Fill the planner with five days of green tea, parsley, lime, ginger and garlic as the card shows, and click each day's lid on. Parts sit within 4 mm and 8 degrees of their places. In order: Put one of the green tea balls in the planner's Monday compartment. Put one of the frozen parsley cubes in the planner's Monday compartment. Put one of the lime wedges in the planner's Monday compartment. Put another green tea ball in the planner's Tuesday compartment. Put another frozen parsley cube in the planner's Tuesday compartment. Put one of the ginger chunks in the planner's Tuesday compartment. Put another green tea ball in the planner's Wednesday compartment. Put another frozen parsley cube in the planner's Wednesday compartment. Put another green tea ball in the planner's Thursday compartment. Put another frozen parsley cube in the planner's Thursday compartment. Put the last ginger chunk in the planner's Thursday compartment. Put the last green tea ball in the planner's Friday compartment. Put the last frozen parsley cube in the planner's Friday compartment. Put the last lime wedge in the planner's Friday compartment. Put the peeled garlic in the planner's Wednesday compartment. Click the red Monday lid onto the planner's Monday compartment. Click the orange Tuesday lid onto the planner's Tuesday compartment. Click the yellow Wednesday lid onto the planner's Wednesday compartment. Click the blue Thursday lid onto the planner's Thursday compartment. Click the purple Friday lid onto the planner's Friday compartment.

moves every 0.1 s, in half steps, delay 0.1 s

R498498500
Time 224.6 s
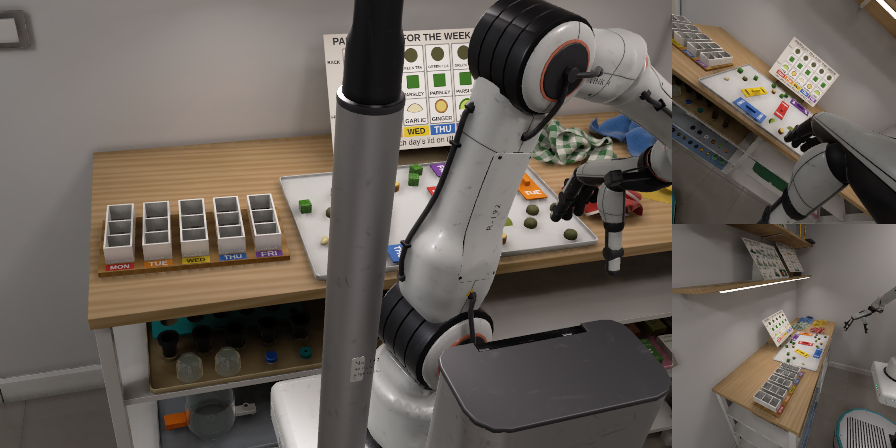C535 R621673499499600500471500596136t521485675i530648677m506649678r482650673l460647646e557562421

B503497502
B511489509
R500502502 B521479517
B530469524
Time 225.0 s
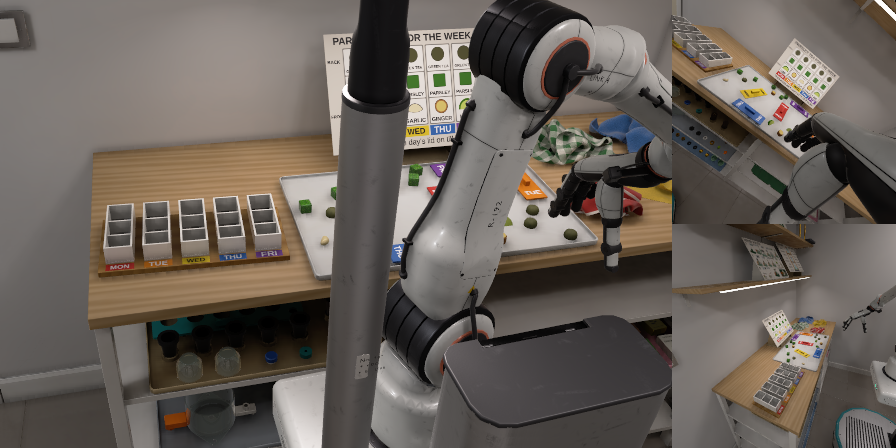C535 R621672504499600501469499595136t521484675i530648677m506649678r482650673l460647646e558562424

B537463529
B541460532
B541460531
B538463530
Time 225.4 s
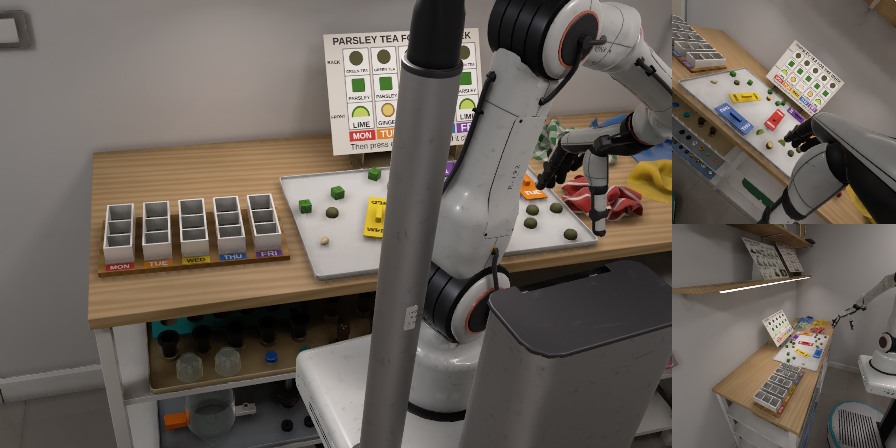C535 R622673531499600500461500592136t521484675i530648677m506649678r482650673l460647646e566562444

B533468526
B524477519
B514486512
hold
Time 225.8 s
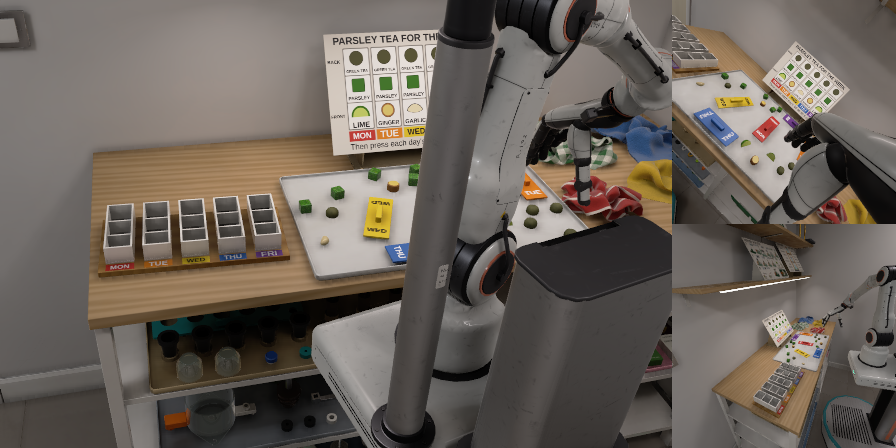C535 R621673553499600499454500589136t521484675i530648677m506649678r482650673l460647646e571562463

hold
hold
hold
hold
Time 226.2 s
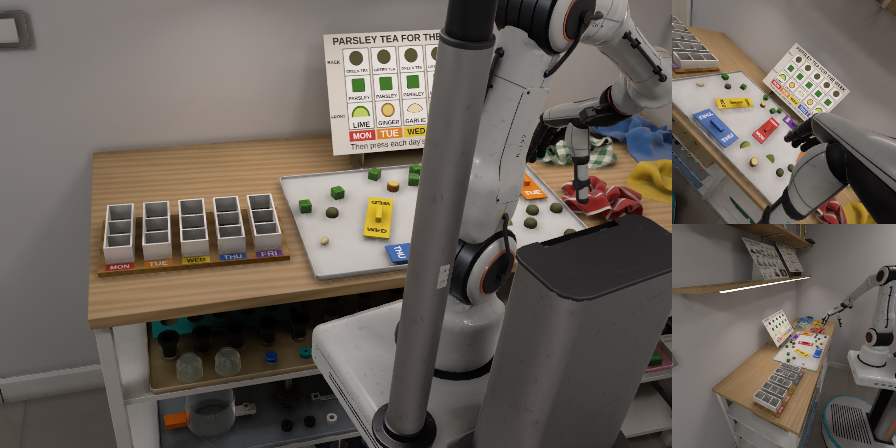C535 R620673553499600500454500589136t521484675i530648677m506649678r482650673l460647646e571562465

hold
hold
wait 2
R498498500e496508498
Re495516495
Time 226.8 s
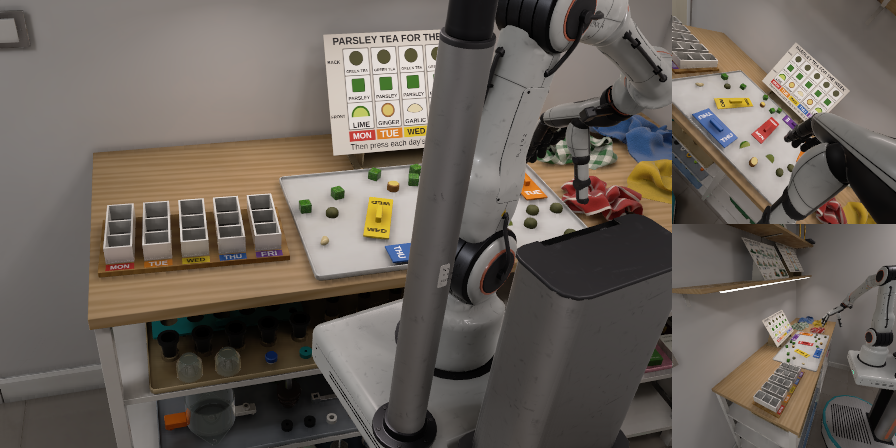C535 R620673553499600500454500589136t521484675i530648677m506649678r482650673l460647646e571562465

Re493520493
Re491522493
Re491526491
R500496498e491530491
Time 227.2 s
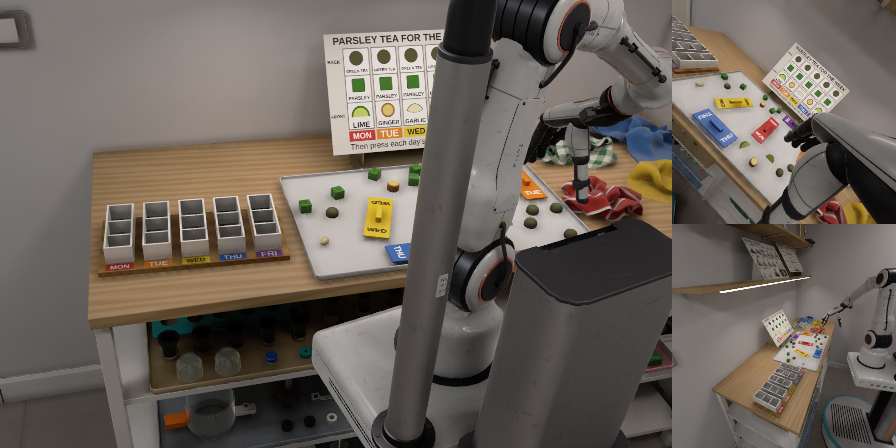C535 R620673553499600500454500589136t521484675i530648677m506649678r482650673l460647646e570566464

Re491534491
Re491538491
Re491540491
R498498500e491540493
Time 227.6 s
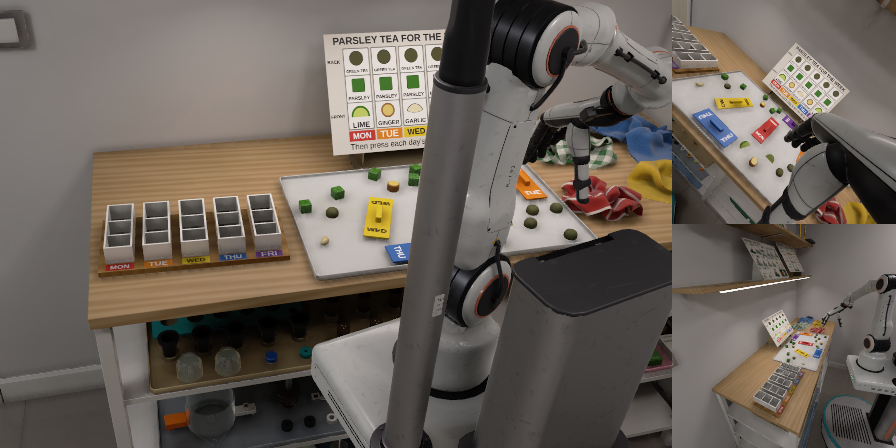C535 R620673553499600500454500589136t521484675i530648677m506649678r482650673l460647646e568574462

Re493540493
Re493540493
Re493540493
Re495540495
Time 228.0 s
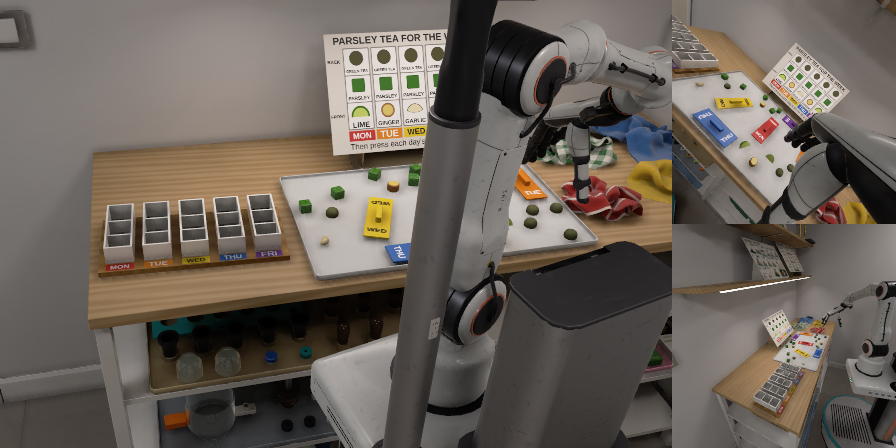C535 R620673553499600500454500589136t521484675i530648677m506649678r482650673l460647646e565582460

Re495540495
Re495540495
R498500500e496540496
R498500500e496536498
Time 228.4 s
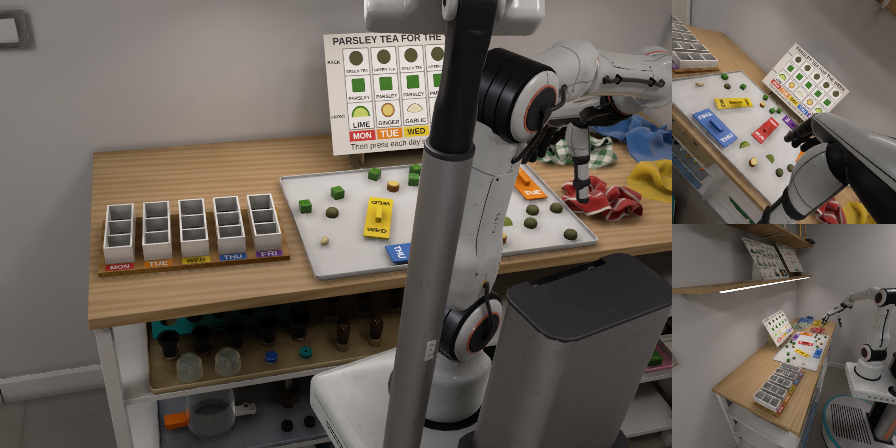C535 R620673553499600500454500589136t521484675i530648677m506649678r482650673l460647646e564591458

Re498528498
Re500522500
Re500518500
hold
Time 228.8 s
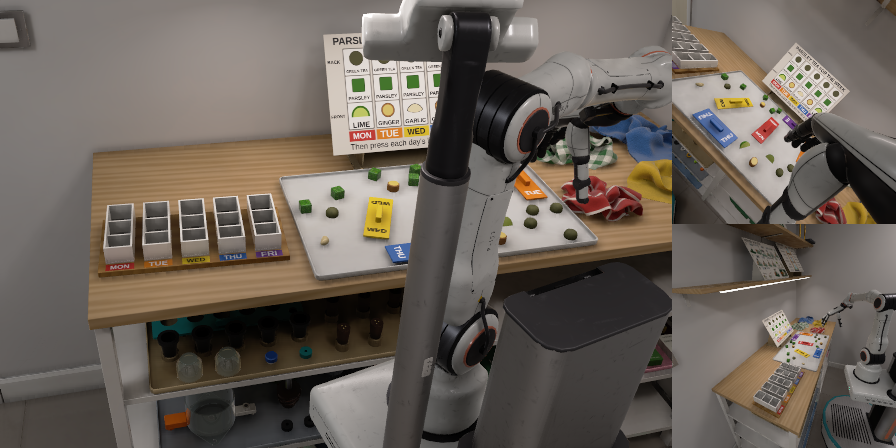C535 R620673553499600500454500589136t521484675i530648677m506649678r482650673l460647646e563598458

R498502500e500510500
hold
hold
hold
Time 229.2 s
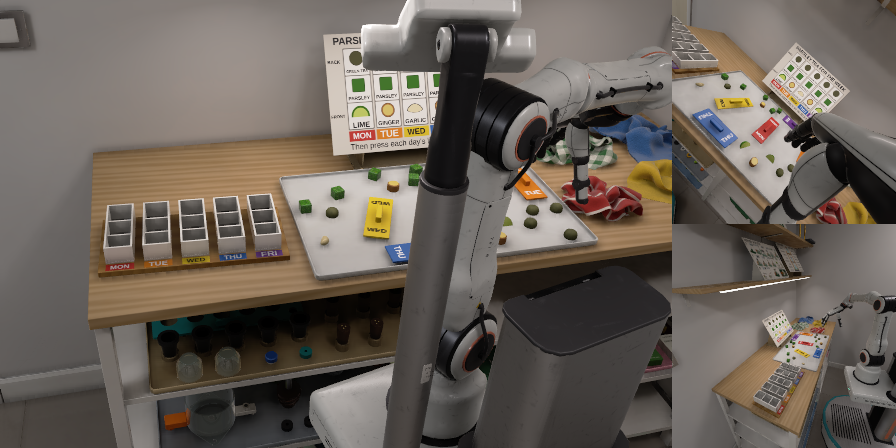C535 R620673553499600500454500589136t521484675i530648677m506649678r482650673l460647646e563600458

R500500498
hold
hold
Ri499500500m500493500r500499500
Ri496500500m500459494r500474501l501492504
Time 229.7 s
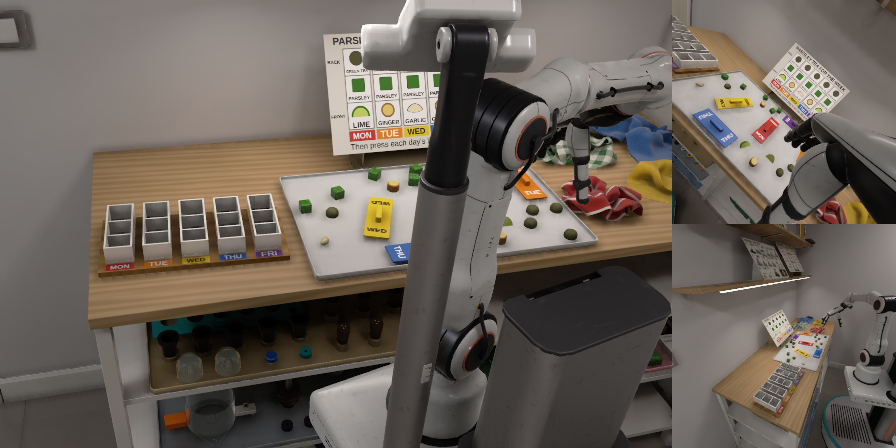C535 R620673553499600500454500589136t521484675i530648677m506649678r482650673l460647646e563600458

Ri494500500m501425465r501432485l504456509
Ri493500499m503431440r503415443l509417484
Rm504464441r503445429l509423442
Rm502490467r502482446l505464438
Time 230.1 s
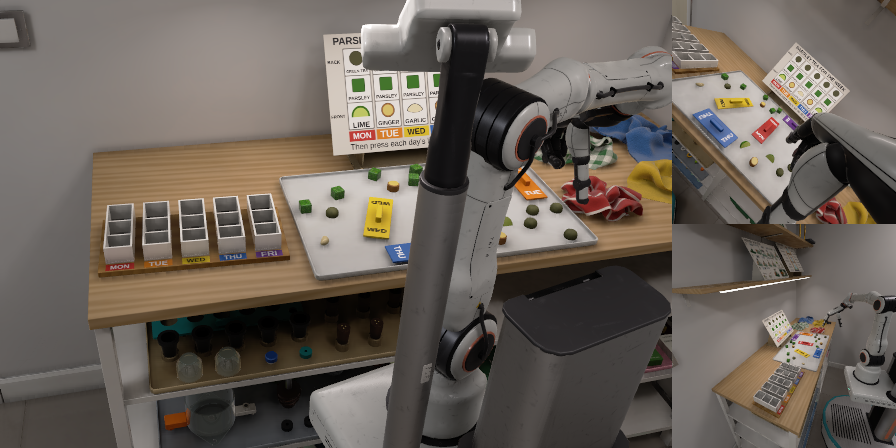C535 R620673553499600500454500589103t521484675i523647677m507572640r484574649l464591652e563600458

Rm500498488l500496462
Rr500500493l500501491
R496500502t500502500i500499500r500501497l501501494
R485502508t500507501i500494500m500500499
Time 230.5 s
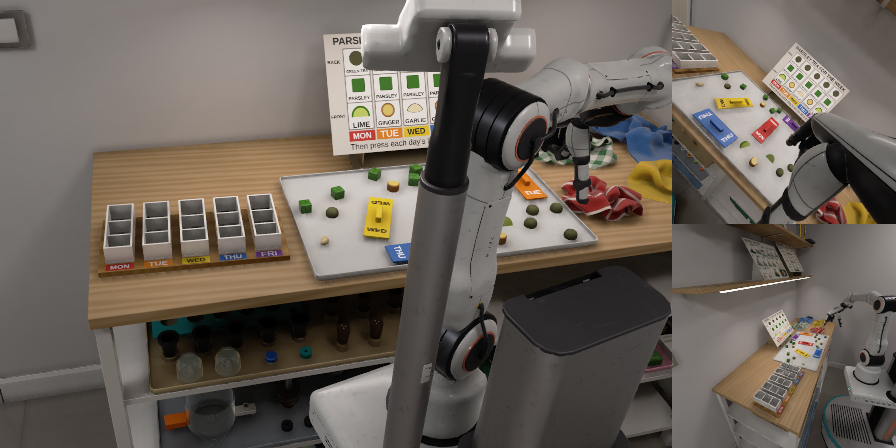C535 R620673553499600500454500589097t521484675i521643678m509562606r486556595l469555589e563600458

R470504517t500512501i500492500
R446518528500502500500t500515501i500492499
R425532540500504500500t500513500i500491499
R406550549502506500500t500512500i500489500
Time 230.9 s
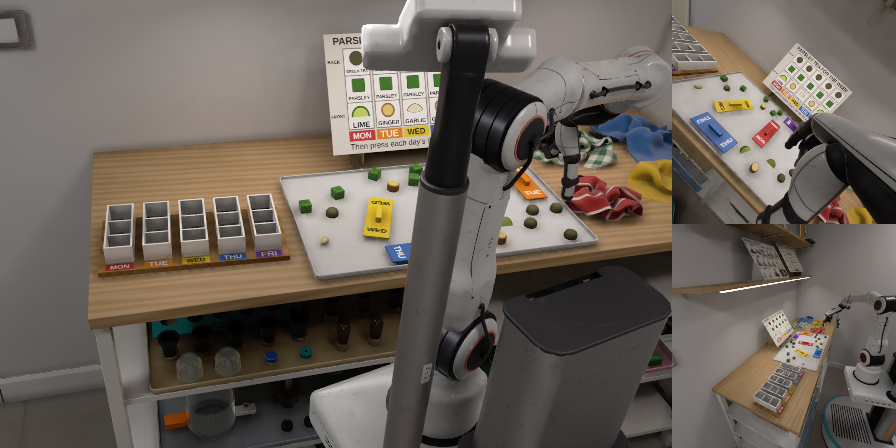C535 R614675557499600499454500589078t522498677i521633678m509562605r486557594l470556585e562600457

R395560554502510498500t500512500i500488500
R384554559502512498500t500512500i500488500
R376534562504512500500t500511500i500489500
R370516563506514501500t500510500i500488500
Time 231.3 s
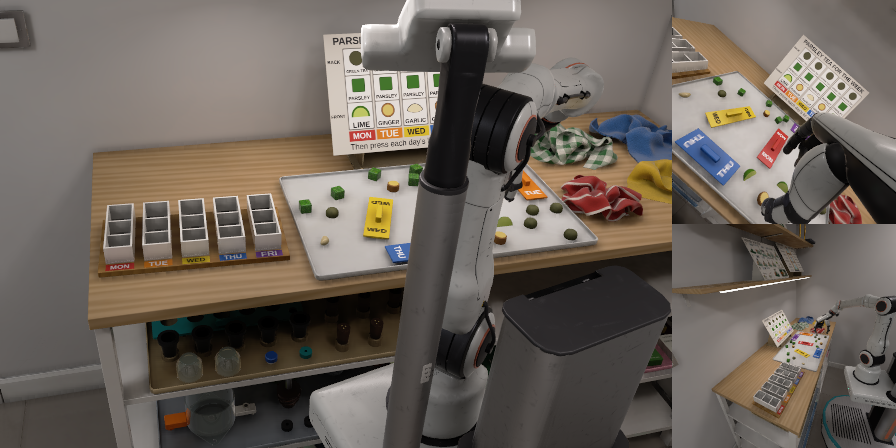C535 R592687569500600498460502592055t522514677i521617678m509562605r486557594l470556585e559600454

R366504565506514501500t500510500i500488500
R364500559504514500500t500509500i500494500
R363506551504514500500t500509500i500495500
R360522540506512503500t500499500
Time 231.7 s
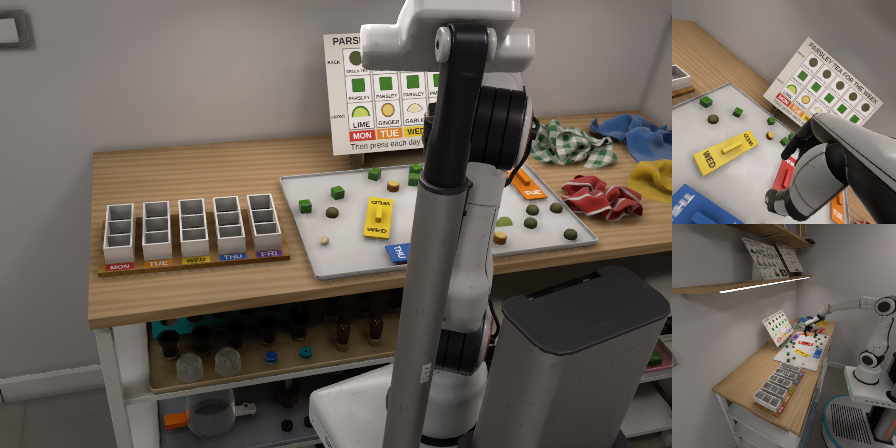C535 R564690583501600498470502595035t522527677i522604678m509562605r486557594l470556585e559600456

R362538528506510503500t500503499i500491499m500500497r500500497l501500498
R372546513504508502500t500503500i500498500m500500501r500500501l501500500
R385542501504506502500t500504500i500498500m500500501r500500501
R410528492504504502500t500500501i500502500m500500502l500500501
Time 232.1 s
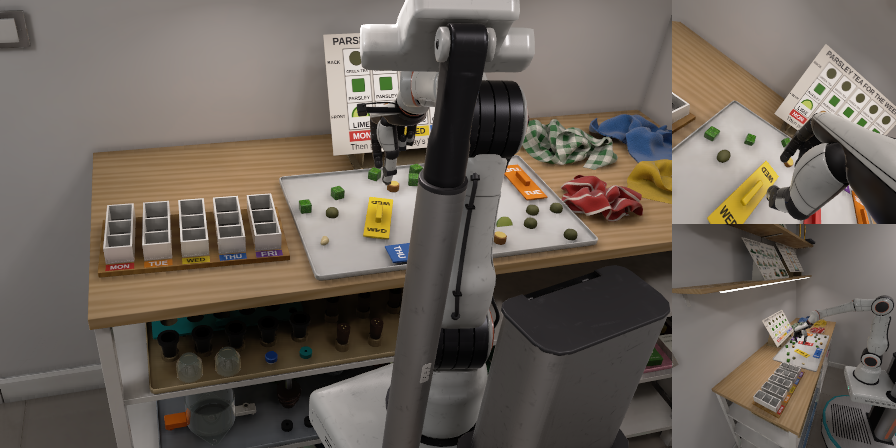C535 R535697590501600498478502598027t522531676i522598678m509562604r486557592l470556584e558600462

R433514488t499501500i499501500
R459506491
R479502493t500501500
R489500495
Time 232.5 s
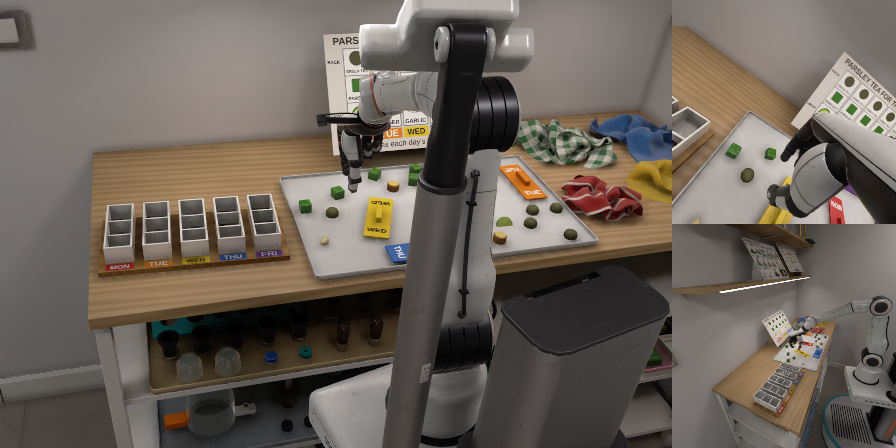C535 R520702589501600500480500598027t521533677i521600678m509562605r486557594l470556585e556601464

hold
hold
hold
R500498498
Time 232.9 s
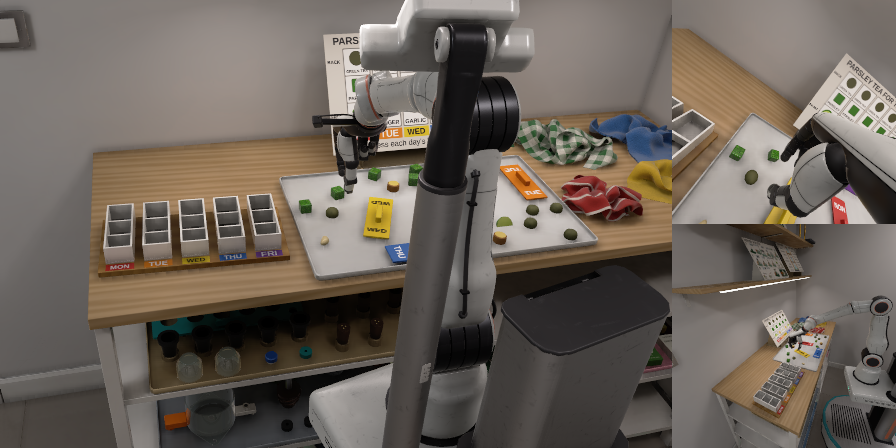C535 R518702588500600500480500598027t521533677i521601678m509562605r486557594l470556585e556601464

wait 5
R502498498
hold
hold
hold
R488508497
R476518495
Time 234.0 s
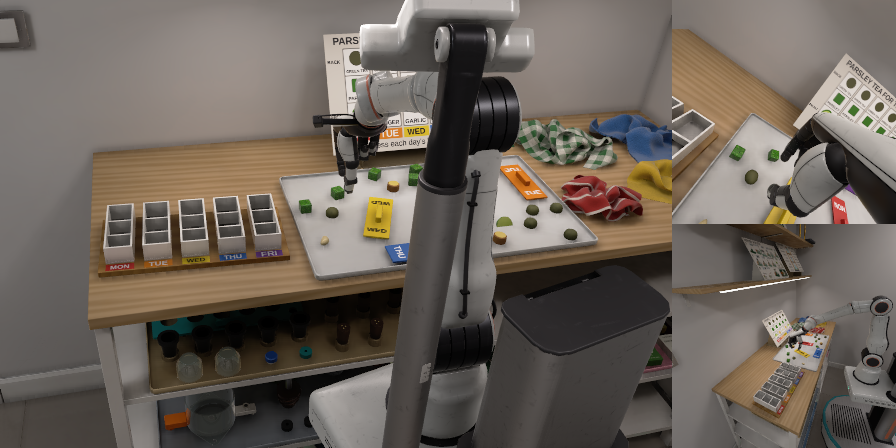C535 R518702588500600500480500598027t521533677i521601678m509562605r486557594l470556585e556601463

R472530495
R478536495
R488544497
R496546498
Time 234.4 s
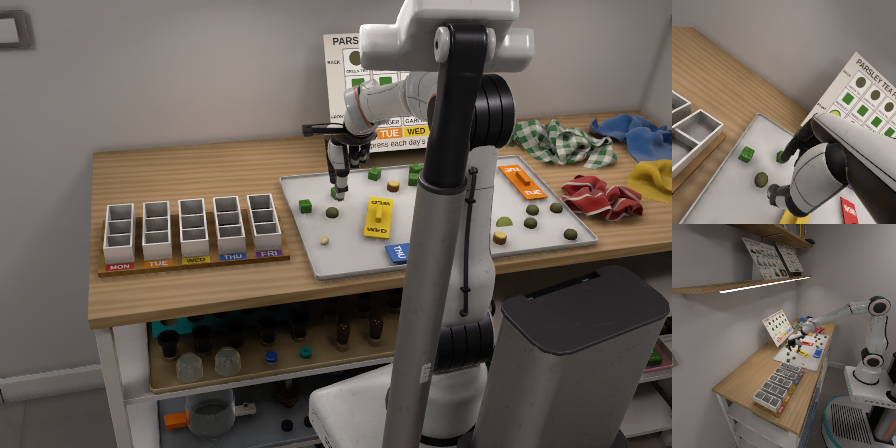C535 R513708587501600500480500598027t521533677i521601678m509562605r486557594l470556585e555601466

R500544498
R502534498
R502524498
R502514500
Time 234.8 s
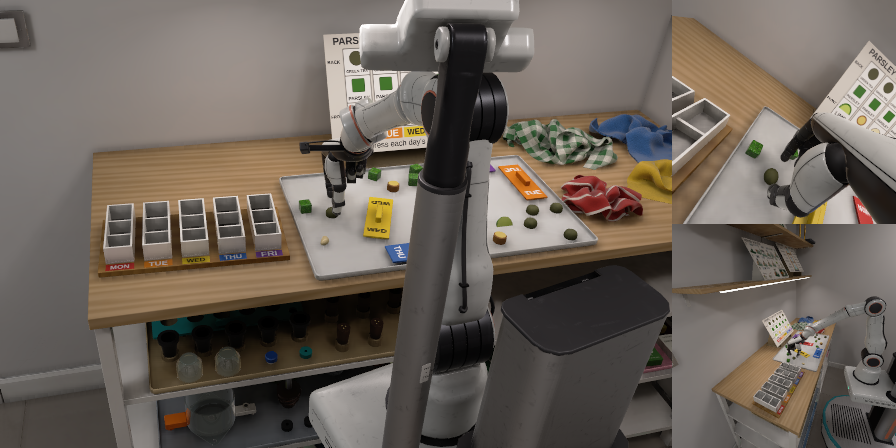C535 R512717587500600500480500598027t521533677i521601678m509562605r486557594l470556585e553602471

R500504500
R500502498
hold
hold
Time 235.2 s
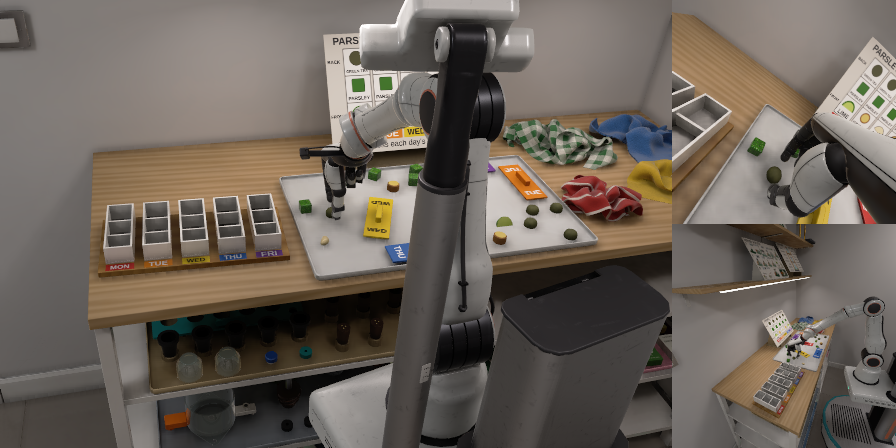C535 R512719587500600500480500598027t521533677i521601678m509562605r486557594l470556585e553602472

hold
R502500500
R502502500
R502506498
R500506498
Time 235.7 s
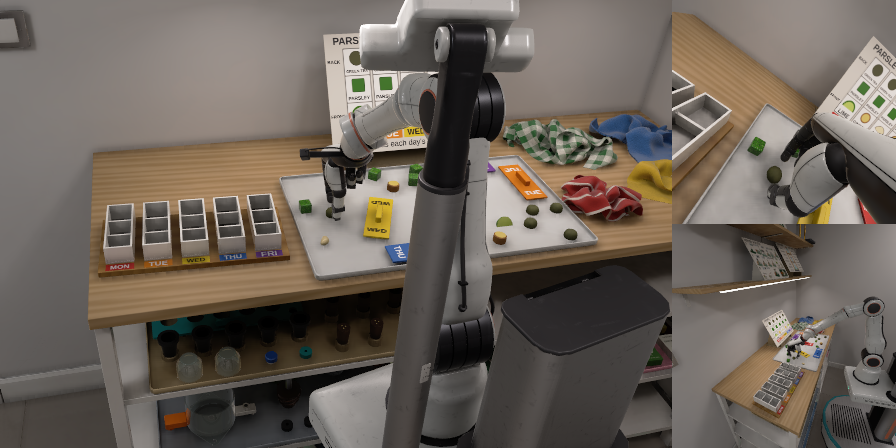C535 R512720587500600500480500598027t521533677i521601678m509562605r486557594l470556585e553602472

R500506498
R500506498
R502506498
R502506500
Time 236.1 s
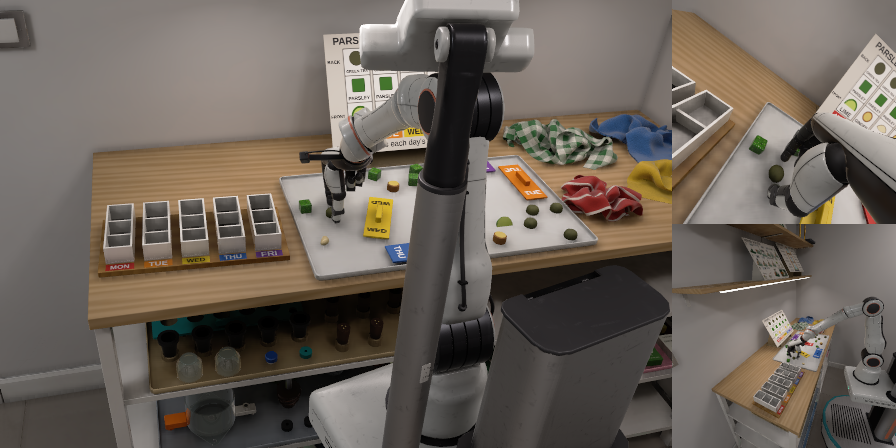C535 R512722587500600500480500598027t521533677i521601678m509562605r486557594l470556585e553602473

R500498498
hold
hold
hold
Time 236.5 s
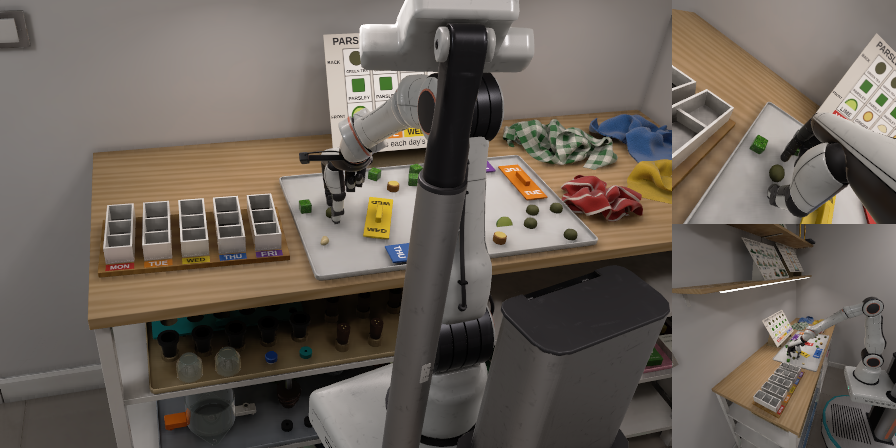C535 R512722587500600500480500598027t521533677i521601678m509562605r486557594l470556585e552602473

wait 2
Rt500501500i500499500
Rt500505500i500495500
Rt500505500
Rt500505500i500494500
Rt500505500i500494500
Rt500504500i500494500
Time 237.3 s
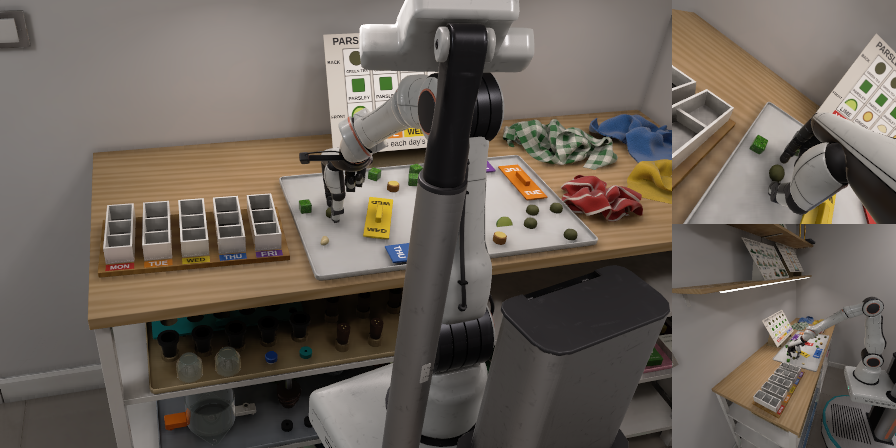C535 R512722587500600500480500598019t522538677i522596678m509562605r486557594l470556585e553602473

Rt500505500i500494500
Rt499505500i500494500
Rt499505500i500493500
Rt500501499i500497499
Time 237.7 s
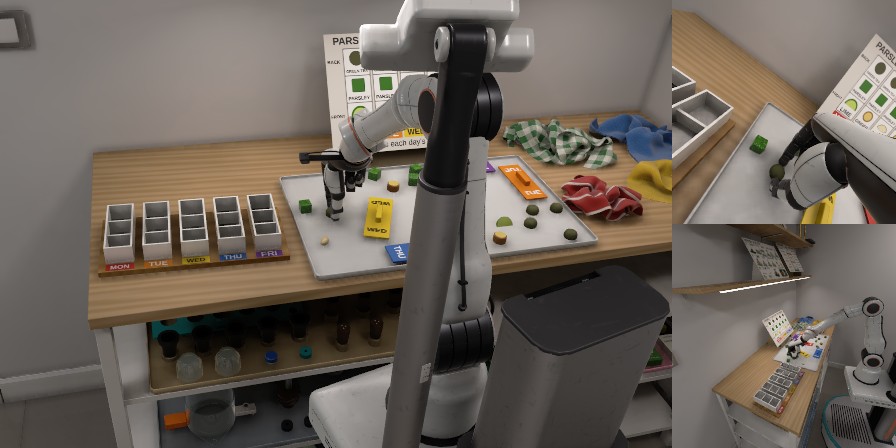C535 R512722587500600500480500598010t521544677i522589679m509562605r486557594l470556585e553602473

Rt501504498i501494498m500500499r500500499l500500499
Rt501509497i501492497m500500496r500500496l501500496
Rt501511497i501491497m500499495r500500496l501501496
Rt501509498i501493498m500500495r500500496l501501496
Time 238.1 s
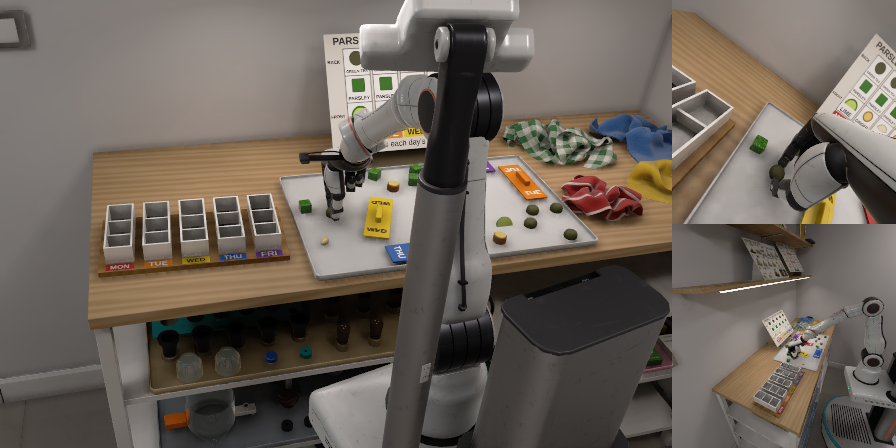C535 R512722587500600500480500598009t521544676i522586678m509562604r486557592l470556583e553602473

Rt501506499i501496499m500500495r500500496l501501496
Rt501504499i501497499m500500496r500501496
Ri500497499m500500496r500501497l500501497
Rm500501497r500502498
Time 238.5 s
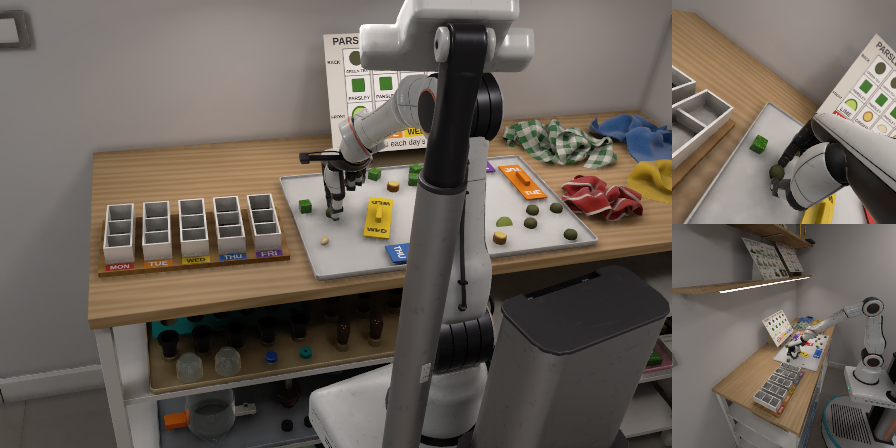C535 R512722587500600500480500598008t521544676i522586678m509562598r486557586l470557578e553602473

hold
hold
hold
R500476498
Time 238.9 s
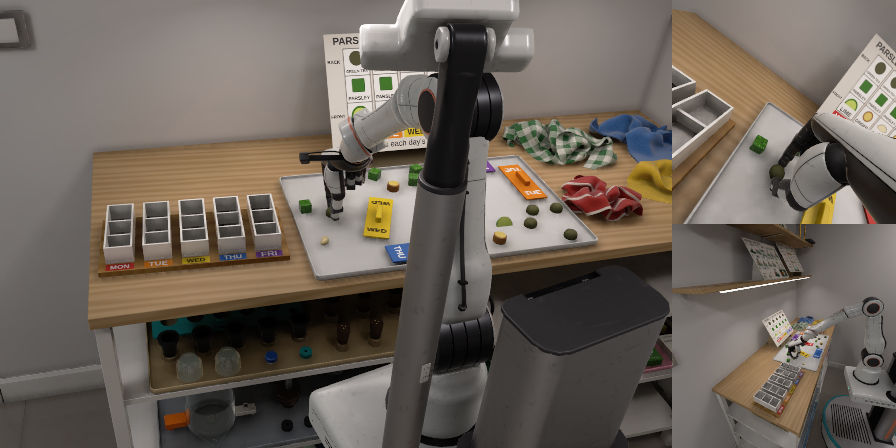C535 R512722587500600500480500598009t522544676i522587678m509563595r486559584l469558576e553602473

R496448498
R480418496t501505499i501496499
R459404491
R424420481t501506499i501495499m500500499r499501499
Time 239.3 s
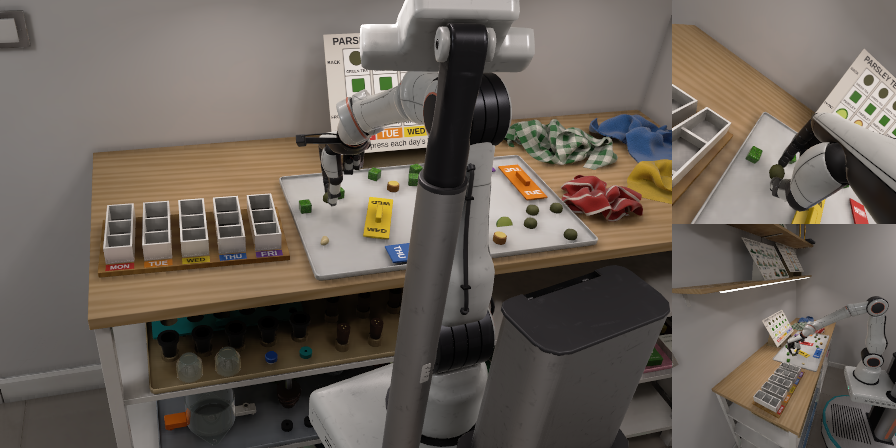C535 R509709587500600501480499598009t522544676i522587678m509563595r486559584l469558576e554601468

R390446475t501507498i501494498m500500498r499501498l500500499
R370474473t501508498i501492498m500500496r500501497l500501498
R366492472t501509498i501491498r500501497l500501497
R369500471t501510498i501491497m500501497r500501497
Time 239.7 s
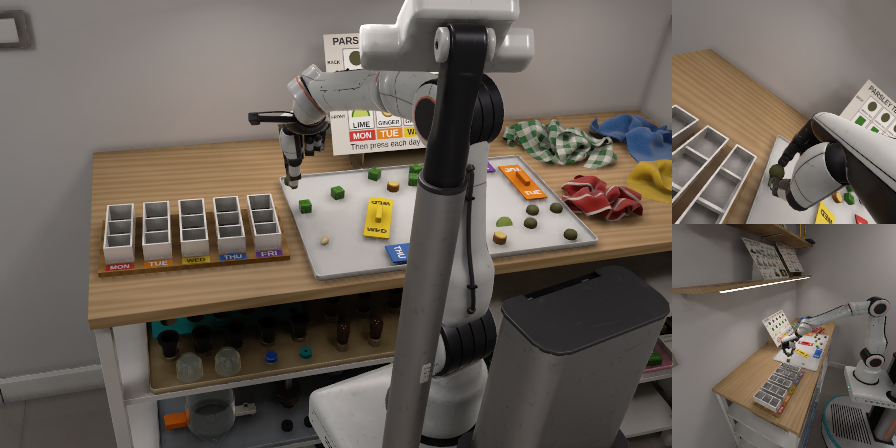C535 R485699582501600500480500598008t522545676i523586678m509563592r486560582l469559574e551601467

R367500470
R369498471
R367498470m500500499
R369498471500500504500
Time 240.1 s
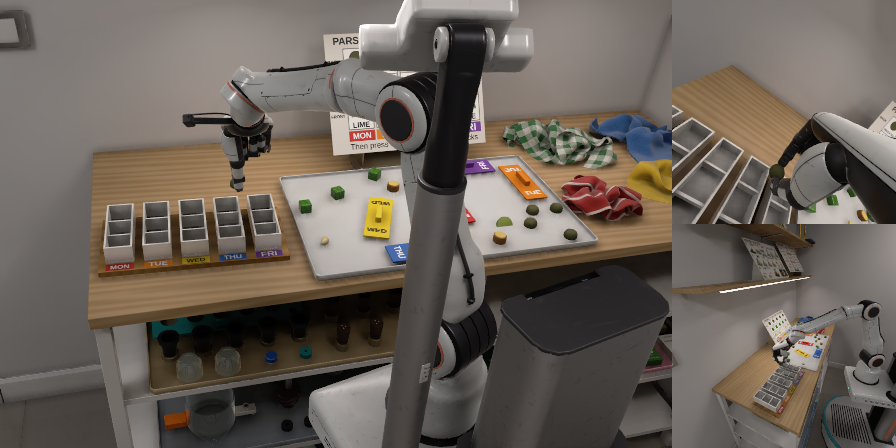C535 R455699576501600500480500598008t522545676i522586678m509564590r486561580l469559573e539605474

R371498471
R369498471
R369498471
R372500473
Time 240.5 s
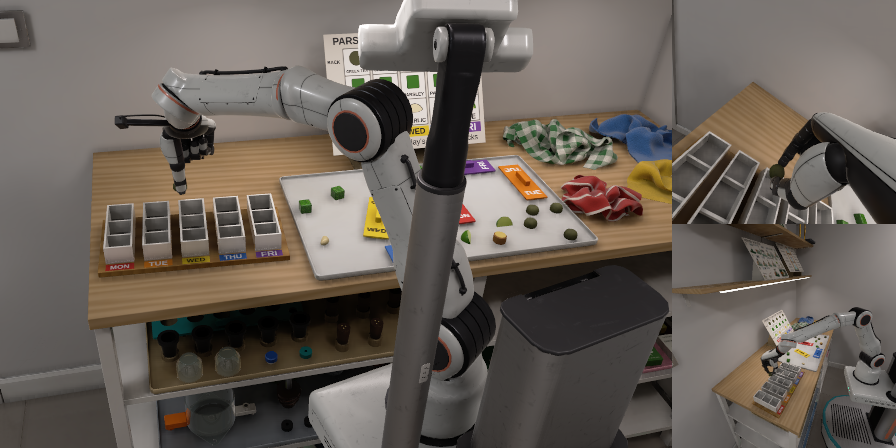C535 R426699571501600500481500598008t522545676i522586678m509564589r486561580l469559573e523612481

R378502474
R404506479
R431508486
R464508494
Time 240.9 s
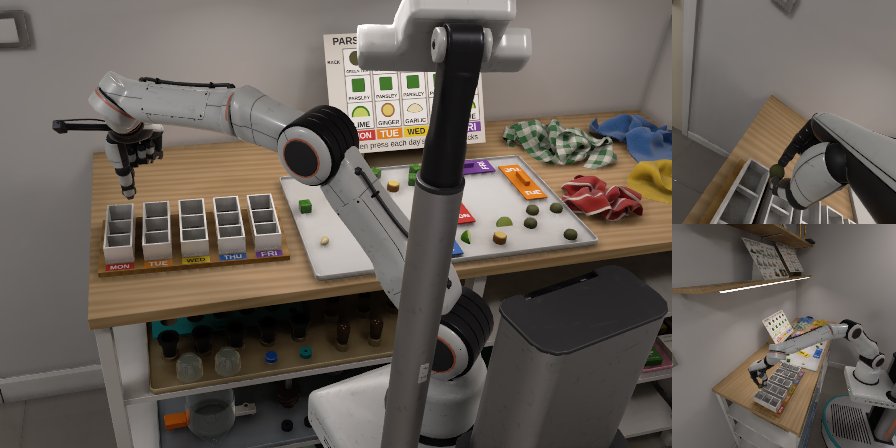C535 R401701566501600500481500598008t522545676i522586678m509564589r486561580l469559573e504626485

R484508496
R496504498
R500502500t501506499i501494499
R502500500500498502500t501503499i500496499m500499502r500500501l501500501
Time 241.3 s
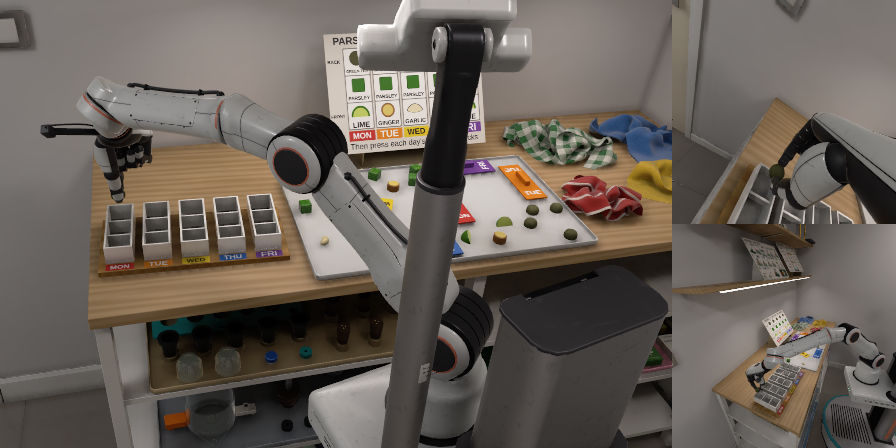C535 R397703565500600500480500598008t522545676i522586678m509564589r486561580l469559573e500630485

Rm500499503r500499502l501499502
Rm500499504r500499503l501499503
Ri500496499m500500503
hold
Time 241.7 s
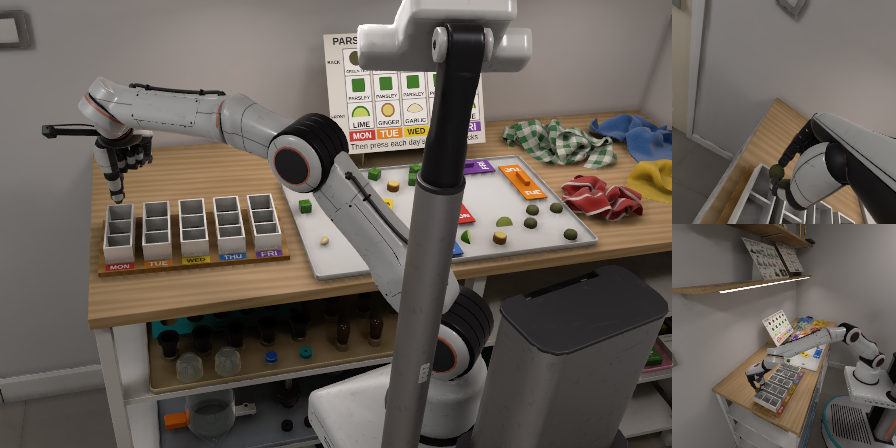C535 R397703565500600500479500598009t522544676i522587678m509563592r486559583l469558575e501630485

hold
hold
R504498498t500504499m500500502r500500501
R506496501
hold
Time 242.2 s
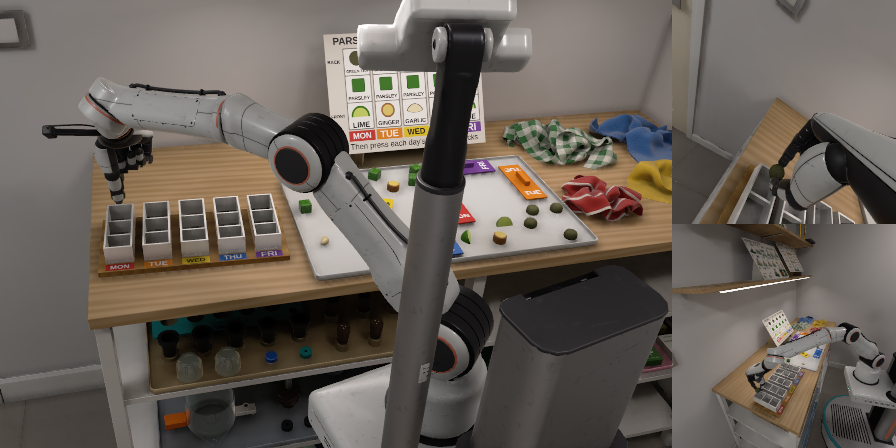C535 R397703565500600500479500598009t522544676i522587678m510563594r486559584l469558576e501629485

hold
hold
R503512490500498500500
R504524486500496500500
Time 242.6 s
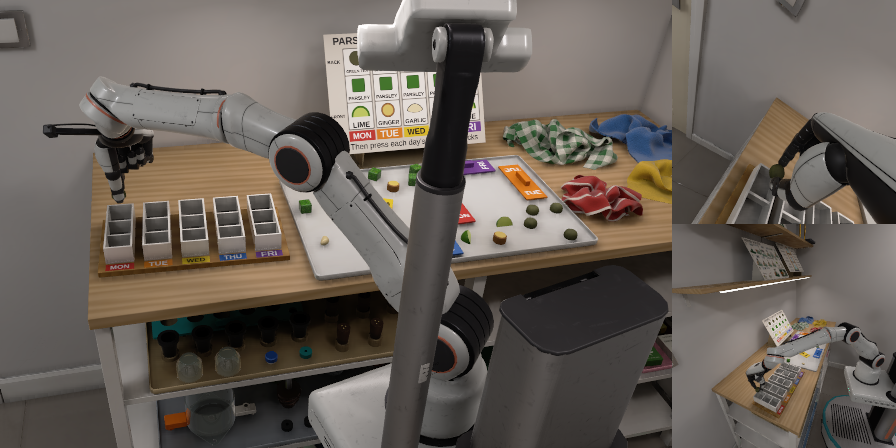C535 R397703566500600500479500598009t522544676i522587678m510563595r486559584l469558576e501629485

R501524488500496500500
R502516496
R504510500
R504504500
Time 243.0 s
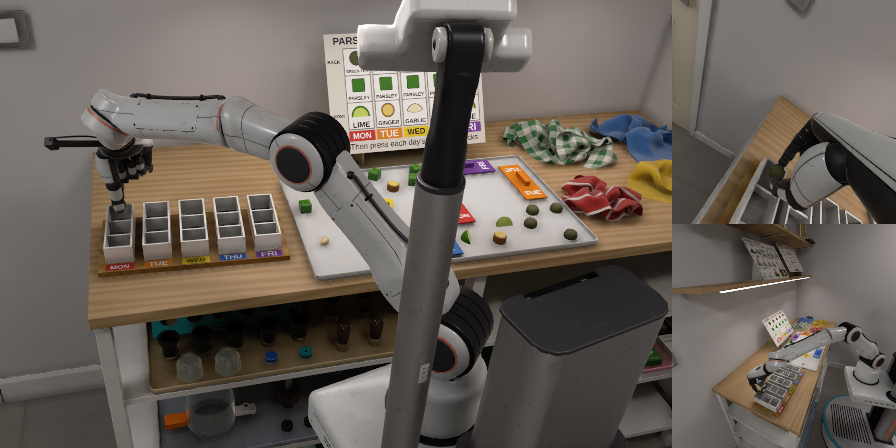C535 R397708564500600500477500597009t522544676i522587678m510563595r486559584l469558576e501629485

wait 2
R502500498
R502504500
R502504500
R502502500
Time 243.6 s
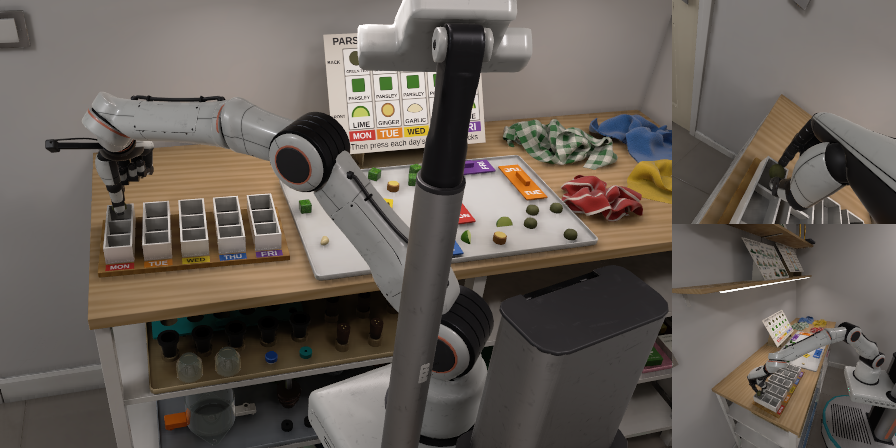C535 R397709564500600500477500597009t522544676i522587678m510563595r486559584l469558576e501629485

hold
hold
hold
R502494498
R502490498
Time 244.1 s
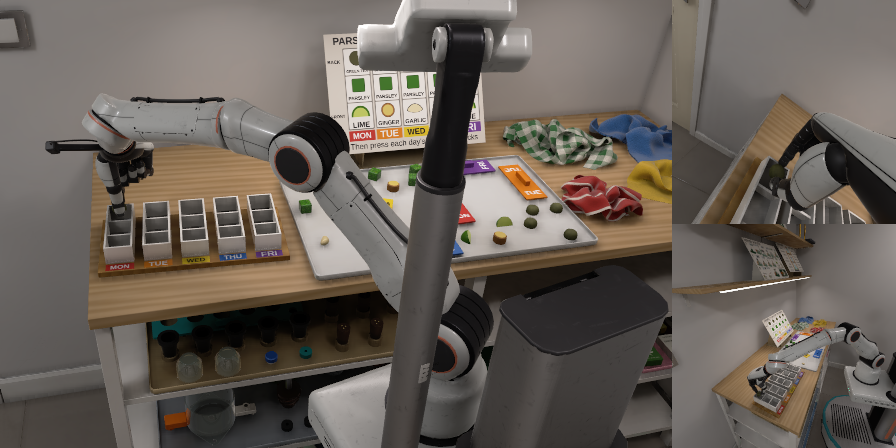C535 R397710564500600500477500597009t522544676i522587678m510563595r486559584l469558576e501629485

R500490498
hold
R502496498
hold
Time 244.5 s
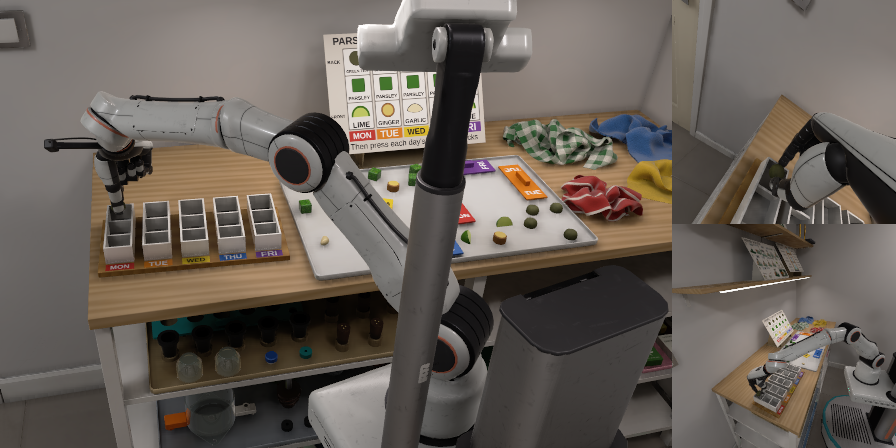C535 R397709564500600500477500597009t522544676i522587678m510563595r486559584l469558576e501629485

hold
hold
Rt499494500i500502500l501499501
hold
Rt499492501i500502500
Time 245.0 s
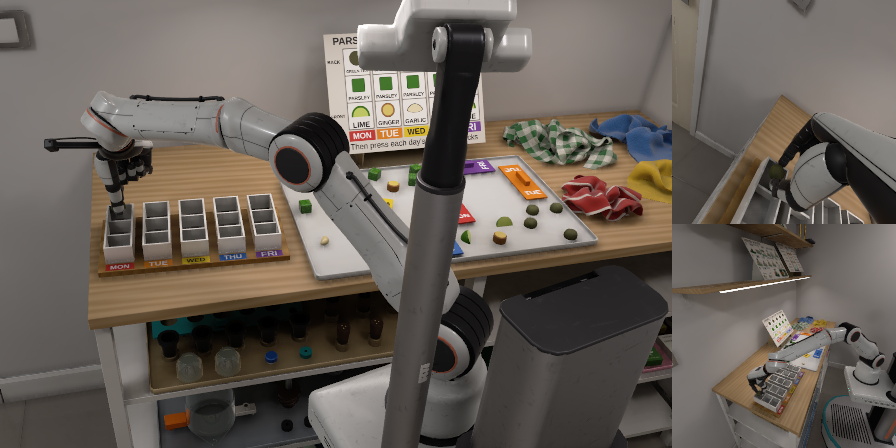C535 R397709563500600500477500597012t522541676i522588678m510563595r486559584l470557576e501629485

Rt498492500i501502500
Rt498493500i501502500
Rt498495500i501502500
Rt499498500i501502500
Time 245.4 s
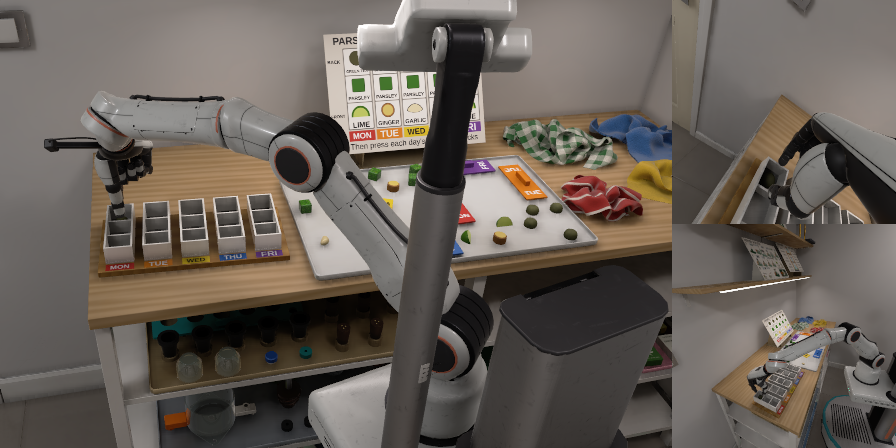C535 R397709564500600500477500597023t520532677i523590678m510563595r486559584l470557577e501629485

Ri501502500
Ri501502500
Ri501502500
Ri501502500
Ri501502500
R504496500t502505500i496503500m499499510r500498509l500498508
R510482501i496499500
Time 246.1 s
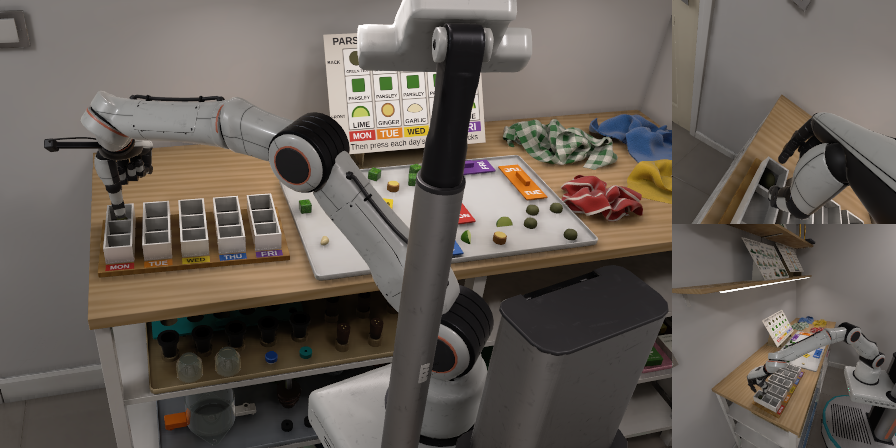C535 R397709564500600500477500597026t519531677i525594678m510563595r486559584l470557577e501629485

R522470505t502503500i497502500
R555468514t501501500
R588480524500498500500
R613488531
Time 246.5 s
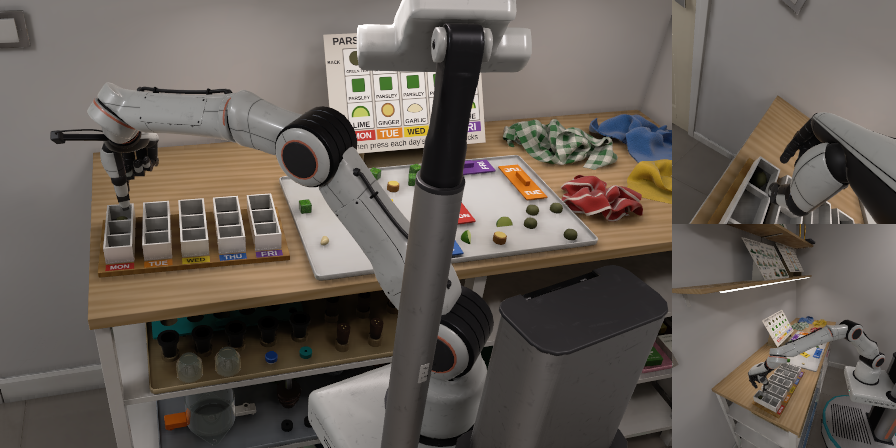C535 R402704565500600500477500597022t521535677i522597678m509562605r486557593l469555585e505625484

R625494535500496500500
R629498535
R631498535500496498500
R627498535
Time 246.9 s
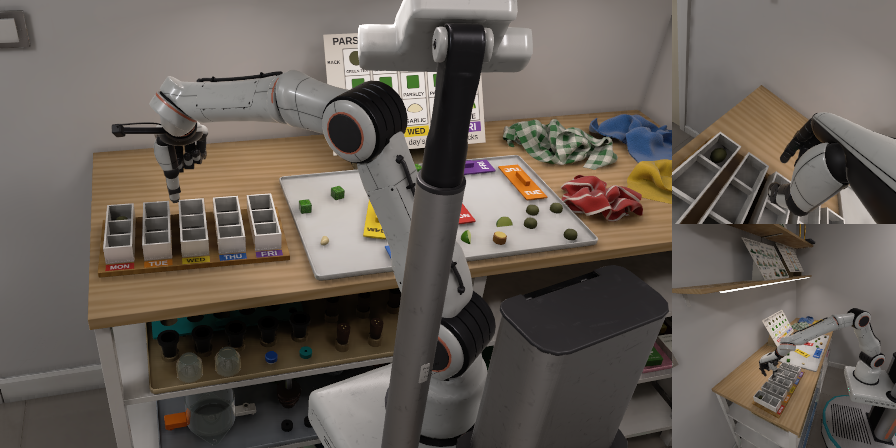C535 R429703572499600500475499597023t521535677i521597678m509562605r486557593l469555585e523612481

R629498535498498498500
R629498537498496498500
R627496537500496498500
R631498535500496498500
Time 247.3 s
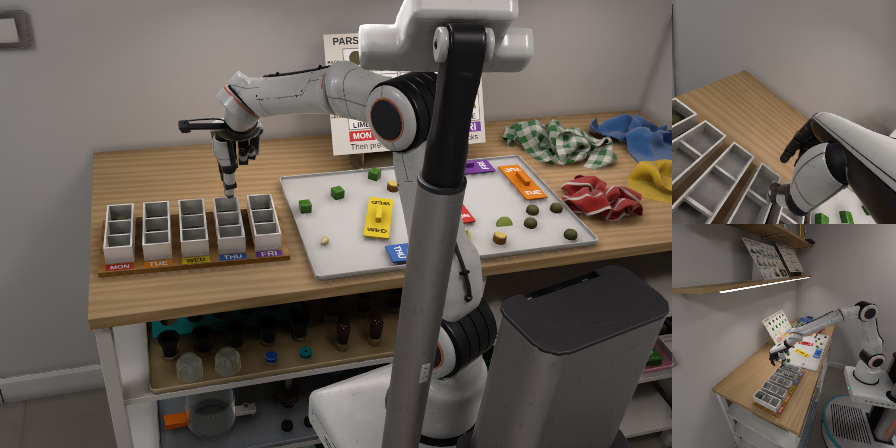C535 R456703580499600500472500596023t521535677i521597678m509562605r486557593l469555585e538606477

R627500533
R623510534500498498500
R613520531
R582532524
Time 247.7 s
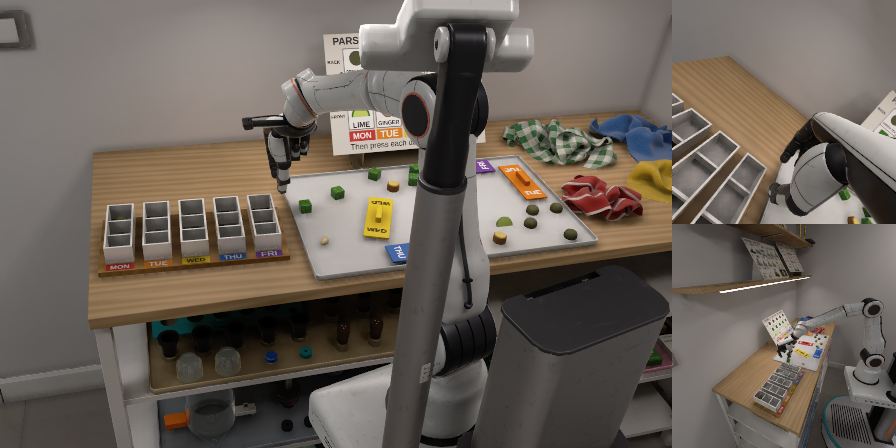C535 R484704587499600500469500595023t521535677i521597678m509562605r486557593l469555585e548603473

R547536514
R522530505
R506518501
R500510498
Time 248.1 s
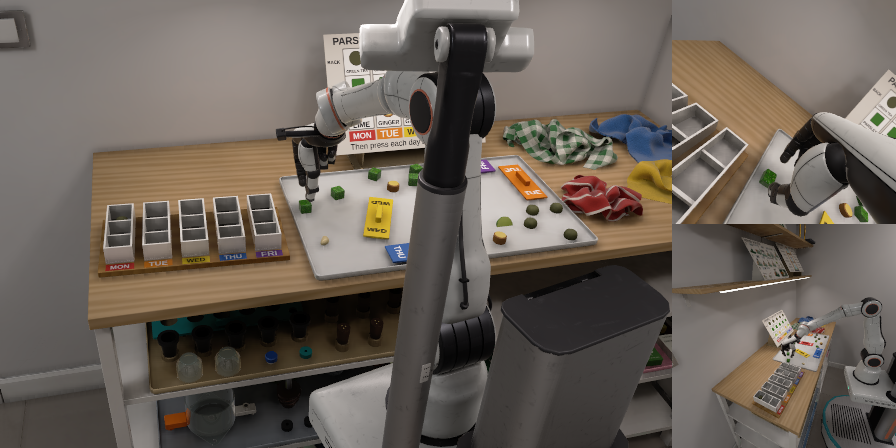C535 R496711590500600500469500595023t521535677i521597678m509562605r486557593l469555585e550603475

R500504498
hold
hold
hold
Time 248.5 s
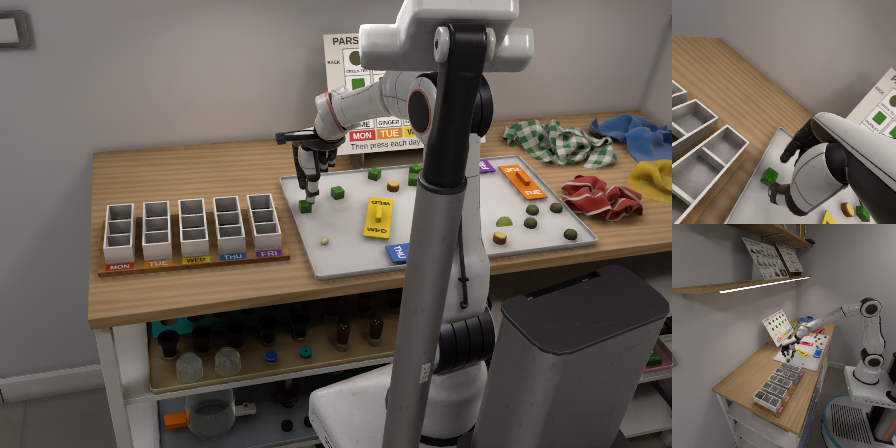C535 R496713590500600500469500595023t521535677i521597678m509562605r486557593l469555585e550603475

hold
R500498498
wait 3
R498512498
R498526498
R498532498500498500500
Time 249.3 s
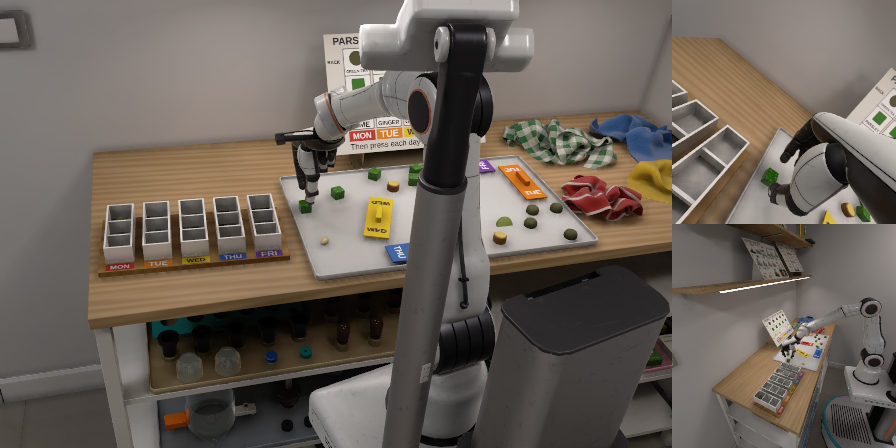C535 R496713590500600500469500595023t521535677i521597678m509562605r486557593l469555585e549603476

R500524498
R502516498
R502510498
R502506498
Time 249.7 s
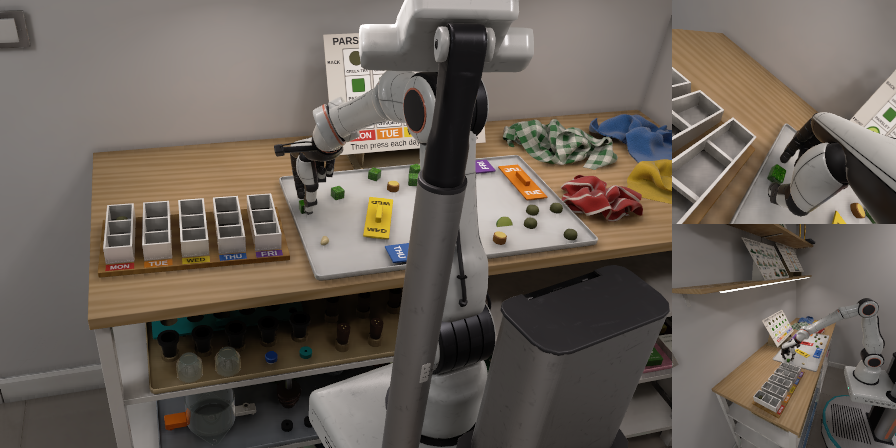C535 R495719590500600500468500595023t521535677i521597678m509562605r486557593l469555585e548604478

hold
hold
hold
Rt500505500i500495500
hold
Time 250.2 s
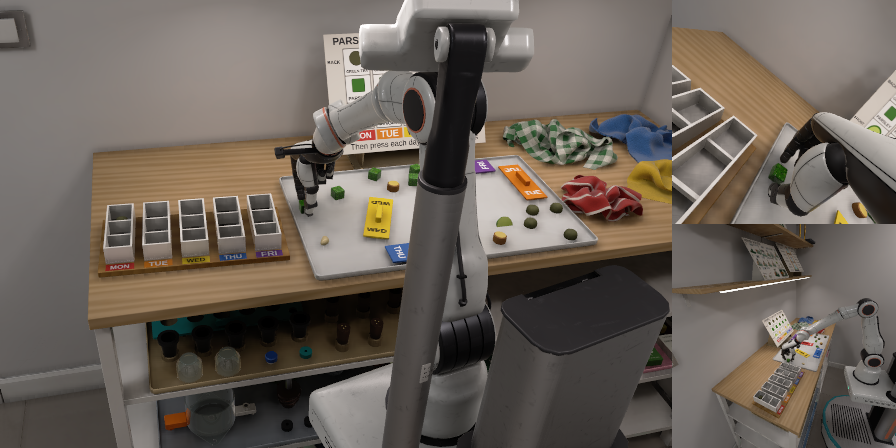C535 R496720590500600500468500595022t521536677i521597678m509562605r486557593l469555585e548604478

Rt500505500i500495500
Rt500504500i501495500
Rt500504500i501495500
Rt500504500i501495500m499500500
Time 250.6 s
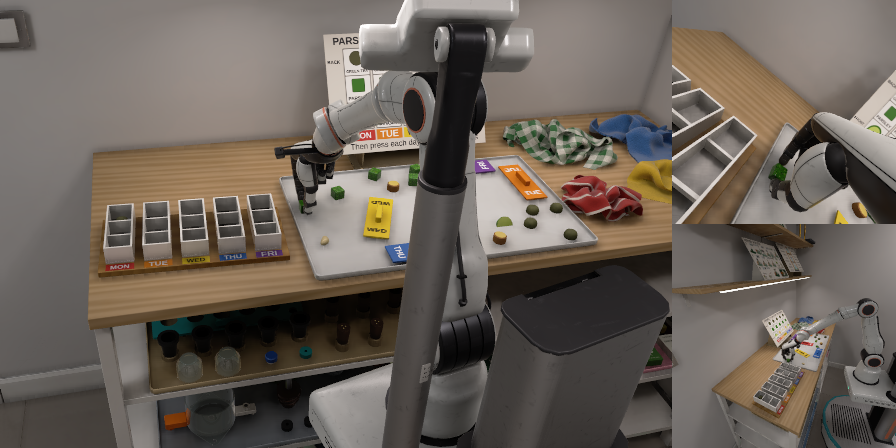C535 R496720590500600500468500595012t521542677i522590678m509562605r486557593l469555585e548604478

Rt500504500i500495500
Rt500502499i500497499
Rt501506498i500494498m501500497r500500498l501501497
Rt501510497i501491497m501500495r500500496l501501496
Rr500500496
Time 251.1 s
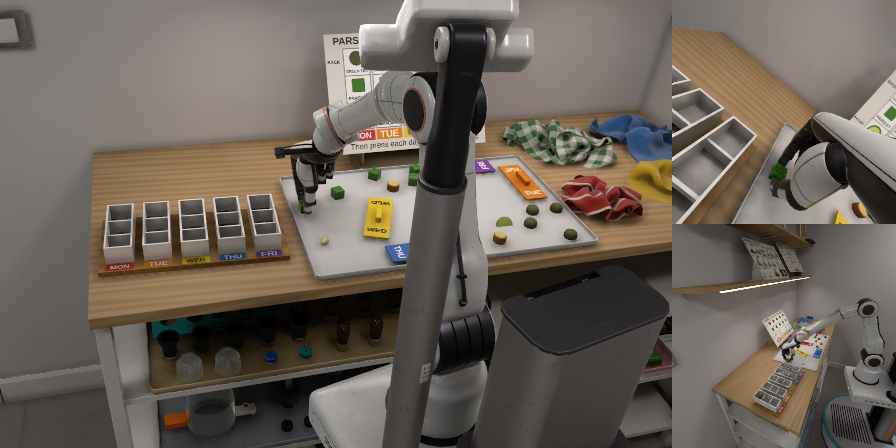C535 R496720590500600500468500595009t522544676i523587678m508562604r486557593l470555584e548604478

Ri501491498m500500495r500500496l501501496
Rm500500496r500500496
Ri501491497m500500496r500501496l501501497
Rm500500496r500501496l500501497
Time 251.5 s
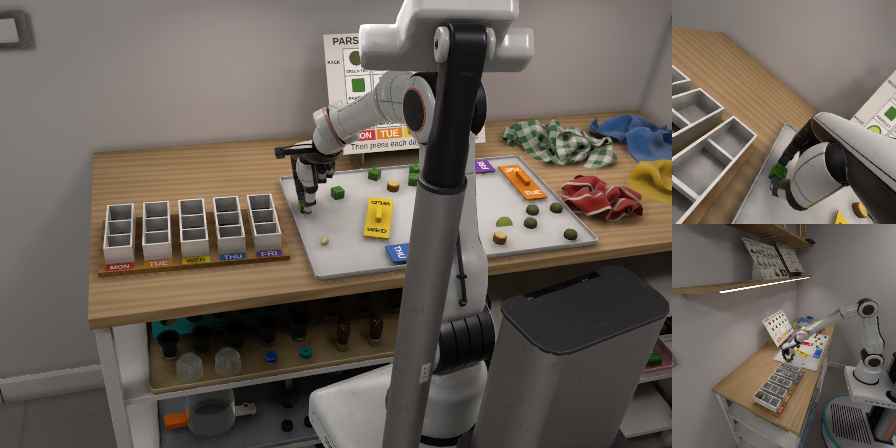C535 R496720590500600500468500595009t522544676i523587678m509562598r486557587l470557578e548604478

R502488500
R500470498m500500496r499501496l500501497
R491446493
R472428485500502500500m500501496r499501497l500501498
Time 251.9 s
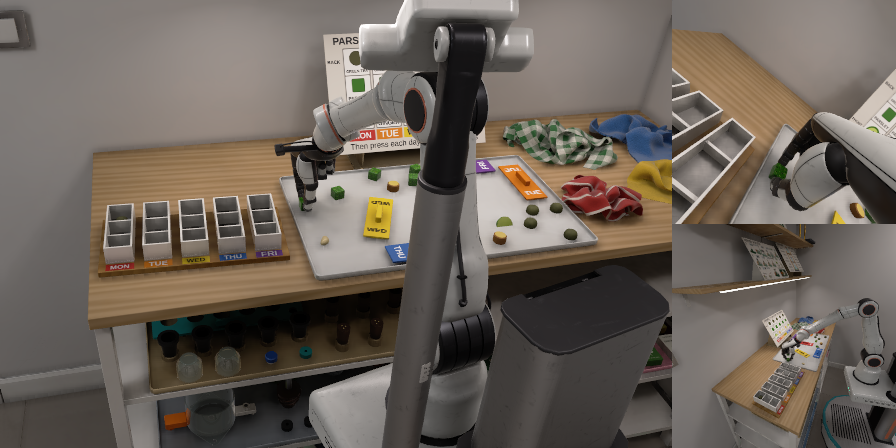C535 R496717590500600500468500595009t522544676i523587678m509562593r486558583l470558575e549604477

R442430475
R412450462500502500500m500501498r500502498l500501499
R391472451500504500500
R383488448500504500500
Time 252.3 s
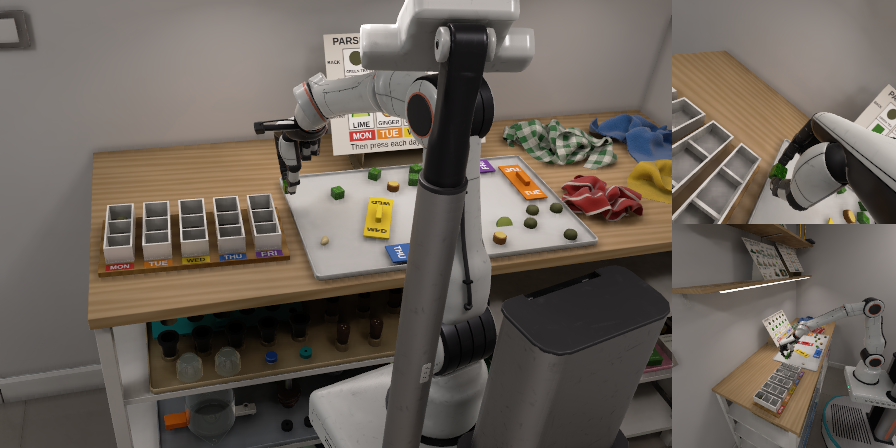C535 R483704585500600500470500595009t522544676i523587678m509564589r486560580l469559573e548602472

R385498448500504502500
R385500448
R383498448498502502500
R383498448498504502500
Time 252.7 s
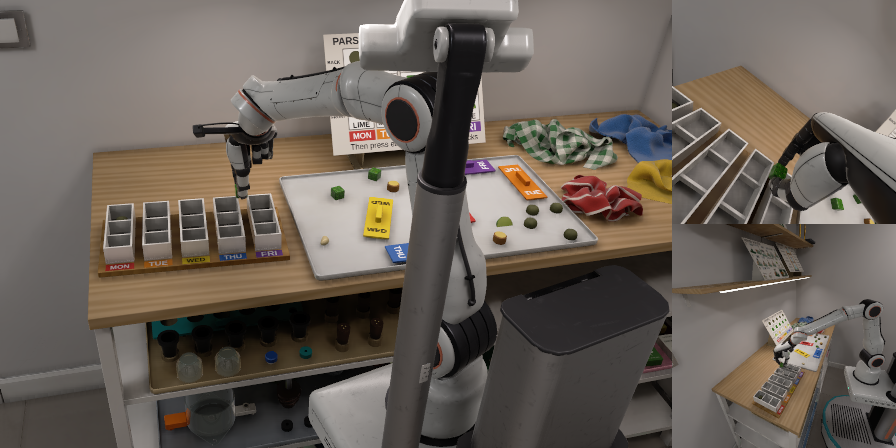C535 R457703574500600501473499596009t522544676i523587678m509564589r486561579l469560572e540604474

R383500448500504502500
R383498448500504502500
R385498448
R387498449500502502500
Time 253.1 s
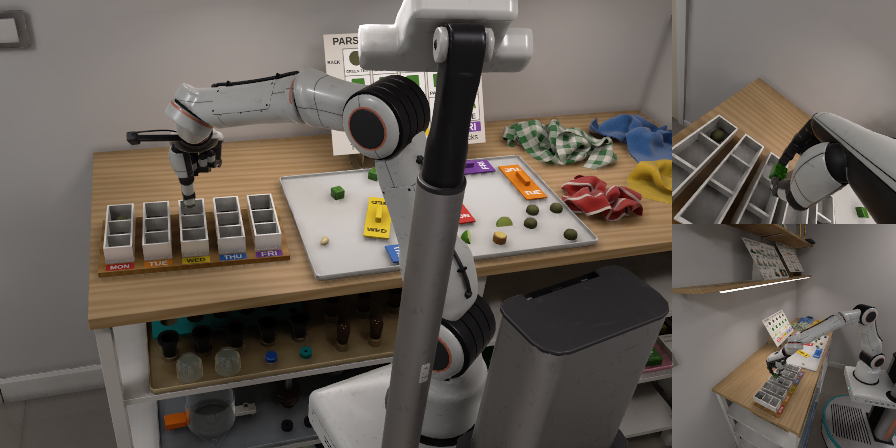C535 R431703564501600500477500597009t522544676i523587678m509564589r486561579l469560572e526609477

R393502451
R401506454500502502500
R422516465
R456526479
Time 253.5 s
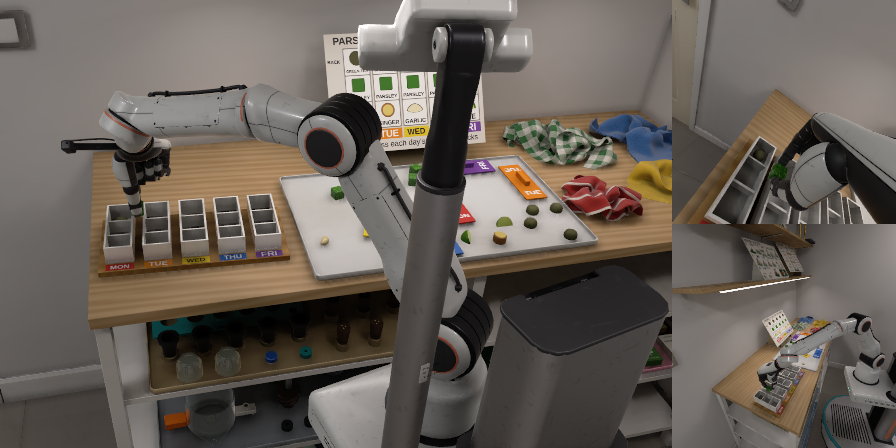C535 R406704553501600500478500598009t522544676i523587678m509564589r486561579l469560572e510619478

R483526492
R496518498
R504510500
R504504500
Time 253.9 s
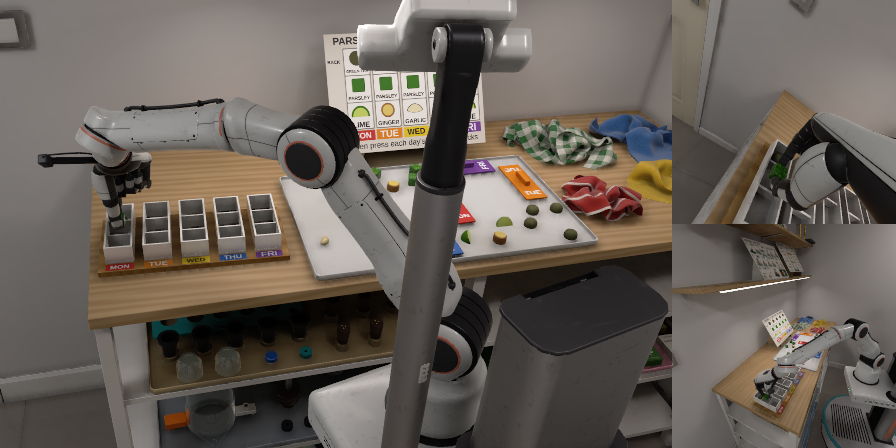C535 R399710551501600500478500598009t522544676i523587678m509564589r486561579l469560572e504623478

hold
hold
hold
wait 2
R506498501
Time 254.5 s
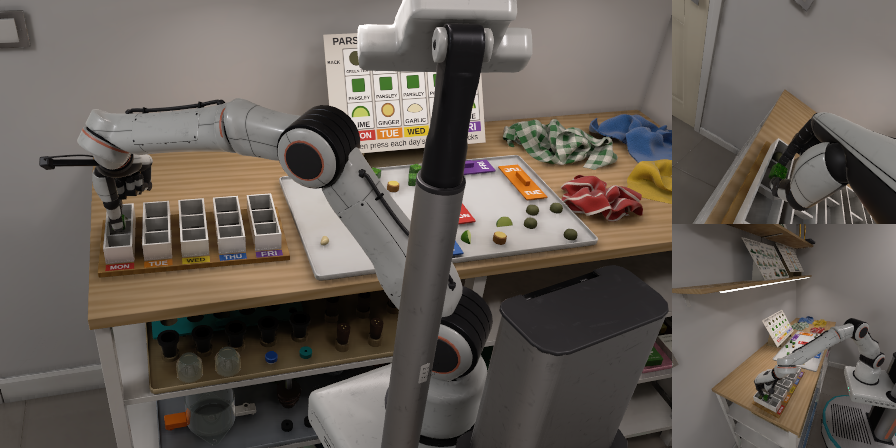C535 R400710551500600500478500598009t522544676i523587678m509564589r486561579l469560572e505623478

hold
hold
hold
Rt498494500i499502500
Rt499493501
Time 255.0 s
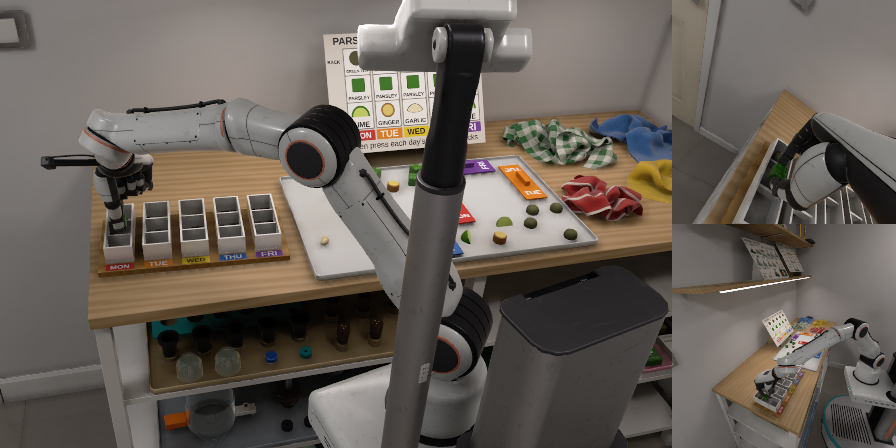C535 R400711551500600500478500598009t522544676i523587678m509564589r486561579l469560572e505623478

Rt499492501i499502500
Rt499492500i501502500
Rt499494500i501502500
Rt499495500i501502500
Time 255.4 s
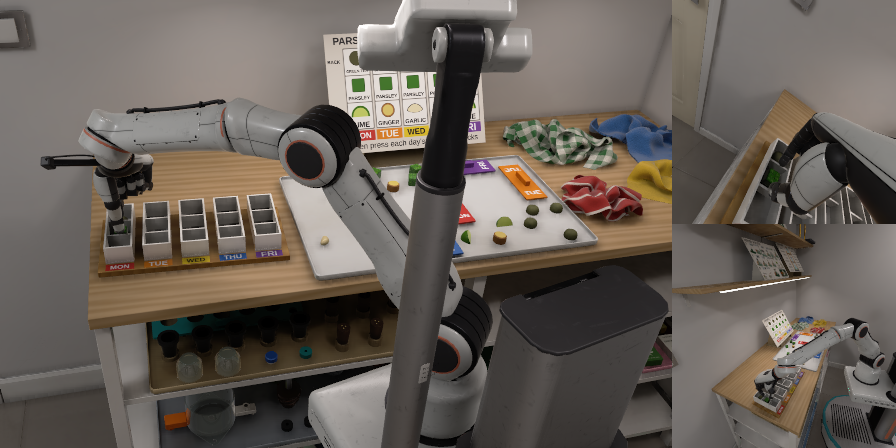C535 R400711551500600500478500598020t520535677i522589678m509564589r486561579l469560572e505623478

Ri501502500
Rt499499500i501502500
Ri501502500
Ri501502500
Ri501502500
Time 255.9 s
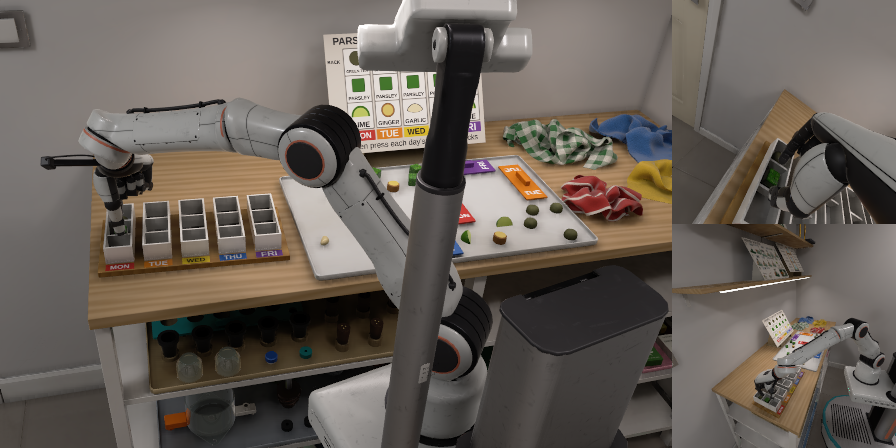C535 R400711551500600500478500598026t519531677i524593678m509564589r486561579l469560572e505623478

Ri501503500
R504494498t503505500i497503501m500498517r500497515l501496512
R512480501t503507499i497499500m500498516r500497514
R526468503t502504500i497501500
R561470511r500500503
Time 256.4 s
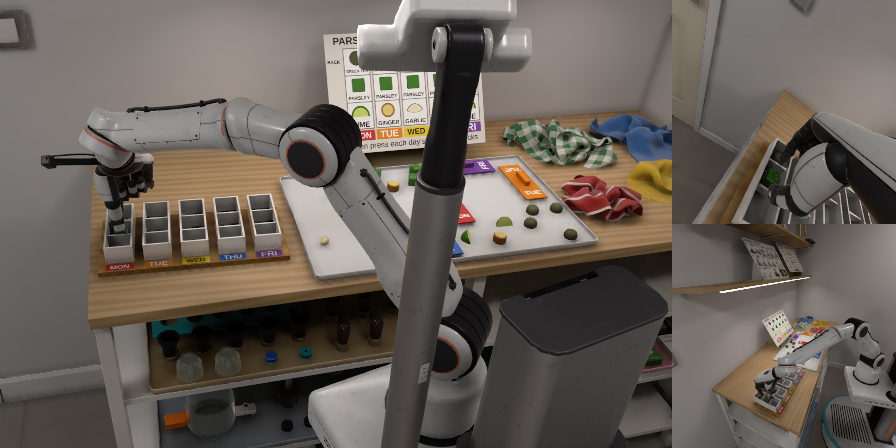C535 R401709551500600500478500598022t521535677i522596678m509561603r486557591l470556582e506622478

R597480517
R622488522
R632494523
R634498524
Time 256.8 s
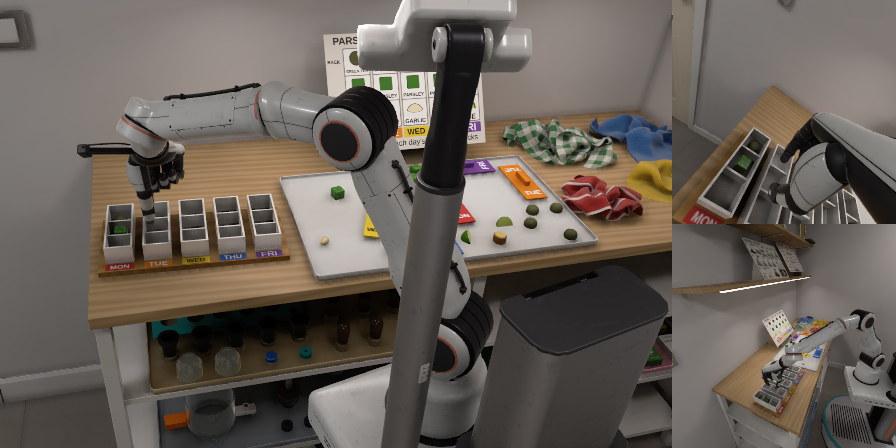C535 R419705554499600500478500598022t521536677i521597678m509562605r486557594l470556584e520612475

R634498524
R634498526
R636498526
R638498524
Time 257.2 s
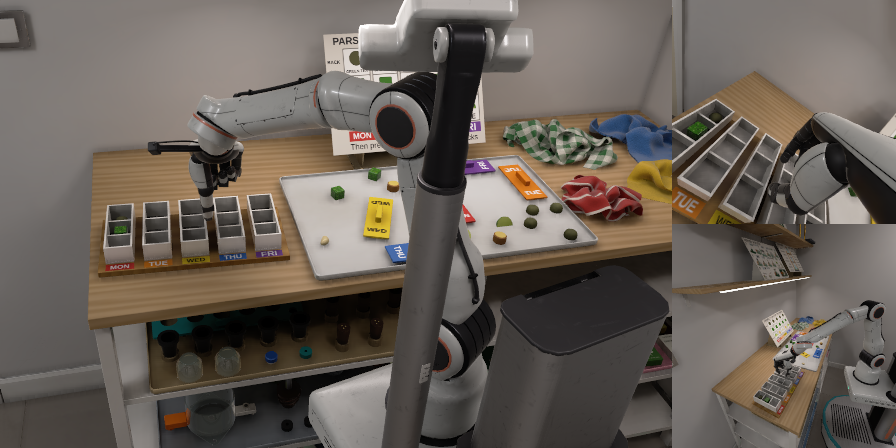C535 R448705559499600500478500598022t521536677i521597678m509562605r486557594l470556584e539604469

R634498524
R634498526500500496500
R634498526
R636498524
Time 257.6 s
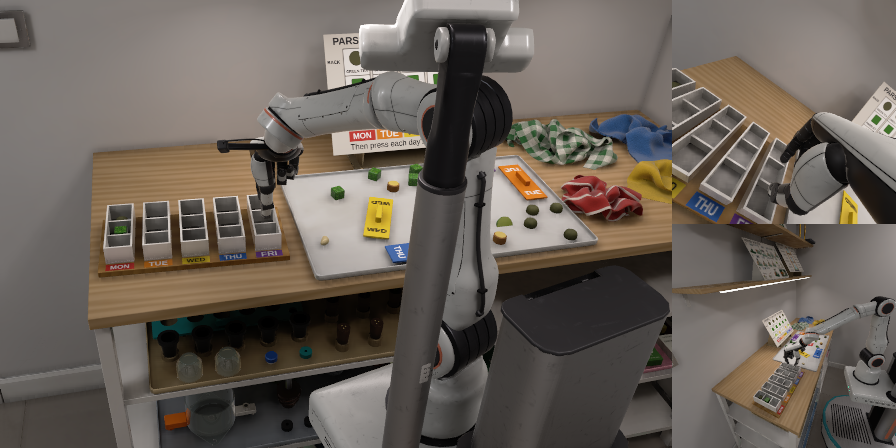C535 R478705564499600500478500598022t521536677i521597678m509562605r486557594l470556584e554600460

R634500524500500498500
R634500526
R632498525
R636498526
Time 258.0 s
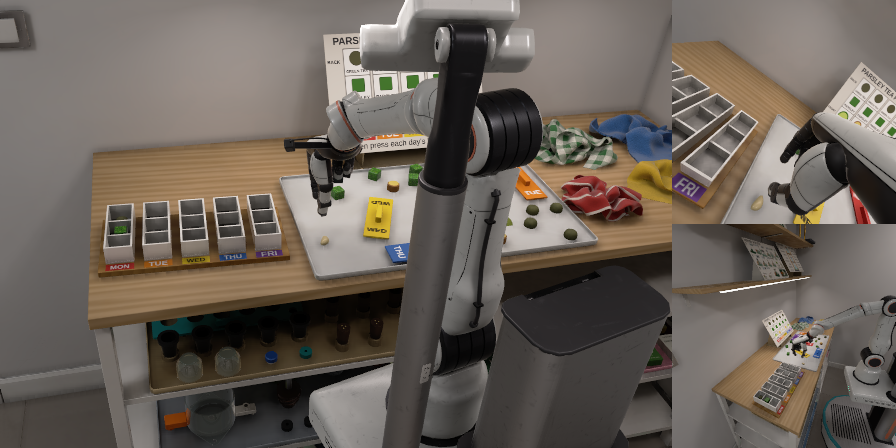C535 R508705569499600500477500597022t521536677i521597678m509562605r486557594l470556584e560600451

R636498526
R634500526
R636500526500498496500
R636500526
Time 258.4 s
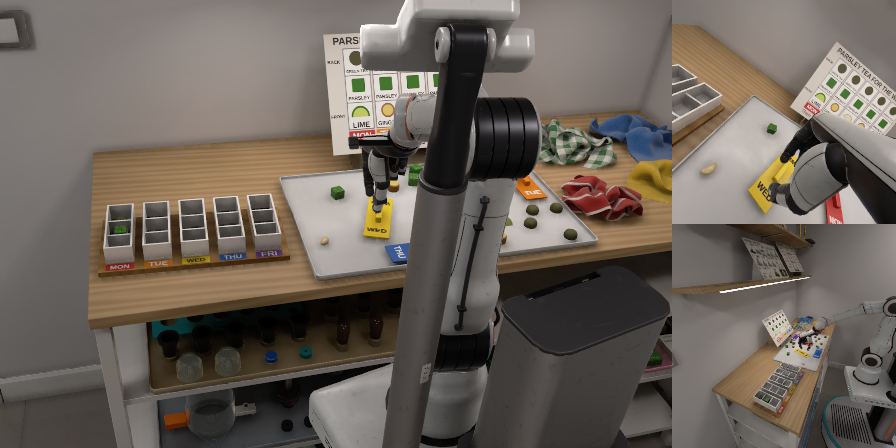C535 R537704574498600500478500597022t521536677i521597678m509562605r486557594l470556584e559600448

R636502524
R634500526
R634500526
R634500526
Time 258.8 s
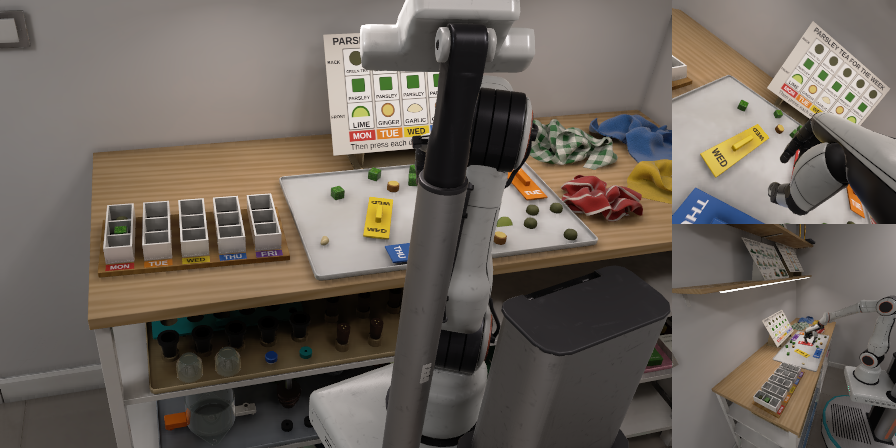C535 R567704579498600501477499597022t521536677i521597678m509562605r486557594l470556584e559600455

R632502523
R630506523
R622514522
R595526517
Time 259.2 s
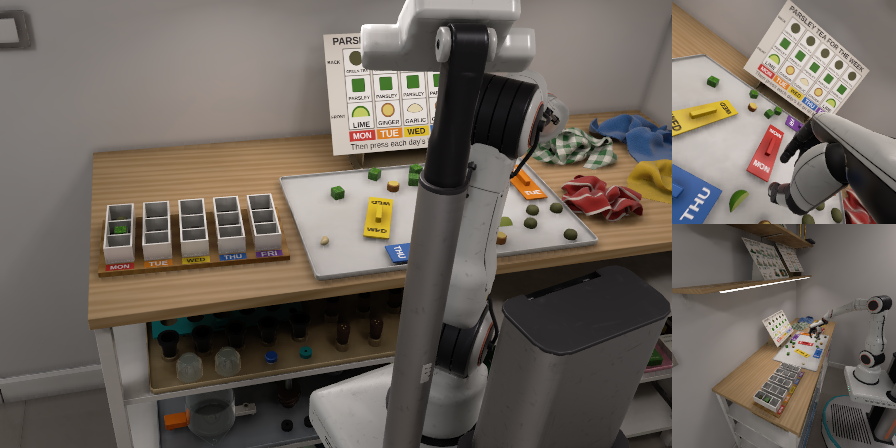C535 R596705584499600500476499597022t521536677i521597678m509562605r486557594l470556584e566601468

R559532511
R530528505
R508518501
R498508500
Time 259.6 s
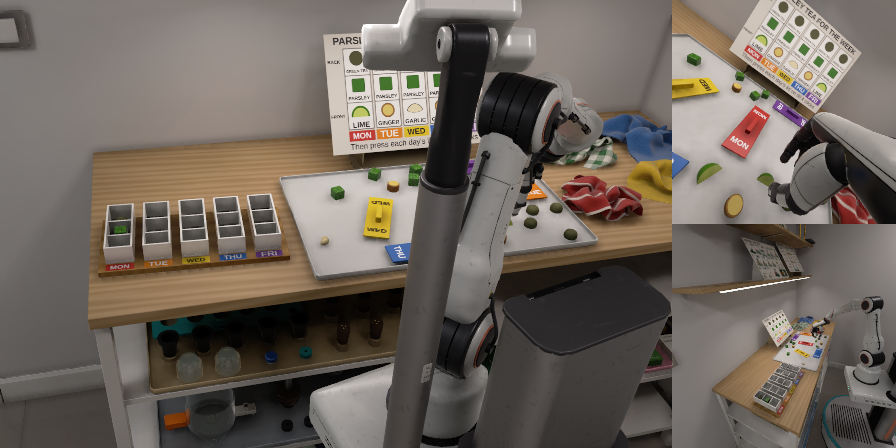C535 R612711587499600500476500597022t521536677i521597678m509562605r486557594l470556584e574604477

R496504500
hold
hold
hold
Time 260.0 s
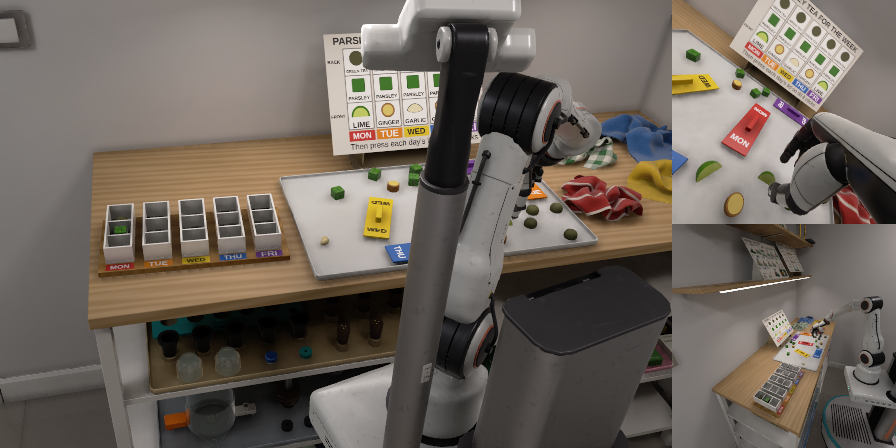C535 R612713587500600500477500597022t521536677i521597678m509562605r486557594l470556584e574604477

hold
hold
R496500498
hold
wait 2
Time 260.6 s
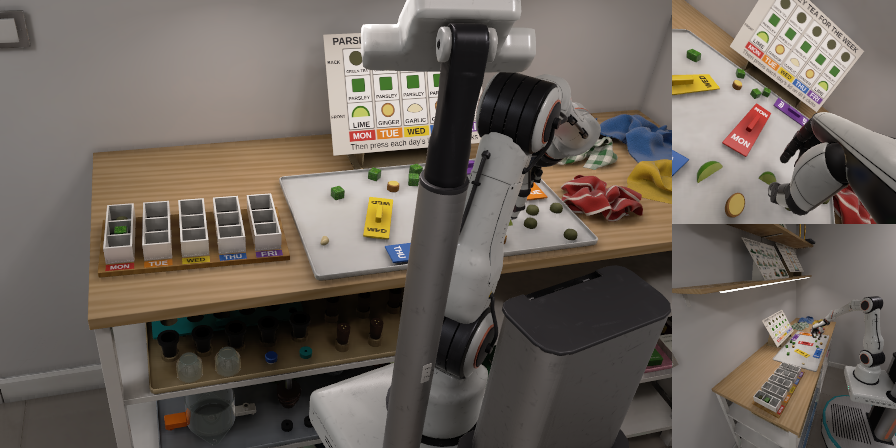C535 R611713587500600500477500597022t521536677i521597678m509562605r486557594l470556584e574604477

R496514502500498500500
R493528505500496500500
R495534505
R500528502500498498500
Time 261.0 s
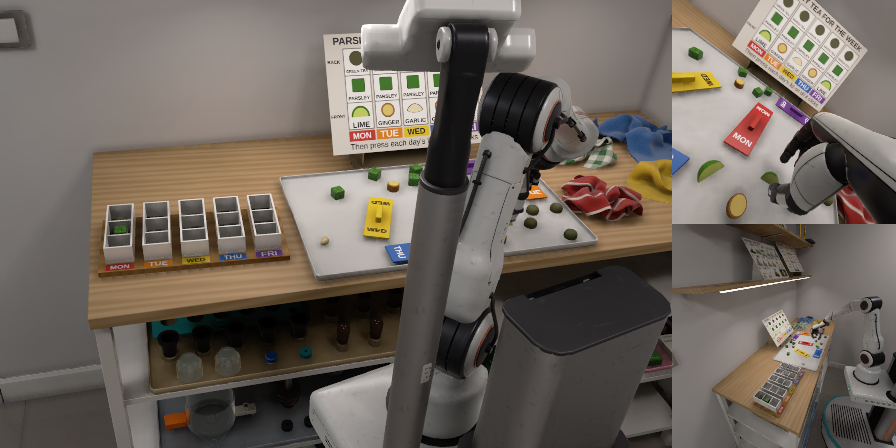C535 R611716587499600500475500597022t521536677i521597678m509562605r486557594l470556584e575605478

R498522498
R498514498
hold
R500502498
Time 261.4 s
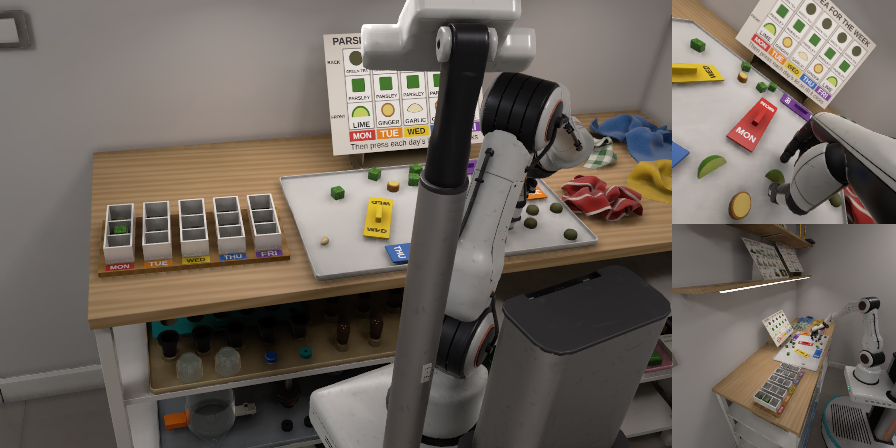C535 R611721588500600500474500597022t521536677i521597678m509562605r486557594l470556584e576606481

hold
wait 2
R500498500t500506500i500495500
R502498500
Rt500506500i500495500
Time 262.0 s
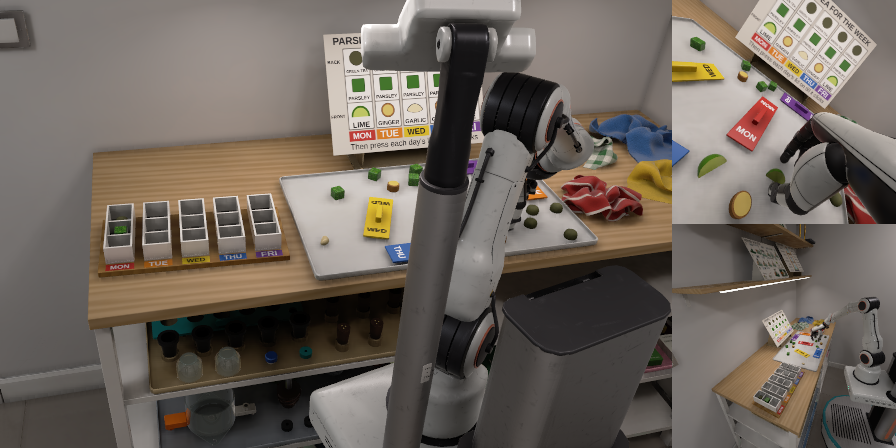C535 R611722588500600500474500597020t521537677i521596678m509562605r486557594l470556584e576606481

Rt500505500i500494500
Rt500505500
Rt500505500i501494500
Rt500505500i501494500
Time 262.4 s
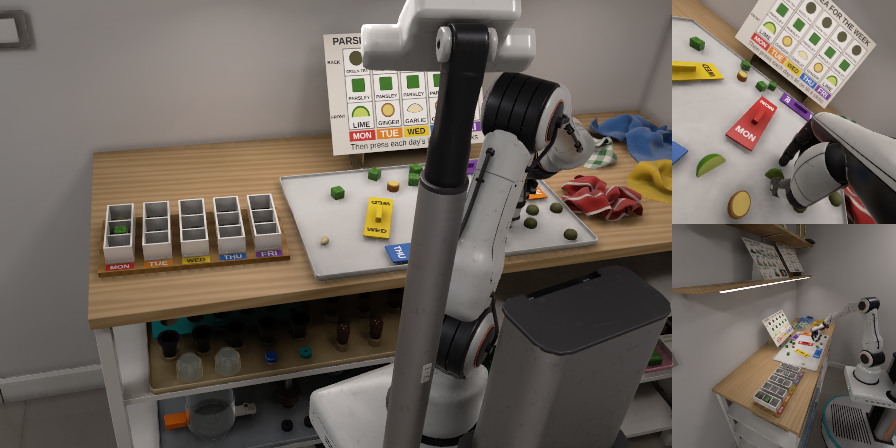C535 R611722588500600500474500597009t521545677i522589678m509562605r486557594l470556584e576606481

Rt500505500i501494500
Rt500505500i500494500
Rt500503500i500496500
Rt500504498i500496498r500500499
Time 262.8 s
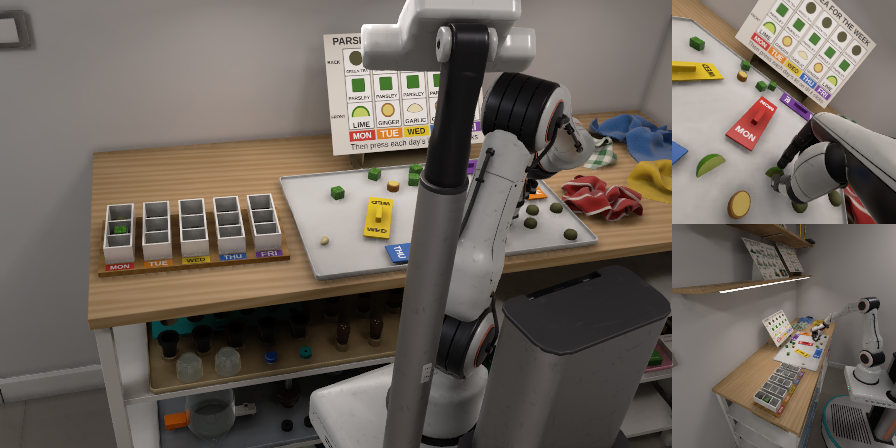C535 R611722588500600500474500597001t521550677i523583679m509562605r486557594l470556584e576606481

Rt500507497i501493497m500500497r500500496l501500497
Ri501494498m500499495
Rt501508498i501493498m500500495r500500496l501501496
Rm500500495r500500496l500501497
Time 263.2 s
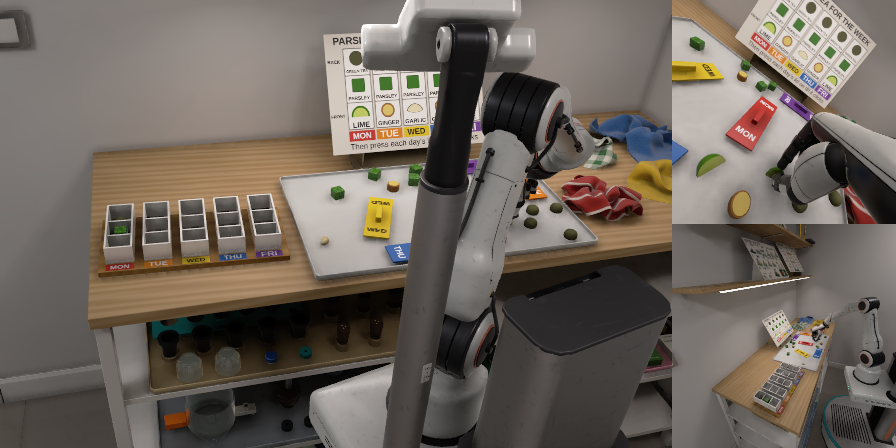C535 R611722588500600500474500597000t521551676i523581678m509562602r486557591l470556582e576606481

Rr500501496l500501497
Rm500501497l500501498
Rr499501498l500500498
hold
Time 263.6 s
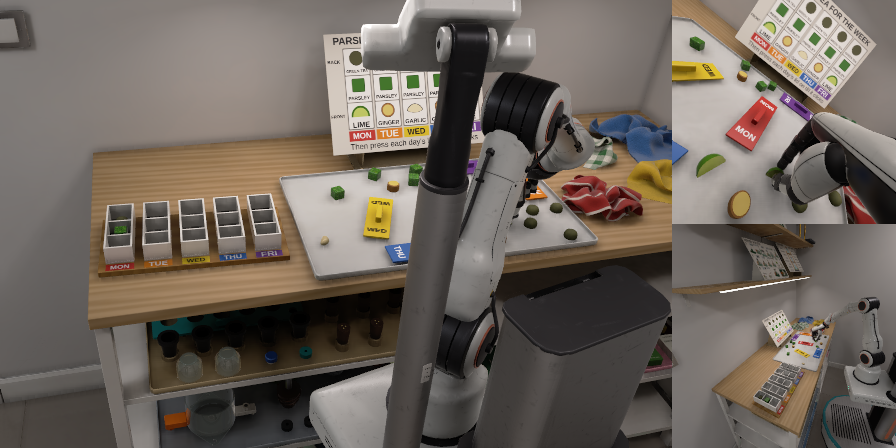C535 R611722588500600500474500597000t521551676i523581678m509563597r486558586l470557578e576606481

hold
R498478498
R494454497
R477432493
R451424486
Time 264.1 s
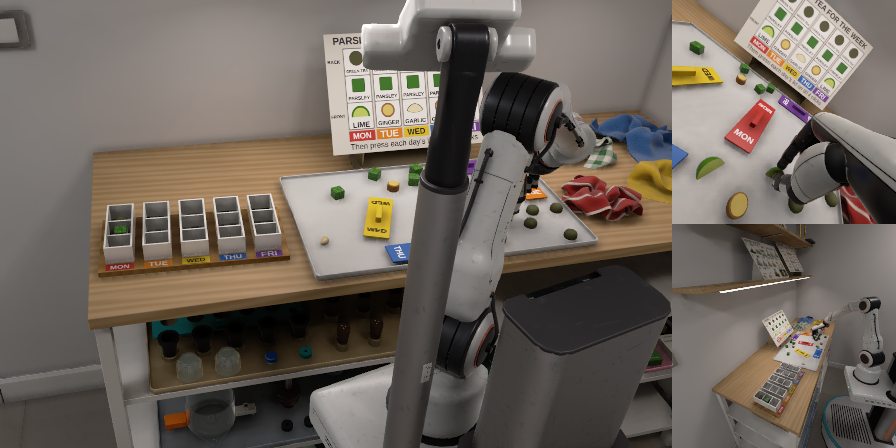C535 R611717588500600500474500597000t521551676i523581678m509563596r485558585l469557577e575605479

R416440478500502500500
R389466469
R373484465
R371494467498502502500
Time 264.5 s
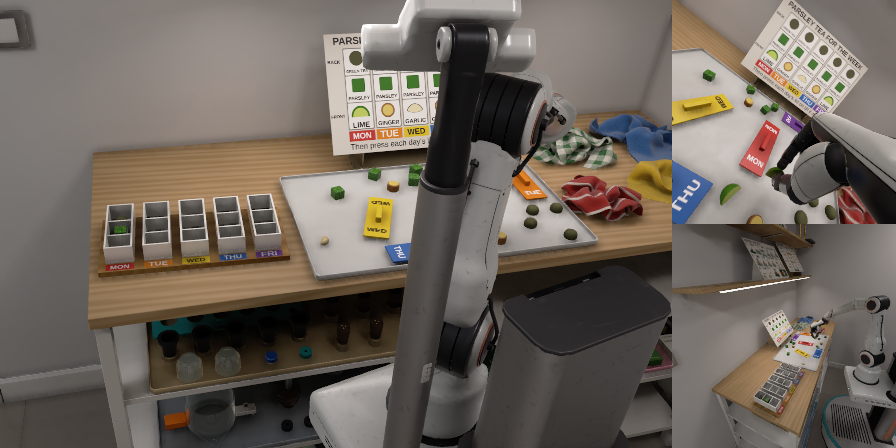C535 R594705584501600501475500597000t521551676i523581678m509563596r485558585l469557577e565601466

R373500467
R369500465500502502500
R371498465
R371498465
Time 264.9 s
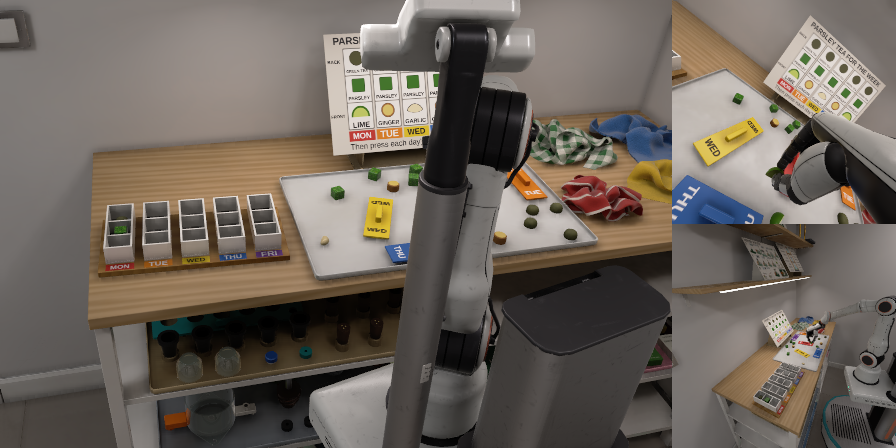C535 R566704577501600500477500597000t521551676i523581678m509563596r485558585l469557577e558600452

R371500467500502504500
R371500467
R373500467500502502500
R375498467500502502500
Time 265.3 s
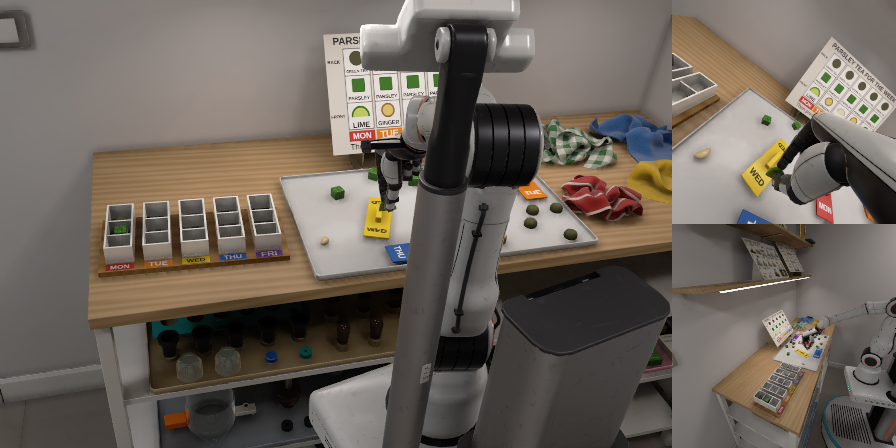C535 R537704570501600500478500598000t521551676i523581678m509563596r485558585l469557577e560601443

R375498467500504504500
R373500467
R371500467498502504500
R371500467498502504500
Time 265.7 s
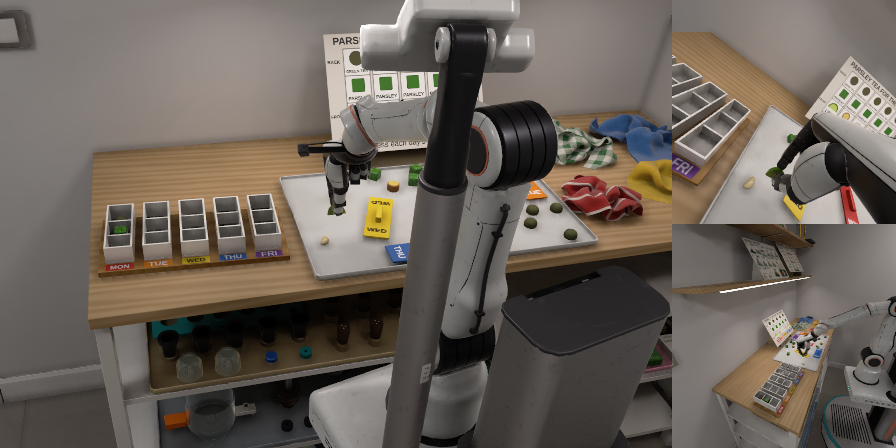C535 R510704563501600501481499598000t521551676i523581678m509563596r485558585l469557577e563600445

R373500467498504504500
R371500467
R375500467
R375500467500502504500
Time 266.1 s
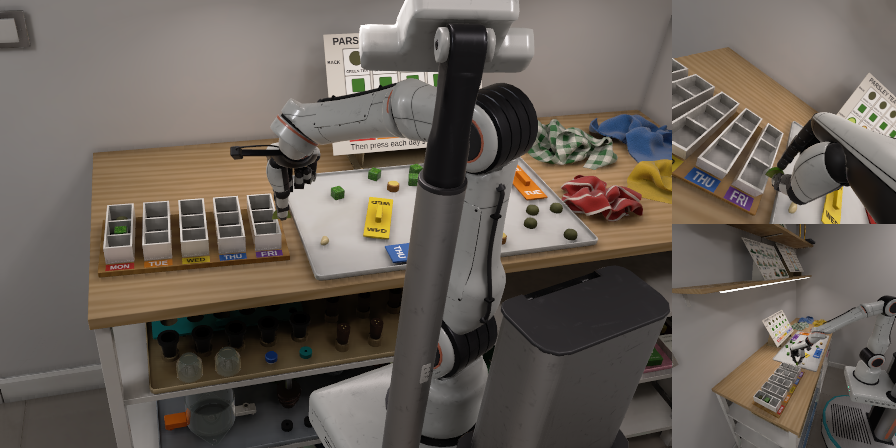C535 R481704557501600501483500599000t521551676i523581678m509563596r485558585l469557577e558600455

R373500467
R373500467498502502500
R375500467498502502500
R373500467
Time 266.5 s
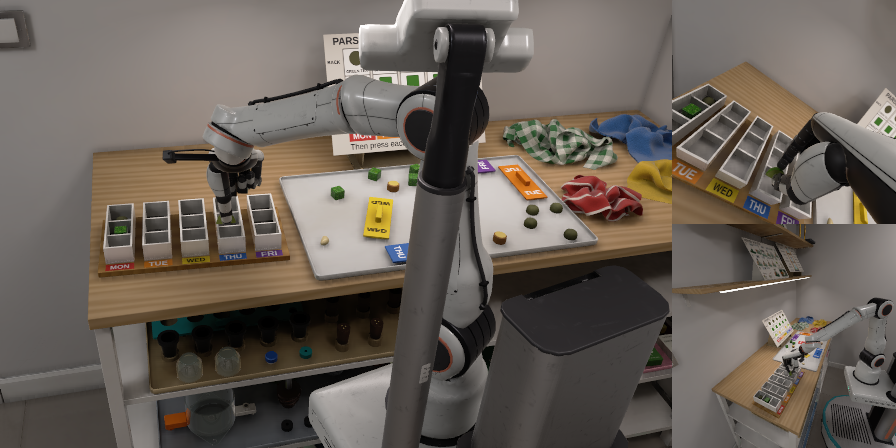C535 R453704550501600500485500599000t521551676i523581678m509563596r485558585l469557577e543602464

R373498465500502502500
R377498468
R379502468
R387506471
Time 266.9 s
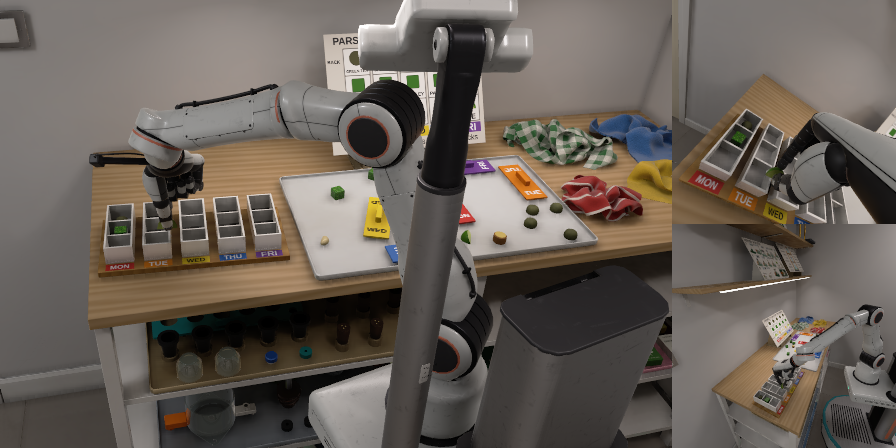C535 R424704543501600500487500599000t521551676i523581678m509563596r485558585l469557577e523609470

R412512476500500504500
R444518483
R475518493
R492514499
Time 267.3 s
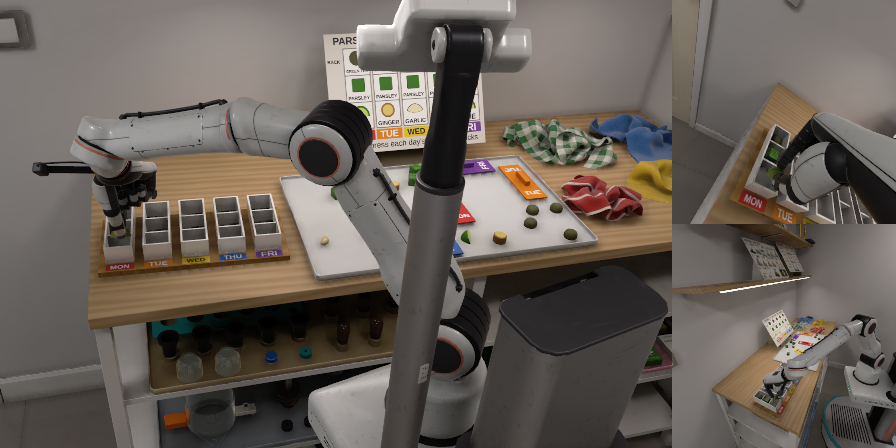C535 R404707538501600500487500599000t521551676i523581678m509563596r485558585l469557577e508618472

R502508502
R504502500
hold
hold
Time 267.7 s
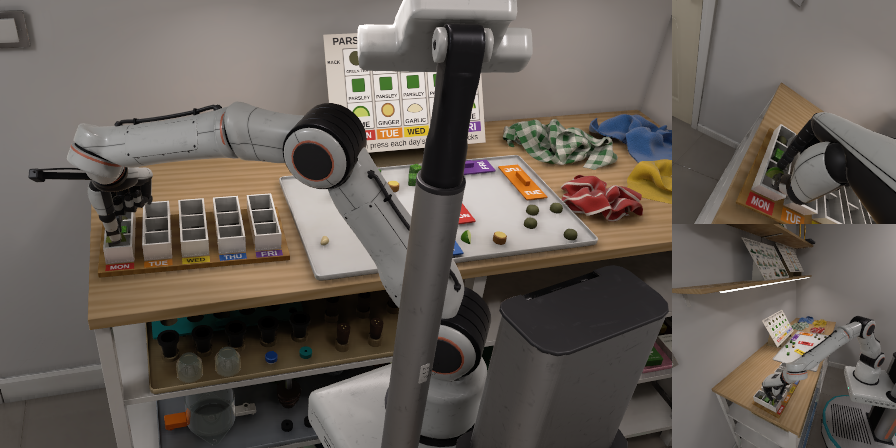C535 R402710538500600500487500599000t521551676i523581678m509563596r485558585l469557577e507619472

R504498500
hold
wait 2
R504496498
R506496499
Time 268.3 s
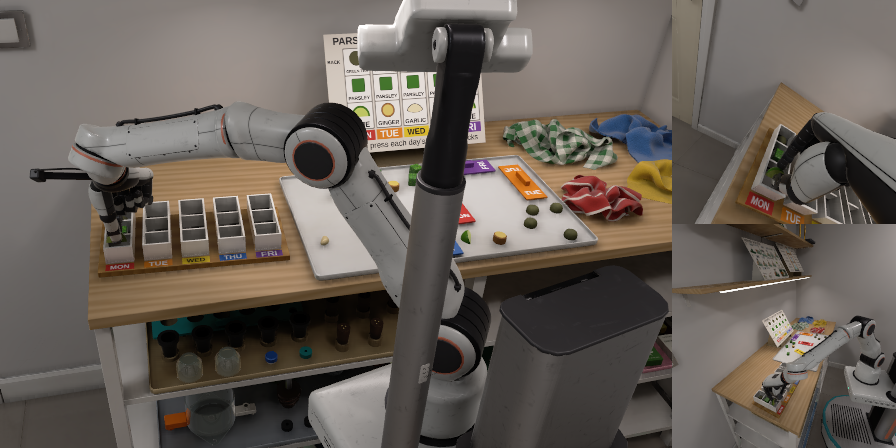C535 R403710538500600500487500599000t521551676i523581678m509563596r485558585l469557577e507619472

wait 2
R502498500
hold
Rt501504499i500496499
Rt500501500i500499500
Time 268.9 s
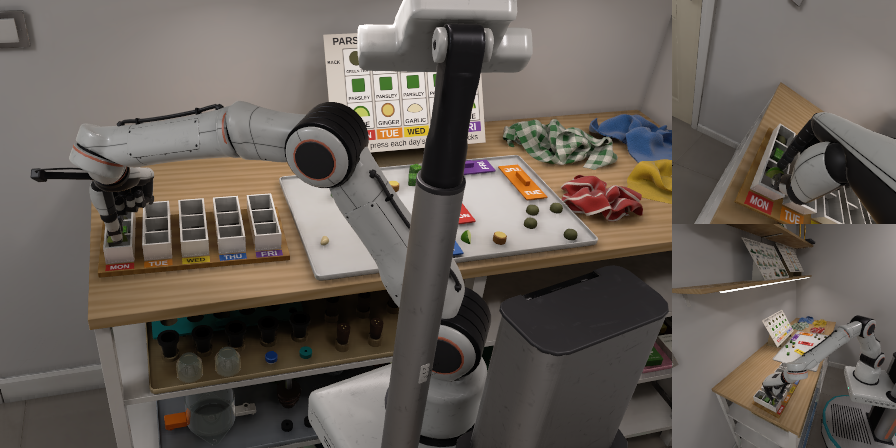C535 R403710538500600500487500599000t521551676i523581678m509563596r485558585l469557577e508619472

Rt500499500i500501500
Rt500498500i500502500
Rt500498500i500502500
Rt500498500i499503500
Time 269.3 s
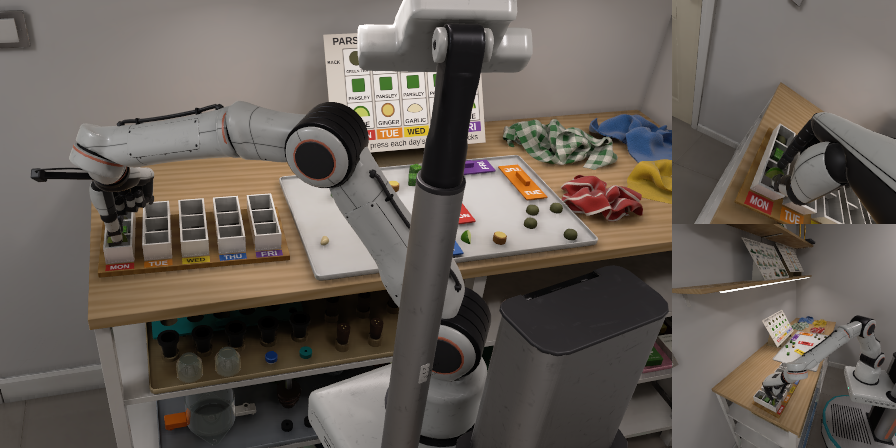C535 R403710538500600500487500599002t521549677i523583678m509563596r485558585l469557577e508619472

Rm500500503r500500503l500500502
Rr500498504l500500504
Ri500501500m499500503r500498504
Rm499500503r500500503l501500502
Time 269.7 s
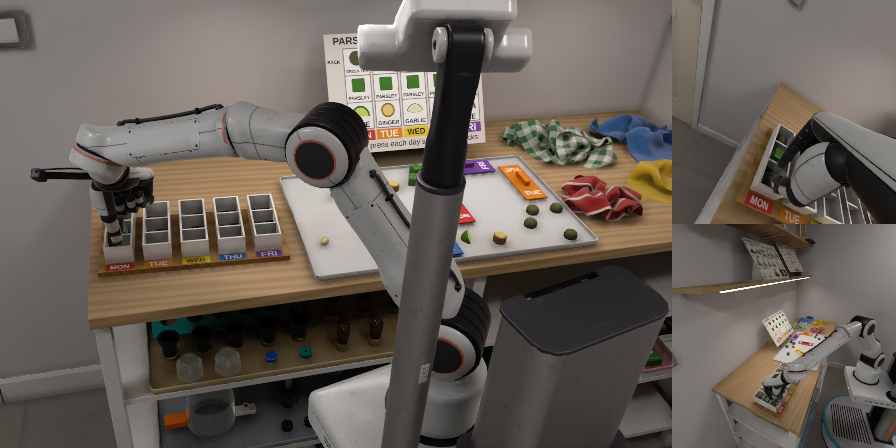C535 R403710538500600500487500599005t521548677i522585678m509563599r486557588l469557579e508619472

Rm500500503r500500503l501500502
Rm500500503r500500503l501500502
Rm500500503r500500503
Rl500499502
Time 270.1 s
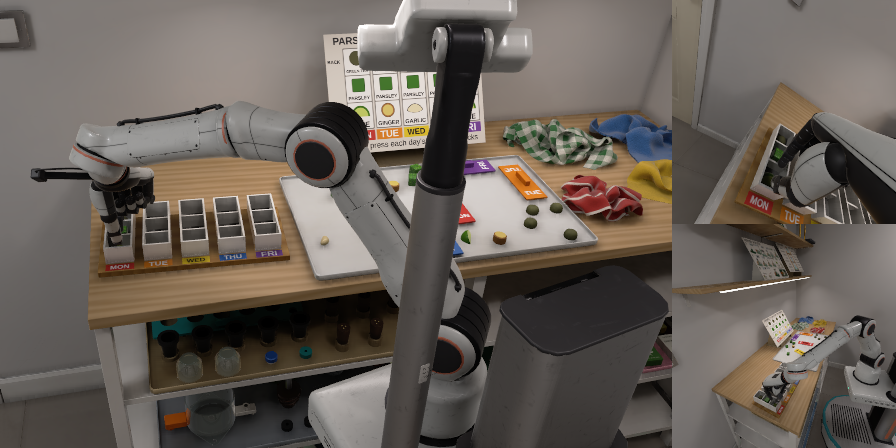C535 R403710538500600500487500599005t521548677i522586678m509563602r486556592l469557582e508619472

Rm500499502
R506490501t500496500i499504500l501499501
R514476502t500490500i499510500
R538468506t500489500i499511500
R577472517
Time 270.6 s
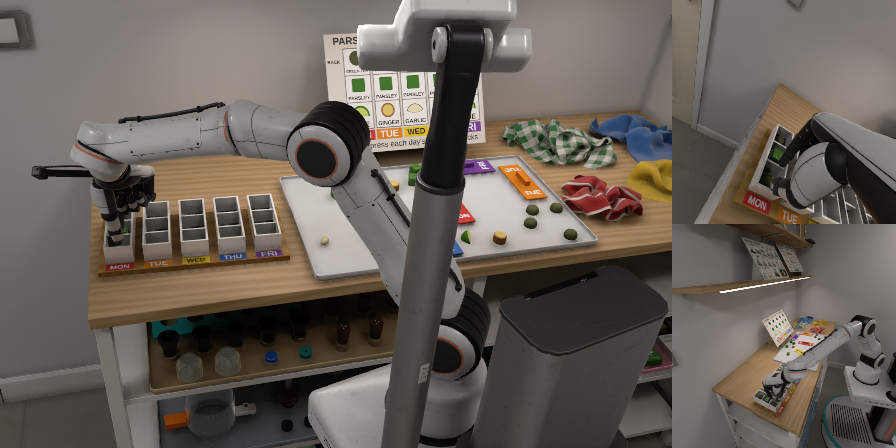C535 R404708538500600500487500599011t521543677i522590678m509562605r486557594l470556584e509618472

R610482525500498500500
R628492529
R633498530500496498500t501500500
R633498530500496498500
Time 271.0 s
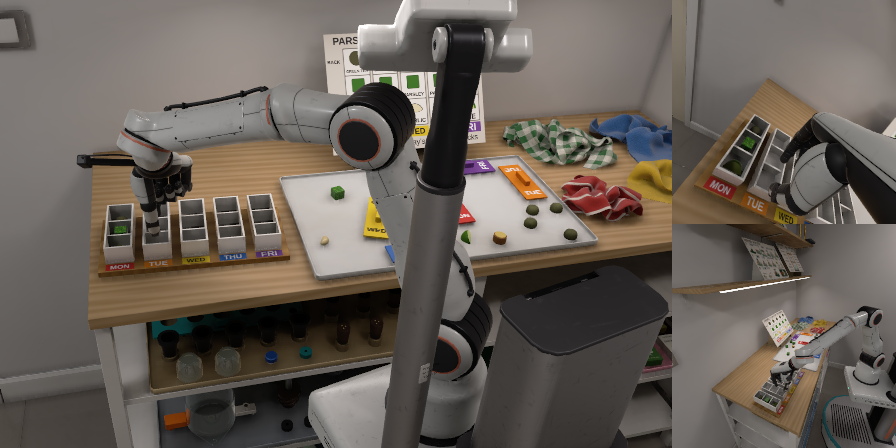C535 R425704543499600500485500599022t521536677i521597678m509562605r486557594l470556584e526608469

R633498530500496498500
R633498532500496498500
R633498532500496498500
R633498530500496498500
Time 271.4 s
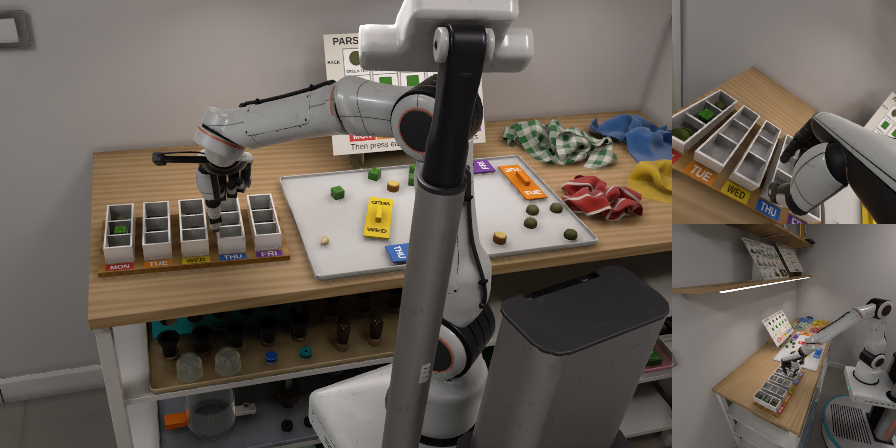C535 R454704549499600500481500598022t521536677i521597678m509562605r486557594l470556584e546601463

R633498530500496498500
R633498532500496498500
R635498532500496498500
R633498530500496496500
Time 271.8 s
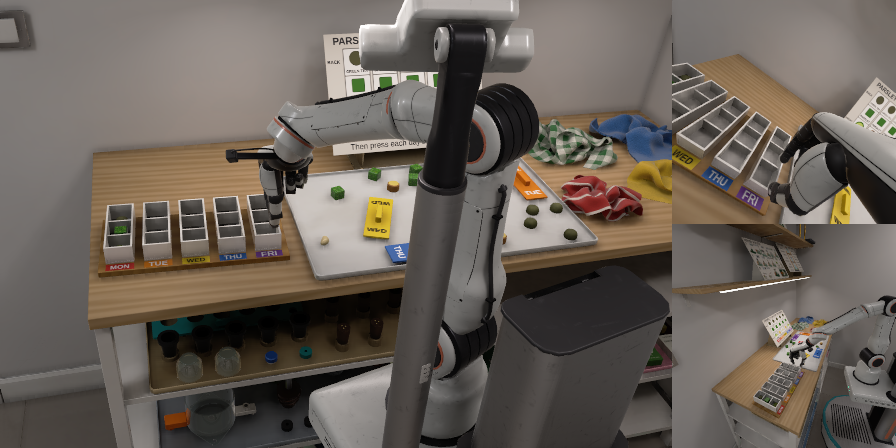C535 R484704555499600500478500597022t522536677i521597678m509562605r486557594l470556584e560600452

R629498529500496496500
R623500530500494498500
R617500530500494498500
R614500527500496496500
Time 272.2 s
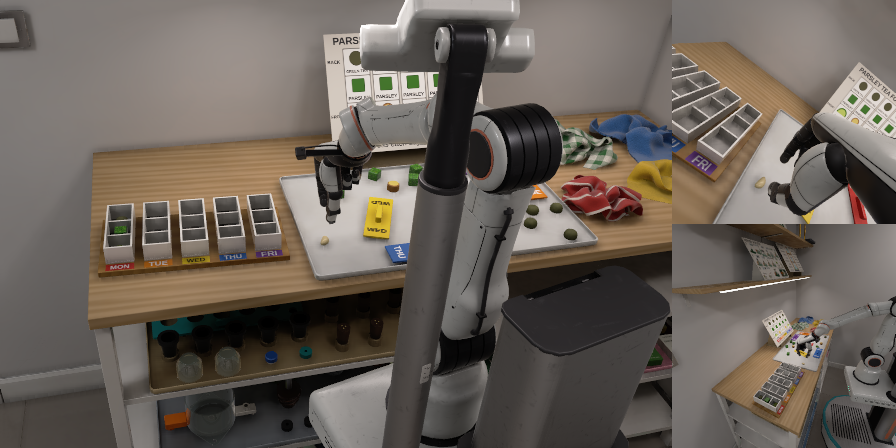C535 R512704561498600500474500596022t521536677i521597678m509562605r486557594l470556584e564601442

R614498525500496496500
R616500526500496496500
R618500528500496496500
R621500530500494496500
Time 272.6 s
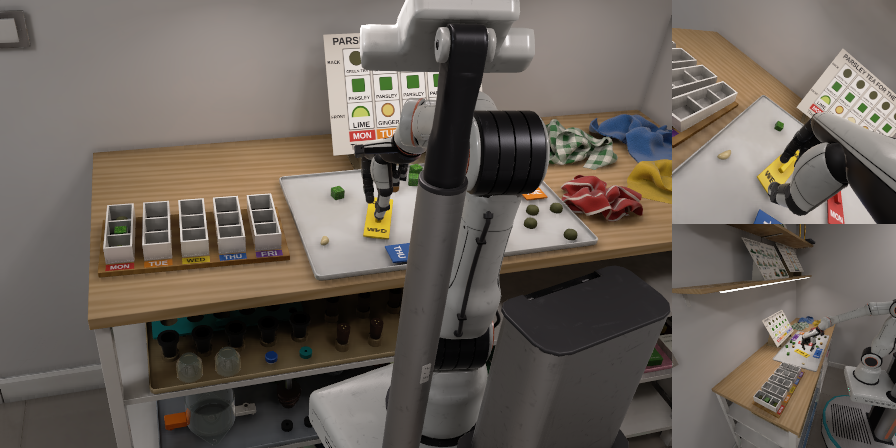C535 R537704566499600500470500595022t522536677i521597678m509562605r486557594l470556584e560601440

R627500531500494498500
R633500532498494498500
R633500532
R631502531500496496500
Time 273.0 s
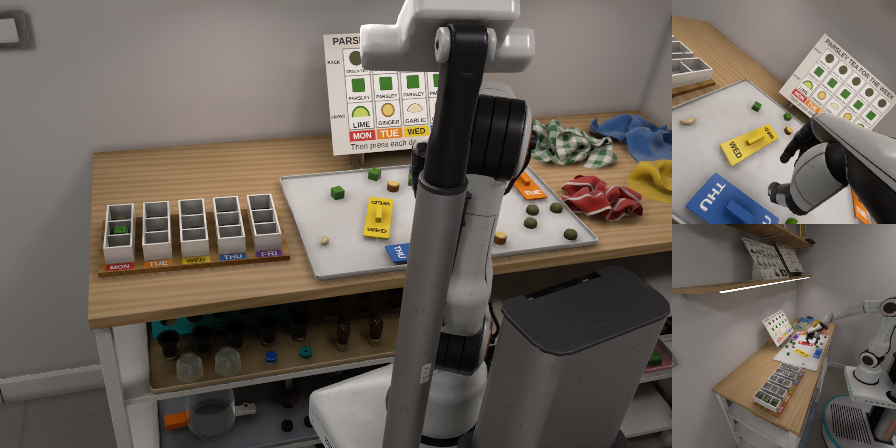C535 R565704573498600500466499594022t522536677i521597678m509562605r486557594l470556584e558600451

R633502530500494496500
R631500529
R633500532498496498500
R628504529
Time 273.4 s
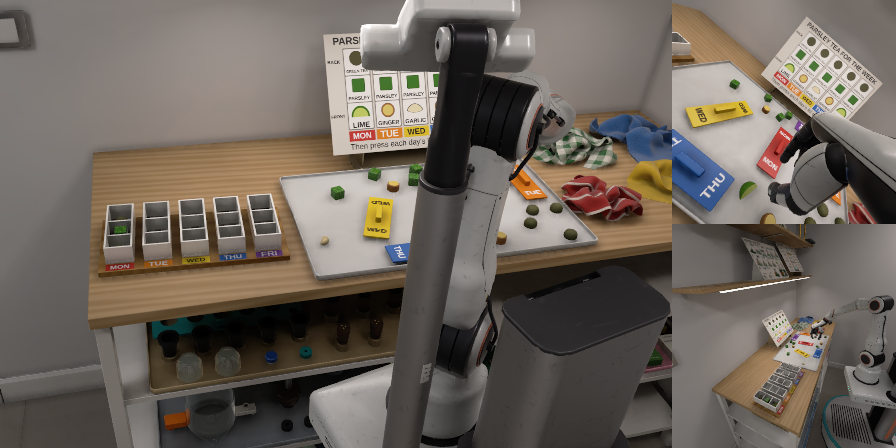C535 R594704579499600500463499593022t522536677i521597678m509562605r486557594l470556584e566601466

R626510529500498498500
R606520524
R573532517
R539534509500500496500
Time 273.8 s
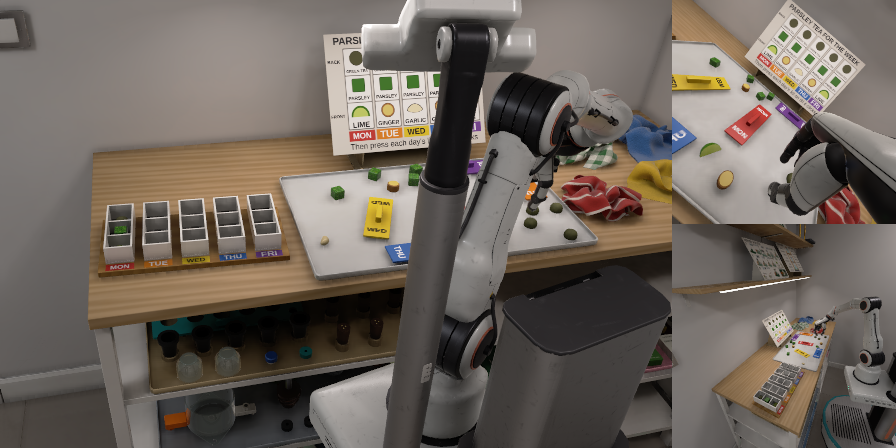C535 R621706585498600500461500592022t522536677i521597678m509562605r486557594l470556584e580606480

R514524504
R500514500
R498506500
hold
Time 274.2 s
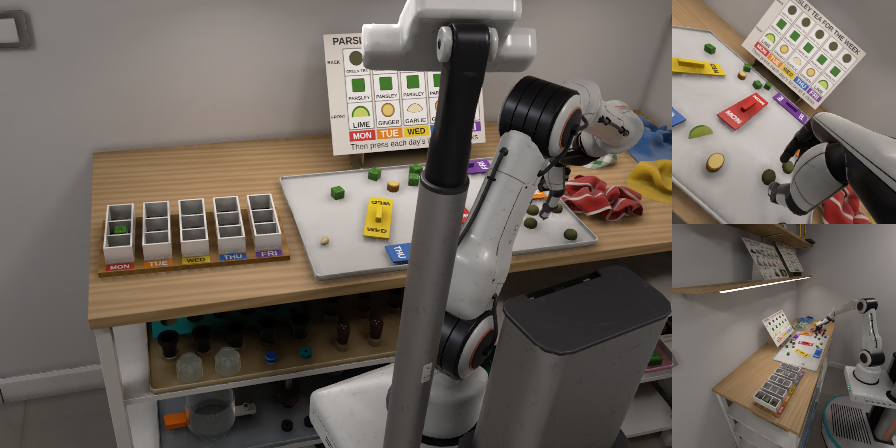C535 R627712586499600500461500592022t522536677i521597678m509562605r486557594l470556584e584609484

hold
hold
hold
hold
R494500497
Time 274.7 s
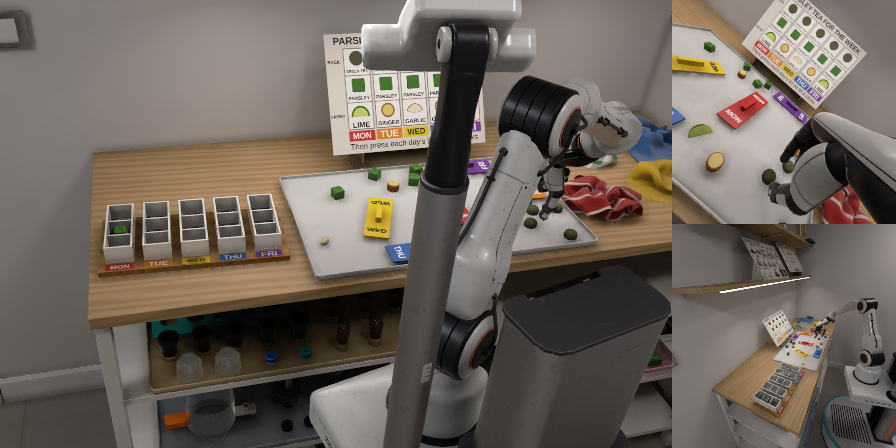C535 R627713586500600500461500592022t522536677i521597678m509562605r486557594l470556584e584609484

R492500497
hold
hold
hold
R500512502
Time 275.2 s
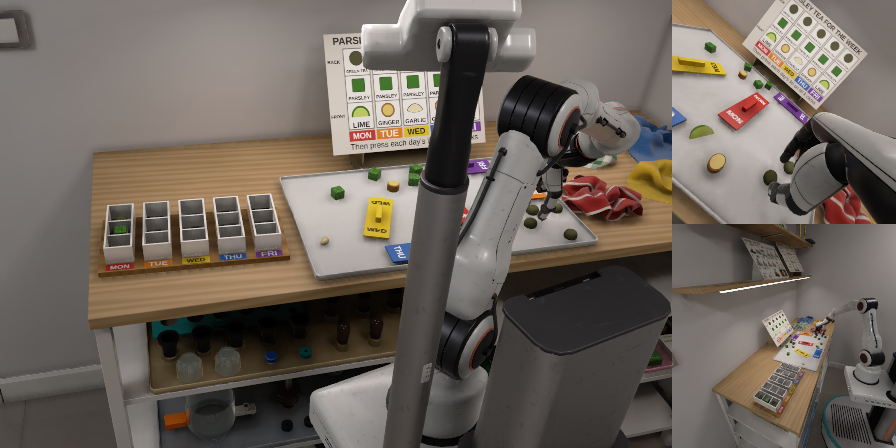C535 R626713586500600500461500592022t522536677i521597678m509562605r486557594l470556584e583609483

R499528506
R500534504
R498530500
R498522498
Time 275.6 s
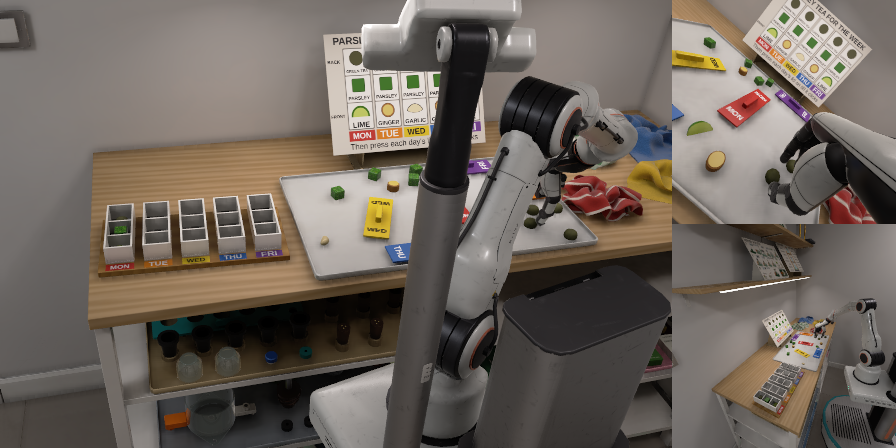C535 R627718587500600500461500592022t522536677i521597678m509562605r486557594l470556584e585610486

R498512498
R498504498
R500502498
hold
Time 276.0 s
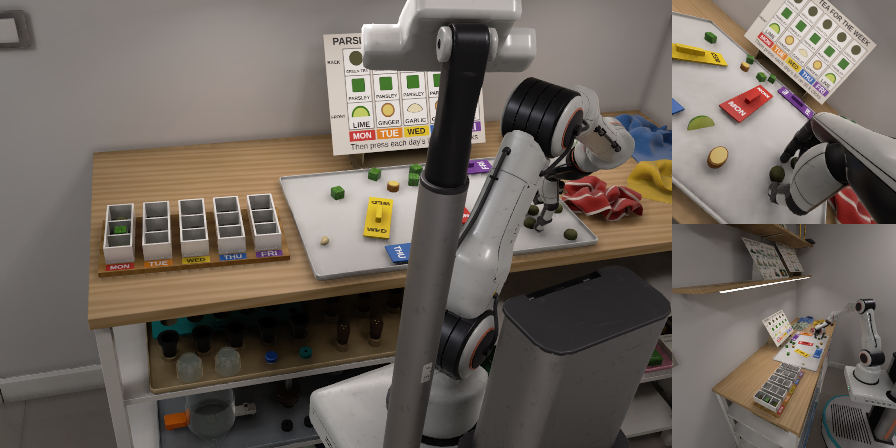C535 R627721587500600500461500592022t522536677i521597678m509562605r486557594l470556584e586611486

hold
R498498500
hold
Rt500503500i500496500
Rt500505500i500494500
R500498498t500505500i500494500
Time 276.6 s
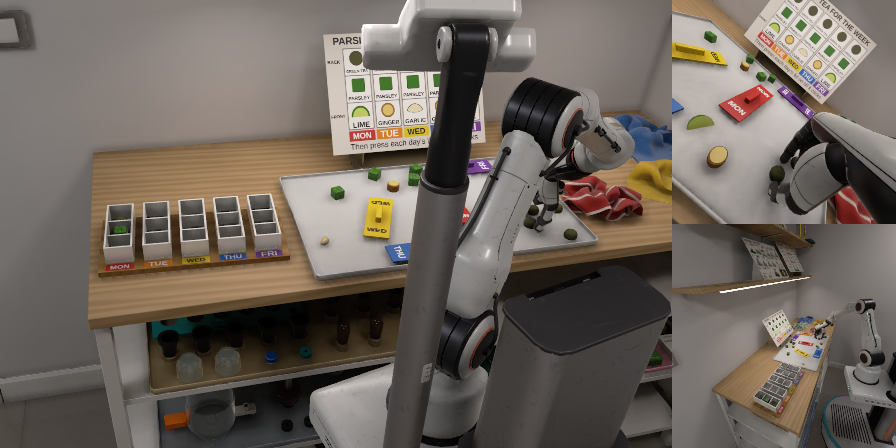C535 R627722587500600500461500592019t522538677i521595678m509562605r486557594l470556584e586611487

Rt499505500i500493500
Rt500504500i501493500
Rt500504500i501493500
Rt500501499i500497499
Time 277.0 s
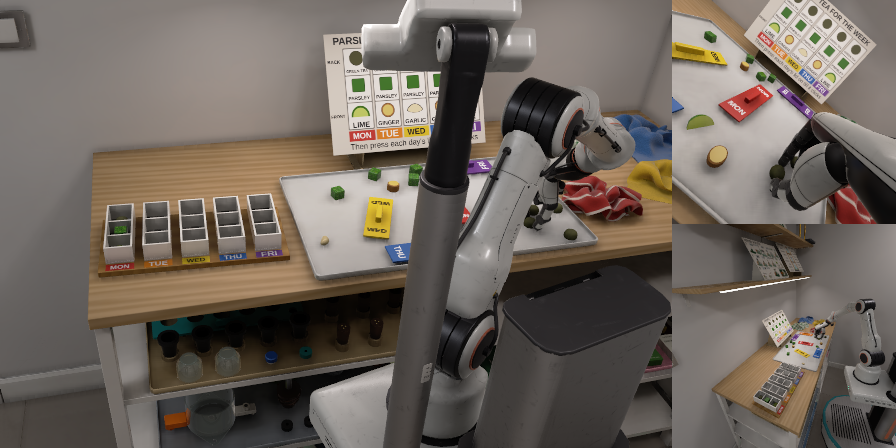C535 R627721587500600500461500592010t521543677i522587679m509562605r486557594l470556584e586611487

Rt500505499i500494498m500500499r500501498l500500499
Rt501509498i501491497m500499495r500500496l500500496
Rt501511497i501491497r500500496l501501496
Rt501512497i502490497m500500495r500500496l501501496
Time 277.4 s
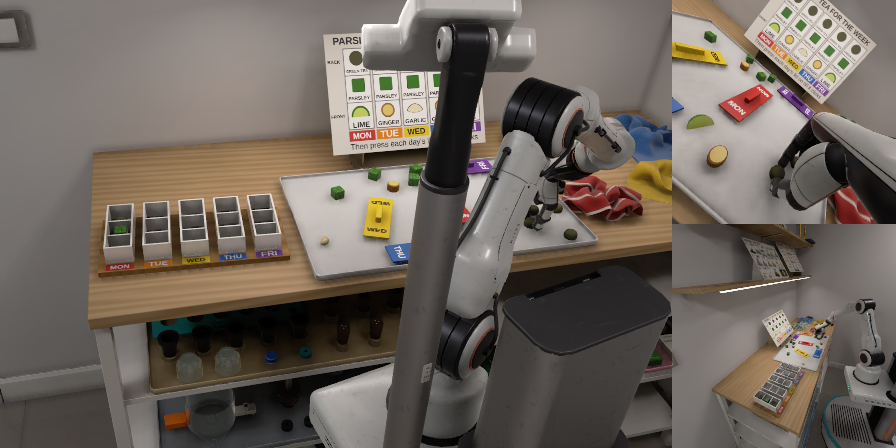C535 R627722587500600500461500592008t521544677i522585678m509561602r486557591l470556582e586611487

Rm500500495r500500496l501501497
Rr500501496l501501497
Ri501490497m500500496r500501496l500501497
Rm500500496r500501496l500501497
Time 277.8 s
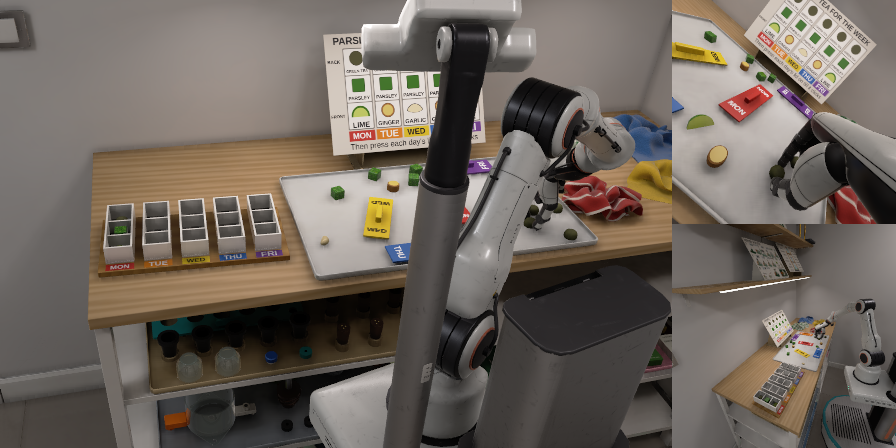C535 R627722587500600500461500592007t521544676i523585678m509561597r486557586l470557577e586611487

R498494500
R498476500m500500496r500501497l500501497
R494454497
R474432495m500501497r499502498l500501498
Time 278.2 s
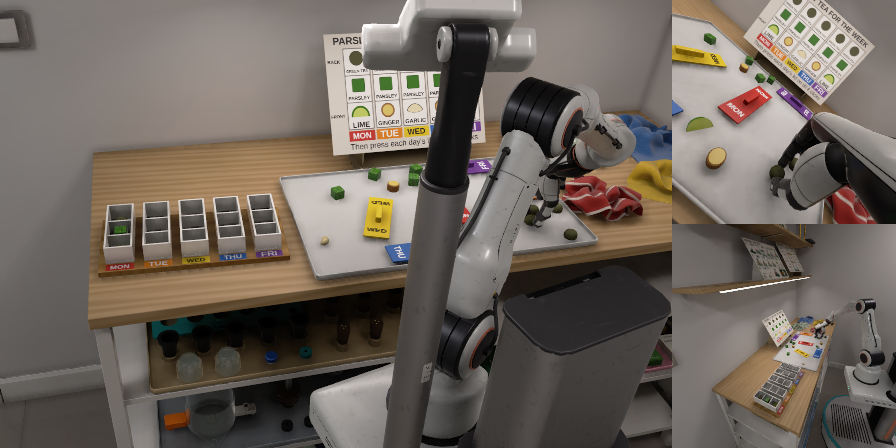C535 R627718587500600500461500592008t521544676i522585678m509562592r486558582l469559574e586610486

R450424494
R417436490500502500500m500502498r499502498
R389460487
R373482485500502500500
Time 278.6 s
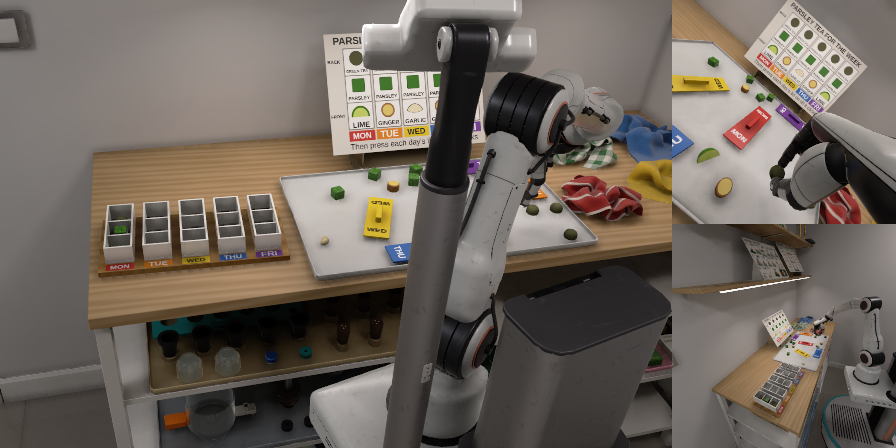C535 R613705586500600500462500592009t521544676i522585678m510564589r485560580l469560572e577605478

R367494484500502502500
R367500484500502502500
R369500485500504502500
R371498485
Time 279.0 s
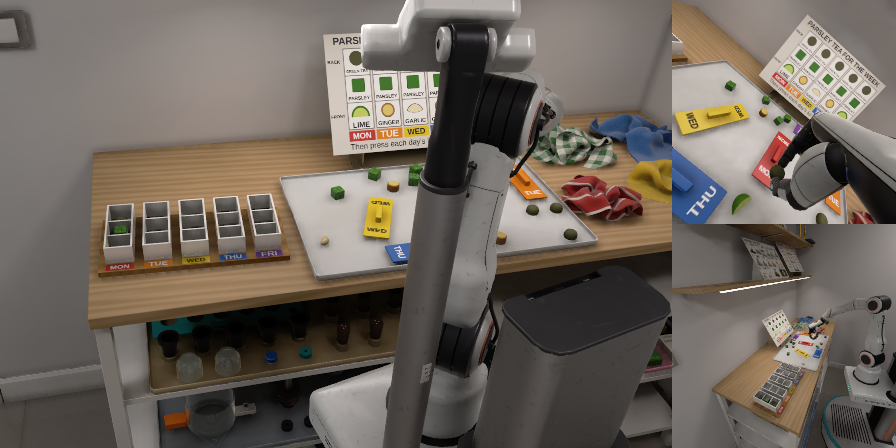C535 R584703583501600500464500593009t521544676i522585678m510564589r485560580l469560572e565601467

R367498484500502502500
R369498485500504502500
R371498485502504502500
R369498485
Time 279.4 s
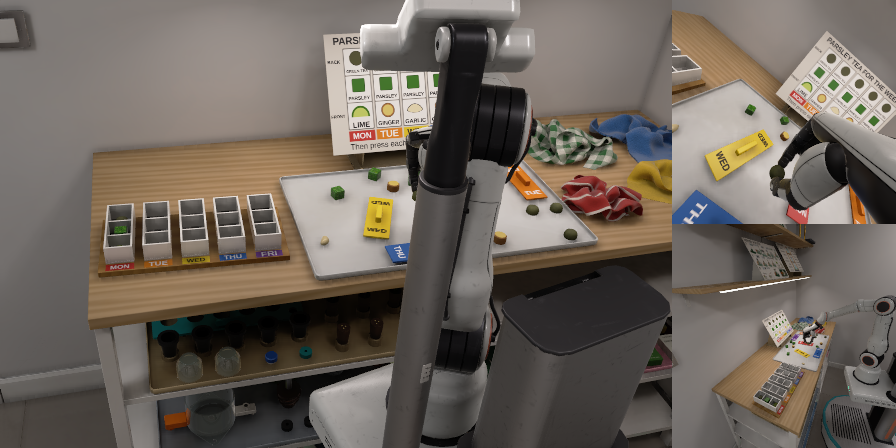C535 R556703581501600499467501594009t521544676i522585678m510564589r485560580l469560572e559600457

R367498484500502502500
R369498487500504502500
R371498487502504504500
R369498487502504504500
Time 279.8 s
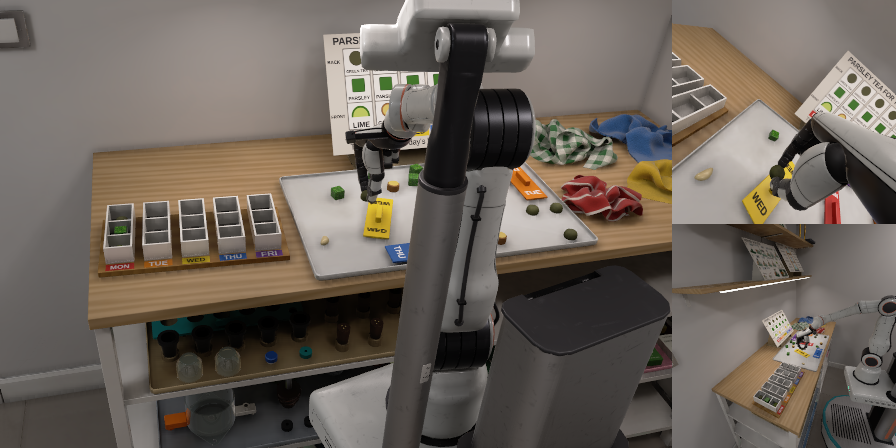C535 R527703578501600500469501595009t521544676i522585678m510564589r485560580l469560572e559600454

R371500485500504502500
R369500485500504502500
R369498485500504504500
R371498485500504504500
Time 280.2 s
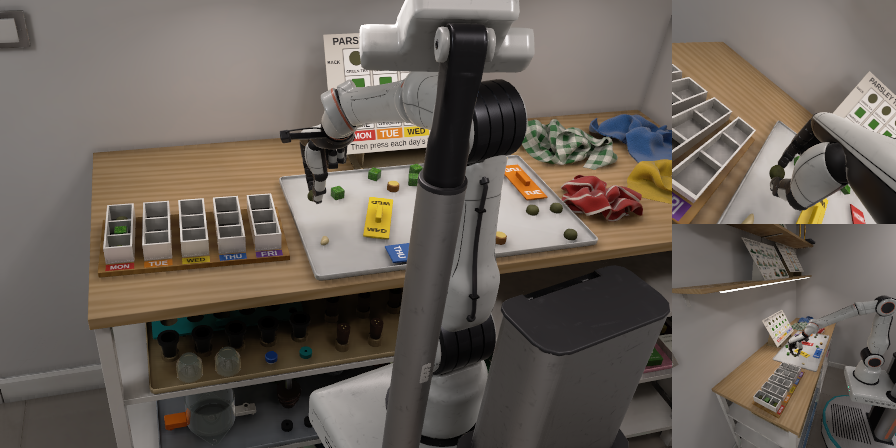C535 R498703575502600500472501596009t521544676i522585678m510564589r485560580l469560572e557600459

R369500485
R371500487500502504500
R369498487500504504500
R373498485
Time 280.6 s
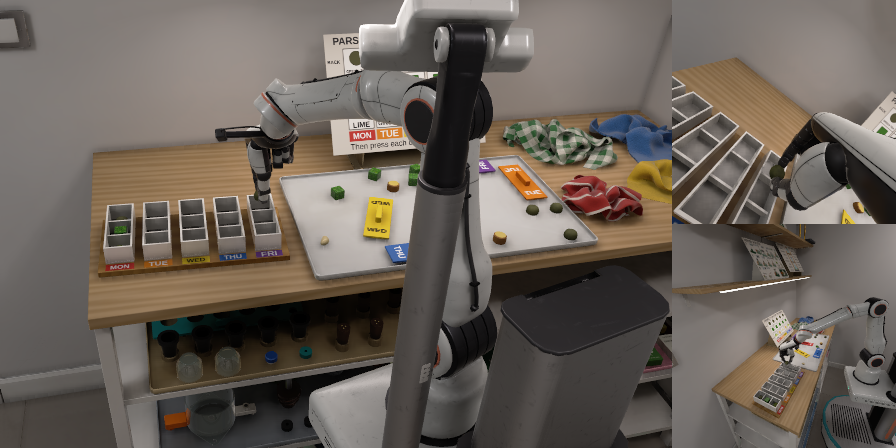C535 R469703573501600500474501597009t521544676i522585678m510564589r485560580l469560572e547602468

R371498485502502502500
R373498485502502502500
R371498485500502502500
R377502486500502502500
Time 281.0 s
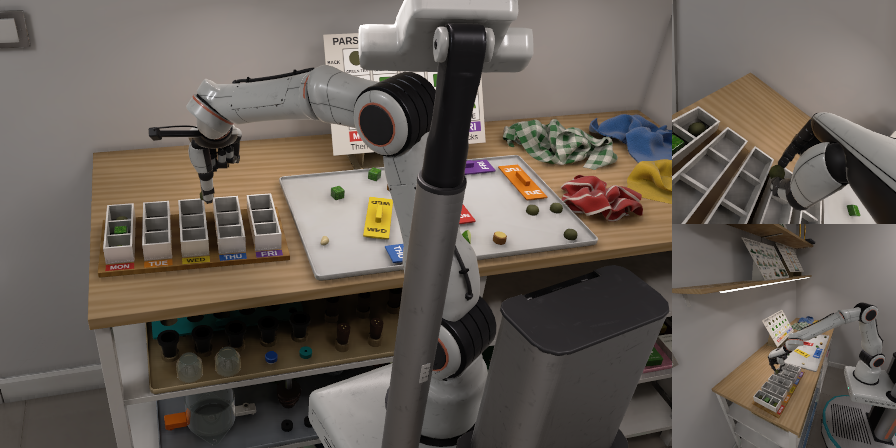C535 R440703570501600500477500597009t521544676i522585678m510564589r485560580l469560572e532607477

R385506487
R415512490
R448518494
R478518499
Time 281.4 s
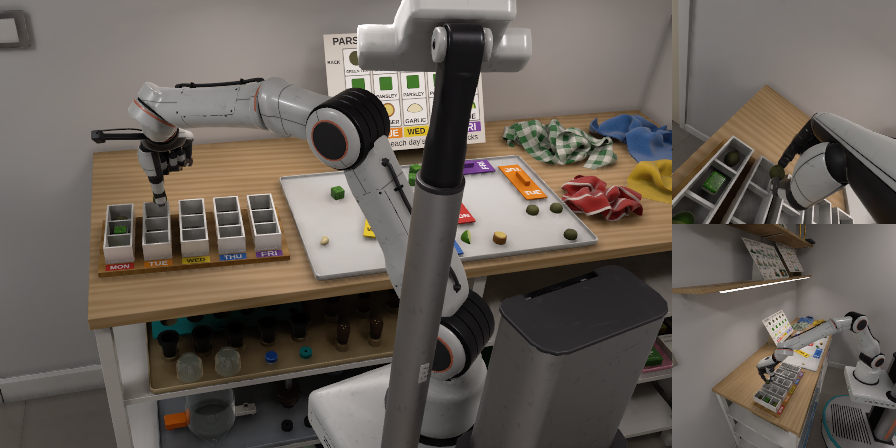C535 R417706568502600500477501597009t521544676i522585678m510564589r485560580l469560572e515617482

R496514500
R504506500
R504502500
hold
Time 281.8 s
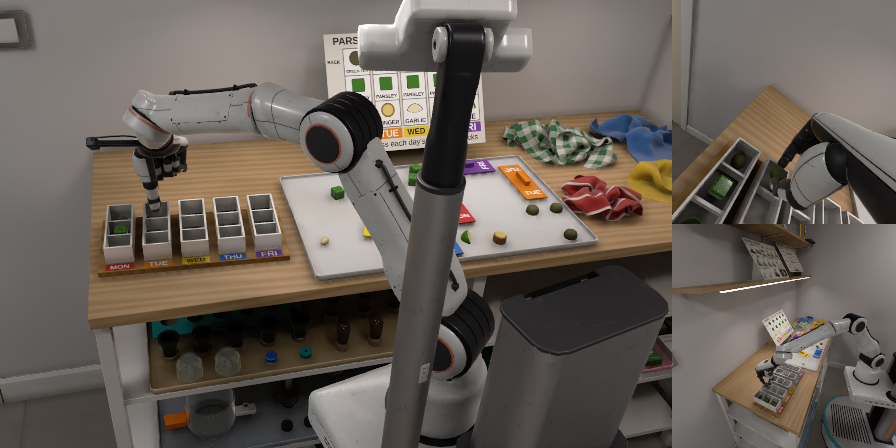C535 R415709568501600500477500597009t521544676i522585678m510564589r485560580l469560572e513619483

R504500498500500502500
hold
hold
R502496500
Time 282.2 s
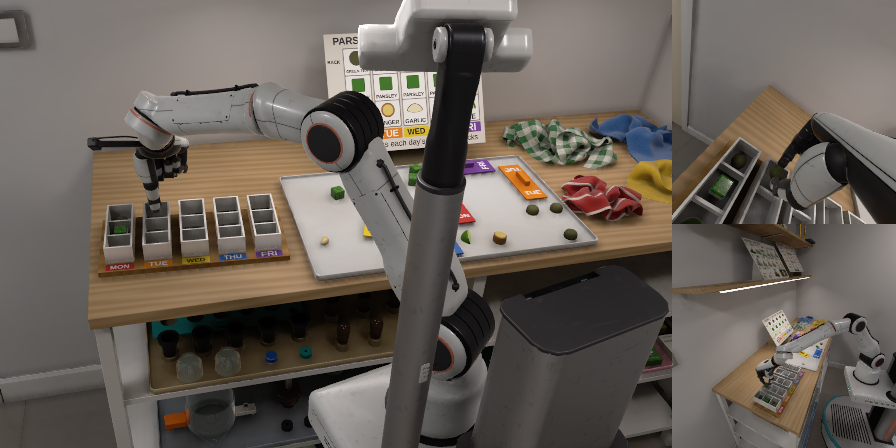C535 R415709568500600500477500597009t521544676i522585678m510564589r485560580l469560572e513619483

hold
hold
R506498499
hold
R506496501
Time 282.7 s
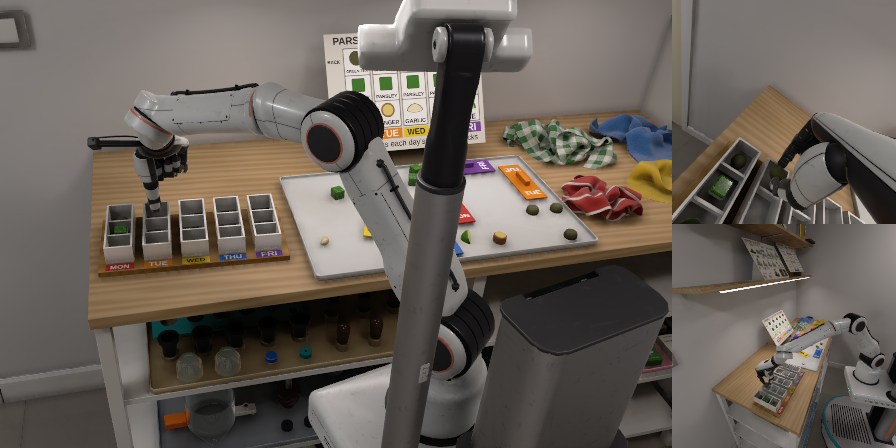C535 R415709568500600500477500597009t521544676i522585678m510564589r485560580l469560572e513618483

hold
hold
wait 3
R506498499
hold
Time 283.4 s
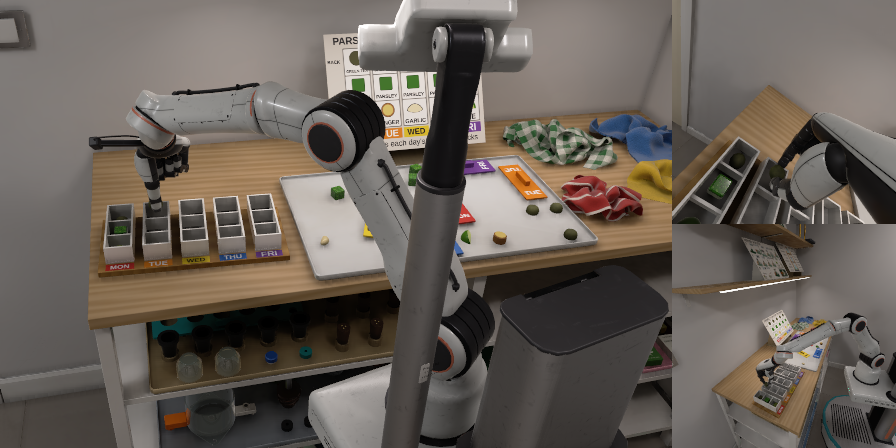C535 R416709568500600500477500597009t521544676i522585678m510564589r485560580l469560572e513618483

hold
R504496500
Rt502511497
Rt500495500i500502500
R502498498t500494500
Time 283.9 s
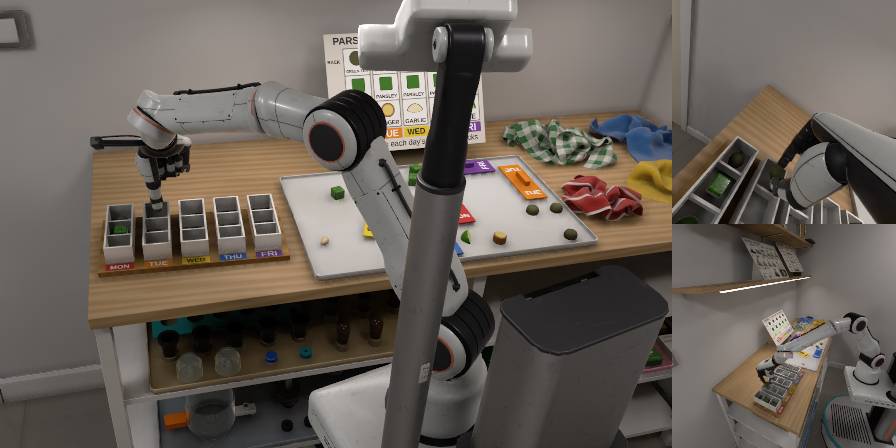C535 R416709568500600500477500597009t522544676i522585678m510564589r485560580l469560572e514618483

Rt500492501i500502500
Rt499492501i499502500
Rt499493500i501502500
Rt499494500i501502500
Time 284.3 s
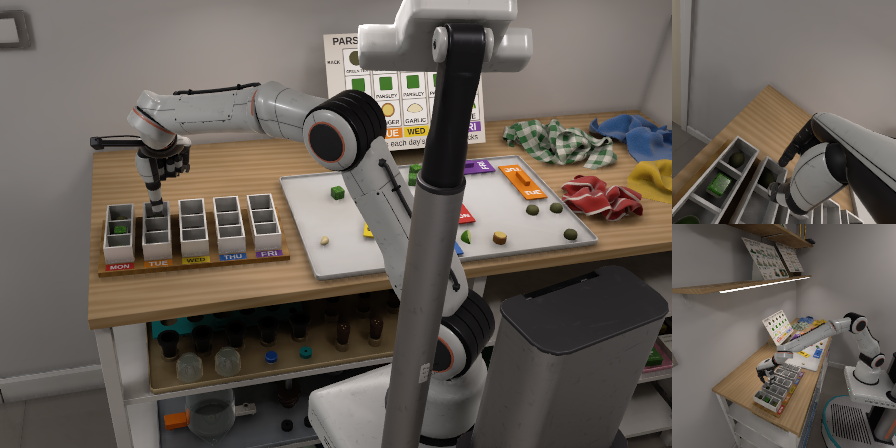C535 R416709568500600500477500597020t521534677i522588678m510564589r485560580l469560572e514618483

Ri501502500
Rt499499500i501502500
Ri501502500
Ri501502500
Ri501502500
Ri501502500
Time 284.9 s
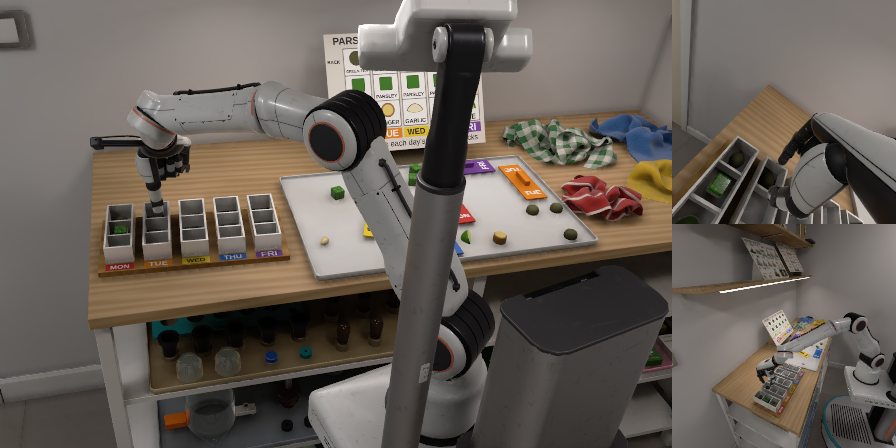C535 R416709568500600500477500597026t520530677i524592678m510564588r485560580l469560572e514618483

Ri501502500
Rt502505500i498504500m499498512r500497510l502497509
R508486501i496504500l501497509
R517470506m500500509
R548466518500498500500m500500503r500500503l500500502
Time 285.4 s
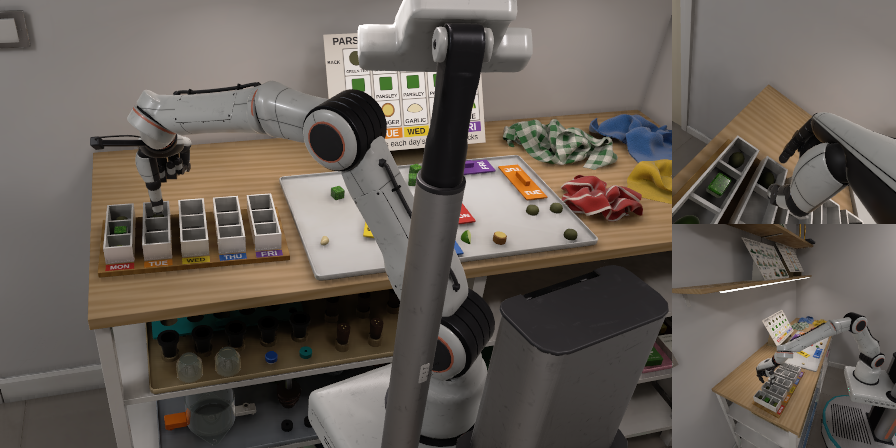C535 R416708568500600500477500597023t521534677i523596678m509562598r486558588l470557580e514618483

R583478532500496500500m500500503r500500503l500500502
R610488543500492500500m500500503r500500503l500500502
R621494548500490500500m500500503r500500503l500500502
R627498551500488500500m500500503l501499502
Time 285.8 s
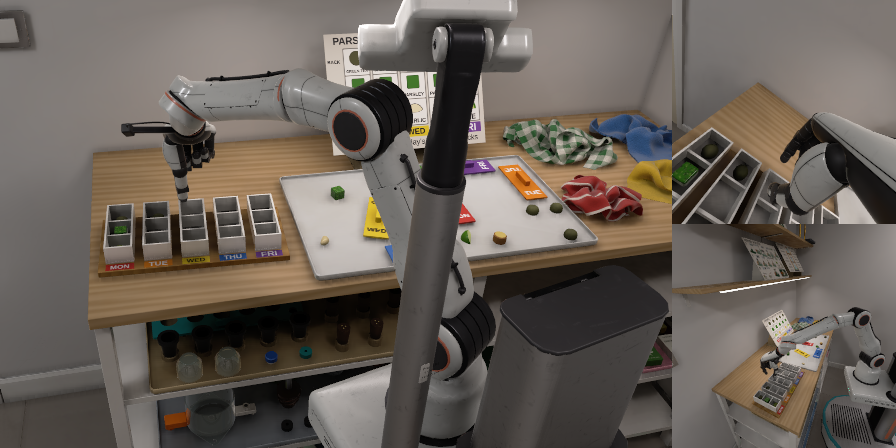C535 R432703574500600500474500596023t522535677i521598678m509562602r486557592l469556583e525612481

R625498551500488500500
R627498551500488498500
R627498549500486498500
R629498549500486500500
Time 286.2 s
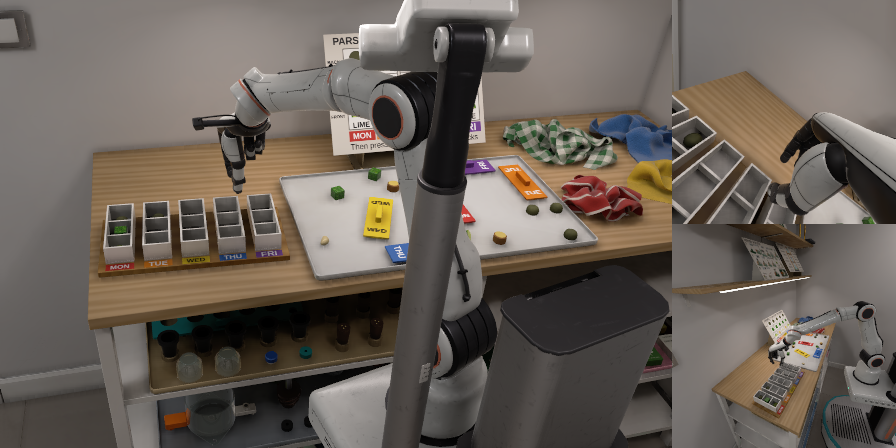C535 R459703585500600500465500593023t522535677i521598678m509561605r486557594l470555585e538606479

R627496551500486500500
R625498551500486498500
R625498551500488498500
R621506546500490498500
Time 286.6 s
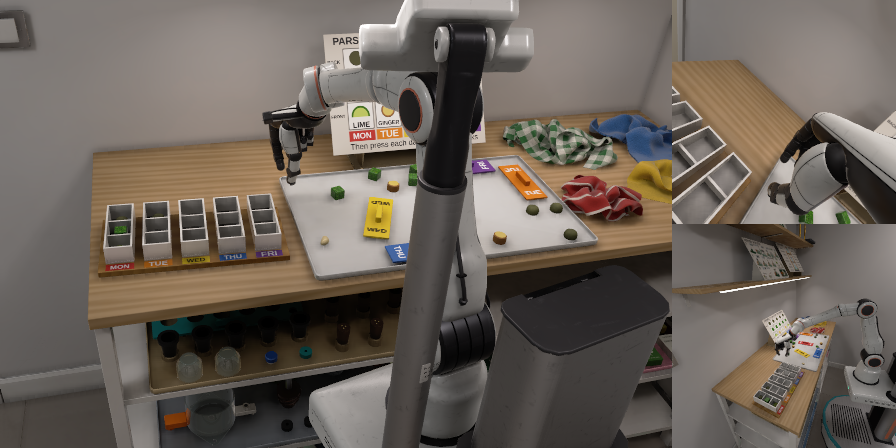C535 R487703596499600500454500589023t522535677i521598678m509561605r486557594l470555585e548604480

R617516546500490498500
R589528534
R556536523500496498500
R527532509
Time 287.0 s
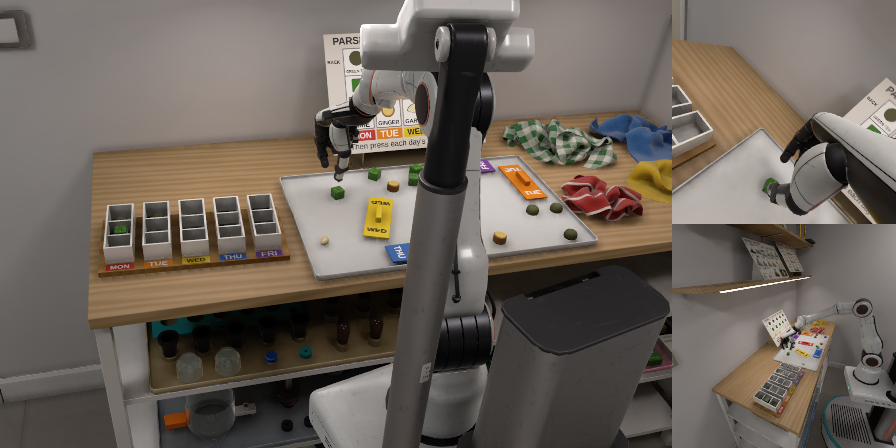C535 R512707606499600500449500586023t522535677i521598678m509561605r486557594l470555585e553606485

R510522501
R502510498
R500504498
hold
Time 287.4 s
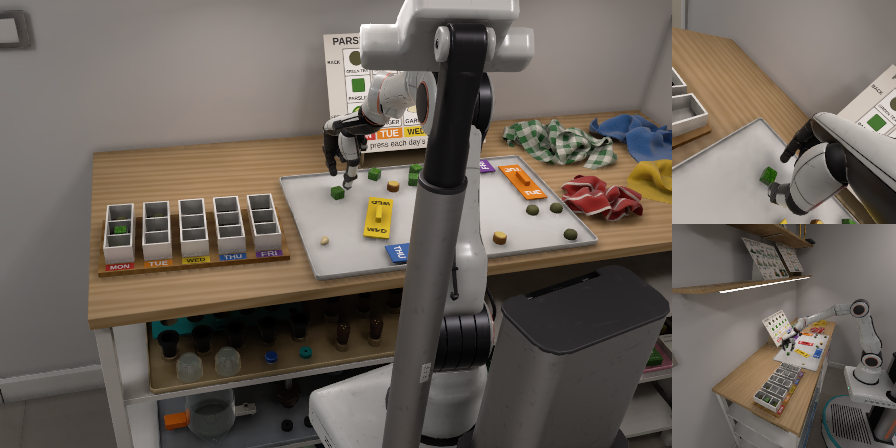C535 R515712607500600500448500585023t522535677i521598678m509561605r486557594l470555585e553607488

hold
hold
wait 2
R498498496
hold
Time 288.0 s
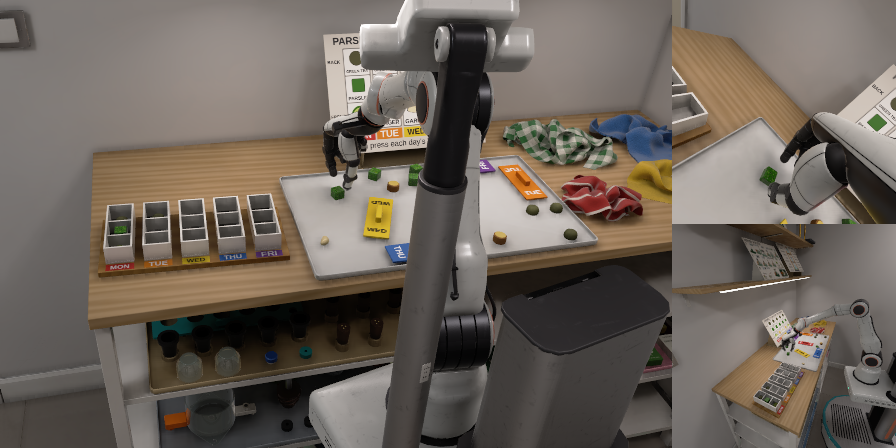C535 R515712607500600500448500585023t522535677i521598678m509561605r486557594l470555585e553607488

hold
hold
R498512498
R495526495
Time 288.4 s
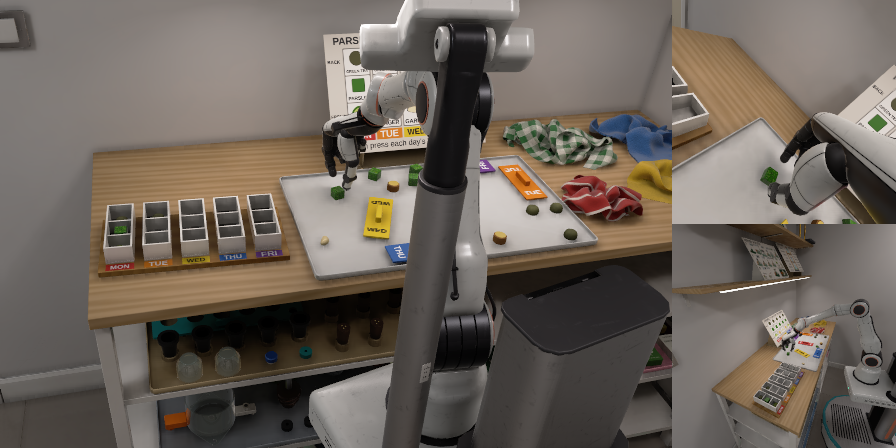C535 R515712607500600500448500585023t522535677i521598678m509561605r486557594l470555585e553607488

R495530495
R498524498
R500518498
R500510498
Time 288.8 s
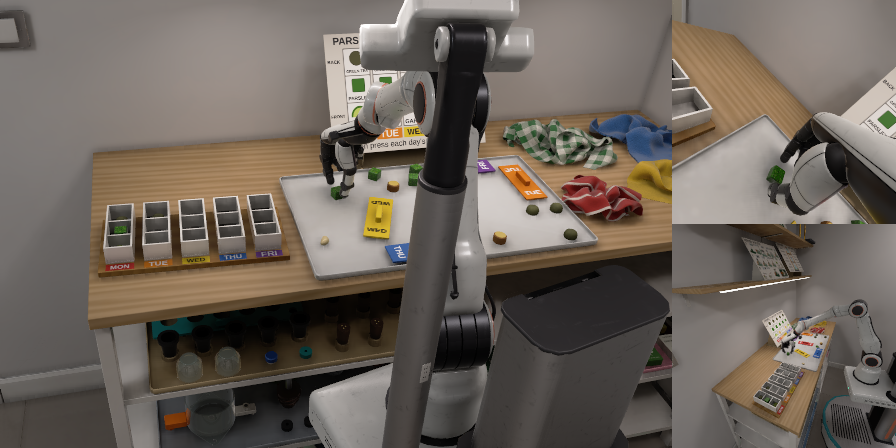C535 R514718606500600500448501585023t522535677i521598678m509561605r486557594l470555585e552608490

R502504498
hold
hold
R500498498
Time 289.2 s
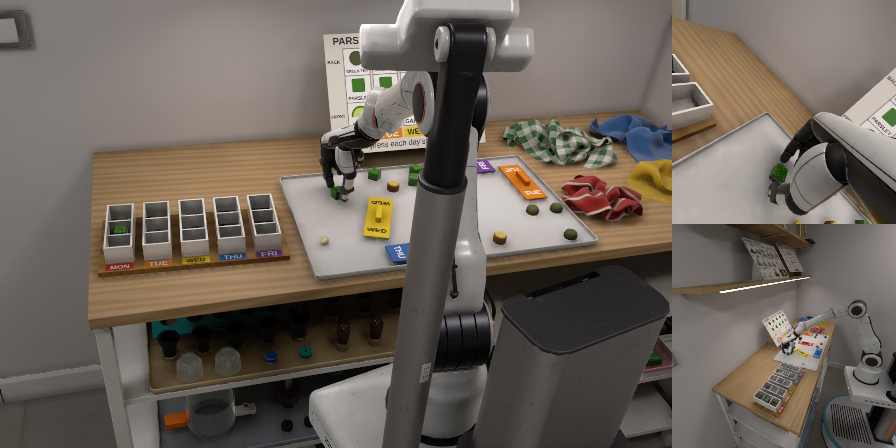C535 R514720606500600500448500585023t522535677i521598678m509561605r486557594l470555585e552608490

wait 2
R502498498t500504500i500497500
R504498500t500506500i500495500
Rt500506500i500495500
Rt500506500i500495500
Rt500505500i500495500
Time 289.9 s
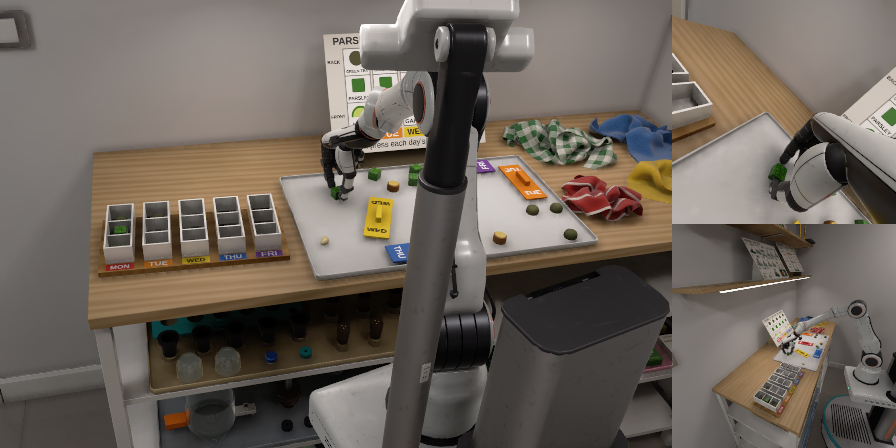C535 R514720607500600500448500585015t522541677i522594678m509562605r486557594l470555585e552608491

Rt499505500i500494500
Rt499505500i500494500
Rt500503499i500497499
Rt501507498i501494498m500500497r500500497l500500498
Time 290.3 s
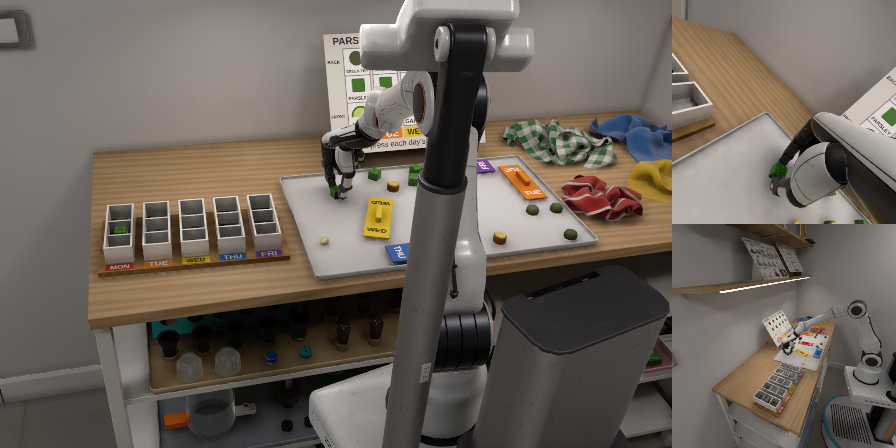C535 R514720607500600500448500585009t521545678i522589679m509562605r486557594l470555585e552608491

Rt501510497i501490497m500499495r500500496l501500496
Rt501510497m500500495r500500496l501501496
Rt501512497i502489497m500500495r500500496l501501496
Rt501511497m500500495r500500496l501501496
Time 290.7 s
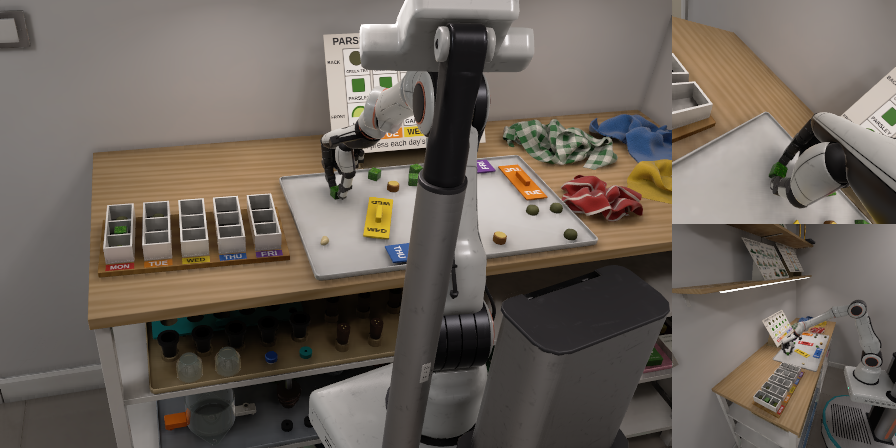C535 R514720607500600500448500585007t521546677i522589678m509561601r486557590l470556581e552608491

Rm500500496r500501496
Rm500500496r500501496l500501497
Rm500500496r500501496l500501497
R500494498m500500496r500501496l500501497
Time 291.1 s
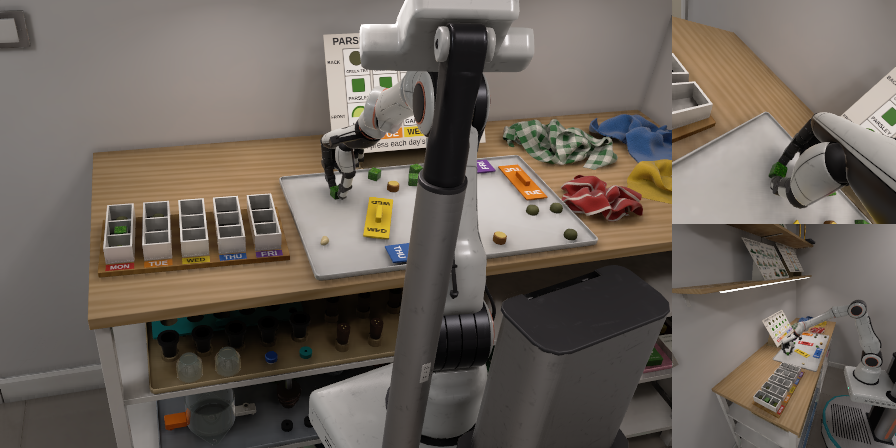C535 R514720607500600500448500585007t521546677i522589678m509562595r486558585l470557577e552608491

R500478498m500501496r500501497l500501497
R496456496500502500500
R478432483500504500500m500502498r499502498l500501499
R453420470500506500500
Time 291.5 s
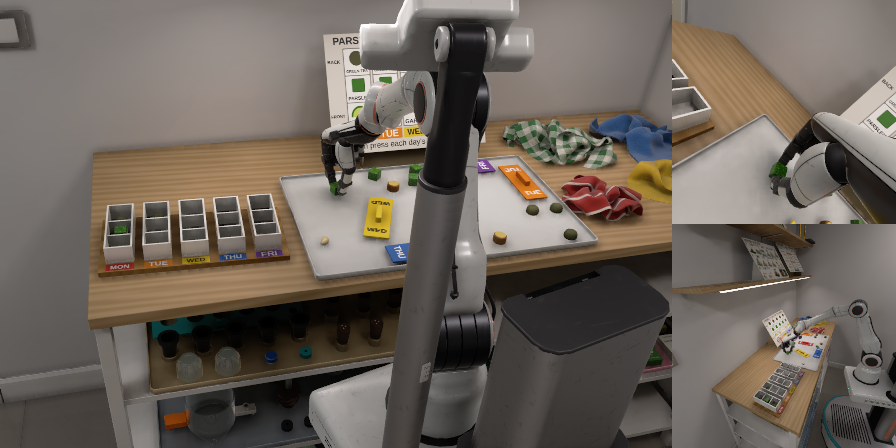C535 R514716606500600500448500586008t521546677i522589678m510563590r486559581l469559573e553607489

R421438453500508500500
R398466440500510500500
R387488434500510500500
R385494434500512500500
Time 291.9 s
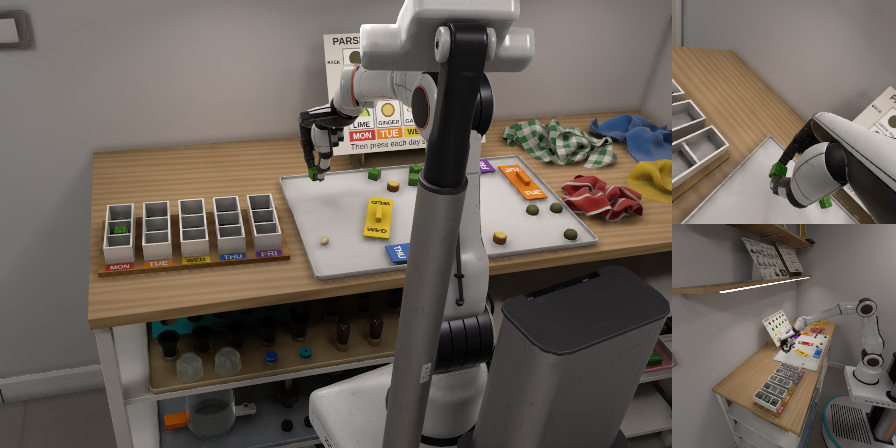C535 R498704598500600500454500589009t521546677i522589678m510564589r486560580l469559572e550604479

R385498432498512502500
R387498434498512502500
R387498434500514502500
R387500434500514502500
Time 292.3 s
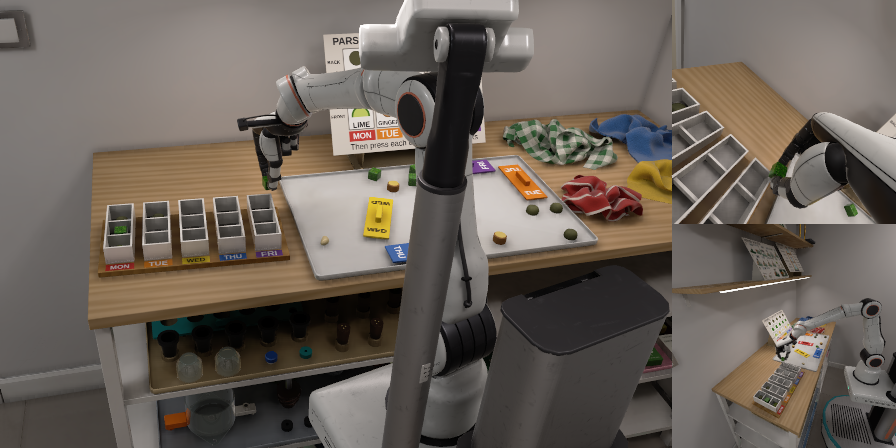C535 R472703584500600500462500592009t521546677i522589678m510564589r486560580l469559572e545604475

R387498434500512502500
R387498434498512502500
R389498435498512502500
R389500435500510502500
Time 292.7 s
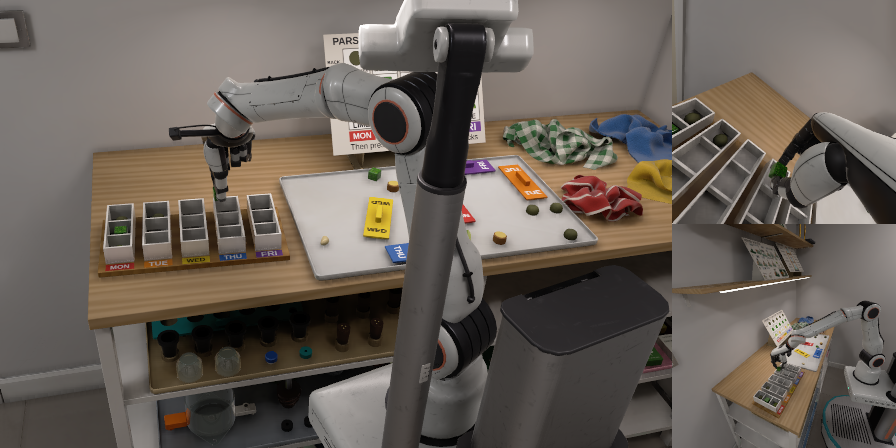C535 R447703570500600500472500596009t521546677i522589678m510564589r486560580l469559572e535606475

R396504440500508502500
R406510445
R436520460500502502500
R466526478
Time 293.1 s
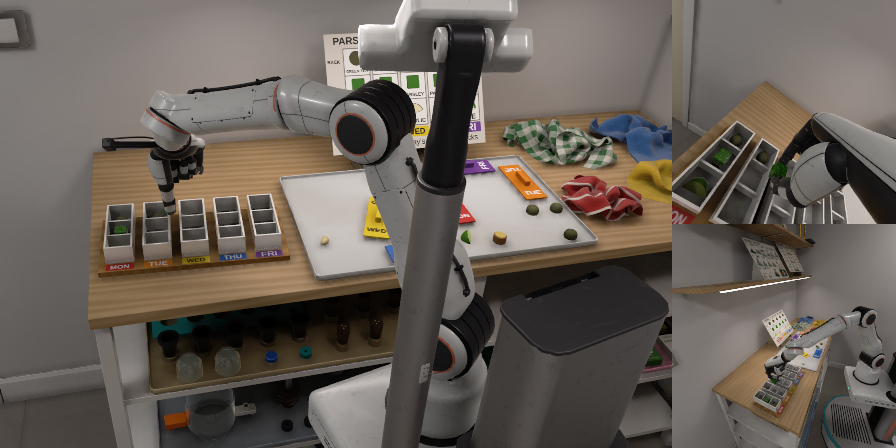C535 R423704557500600500478500598009t521546677i522589678m510564589r486560580l469559572e522611476

R489522493
R500514498
R504508500t502511497r500501499
R504504500
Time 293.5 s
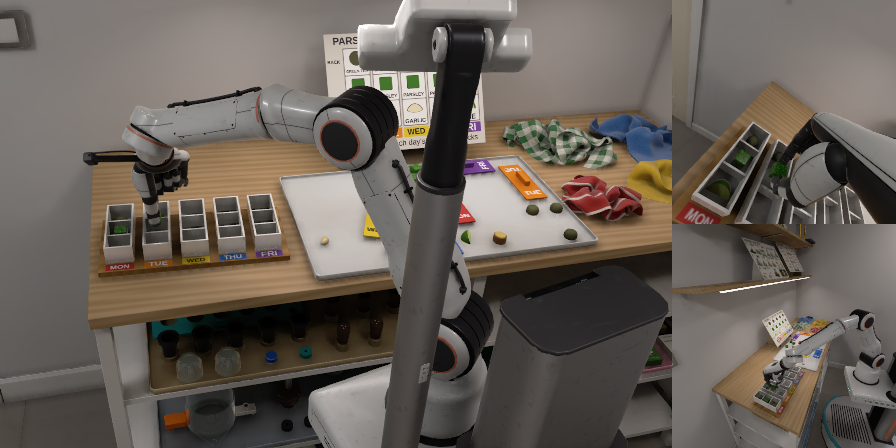C535 R418709554500600500479500598009t521546677i522589678m510564589r486560580l469559572e518613476

hold
R502498498500500500500
hold
hold
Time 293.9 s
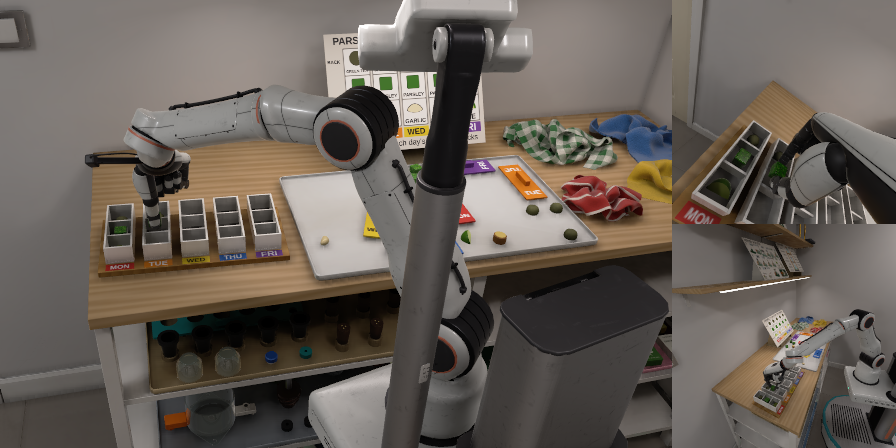C535 R418710554500600500479500598008t522546677i522589678m510564589r486561579l469559572e518613476

hold
hold
R504496500
R506496501
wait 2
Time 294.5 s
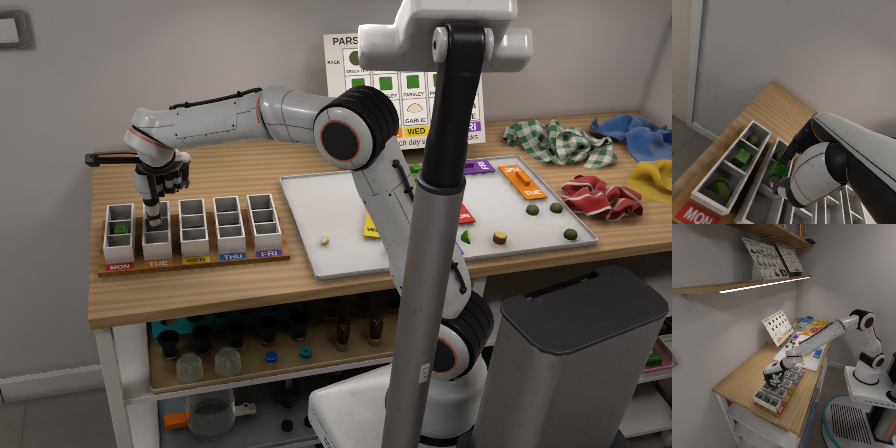C535 R418710555500600500479500598008t522546677i522589678m510564589r486561579l469559572e518613476

R502498500
hold
Rt500495500i499502500
hold
Rt501494500
Rt500493500i500502500
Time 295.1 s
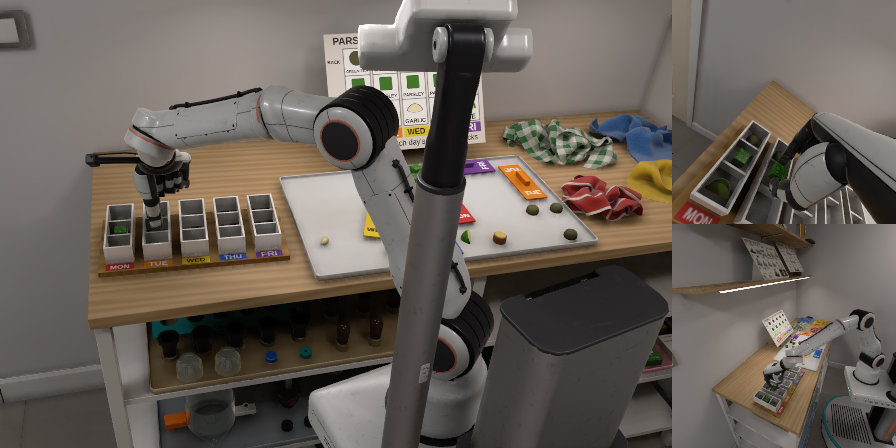C535 R418710555500600500479500598014t522542677i521590678m510564589r486561579l469559572e518613477

Rt499493500i501502500
Rt498493500i501502500
Rt498496500i501502500
Ri501502500
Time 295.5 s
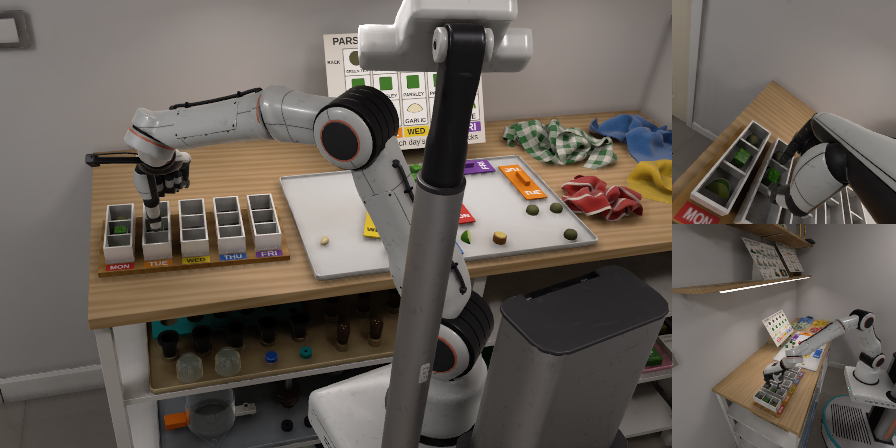C535 R418710555500600500479500598023t521534677i522593678m510564589r486561579l469559572e518613477

Ri501502500
Ri501502500
Ri502502500
Ri502502500
Ri502502500
R506490501t501503500i496501500m499498516r500496514l502496512
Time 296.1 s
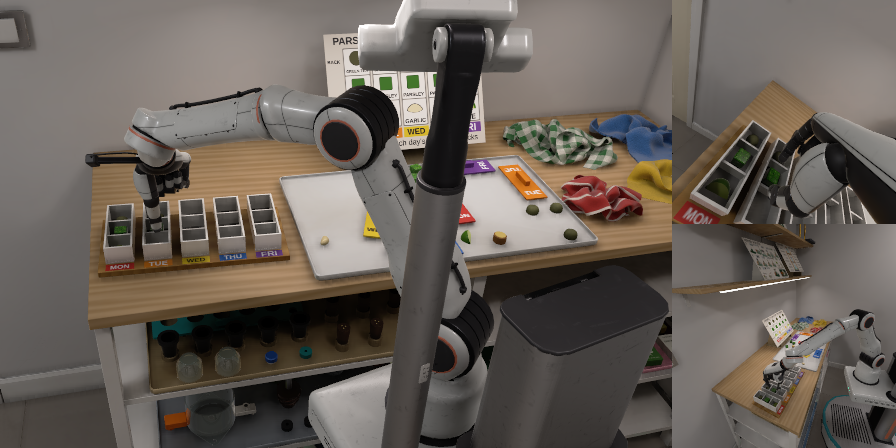C535 R418710555500600500479500598026t520532677i525596678m510564589r486561579l469559572e518613477

R512474503
R535468514m499498511l501498509
R565474532m500500503
R593486547
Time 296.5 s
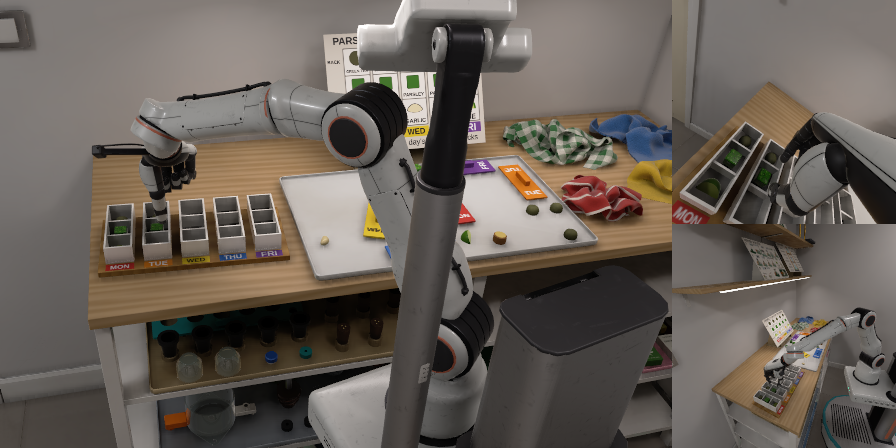C535 R423706557500600500478500598023t521535677i522598678m509561604r486557593l470555584e521612476

R609492553
R616496556
R620498558
R618498558500500498500
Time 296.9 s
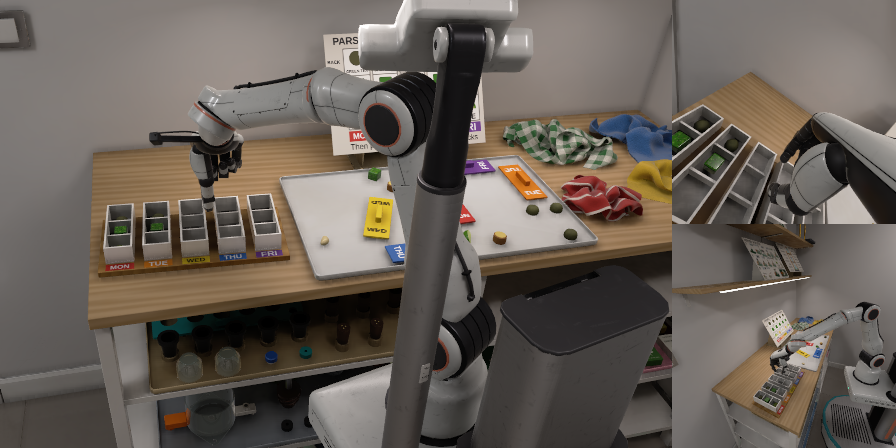C535 R447704569499600500478500598023t521535677i521598678m509561605r486557593l470555585e533606475

R618498556
R620498558
R618498558
R618496558
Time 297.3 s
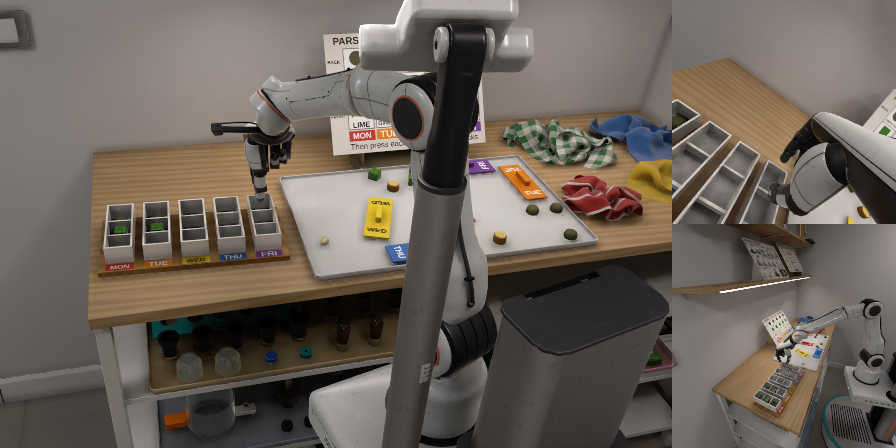C535 R473705581499600499478500598023t521535677i521598678m509561605r486557593l470555585e544603473

R618498558
R618498558
R618500556
R620498558
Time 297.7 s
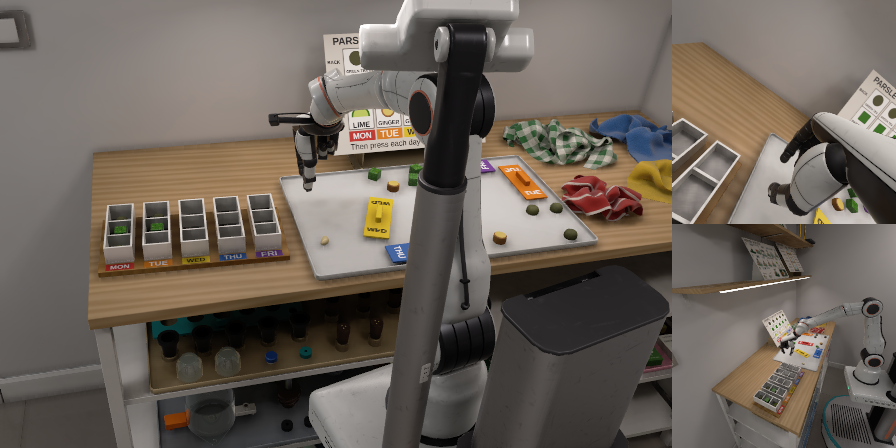C535 R499704594499600499478500598023t521535677i521598678m509561605r486557593l470555585e550603474

R618498558
R616498556
R616498556502498496500
R614504556
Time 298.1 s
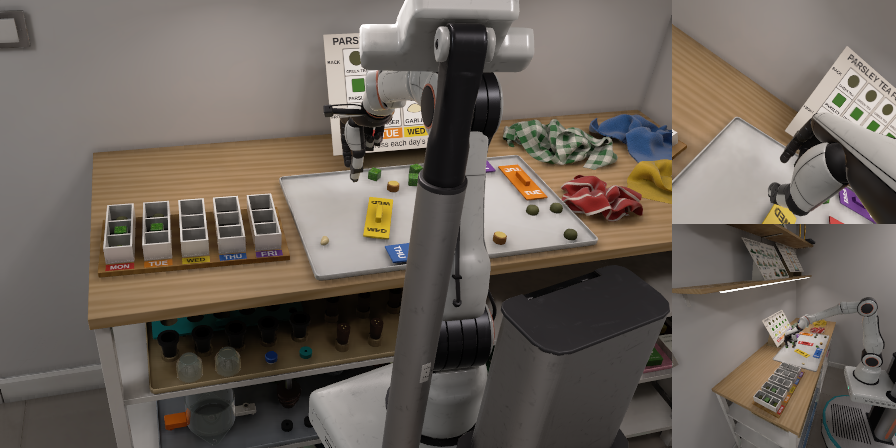C535 R525704606499600499478500598023t521535677i521598678m509561605r486557593l470555585e554604478

R609512553
R590522543
R561528527
R533528514
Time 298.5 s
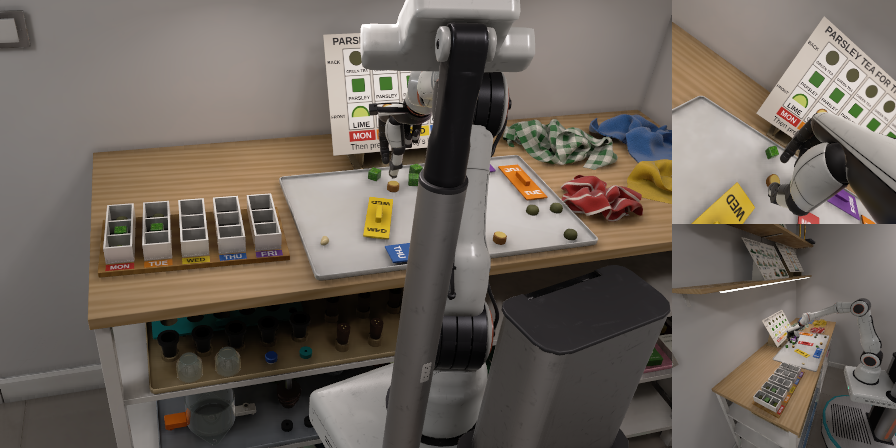C535 R546708616499600499477501597023t521535677i521598678m509561605r486557593l470555585e559607488

R511520505
R502512500
hold
R498502496
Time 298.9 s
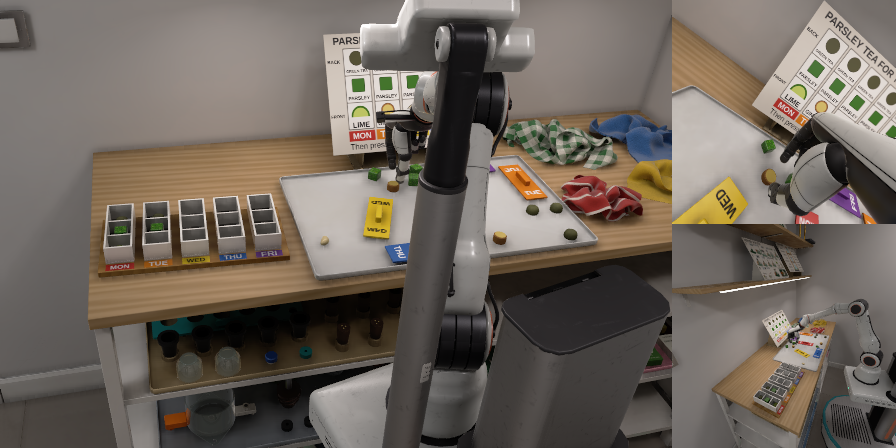C535 R549712618500600500477500597023t521535677i521598678m509561605r486557593l470555585e560608491

hold
hold
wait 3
R498498498
hold
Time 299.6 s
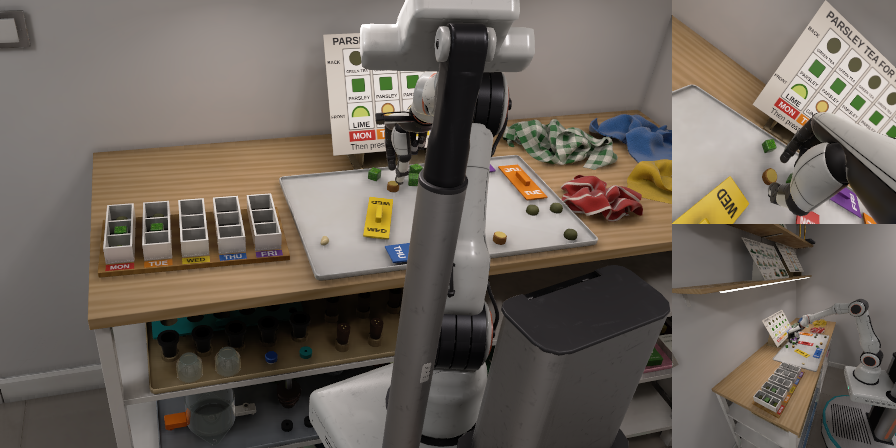C535 R549713618500600500477500597023t521535677i521598678m509561605r486557593l470555585e560608491

hold
hold
R498512498
R496524500
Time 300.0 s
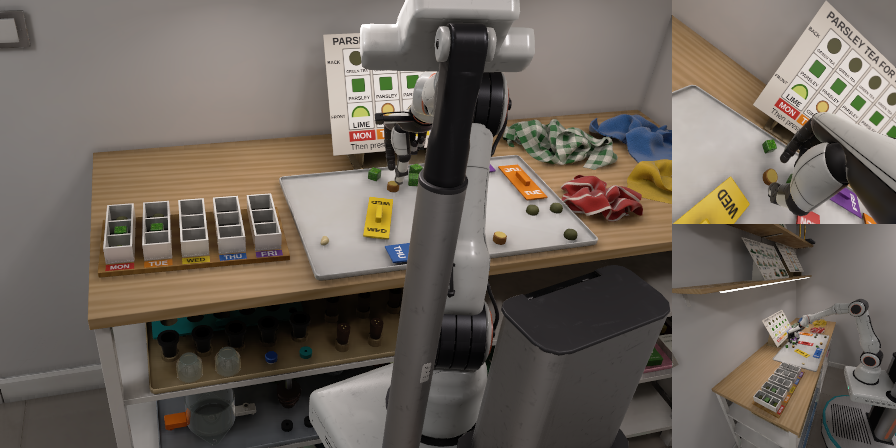C535 R549713618500600500477500597023t521535677i521598678m509561605r486557593l470555585e560608491

R496530500
R500526498
R500520496
R500510498
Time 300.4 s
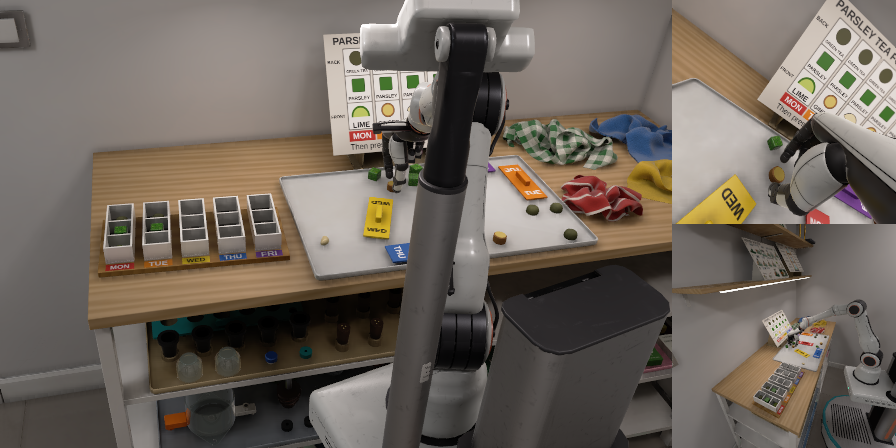C535 R548719618500600500477500597023t521535677i521598678m509561605r486557593l470555585e560609493

R500504498
hold
R500500498
hold
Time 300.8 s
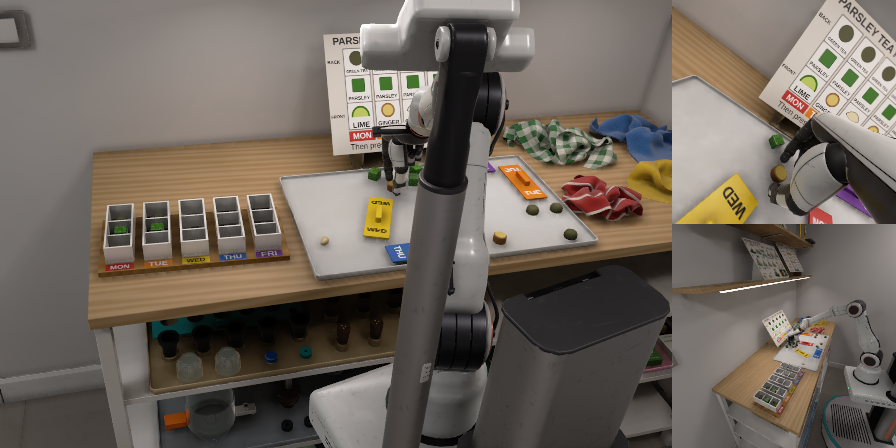C535 R548721618500600500477500597023t521535677i521598678m509561605r486557593l470555585e560609494

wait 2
R502498498t500505500i500494500
R504498498
Rt500505500i500493500
Rt500505500i500493500
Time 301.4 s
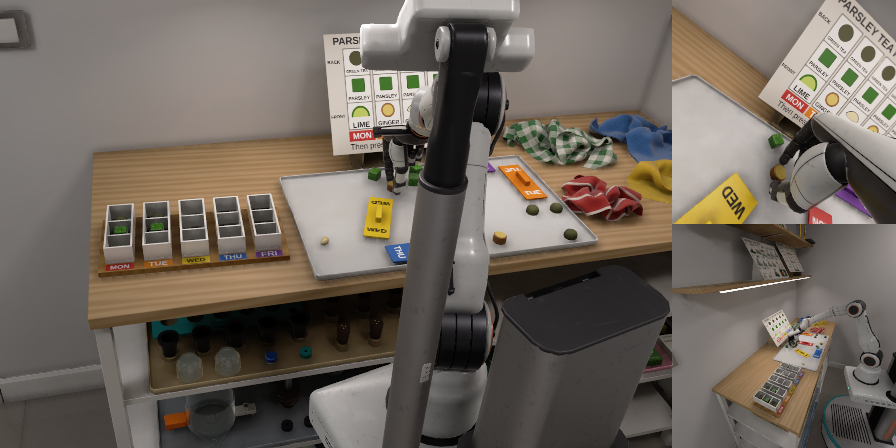C535 R548721618500600500477500597016t521540677i522593679m509561605r486557593l470555585e560610494

Rt500504500i500493500
Rt500504500
Rt500503499i501495498
Rt501507498i502492497m500500497r500501497l500500497
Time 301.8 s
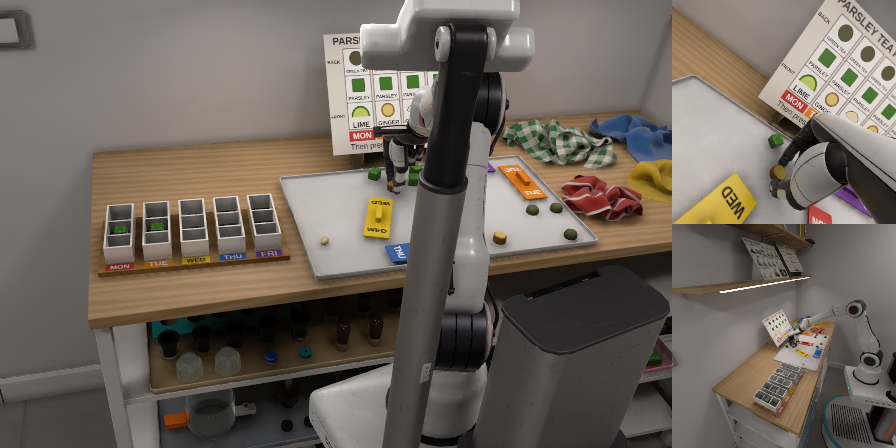C535 R548721618500600500477500597011t521542677i522588679m509562605r486557593l470555585e560610494

Rt501510497i502489497m500499495r500500496l501500496
Rt501511497m500500495r500500496
Rt501511497m500500495r500500496l501501496
Rm500500496r500501496
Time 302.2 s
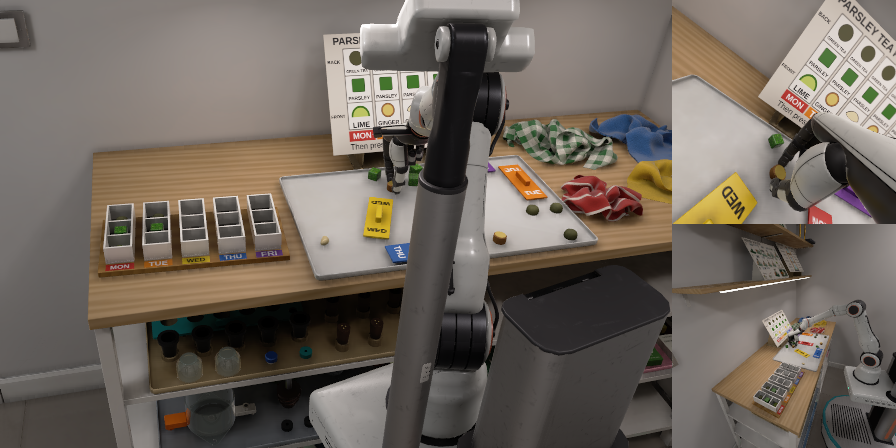C535 R548721618500600500477500597010t521543677i522587679m509562600r486557589l470556581e560610494

Ri501489497m500500496r500501496l500501497
Rt501510498m500500496r500501496l500501497
Rm500500496r500501496l500501497
Rm500500496r500501496l500501497
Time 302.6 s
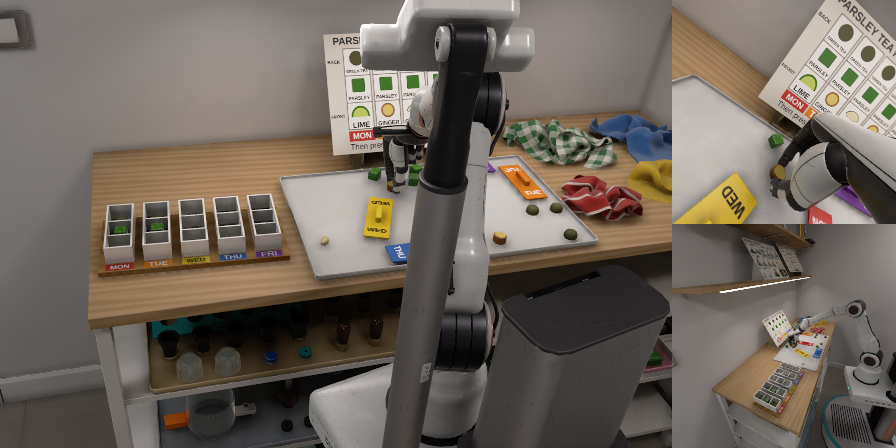C535 R548721618500600500477500597010t521543677i522587679m509562595r486558584l470557576e560610494

R500494498m500501496l500501497
R500474498m500501497r499502498l500501498
R496452496
R474430481m500501498r499502499l500501499
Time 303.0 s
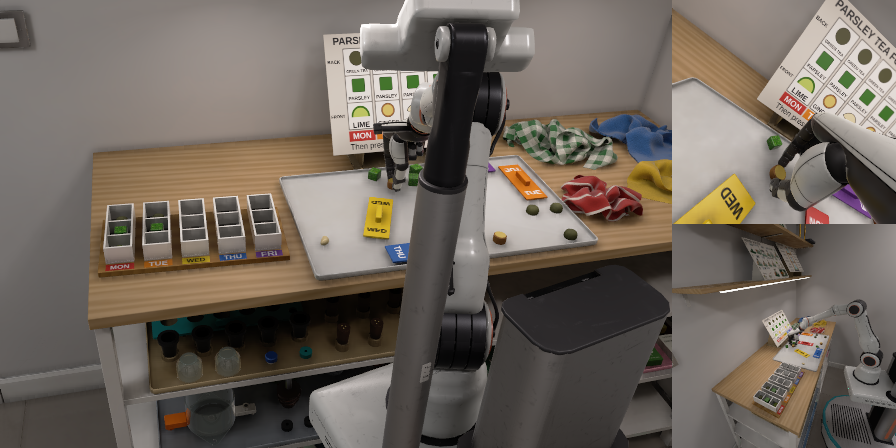C535 R548717618500600500477500597011t521543677i522586679m509563590r486560580l469559573e560609493

R446420463
R416438446
R393468431
R384490426
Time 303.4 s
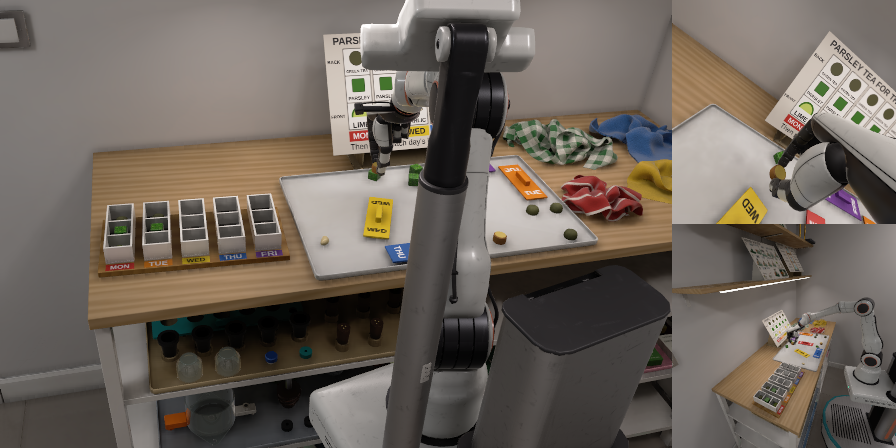C535 R534704610500600501477499597011t521543677i522586679m509564589r485561580l469560572e557605483

R382496426
R384498426498500502500
R384500426
R384500426
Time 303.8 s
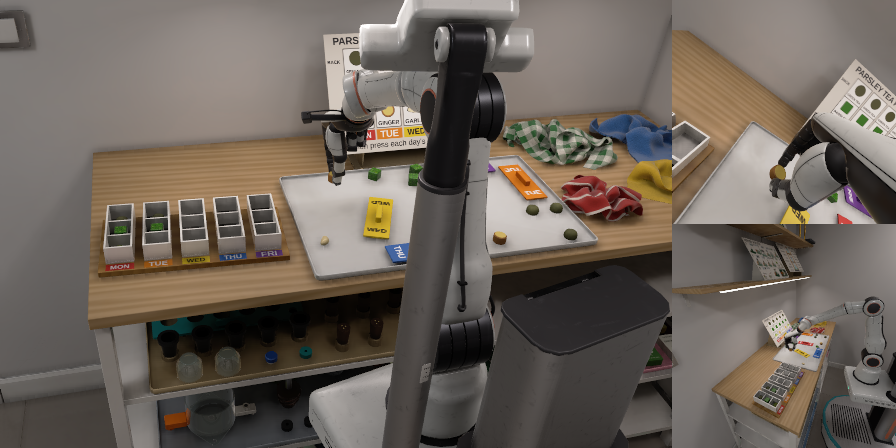C535 R509703594501600501478500598011t521543677i522586679m509564589r485561580l469560572e553602472

R382498428
R386498428
R384500426
R388500428
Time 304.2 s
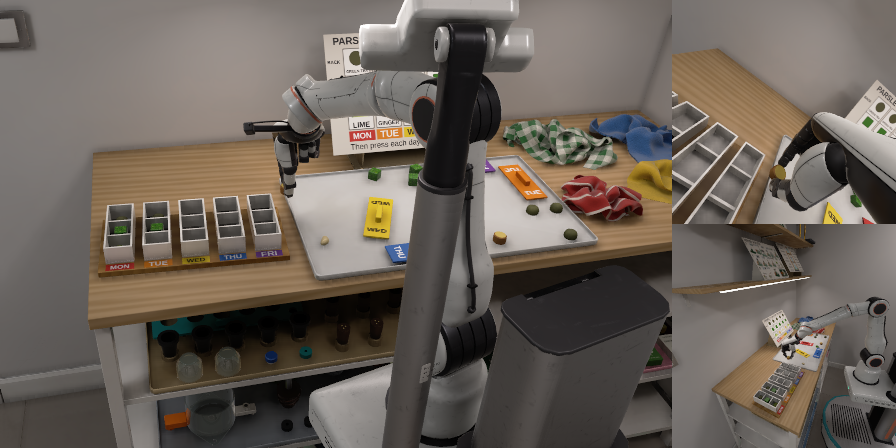C535 R483703579501600501478499598011t521543677i522586679m509564589r485561580l469560572e550601468

R384500426
R384500426
R386498428
R386498428
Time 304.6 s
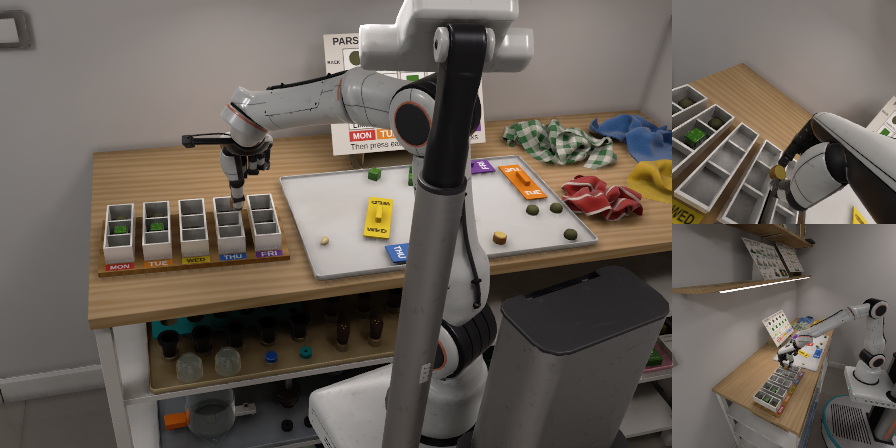C535 R457703563501600501478500598011t521543677i522586679m509564589r485561580l469560572e543602468

R388500428
R388502428
R397506436
R419514448
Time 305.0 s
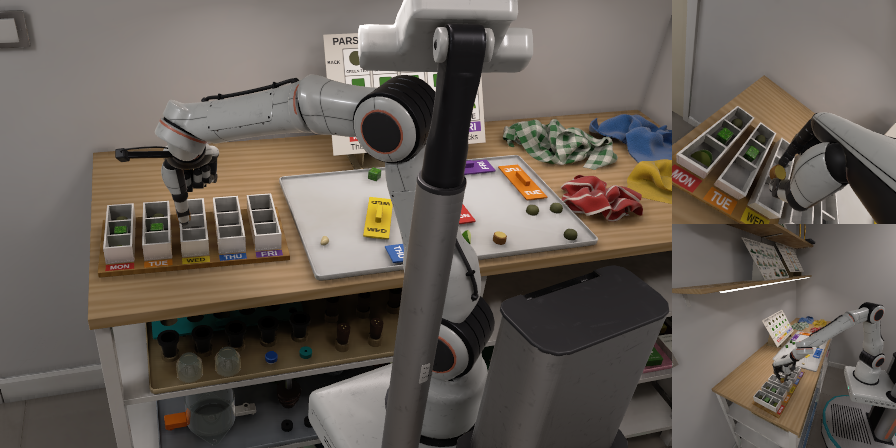C535 R431704548501600501478500598011t521543677i522586679m509564589r485561580l469560572e531606470

R448520466
R478518485
R496514496
R504510500
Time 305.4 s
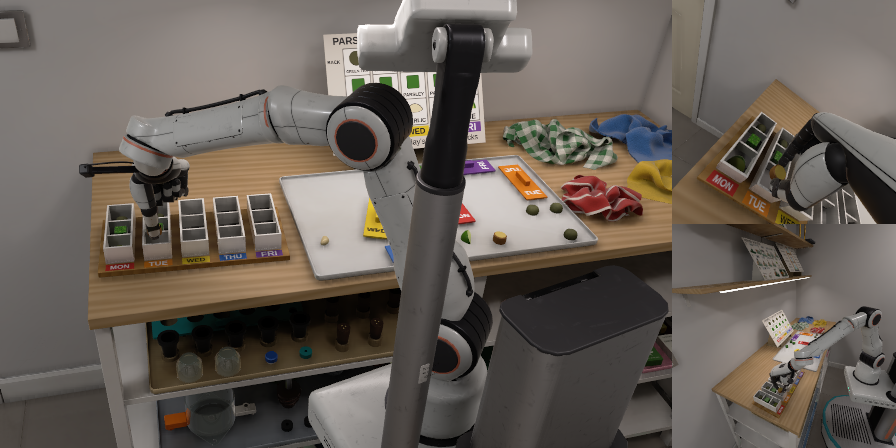C535 R420708542501600500478500598011t521543677i522586679m509564589r485561580l469560572e522610471

hold
R504500500500500502500
hold
hold
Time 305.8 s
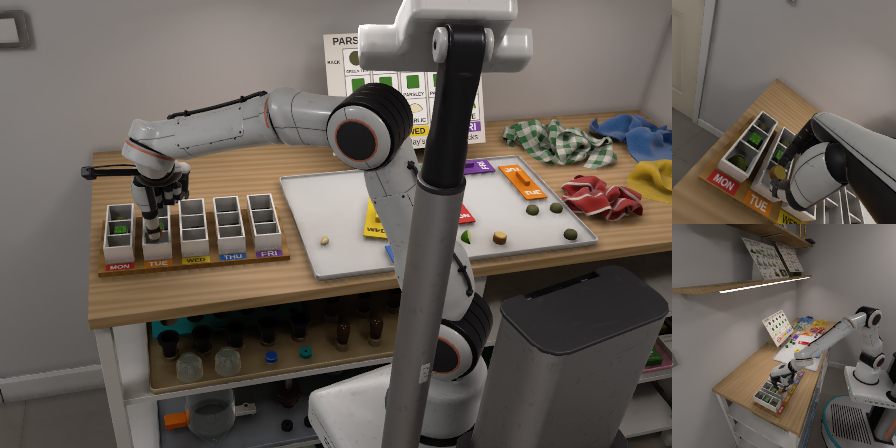C535 R421709542500600500478500597011t521543677i522586679m509564589r485561580l469560572e522610471

hold
hold
R504498500
hold
R504498500
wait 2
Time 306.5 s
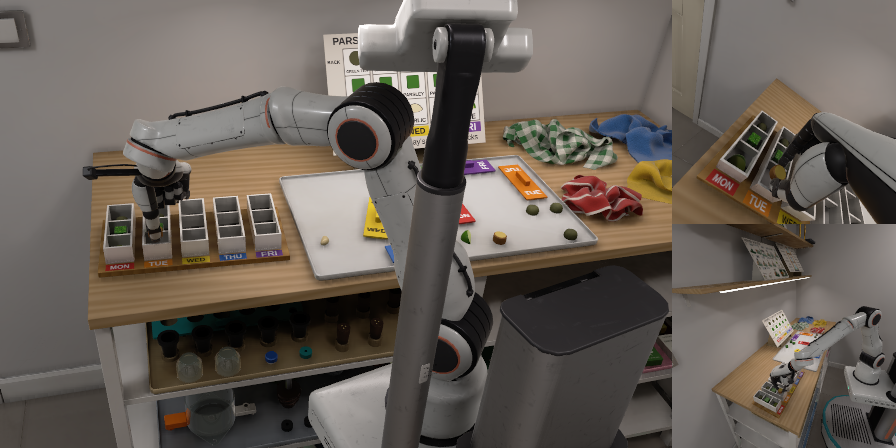C535 R421709542500600500478500597011t521543677i522586679m509564589r485561580l469560572e522610471

Rt499494500i500502500
Rt499493500
Rt500493500
Rt499492500i500502500
Rt499493500i501502500
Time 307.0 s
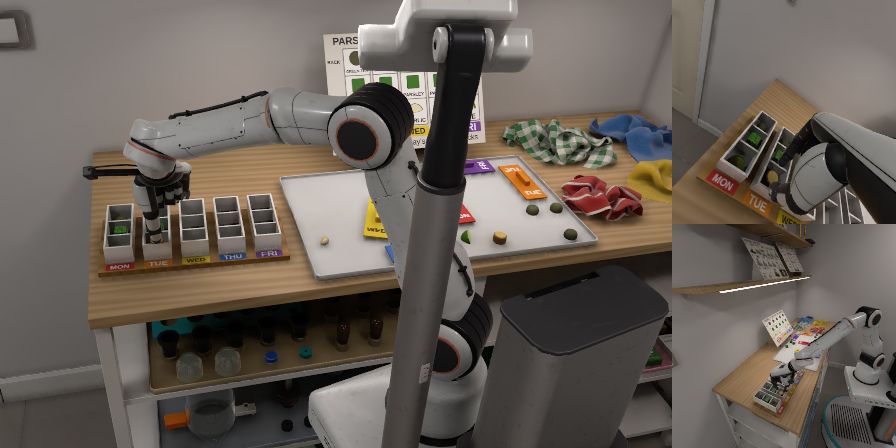C535 R421709542500600500478500597019t521536677i522588679m509564589r485561580l469560572e522610471

Rt499496500i501502500
Rt499499500i501502500
Ri501502500
Rt500501500i501502500
Ri501502500
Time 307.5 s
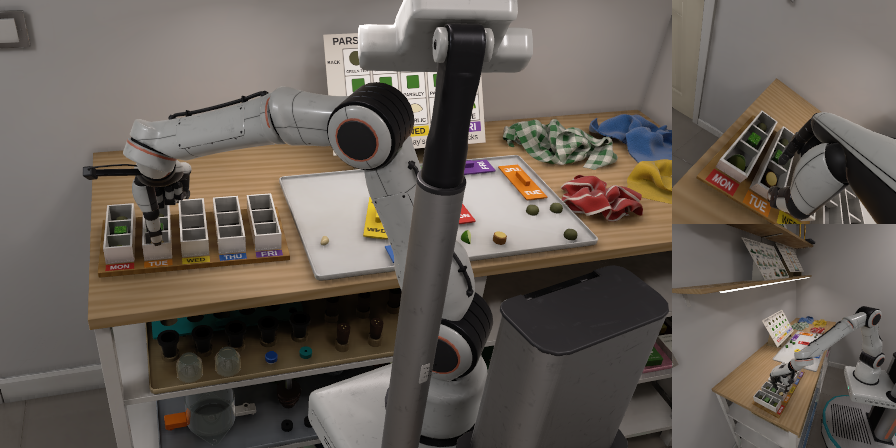C535 R421709542500600500478500597026t519530677i524592679m509564589r485561580l469560572e522610471

Ri501502500
Ri501502500
R504494498t502505500i497504500m499498512r500497510l501497509
R510482501
R522470505m500500509
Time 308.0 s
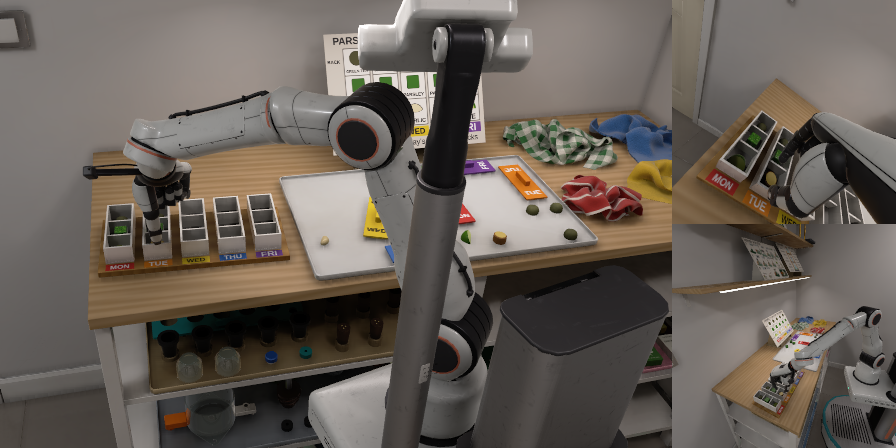C535 R421709542500600500478500597024t521533677i523596679m509562596r486558586l469557577e523609471

R555470514500498500500m500502505r500500503l500500502
R588480524m500500503r500500503l500500502
R613488531500498500500m500500503r500500503l501500502
R625494533500496500500m500500502r500500503l501500502
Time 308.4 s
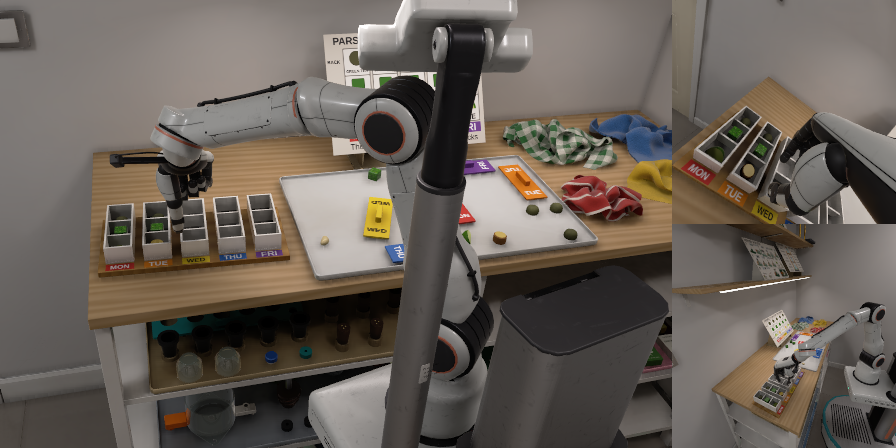C535 R435704546500600500477500597023t521536677i522597679m509562603r486558592l469557582e532605468

R629498535500494500500m500500502r500499502l501499502
R629498535
R627498535500496498500
R627498535500494498500m500500501
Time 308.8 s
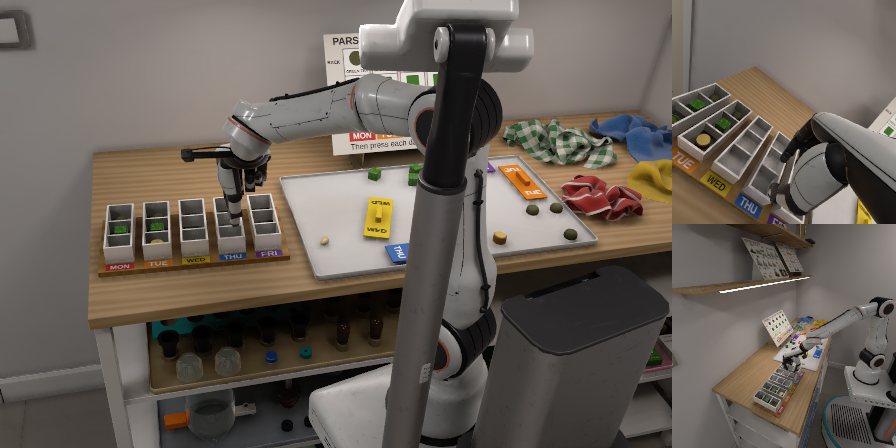C535 R463703553499600500473500596023t521536677i522597679m509562605r486557594l470556584e549601462

R625498535500494498500
R629500535500494498500
R629500535500494498500
R629498535500494498500
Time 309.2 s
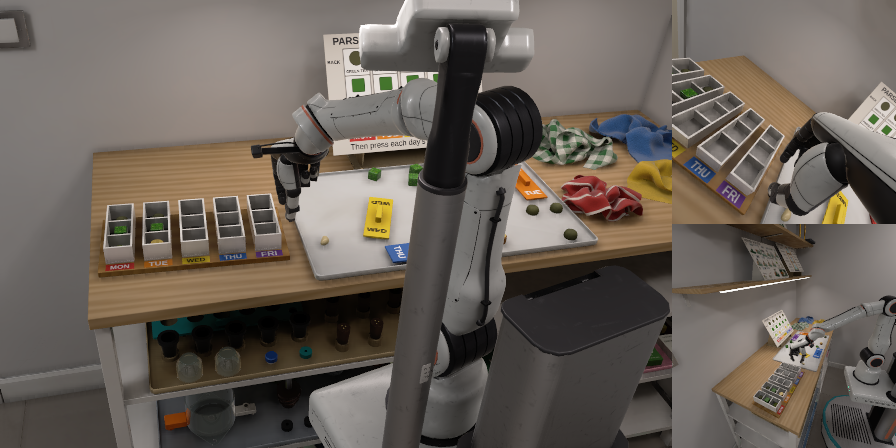C535 R491703561499600500468500595023t521536677i522597679m509562605r486557594l470556584e560600453

R623498534500492496500
R617500532500492496500
R615500532500494496500
R615500532500494498500
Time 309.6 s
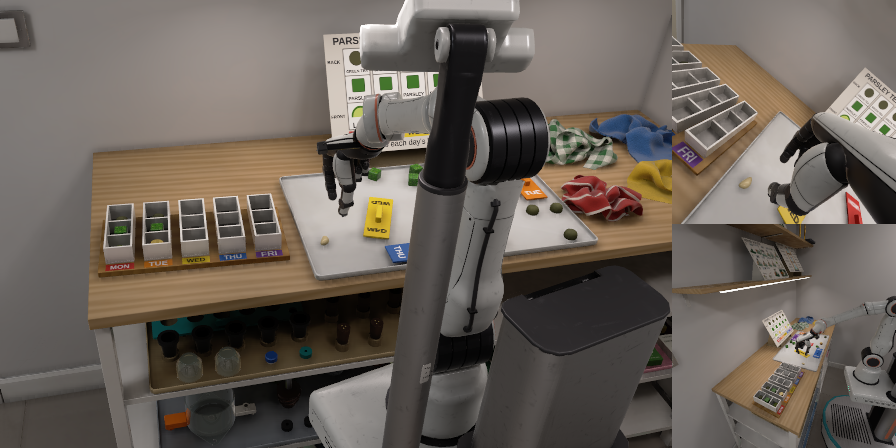C535 R517703567499600500463500593023t521536677i522597679m509562605r486557594l470556584e561600447

R617500532500492498500
R623500534500492496500
R627500537500492496500
R627500537500492496500
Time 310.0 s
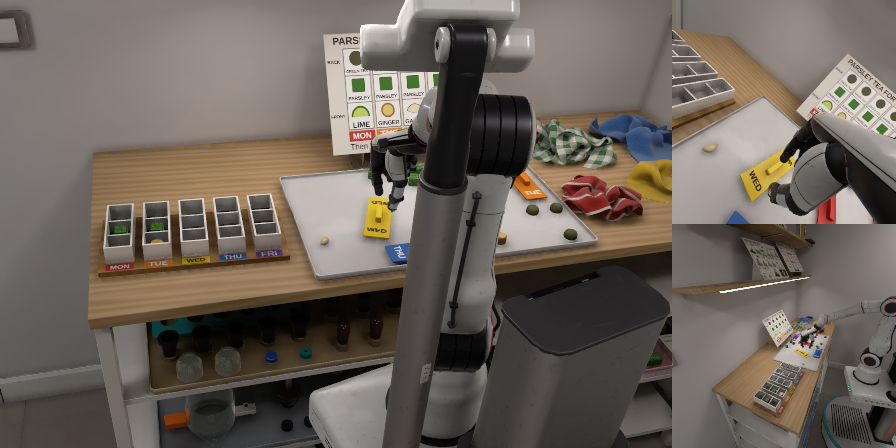C535 R543703574499600500458499591023t521536677i522597679m509562605r486557594l470556584e559600450

R627500535500492498500
R625502533498494498500
R627502535498494496500
R623500534500494496500
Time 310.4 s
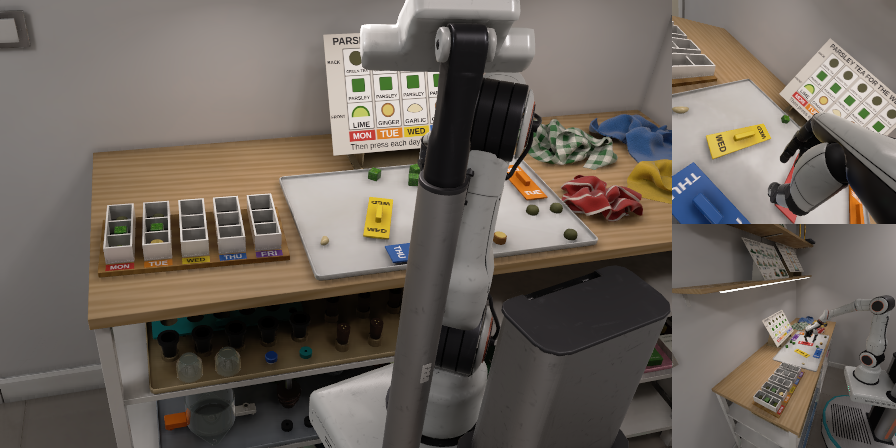C535 R571703582499600500453500588023t521536677i522597679m509562605r486557594l470556584e561600462

R625500535500494498500
R623500534500494498500
R625500535500494498500
R625500535500496498500
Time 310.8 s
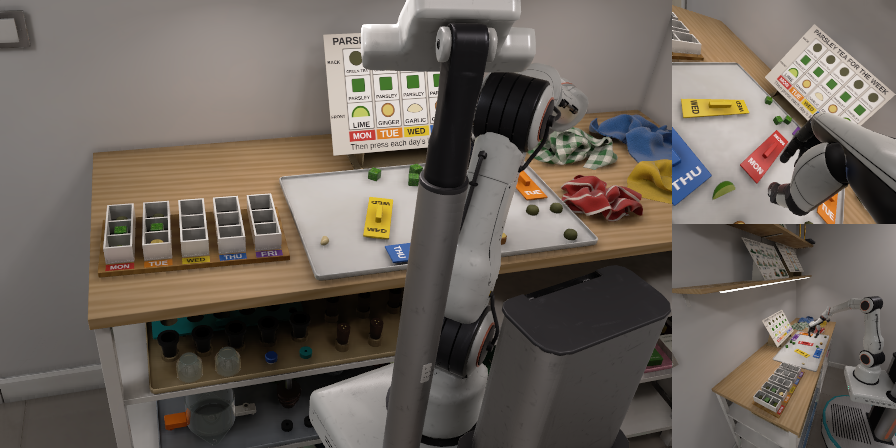C535 R599703589499600500448499585023t521536677i522597679m509562605r486557594l470556584e571604477

R621506532500496498500
R611516531
R590528525500498498500
R555534514
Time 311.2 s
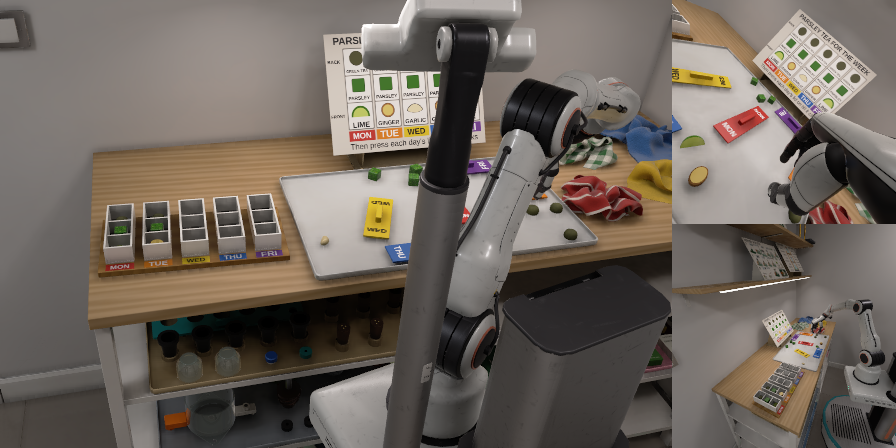C535 R626706596499600500446499584023t521536677i522597679m509562605r486557594l470556584e587613490

R525530507
R508520503
R500512500
hold
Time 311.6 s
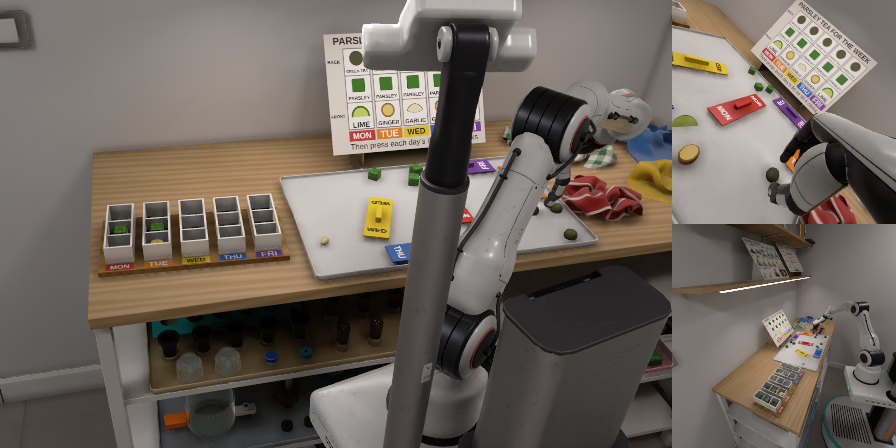C535 R631712597499600500445499584023t521536677i522597679m509562605r486557594l470556584e593618495

R498500498
R498498498500500498500
hold
R498498500
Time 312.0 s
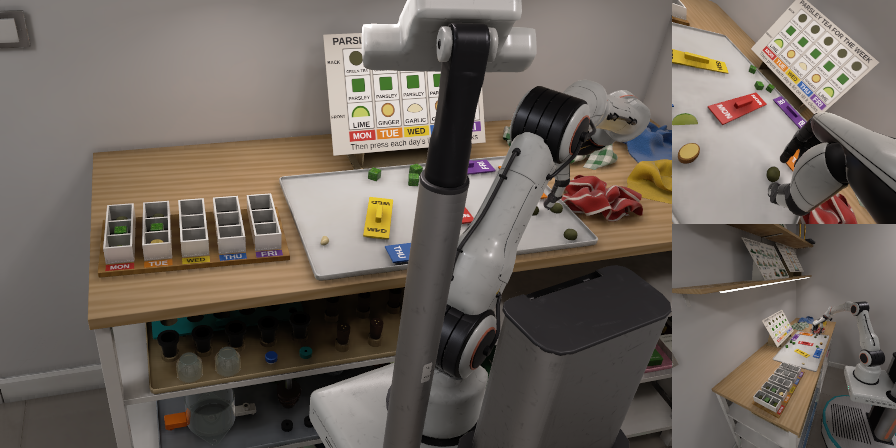C535 R631713597500600500445500584023t521536677i522597679m509562605r486557594l470556584e592618495

hold
hold
R498498498
R494498497
hold
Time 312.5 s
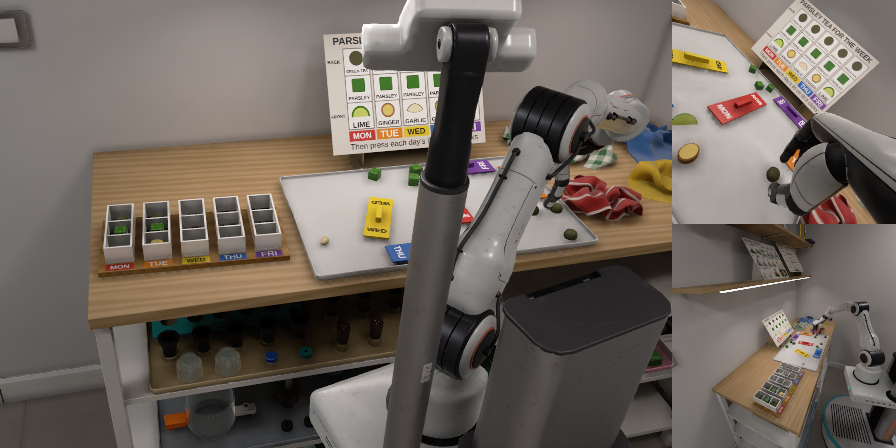C535 R631713597500600500445500584023t521536677i522597679m509562605r486557594l470556584e592617495

hold
hold
R499510510
R498522520
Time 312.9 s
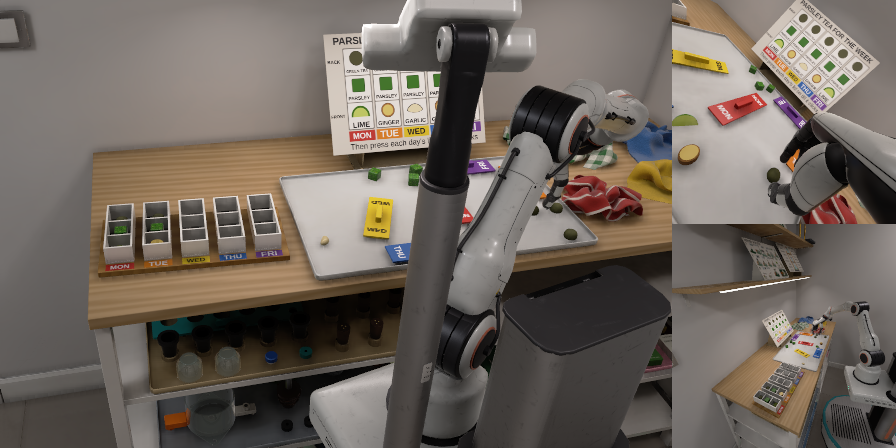C535 R631713598500600500445500584023t521536677i522597679m509562605r486557594l470556584e592617495

R496532516
R497534506
R498526500
R498514498
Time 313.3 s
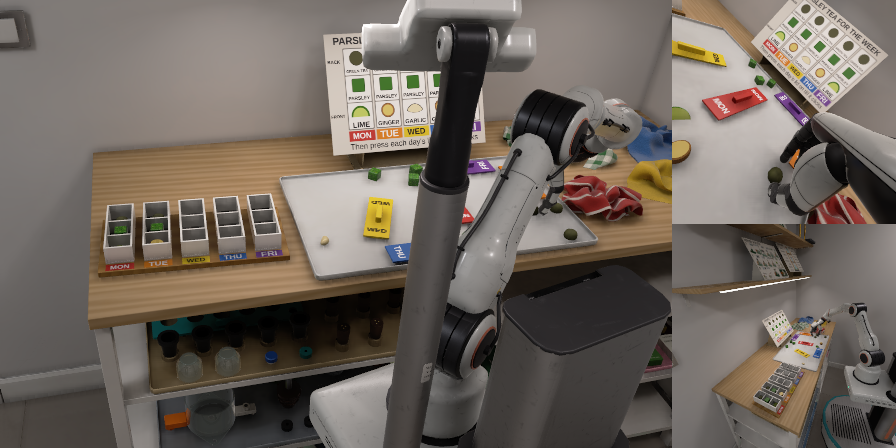C535 R631720601500600500445500584023t521536677i522597679m509562605r486557594l470556584e594620498

R498506498
R500502500
hold
hold
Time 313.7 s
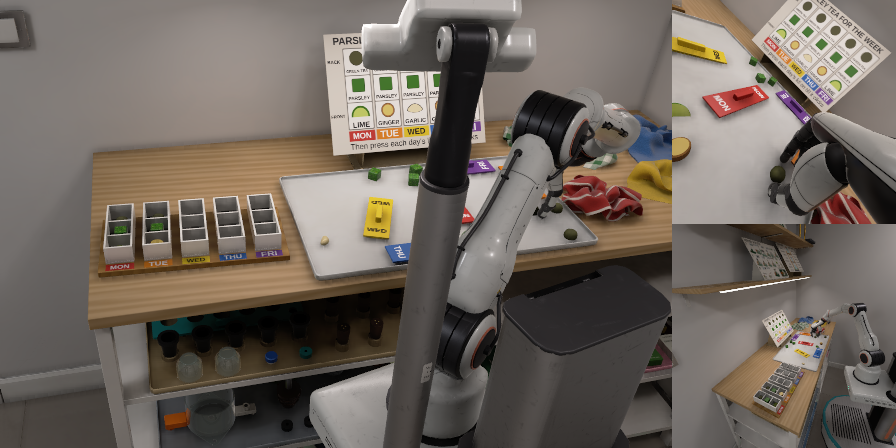C535 R631722601500600500445500584022t521536677i522597679m509562605r486557594l470556584e594621499

R498498498i499500499
hold
Rt500503500i500496500
R500498498t500505500
R500498500t500505500i500496500
R500498500t500505500i500494500
Rt500505500
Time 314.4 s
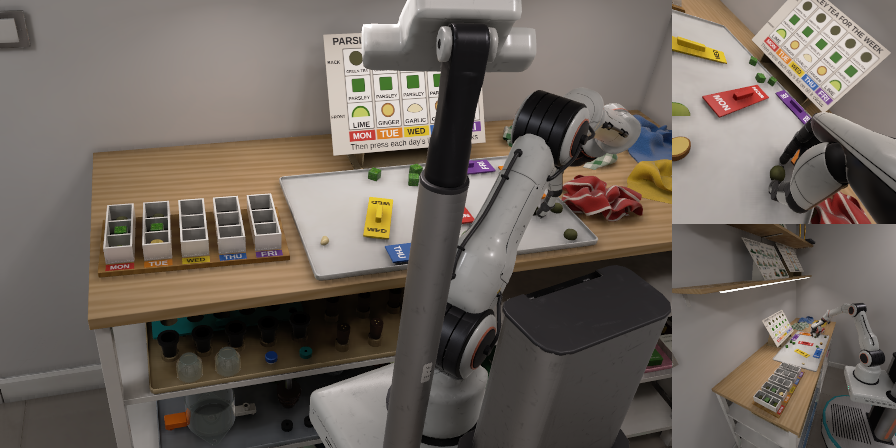C535 R631722601500600500445500584016t522540677i522594678m509562606r486557594l470556584e594621499

Rt500504500i500495500
Rt500504500i501494500
Rt500501499i500498499
Rt500504498i501495498m500500498r500500498l500500499
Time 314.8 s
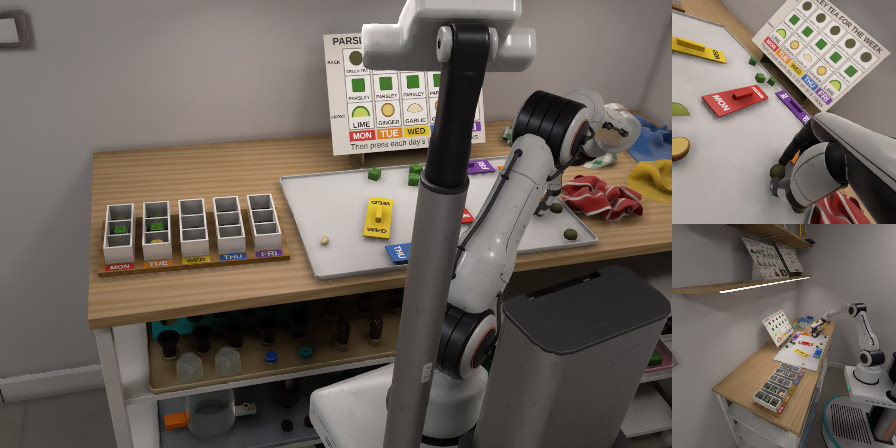C535 R631722601500600500445500584009t522544677i522589679m509562606r486557594l470556584e594621499

Rt500509497i501492497m500499495r500500496l501500496
Rt500511498i501491498r500500496
Rt501510498m500500495r500500496l501501496
Rt501509498m500500495r500500496l501501496
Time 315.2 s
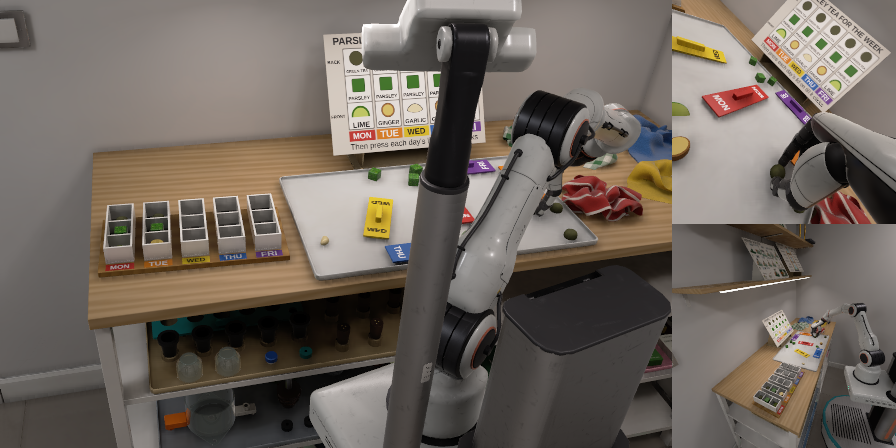C535 R631722601500600500445500584007t521545676i522587678m509561601r486557590l470556581e594621499

Ri501491497m500500496r500501496
Rm500500496r500501496l500501497
Rm500500496r500501496l500501497
Rm500500496r500501496l500501497
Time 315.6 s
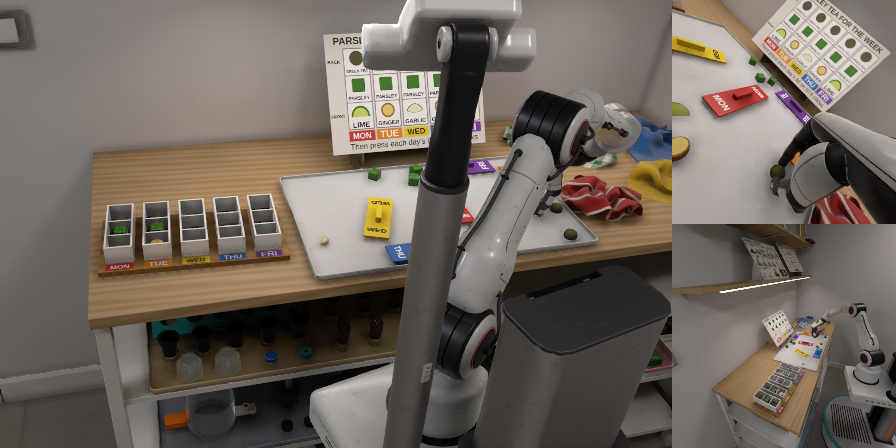C535 R631722601500600500445500584007t522546676i522587678m509562596r486557585l470557577e594621499

R500496498m500500496r500501497l500501497
R498476498
R494454497m500501497r499502498l500501498
R474430495500502500500
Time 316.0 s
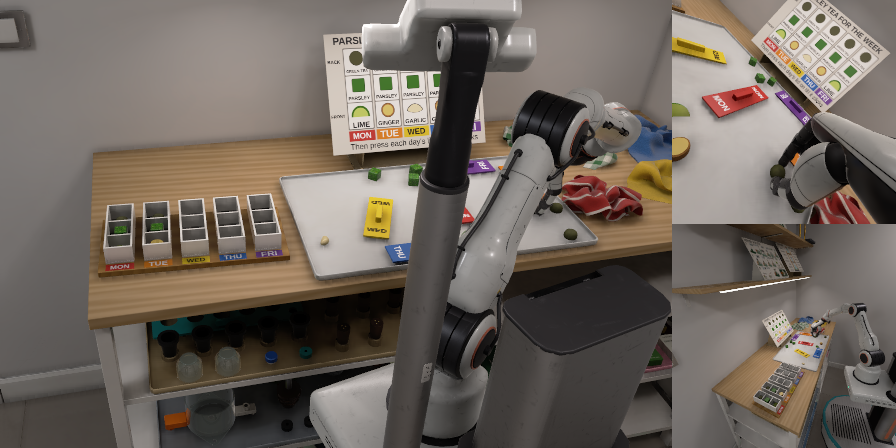C535 R631720601500600500445500584007t522546676i522587678m510562591r486558581l469559573e594620499

R449422490
R415436484500504500500m500501500r500502499
R390464479500506500500
R372482477500506500500
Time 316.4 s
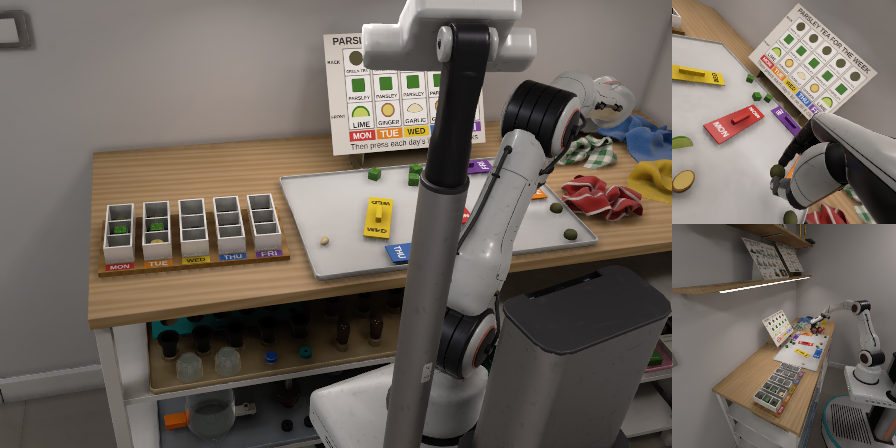C535 R620705600500600500447500585008t522546676i522587678m510563589r486560580l469559572e586613492

R368492477500504500500
R368498477500506502500
R368500477500506502500
R368498477500506502500
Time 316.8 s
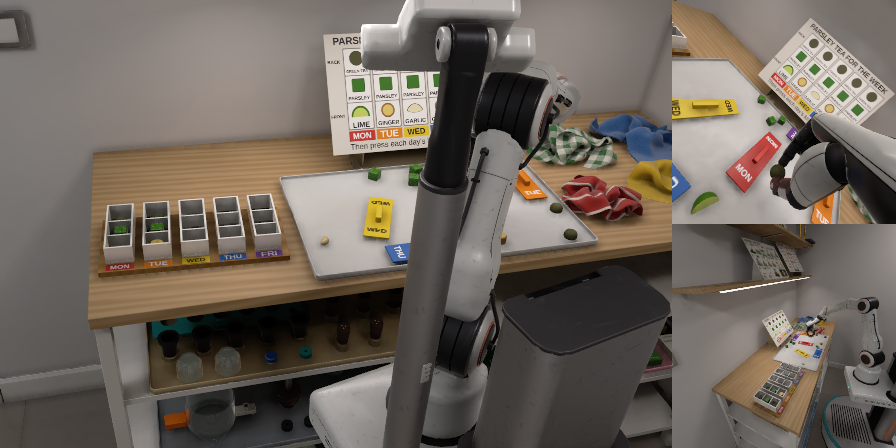C535 R592703595500600500451500587008t522546676i522587678m510564589r486561579l469559572e571605480

R370498477500506500500
R370498477500508500500
R368498477500508502500
R370498477502508502500
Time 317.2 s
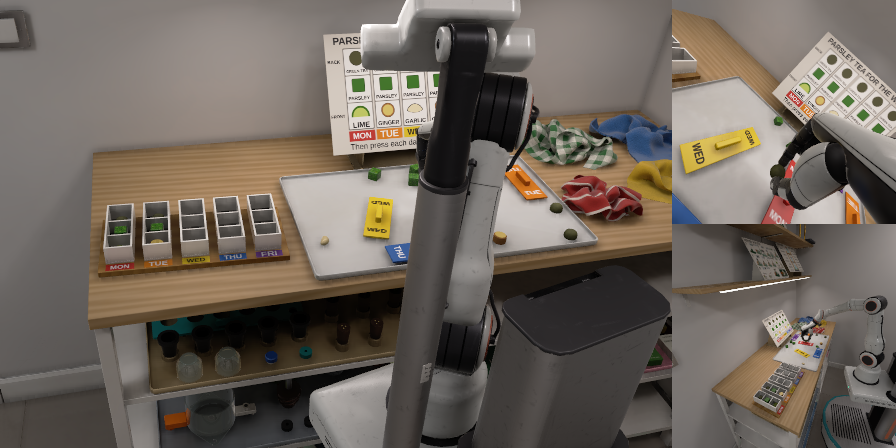C535 R563704591501600500456501590008t522546676i522587678m510564589r486561579l469559572e562601469

R372498477502508502500
R372498477500508502500
R372496477500508504500
R368498477500508504500
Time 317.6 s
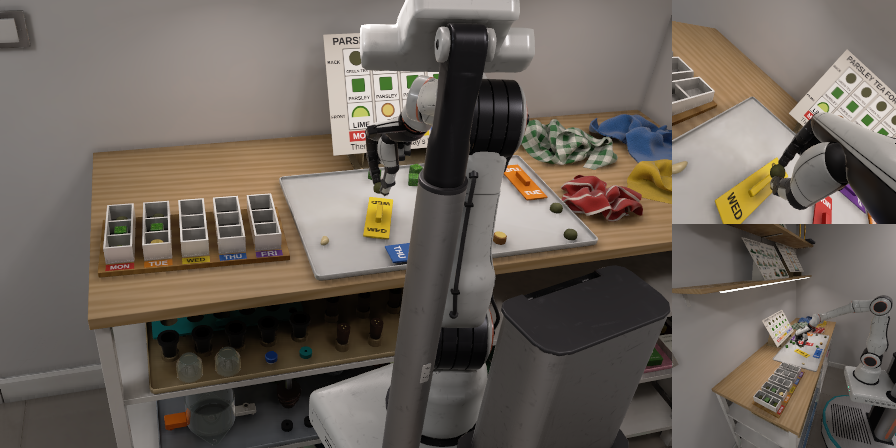C535 R534704587501600500462501593008t522546676i522587678m510564589r486561579l469559572e558600462

R368498477500508502500
R370498479502508502500
R372498479502508504500
R372498477500508504500
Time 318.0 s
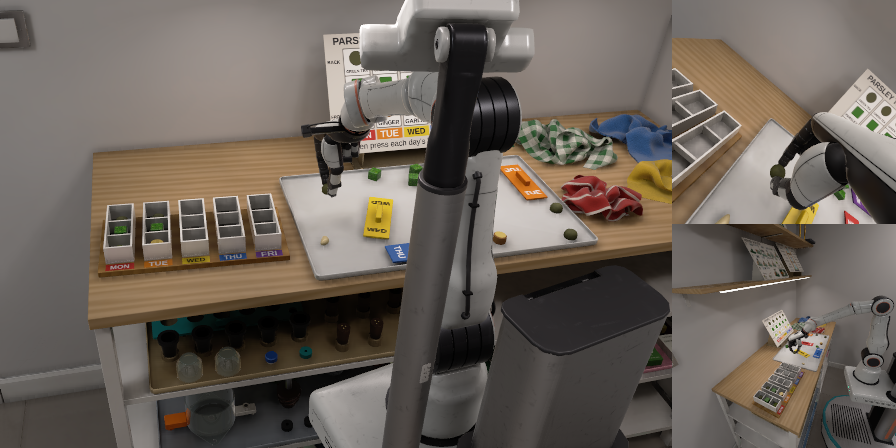C535 R505703582501600500468500595008t522546676i522587678m510564589r486561579l469559572e555600463

R372498477500506504500
R370498477500506502500
R372498477500506502500
R372498477500506504500
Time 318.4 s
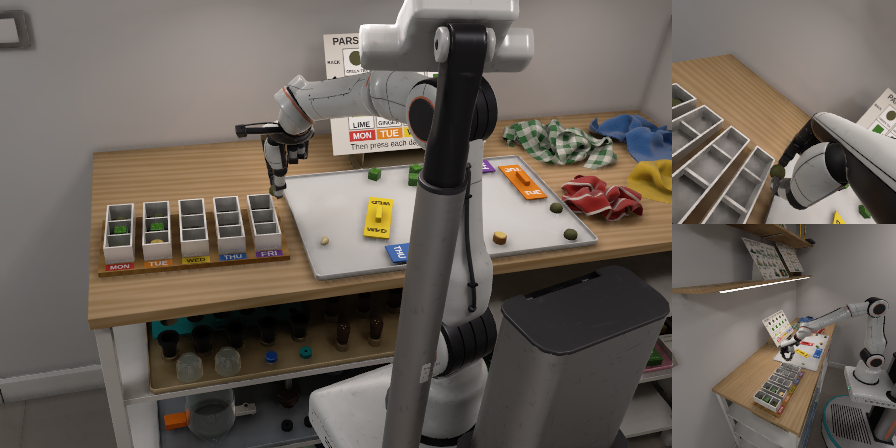C535 R476703578501600500473500596008t522546676i522587678m510564589r486561579l469559572e547602470

R372500477500506504500
R376502479
R385506481500502502500
R411512484
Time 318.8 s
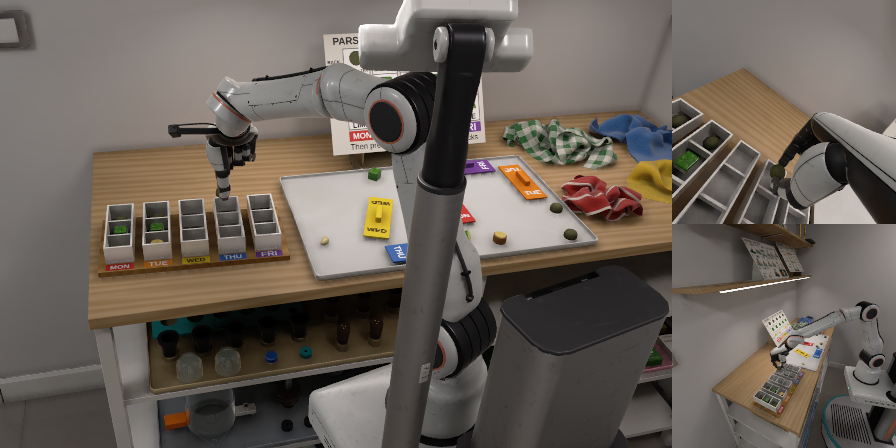C535 R448704574501600500477500597008t522546676i522587678m510564589r486561579l469559572e534607477

R443520489502500502500
R478518495
R498514498
R504506498
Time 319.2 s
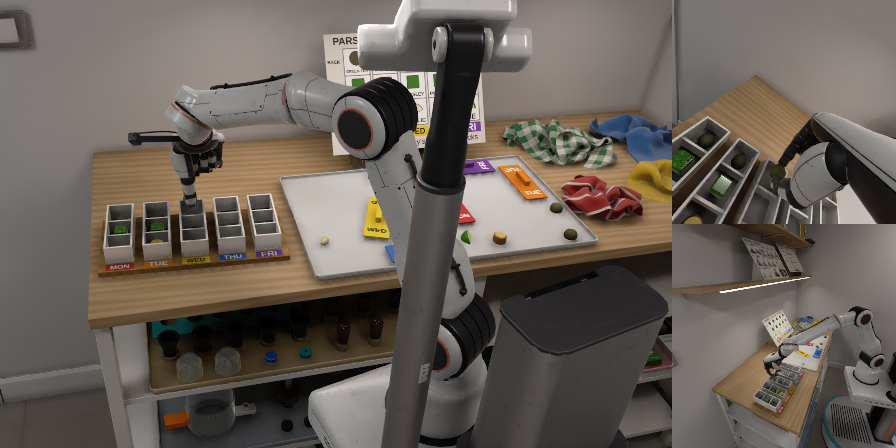C535 R433708572501600500478500597008t522546676i522587678m510564589r486561579l469559572e524611481

R504502500
R504500500
hold
hold
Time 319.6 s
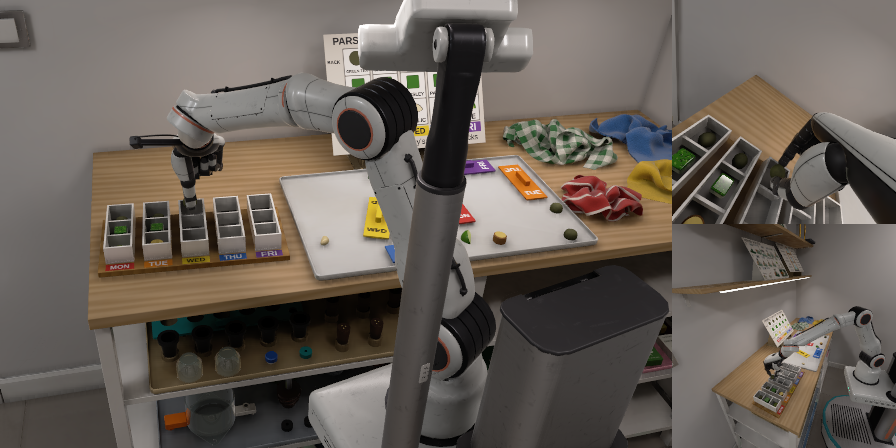C535 R433709572500600500478500597008t522546676i522587678m510564589r486561579l469559572e524611481

hold
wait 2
R506496501
hold
hold
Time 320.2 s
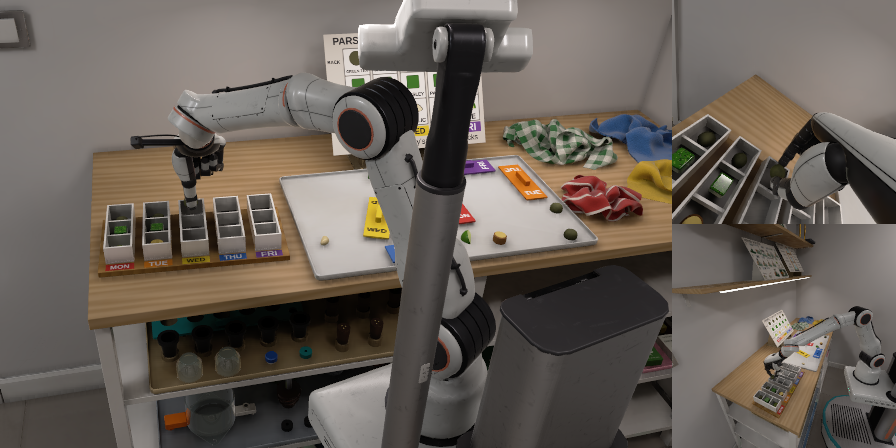C535 R434709572500600500478500597008t522546676i522587678m510564589r486561579l469559572e525611481

hold
Rt500494500i500502500
hold
Rt501492501i500502500
Rt500492501i500502500
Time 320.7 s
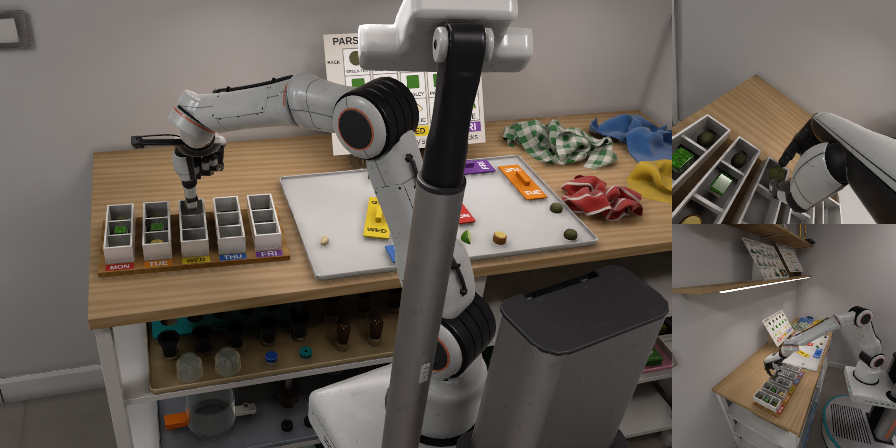C535 R434709572500600500478500597014t521541676i522589678m510564589r486561579l469559572e525611481

Rt499493500i501502500
Rt498494500i501502500
Rt498496500i501502500
Rt499498500i501502500
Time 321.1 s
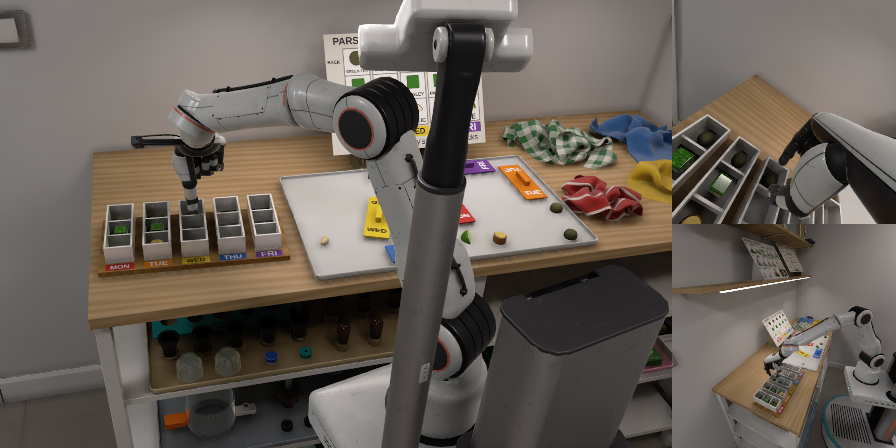C535 R434709572500600500478500597024t521532677i523591678m510564589r486561579l469559572e525611481

Ri501502500
Ri501502500
Ri501502500
Ri501503500
R504496498t501505500i497503501m499498516r500496514l501496513
R510482501t502506499i497499500m499498515l501496512
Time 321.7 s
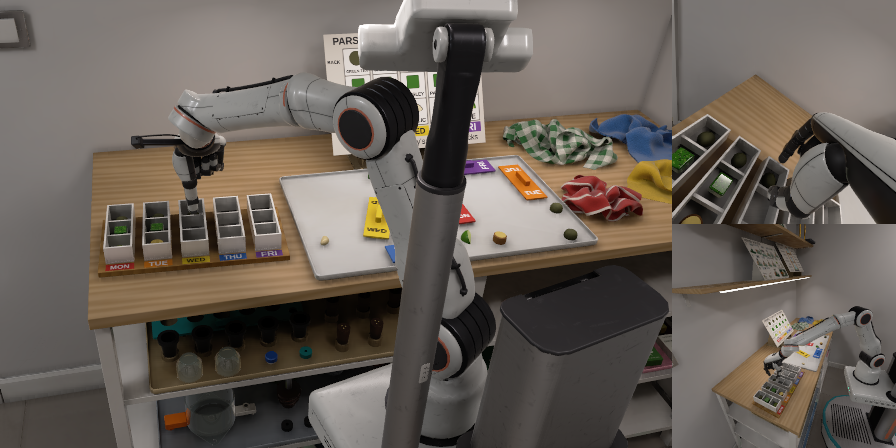C535 R434709572500600500478500597027t520531677i525595678m510563590r486561580l469559572e525611481

R523470509500498500500t501504500i497501500m499500512l501498509
R556470525500490500500r500500503
R588480538500484500500
R605488547500478500500
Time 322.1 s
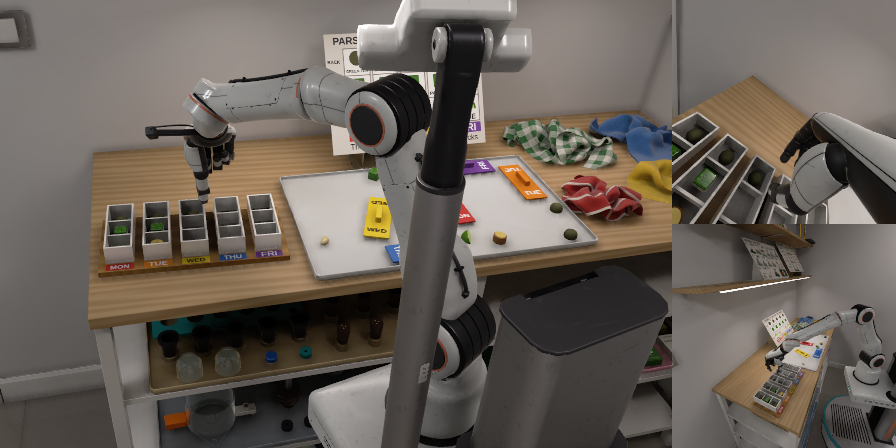C535 R442704575500600500473500596022t521536677i521598678m509562605r486557594l470555584e529609479

R609494549500472500500
R600498544500472500500
R588498538500474500500
R582498536500474500500
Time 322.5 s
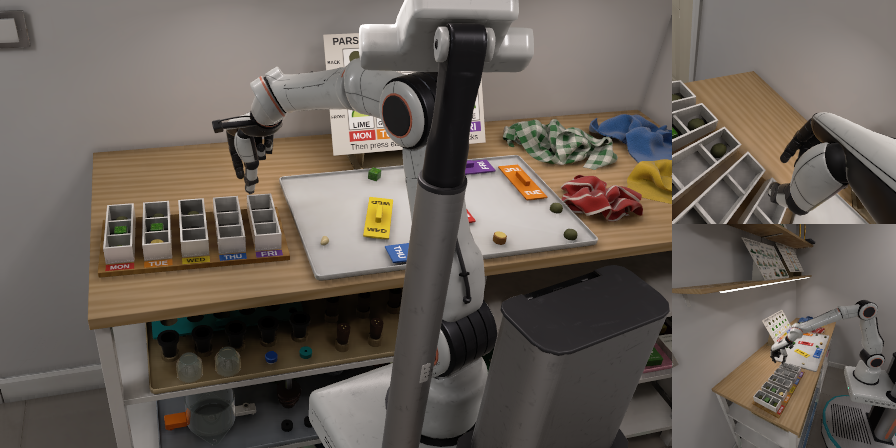C535 R464703585500600500454500589022t521536677i521598678m509562605r486557594l470555584e541605478

R581498534500474500500
R575498531500474500500
R573498533500474500500
R575498533500474500500
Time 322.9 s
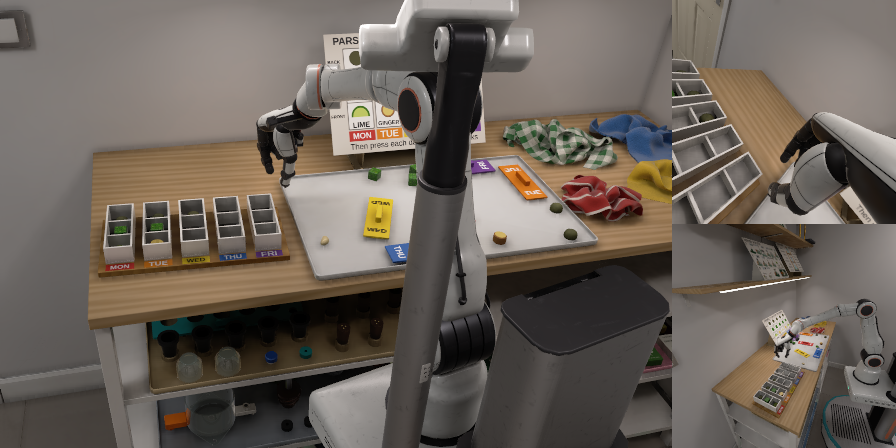C535 R481703592500600500437500578022t521536677i521598678m509562605r486557594l470555584e547605480

R580498536500470498500
R588500538500466498500i500499500
R598500544498462500500
R611500549498458500500
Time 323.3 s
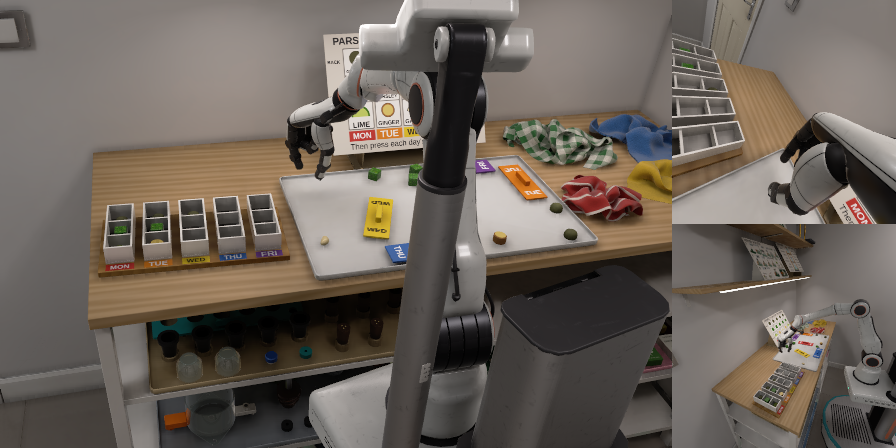C535 R499703601500600500420500561022t521536677i522598678m509562605r486557594l470555584e551607487

R624500555500456498500i500499500
R628500555500456498500
R624500555498458498500
R622502555498462498500
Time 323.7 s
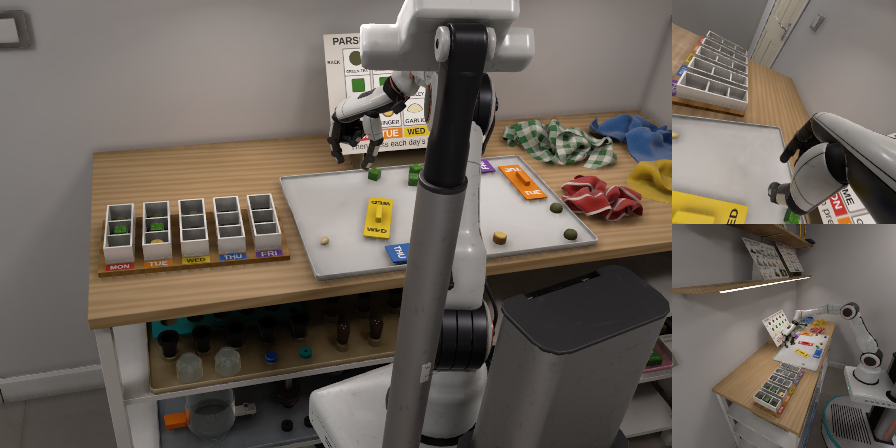C535 R526703612499600501405499531022t521536677i522597678m509562606r486557594l470555584e558614502

R615506550496466498500
R602510542496474498500
R594516541498478496500
R573526533498484496500
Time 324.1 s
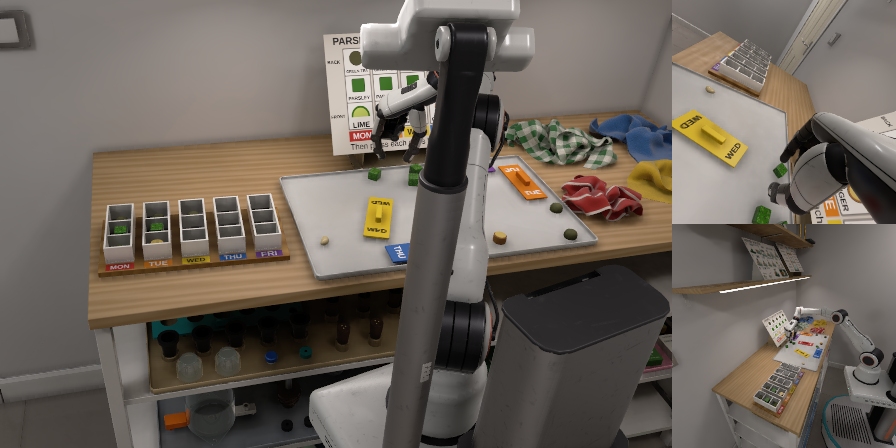C535 R550704623499600500400499508022t521536677i522597678m509562606r486557594l470555584e568631521

R552538522498492498500
R529536511498496498500
R510524503
R502512498
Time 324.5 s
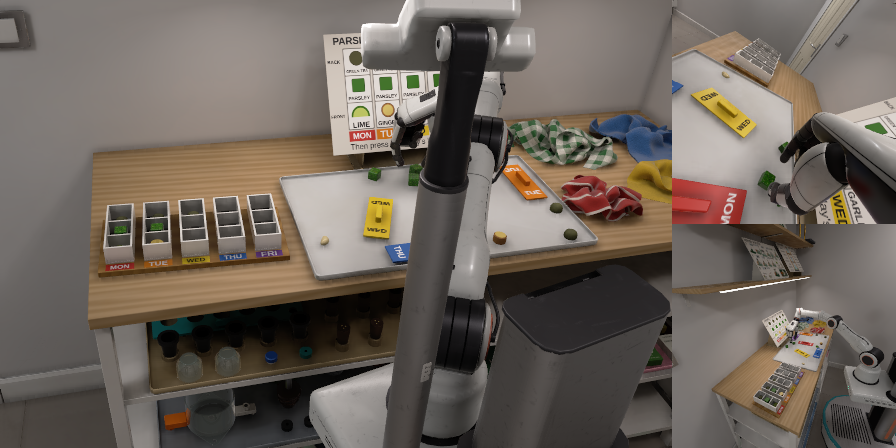C535 R560711627499600500400499502022t521536677i522597678m509562606r486557594l470555584e574646530

R500504498
R498500498
R498500498
hold
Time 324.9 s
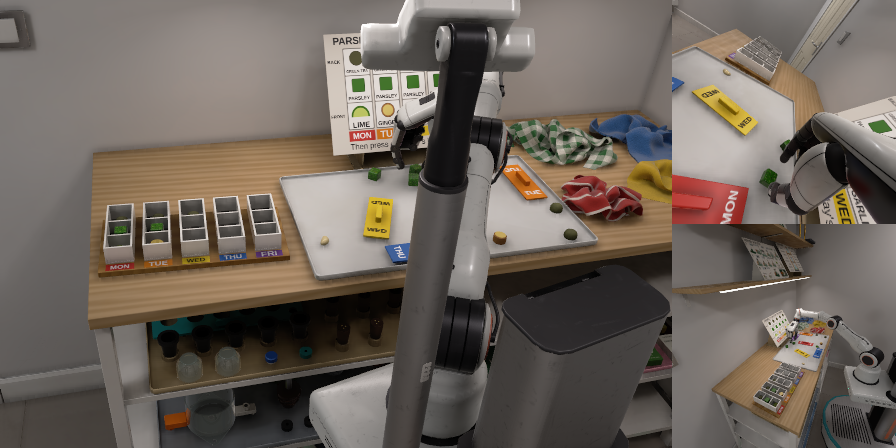C535 R560713627500600499400500502022t521536677i522597678m509562606r486557594l470555584e574646530

hold
hold
hold
R496498496
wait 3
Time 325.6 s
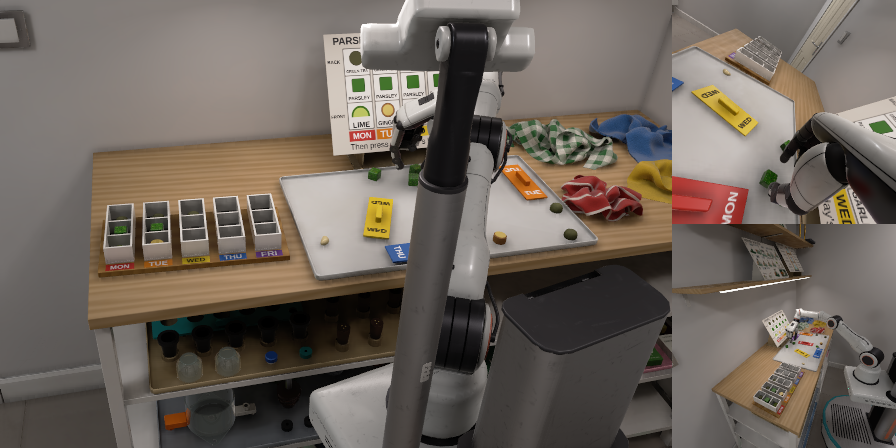C535 R560713627500600500400500502022t521536677i522597678m509562606r486557594l470555584e574646530

R503510494
R503524490
R503526492
R500522496
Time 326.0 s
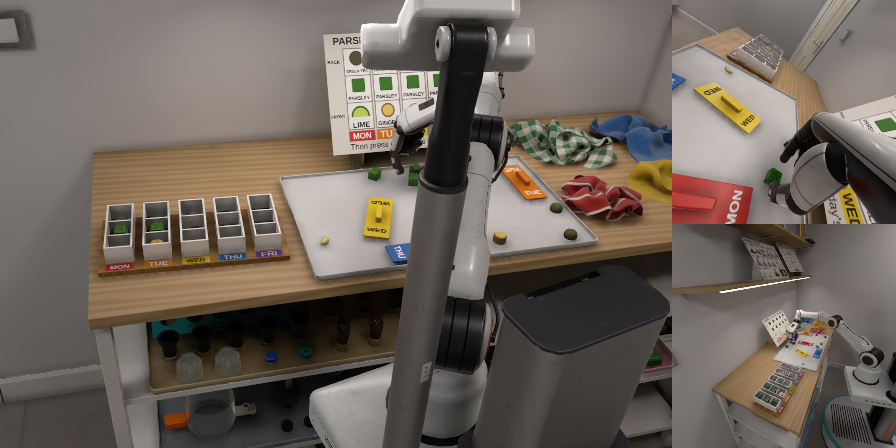C535 R560717626500600499400500502022t521536677i522597678m509562606r486557594l470555584e574645530

R500516498
R500510498
R500502498
hold
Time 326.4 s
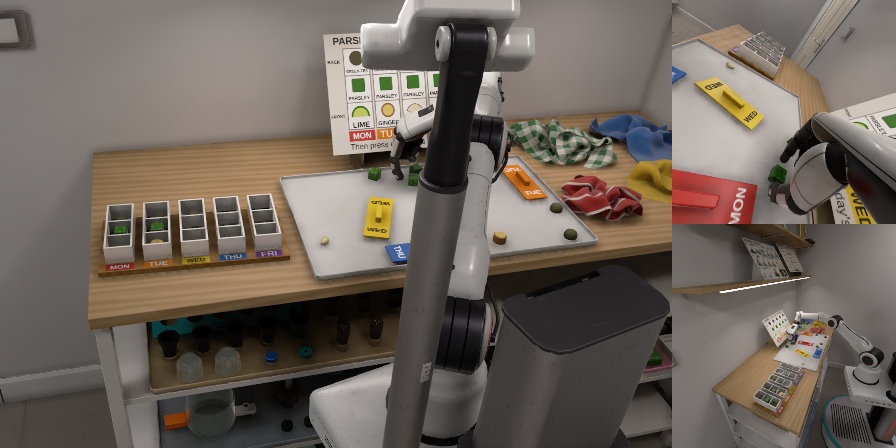C535 R560720626500600499400500502022t521536677i522597678m509562606r486557594l470555584e574645530

hold
R502498498
R504500498
R504500496
R502498496
hold
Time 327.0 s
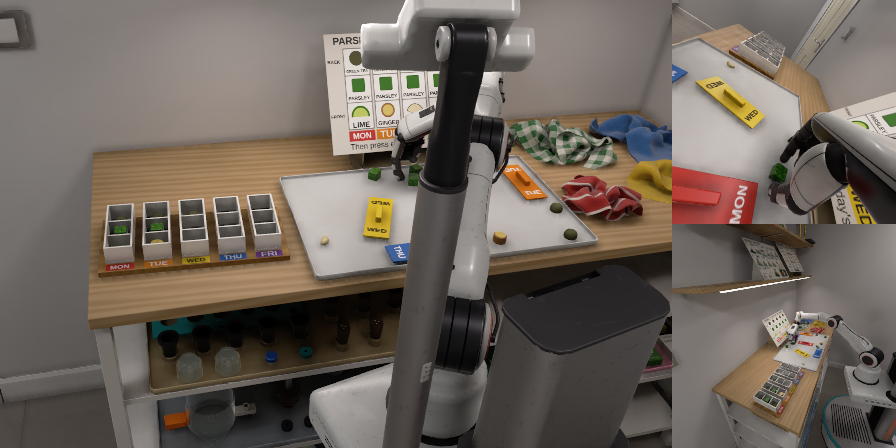C535 R561720626500600500400500502022t521536677i522597678m509562606r486557594l470555584e575645530

Rm499500500
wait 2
R496498500t500506500i500495500
R494498499i501495500
Rt500506500i501494500
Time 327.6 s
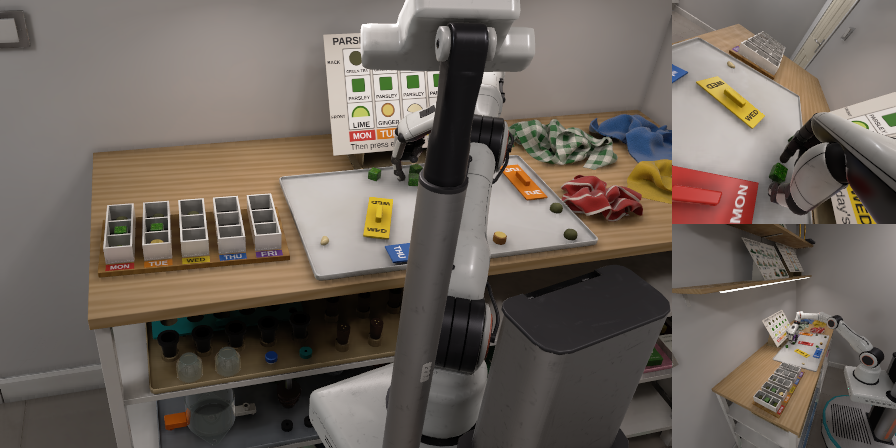C535 R561720626500600500400500502020t521537677i522596678m508562605r486557594l470555584e575646530

Rt500505500i501494500
Rt500505500i501495500
Rt500505500i501494500m499500500
Rt500502499i500497499
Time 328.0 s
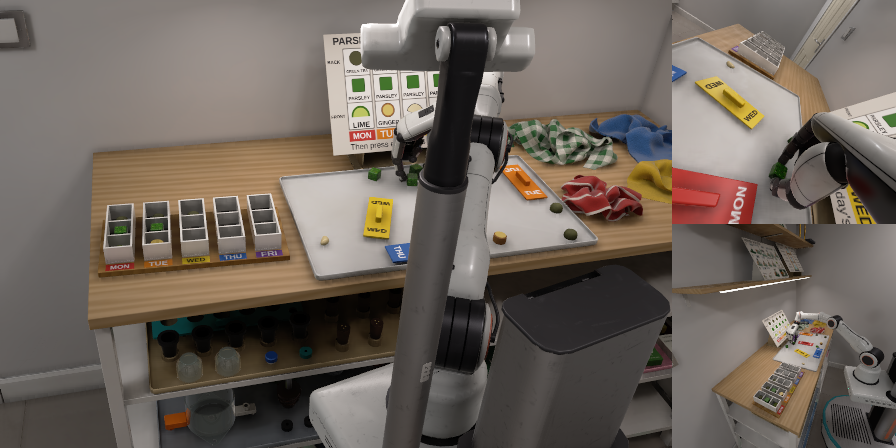C535 R561720626500600500400500502010t521544677i524590679m508562605r486557594l470555584e574646530

Rt501506498i500493498m500500498r500500498l500501498
Rt501510497i500490497m501500495r500500496l501500496
Rr500500496l501501496
Rt501511497i500490497m501500495r500500496l501501496
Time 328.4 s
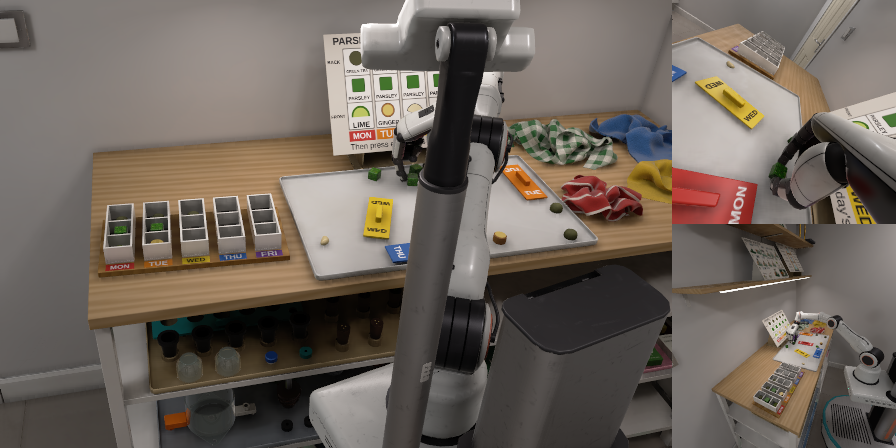C535 R561720626500600500400500502008t522545677i524588678m508562603r486557592l470556582e574646530

Rm501500496r500500496l501501496
Rm501500496r500501496
Rm500500496r500501496l500501497
R498494498m500500496r500501496l500501497
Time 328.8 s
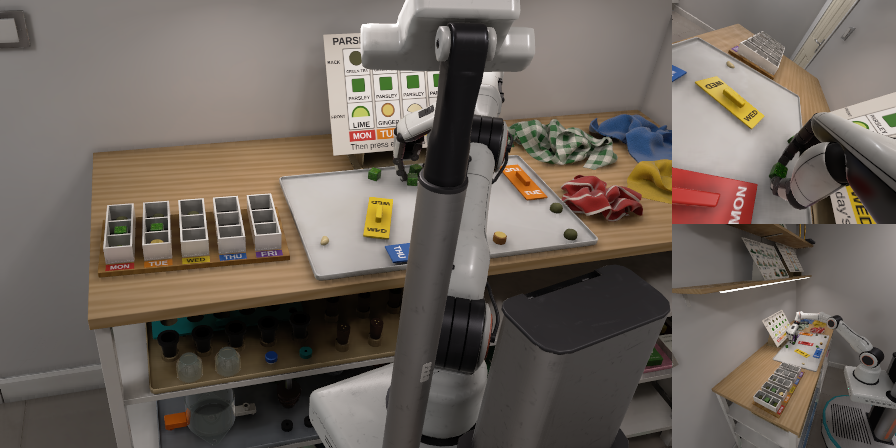C535 R561720626500600500400500502008t521545677i522588678m509562597r486557586l470557577e575646530

R498474498m500500496r500501496l500501497
R495452495m500500496
R478432485502508500500m500501496r499502498l500501498
R455424473500516500500
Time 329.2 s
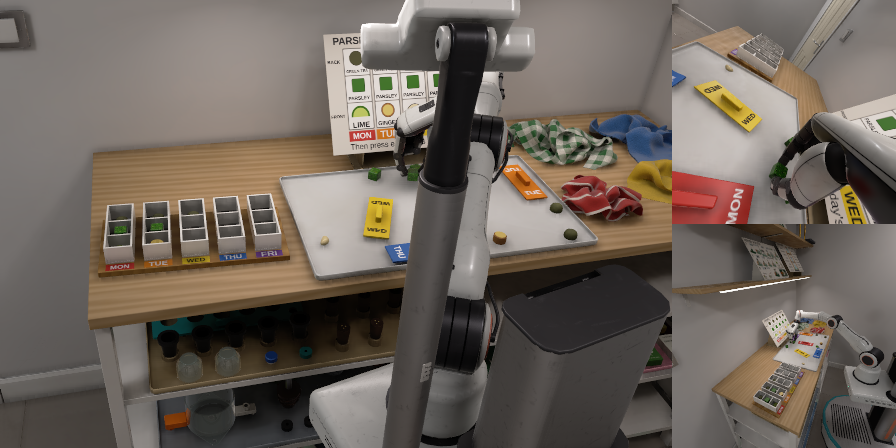C535 R560715626500600500400500502008t521545677i522588678m509562592r486558581l470558574e574645530

R432440458500520498500
R419468452500522500500t500510497m500501499r500502498l500501500
R410484447500526500500
R402490442502530500500
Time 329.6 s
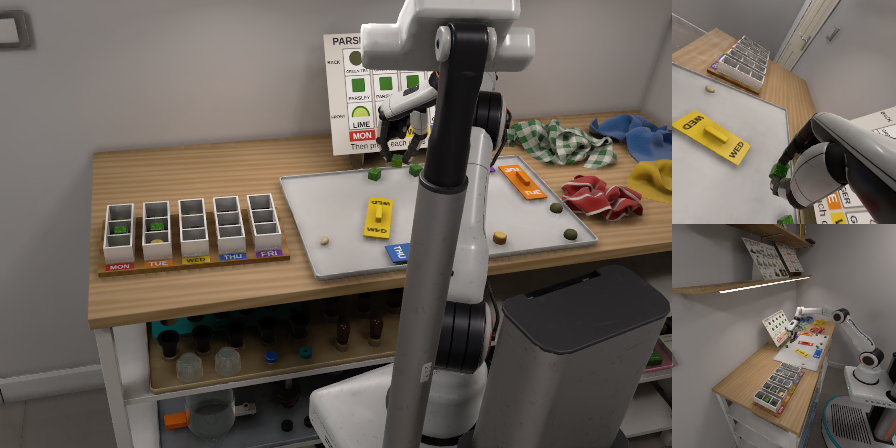C535 R547704619500600500401500516009t521546676i522588678m509564589r486560580l469559572e567627517

R391494435502534502500
R385496430502538502500
R383498430502542500500
R385498432502542500500
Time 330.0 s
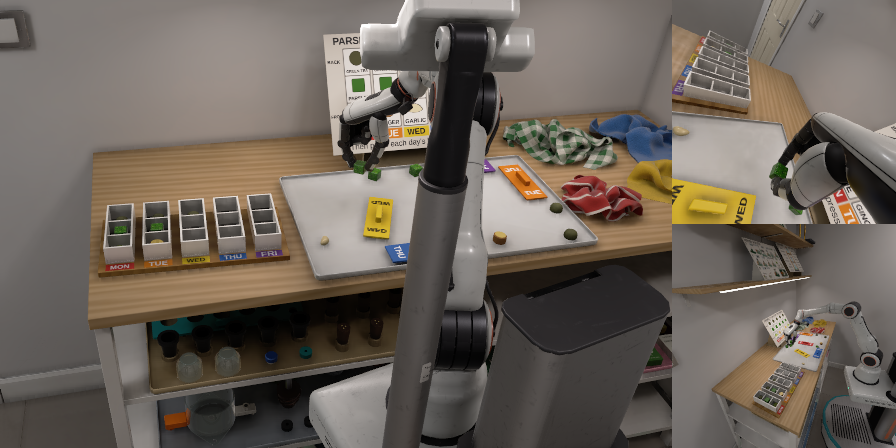C535 R523703606500600499409500541009t520545676i522588678m509564589r486561579l469560572e558611497

R389496435502542502500
R404496442502536502500
R413496450502532502500
R421498455502530502500
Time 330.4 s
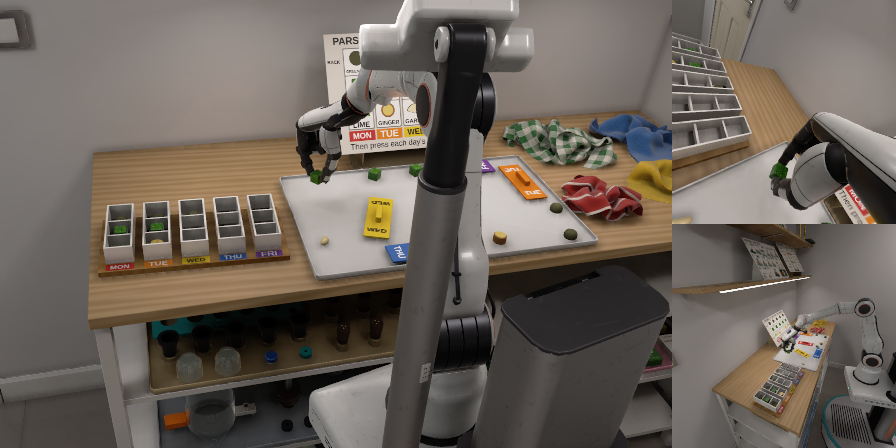C535 R499703593500600499426501567009t520545676i522588678m509564589r486561579l469560572e552604480

R424496457502528502500
R432496460500524500500
R436498462500522500500
R434498462500522502500
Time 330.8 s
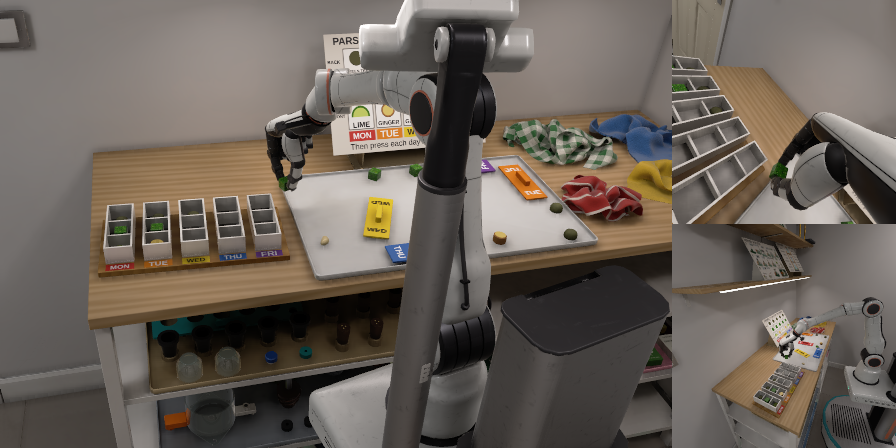C535 R483703584500600500442500581009t520545676i522588678m509564589r486561579l469560572e550603473

R430498460500524502500
R430498458500524502500
R423498453500524500500
R408498447500526500500
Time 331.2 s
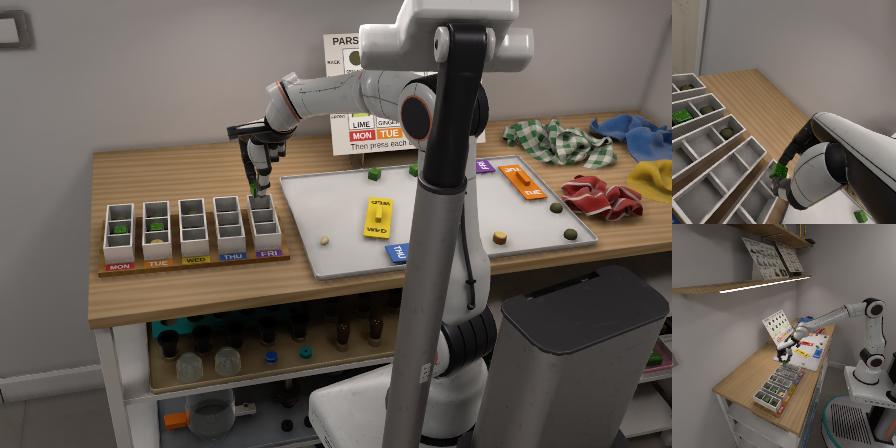C535 R467703576500600500457500590009t520545676i522588678m509564589r486561579l469560572e546603471

R394500439500526500500
R395504437500522500500
R410512447500516502500
R438524465500510502500
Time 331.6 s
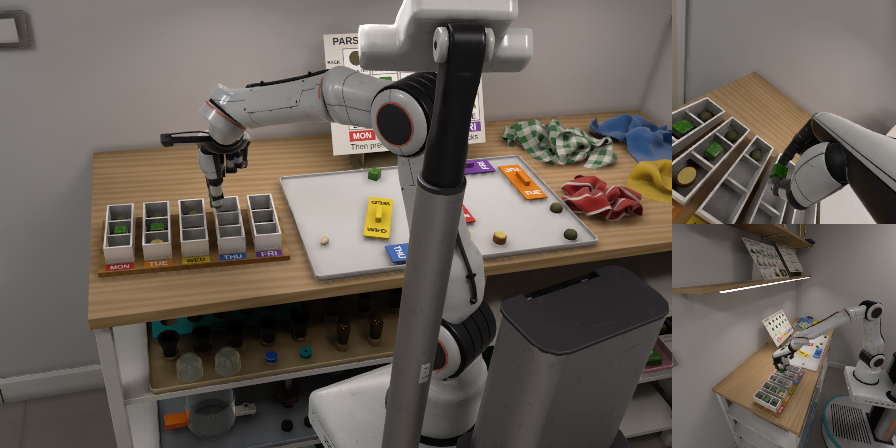C535 R445703564501600500475500597009t520545676i522588678m509564589r486561579l469560572e536605472

R470530480
R491526493
R500516498
R504508500
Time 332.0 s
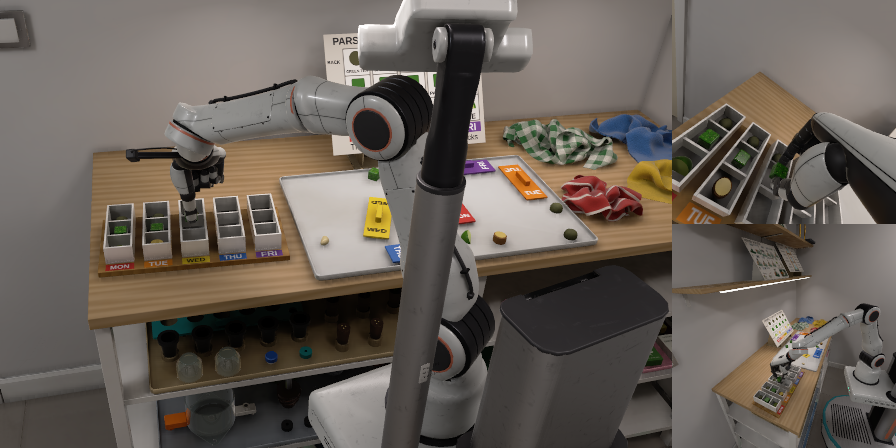C535 R436709558501600500479500598009t520545676i522588678m509564589r486561579l469560572e529608474

hold
hold
hold
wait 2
R506498501
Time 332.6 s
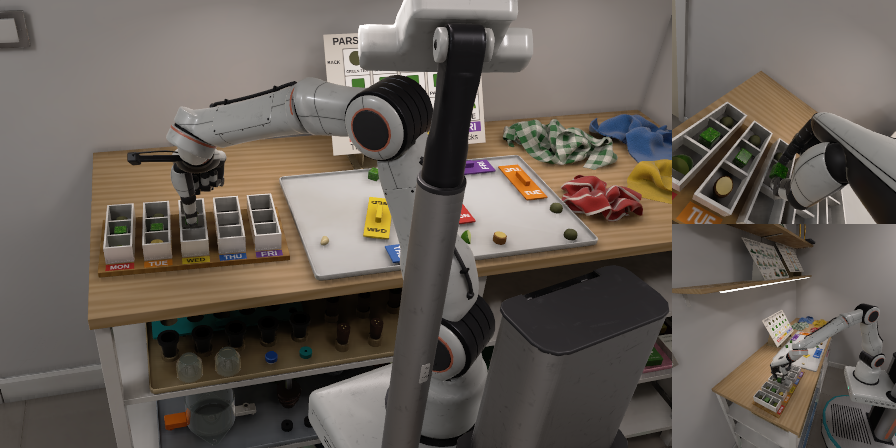C535 R436710559500600500479500598009t520545676i522588678m509564589r486561579l469560572e529608474

hold
hold
Rt500505499i500495499
Rt499494500i499502500
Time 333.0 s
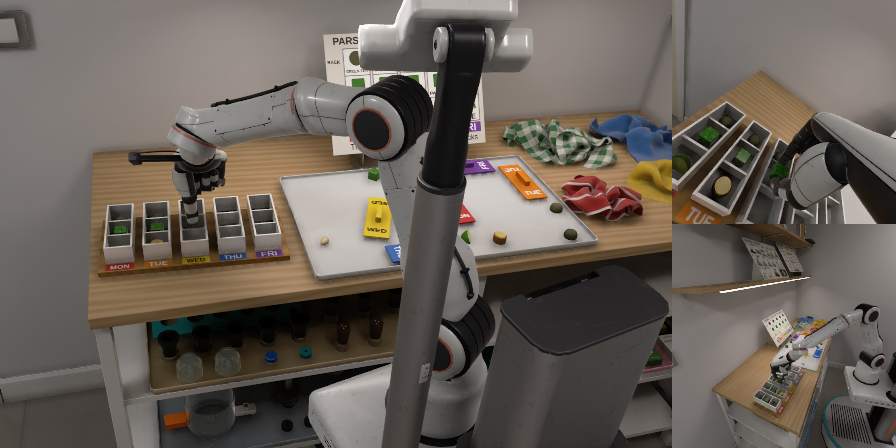C535 R436710559500600500479500598009t520545676i522588678m509564589r486561579l469560572e529608474

Rt500494500i499502500
Rt501493500i500502500
Rt500493500i501502500
Rt498492500i501502500
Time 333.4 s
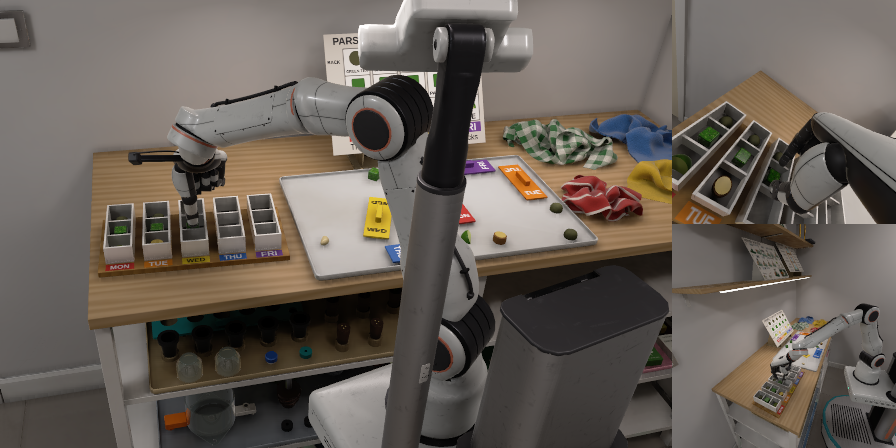C535 R436710559500600500479500598016t520539676i522590678m509564589r486561579l469560572e529608474

Rt498494500i501502500
Ri501502500
Ri501502500
Ri501502500
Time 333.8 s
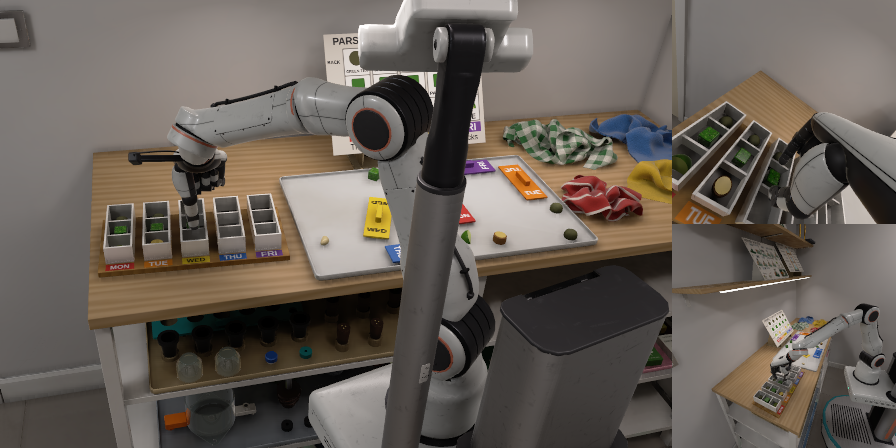C535 R436710559500600500479500598026t519531676i523593678m509564589r486561579l469560572e529608474

Ri501502500
Ri501502500
Ri501502500
R504496498t503504500i497502500m500498517r500496515l501496512
R512482501i497499499m500498516r500496514
R526470505t502507499i498494498m500499508r500498507l501498506
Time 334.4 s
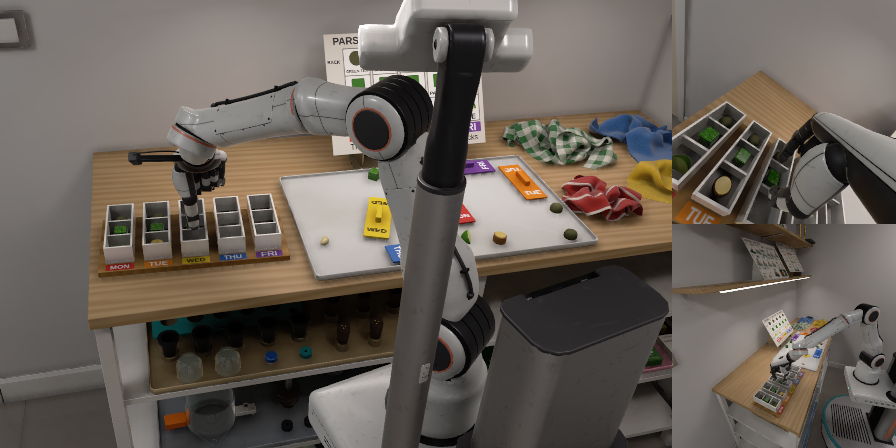C535 R436710559500600500479500598026t519532676i524596678m509563594r486559583l469558576e529608474

R561470513t500501500i499500500m499500503r500500503l501500502
R596480521t500500501i499503501
R624488528t500499501l500500502
R631494531
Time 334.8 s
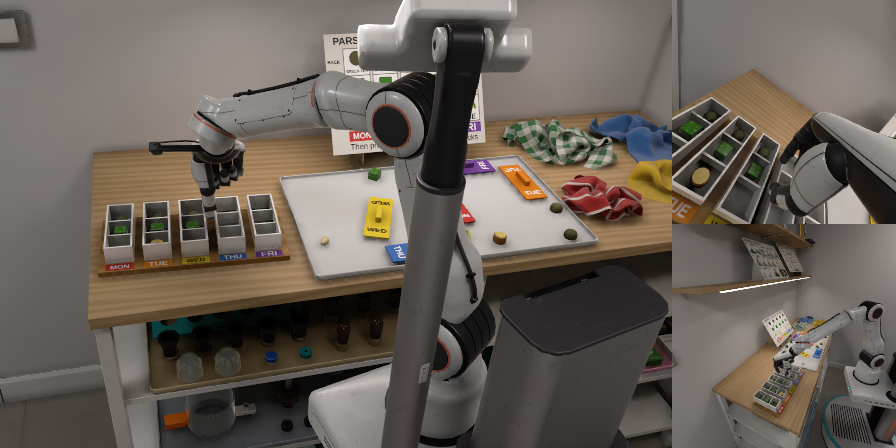C535 R449705561500600500479500598022t521535677i522596678m509561605r486557593l470556584e538604470

R633498532
R633498530
R633498530
R635498532
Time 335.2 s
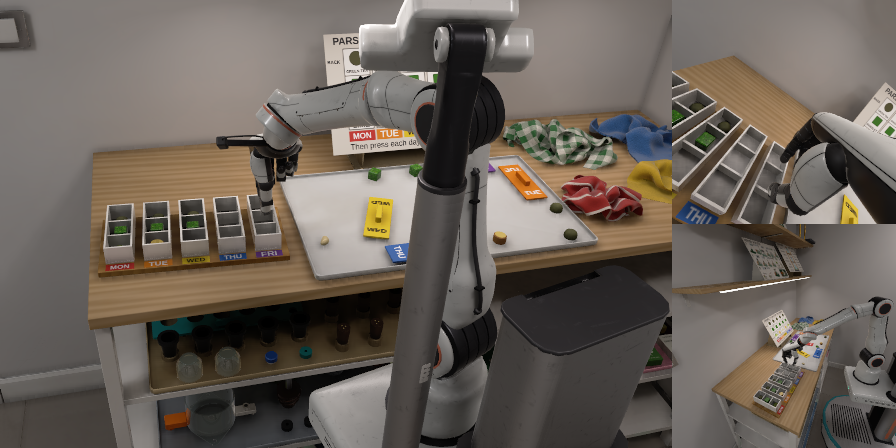C535 R478705568499600500478500598022t521535677i521597678m509561605r486557594l470556585e552601463

R635500532
R635500532500500496500
R635498532
R633498530
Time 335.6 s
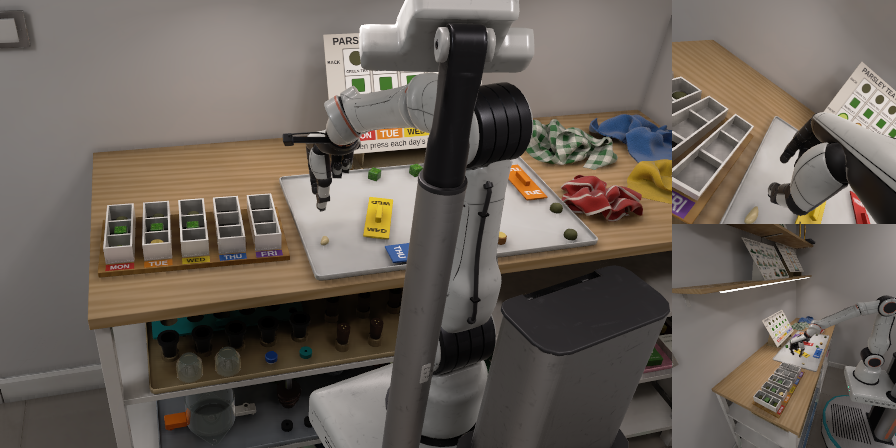C535 R507705574499600500478500598022t521535677i521597678m509561605r486557594l470556585e558600456

R635498530
R633500530i501500500
R635500532
R635502532
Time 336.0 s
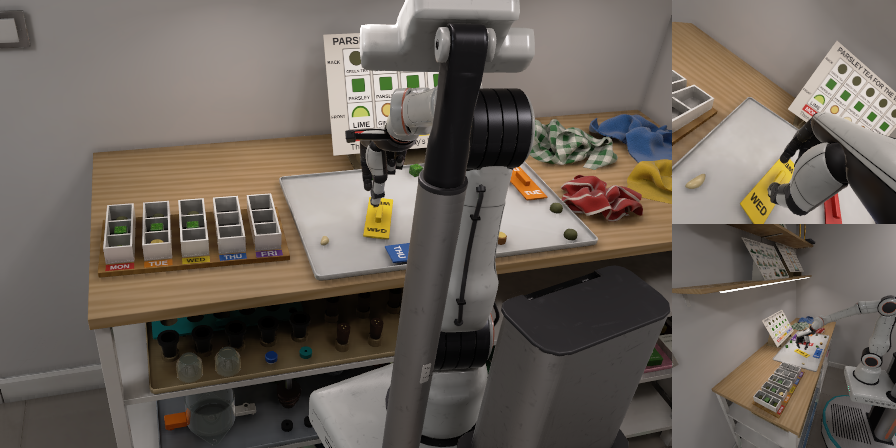C535 R536704580499600500478500598022t521535677i522597678m509562605r486557594l470556585e559600454

R633500532i499500500
R631500529
R633500532
R633500532
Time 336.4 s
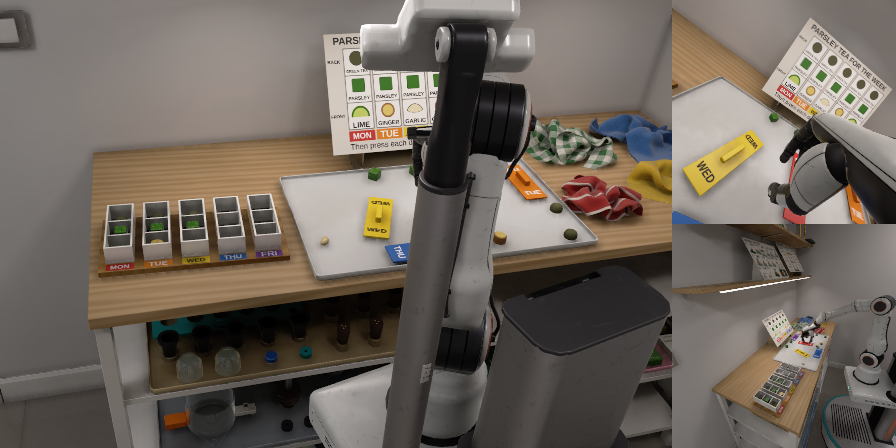C535 R566704587499600500478500598022t521535677i522597678m508562605r486557594l470556585e560600462

R633500532
R631500529
R631500529
R631498531500498498500
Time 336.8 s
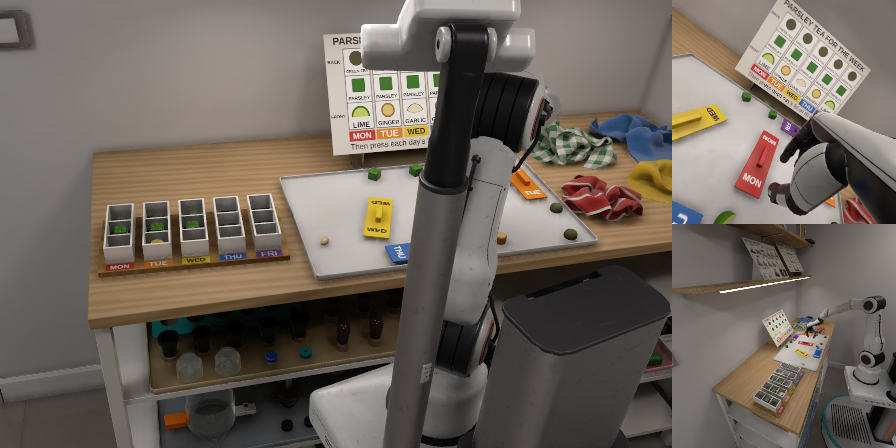C535 R595705593499600500478500598023t521535677i522597678m508562605r486557594l470556585e568603474

R631498531
R629500529
R627506529
R620512526
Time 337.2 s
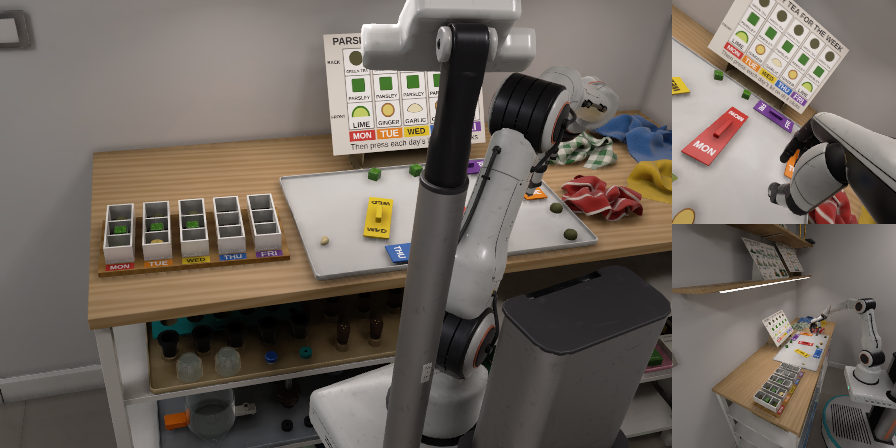C535 R625705600499600499477500597023t521535677i522597678m508562605r486557594l470556585e582610487

R592524521
R559530513
R527526507
R508516503
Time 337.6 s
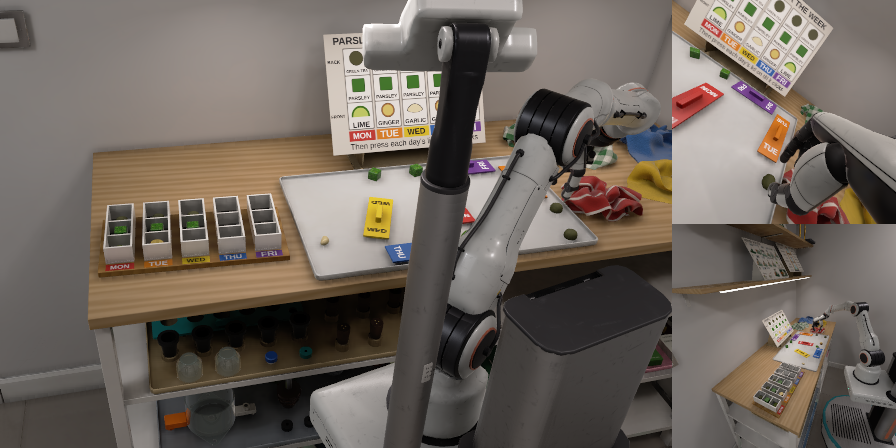C535 R646710604498600499477500597023t521535677i522597678m509562605r486557594l470556585e595620496

R498508500
R496504498
hold
R498498500
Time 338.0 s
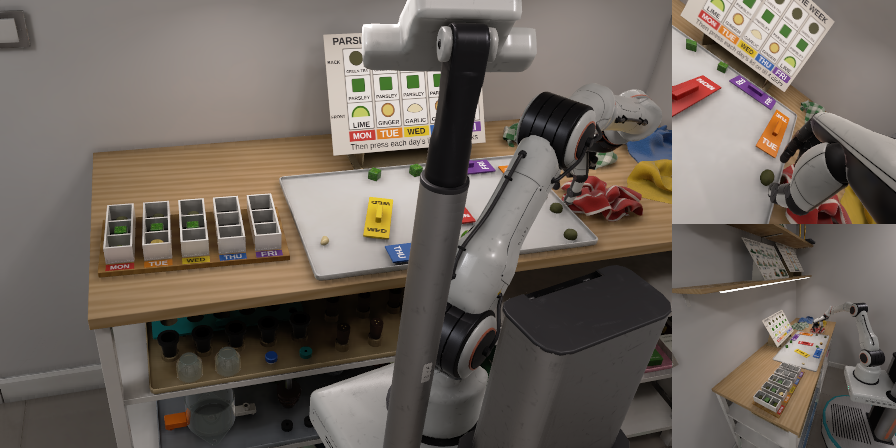C535 R647713605499600500477500597023t521535677i522597678m509562605r486557594l470556585e596621497

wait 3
R498498498
R496498498
R494498497
hold
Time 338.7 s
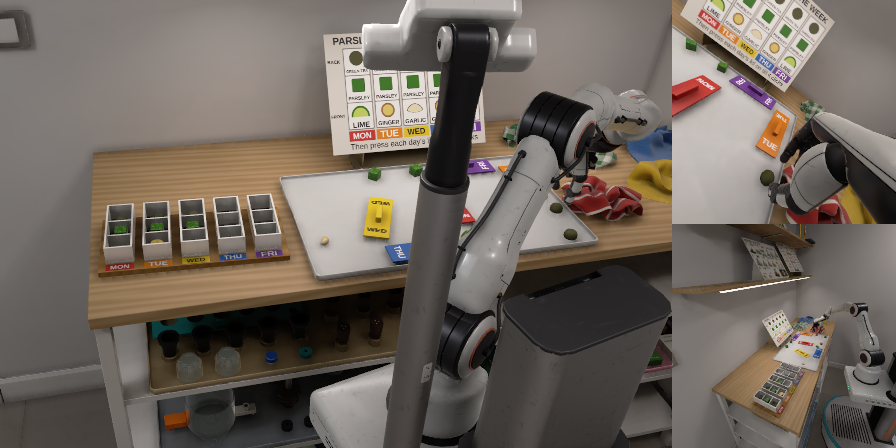C535 R647713605499600500477500597023t521535677i522597678m509562605r486557594l470556585e596620497

hold
hold
R496514496t500503499i500497499
R495528493t501507499i501494499m500500498r500500498l501500498
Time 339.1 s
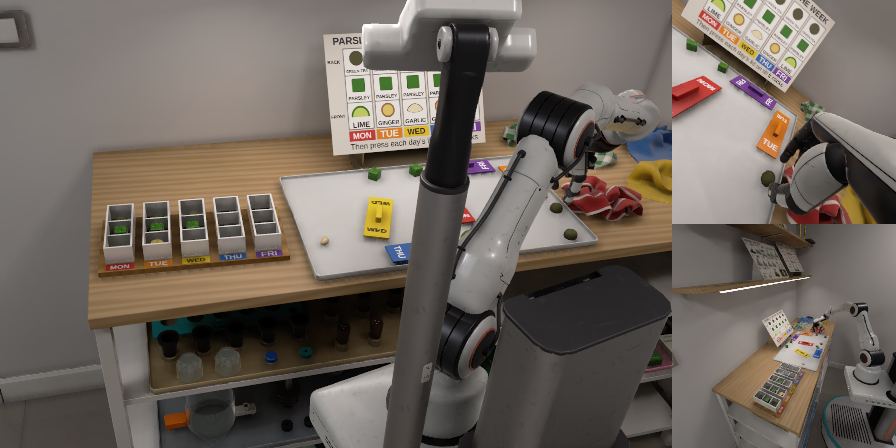C535 R647713605500600500477500597022t521536677i522597678m509562605r486557594l470556585e595620497

R497534494t500502500i500498500m499500500r500500499l501500500
R498528496t500504499i500496499m500500499r500500498l500500499
R498522498t499498500i499501500m500500501r500500501l500500501
R498512500i500501500
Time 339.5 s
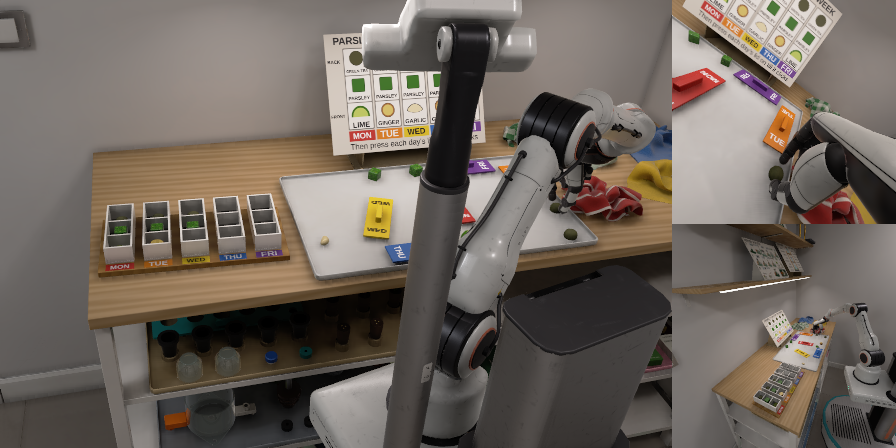C535 R646720604499600500477500597015t522541676i522593677m508561604r486557592l470556584e596621498

R498504500
R498500498
hold
R500498498
hold
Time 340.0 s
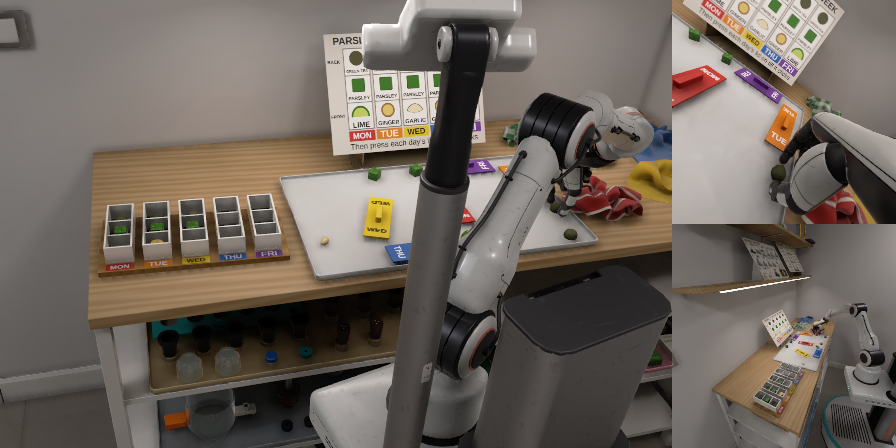C535 R646722604500600500477500597018t521538676i523595678m508561605r486557594l470556585e596621498

hold
R500498498t500502500i499499500
R502498500t500504500i499497500
R502498500
Rt500503500i500496500
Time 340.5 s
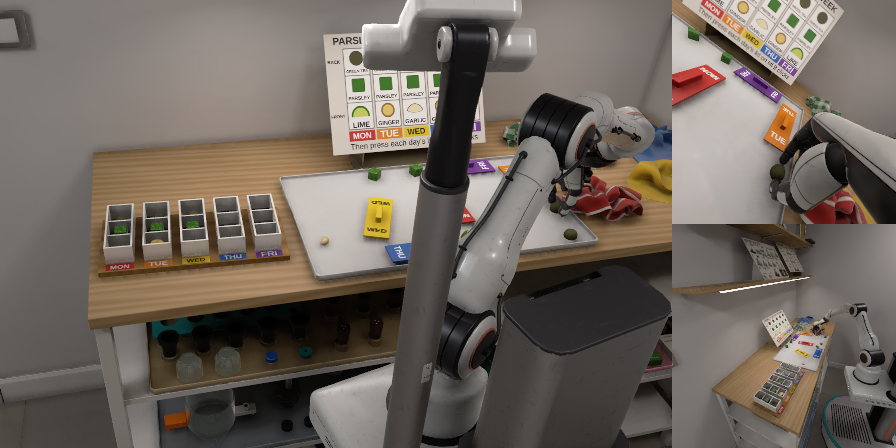C535 R647722604499600500477500597015t521541676i522593678m508561605r486557594l470556585e597622498

Rt500503500i500496500
Ri501496500
Rt500503500i501496500
Rt500503500i500495500
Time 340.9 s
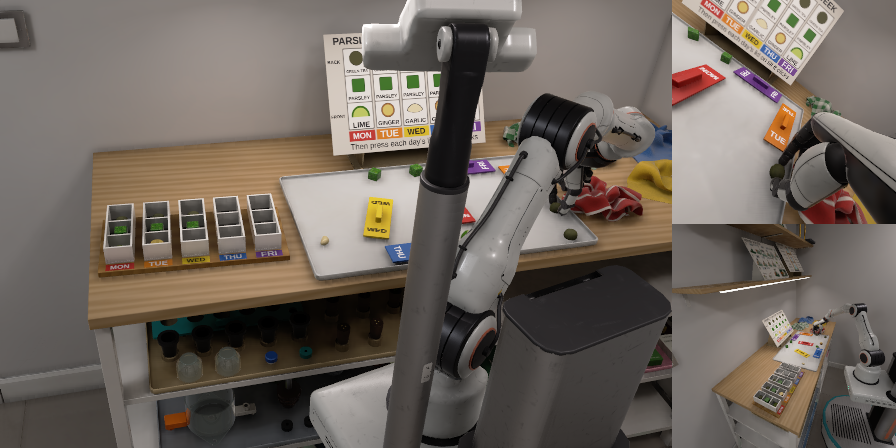C535 R647722604499600500477500597010t521544676i523589678m508561605r486557594l470556585e597622498

Rt500501500i499498499
Rt500504499i500495498m500500498r500500497l500500498
Rt501508497i501492497m501500495r500500496l501500496
Rt501509497r500500496
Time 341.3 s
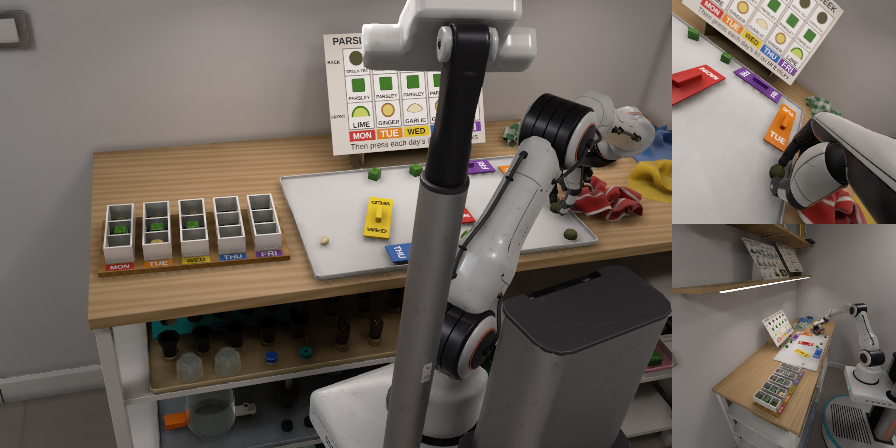C535 R647722604500600500477500597008t521545676i522587678m509562604r486557592l470556583e597622498

Rt501509498i501492498m500500495r500500496l501501496
Rm500500496r500500496l501501496
R500494498m500500496r500501496
R498478498m500500496r499501496l500501497
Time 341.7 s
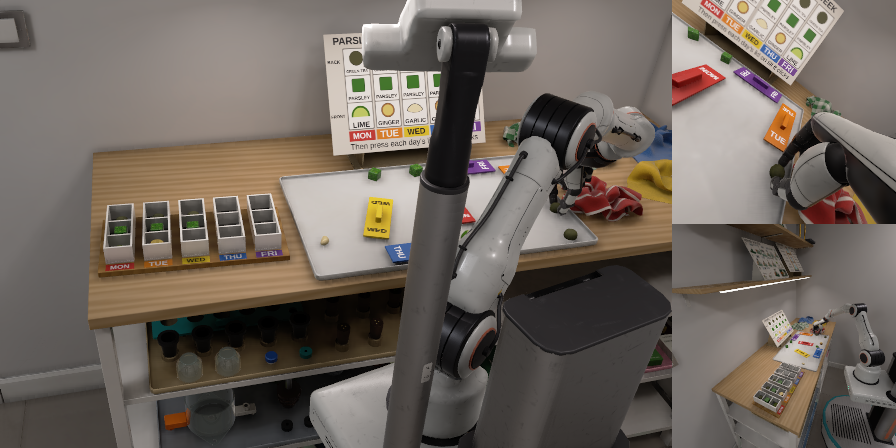C535 R647722604499600500477500597007t522546676i523587678m509562597r486557587l471557578e597622498

R494454497m500500496r499501496l500501497
R474432495m500500496r500501496l500501497
R451420490m500501496r500501497l500501497
R417436484
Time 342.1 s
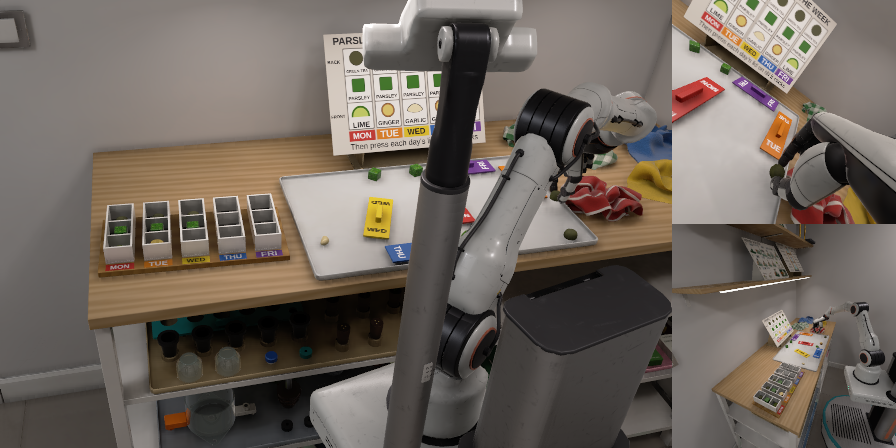C535 R643711604500600500477500597007t522546676i523587678m509562592r486558582l470558574e594619496

R387460481t500508498m500502498r499502498l500501499
R374482479
R370494479
R368500477
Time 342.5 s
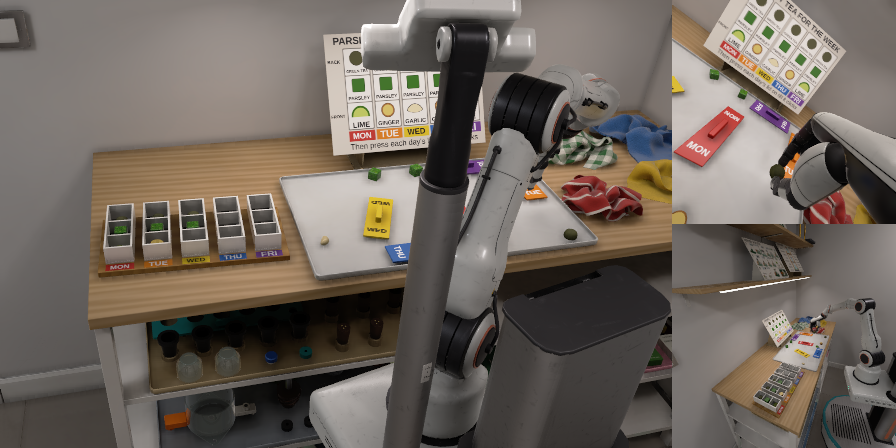C535 R619703600500600500477500597008t521546676i523587678m510564589r486560580l469559572e581609486

R368498477
R372496477
R370498479
R370500479
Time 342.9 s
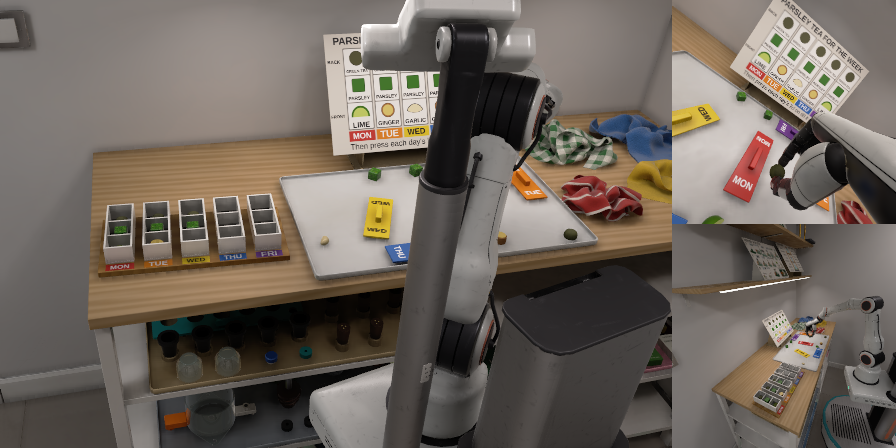C535 R591703596500600500478500597008t521546676i523587678m510564589r486560580l469559572e568603476

R370500477
R370498477
R370498479
R372498479
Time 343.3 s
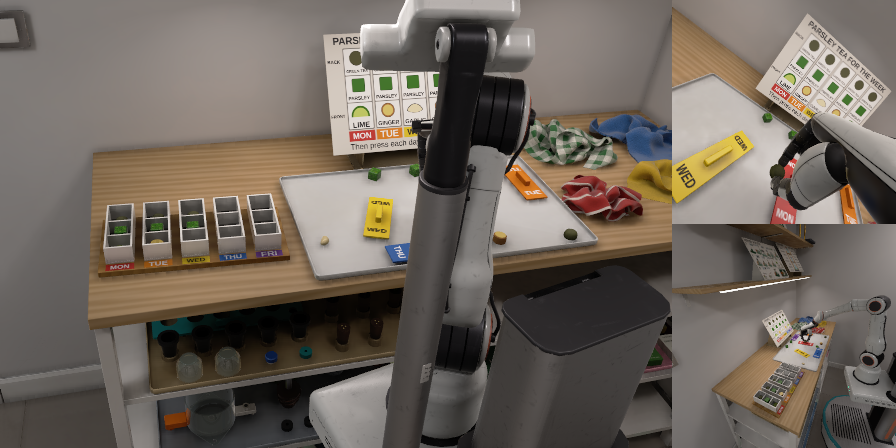C535 R562703592501600500477500597008t521546676i523587678m510564589r486560580l469559572e561601466

R374498477
R370498477
R372498479
R370498479
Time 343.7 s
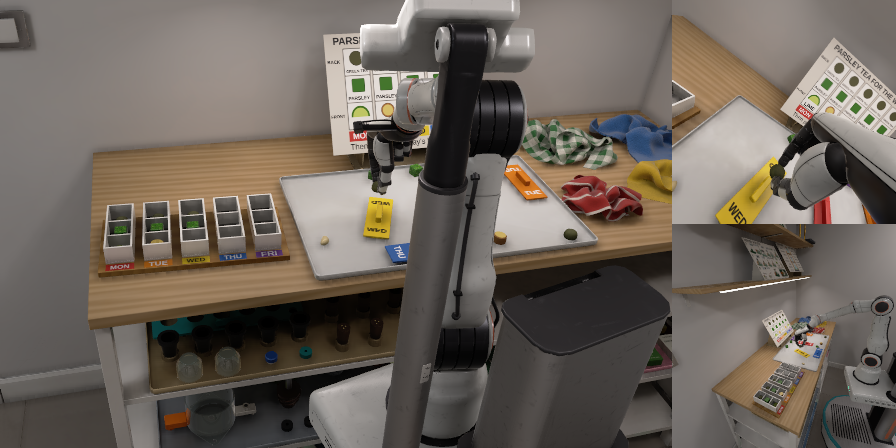C535 R533703588501600500477500597008t521546676i523587678m510564589r486560580l469559572e558600461

R372498479
R372498479
R372500479
R370500477
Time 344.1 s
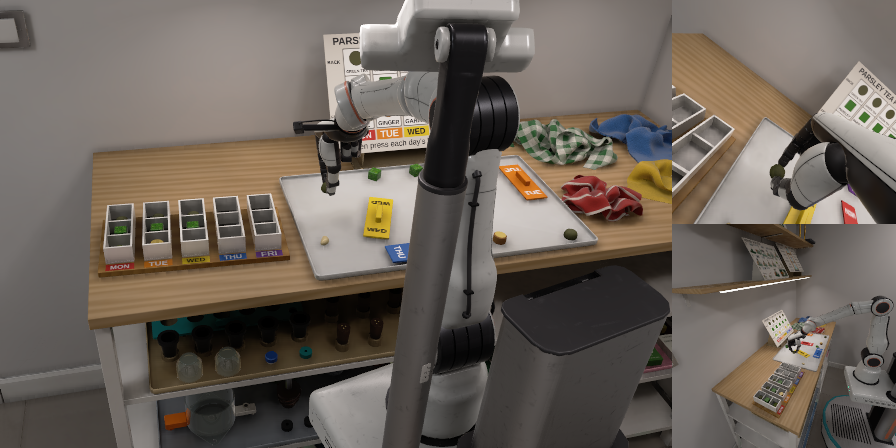C535 R505703584501600500477501597008t521546676i523587678m510564589r486560580l469559572e555601463

R374498477
R372498479
R374500479
R374502479
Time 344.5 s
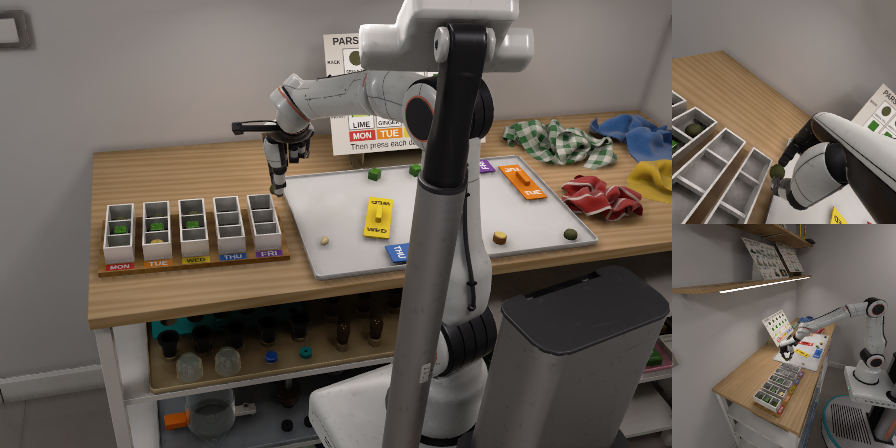C535 R477703579501600500477501597008t521546676i523587678m510564589r486560580l469559572e548602470

R385506481
R415514484
R449520490
R478518495
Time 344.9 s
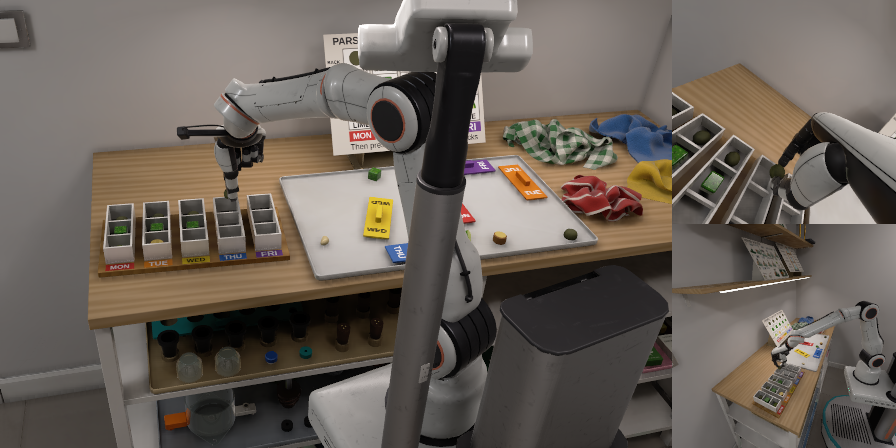C535 R454706576502600500478501597008t521546676i523587678m510564589r486560580l469559572e536606476

R496514500
R504508500
R506504501
R504500498502500502500
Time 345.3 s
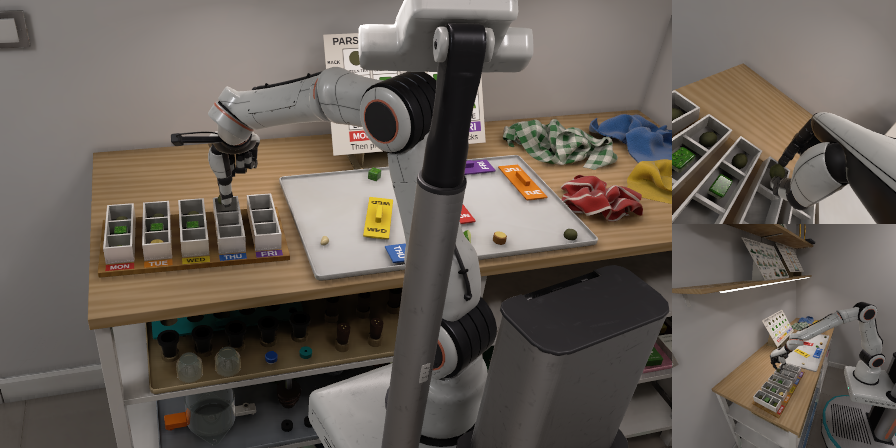C535 R452709576501600500477500597008t521546676i523587678m510564589r486560580l469559572e534607478

hold
hold
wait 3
R506498501
R508496501
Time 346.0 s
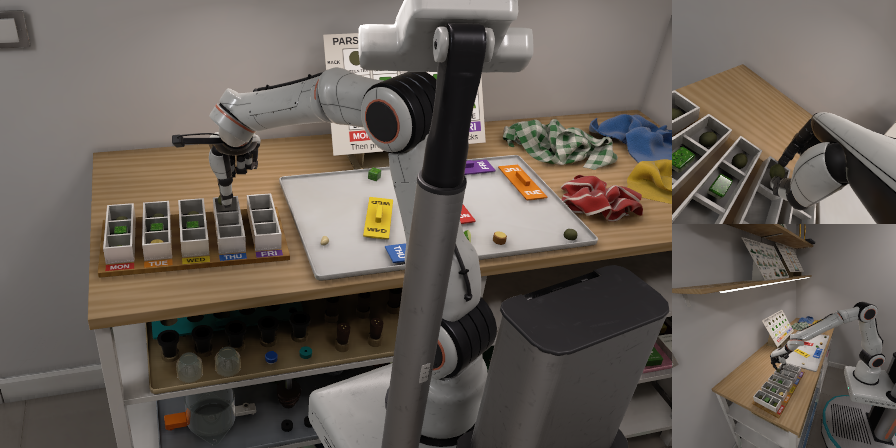C535 R452709576500600500477500597008t521546676i523587678m510564589r486560580l469559572e534607478

hold
hold
hold
Rt499494500i499502500r500502499
Rt500494500
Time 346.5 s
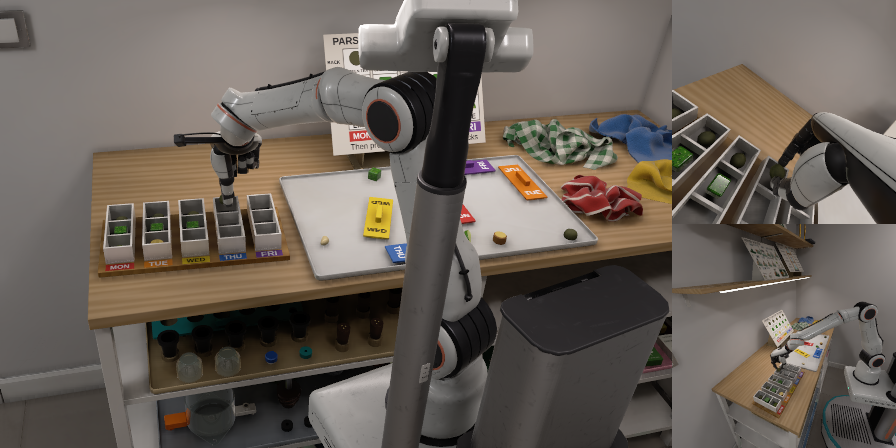C535 R453709576500600500477500597008t521546676i522587678m510564589r486560580l469559572e535607478

Rt500493501
Rt500492501i501502500
Rt499492500i501502500
Rt498494500i501502500
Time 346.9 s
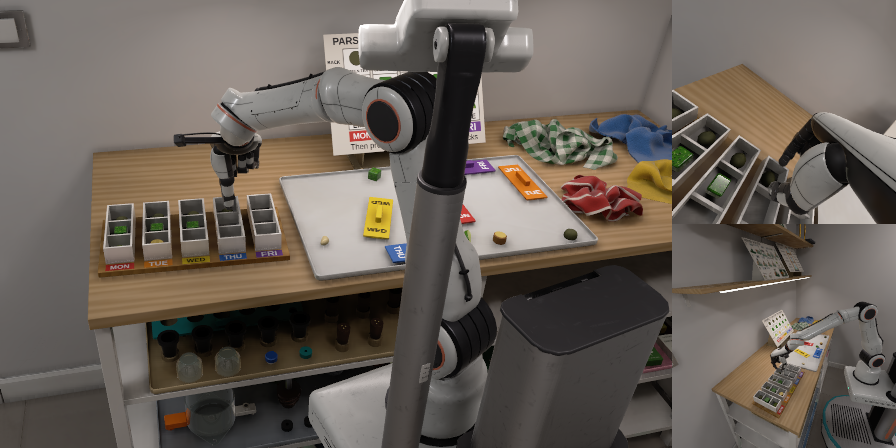C535 R453709576500600500477500597020t520536677i522589678m510564589r486561579l469559572e535607478

Rt499496500i501502500
Ri501502500
Ri501502500
Ri501502500
Ri501502500
Ri501503500
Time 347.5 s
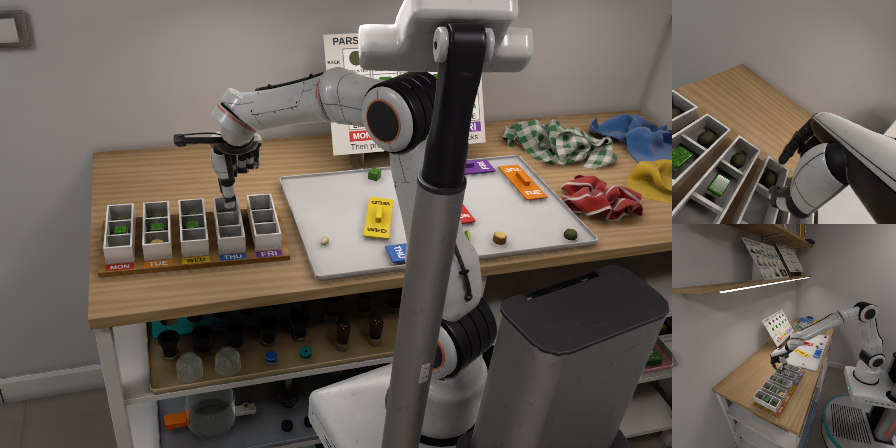C535 R453709576500600500477500597027t519531677i524593678m510564589r486561579l469559572e535607478

Rt502505500i497503501m499498516r500496515l501496512
R508484503t503507499i497499500m499498515r500496514
R519470508500502500500t502504500i497501500m500499512r500498511
R547468526500508500500m500500503
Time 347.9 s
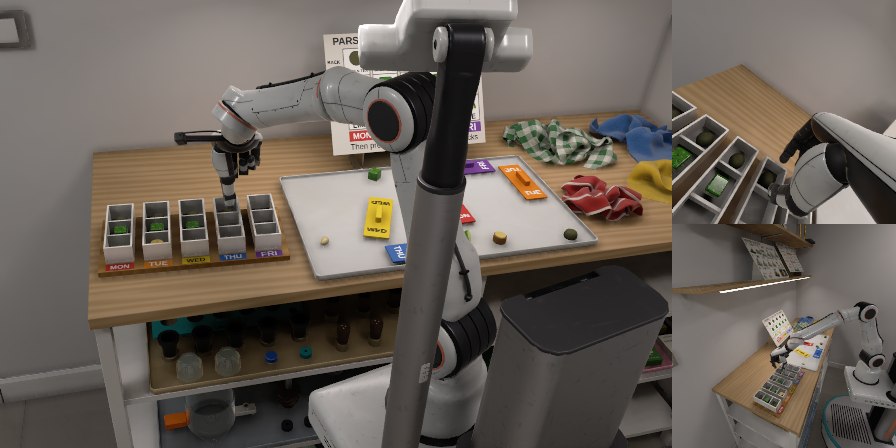C535 R454707577500600501477500597021t521536676i522596678m509562603r486557592l470555584e535606477

R576478543500516500500r500500501
R598490556498524500500
R610494561500528500500
R611498563500532500500
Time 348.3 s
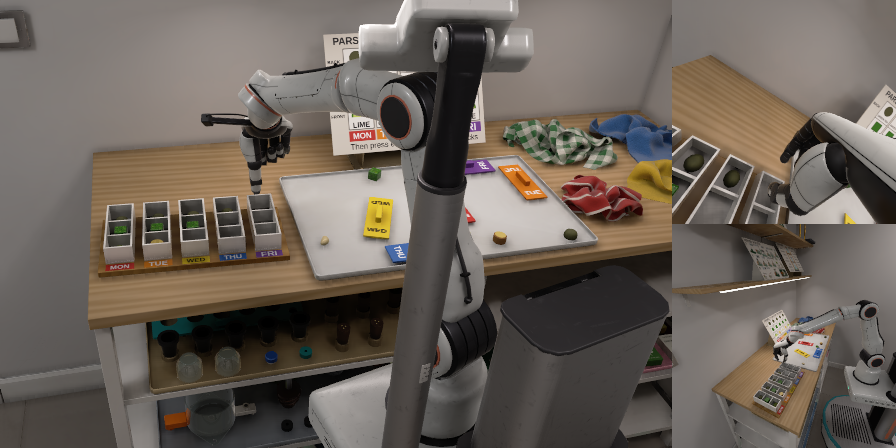C535 R471703586500600500491500600022t521536677i521597678m509562605r486557594l470555584e540605477

R611498563500536500500
R611500565500540498500
R611500565502542496500
R613498566502542496500
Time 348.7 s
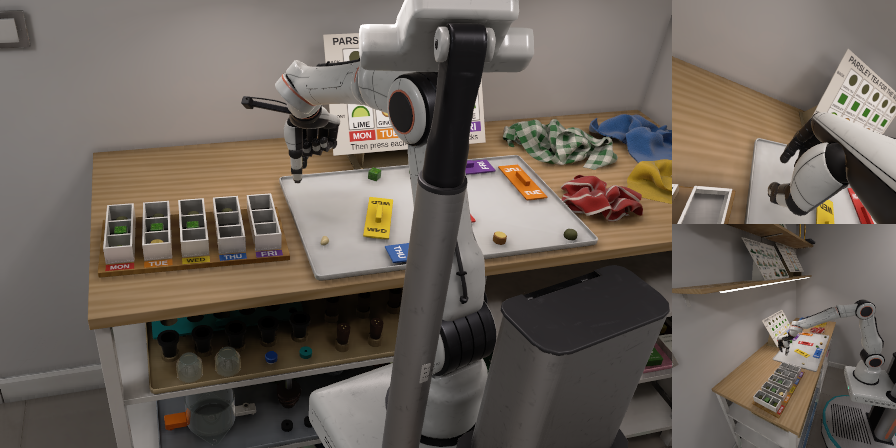C535 R495703600499600499519501598022t521536677i521597678m509562605r486557594l470555584e543606481

R611498565502542498500
R611498565502544498500
R611500565500542498500
R611498565500540496500
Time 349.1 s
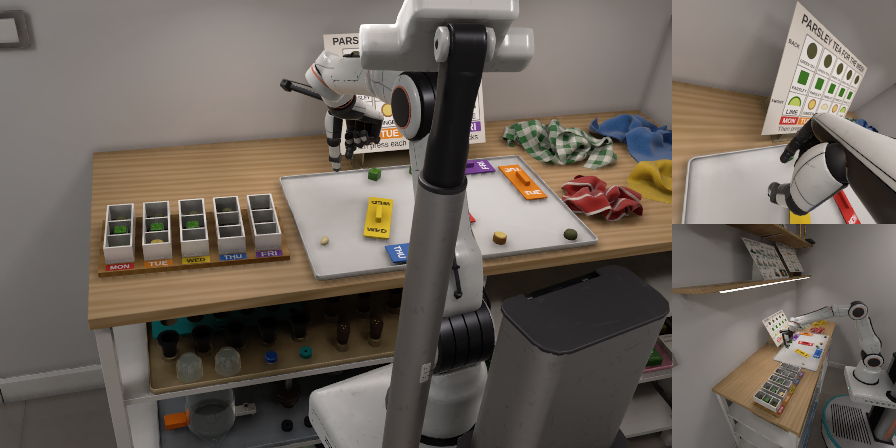C535 R520703614499600500549501587022t521536677i521597678m509562605r486557594l470555584e545608489

R611498563502540496500
R609498563502536496500
R609502565502532498500
R605512563500528498500
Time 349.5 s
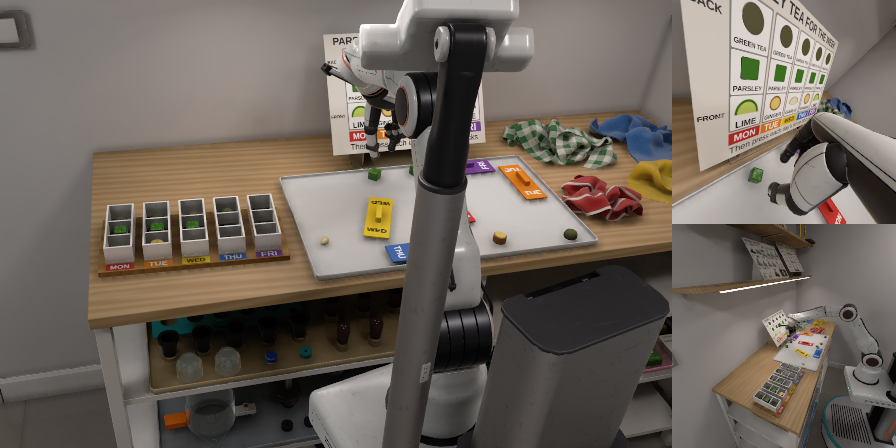C535 R544703628499600499571501570022t521536677i521597678m509562605r486557594l470555584e547614501

R594522555500524498500
R564532538502514498500
R536536520
R515526508502502496500
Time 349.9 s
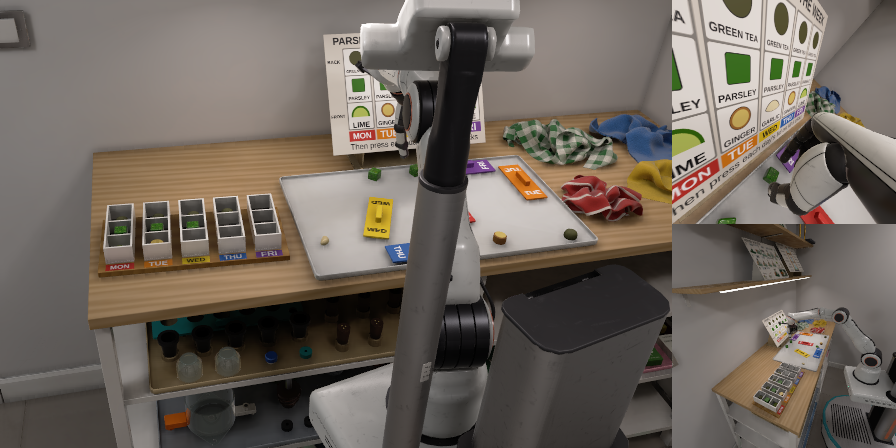C535 R562709638499600499581502559022t521536677i521597678m509562605r486557594l470555584e551623513

R506516503
R500508500502500498500
R498504498
hold
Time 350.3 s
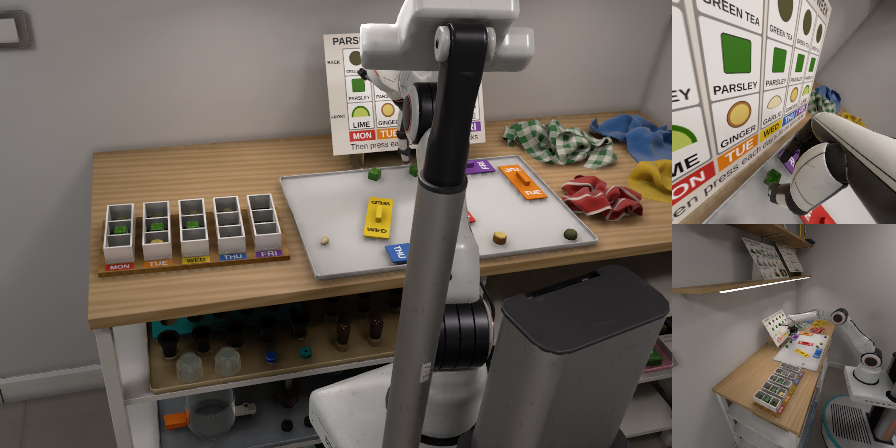C535 R563713639500600500581500558022t521536677i521597678m509562605r486557594l470555584e552625515

hold
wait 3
R498498498
hold
R498498498
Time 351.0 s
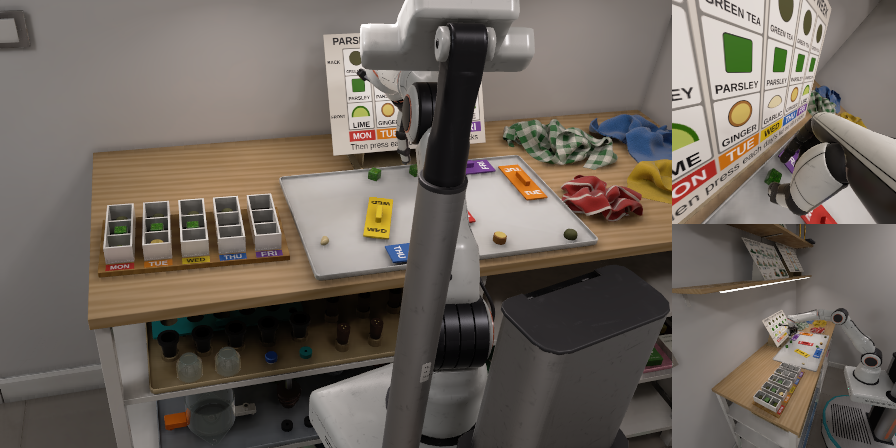C535 R563713639500600500581500558022t521536677i521597678m509562605r486557594l470555584e552625515

hold
hold
R505510495
R509522491500502500500
R509528493
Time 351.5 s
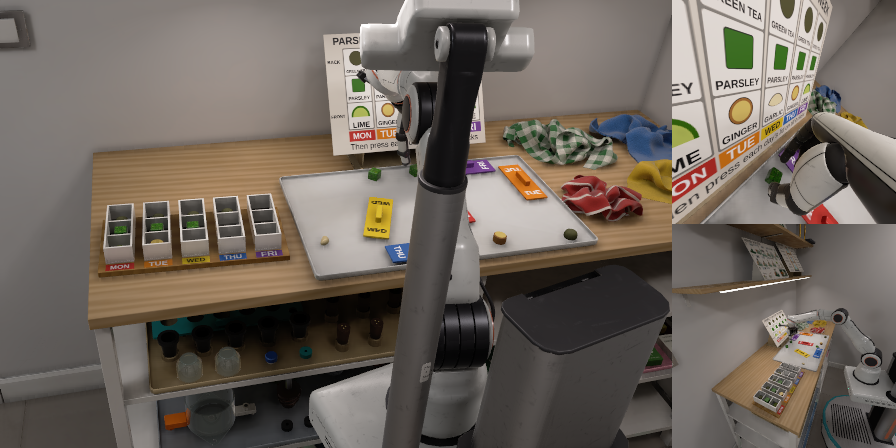C535 R563715638500600500581500558022t521536677i521597678m509562605r486557594l470555584e552625515

R504524496
R502518496
R500508498
R500504498
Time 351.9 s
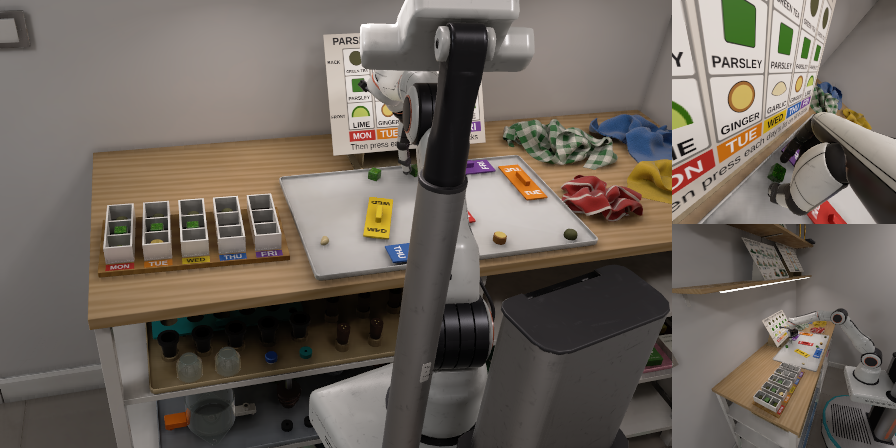C535 R564720638500600500582500558022t521536677i521597678m509562605r486557594l470555584e552625516

hold
hold
R500498498
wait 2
Rt500506500i500495500
R502498498
Rt500506500i500495500
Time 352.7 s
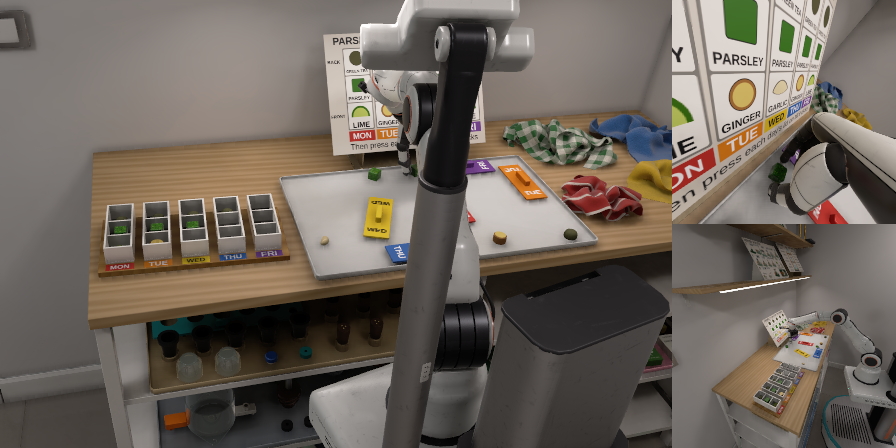C535 R564720638500600500582500558020t522537677i521596678m509562605r486557594l470555584e552625516

Rt500505500i500495500
Rt500504500i500495500
Rt499505500i500494500
Rt500501499i500498499
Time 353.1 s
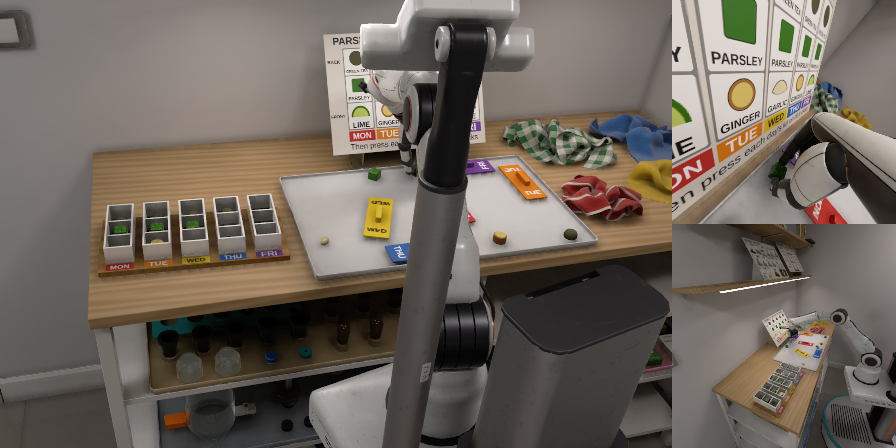C535 R564720638500600500582500558010t522544677i522590678m509562605r486557594l470555584e552625516

Rt500505498i500495498m500500499r500500498l500500499
Rt501509497i501492497m500500495r500500496l501500496
Rt501511497i501491497r500500496l501501496
Ri501491498m500500495r500500496l501501496
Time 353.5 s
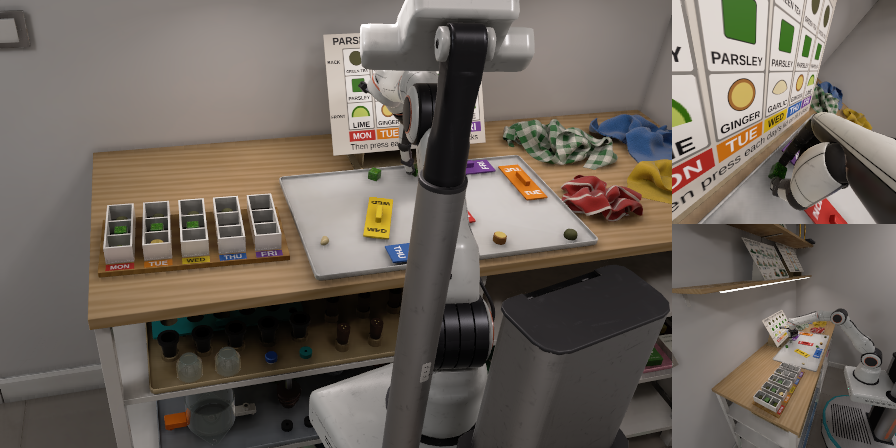C535 R564720638500600500582500558008t521545676i522588678m509562603r486557592l470555583e552625516

Rm500500496r500500496l501501496
Rt501509498m500500496r500500496
Rm500500496r500501496l500501497
R500494498m500500496r500501496l500501497
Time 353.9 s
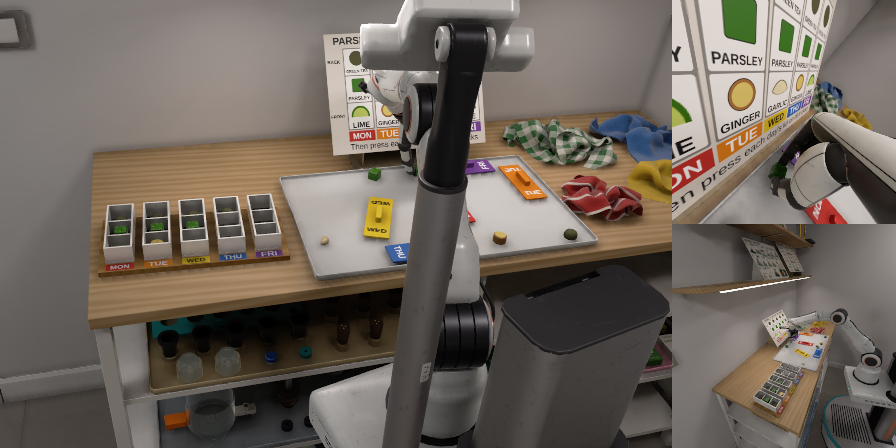C535 R564720638500600500582500558008t522546676i522588678m509562597r486557586l470557577e552625516

R500478498m500500496r500501496l500501497
R496456496500498500500m500500496r499501497l500501497
R482434486500492500500m500501496r499501497
R461422469500486500500
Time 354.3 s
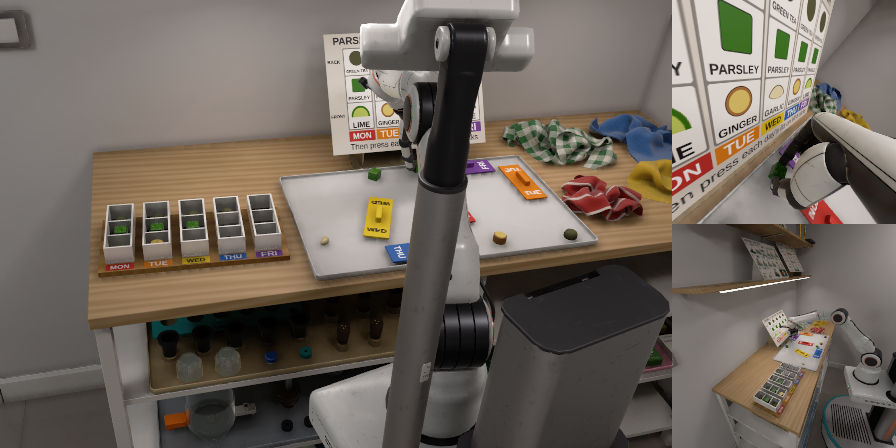C535 R564716638500600500581500558008t522545676i522588678m509562592r486558582l470558574e552624515

R431438450500480500500m500501498r500502499l500501499
R409462433500474500500
R400484426500470500500
R394494423498466500500
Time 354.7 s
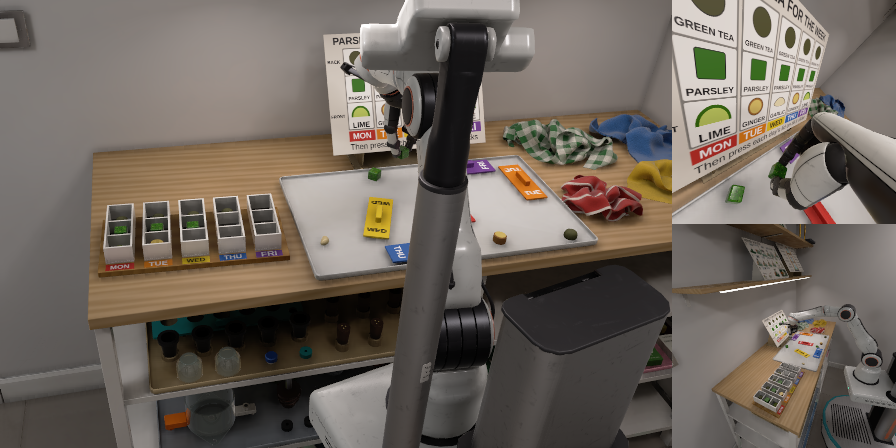C535 R550703628500600501572499570009t522545676i522588678m509564589r486560580l469560572e550615502

R394500423498464502500
R394500421498462502500
R394500421498460502500
R396500423498460502500
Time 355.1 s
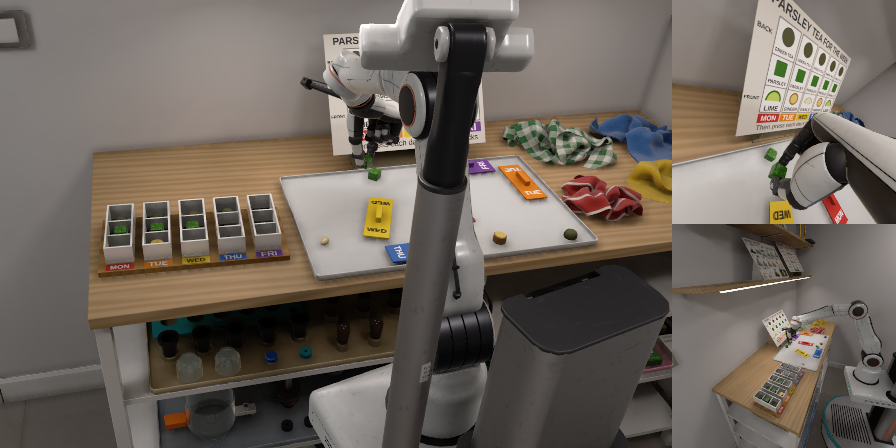C535 R527703612501600501551499586009t522545676i522588678m509564589r486560580l469560572e547607487

R396500423498460502500
R396498423498460502500
R396498423498462504500
R396500425498462504500
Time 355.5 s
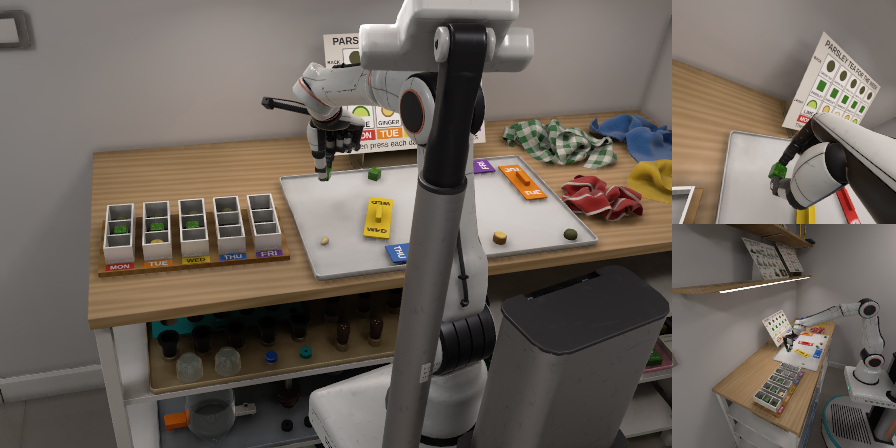C535 R503703596502600501522499597009t522545676i522588678m509564589r486560580l469560572e547604476

R396500425498464504500
R394500423498466502500
R394500423498468502500
R396502423498472504500
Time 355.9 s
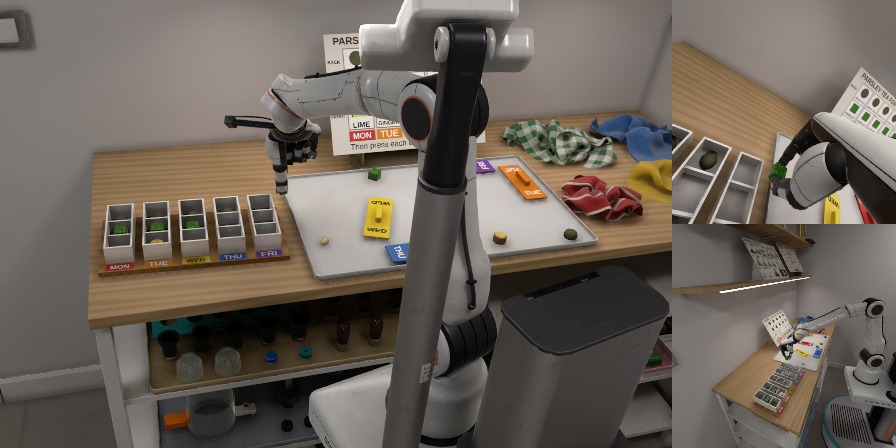C535 R480703580501600501496499600009t522545676i522588678m509564589r486560580l469560572e546602470

R402506428498478504500
R418512440498486502500
R446524461
R472532481498498504500
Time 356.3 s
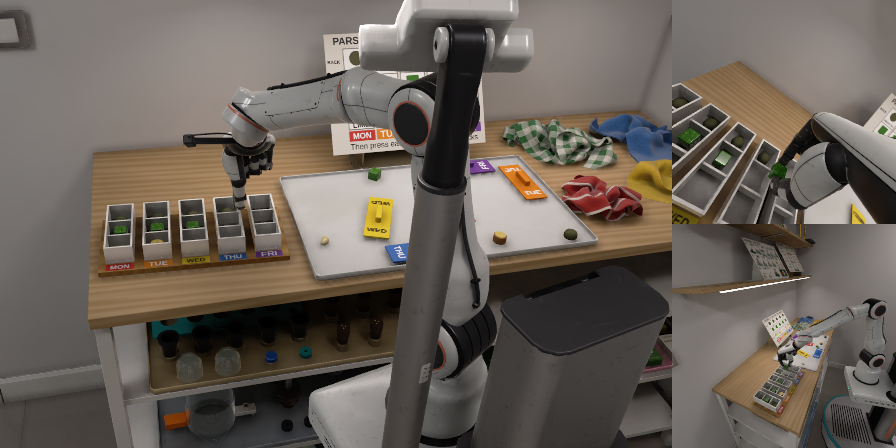C535 R459704565501600501479500598009t522545676i522588678m509564589r486560580l469560572e542603469

R491526493
R500516498
R504510500
hold
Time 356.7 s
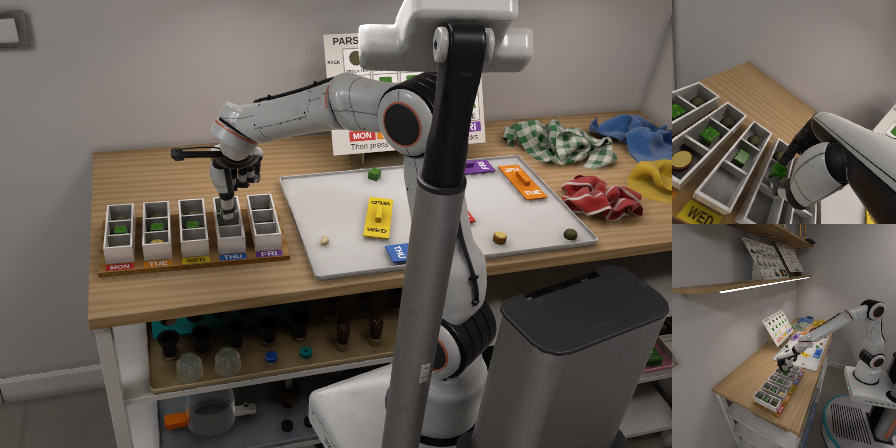C535 R455710562500600500478500598009t522545676i522588678m509564589r486560580l469560572e540604470

R502500500
hold
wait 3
R504498500
hold
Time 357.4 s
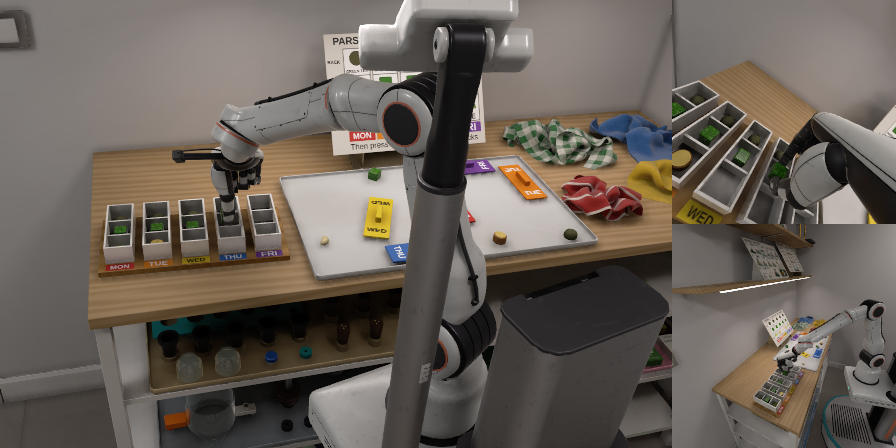C535 R455711563500600500478500598009t522545676i522588678m509564589r486560580l469560572e540604470

R504498500
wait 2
R500496500
hold
R500498500
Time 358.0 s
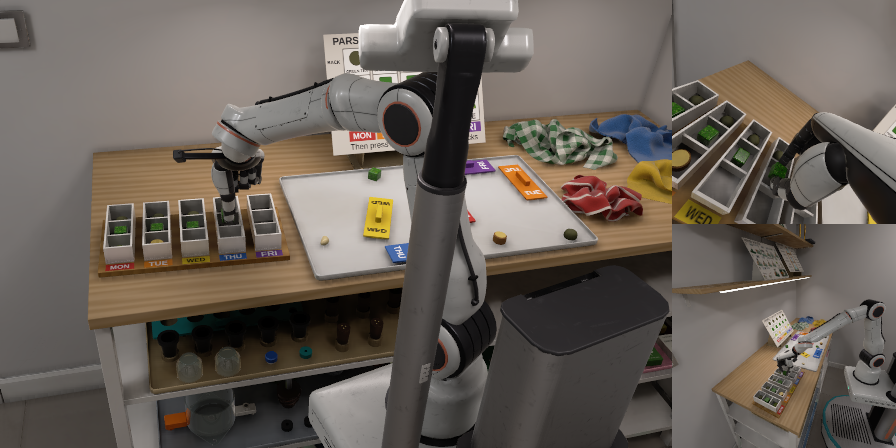C535 R455711563500600500478500598009t522545676i522588678m509564589r486560580l469560572e540604471

hold
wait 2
Rt500494500i500502500r499501499
hold
Rt500493501i500502500
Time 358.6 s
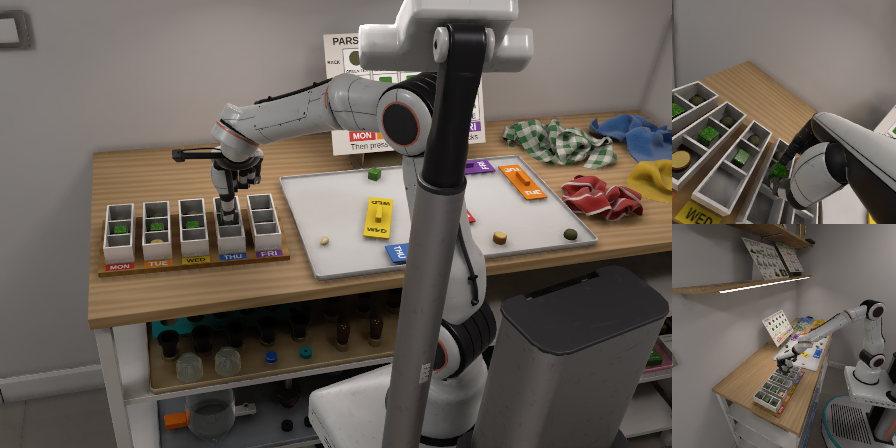C535 R455711563500600500478500598010t522544676i522588678m509564589r486560580l469560572e539604471

Rt499492501i500502500
Rt498493500i501502500
Rt498494500i501502500
Rt499496500i501502500
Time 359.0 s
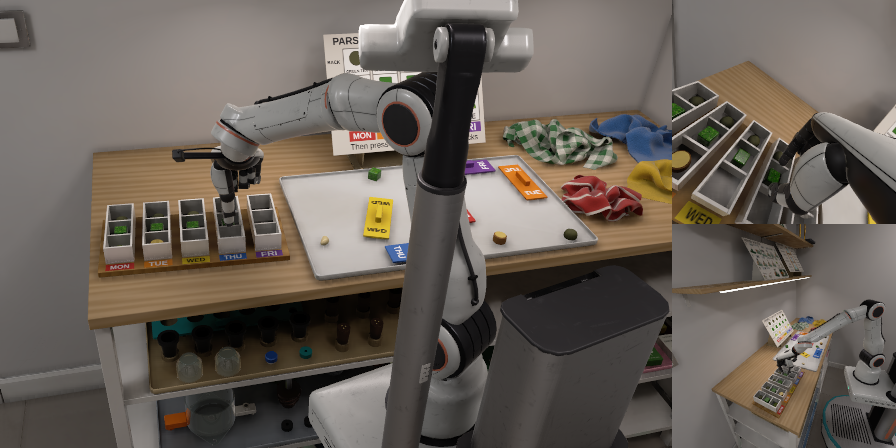C535 R455711563500600500478500598022t520534677i522591678m509564589r485561579l469560572e539604471

Ri501502500
Ri501502500
Rt500500499i501502500
Ri501502500
Ri501502500
R504494500t502504500i497502500m499498517r501496515l501496513
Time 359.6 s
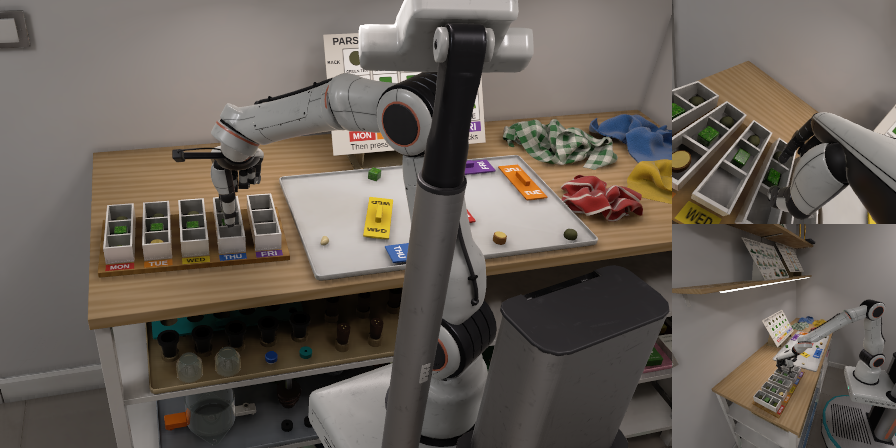C535 R455711563500600500478500598027t520531676i524595678m509564589r485561579l469560572e539604471

R510482499t502503500i497499499m499498516r501496514l501496512
R522470501500498500500t502506500i499495499m500500509r500499507l501498507
R558470503500494500500t500499500i499501500m500501503r500500502l501500502
R594480505500490500500t500502500i499499500m500500501r500500501
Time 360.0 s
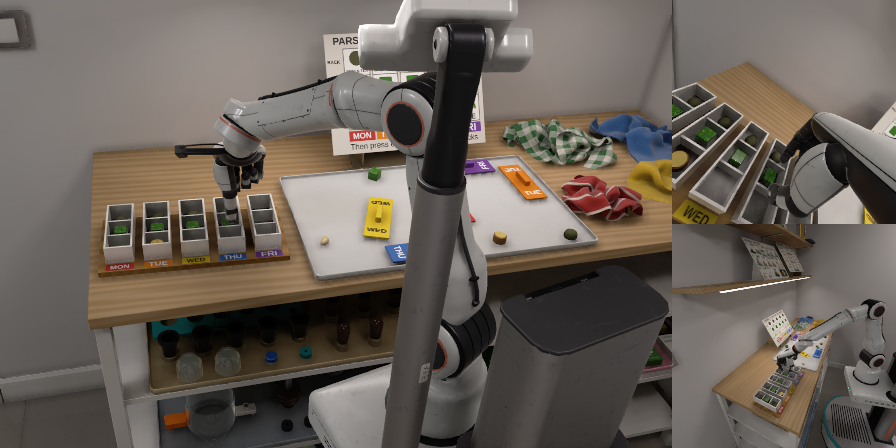C535 R457707563500600500478500598022t521535676i522595677m509561604r486557592l470556583e542603469

R622490504500486500500t500500501i499503501m500500502r500500502
R628494505500482500500
R618498506500482500500
R604498504500484498500
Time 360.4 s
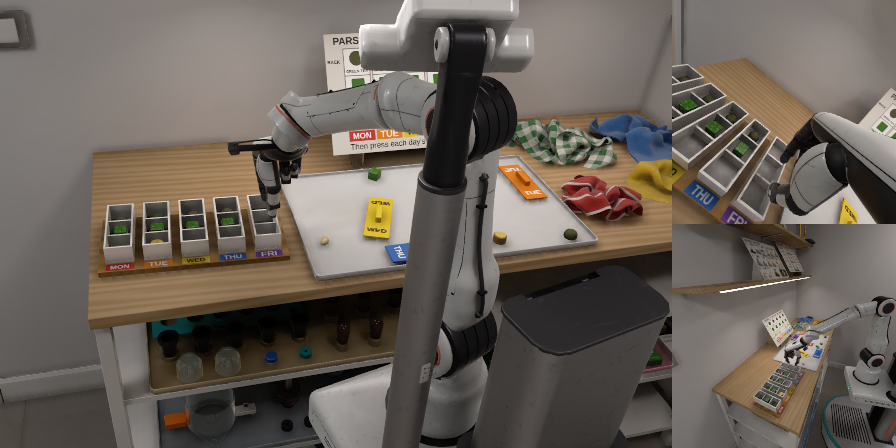C535 R480705564500600500468500595022t521535677i522597678m509561605r486557594l470556584e555600459

R592500503500484498500
R590500504500484498500
R586500506500484498500
R584498504498484498500
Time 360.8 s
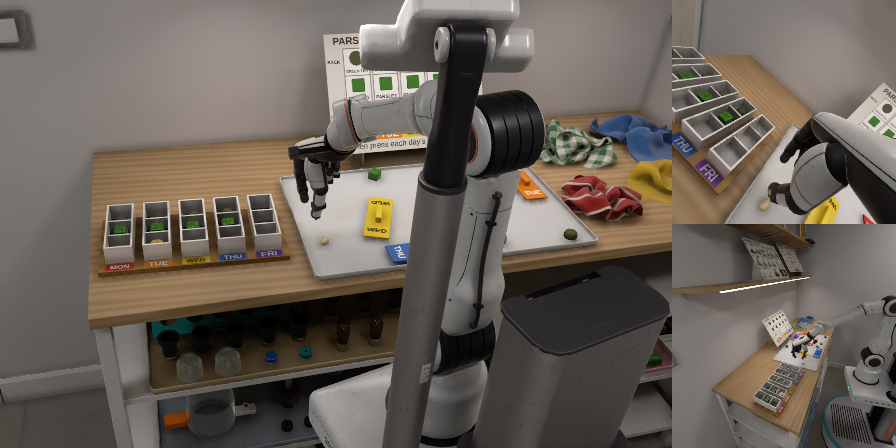C535 R502705565499600500456499590022t521536677i522597678m509562605r486557594l470556584e561600450

R584500502498484498500
R586500504500482498500
R588500506500480498500
R596500505498478498500
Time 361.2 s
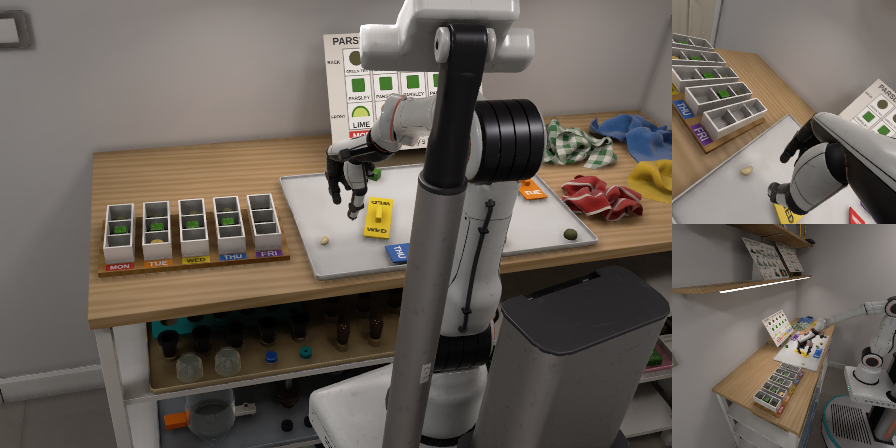C535 R520704565499600500445499584022t521536677i522597678m509562605r486557594l470556584e560600446

R608502505498476496500
R618502506498476496500
R628502507498474498500
R634500508498472498500
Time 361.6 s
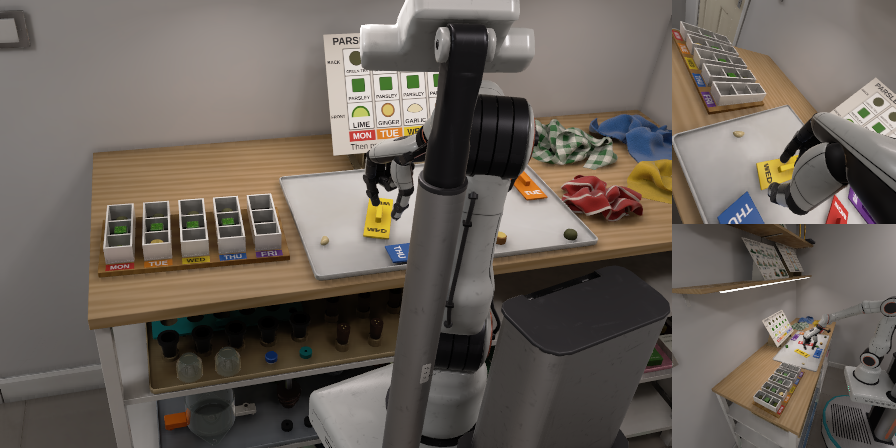C535 R543704566499600501432499573022t521536677i522597678m509562605r486557594l470556584e558600450

R636502506496474498500
R638502506496474496500
R638502506496476496500
R636506506496480496500
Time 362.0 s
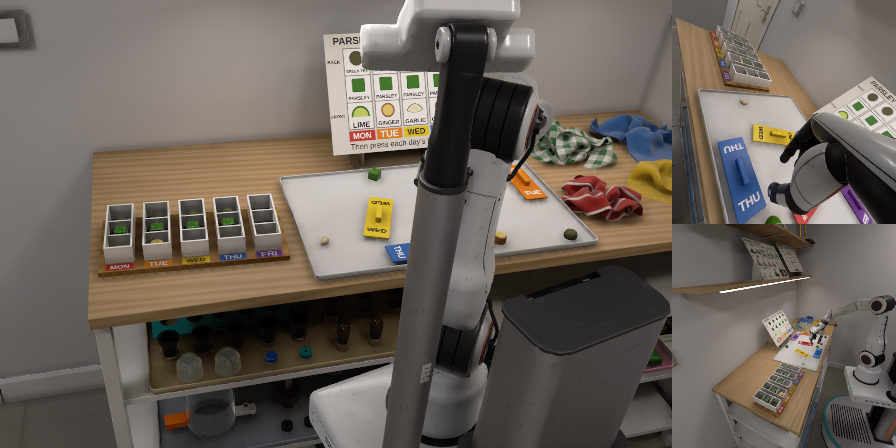C535 R572704567499600502419498558022t521536677i522597678m509562605r486557594l470556584e564601464

R630514505496482498500
R612522505496486498500
R578532503496492496500
R546534501
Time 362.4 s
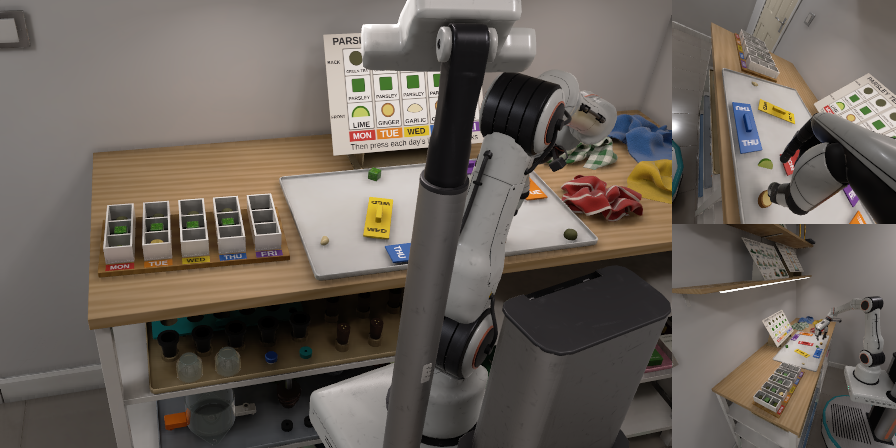C535 R600706568498600502412497547022t521536677i522597678m509562605r486557594l470556584e576605478

R520526500
R504516498
R498508498
hold
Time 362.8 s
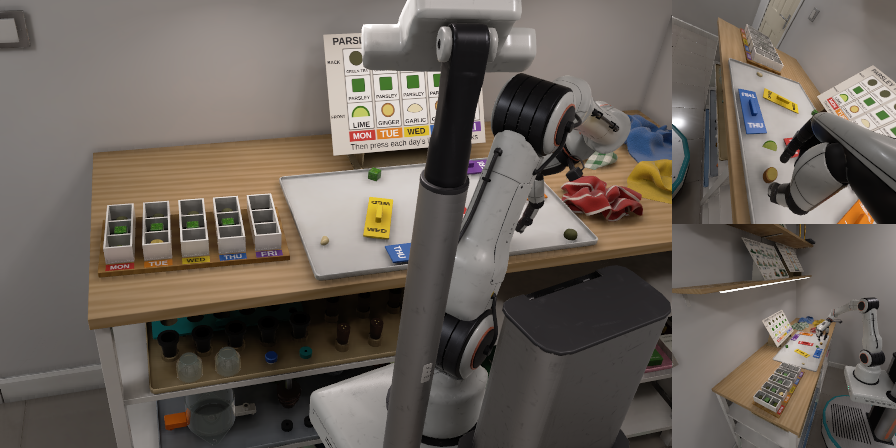C535 R607712568499600500411499546022t521536677i522597678m509562605r486557594l470556584e581607482

hold
hold
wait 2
R496500498
hold
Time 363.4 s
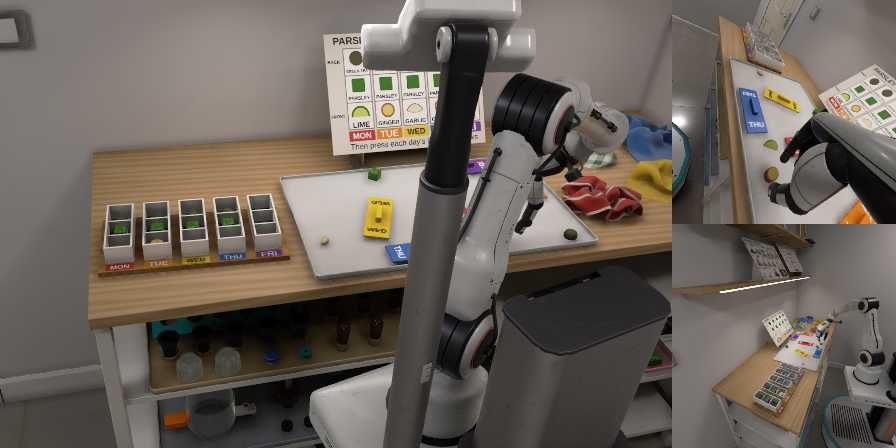C535 R607713568500600500411500546022t521536677i522597678m509562605r486557594l470556584e581607482

hold
R498498500
hold
R498500500
R496512502
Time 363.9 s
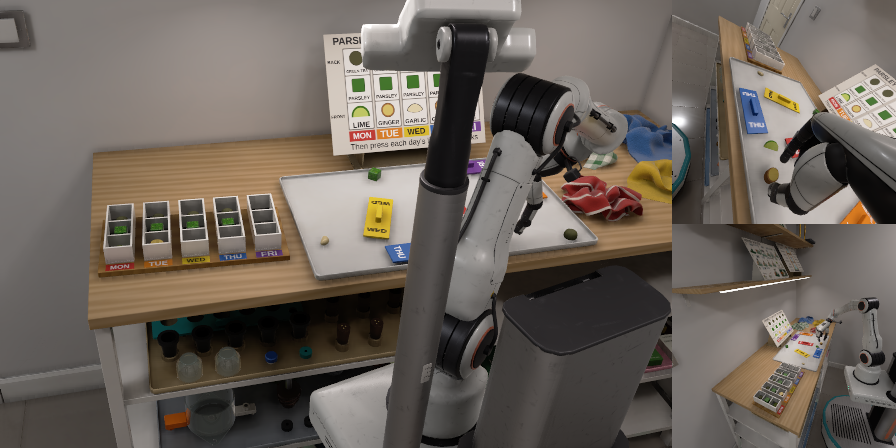C535 R606713568500600500411500546022t521536677i522597678m509562605r486557594l470556584e580607482

R491524505
R494530503
R498528502
R498520500
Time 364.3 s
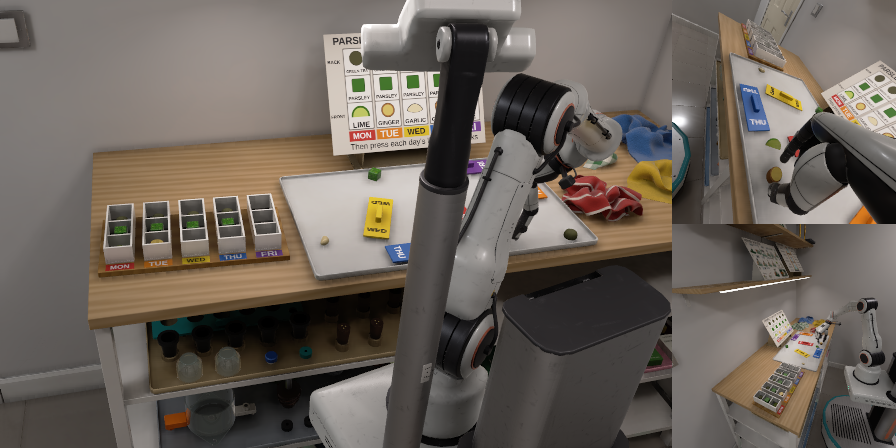C535 R605718569500600500411500546022t521536677i522597678m509562605r486557594l470556584e581608484

R498512498
hold
R500502498
hold
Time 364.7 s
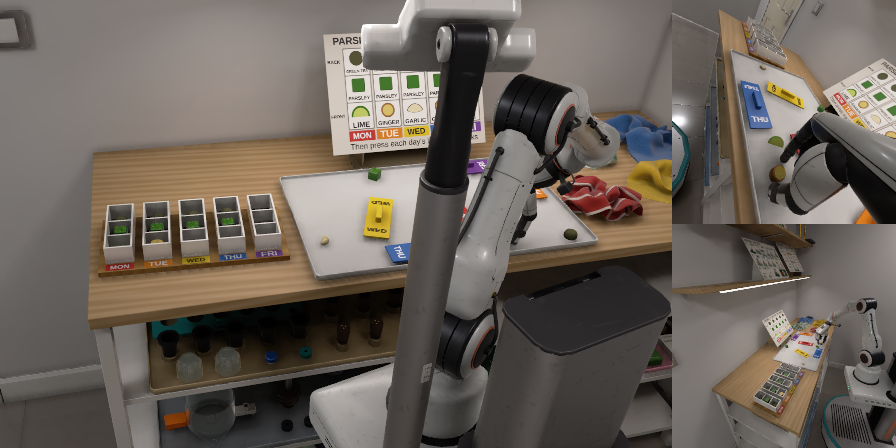C535 R605721569500600500411500546022t521536677i522597678m509562605r486557594l470556584e582609485

hold
hold
Rt500507500i500494500
R500498498
Rt500507499i500493499
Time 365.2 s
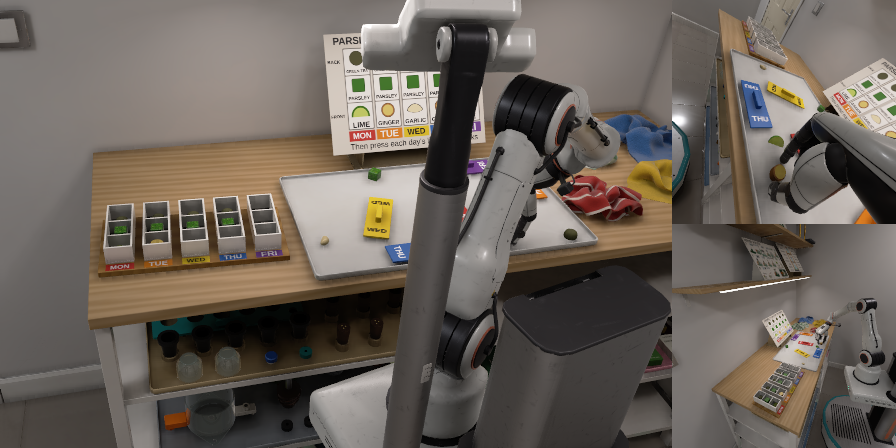C535 R605721569500600500411500546017t521539677i522594679m509562605r486557594l470556584e582609485

Rt500506500i500493500
Rt500505500
Rt500502499i500497499
Rt500506497i501494497m500500497r500500497l500500498
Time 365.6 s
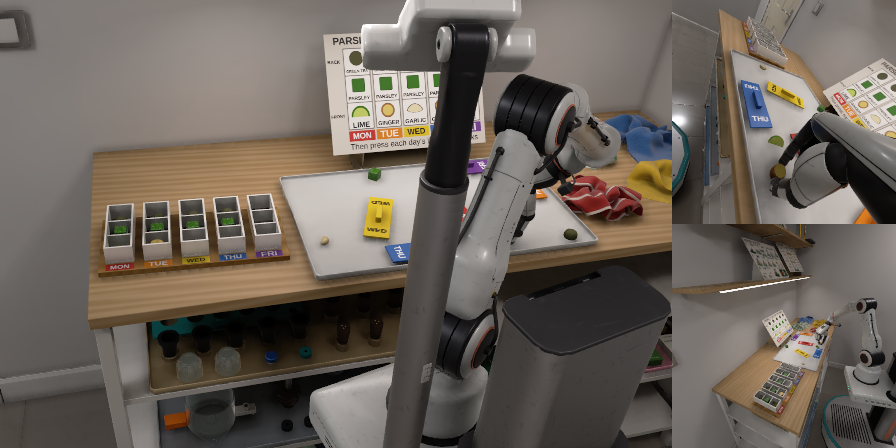C535 R605721569500600500411500546011t522543678i521590679m509562606r486557594l470556584e582609485

Rt501510497i502491497m500499495r500500496l501500496
Rm500499495r500500496
Rm500500495r500500496l501501496
Rm500500495r500500496l501501496
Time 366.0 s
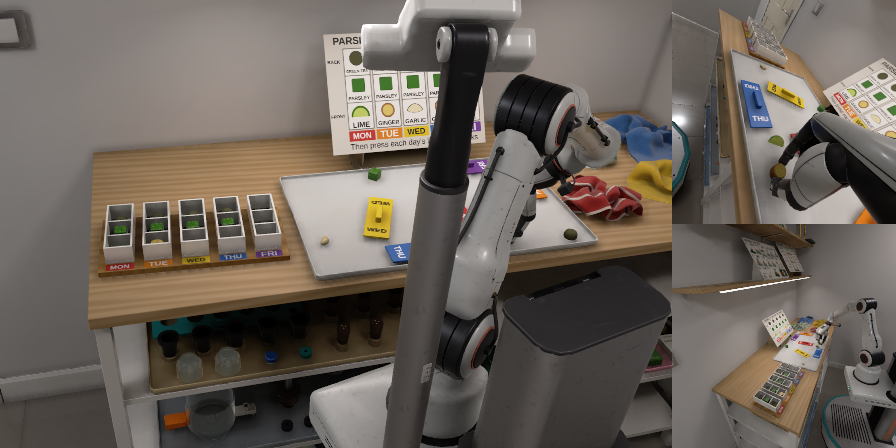C535 R605721569500600500411500546009t522544676i522589678m509561600r486557589l470556580e582609485

Rm500500496r500501496
Rm500500496r500501496l500501497
Rm500500496r499501496l500500497
R498496498m500500496r499501496l500501497
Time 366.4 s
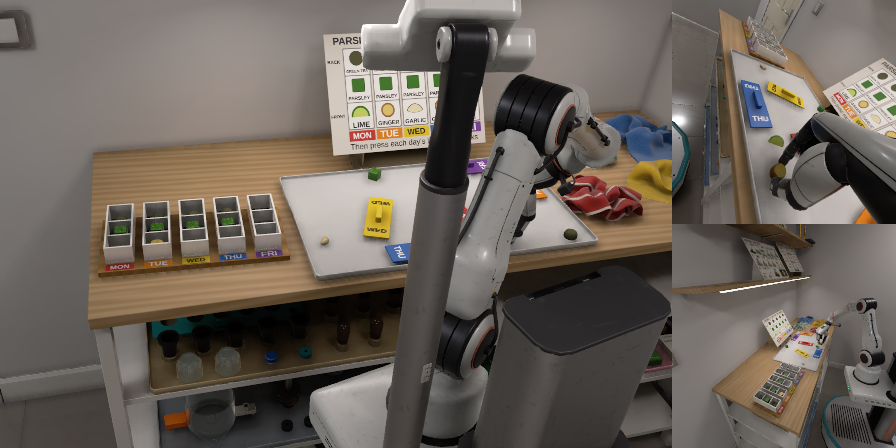C535 R605721569500600500411500546009t522544676i522589678m509562595r487558584l470557576e582609485

R498476498m500501496
R492452497r500502498l500501498
R468430494500506500500m500502498l499501499
R435422490500512500500
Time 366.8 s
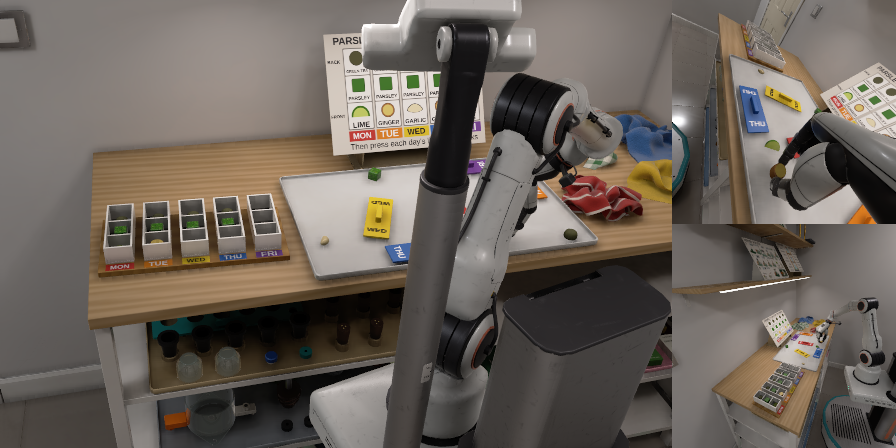C535 R604714569500600500411500546010t522544676i522589678m510563590r486559581l469558573e581608483

R401440484500516500500r499502499
R375468481500518500500
R363488480500520502500
R361496480500522502500
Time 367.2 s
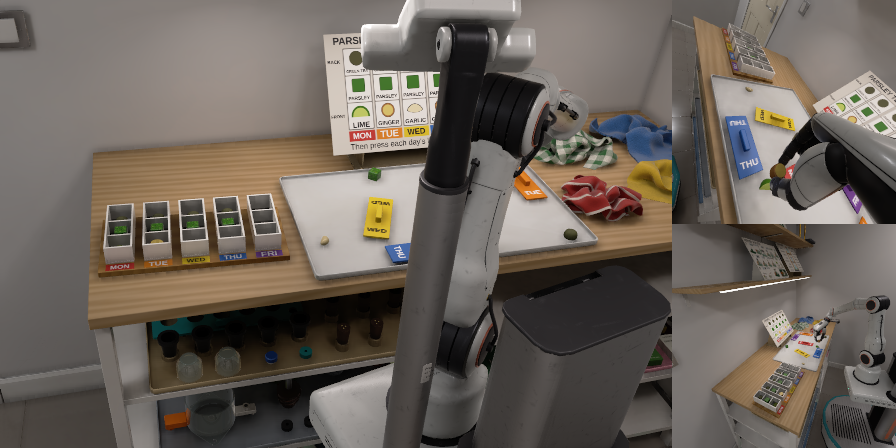C535 R581703566501600500418501557011t522544676i522589678m510564589r485561580l468559573e567602469

R364500478502526502500
R366498478502526502500
R368498479502526502500
R369500481502526502500
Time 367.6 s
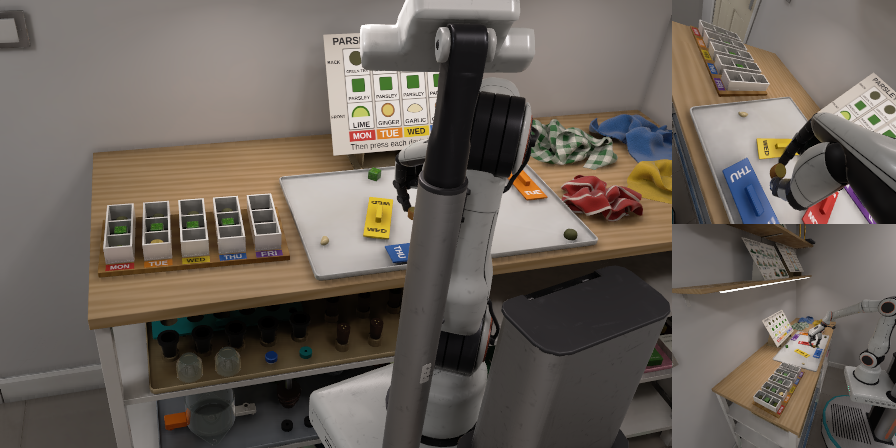C535 R552703562501600499430502572011t522545676i522589678m510564589r485561580l468559573e558600451

R385498485504524504500
R399498486504522504500
R405498487502520502500
R413500488502518502500
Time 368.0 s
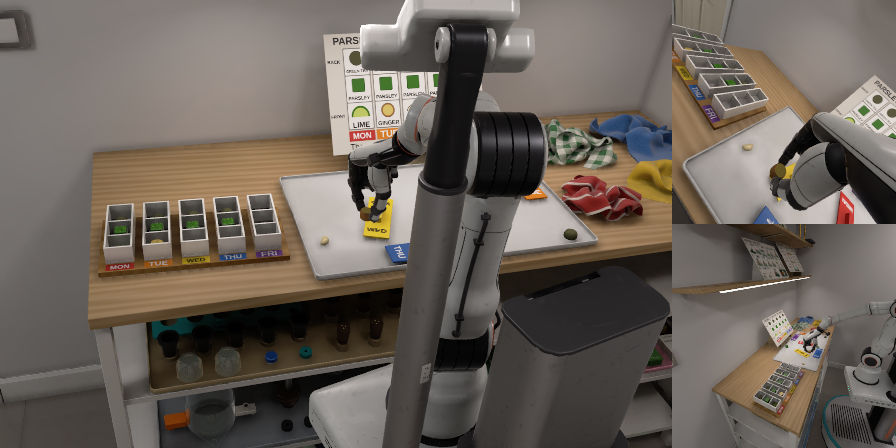C535 R527703559501600499444501583011t522545676i522589678m510564589r485561580l468559573e560601439

R419498489502516502500
R423498489502514502500
R421498489502514502500
R419498489502514504500
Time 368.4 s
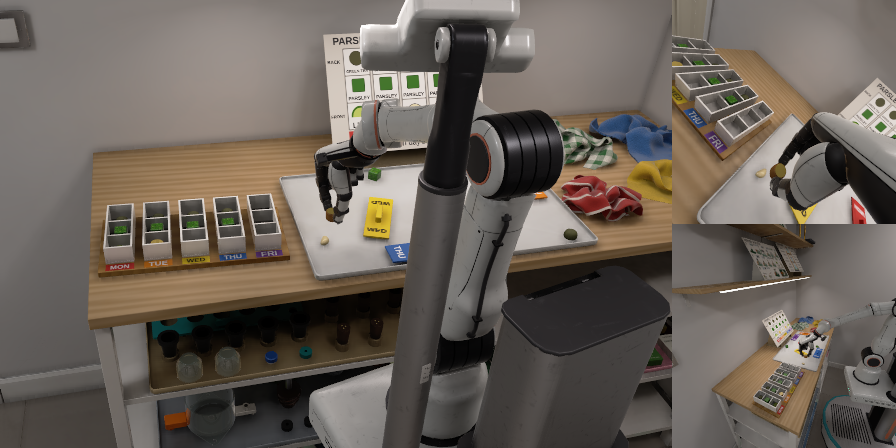C535 R509703557501600500455501589011t522545676i522589678m510564589r485561580l468559573e564601440

R417498488502514504500
R413500486500516502500
R399500484500516502500
R389500485500516502500
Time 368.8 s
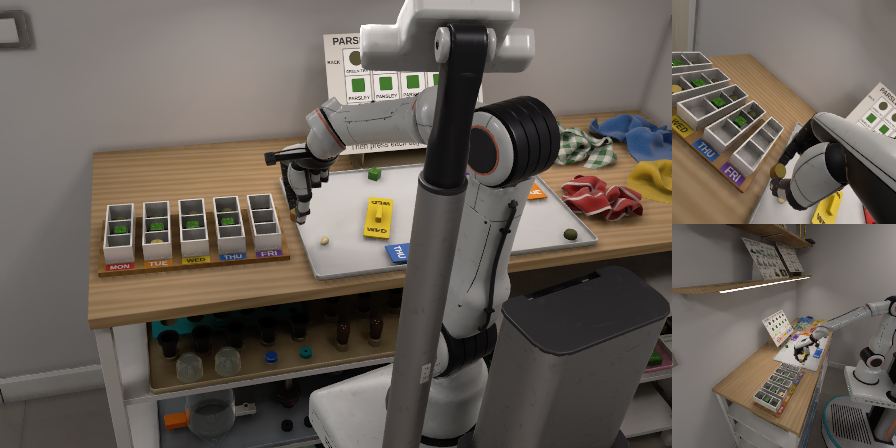C535 R490703554501600500466500594011t522545676i522589678m510564589r485561580l468559573e564600447

R381502484500516502500
R377504482500514502500
R399512484500510504500
R431520490
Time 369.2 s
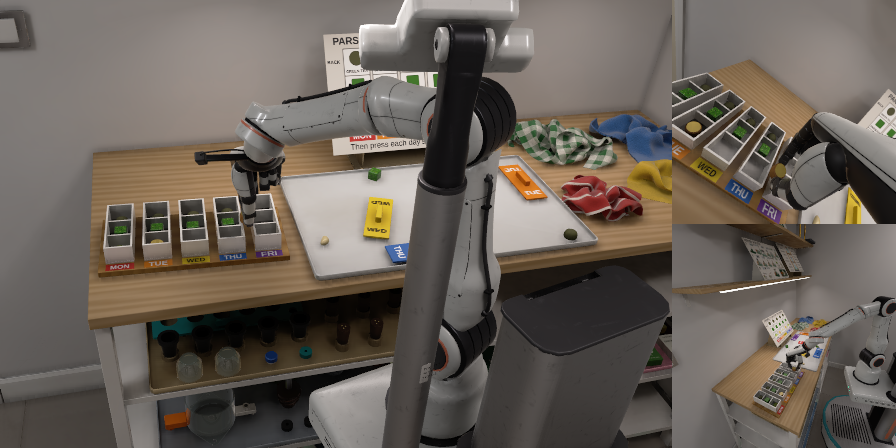C535 R464704551501600500476500597011t522545676i522589678m510564589r485561580l468559573e553600459

R468520494
R492516497
R504510500
R506506501
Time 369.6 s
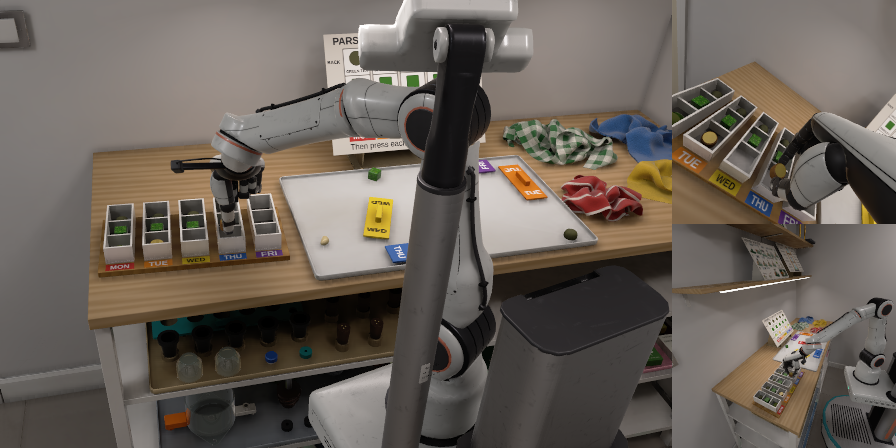C535 R457709550500600500477500597011t522545676i522589678m510564589r485561580l468559573e546601463

hold
hold
hold
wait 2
R506498501
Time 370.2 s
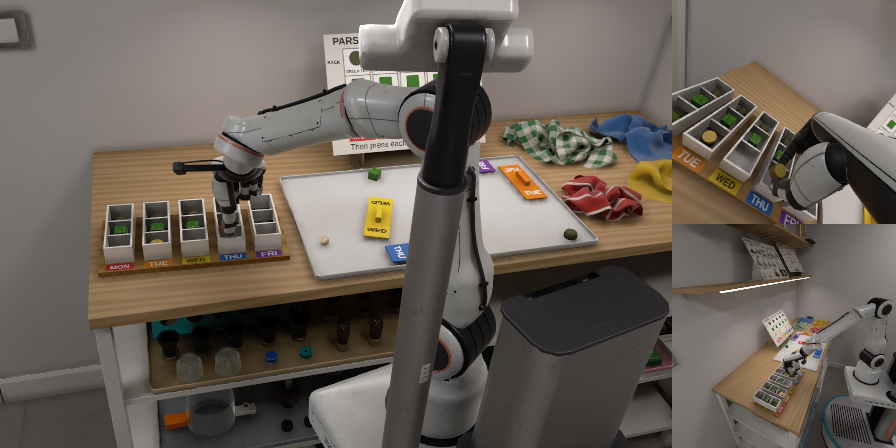C535 R457709550500600500477500597011t522545676i522589678m510564589r485561580l468559573e546601463

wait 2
R502498500
hold
Rt500495500i500502500
R502498500t500493501i499502500
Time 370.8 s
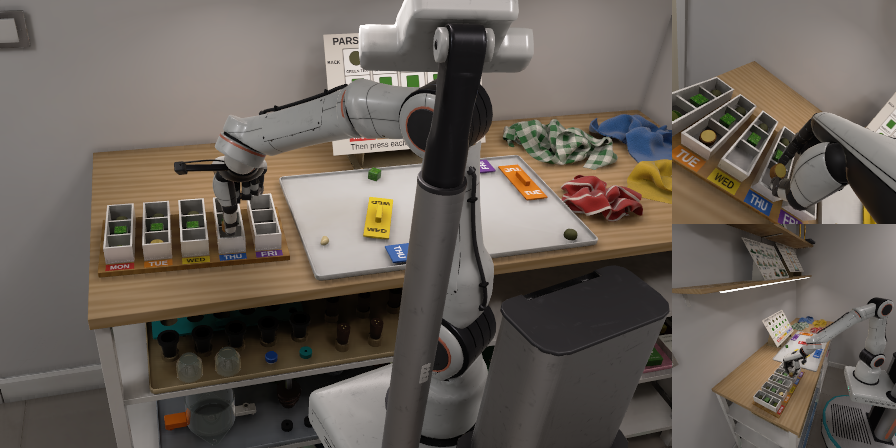C535 R458709550500600500477500597011t522544676i522589678m510564589r485561580l468559573e546601463

Rt500493501i499502500
Rt499493500i500502500
Rt499494500i501502500
Rt499494500i501502500
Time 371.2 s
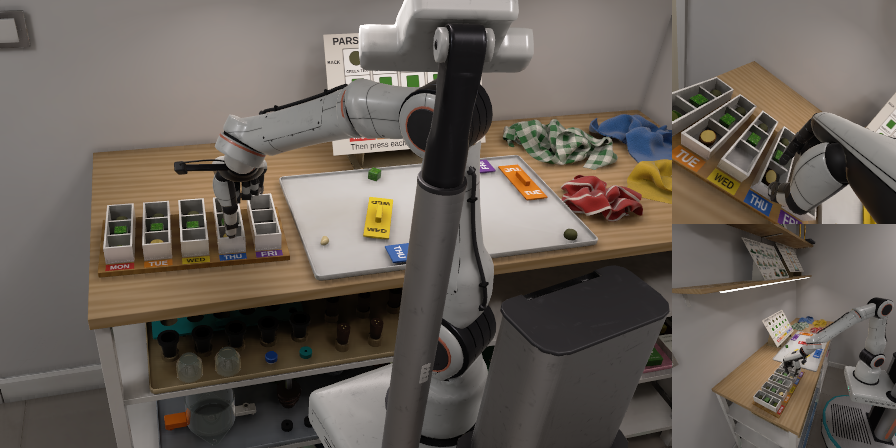C535 R458709551500600500477500597021t521535677i522592678m510564589r485561580l468559573e546601463

Ri501502500
Ri501502500
Ri501502500
Rt500500499i502502500
Ri502502500
Ri502502500
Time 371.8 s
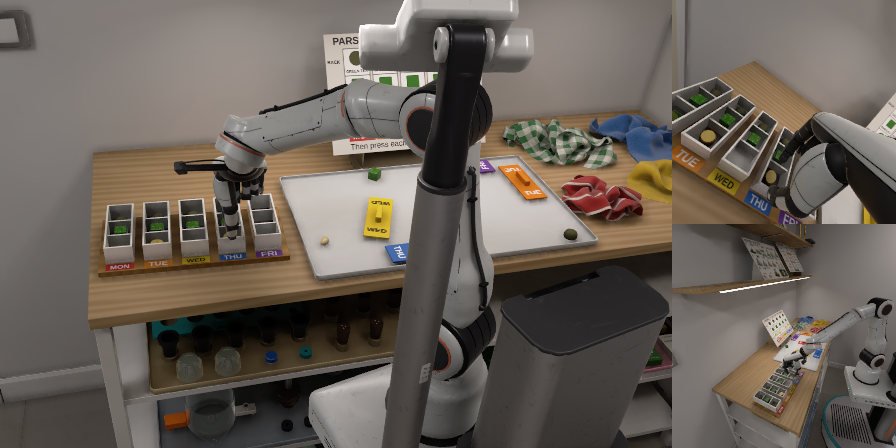C535 R458709551500600500477500597028t521531677i525596678m510564589r485561580l468559573e546601463

Ri502502500
R502496500t501502500i498502500m499498512r500497510l502497509
R508486501t501501500i495502500m499498516r500496514l502496512
R520472502t501505500i496498499m500499511r500498510l501498508
R552470506500504498500t500503500i498498500m500500505r500500505l500500504
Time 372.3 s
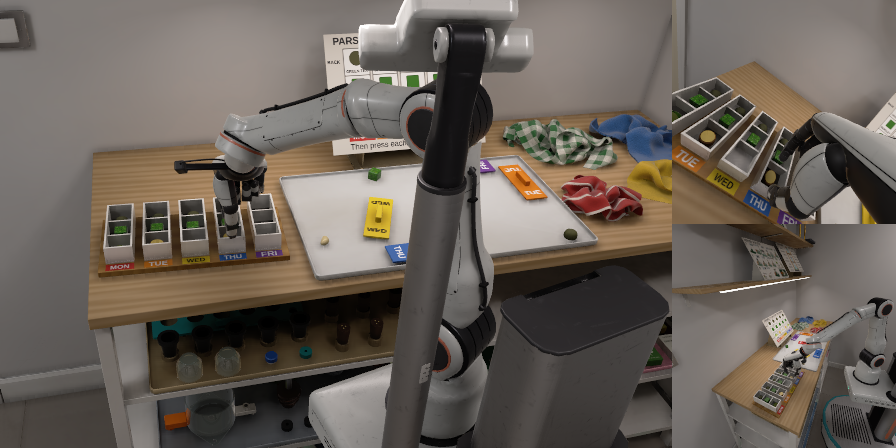C535 R458708551500600500477500597027t521532676i524599678m509561600r486558589l470556581e547601463

R589478512500510498500t500502500r500500501l500500501
R617488518500514500500t500499500i500501500r500500501
R629494519500518500500t500501500i500498500
R633498519500520500500t500505499i500494499m500501498r500500498l501500498
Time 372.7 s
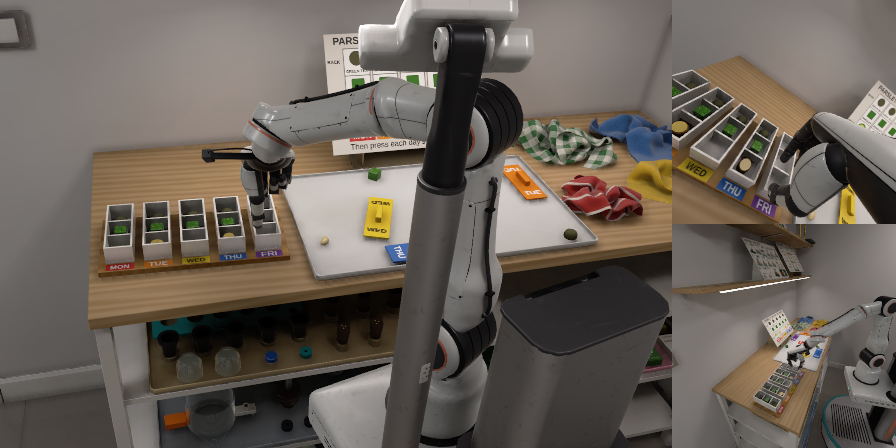C535 R475703553500600500483500599023t522535676i522598678m509561605r486557594l469555584e557600456

R633500519500522498500t501509498i501491498m500499495r500500496l501501496
R635500520500526498500t499500500i499502500m500500501r500500501l501500501
R637500520500528496500t499496501i499505501
R635500520498528496500
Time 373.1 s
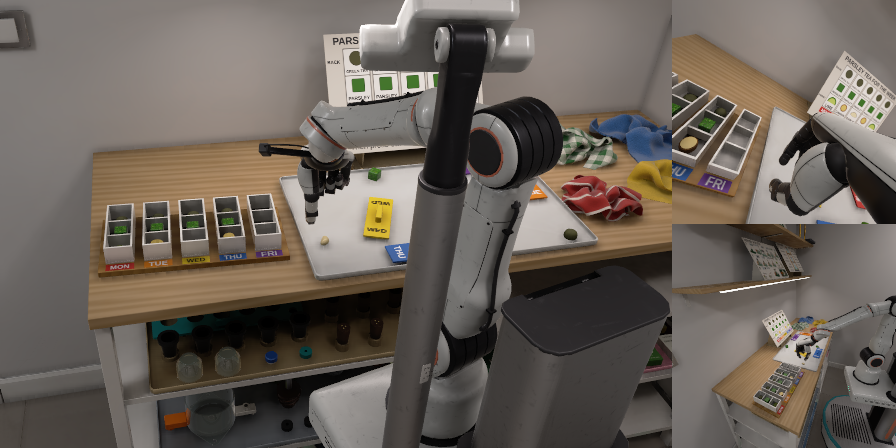C535 R504703557498600500500500600014t522540675i522592677m509561602r486557591l470556582e565601445

R635500520498530496500t500498501
R633500519500530496500
R635500520500532496500
R633500519500532496500
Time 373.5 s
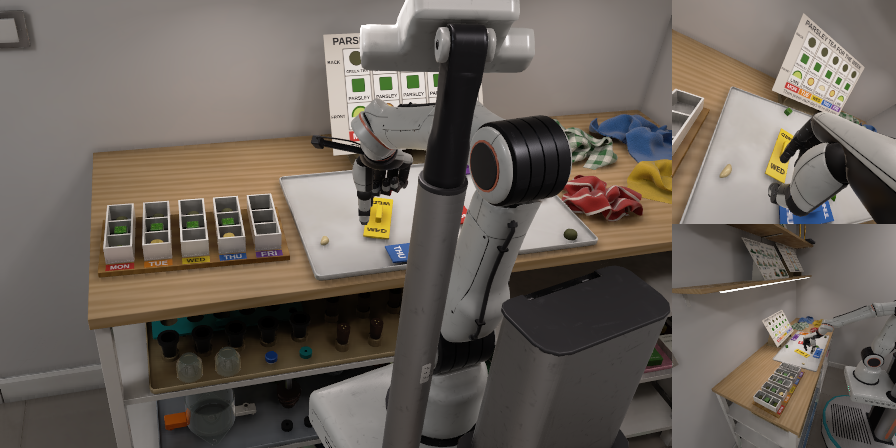C535 R533703561498600500521501598022t521535677i522597678m509562605r486557594l470555585e565602436

R633500519500532496500
R637500520500532496500
R632500521501532494500
R632500521501532494500
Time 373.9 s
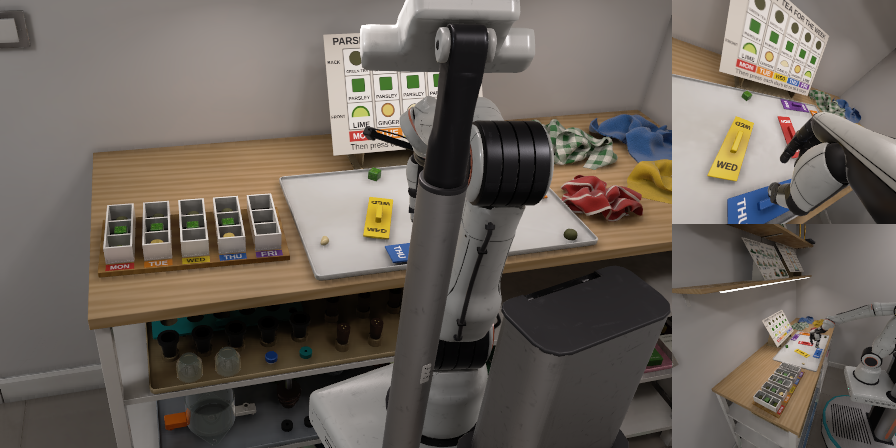C535 R562703564498600500543501590022t521535677i522597678m509562605r486557594l470555585e560602436

R633500519500530496500
R635498520500530496500
R632498521501530494500
R634500522501528494500
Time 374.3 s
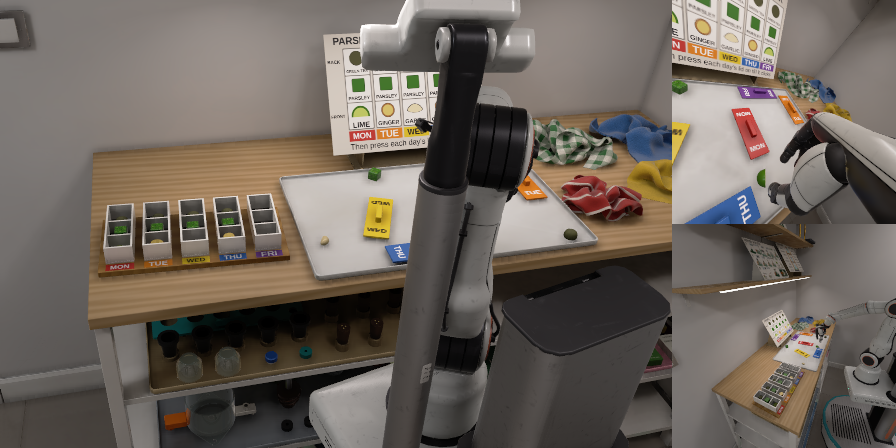C535 R591703568498600500563502578022t521535677i522597678m509562605r486557594l470555585e557600445

R635500520500526496500
R633498519500524496500
R634498522500522496500
R630508521500520496500
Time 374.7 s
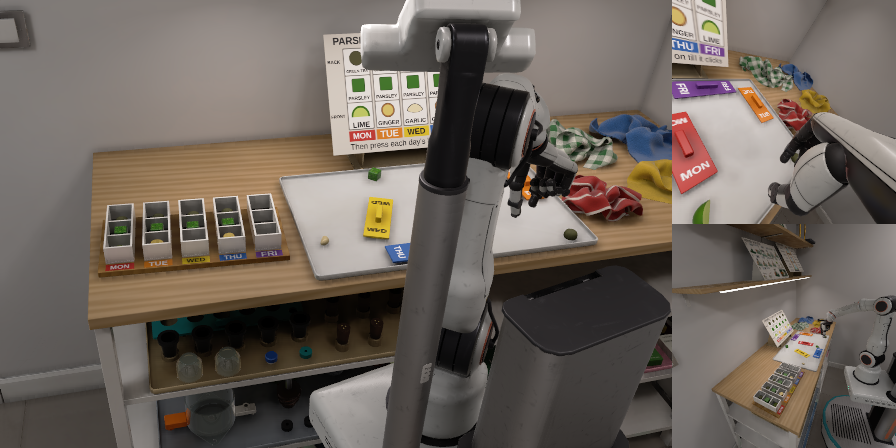C535 R620703572498600500576502564022t521536677i522597678m509562605r486557594l470555585e561600458

R623518518500516496500
R595530513501510494500
R559536509501506494500
R528530505
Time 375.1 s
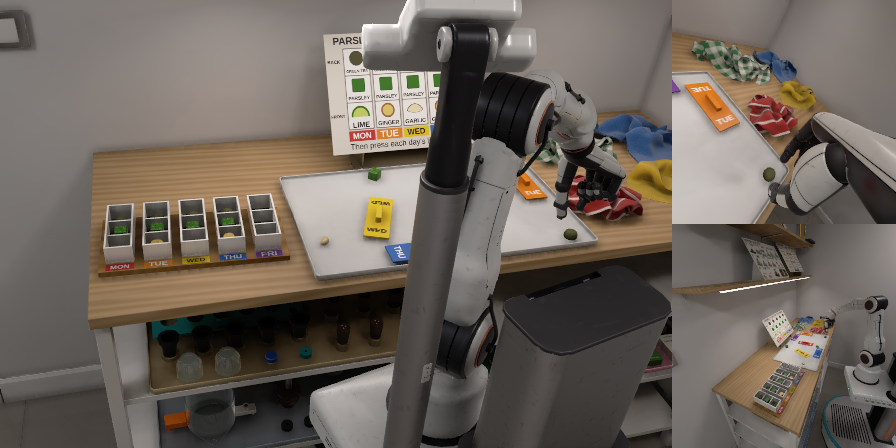C535 R645707575498600499583502555022t521536677i522597678m509562605r486557594l470555585e570603472

R510520501
R502512500
hold
R498502500
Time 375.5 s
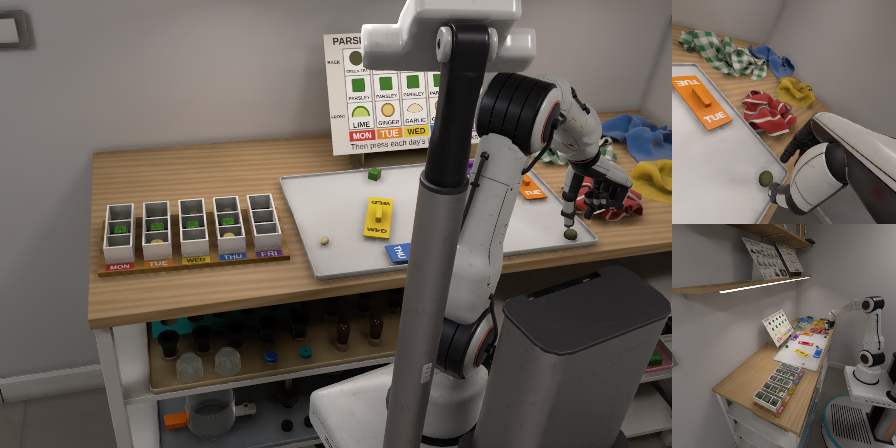C535 R650712576500600500584500554022t521536677i522597678m509562605r486557594l470555585e573604475

hold
hold
hold
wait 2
R496498498
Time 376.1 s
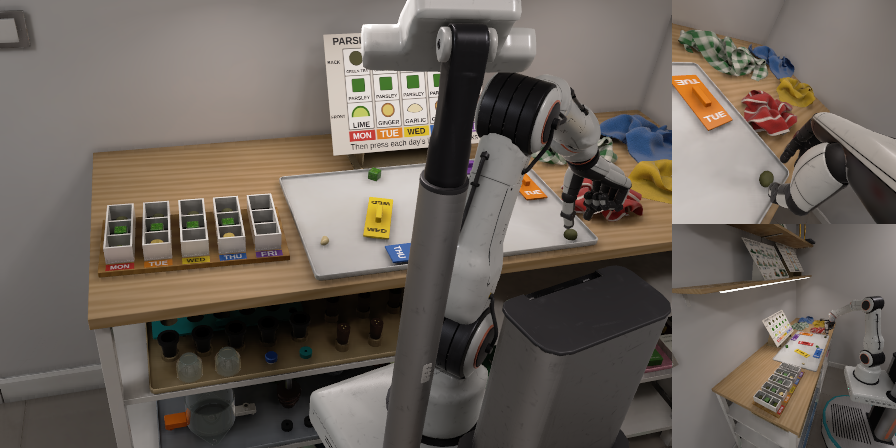C535 R649713576500600500584500554022t521536677i522597678m509562605r486557594l470555585e573604475

hold
hold
R498500500
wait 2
R496508500
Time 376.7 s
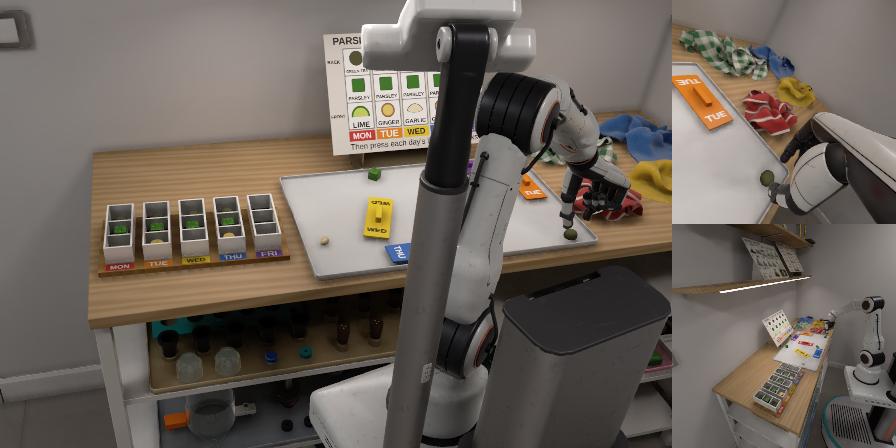C535 R649713576500600500584500554022t521536677i522597678m509562605r486557594l470555585e573604475

R494522501
R494532501
R496532502
R498526500
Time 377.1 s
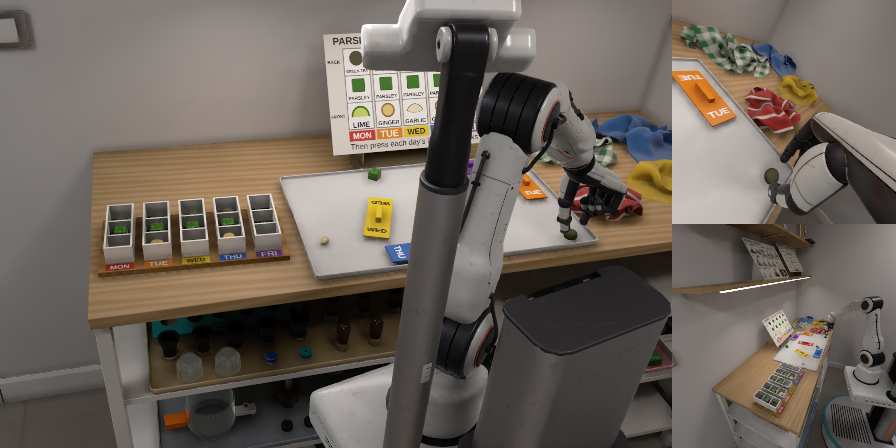C535 R648717576500600500584500554022t521536677i522597678m509562605r486557594l470555585e574604477

R498516498
R500506498
R500504498
hold
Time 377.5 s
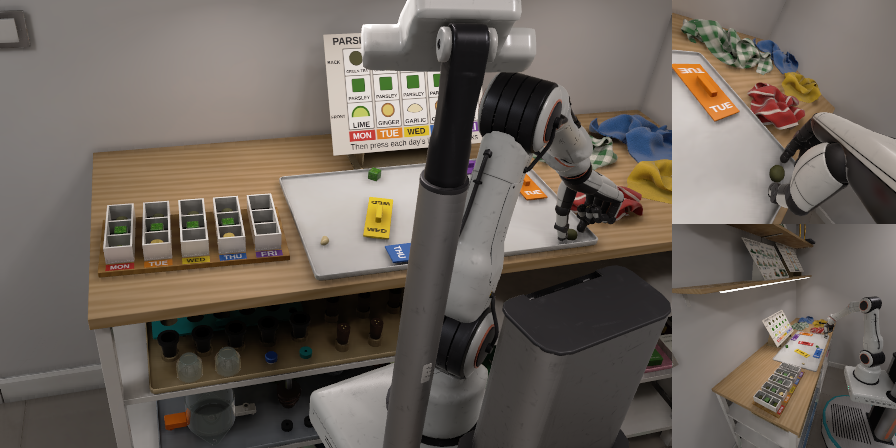C535 R648721576500600500584500554022t521536677i522597678m509562605r486557594l470555585e575605479

hold
hold
R498498500t500505500i500497500
R498496500t500506500i500496500
Rt500506500i500495500
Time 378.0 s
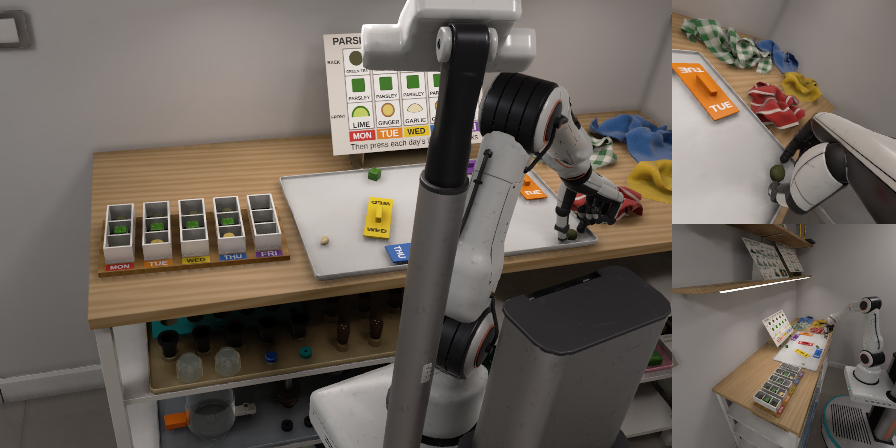C535 R648722576500600500584500554019t521538677i522596678m509561605r486557594l470555585e575605479

Rt500505500i500495500
Rt500504500i500495500
Rt500504500i500495500
Rt500504500i500495500
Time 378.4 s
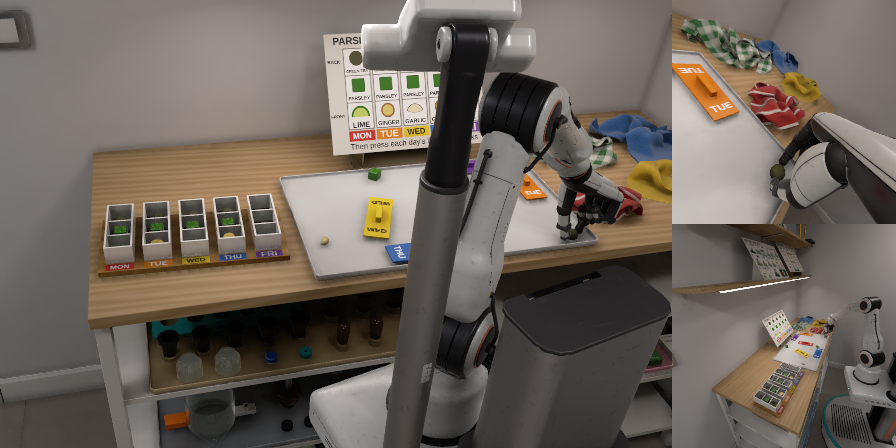C535 R648721576500600500584500554010t521544677i522590678m509562605r486557594l470555585e575605479

Rt500502499i500498499
Rt500505498i500495498m500500498r500500498l500501498
Rt501509497i501491497m500499495r500500496l501500496
Rt501510497r500500496l501500496
Ri501491498m500500495r500500496l501501496
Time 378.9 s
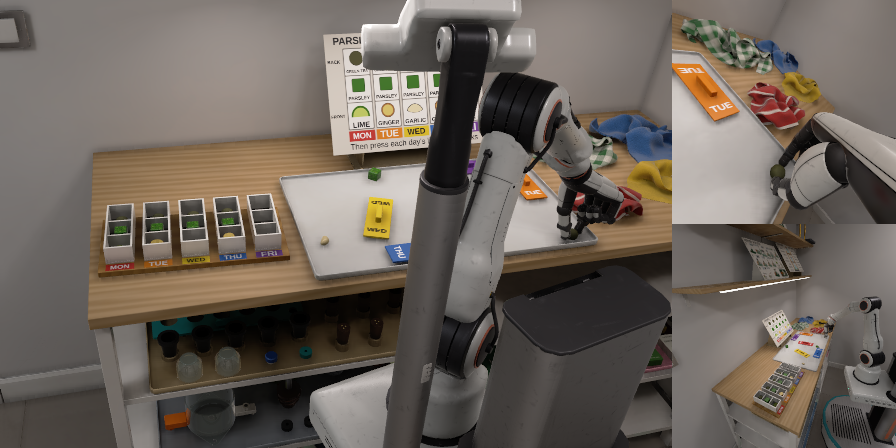C535 R648721576500600500584500554007t521546676i522588678m509562603r486557592l470556583e575605479

Rm500500495r500500496l501501496
Rm500500496r500501496
Rm500500496r500501496l500501497
R498492498m500500496r500501496l500501497
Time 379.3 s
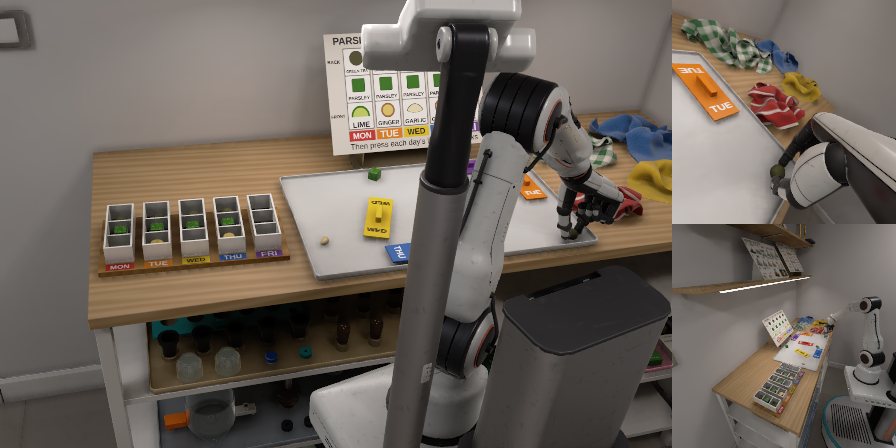C535 R648722576500600500584500554006t522547676i522587678m509561597r486557587l471557578e575605479

R498472498m500500496r500501496l500501497
R490448499500498500500m500501496r500501496l500501497
R466424500500492500500
R434420498500486500500m500502498r499502498l500501498
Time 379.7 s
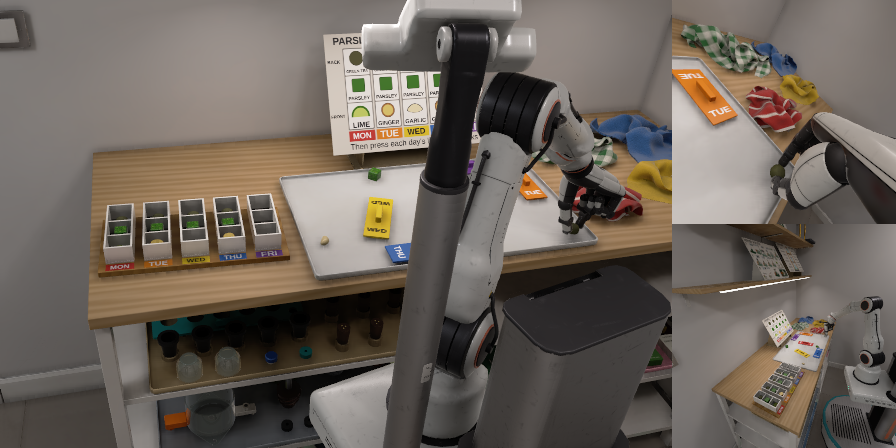C535 R648716576500600500584500555007t522547676i522587678m509562592r486559582l470558574e573604476

R398442498500482500500
R373472499500480502500
R363490500498476502500
R361498498498472502500
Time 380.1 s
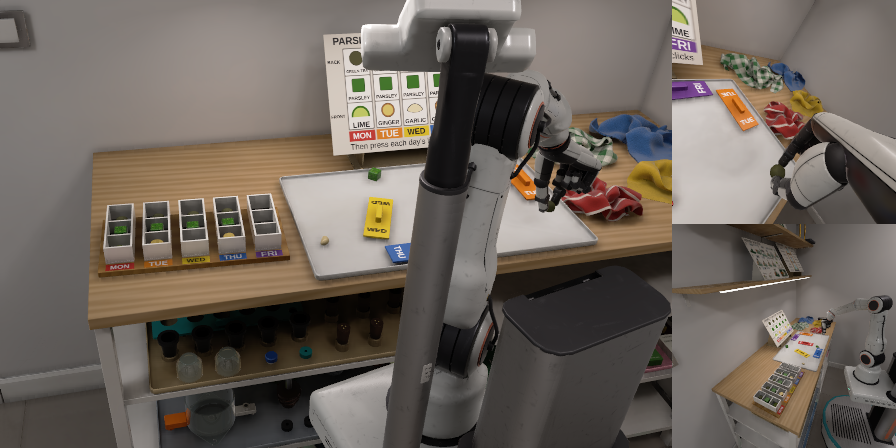C535 R628703577501600501576499565007t522547676i522587678m510564590r486560580l469559572e564601464

R361502498500470504500
R363502500500470504500
R359502500500468504500
R359502500500466504500
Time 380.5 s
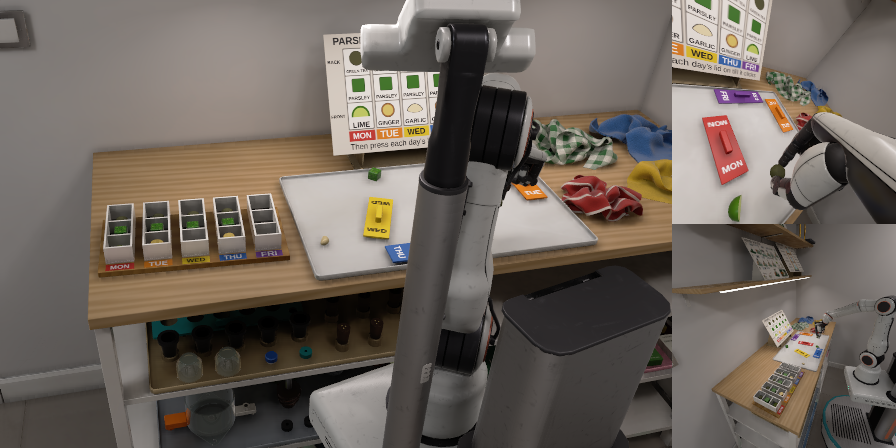C535 R598703578502600500561499579008t522547676i522587678m510564590r486560580l469559572e559600454

R361502498498466504500
R361502500498466504500
R361502500500466504500
R363502498499466506500
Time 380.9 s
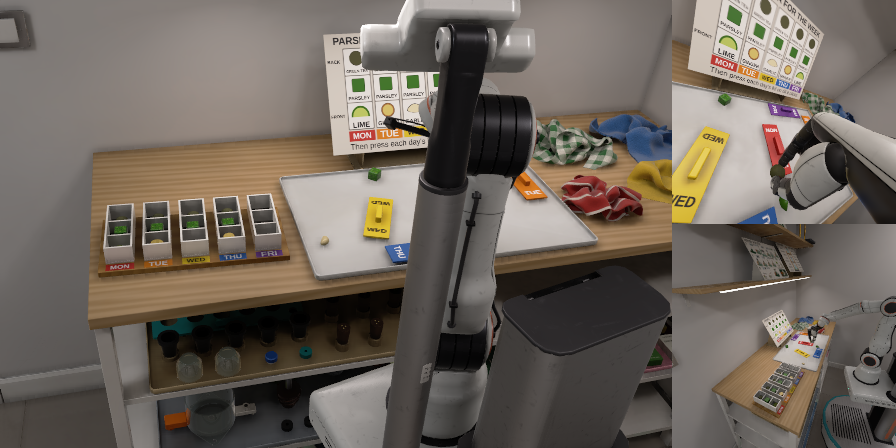C535 R568703578502600500539499592007t522547676i522587678m510564590r486560580l469559572e559600449

R359502498499466506500
R361502500500466504500
R361502500500466504500
R363502500500470504500
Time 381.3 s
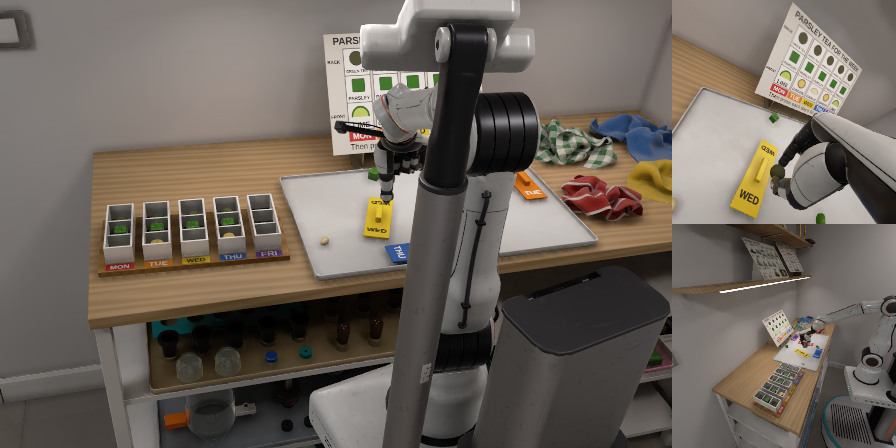C535 R538703579502600500515499599007t522547676i522587678m510564590r486560580l469559572e559600451

R363500498500472504500
R361500498500472504500
R361500498500474504500t500508498m500500499r500501499
R363502500500476504500
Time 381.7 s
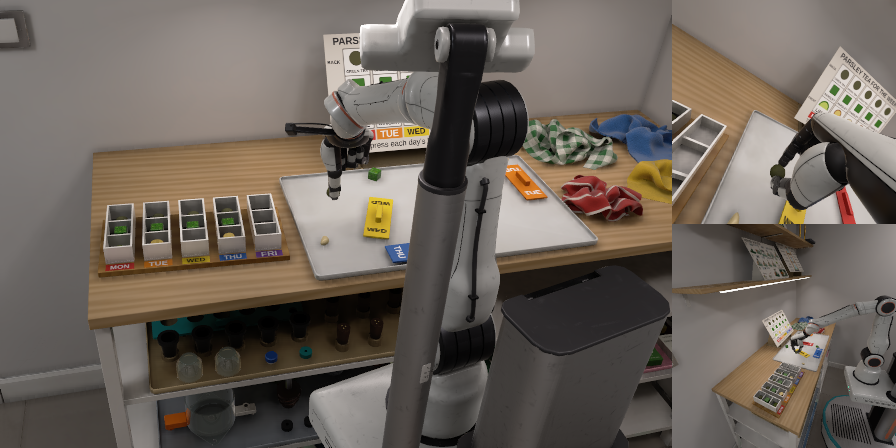C535 R508703579502600500494500600007t522547676i522587678m510564590r486560580l469559572e556600460

R365504500500480504500
R377510498500484504500
R406516497
R440522499
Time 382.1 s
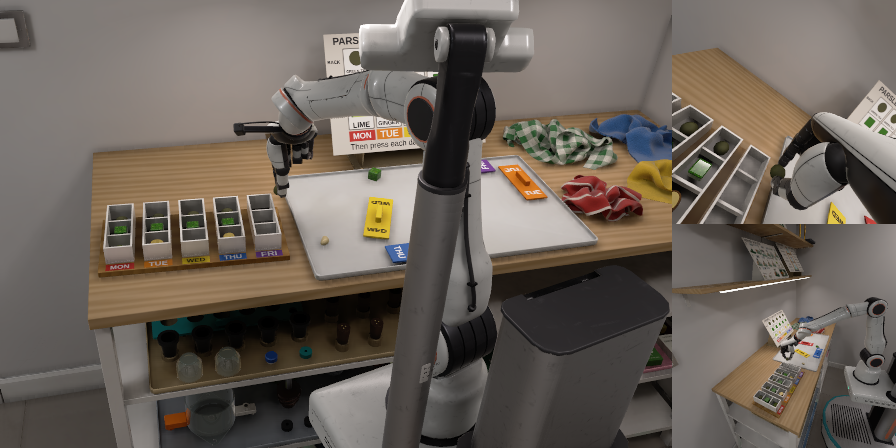C535 R479704580502600500479500598008t521547676i522587678m510564589r486561579l469559572e547602470

R472520501
R492516499
R502510498
hold
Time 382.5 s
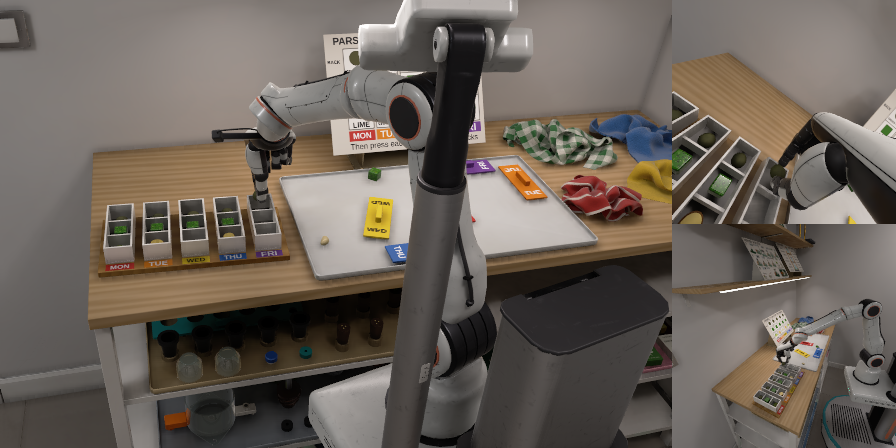C535 R471708580501600500478500598008t521547676i522587678m510564589r486561579l469559572e543604474

hold
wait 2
R504498498
R506498499
hold
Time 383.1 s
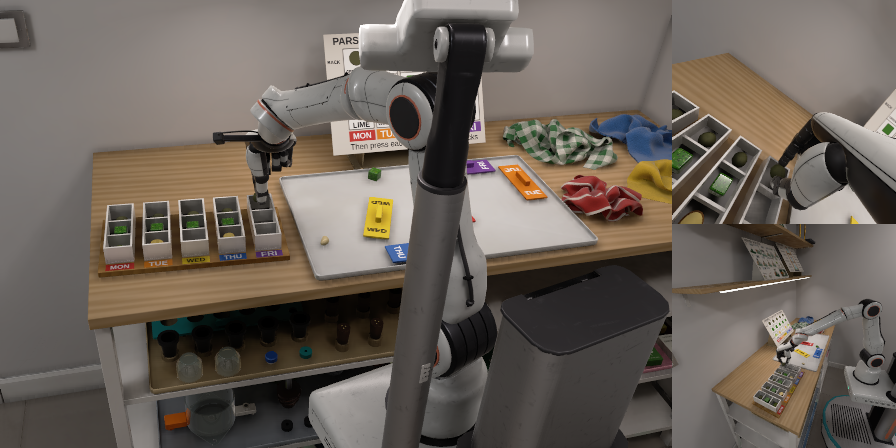C535 R471709580500600500478500598008t521547676i522587678m510564589r486561579l469559572e543604474

hold
Rt500498500i500502500
Rt500494500
Rt500493500i500502500
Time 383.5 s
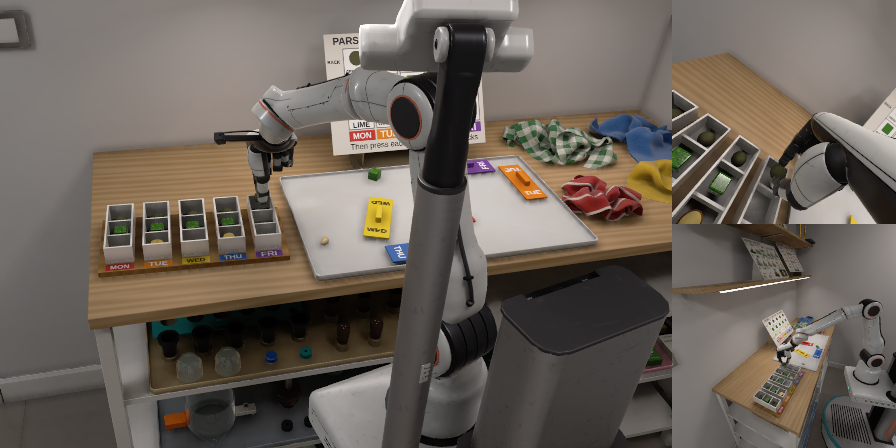C535 R471709580500600500478500598010t521545676i522589678m510564589r486561579l469559572e543604474

Rt500493501i500502500
Rt498492501i501502500
Rt498492500i501502500
Rt498494500i501502500
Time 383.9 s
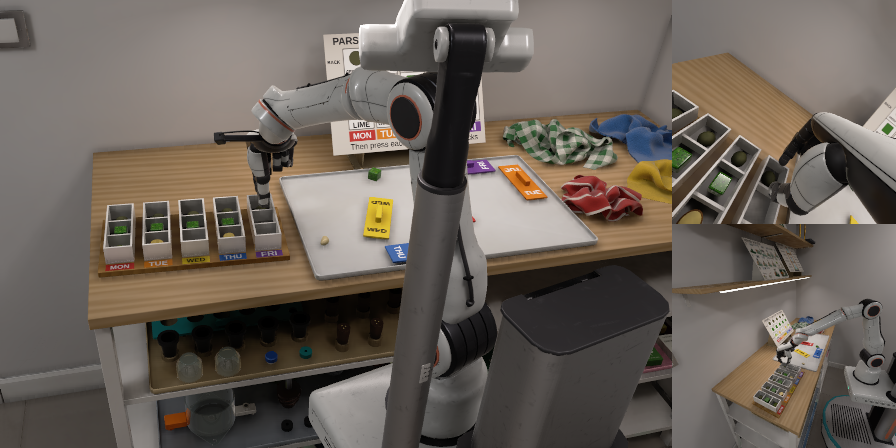C535 R471709580500600500478500598021t520535677i523591678m510564589r486561579l469559572e543604474

Ri501502500
Rt500499500i501502500
Ri501502500
Ri501502500
Ri501502500
R502496500t502505500i497502500m499498517r500496515l501496513
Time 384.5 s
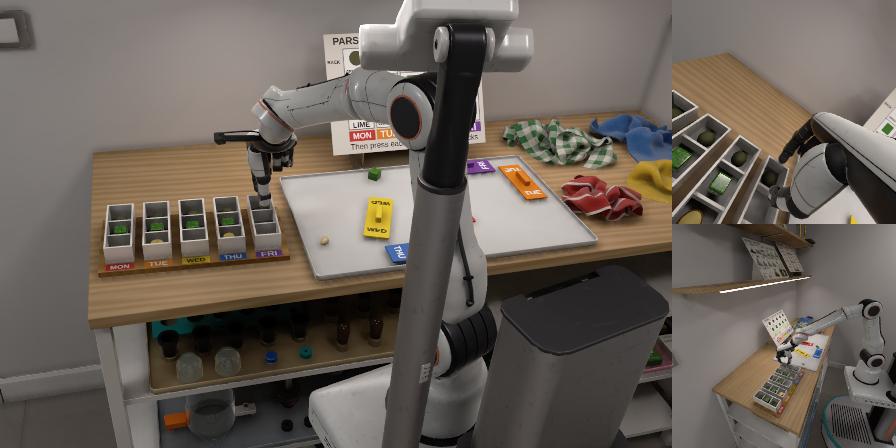C535 R471709580500600500478500598027t519531677i524595678m510564589r486561579l469559572e543604474

R506484503i497498499m499498516r500496514l501496512
R515472510500502500500t502503500i498501500m499500512r500498511l501498509
R541470529500508500500t501501500
R567480550500516500500
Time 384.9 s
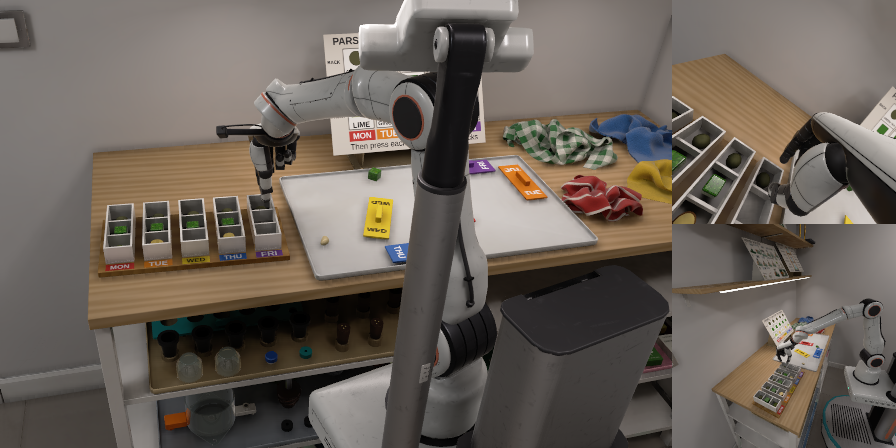C535 R473705582500600500479500598022t521535677i522596678m509562605r486557594l470555584e544603473

R587490567500524502500i499500500
R598494576500530500500
R602496578500536500500
R602498578500538498500
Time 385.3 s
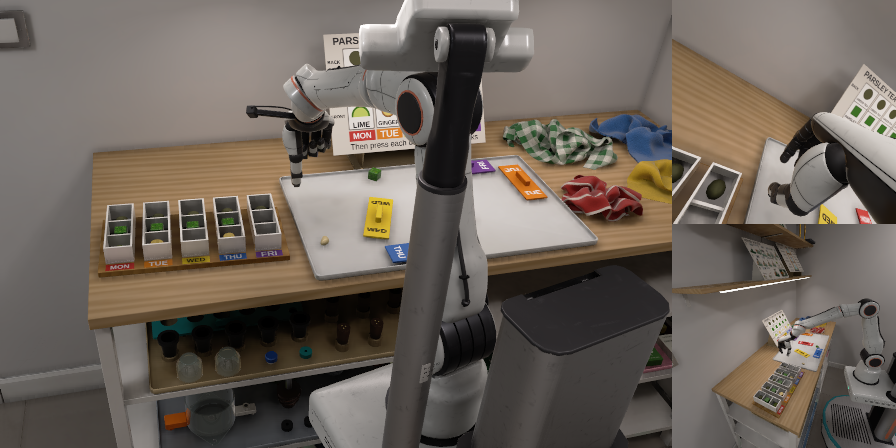C535 R493703596499600499498501600022t521536677i522597678m508562605r486557594l470555584e546604477

R604498579502540498500
R601498580502540498500
R602498578502540498500
R600502576502536496500
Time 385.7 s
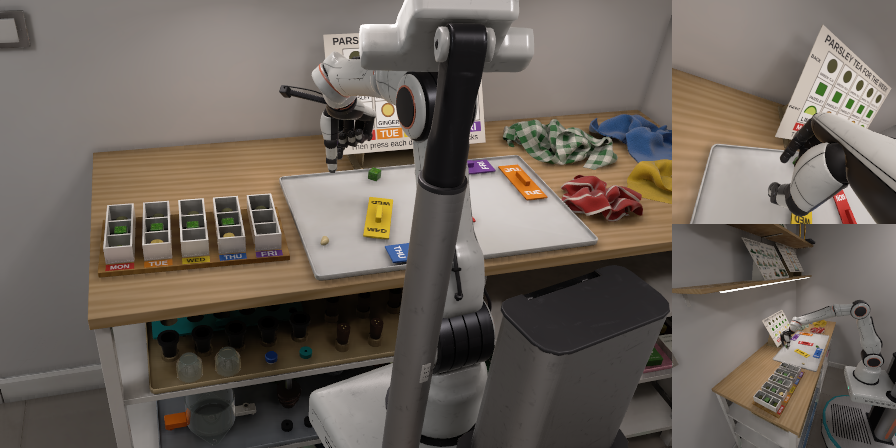C535 R515703614499600499528502596022t521536677i522597678m508562605r486557594l470555584e546607487

R594510573502530496500
R583522566502524498500
R559532545502516498500
R535534526502510498500i501500500
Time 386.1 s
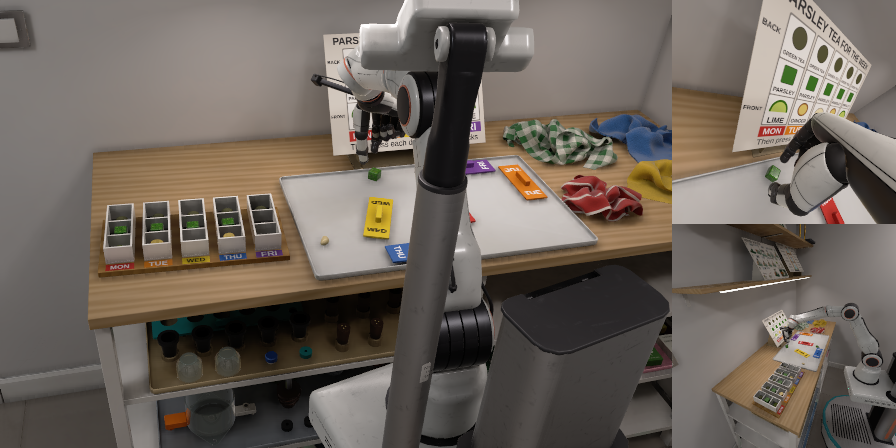C535 R534707628499600499547502588022t521536677i521597678m508562605r486557594l470555584e548613499

R513526510
R504516502
R500508498i499500500
R500502498502500498500
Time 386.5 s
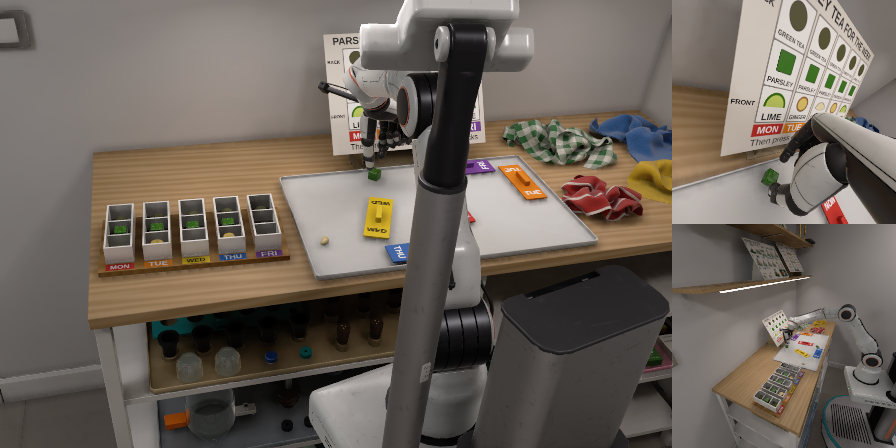C535 R538712631499600499550501587023t521536677i523598678m508562605r486557594l470555584e548616503

hold
Ri499499500
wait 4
R498500498i500499500
hold
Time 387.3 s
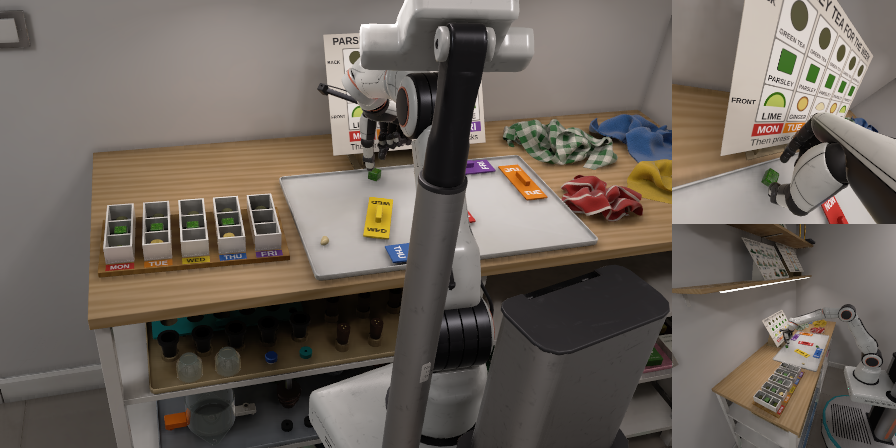C535 R538713631500600500550500587023t521536677i521598678m508562605r486557594l470555584e548616503

hold
hold
R500510496t500501500i500498500
R499522494500498500500t500505499i501494499m500500499r500500498l500501499
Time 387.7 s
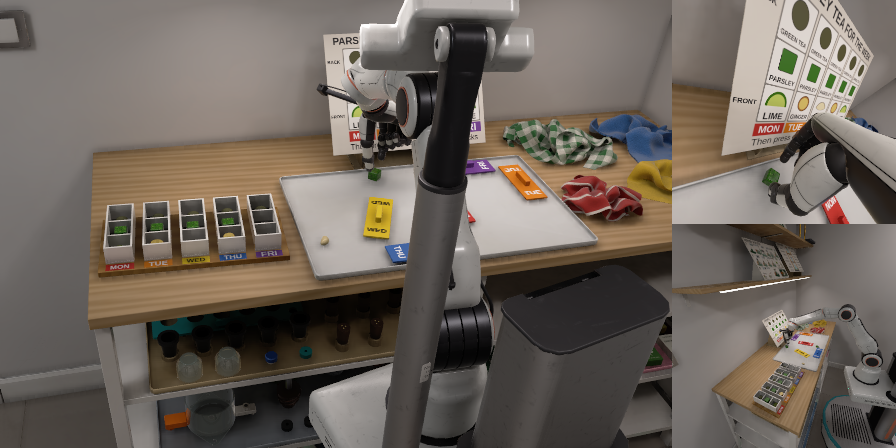C535 R537713631500600500550500587023t521536677i522597678m508562605r486557594l470555584e548616503

R499528494t500502500i500497500m499500500r500501500l500500501
R500522498t500501500i500498500l500500501
R500516498t501504500i501495499m500500498r500500498l500500499
R500508498t501500500i500498499m500500501r500499500l501500500
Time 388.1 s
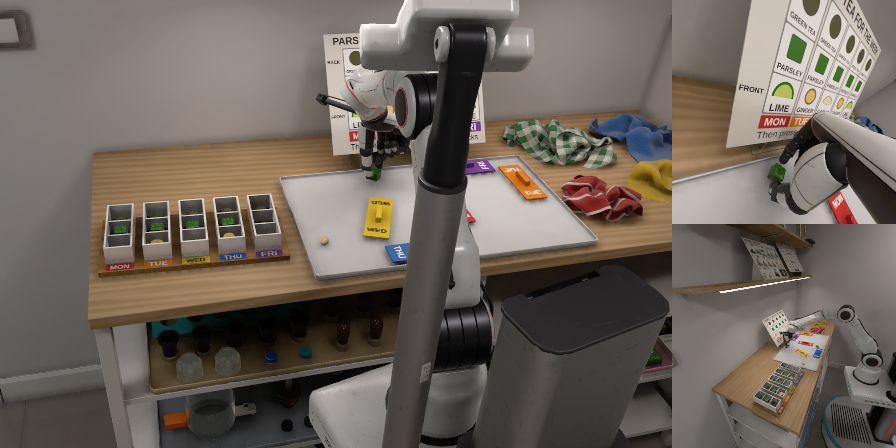C535 R537719630500600500549500587018t521538676i522594678m508562605r486558594l470555585e547616504

R500504498t500503499i500496499m500500499r500500499l501500499
Rt499499500i499502500m499500502r500500501l500500501
Ri500502501
hold
hold
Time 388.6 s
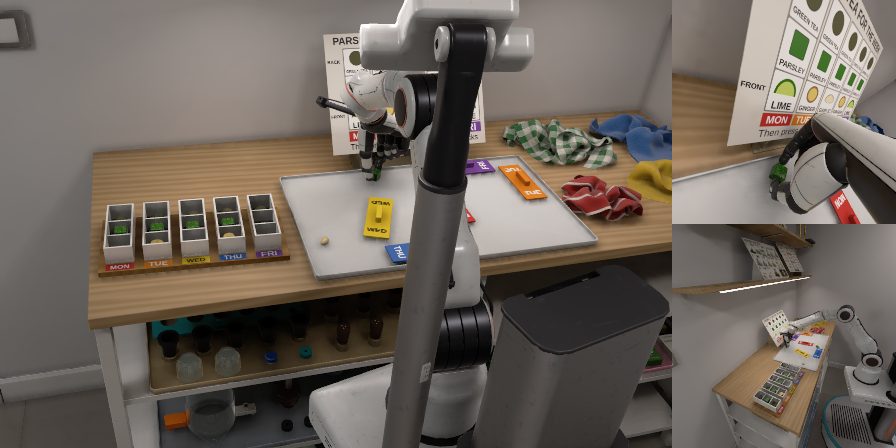C535 R537720630500600500549500587016t521540676i523593678m507561606r486557594l470555585e547617505

Rm499500500
Rt500502501i500497500
R502500498500496500500t500504501i500495500
R502500496500494500500t500505500i501495500
R502500496t500506500i501494500
Rt500506500i501494500m499501500
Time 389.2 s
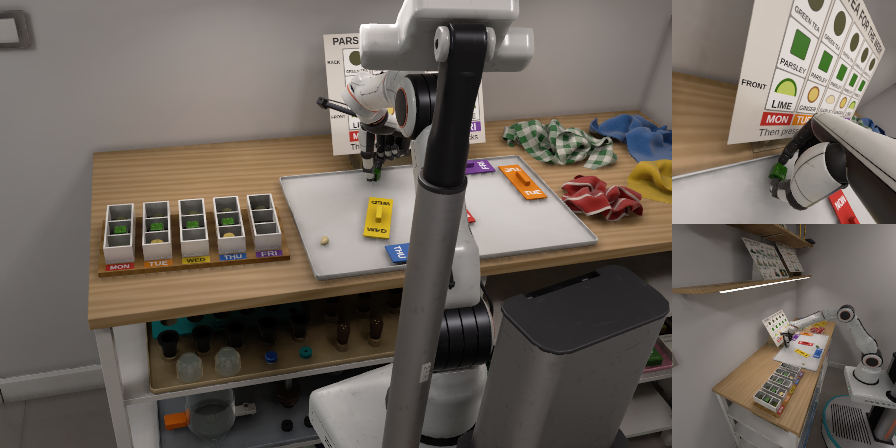C535 R537720630500600500547500588011t521543677i524590679m507561605r486557594l469555585e548617504

Rt500502499i500497499m500501500
Rt501506497i500494497m501500498r500500498l501500498
Rt501510496i500490496m501500495r500500496l501501496
Rt501511497r500500496
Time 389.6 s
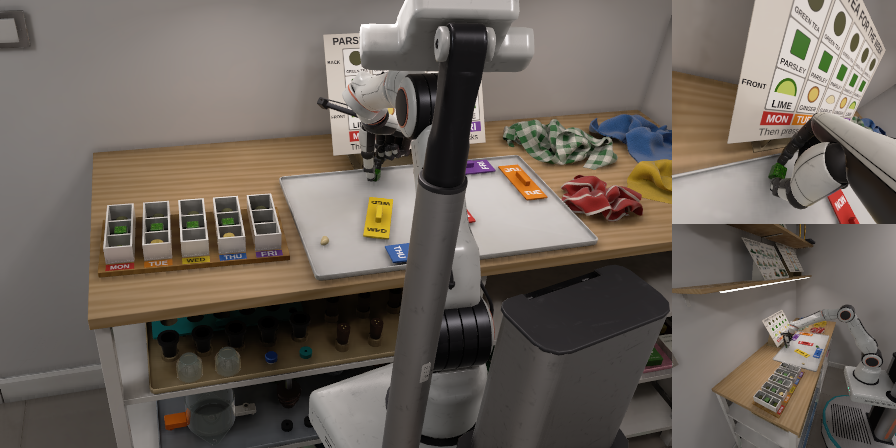C535 R537720630500600500547500588009t521544677i525588678m507562605r486557593l470555584e548616504

Rm501500495r500500496l501501496
Ri500491498m501500496r500500496l501501497
Rm501500496r500501496l501501497
Rm500500496r500501496l500501497
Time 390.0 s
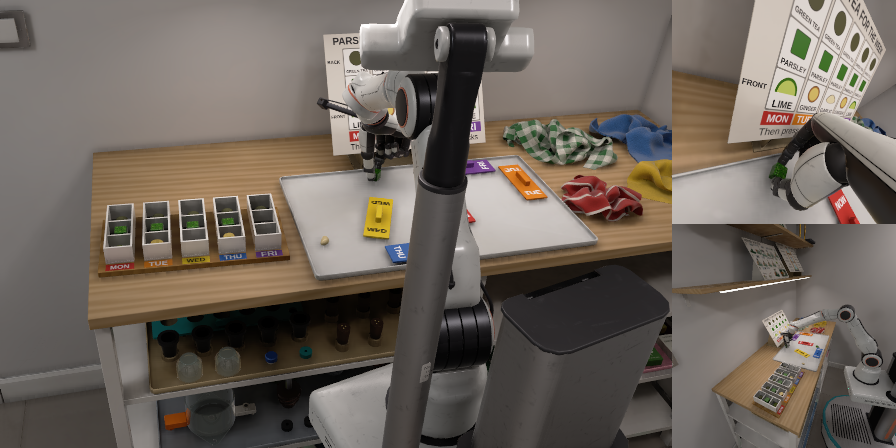C535 R537720630500600500547500588008t521545676i524588678m508562598r486557587l470557579e548616504

R500494498t502509498i500490497m501500496r500501496l500500497
R500478498500498500500m501500496r499501496l500501497
R498458496500496500500m500500496r499501497l500501497
R486434482500492500500
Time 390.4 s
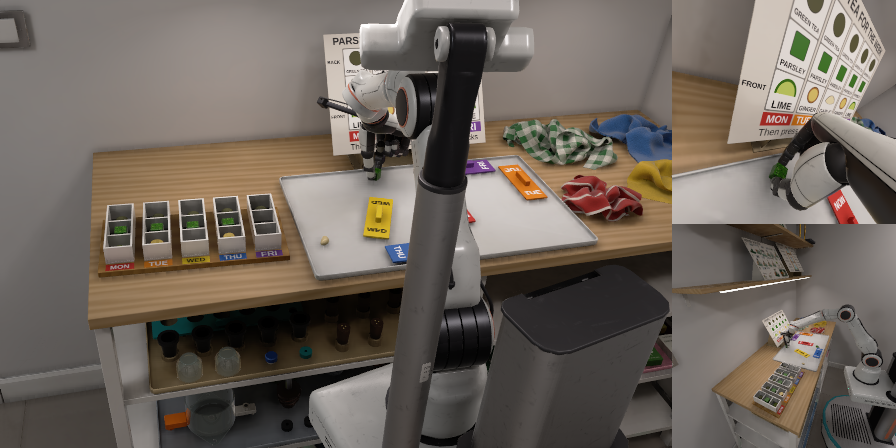C535 R537719630500600500546500589008t521545676i522587678m509562593r486558582l470558575e548616504

R468422464500488500500m500501497r500502498l500501498
R441436439500480500500
R423464419500476500500
R412484409498472500500t500510497m500501500r499502499
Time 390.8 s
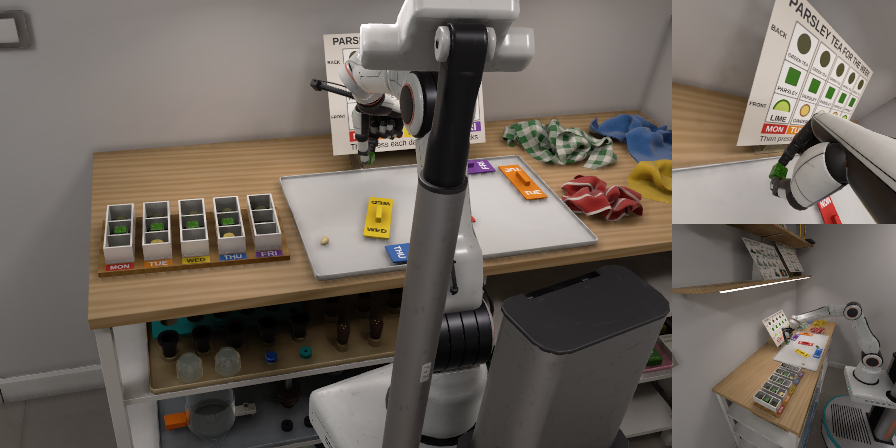C535 R530705623500600501537499593009t521545676i522587678m509563589r486560580l469559572e548610494

R412494407498470500500
R410500405498468502500
R410502405498468502500
R410502407498468502500
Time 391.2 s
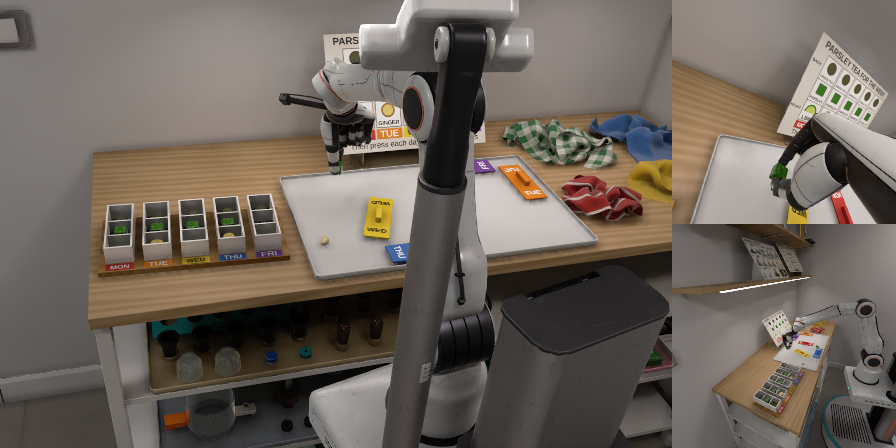C535 R510702603501600501516499599009t520545676i522587678m509564589r485561579l469560572e548604479

R410502407498468502500
R410500405496470502500
R410502407496474502500
R417508414498480504500
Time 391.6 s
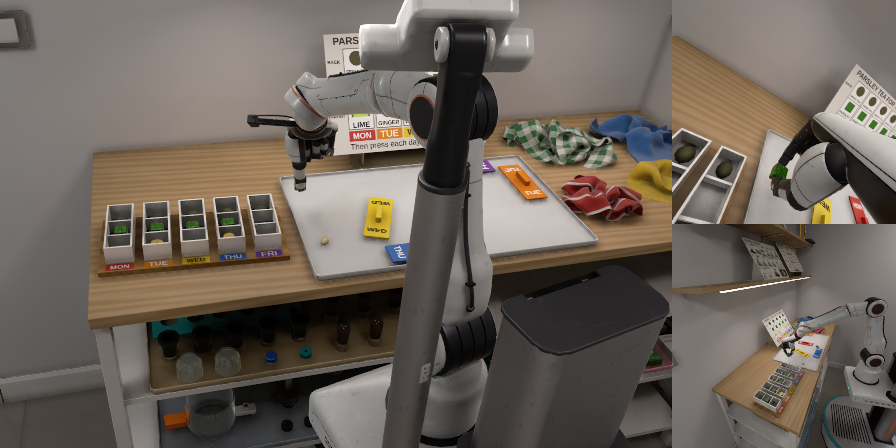C535 R490703583501600501493499600009t520545676i522587678m509564589r485561579l469560572e550602469

R430516425498484504500
R455524451
R479532475
R493530491
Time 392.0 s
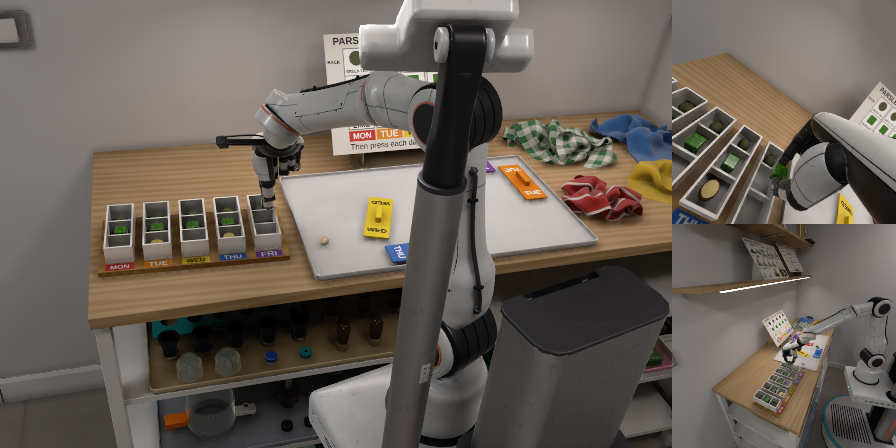C535 R475705569501600501481499598009t520545676i522587678m509564589r485561579l469560572e549601465

R498518498
R502508500
R502504500
hold
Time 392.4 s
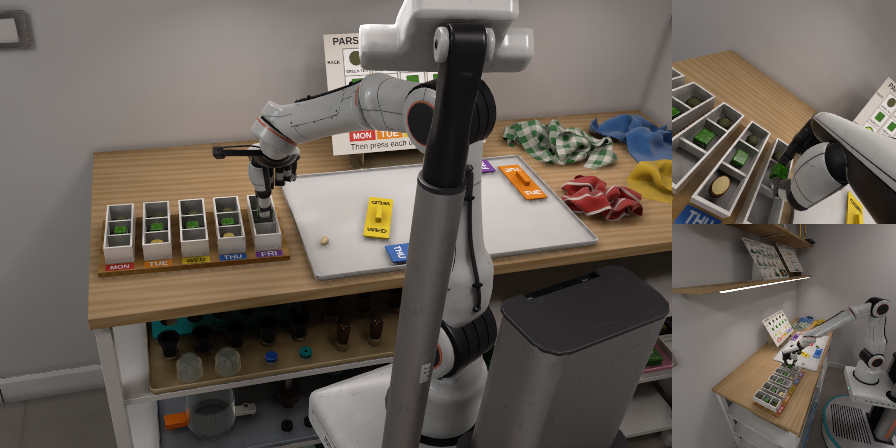C535 R474710567500600500481500598009t520545676i522587678m509564589r485561579l469560572e548601466

hold
R502498498t500509498
hold
hold
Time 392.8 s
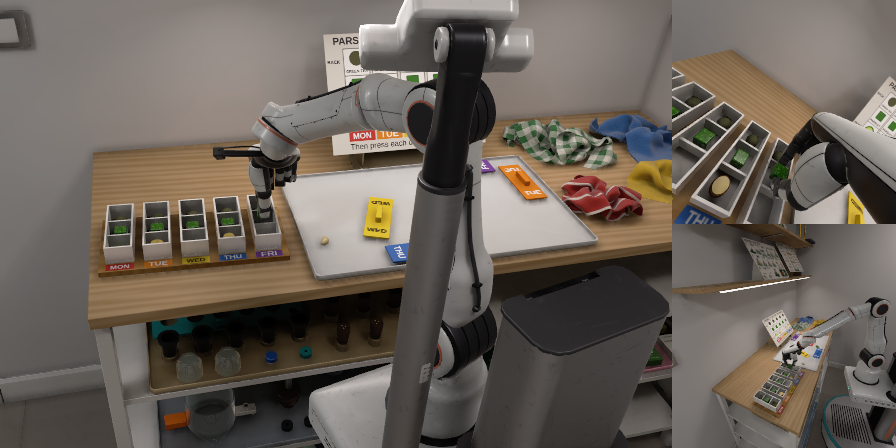C535 R474711567500600500481500598009t520545676i522587678m509564589r485561579l469560572e548602466

hold
hold
R502498500
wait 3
Rt499494500i499502500
Rt500494500
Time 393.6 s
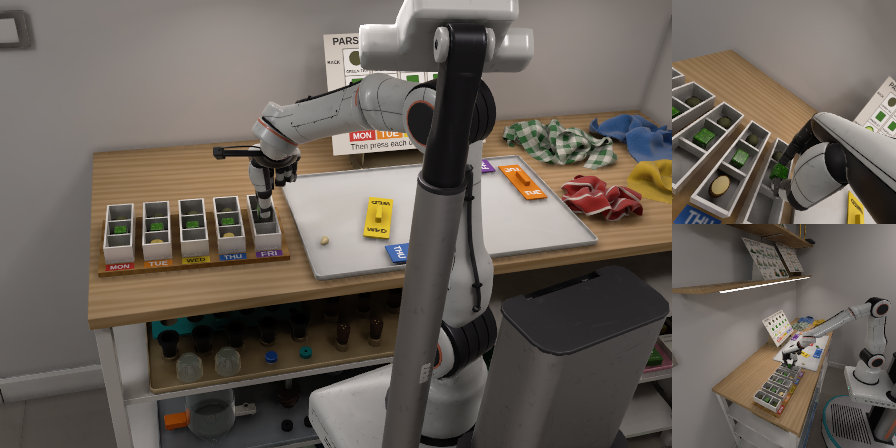C535 R474710568500600500481500598009t519545676i522587678m509564589r485561579l469560572e548602466

Rt500493501
Rt500492500i501502500
Rt499493500i501502500
Rt498493500i501502500
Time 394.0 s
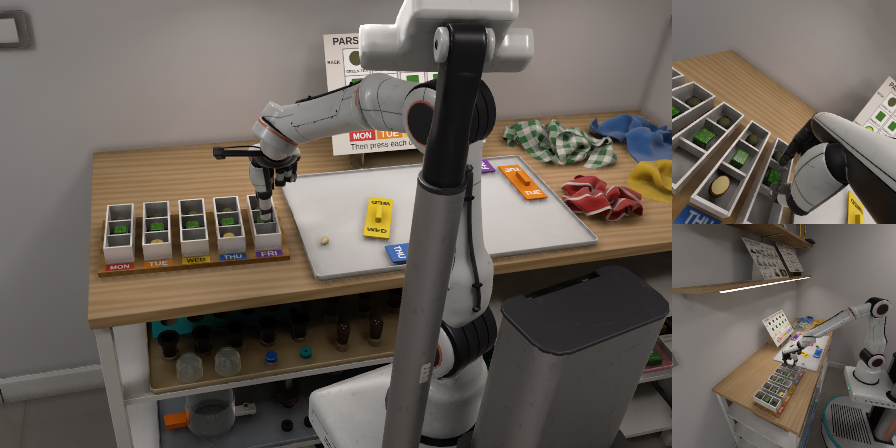C535 R474710568500600500481500598021t519535677i522590678m509564589r485561579l469560572e548602466

Rt499497500i501502500
Ri501502500
Ri501502500
Ri501502500
Ri501502500
Ri501502500
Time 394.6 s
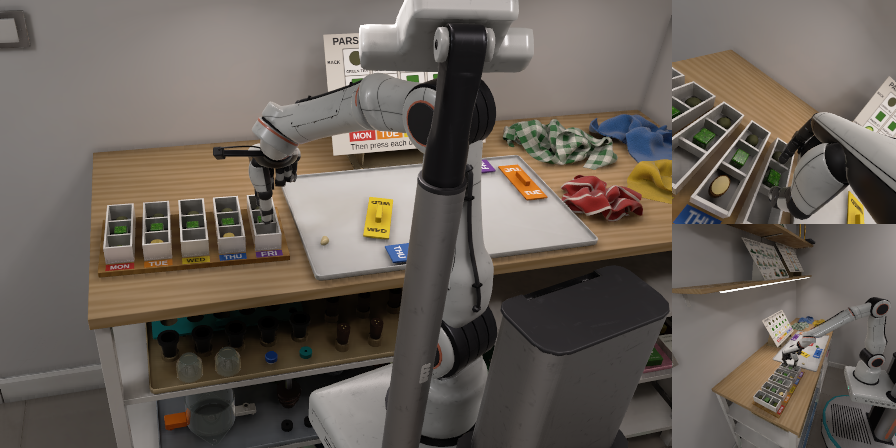C535 R474710568500600500481500598027t518531676i524594678m509564589r485561579l469560572e548602466

R504496500t504505500i497503500m499498516r500496515l501496513
R508484499i497499500r500496514l501496512
R518472500500496500500t503508499i498495499m500499508r500498507l501498506
R550470502500490500500t501501500i499501500m500500503r500500503l501500502
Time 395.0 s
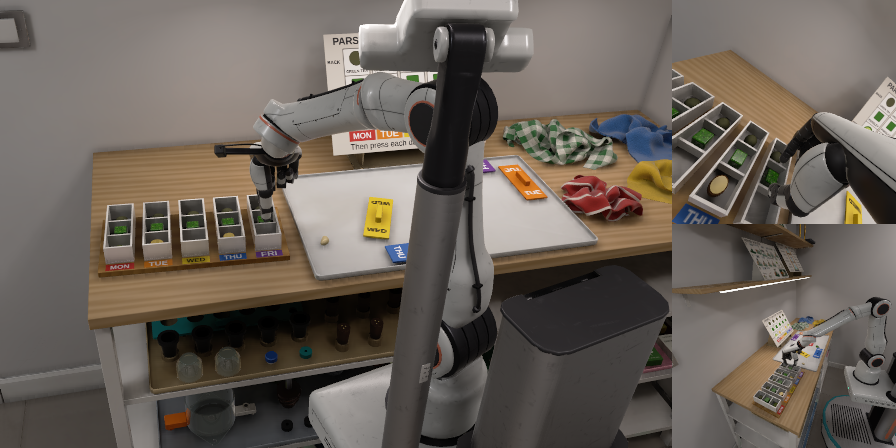C535 R475708568500600500481500598022t521535676i522595678m509562604r485557592l469555583e549601466

R580480503500484500500
R588490502500480500500
R580494503500480500500l500500501
R572498502500480498500
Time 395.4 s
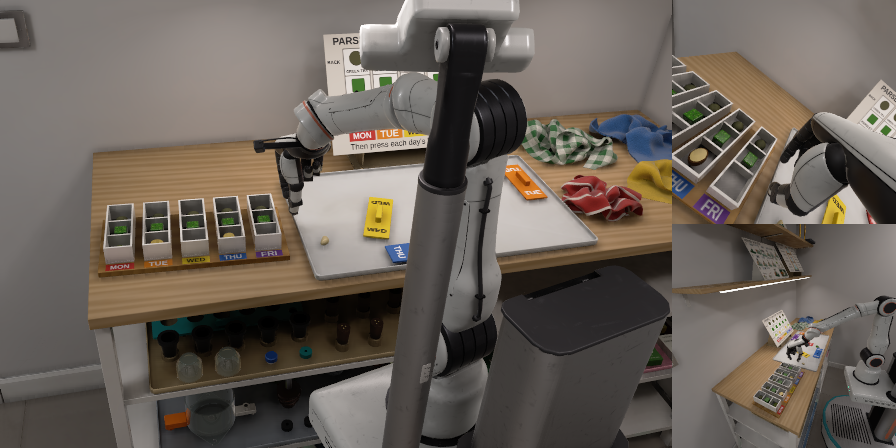C535 R490705568500600500468499595022t521536676i522597678m509562605r486557594l470555584e556600458

R570500502498480498500
R566500502498480498500
R564500503500478500500
R562498503500478500500
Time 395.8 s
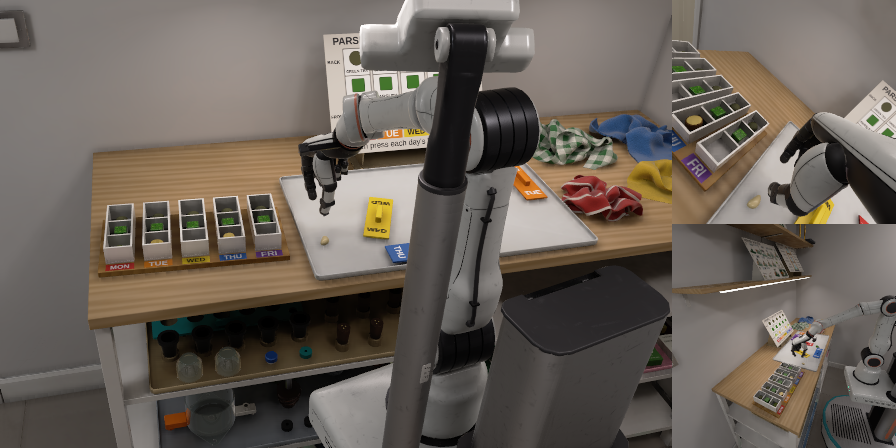C535 R505705568500600500454500589022t521536676i522597678m509562605r486557594l470555585e559600453

R564498503500478498500
R568500502498476498500
R570502502498474498500
R572500504500472498500
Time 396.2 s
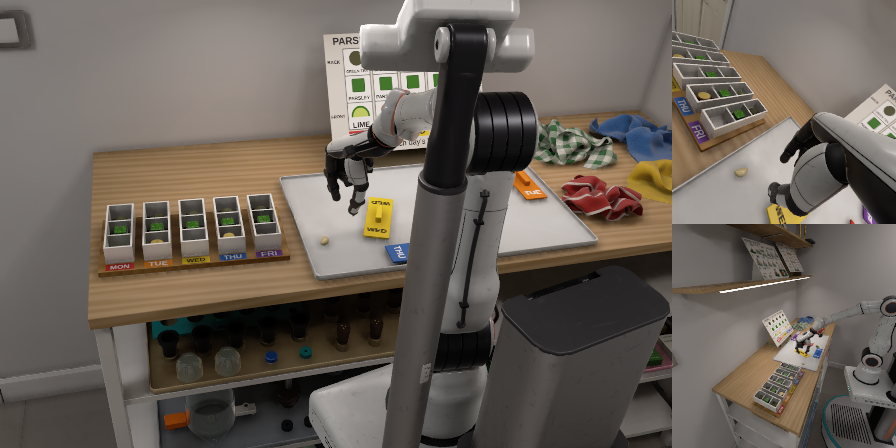C535 R519705569500600500439500579022t521536676i522597678m509562605r486557594l470555585e559600451

R582500504500468498500
R596500505498462498500
R608502507498458498500
R618502506498456498500
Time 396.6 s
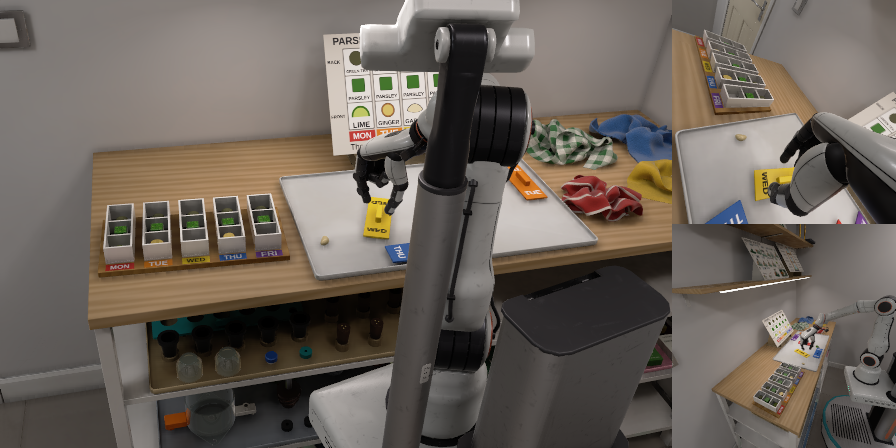C535 R539704570500600501421499561022t521536676i522597678m509562605r486557594l470555585e559600456

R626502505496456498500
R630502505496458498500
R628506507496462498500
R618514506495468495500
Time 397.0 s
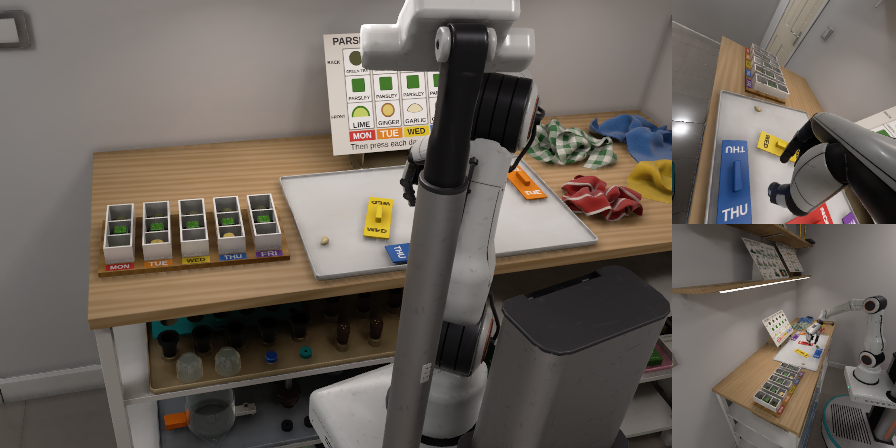C535 R566704570498600502406498533022t521536676i522597678m509562605r486557594l470555585e565602471

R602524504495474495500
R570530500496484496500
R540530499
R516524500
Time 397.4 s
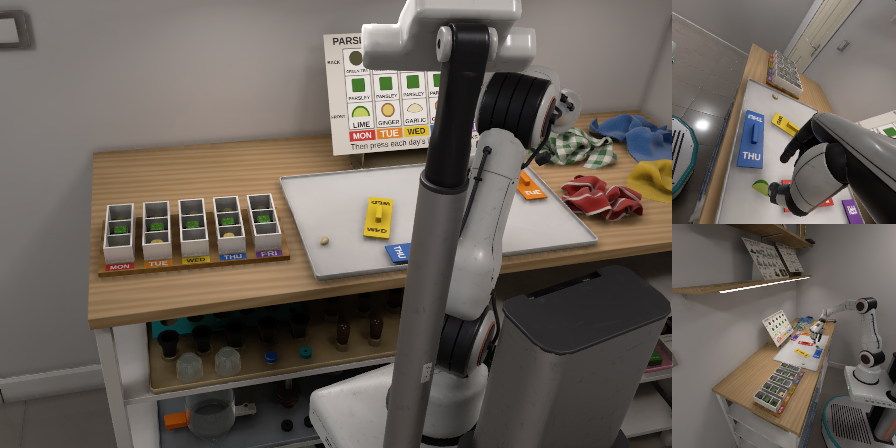C535 R585709571499600501402498517022t521536676i522597678m509562605r486557594l470555585e574607484

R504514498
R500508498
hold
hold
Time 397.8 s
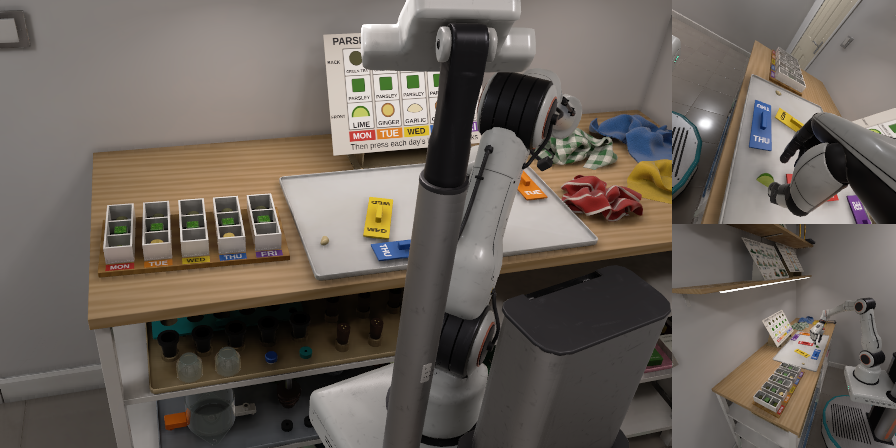C535 R586712571500600500401500517022t521536676i522597678m509562605r486557594l470555585e576608486

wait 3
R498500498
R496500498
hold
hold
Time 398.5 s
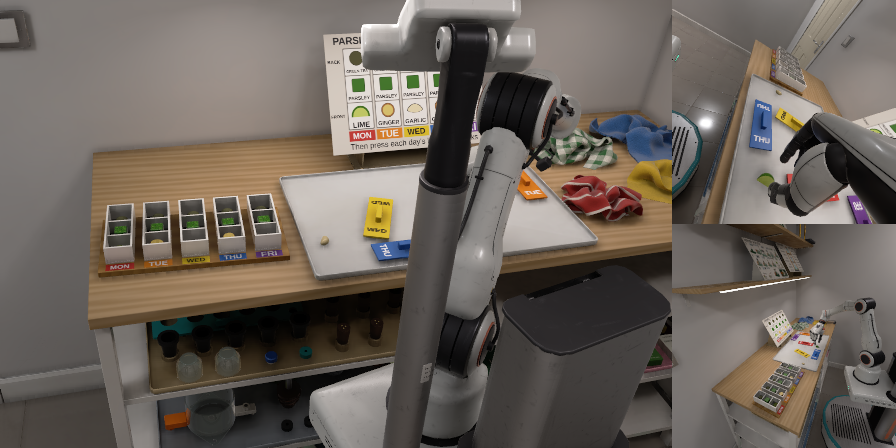C535 R586713571500600500401500517022t521536676i522597678m509562605r486557594l470555585e576608486

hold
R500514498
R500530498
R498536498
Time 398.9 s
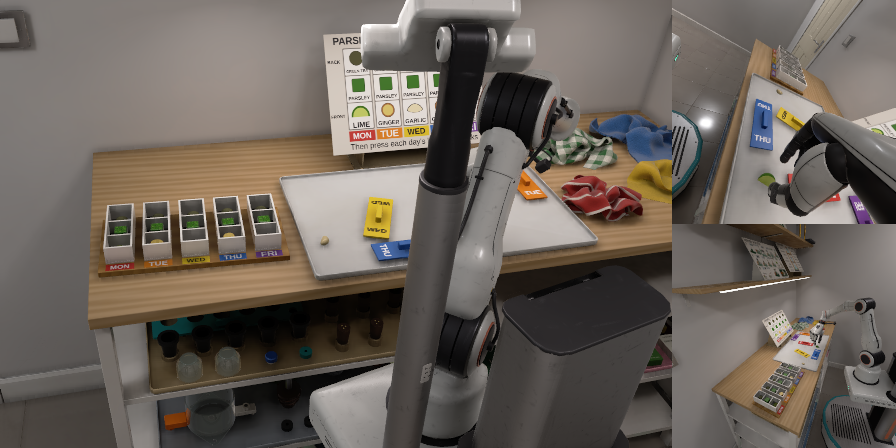C535 R586715571500600500401500517022t521536676i522597678m509562605r486557594l470555585e576608486

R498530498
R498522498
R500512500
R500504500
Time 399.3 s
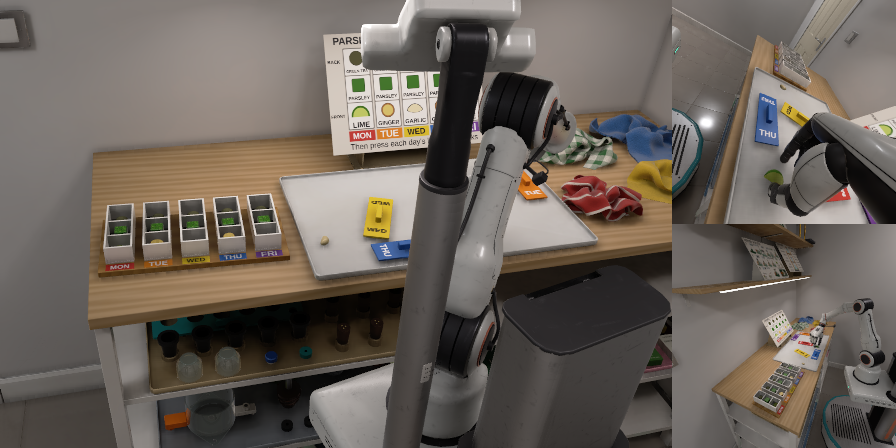C535 R585721571500600500401500517022t521536676i522597678m509562605r486557594l470555585e577609488

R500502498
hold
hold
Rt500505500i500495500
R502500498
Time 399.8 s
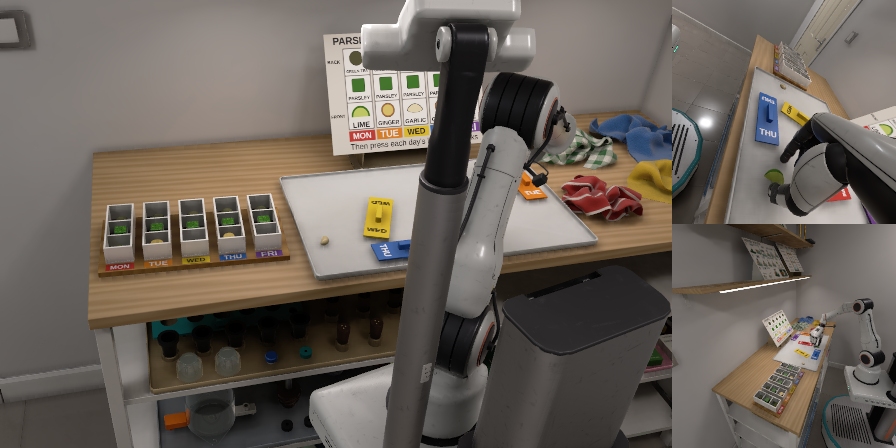C535 R586722571500600500401500517022t521536676i522597678m509562605r486557594l470555585e577609489

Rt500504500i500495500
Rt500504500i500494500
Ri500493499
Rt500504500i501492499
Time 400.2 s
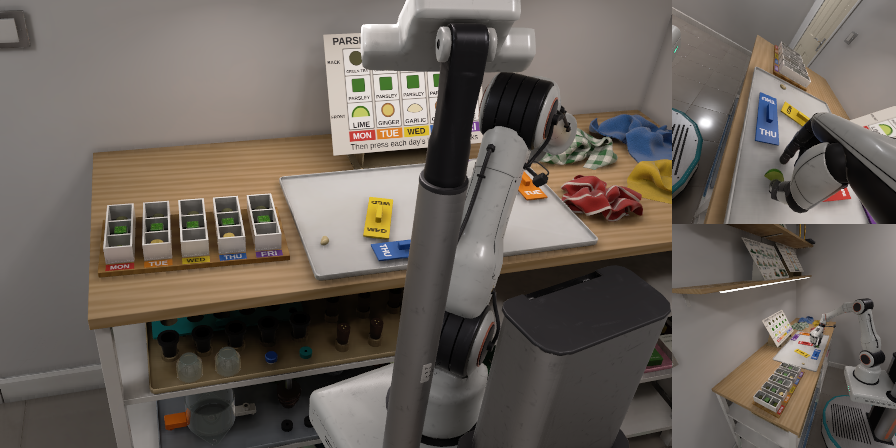C535 R586721571500600500401500517015t522541676i521594679m509561605r486557594l470555585e577609489

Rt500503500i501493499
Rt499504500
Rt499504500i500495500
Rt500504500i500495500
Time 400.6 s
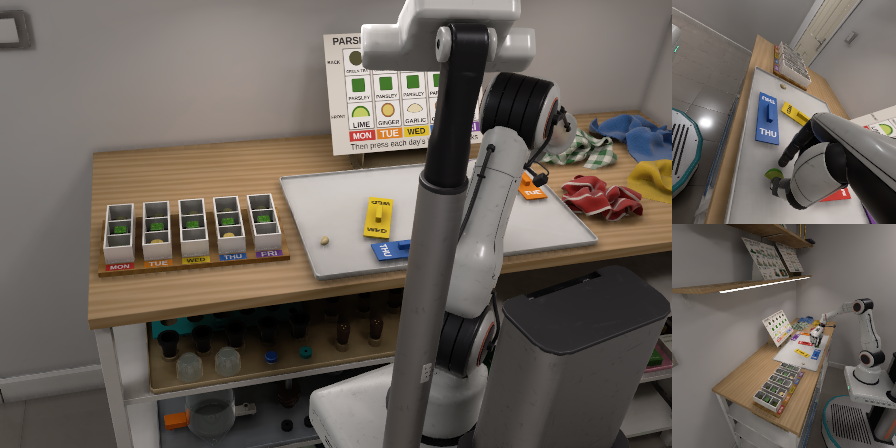C535 R586722571500600500401500517007t522546676i522587678m509561605r486557594l470555585e577609489

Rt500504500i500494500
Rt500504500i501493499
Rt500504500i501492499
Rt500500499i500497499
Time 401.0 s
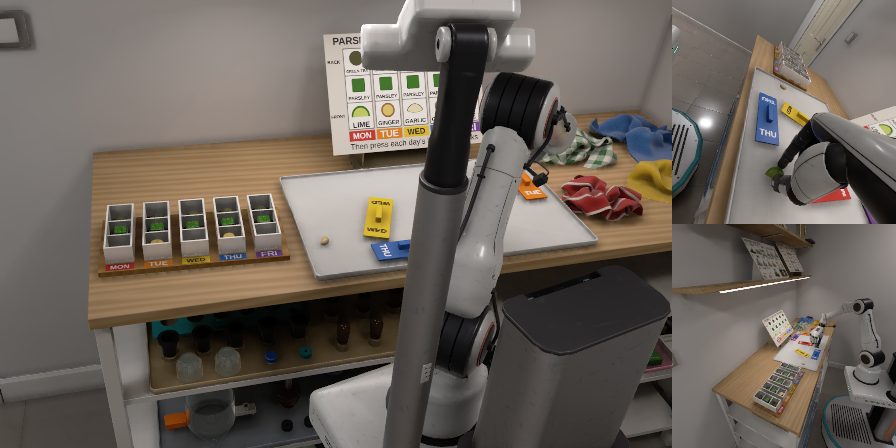C535 R586721571500600500401500517001t521551677i522583679m509562605r486557594l470555585e577609489

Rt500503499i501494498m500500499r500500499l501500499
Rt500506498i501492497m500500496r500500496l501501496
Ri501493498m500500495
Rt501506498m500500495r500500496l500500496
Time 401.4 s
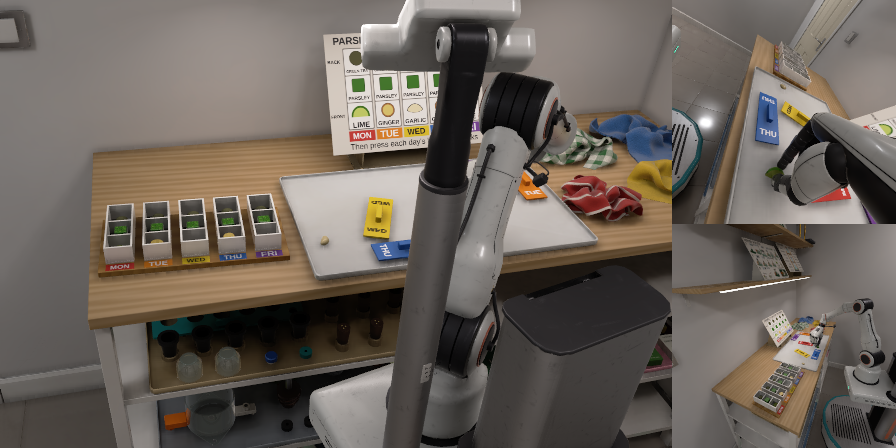C535 R586721571500600500401500517000t521551676i523581678m509562604r486557592l470556583e577609489

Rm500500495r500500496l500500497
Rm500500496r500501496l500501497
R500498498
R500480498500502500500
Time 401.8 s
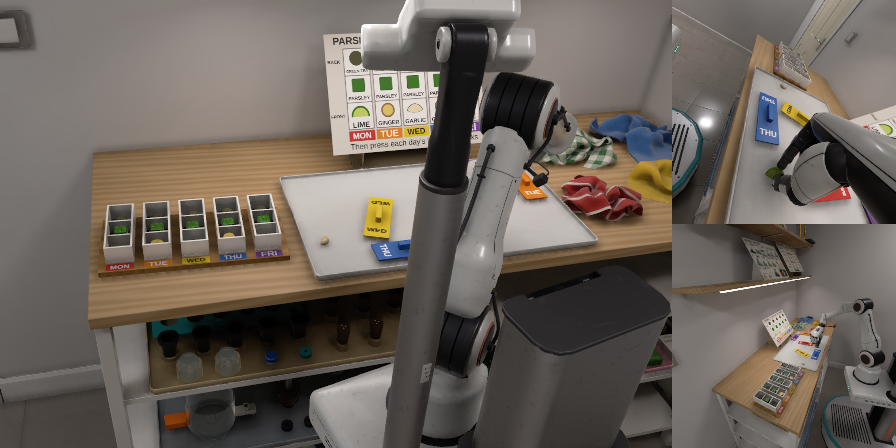C535 R586721571500600500401500517000t521551676i523581678m509562597r486557587l470557578e577609489

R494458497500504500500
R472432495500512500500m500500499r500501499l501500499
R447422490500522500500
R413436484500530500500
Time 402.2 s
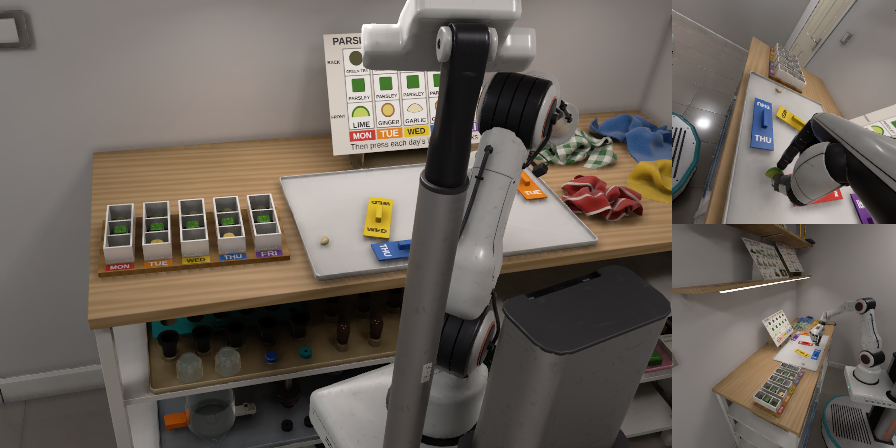C535 R584713570500600500402500522000t521551676i523581678m509562596r486558586l470557577e574607484

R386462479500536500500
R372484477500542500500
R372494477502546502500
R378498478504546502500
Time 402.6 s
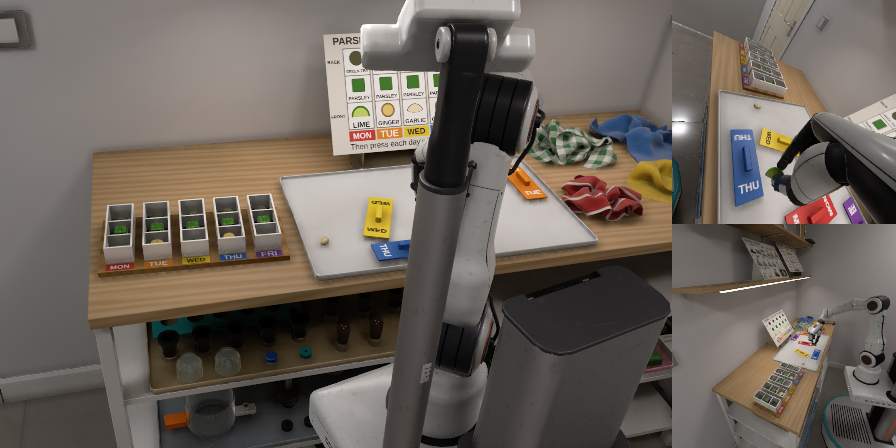C535 R561704567501600499412502547000t521551676i523581678m509562596r486559585l470557577e563601465

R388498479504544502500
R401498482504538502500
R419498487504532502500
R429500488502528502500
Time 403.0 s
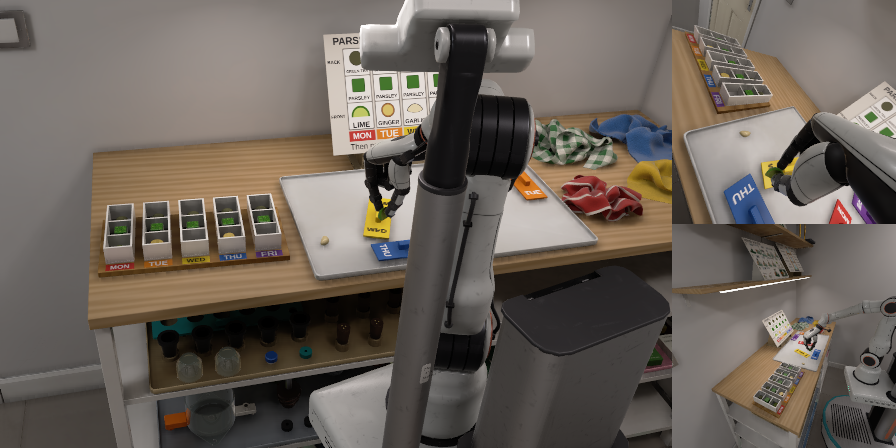C535 R537704563501600499432502573000t521551676i523581678m509562596r486559585l470557577e559600447

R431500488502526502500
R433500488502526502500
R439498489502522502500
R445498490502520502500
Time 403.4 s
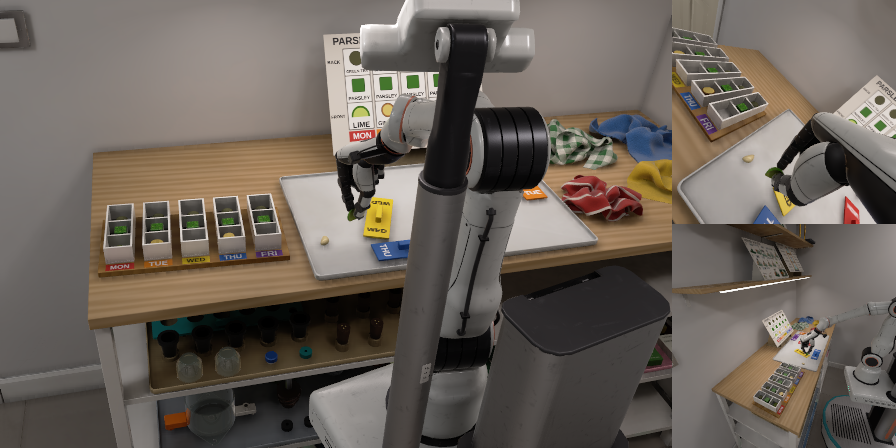C535 R521704561501600499449501586000t521551676i523581678m509562596r486559585l470557577e561601442

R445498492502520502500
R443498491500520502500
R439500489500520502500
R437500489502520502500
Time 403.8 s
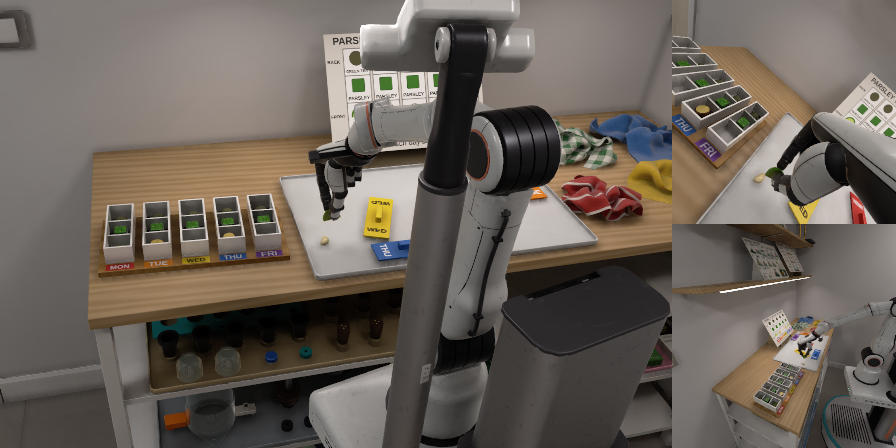C535 R509704559500600499462501593000t521551676i523581678m509562596r486559585l470557577e564601442

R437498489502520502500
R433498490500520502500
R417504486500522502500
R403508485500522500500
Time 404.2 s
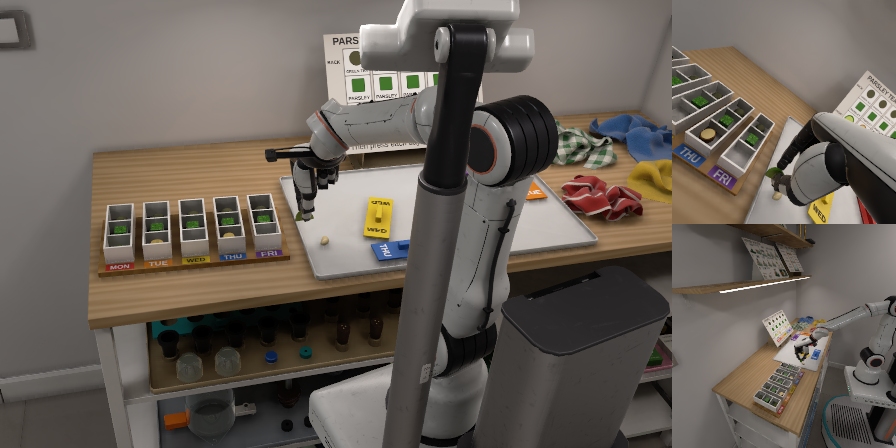C535 R495704557500600500477500597000t521551676i523581678m509562596r486559585l470557577e563600448

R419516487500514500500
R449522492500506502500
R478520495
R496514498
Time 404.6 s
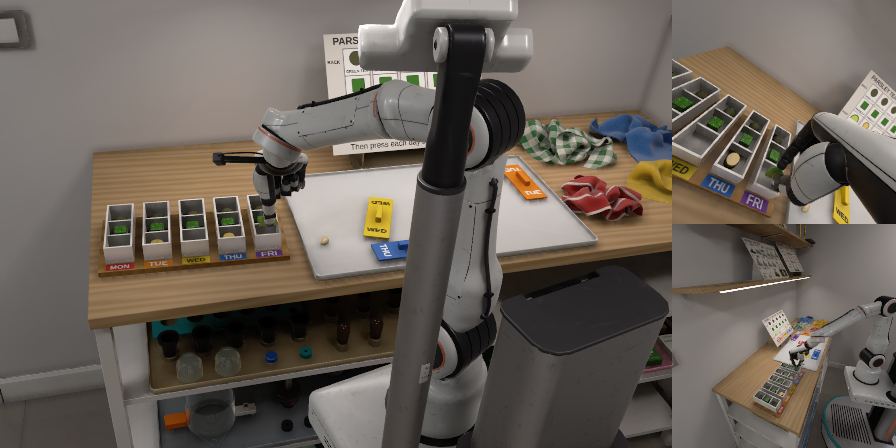C535 R477707555501600500488500599000t521551676i523581678m509562596r486559585l470557577e555600458

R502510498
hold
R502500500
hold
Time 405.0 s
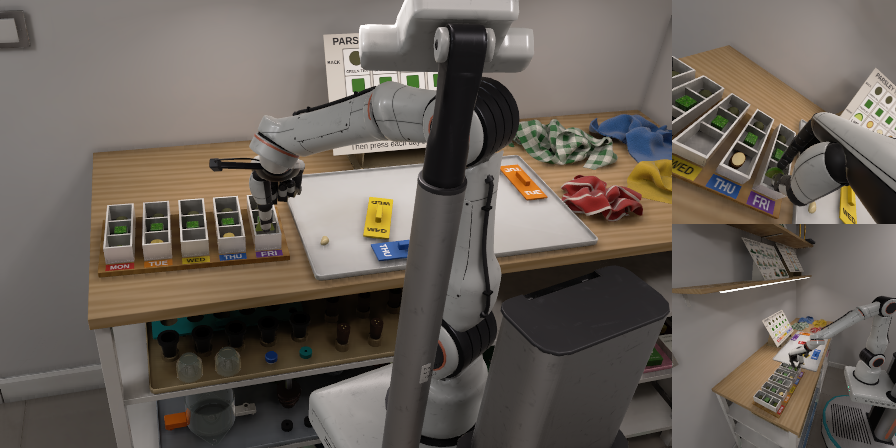C535 R476710554500600500488500599000t521551676i523581678m509562596r486559585l470557577e554600459

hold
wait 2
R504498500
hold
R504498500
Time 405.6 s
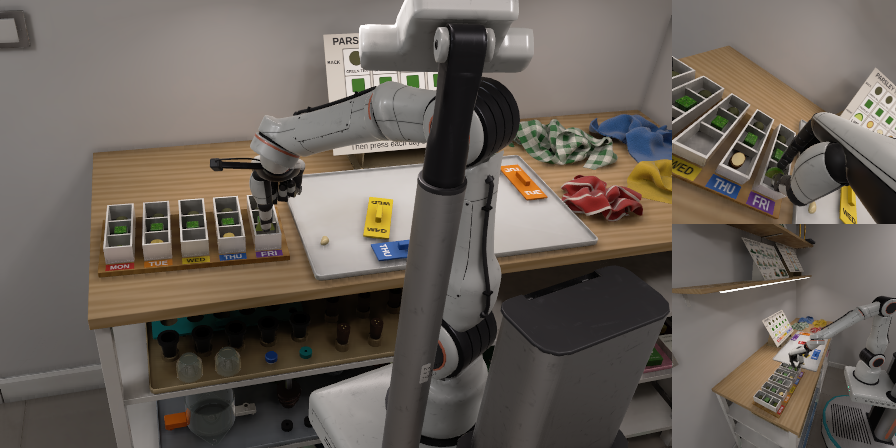C535 R477710555500600500488500599000t521551676i523581678m509562596r486559585l470557577e554600458

hold
R502500500
Rt501505499i500496499
Rt500502500i500499500
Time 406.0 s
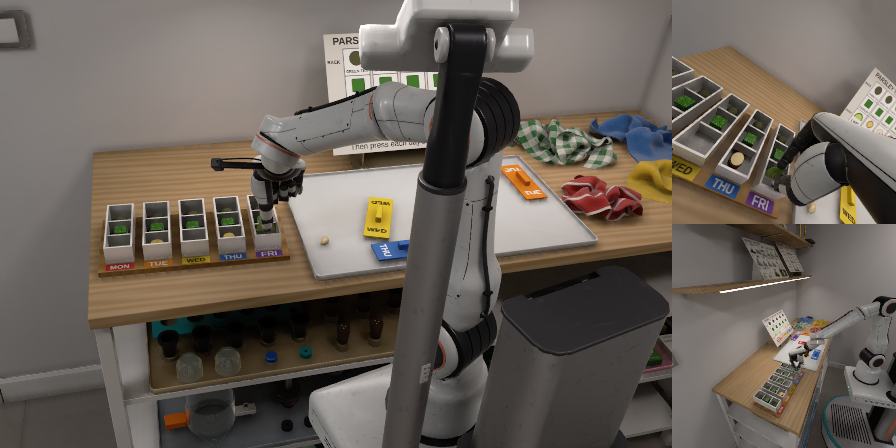C535 R477710555500600500488500599000t521551676i523581678m509562596r486559585l470557577e554600458

Rt500499500i500501500
Rt500499500
Rt500498500i500502500
Rt500498500i499503500
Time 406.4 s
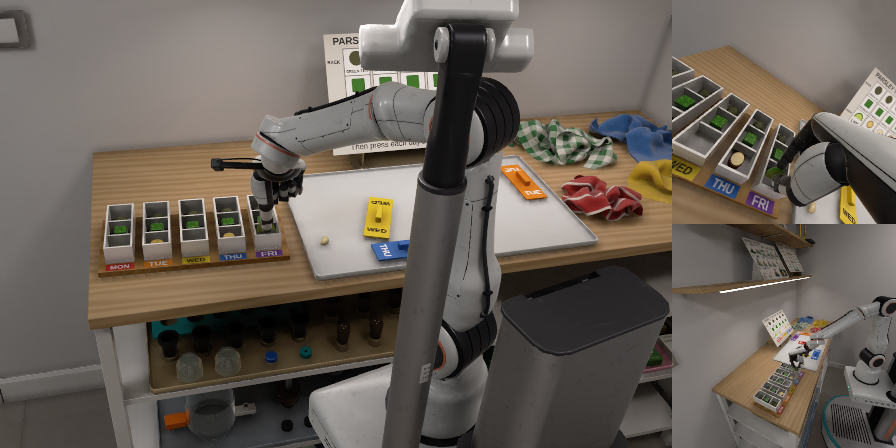C535 R477710555500600500488500599001t521549676i523582678m509562596r486559585l470557577e554600458

hold
Ri499503500m500500503r500500503l500499502
Rr500498504l500498504
Ri500502500m500500503r500499506l501498504
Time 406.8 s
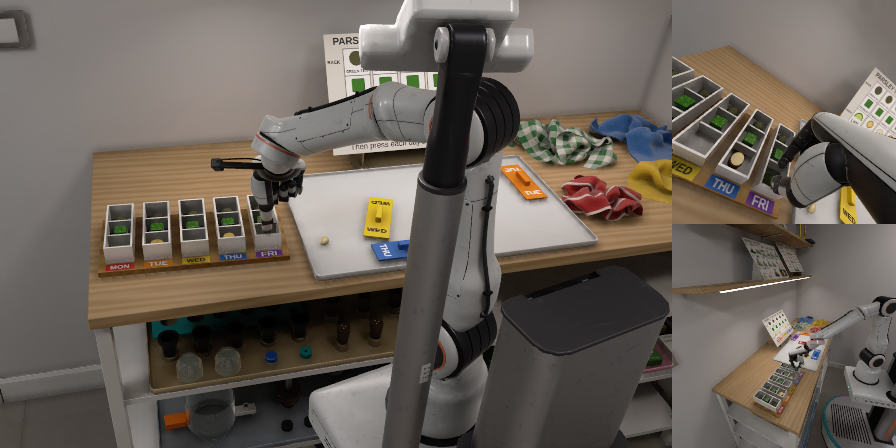C535 R477710555500600500488500599004t521548676i522585678m509562598r486558587l470556578e554600458

Rm500500503r500499504l501499503
Rm500500503r500500503l500500503
Rm500500503r500500502l500500502
Rm500500503l500501502
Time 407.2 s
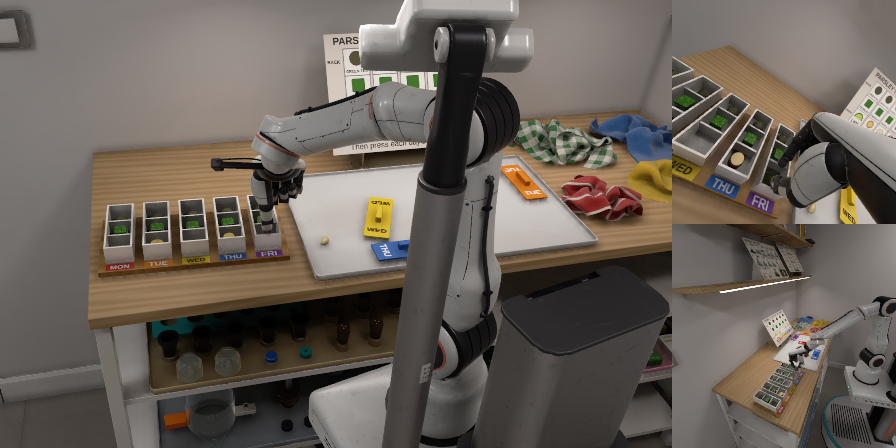C535 R477710555500600500488500599005t521548676i522586678m509562602r486557592l470555583e554600458

Rm500500503
R504496500
R510482501
R522470503
R541474507
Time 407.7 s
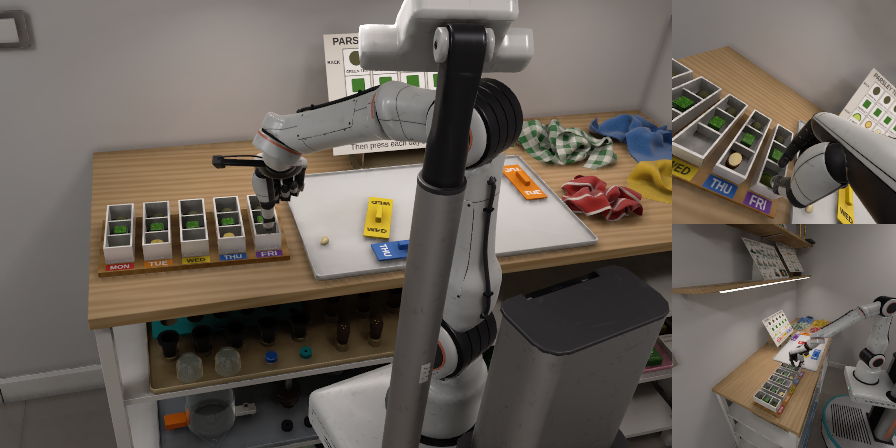C535 R478707555500600500488500599005t521548676i522586678m509562605r486557593l470556584e555600458

R553486508
R545494507
R528498503
R512498501500502498500
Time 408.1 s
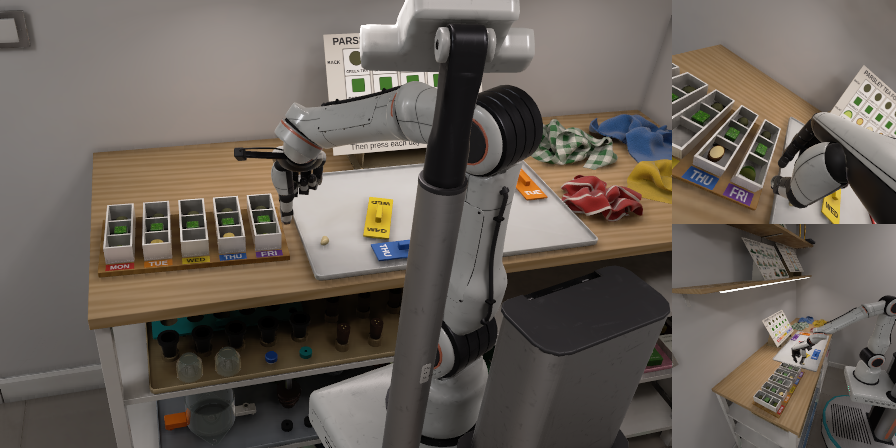C535 R487705556499600500488500599005t521548676i522586678m509562605r486557593l470556584e560600453

R506500501
R504500500
hold
hold
hold
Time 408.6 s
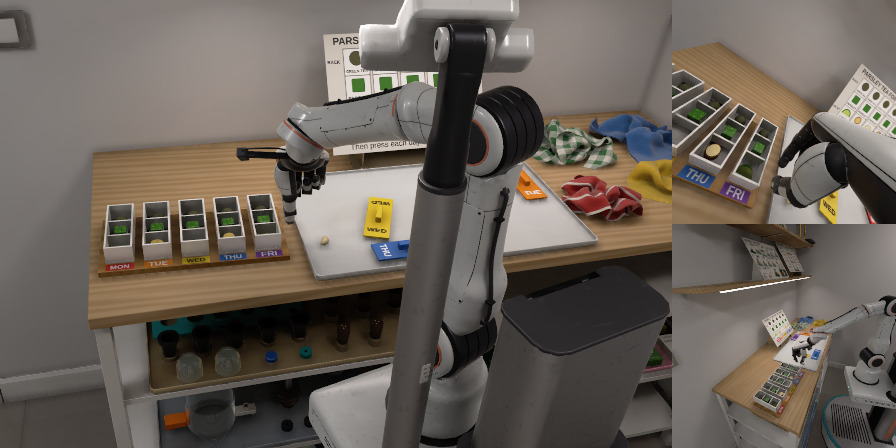C535 R489705557500600500489500599005t521548676i522586678m509562605r486557593l470556584e560600452

Rt500498501i499503501
Rt499485503i498518503
Rt499463503i498539502
Rt501453500i499551497
Rt501456496i501541495
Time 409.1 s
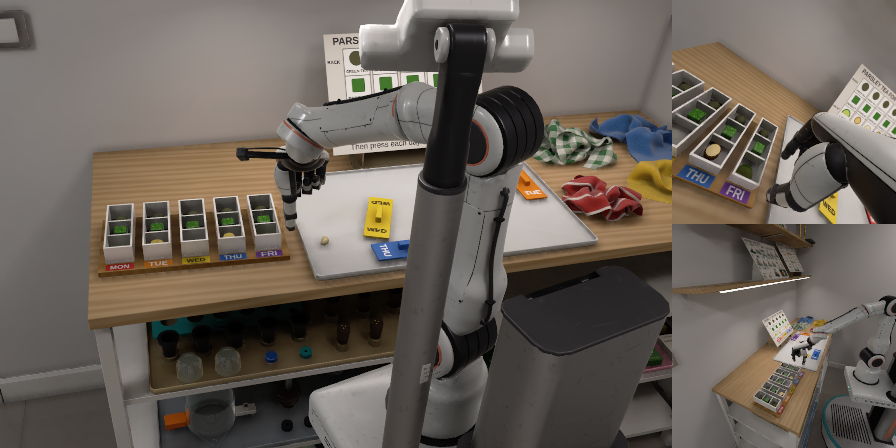C535 R489705557500600500489500599048t520520680i520617682m509562605r486557593l470556584e560600452

Rt501473495
hold
hold
hold
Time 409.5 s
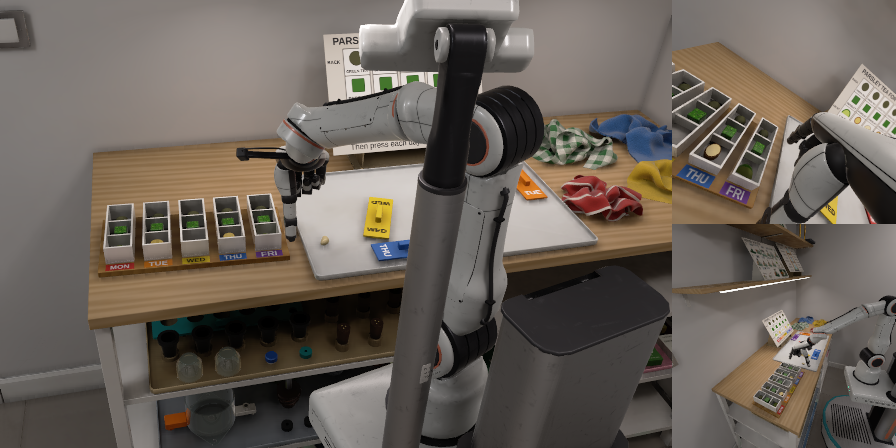C535 R489705557500600500489500599099t521485675i521648676m509562605r486557593l470556584e560600452

hold
R506486501500508500500t500508502i500491502
R514474502500520500500t500514502i500486502
R528478501500542500500t500516501i500484501
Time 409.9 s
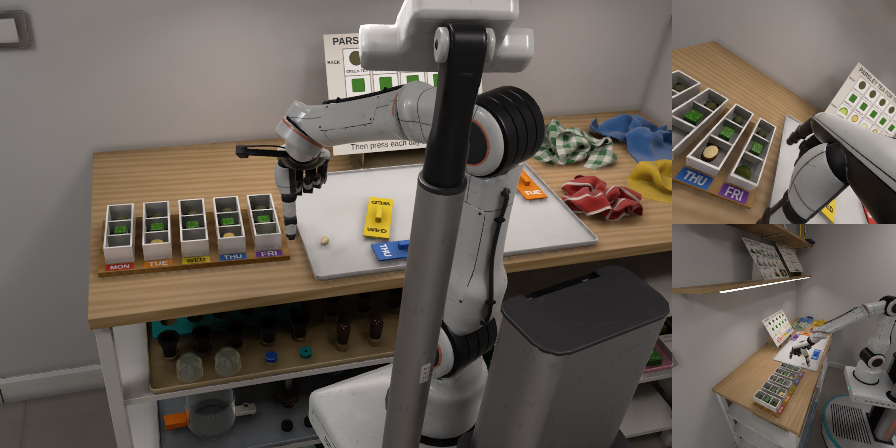C535 R489703557500600500493500600091t521489676i521642678m509562605r486557593l470556584e560600452

R542490503498566500500t500511500i500488500
R546498505498582500500t500510500i500489500
R543502507500588500500t500512500i500488500
R540512505500592498500t500511500i500488500
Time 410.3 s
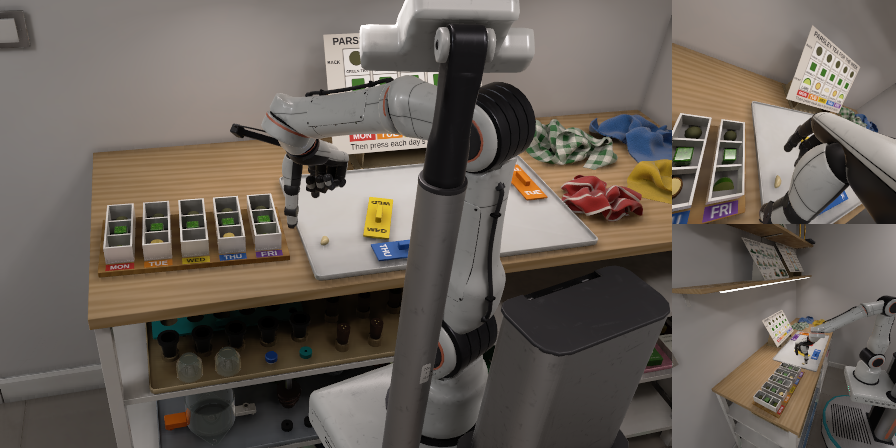C535 R498701557499600500544501590065t522506677i521624678m509562605r486557593l470556584e558600455

R532522504498590498500t500510500i500488494
R524532505498590498500t500508498i500488486
R518540504496588498500t500509492i502488480
R514544502496586498500t500510484i502490486
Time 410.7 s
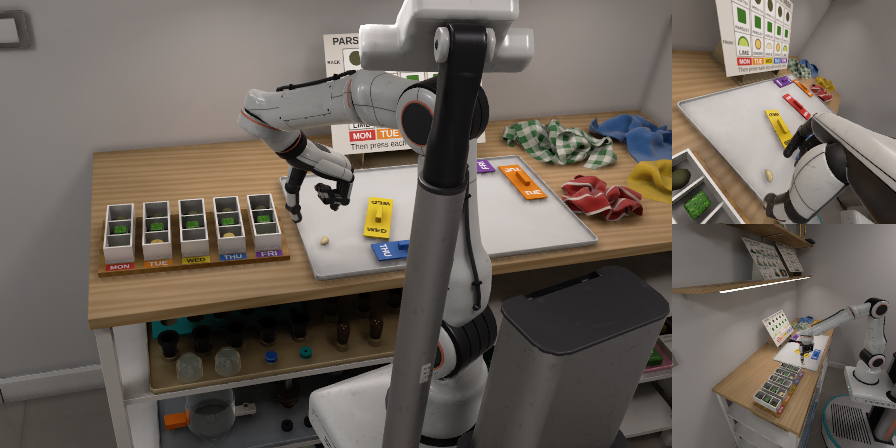C535 R504706558499600501591501542042t522520676i522605667m509562605r486557593l470556584e546602467

R510546501498580498500t500506488i502490494
R506540499498562498500t500504491i501492499
R504532498498542500500t502507492
R504520498498524502500t502511494
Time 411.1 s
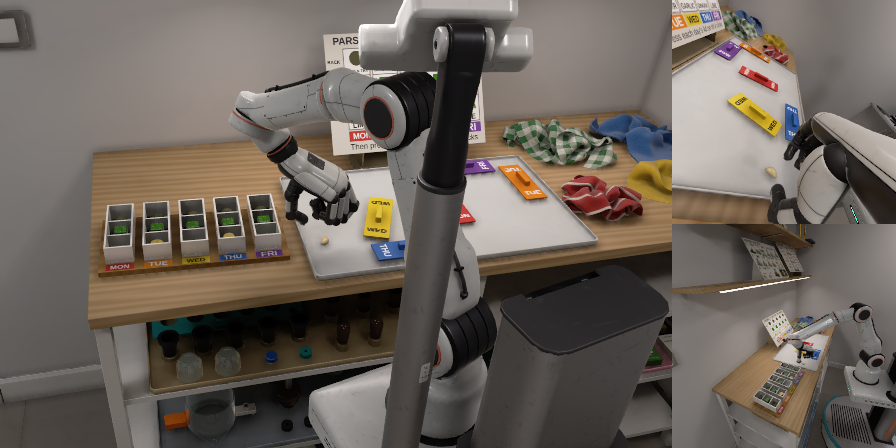C535 R505715558500600500600500490026t522530660i524593657m509562605r486557593l470556584e534608483

R504514500498510502500t502510496
Rt499496502i500498500
R502502498500500500500t500498499i501496499m500500498r500500498l501500498
R502500498t501504499i500500499m500500501r500500501l501500500
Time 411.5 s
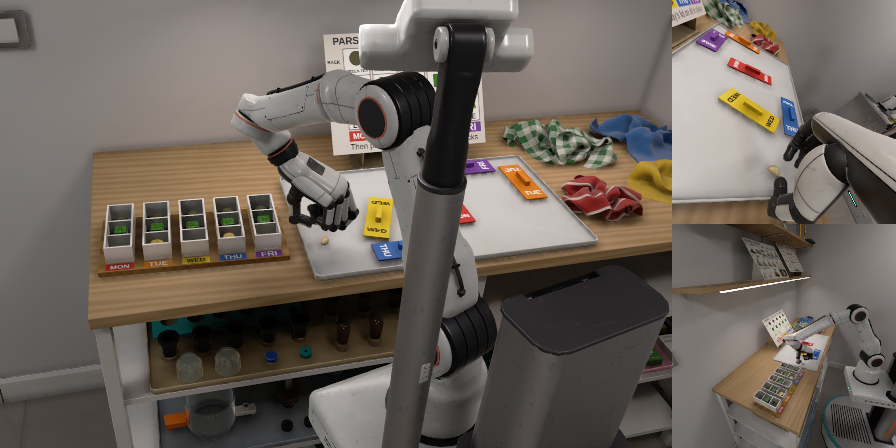C535 R506717558500600500598500483019t523536656i525591657m509562605r486557593l470556584e532610486

Rt501505498i500499499m499500500r500500501
Rt500504500i499502501m499500501l500500501
Rt500502500
R504500498m500500501
R516502500
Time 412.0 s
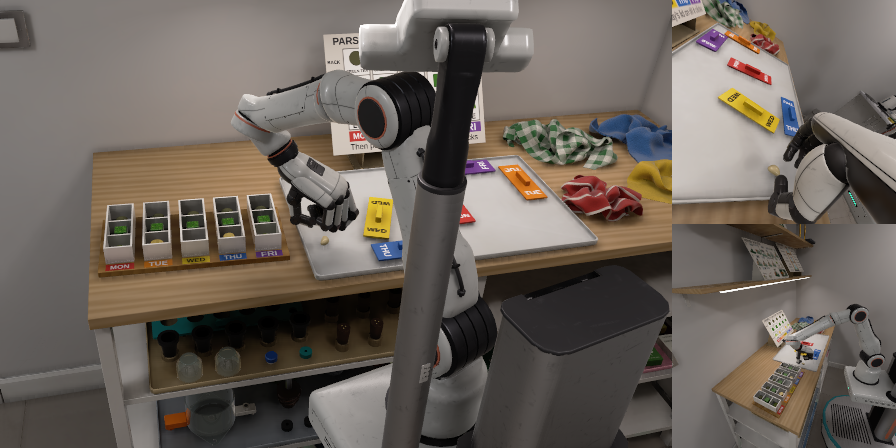C535 R506718558500600500598500483014t524541655i524591657m508562605r486557594l470556584e532610486

R526508501500498500500
R524522501
R514534500
R506530499
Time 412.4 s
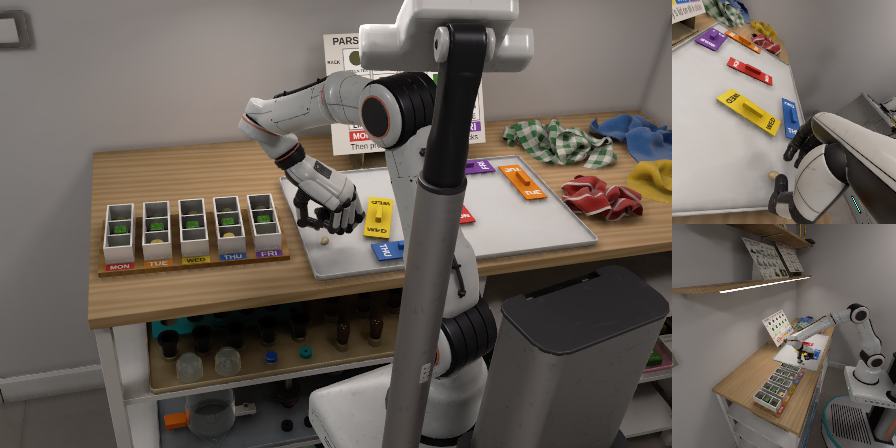C535 R510720558500600500599500484013t524542655i524592657m509562606r486557594l470556584e534610486

R502520498
R502510498
R502504500
R508500499
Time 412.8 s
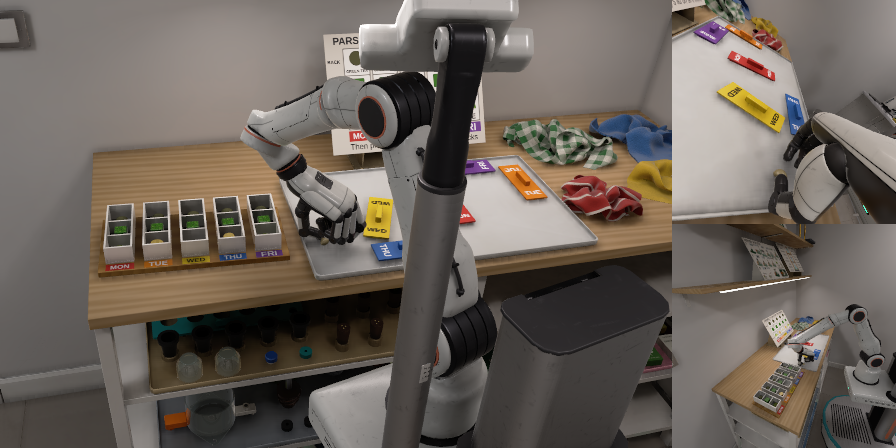C535 R510726558500600500599500483013t524542655i524592657m509562606r486557594l470556584e533611488

R514500498
R519498496
R521498494
R521498496
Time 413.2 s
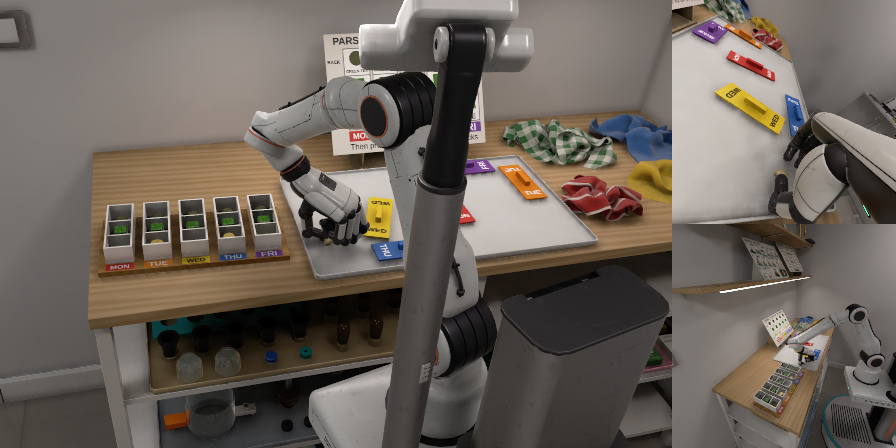C535 R513726558500600500599500483013t524542655i524592657m509562606r486557594l470556584e534610487

R519498496
R517498496
R512498497
R508498499
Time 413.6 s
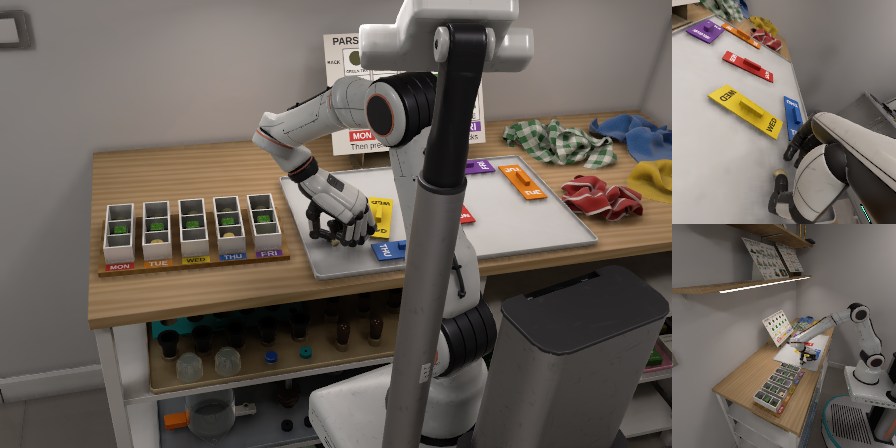C535 R516726557500600500599500483013t524542655i524592657m509562606r486557594l470556584e536609486

hold
R504500498
hold
hold
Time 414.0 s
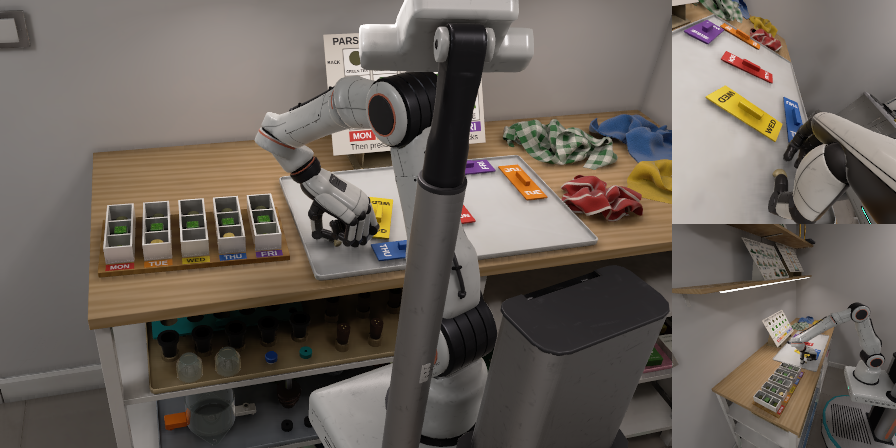C535 R517726557500600500599500483013t524542655i524592657m509562606r486557594l470556584e536609486

hold
R498498500500482500500
R494498499500466500500
R494498497502470500500
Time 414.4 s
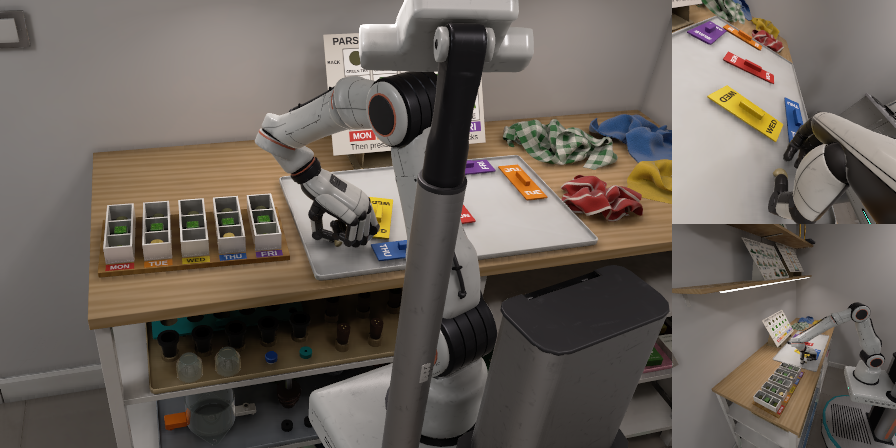C535 R517726558500600499599500489013t524542655i524592657m509562606r486557594l470556584e536609485

R494500497502482500500
R496500498500492500500
R498500498
hold
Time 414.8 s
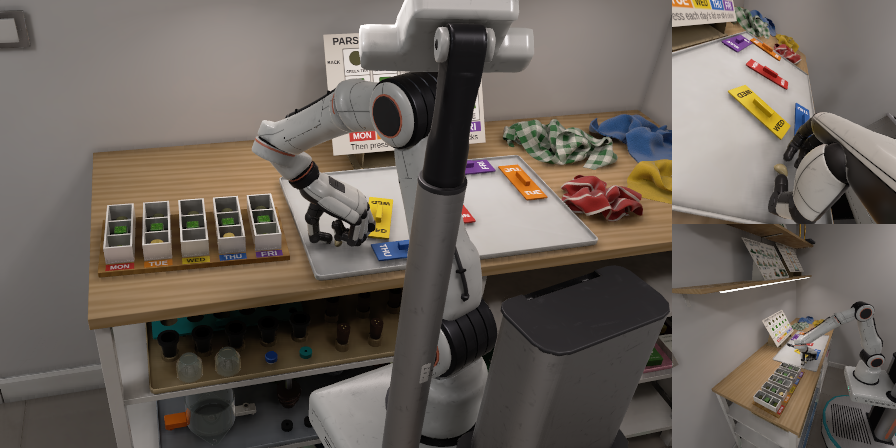C535 R516726557500600500600500505013t524542655i524592657m509562606r486557594l470556584e537607482

hold
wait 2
R504498498
R504500498
hold
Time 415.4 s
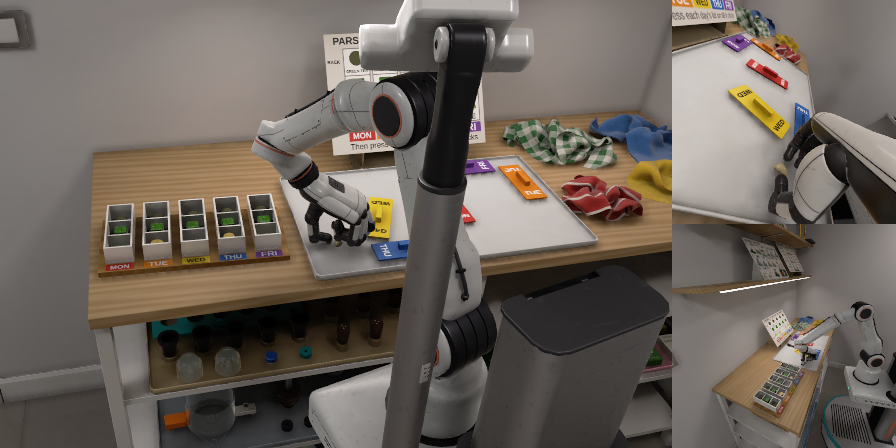C535 R516726557500600500600500505013t524542655i524592657m509562606r486557594l470556584e537607482

R502502500
R502504500
R502504498
R500504498
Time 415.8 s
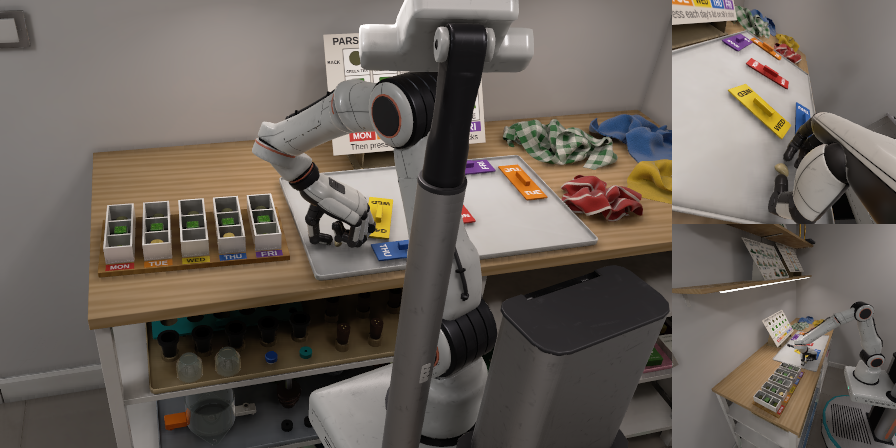C535 R516727557500600500600500505013t524542655i524592657m509562606r486557594l470556584e537607482

R500504498
R502498498
hold
hold
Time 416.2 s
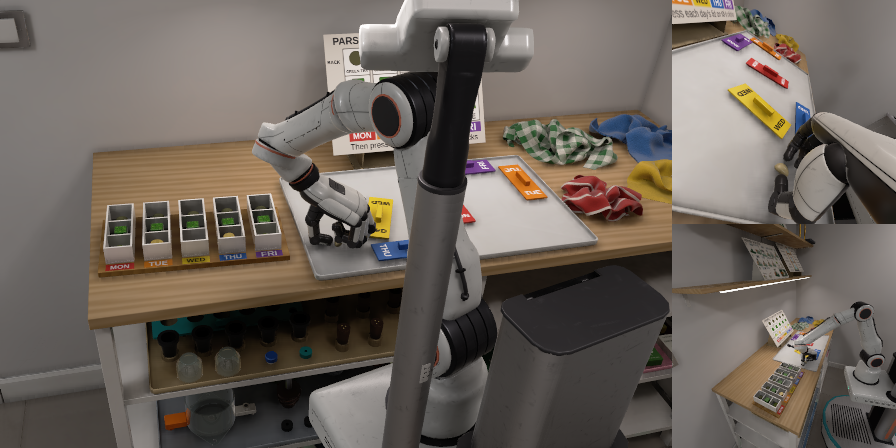C535 R516727557500600500600500505013t524542655i524592657m509562606r486557594l470556584e537607482

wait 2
Ri500499499
R500500500t500502500i500496500
Rt500504500i501495500
Rt500504500i501495500
Rt500503500i501495500
Rt500502500i500495500
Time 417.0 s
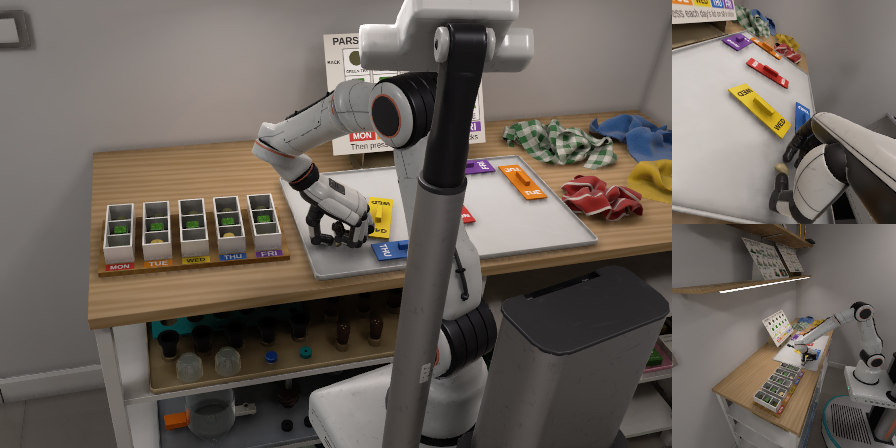C535 R516727557500600500600500505008t524545655i525588657m509562606r486557594l470556584e537607482

Rt500503500i500495500
Rt500503500i500495500
Rt500504500i501495500
Rt500500499i500499499
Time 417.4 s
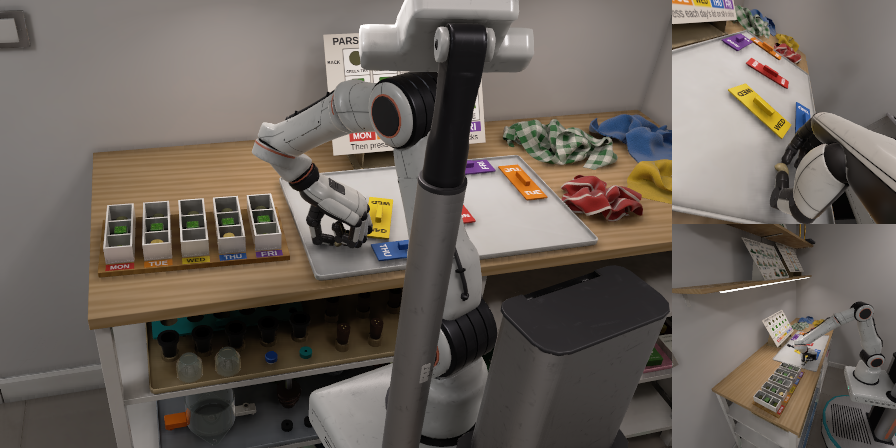C535 R516727557500600500600500505003t524548655i525583657m509562606r486557594l470556584e537607482

Rt500501498i500498498m500500497r500500497l500500498
Rm500499495r500500496l500500496
Rt500503499i500497499r500500496
Rm500500496r500501496l501501497
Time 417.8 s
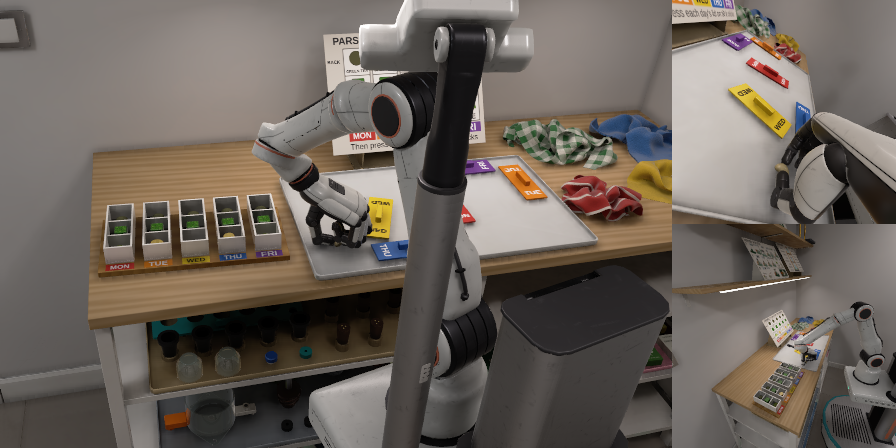C535 R516727557500600500600500505002t524548654i526582656m509562603r486557591l470556582e537607482

Rt501503500m500501497l500501497
Rm500501497r499501498
R502496498500498500500
R502480498500496500500
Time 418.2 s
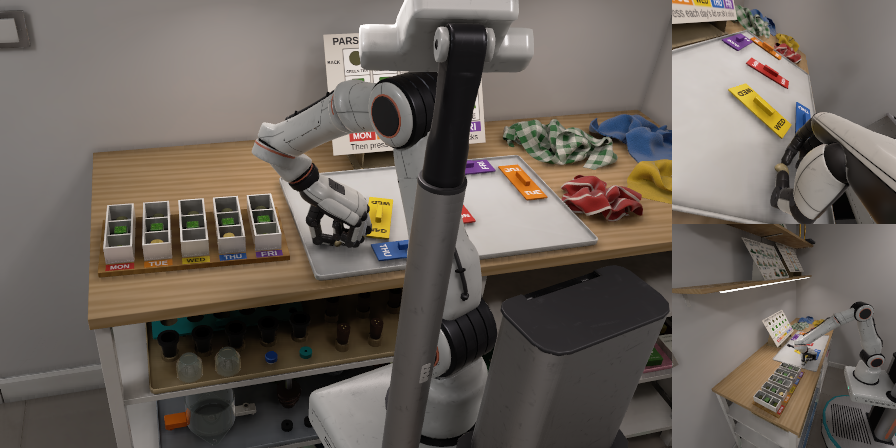C535 R516727557500600500600500505002t524549655i526581656m509562598r486558587l469557578e537607482

R498458498500492502500
R482432496500478502500
R461418493500462504500
R427430487499444506500
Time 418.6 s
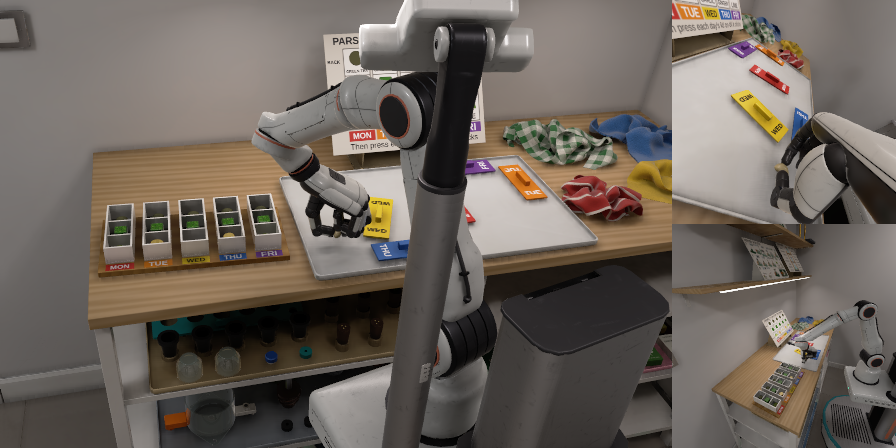C535 R514719557499600499599501514002t524549655i526581657m509562597r486558587l469557578e540605477

R399454482499430506500
R382478480497420506500
R375494481495416505500
R373498481493412507500
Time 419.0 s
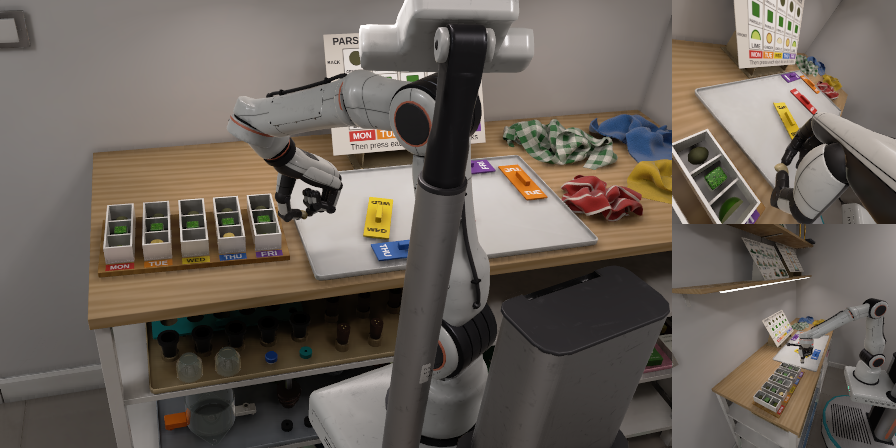C535 R494708554497600497580505560002t524549655i526581657m509562597r486558587l469557578e543602468

R373498481493412507500
R371498481493416507500
R371500481493422507500
R377506482493434505500
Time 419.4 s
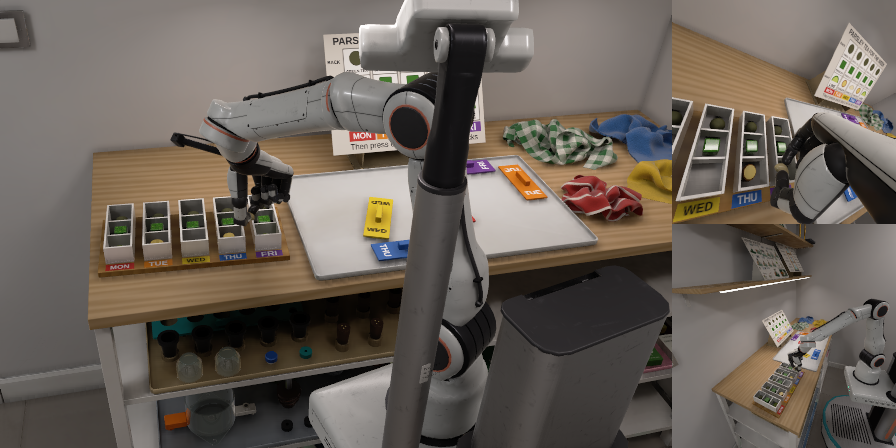C535 R466708550499599489527511596002t524549655i526581657m509562597r486558587l469557578e540603467

R389510485495450505500
R423520489497472506500
R459526493499488506500
R484524498
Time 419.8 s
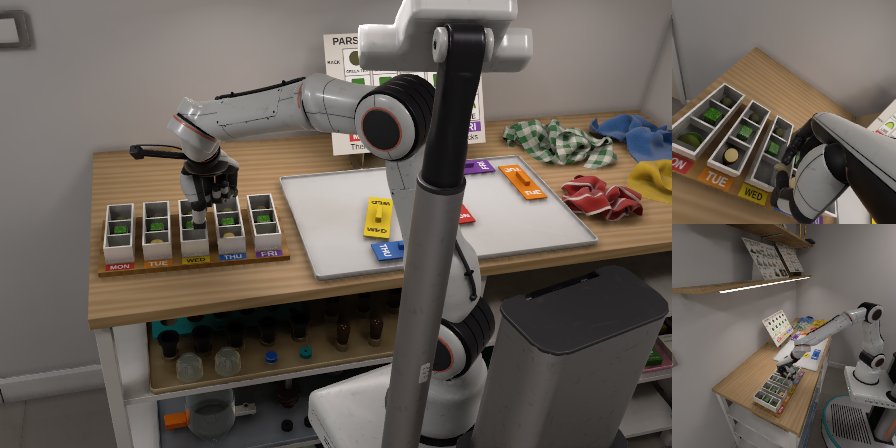C535 R443710547504599485490515598002t524549655i526581657m509562597r486558587l469557578e531606472

R498518500
R504510498
R504506498
R502500500
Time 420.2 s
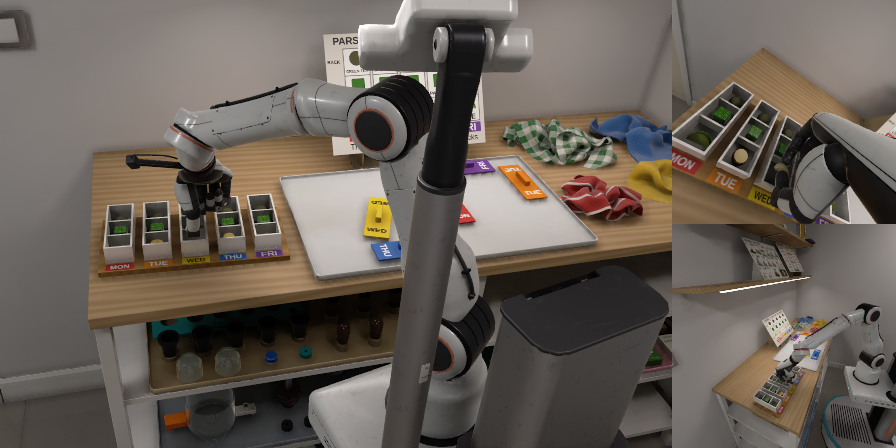C535 R440715547502599485488515598002t524549655i526581657m509562597r486558587l469557578e529607473

hold
hold
hold
R504500502498500500500
hold
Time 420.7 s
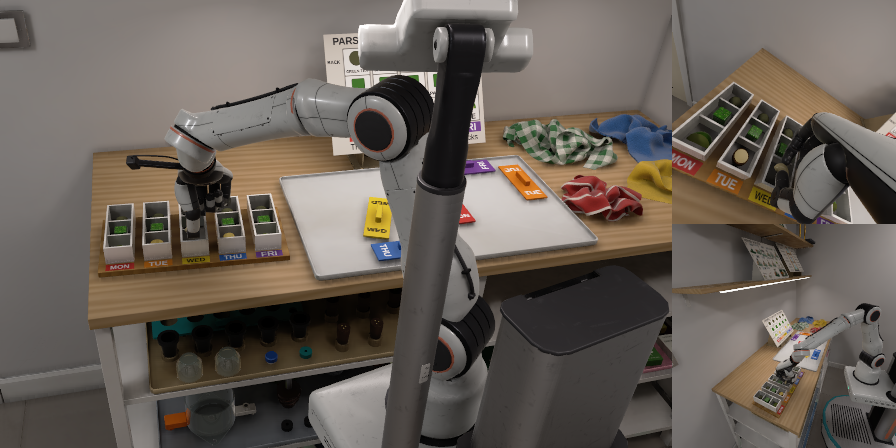C535 R440715547502599485488515598002t524549655i526581657m509562597r486558587l469557578e529607473

R504498502
hold
hold
hold
Rt500501499i500499500
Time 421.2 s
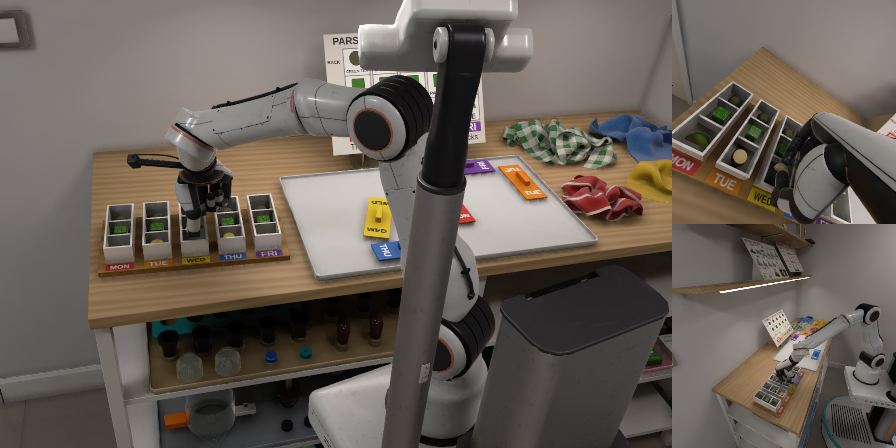C535 R440715547502599484488516598002t524549655i526581657m509562597r486558587l469557578e529607473

Rt499500500i500499500
Rt500499500i500501500
Rt501498500i500502500
Rt501498500i500503500
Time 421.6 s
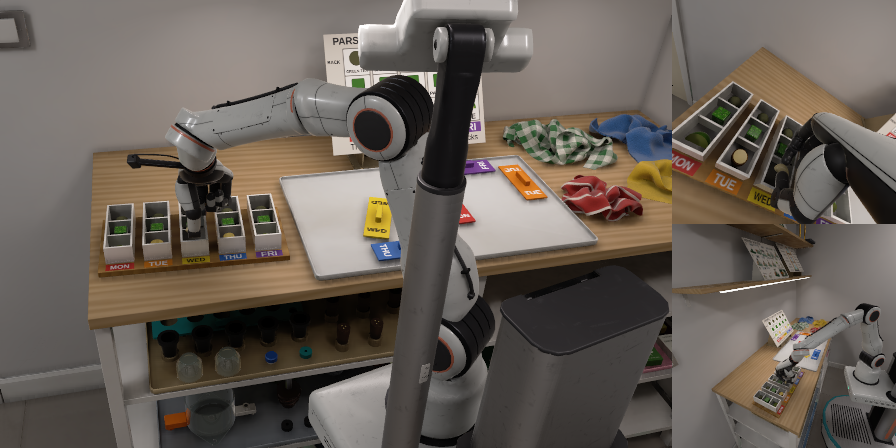C535 R440715547502599484488516598003t524547655i526582657m509562597r486558587l469557578e529607473

Rt500497500i499505500m500500501r500500501l500500501
Rt500496500i499506500m500500503r500500503l500500502
Rt500497500m500499505r500499504l500500502
Rm500499505r500499504l501500502
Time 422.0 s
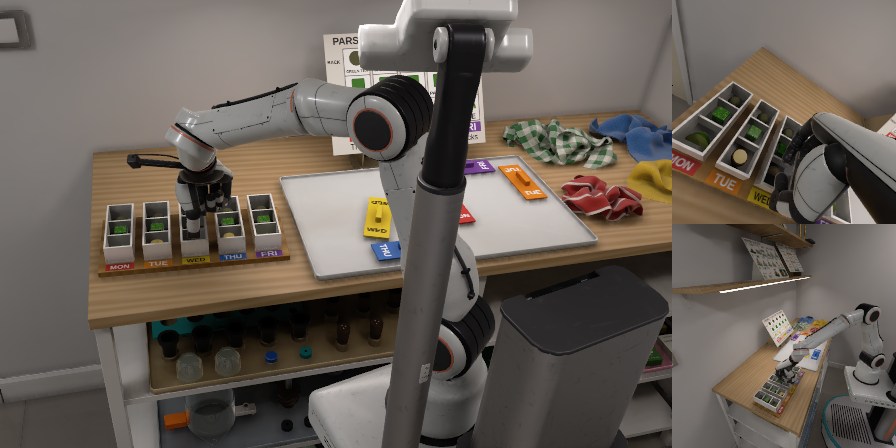C535 R440715547502599484488516598010t525544655i525588657m509562599r486558589l469557580e529607473

Rm500500503r500500503l501500502
Rm500501503r500500503l501500502
Rl500500502
Rl500499502
hold
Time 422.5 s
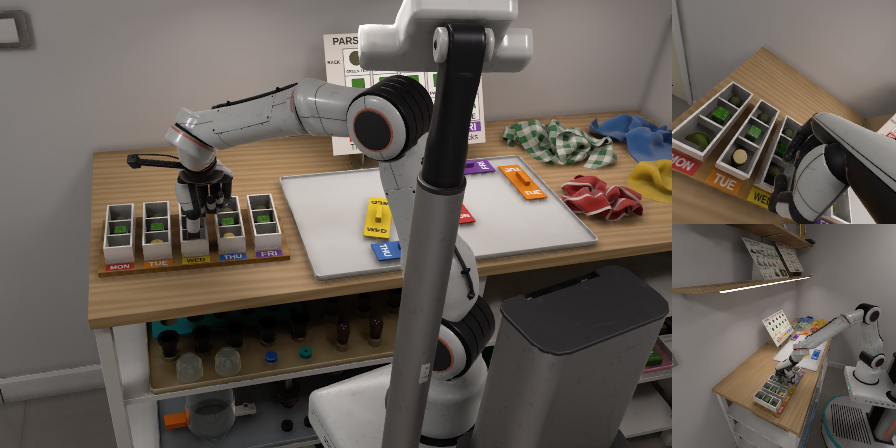C535 R440715547502599484488516598012t525543655i525590657m509562605r486557594l469557583e529607473

Rl501499501
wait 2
R502482500
R504466500502502500500
R510450499510502501500
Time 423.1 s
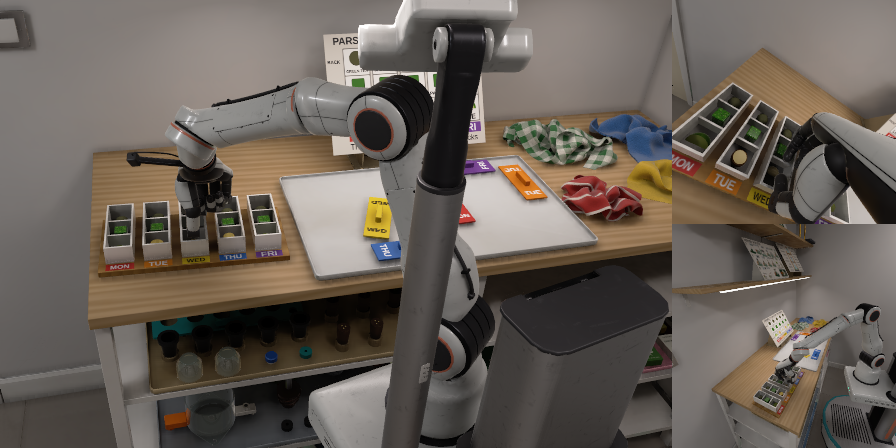C535 R440713547502599484488516598012t525543655i525590657m509562605r486557594l470555584e529607473

R521450496518500502500
R529464497518498504500
R532482500516500502500
R526494501510500501500
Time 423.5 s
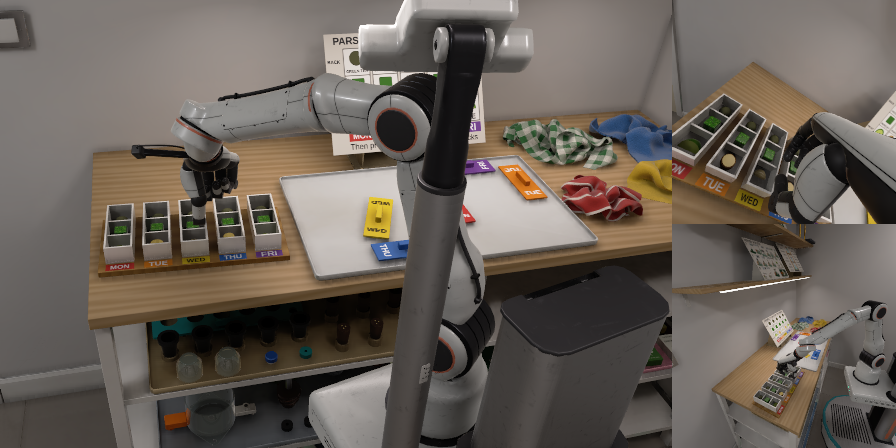C535 R445705548500600496488504599012t525543655i525590657m509562605r486557594l470555584e536604468

R516498500504500500500
R510500501
R506498501
hold
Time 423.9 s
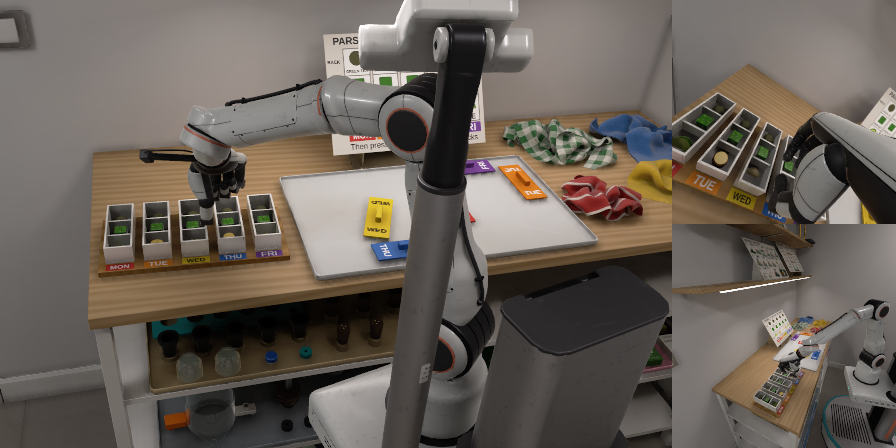C535 R447704548500600499488501599012t525543655i525590657m509562605r486557594l470555584e540603466

R502498500502500500500
hold
hold
hold
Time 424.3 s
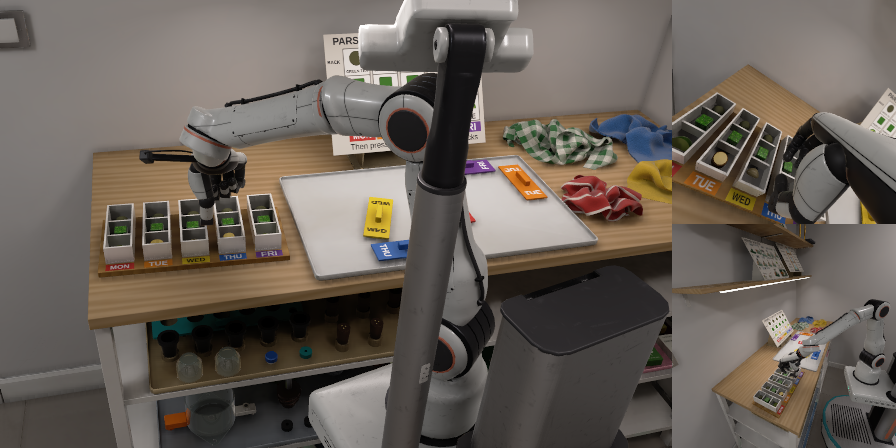C535 R447704548500600500488500599012t525543655i525590657m509562605r486557594l470555584e540603466

Rt500496505i499506507
Rt499481517i496524518
Rt500461521i496544519
Rt501454513i499543509
Rt498465502i501524501
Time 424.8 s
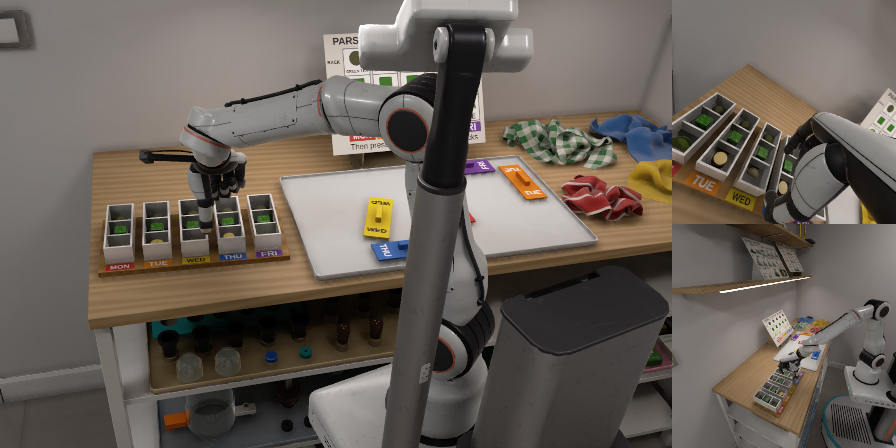C535 R447704548500600500488500599063t524511676i520629678m509562605r486557594l470555584e540603466

Rt497483498i501513498
Rt497493499
hold
Rt500499500
Rt500505501i500499500
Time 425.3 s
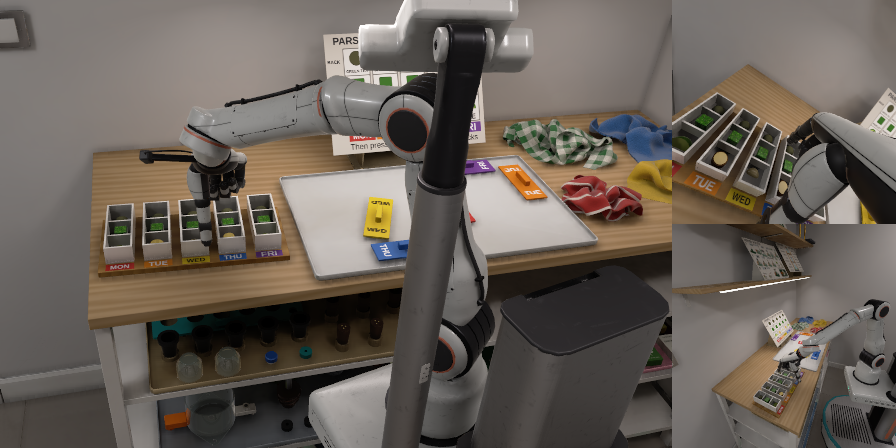C535 R447704548500600500488500599099t521485675i521648676m509562605r486557594l470555584e540603466

R509492495496498500500t500511501i500494502
R517484490492496499500t500515501i500489502
R533482478482492498500t500512500i500485501
R549490463472488495500t500505500i500489500
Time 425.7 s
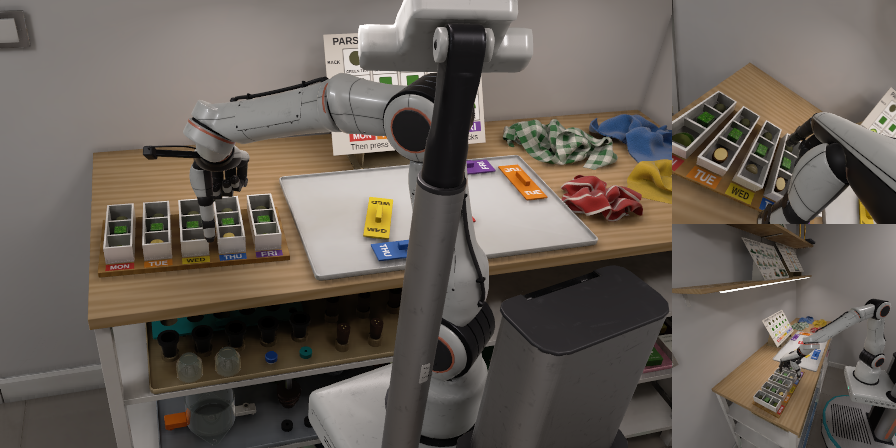C535 R450702546501600496486504599080t522499677i521638679m509562605r486557594l470555584e541602465

R553500458470486495500t500505500i500492500
R549508459476488495500t500509501m500500499r500500499
R534520472486494496500t500501500i500501500m500500501r501500500
R518530486t500502500i500498500m500499500r500500499
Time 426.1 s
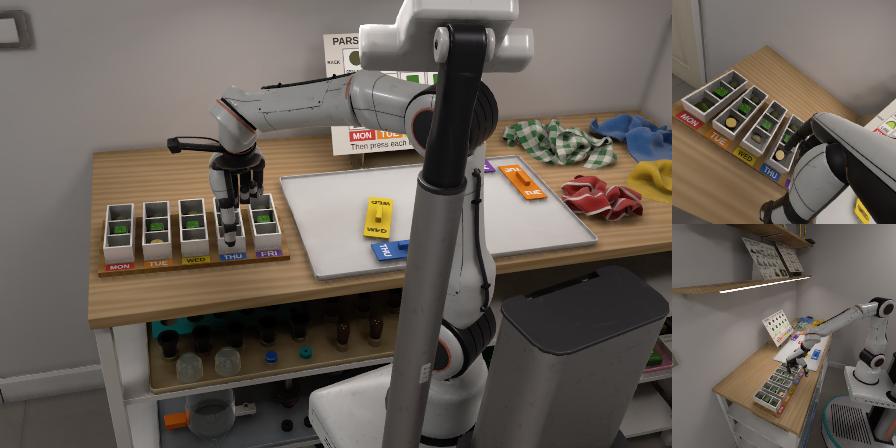C535 R460703537505597478478523595066t521508677i521628679m509562605r486557594l470555584e548601462

R507530495t501515500i501484500m500500497r500501497l500501498
R504518500t500499500i500499500m499500500r499500500l500500501
R502508500t500496499i500503499m500500501r500500501l500500501
R502504500t499491499i499508499m500500502
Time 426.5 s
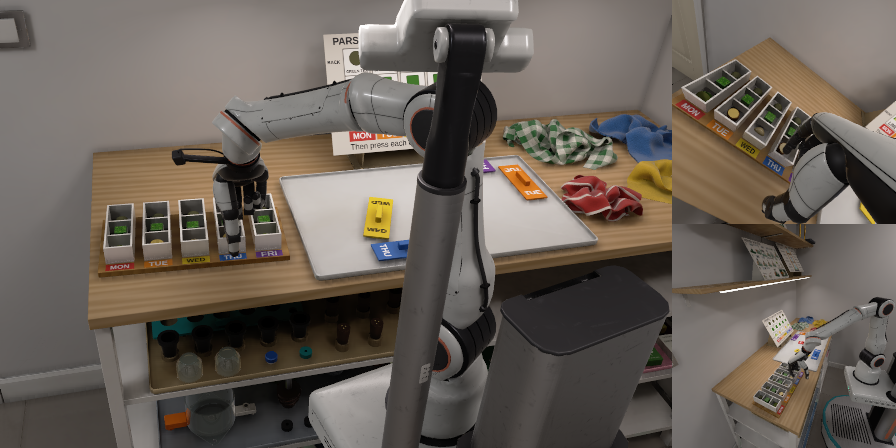C535 R461708536505597477478524595059t522511677i522623679m508562604r486557593l470556584e548601462

R502502498
hold
hold
R502506500
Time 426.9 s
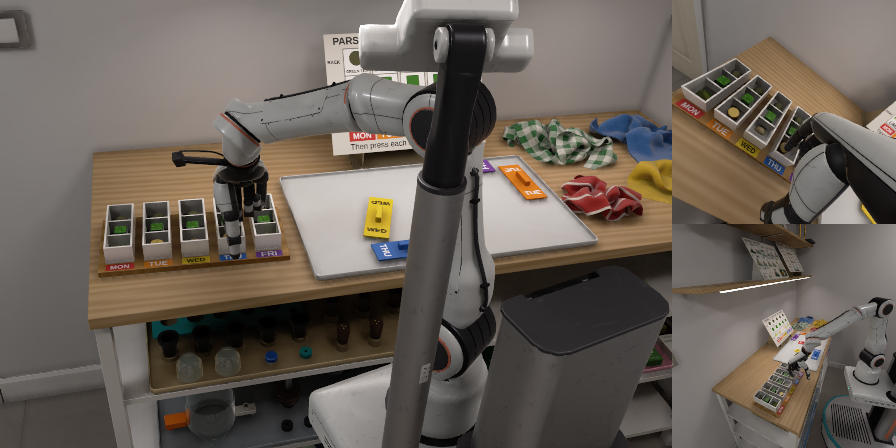C535 R461709536505597477478524595067t521506676i521627678m509562605r486557594l469556585e548601463

R502512500
hold
R504502500
R506502499
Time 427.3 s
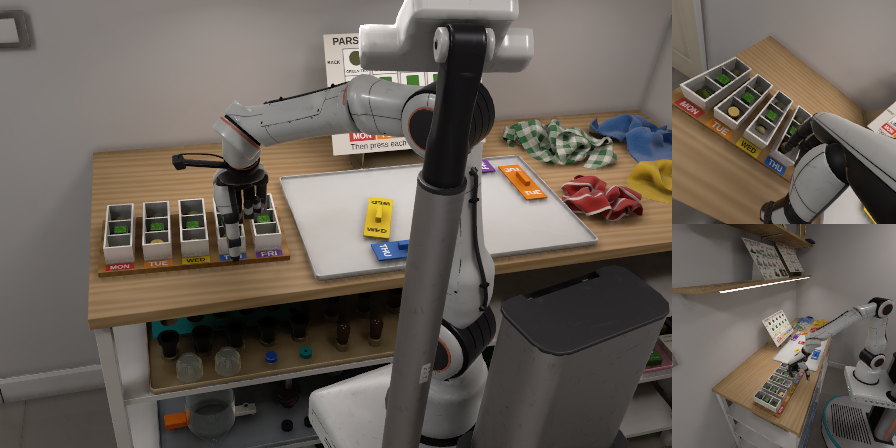C535 R461710536505597477478524595067t521506676i521626678m509562605r486557594l469556585e547601463

R510502499
hold
R506500499
R502494498
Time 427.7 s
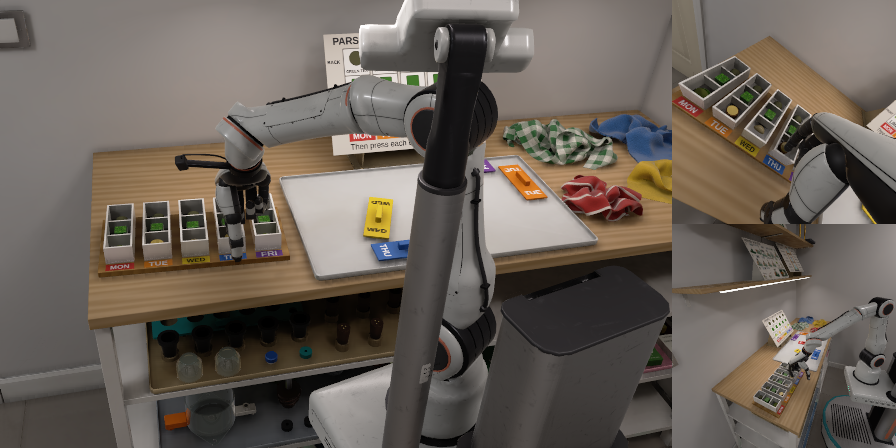C535 R462711536505597477478523595067t521506676i521626678m509562605r486557594l469556585e548601462

R502486498i500501500
R502472500
R504462502
R508460515
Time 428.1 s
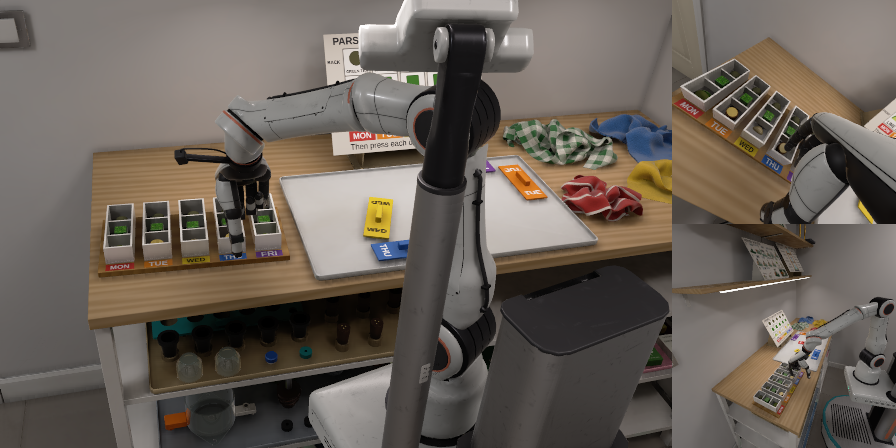C535 R462707536505597477478524595068t521505676i521627678m509562605r486557594l469556585e549601462

R516466532
R528478556
R536492573
R539498581
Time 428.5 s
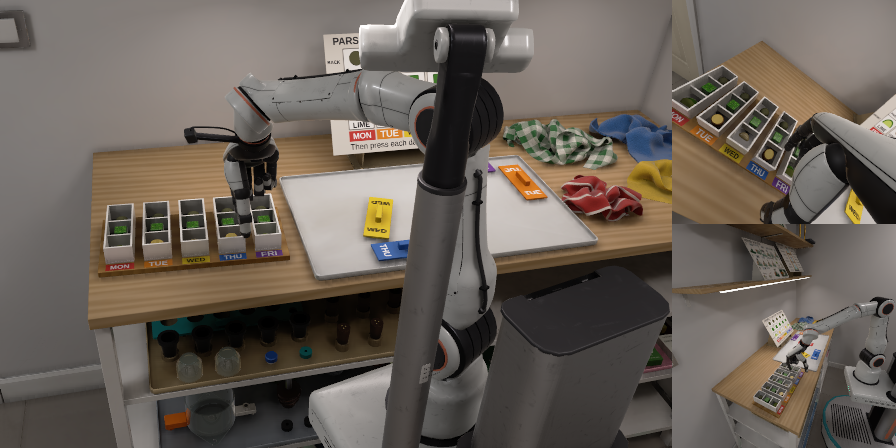C535 R466701545505597476478524595068t521505676i521627678m509562605r486557594l469556585e550601462

R539498583
R539498579
R539498577
R534498568
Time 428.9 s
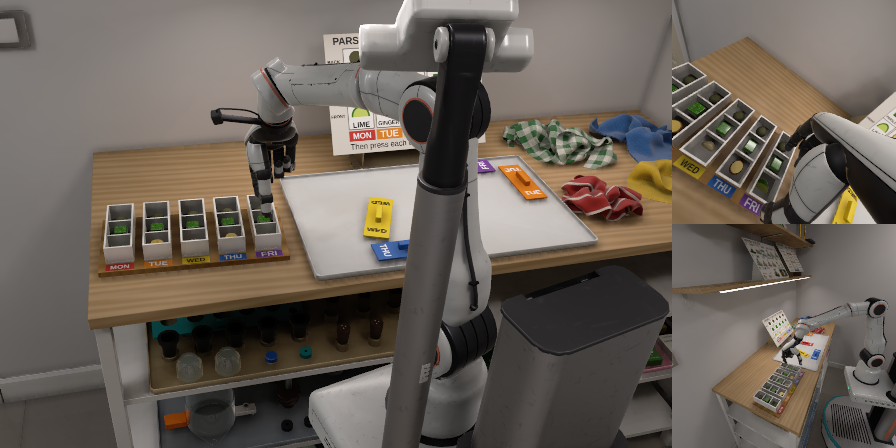C535 R475701562505597476478525594068t521505676i521627678m509562605r486557594l469556585e547602469

R528500554
R518500534
R510498519
R505498509
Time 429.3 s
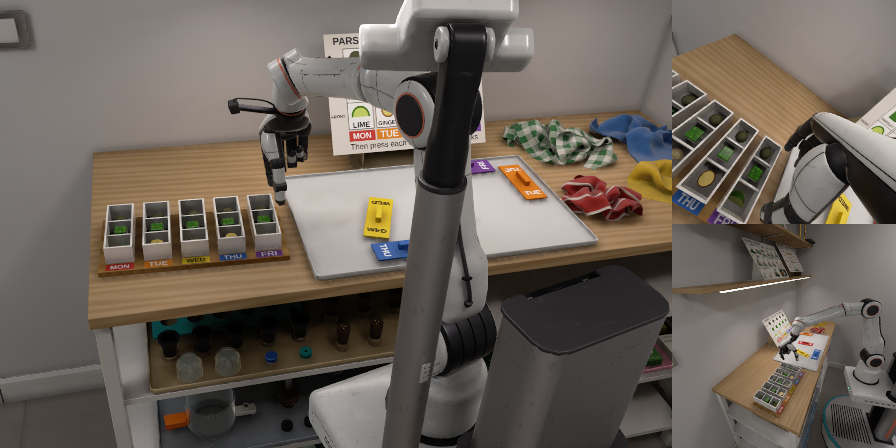C535 R480701573505597476478525594068t521505676i521627678m509562605r486557594l469556585e545604475

R504498502
hold
hold
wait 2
R492498485502500500500
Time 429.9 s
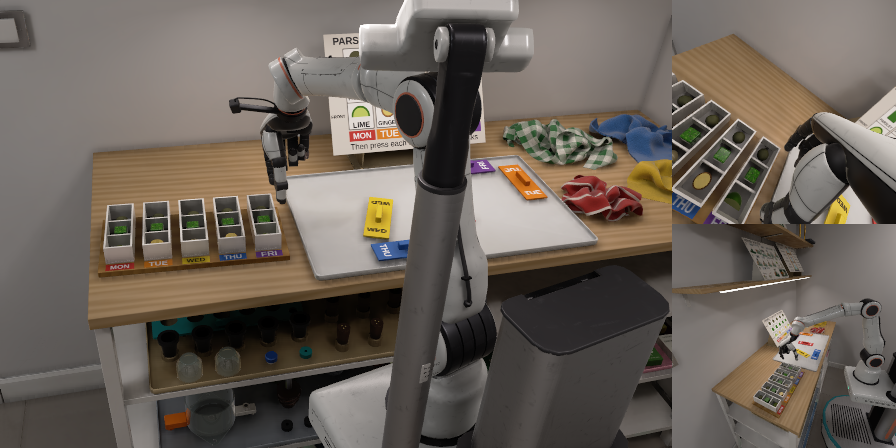C535 R480701574505597476478524595068t521505676i521627678m509562605r486557594l469556585e545604475

R477498469504500500500
R459496451510500501500
R449498436514500504500
R444498429516500504500
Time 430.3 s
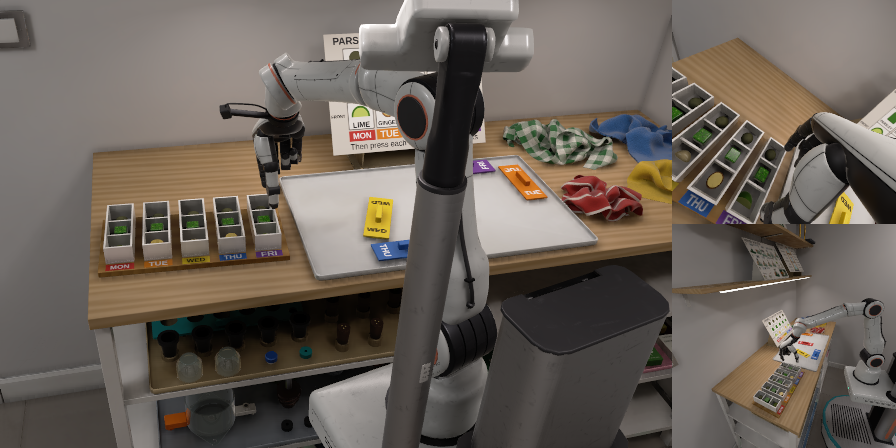C535 R475701568505598480478521595068t521505676i521627678m509562605r486557594l469556585e546603471

R442498427517500506500
R442498427517500506500
R444498427515500506500
R442498429515498506500
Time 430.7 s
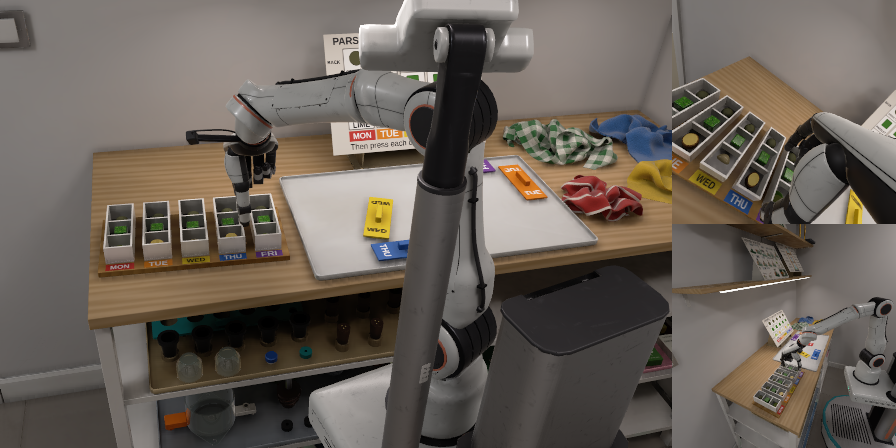C535 R462701554502600494478506597068t521505676i521627678m509562605r486557594l469556585e548601463

R444500429514500504500
R446502431508500503500
R447506437504500502500
R463522455
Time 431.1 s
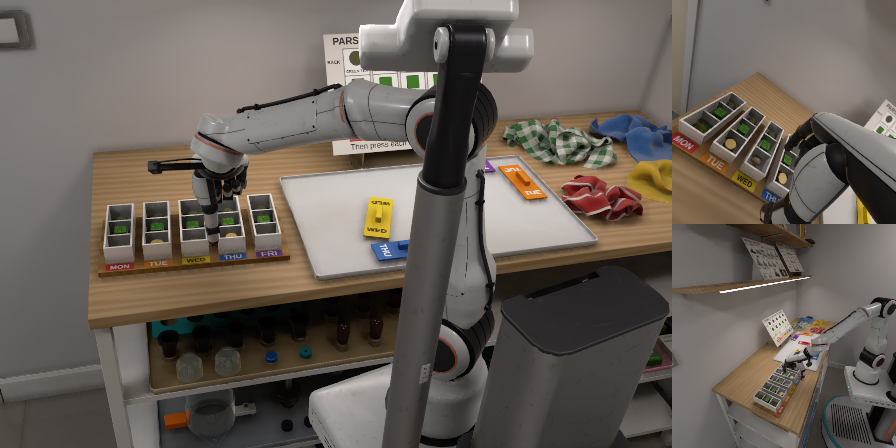C535 R449701539500600505478495597068t521505676i521627678m509562605r486557594l469556585e547601460

R481542476
R495554491
R500554498
R502538500
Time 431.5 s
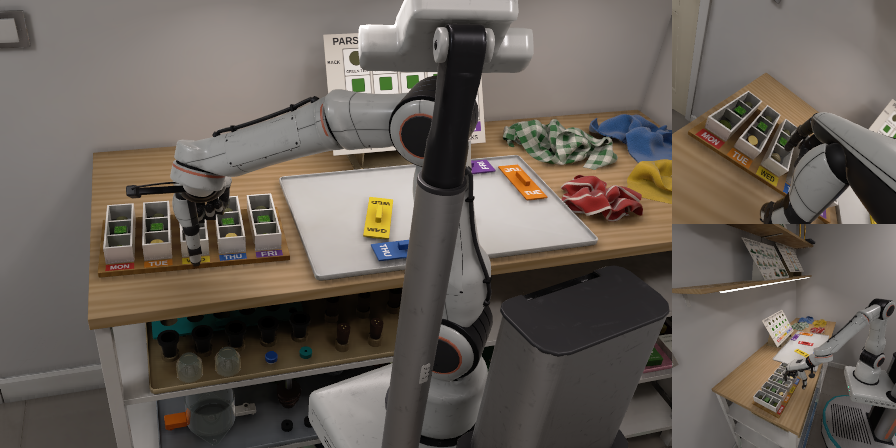C535 R442709532500600506478494597068t521505676i521627678m509562605r486557594l469556585e542602461

R504524500
R502508500
R502502500
hold
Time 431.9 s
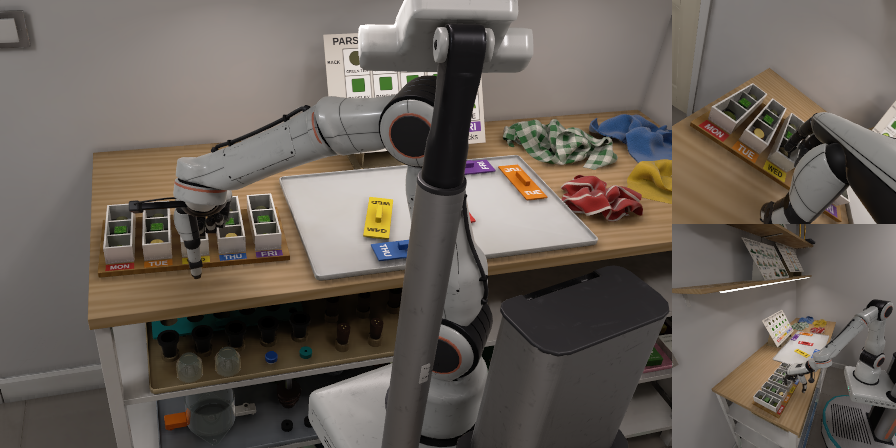C535 R442715532499600505478495597068t521505676i521627678m509562605r486557594l469556585e539603462

R504500500
hold
hold
R504498502
R505500505
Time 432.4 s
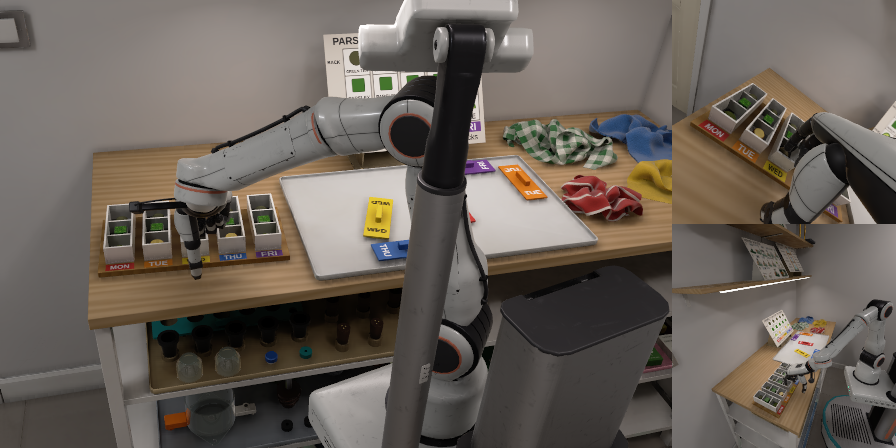C535 R442716532499600505478495597068t521505676i521627678m509562605r486557594l469556585e539603462

R504504502
R504510500
hold
hold
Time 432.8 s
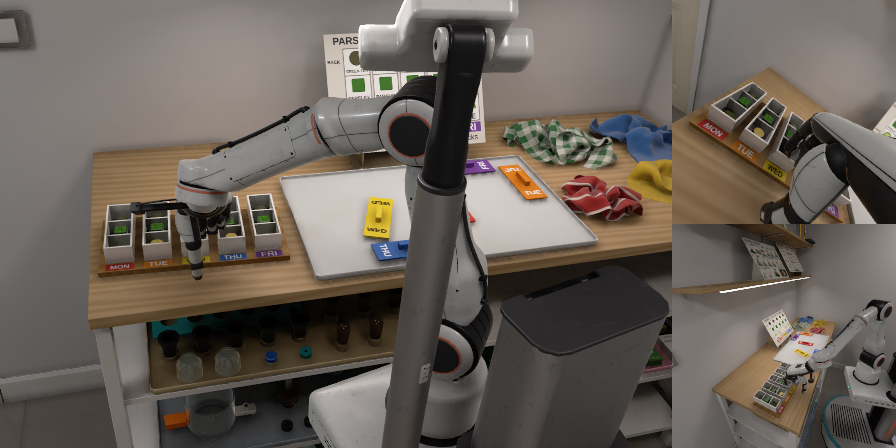C535 R443717533499600505478495597068t521505676i521627678m509562605r486557594l469556585e539603463

R504500496i500499500
R505500495
R505500495
R502498498
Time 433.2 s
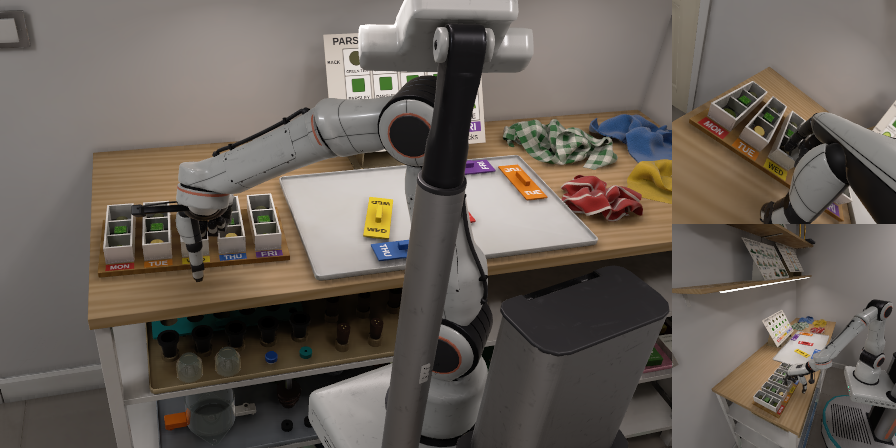C535 R443717532499600505478494597068t521505676i521627678m509562605r486557594l469556585e539603463

R502492500
R502486500498500500500
R502474500494500499500
R502464502486500496500
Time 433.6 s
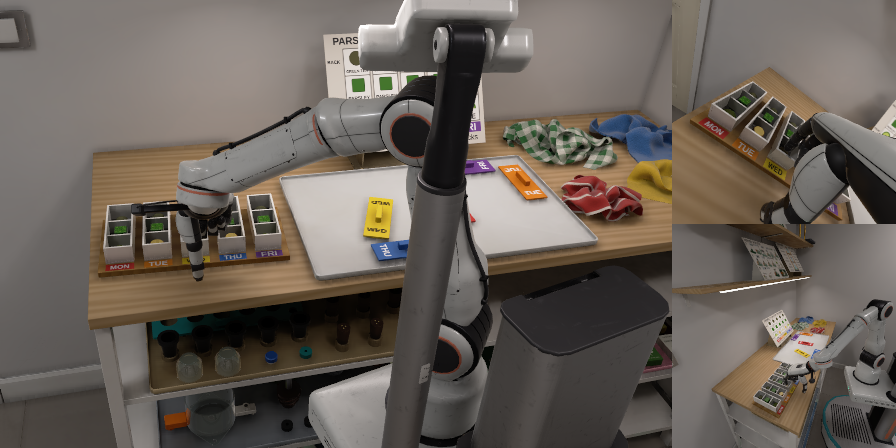C535 R443716532499600505478495597067t521505676i521627678m509562605r486557594l469556585e540602462

R503448508475500493500
R503438512467500492500
R503446523469500492500
R506462535474498495500
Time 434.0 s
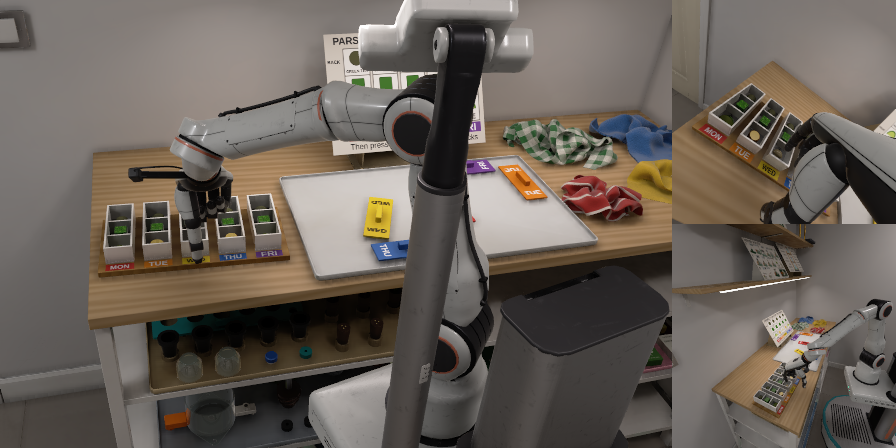C535 R443706532503599488478512597067t521505676i521627678m509562605r486557594l469556585e541602464

R509480541484500496500
R513492544
R510500531500500500500
R508498519
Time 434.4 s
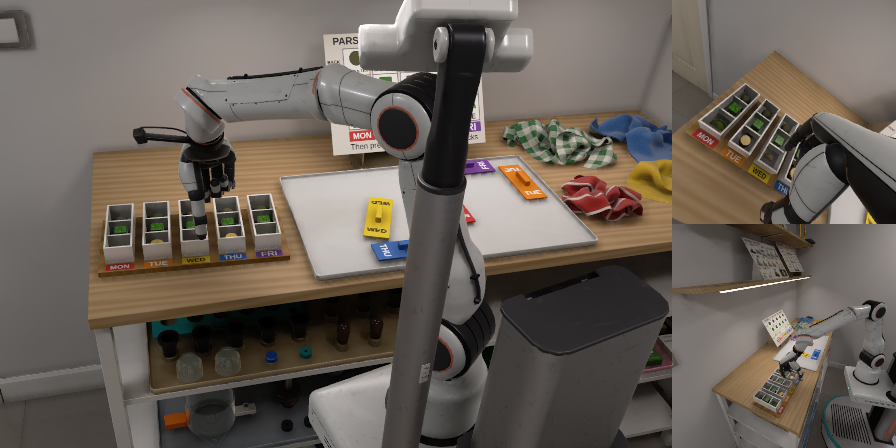C535 R445701540506597476479525594067t521505676i521627678m509562605r486557594l469556585e537604469

R505496509
R504498504
hold
hold
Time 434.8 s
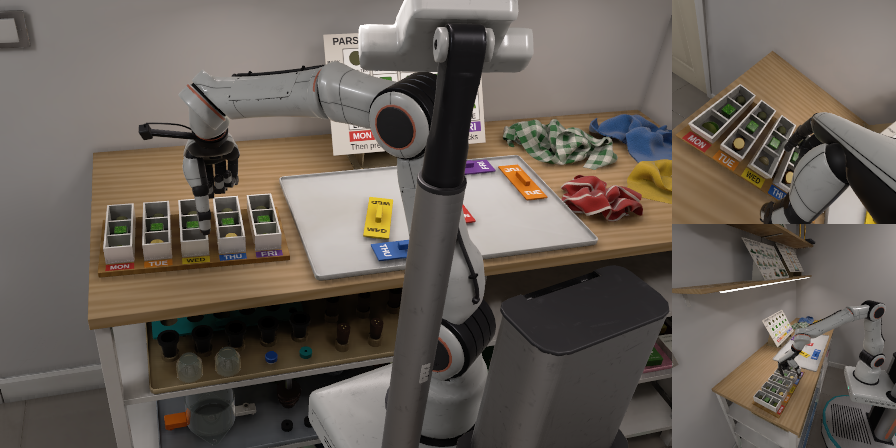C535 R446701543506597476478525594067t521505676i521627678m509562605r486557594l469556585e537604470

hold
R506484501
R516470504504500500500
R539470513516500504500
R558482517527500507500
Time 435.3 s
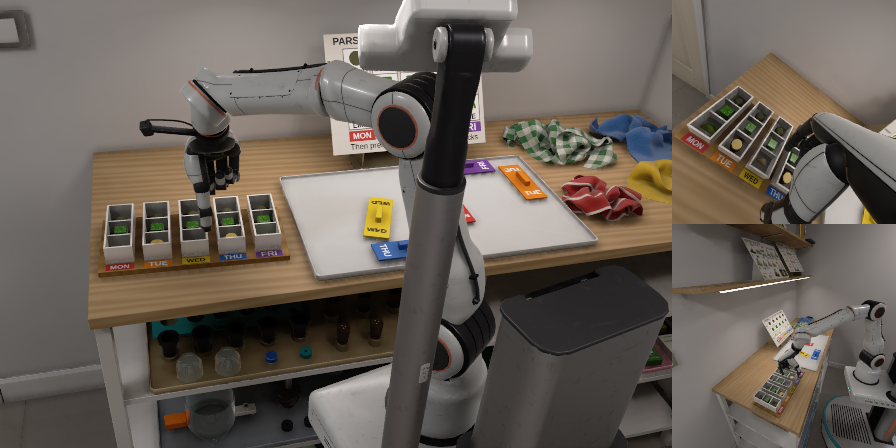C535 R447698544505597477478523595067t521505676i521627678m509562605r486557594l469556585e538604469

R557490515527500507500
R543496509523500507500
R527500507516500504500
R516500504508500501500
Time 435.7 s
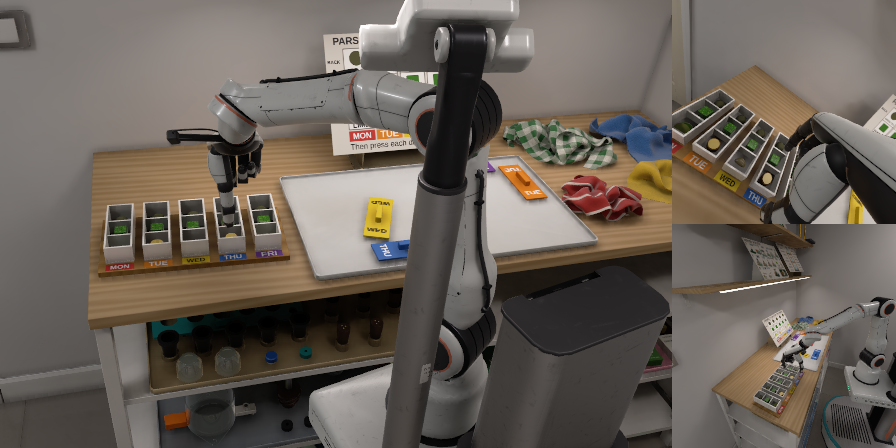C535 R458696548500600496477504597067t521505676i521627678m509562605r486557594l469556585e550601460

R510498503
hold
R504500500
hold
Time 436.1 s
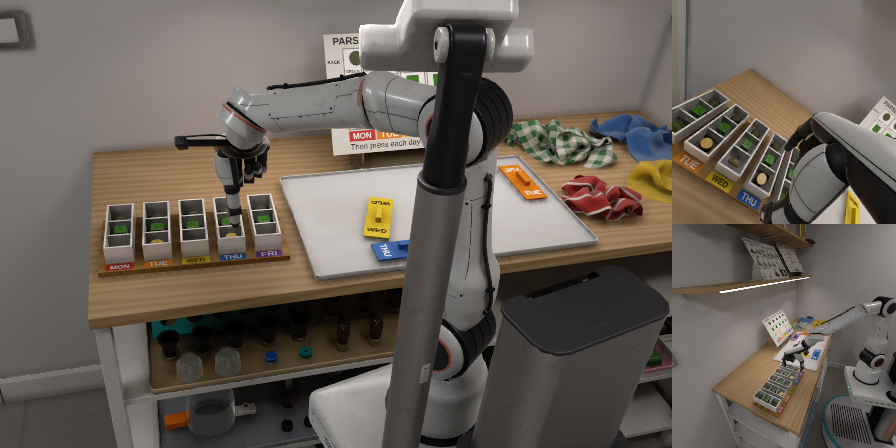C535 R460696548500600500477500597067t521505676i521627678m509562605r486557594l469556585e552600459

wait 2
Ri501502500m500500501
Rt500495501i503507501m499501516
Rt500488501i507515501m498513545
Rt500483499i508513500m499553564
Rt501485498i509512498m501582549
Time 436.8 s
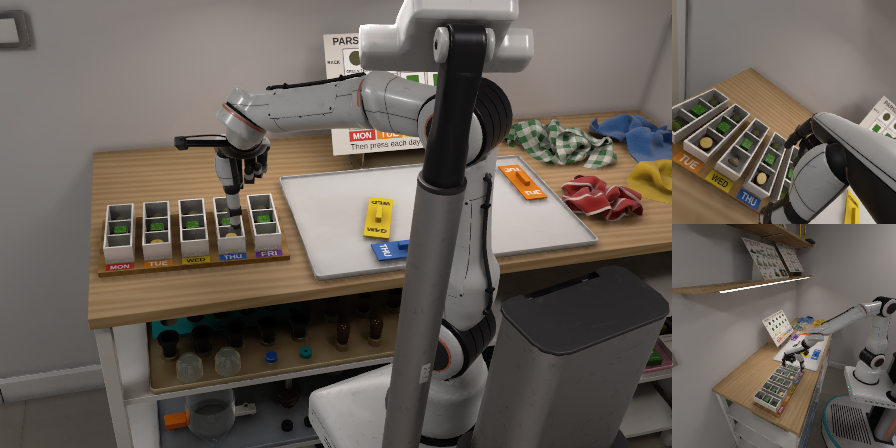C535 R460696549500600499477501597080t521499677i525637679m508563629r486557594l469556585e552600459

Rm502557522
Rt500497499m502531501
Rm501513499
hold
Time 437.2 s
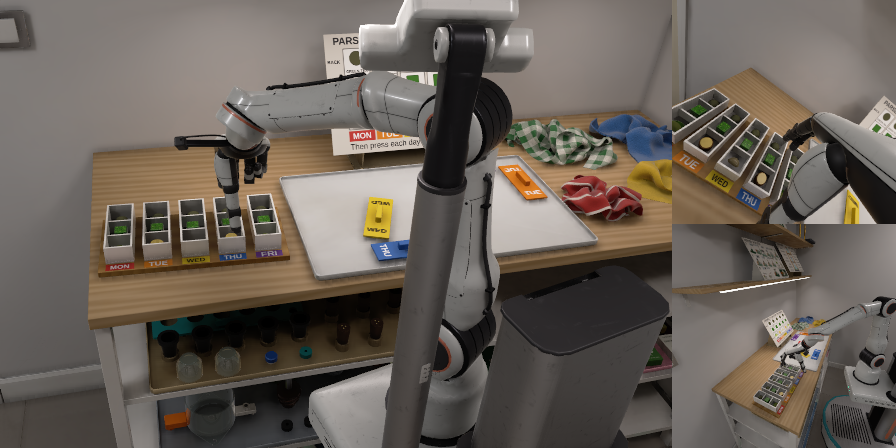C535 R460696549500600499477501597136t522484675i534648677m509640678r486557594l469556585e552600459

hold
hold
R510482503t500509502i500493501m500496500
R521470507502502500500t500515502i500488501m500491500
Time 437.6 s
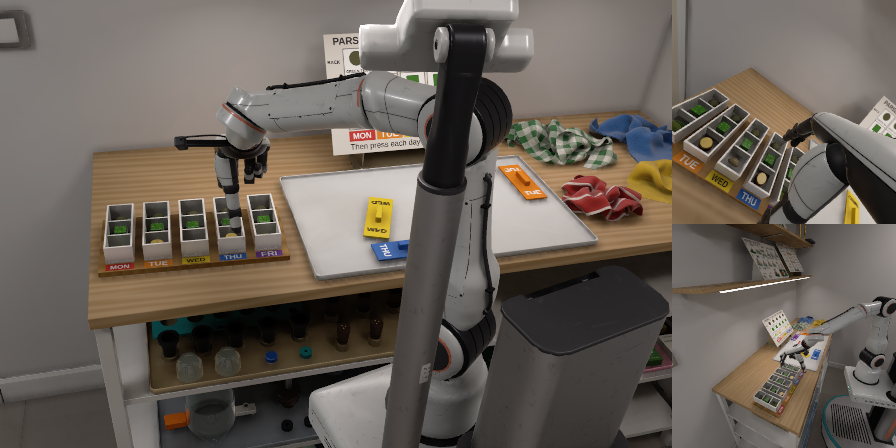C535 R460696549500600499477501597136t521484675i534648677m509649678r486557594l469556585e552600459

R552470520502508500500t500516501i500486500m500488500
R582480536500516500500t500511500i500488500m500488500
R605490547498524500500t500510500i500488500m500488500
R619494552500532500500t500512500i500487500m500488500
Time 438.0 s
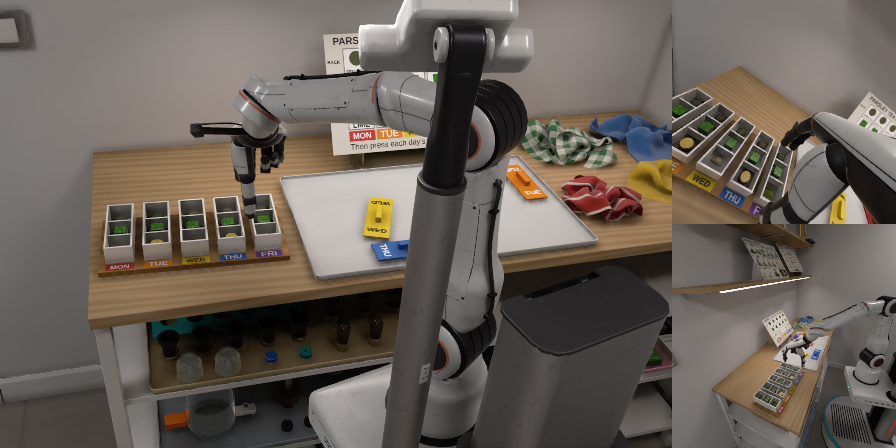C535 R470691553500600500483500599110t522502677i534631678m509636678r486557594l469556585e557600456

R621498552500538500500t500512500i500488500m500488500
R623500555500540498500t500510500i500488500m500488500
R624500555500544496500t500509500i500488500m500488500
R624500555502546496500t500509500i500488500m500488500
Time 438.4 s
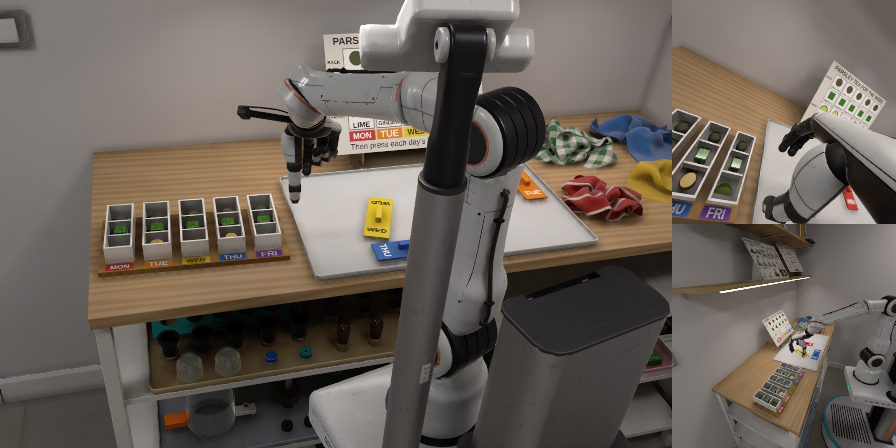C535 R496690564498600499510501600079t522516677i534615678m509620678r486557594l469556585e561600452

R621500552502548496500t500509500i500488500m500488500
R622500555500550496500t500509500i500488500m500488500
R621500554500548496500t500510500i500489500m500488500
R621498554500548496500t500510500i500495500m500489500
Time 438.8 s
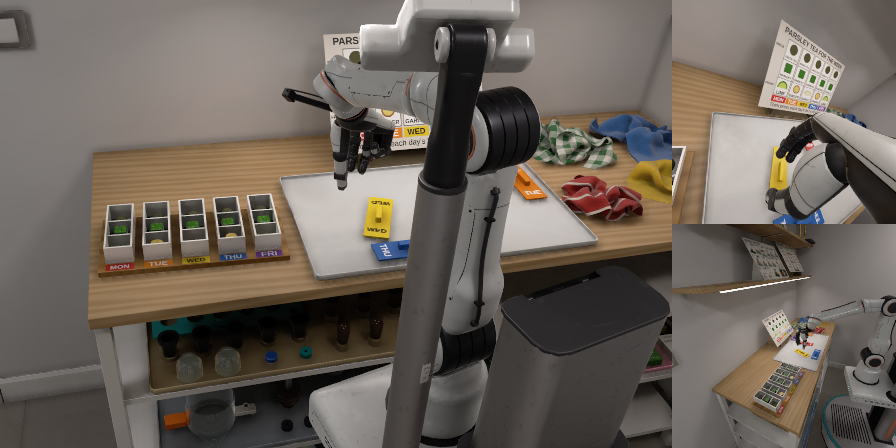C535 R523690575498600499544501590052t521528677i534598678m509604678r486557594l469556585e559600454

R623498555502550496500t500510500i500497500m500495500
R621500554502548496500t500505500m500496500
R622500555500546496500t500501499m500499500
R623502555500544496500t500504498i500497499m500496499r500500499l501500498
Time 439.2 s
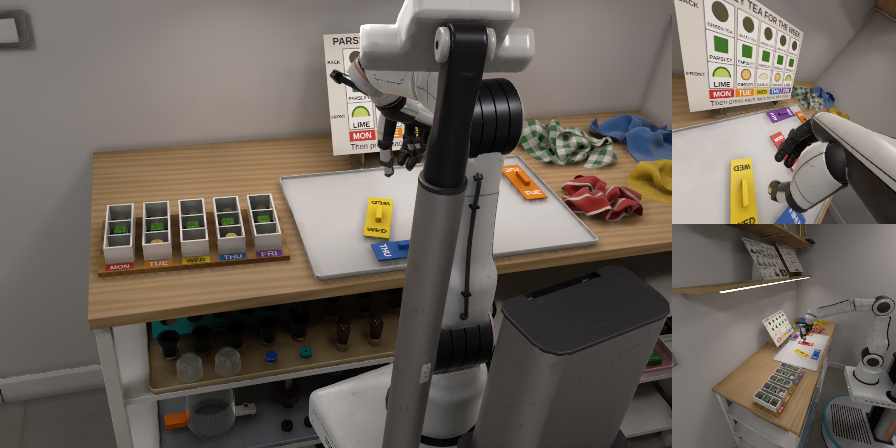C535 R549690586498600500573501568032t522539677i534592678m509594678r486557594l469556585e556600463

R619514554500540496500t500501500i500501500m500499500r500500501l501500500
R611530549500536496500i500501500r500500501
R592560541502532496500
R565584530502526496500m500501500
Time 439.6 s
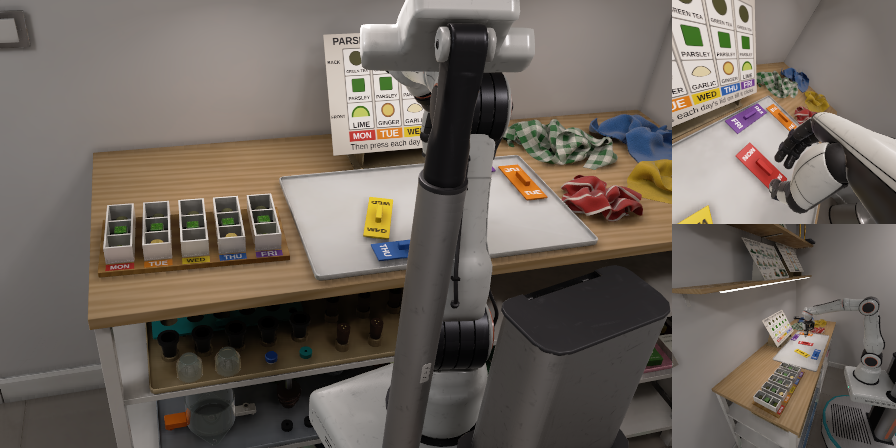C535 R575693597499600499590502543030t522541676i534592678m509591678r486557594l470556584e557603478

R534582516502516496500
R513562508502508498500
R504538500
R500522498
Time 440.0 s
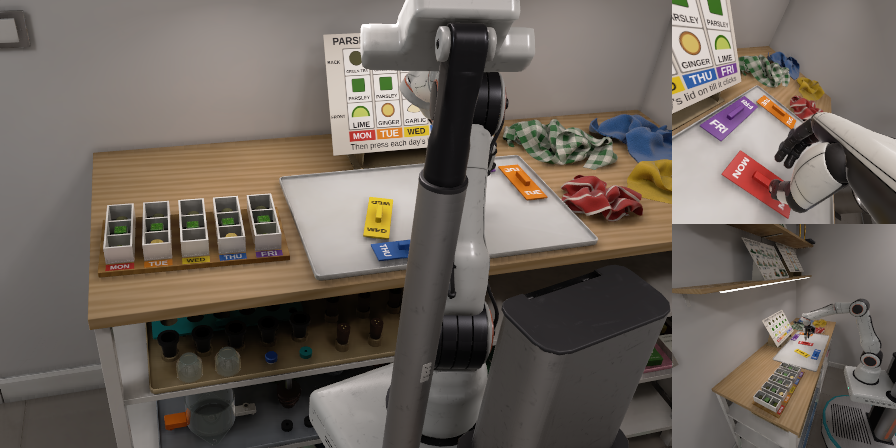C535 R585709602499600499595501531030t522540677i534592678m509592678r486557594l470556585e558607490

R500510498
R498504498
hold
hold
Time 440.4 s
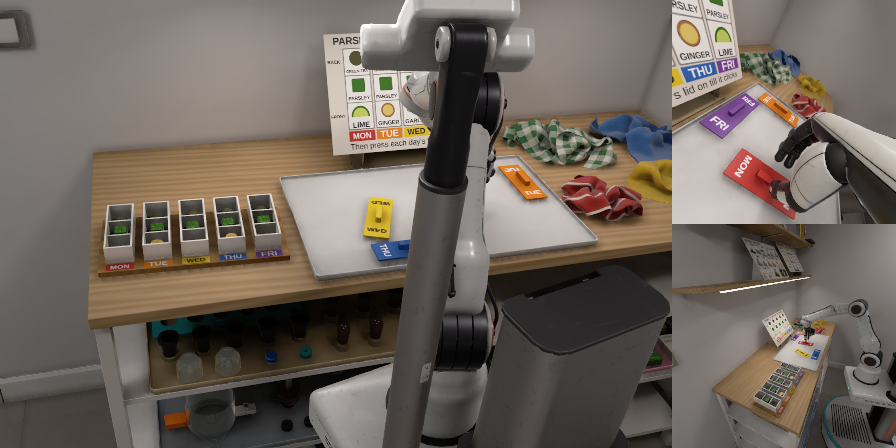C535 R585713601499600500595501531030t522540677i534592678m509592678r486557594l470556585e558608491

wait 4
R498498498
hold
hold
hold
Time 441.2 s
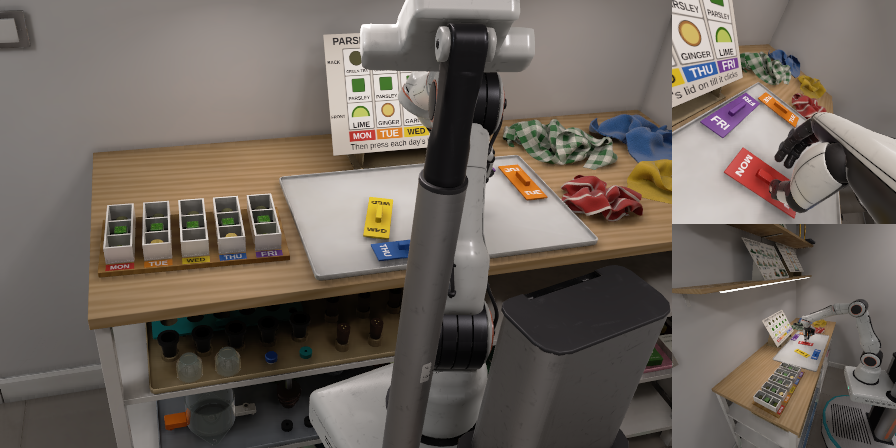C535 R584713601500600500595500531030t522540677i534592678m509592678r486557594l470556585e558608491

R490512501500502500500
R481524504
R486526502500502498500
R496520500
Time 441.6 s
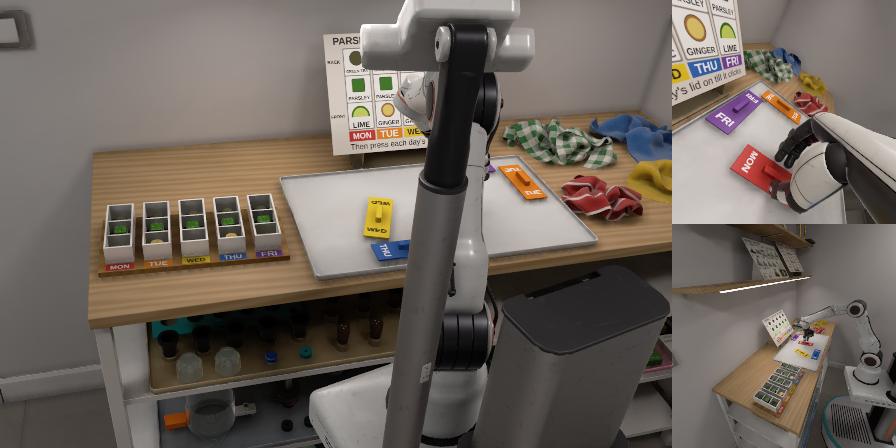C535 R582716602500600500595500530030t522540677i534592678m509592678r486557594l470556585e557609493

R500512498
R500506498
hold
hold
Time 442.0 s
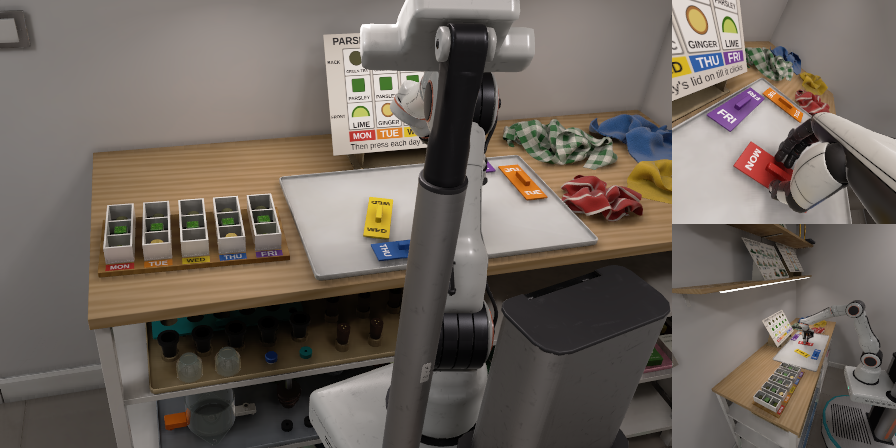C535 R582719602500600500596500529030t522540677i534592678m509592678r486557594l470556585e557610494

hold
Rt500505500i500496500m500495500
hold
Rt500505500i500495500m500495500
Rt500505500i500495500m500495500
Rt500504500i500495500m500495500
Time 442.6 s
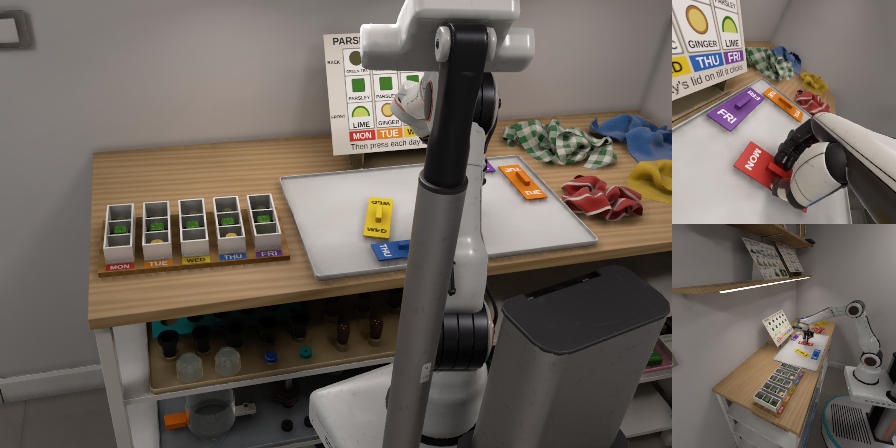C535 R582719602500600500596500529021t522545677i534588678m509587678r486557594l470556585e557610494

Rt500505500i500495500m500495500
Rt499505500i500495500m500495500
Rt499500500i500495500m500499500
Rt500509497i499496498m500496498r500500498l500500499
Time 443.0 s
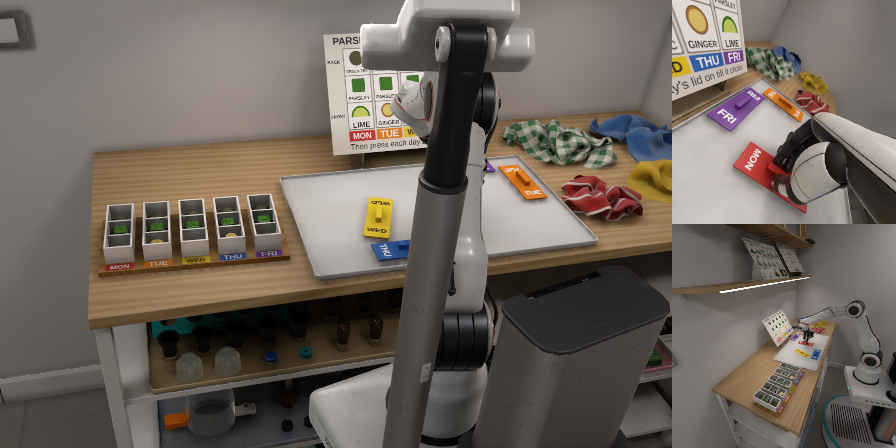C535 R582719602500600500596500529011t522549677i534582678m509582678r486557594l470556585e557610494

Rt502519494i498493497m499492496r500500496l500500496
Rt503527490i498490495m499489494r500500496l501500496
Rt503525491r500500496l501501496
Ri498488496m499488495r500500496l501501496
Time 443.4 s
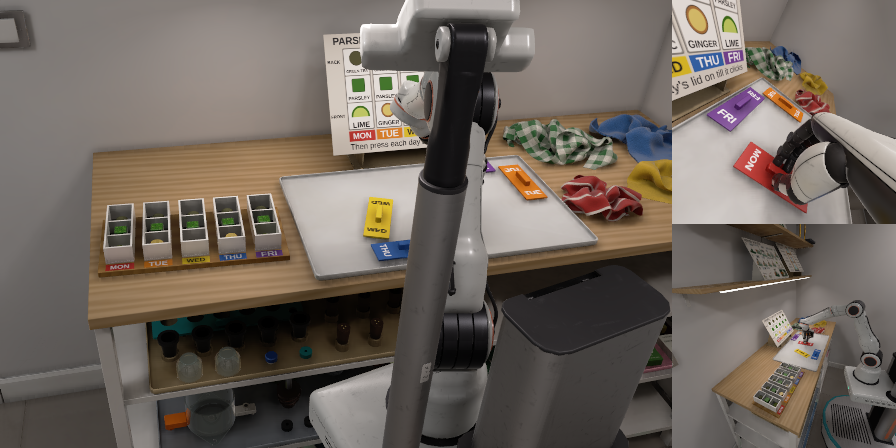C535 R582719602500600500596500529008t522551676i534581678m509581678r486557590l470556581e557610494

Rr500500496
Rr500501496l500501497
Rr500501496l500501497
hold
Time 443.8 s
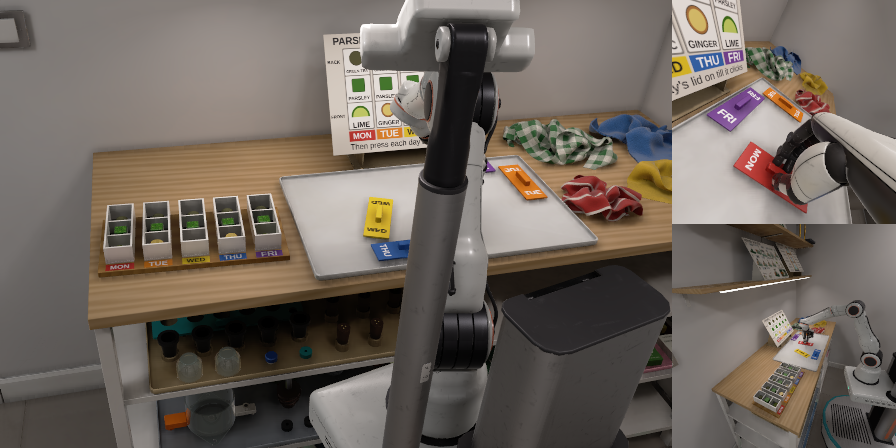C535 R582719602500600500596500529008t522552676i534581678m509581678r486557585l470557577e557610494

R500486498r499501496l500501497
R500466498
R491440495500494500500
R473416489500482500500r500502499l500501499
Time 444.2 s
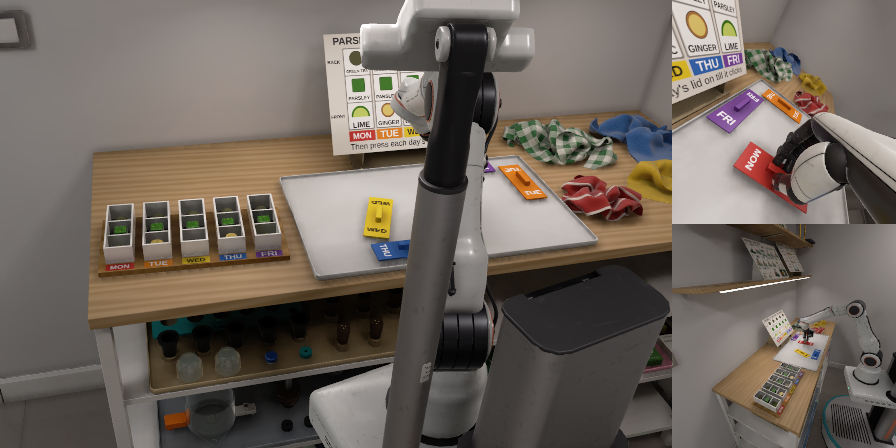C535 R582716602500600500596500529008t522552676i534581678m509581678r486558581l469559573e557609493

R446416480500470500500
R413436470500462500500
R389462465500454500500r499502499
R378482462500448502500
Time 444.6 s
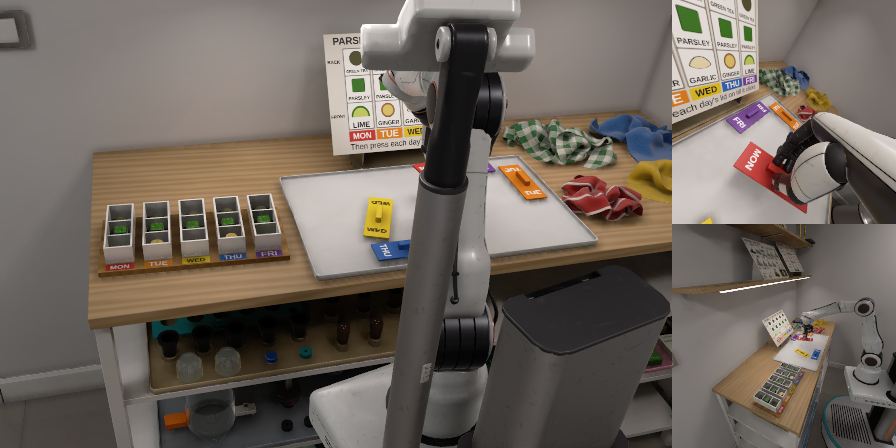C535 R570700599501600500588499548008t522552676i534581678m509581678r486560580l469560572e556604480

R376496459498444502500
R378502460498440502500
R376500459500434502500
R374500459500430504500
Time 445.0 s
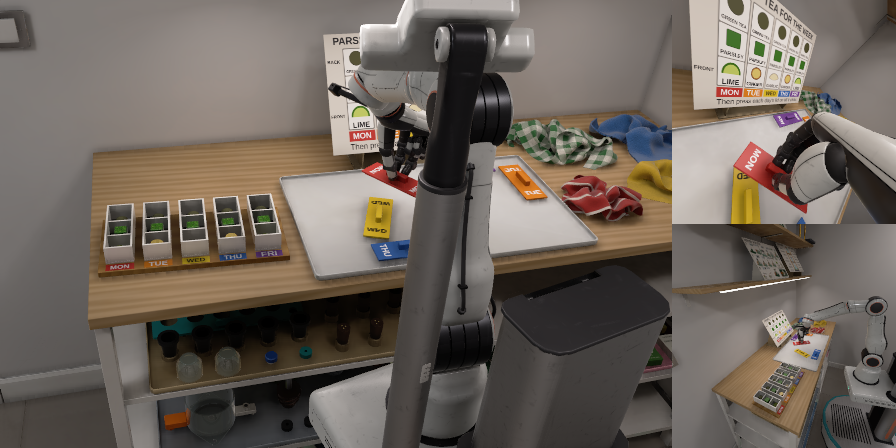C535 R543698591502600500560499580008t522552676i534581678m509581678r485561579l469560572e555601467

R376500459500430504500
R374500459500428504500
R378498460498426504500
R382498462498428504500
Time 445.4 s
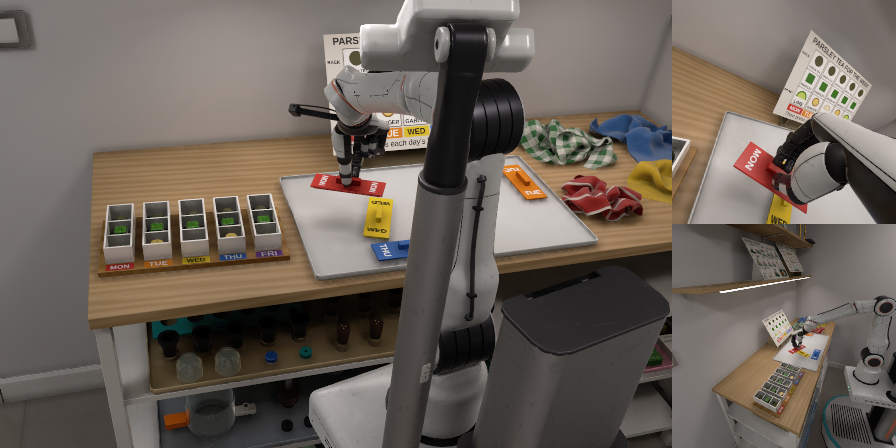C535 R516698583502600500512500599008t522552676i534581678m509581678r485561579l469560572e556600460

R389498467500432504500
R395500468499436506500
R399500468499438506500
R399500468499440506500
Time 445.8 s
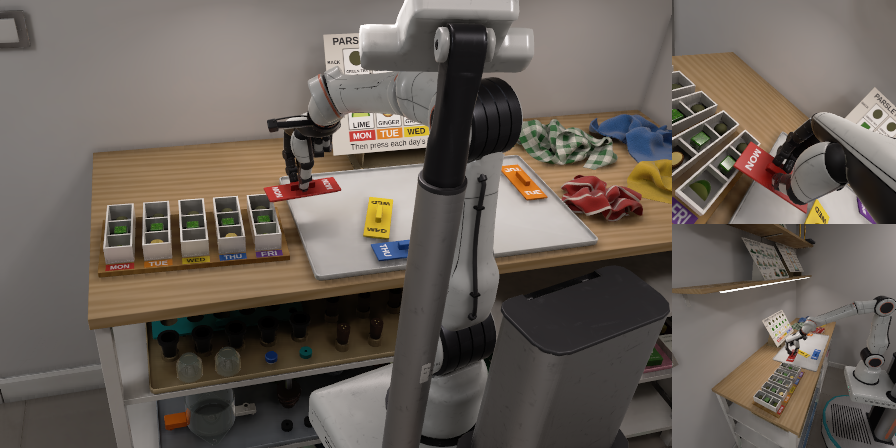C535 R491698575502600500461501592008t522552676i534581678m509581678r485561579l469560572e555600461

R397500468498440504500
R391500467498438504500
R385498466498436504500
R378498462497434506500
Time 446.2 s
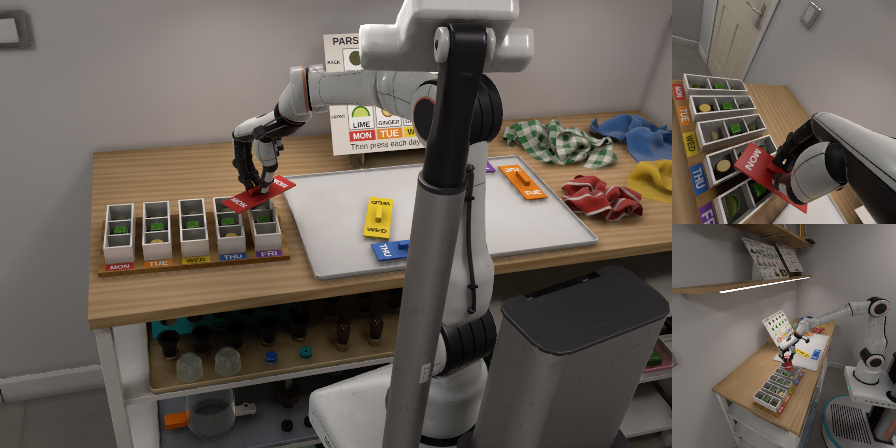C535 R468698569502600501423501564008t522552676i534581678m509581678r485561579l469560572e550602468

R374500461497434506500
R376500461498440504500
R374500461498442504500
R376500461498448504500
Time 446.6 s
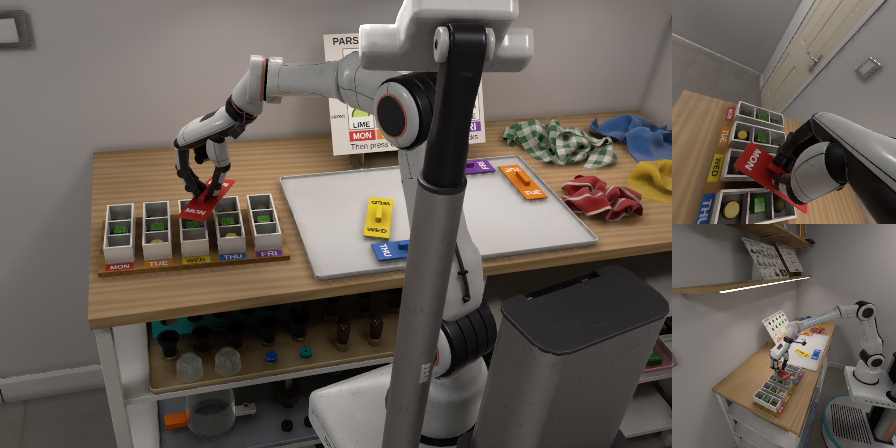C535 R440698561502600501402502521008t522552676i534581678m509581678r485561579l469560572e537607481

R376500461498452504500
R380504460498460504500
R390510463498472504500
R413518472498484504500
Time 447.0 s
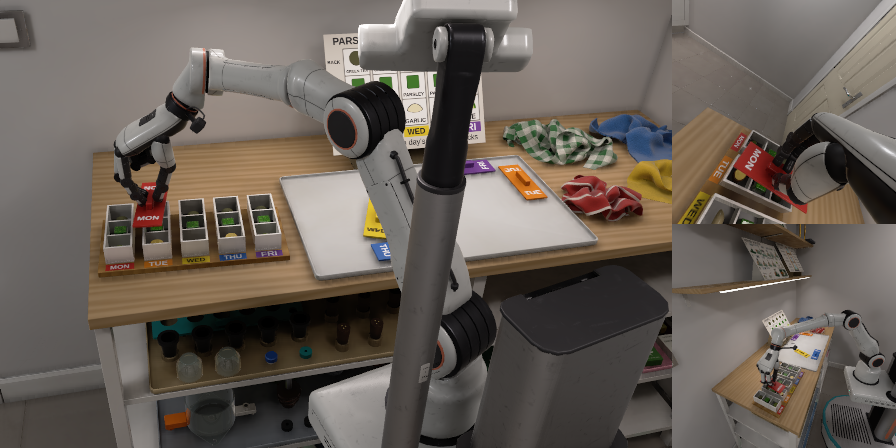C535 R413698553502600501401502484008t522552676i534581678m509581678r485561579l469560572e519619492

R448528484
R477530493
R494522499
R502514502
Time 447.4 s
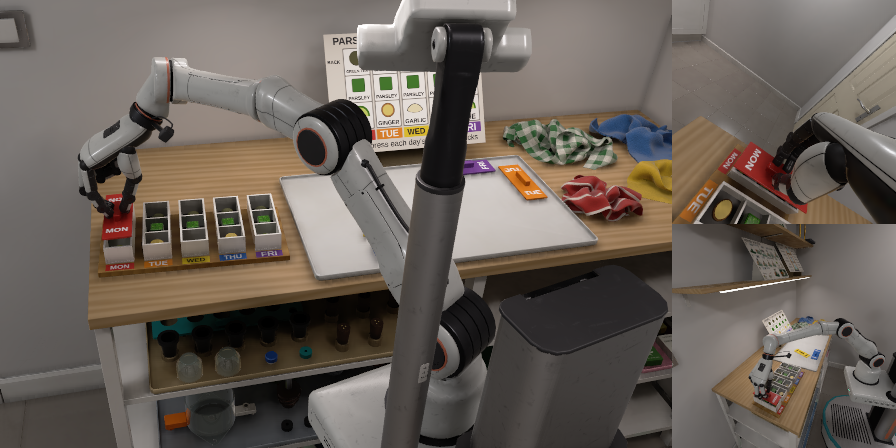C535 R400703549501600500403501477008t522552676i534581678m509581678r485561579l469560572e510628496

R504508500500500502500i497487495m500488494
hold
R502500500
hold
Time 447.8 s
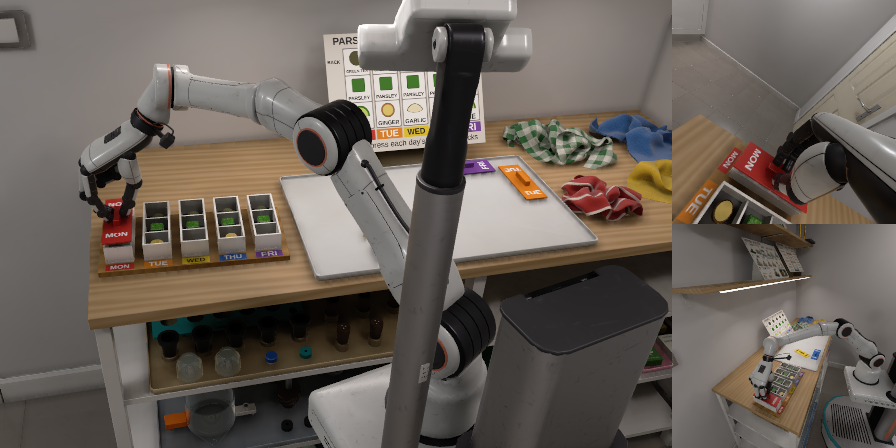C535 R400706549500600500403500477008t522551676i534581678m510581678r485561579l469560572e510628496

hold
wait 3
R504496498
hold
R504496500
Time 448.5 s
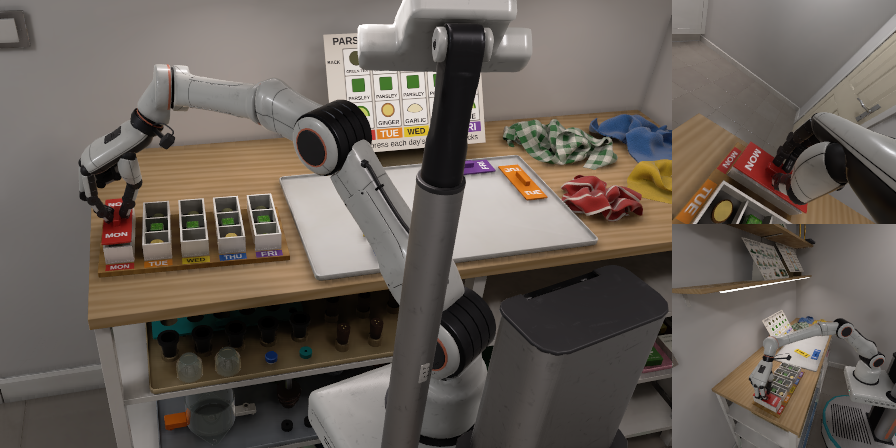C535 R399706549500600500403500477008t522551676i534581678m510581678r485561579l469560572e510628496

R504498500
hold
hold
R502500500
R502506500
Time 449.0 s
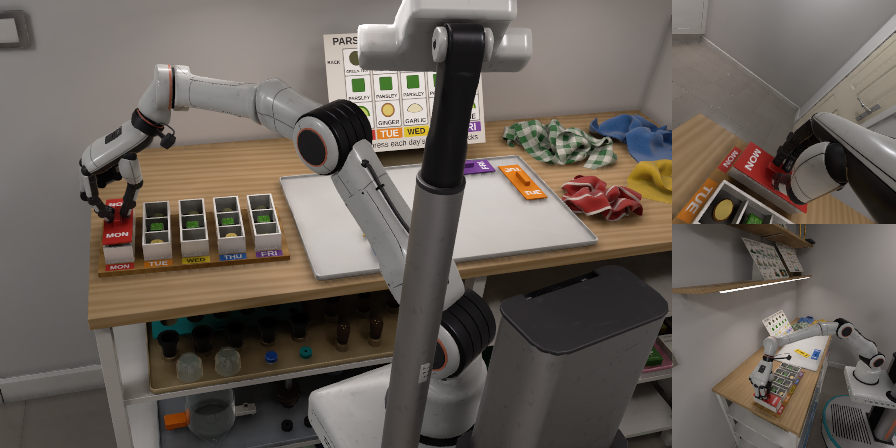C535 R400706549500600500403500477008t522551676i534581678m510581678r485561579l469560572e510628496

R502508500
R504506500
R504502498
R502500498
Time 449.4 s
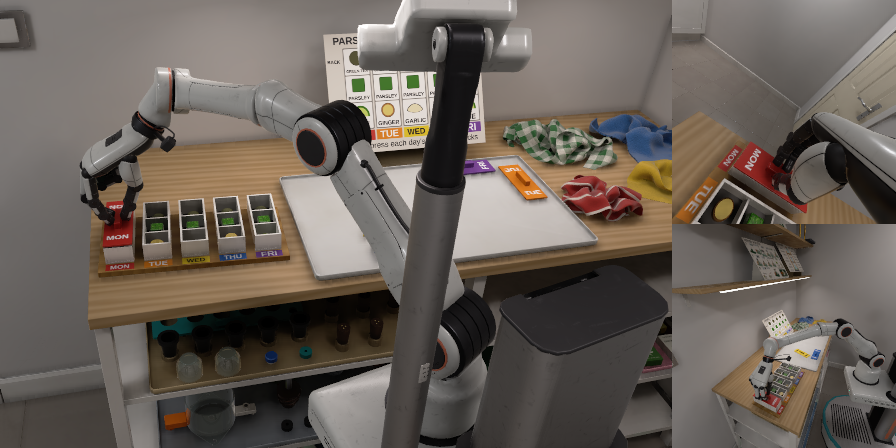C535 R400708550500600500403500477008t522551676i534581678m510581678r485561579l469560572e509628496

hold
hold
R504502500
R504506500
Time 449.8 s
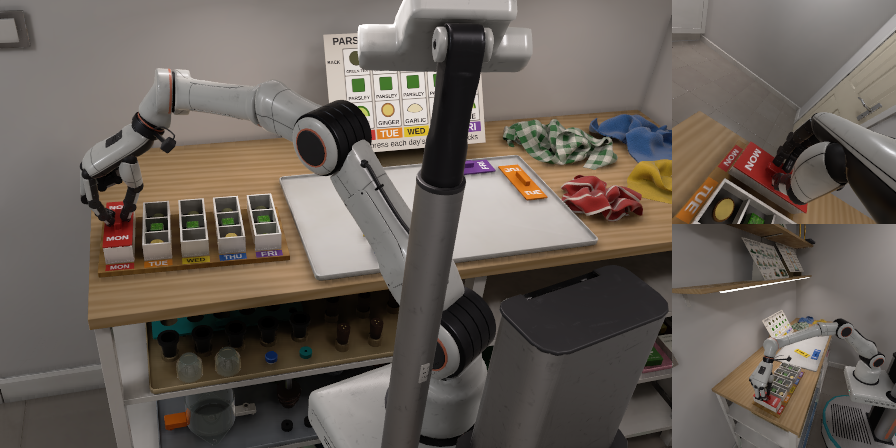C535 R400708549500600500403500477008t522551676i534581678m510581678r485561579l469560572e509628496

R504508498
R502512498
R502516500
R504518500
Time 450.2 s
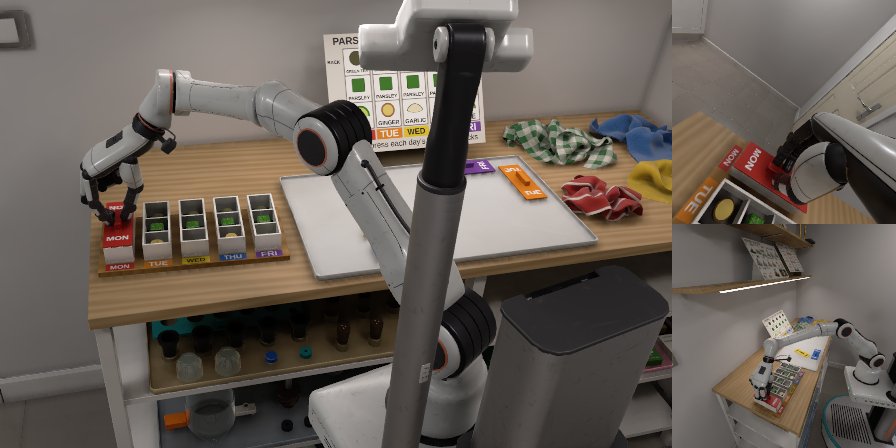C535 R400708549500600500403500477008t522551676i534580677m510580677r485561579l469560572e509628496

hold
R504518500
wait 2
R504520498
R504524498
R504526498t502525491i498489496
R504526500
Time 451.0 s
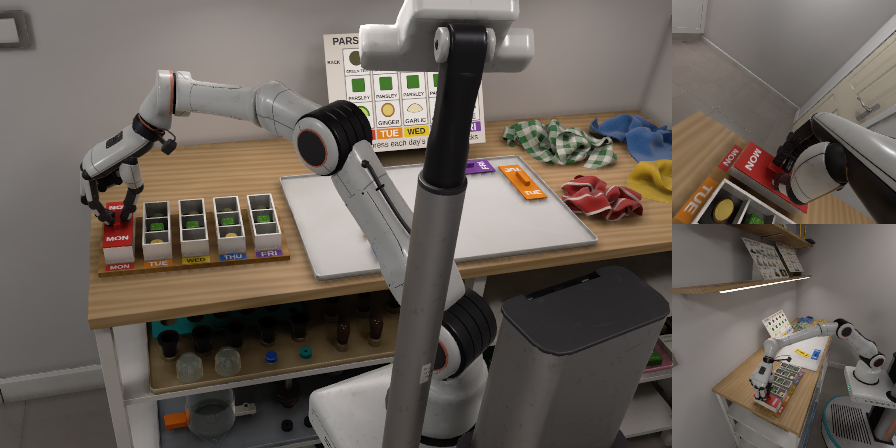C535 R400709549499600500403499477008t522551676i534580677m510580677r485561579l469560572e509628496

R504526500
hold
R504526500500500498500
hold
Rt502519494i498492498m499492497
R504520500t500506498i499497499m500497499
R504512500t500499500i500501500m500501500
R504506500t500499500m500501500
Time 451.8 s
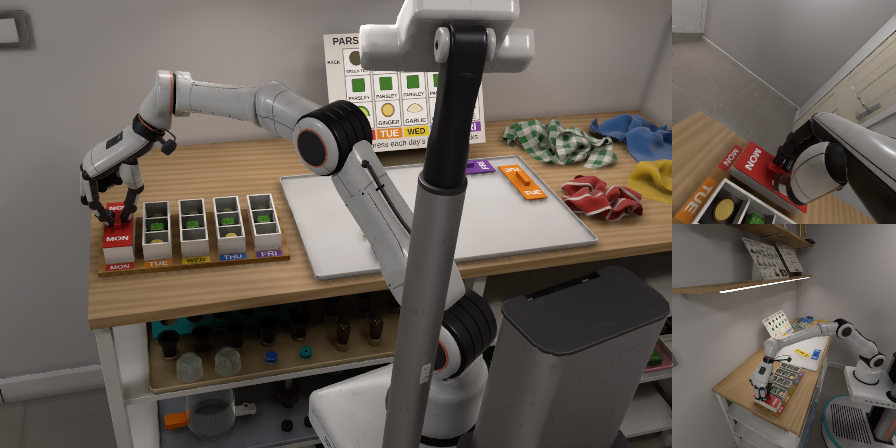C535 R400709549499600500403500477009t522550676i534581678m510581677r485561579l469560572e509628496

R504500498t500498500i500502500m500502500
R504496498t500498500i500502500m500502500
R504490498t500494500i500506500m500506500r500499502l500499502
R504472500t500491500i500508500m500509500l500500504
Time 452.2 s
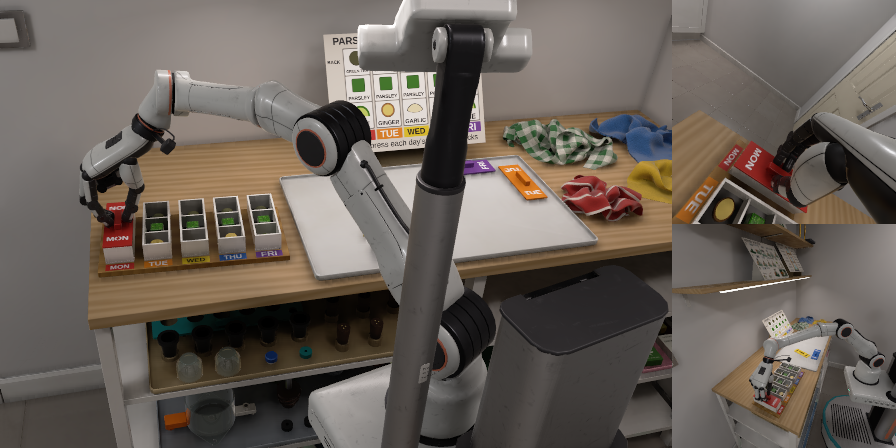C535 R400709549500600500403500477014t522548676i534584678m510584677r485561579l469560572e509628496

R506456501t500494500m499507500r500497508l500498505
R525460507500504500500r500498505l502497508
R552474518500510500500i500501500r501496506
R585486532500520500500i500501500r501498505l501500502
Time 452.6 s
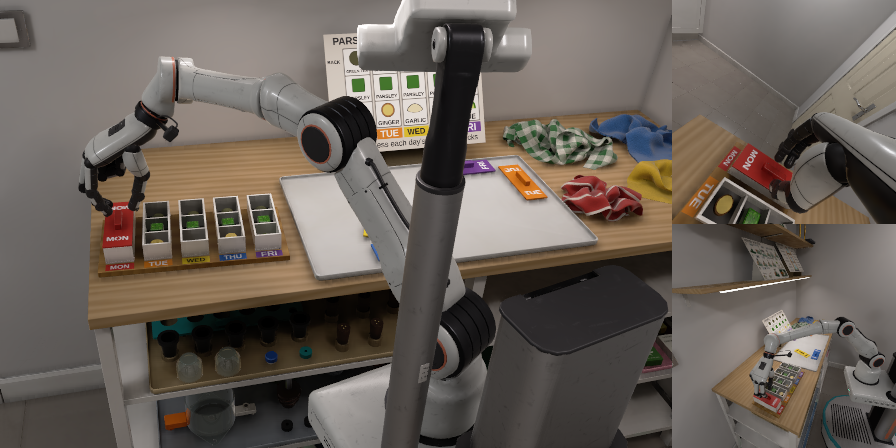C535 R403702551500600500402500479029t522541676i534591678m509592677r486558587l469556580e511626495

R610494541500528500500l500500503
R624496545500534500500r500500503
R630498545500538500500r499501502
R628498545500540498500r499501502l501499501
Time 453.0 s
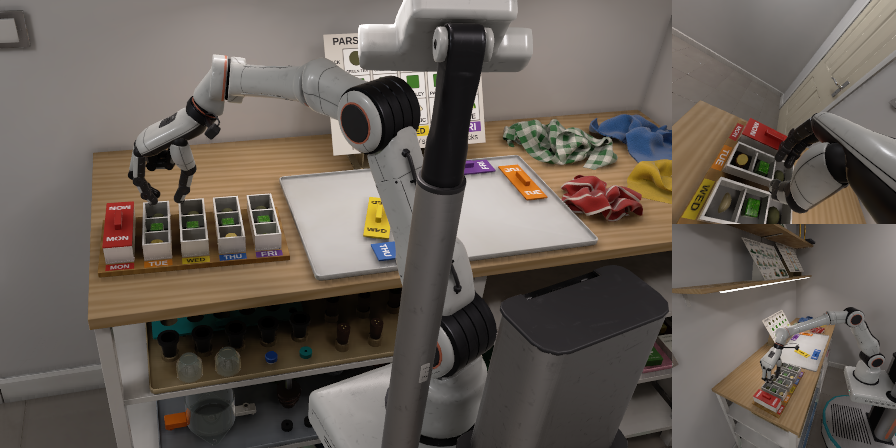C535 R427700560499600500400499502030t522541676i534592678m509592677r487556592l469556584e526614490

R627500547500544498500
R627498547500548498500
R627498547500550498500
R629498547500552496500
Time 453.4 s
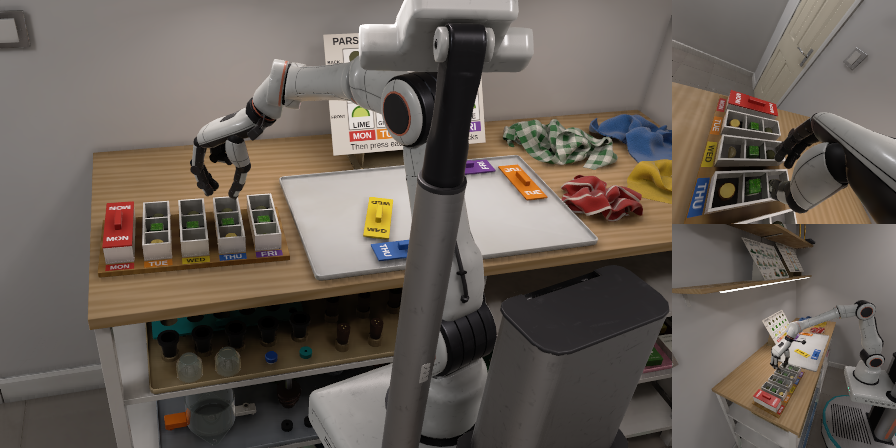C535 R455700569498600500407499536030t522541676i534592678m509592677r486557593l470555585e541606480

R627498547500554496500
R627498549500558496500
R625498547500558496500
R625498547500558496500
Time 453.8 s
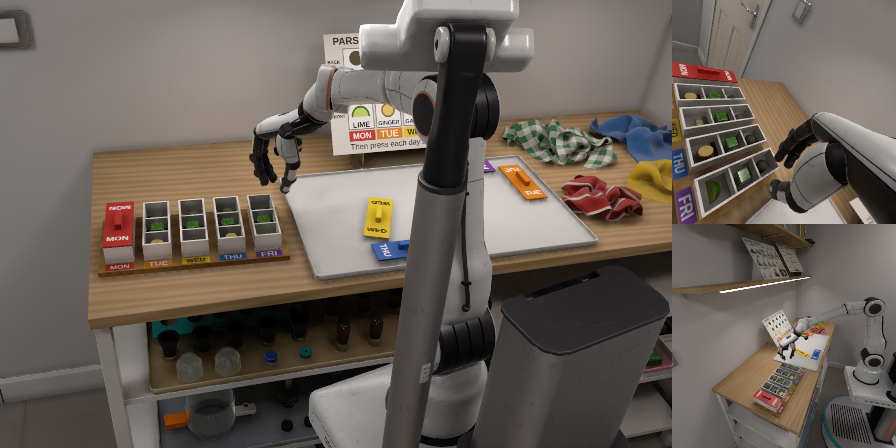C535 R483700579498600499430499572030t522541676i534592678m509592677r486557593l470555585e551602471

R629498549502562496500
R629498551502562496500
R627498549500562496500
R627498549500562496500
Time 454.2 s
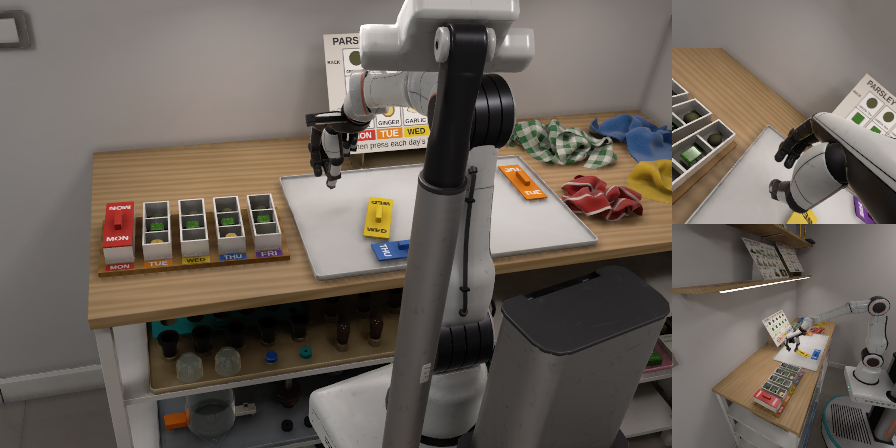C535 R511700589498600499470500595030t522541676i534592678m509592677r486557593l470555585e555601466

R627496549500562496500
R627496551501562494500
R627498551501560494500
R629498551501560494500
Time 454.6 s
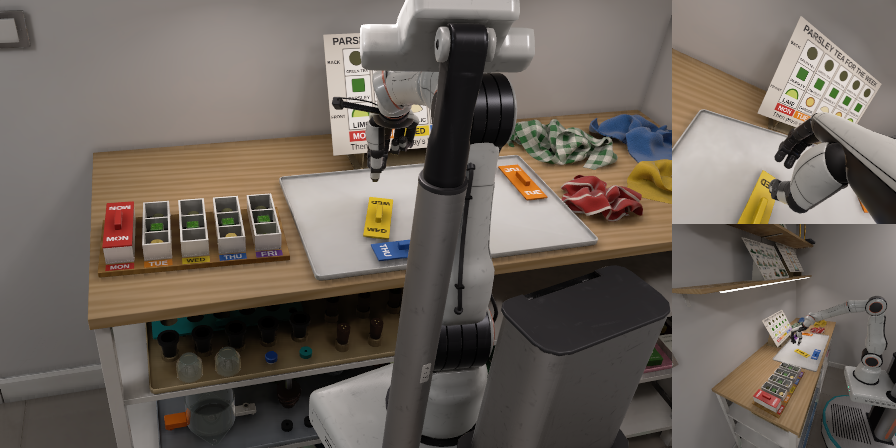C535 R539700599498600499516501599030t522541676i534592678m509592677r486557593l470555585e556601469

R629498551503560494500
R629498551502558496500
R627498551500554496500
R629496551500554496500
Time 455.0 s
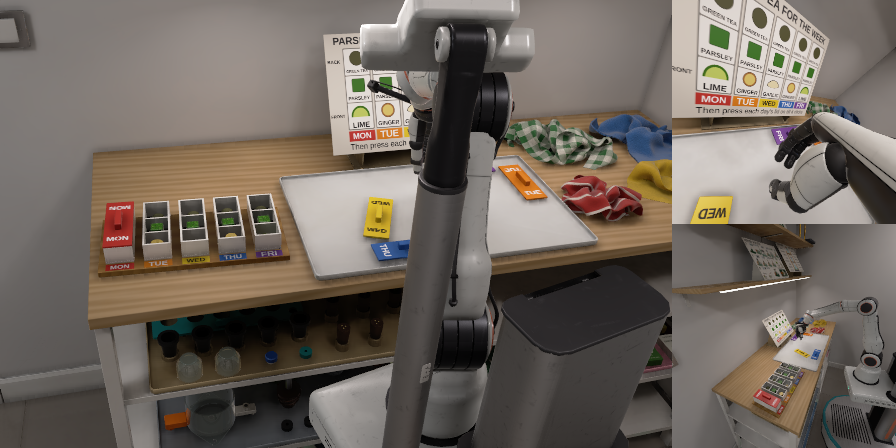C535 R567700609498600500556502583030t522541676i534592678m509592677r486557593l470555585e558603479

R627498549500550496500
R627498549501548494500
R629498551500546496500
R627498551500542496500
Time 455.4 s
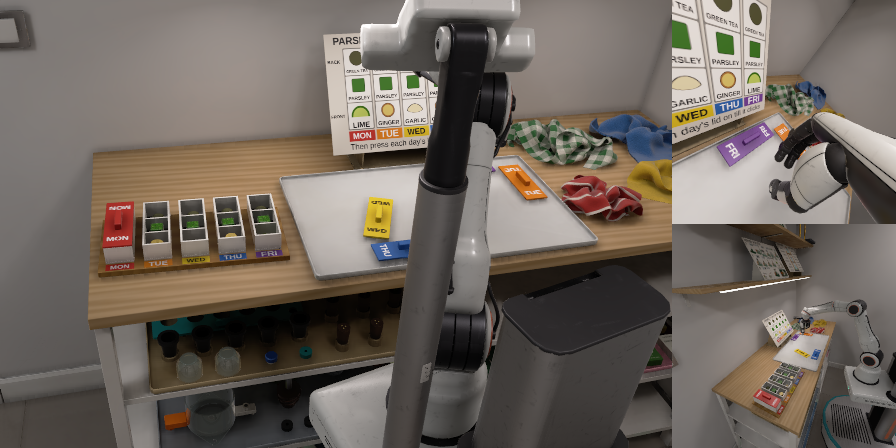C535 R595700619498600499583502556030t522541676i534592678m509592677r486557593l470555585e562610494

R627502549500538496500
R621514546502532496500
R608530541502526496500
R579542529500516496500
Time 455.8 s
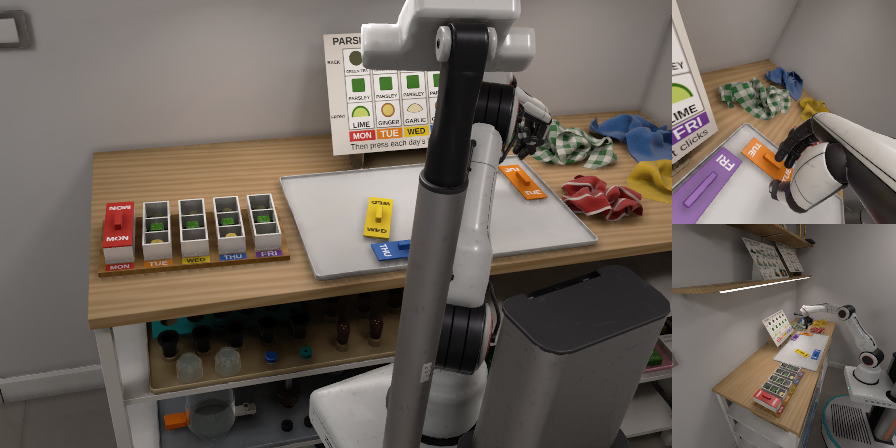C535 R622703629499600500594501533030t522541676i534592678m509592677r486557593l470555585e571622511

R542548517
R517536506
R504520502
R498508500502500498500
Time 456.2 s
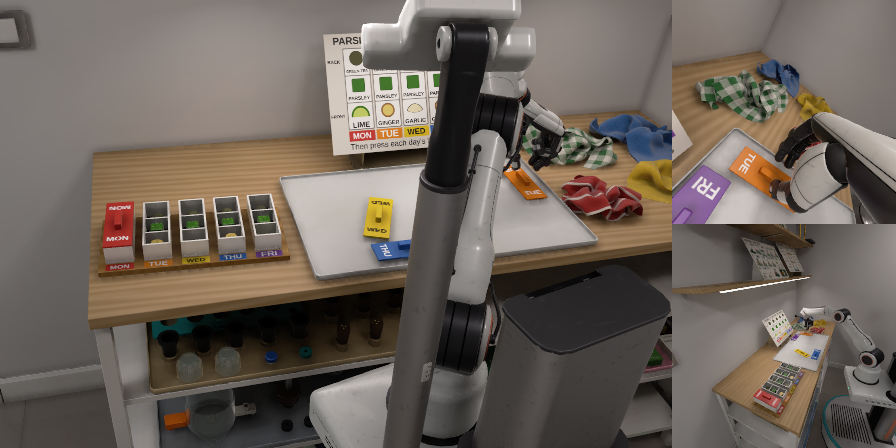C535 R631712632499600499596501528030t522541676i534592678m509592677r486557593l470555585e576631519

R498504500
hold
hold
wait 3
R496496496
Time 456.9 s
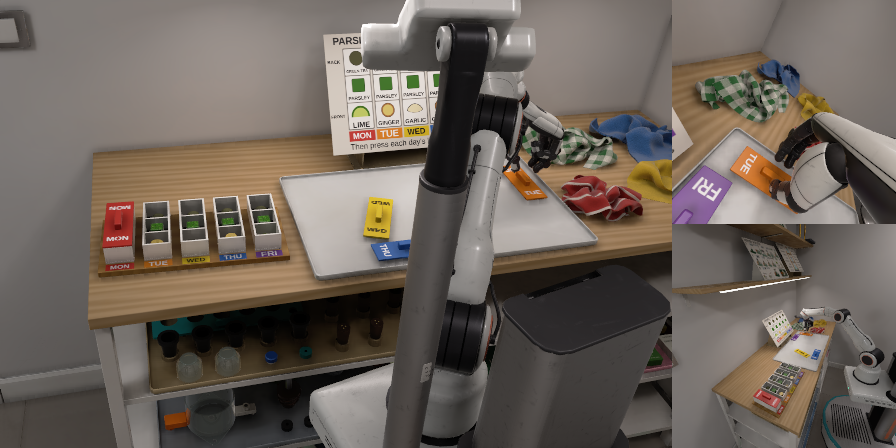C535 R631713633500600500596500528030t522541676i534592678m509592677r486557593l470555585e576631519

R495496495
hold
hold
hold
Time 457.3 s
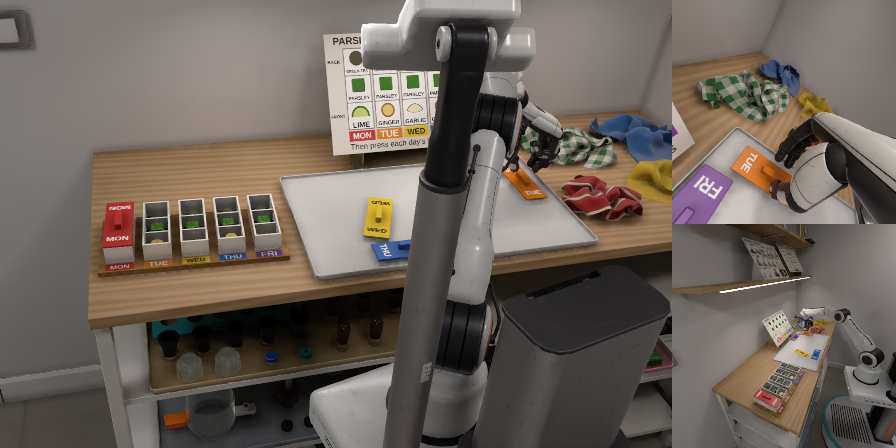C535 R631713633500600500596500528030t522541676i534592678m509592677r486557593l470555585e575631519

R500514498500502500500
R500528498
R500528498
R500516496
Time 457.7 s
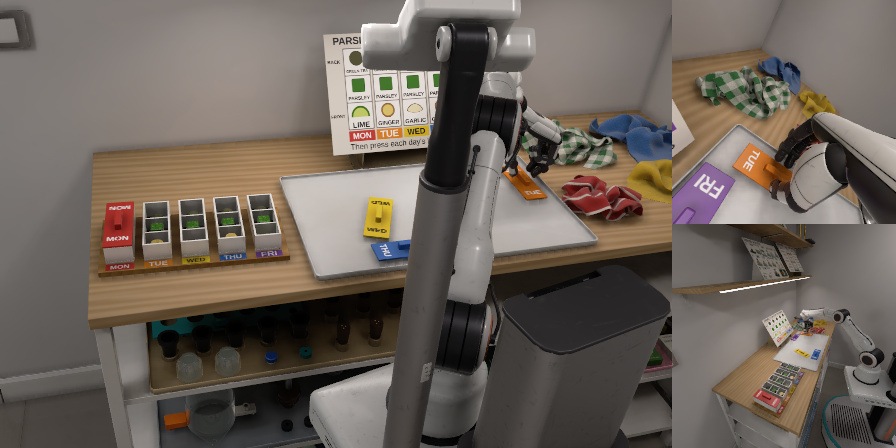C535 R631717633500600499596500527030t522541676i534592678m509592677r486557593l470555585e576632520

R500506496
R498502498
R498500498
hold
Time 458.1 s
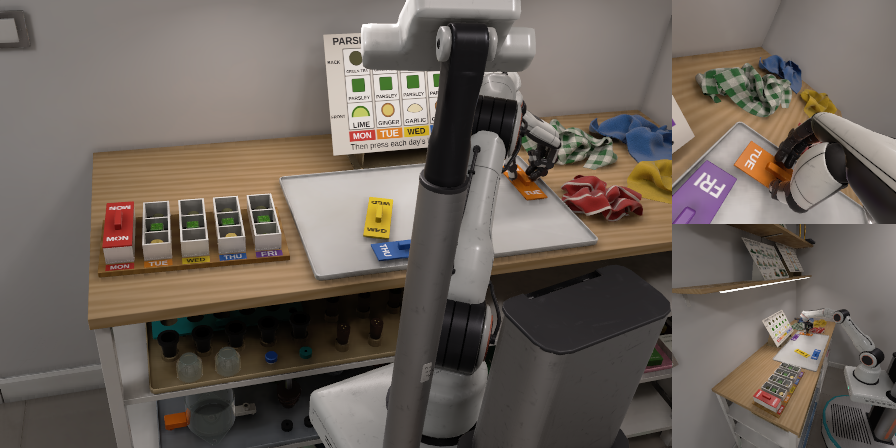C535 R631719633500600500596500527030t522541676i534592678m509592677r486557593l470555585e576632520

hold
Rt500502500i500498500m500498500
Rt500504500i500496500m500496500
Rt500504500i500496500
Rt500504500i500496500m500496500
Rt500504500i500496500m500496500
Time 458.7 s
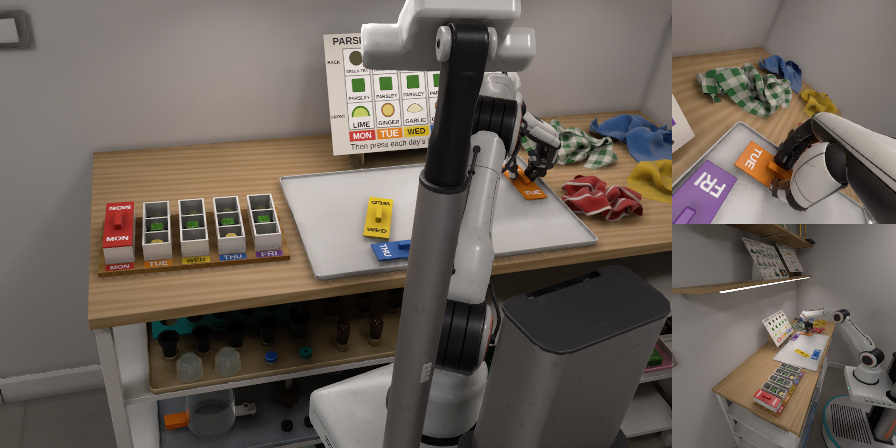C535 R631719633500600500596500527023t522544676i534589678m509589677r486557593l470555585e576632520

Ri500496500m500496500
Rt499504500i500496500m500496500
Rt499504500i500495500m500496500
Rt500504500i500495500m500496500
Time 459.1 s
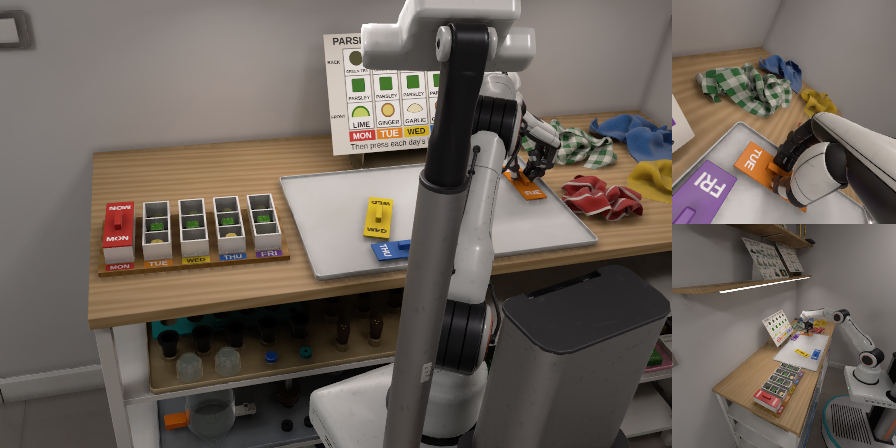C535 R631719633500600500596500527014t522549676i534584678m509584678r486557593l470555585e576632520

Rt500503499i499499499m500499499
Rt501513496i498495498m500496498r500501497l500501497
Rt502522492i498491496m499491495r500500496l501500496
Rt503523491i498489496m499489495r500500496l501501496
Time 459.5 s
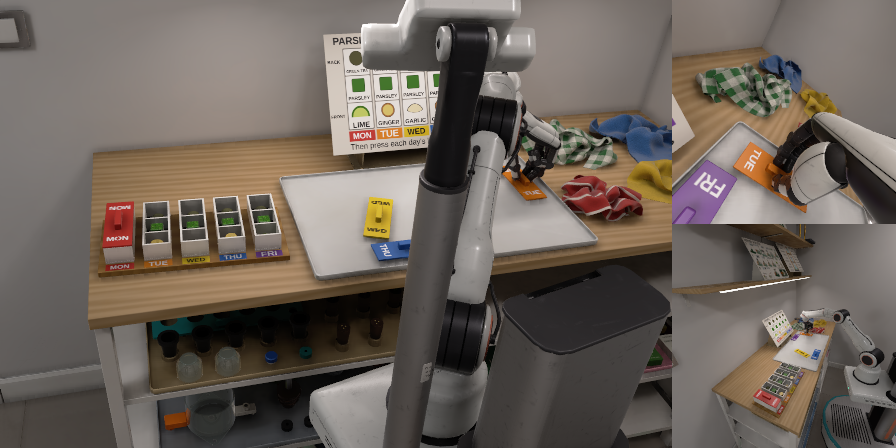C535 R631719633500600500596500527010t521551676i533582678m509582677r486557593l470556584e576632520

Ri498488496r500500496l501501496
Rt503522492r500501496
Rr500501496l500501497
Rr500501496l500501497
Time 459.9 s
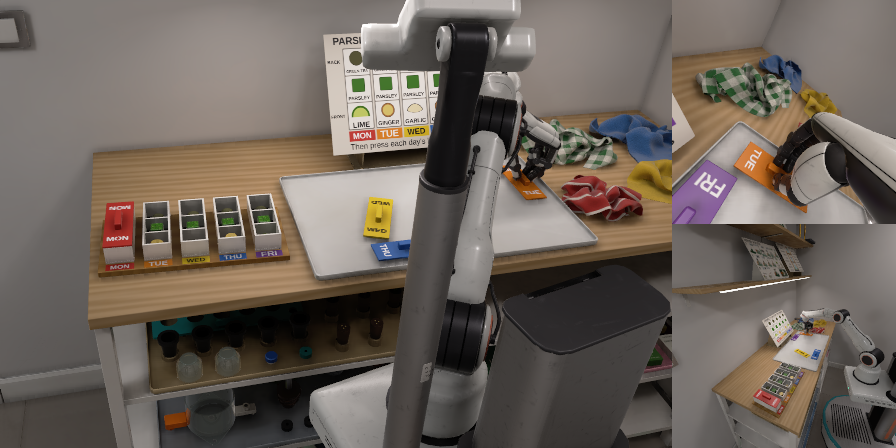C535 R631719633500600500596500527008t521552676i533582678m508582677r486557587l470557578e576632520

R500494498
R498474498r500501496l500501497
R495450495
R477418489502490500500
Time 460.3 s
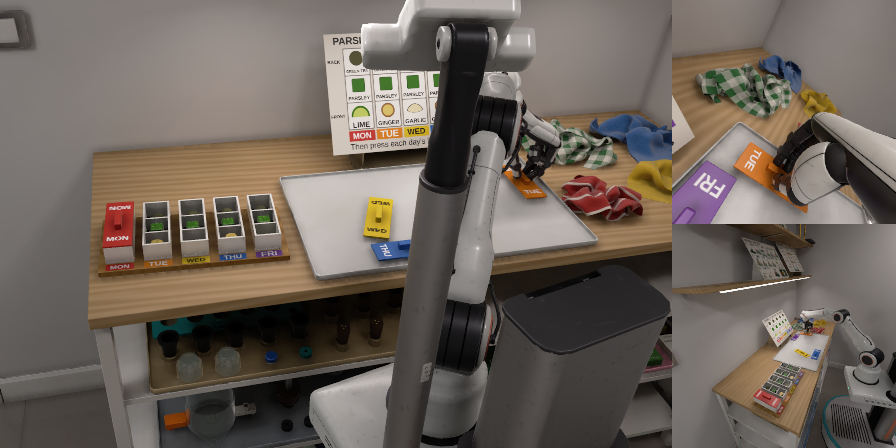C535 R631717633500600499596500527008t521552676i533582678m508582677r486558582l469558575e576632520

R454404479500480500500r499502498l500501498
R419420466500470500500
R392454455500464500500
R381480450500458500500
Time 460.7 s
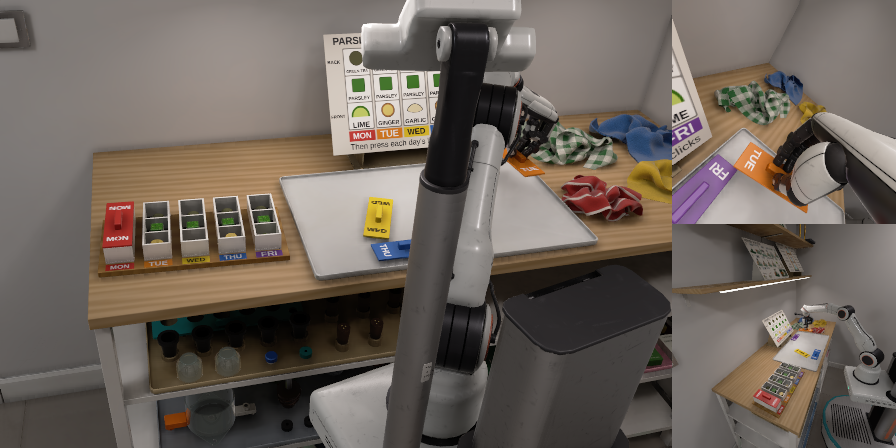C535 R621700629500600500591500541008t521552676i533582678m508582677r486560579l469560572e571621510

R379492450500454500500
R375498447498452502500
R373498447498448502500
R377498449500444502500
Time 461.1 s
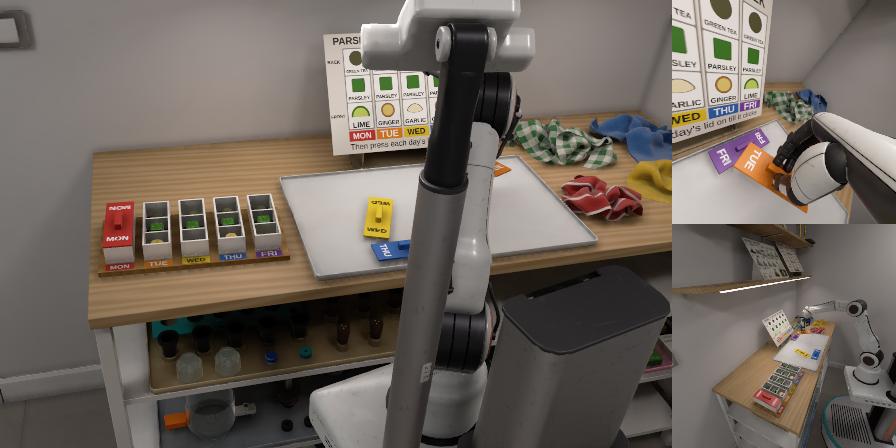C535 R594698619501600500572499569008t521552676i533581678m508582677r486560579l469560572e563608492

R377500449500442504500
R375500447498440504500
R375498449498438504500
R375498451500436504500
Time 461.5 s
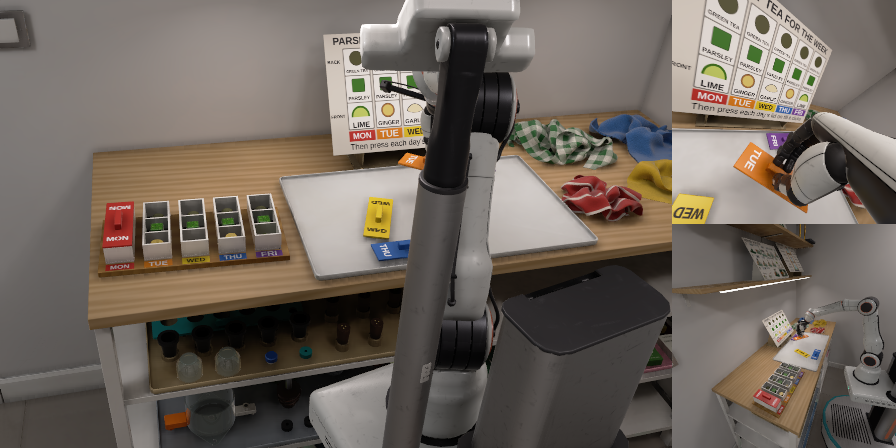C535 R566698608502600500536499593008t521552676i533581678m508582677r486560579l469560572e559603476

R375498451500436504500
R375500449498434504500
R375498449498434504500
R375498451498434504500
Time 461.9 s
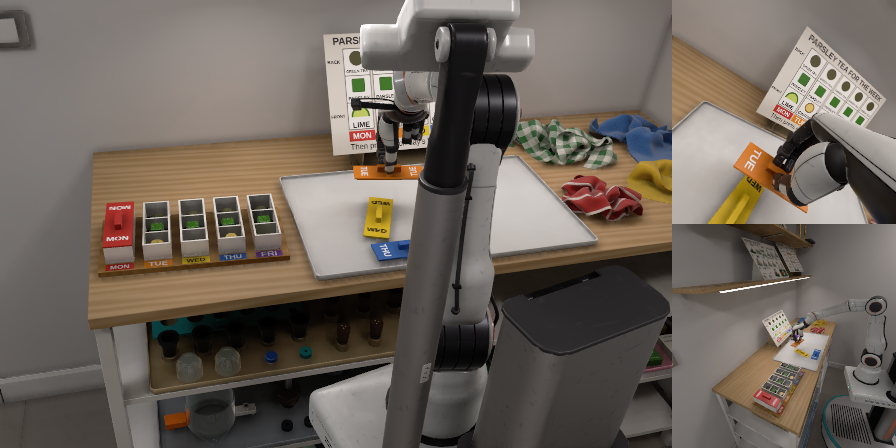C535 R539698598502600500489500599008t521552676i533581678m508582677r486560579l469560572e557601468

R375498451498434504500
R375500451497434506500t502521493r500501500
R377498453497436506500
R375498453497436506500
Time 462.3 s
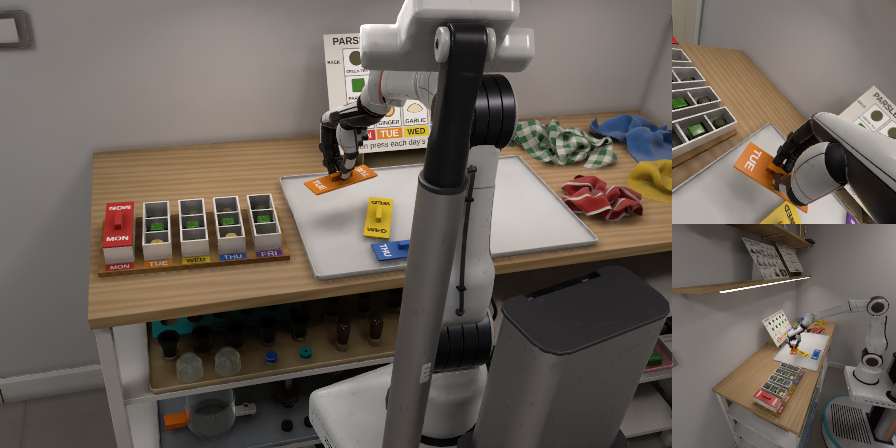C535 R511698588502600500442501582008t521552676i533581678m508582677r486560579l469560572e556601467

R373498451498438504500
R375498451498440504500
R377498451497442506500
R377500451497446506500
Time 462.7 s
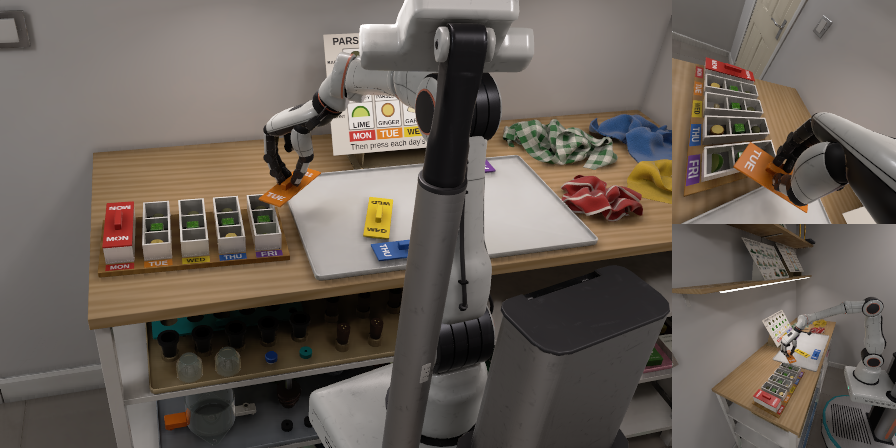C535 R484697577502600501411502546008t521552676i533581678m508582677r486561579l469560572e551603474

R375500451498448504500
R375498451498452504500
R375498451498456504500
R377498451498460504500
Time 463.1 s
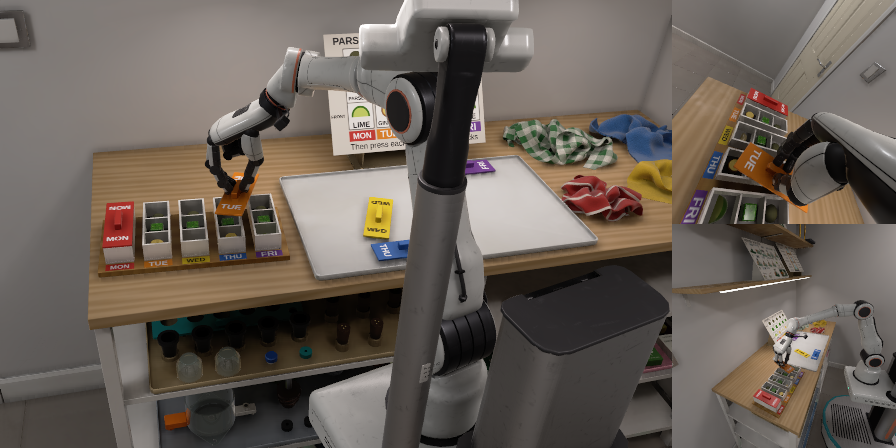C535 R456698567502600501400501508008t521552676i533581678m508582677r486561579l469560572e541607484

R377500451500464504500
R381504452500472504500
R396510458498482504500
R431522472498492502500
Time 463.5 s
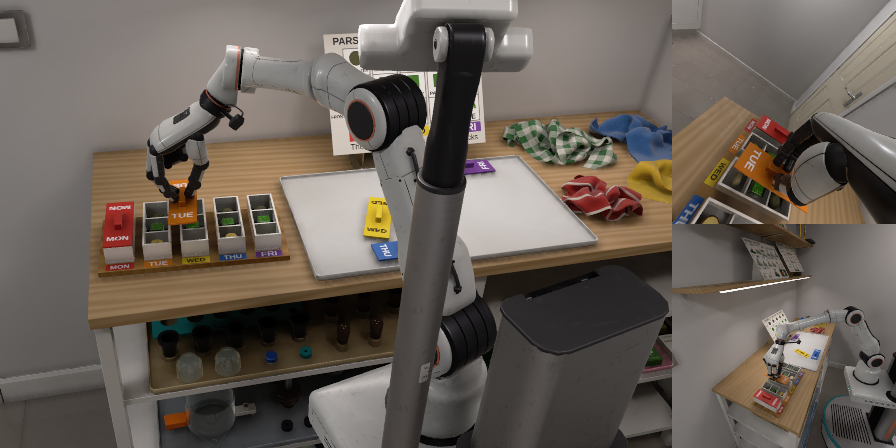C535 R429698557501600501402501481008t521552676i533581678m508582677r486561579l469560572e527615491

R461532485
R485528494500500504500
R498518500
R504508502
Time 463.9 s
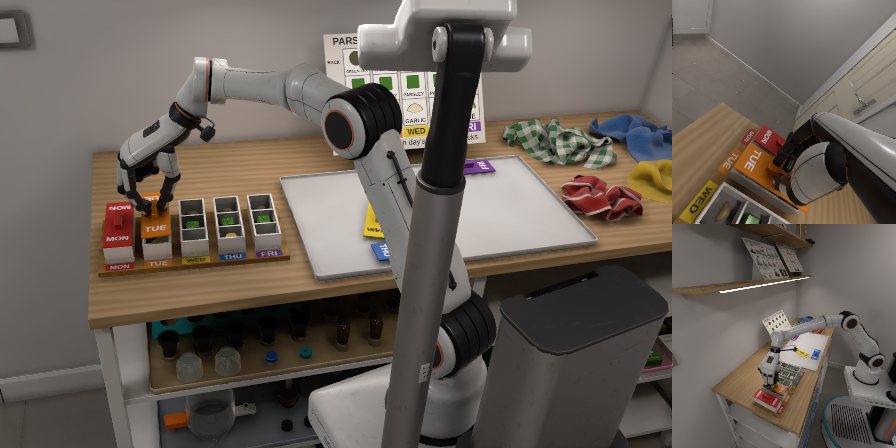C535 R418704553501600500403501477008t521552676i533581678m508582677r486561579l469560572e520619493

R504504500
hold
R502498500
hold
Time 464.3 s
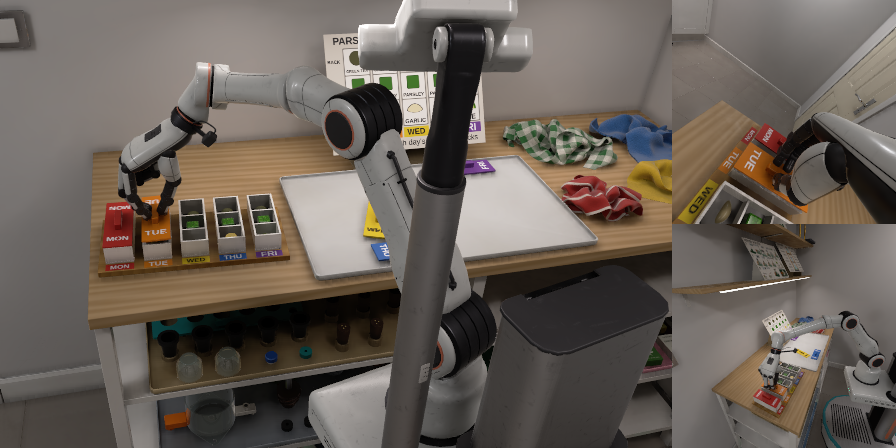C535 R418705553500600500403500477008t521552676i533581678m508582677r486561579l469560572e521619494

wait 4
R506498501
hold
hold
hold
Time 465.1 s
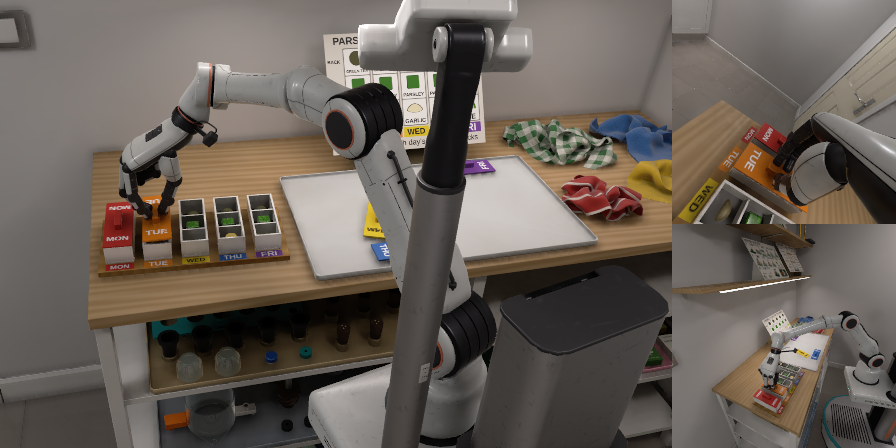C535 R419706553500600500403500477008t521552676i533581678m508582677r486561579l469560572e521619494

R502502500500502500500
R502508500500504500500
R502508500
R504506500
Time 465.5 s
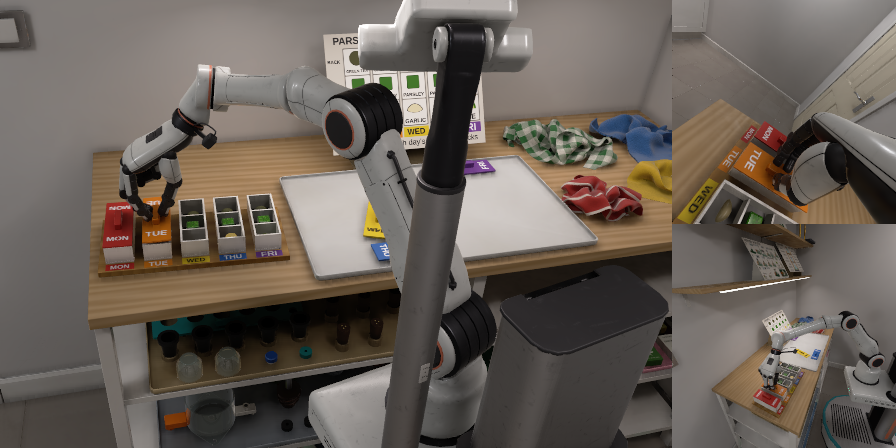C535 R418707554500600500402500479008t521552676i533581678m508582677r486561579l469560572e521619494

hold
R504502500
hold
hold
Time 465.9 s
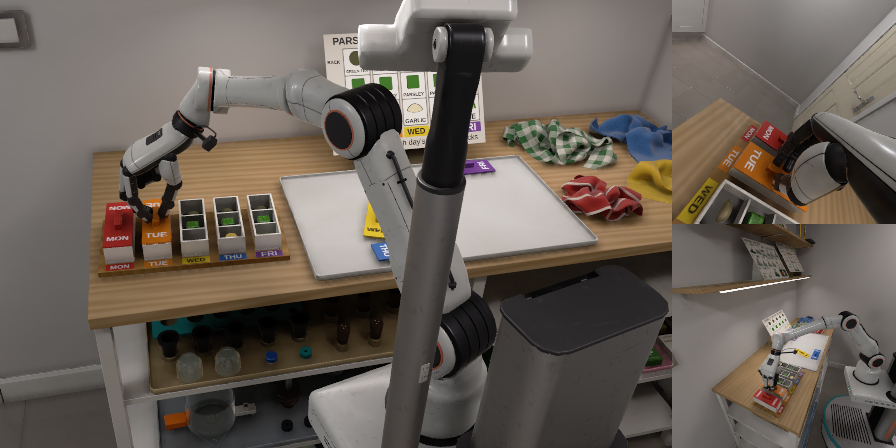C535 R418708554500600500402500479008t521552676i533581678m508582677r486561579l469560572e520619494

R504504498
R504508498
R504510500
R504514500
R504518500
R504522500
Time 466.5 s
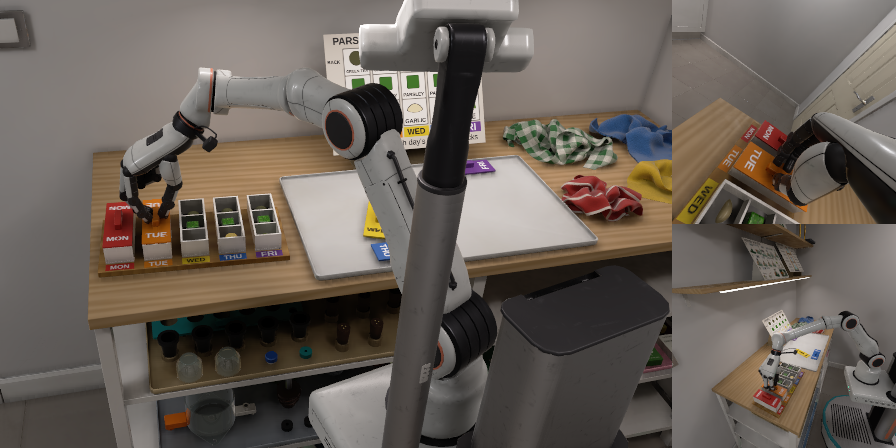C535 R418708554500600500402500479008t521552676i533581678m508581677r486561579l469560572e520619494

R504526500
R504528500t503523492
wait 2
R504520500t501512496i499494498m500495498
R504512500t500499500i500499500m500499500
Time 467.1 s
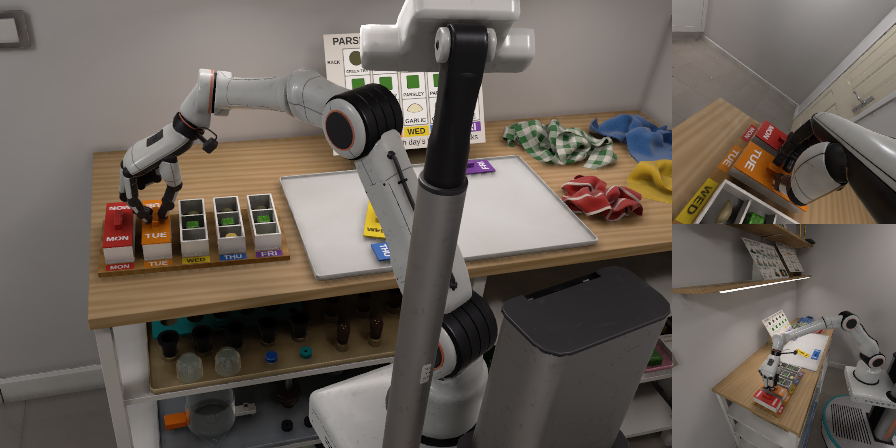C535 R418708554499600500402499479008t521552676i533581678m509581677r486561579l469560572e520619494

R504506500i500501500m500501500
R504500498t500499500i500502500m500502500
R504494498t500499500i500502500m500502500
R504490498t500498500i500502500m500502500
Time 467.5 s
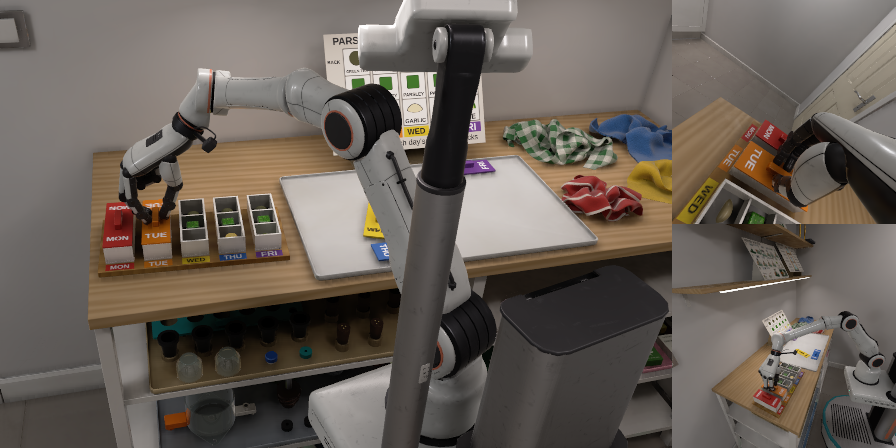C535 R418709554500600500402500479013t521550676i534583678m509584677r486561579l469560572e520620494

R504474498t500492500i500508500m500508500r500500504l501498504
R506458501r500498505l500498504
R520460504m500505501r500497510l501497508
R541472511500502500500t501498501l500499505
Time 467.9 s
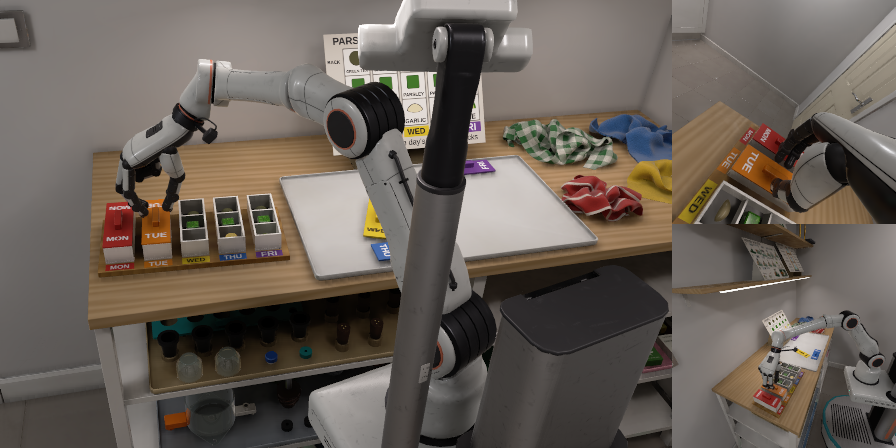C535 R419703554500600500402500479027t521542676i534591678m509592677r486559584l469558576e521619493

R574486519500504500500r500500505l500500504
R603494528500506500500r500500503l501500502
R621496534500508500500r500500503l501500502
R627498535498508500500l501500502
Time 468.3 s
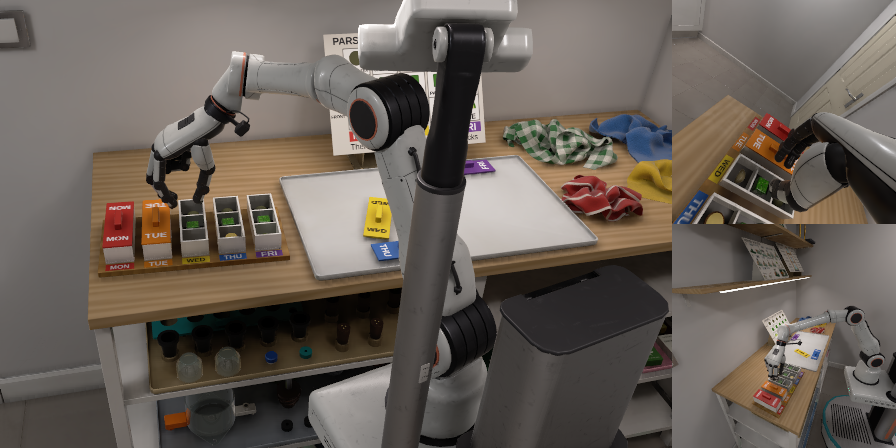C535 R437700559499600501402500483029t521541677i534592678m509592678r486558592l469556582e530613490

R629500535498510498500r500499502l500500502
R629500537498510498500l500499502
R631498535500510498500
R633500536500512496500l501499501
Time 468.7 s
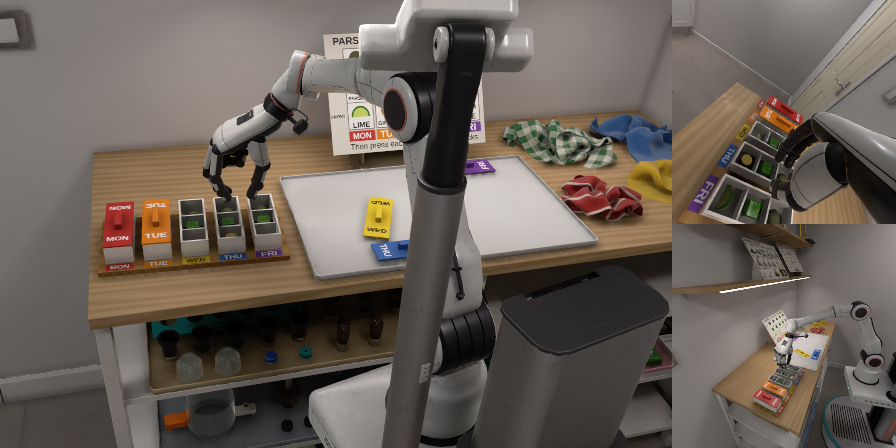C535 R465700566498600500401498490029t521541677i534592678m509592678r486557594l469556584e542608486

R629500535498512496500
R629500537498512496500
R631500537498512496500
R629500535498510496500
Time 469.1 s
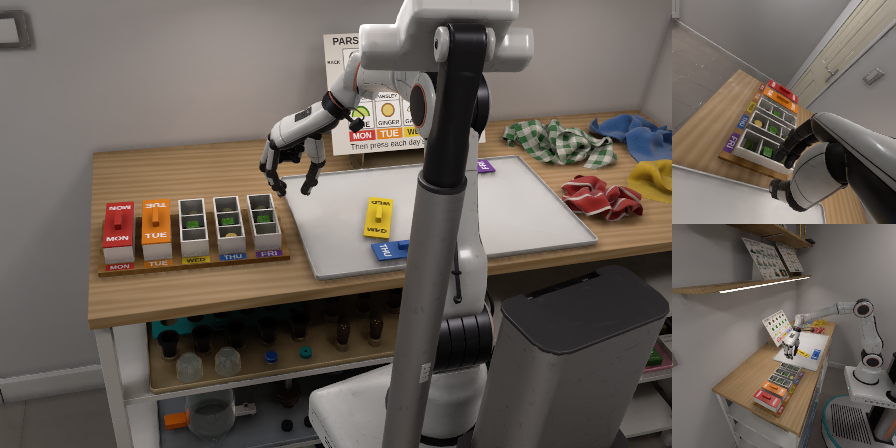C535 R493700574499600500400499500029t521541677i534592678m509592678r486557594l470555585e551605483

R631502535498510498500
R627504535500510498500
R621518534500508496500
R609534531498506496500
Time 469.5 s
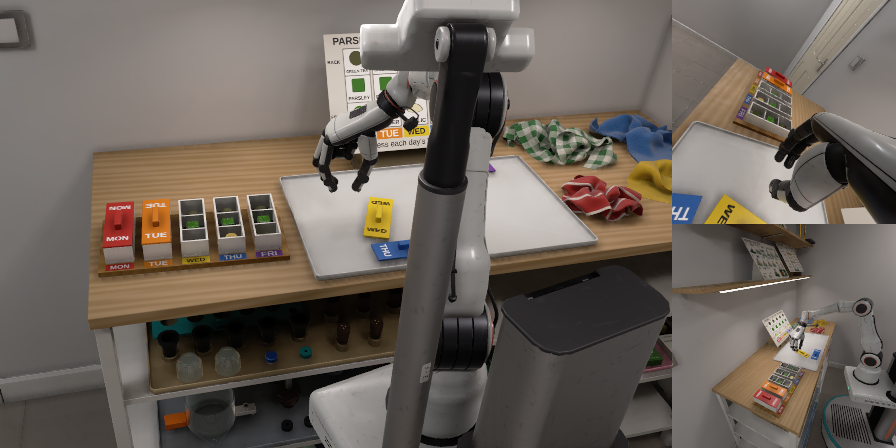C535 R521701581498600501400498507029t521541677i534592678m509592678r486557594l470555585e557605484

R574546521498504496500
R541548511
R516536504
R506520501
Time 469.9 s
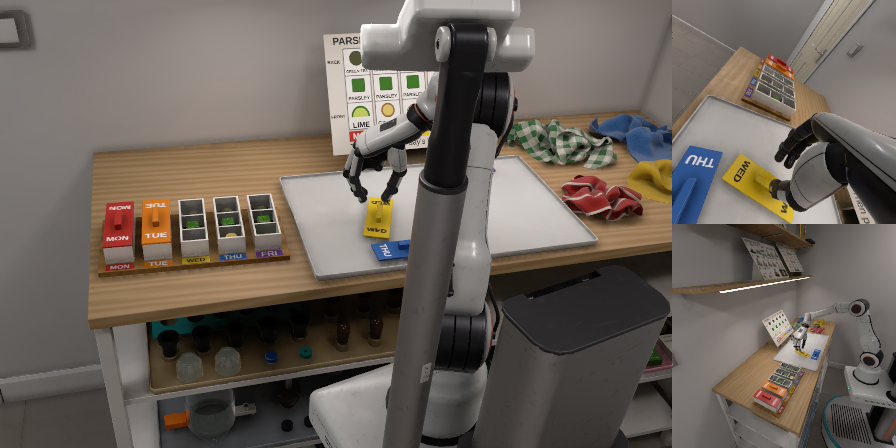C535 R535710585499600500400499510029t521541677i534592678m509592678r486557594l470555585e562608490

R500508500
R500504498
hold
hold
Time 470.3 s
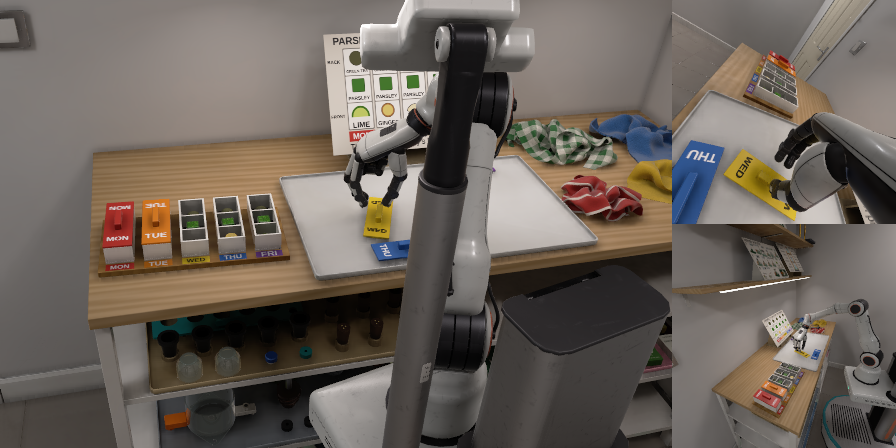C535 R535713585500600500400500509029t521541677i534592678m509592678r486557594l470555585e562608492

hold
hold
hold
R498500498
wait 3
R509508493500502500500
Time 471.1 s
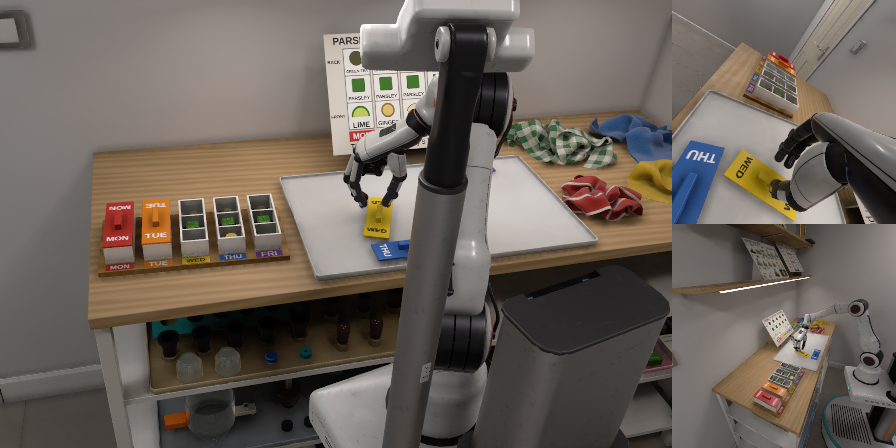C535 R535713585500600500400500509029t521541677i534592678m509592678r486557594l470555585e562608492

R517516490
R515522492500502502500
R506520497
R502516498
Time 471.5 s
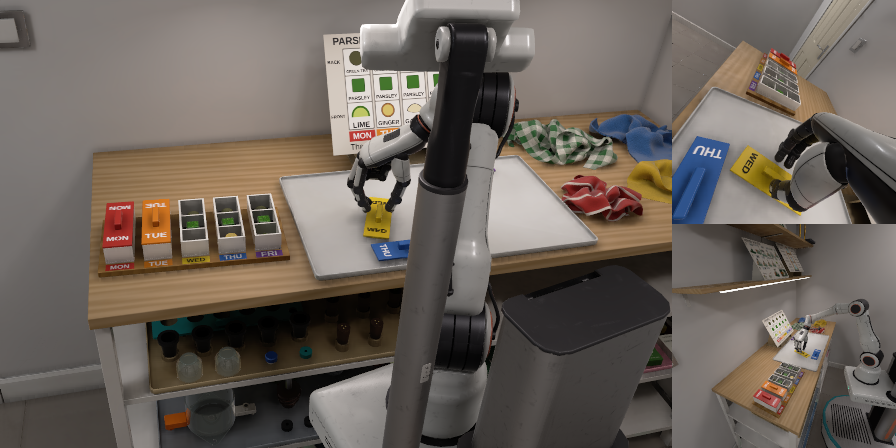C535 R537716584500600500401500511029t521541677i534592678m509592678r486557594l470555585e563608492

R500510498
hold
R500500498
hold
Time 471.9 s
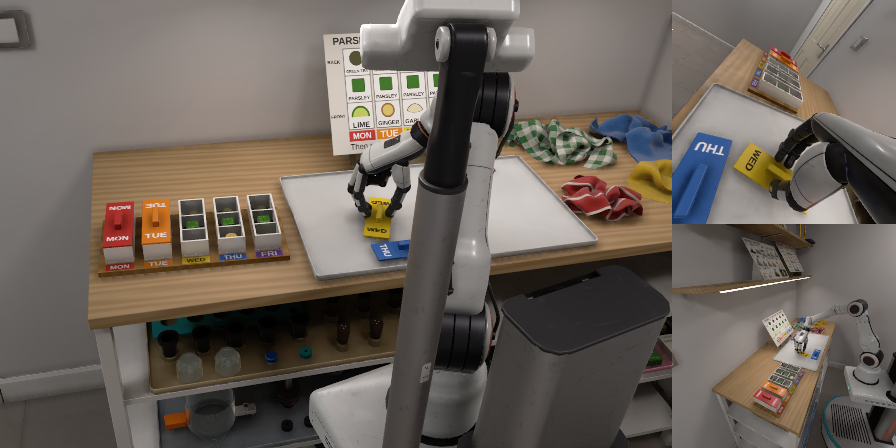C535 R538719584500600500401500511029t521541677i534592678m509592678r486557594l470555585e563609493

R500500498
hold
hold
R502496498t500504500i500498500m500497500
R504496498t500506500i500495500m500495500
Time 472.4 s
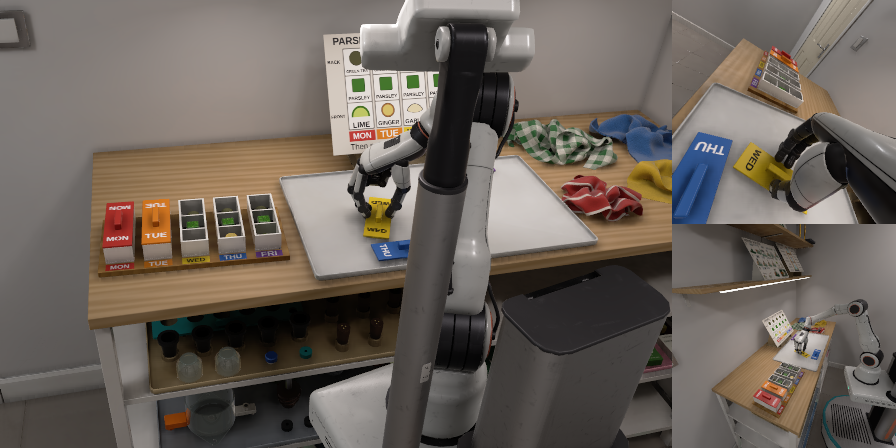C535 R538719584500600500401500511029t521541677i534592678m509592678r486557594l470555585e563609493

Rt500506500m500495500
Rt500506500i500495500m500495500
Rt500505500i500495500m500495500
Rt500505500i500495500m500495500
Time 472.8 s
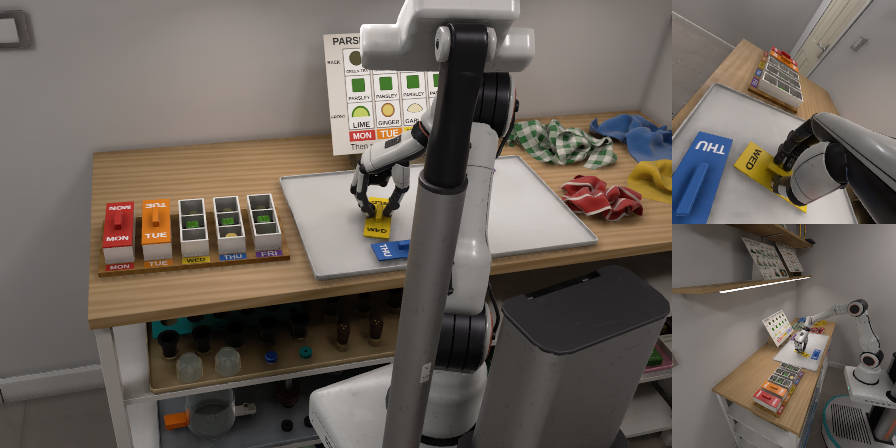C535 R538719584500600500401500511015t522549677i534586678m509585678r486557594l470555585e563609493

Rt500506500i500495500m500495500
Rt500505498i500498499m500498499r500500499
Rt501514495i499494498m500494497r500501496l500501497
Rt502523491i498490496m499490495r500500496l501500496
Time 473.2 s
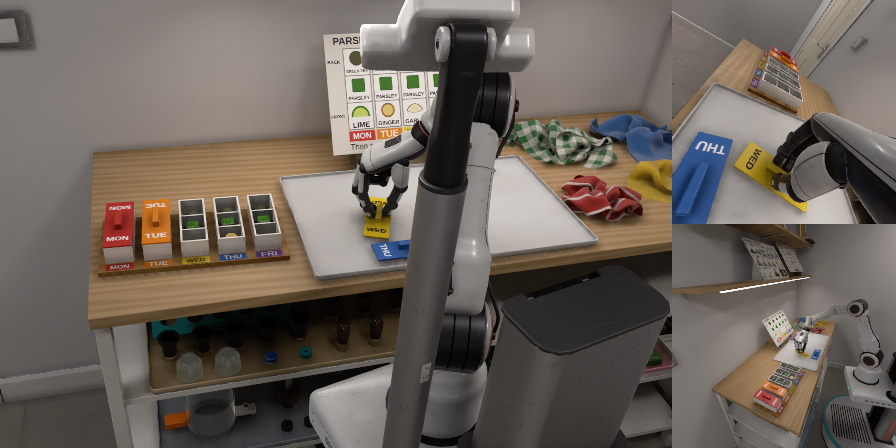C535 R538719584500600500401500511010t522551677i534583678m509583678r486557594l470555585e563609493

Rt502525491i497488496m499489495r500500496l501501496
Rt502525491m499488494r500500496l501501496
Rr500500496
Rr500501496l500501497
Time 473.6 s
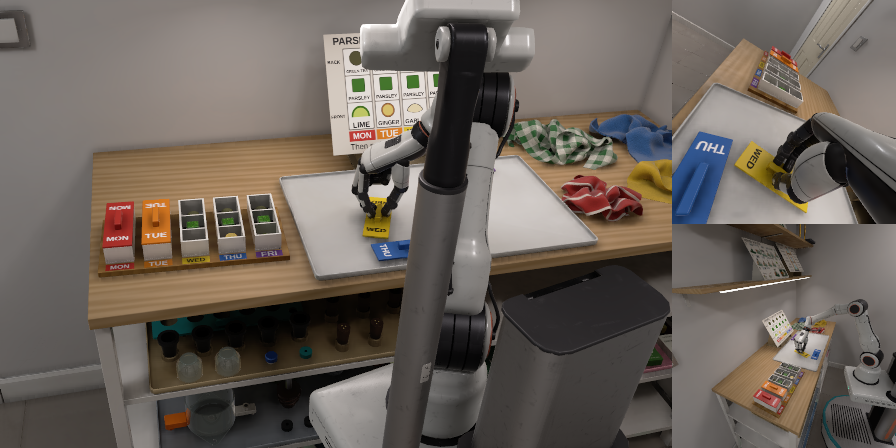C535 R538719584500600500401500511008t521553676i533582678m509582678r486557588l470557579e563609493

Rr500501496l500501497
hold
R500494498r499501496l500501497
R500478498
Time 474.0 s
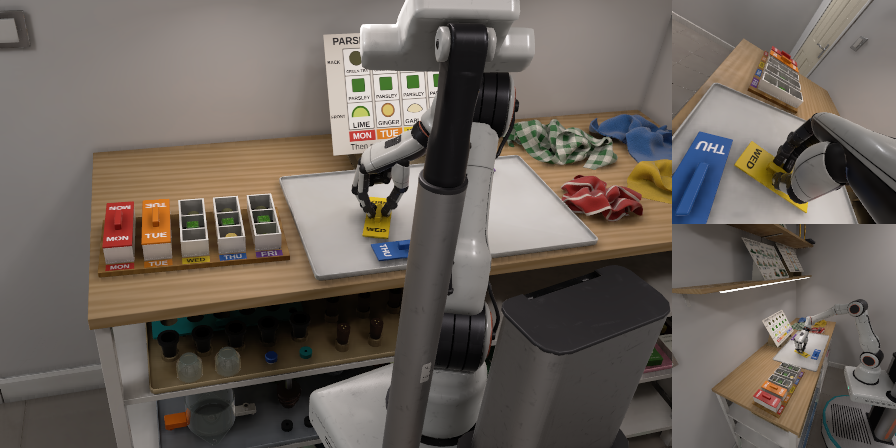C535 R538719584500600500401500511008t521553676i533582678m508582678r486558584l470558576e563609493

R498456498r499501497l500501497
R483426494500498500500
R459410487500494498500i498487495r500502499
R424422477500490498500
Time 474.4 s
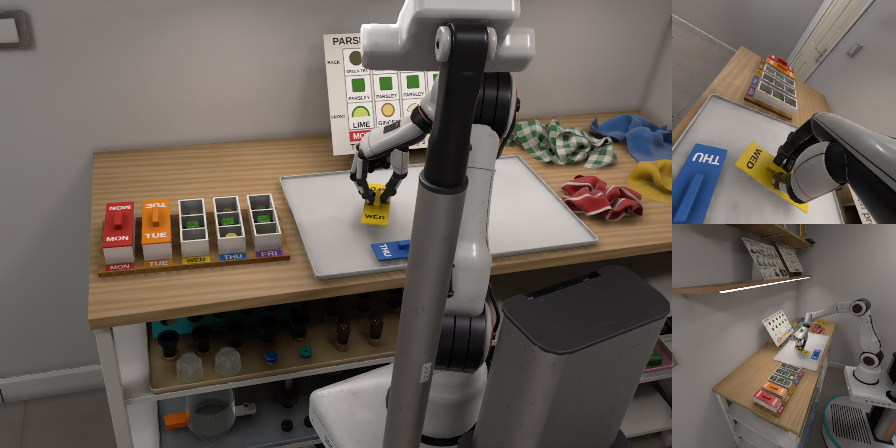C535 R535707583499600500400499510008t521553676i533582678m508582678r486559580l469559572e562607489

R395450470500488500500
R379476466500488500500i498488496r500502499
R375492463500486502500
R373498463500486502500
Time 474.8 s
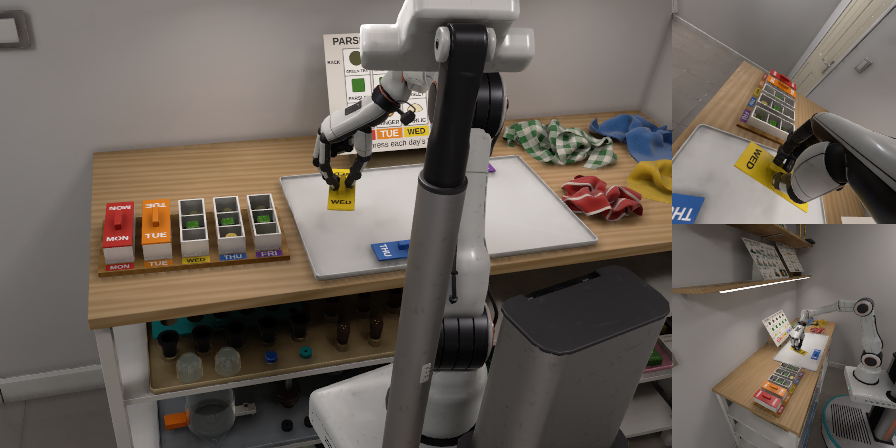C535 R512698577501600500400501501008t521553676i533582678m508582678r486561579l469559572e557605483

R375498465500486502500
R371498463500486504500
R375500465500486504500
R375498465500486504500
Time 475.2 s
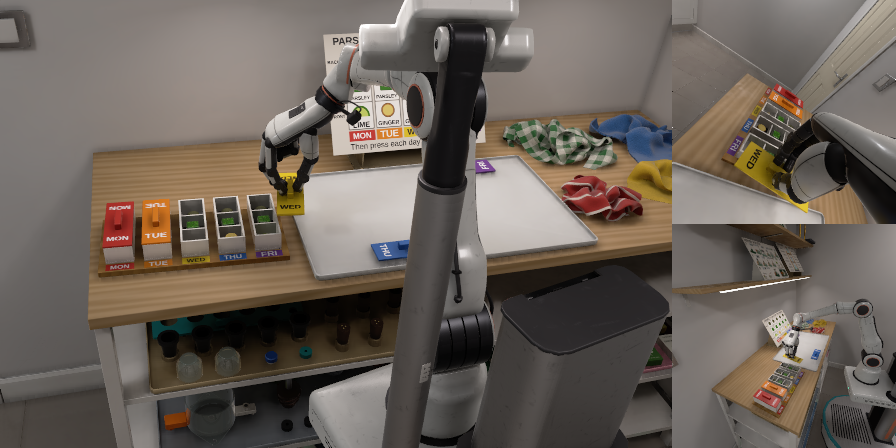C535 R485698570501600500401501490008t521553676i533582678m508582678r486561579l469559572e550606484

R373500463502486504500
R373500463502488504500
R377500464500490502500
R385504468500492504500
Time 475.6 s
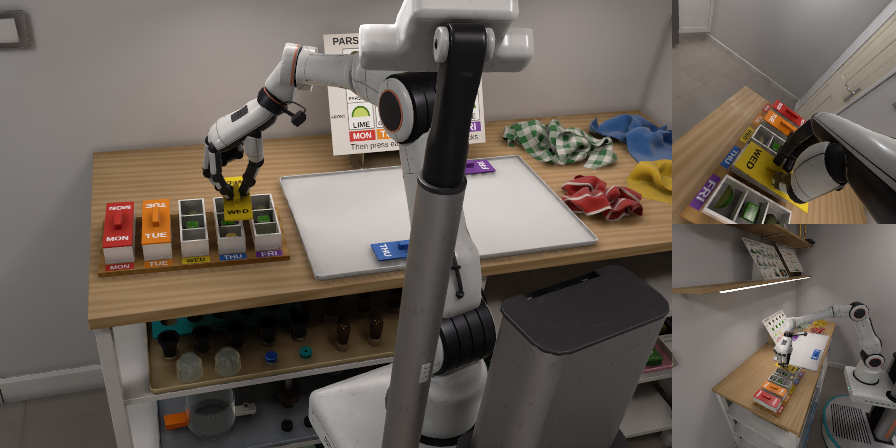C535 R456698563501600500402501480008t521553676i533582678m508582678r486561579l469559572e540609488

R401512472502494504500
R434524480502496504500
R467530490
R490526499
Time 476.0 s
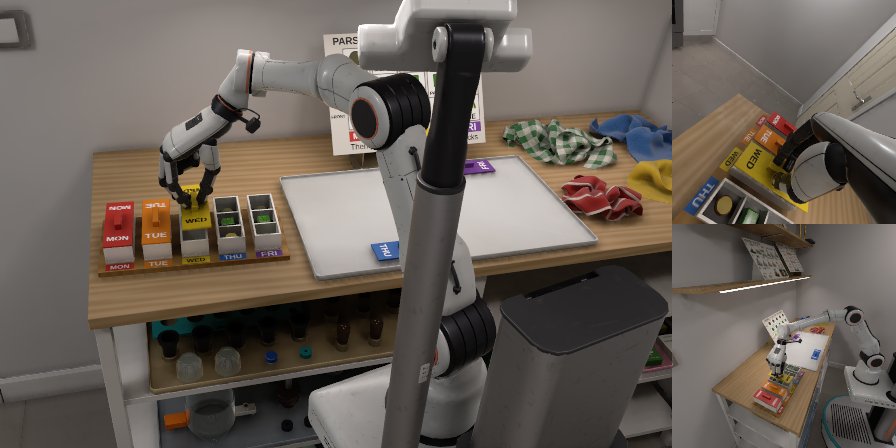C535 R438702558502600500403502475008t521553676i533582678m508582678r486561579l469559572e531613491

R500518500
R504510500
R504504500
hold
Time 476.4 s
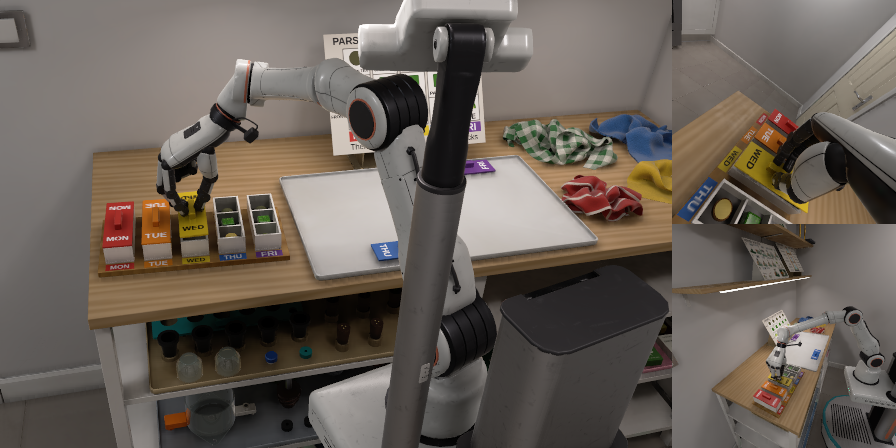C535 R437705558500600500403500476008t521553676i533582678m508582678r486561579l469559572e530614492

hold
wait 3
R504496500
hold
hold
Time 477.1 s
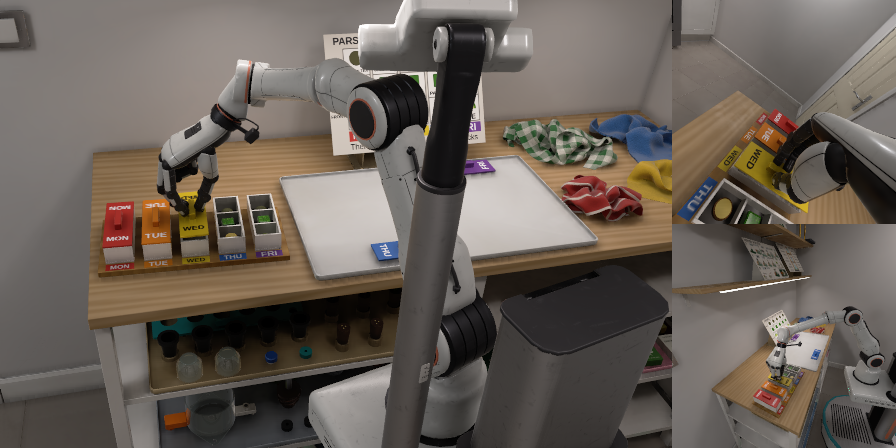C535 R437705558500600500403500476008t521553676i533582678m508582678r486561579l469559572e530614492

hold
R504504498500502500500
R504508496
R504508496500502500500
R502506498
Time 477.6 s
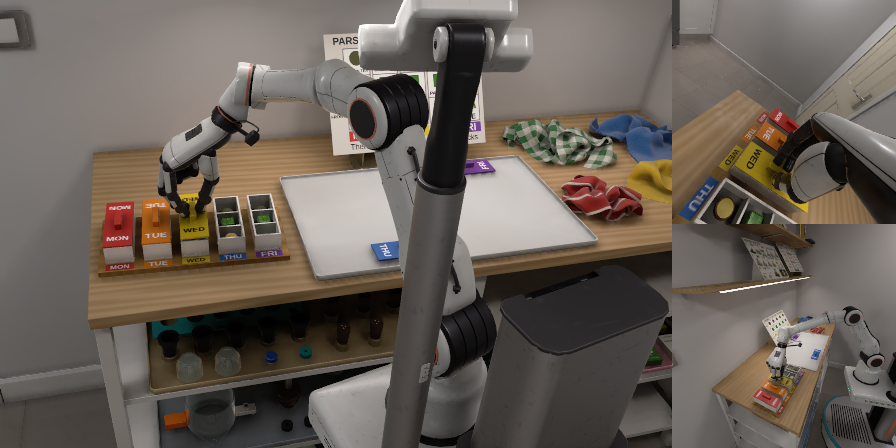C535 R437707558500600500403500477008t521553676i533582678m508582678r486561579l469559572e530614492

hold
R502500498
hold
hold
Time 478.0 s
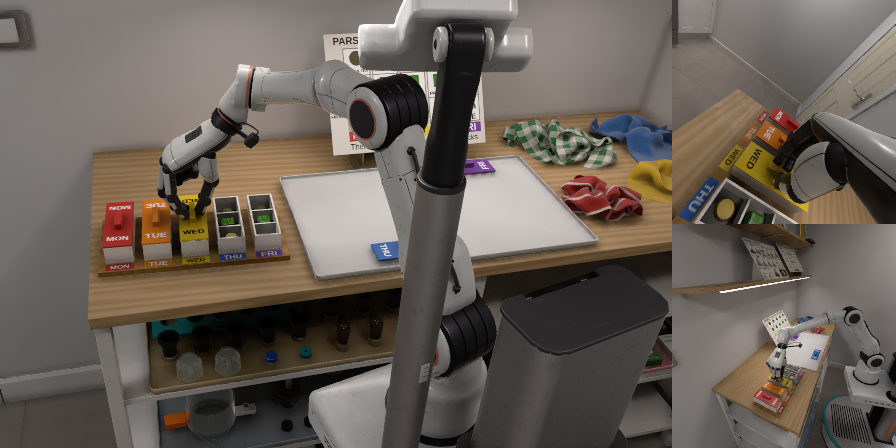C535 R437708558500600500403500477008t521553676i533582678m508582678r486561579l469559572e530614492

hold
R504502500
R504506500
R504508498
R504510498
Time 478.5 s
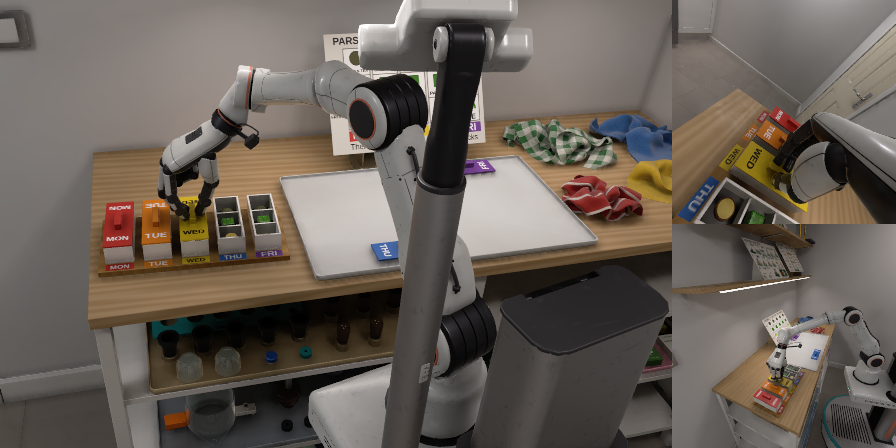C535 R437708558500600500403500477008t521553676i533582678m508582678r486561579l469559572e530614492

R504514498
R504518498
R504522498
R504524498
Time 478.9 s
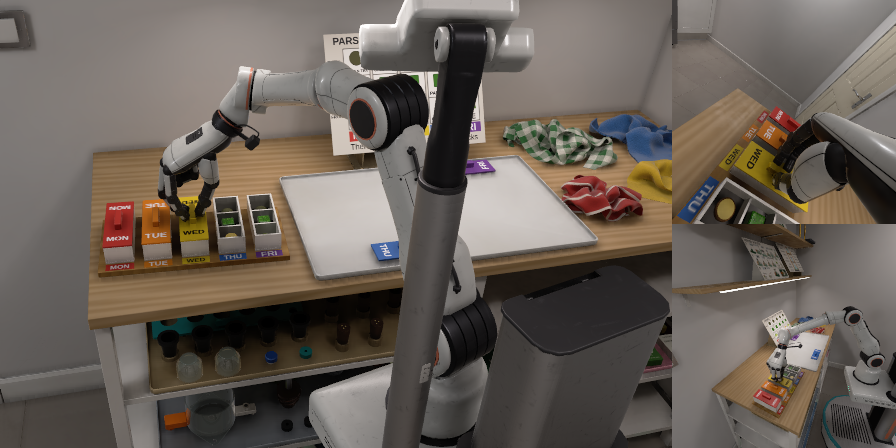C535 R437708558499600500403499477008t521553676i533582678m508582677r486561579l469559572e530614492

R504524498
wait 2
R504518498t501513496i499494498m500494498
R504510498t501500500i500499500m500499500
R504504498t500499500i500501500m500501500
R504500498t500499500i500502500m500501500
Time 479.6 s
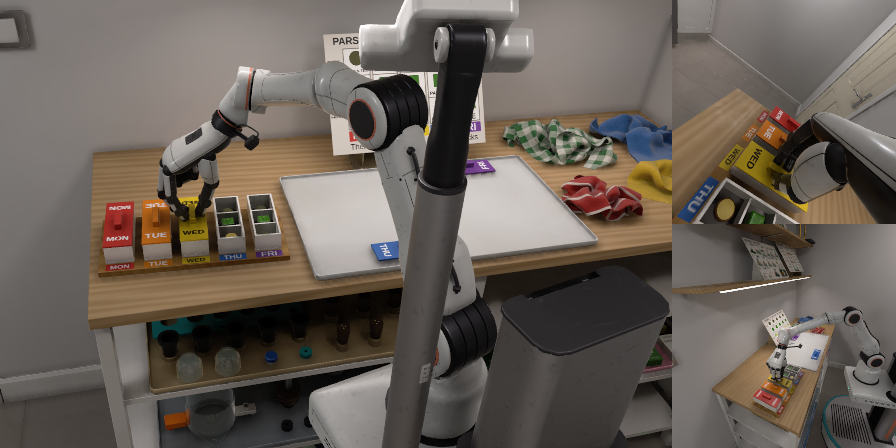C535 R437708558500600500403500477010t521551677i534583678m509583678r486561579l469559572e530614492

R504496498t500498500i500502500m500502500
R504492498t500497500i500502500m500502500
R504476498t500491500i500508500m500509500r500498505l501498505
R506460499l500498505
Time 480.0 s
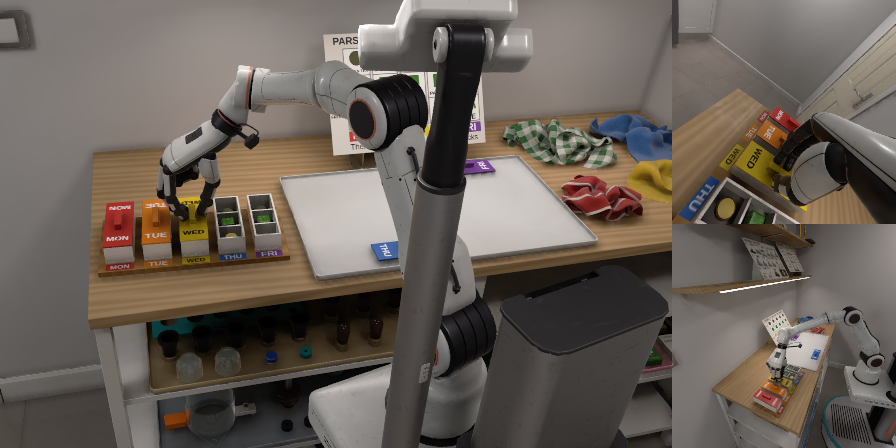C535 R437708558500600500403500477016t521548677i534586678m509586678r486561579l469559572e530614492

R518460500500504500500t500494500i500504500m500505500r500497509l501498508
R538472498500508500500m501500500r500499506
R573484498500516500500m500499500r499501505l501499506
R603492500500528500500r500500503l500500502
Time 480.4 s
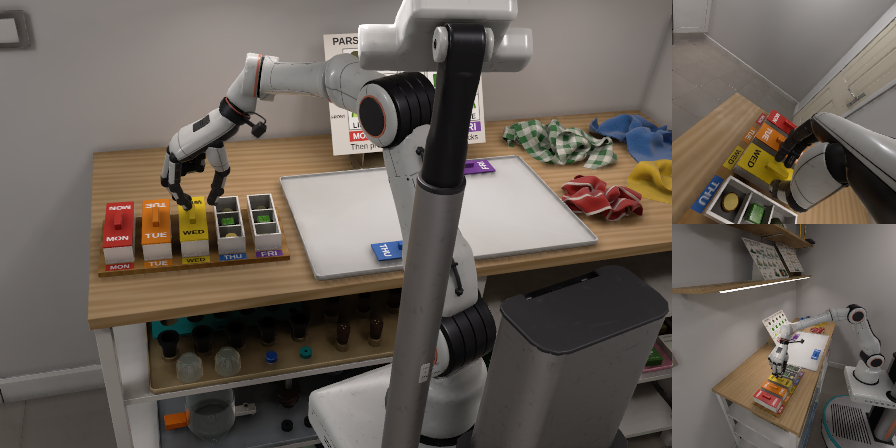C535 R443701558500600500402500482030t521541677i534592678m509593678r486558589l470556581e533611489

R621498500500538500500r500500503l500500502
R629498497500544500500r500499502
R629498497500548500500r500499502l501499501
R631500499498554498500
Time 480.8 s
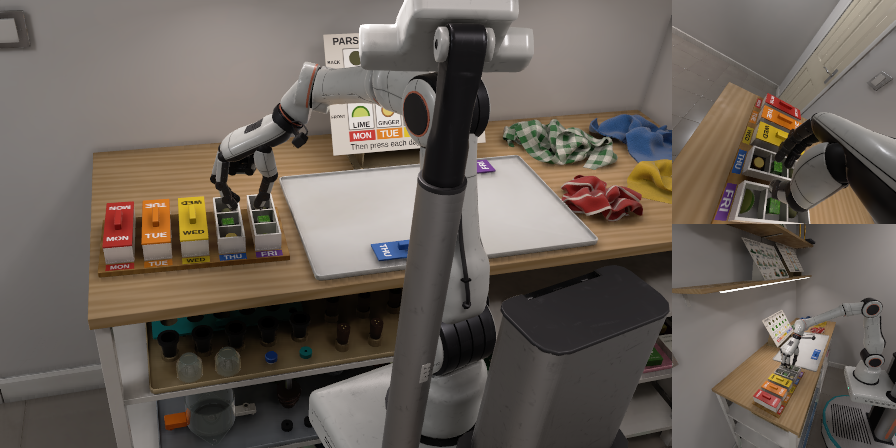C535 R469700557499600500401499512030t521541677i534592678m509592678r486558593l469556584e548603474

R631500499498556496500
R631500499500558496500
R631498497500560496500
R629498499500558496500
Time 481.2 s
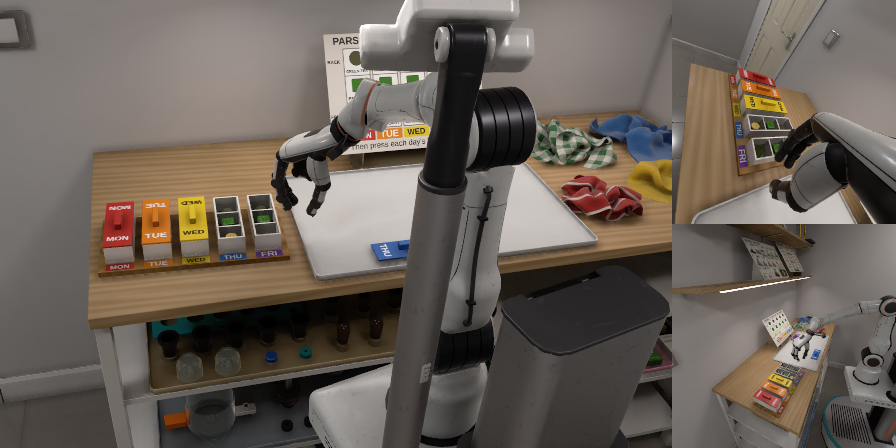C535 R498700556498600500415498553030t521541677i534592678m509592678r486557594l470555584e559600454

R629500501500556496500
R629500501498554496500
R631500501498550496500
R631504501499546494500
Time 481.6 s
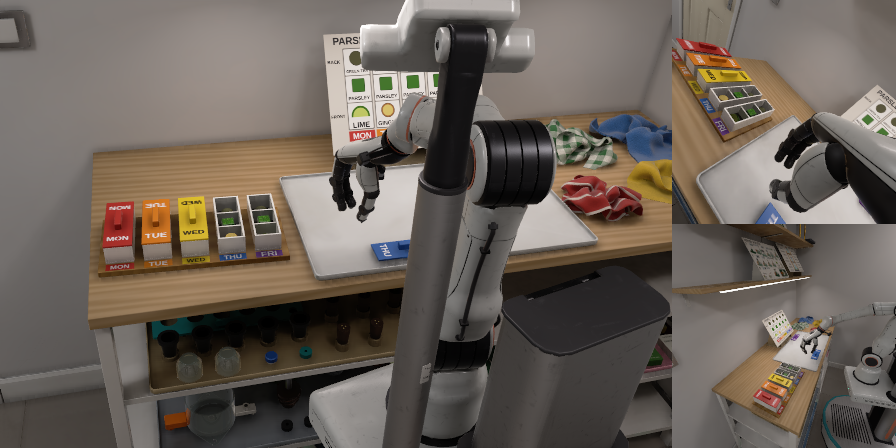C535 R526700556497600500445499584030t521541677i534592678m509592678r486557594l470555584e561602435

R621520500499540494500
R605536500501532494500
R570546500501520494500
R538544502498510496500
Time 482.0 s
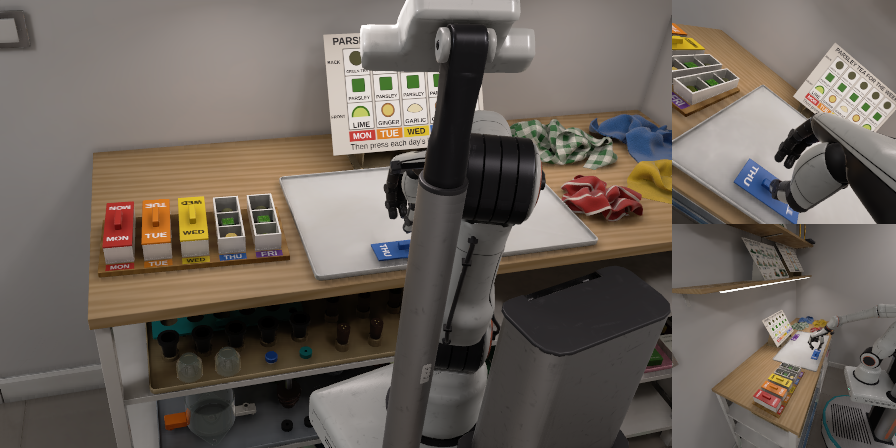C535 R550706555498600501470499595030t521541677i534592678m509592678r486557594l470555584e556604429

R516534502
R506520501
R502508502
R500504502
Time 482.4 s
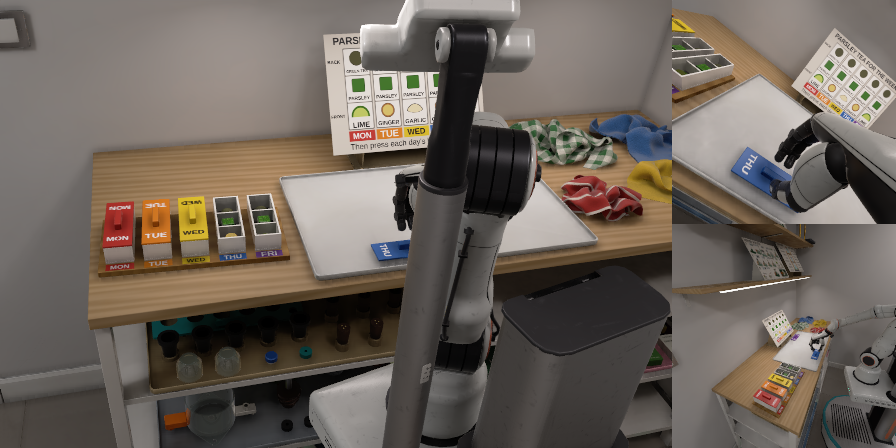C535 R554712555499600500473500596030t521541677i534592678m509592678r486557594l470555584e556603432

hold
hold
R500500500
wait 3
R500500500
R498500500
hold
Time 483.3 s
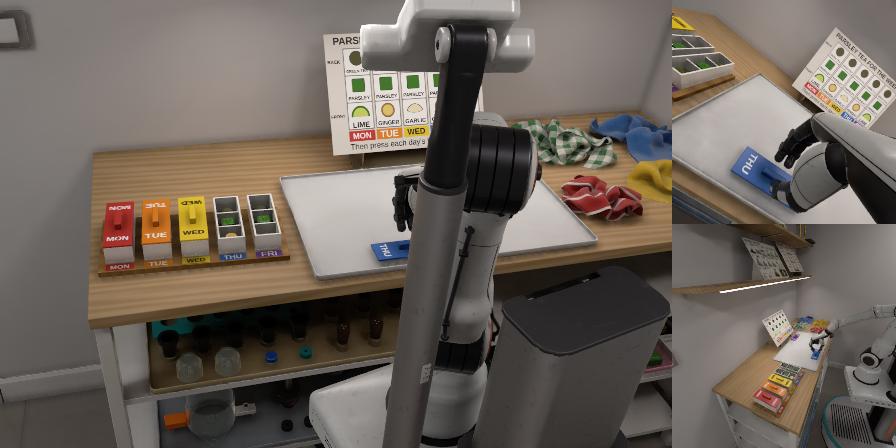C535 R554713555500600500473500596030t521541677i534592678m509592678r486557594l470555584e556603433

R500500500
hold
hold
R502516502
R504530504
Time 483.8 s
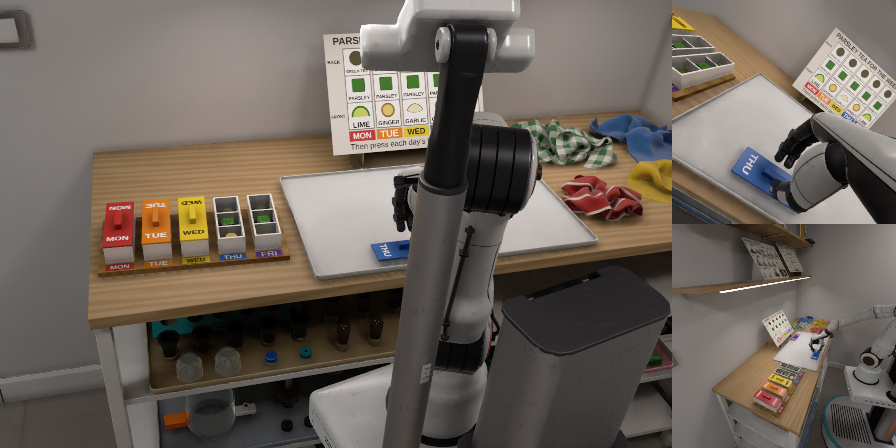C535 R553713555500600500473500596030t521541677i534592678m509592678r486557594l470555584e556603433

R502528502
R500518500
R500510498
hold
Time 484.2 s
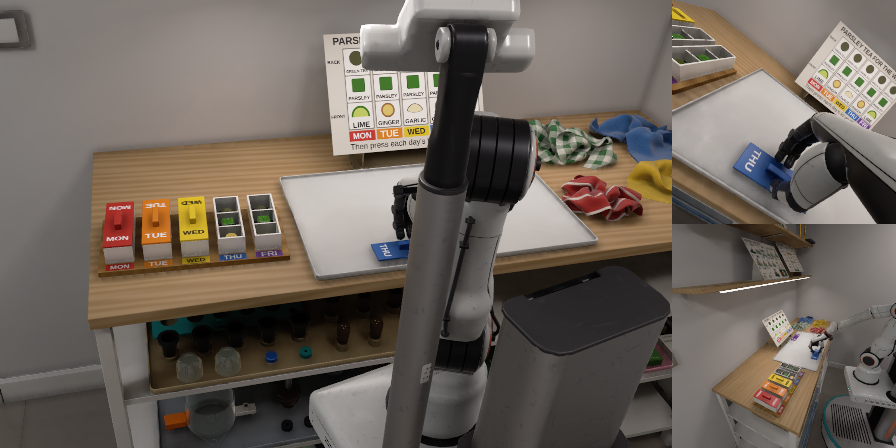C535 R554718556500600500473500596030t521541677i534592678m509592678r486557594l470555584e557602437

R500502500
R500500500
hold
hold
Rt500505500i500495500m500495500
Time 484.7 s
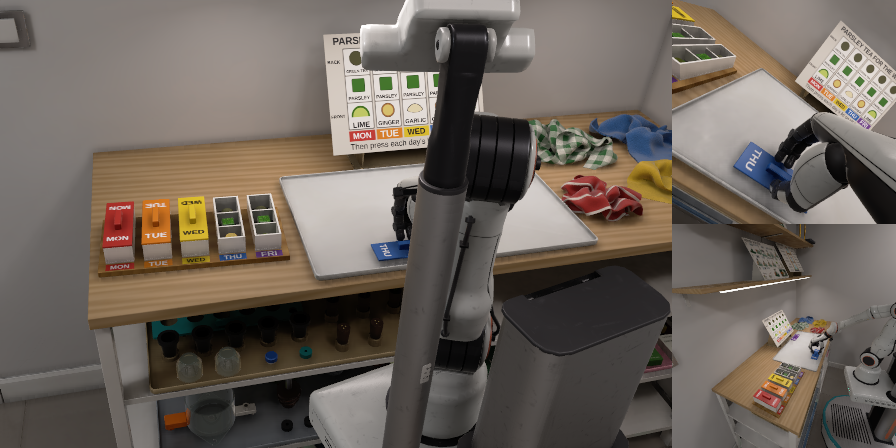C535 R554719555500600500473500596030t521541677i534592678m509592678r486557594l470555584e557602437

hold
R502500500t500505500i500494500m500495500
Rt500505500i500494500m500495500
Rt500504500i500494500m500495500
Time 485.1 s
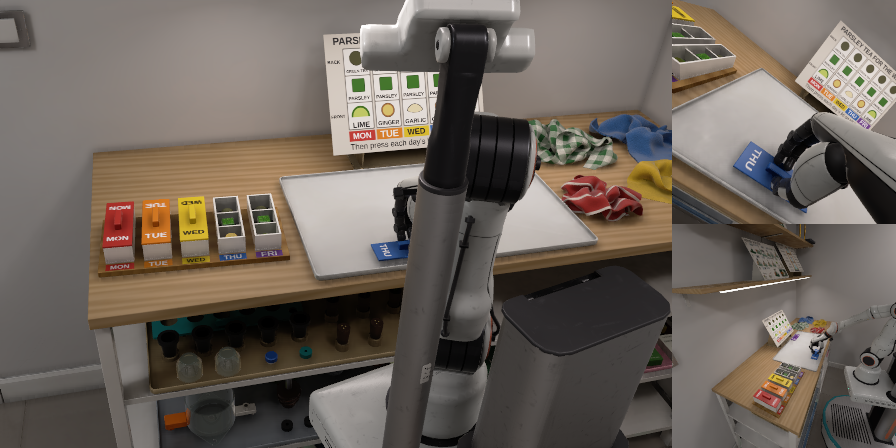C535 R554719555500600500473500596018t521546677i534586678m509586678r486557594l470555584e557602437

Rt500504500i500494500m500495500
Rt501500500i500499500m500495500
Rt500501500i500498500m500499500
R500500500t501511497i499494498m500497498r500500499l500501499
Rt502520493i498490496m500493496r500500496l501501497
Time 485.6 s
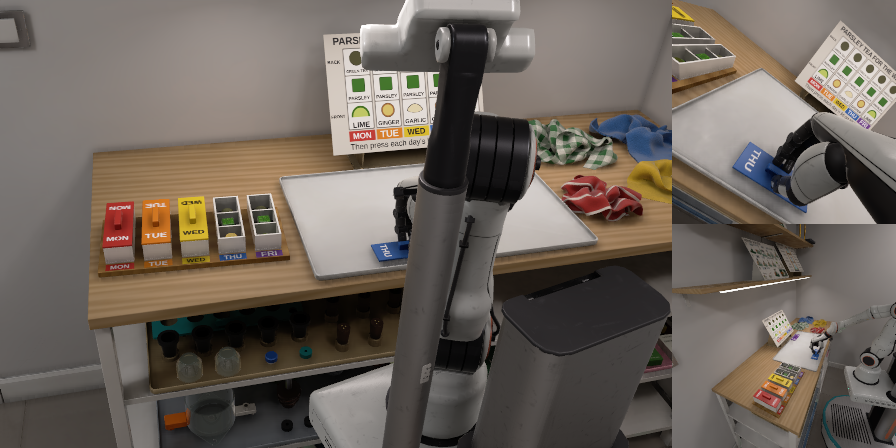C535 R554719556500600500473500596012t521548677i534581679m509581679r486557594l470555584e557602437

Rt503526491i497487495m499489495r500500496l501501496
Rr500500496l501501496
Rr500500496l501501496
Ri498487495r500500496
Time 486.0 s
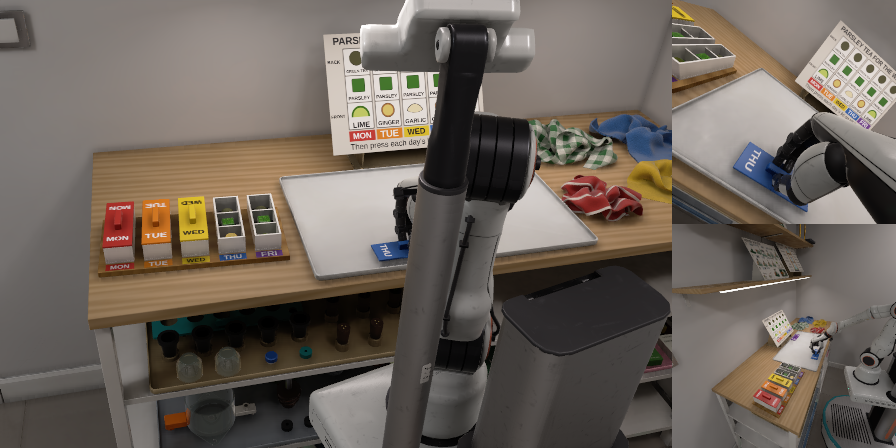C535 R554719556500600500473500596008t521551676i533580678m508581678r486557589l470556580e557602437

Rr500501496l500501497
Rr500501496l500501497
hold
R500488500r499501496l500501497
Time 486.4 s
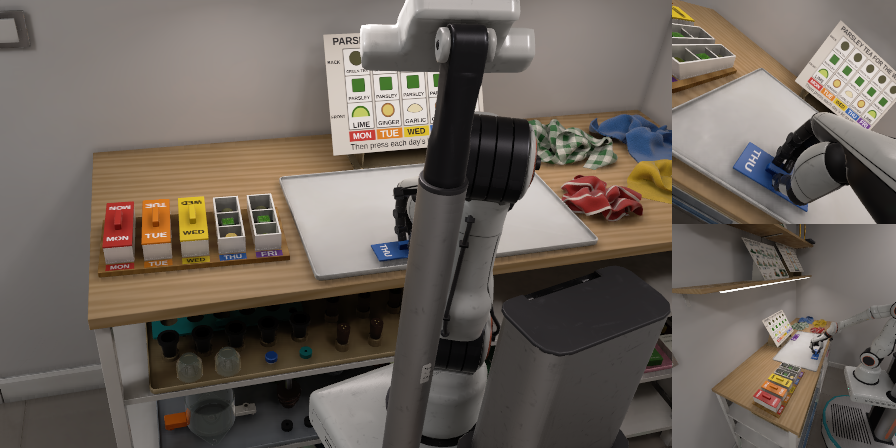C535 R554719556500600500473500596008t521551676i534580678m508581678r486558584l470558576e557602437

R500470500500498500500
R492444501500490500500
R476420499500480500500m500489494r500502499l500501499
R449418502500470498500
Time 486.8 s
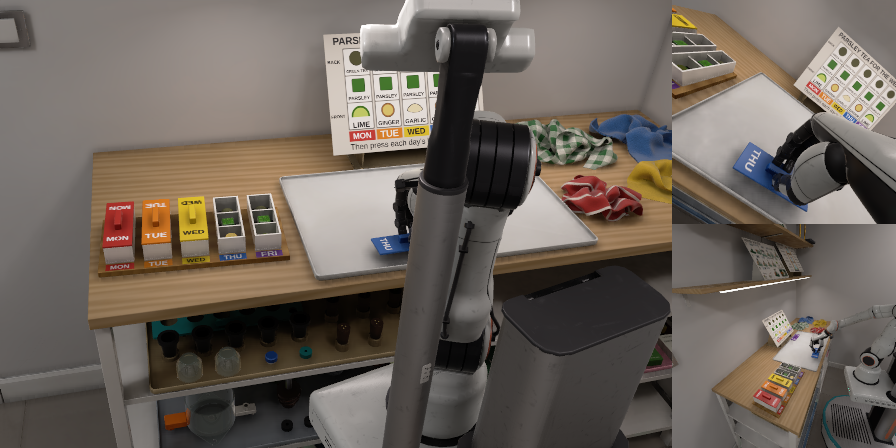C535 R553713556500600500470500595008t521551676i534580678m508581678r486559580l469559573e556602434

R417434504500460500500
R391458505498450502500
R377482506498442502500
R372496507498438502500
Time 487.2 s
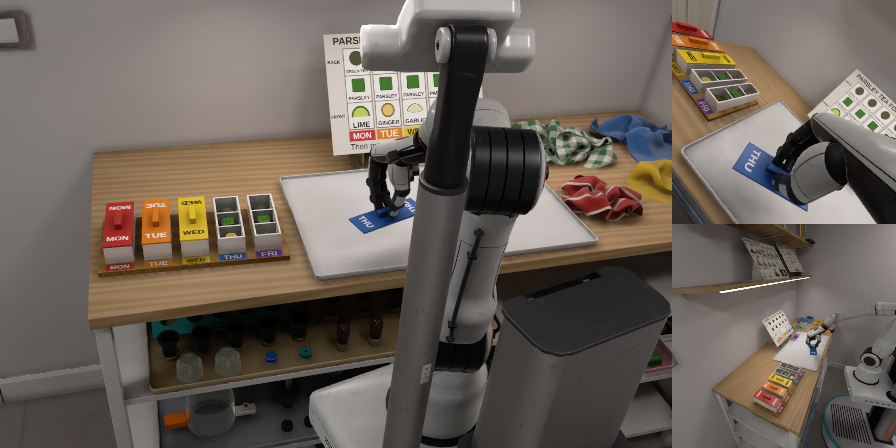C535 R537698557501600501444500583008t521551676i534580678m509581677r486560580l469560572e559602433

R370500507500436504500
R370500507500436504500
R373500505500436504500
R371500505500436504500
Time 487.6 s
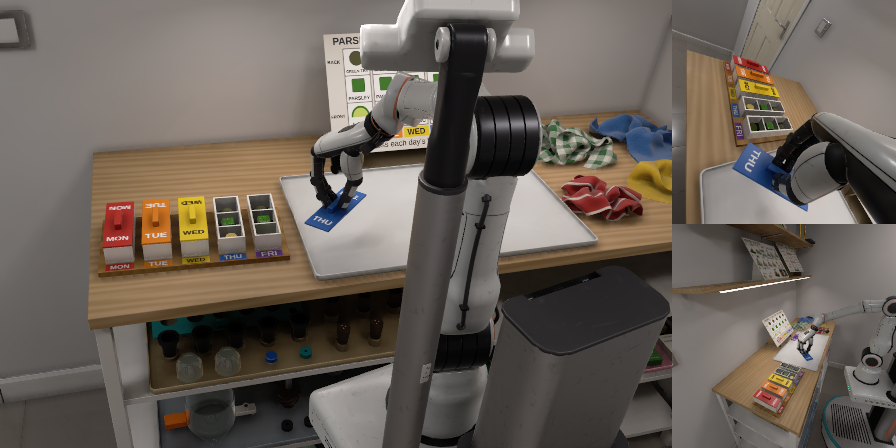C535 R509698559502600500412502548008t521551676i534580678m509581677r486560580l469560572e559600451

R371500505499440506500
R371500505497444506500
R371502505498448504500
R378506506500458504500
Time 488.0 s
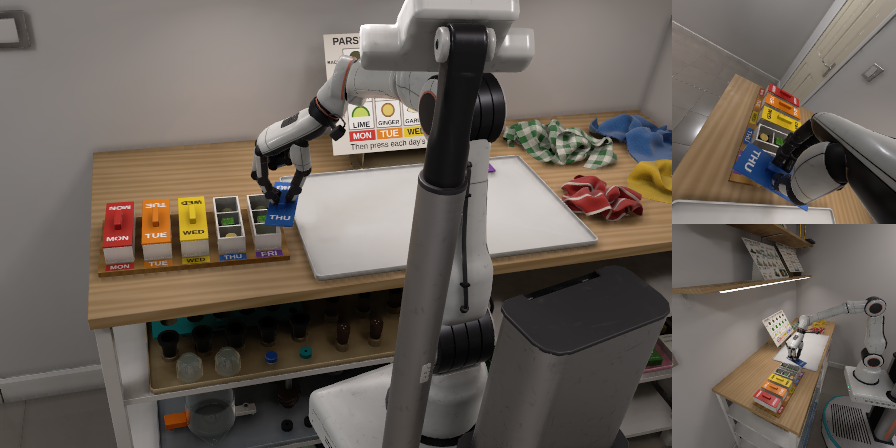C535 R481698561502600500400502504008t521551676i534580678m509581677r486560580l469560572e551602473

R387510503500468504500
R419518503500480504500
R456528501
R484528500
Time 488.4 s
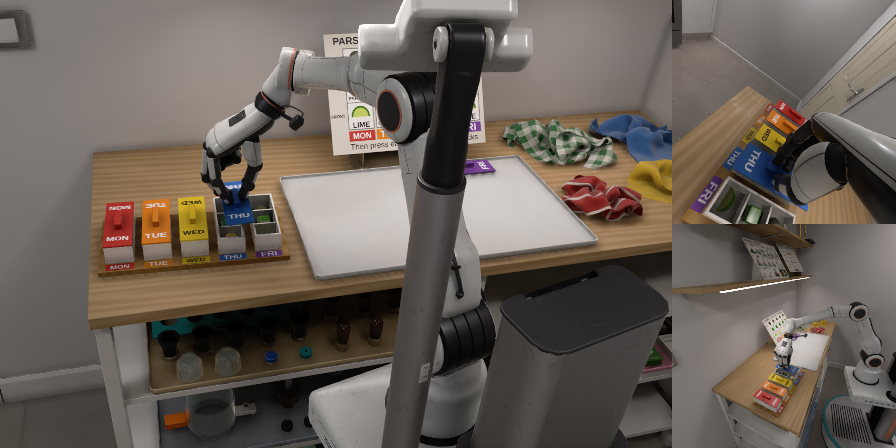C535 R458700562502600500402502478008t521551676i534580678m509581677r486560580l469560572e539609488

R496520498
R500512498
R500506498502500502500
hold
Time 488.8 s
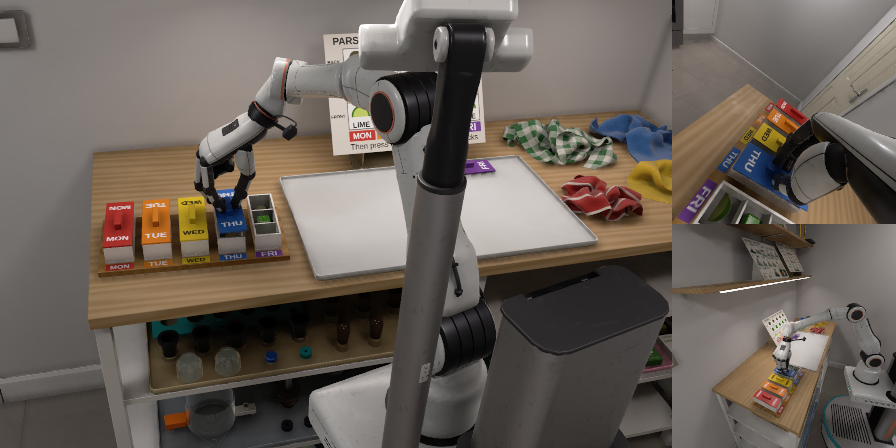C535 R455705562501600499402500478008t521551676i534580678m509581677r486560580l469560572e537611490

R502500498
hold
hold
hold
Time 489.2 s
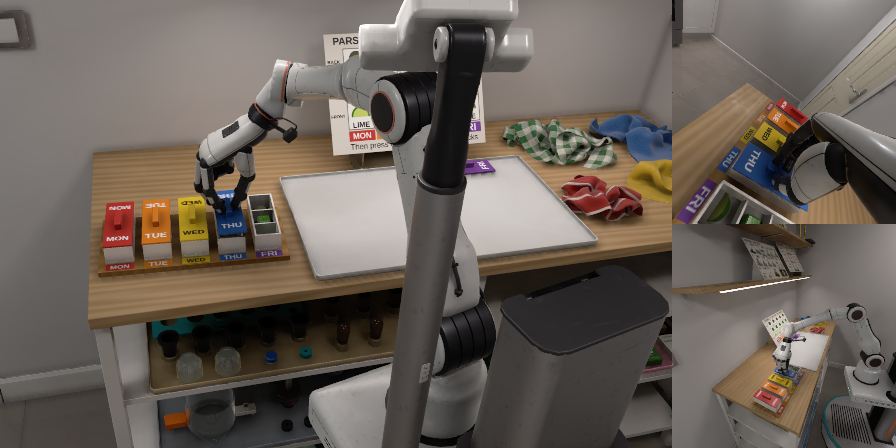C535 R455706562500600500402500478008t521551676i534580678m509581677r486560580l469560572e538610490

hold
hold
R502496498
R504496498
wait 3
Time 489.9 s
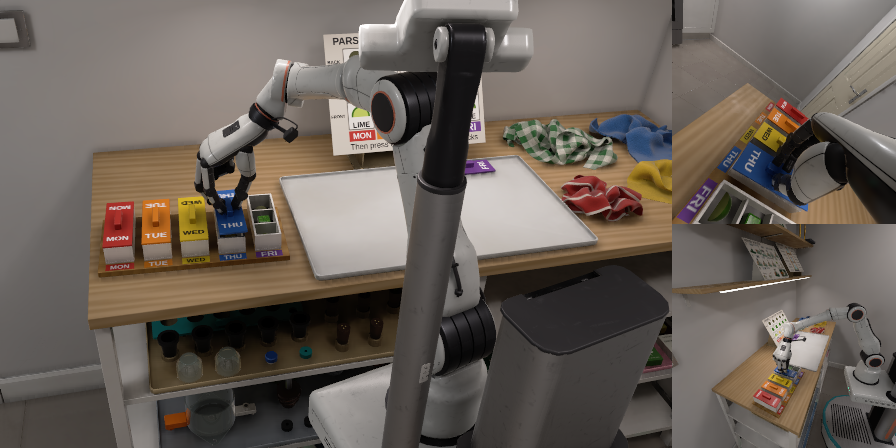C535 R455706562500600500402500478008t521551676i534580678m509581677r486560580l469560572e538610490

R502502498500504500500
R502506498500508500500
R502506498
R500504498
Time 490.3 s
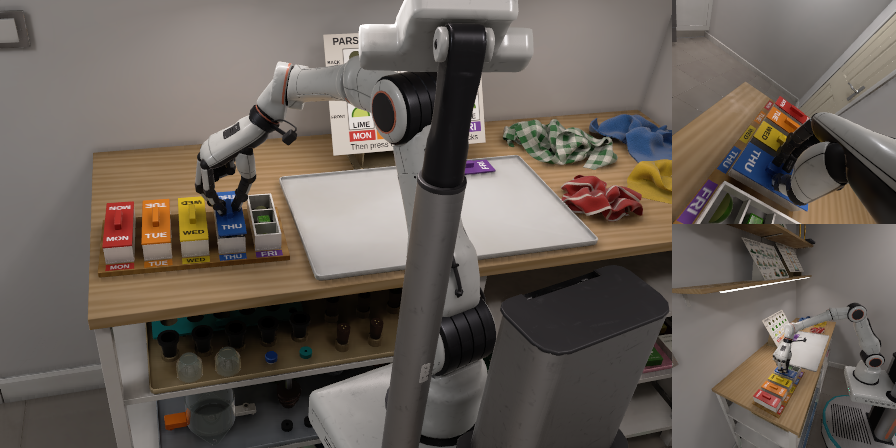C535 R455707562500600500402500481008t521551676i534580678m509581677r486560580l469560572e538610489

R500504498
hold
hold
R504498498
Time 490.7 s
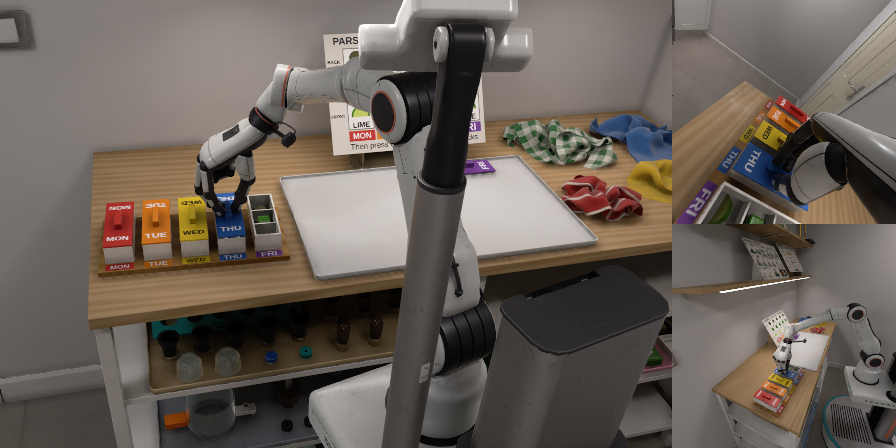C535 R455708562500600500402500482008t521551676i534580678m509581677r486560580l469560572e538610489

hold
hold
R504502498
R504506498
R502508498t504524491m499489495r499501499
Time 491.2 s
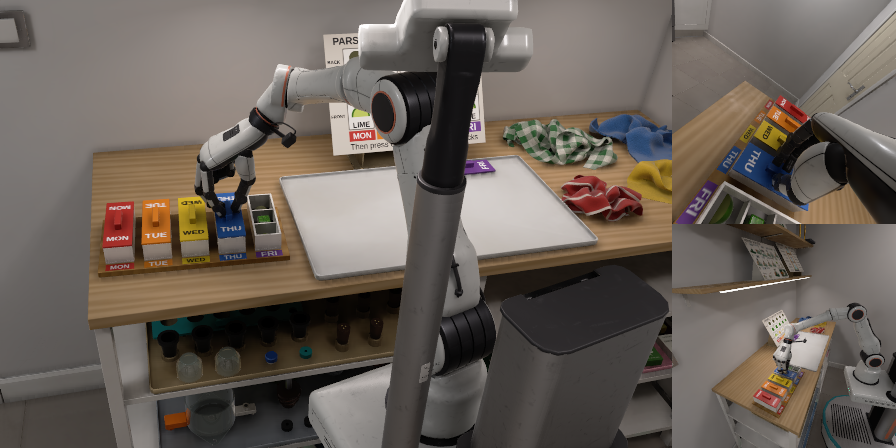C535 R455708562500600500402500481008t521551676i534580678m509581677r486560580l469560572e538610489

R504510498
R504514498
R504518498
R504522498
R504524498
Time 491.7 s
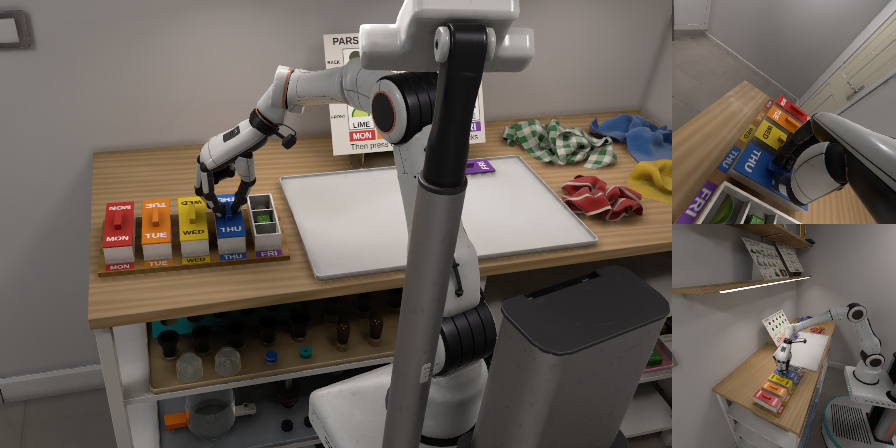C535 R455708562500600500402500482008t521551676i534580678m509581677r485561579l469560572e538610490

R504524498
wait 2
R504518498t501512496i498494498m499494498
R504512498t500501500i500499500m500499500
R504504498t500499500i500501500m500501500
R504500498t500499500i500502500m500502500
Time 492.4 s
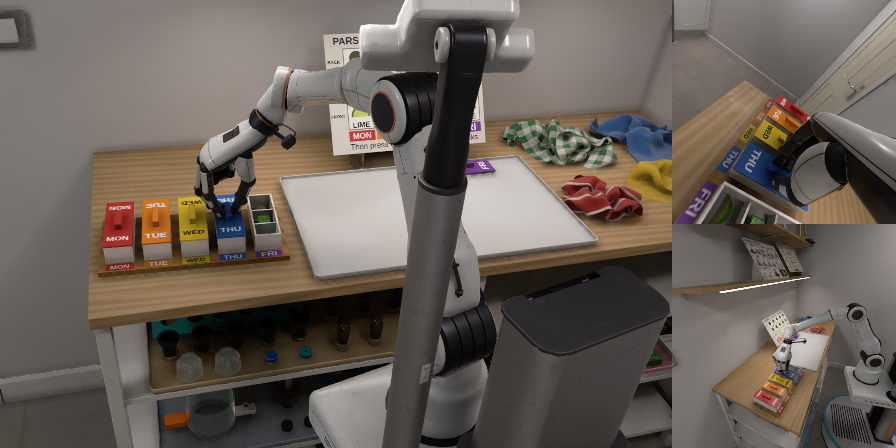C535 R455709562500600500402500482009t521550676i534580678m509581678r485561579l469560572e538610490

R504498498t500498500i500502500m500502500
R504492498t500497500i500503500m500502500
R504476498t501492500i500511500m500509500r500498505l501498504
R506460501t501494500m500508500l500498504
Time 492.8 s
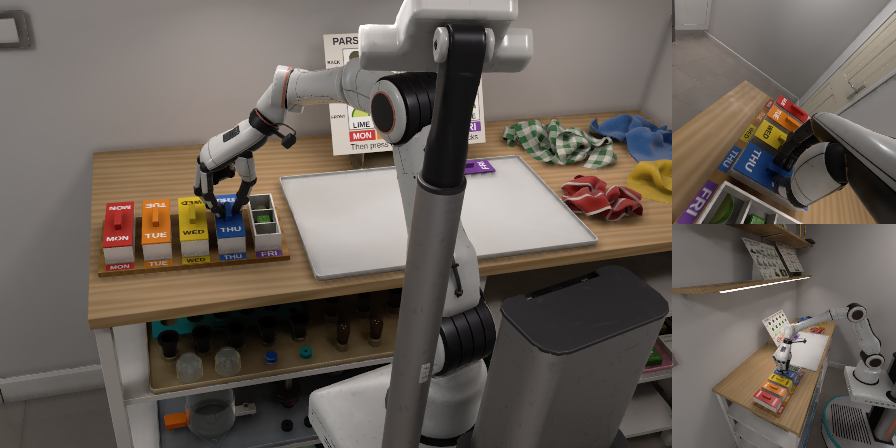C535 R455708562500600500402500481015t521547676i534583678m509584678r485561579l469560572e538610490

R517460508500504500500i500506500r500498510l501497508
R536474520500508500500t500499500l500499505
R568484540500512500500r500501505l500501504
R594492555500518500500r500500503l501500502
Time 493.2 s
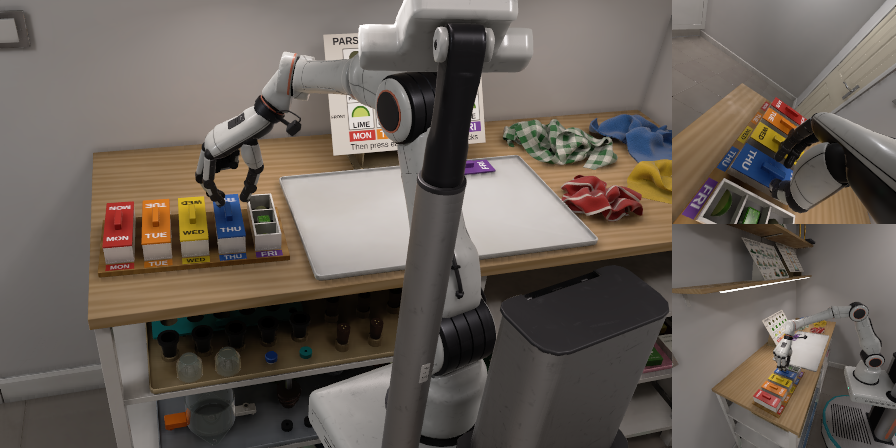C535 R459701564500600500401500484029t521542676i534592678m509592678r486558589l469556580e540609488

R611498563500526500500l501500502
R613500566500530500500r500499502
R615498566500532500500r500499502l500499502
R615500566500534498500
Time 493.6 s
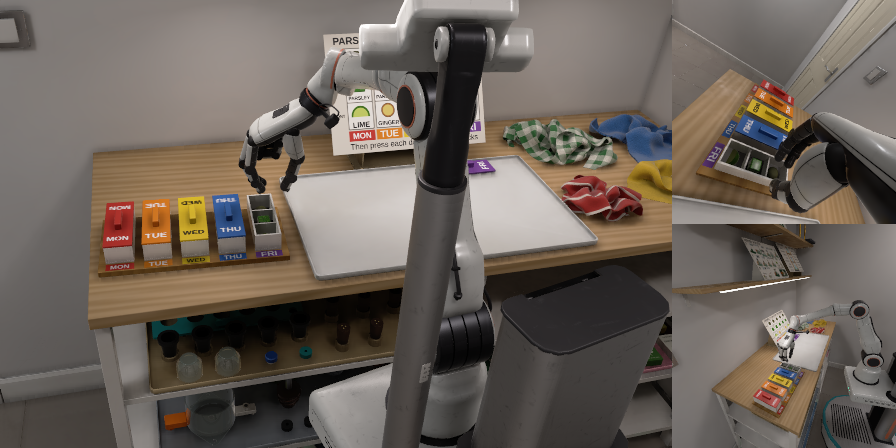C535 R481700577499600500400499502029t521541676i534592678m509592678r486558592l469557583e548607488

R615500568500538498500l501499501
R611498567500540498500
R613498568500540498500
R613500566502540498500
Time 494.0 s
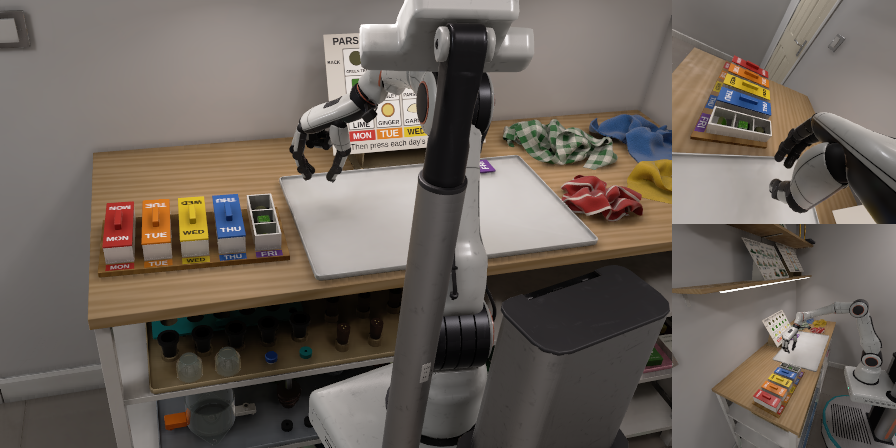C535 R506700592499600499405499530030t521541676i534592678m509592678r486557594l470556584e554607489

R615500568502542496500
R613498568502544496500
R611498567502542498500
R613500568502542498500
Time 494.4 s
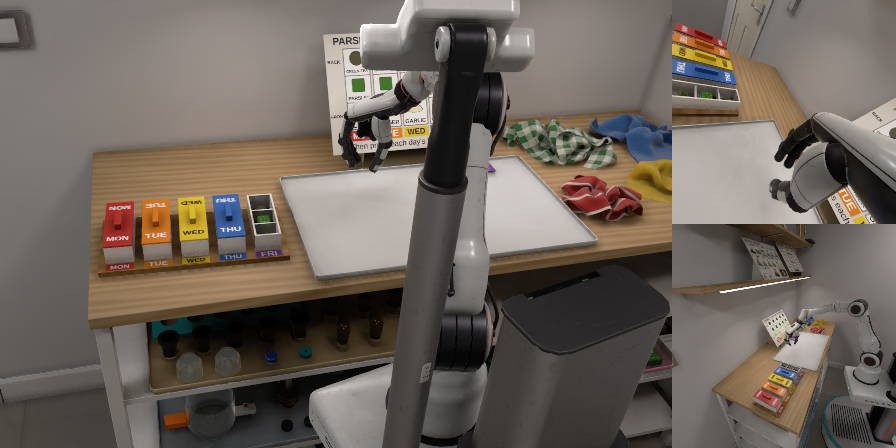C535 R531700606499600499419500558030t521541676i534592678m509592678r486557594l470556584e560608492

R615498568502540498500
R615498568502540496500
R611498567502538496500
R609498567502536498500
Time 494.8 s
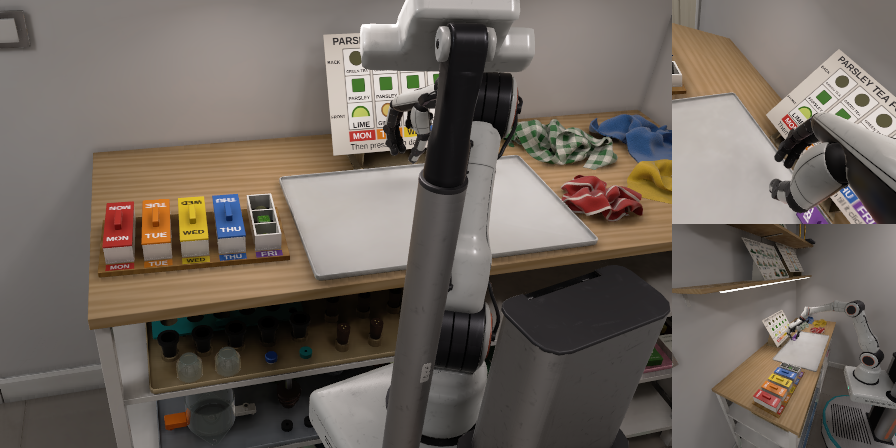C535 R557700621499600499440500580030t521541676i534592678m509592678r486557594l470556584e566612498

R611498567502532498500
R609502565502528496500
R607516565502526496500
R592532557502522498500
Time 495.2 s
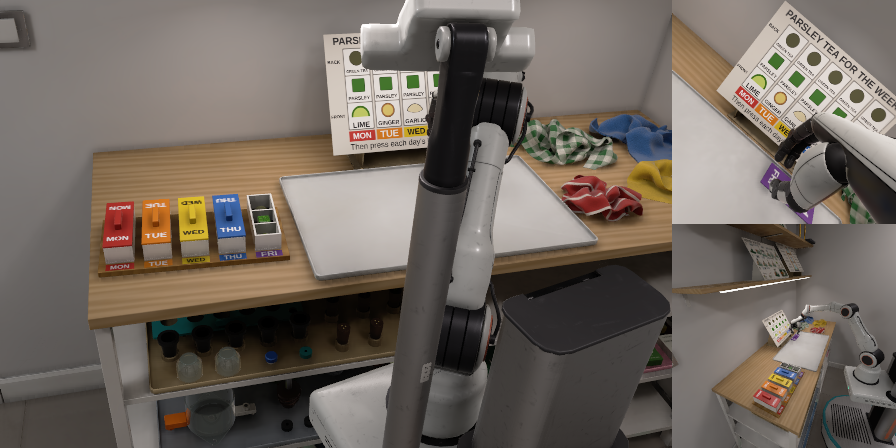C535 R582701635499600499462501592030t521541676i534592678m509592678r486557594l470556584e574620508

R562544537504514498500
R534546520
R509532507
R502518502
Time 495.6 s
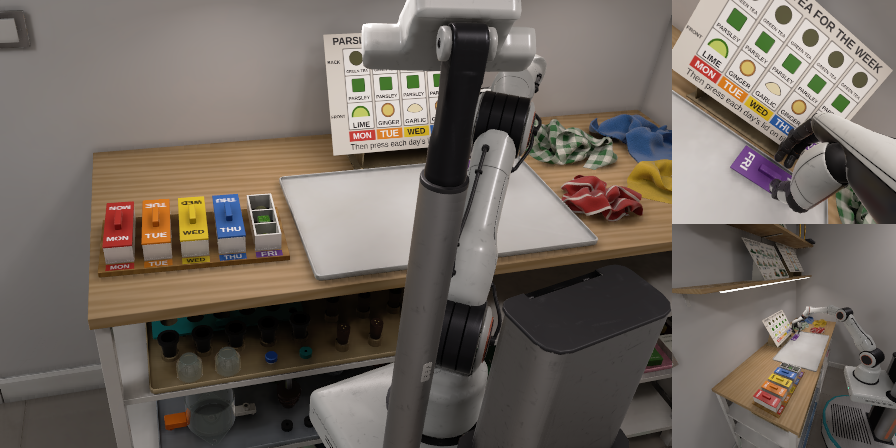C535 R597710644499600499472501596030t521541676i534592678m509592678r486557594l470556584e580629516

R498506500
R498504498
hold
hold
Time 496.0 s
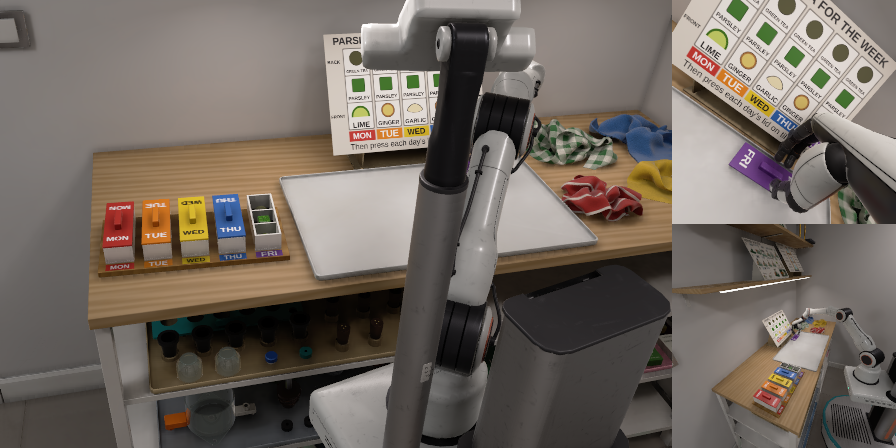C535 R597713645500600500472500596030t521541676i534592678m509592678r486557594l470556584e580630517

R498496498
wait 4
R496496496
hold
hold
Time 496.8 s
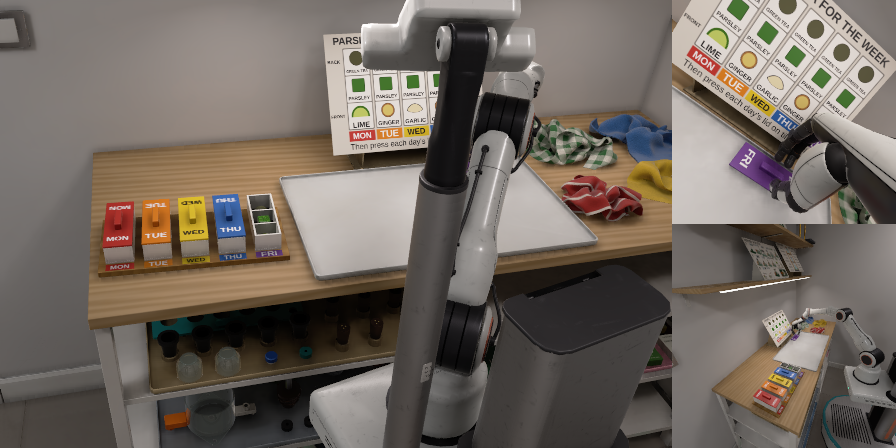C535 R597713645500600500472500596030t521541676i534592678m509592678r486557594l470556584e580630517

hold
R492488499
R486482502
R488492503
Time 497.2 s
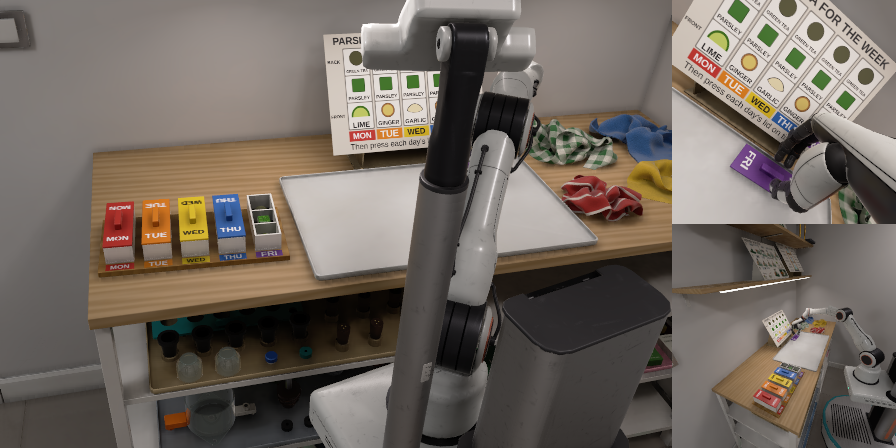C535 R596711645500600500472500596030t521541676i534592678m509592678r486557594l470556584e580629517

R492506501
R496510500500502500500
hold
R498500496500500500500
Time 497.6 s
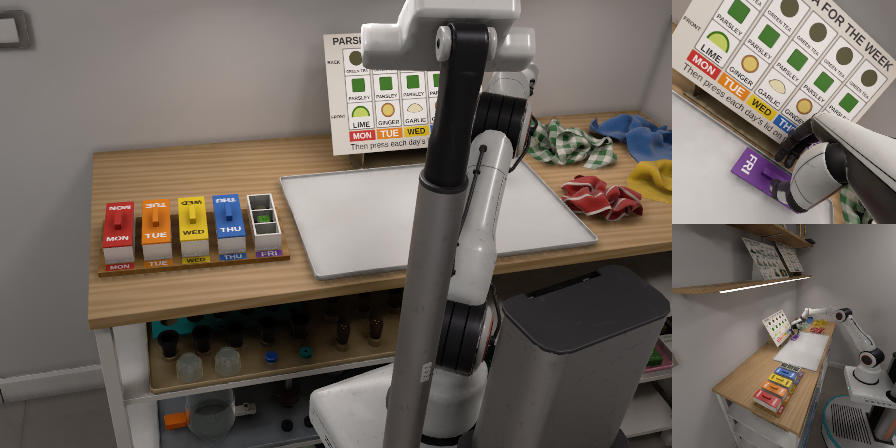C535 R594713646500600500473500596030t521541676i534592678m509592678r486557594l470556584e579630517

hold
R500498498
hold
R500500498
R500512498
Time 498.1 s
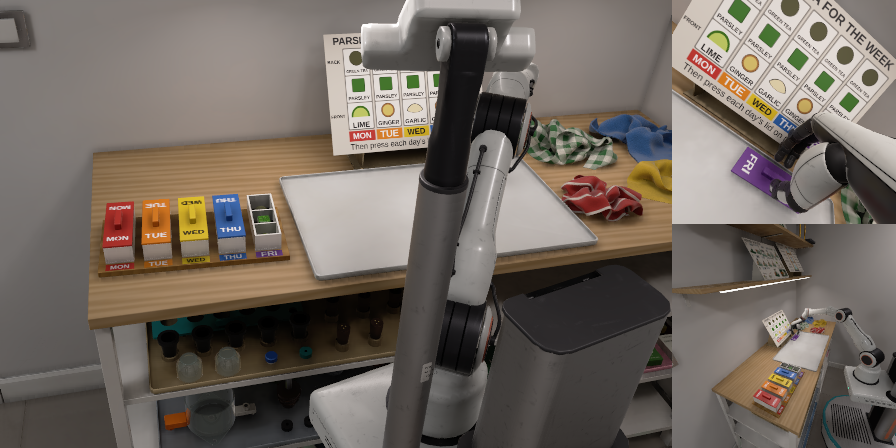C535 R594713646500600500473500596030t521541676i534592678m509592678r486557594l470556584e579630517

R502524498
R502524498
R500516496
R500506498
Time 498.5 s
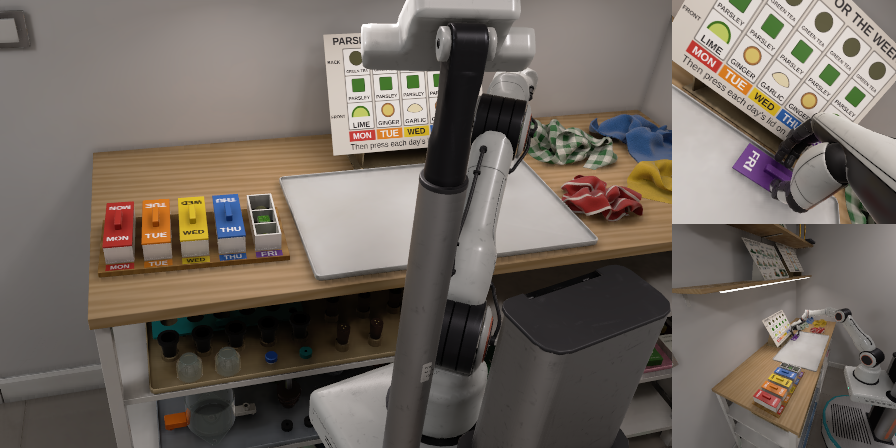C535 R595717646500600500473500596029t521541676i534592678m509592678r486557594l470556584e579631518

R500502498
hold
hold
hold
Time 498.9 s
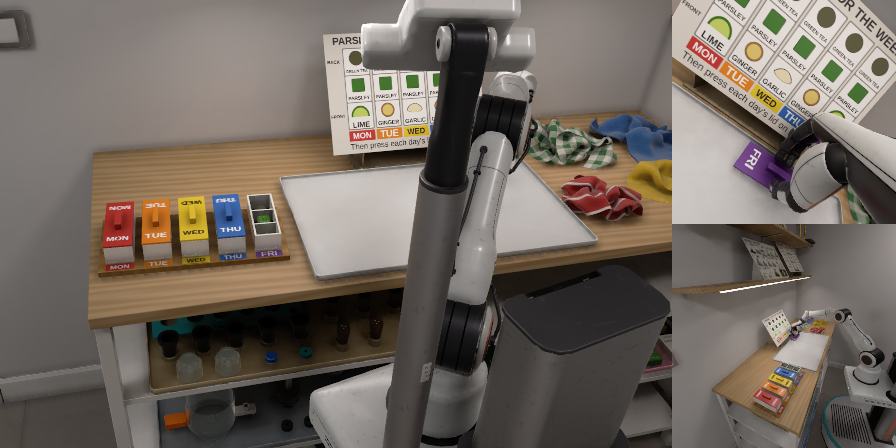C535 R595719646500600500473500596029t521541676i534592678m509592678r486557594l470556584e579631519

Rt500504500i500495500m500495500
hold
Rt500504500i500495500m500495500
Rt500503500i500495500m500495500
Rt500503500i500495500m500495500
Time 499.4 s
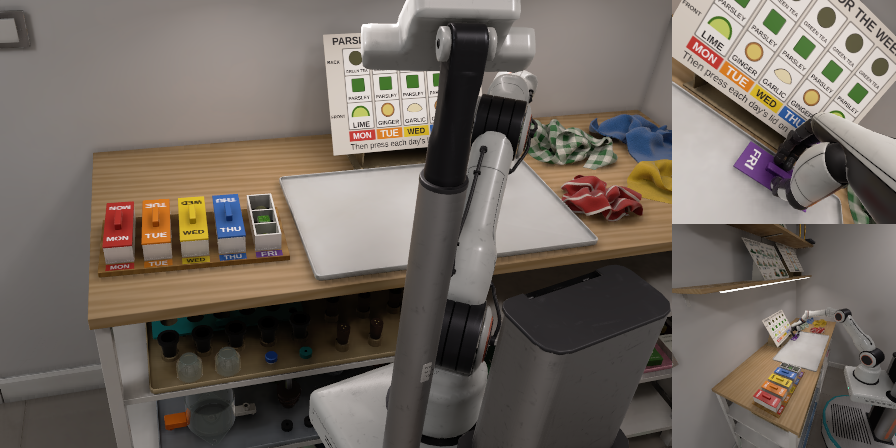C535 R595719646500600500473500596019t521546676i534587678m509587678r486557594l470556584e579631519

Rt500503500i500494500m500495500
Rt500503500i500494500m500495500
Rt500504500i499494500m500495500
Rt500504499i499497499m500498499
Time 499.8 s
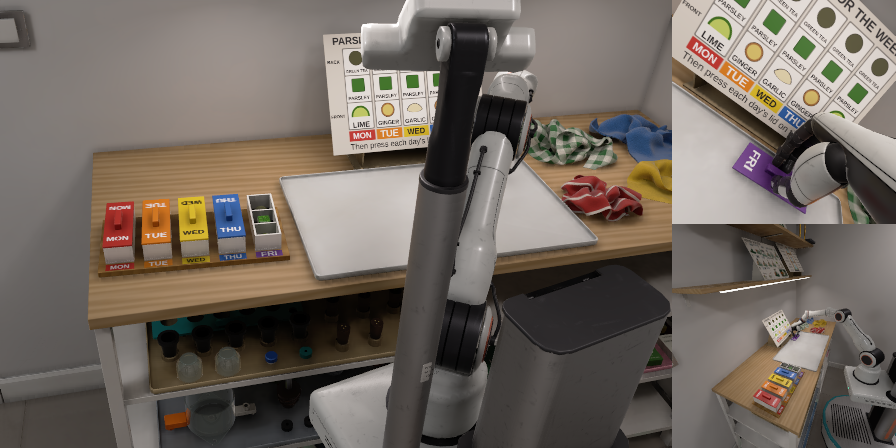C535 R595719646500600500473500596011t522548677i534580679m509581678r486557594l470556584e579631519

Rt501514496i498494497m499495497r500500496l500500498
Rt502523492i498490496m499491495l501500496
Rt503524491i498489495m499490494r500500496l501501496
Rt503525491i498487495m499488494r500500496l501501496
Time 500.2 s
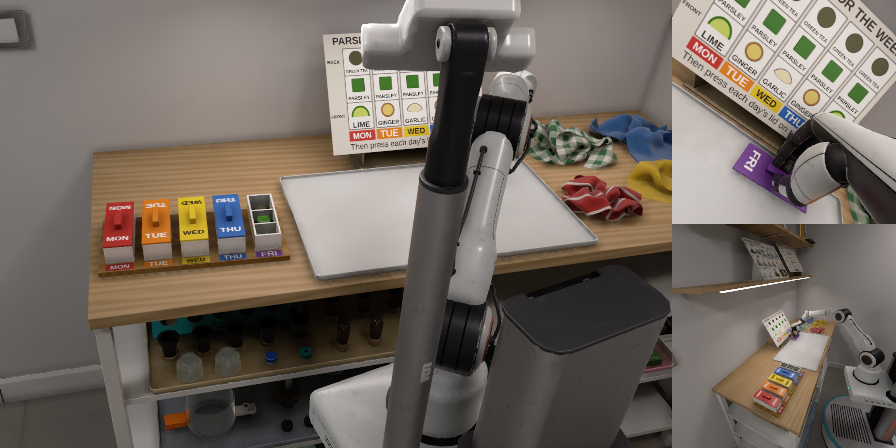C535 R595719646500600500473500596008t521550676i534580678m509580678r486557590l470556581e579631519

Rt503524492m499488495r500500496l501501497
Rr500501496l500501497
Rr500501496l500501497
hold
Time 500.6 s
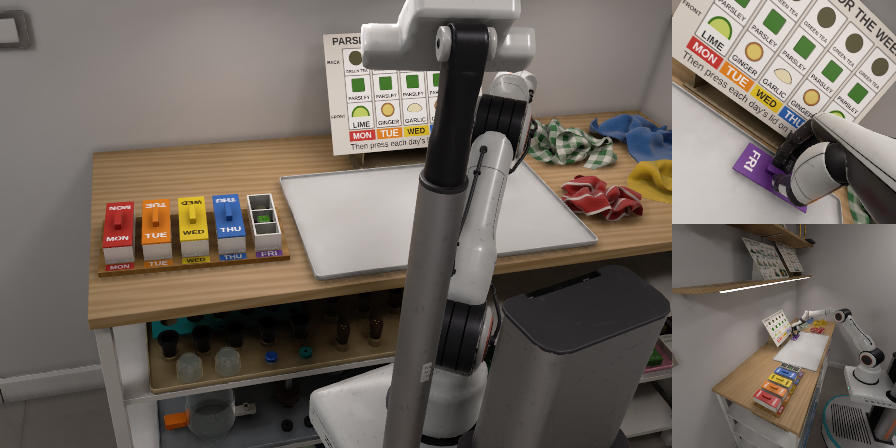C535 R595719646500600500473500596008t521550676i535579678m509580678r486558585l470557577e579631518

R498486498r500501496l500501497
R498466498
R491438491500494500500
R476412481500486500500r499502498l500501499
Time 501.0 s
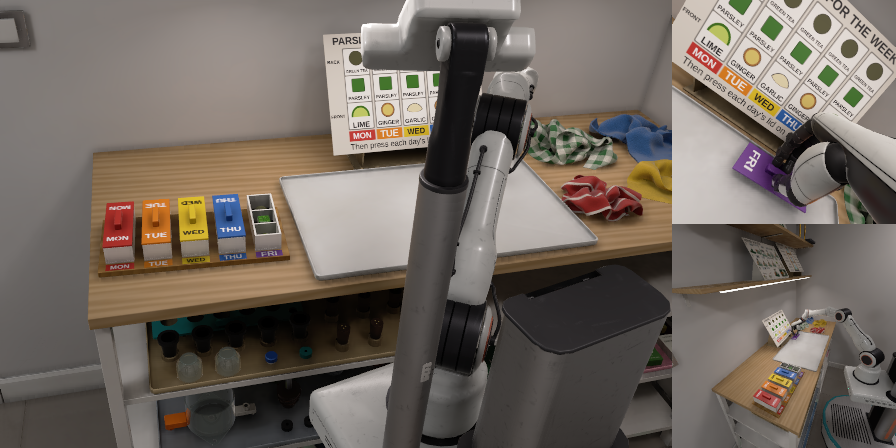C535 R595714646500600500472500596008t521550676i535579678m509580678r486558581l469559573e579631518

R452412464500478500500
R424432445500472500500
R403462432498468500500
R394484427498464500500
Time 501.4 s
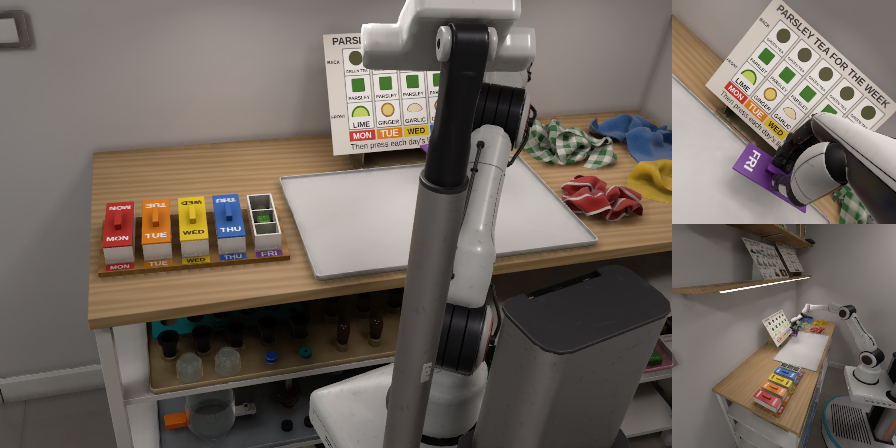C535 R582698637500600501455499590008t521550676i535579678m509580678r486560580l469560573e575623511

R392496425498460502500
R390500423498458502500
R392500423498456502500
R394500425498454502500
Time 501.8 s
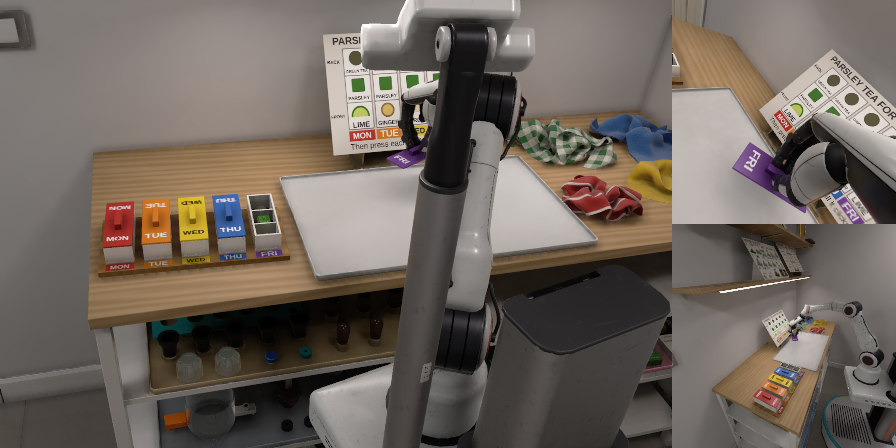C535 R558697622501600501431500572008t521550676i535579678m509580678r486560580l469560573e568614501

R392500425496452502500
R390500423496452502500
R390500423496454502500
R394498425498454502500
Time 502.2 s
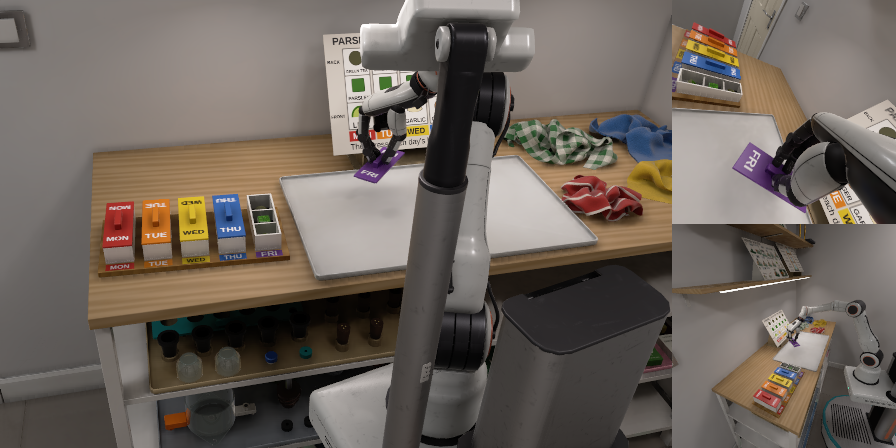C535 R534697606501600501410500544008t521550676i535579678m509580678r486560580l469560573e562610495

R392500425498454502500
R392500425496456502500
R394500425496460502500
R394500425498462502500
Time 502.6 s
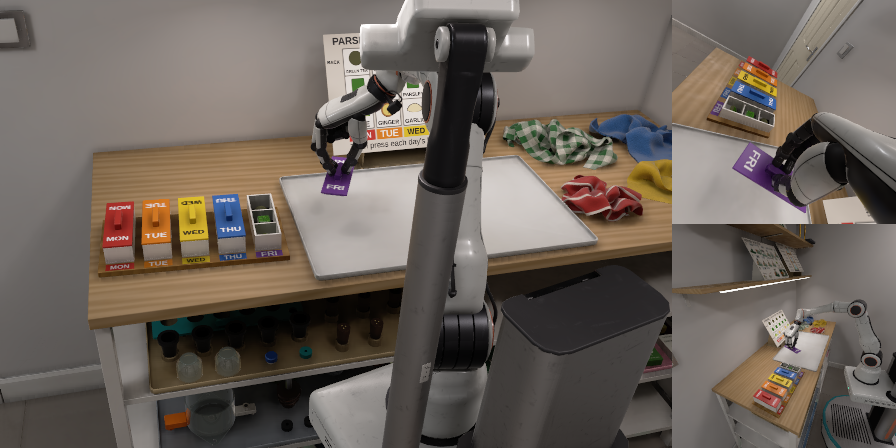C535 R511697591501600501401501511008t521550676i535579678m509580678r486560580l469560573e556608492

R392500423498464502500
R392500425498468502500
R399502430498474502500
R407508433498480504500
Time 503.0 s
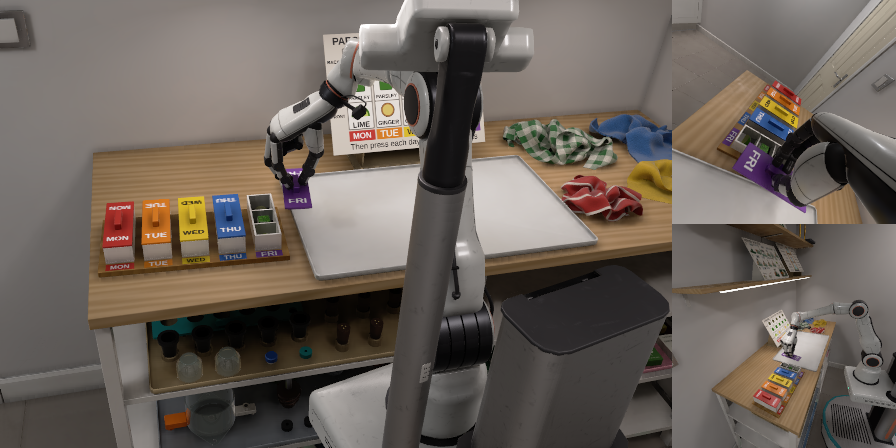C535 R487697575501600501401501486008t521550676i535579678m509580678r486560580l469560573e549608489

R431518450498488504500
R459528469
R483530488
R496522496
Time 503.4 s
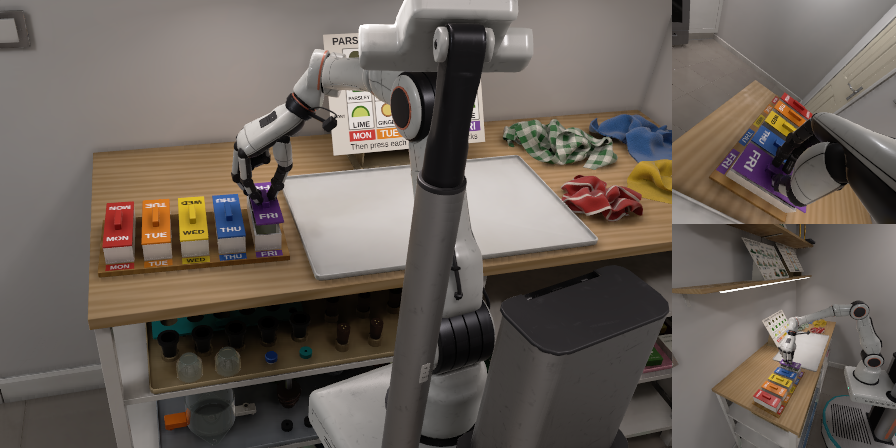C535 R474702566501600500402501478008t521550676i535579678m509580678r486560580l469560573e545608487

R500512498
R502506498
hold
hold
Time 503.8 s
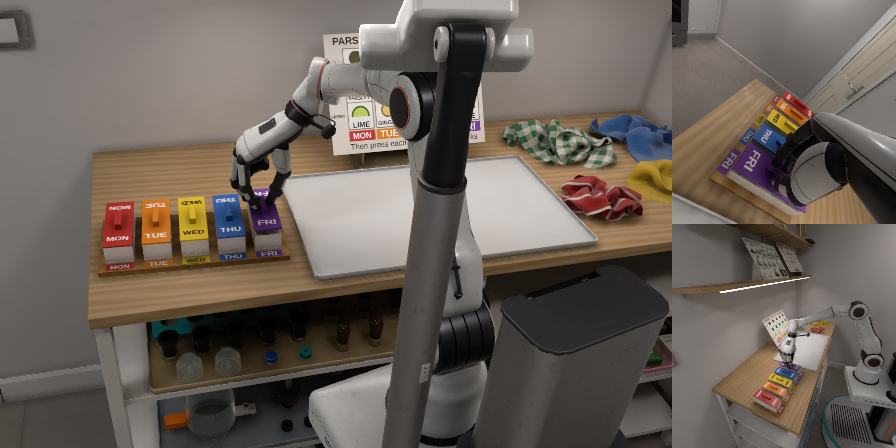C535 R473705566500600500402500478008t521550676i535579678m509580678r486560580l469560573e544608488

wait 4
R504498500
hold
hold
R502498498
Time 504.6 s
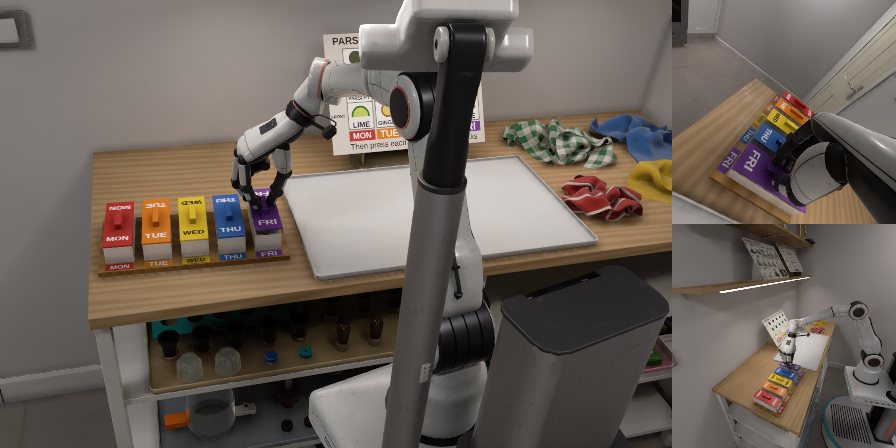C535 R474705566500600500402500478008t521550676i535579678m509580678r486560580l469560573e544608488

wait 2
R502502498
R500508498
R500510498
R500506498
R500502498
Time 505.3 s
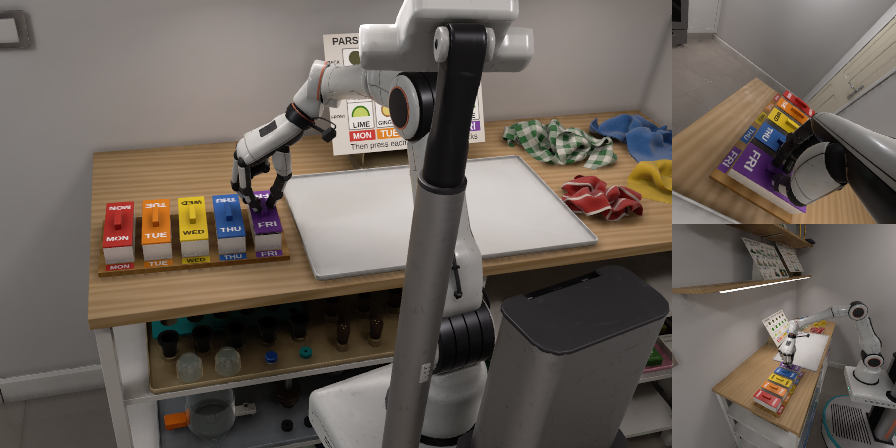C535 R473707566500600500402500478008t521550676i535579678m509580678r486560580l469560573e544609489

R502502498
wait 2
R502504498
R502508498
R502510498
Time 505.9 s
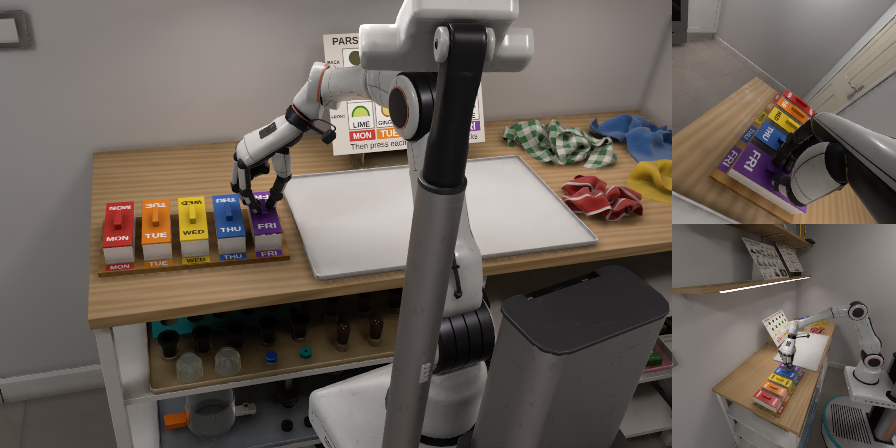C535 R473708566500600500402500479008t521550676i535579678m509580678r486560580l469560573e544609489

R502514498
R502518498
R502522498
R502526498
R502528498
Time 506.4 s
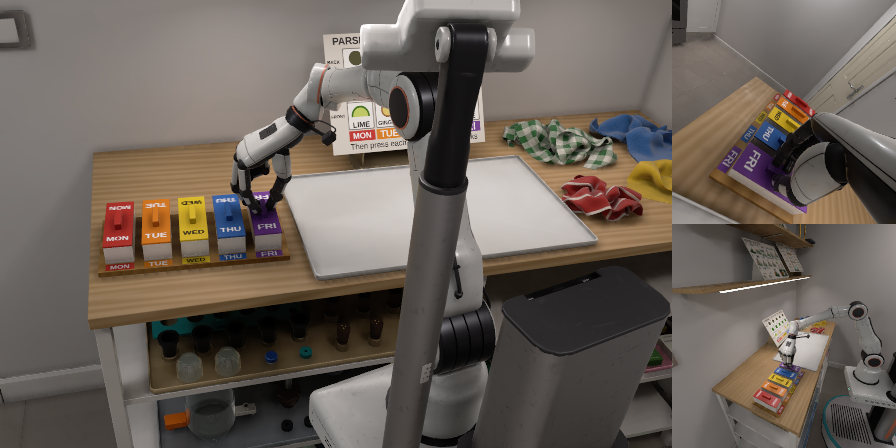C535 R473708566499600500402499479008t521550676i535579678m508579677r486560580l469560573e544609489

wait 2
R502520498t501512496i498494498m500494497
R502514498t501500500i500499500m500499500
R504506498t500499500i500501500m500501500
R504500498t500499500i500502500m500502500
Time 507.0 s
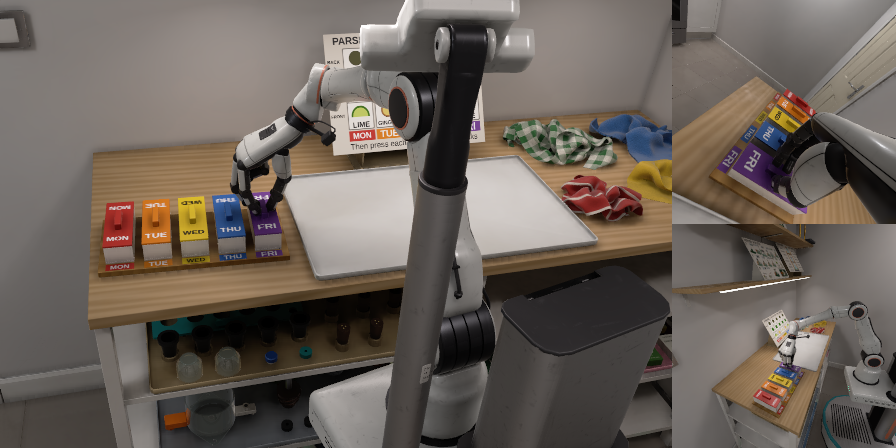C535 R473708566499600500402500479010t521548676i534579678m509580677r486560580l469560573e544609489

R504496498t500499500i500502500m500502500
R502490498t500498500i500502500m500502500
R502474498t500492500i500511500m500510500r500500504l501497503
R504456500t500487500i500516500m500515500r500498505l500498504
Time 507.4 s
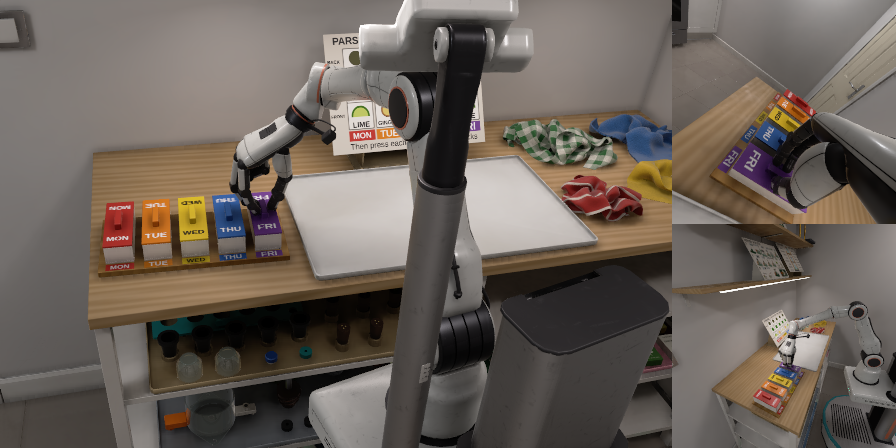C535 R473707566500600500402500478016t521546676i535583678m509583677r486560580l469559573e544609489

R520436504t500484500i499518500m500518500r501496506l501498508
R539426509500504500500t500483500i499517500m500517500r500498508l501499505
R574436519500514500500t500483500i500516500m500516500
R605456528500524500500t500483500i500516500m500516500r500501505l500500502
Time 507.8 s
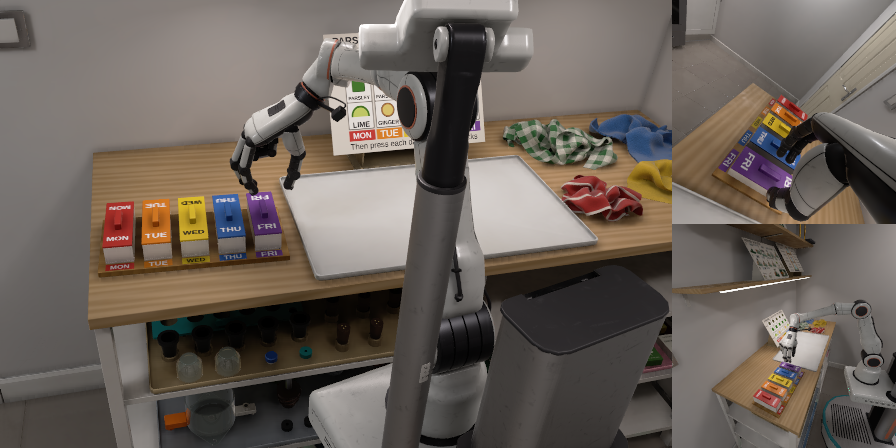C535 R479693568499600500402499481059t521526676i534606678m509606677r486557589l469556580e547607485

R623470532498534500500t500483500i500516500m500516500r500500503l500500502
R625476533498540498500t500483500i500517500m500517500l500500502
R621480532498540498500t500483500i500517500m500517500r500500501l501500502
R613480529500536498500t501484500i500513500m500517500
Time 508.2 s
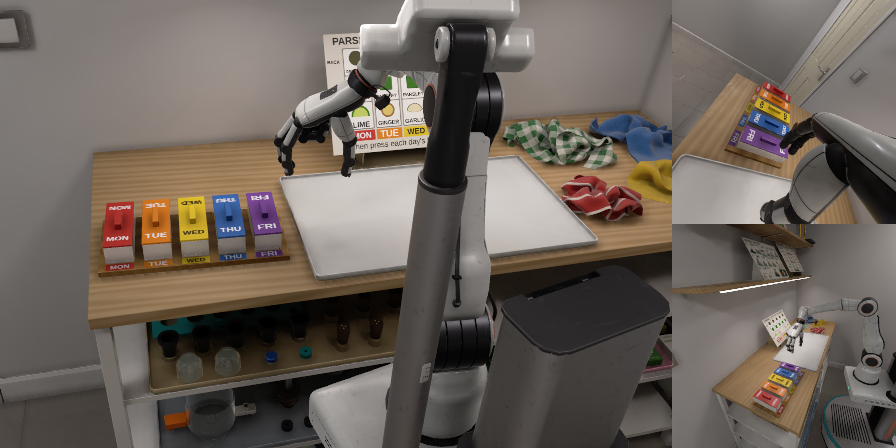C535 R505687575499600500400499507104t521503677i534629678m509629678r486557593l469556583e555603478

R588486522500526496500t501484498i500514499m500516500l501499501
R561490515500516496500i499509500m500512500l500499501
R537494510500508496500t500495499
R522496505i500503499
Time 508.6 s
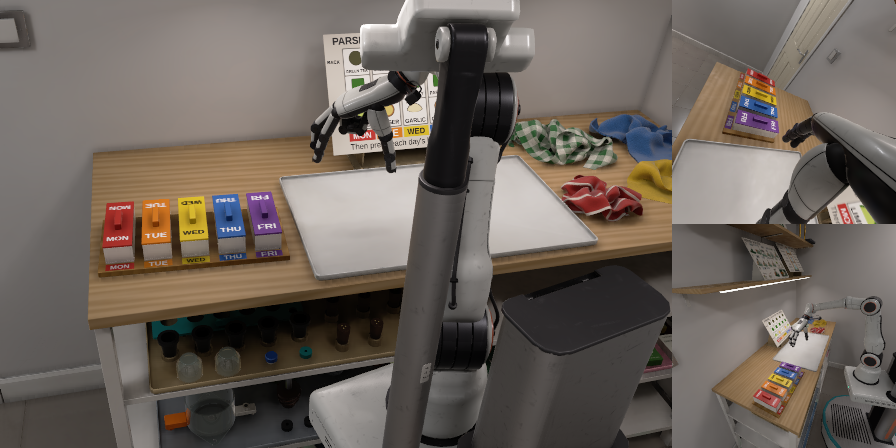C535 R522684579499600500403499524136t522485675i533646678m509648678r486557594l470555584e558602474

R510498501500502498500
R506498501
Ri500501500
hold
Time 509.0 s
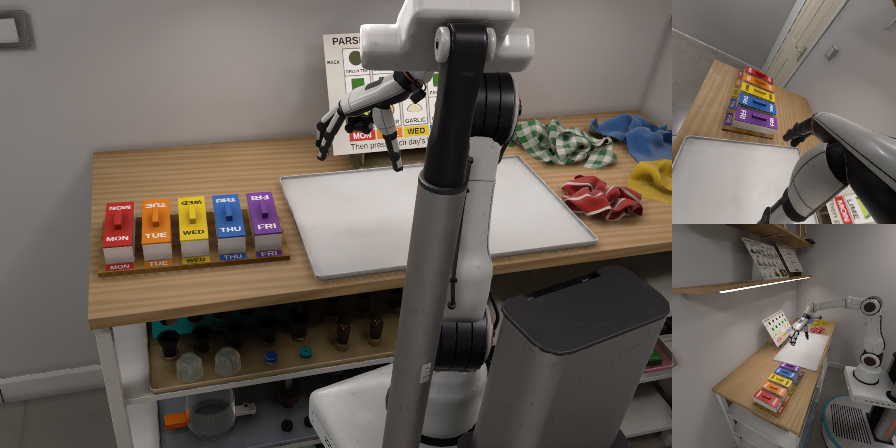C535 R525684580500600500403500526136t521484675i534649677m509649678r486557594l469555584e559602474

hold
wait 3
R498500498
hold
hold
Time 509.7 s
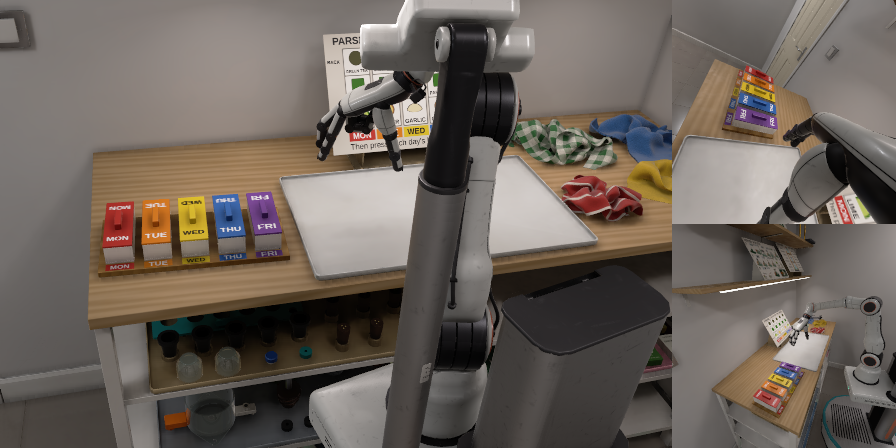C535 R525684580500600500403500526136t521484675i534649677m509649678r486557594l469555584e559602474

hold
hold
hold
hold
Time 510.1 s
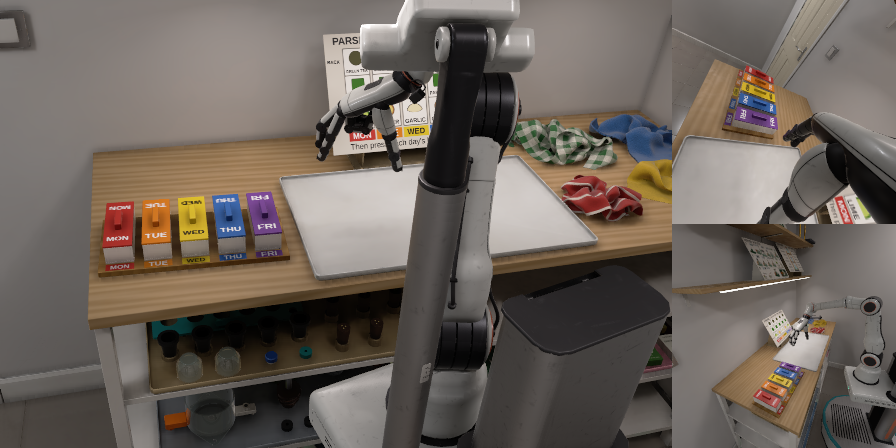C535 R524684580500600500403500526136t521484675i534649677m509649678r486557594l469555584e559602474

hold
hold
hold
hold
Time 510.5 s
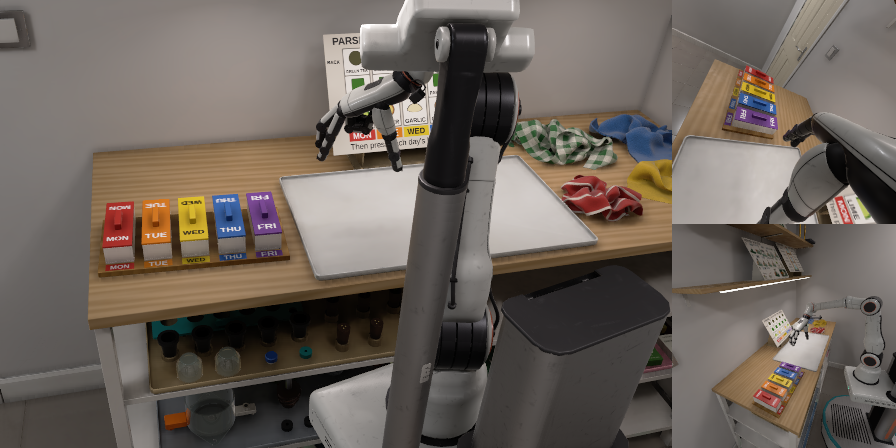C535 R524684580500600500403500526136t521484675i534649677m509649678r486557594l469555584e559602474

done
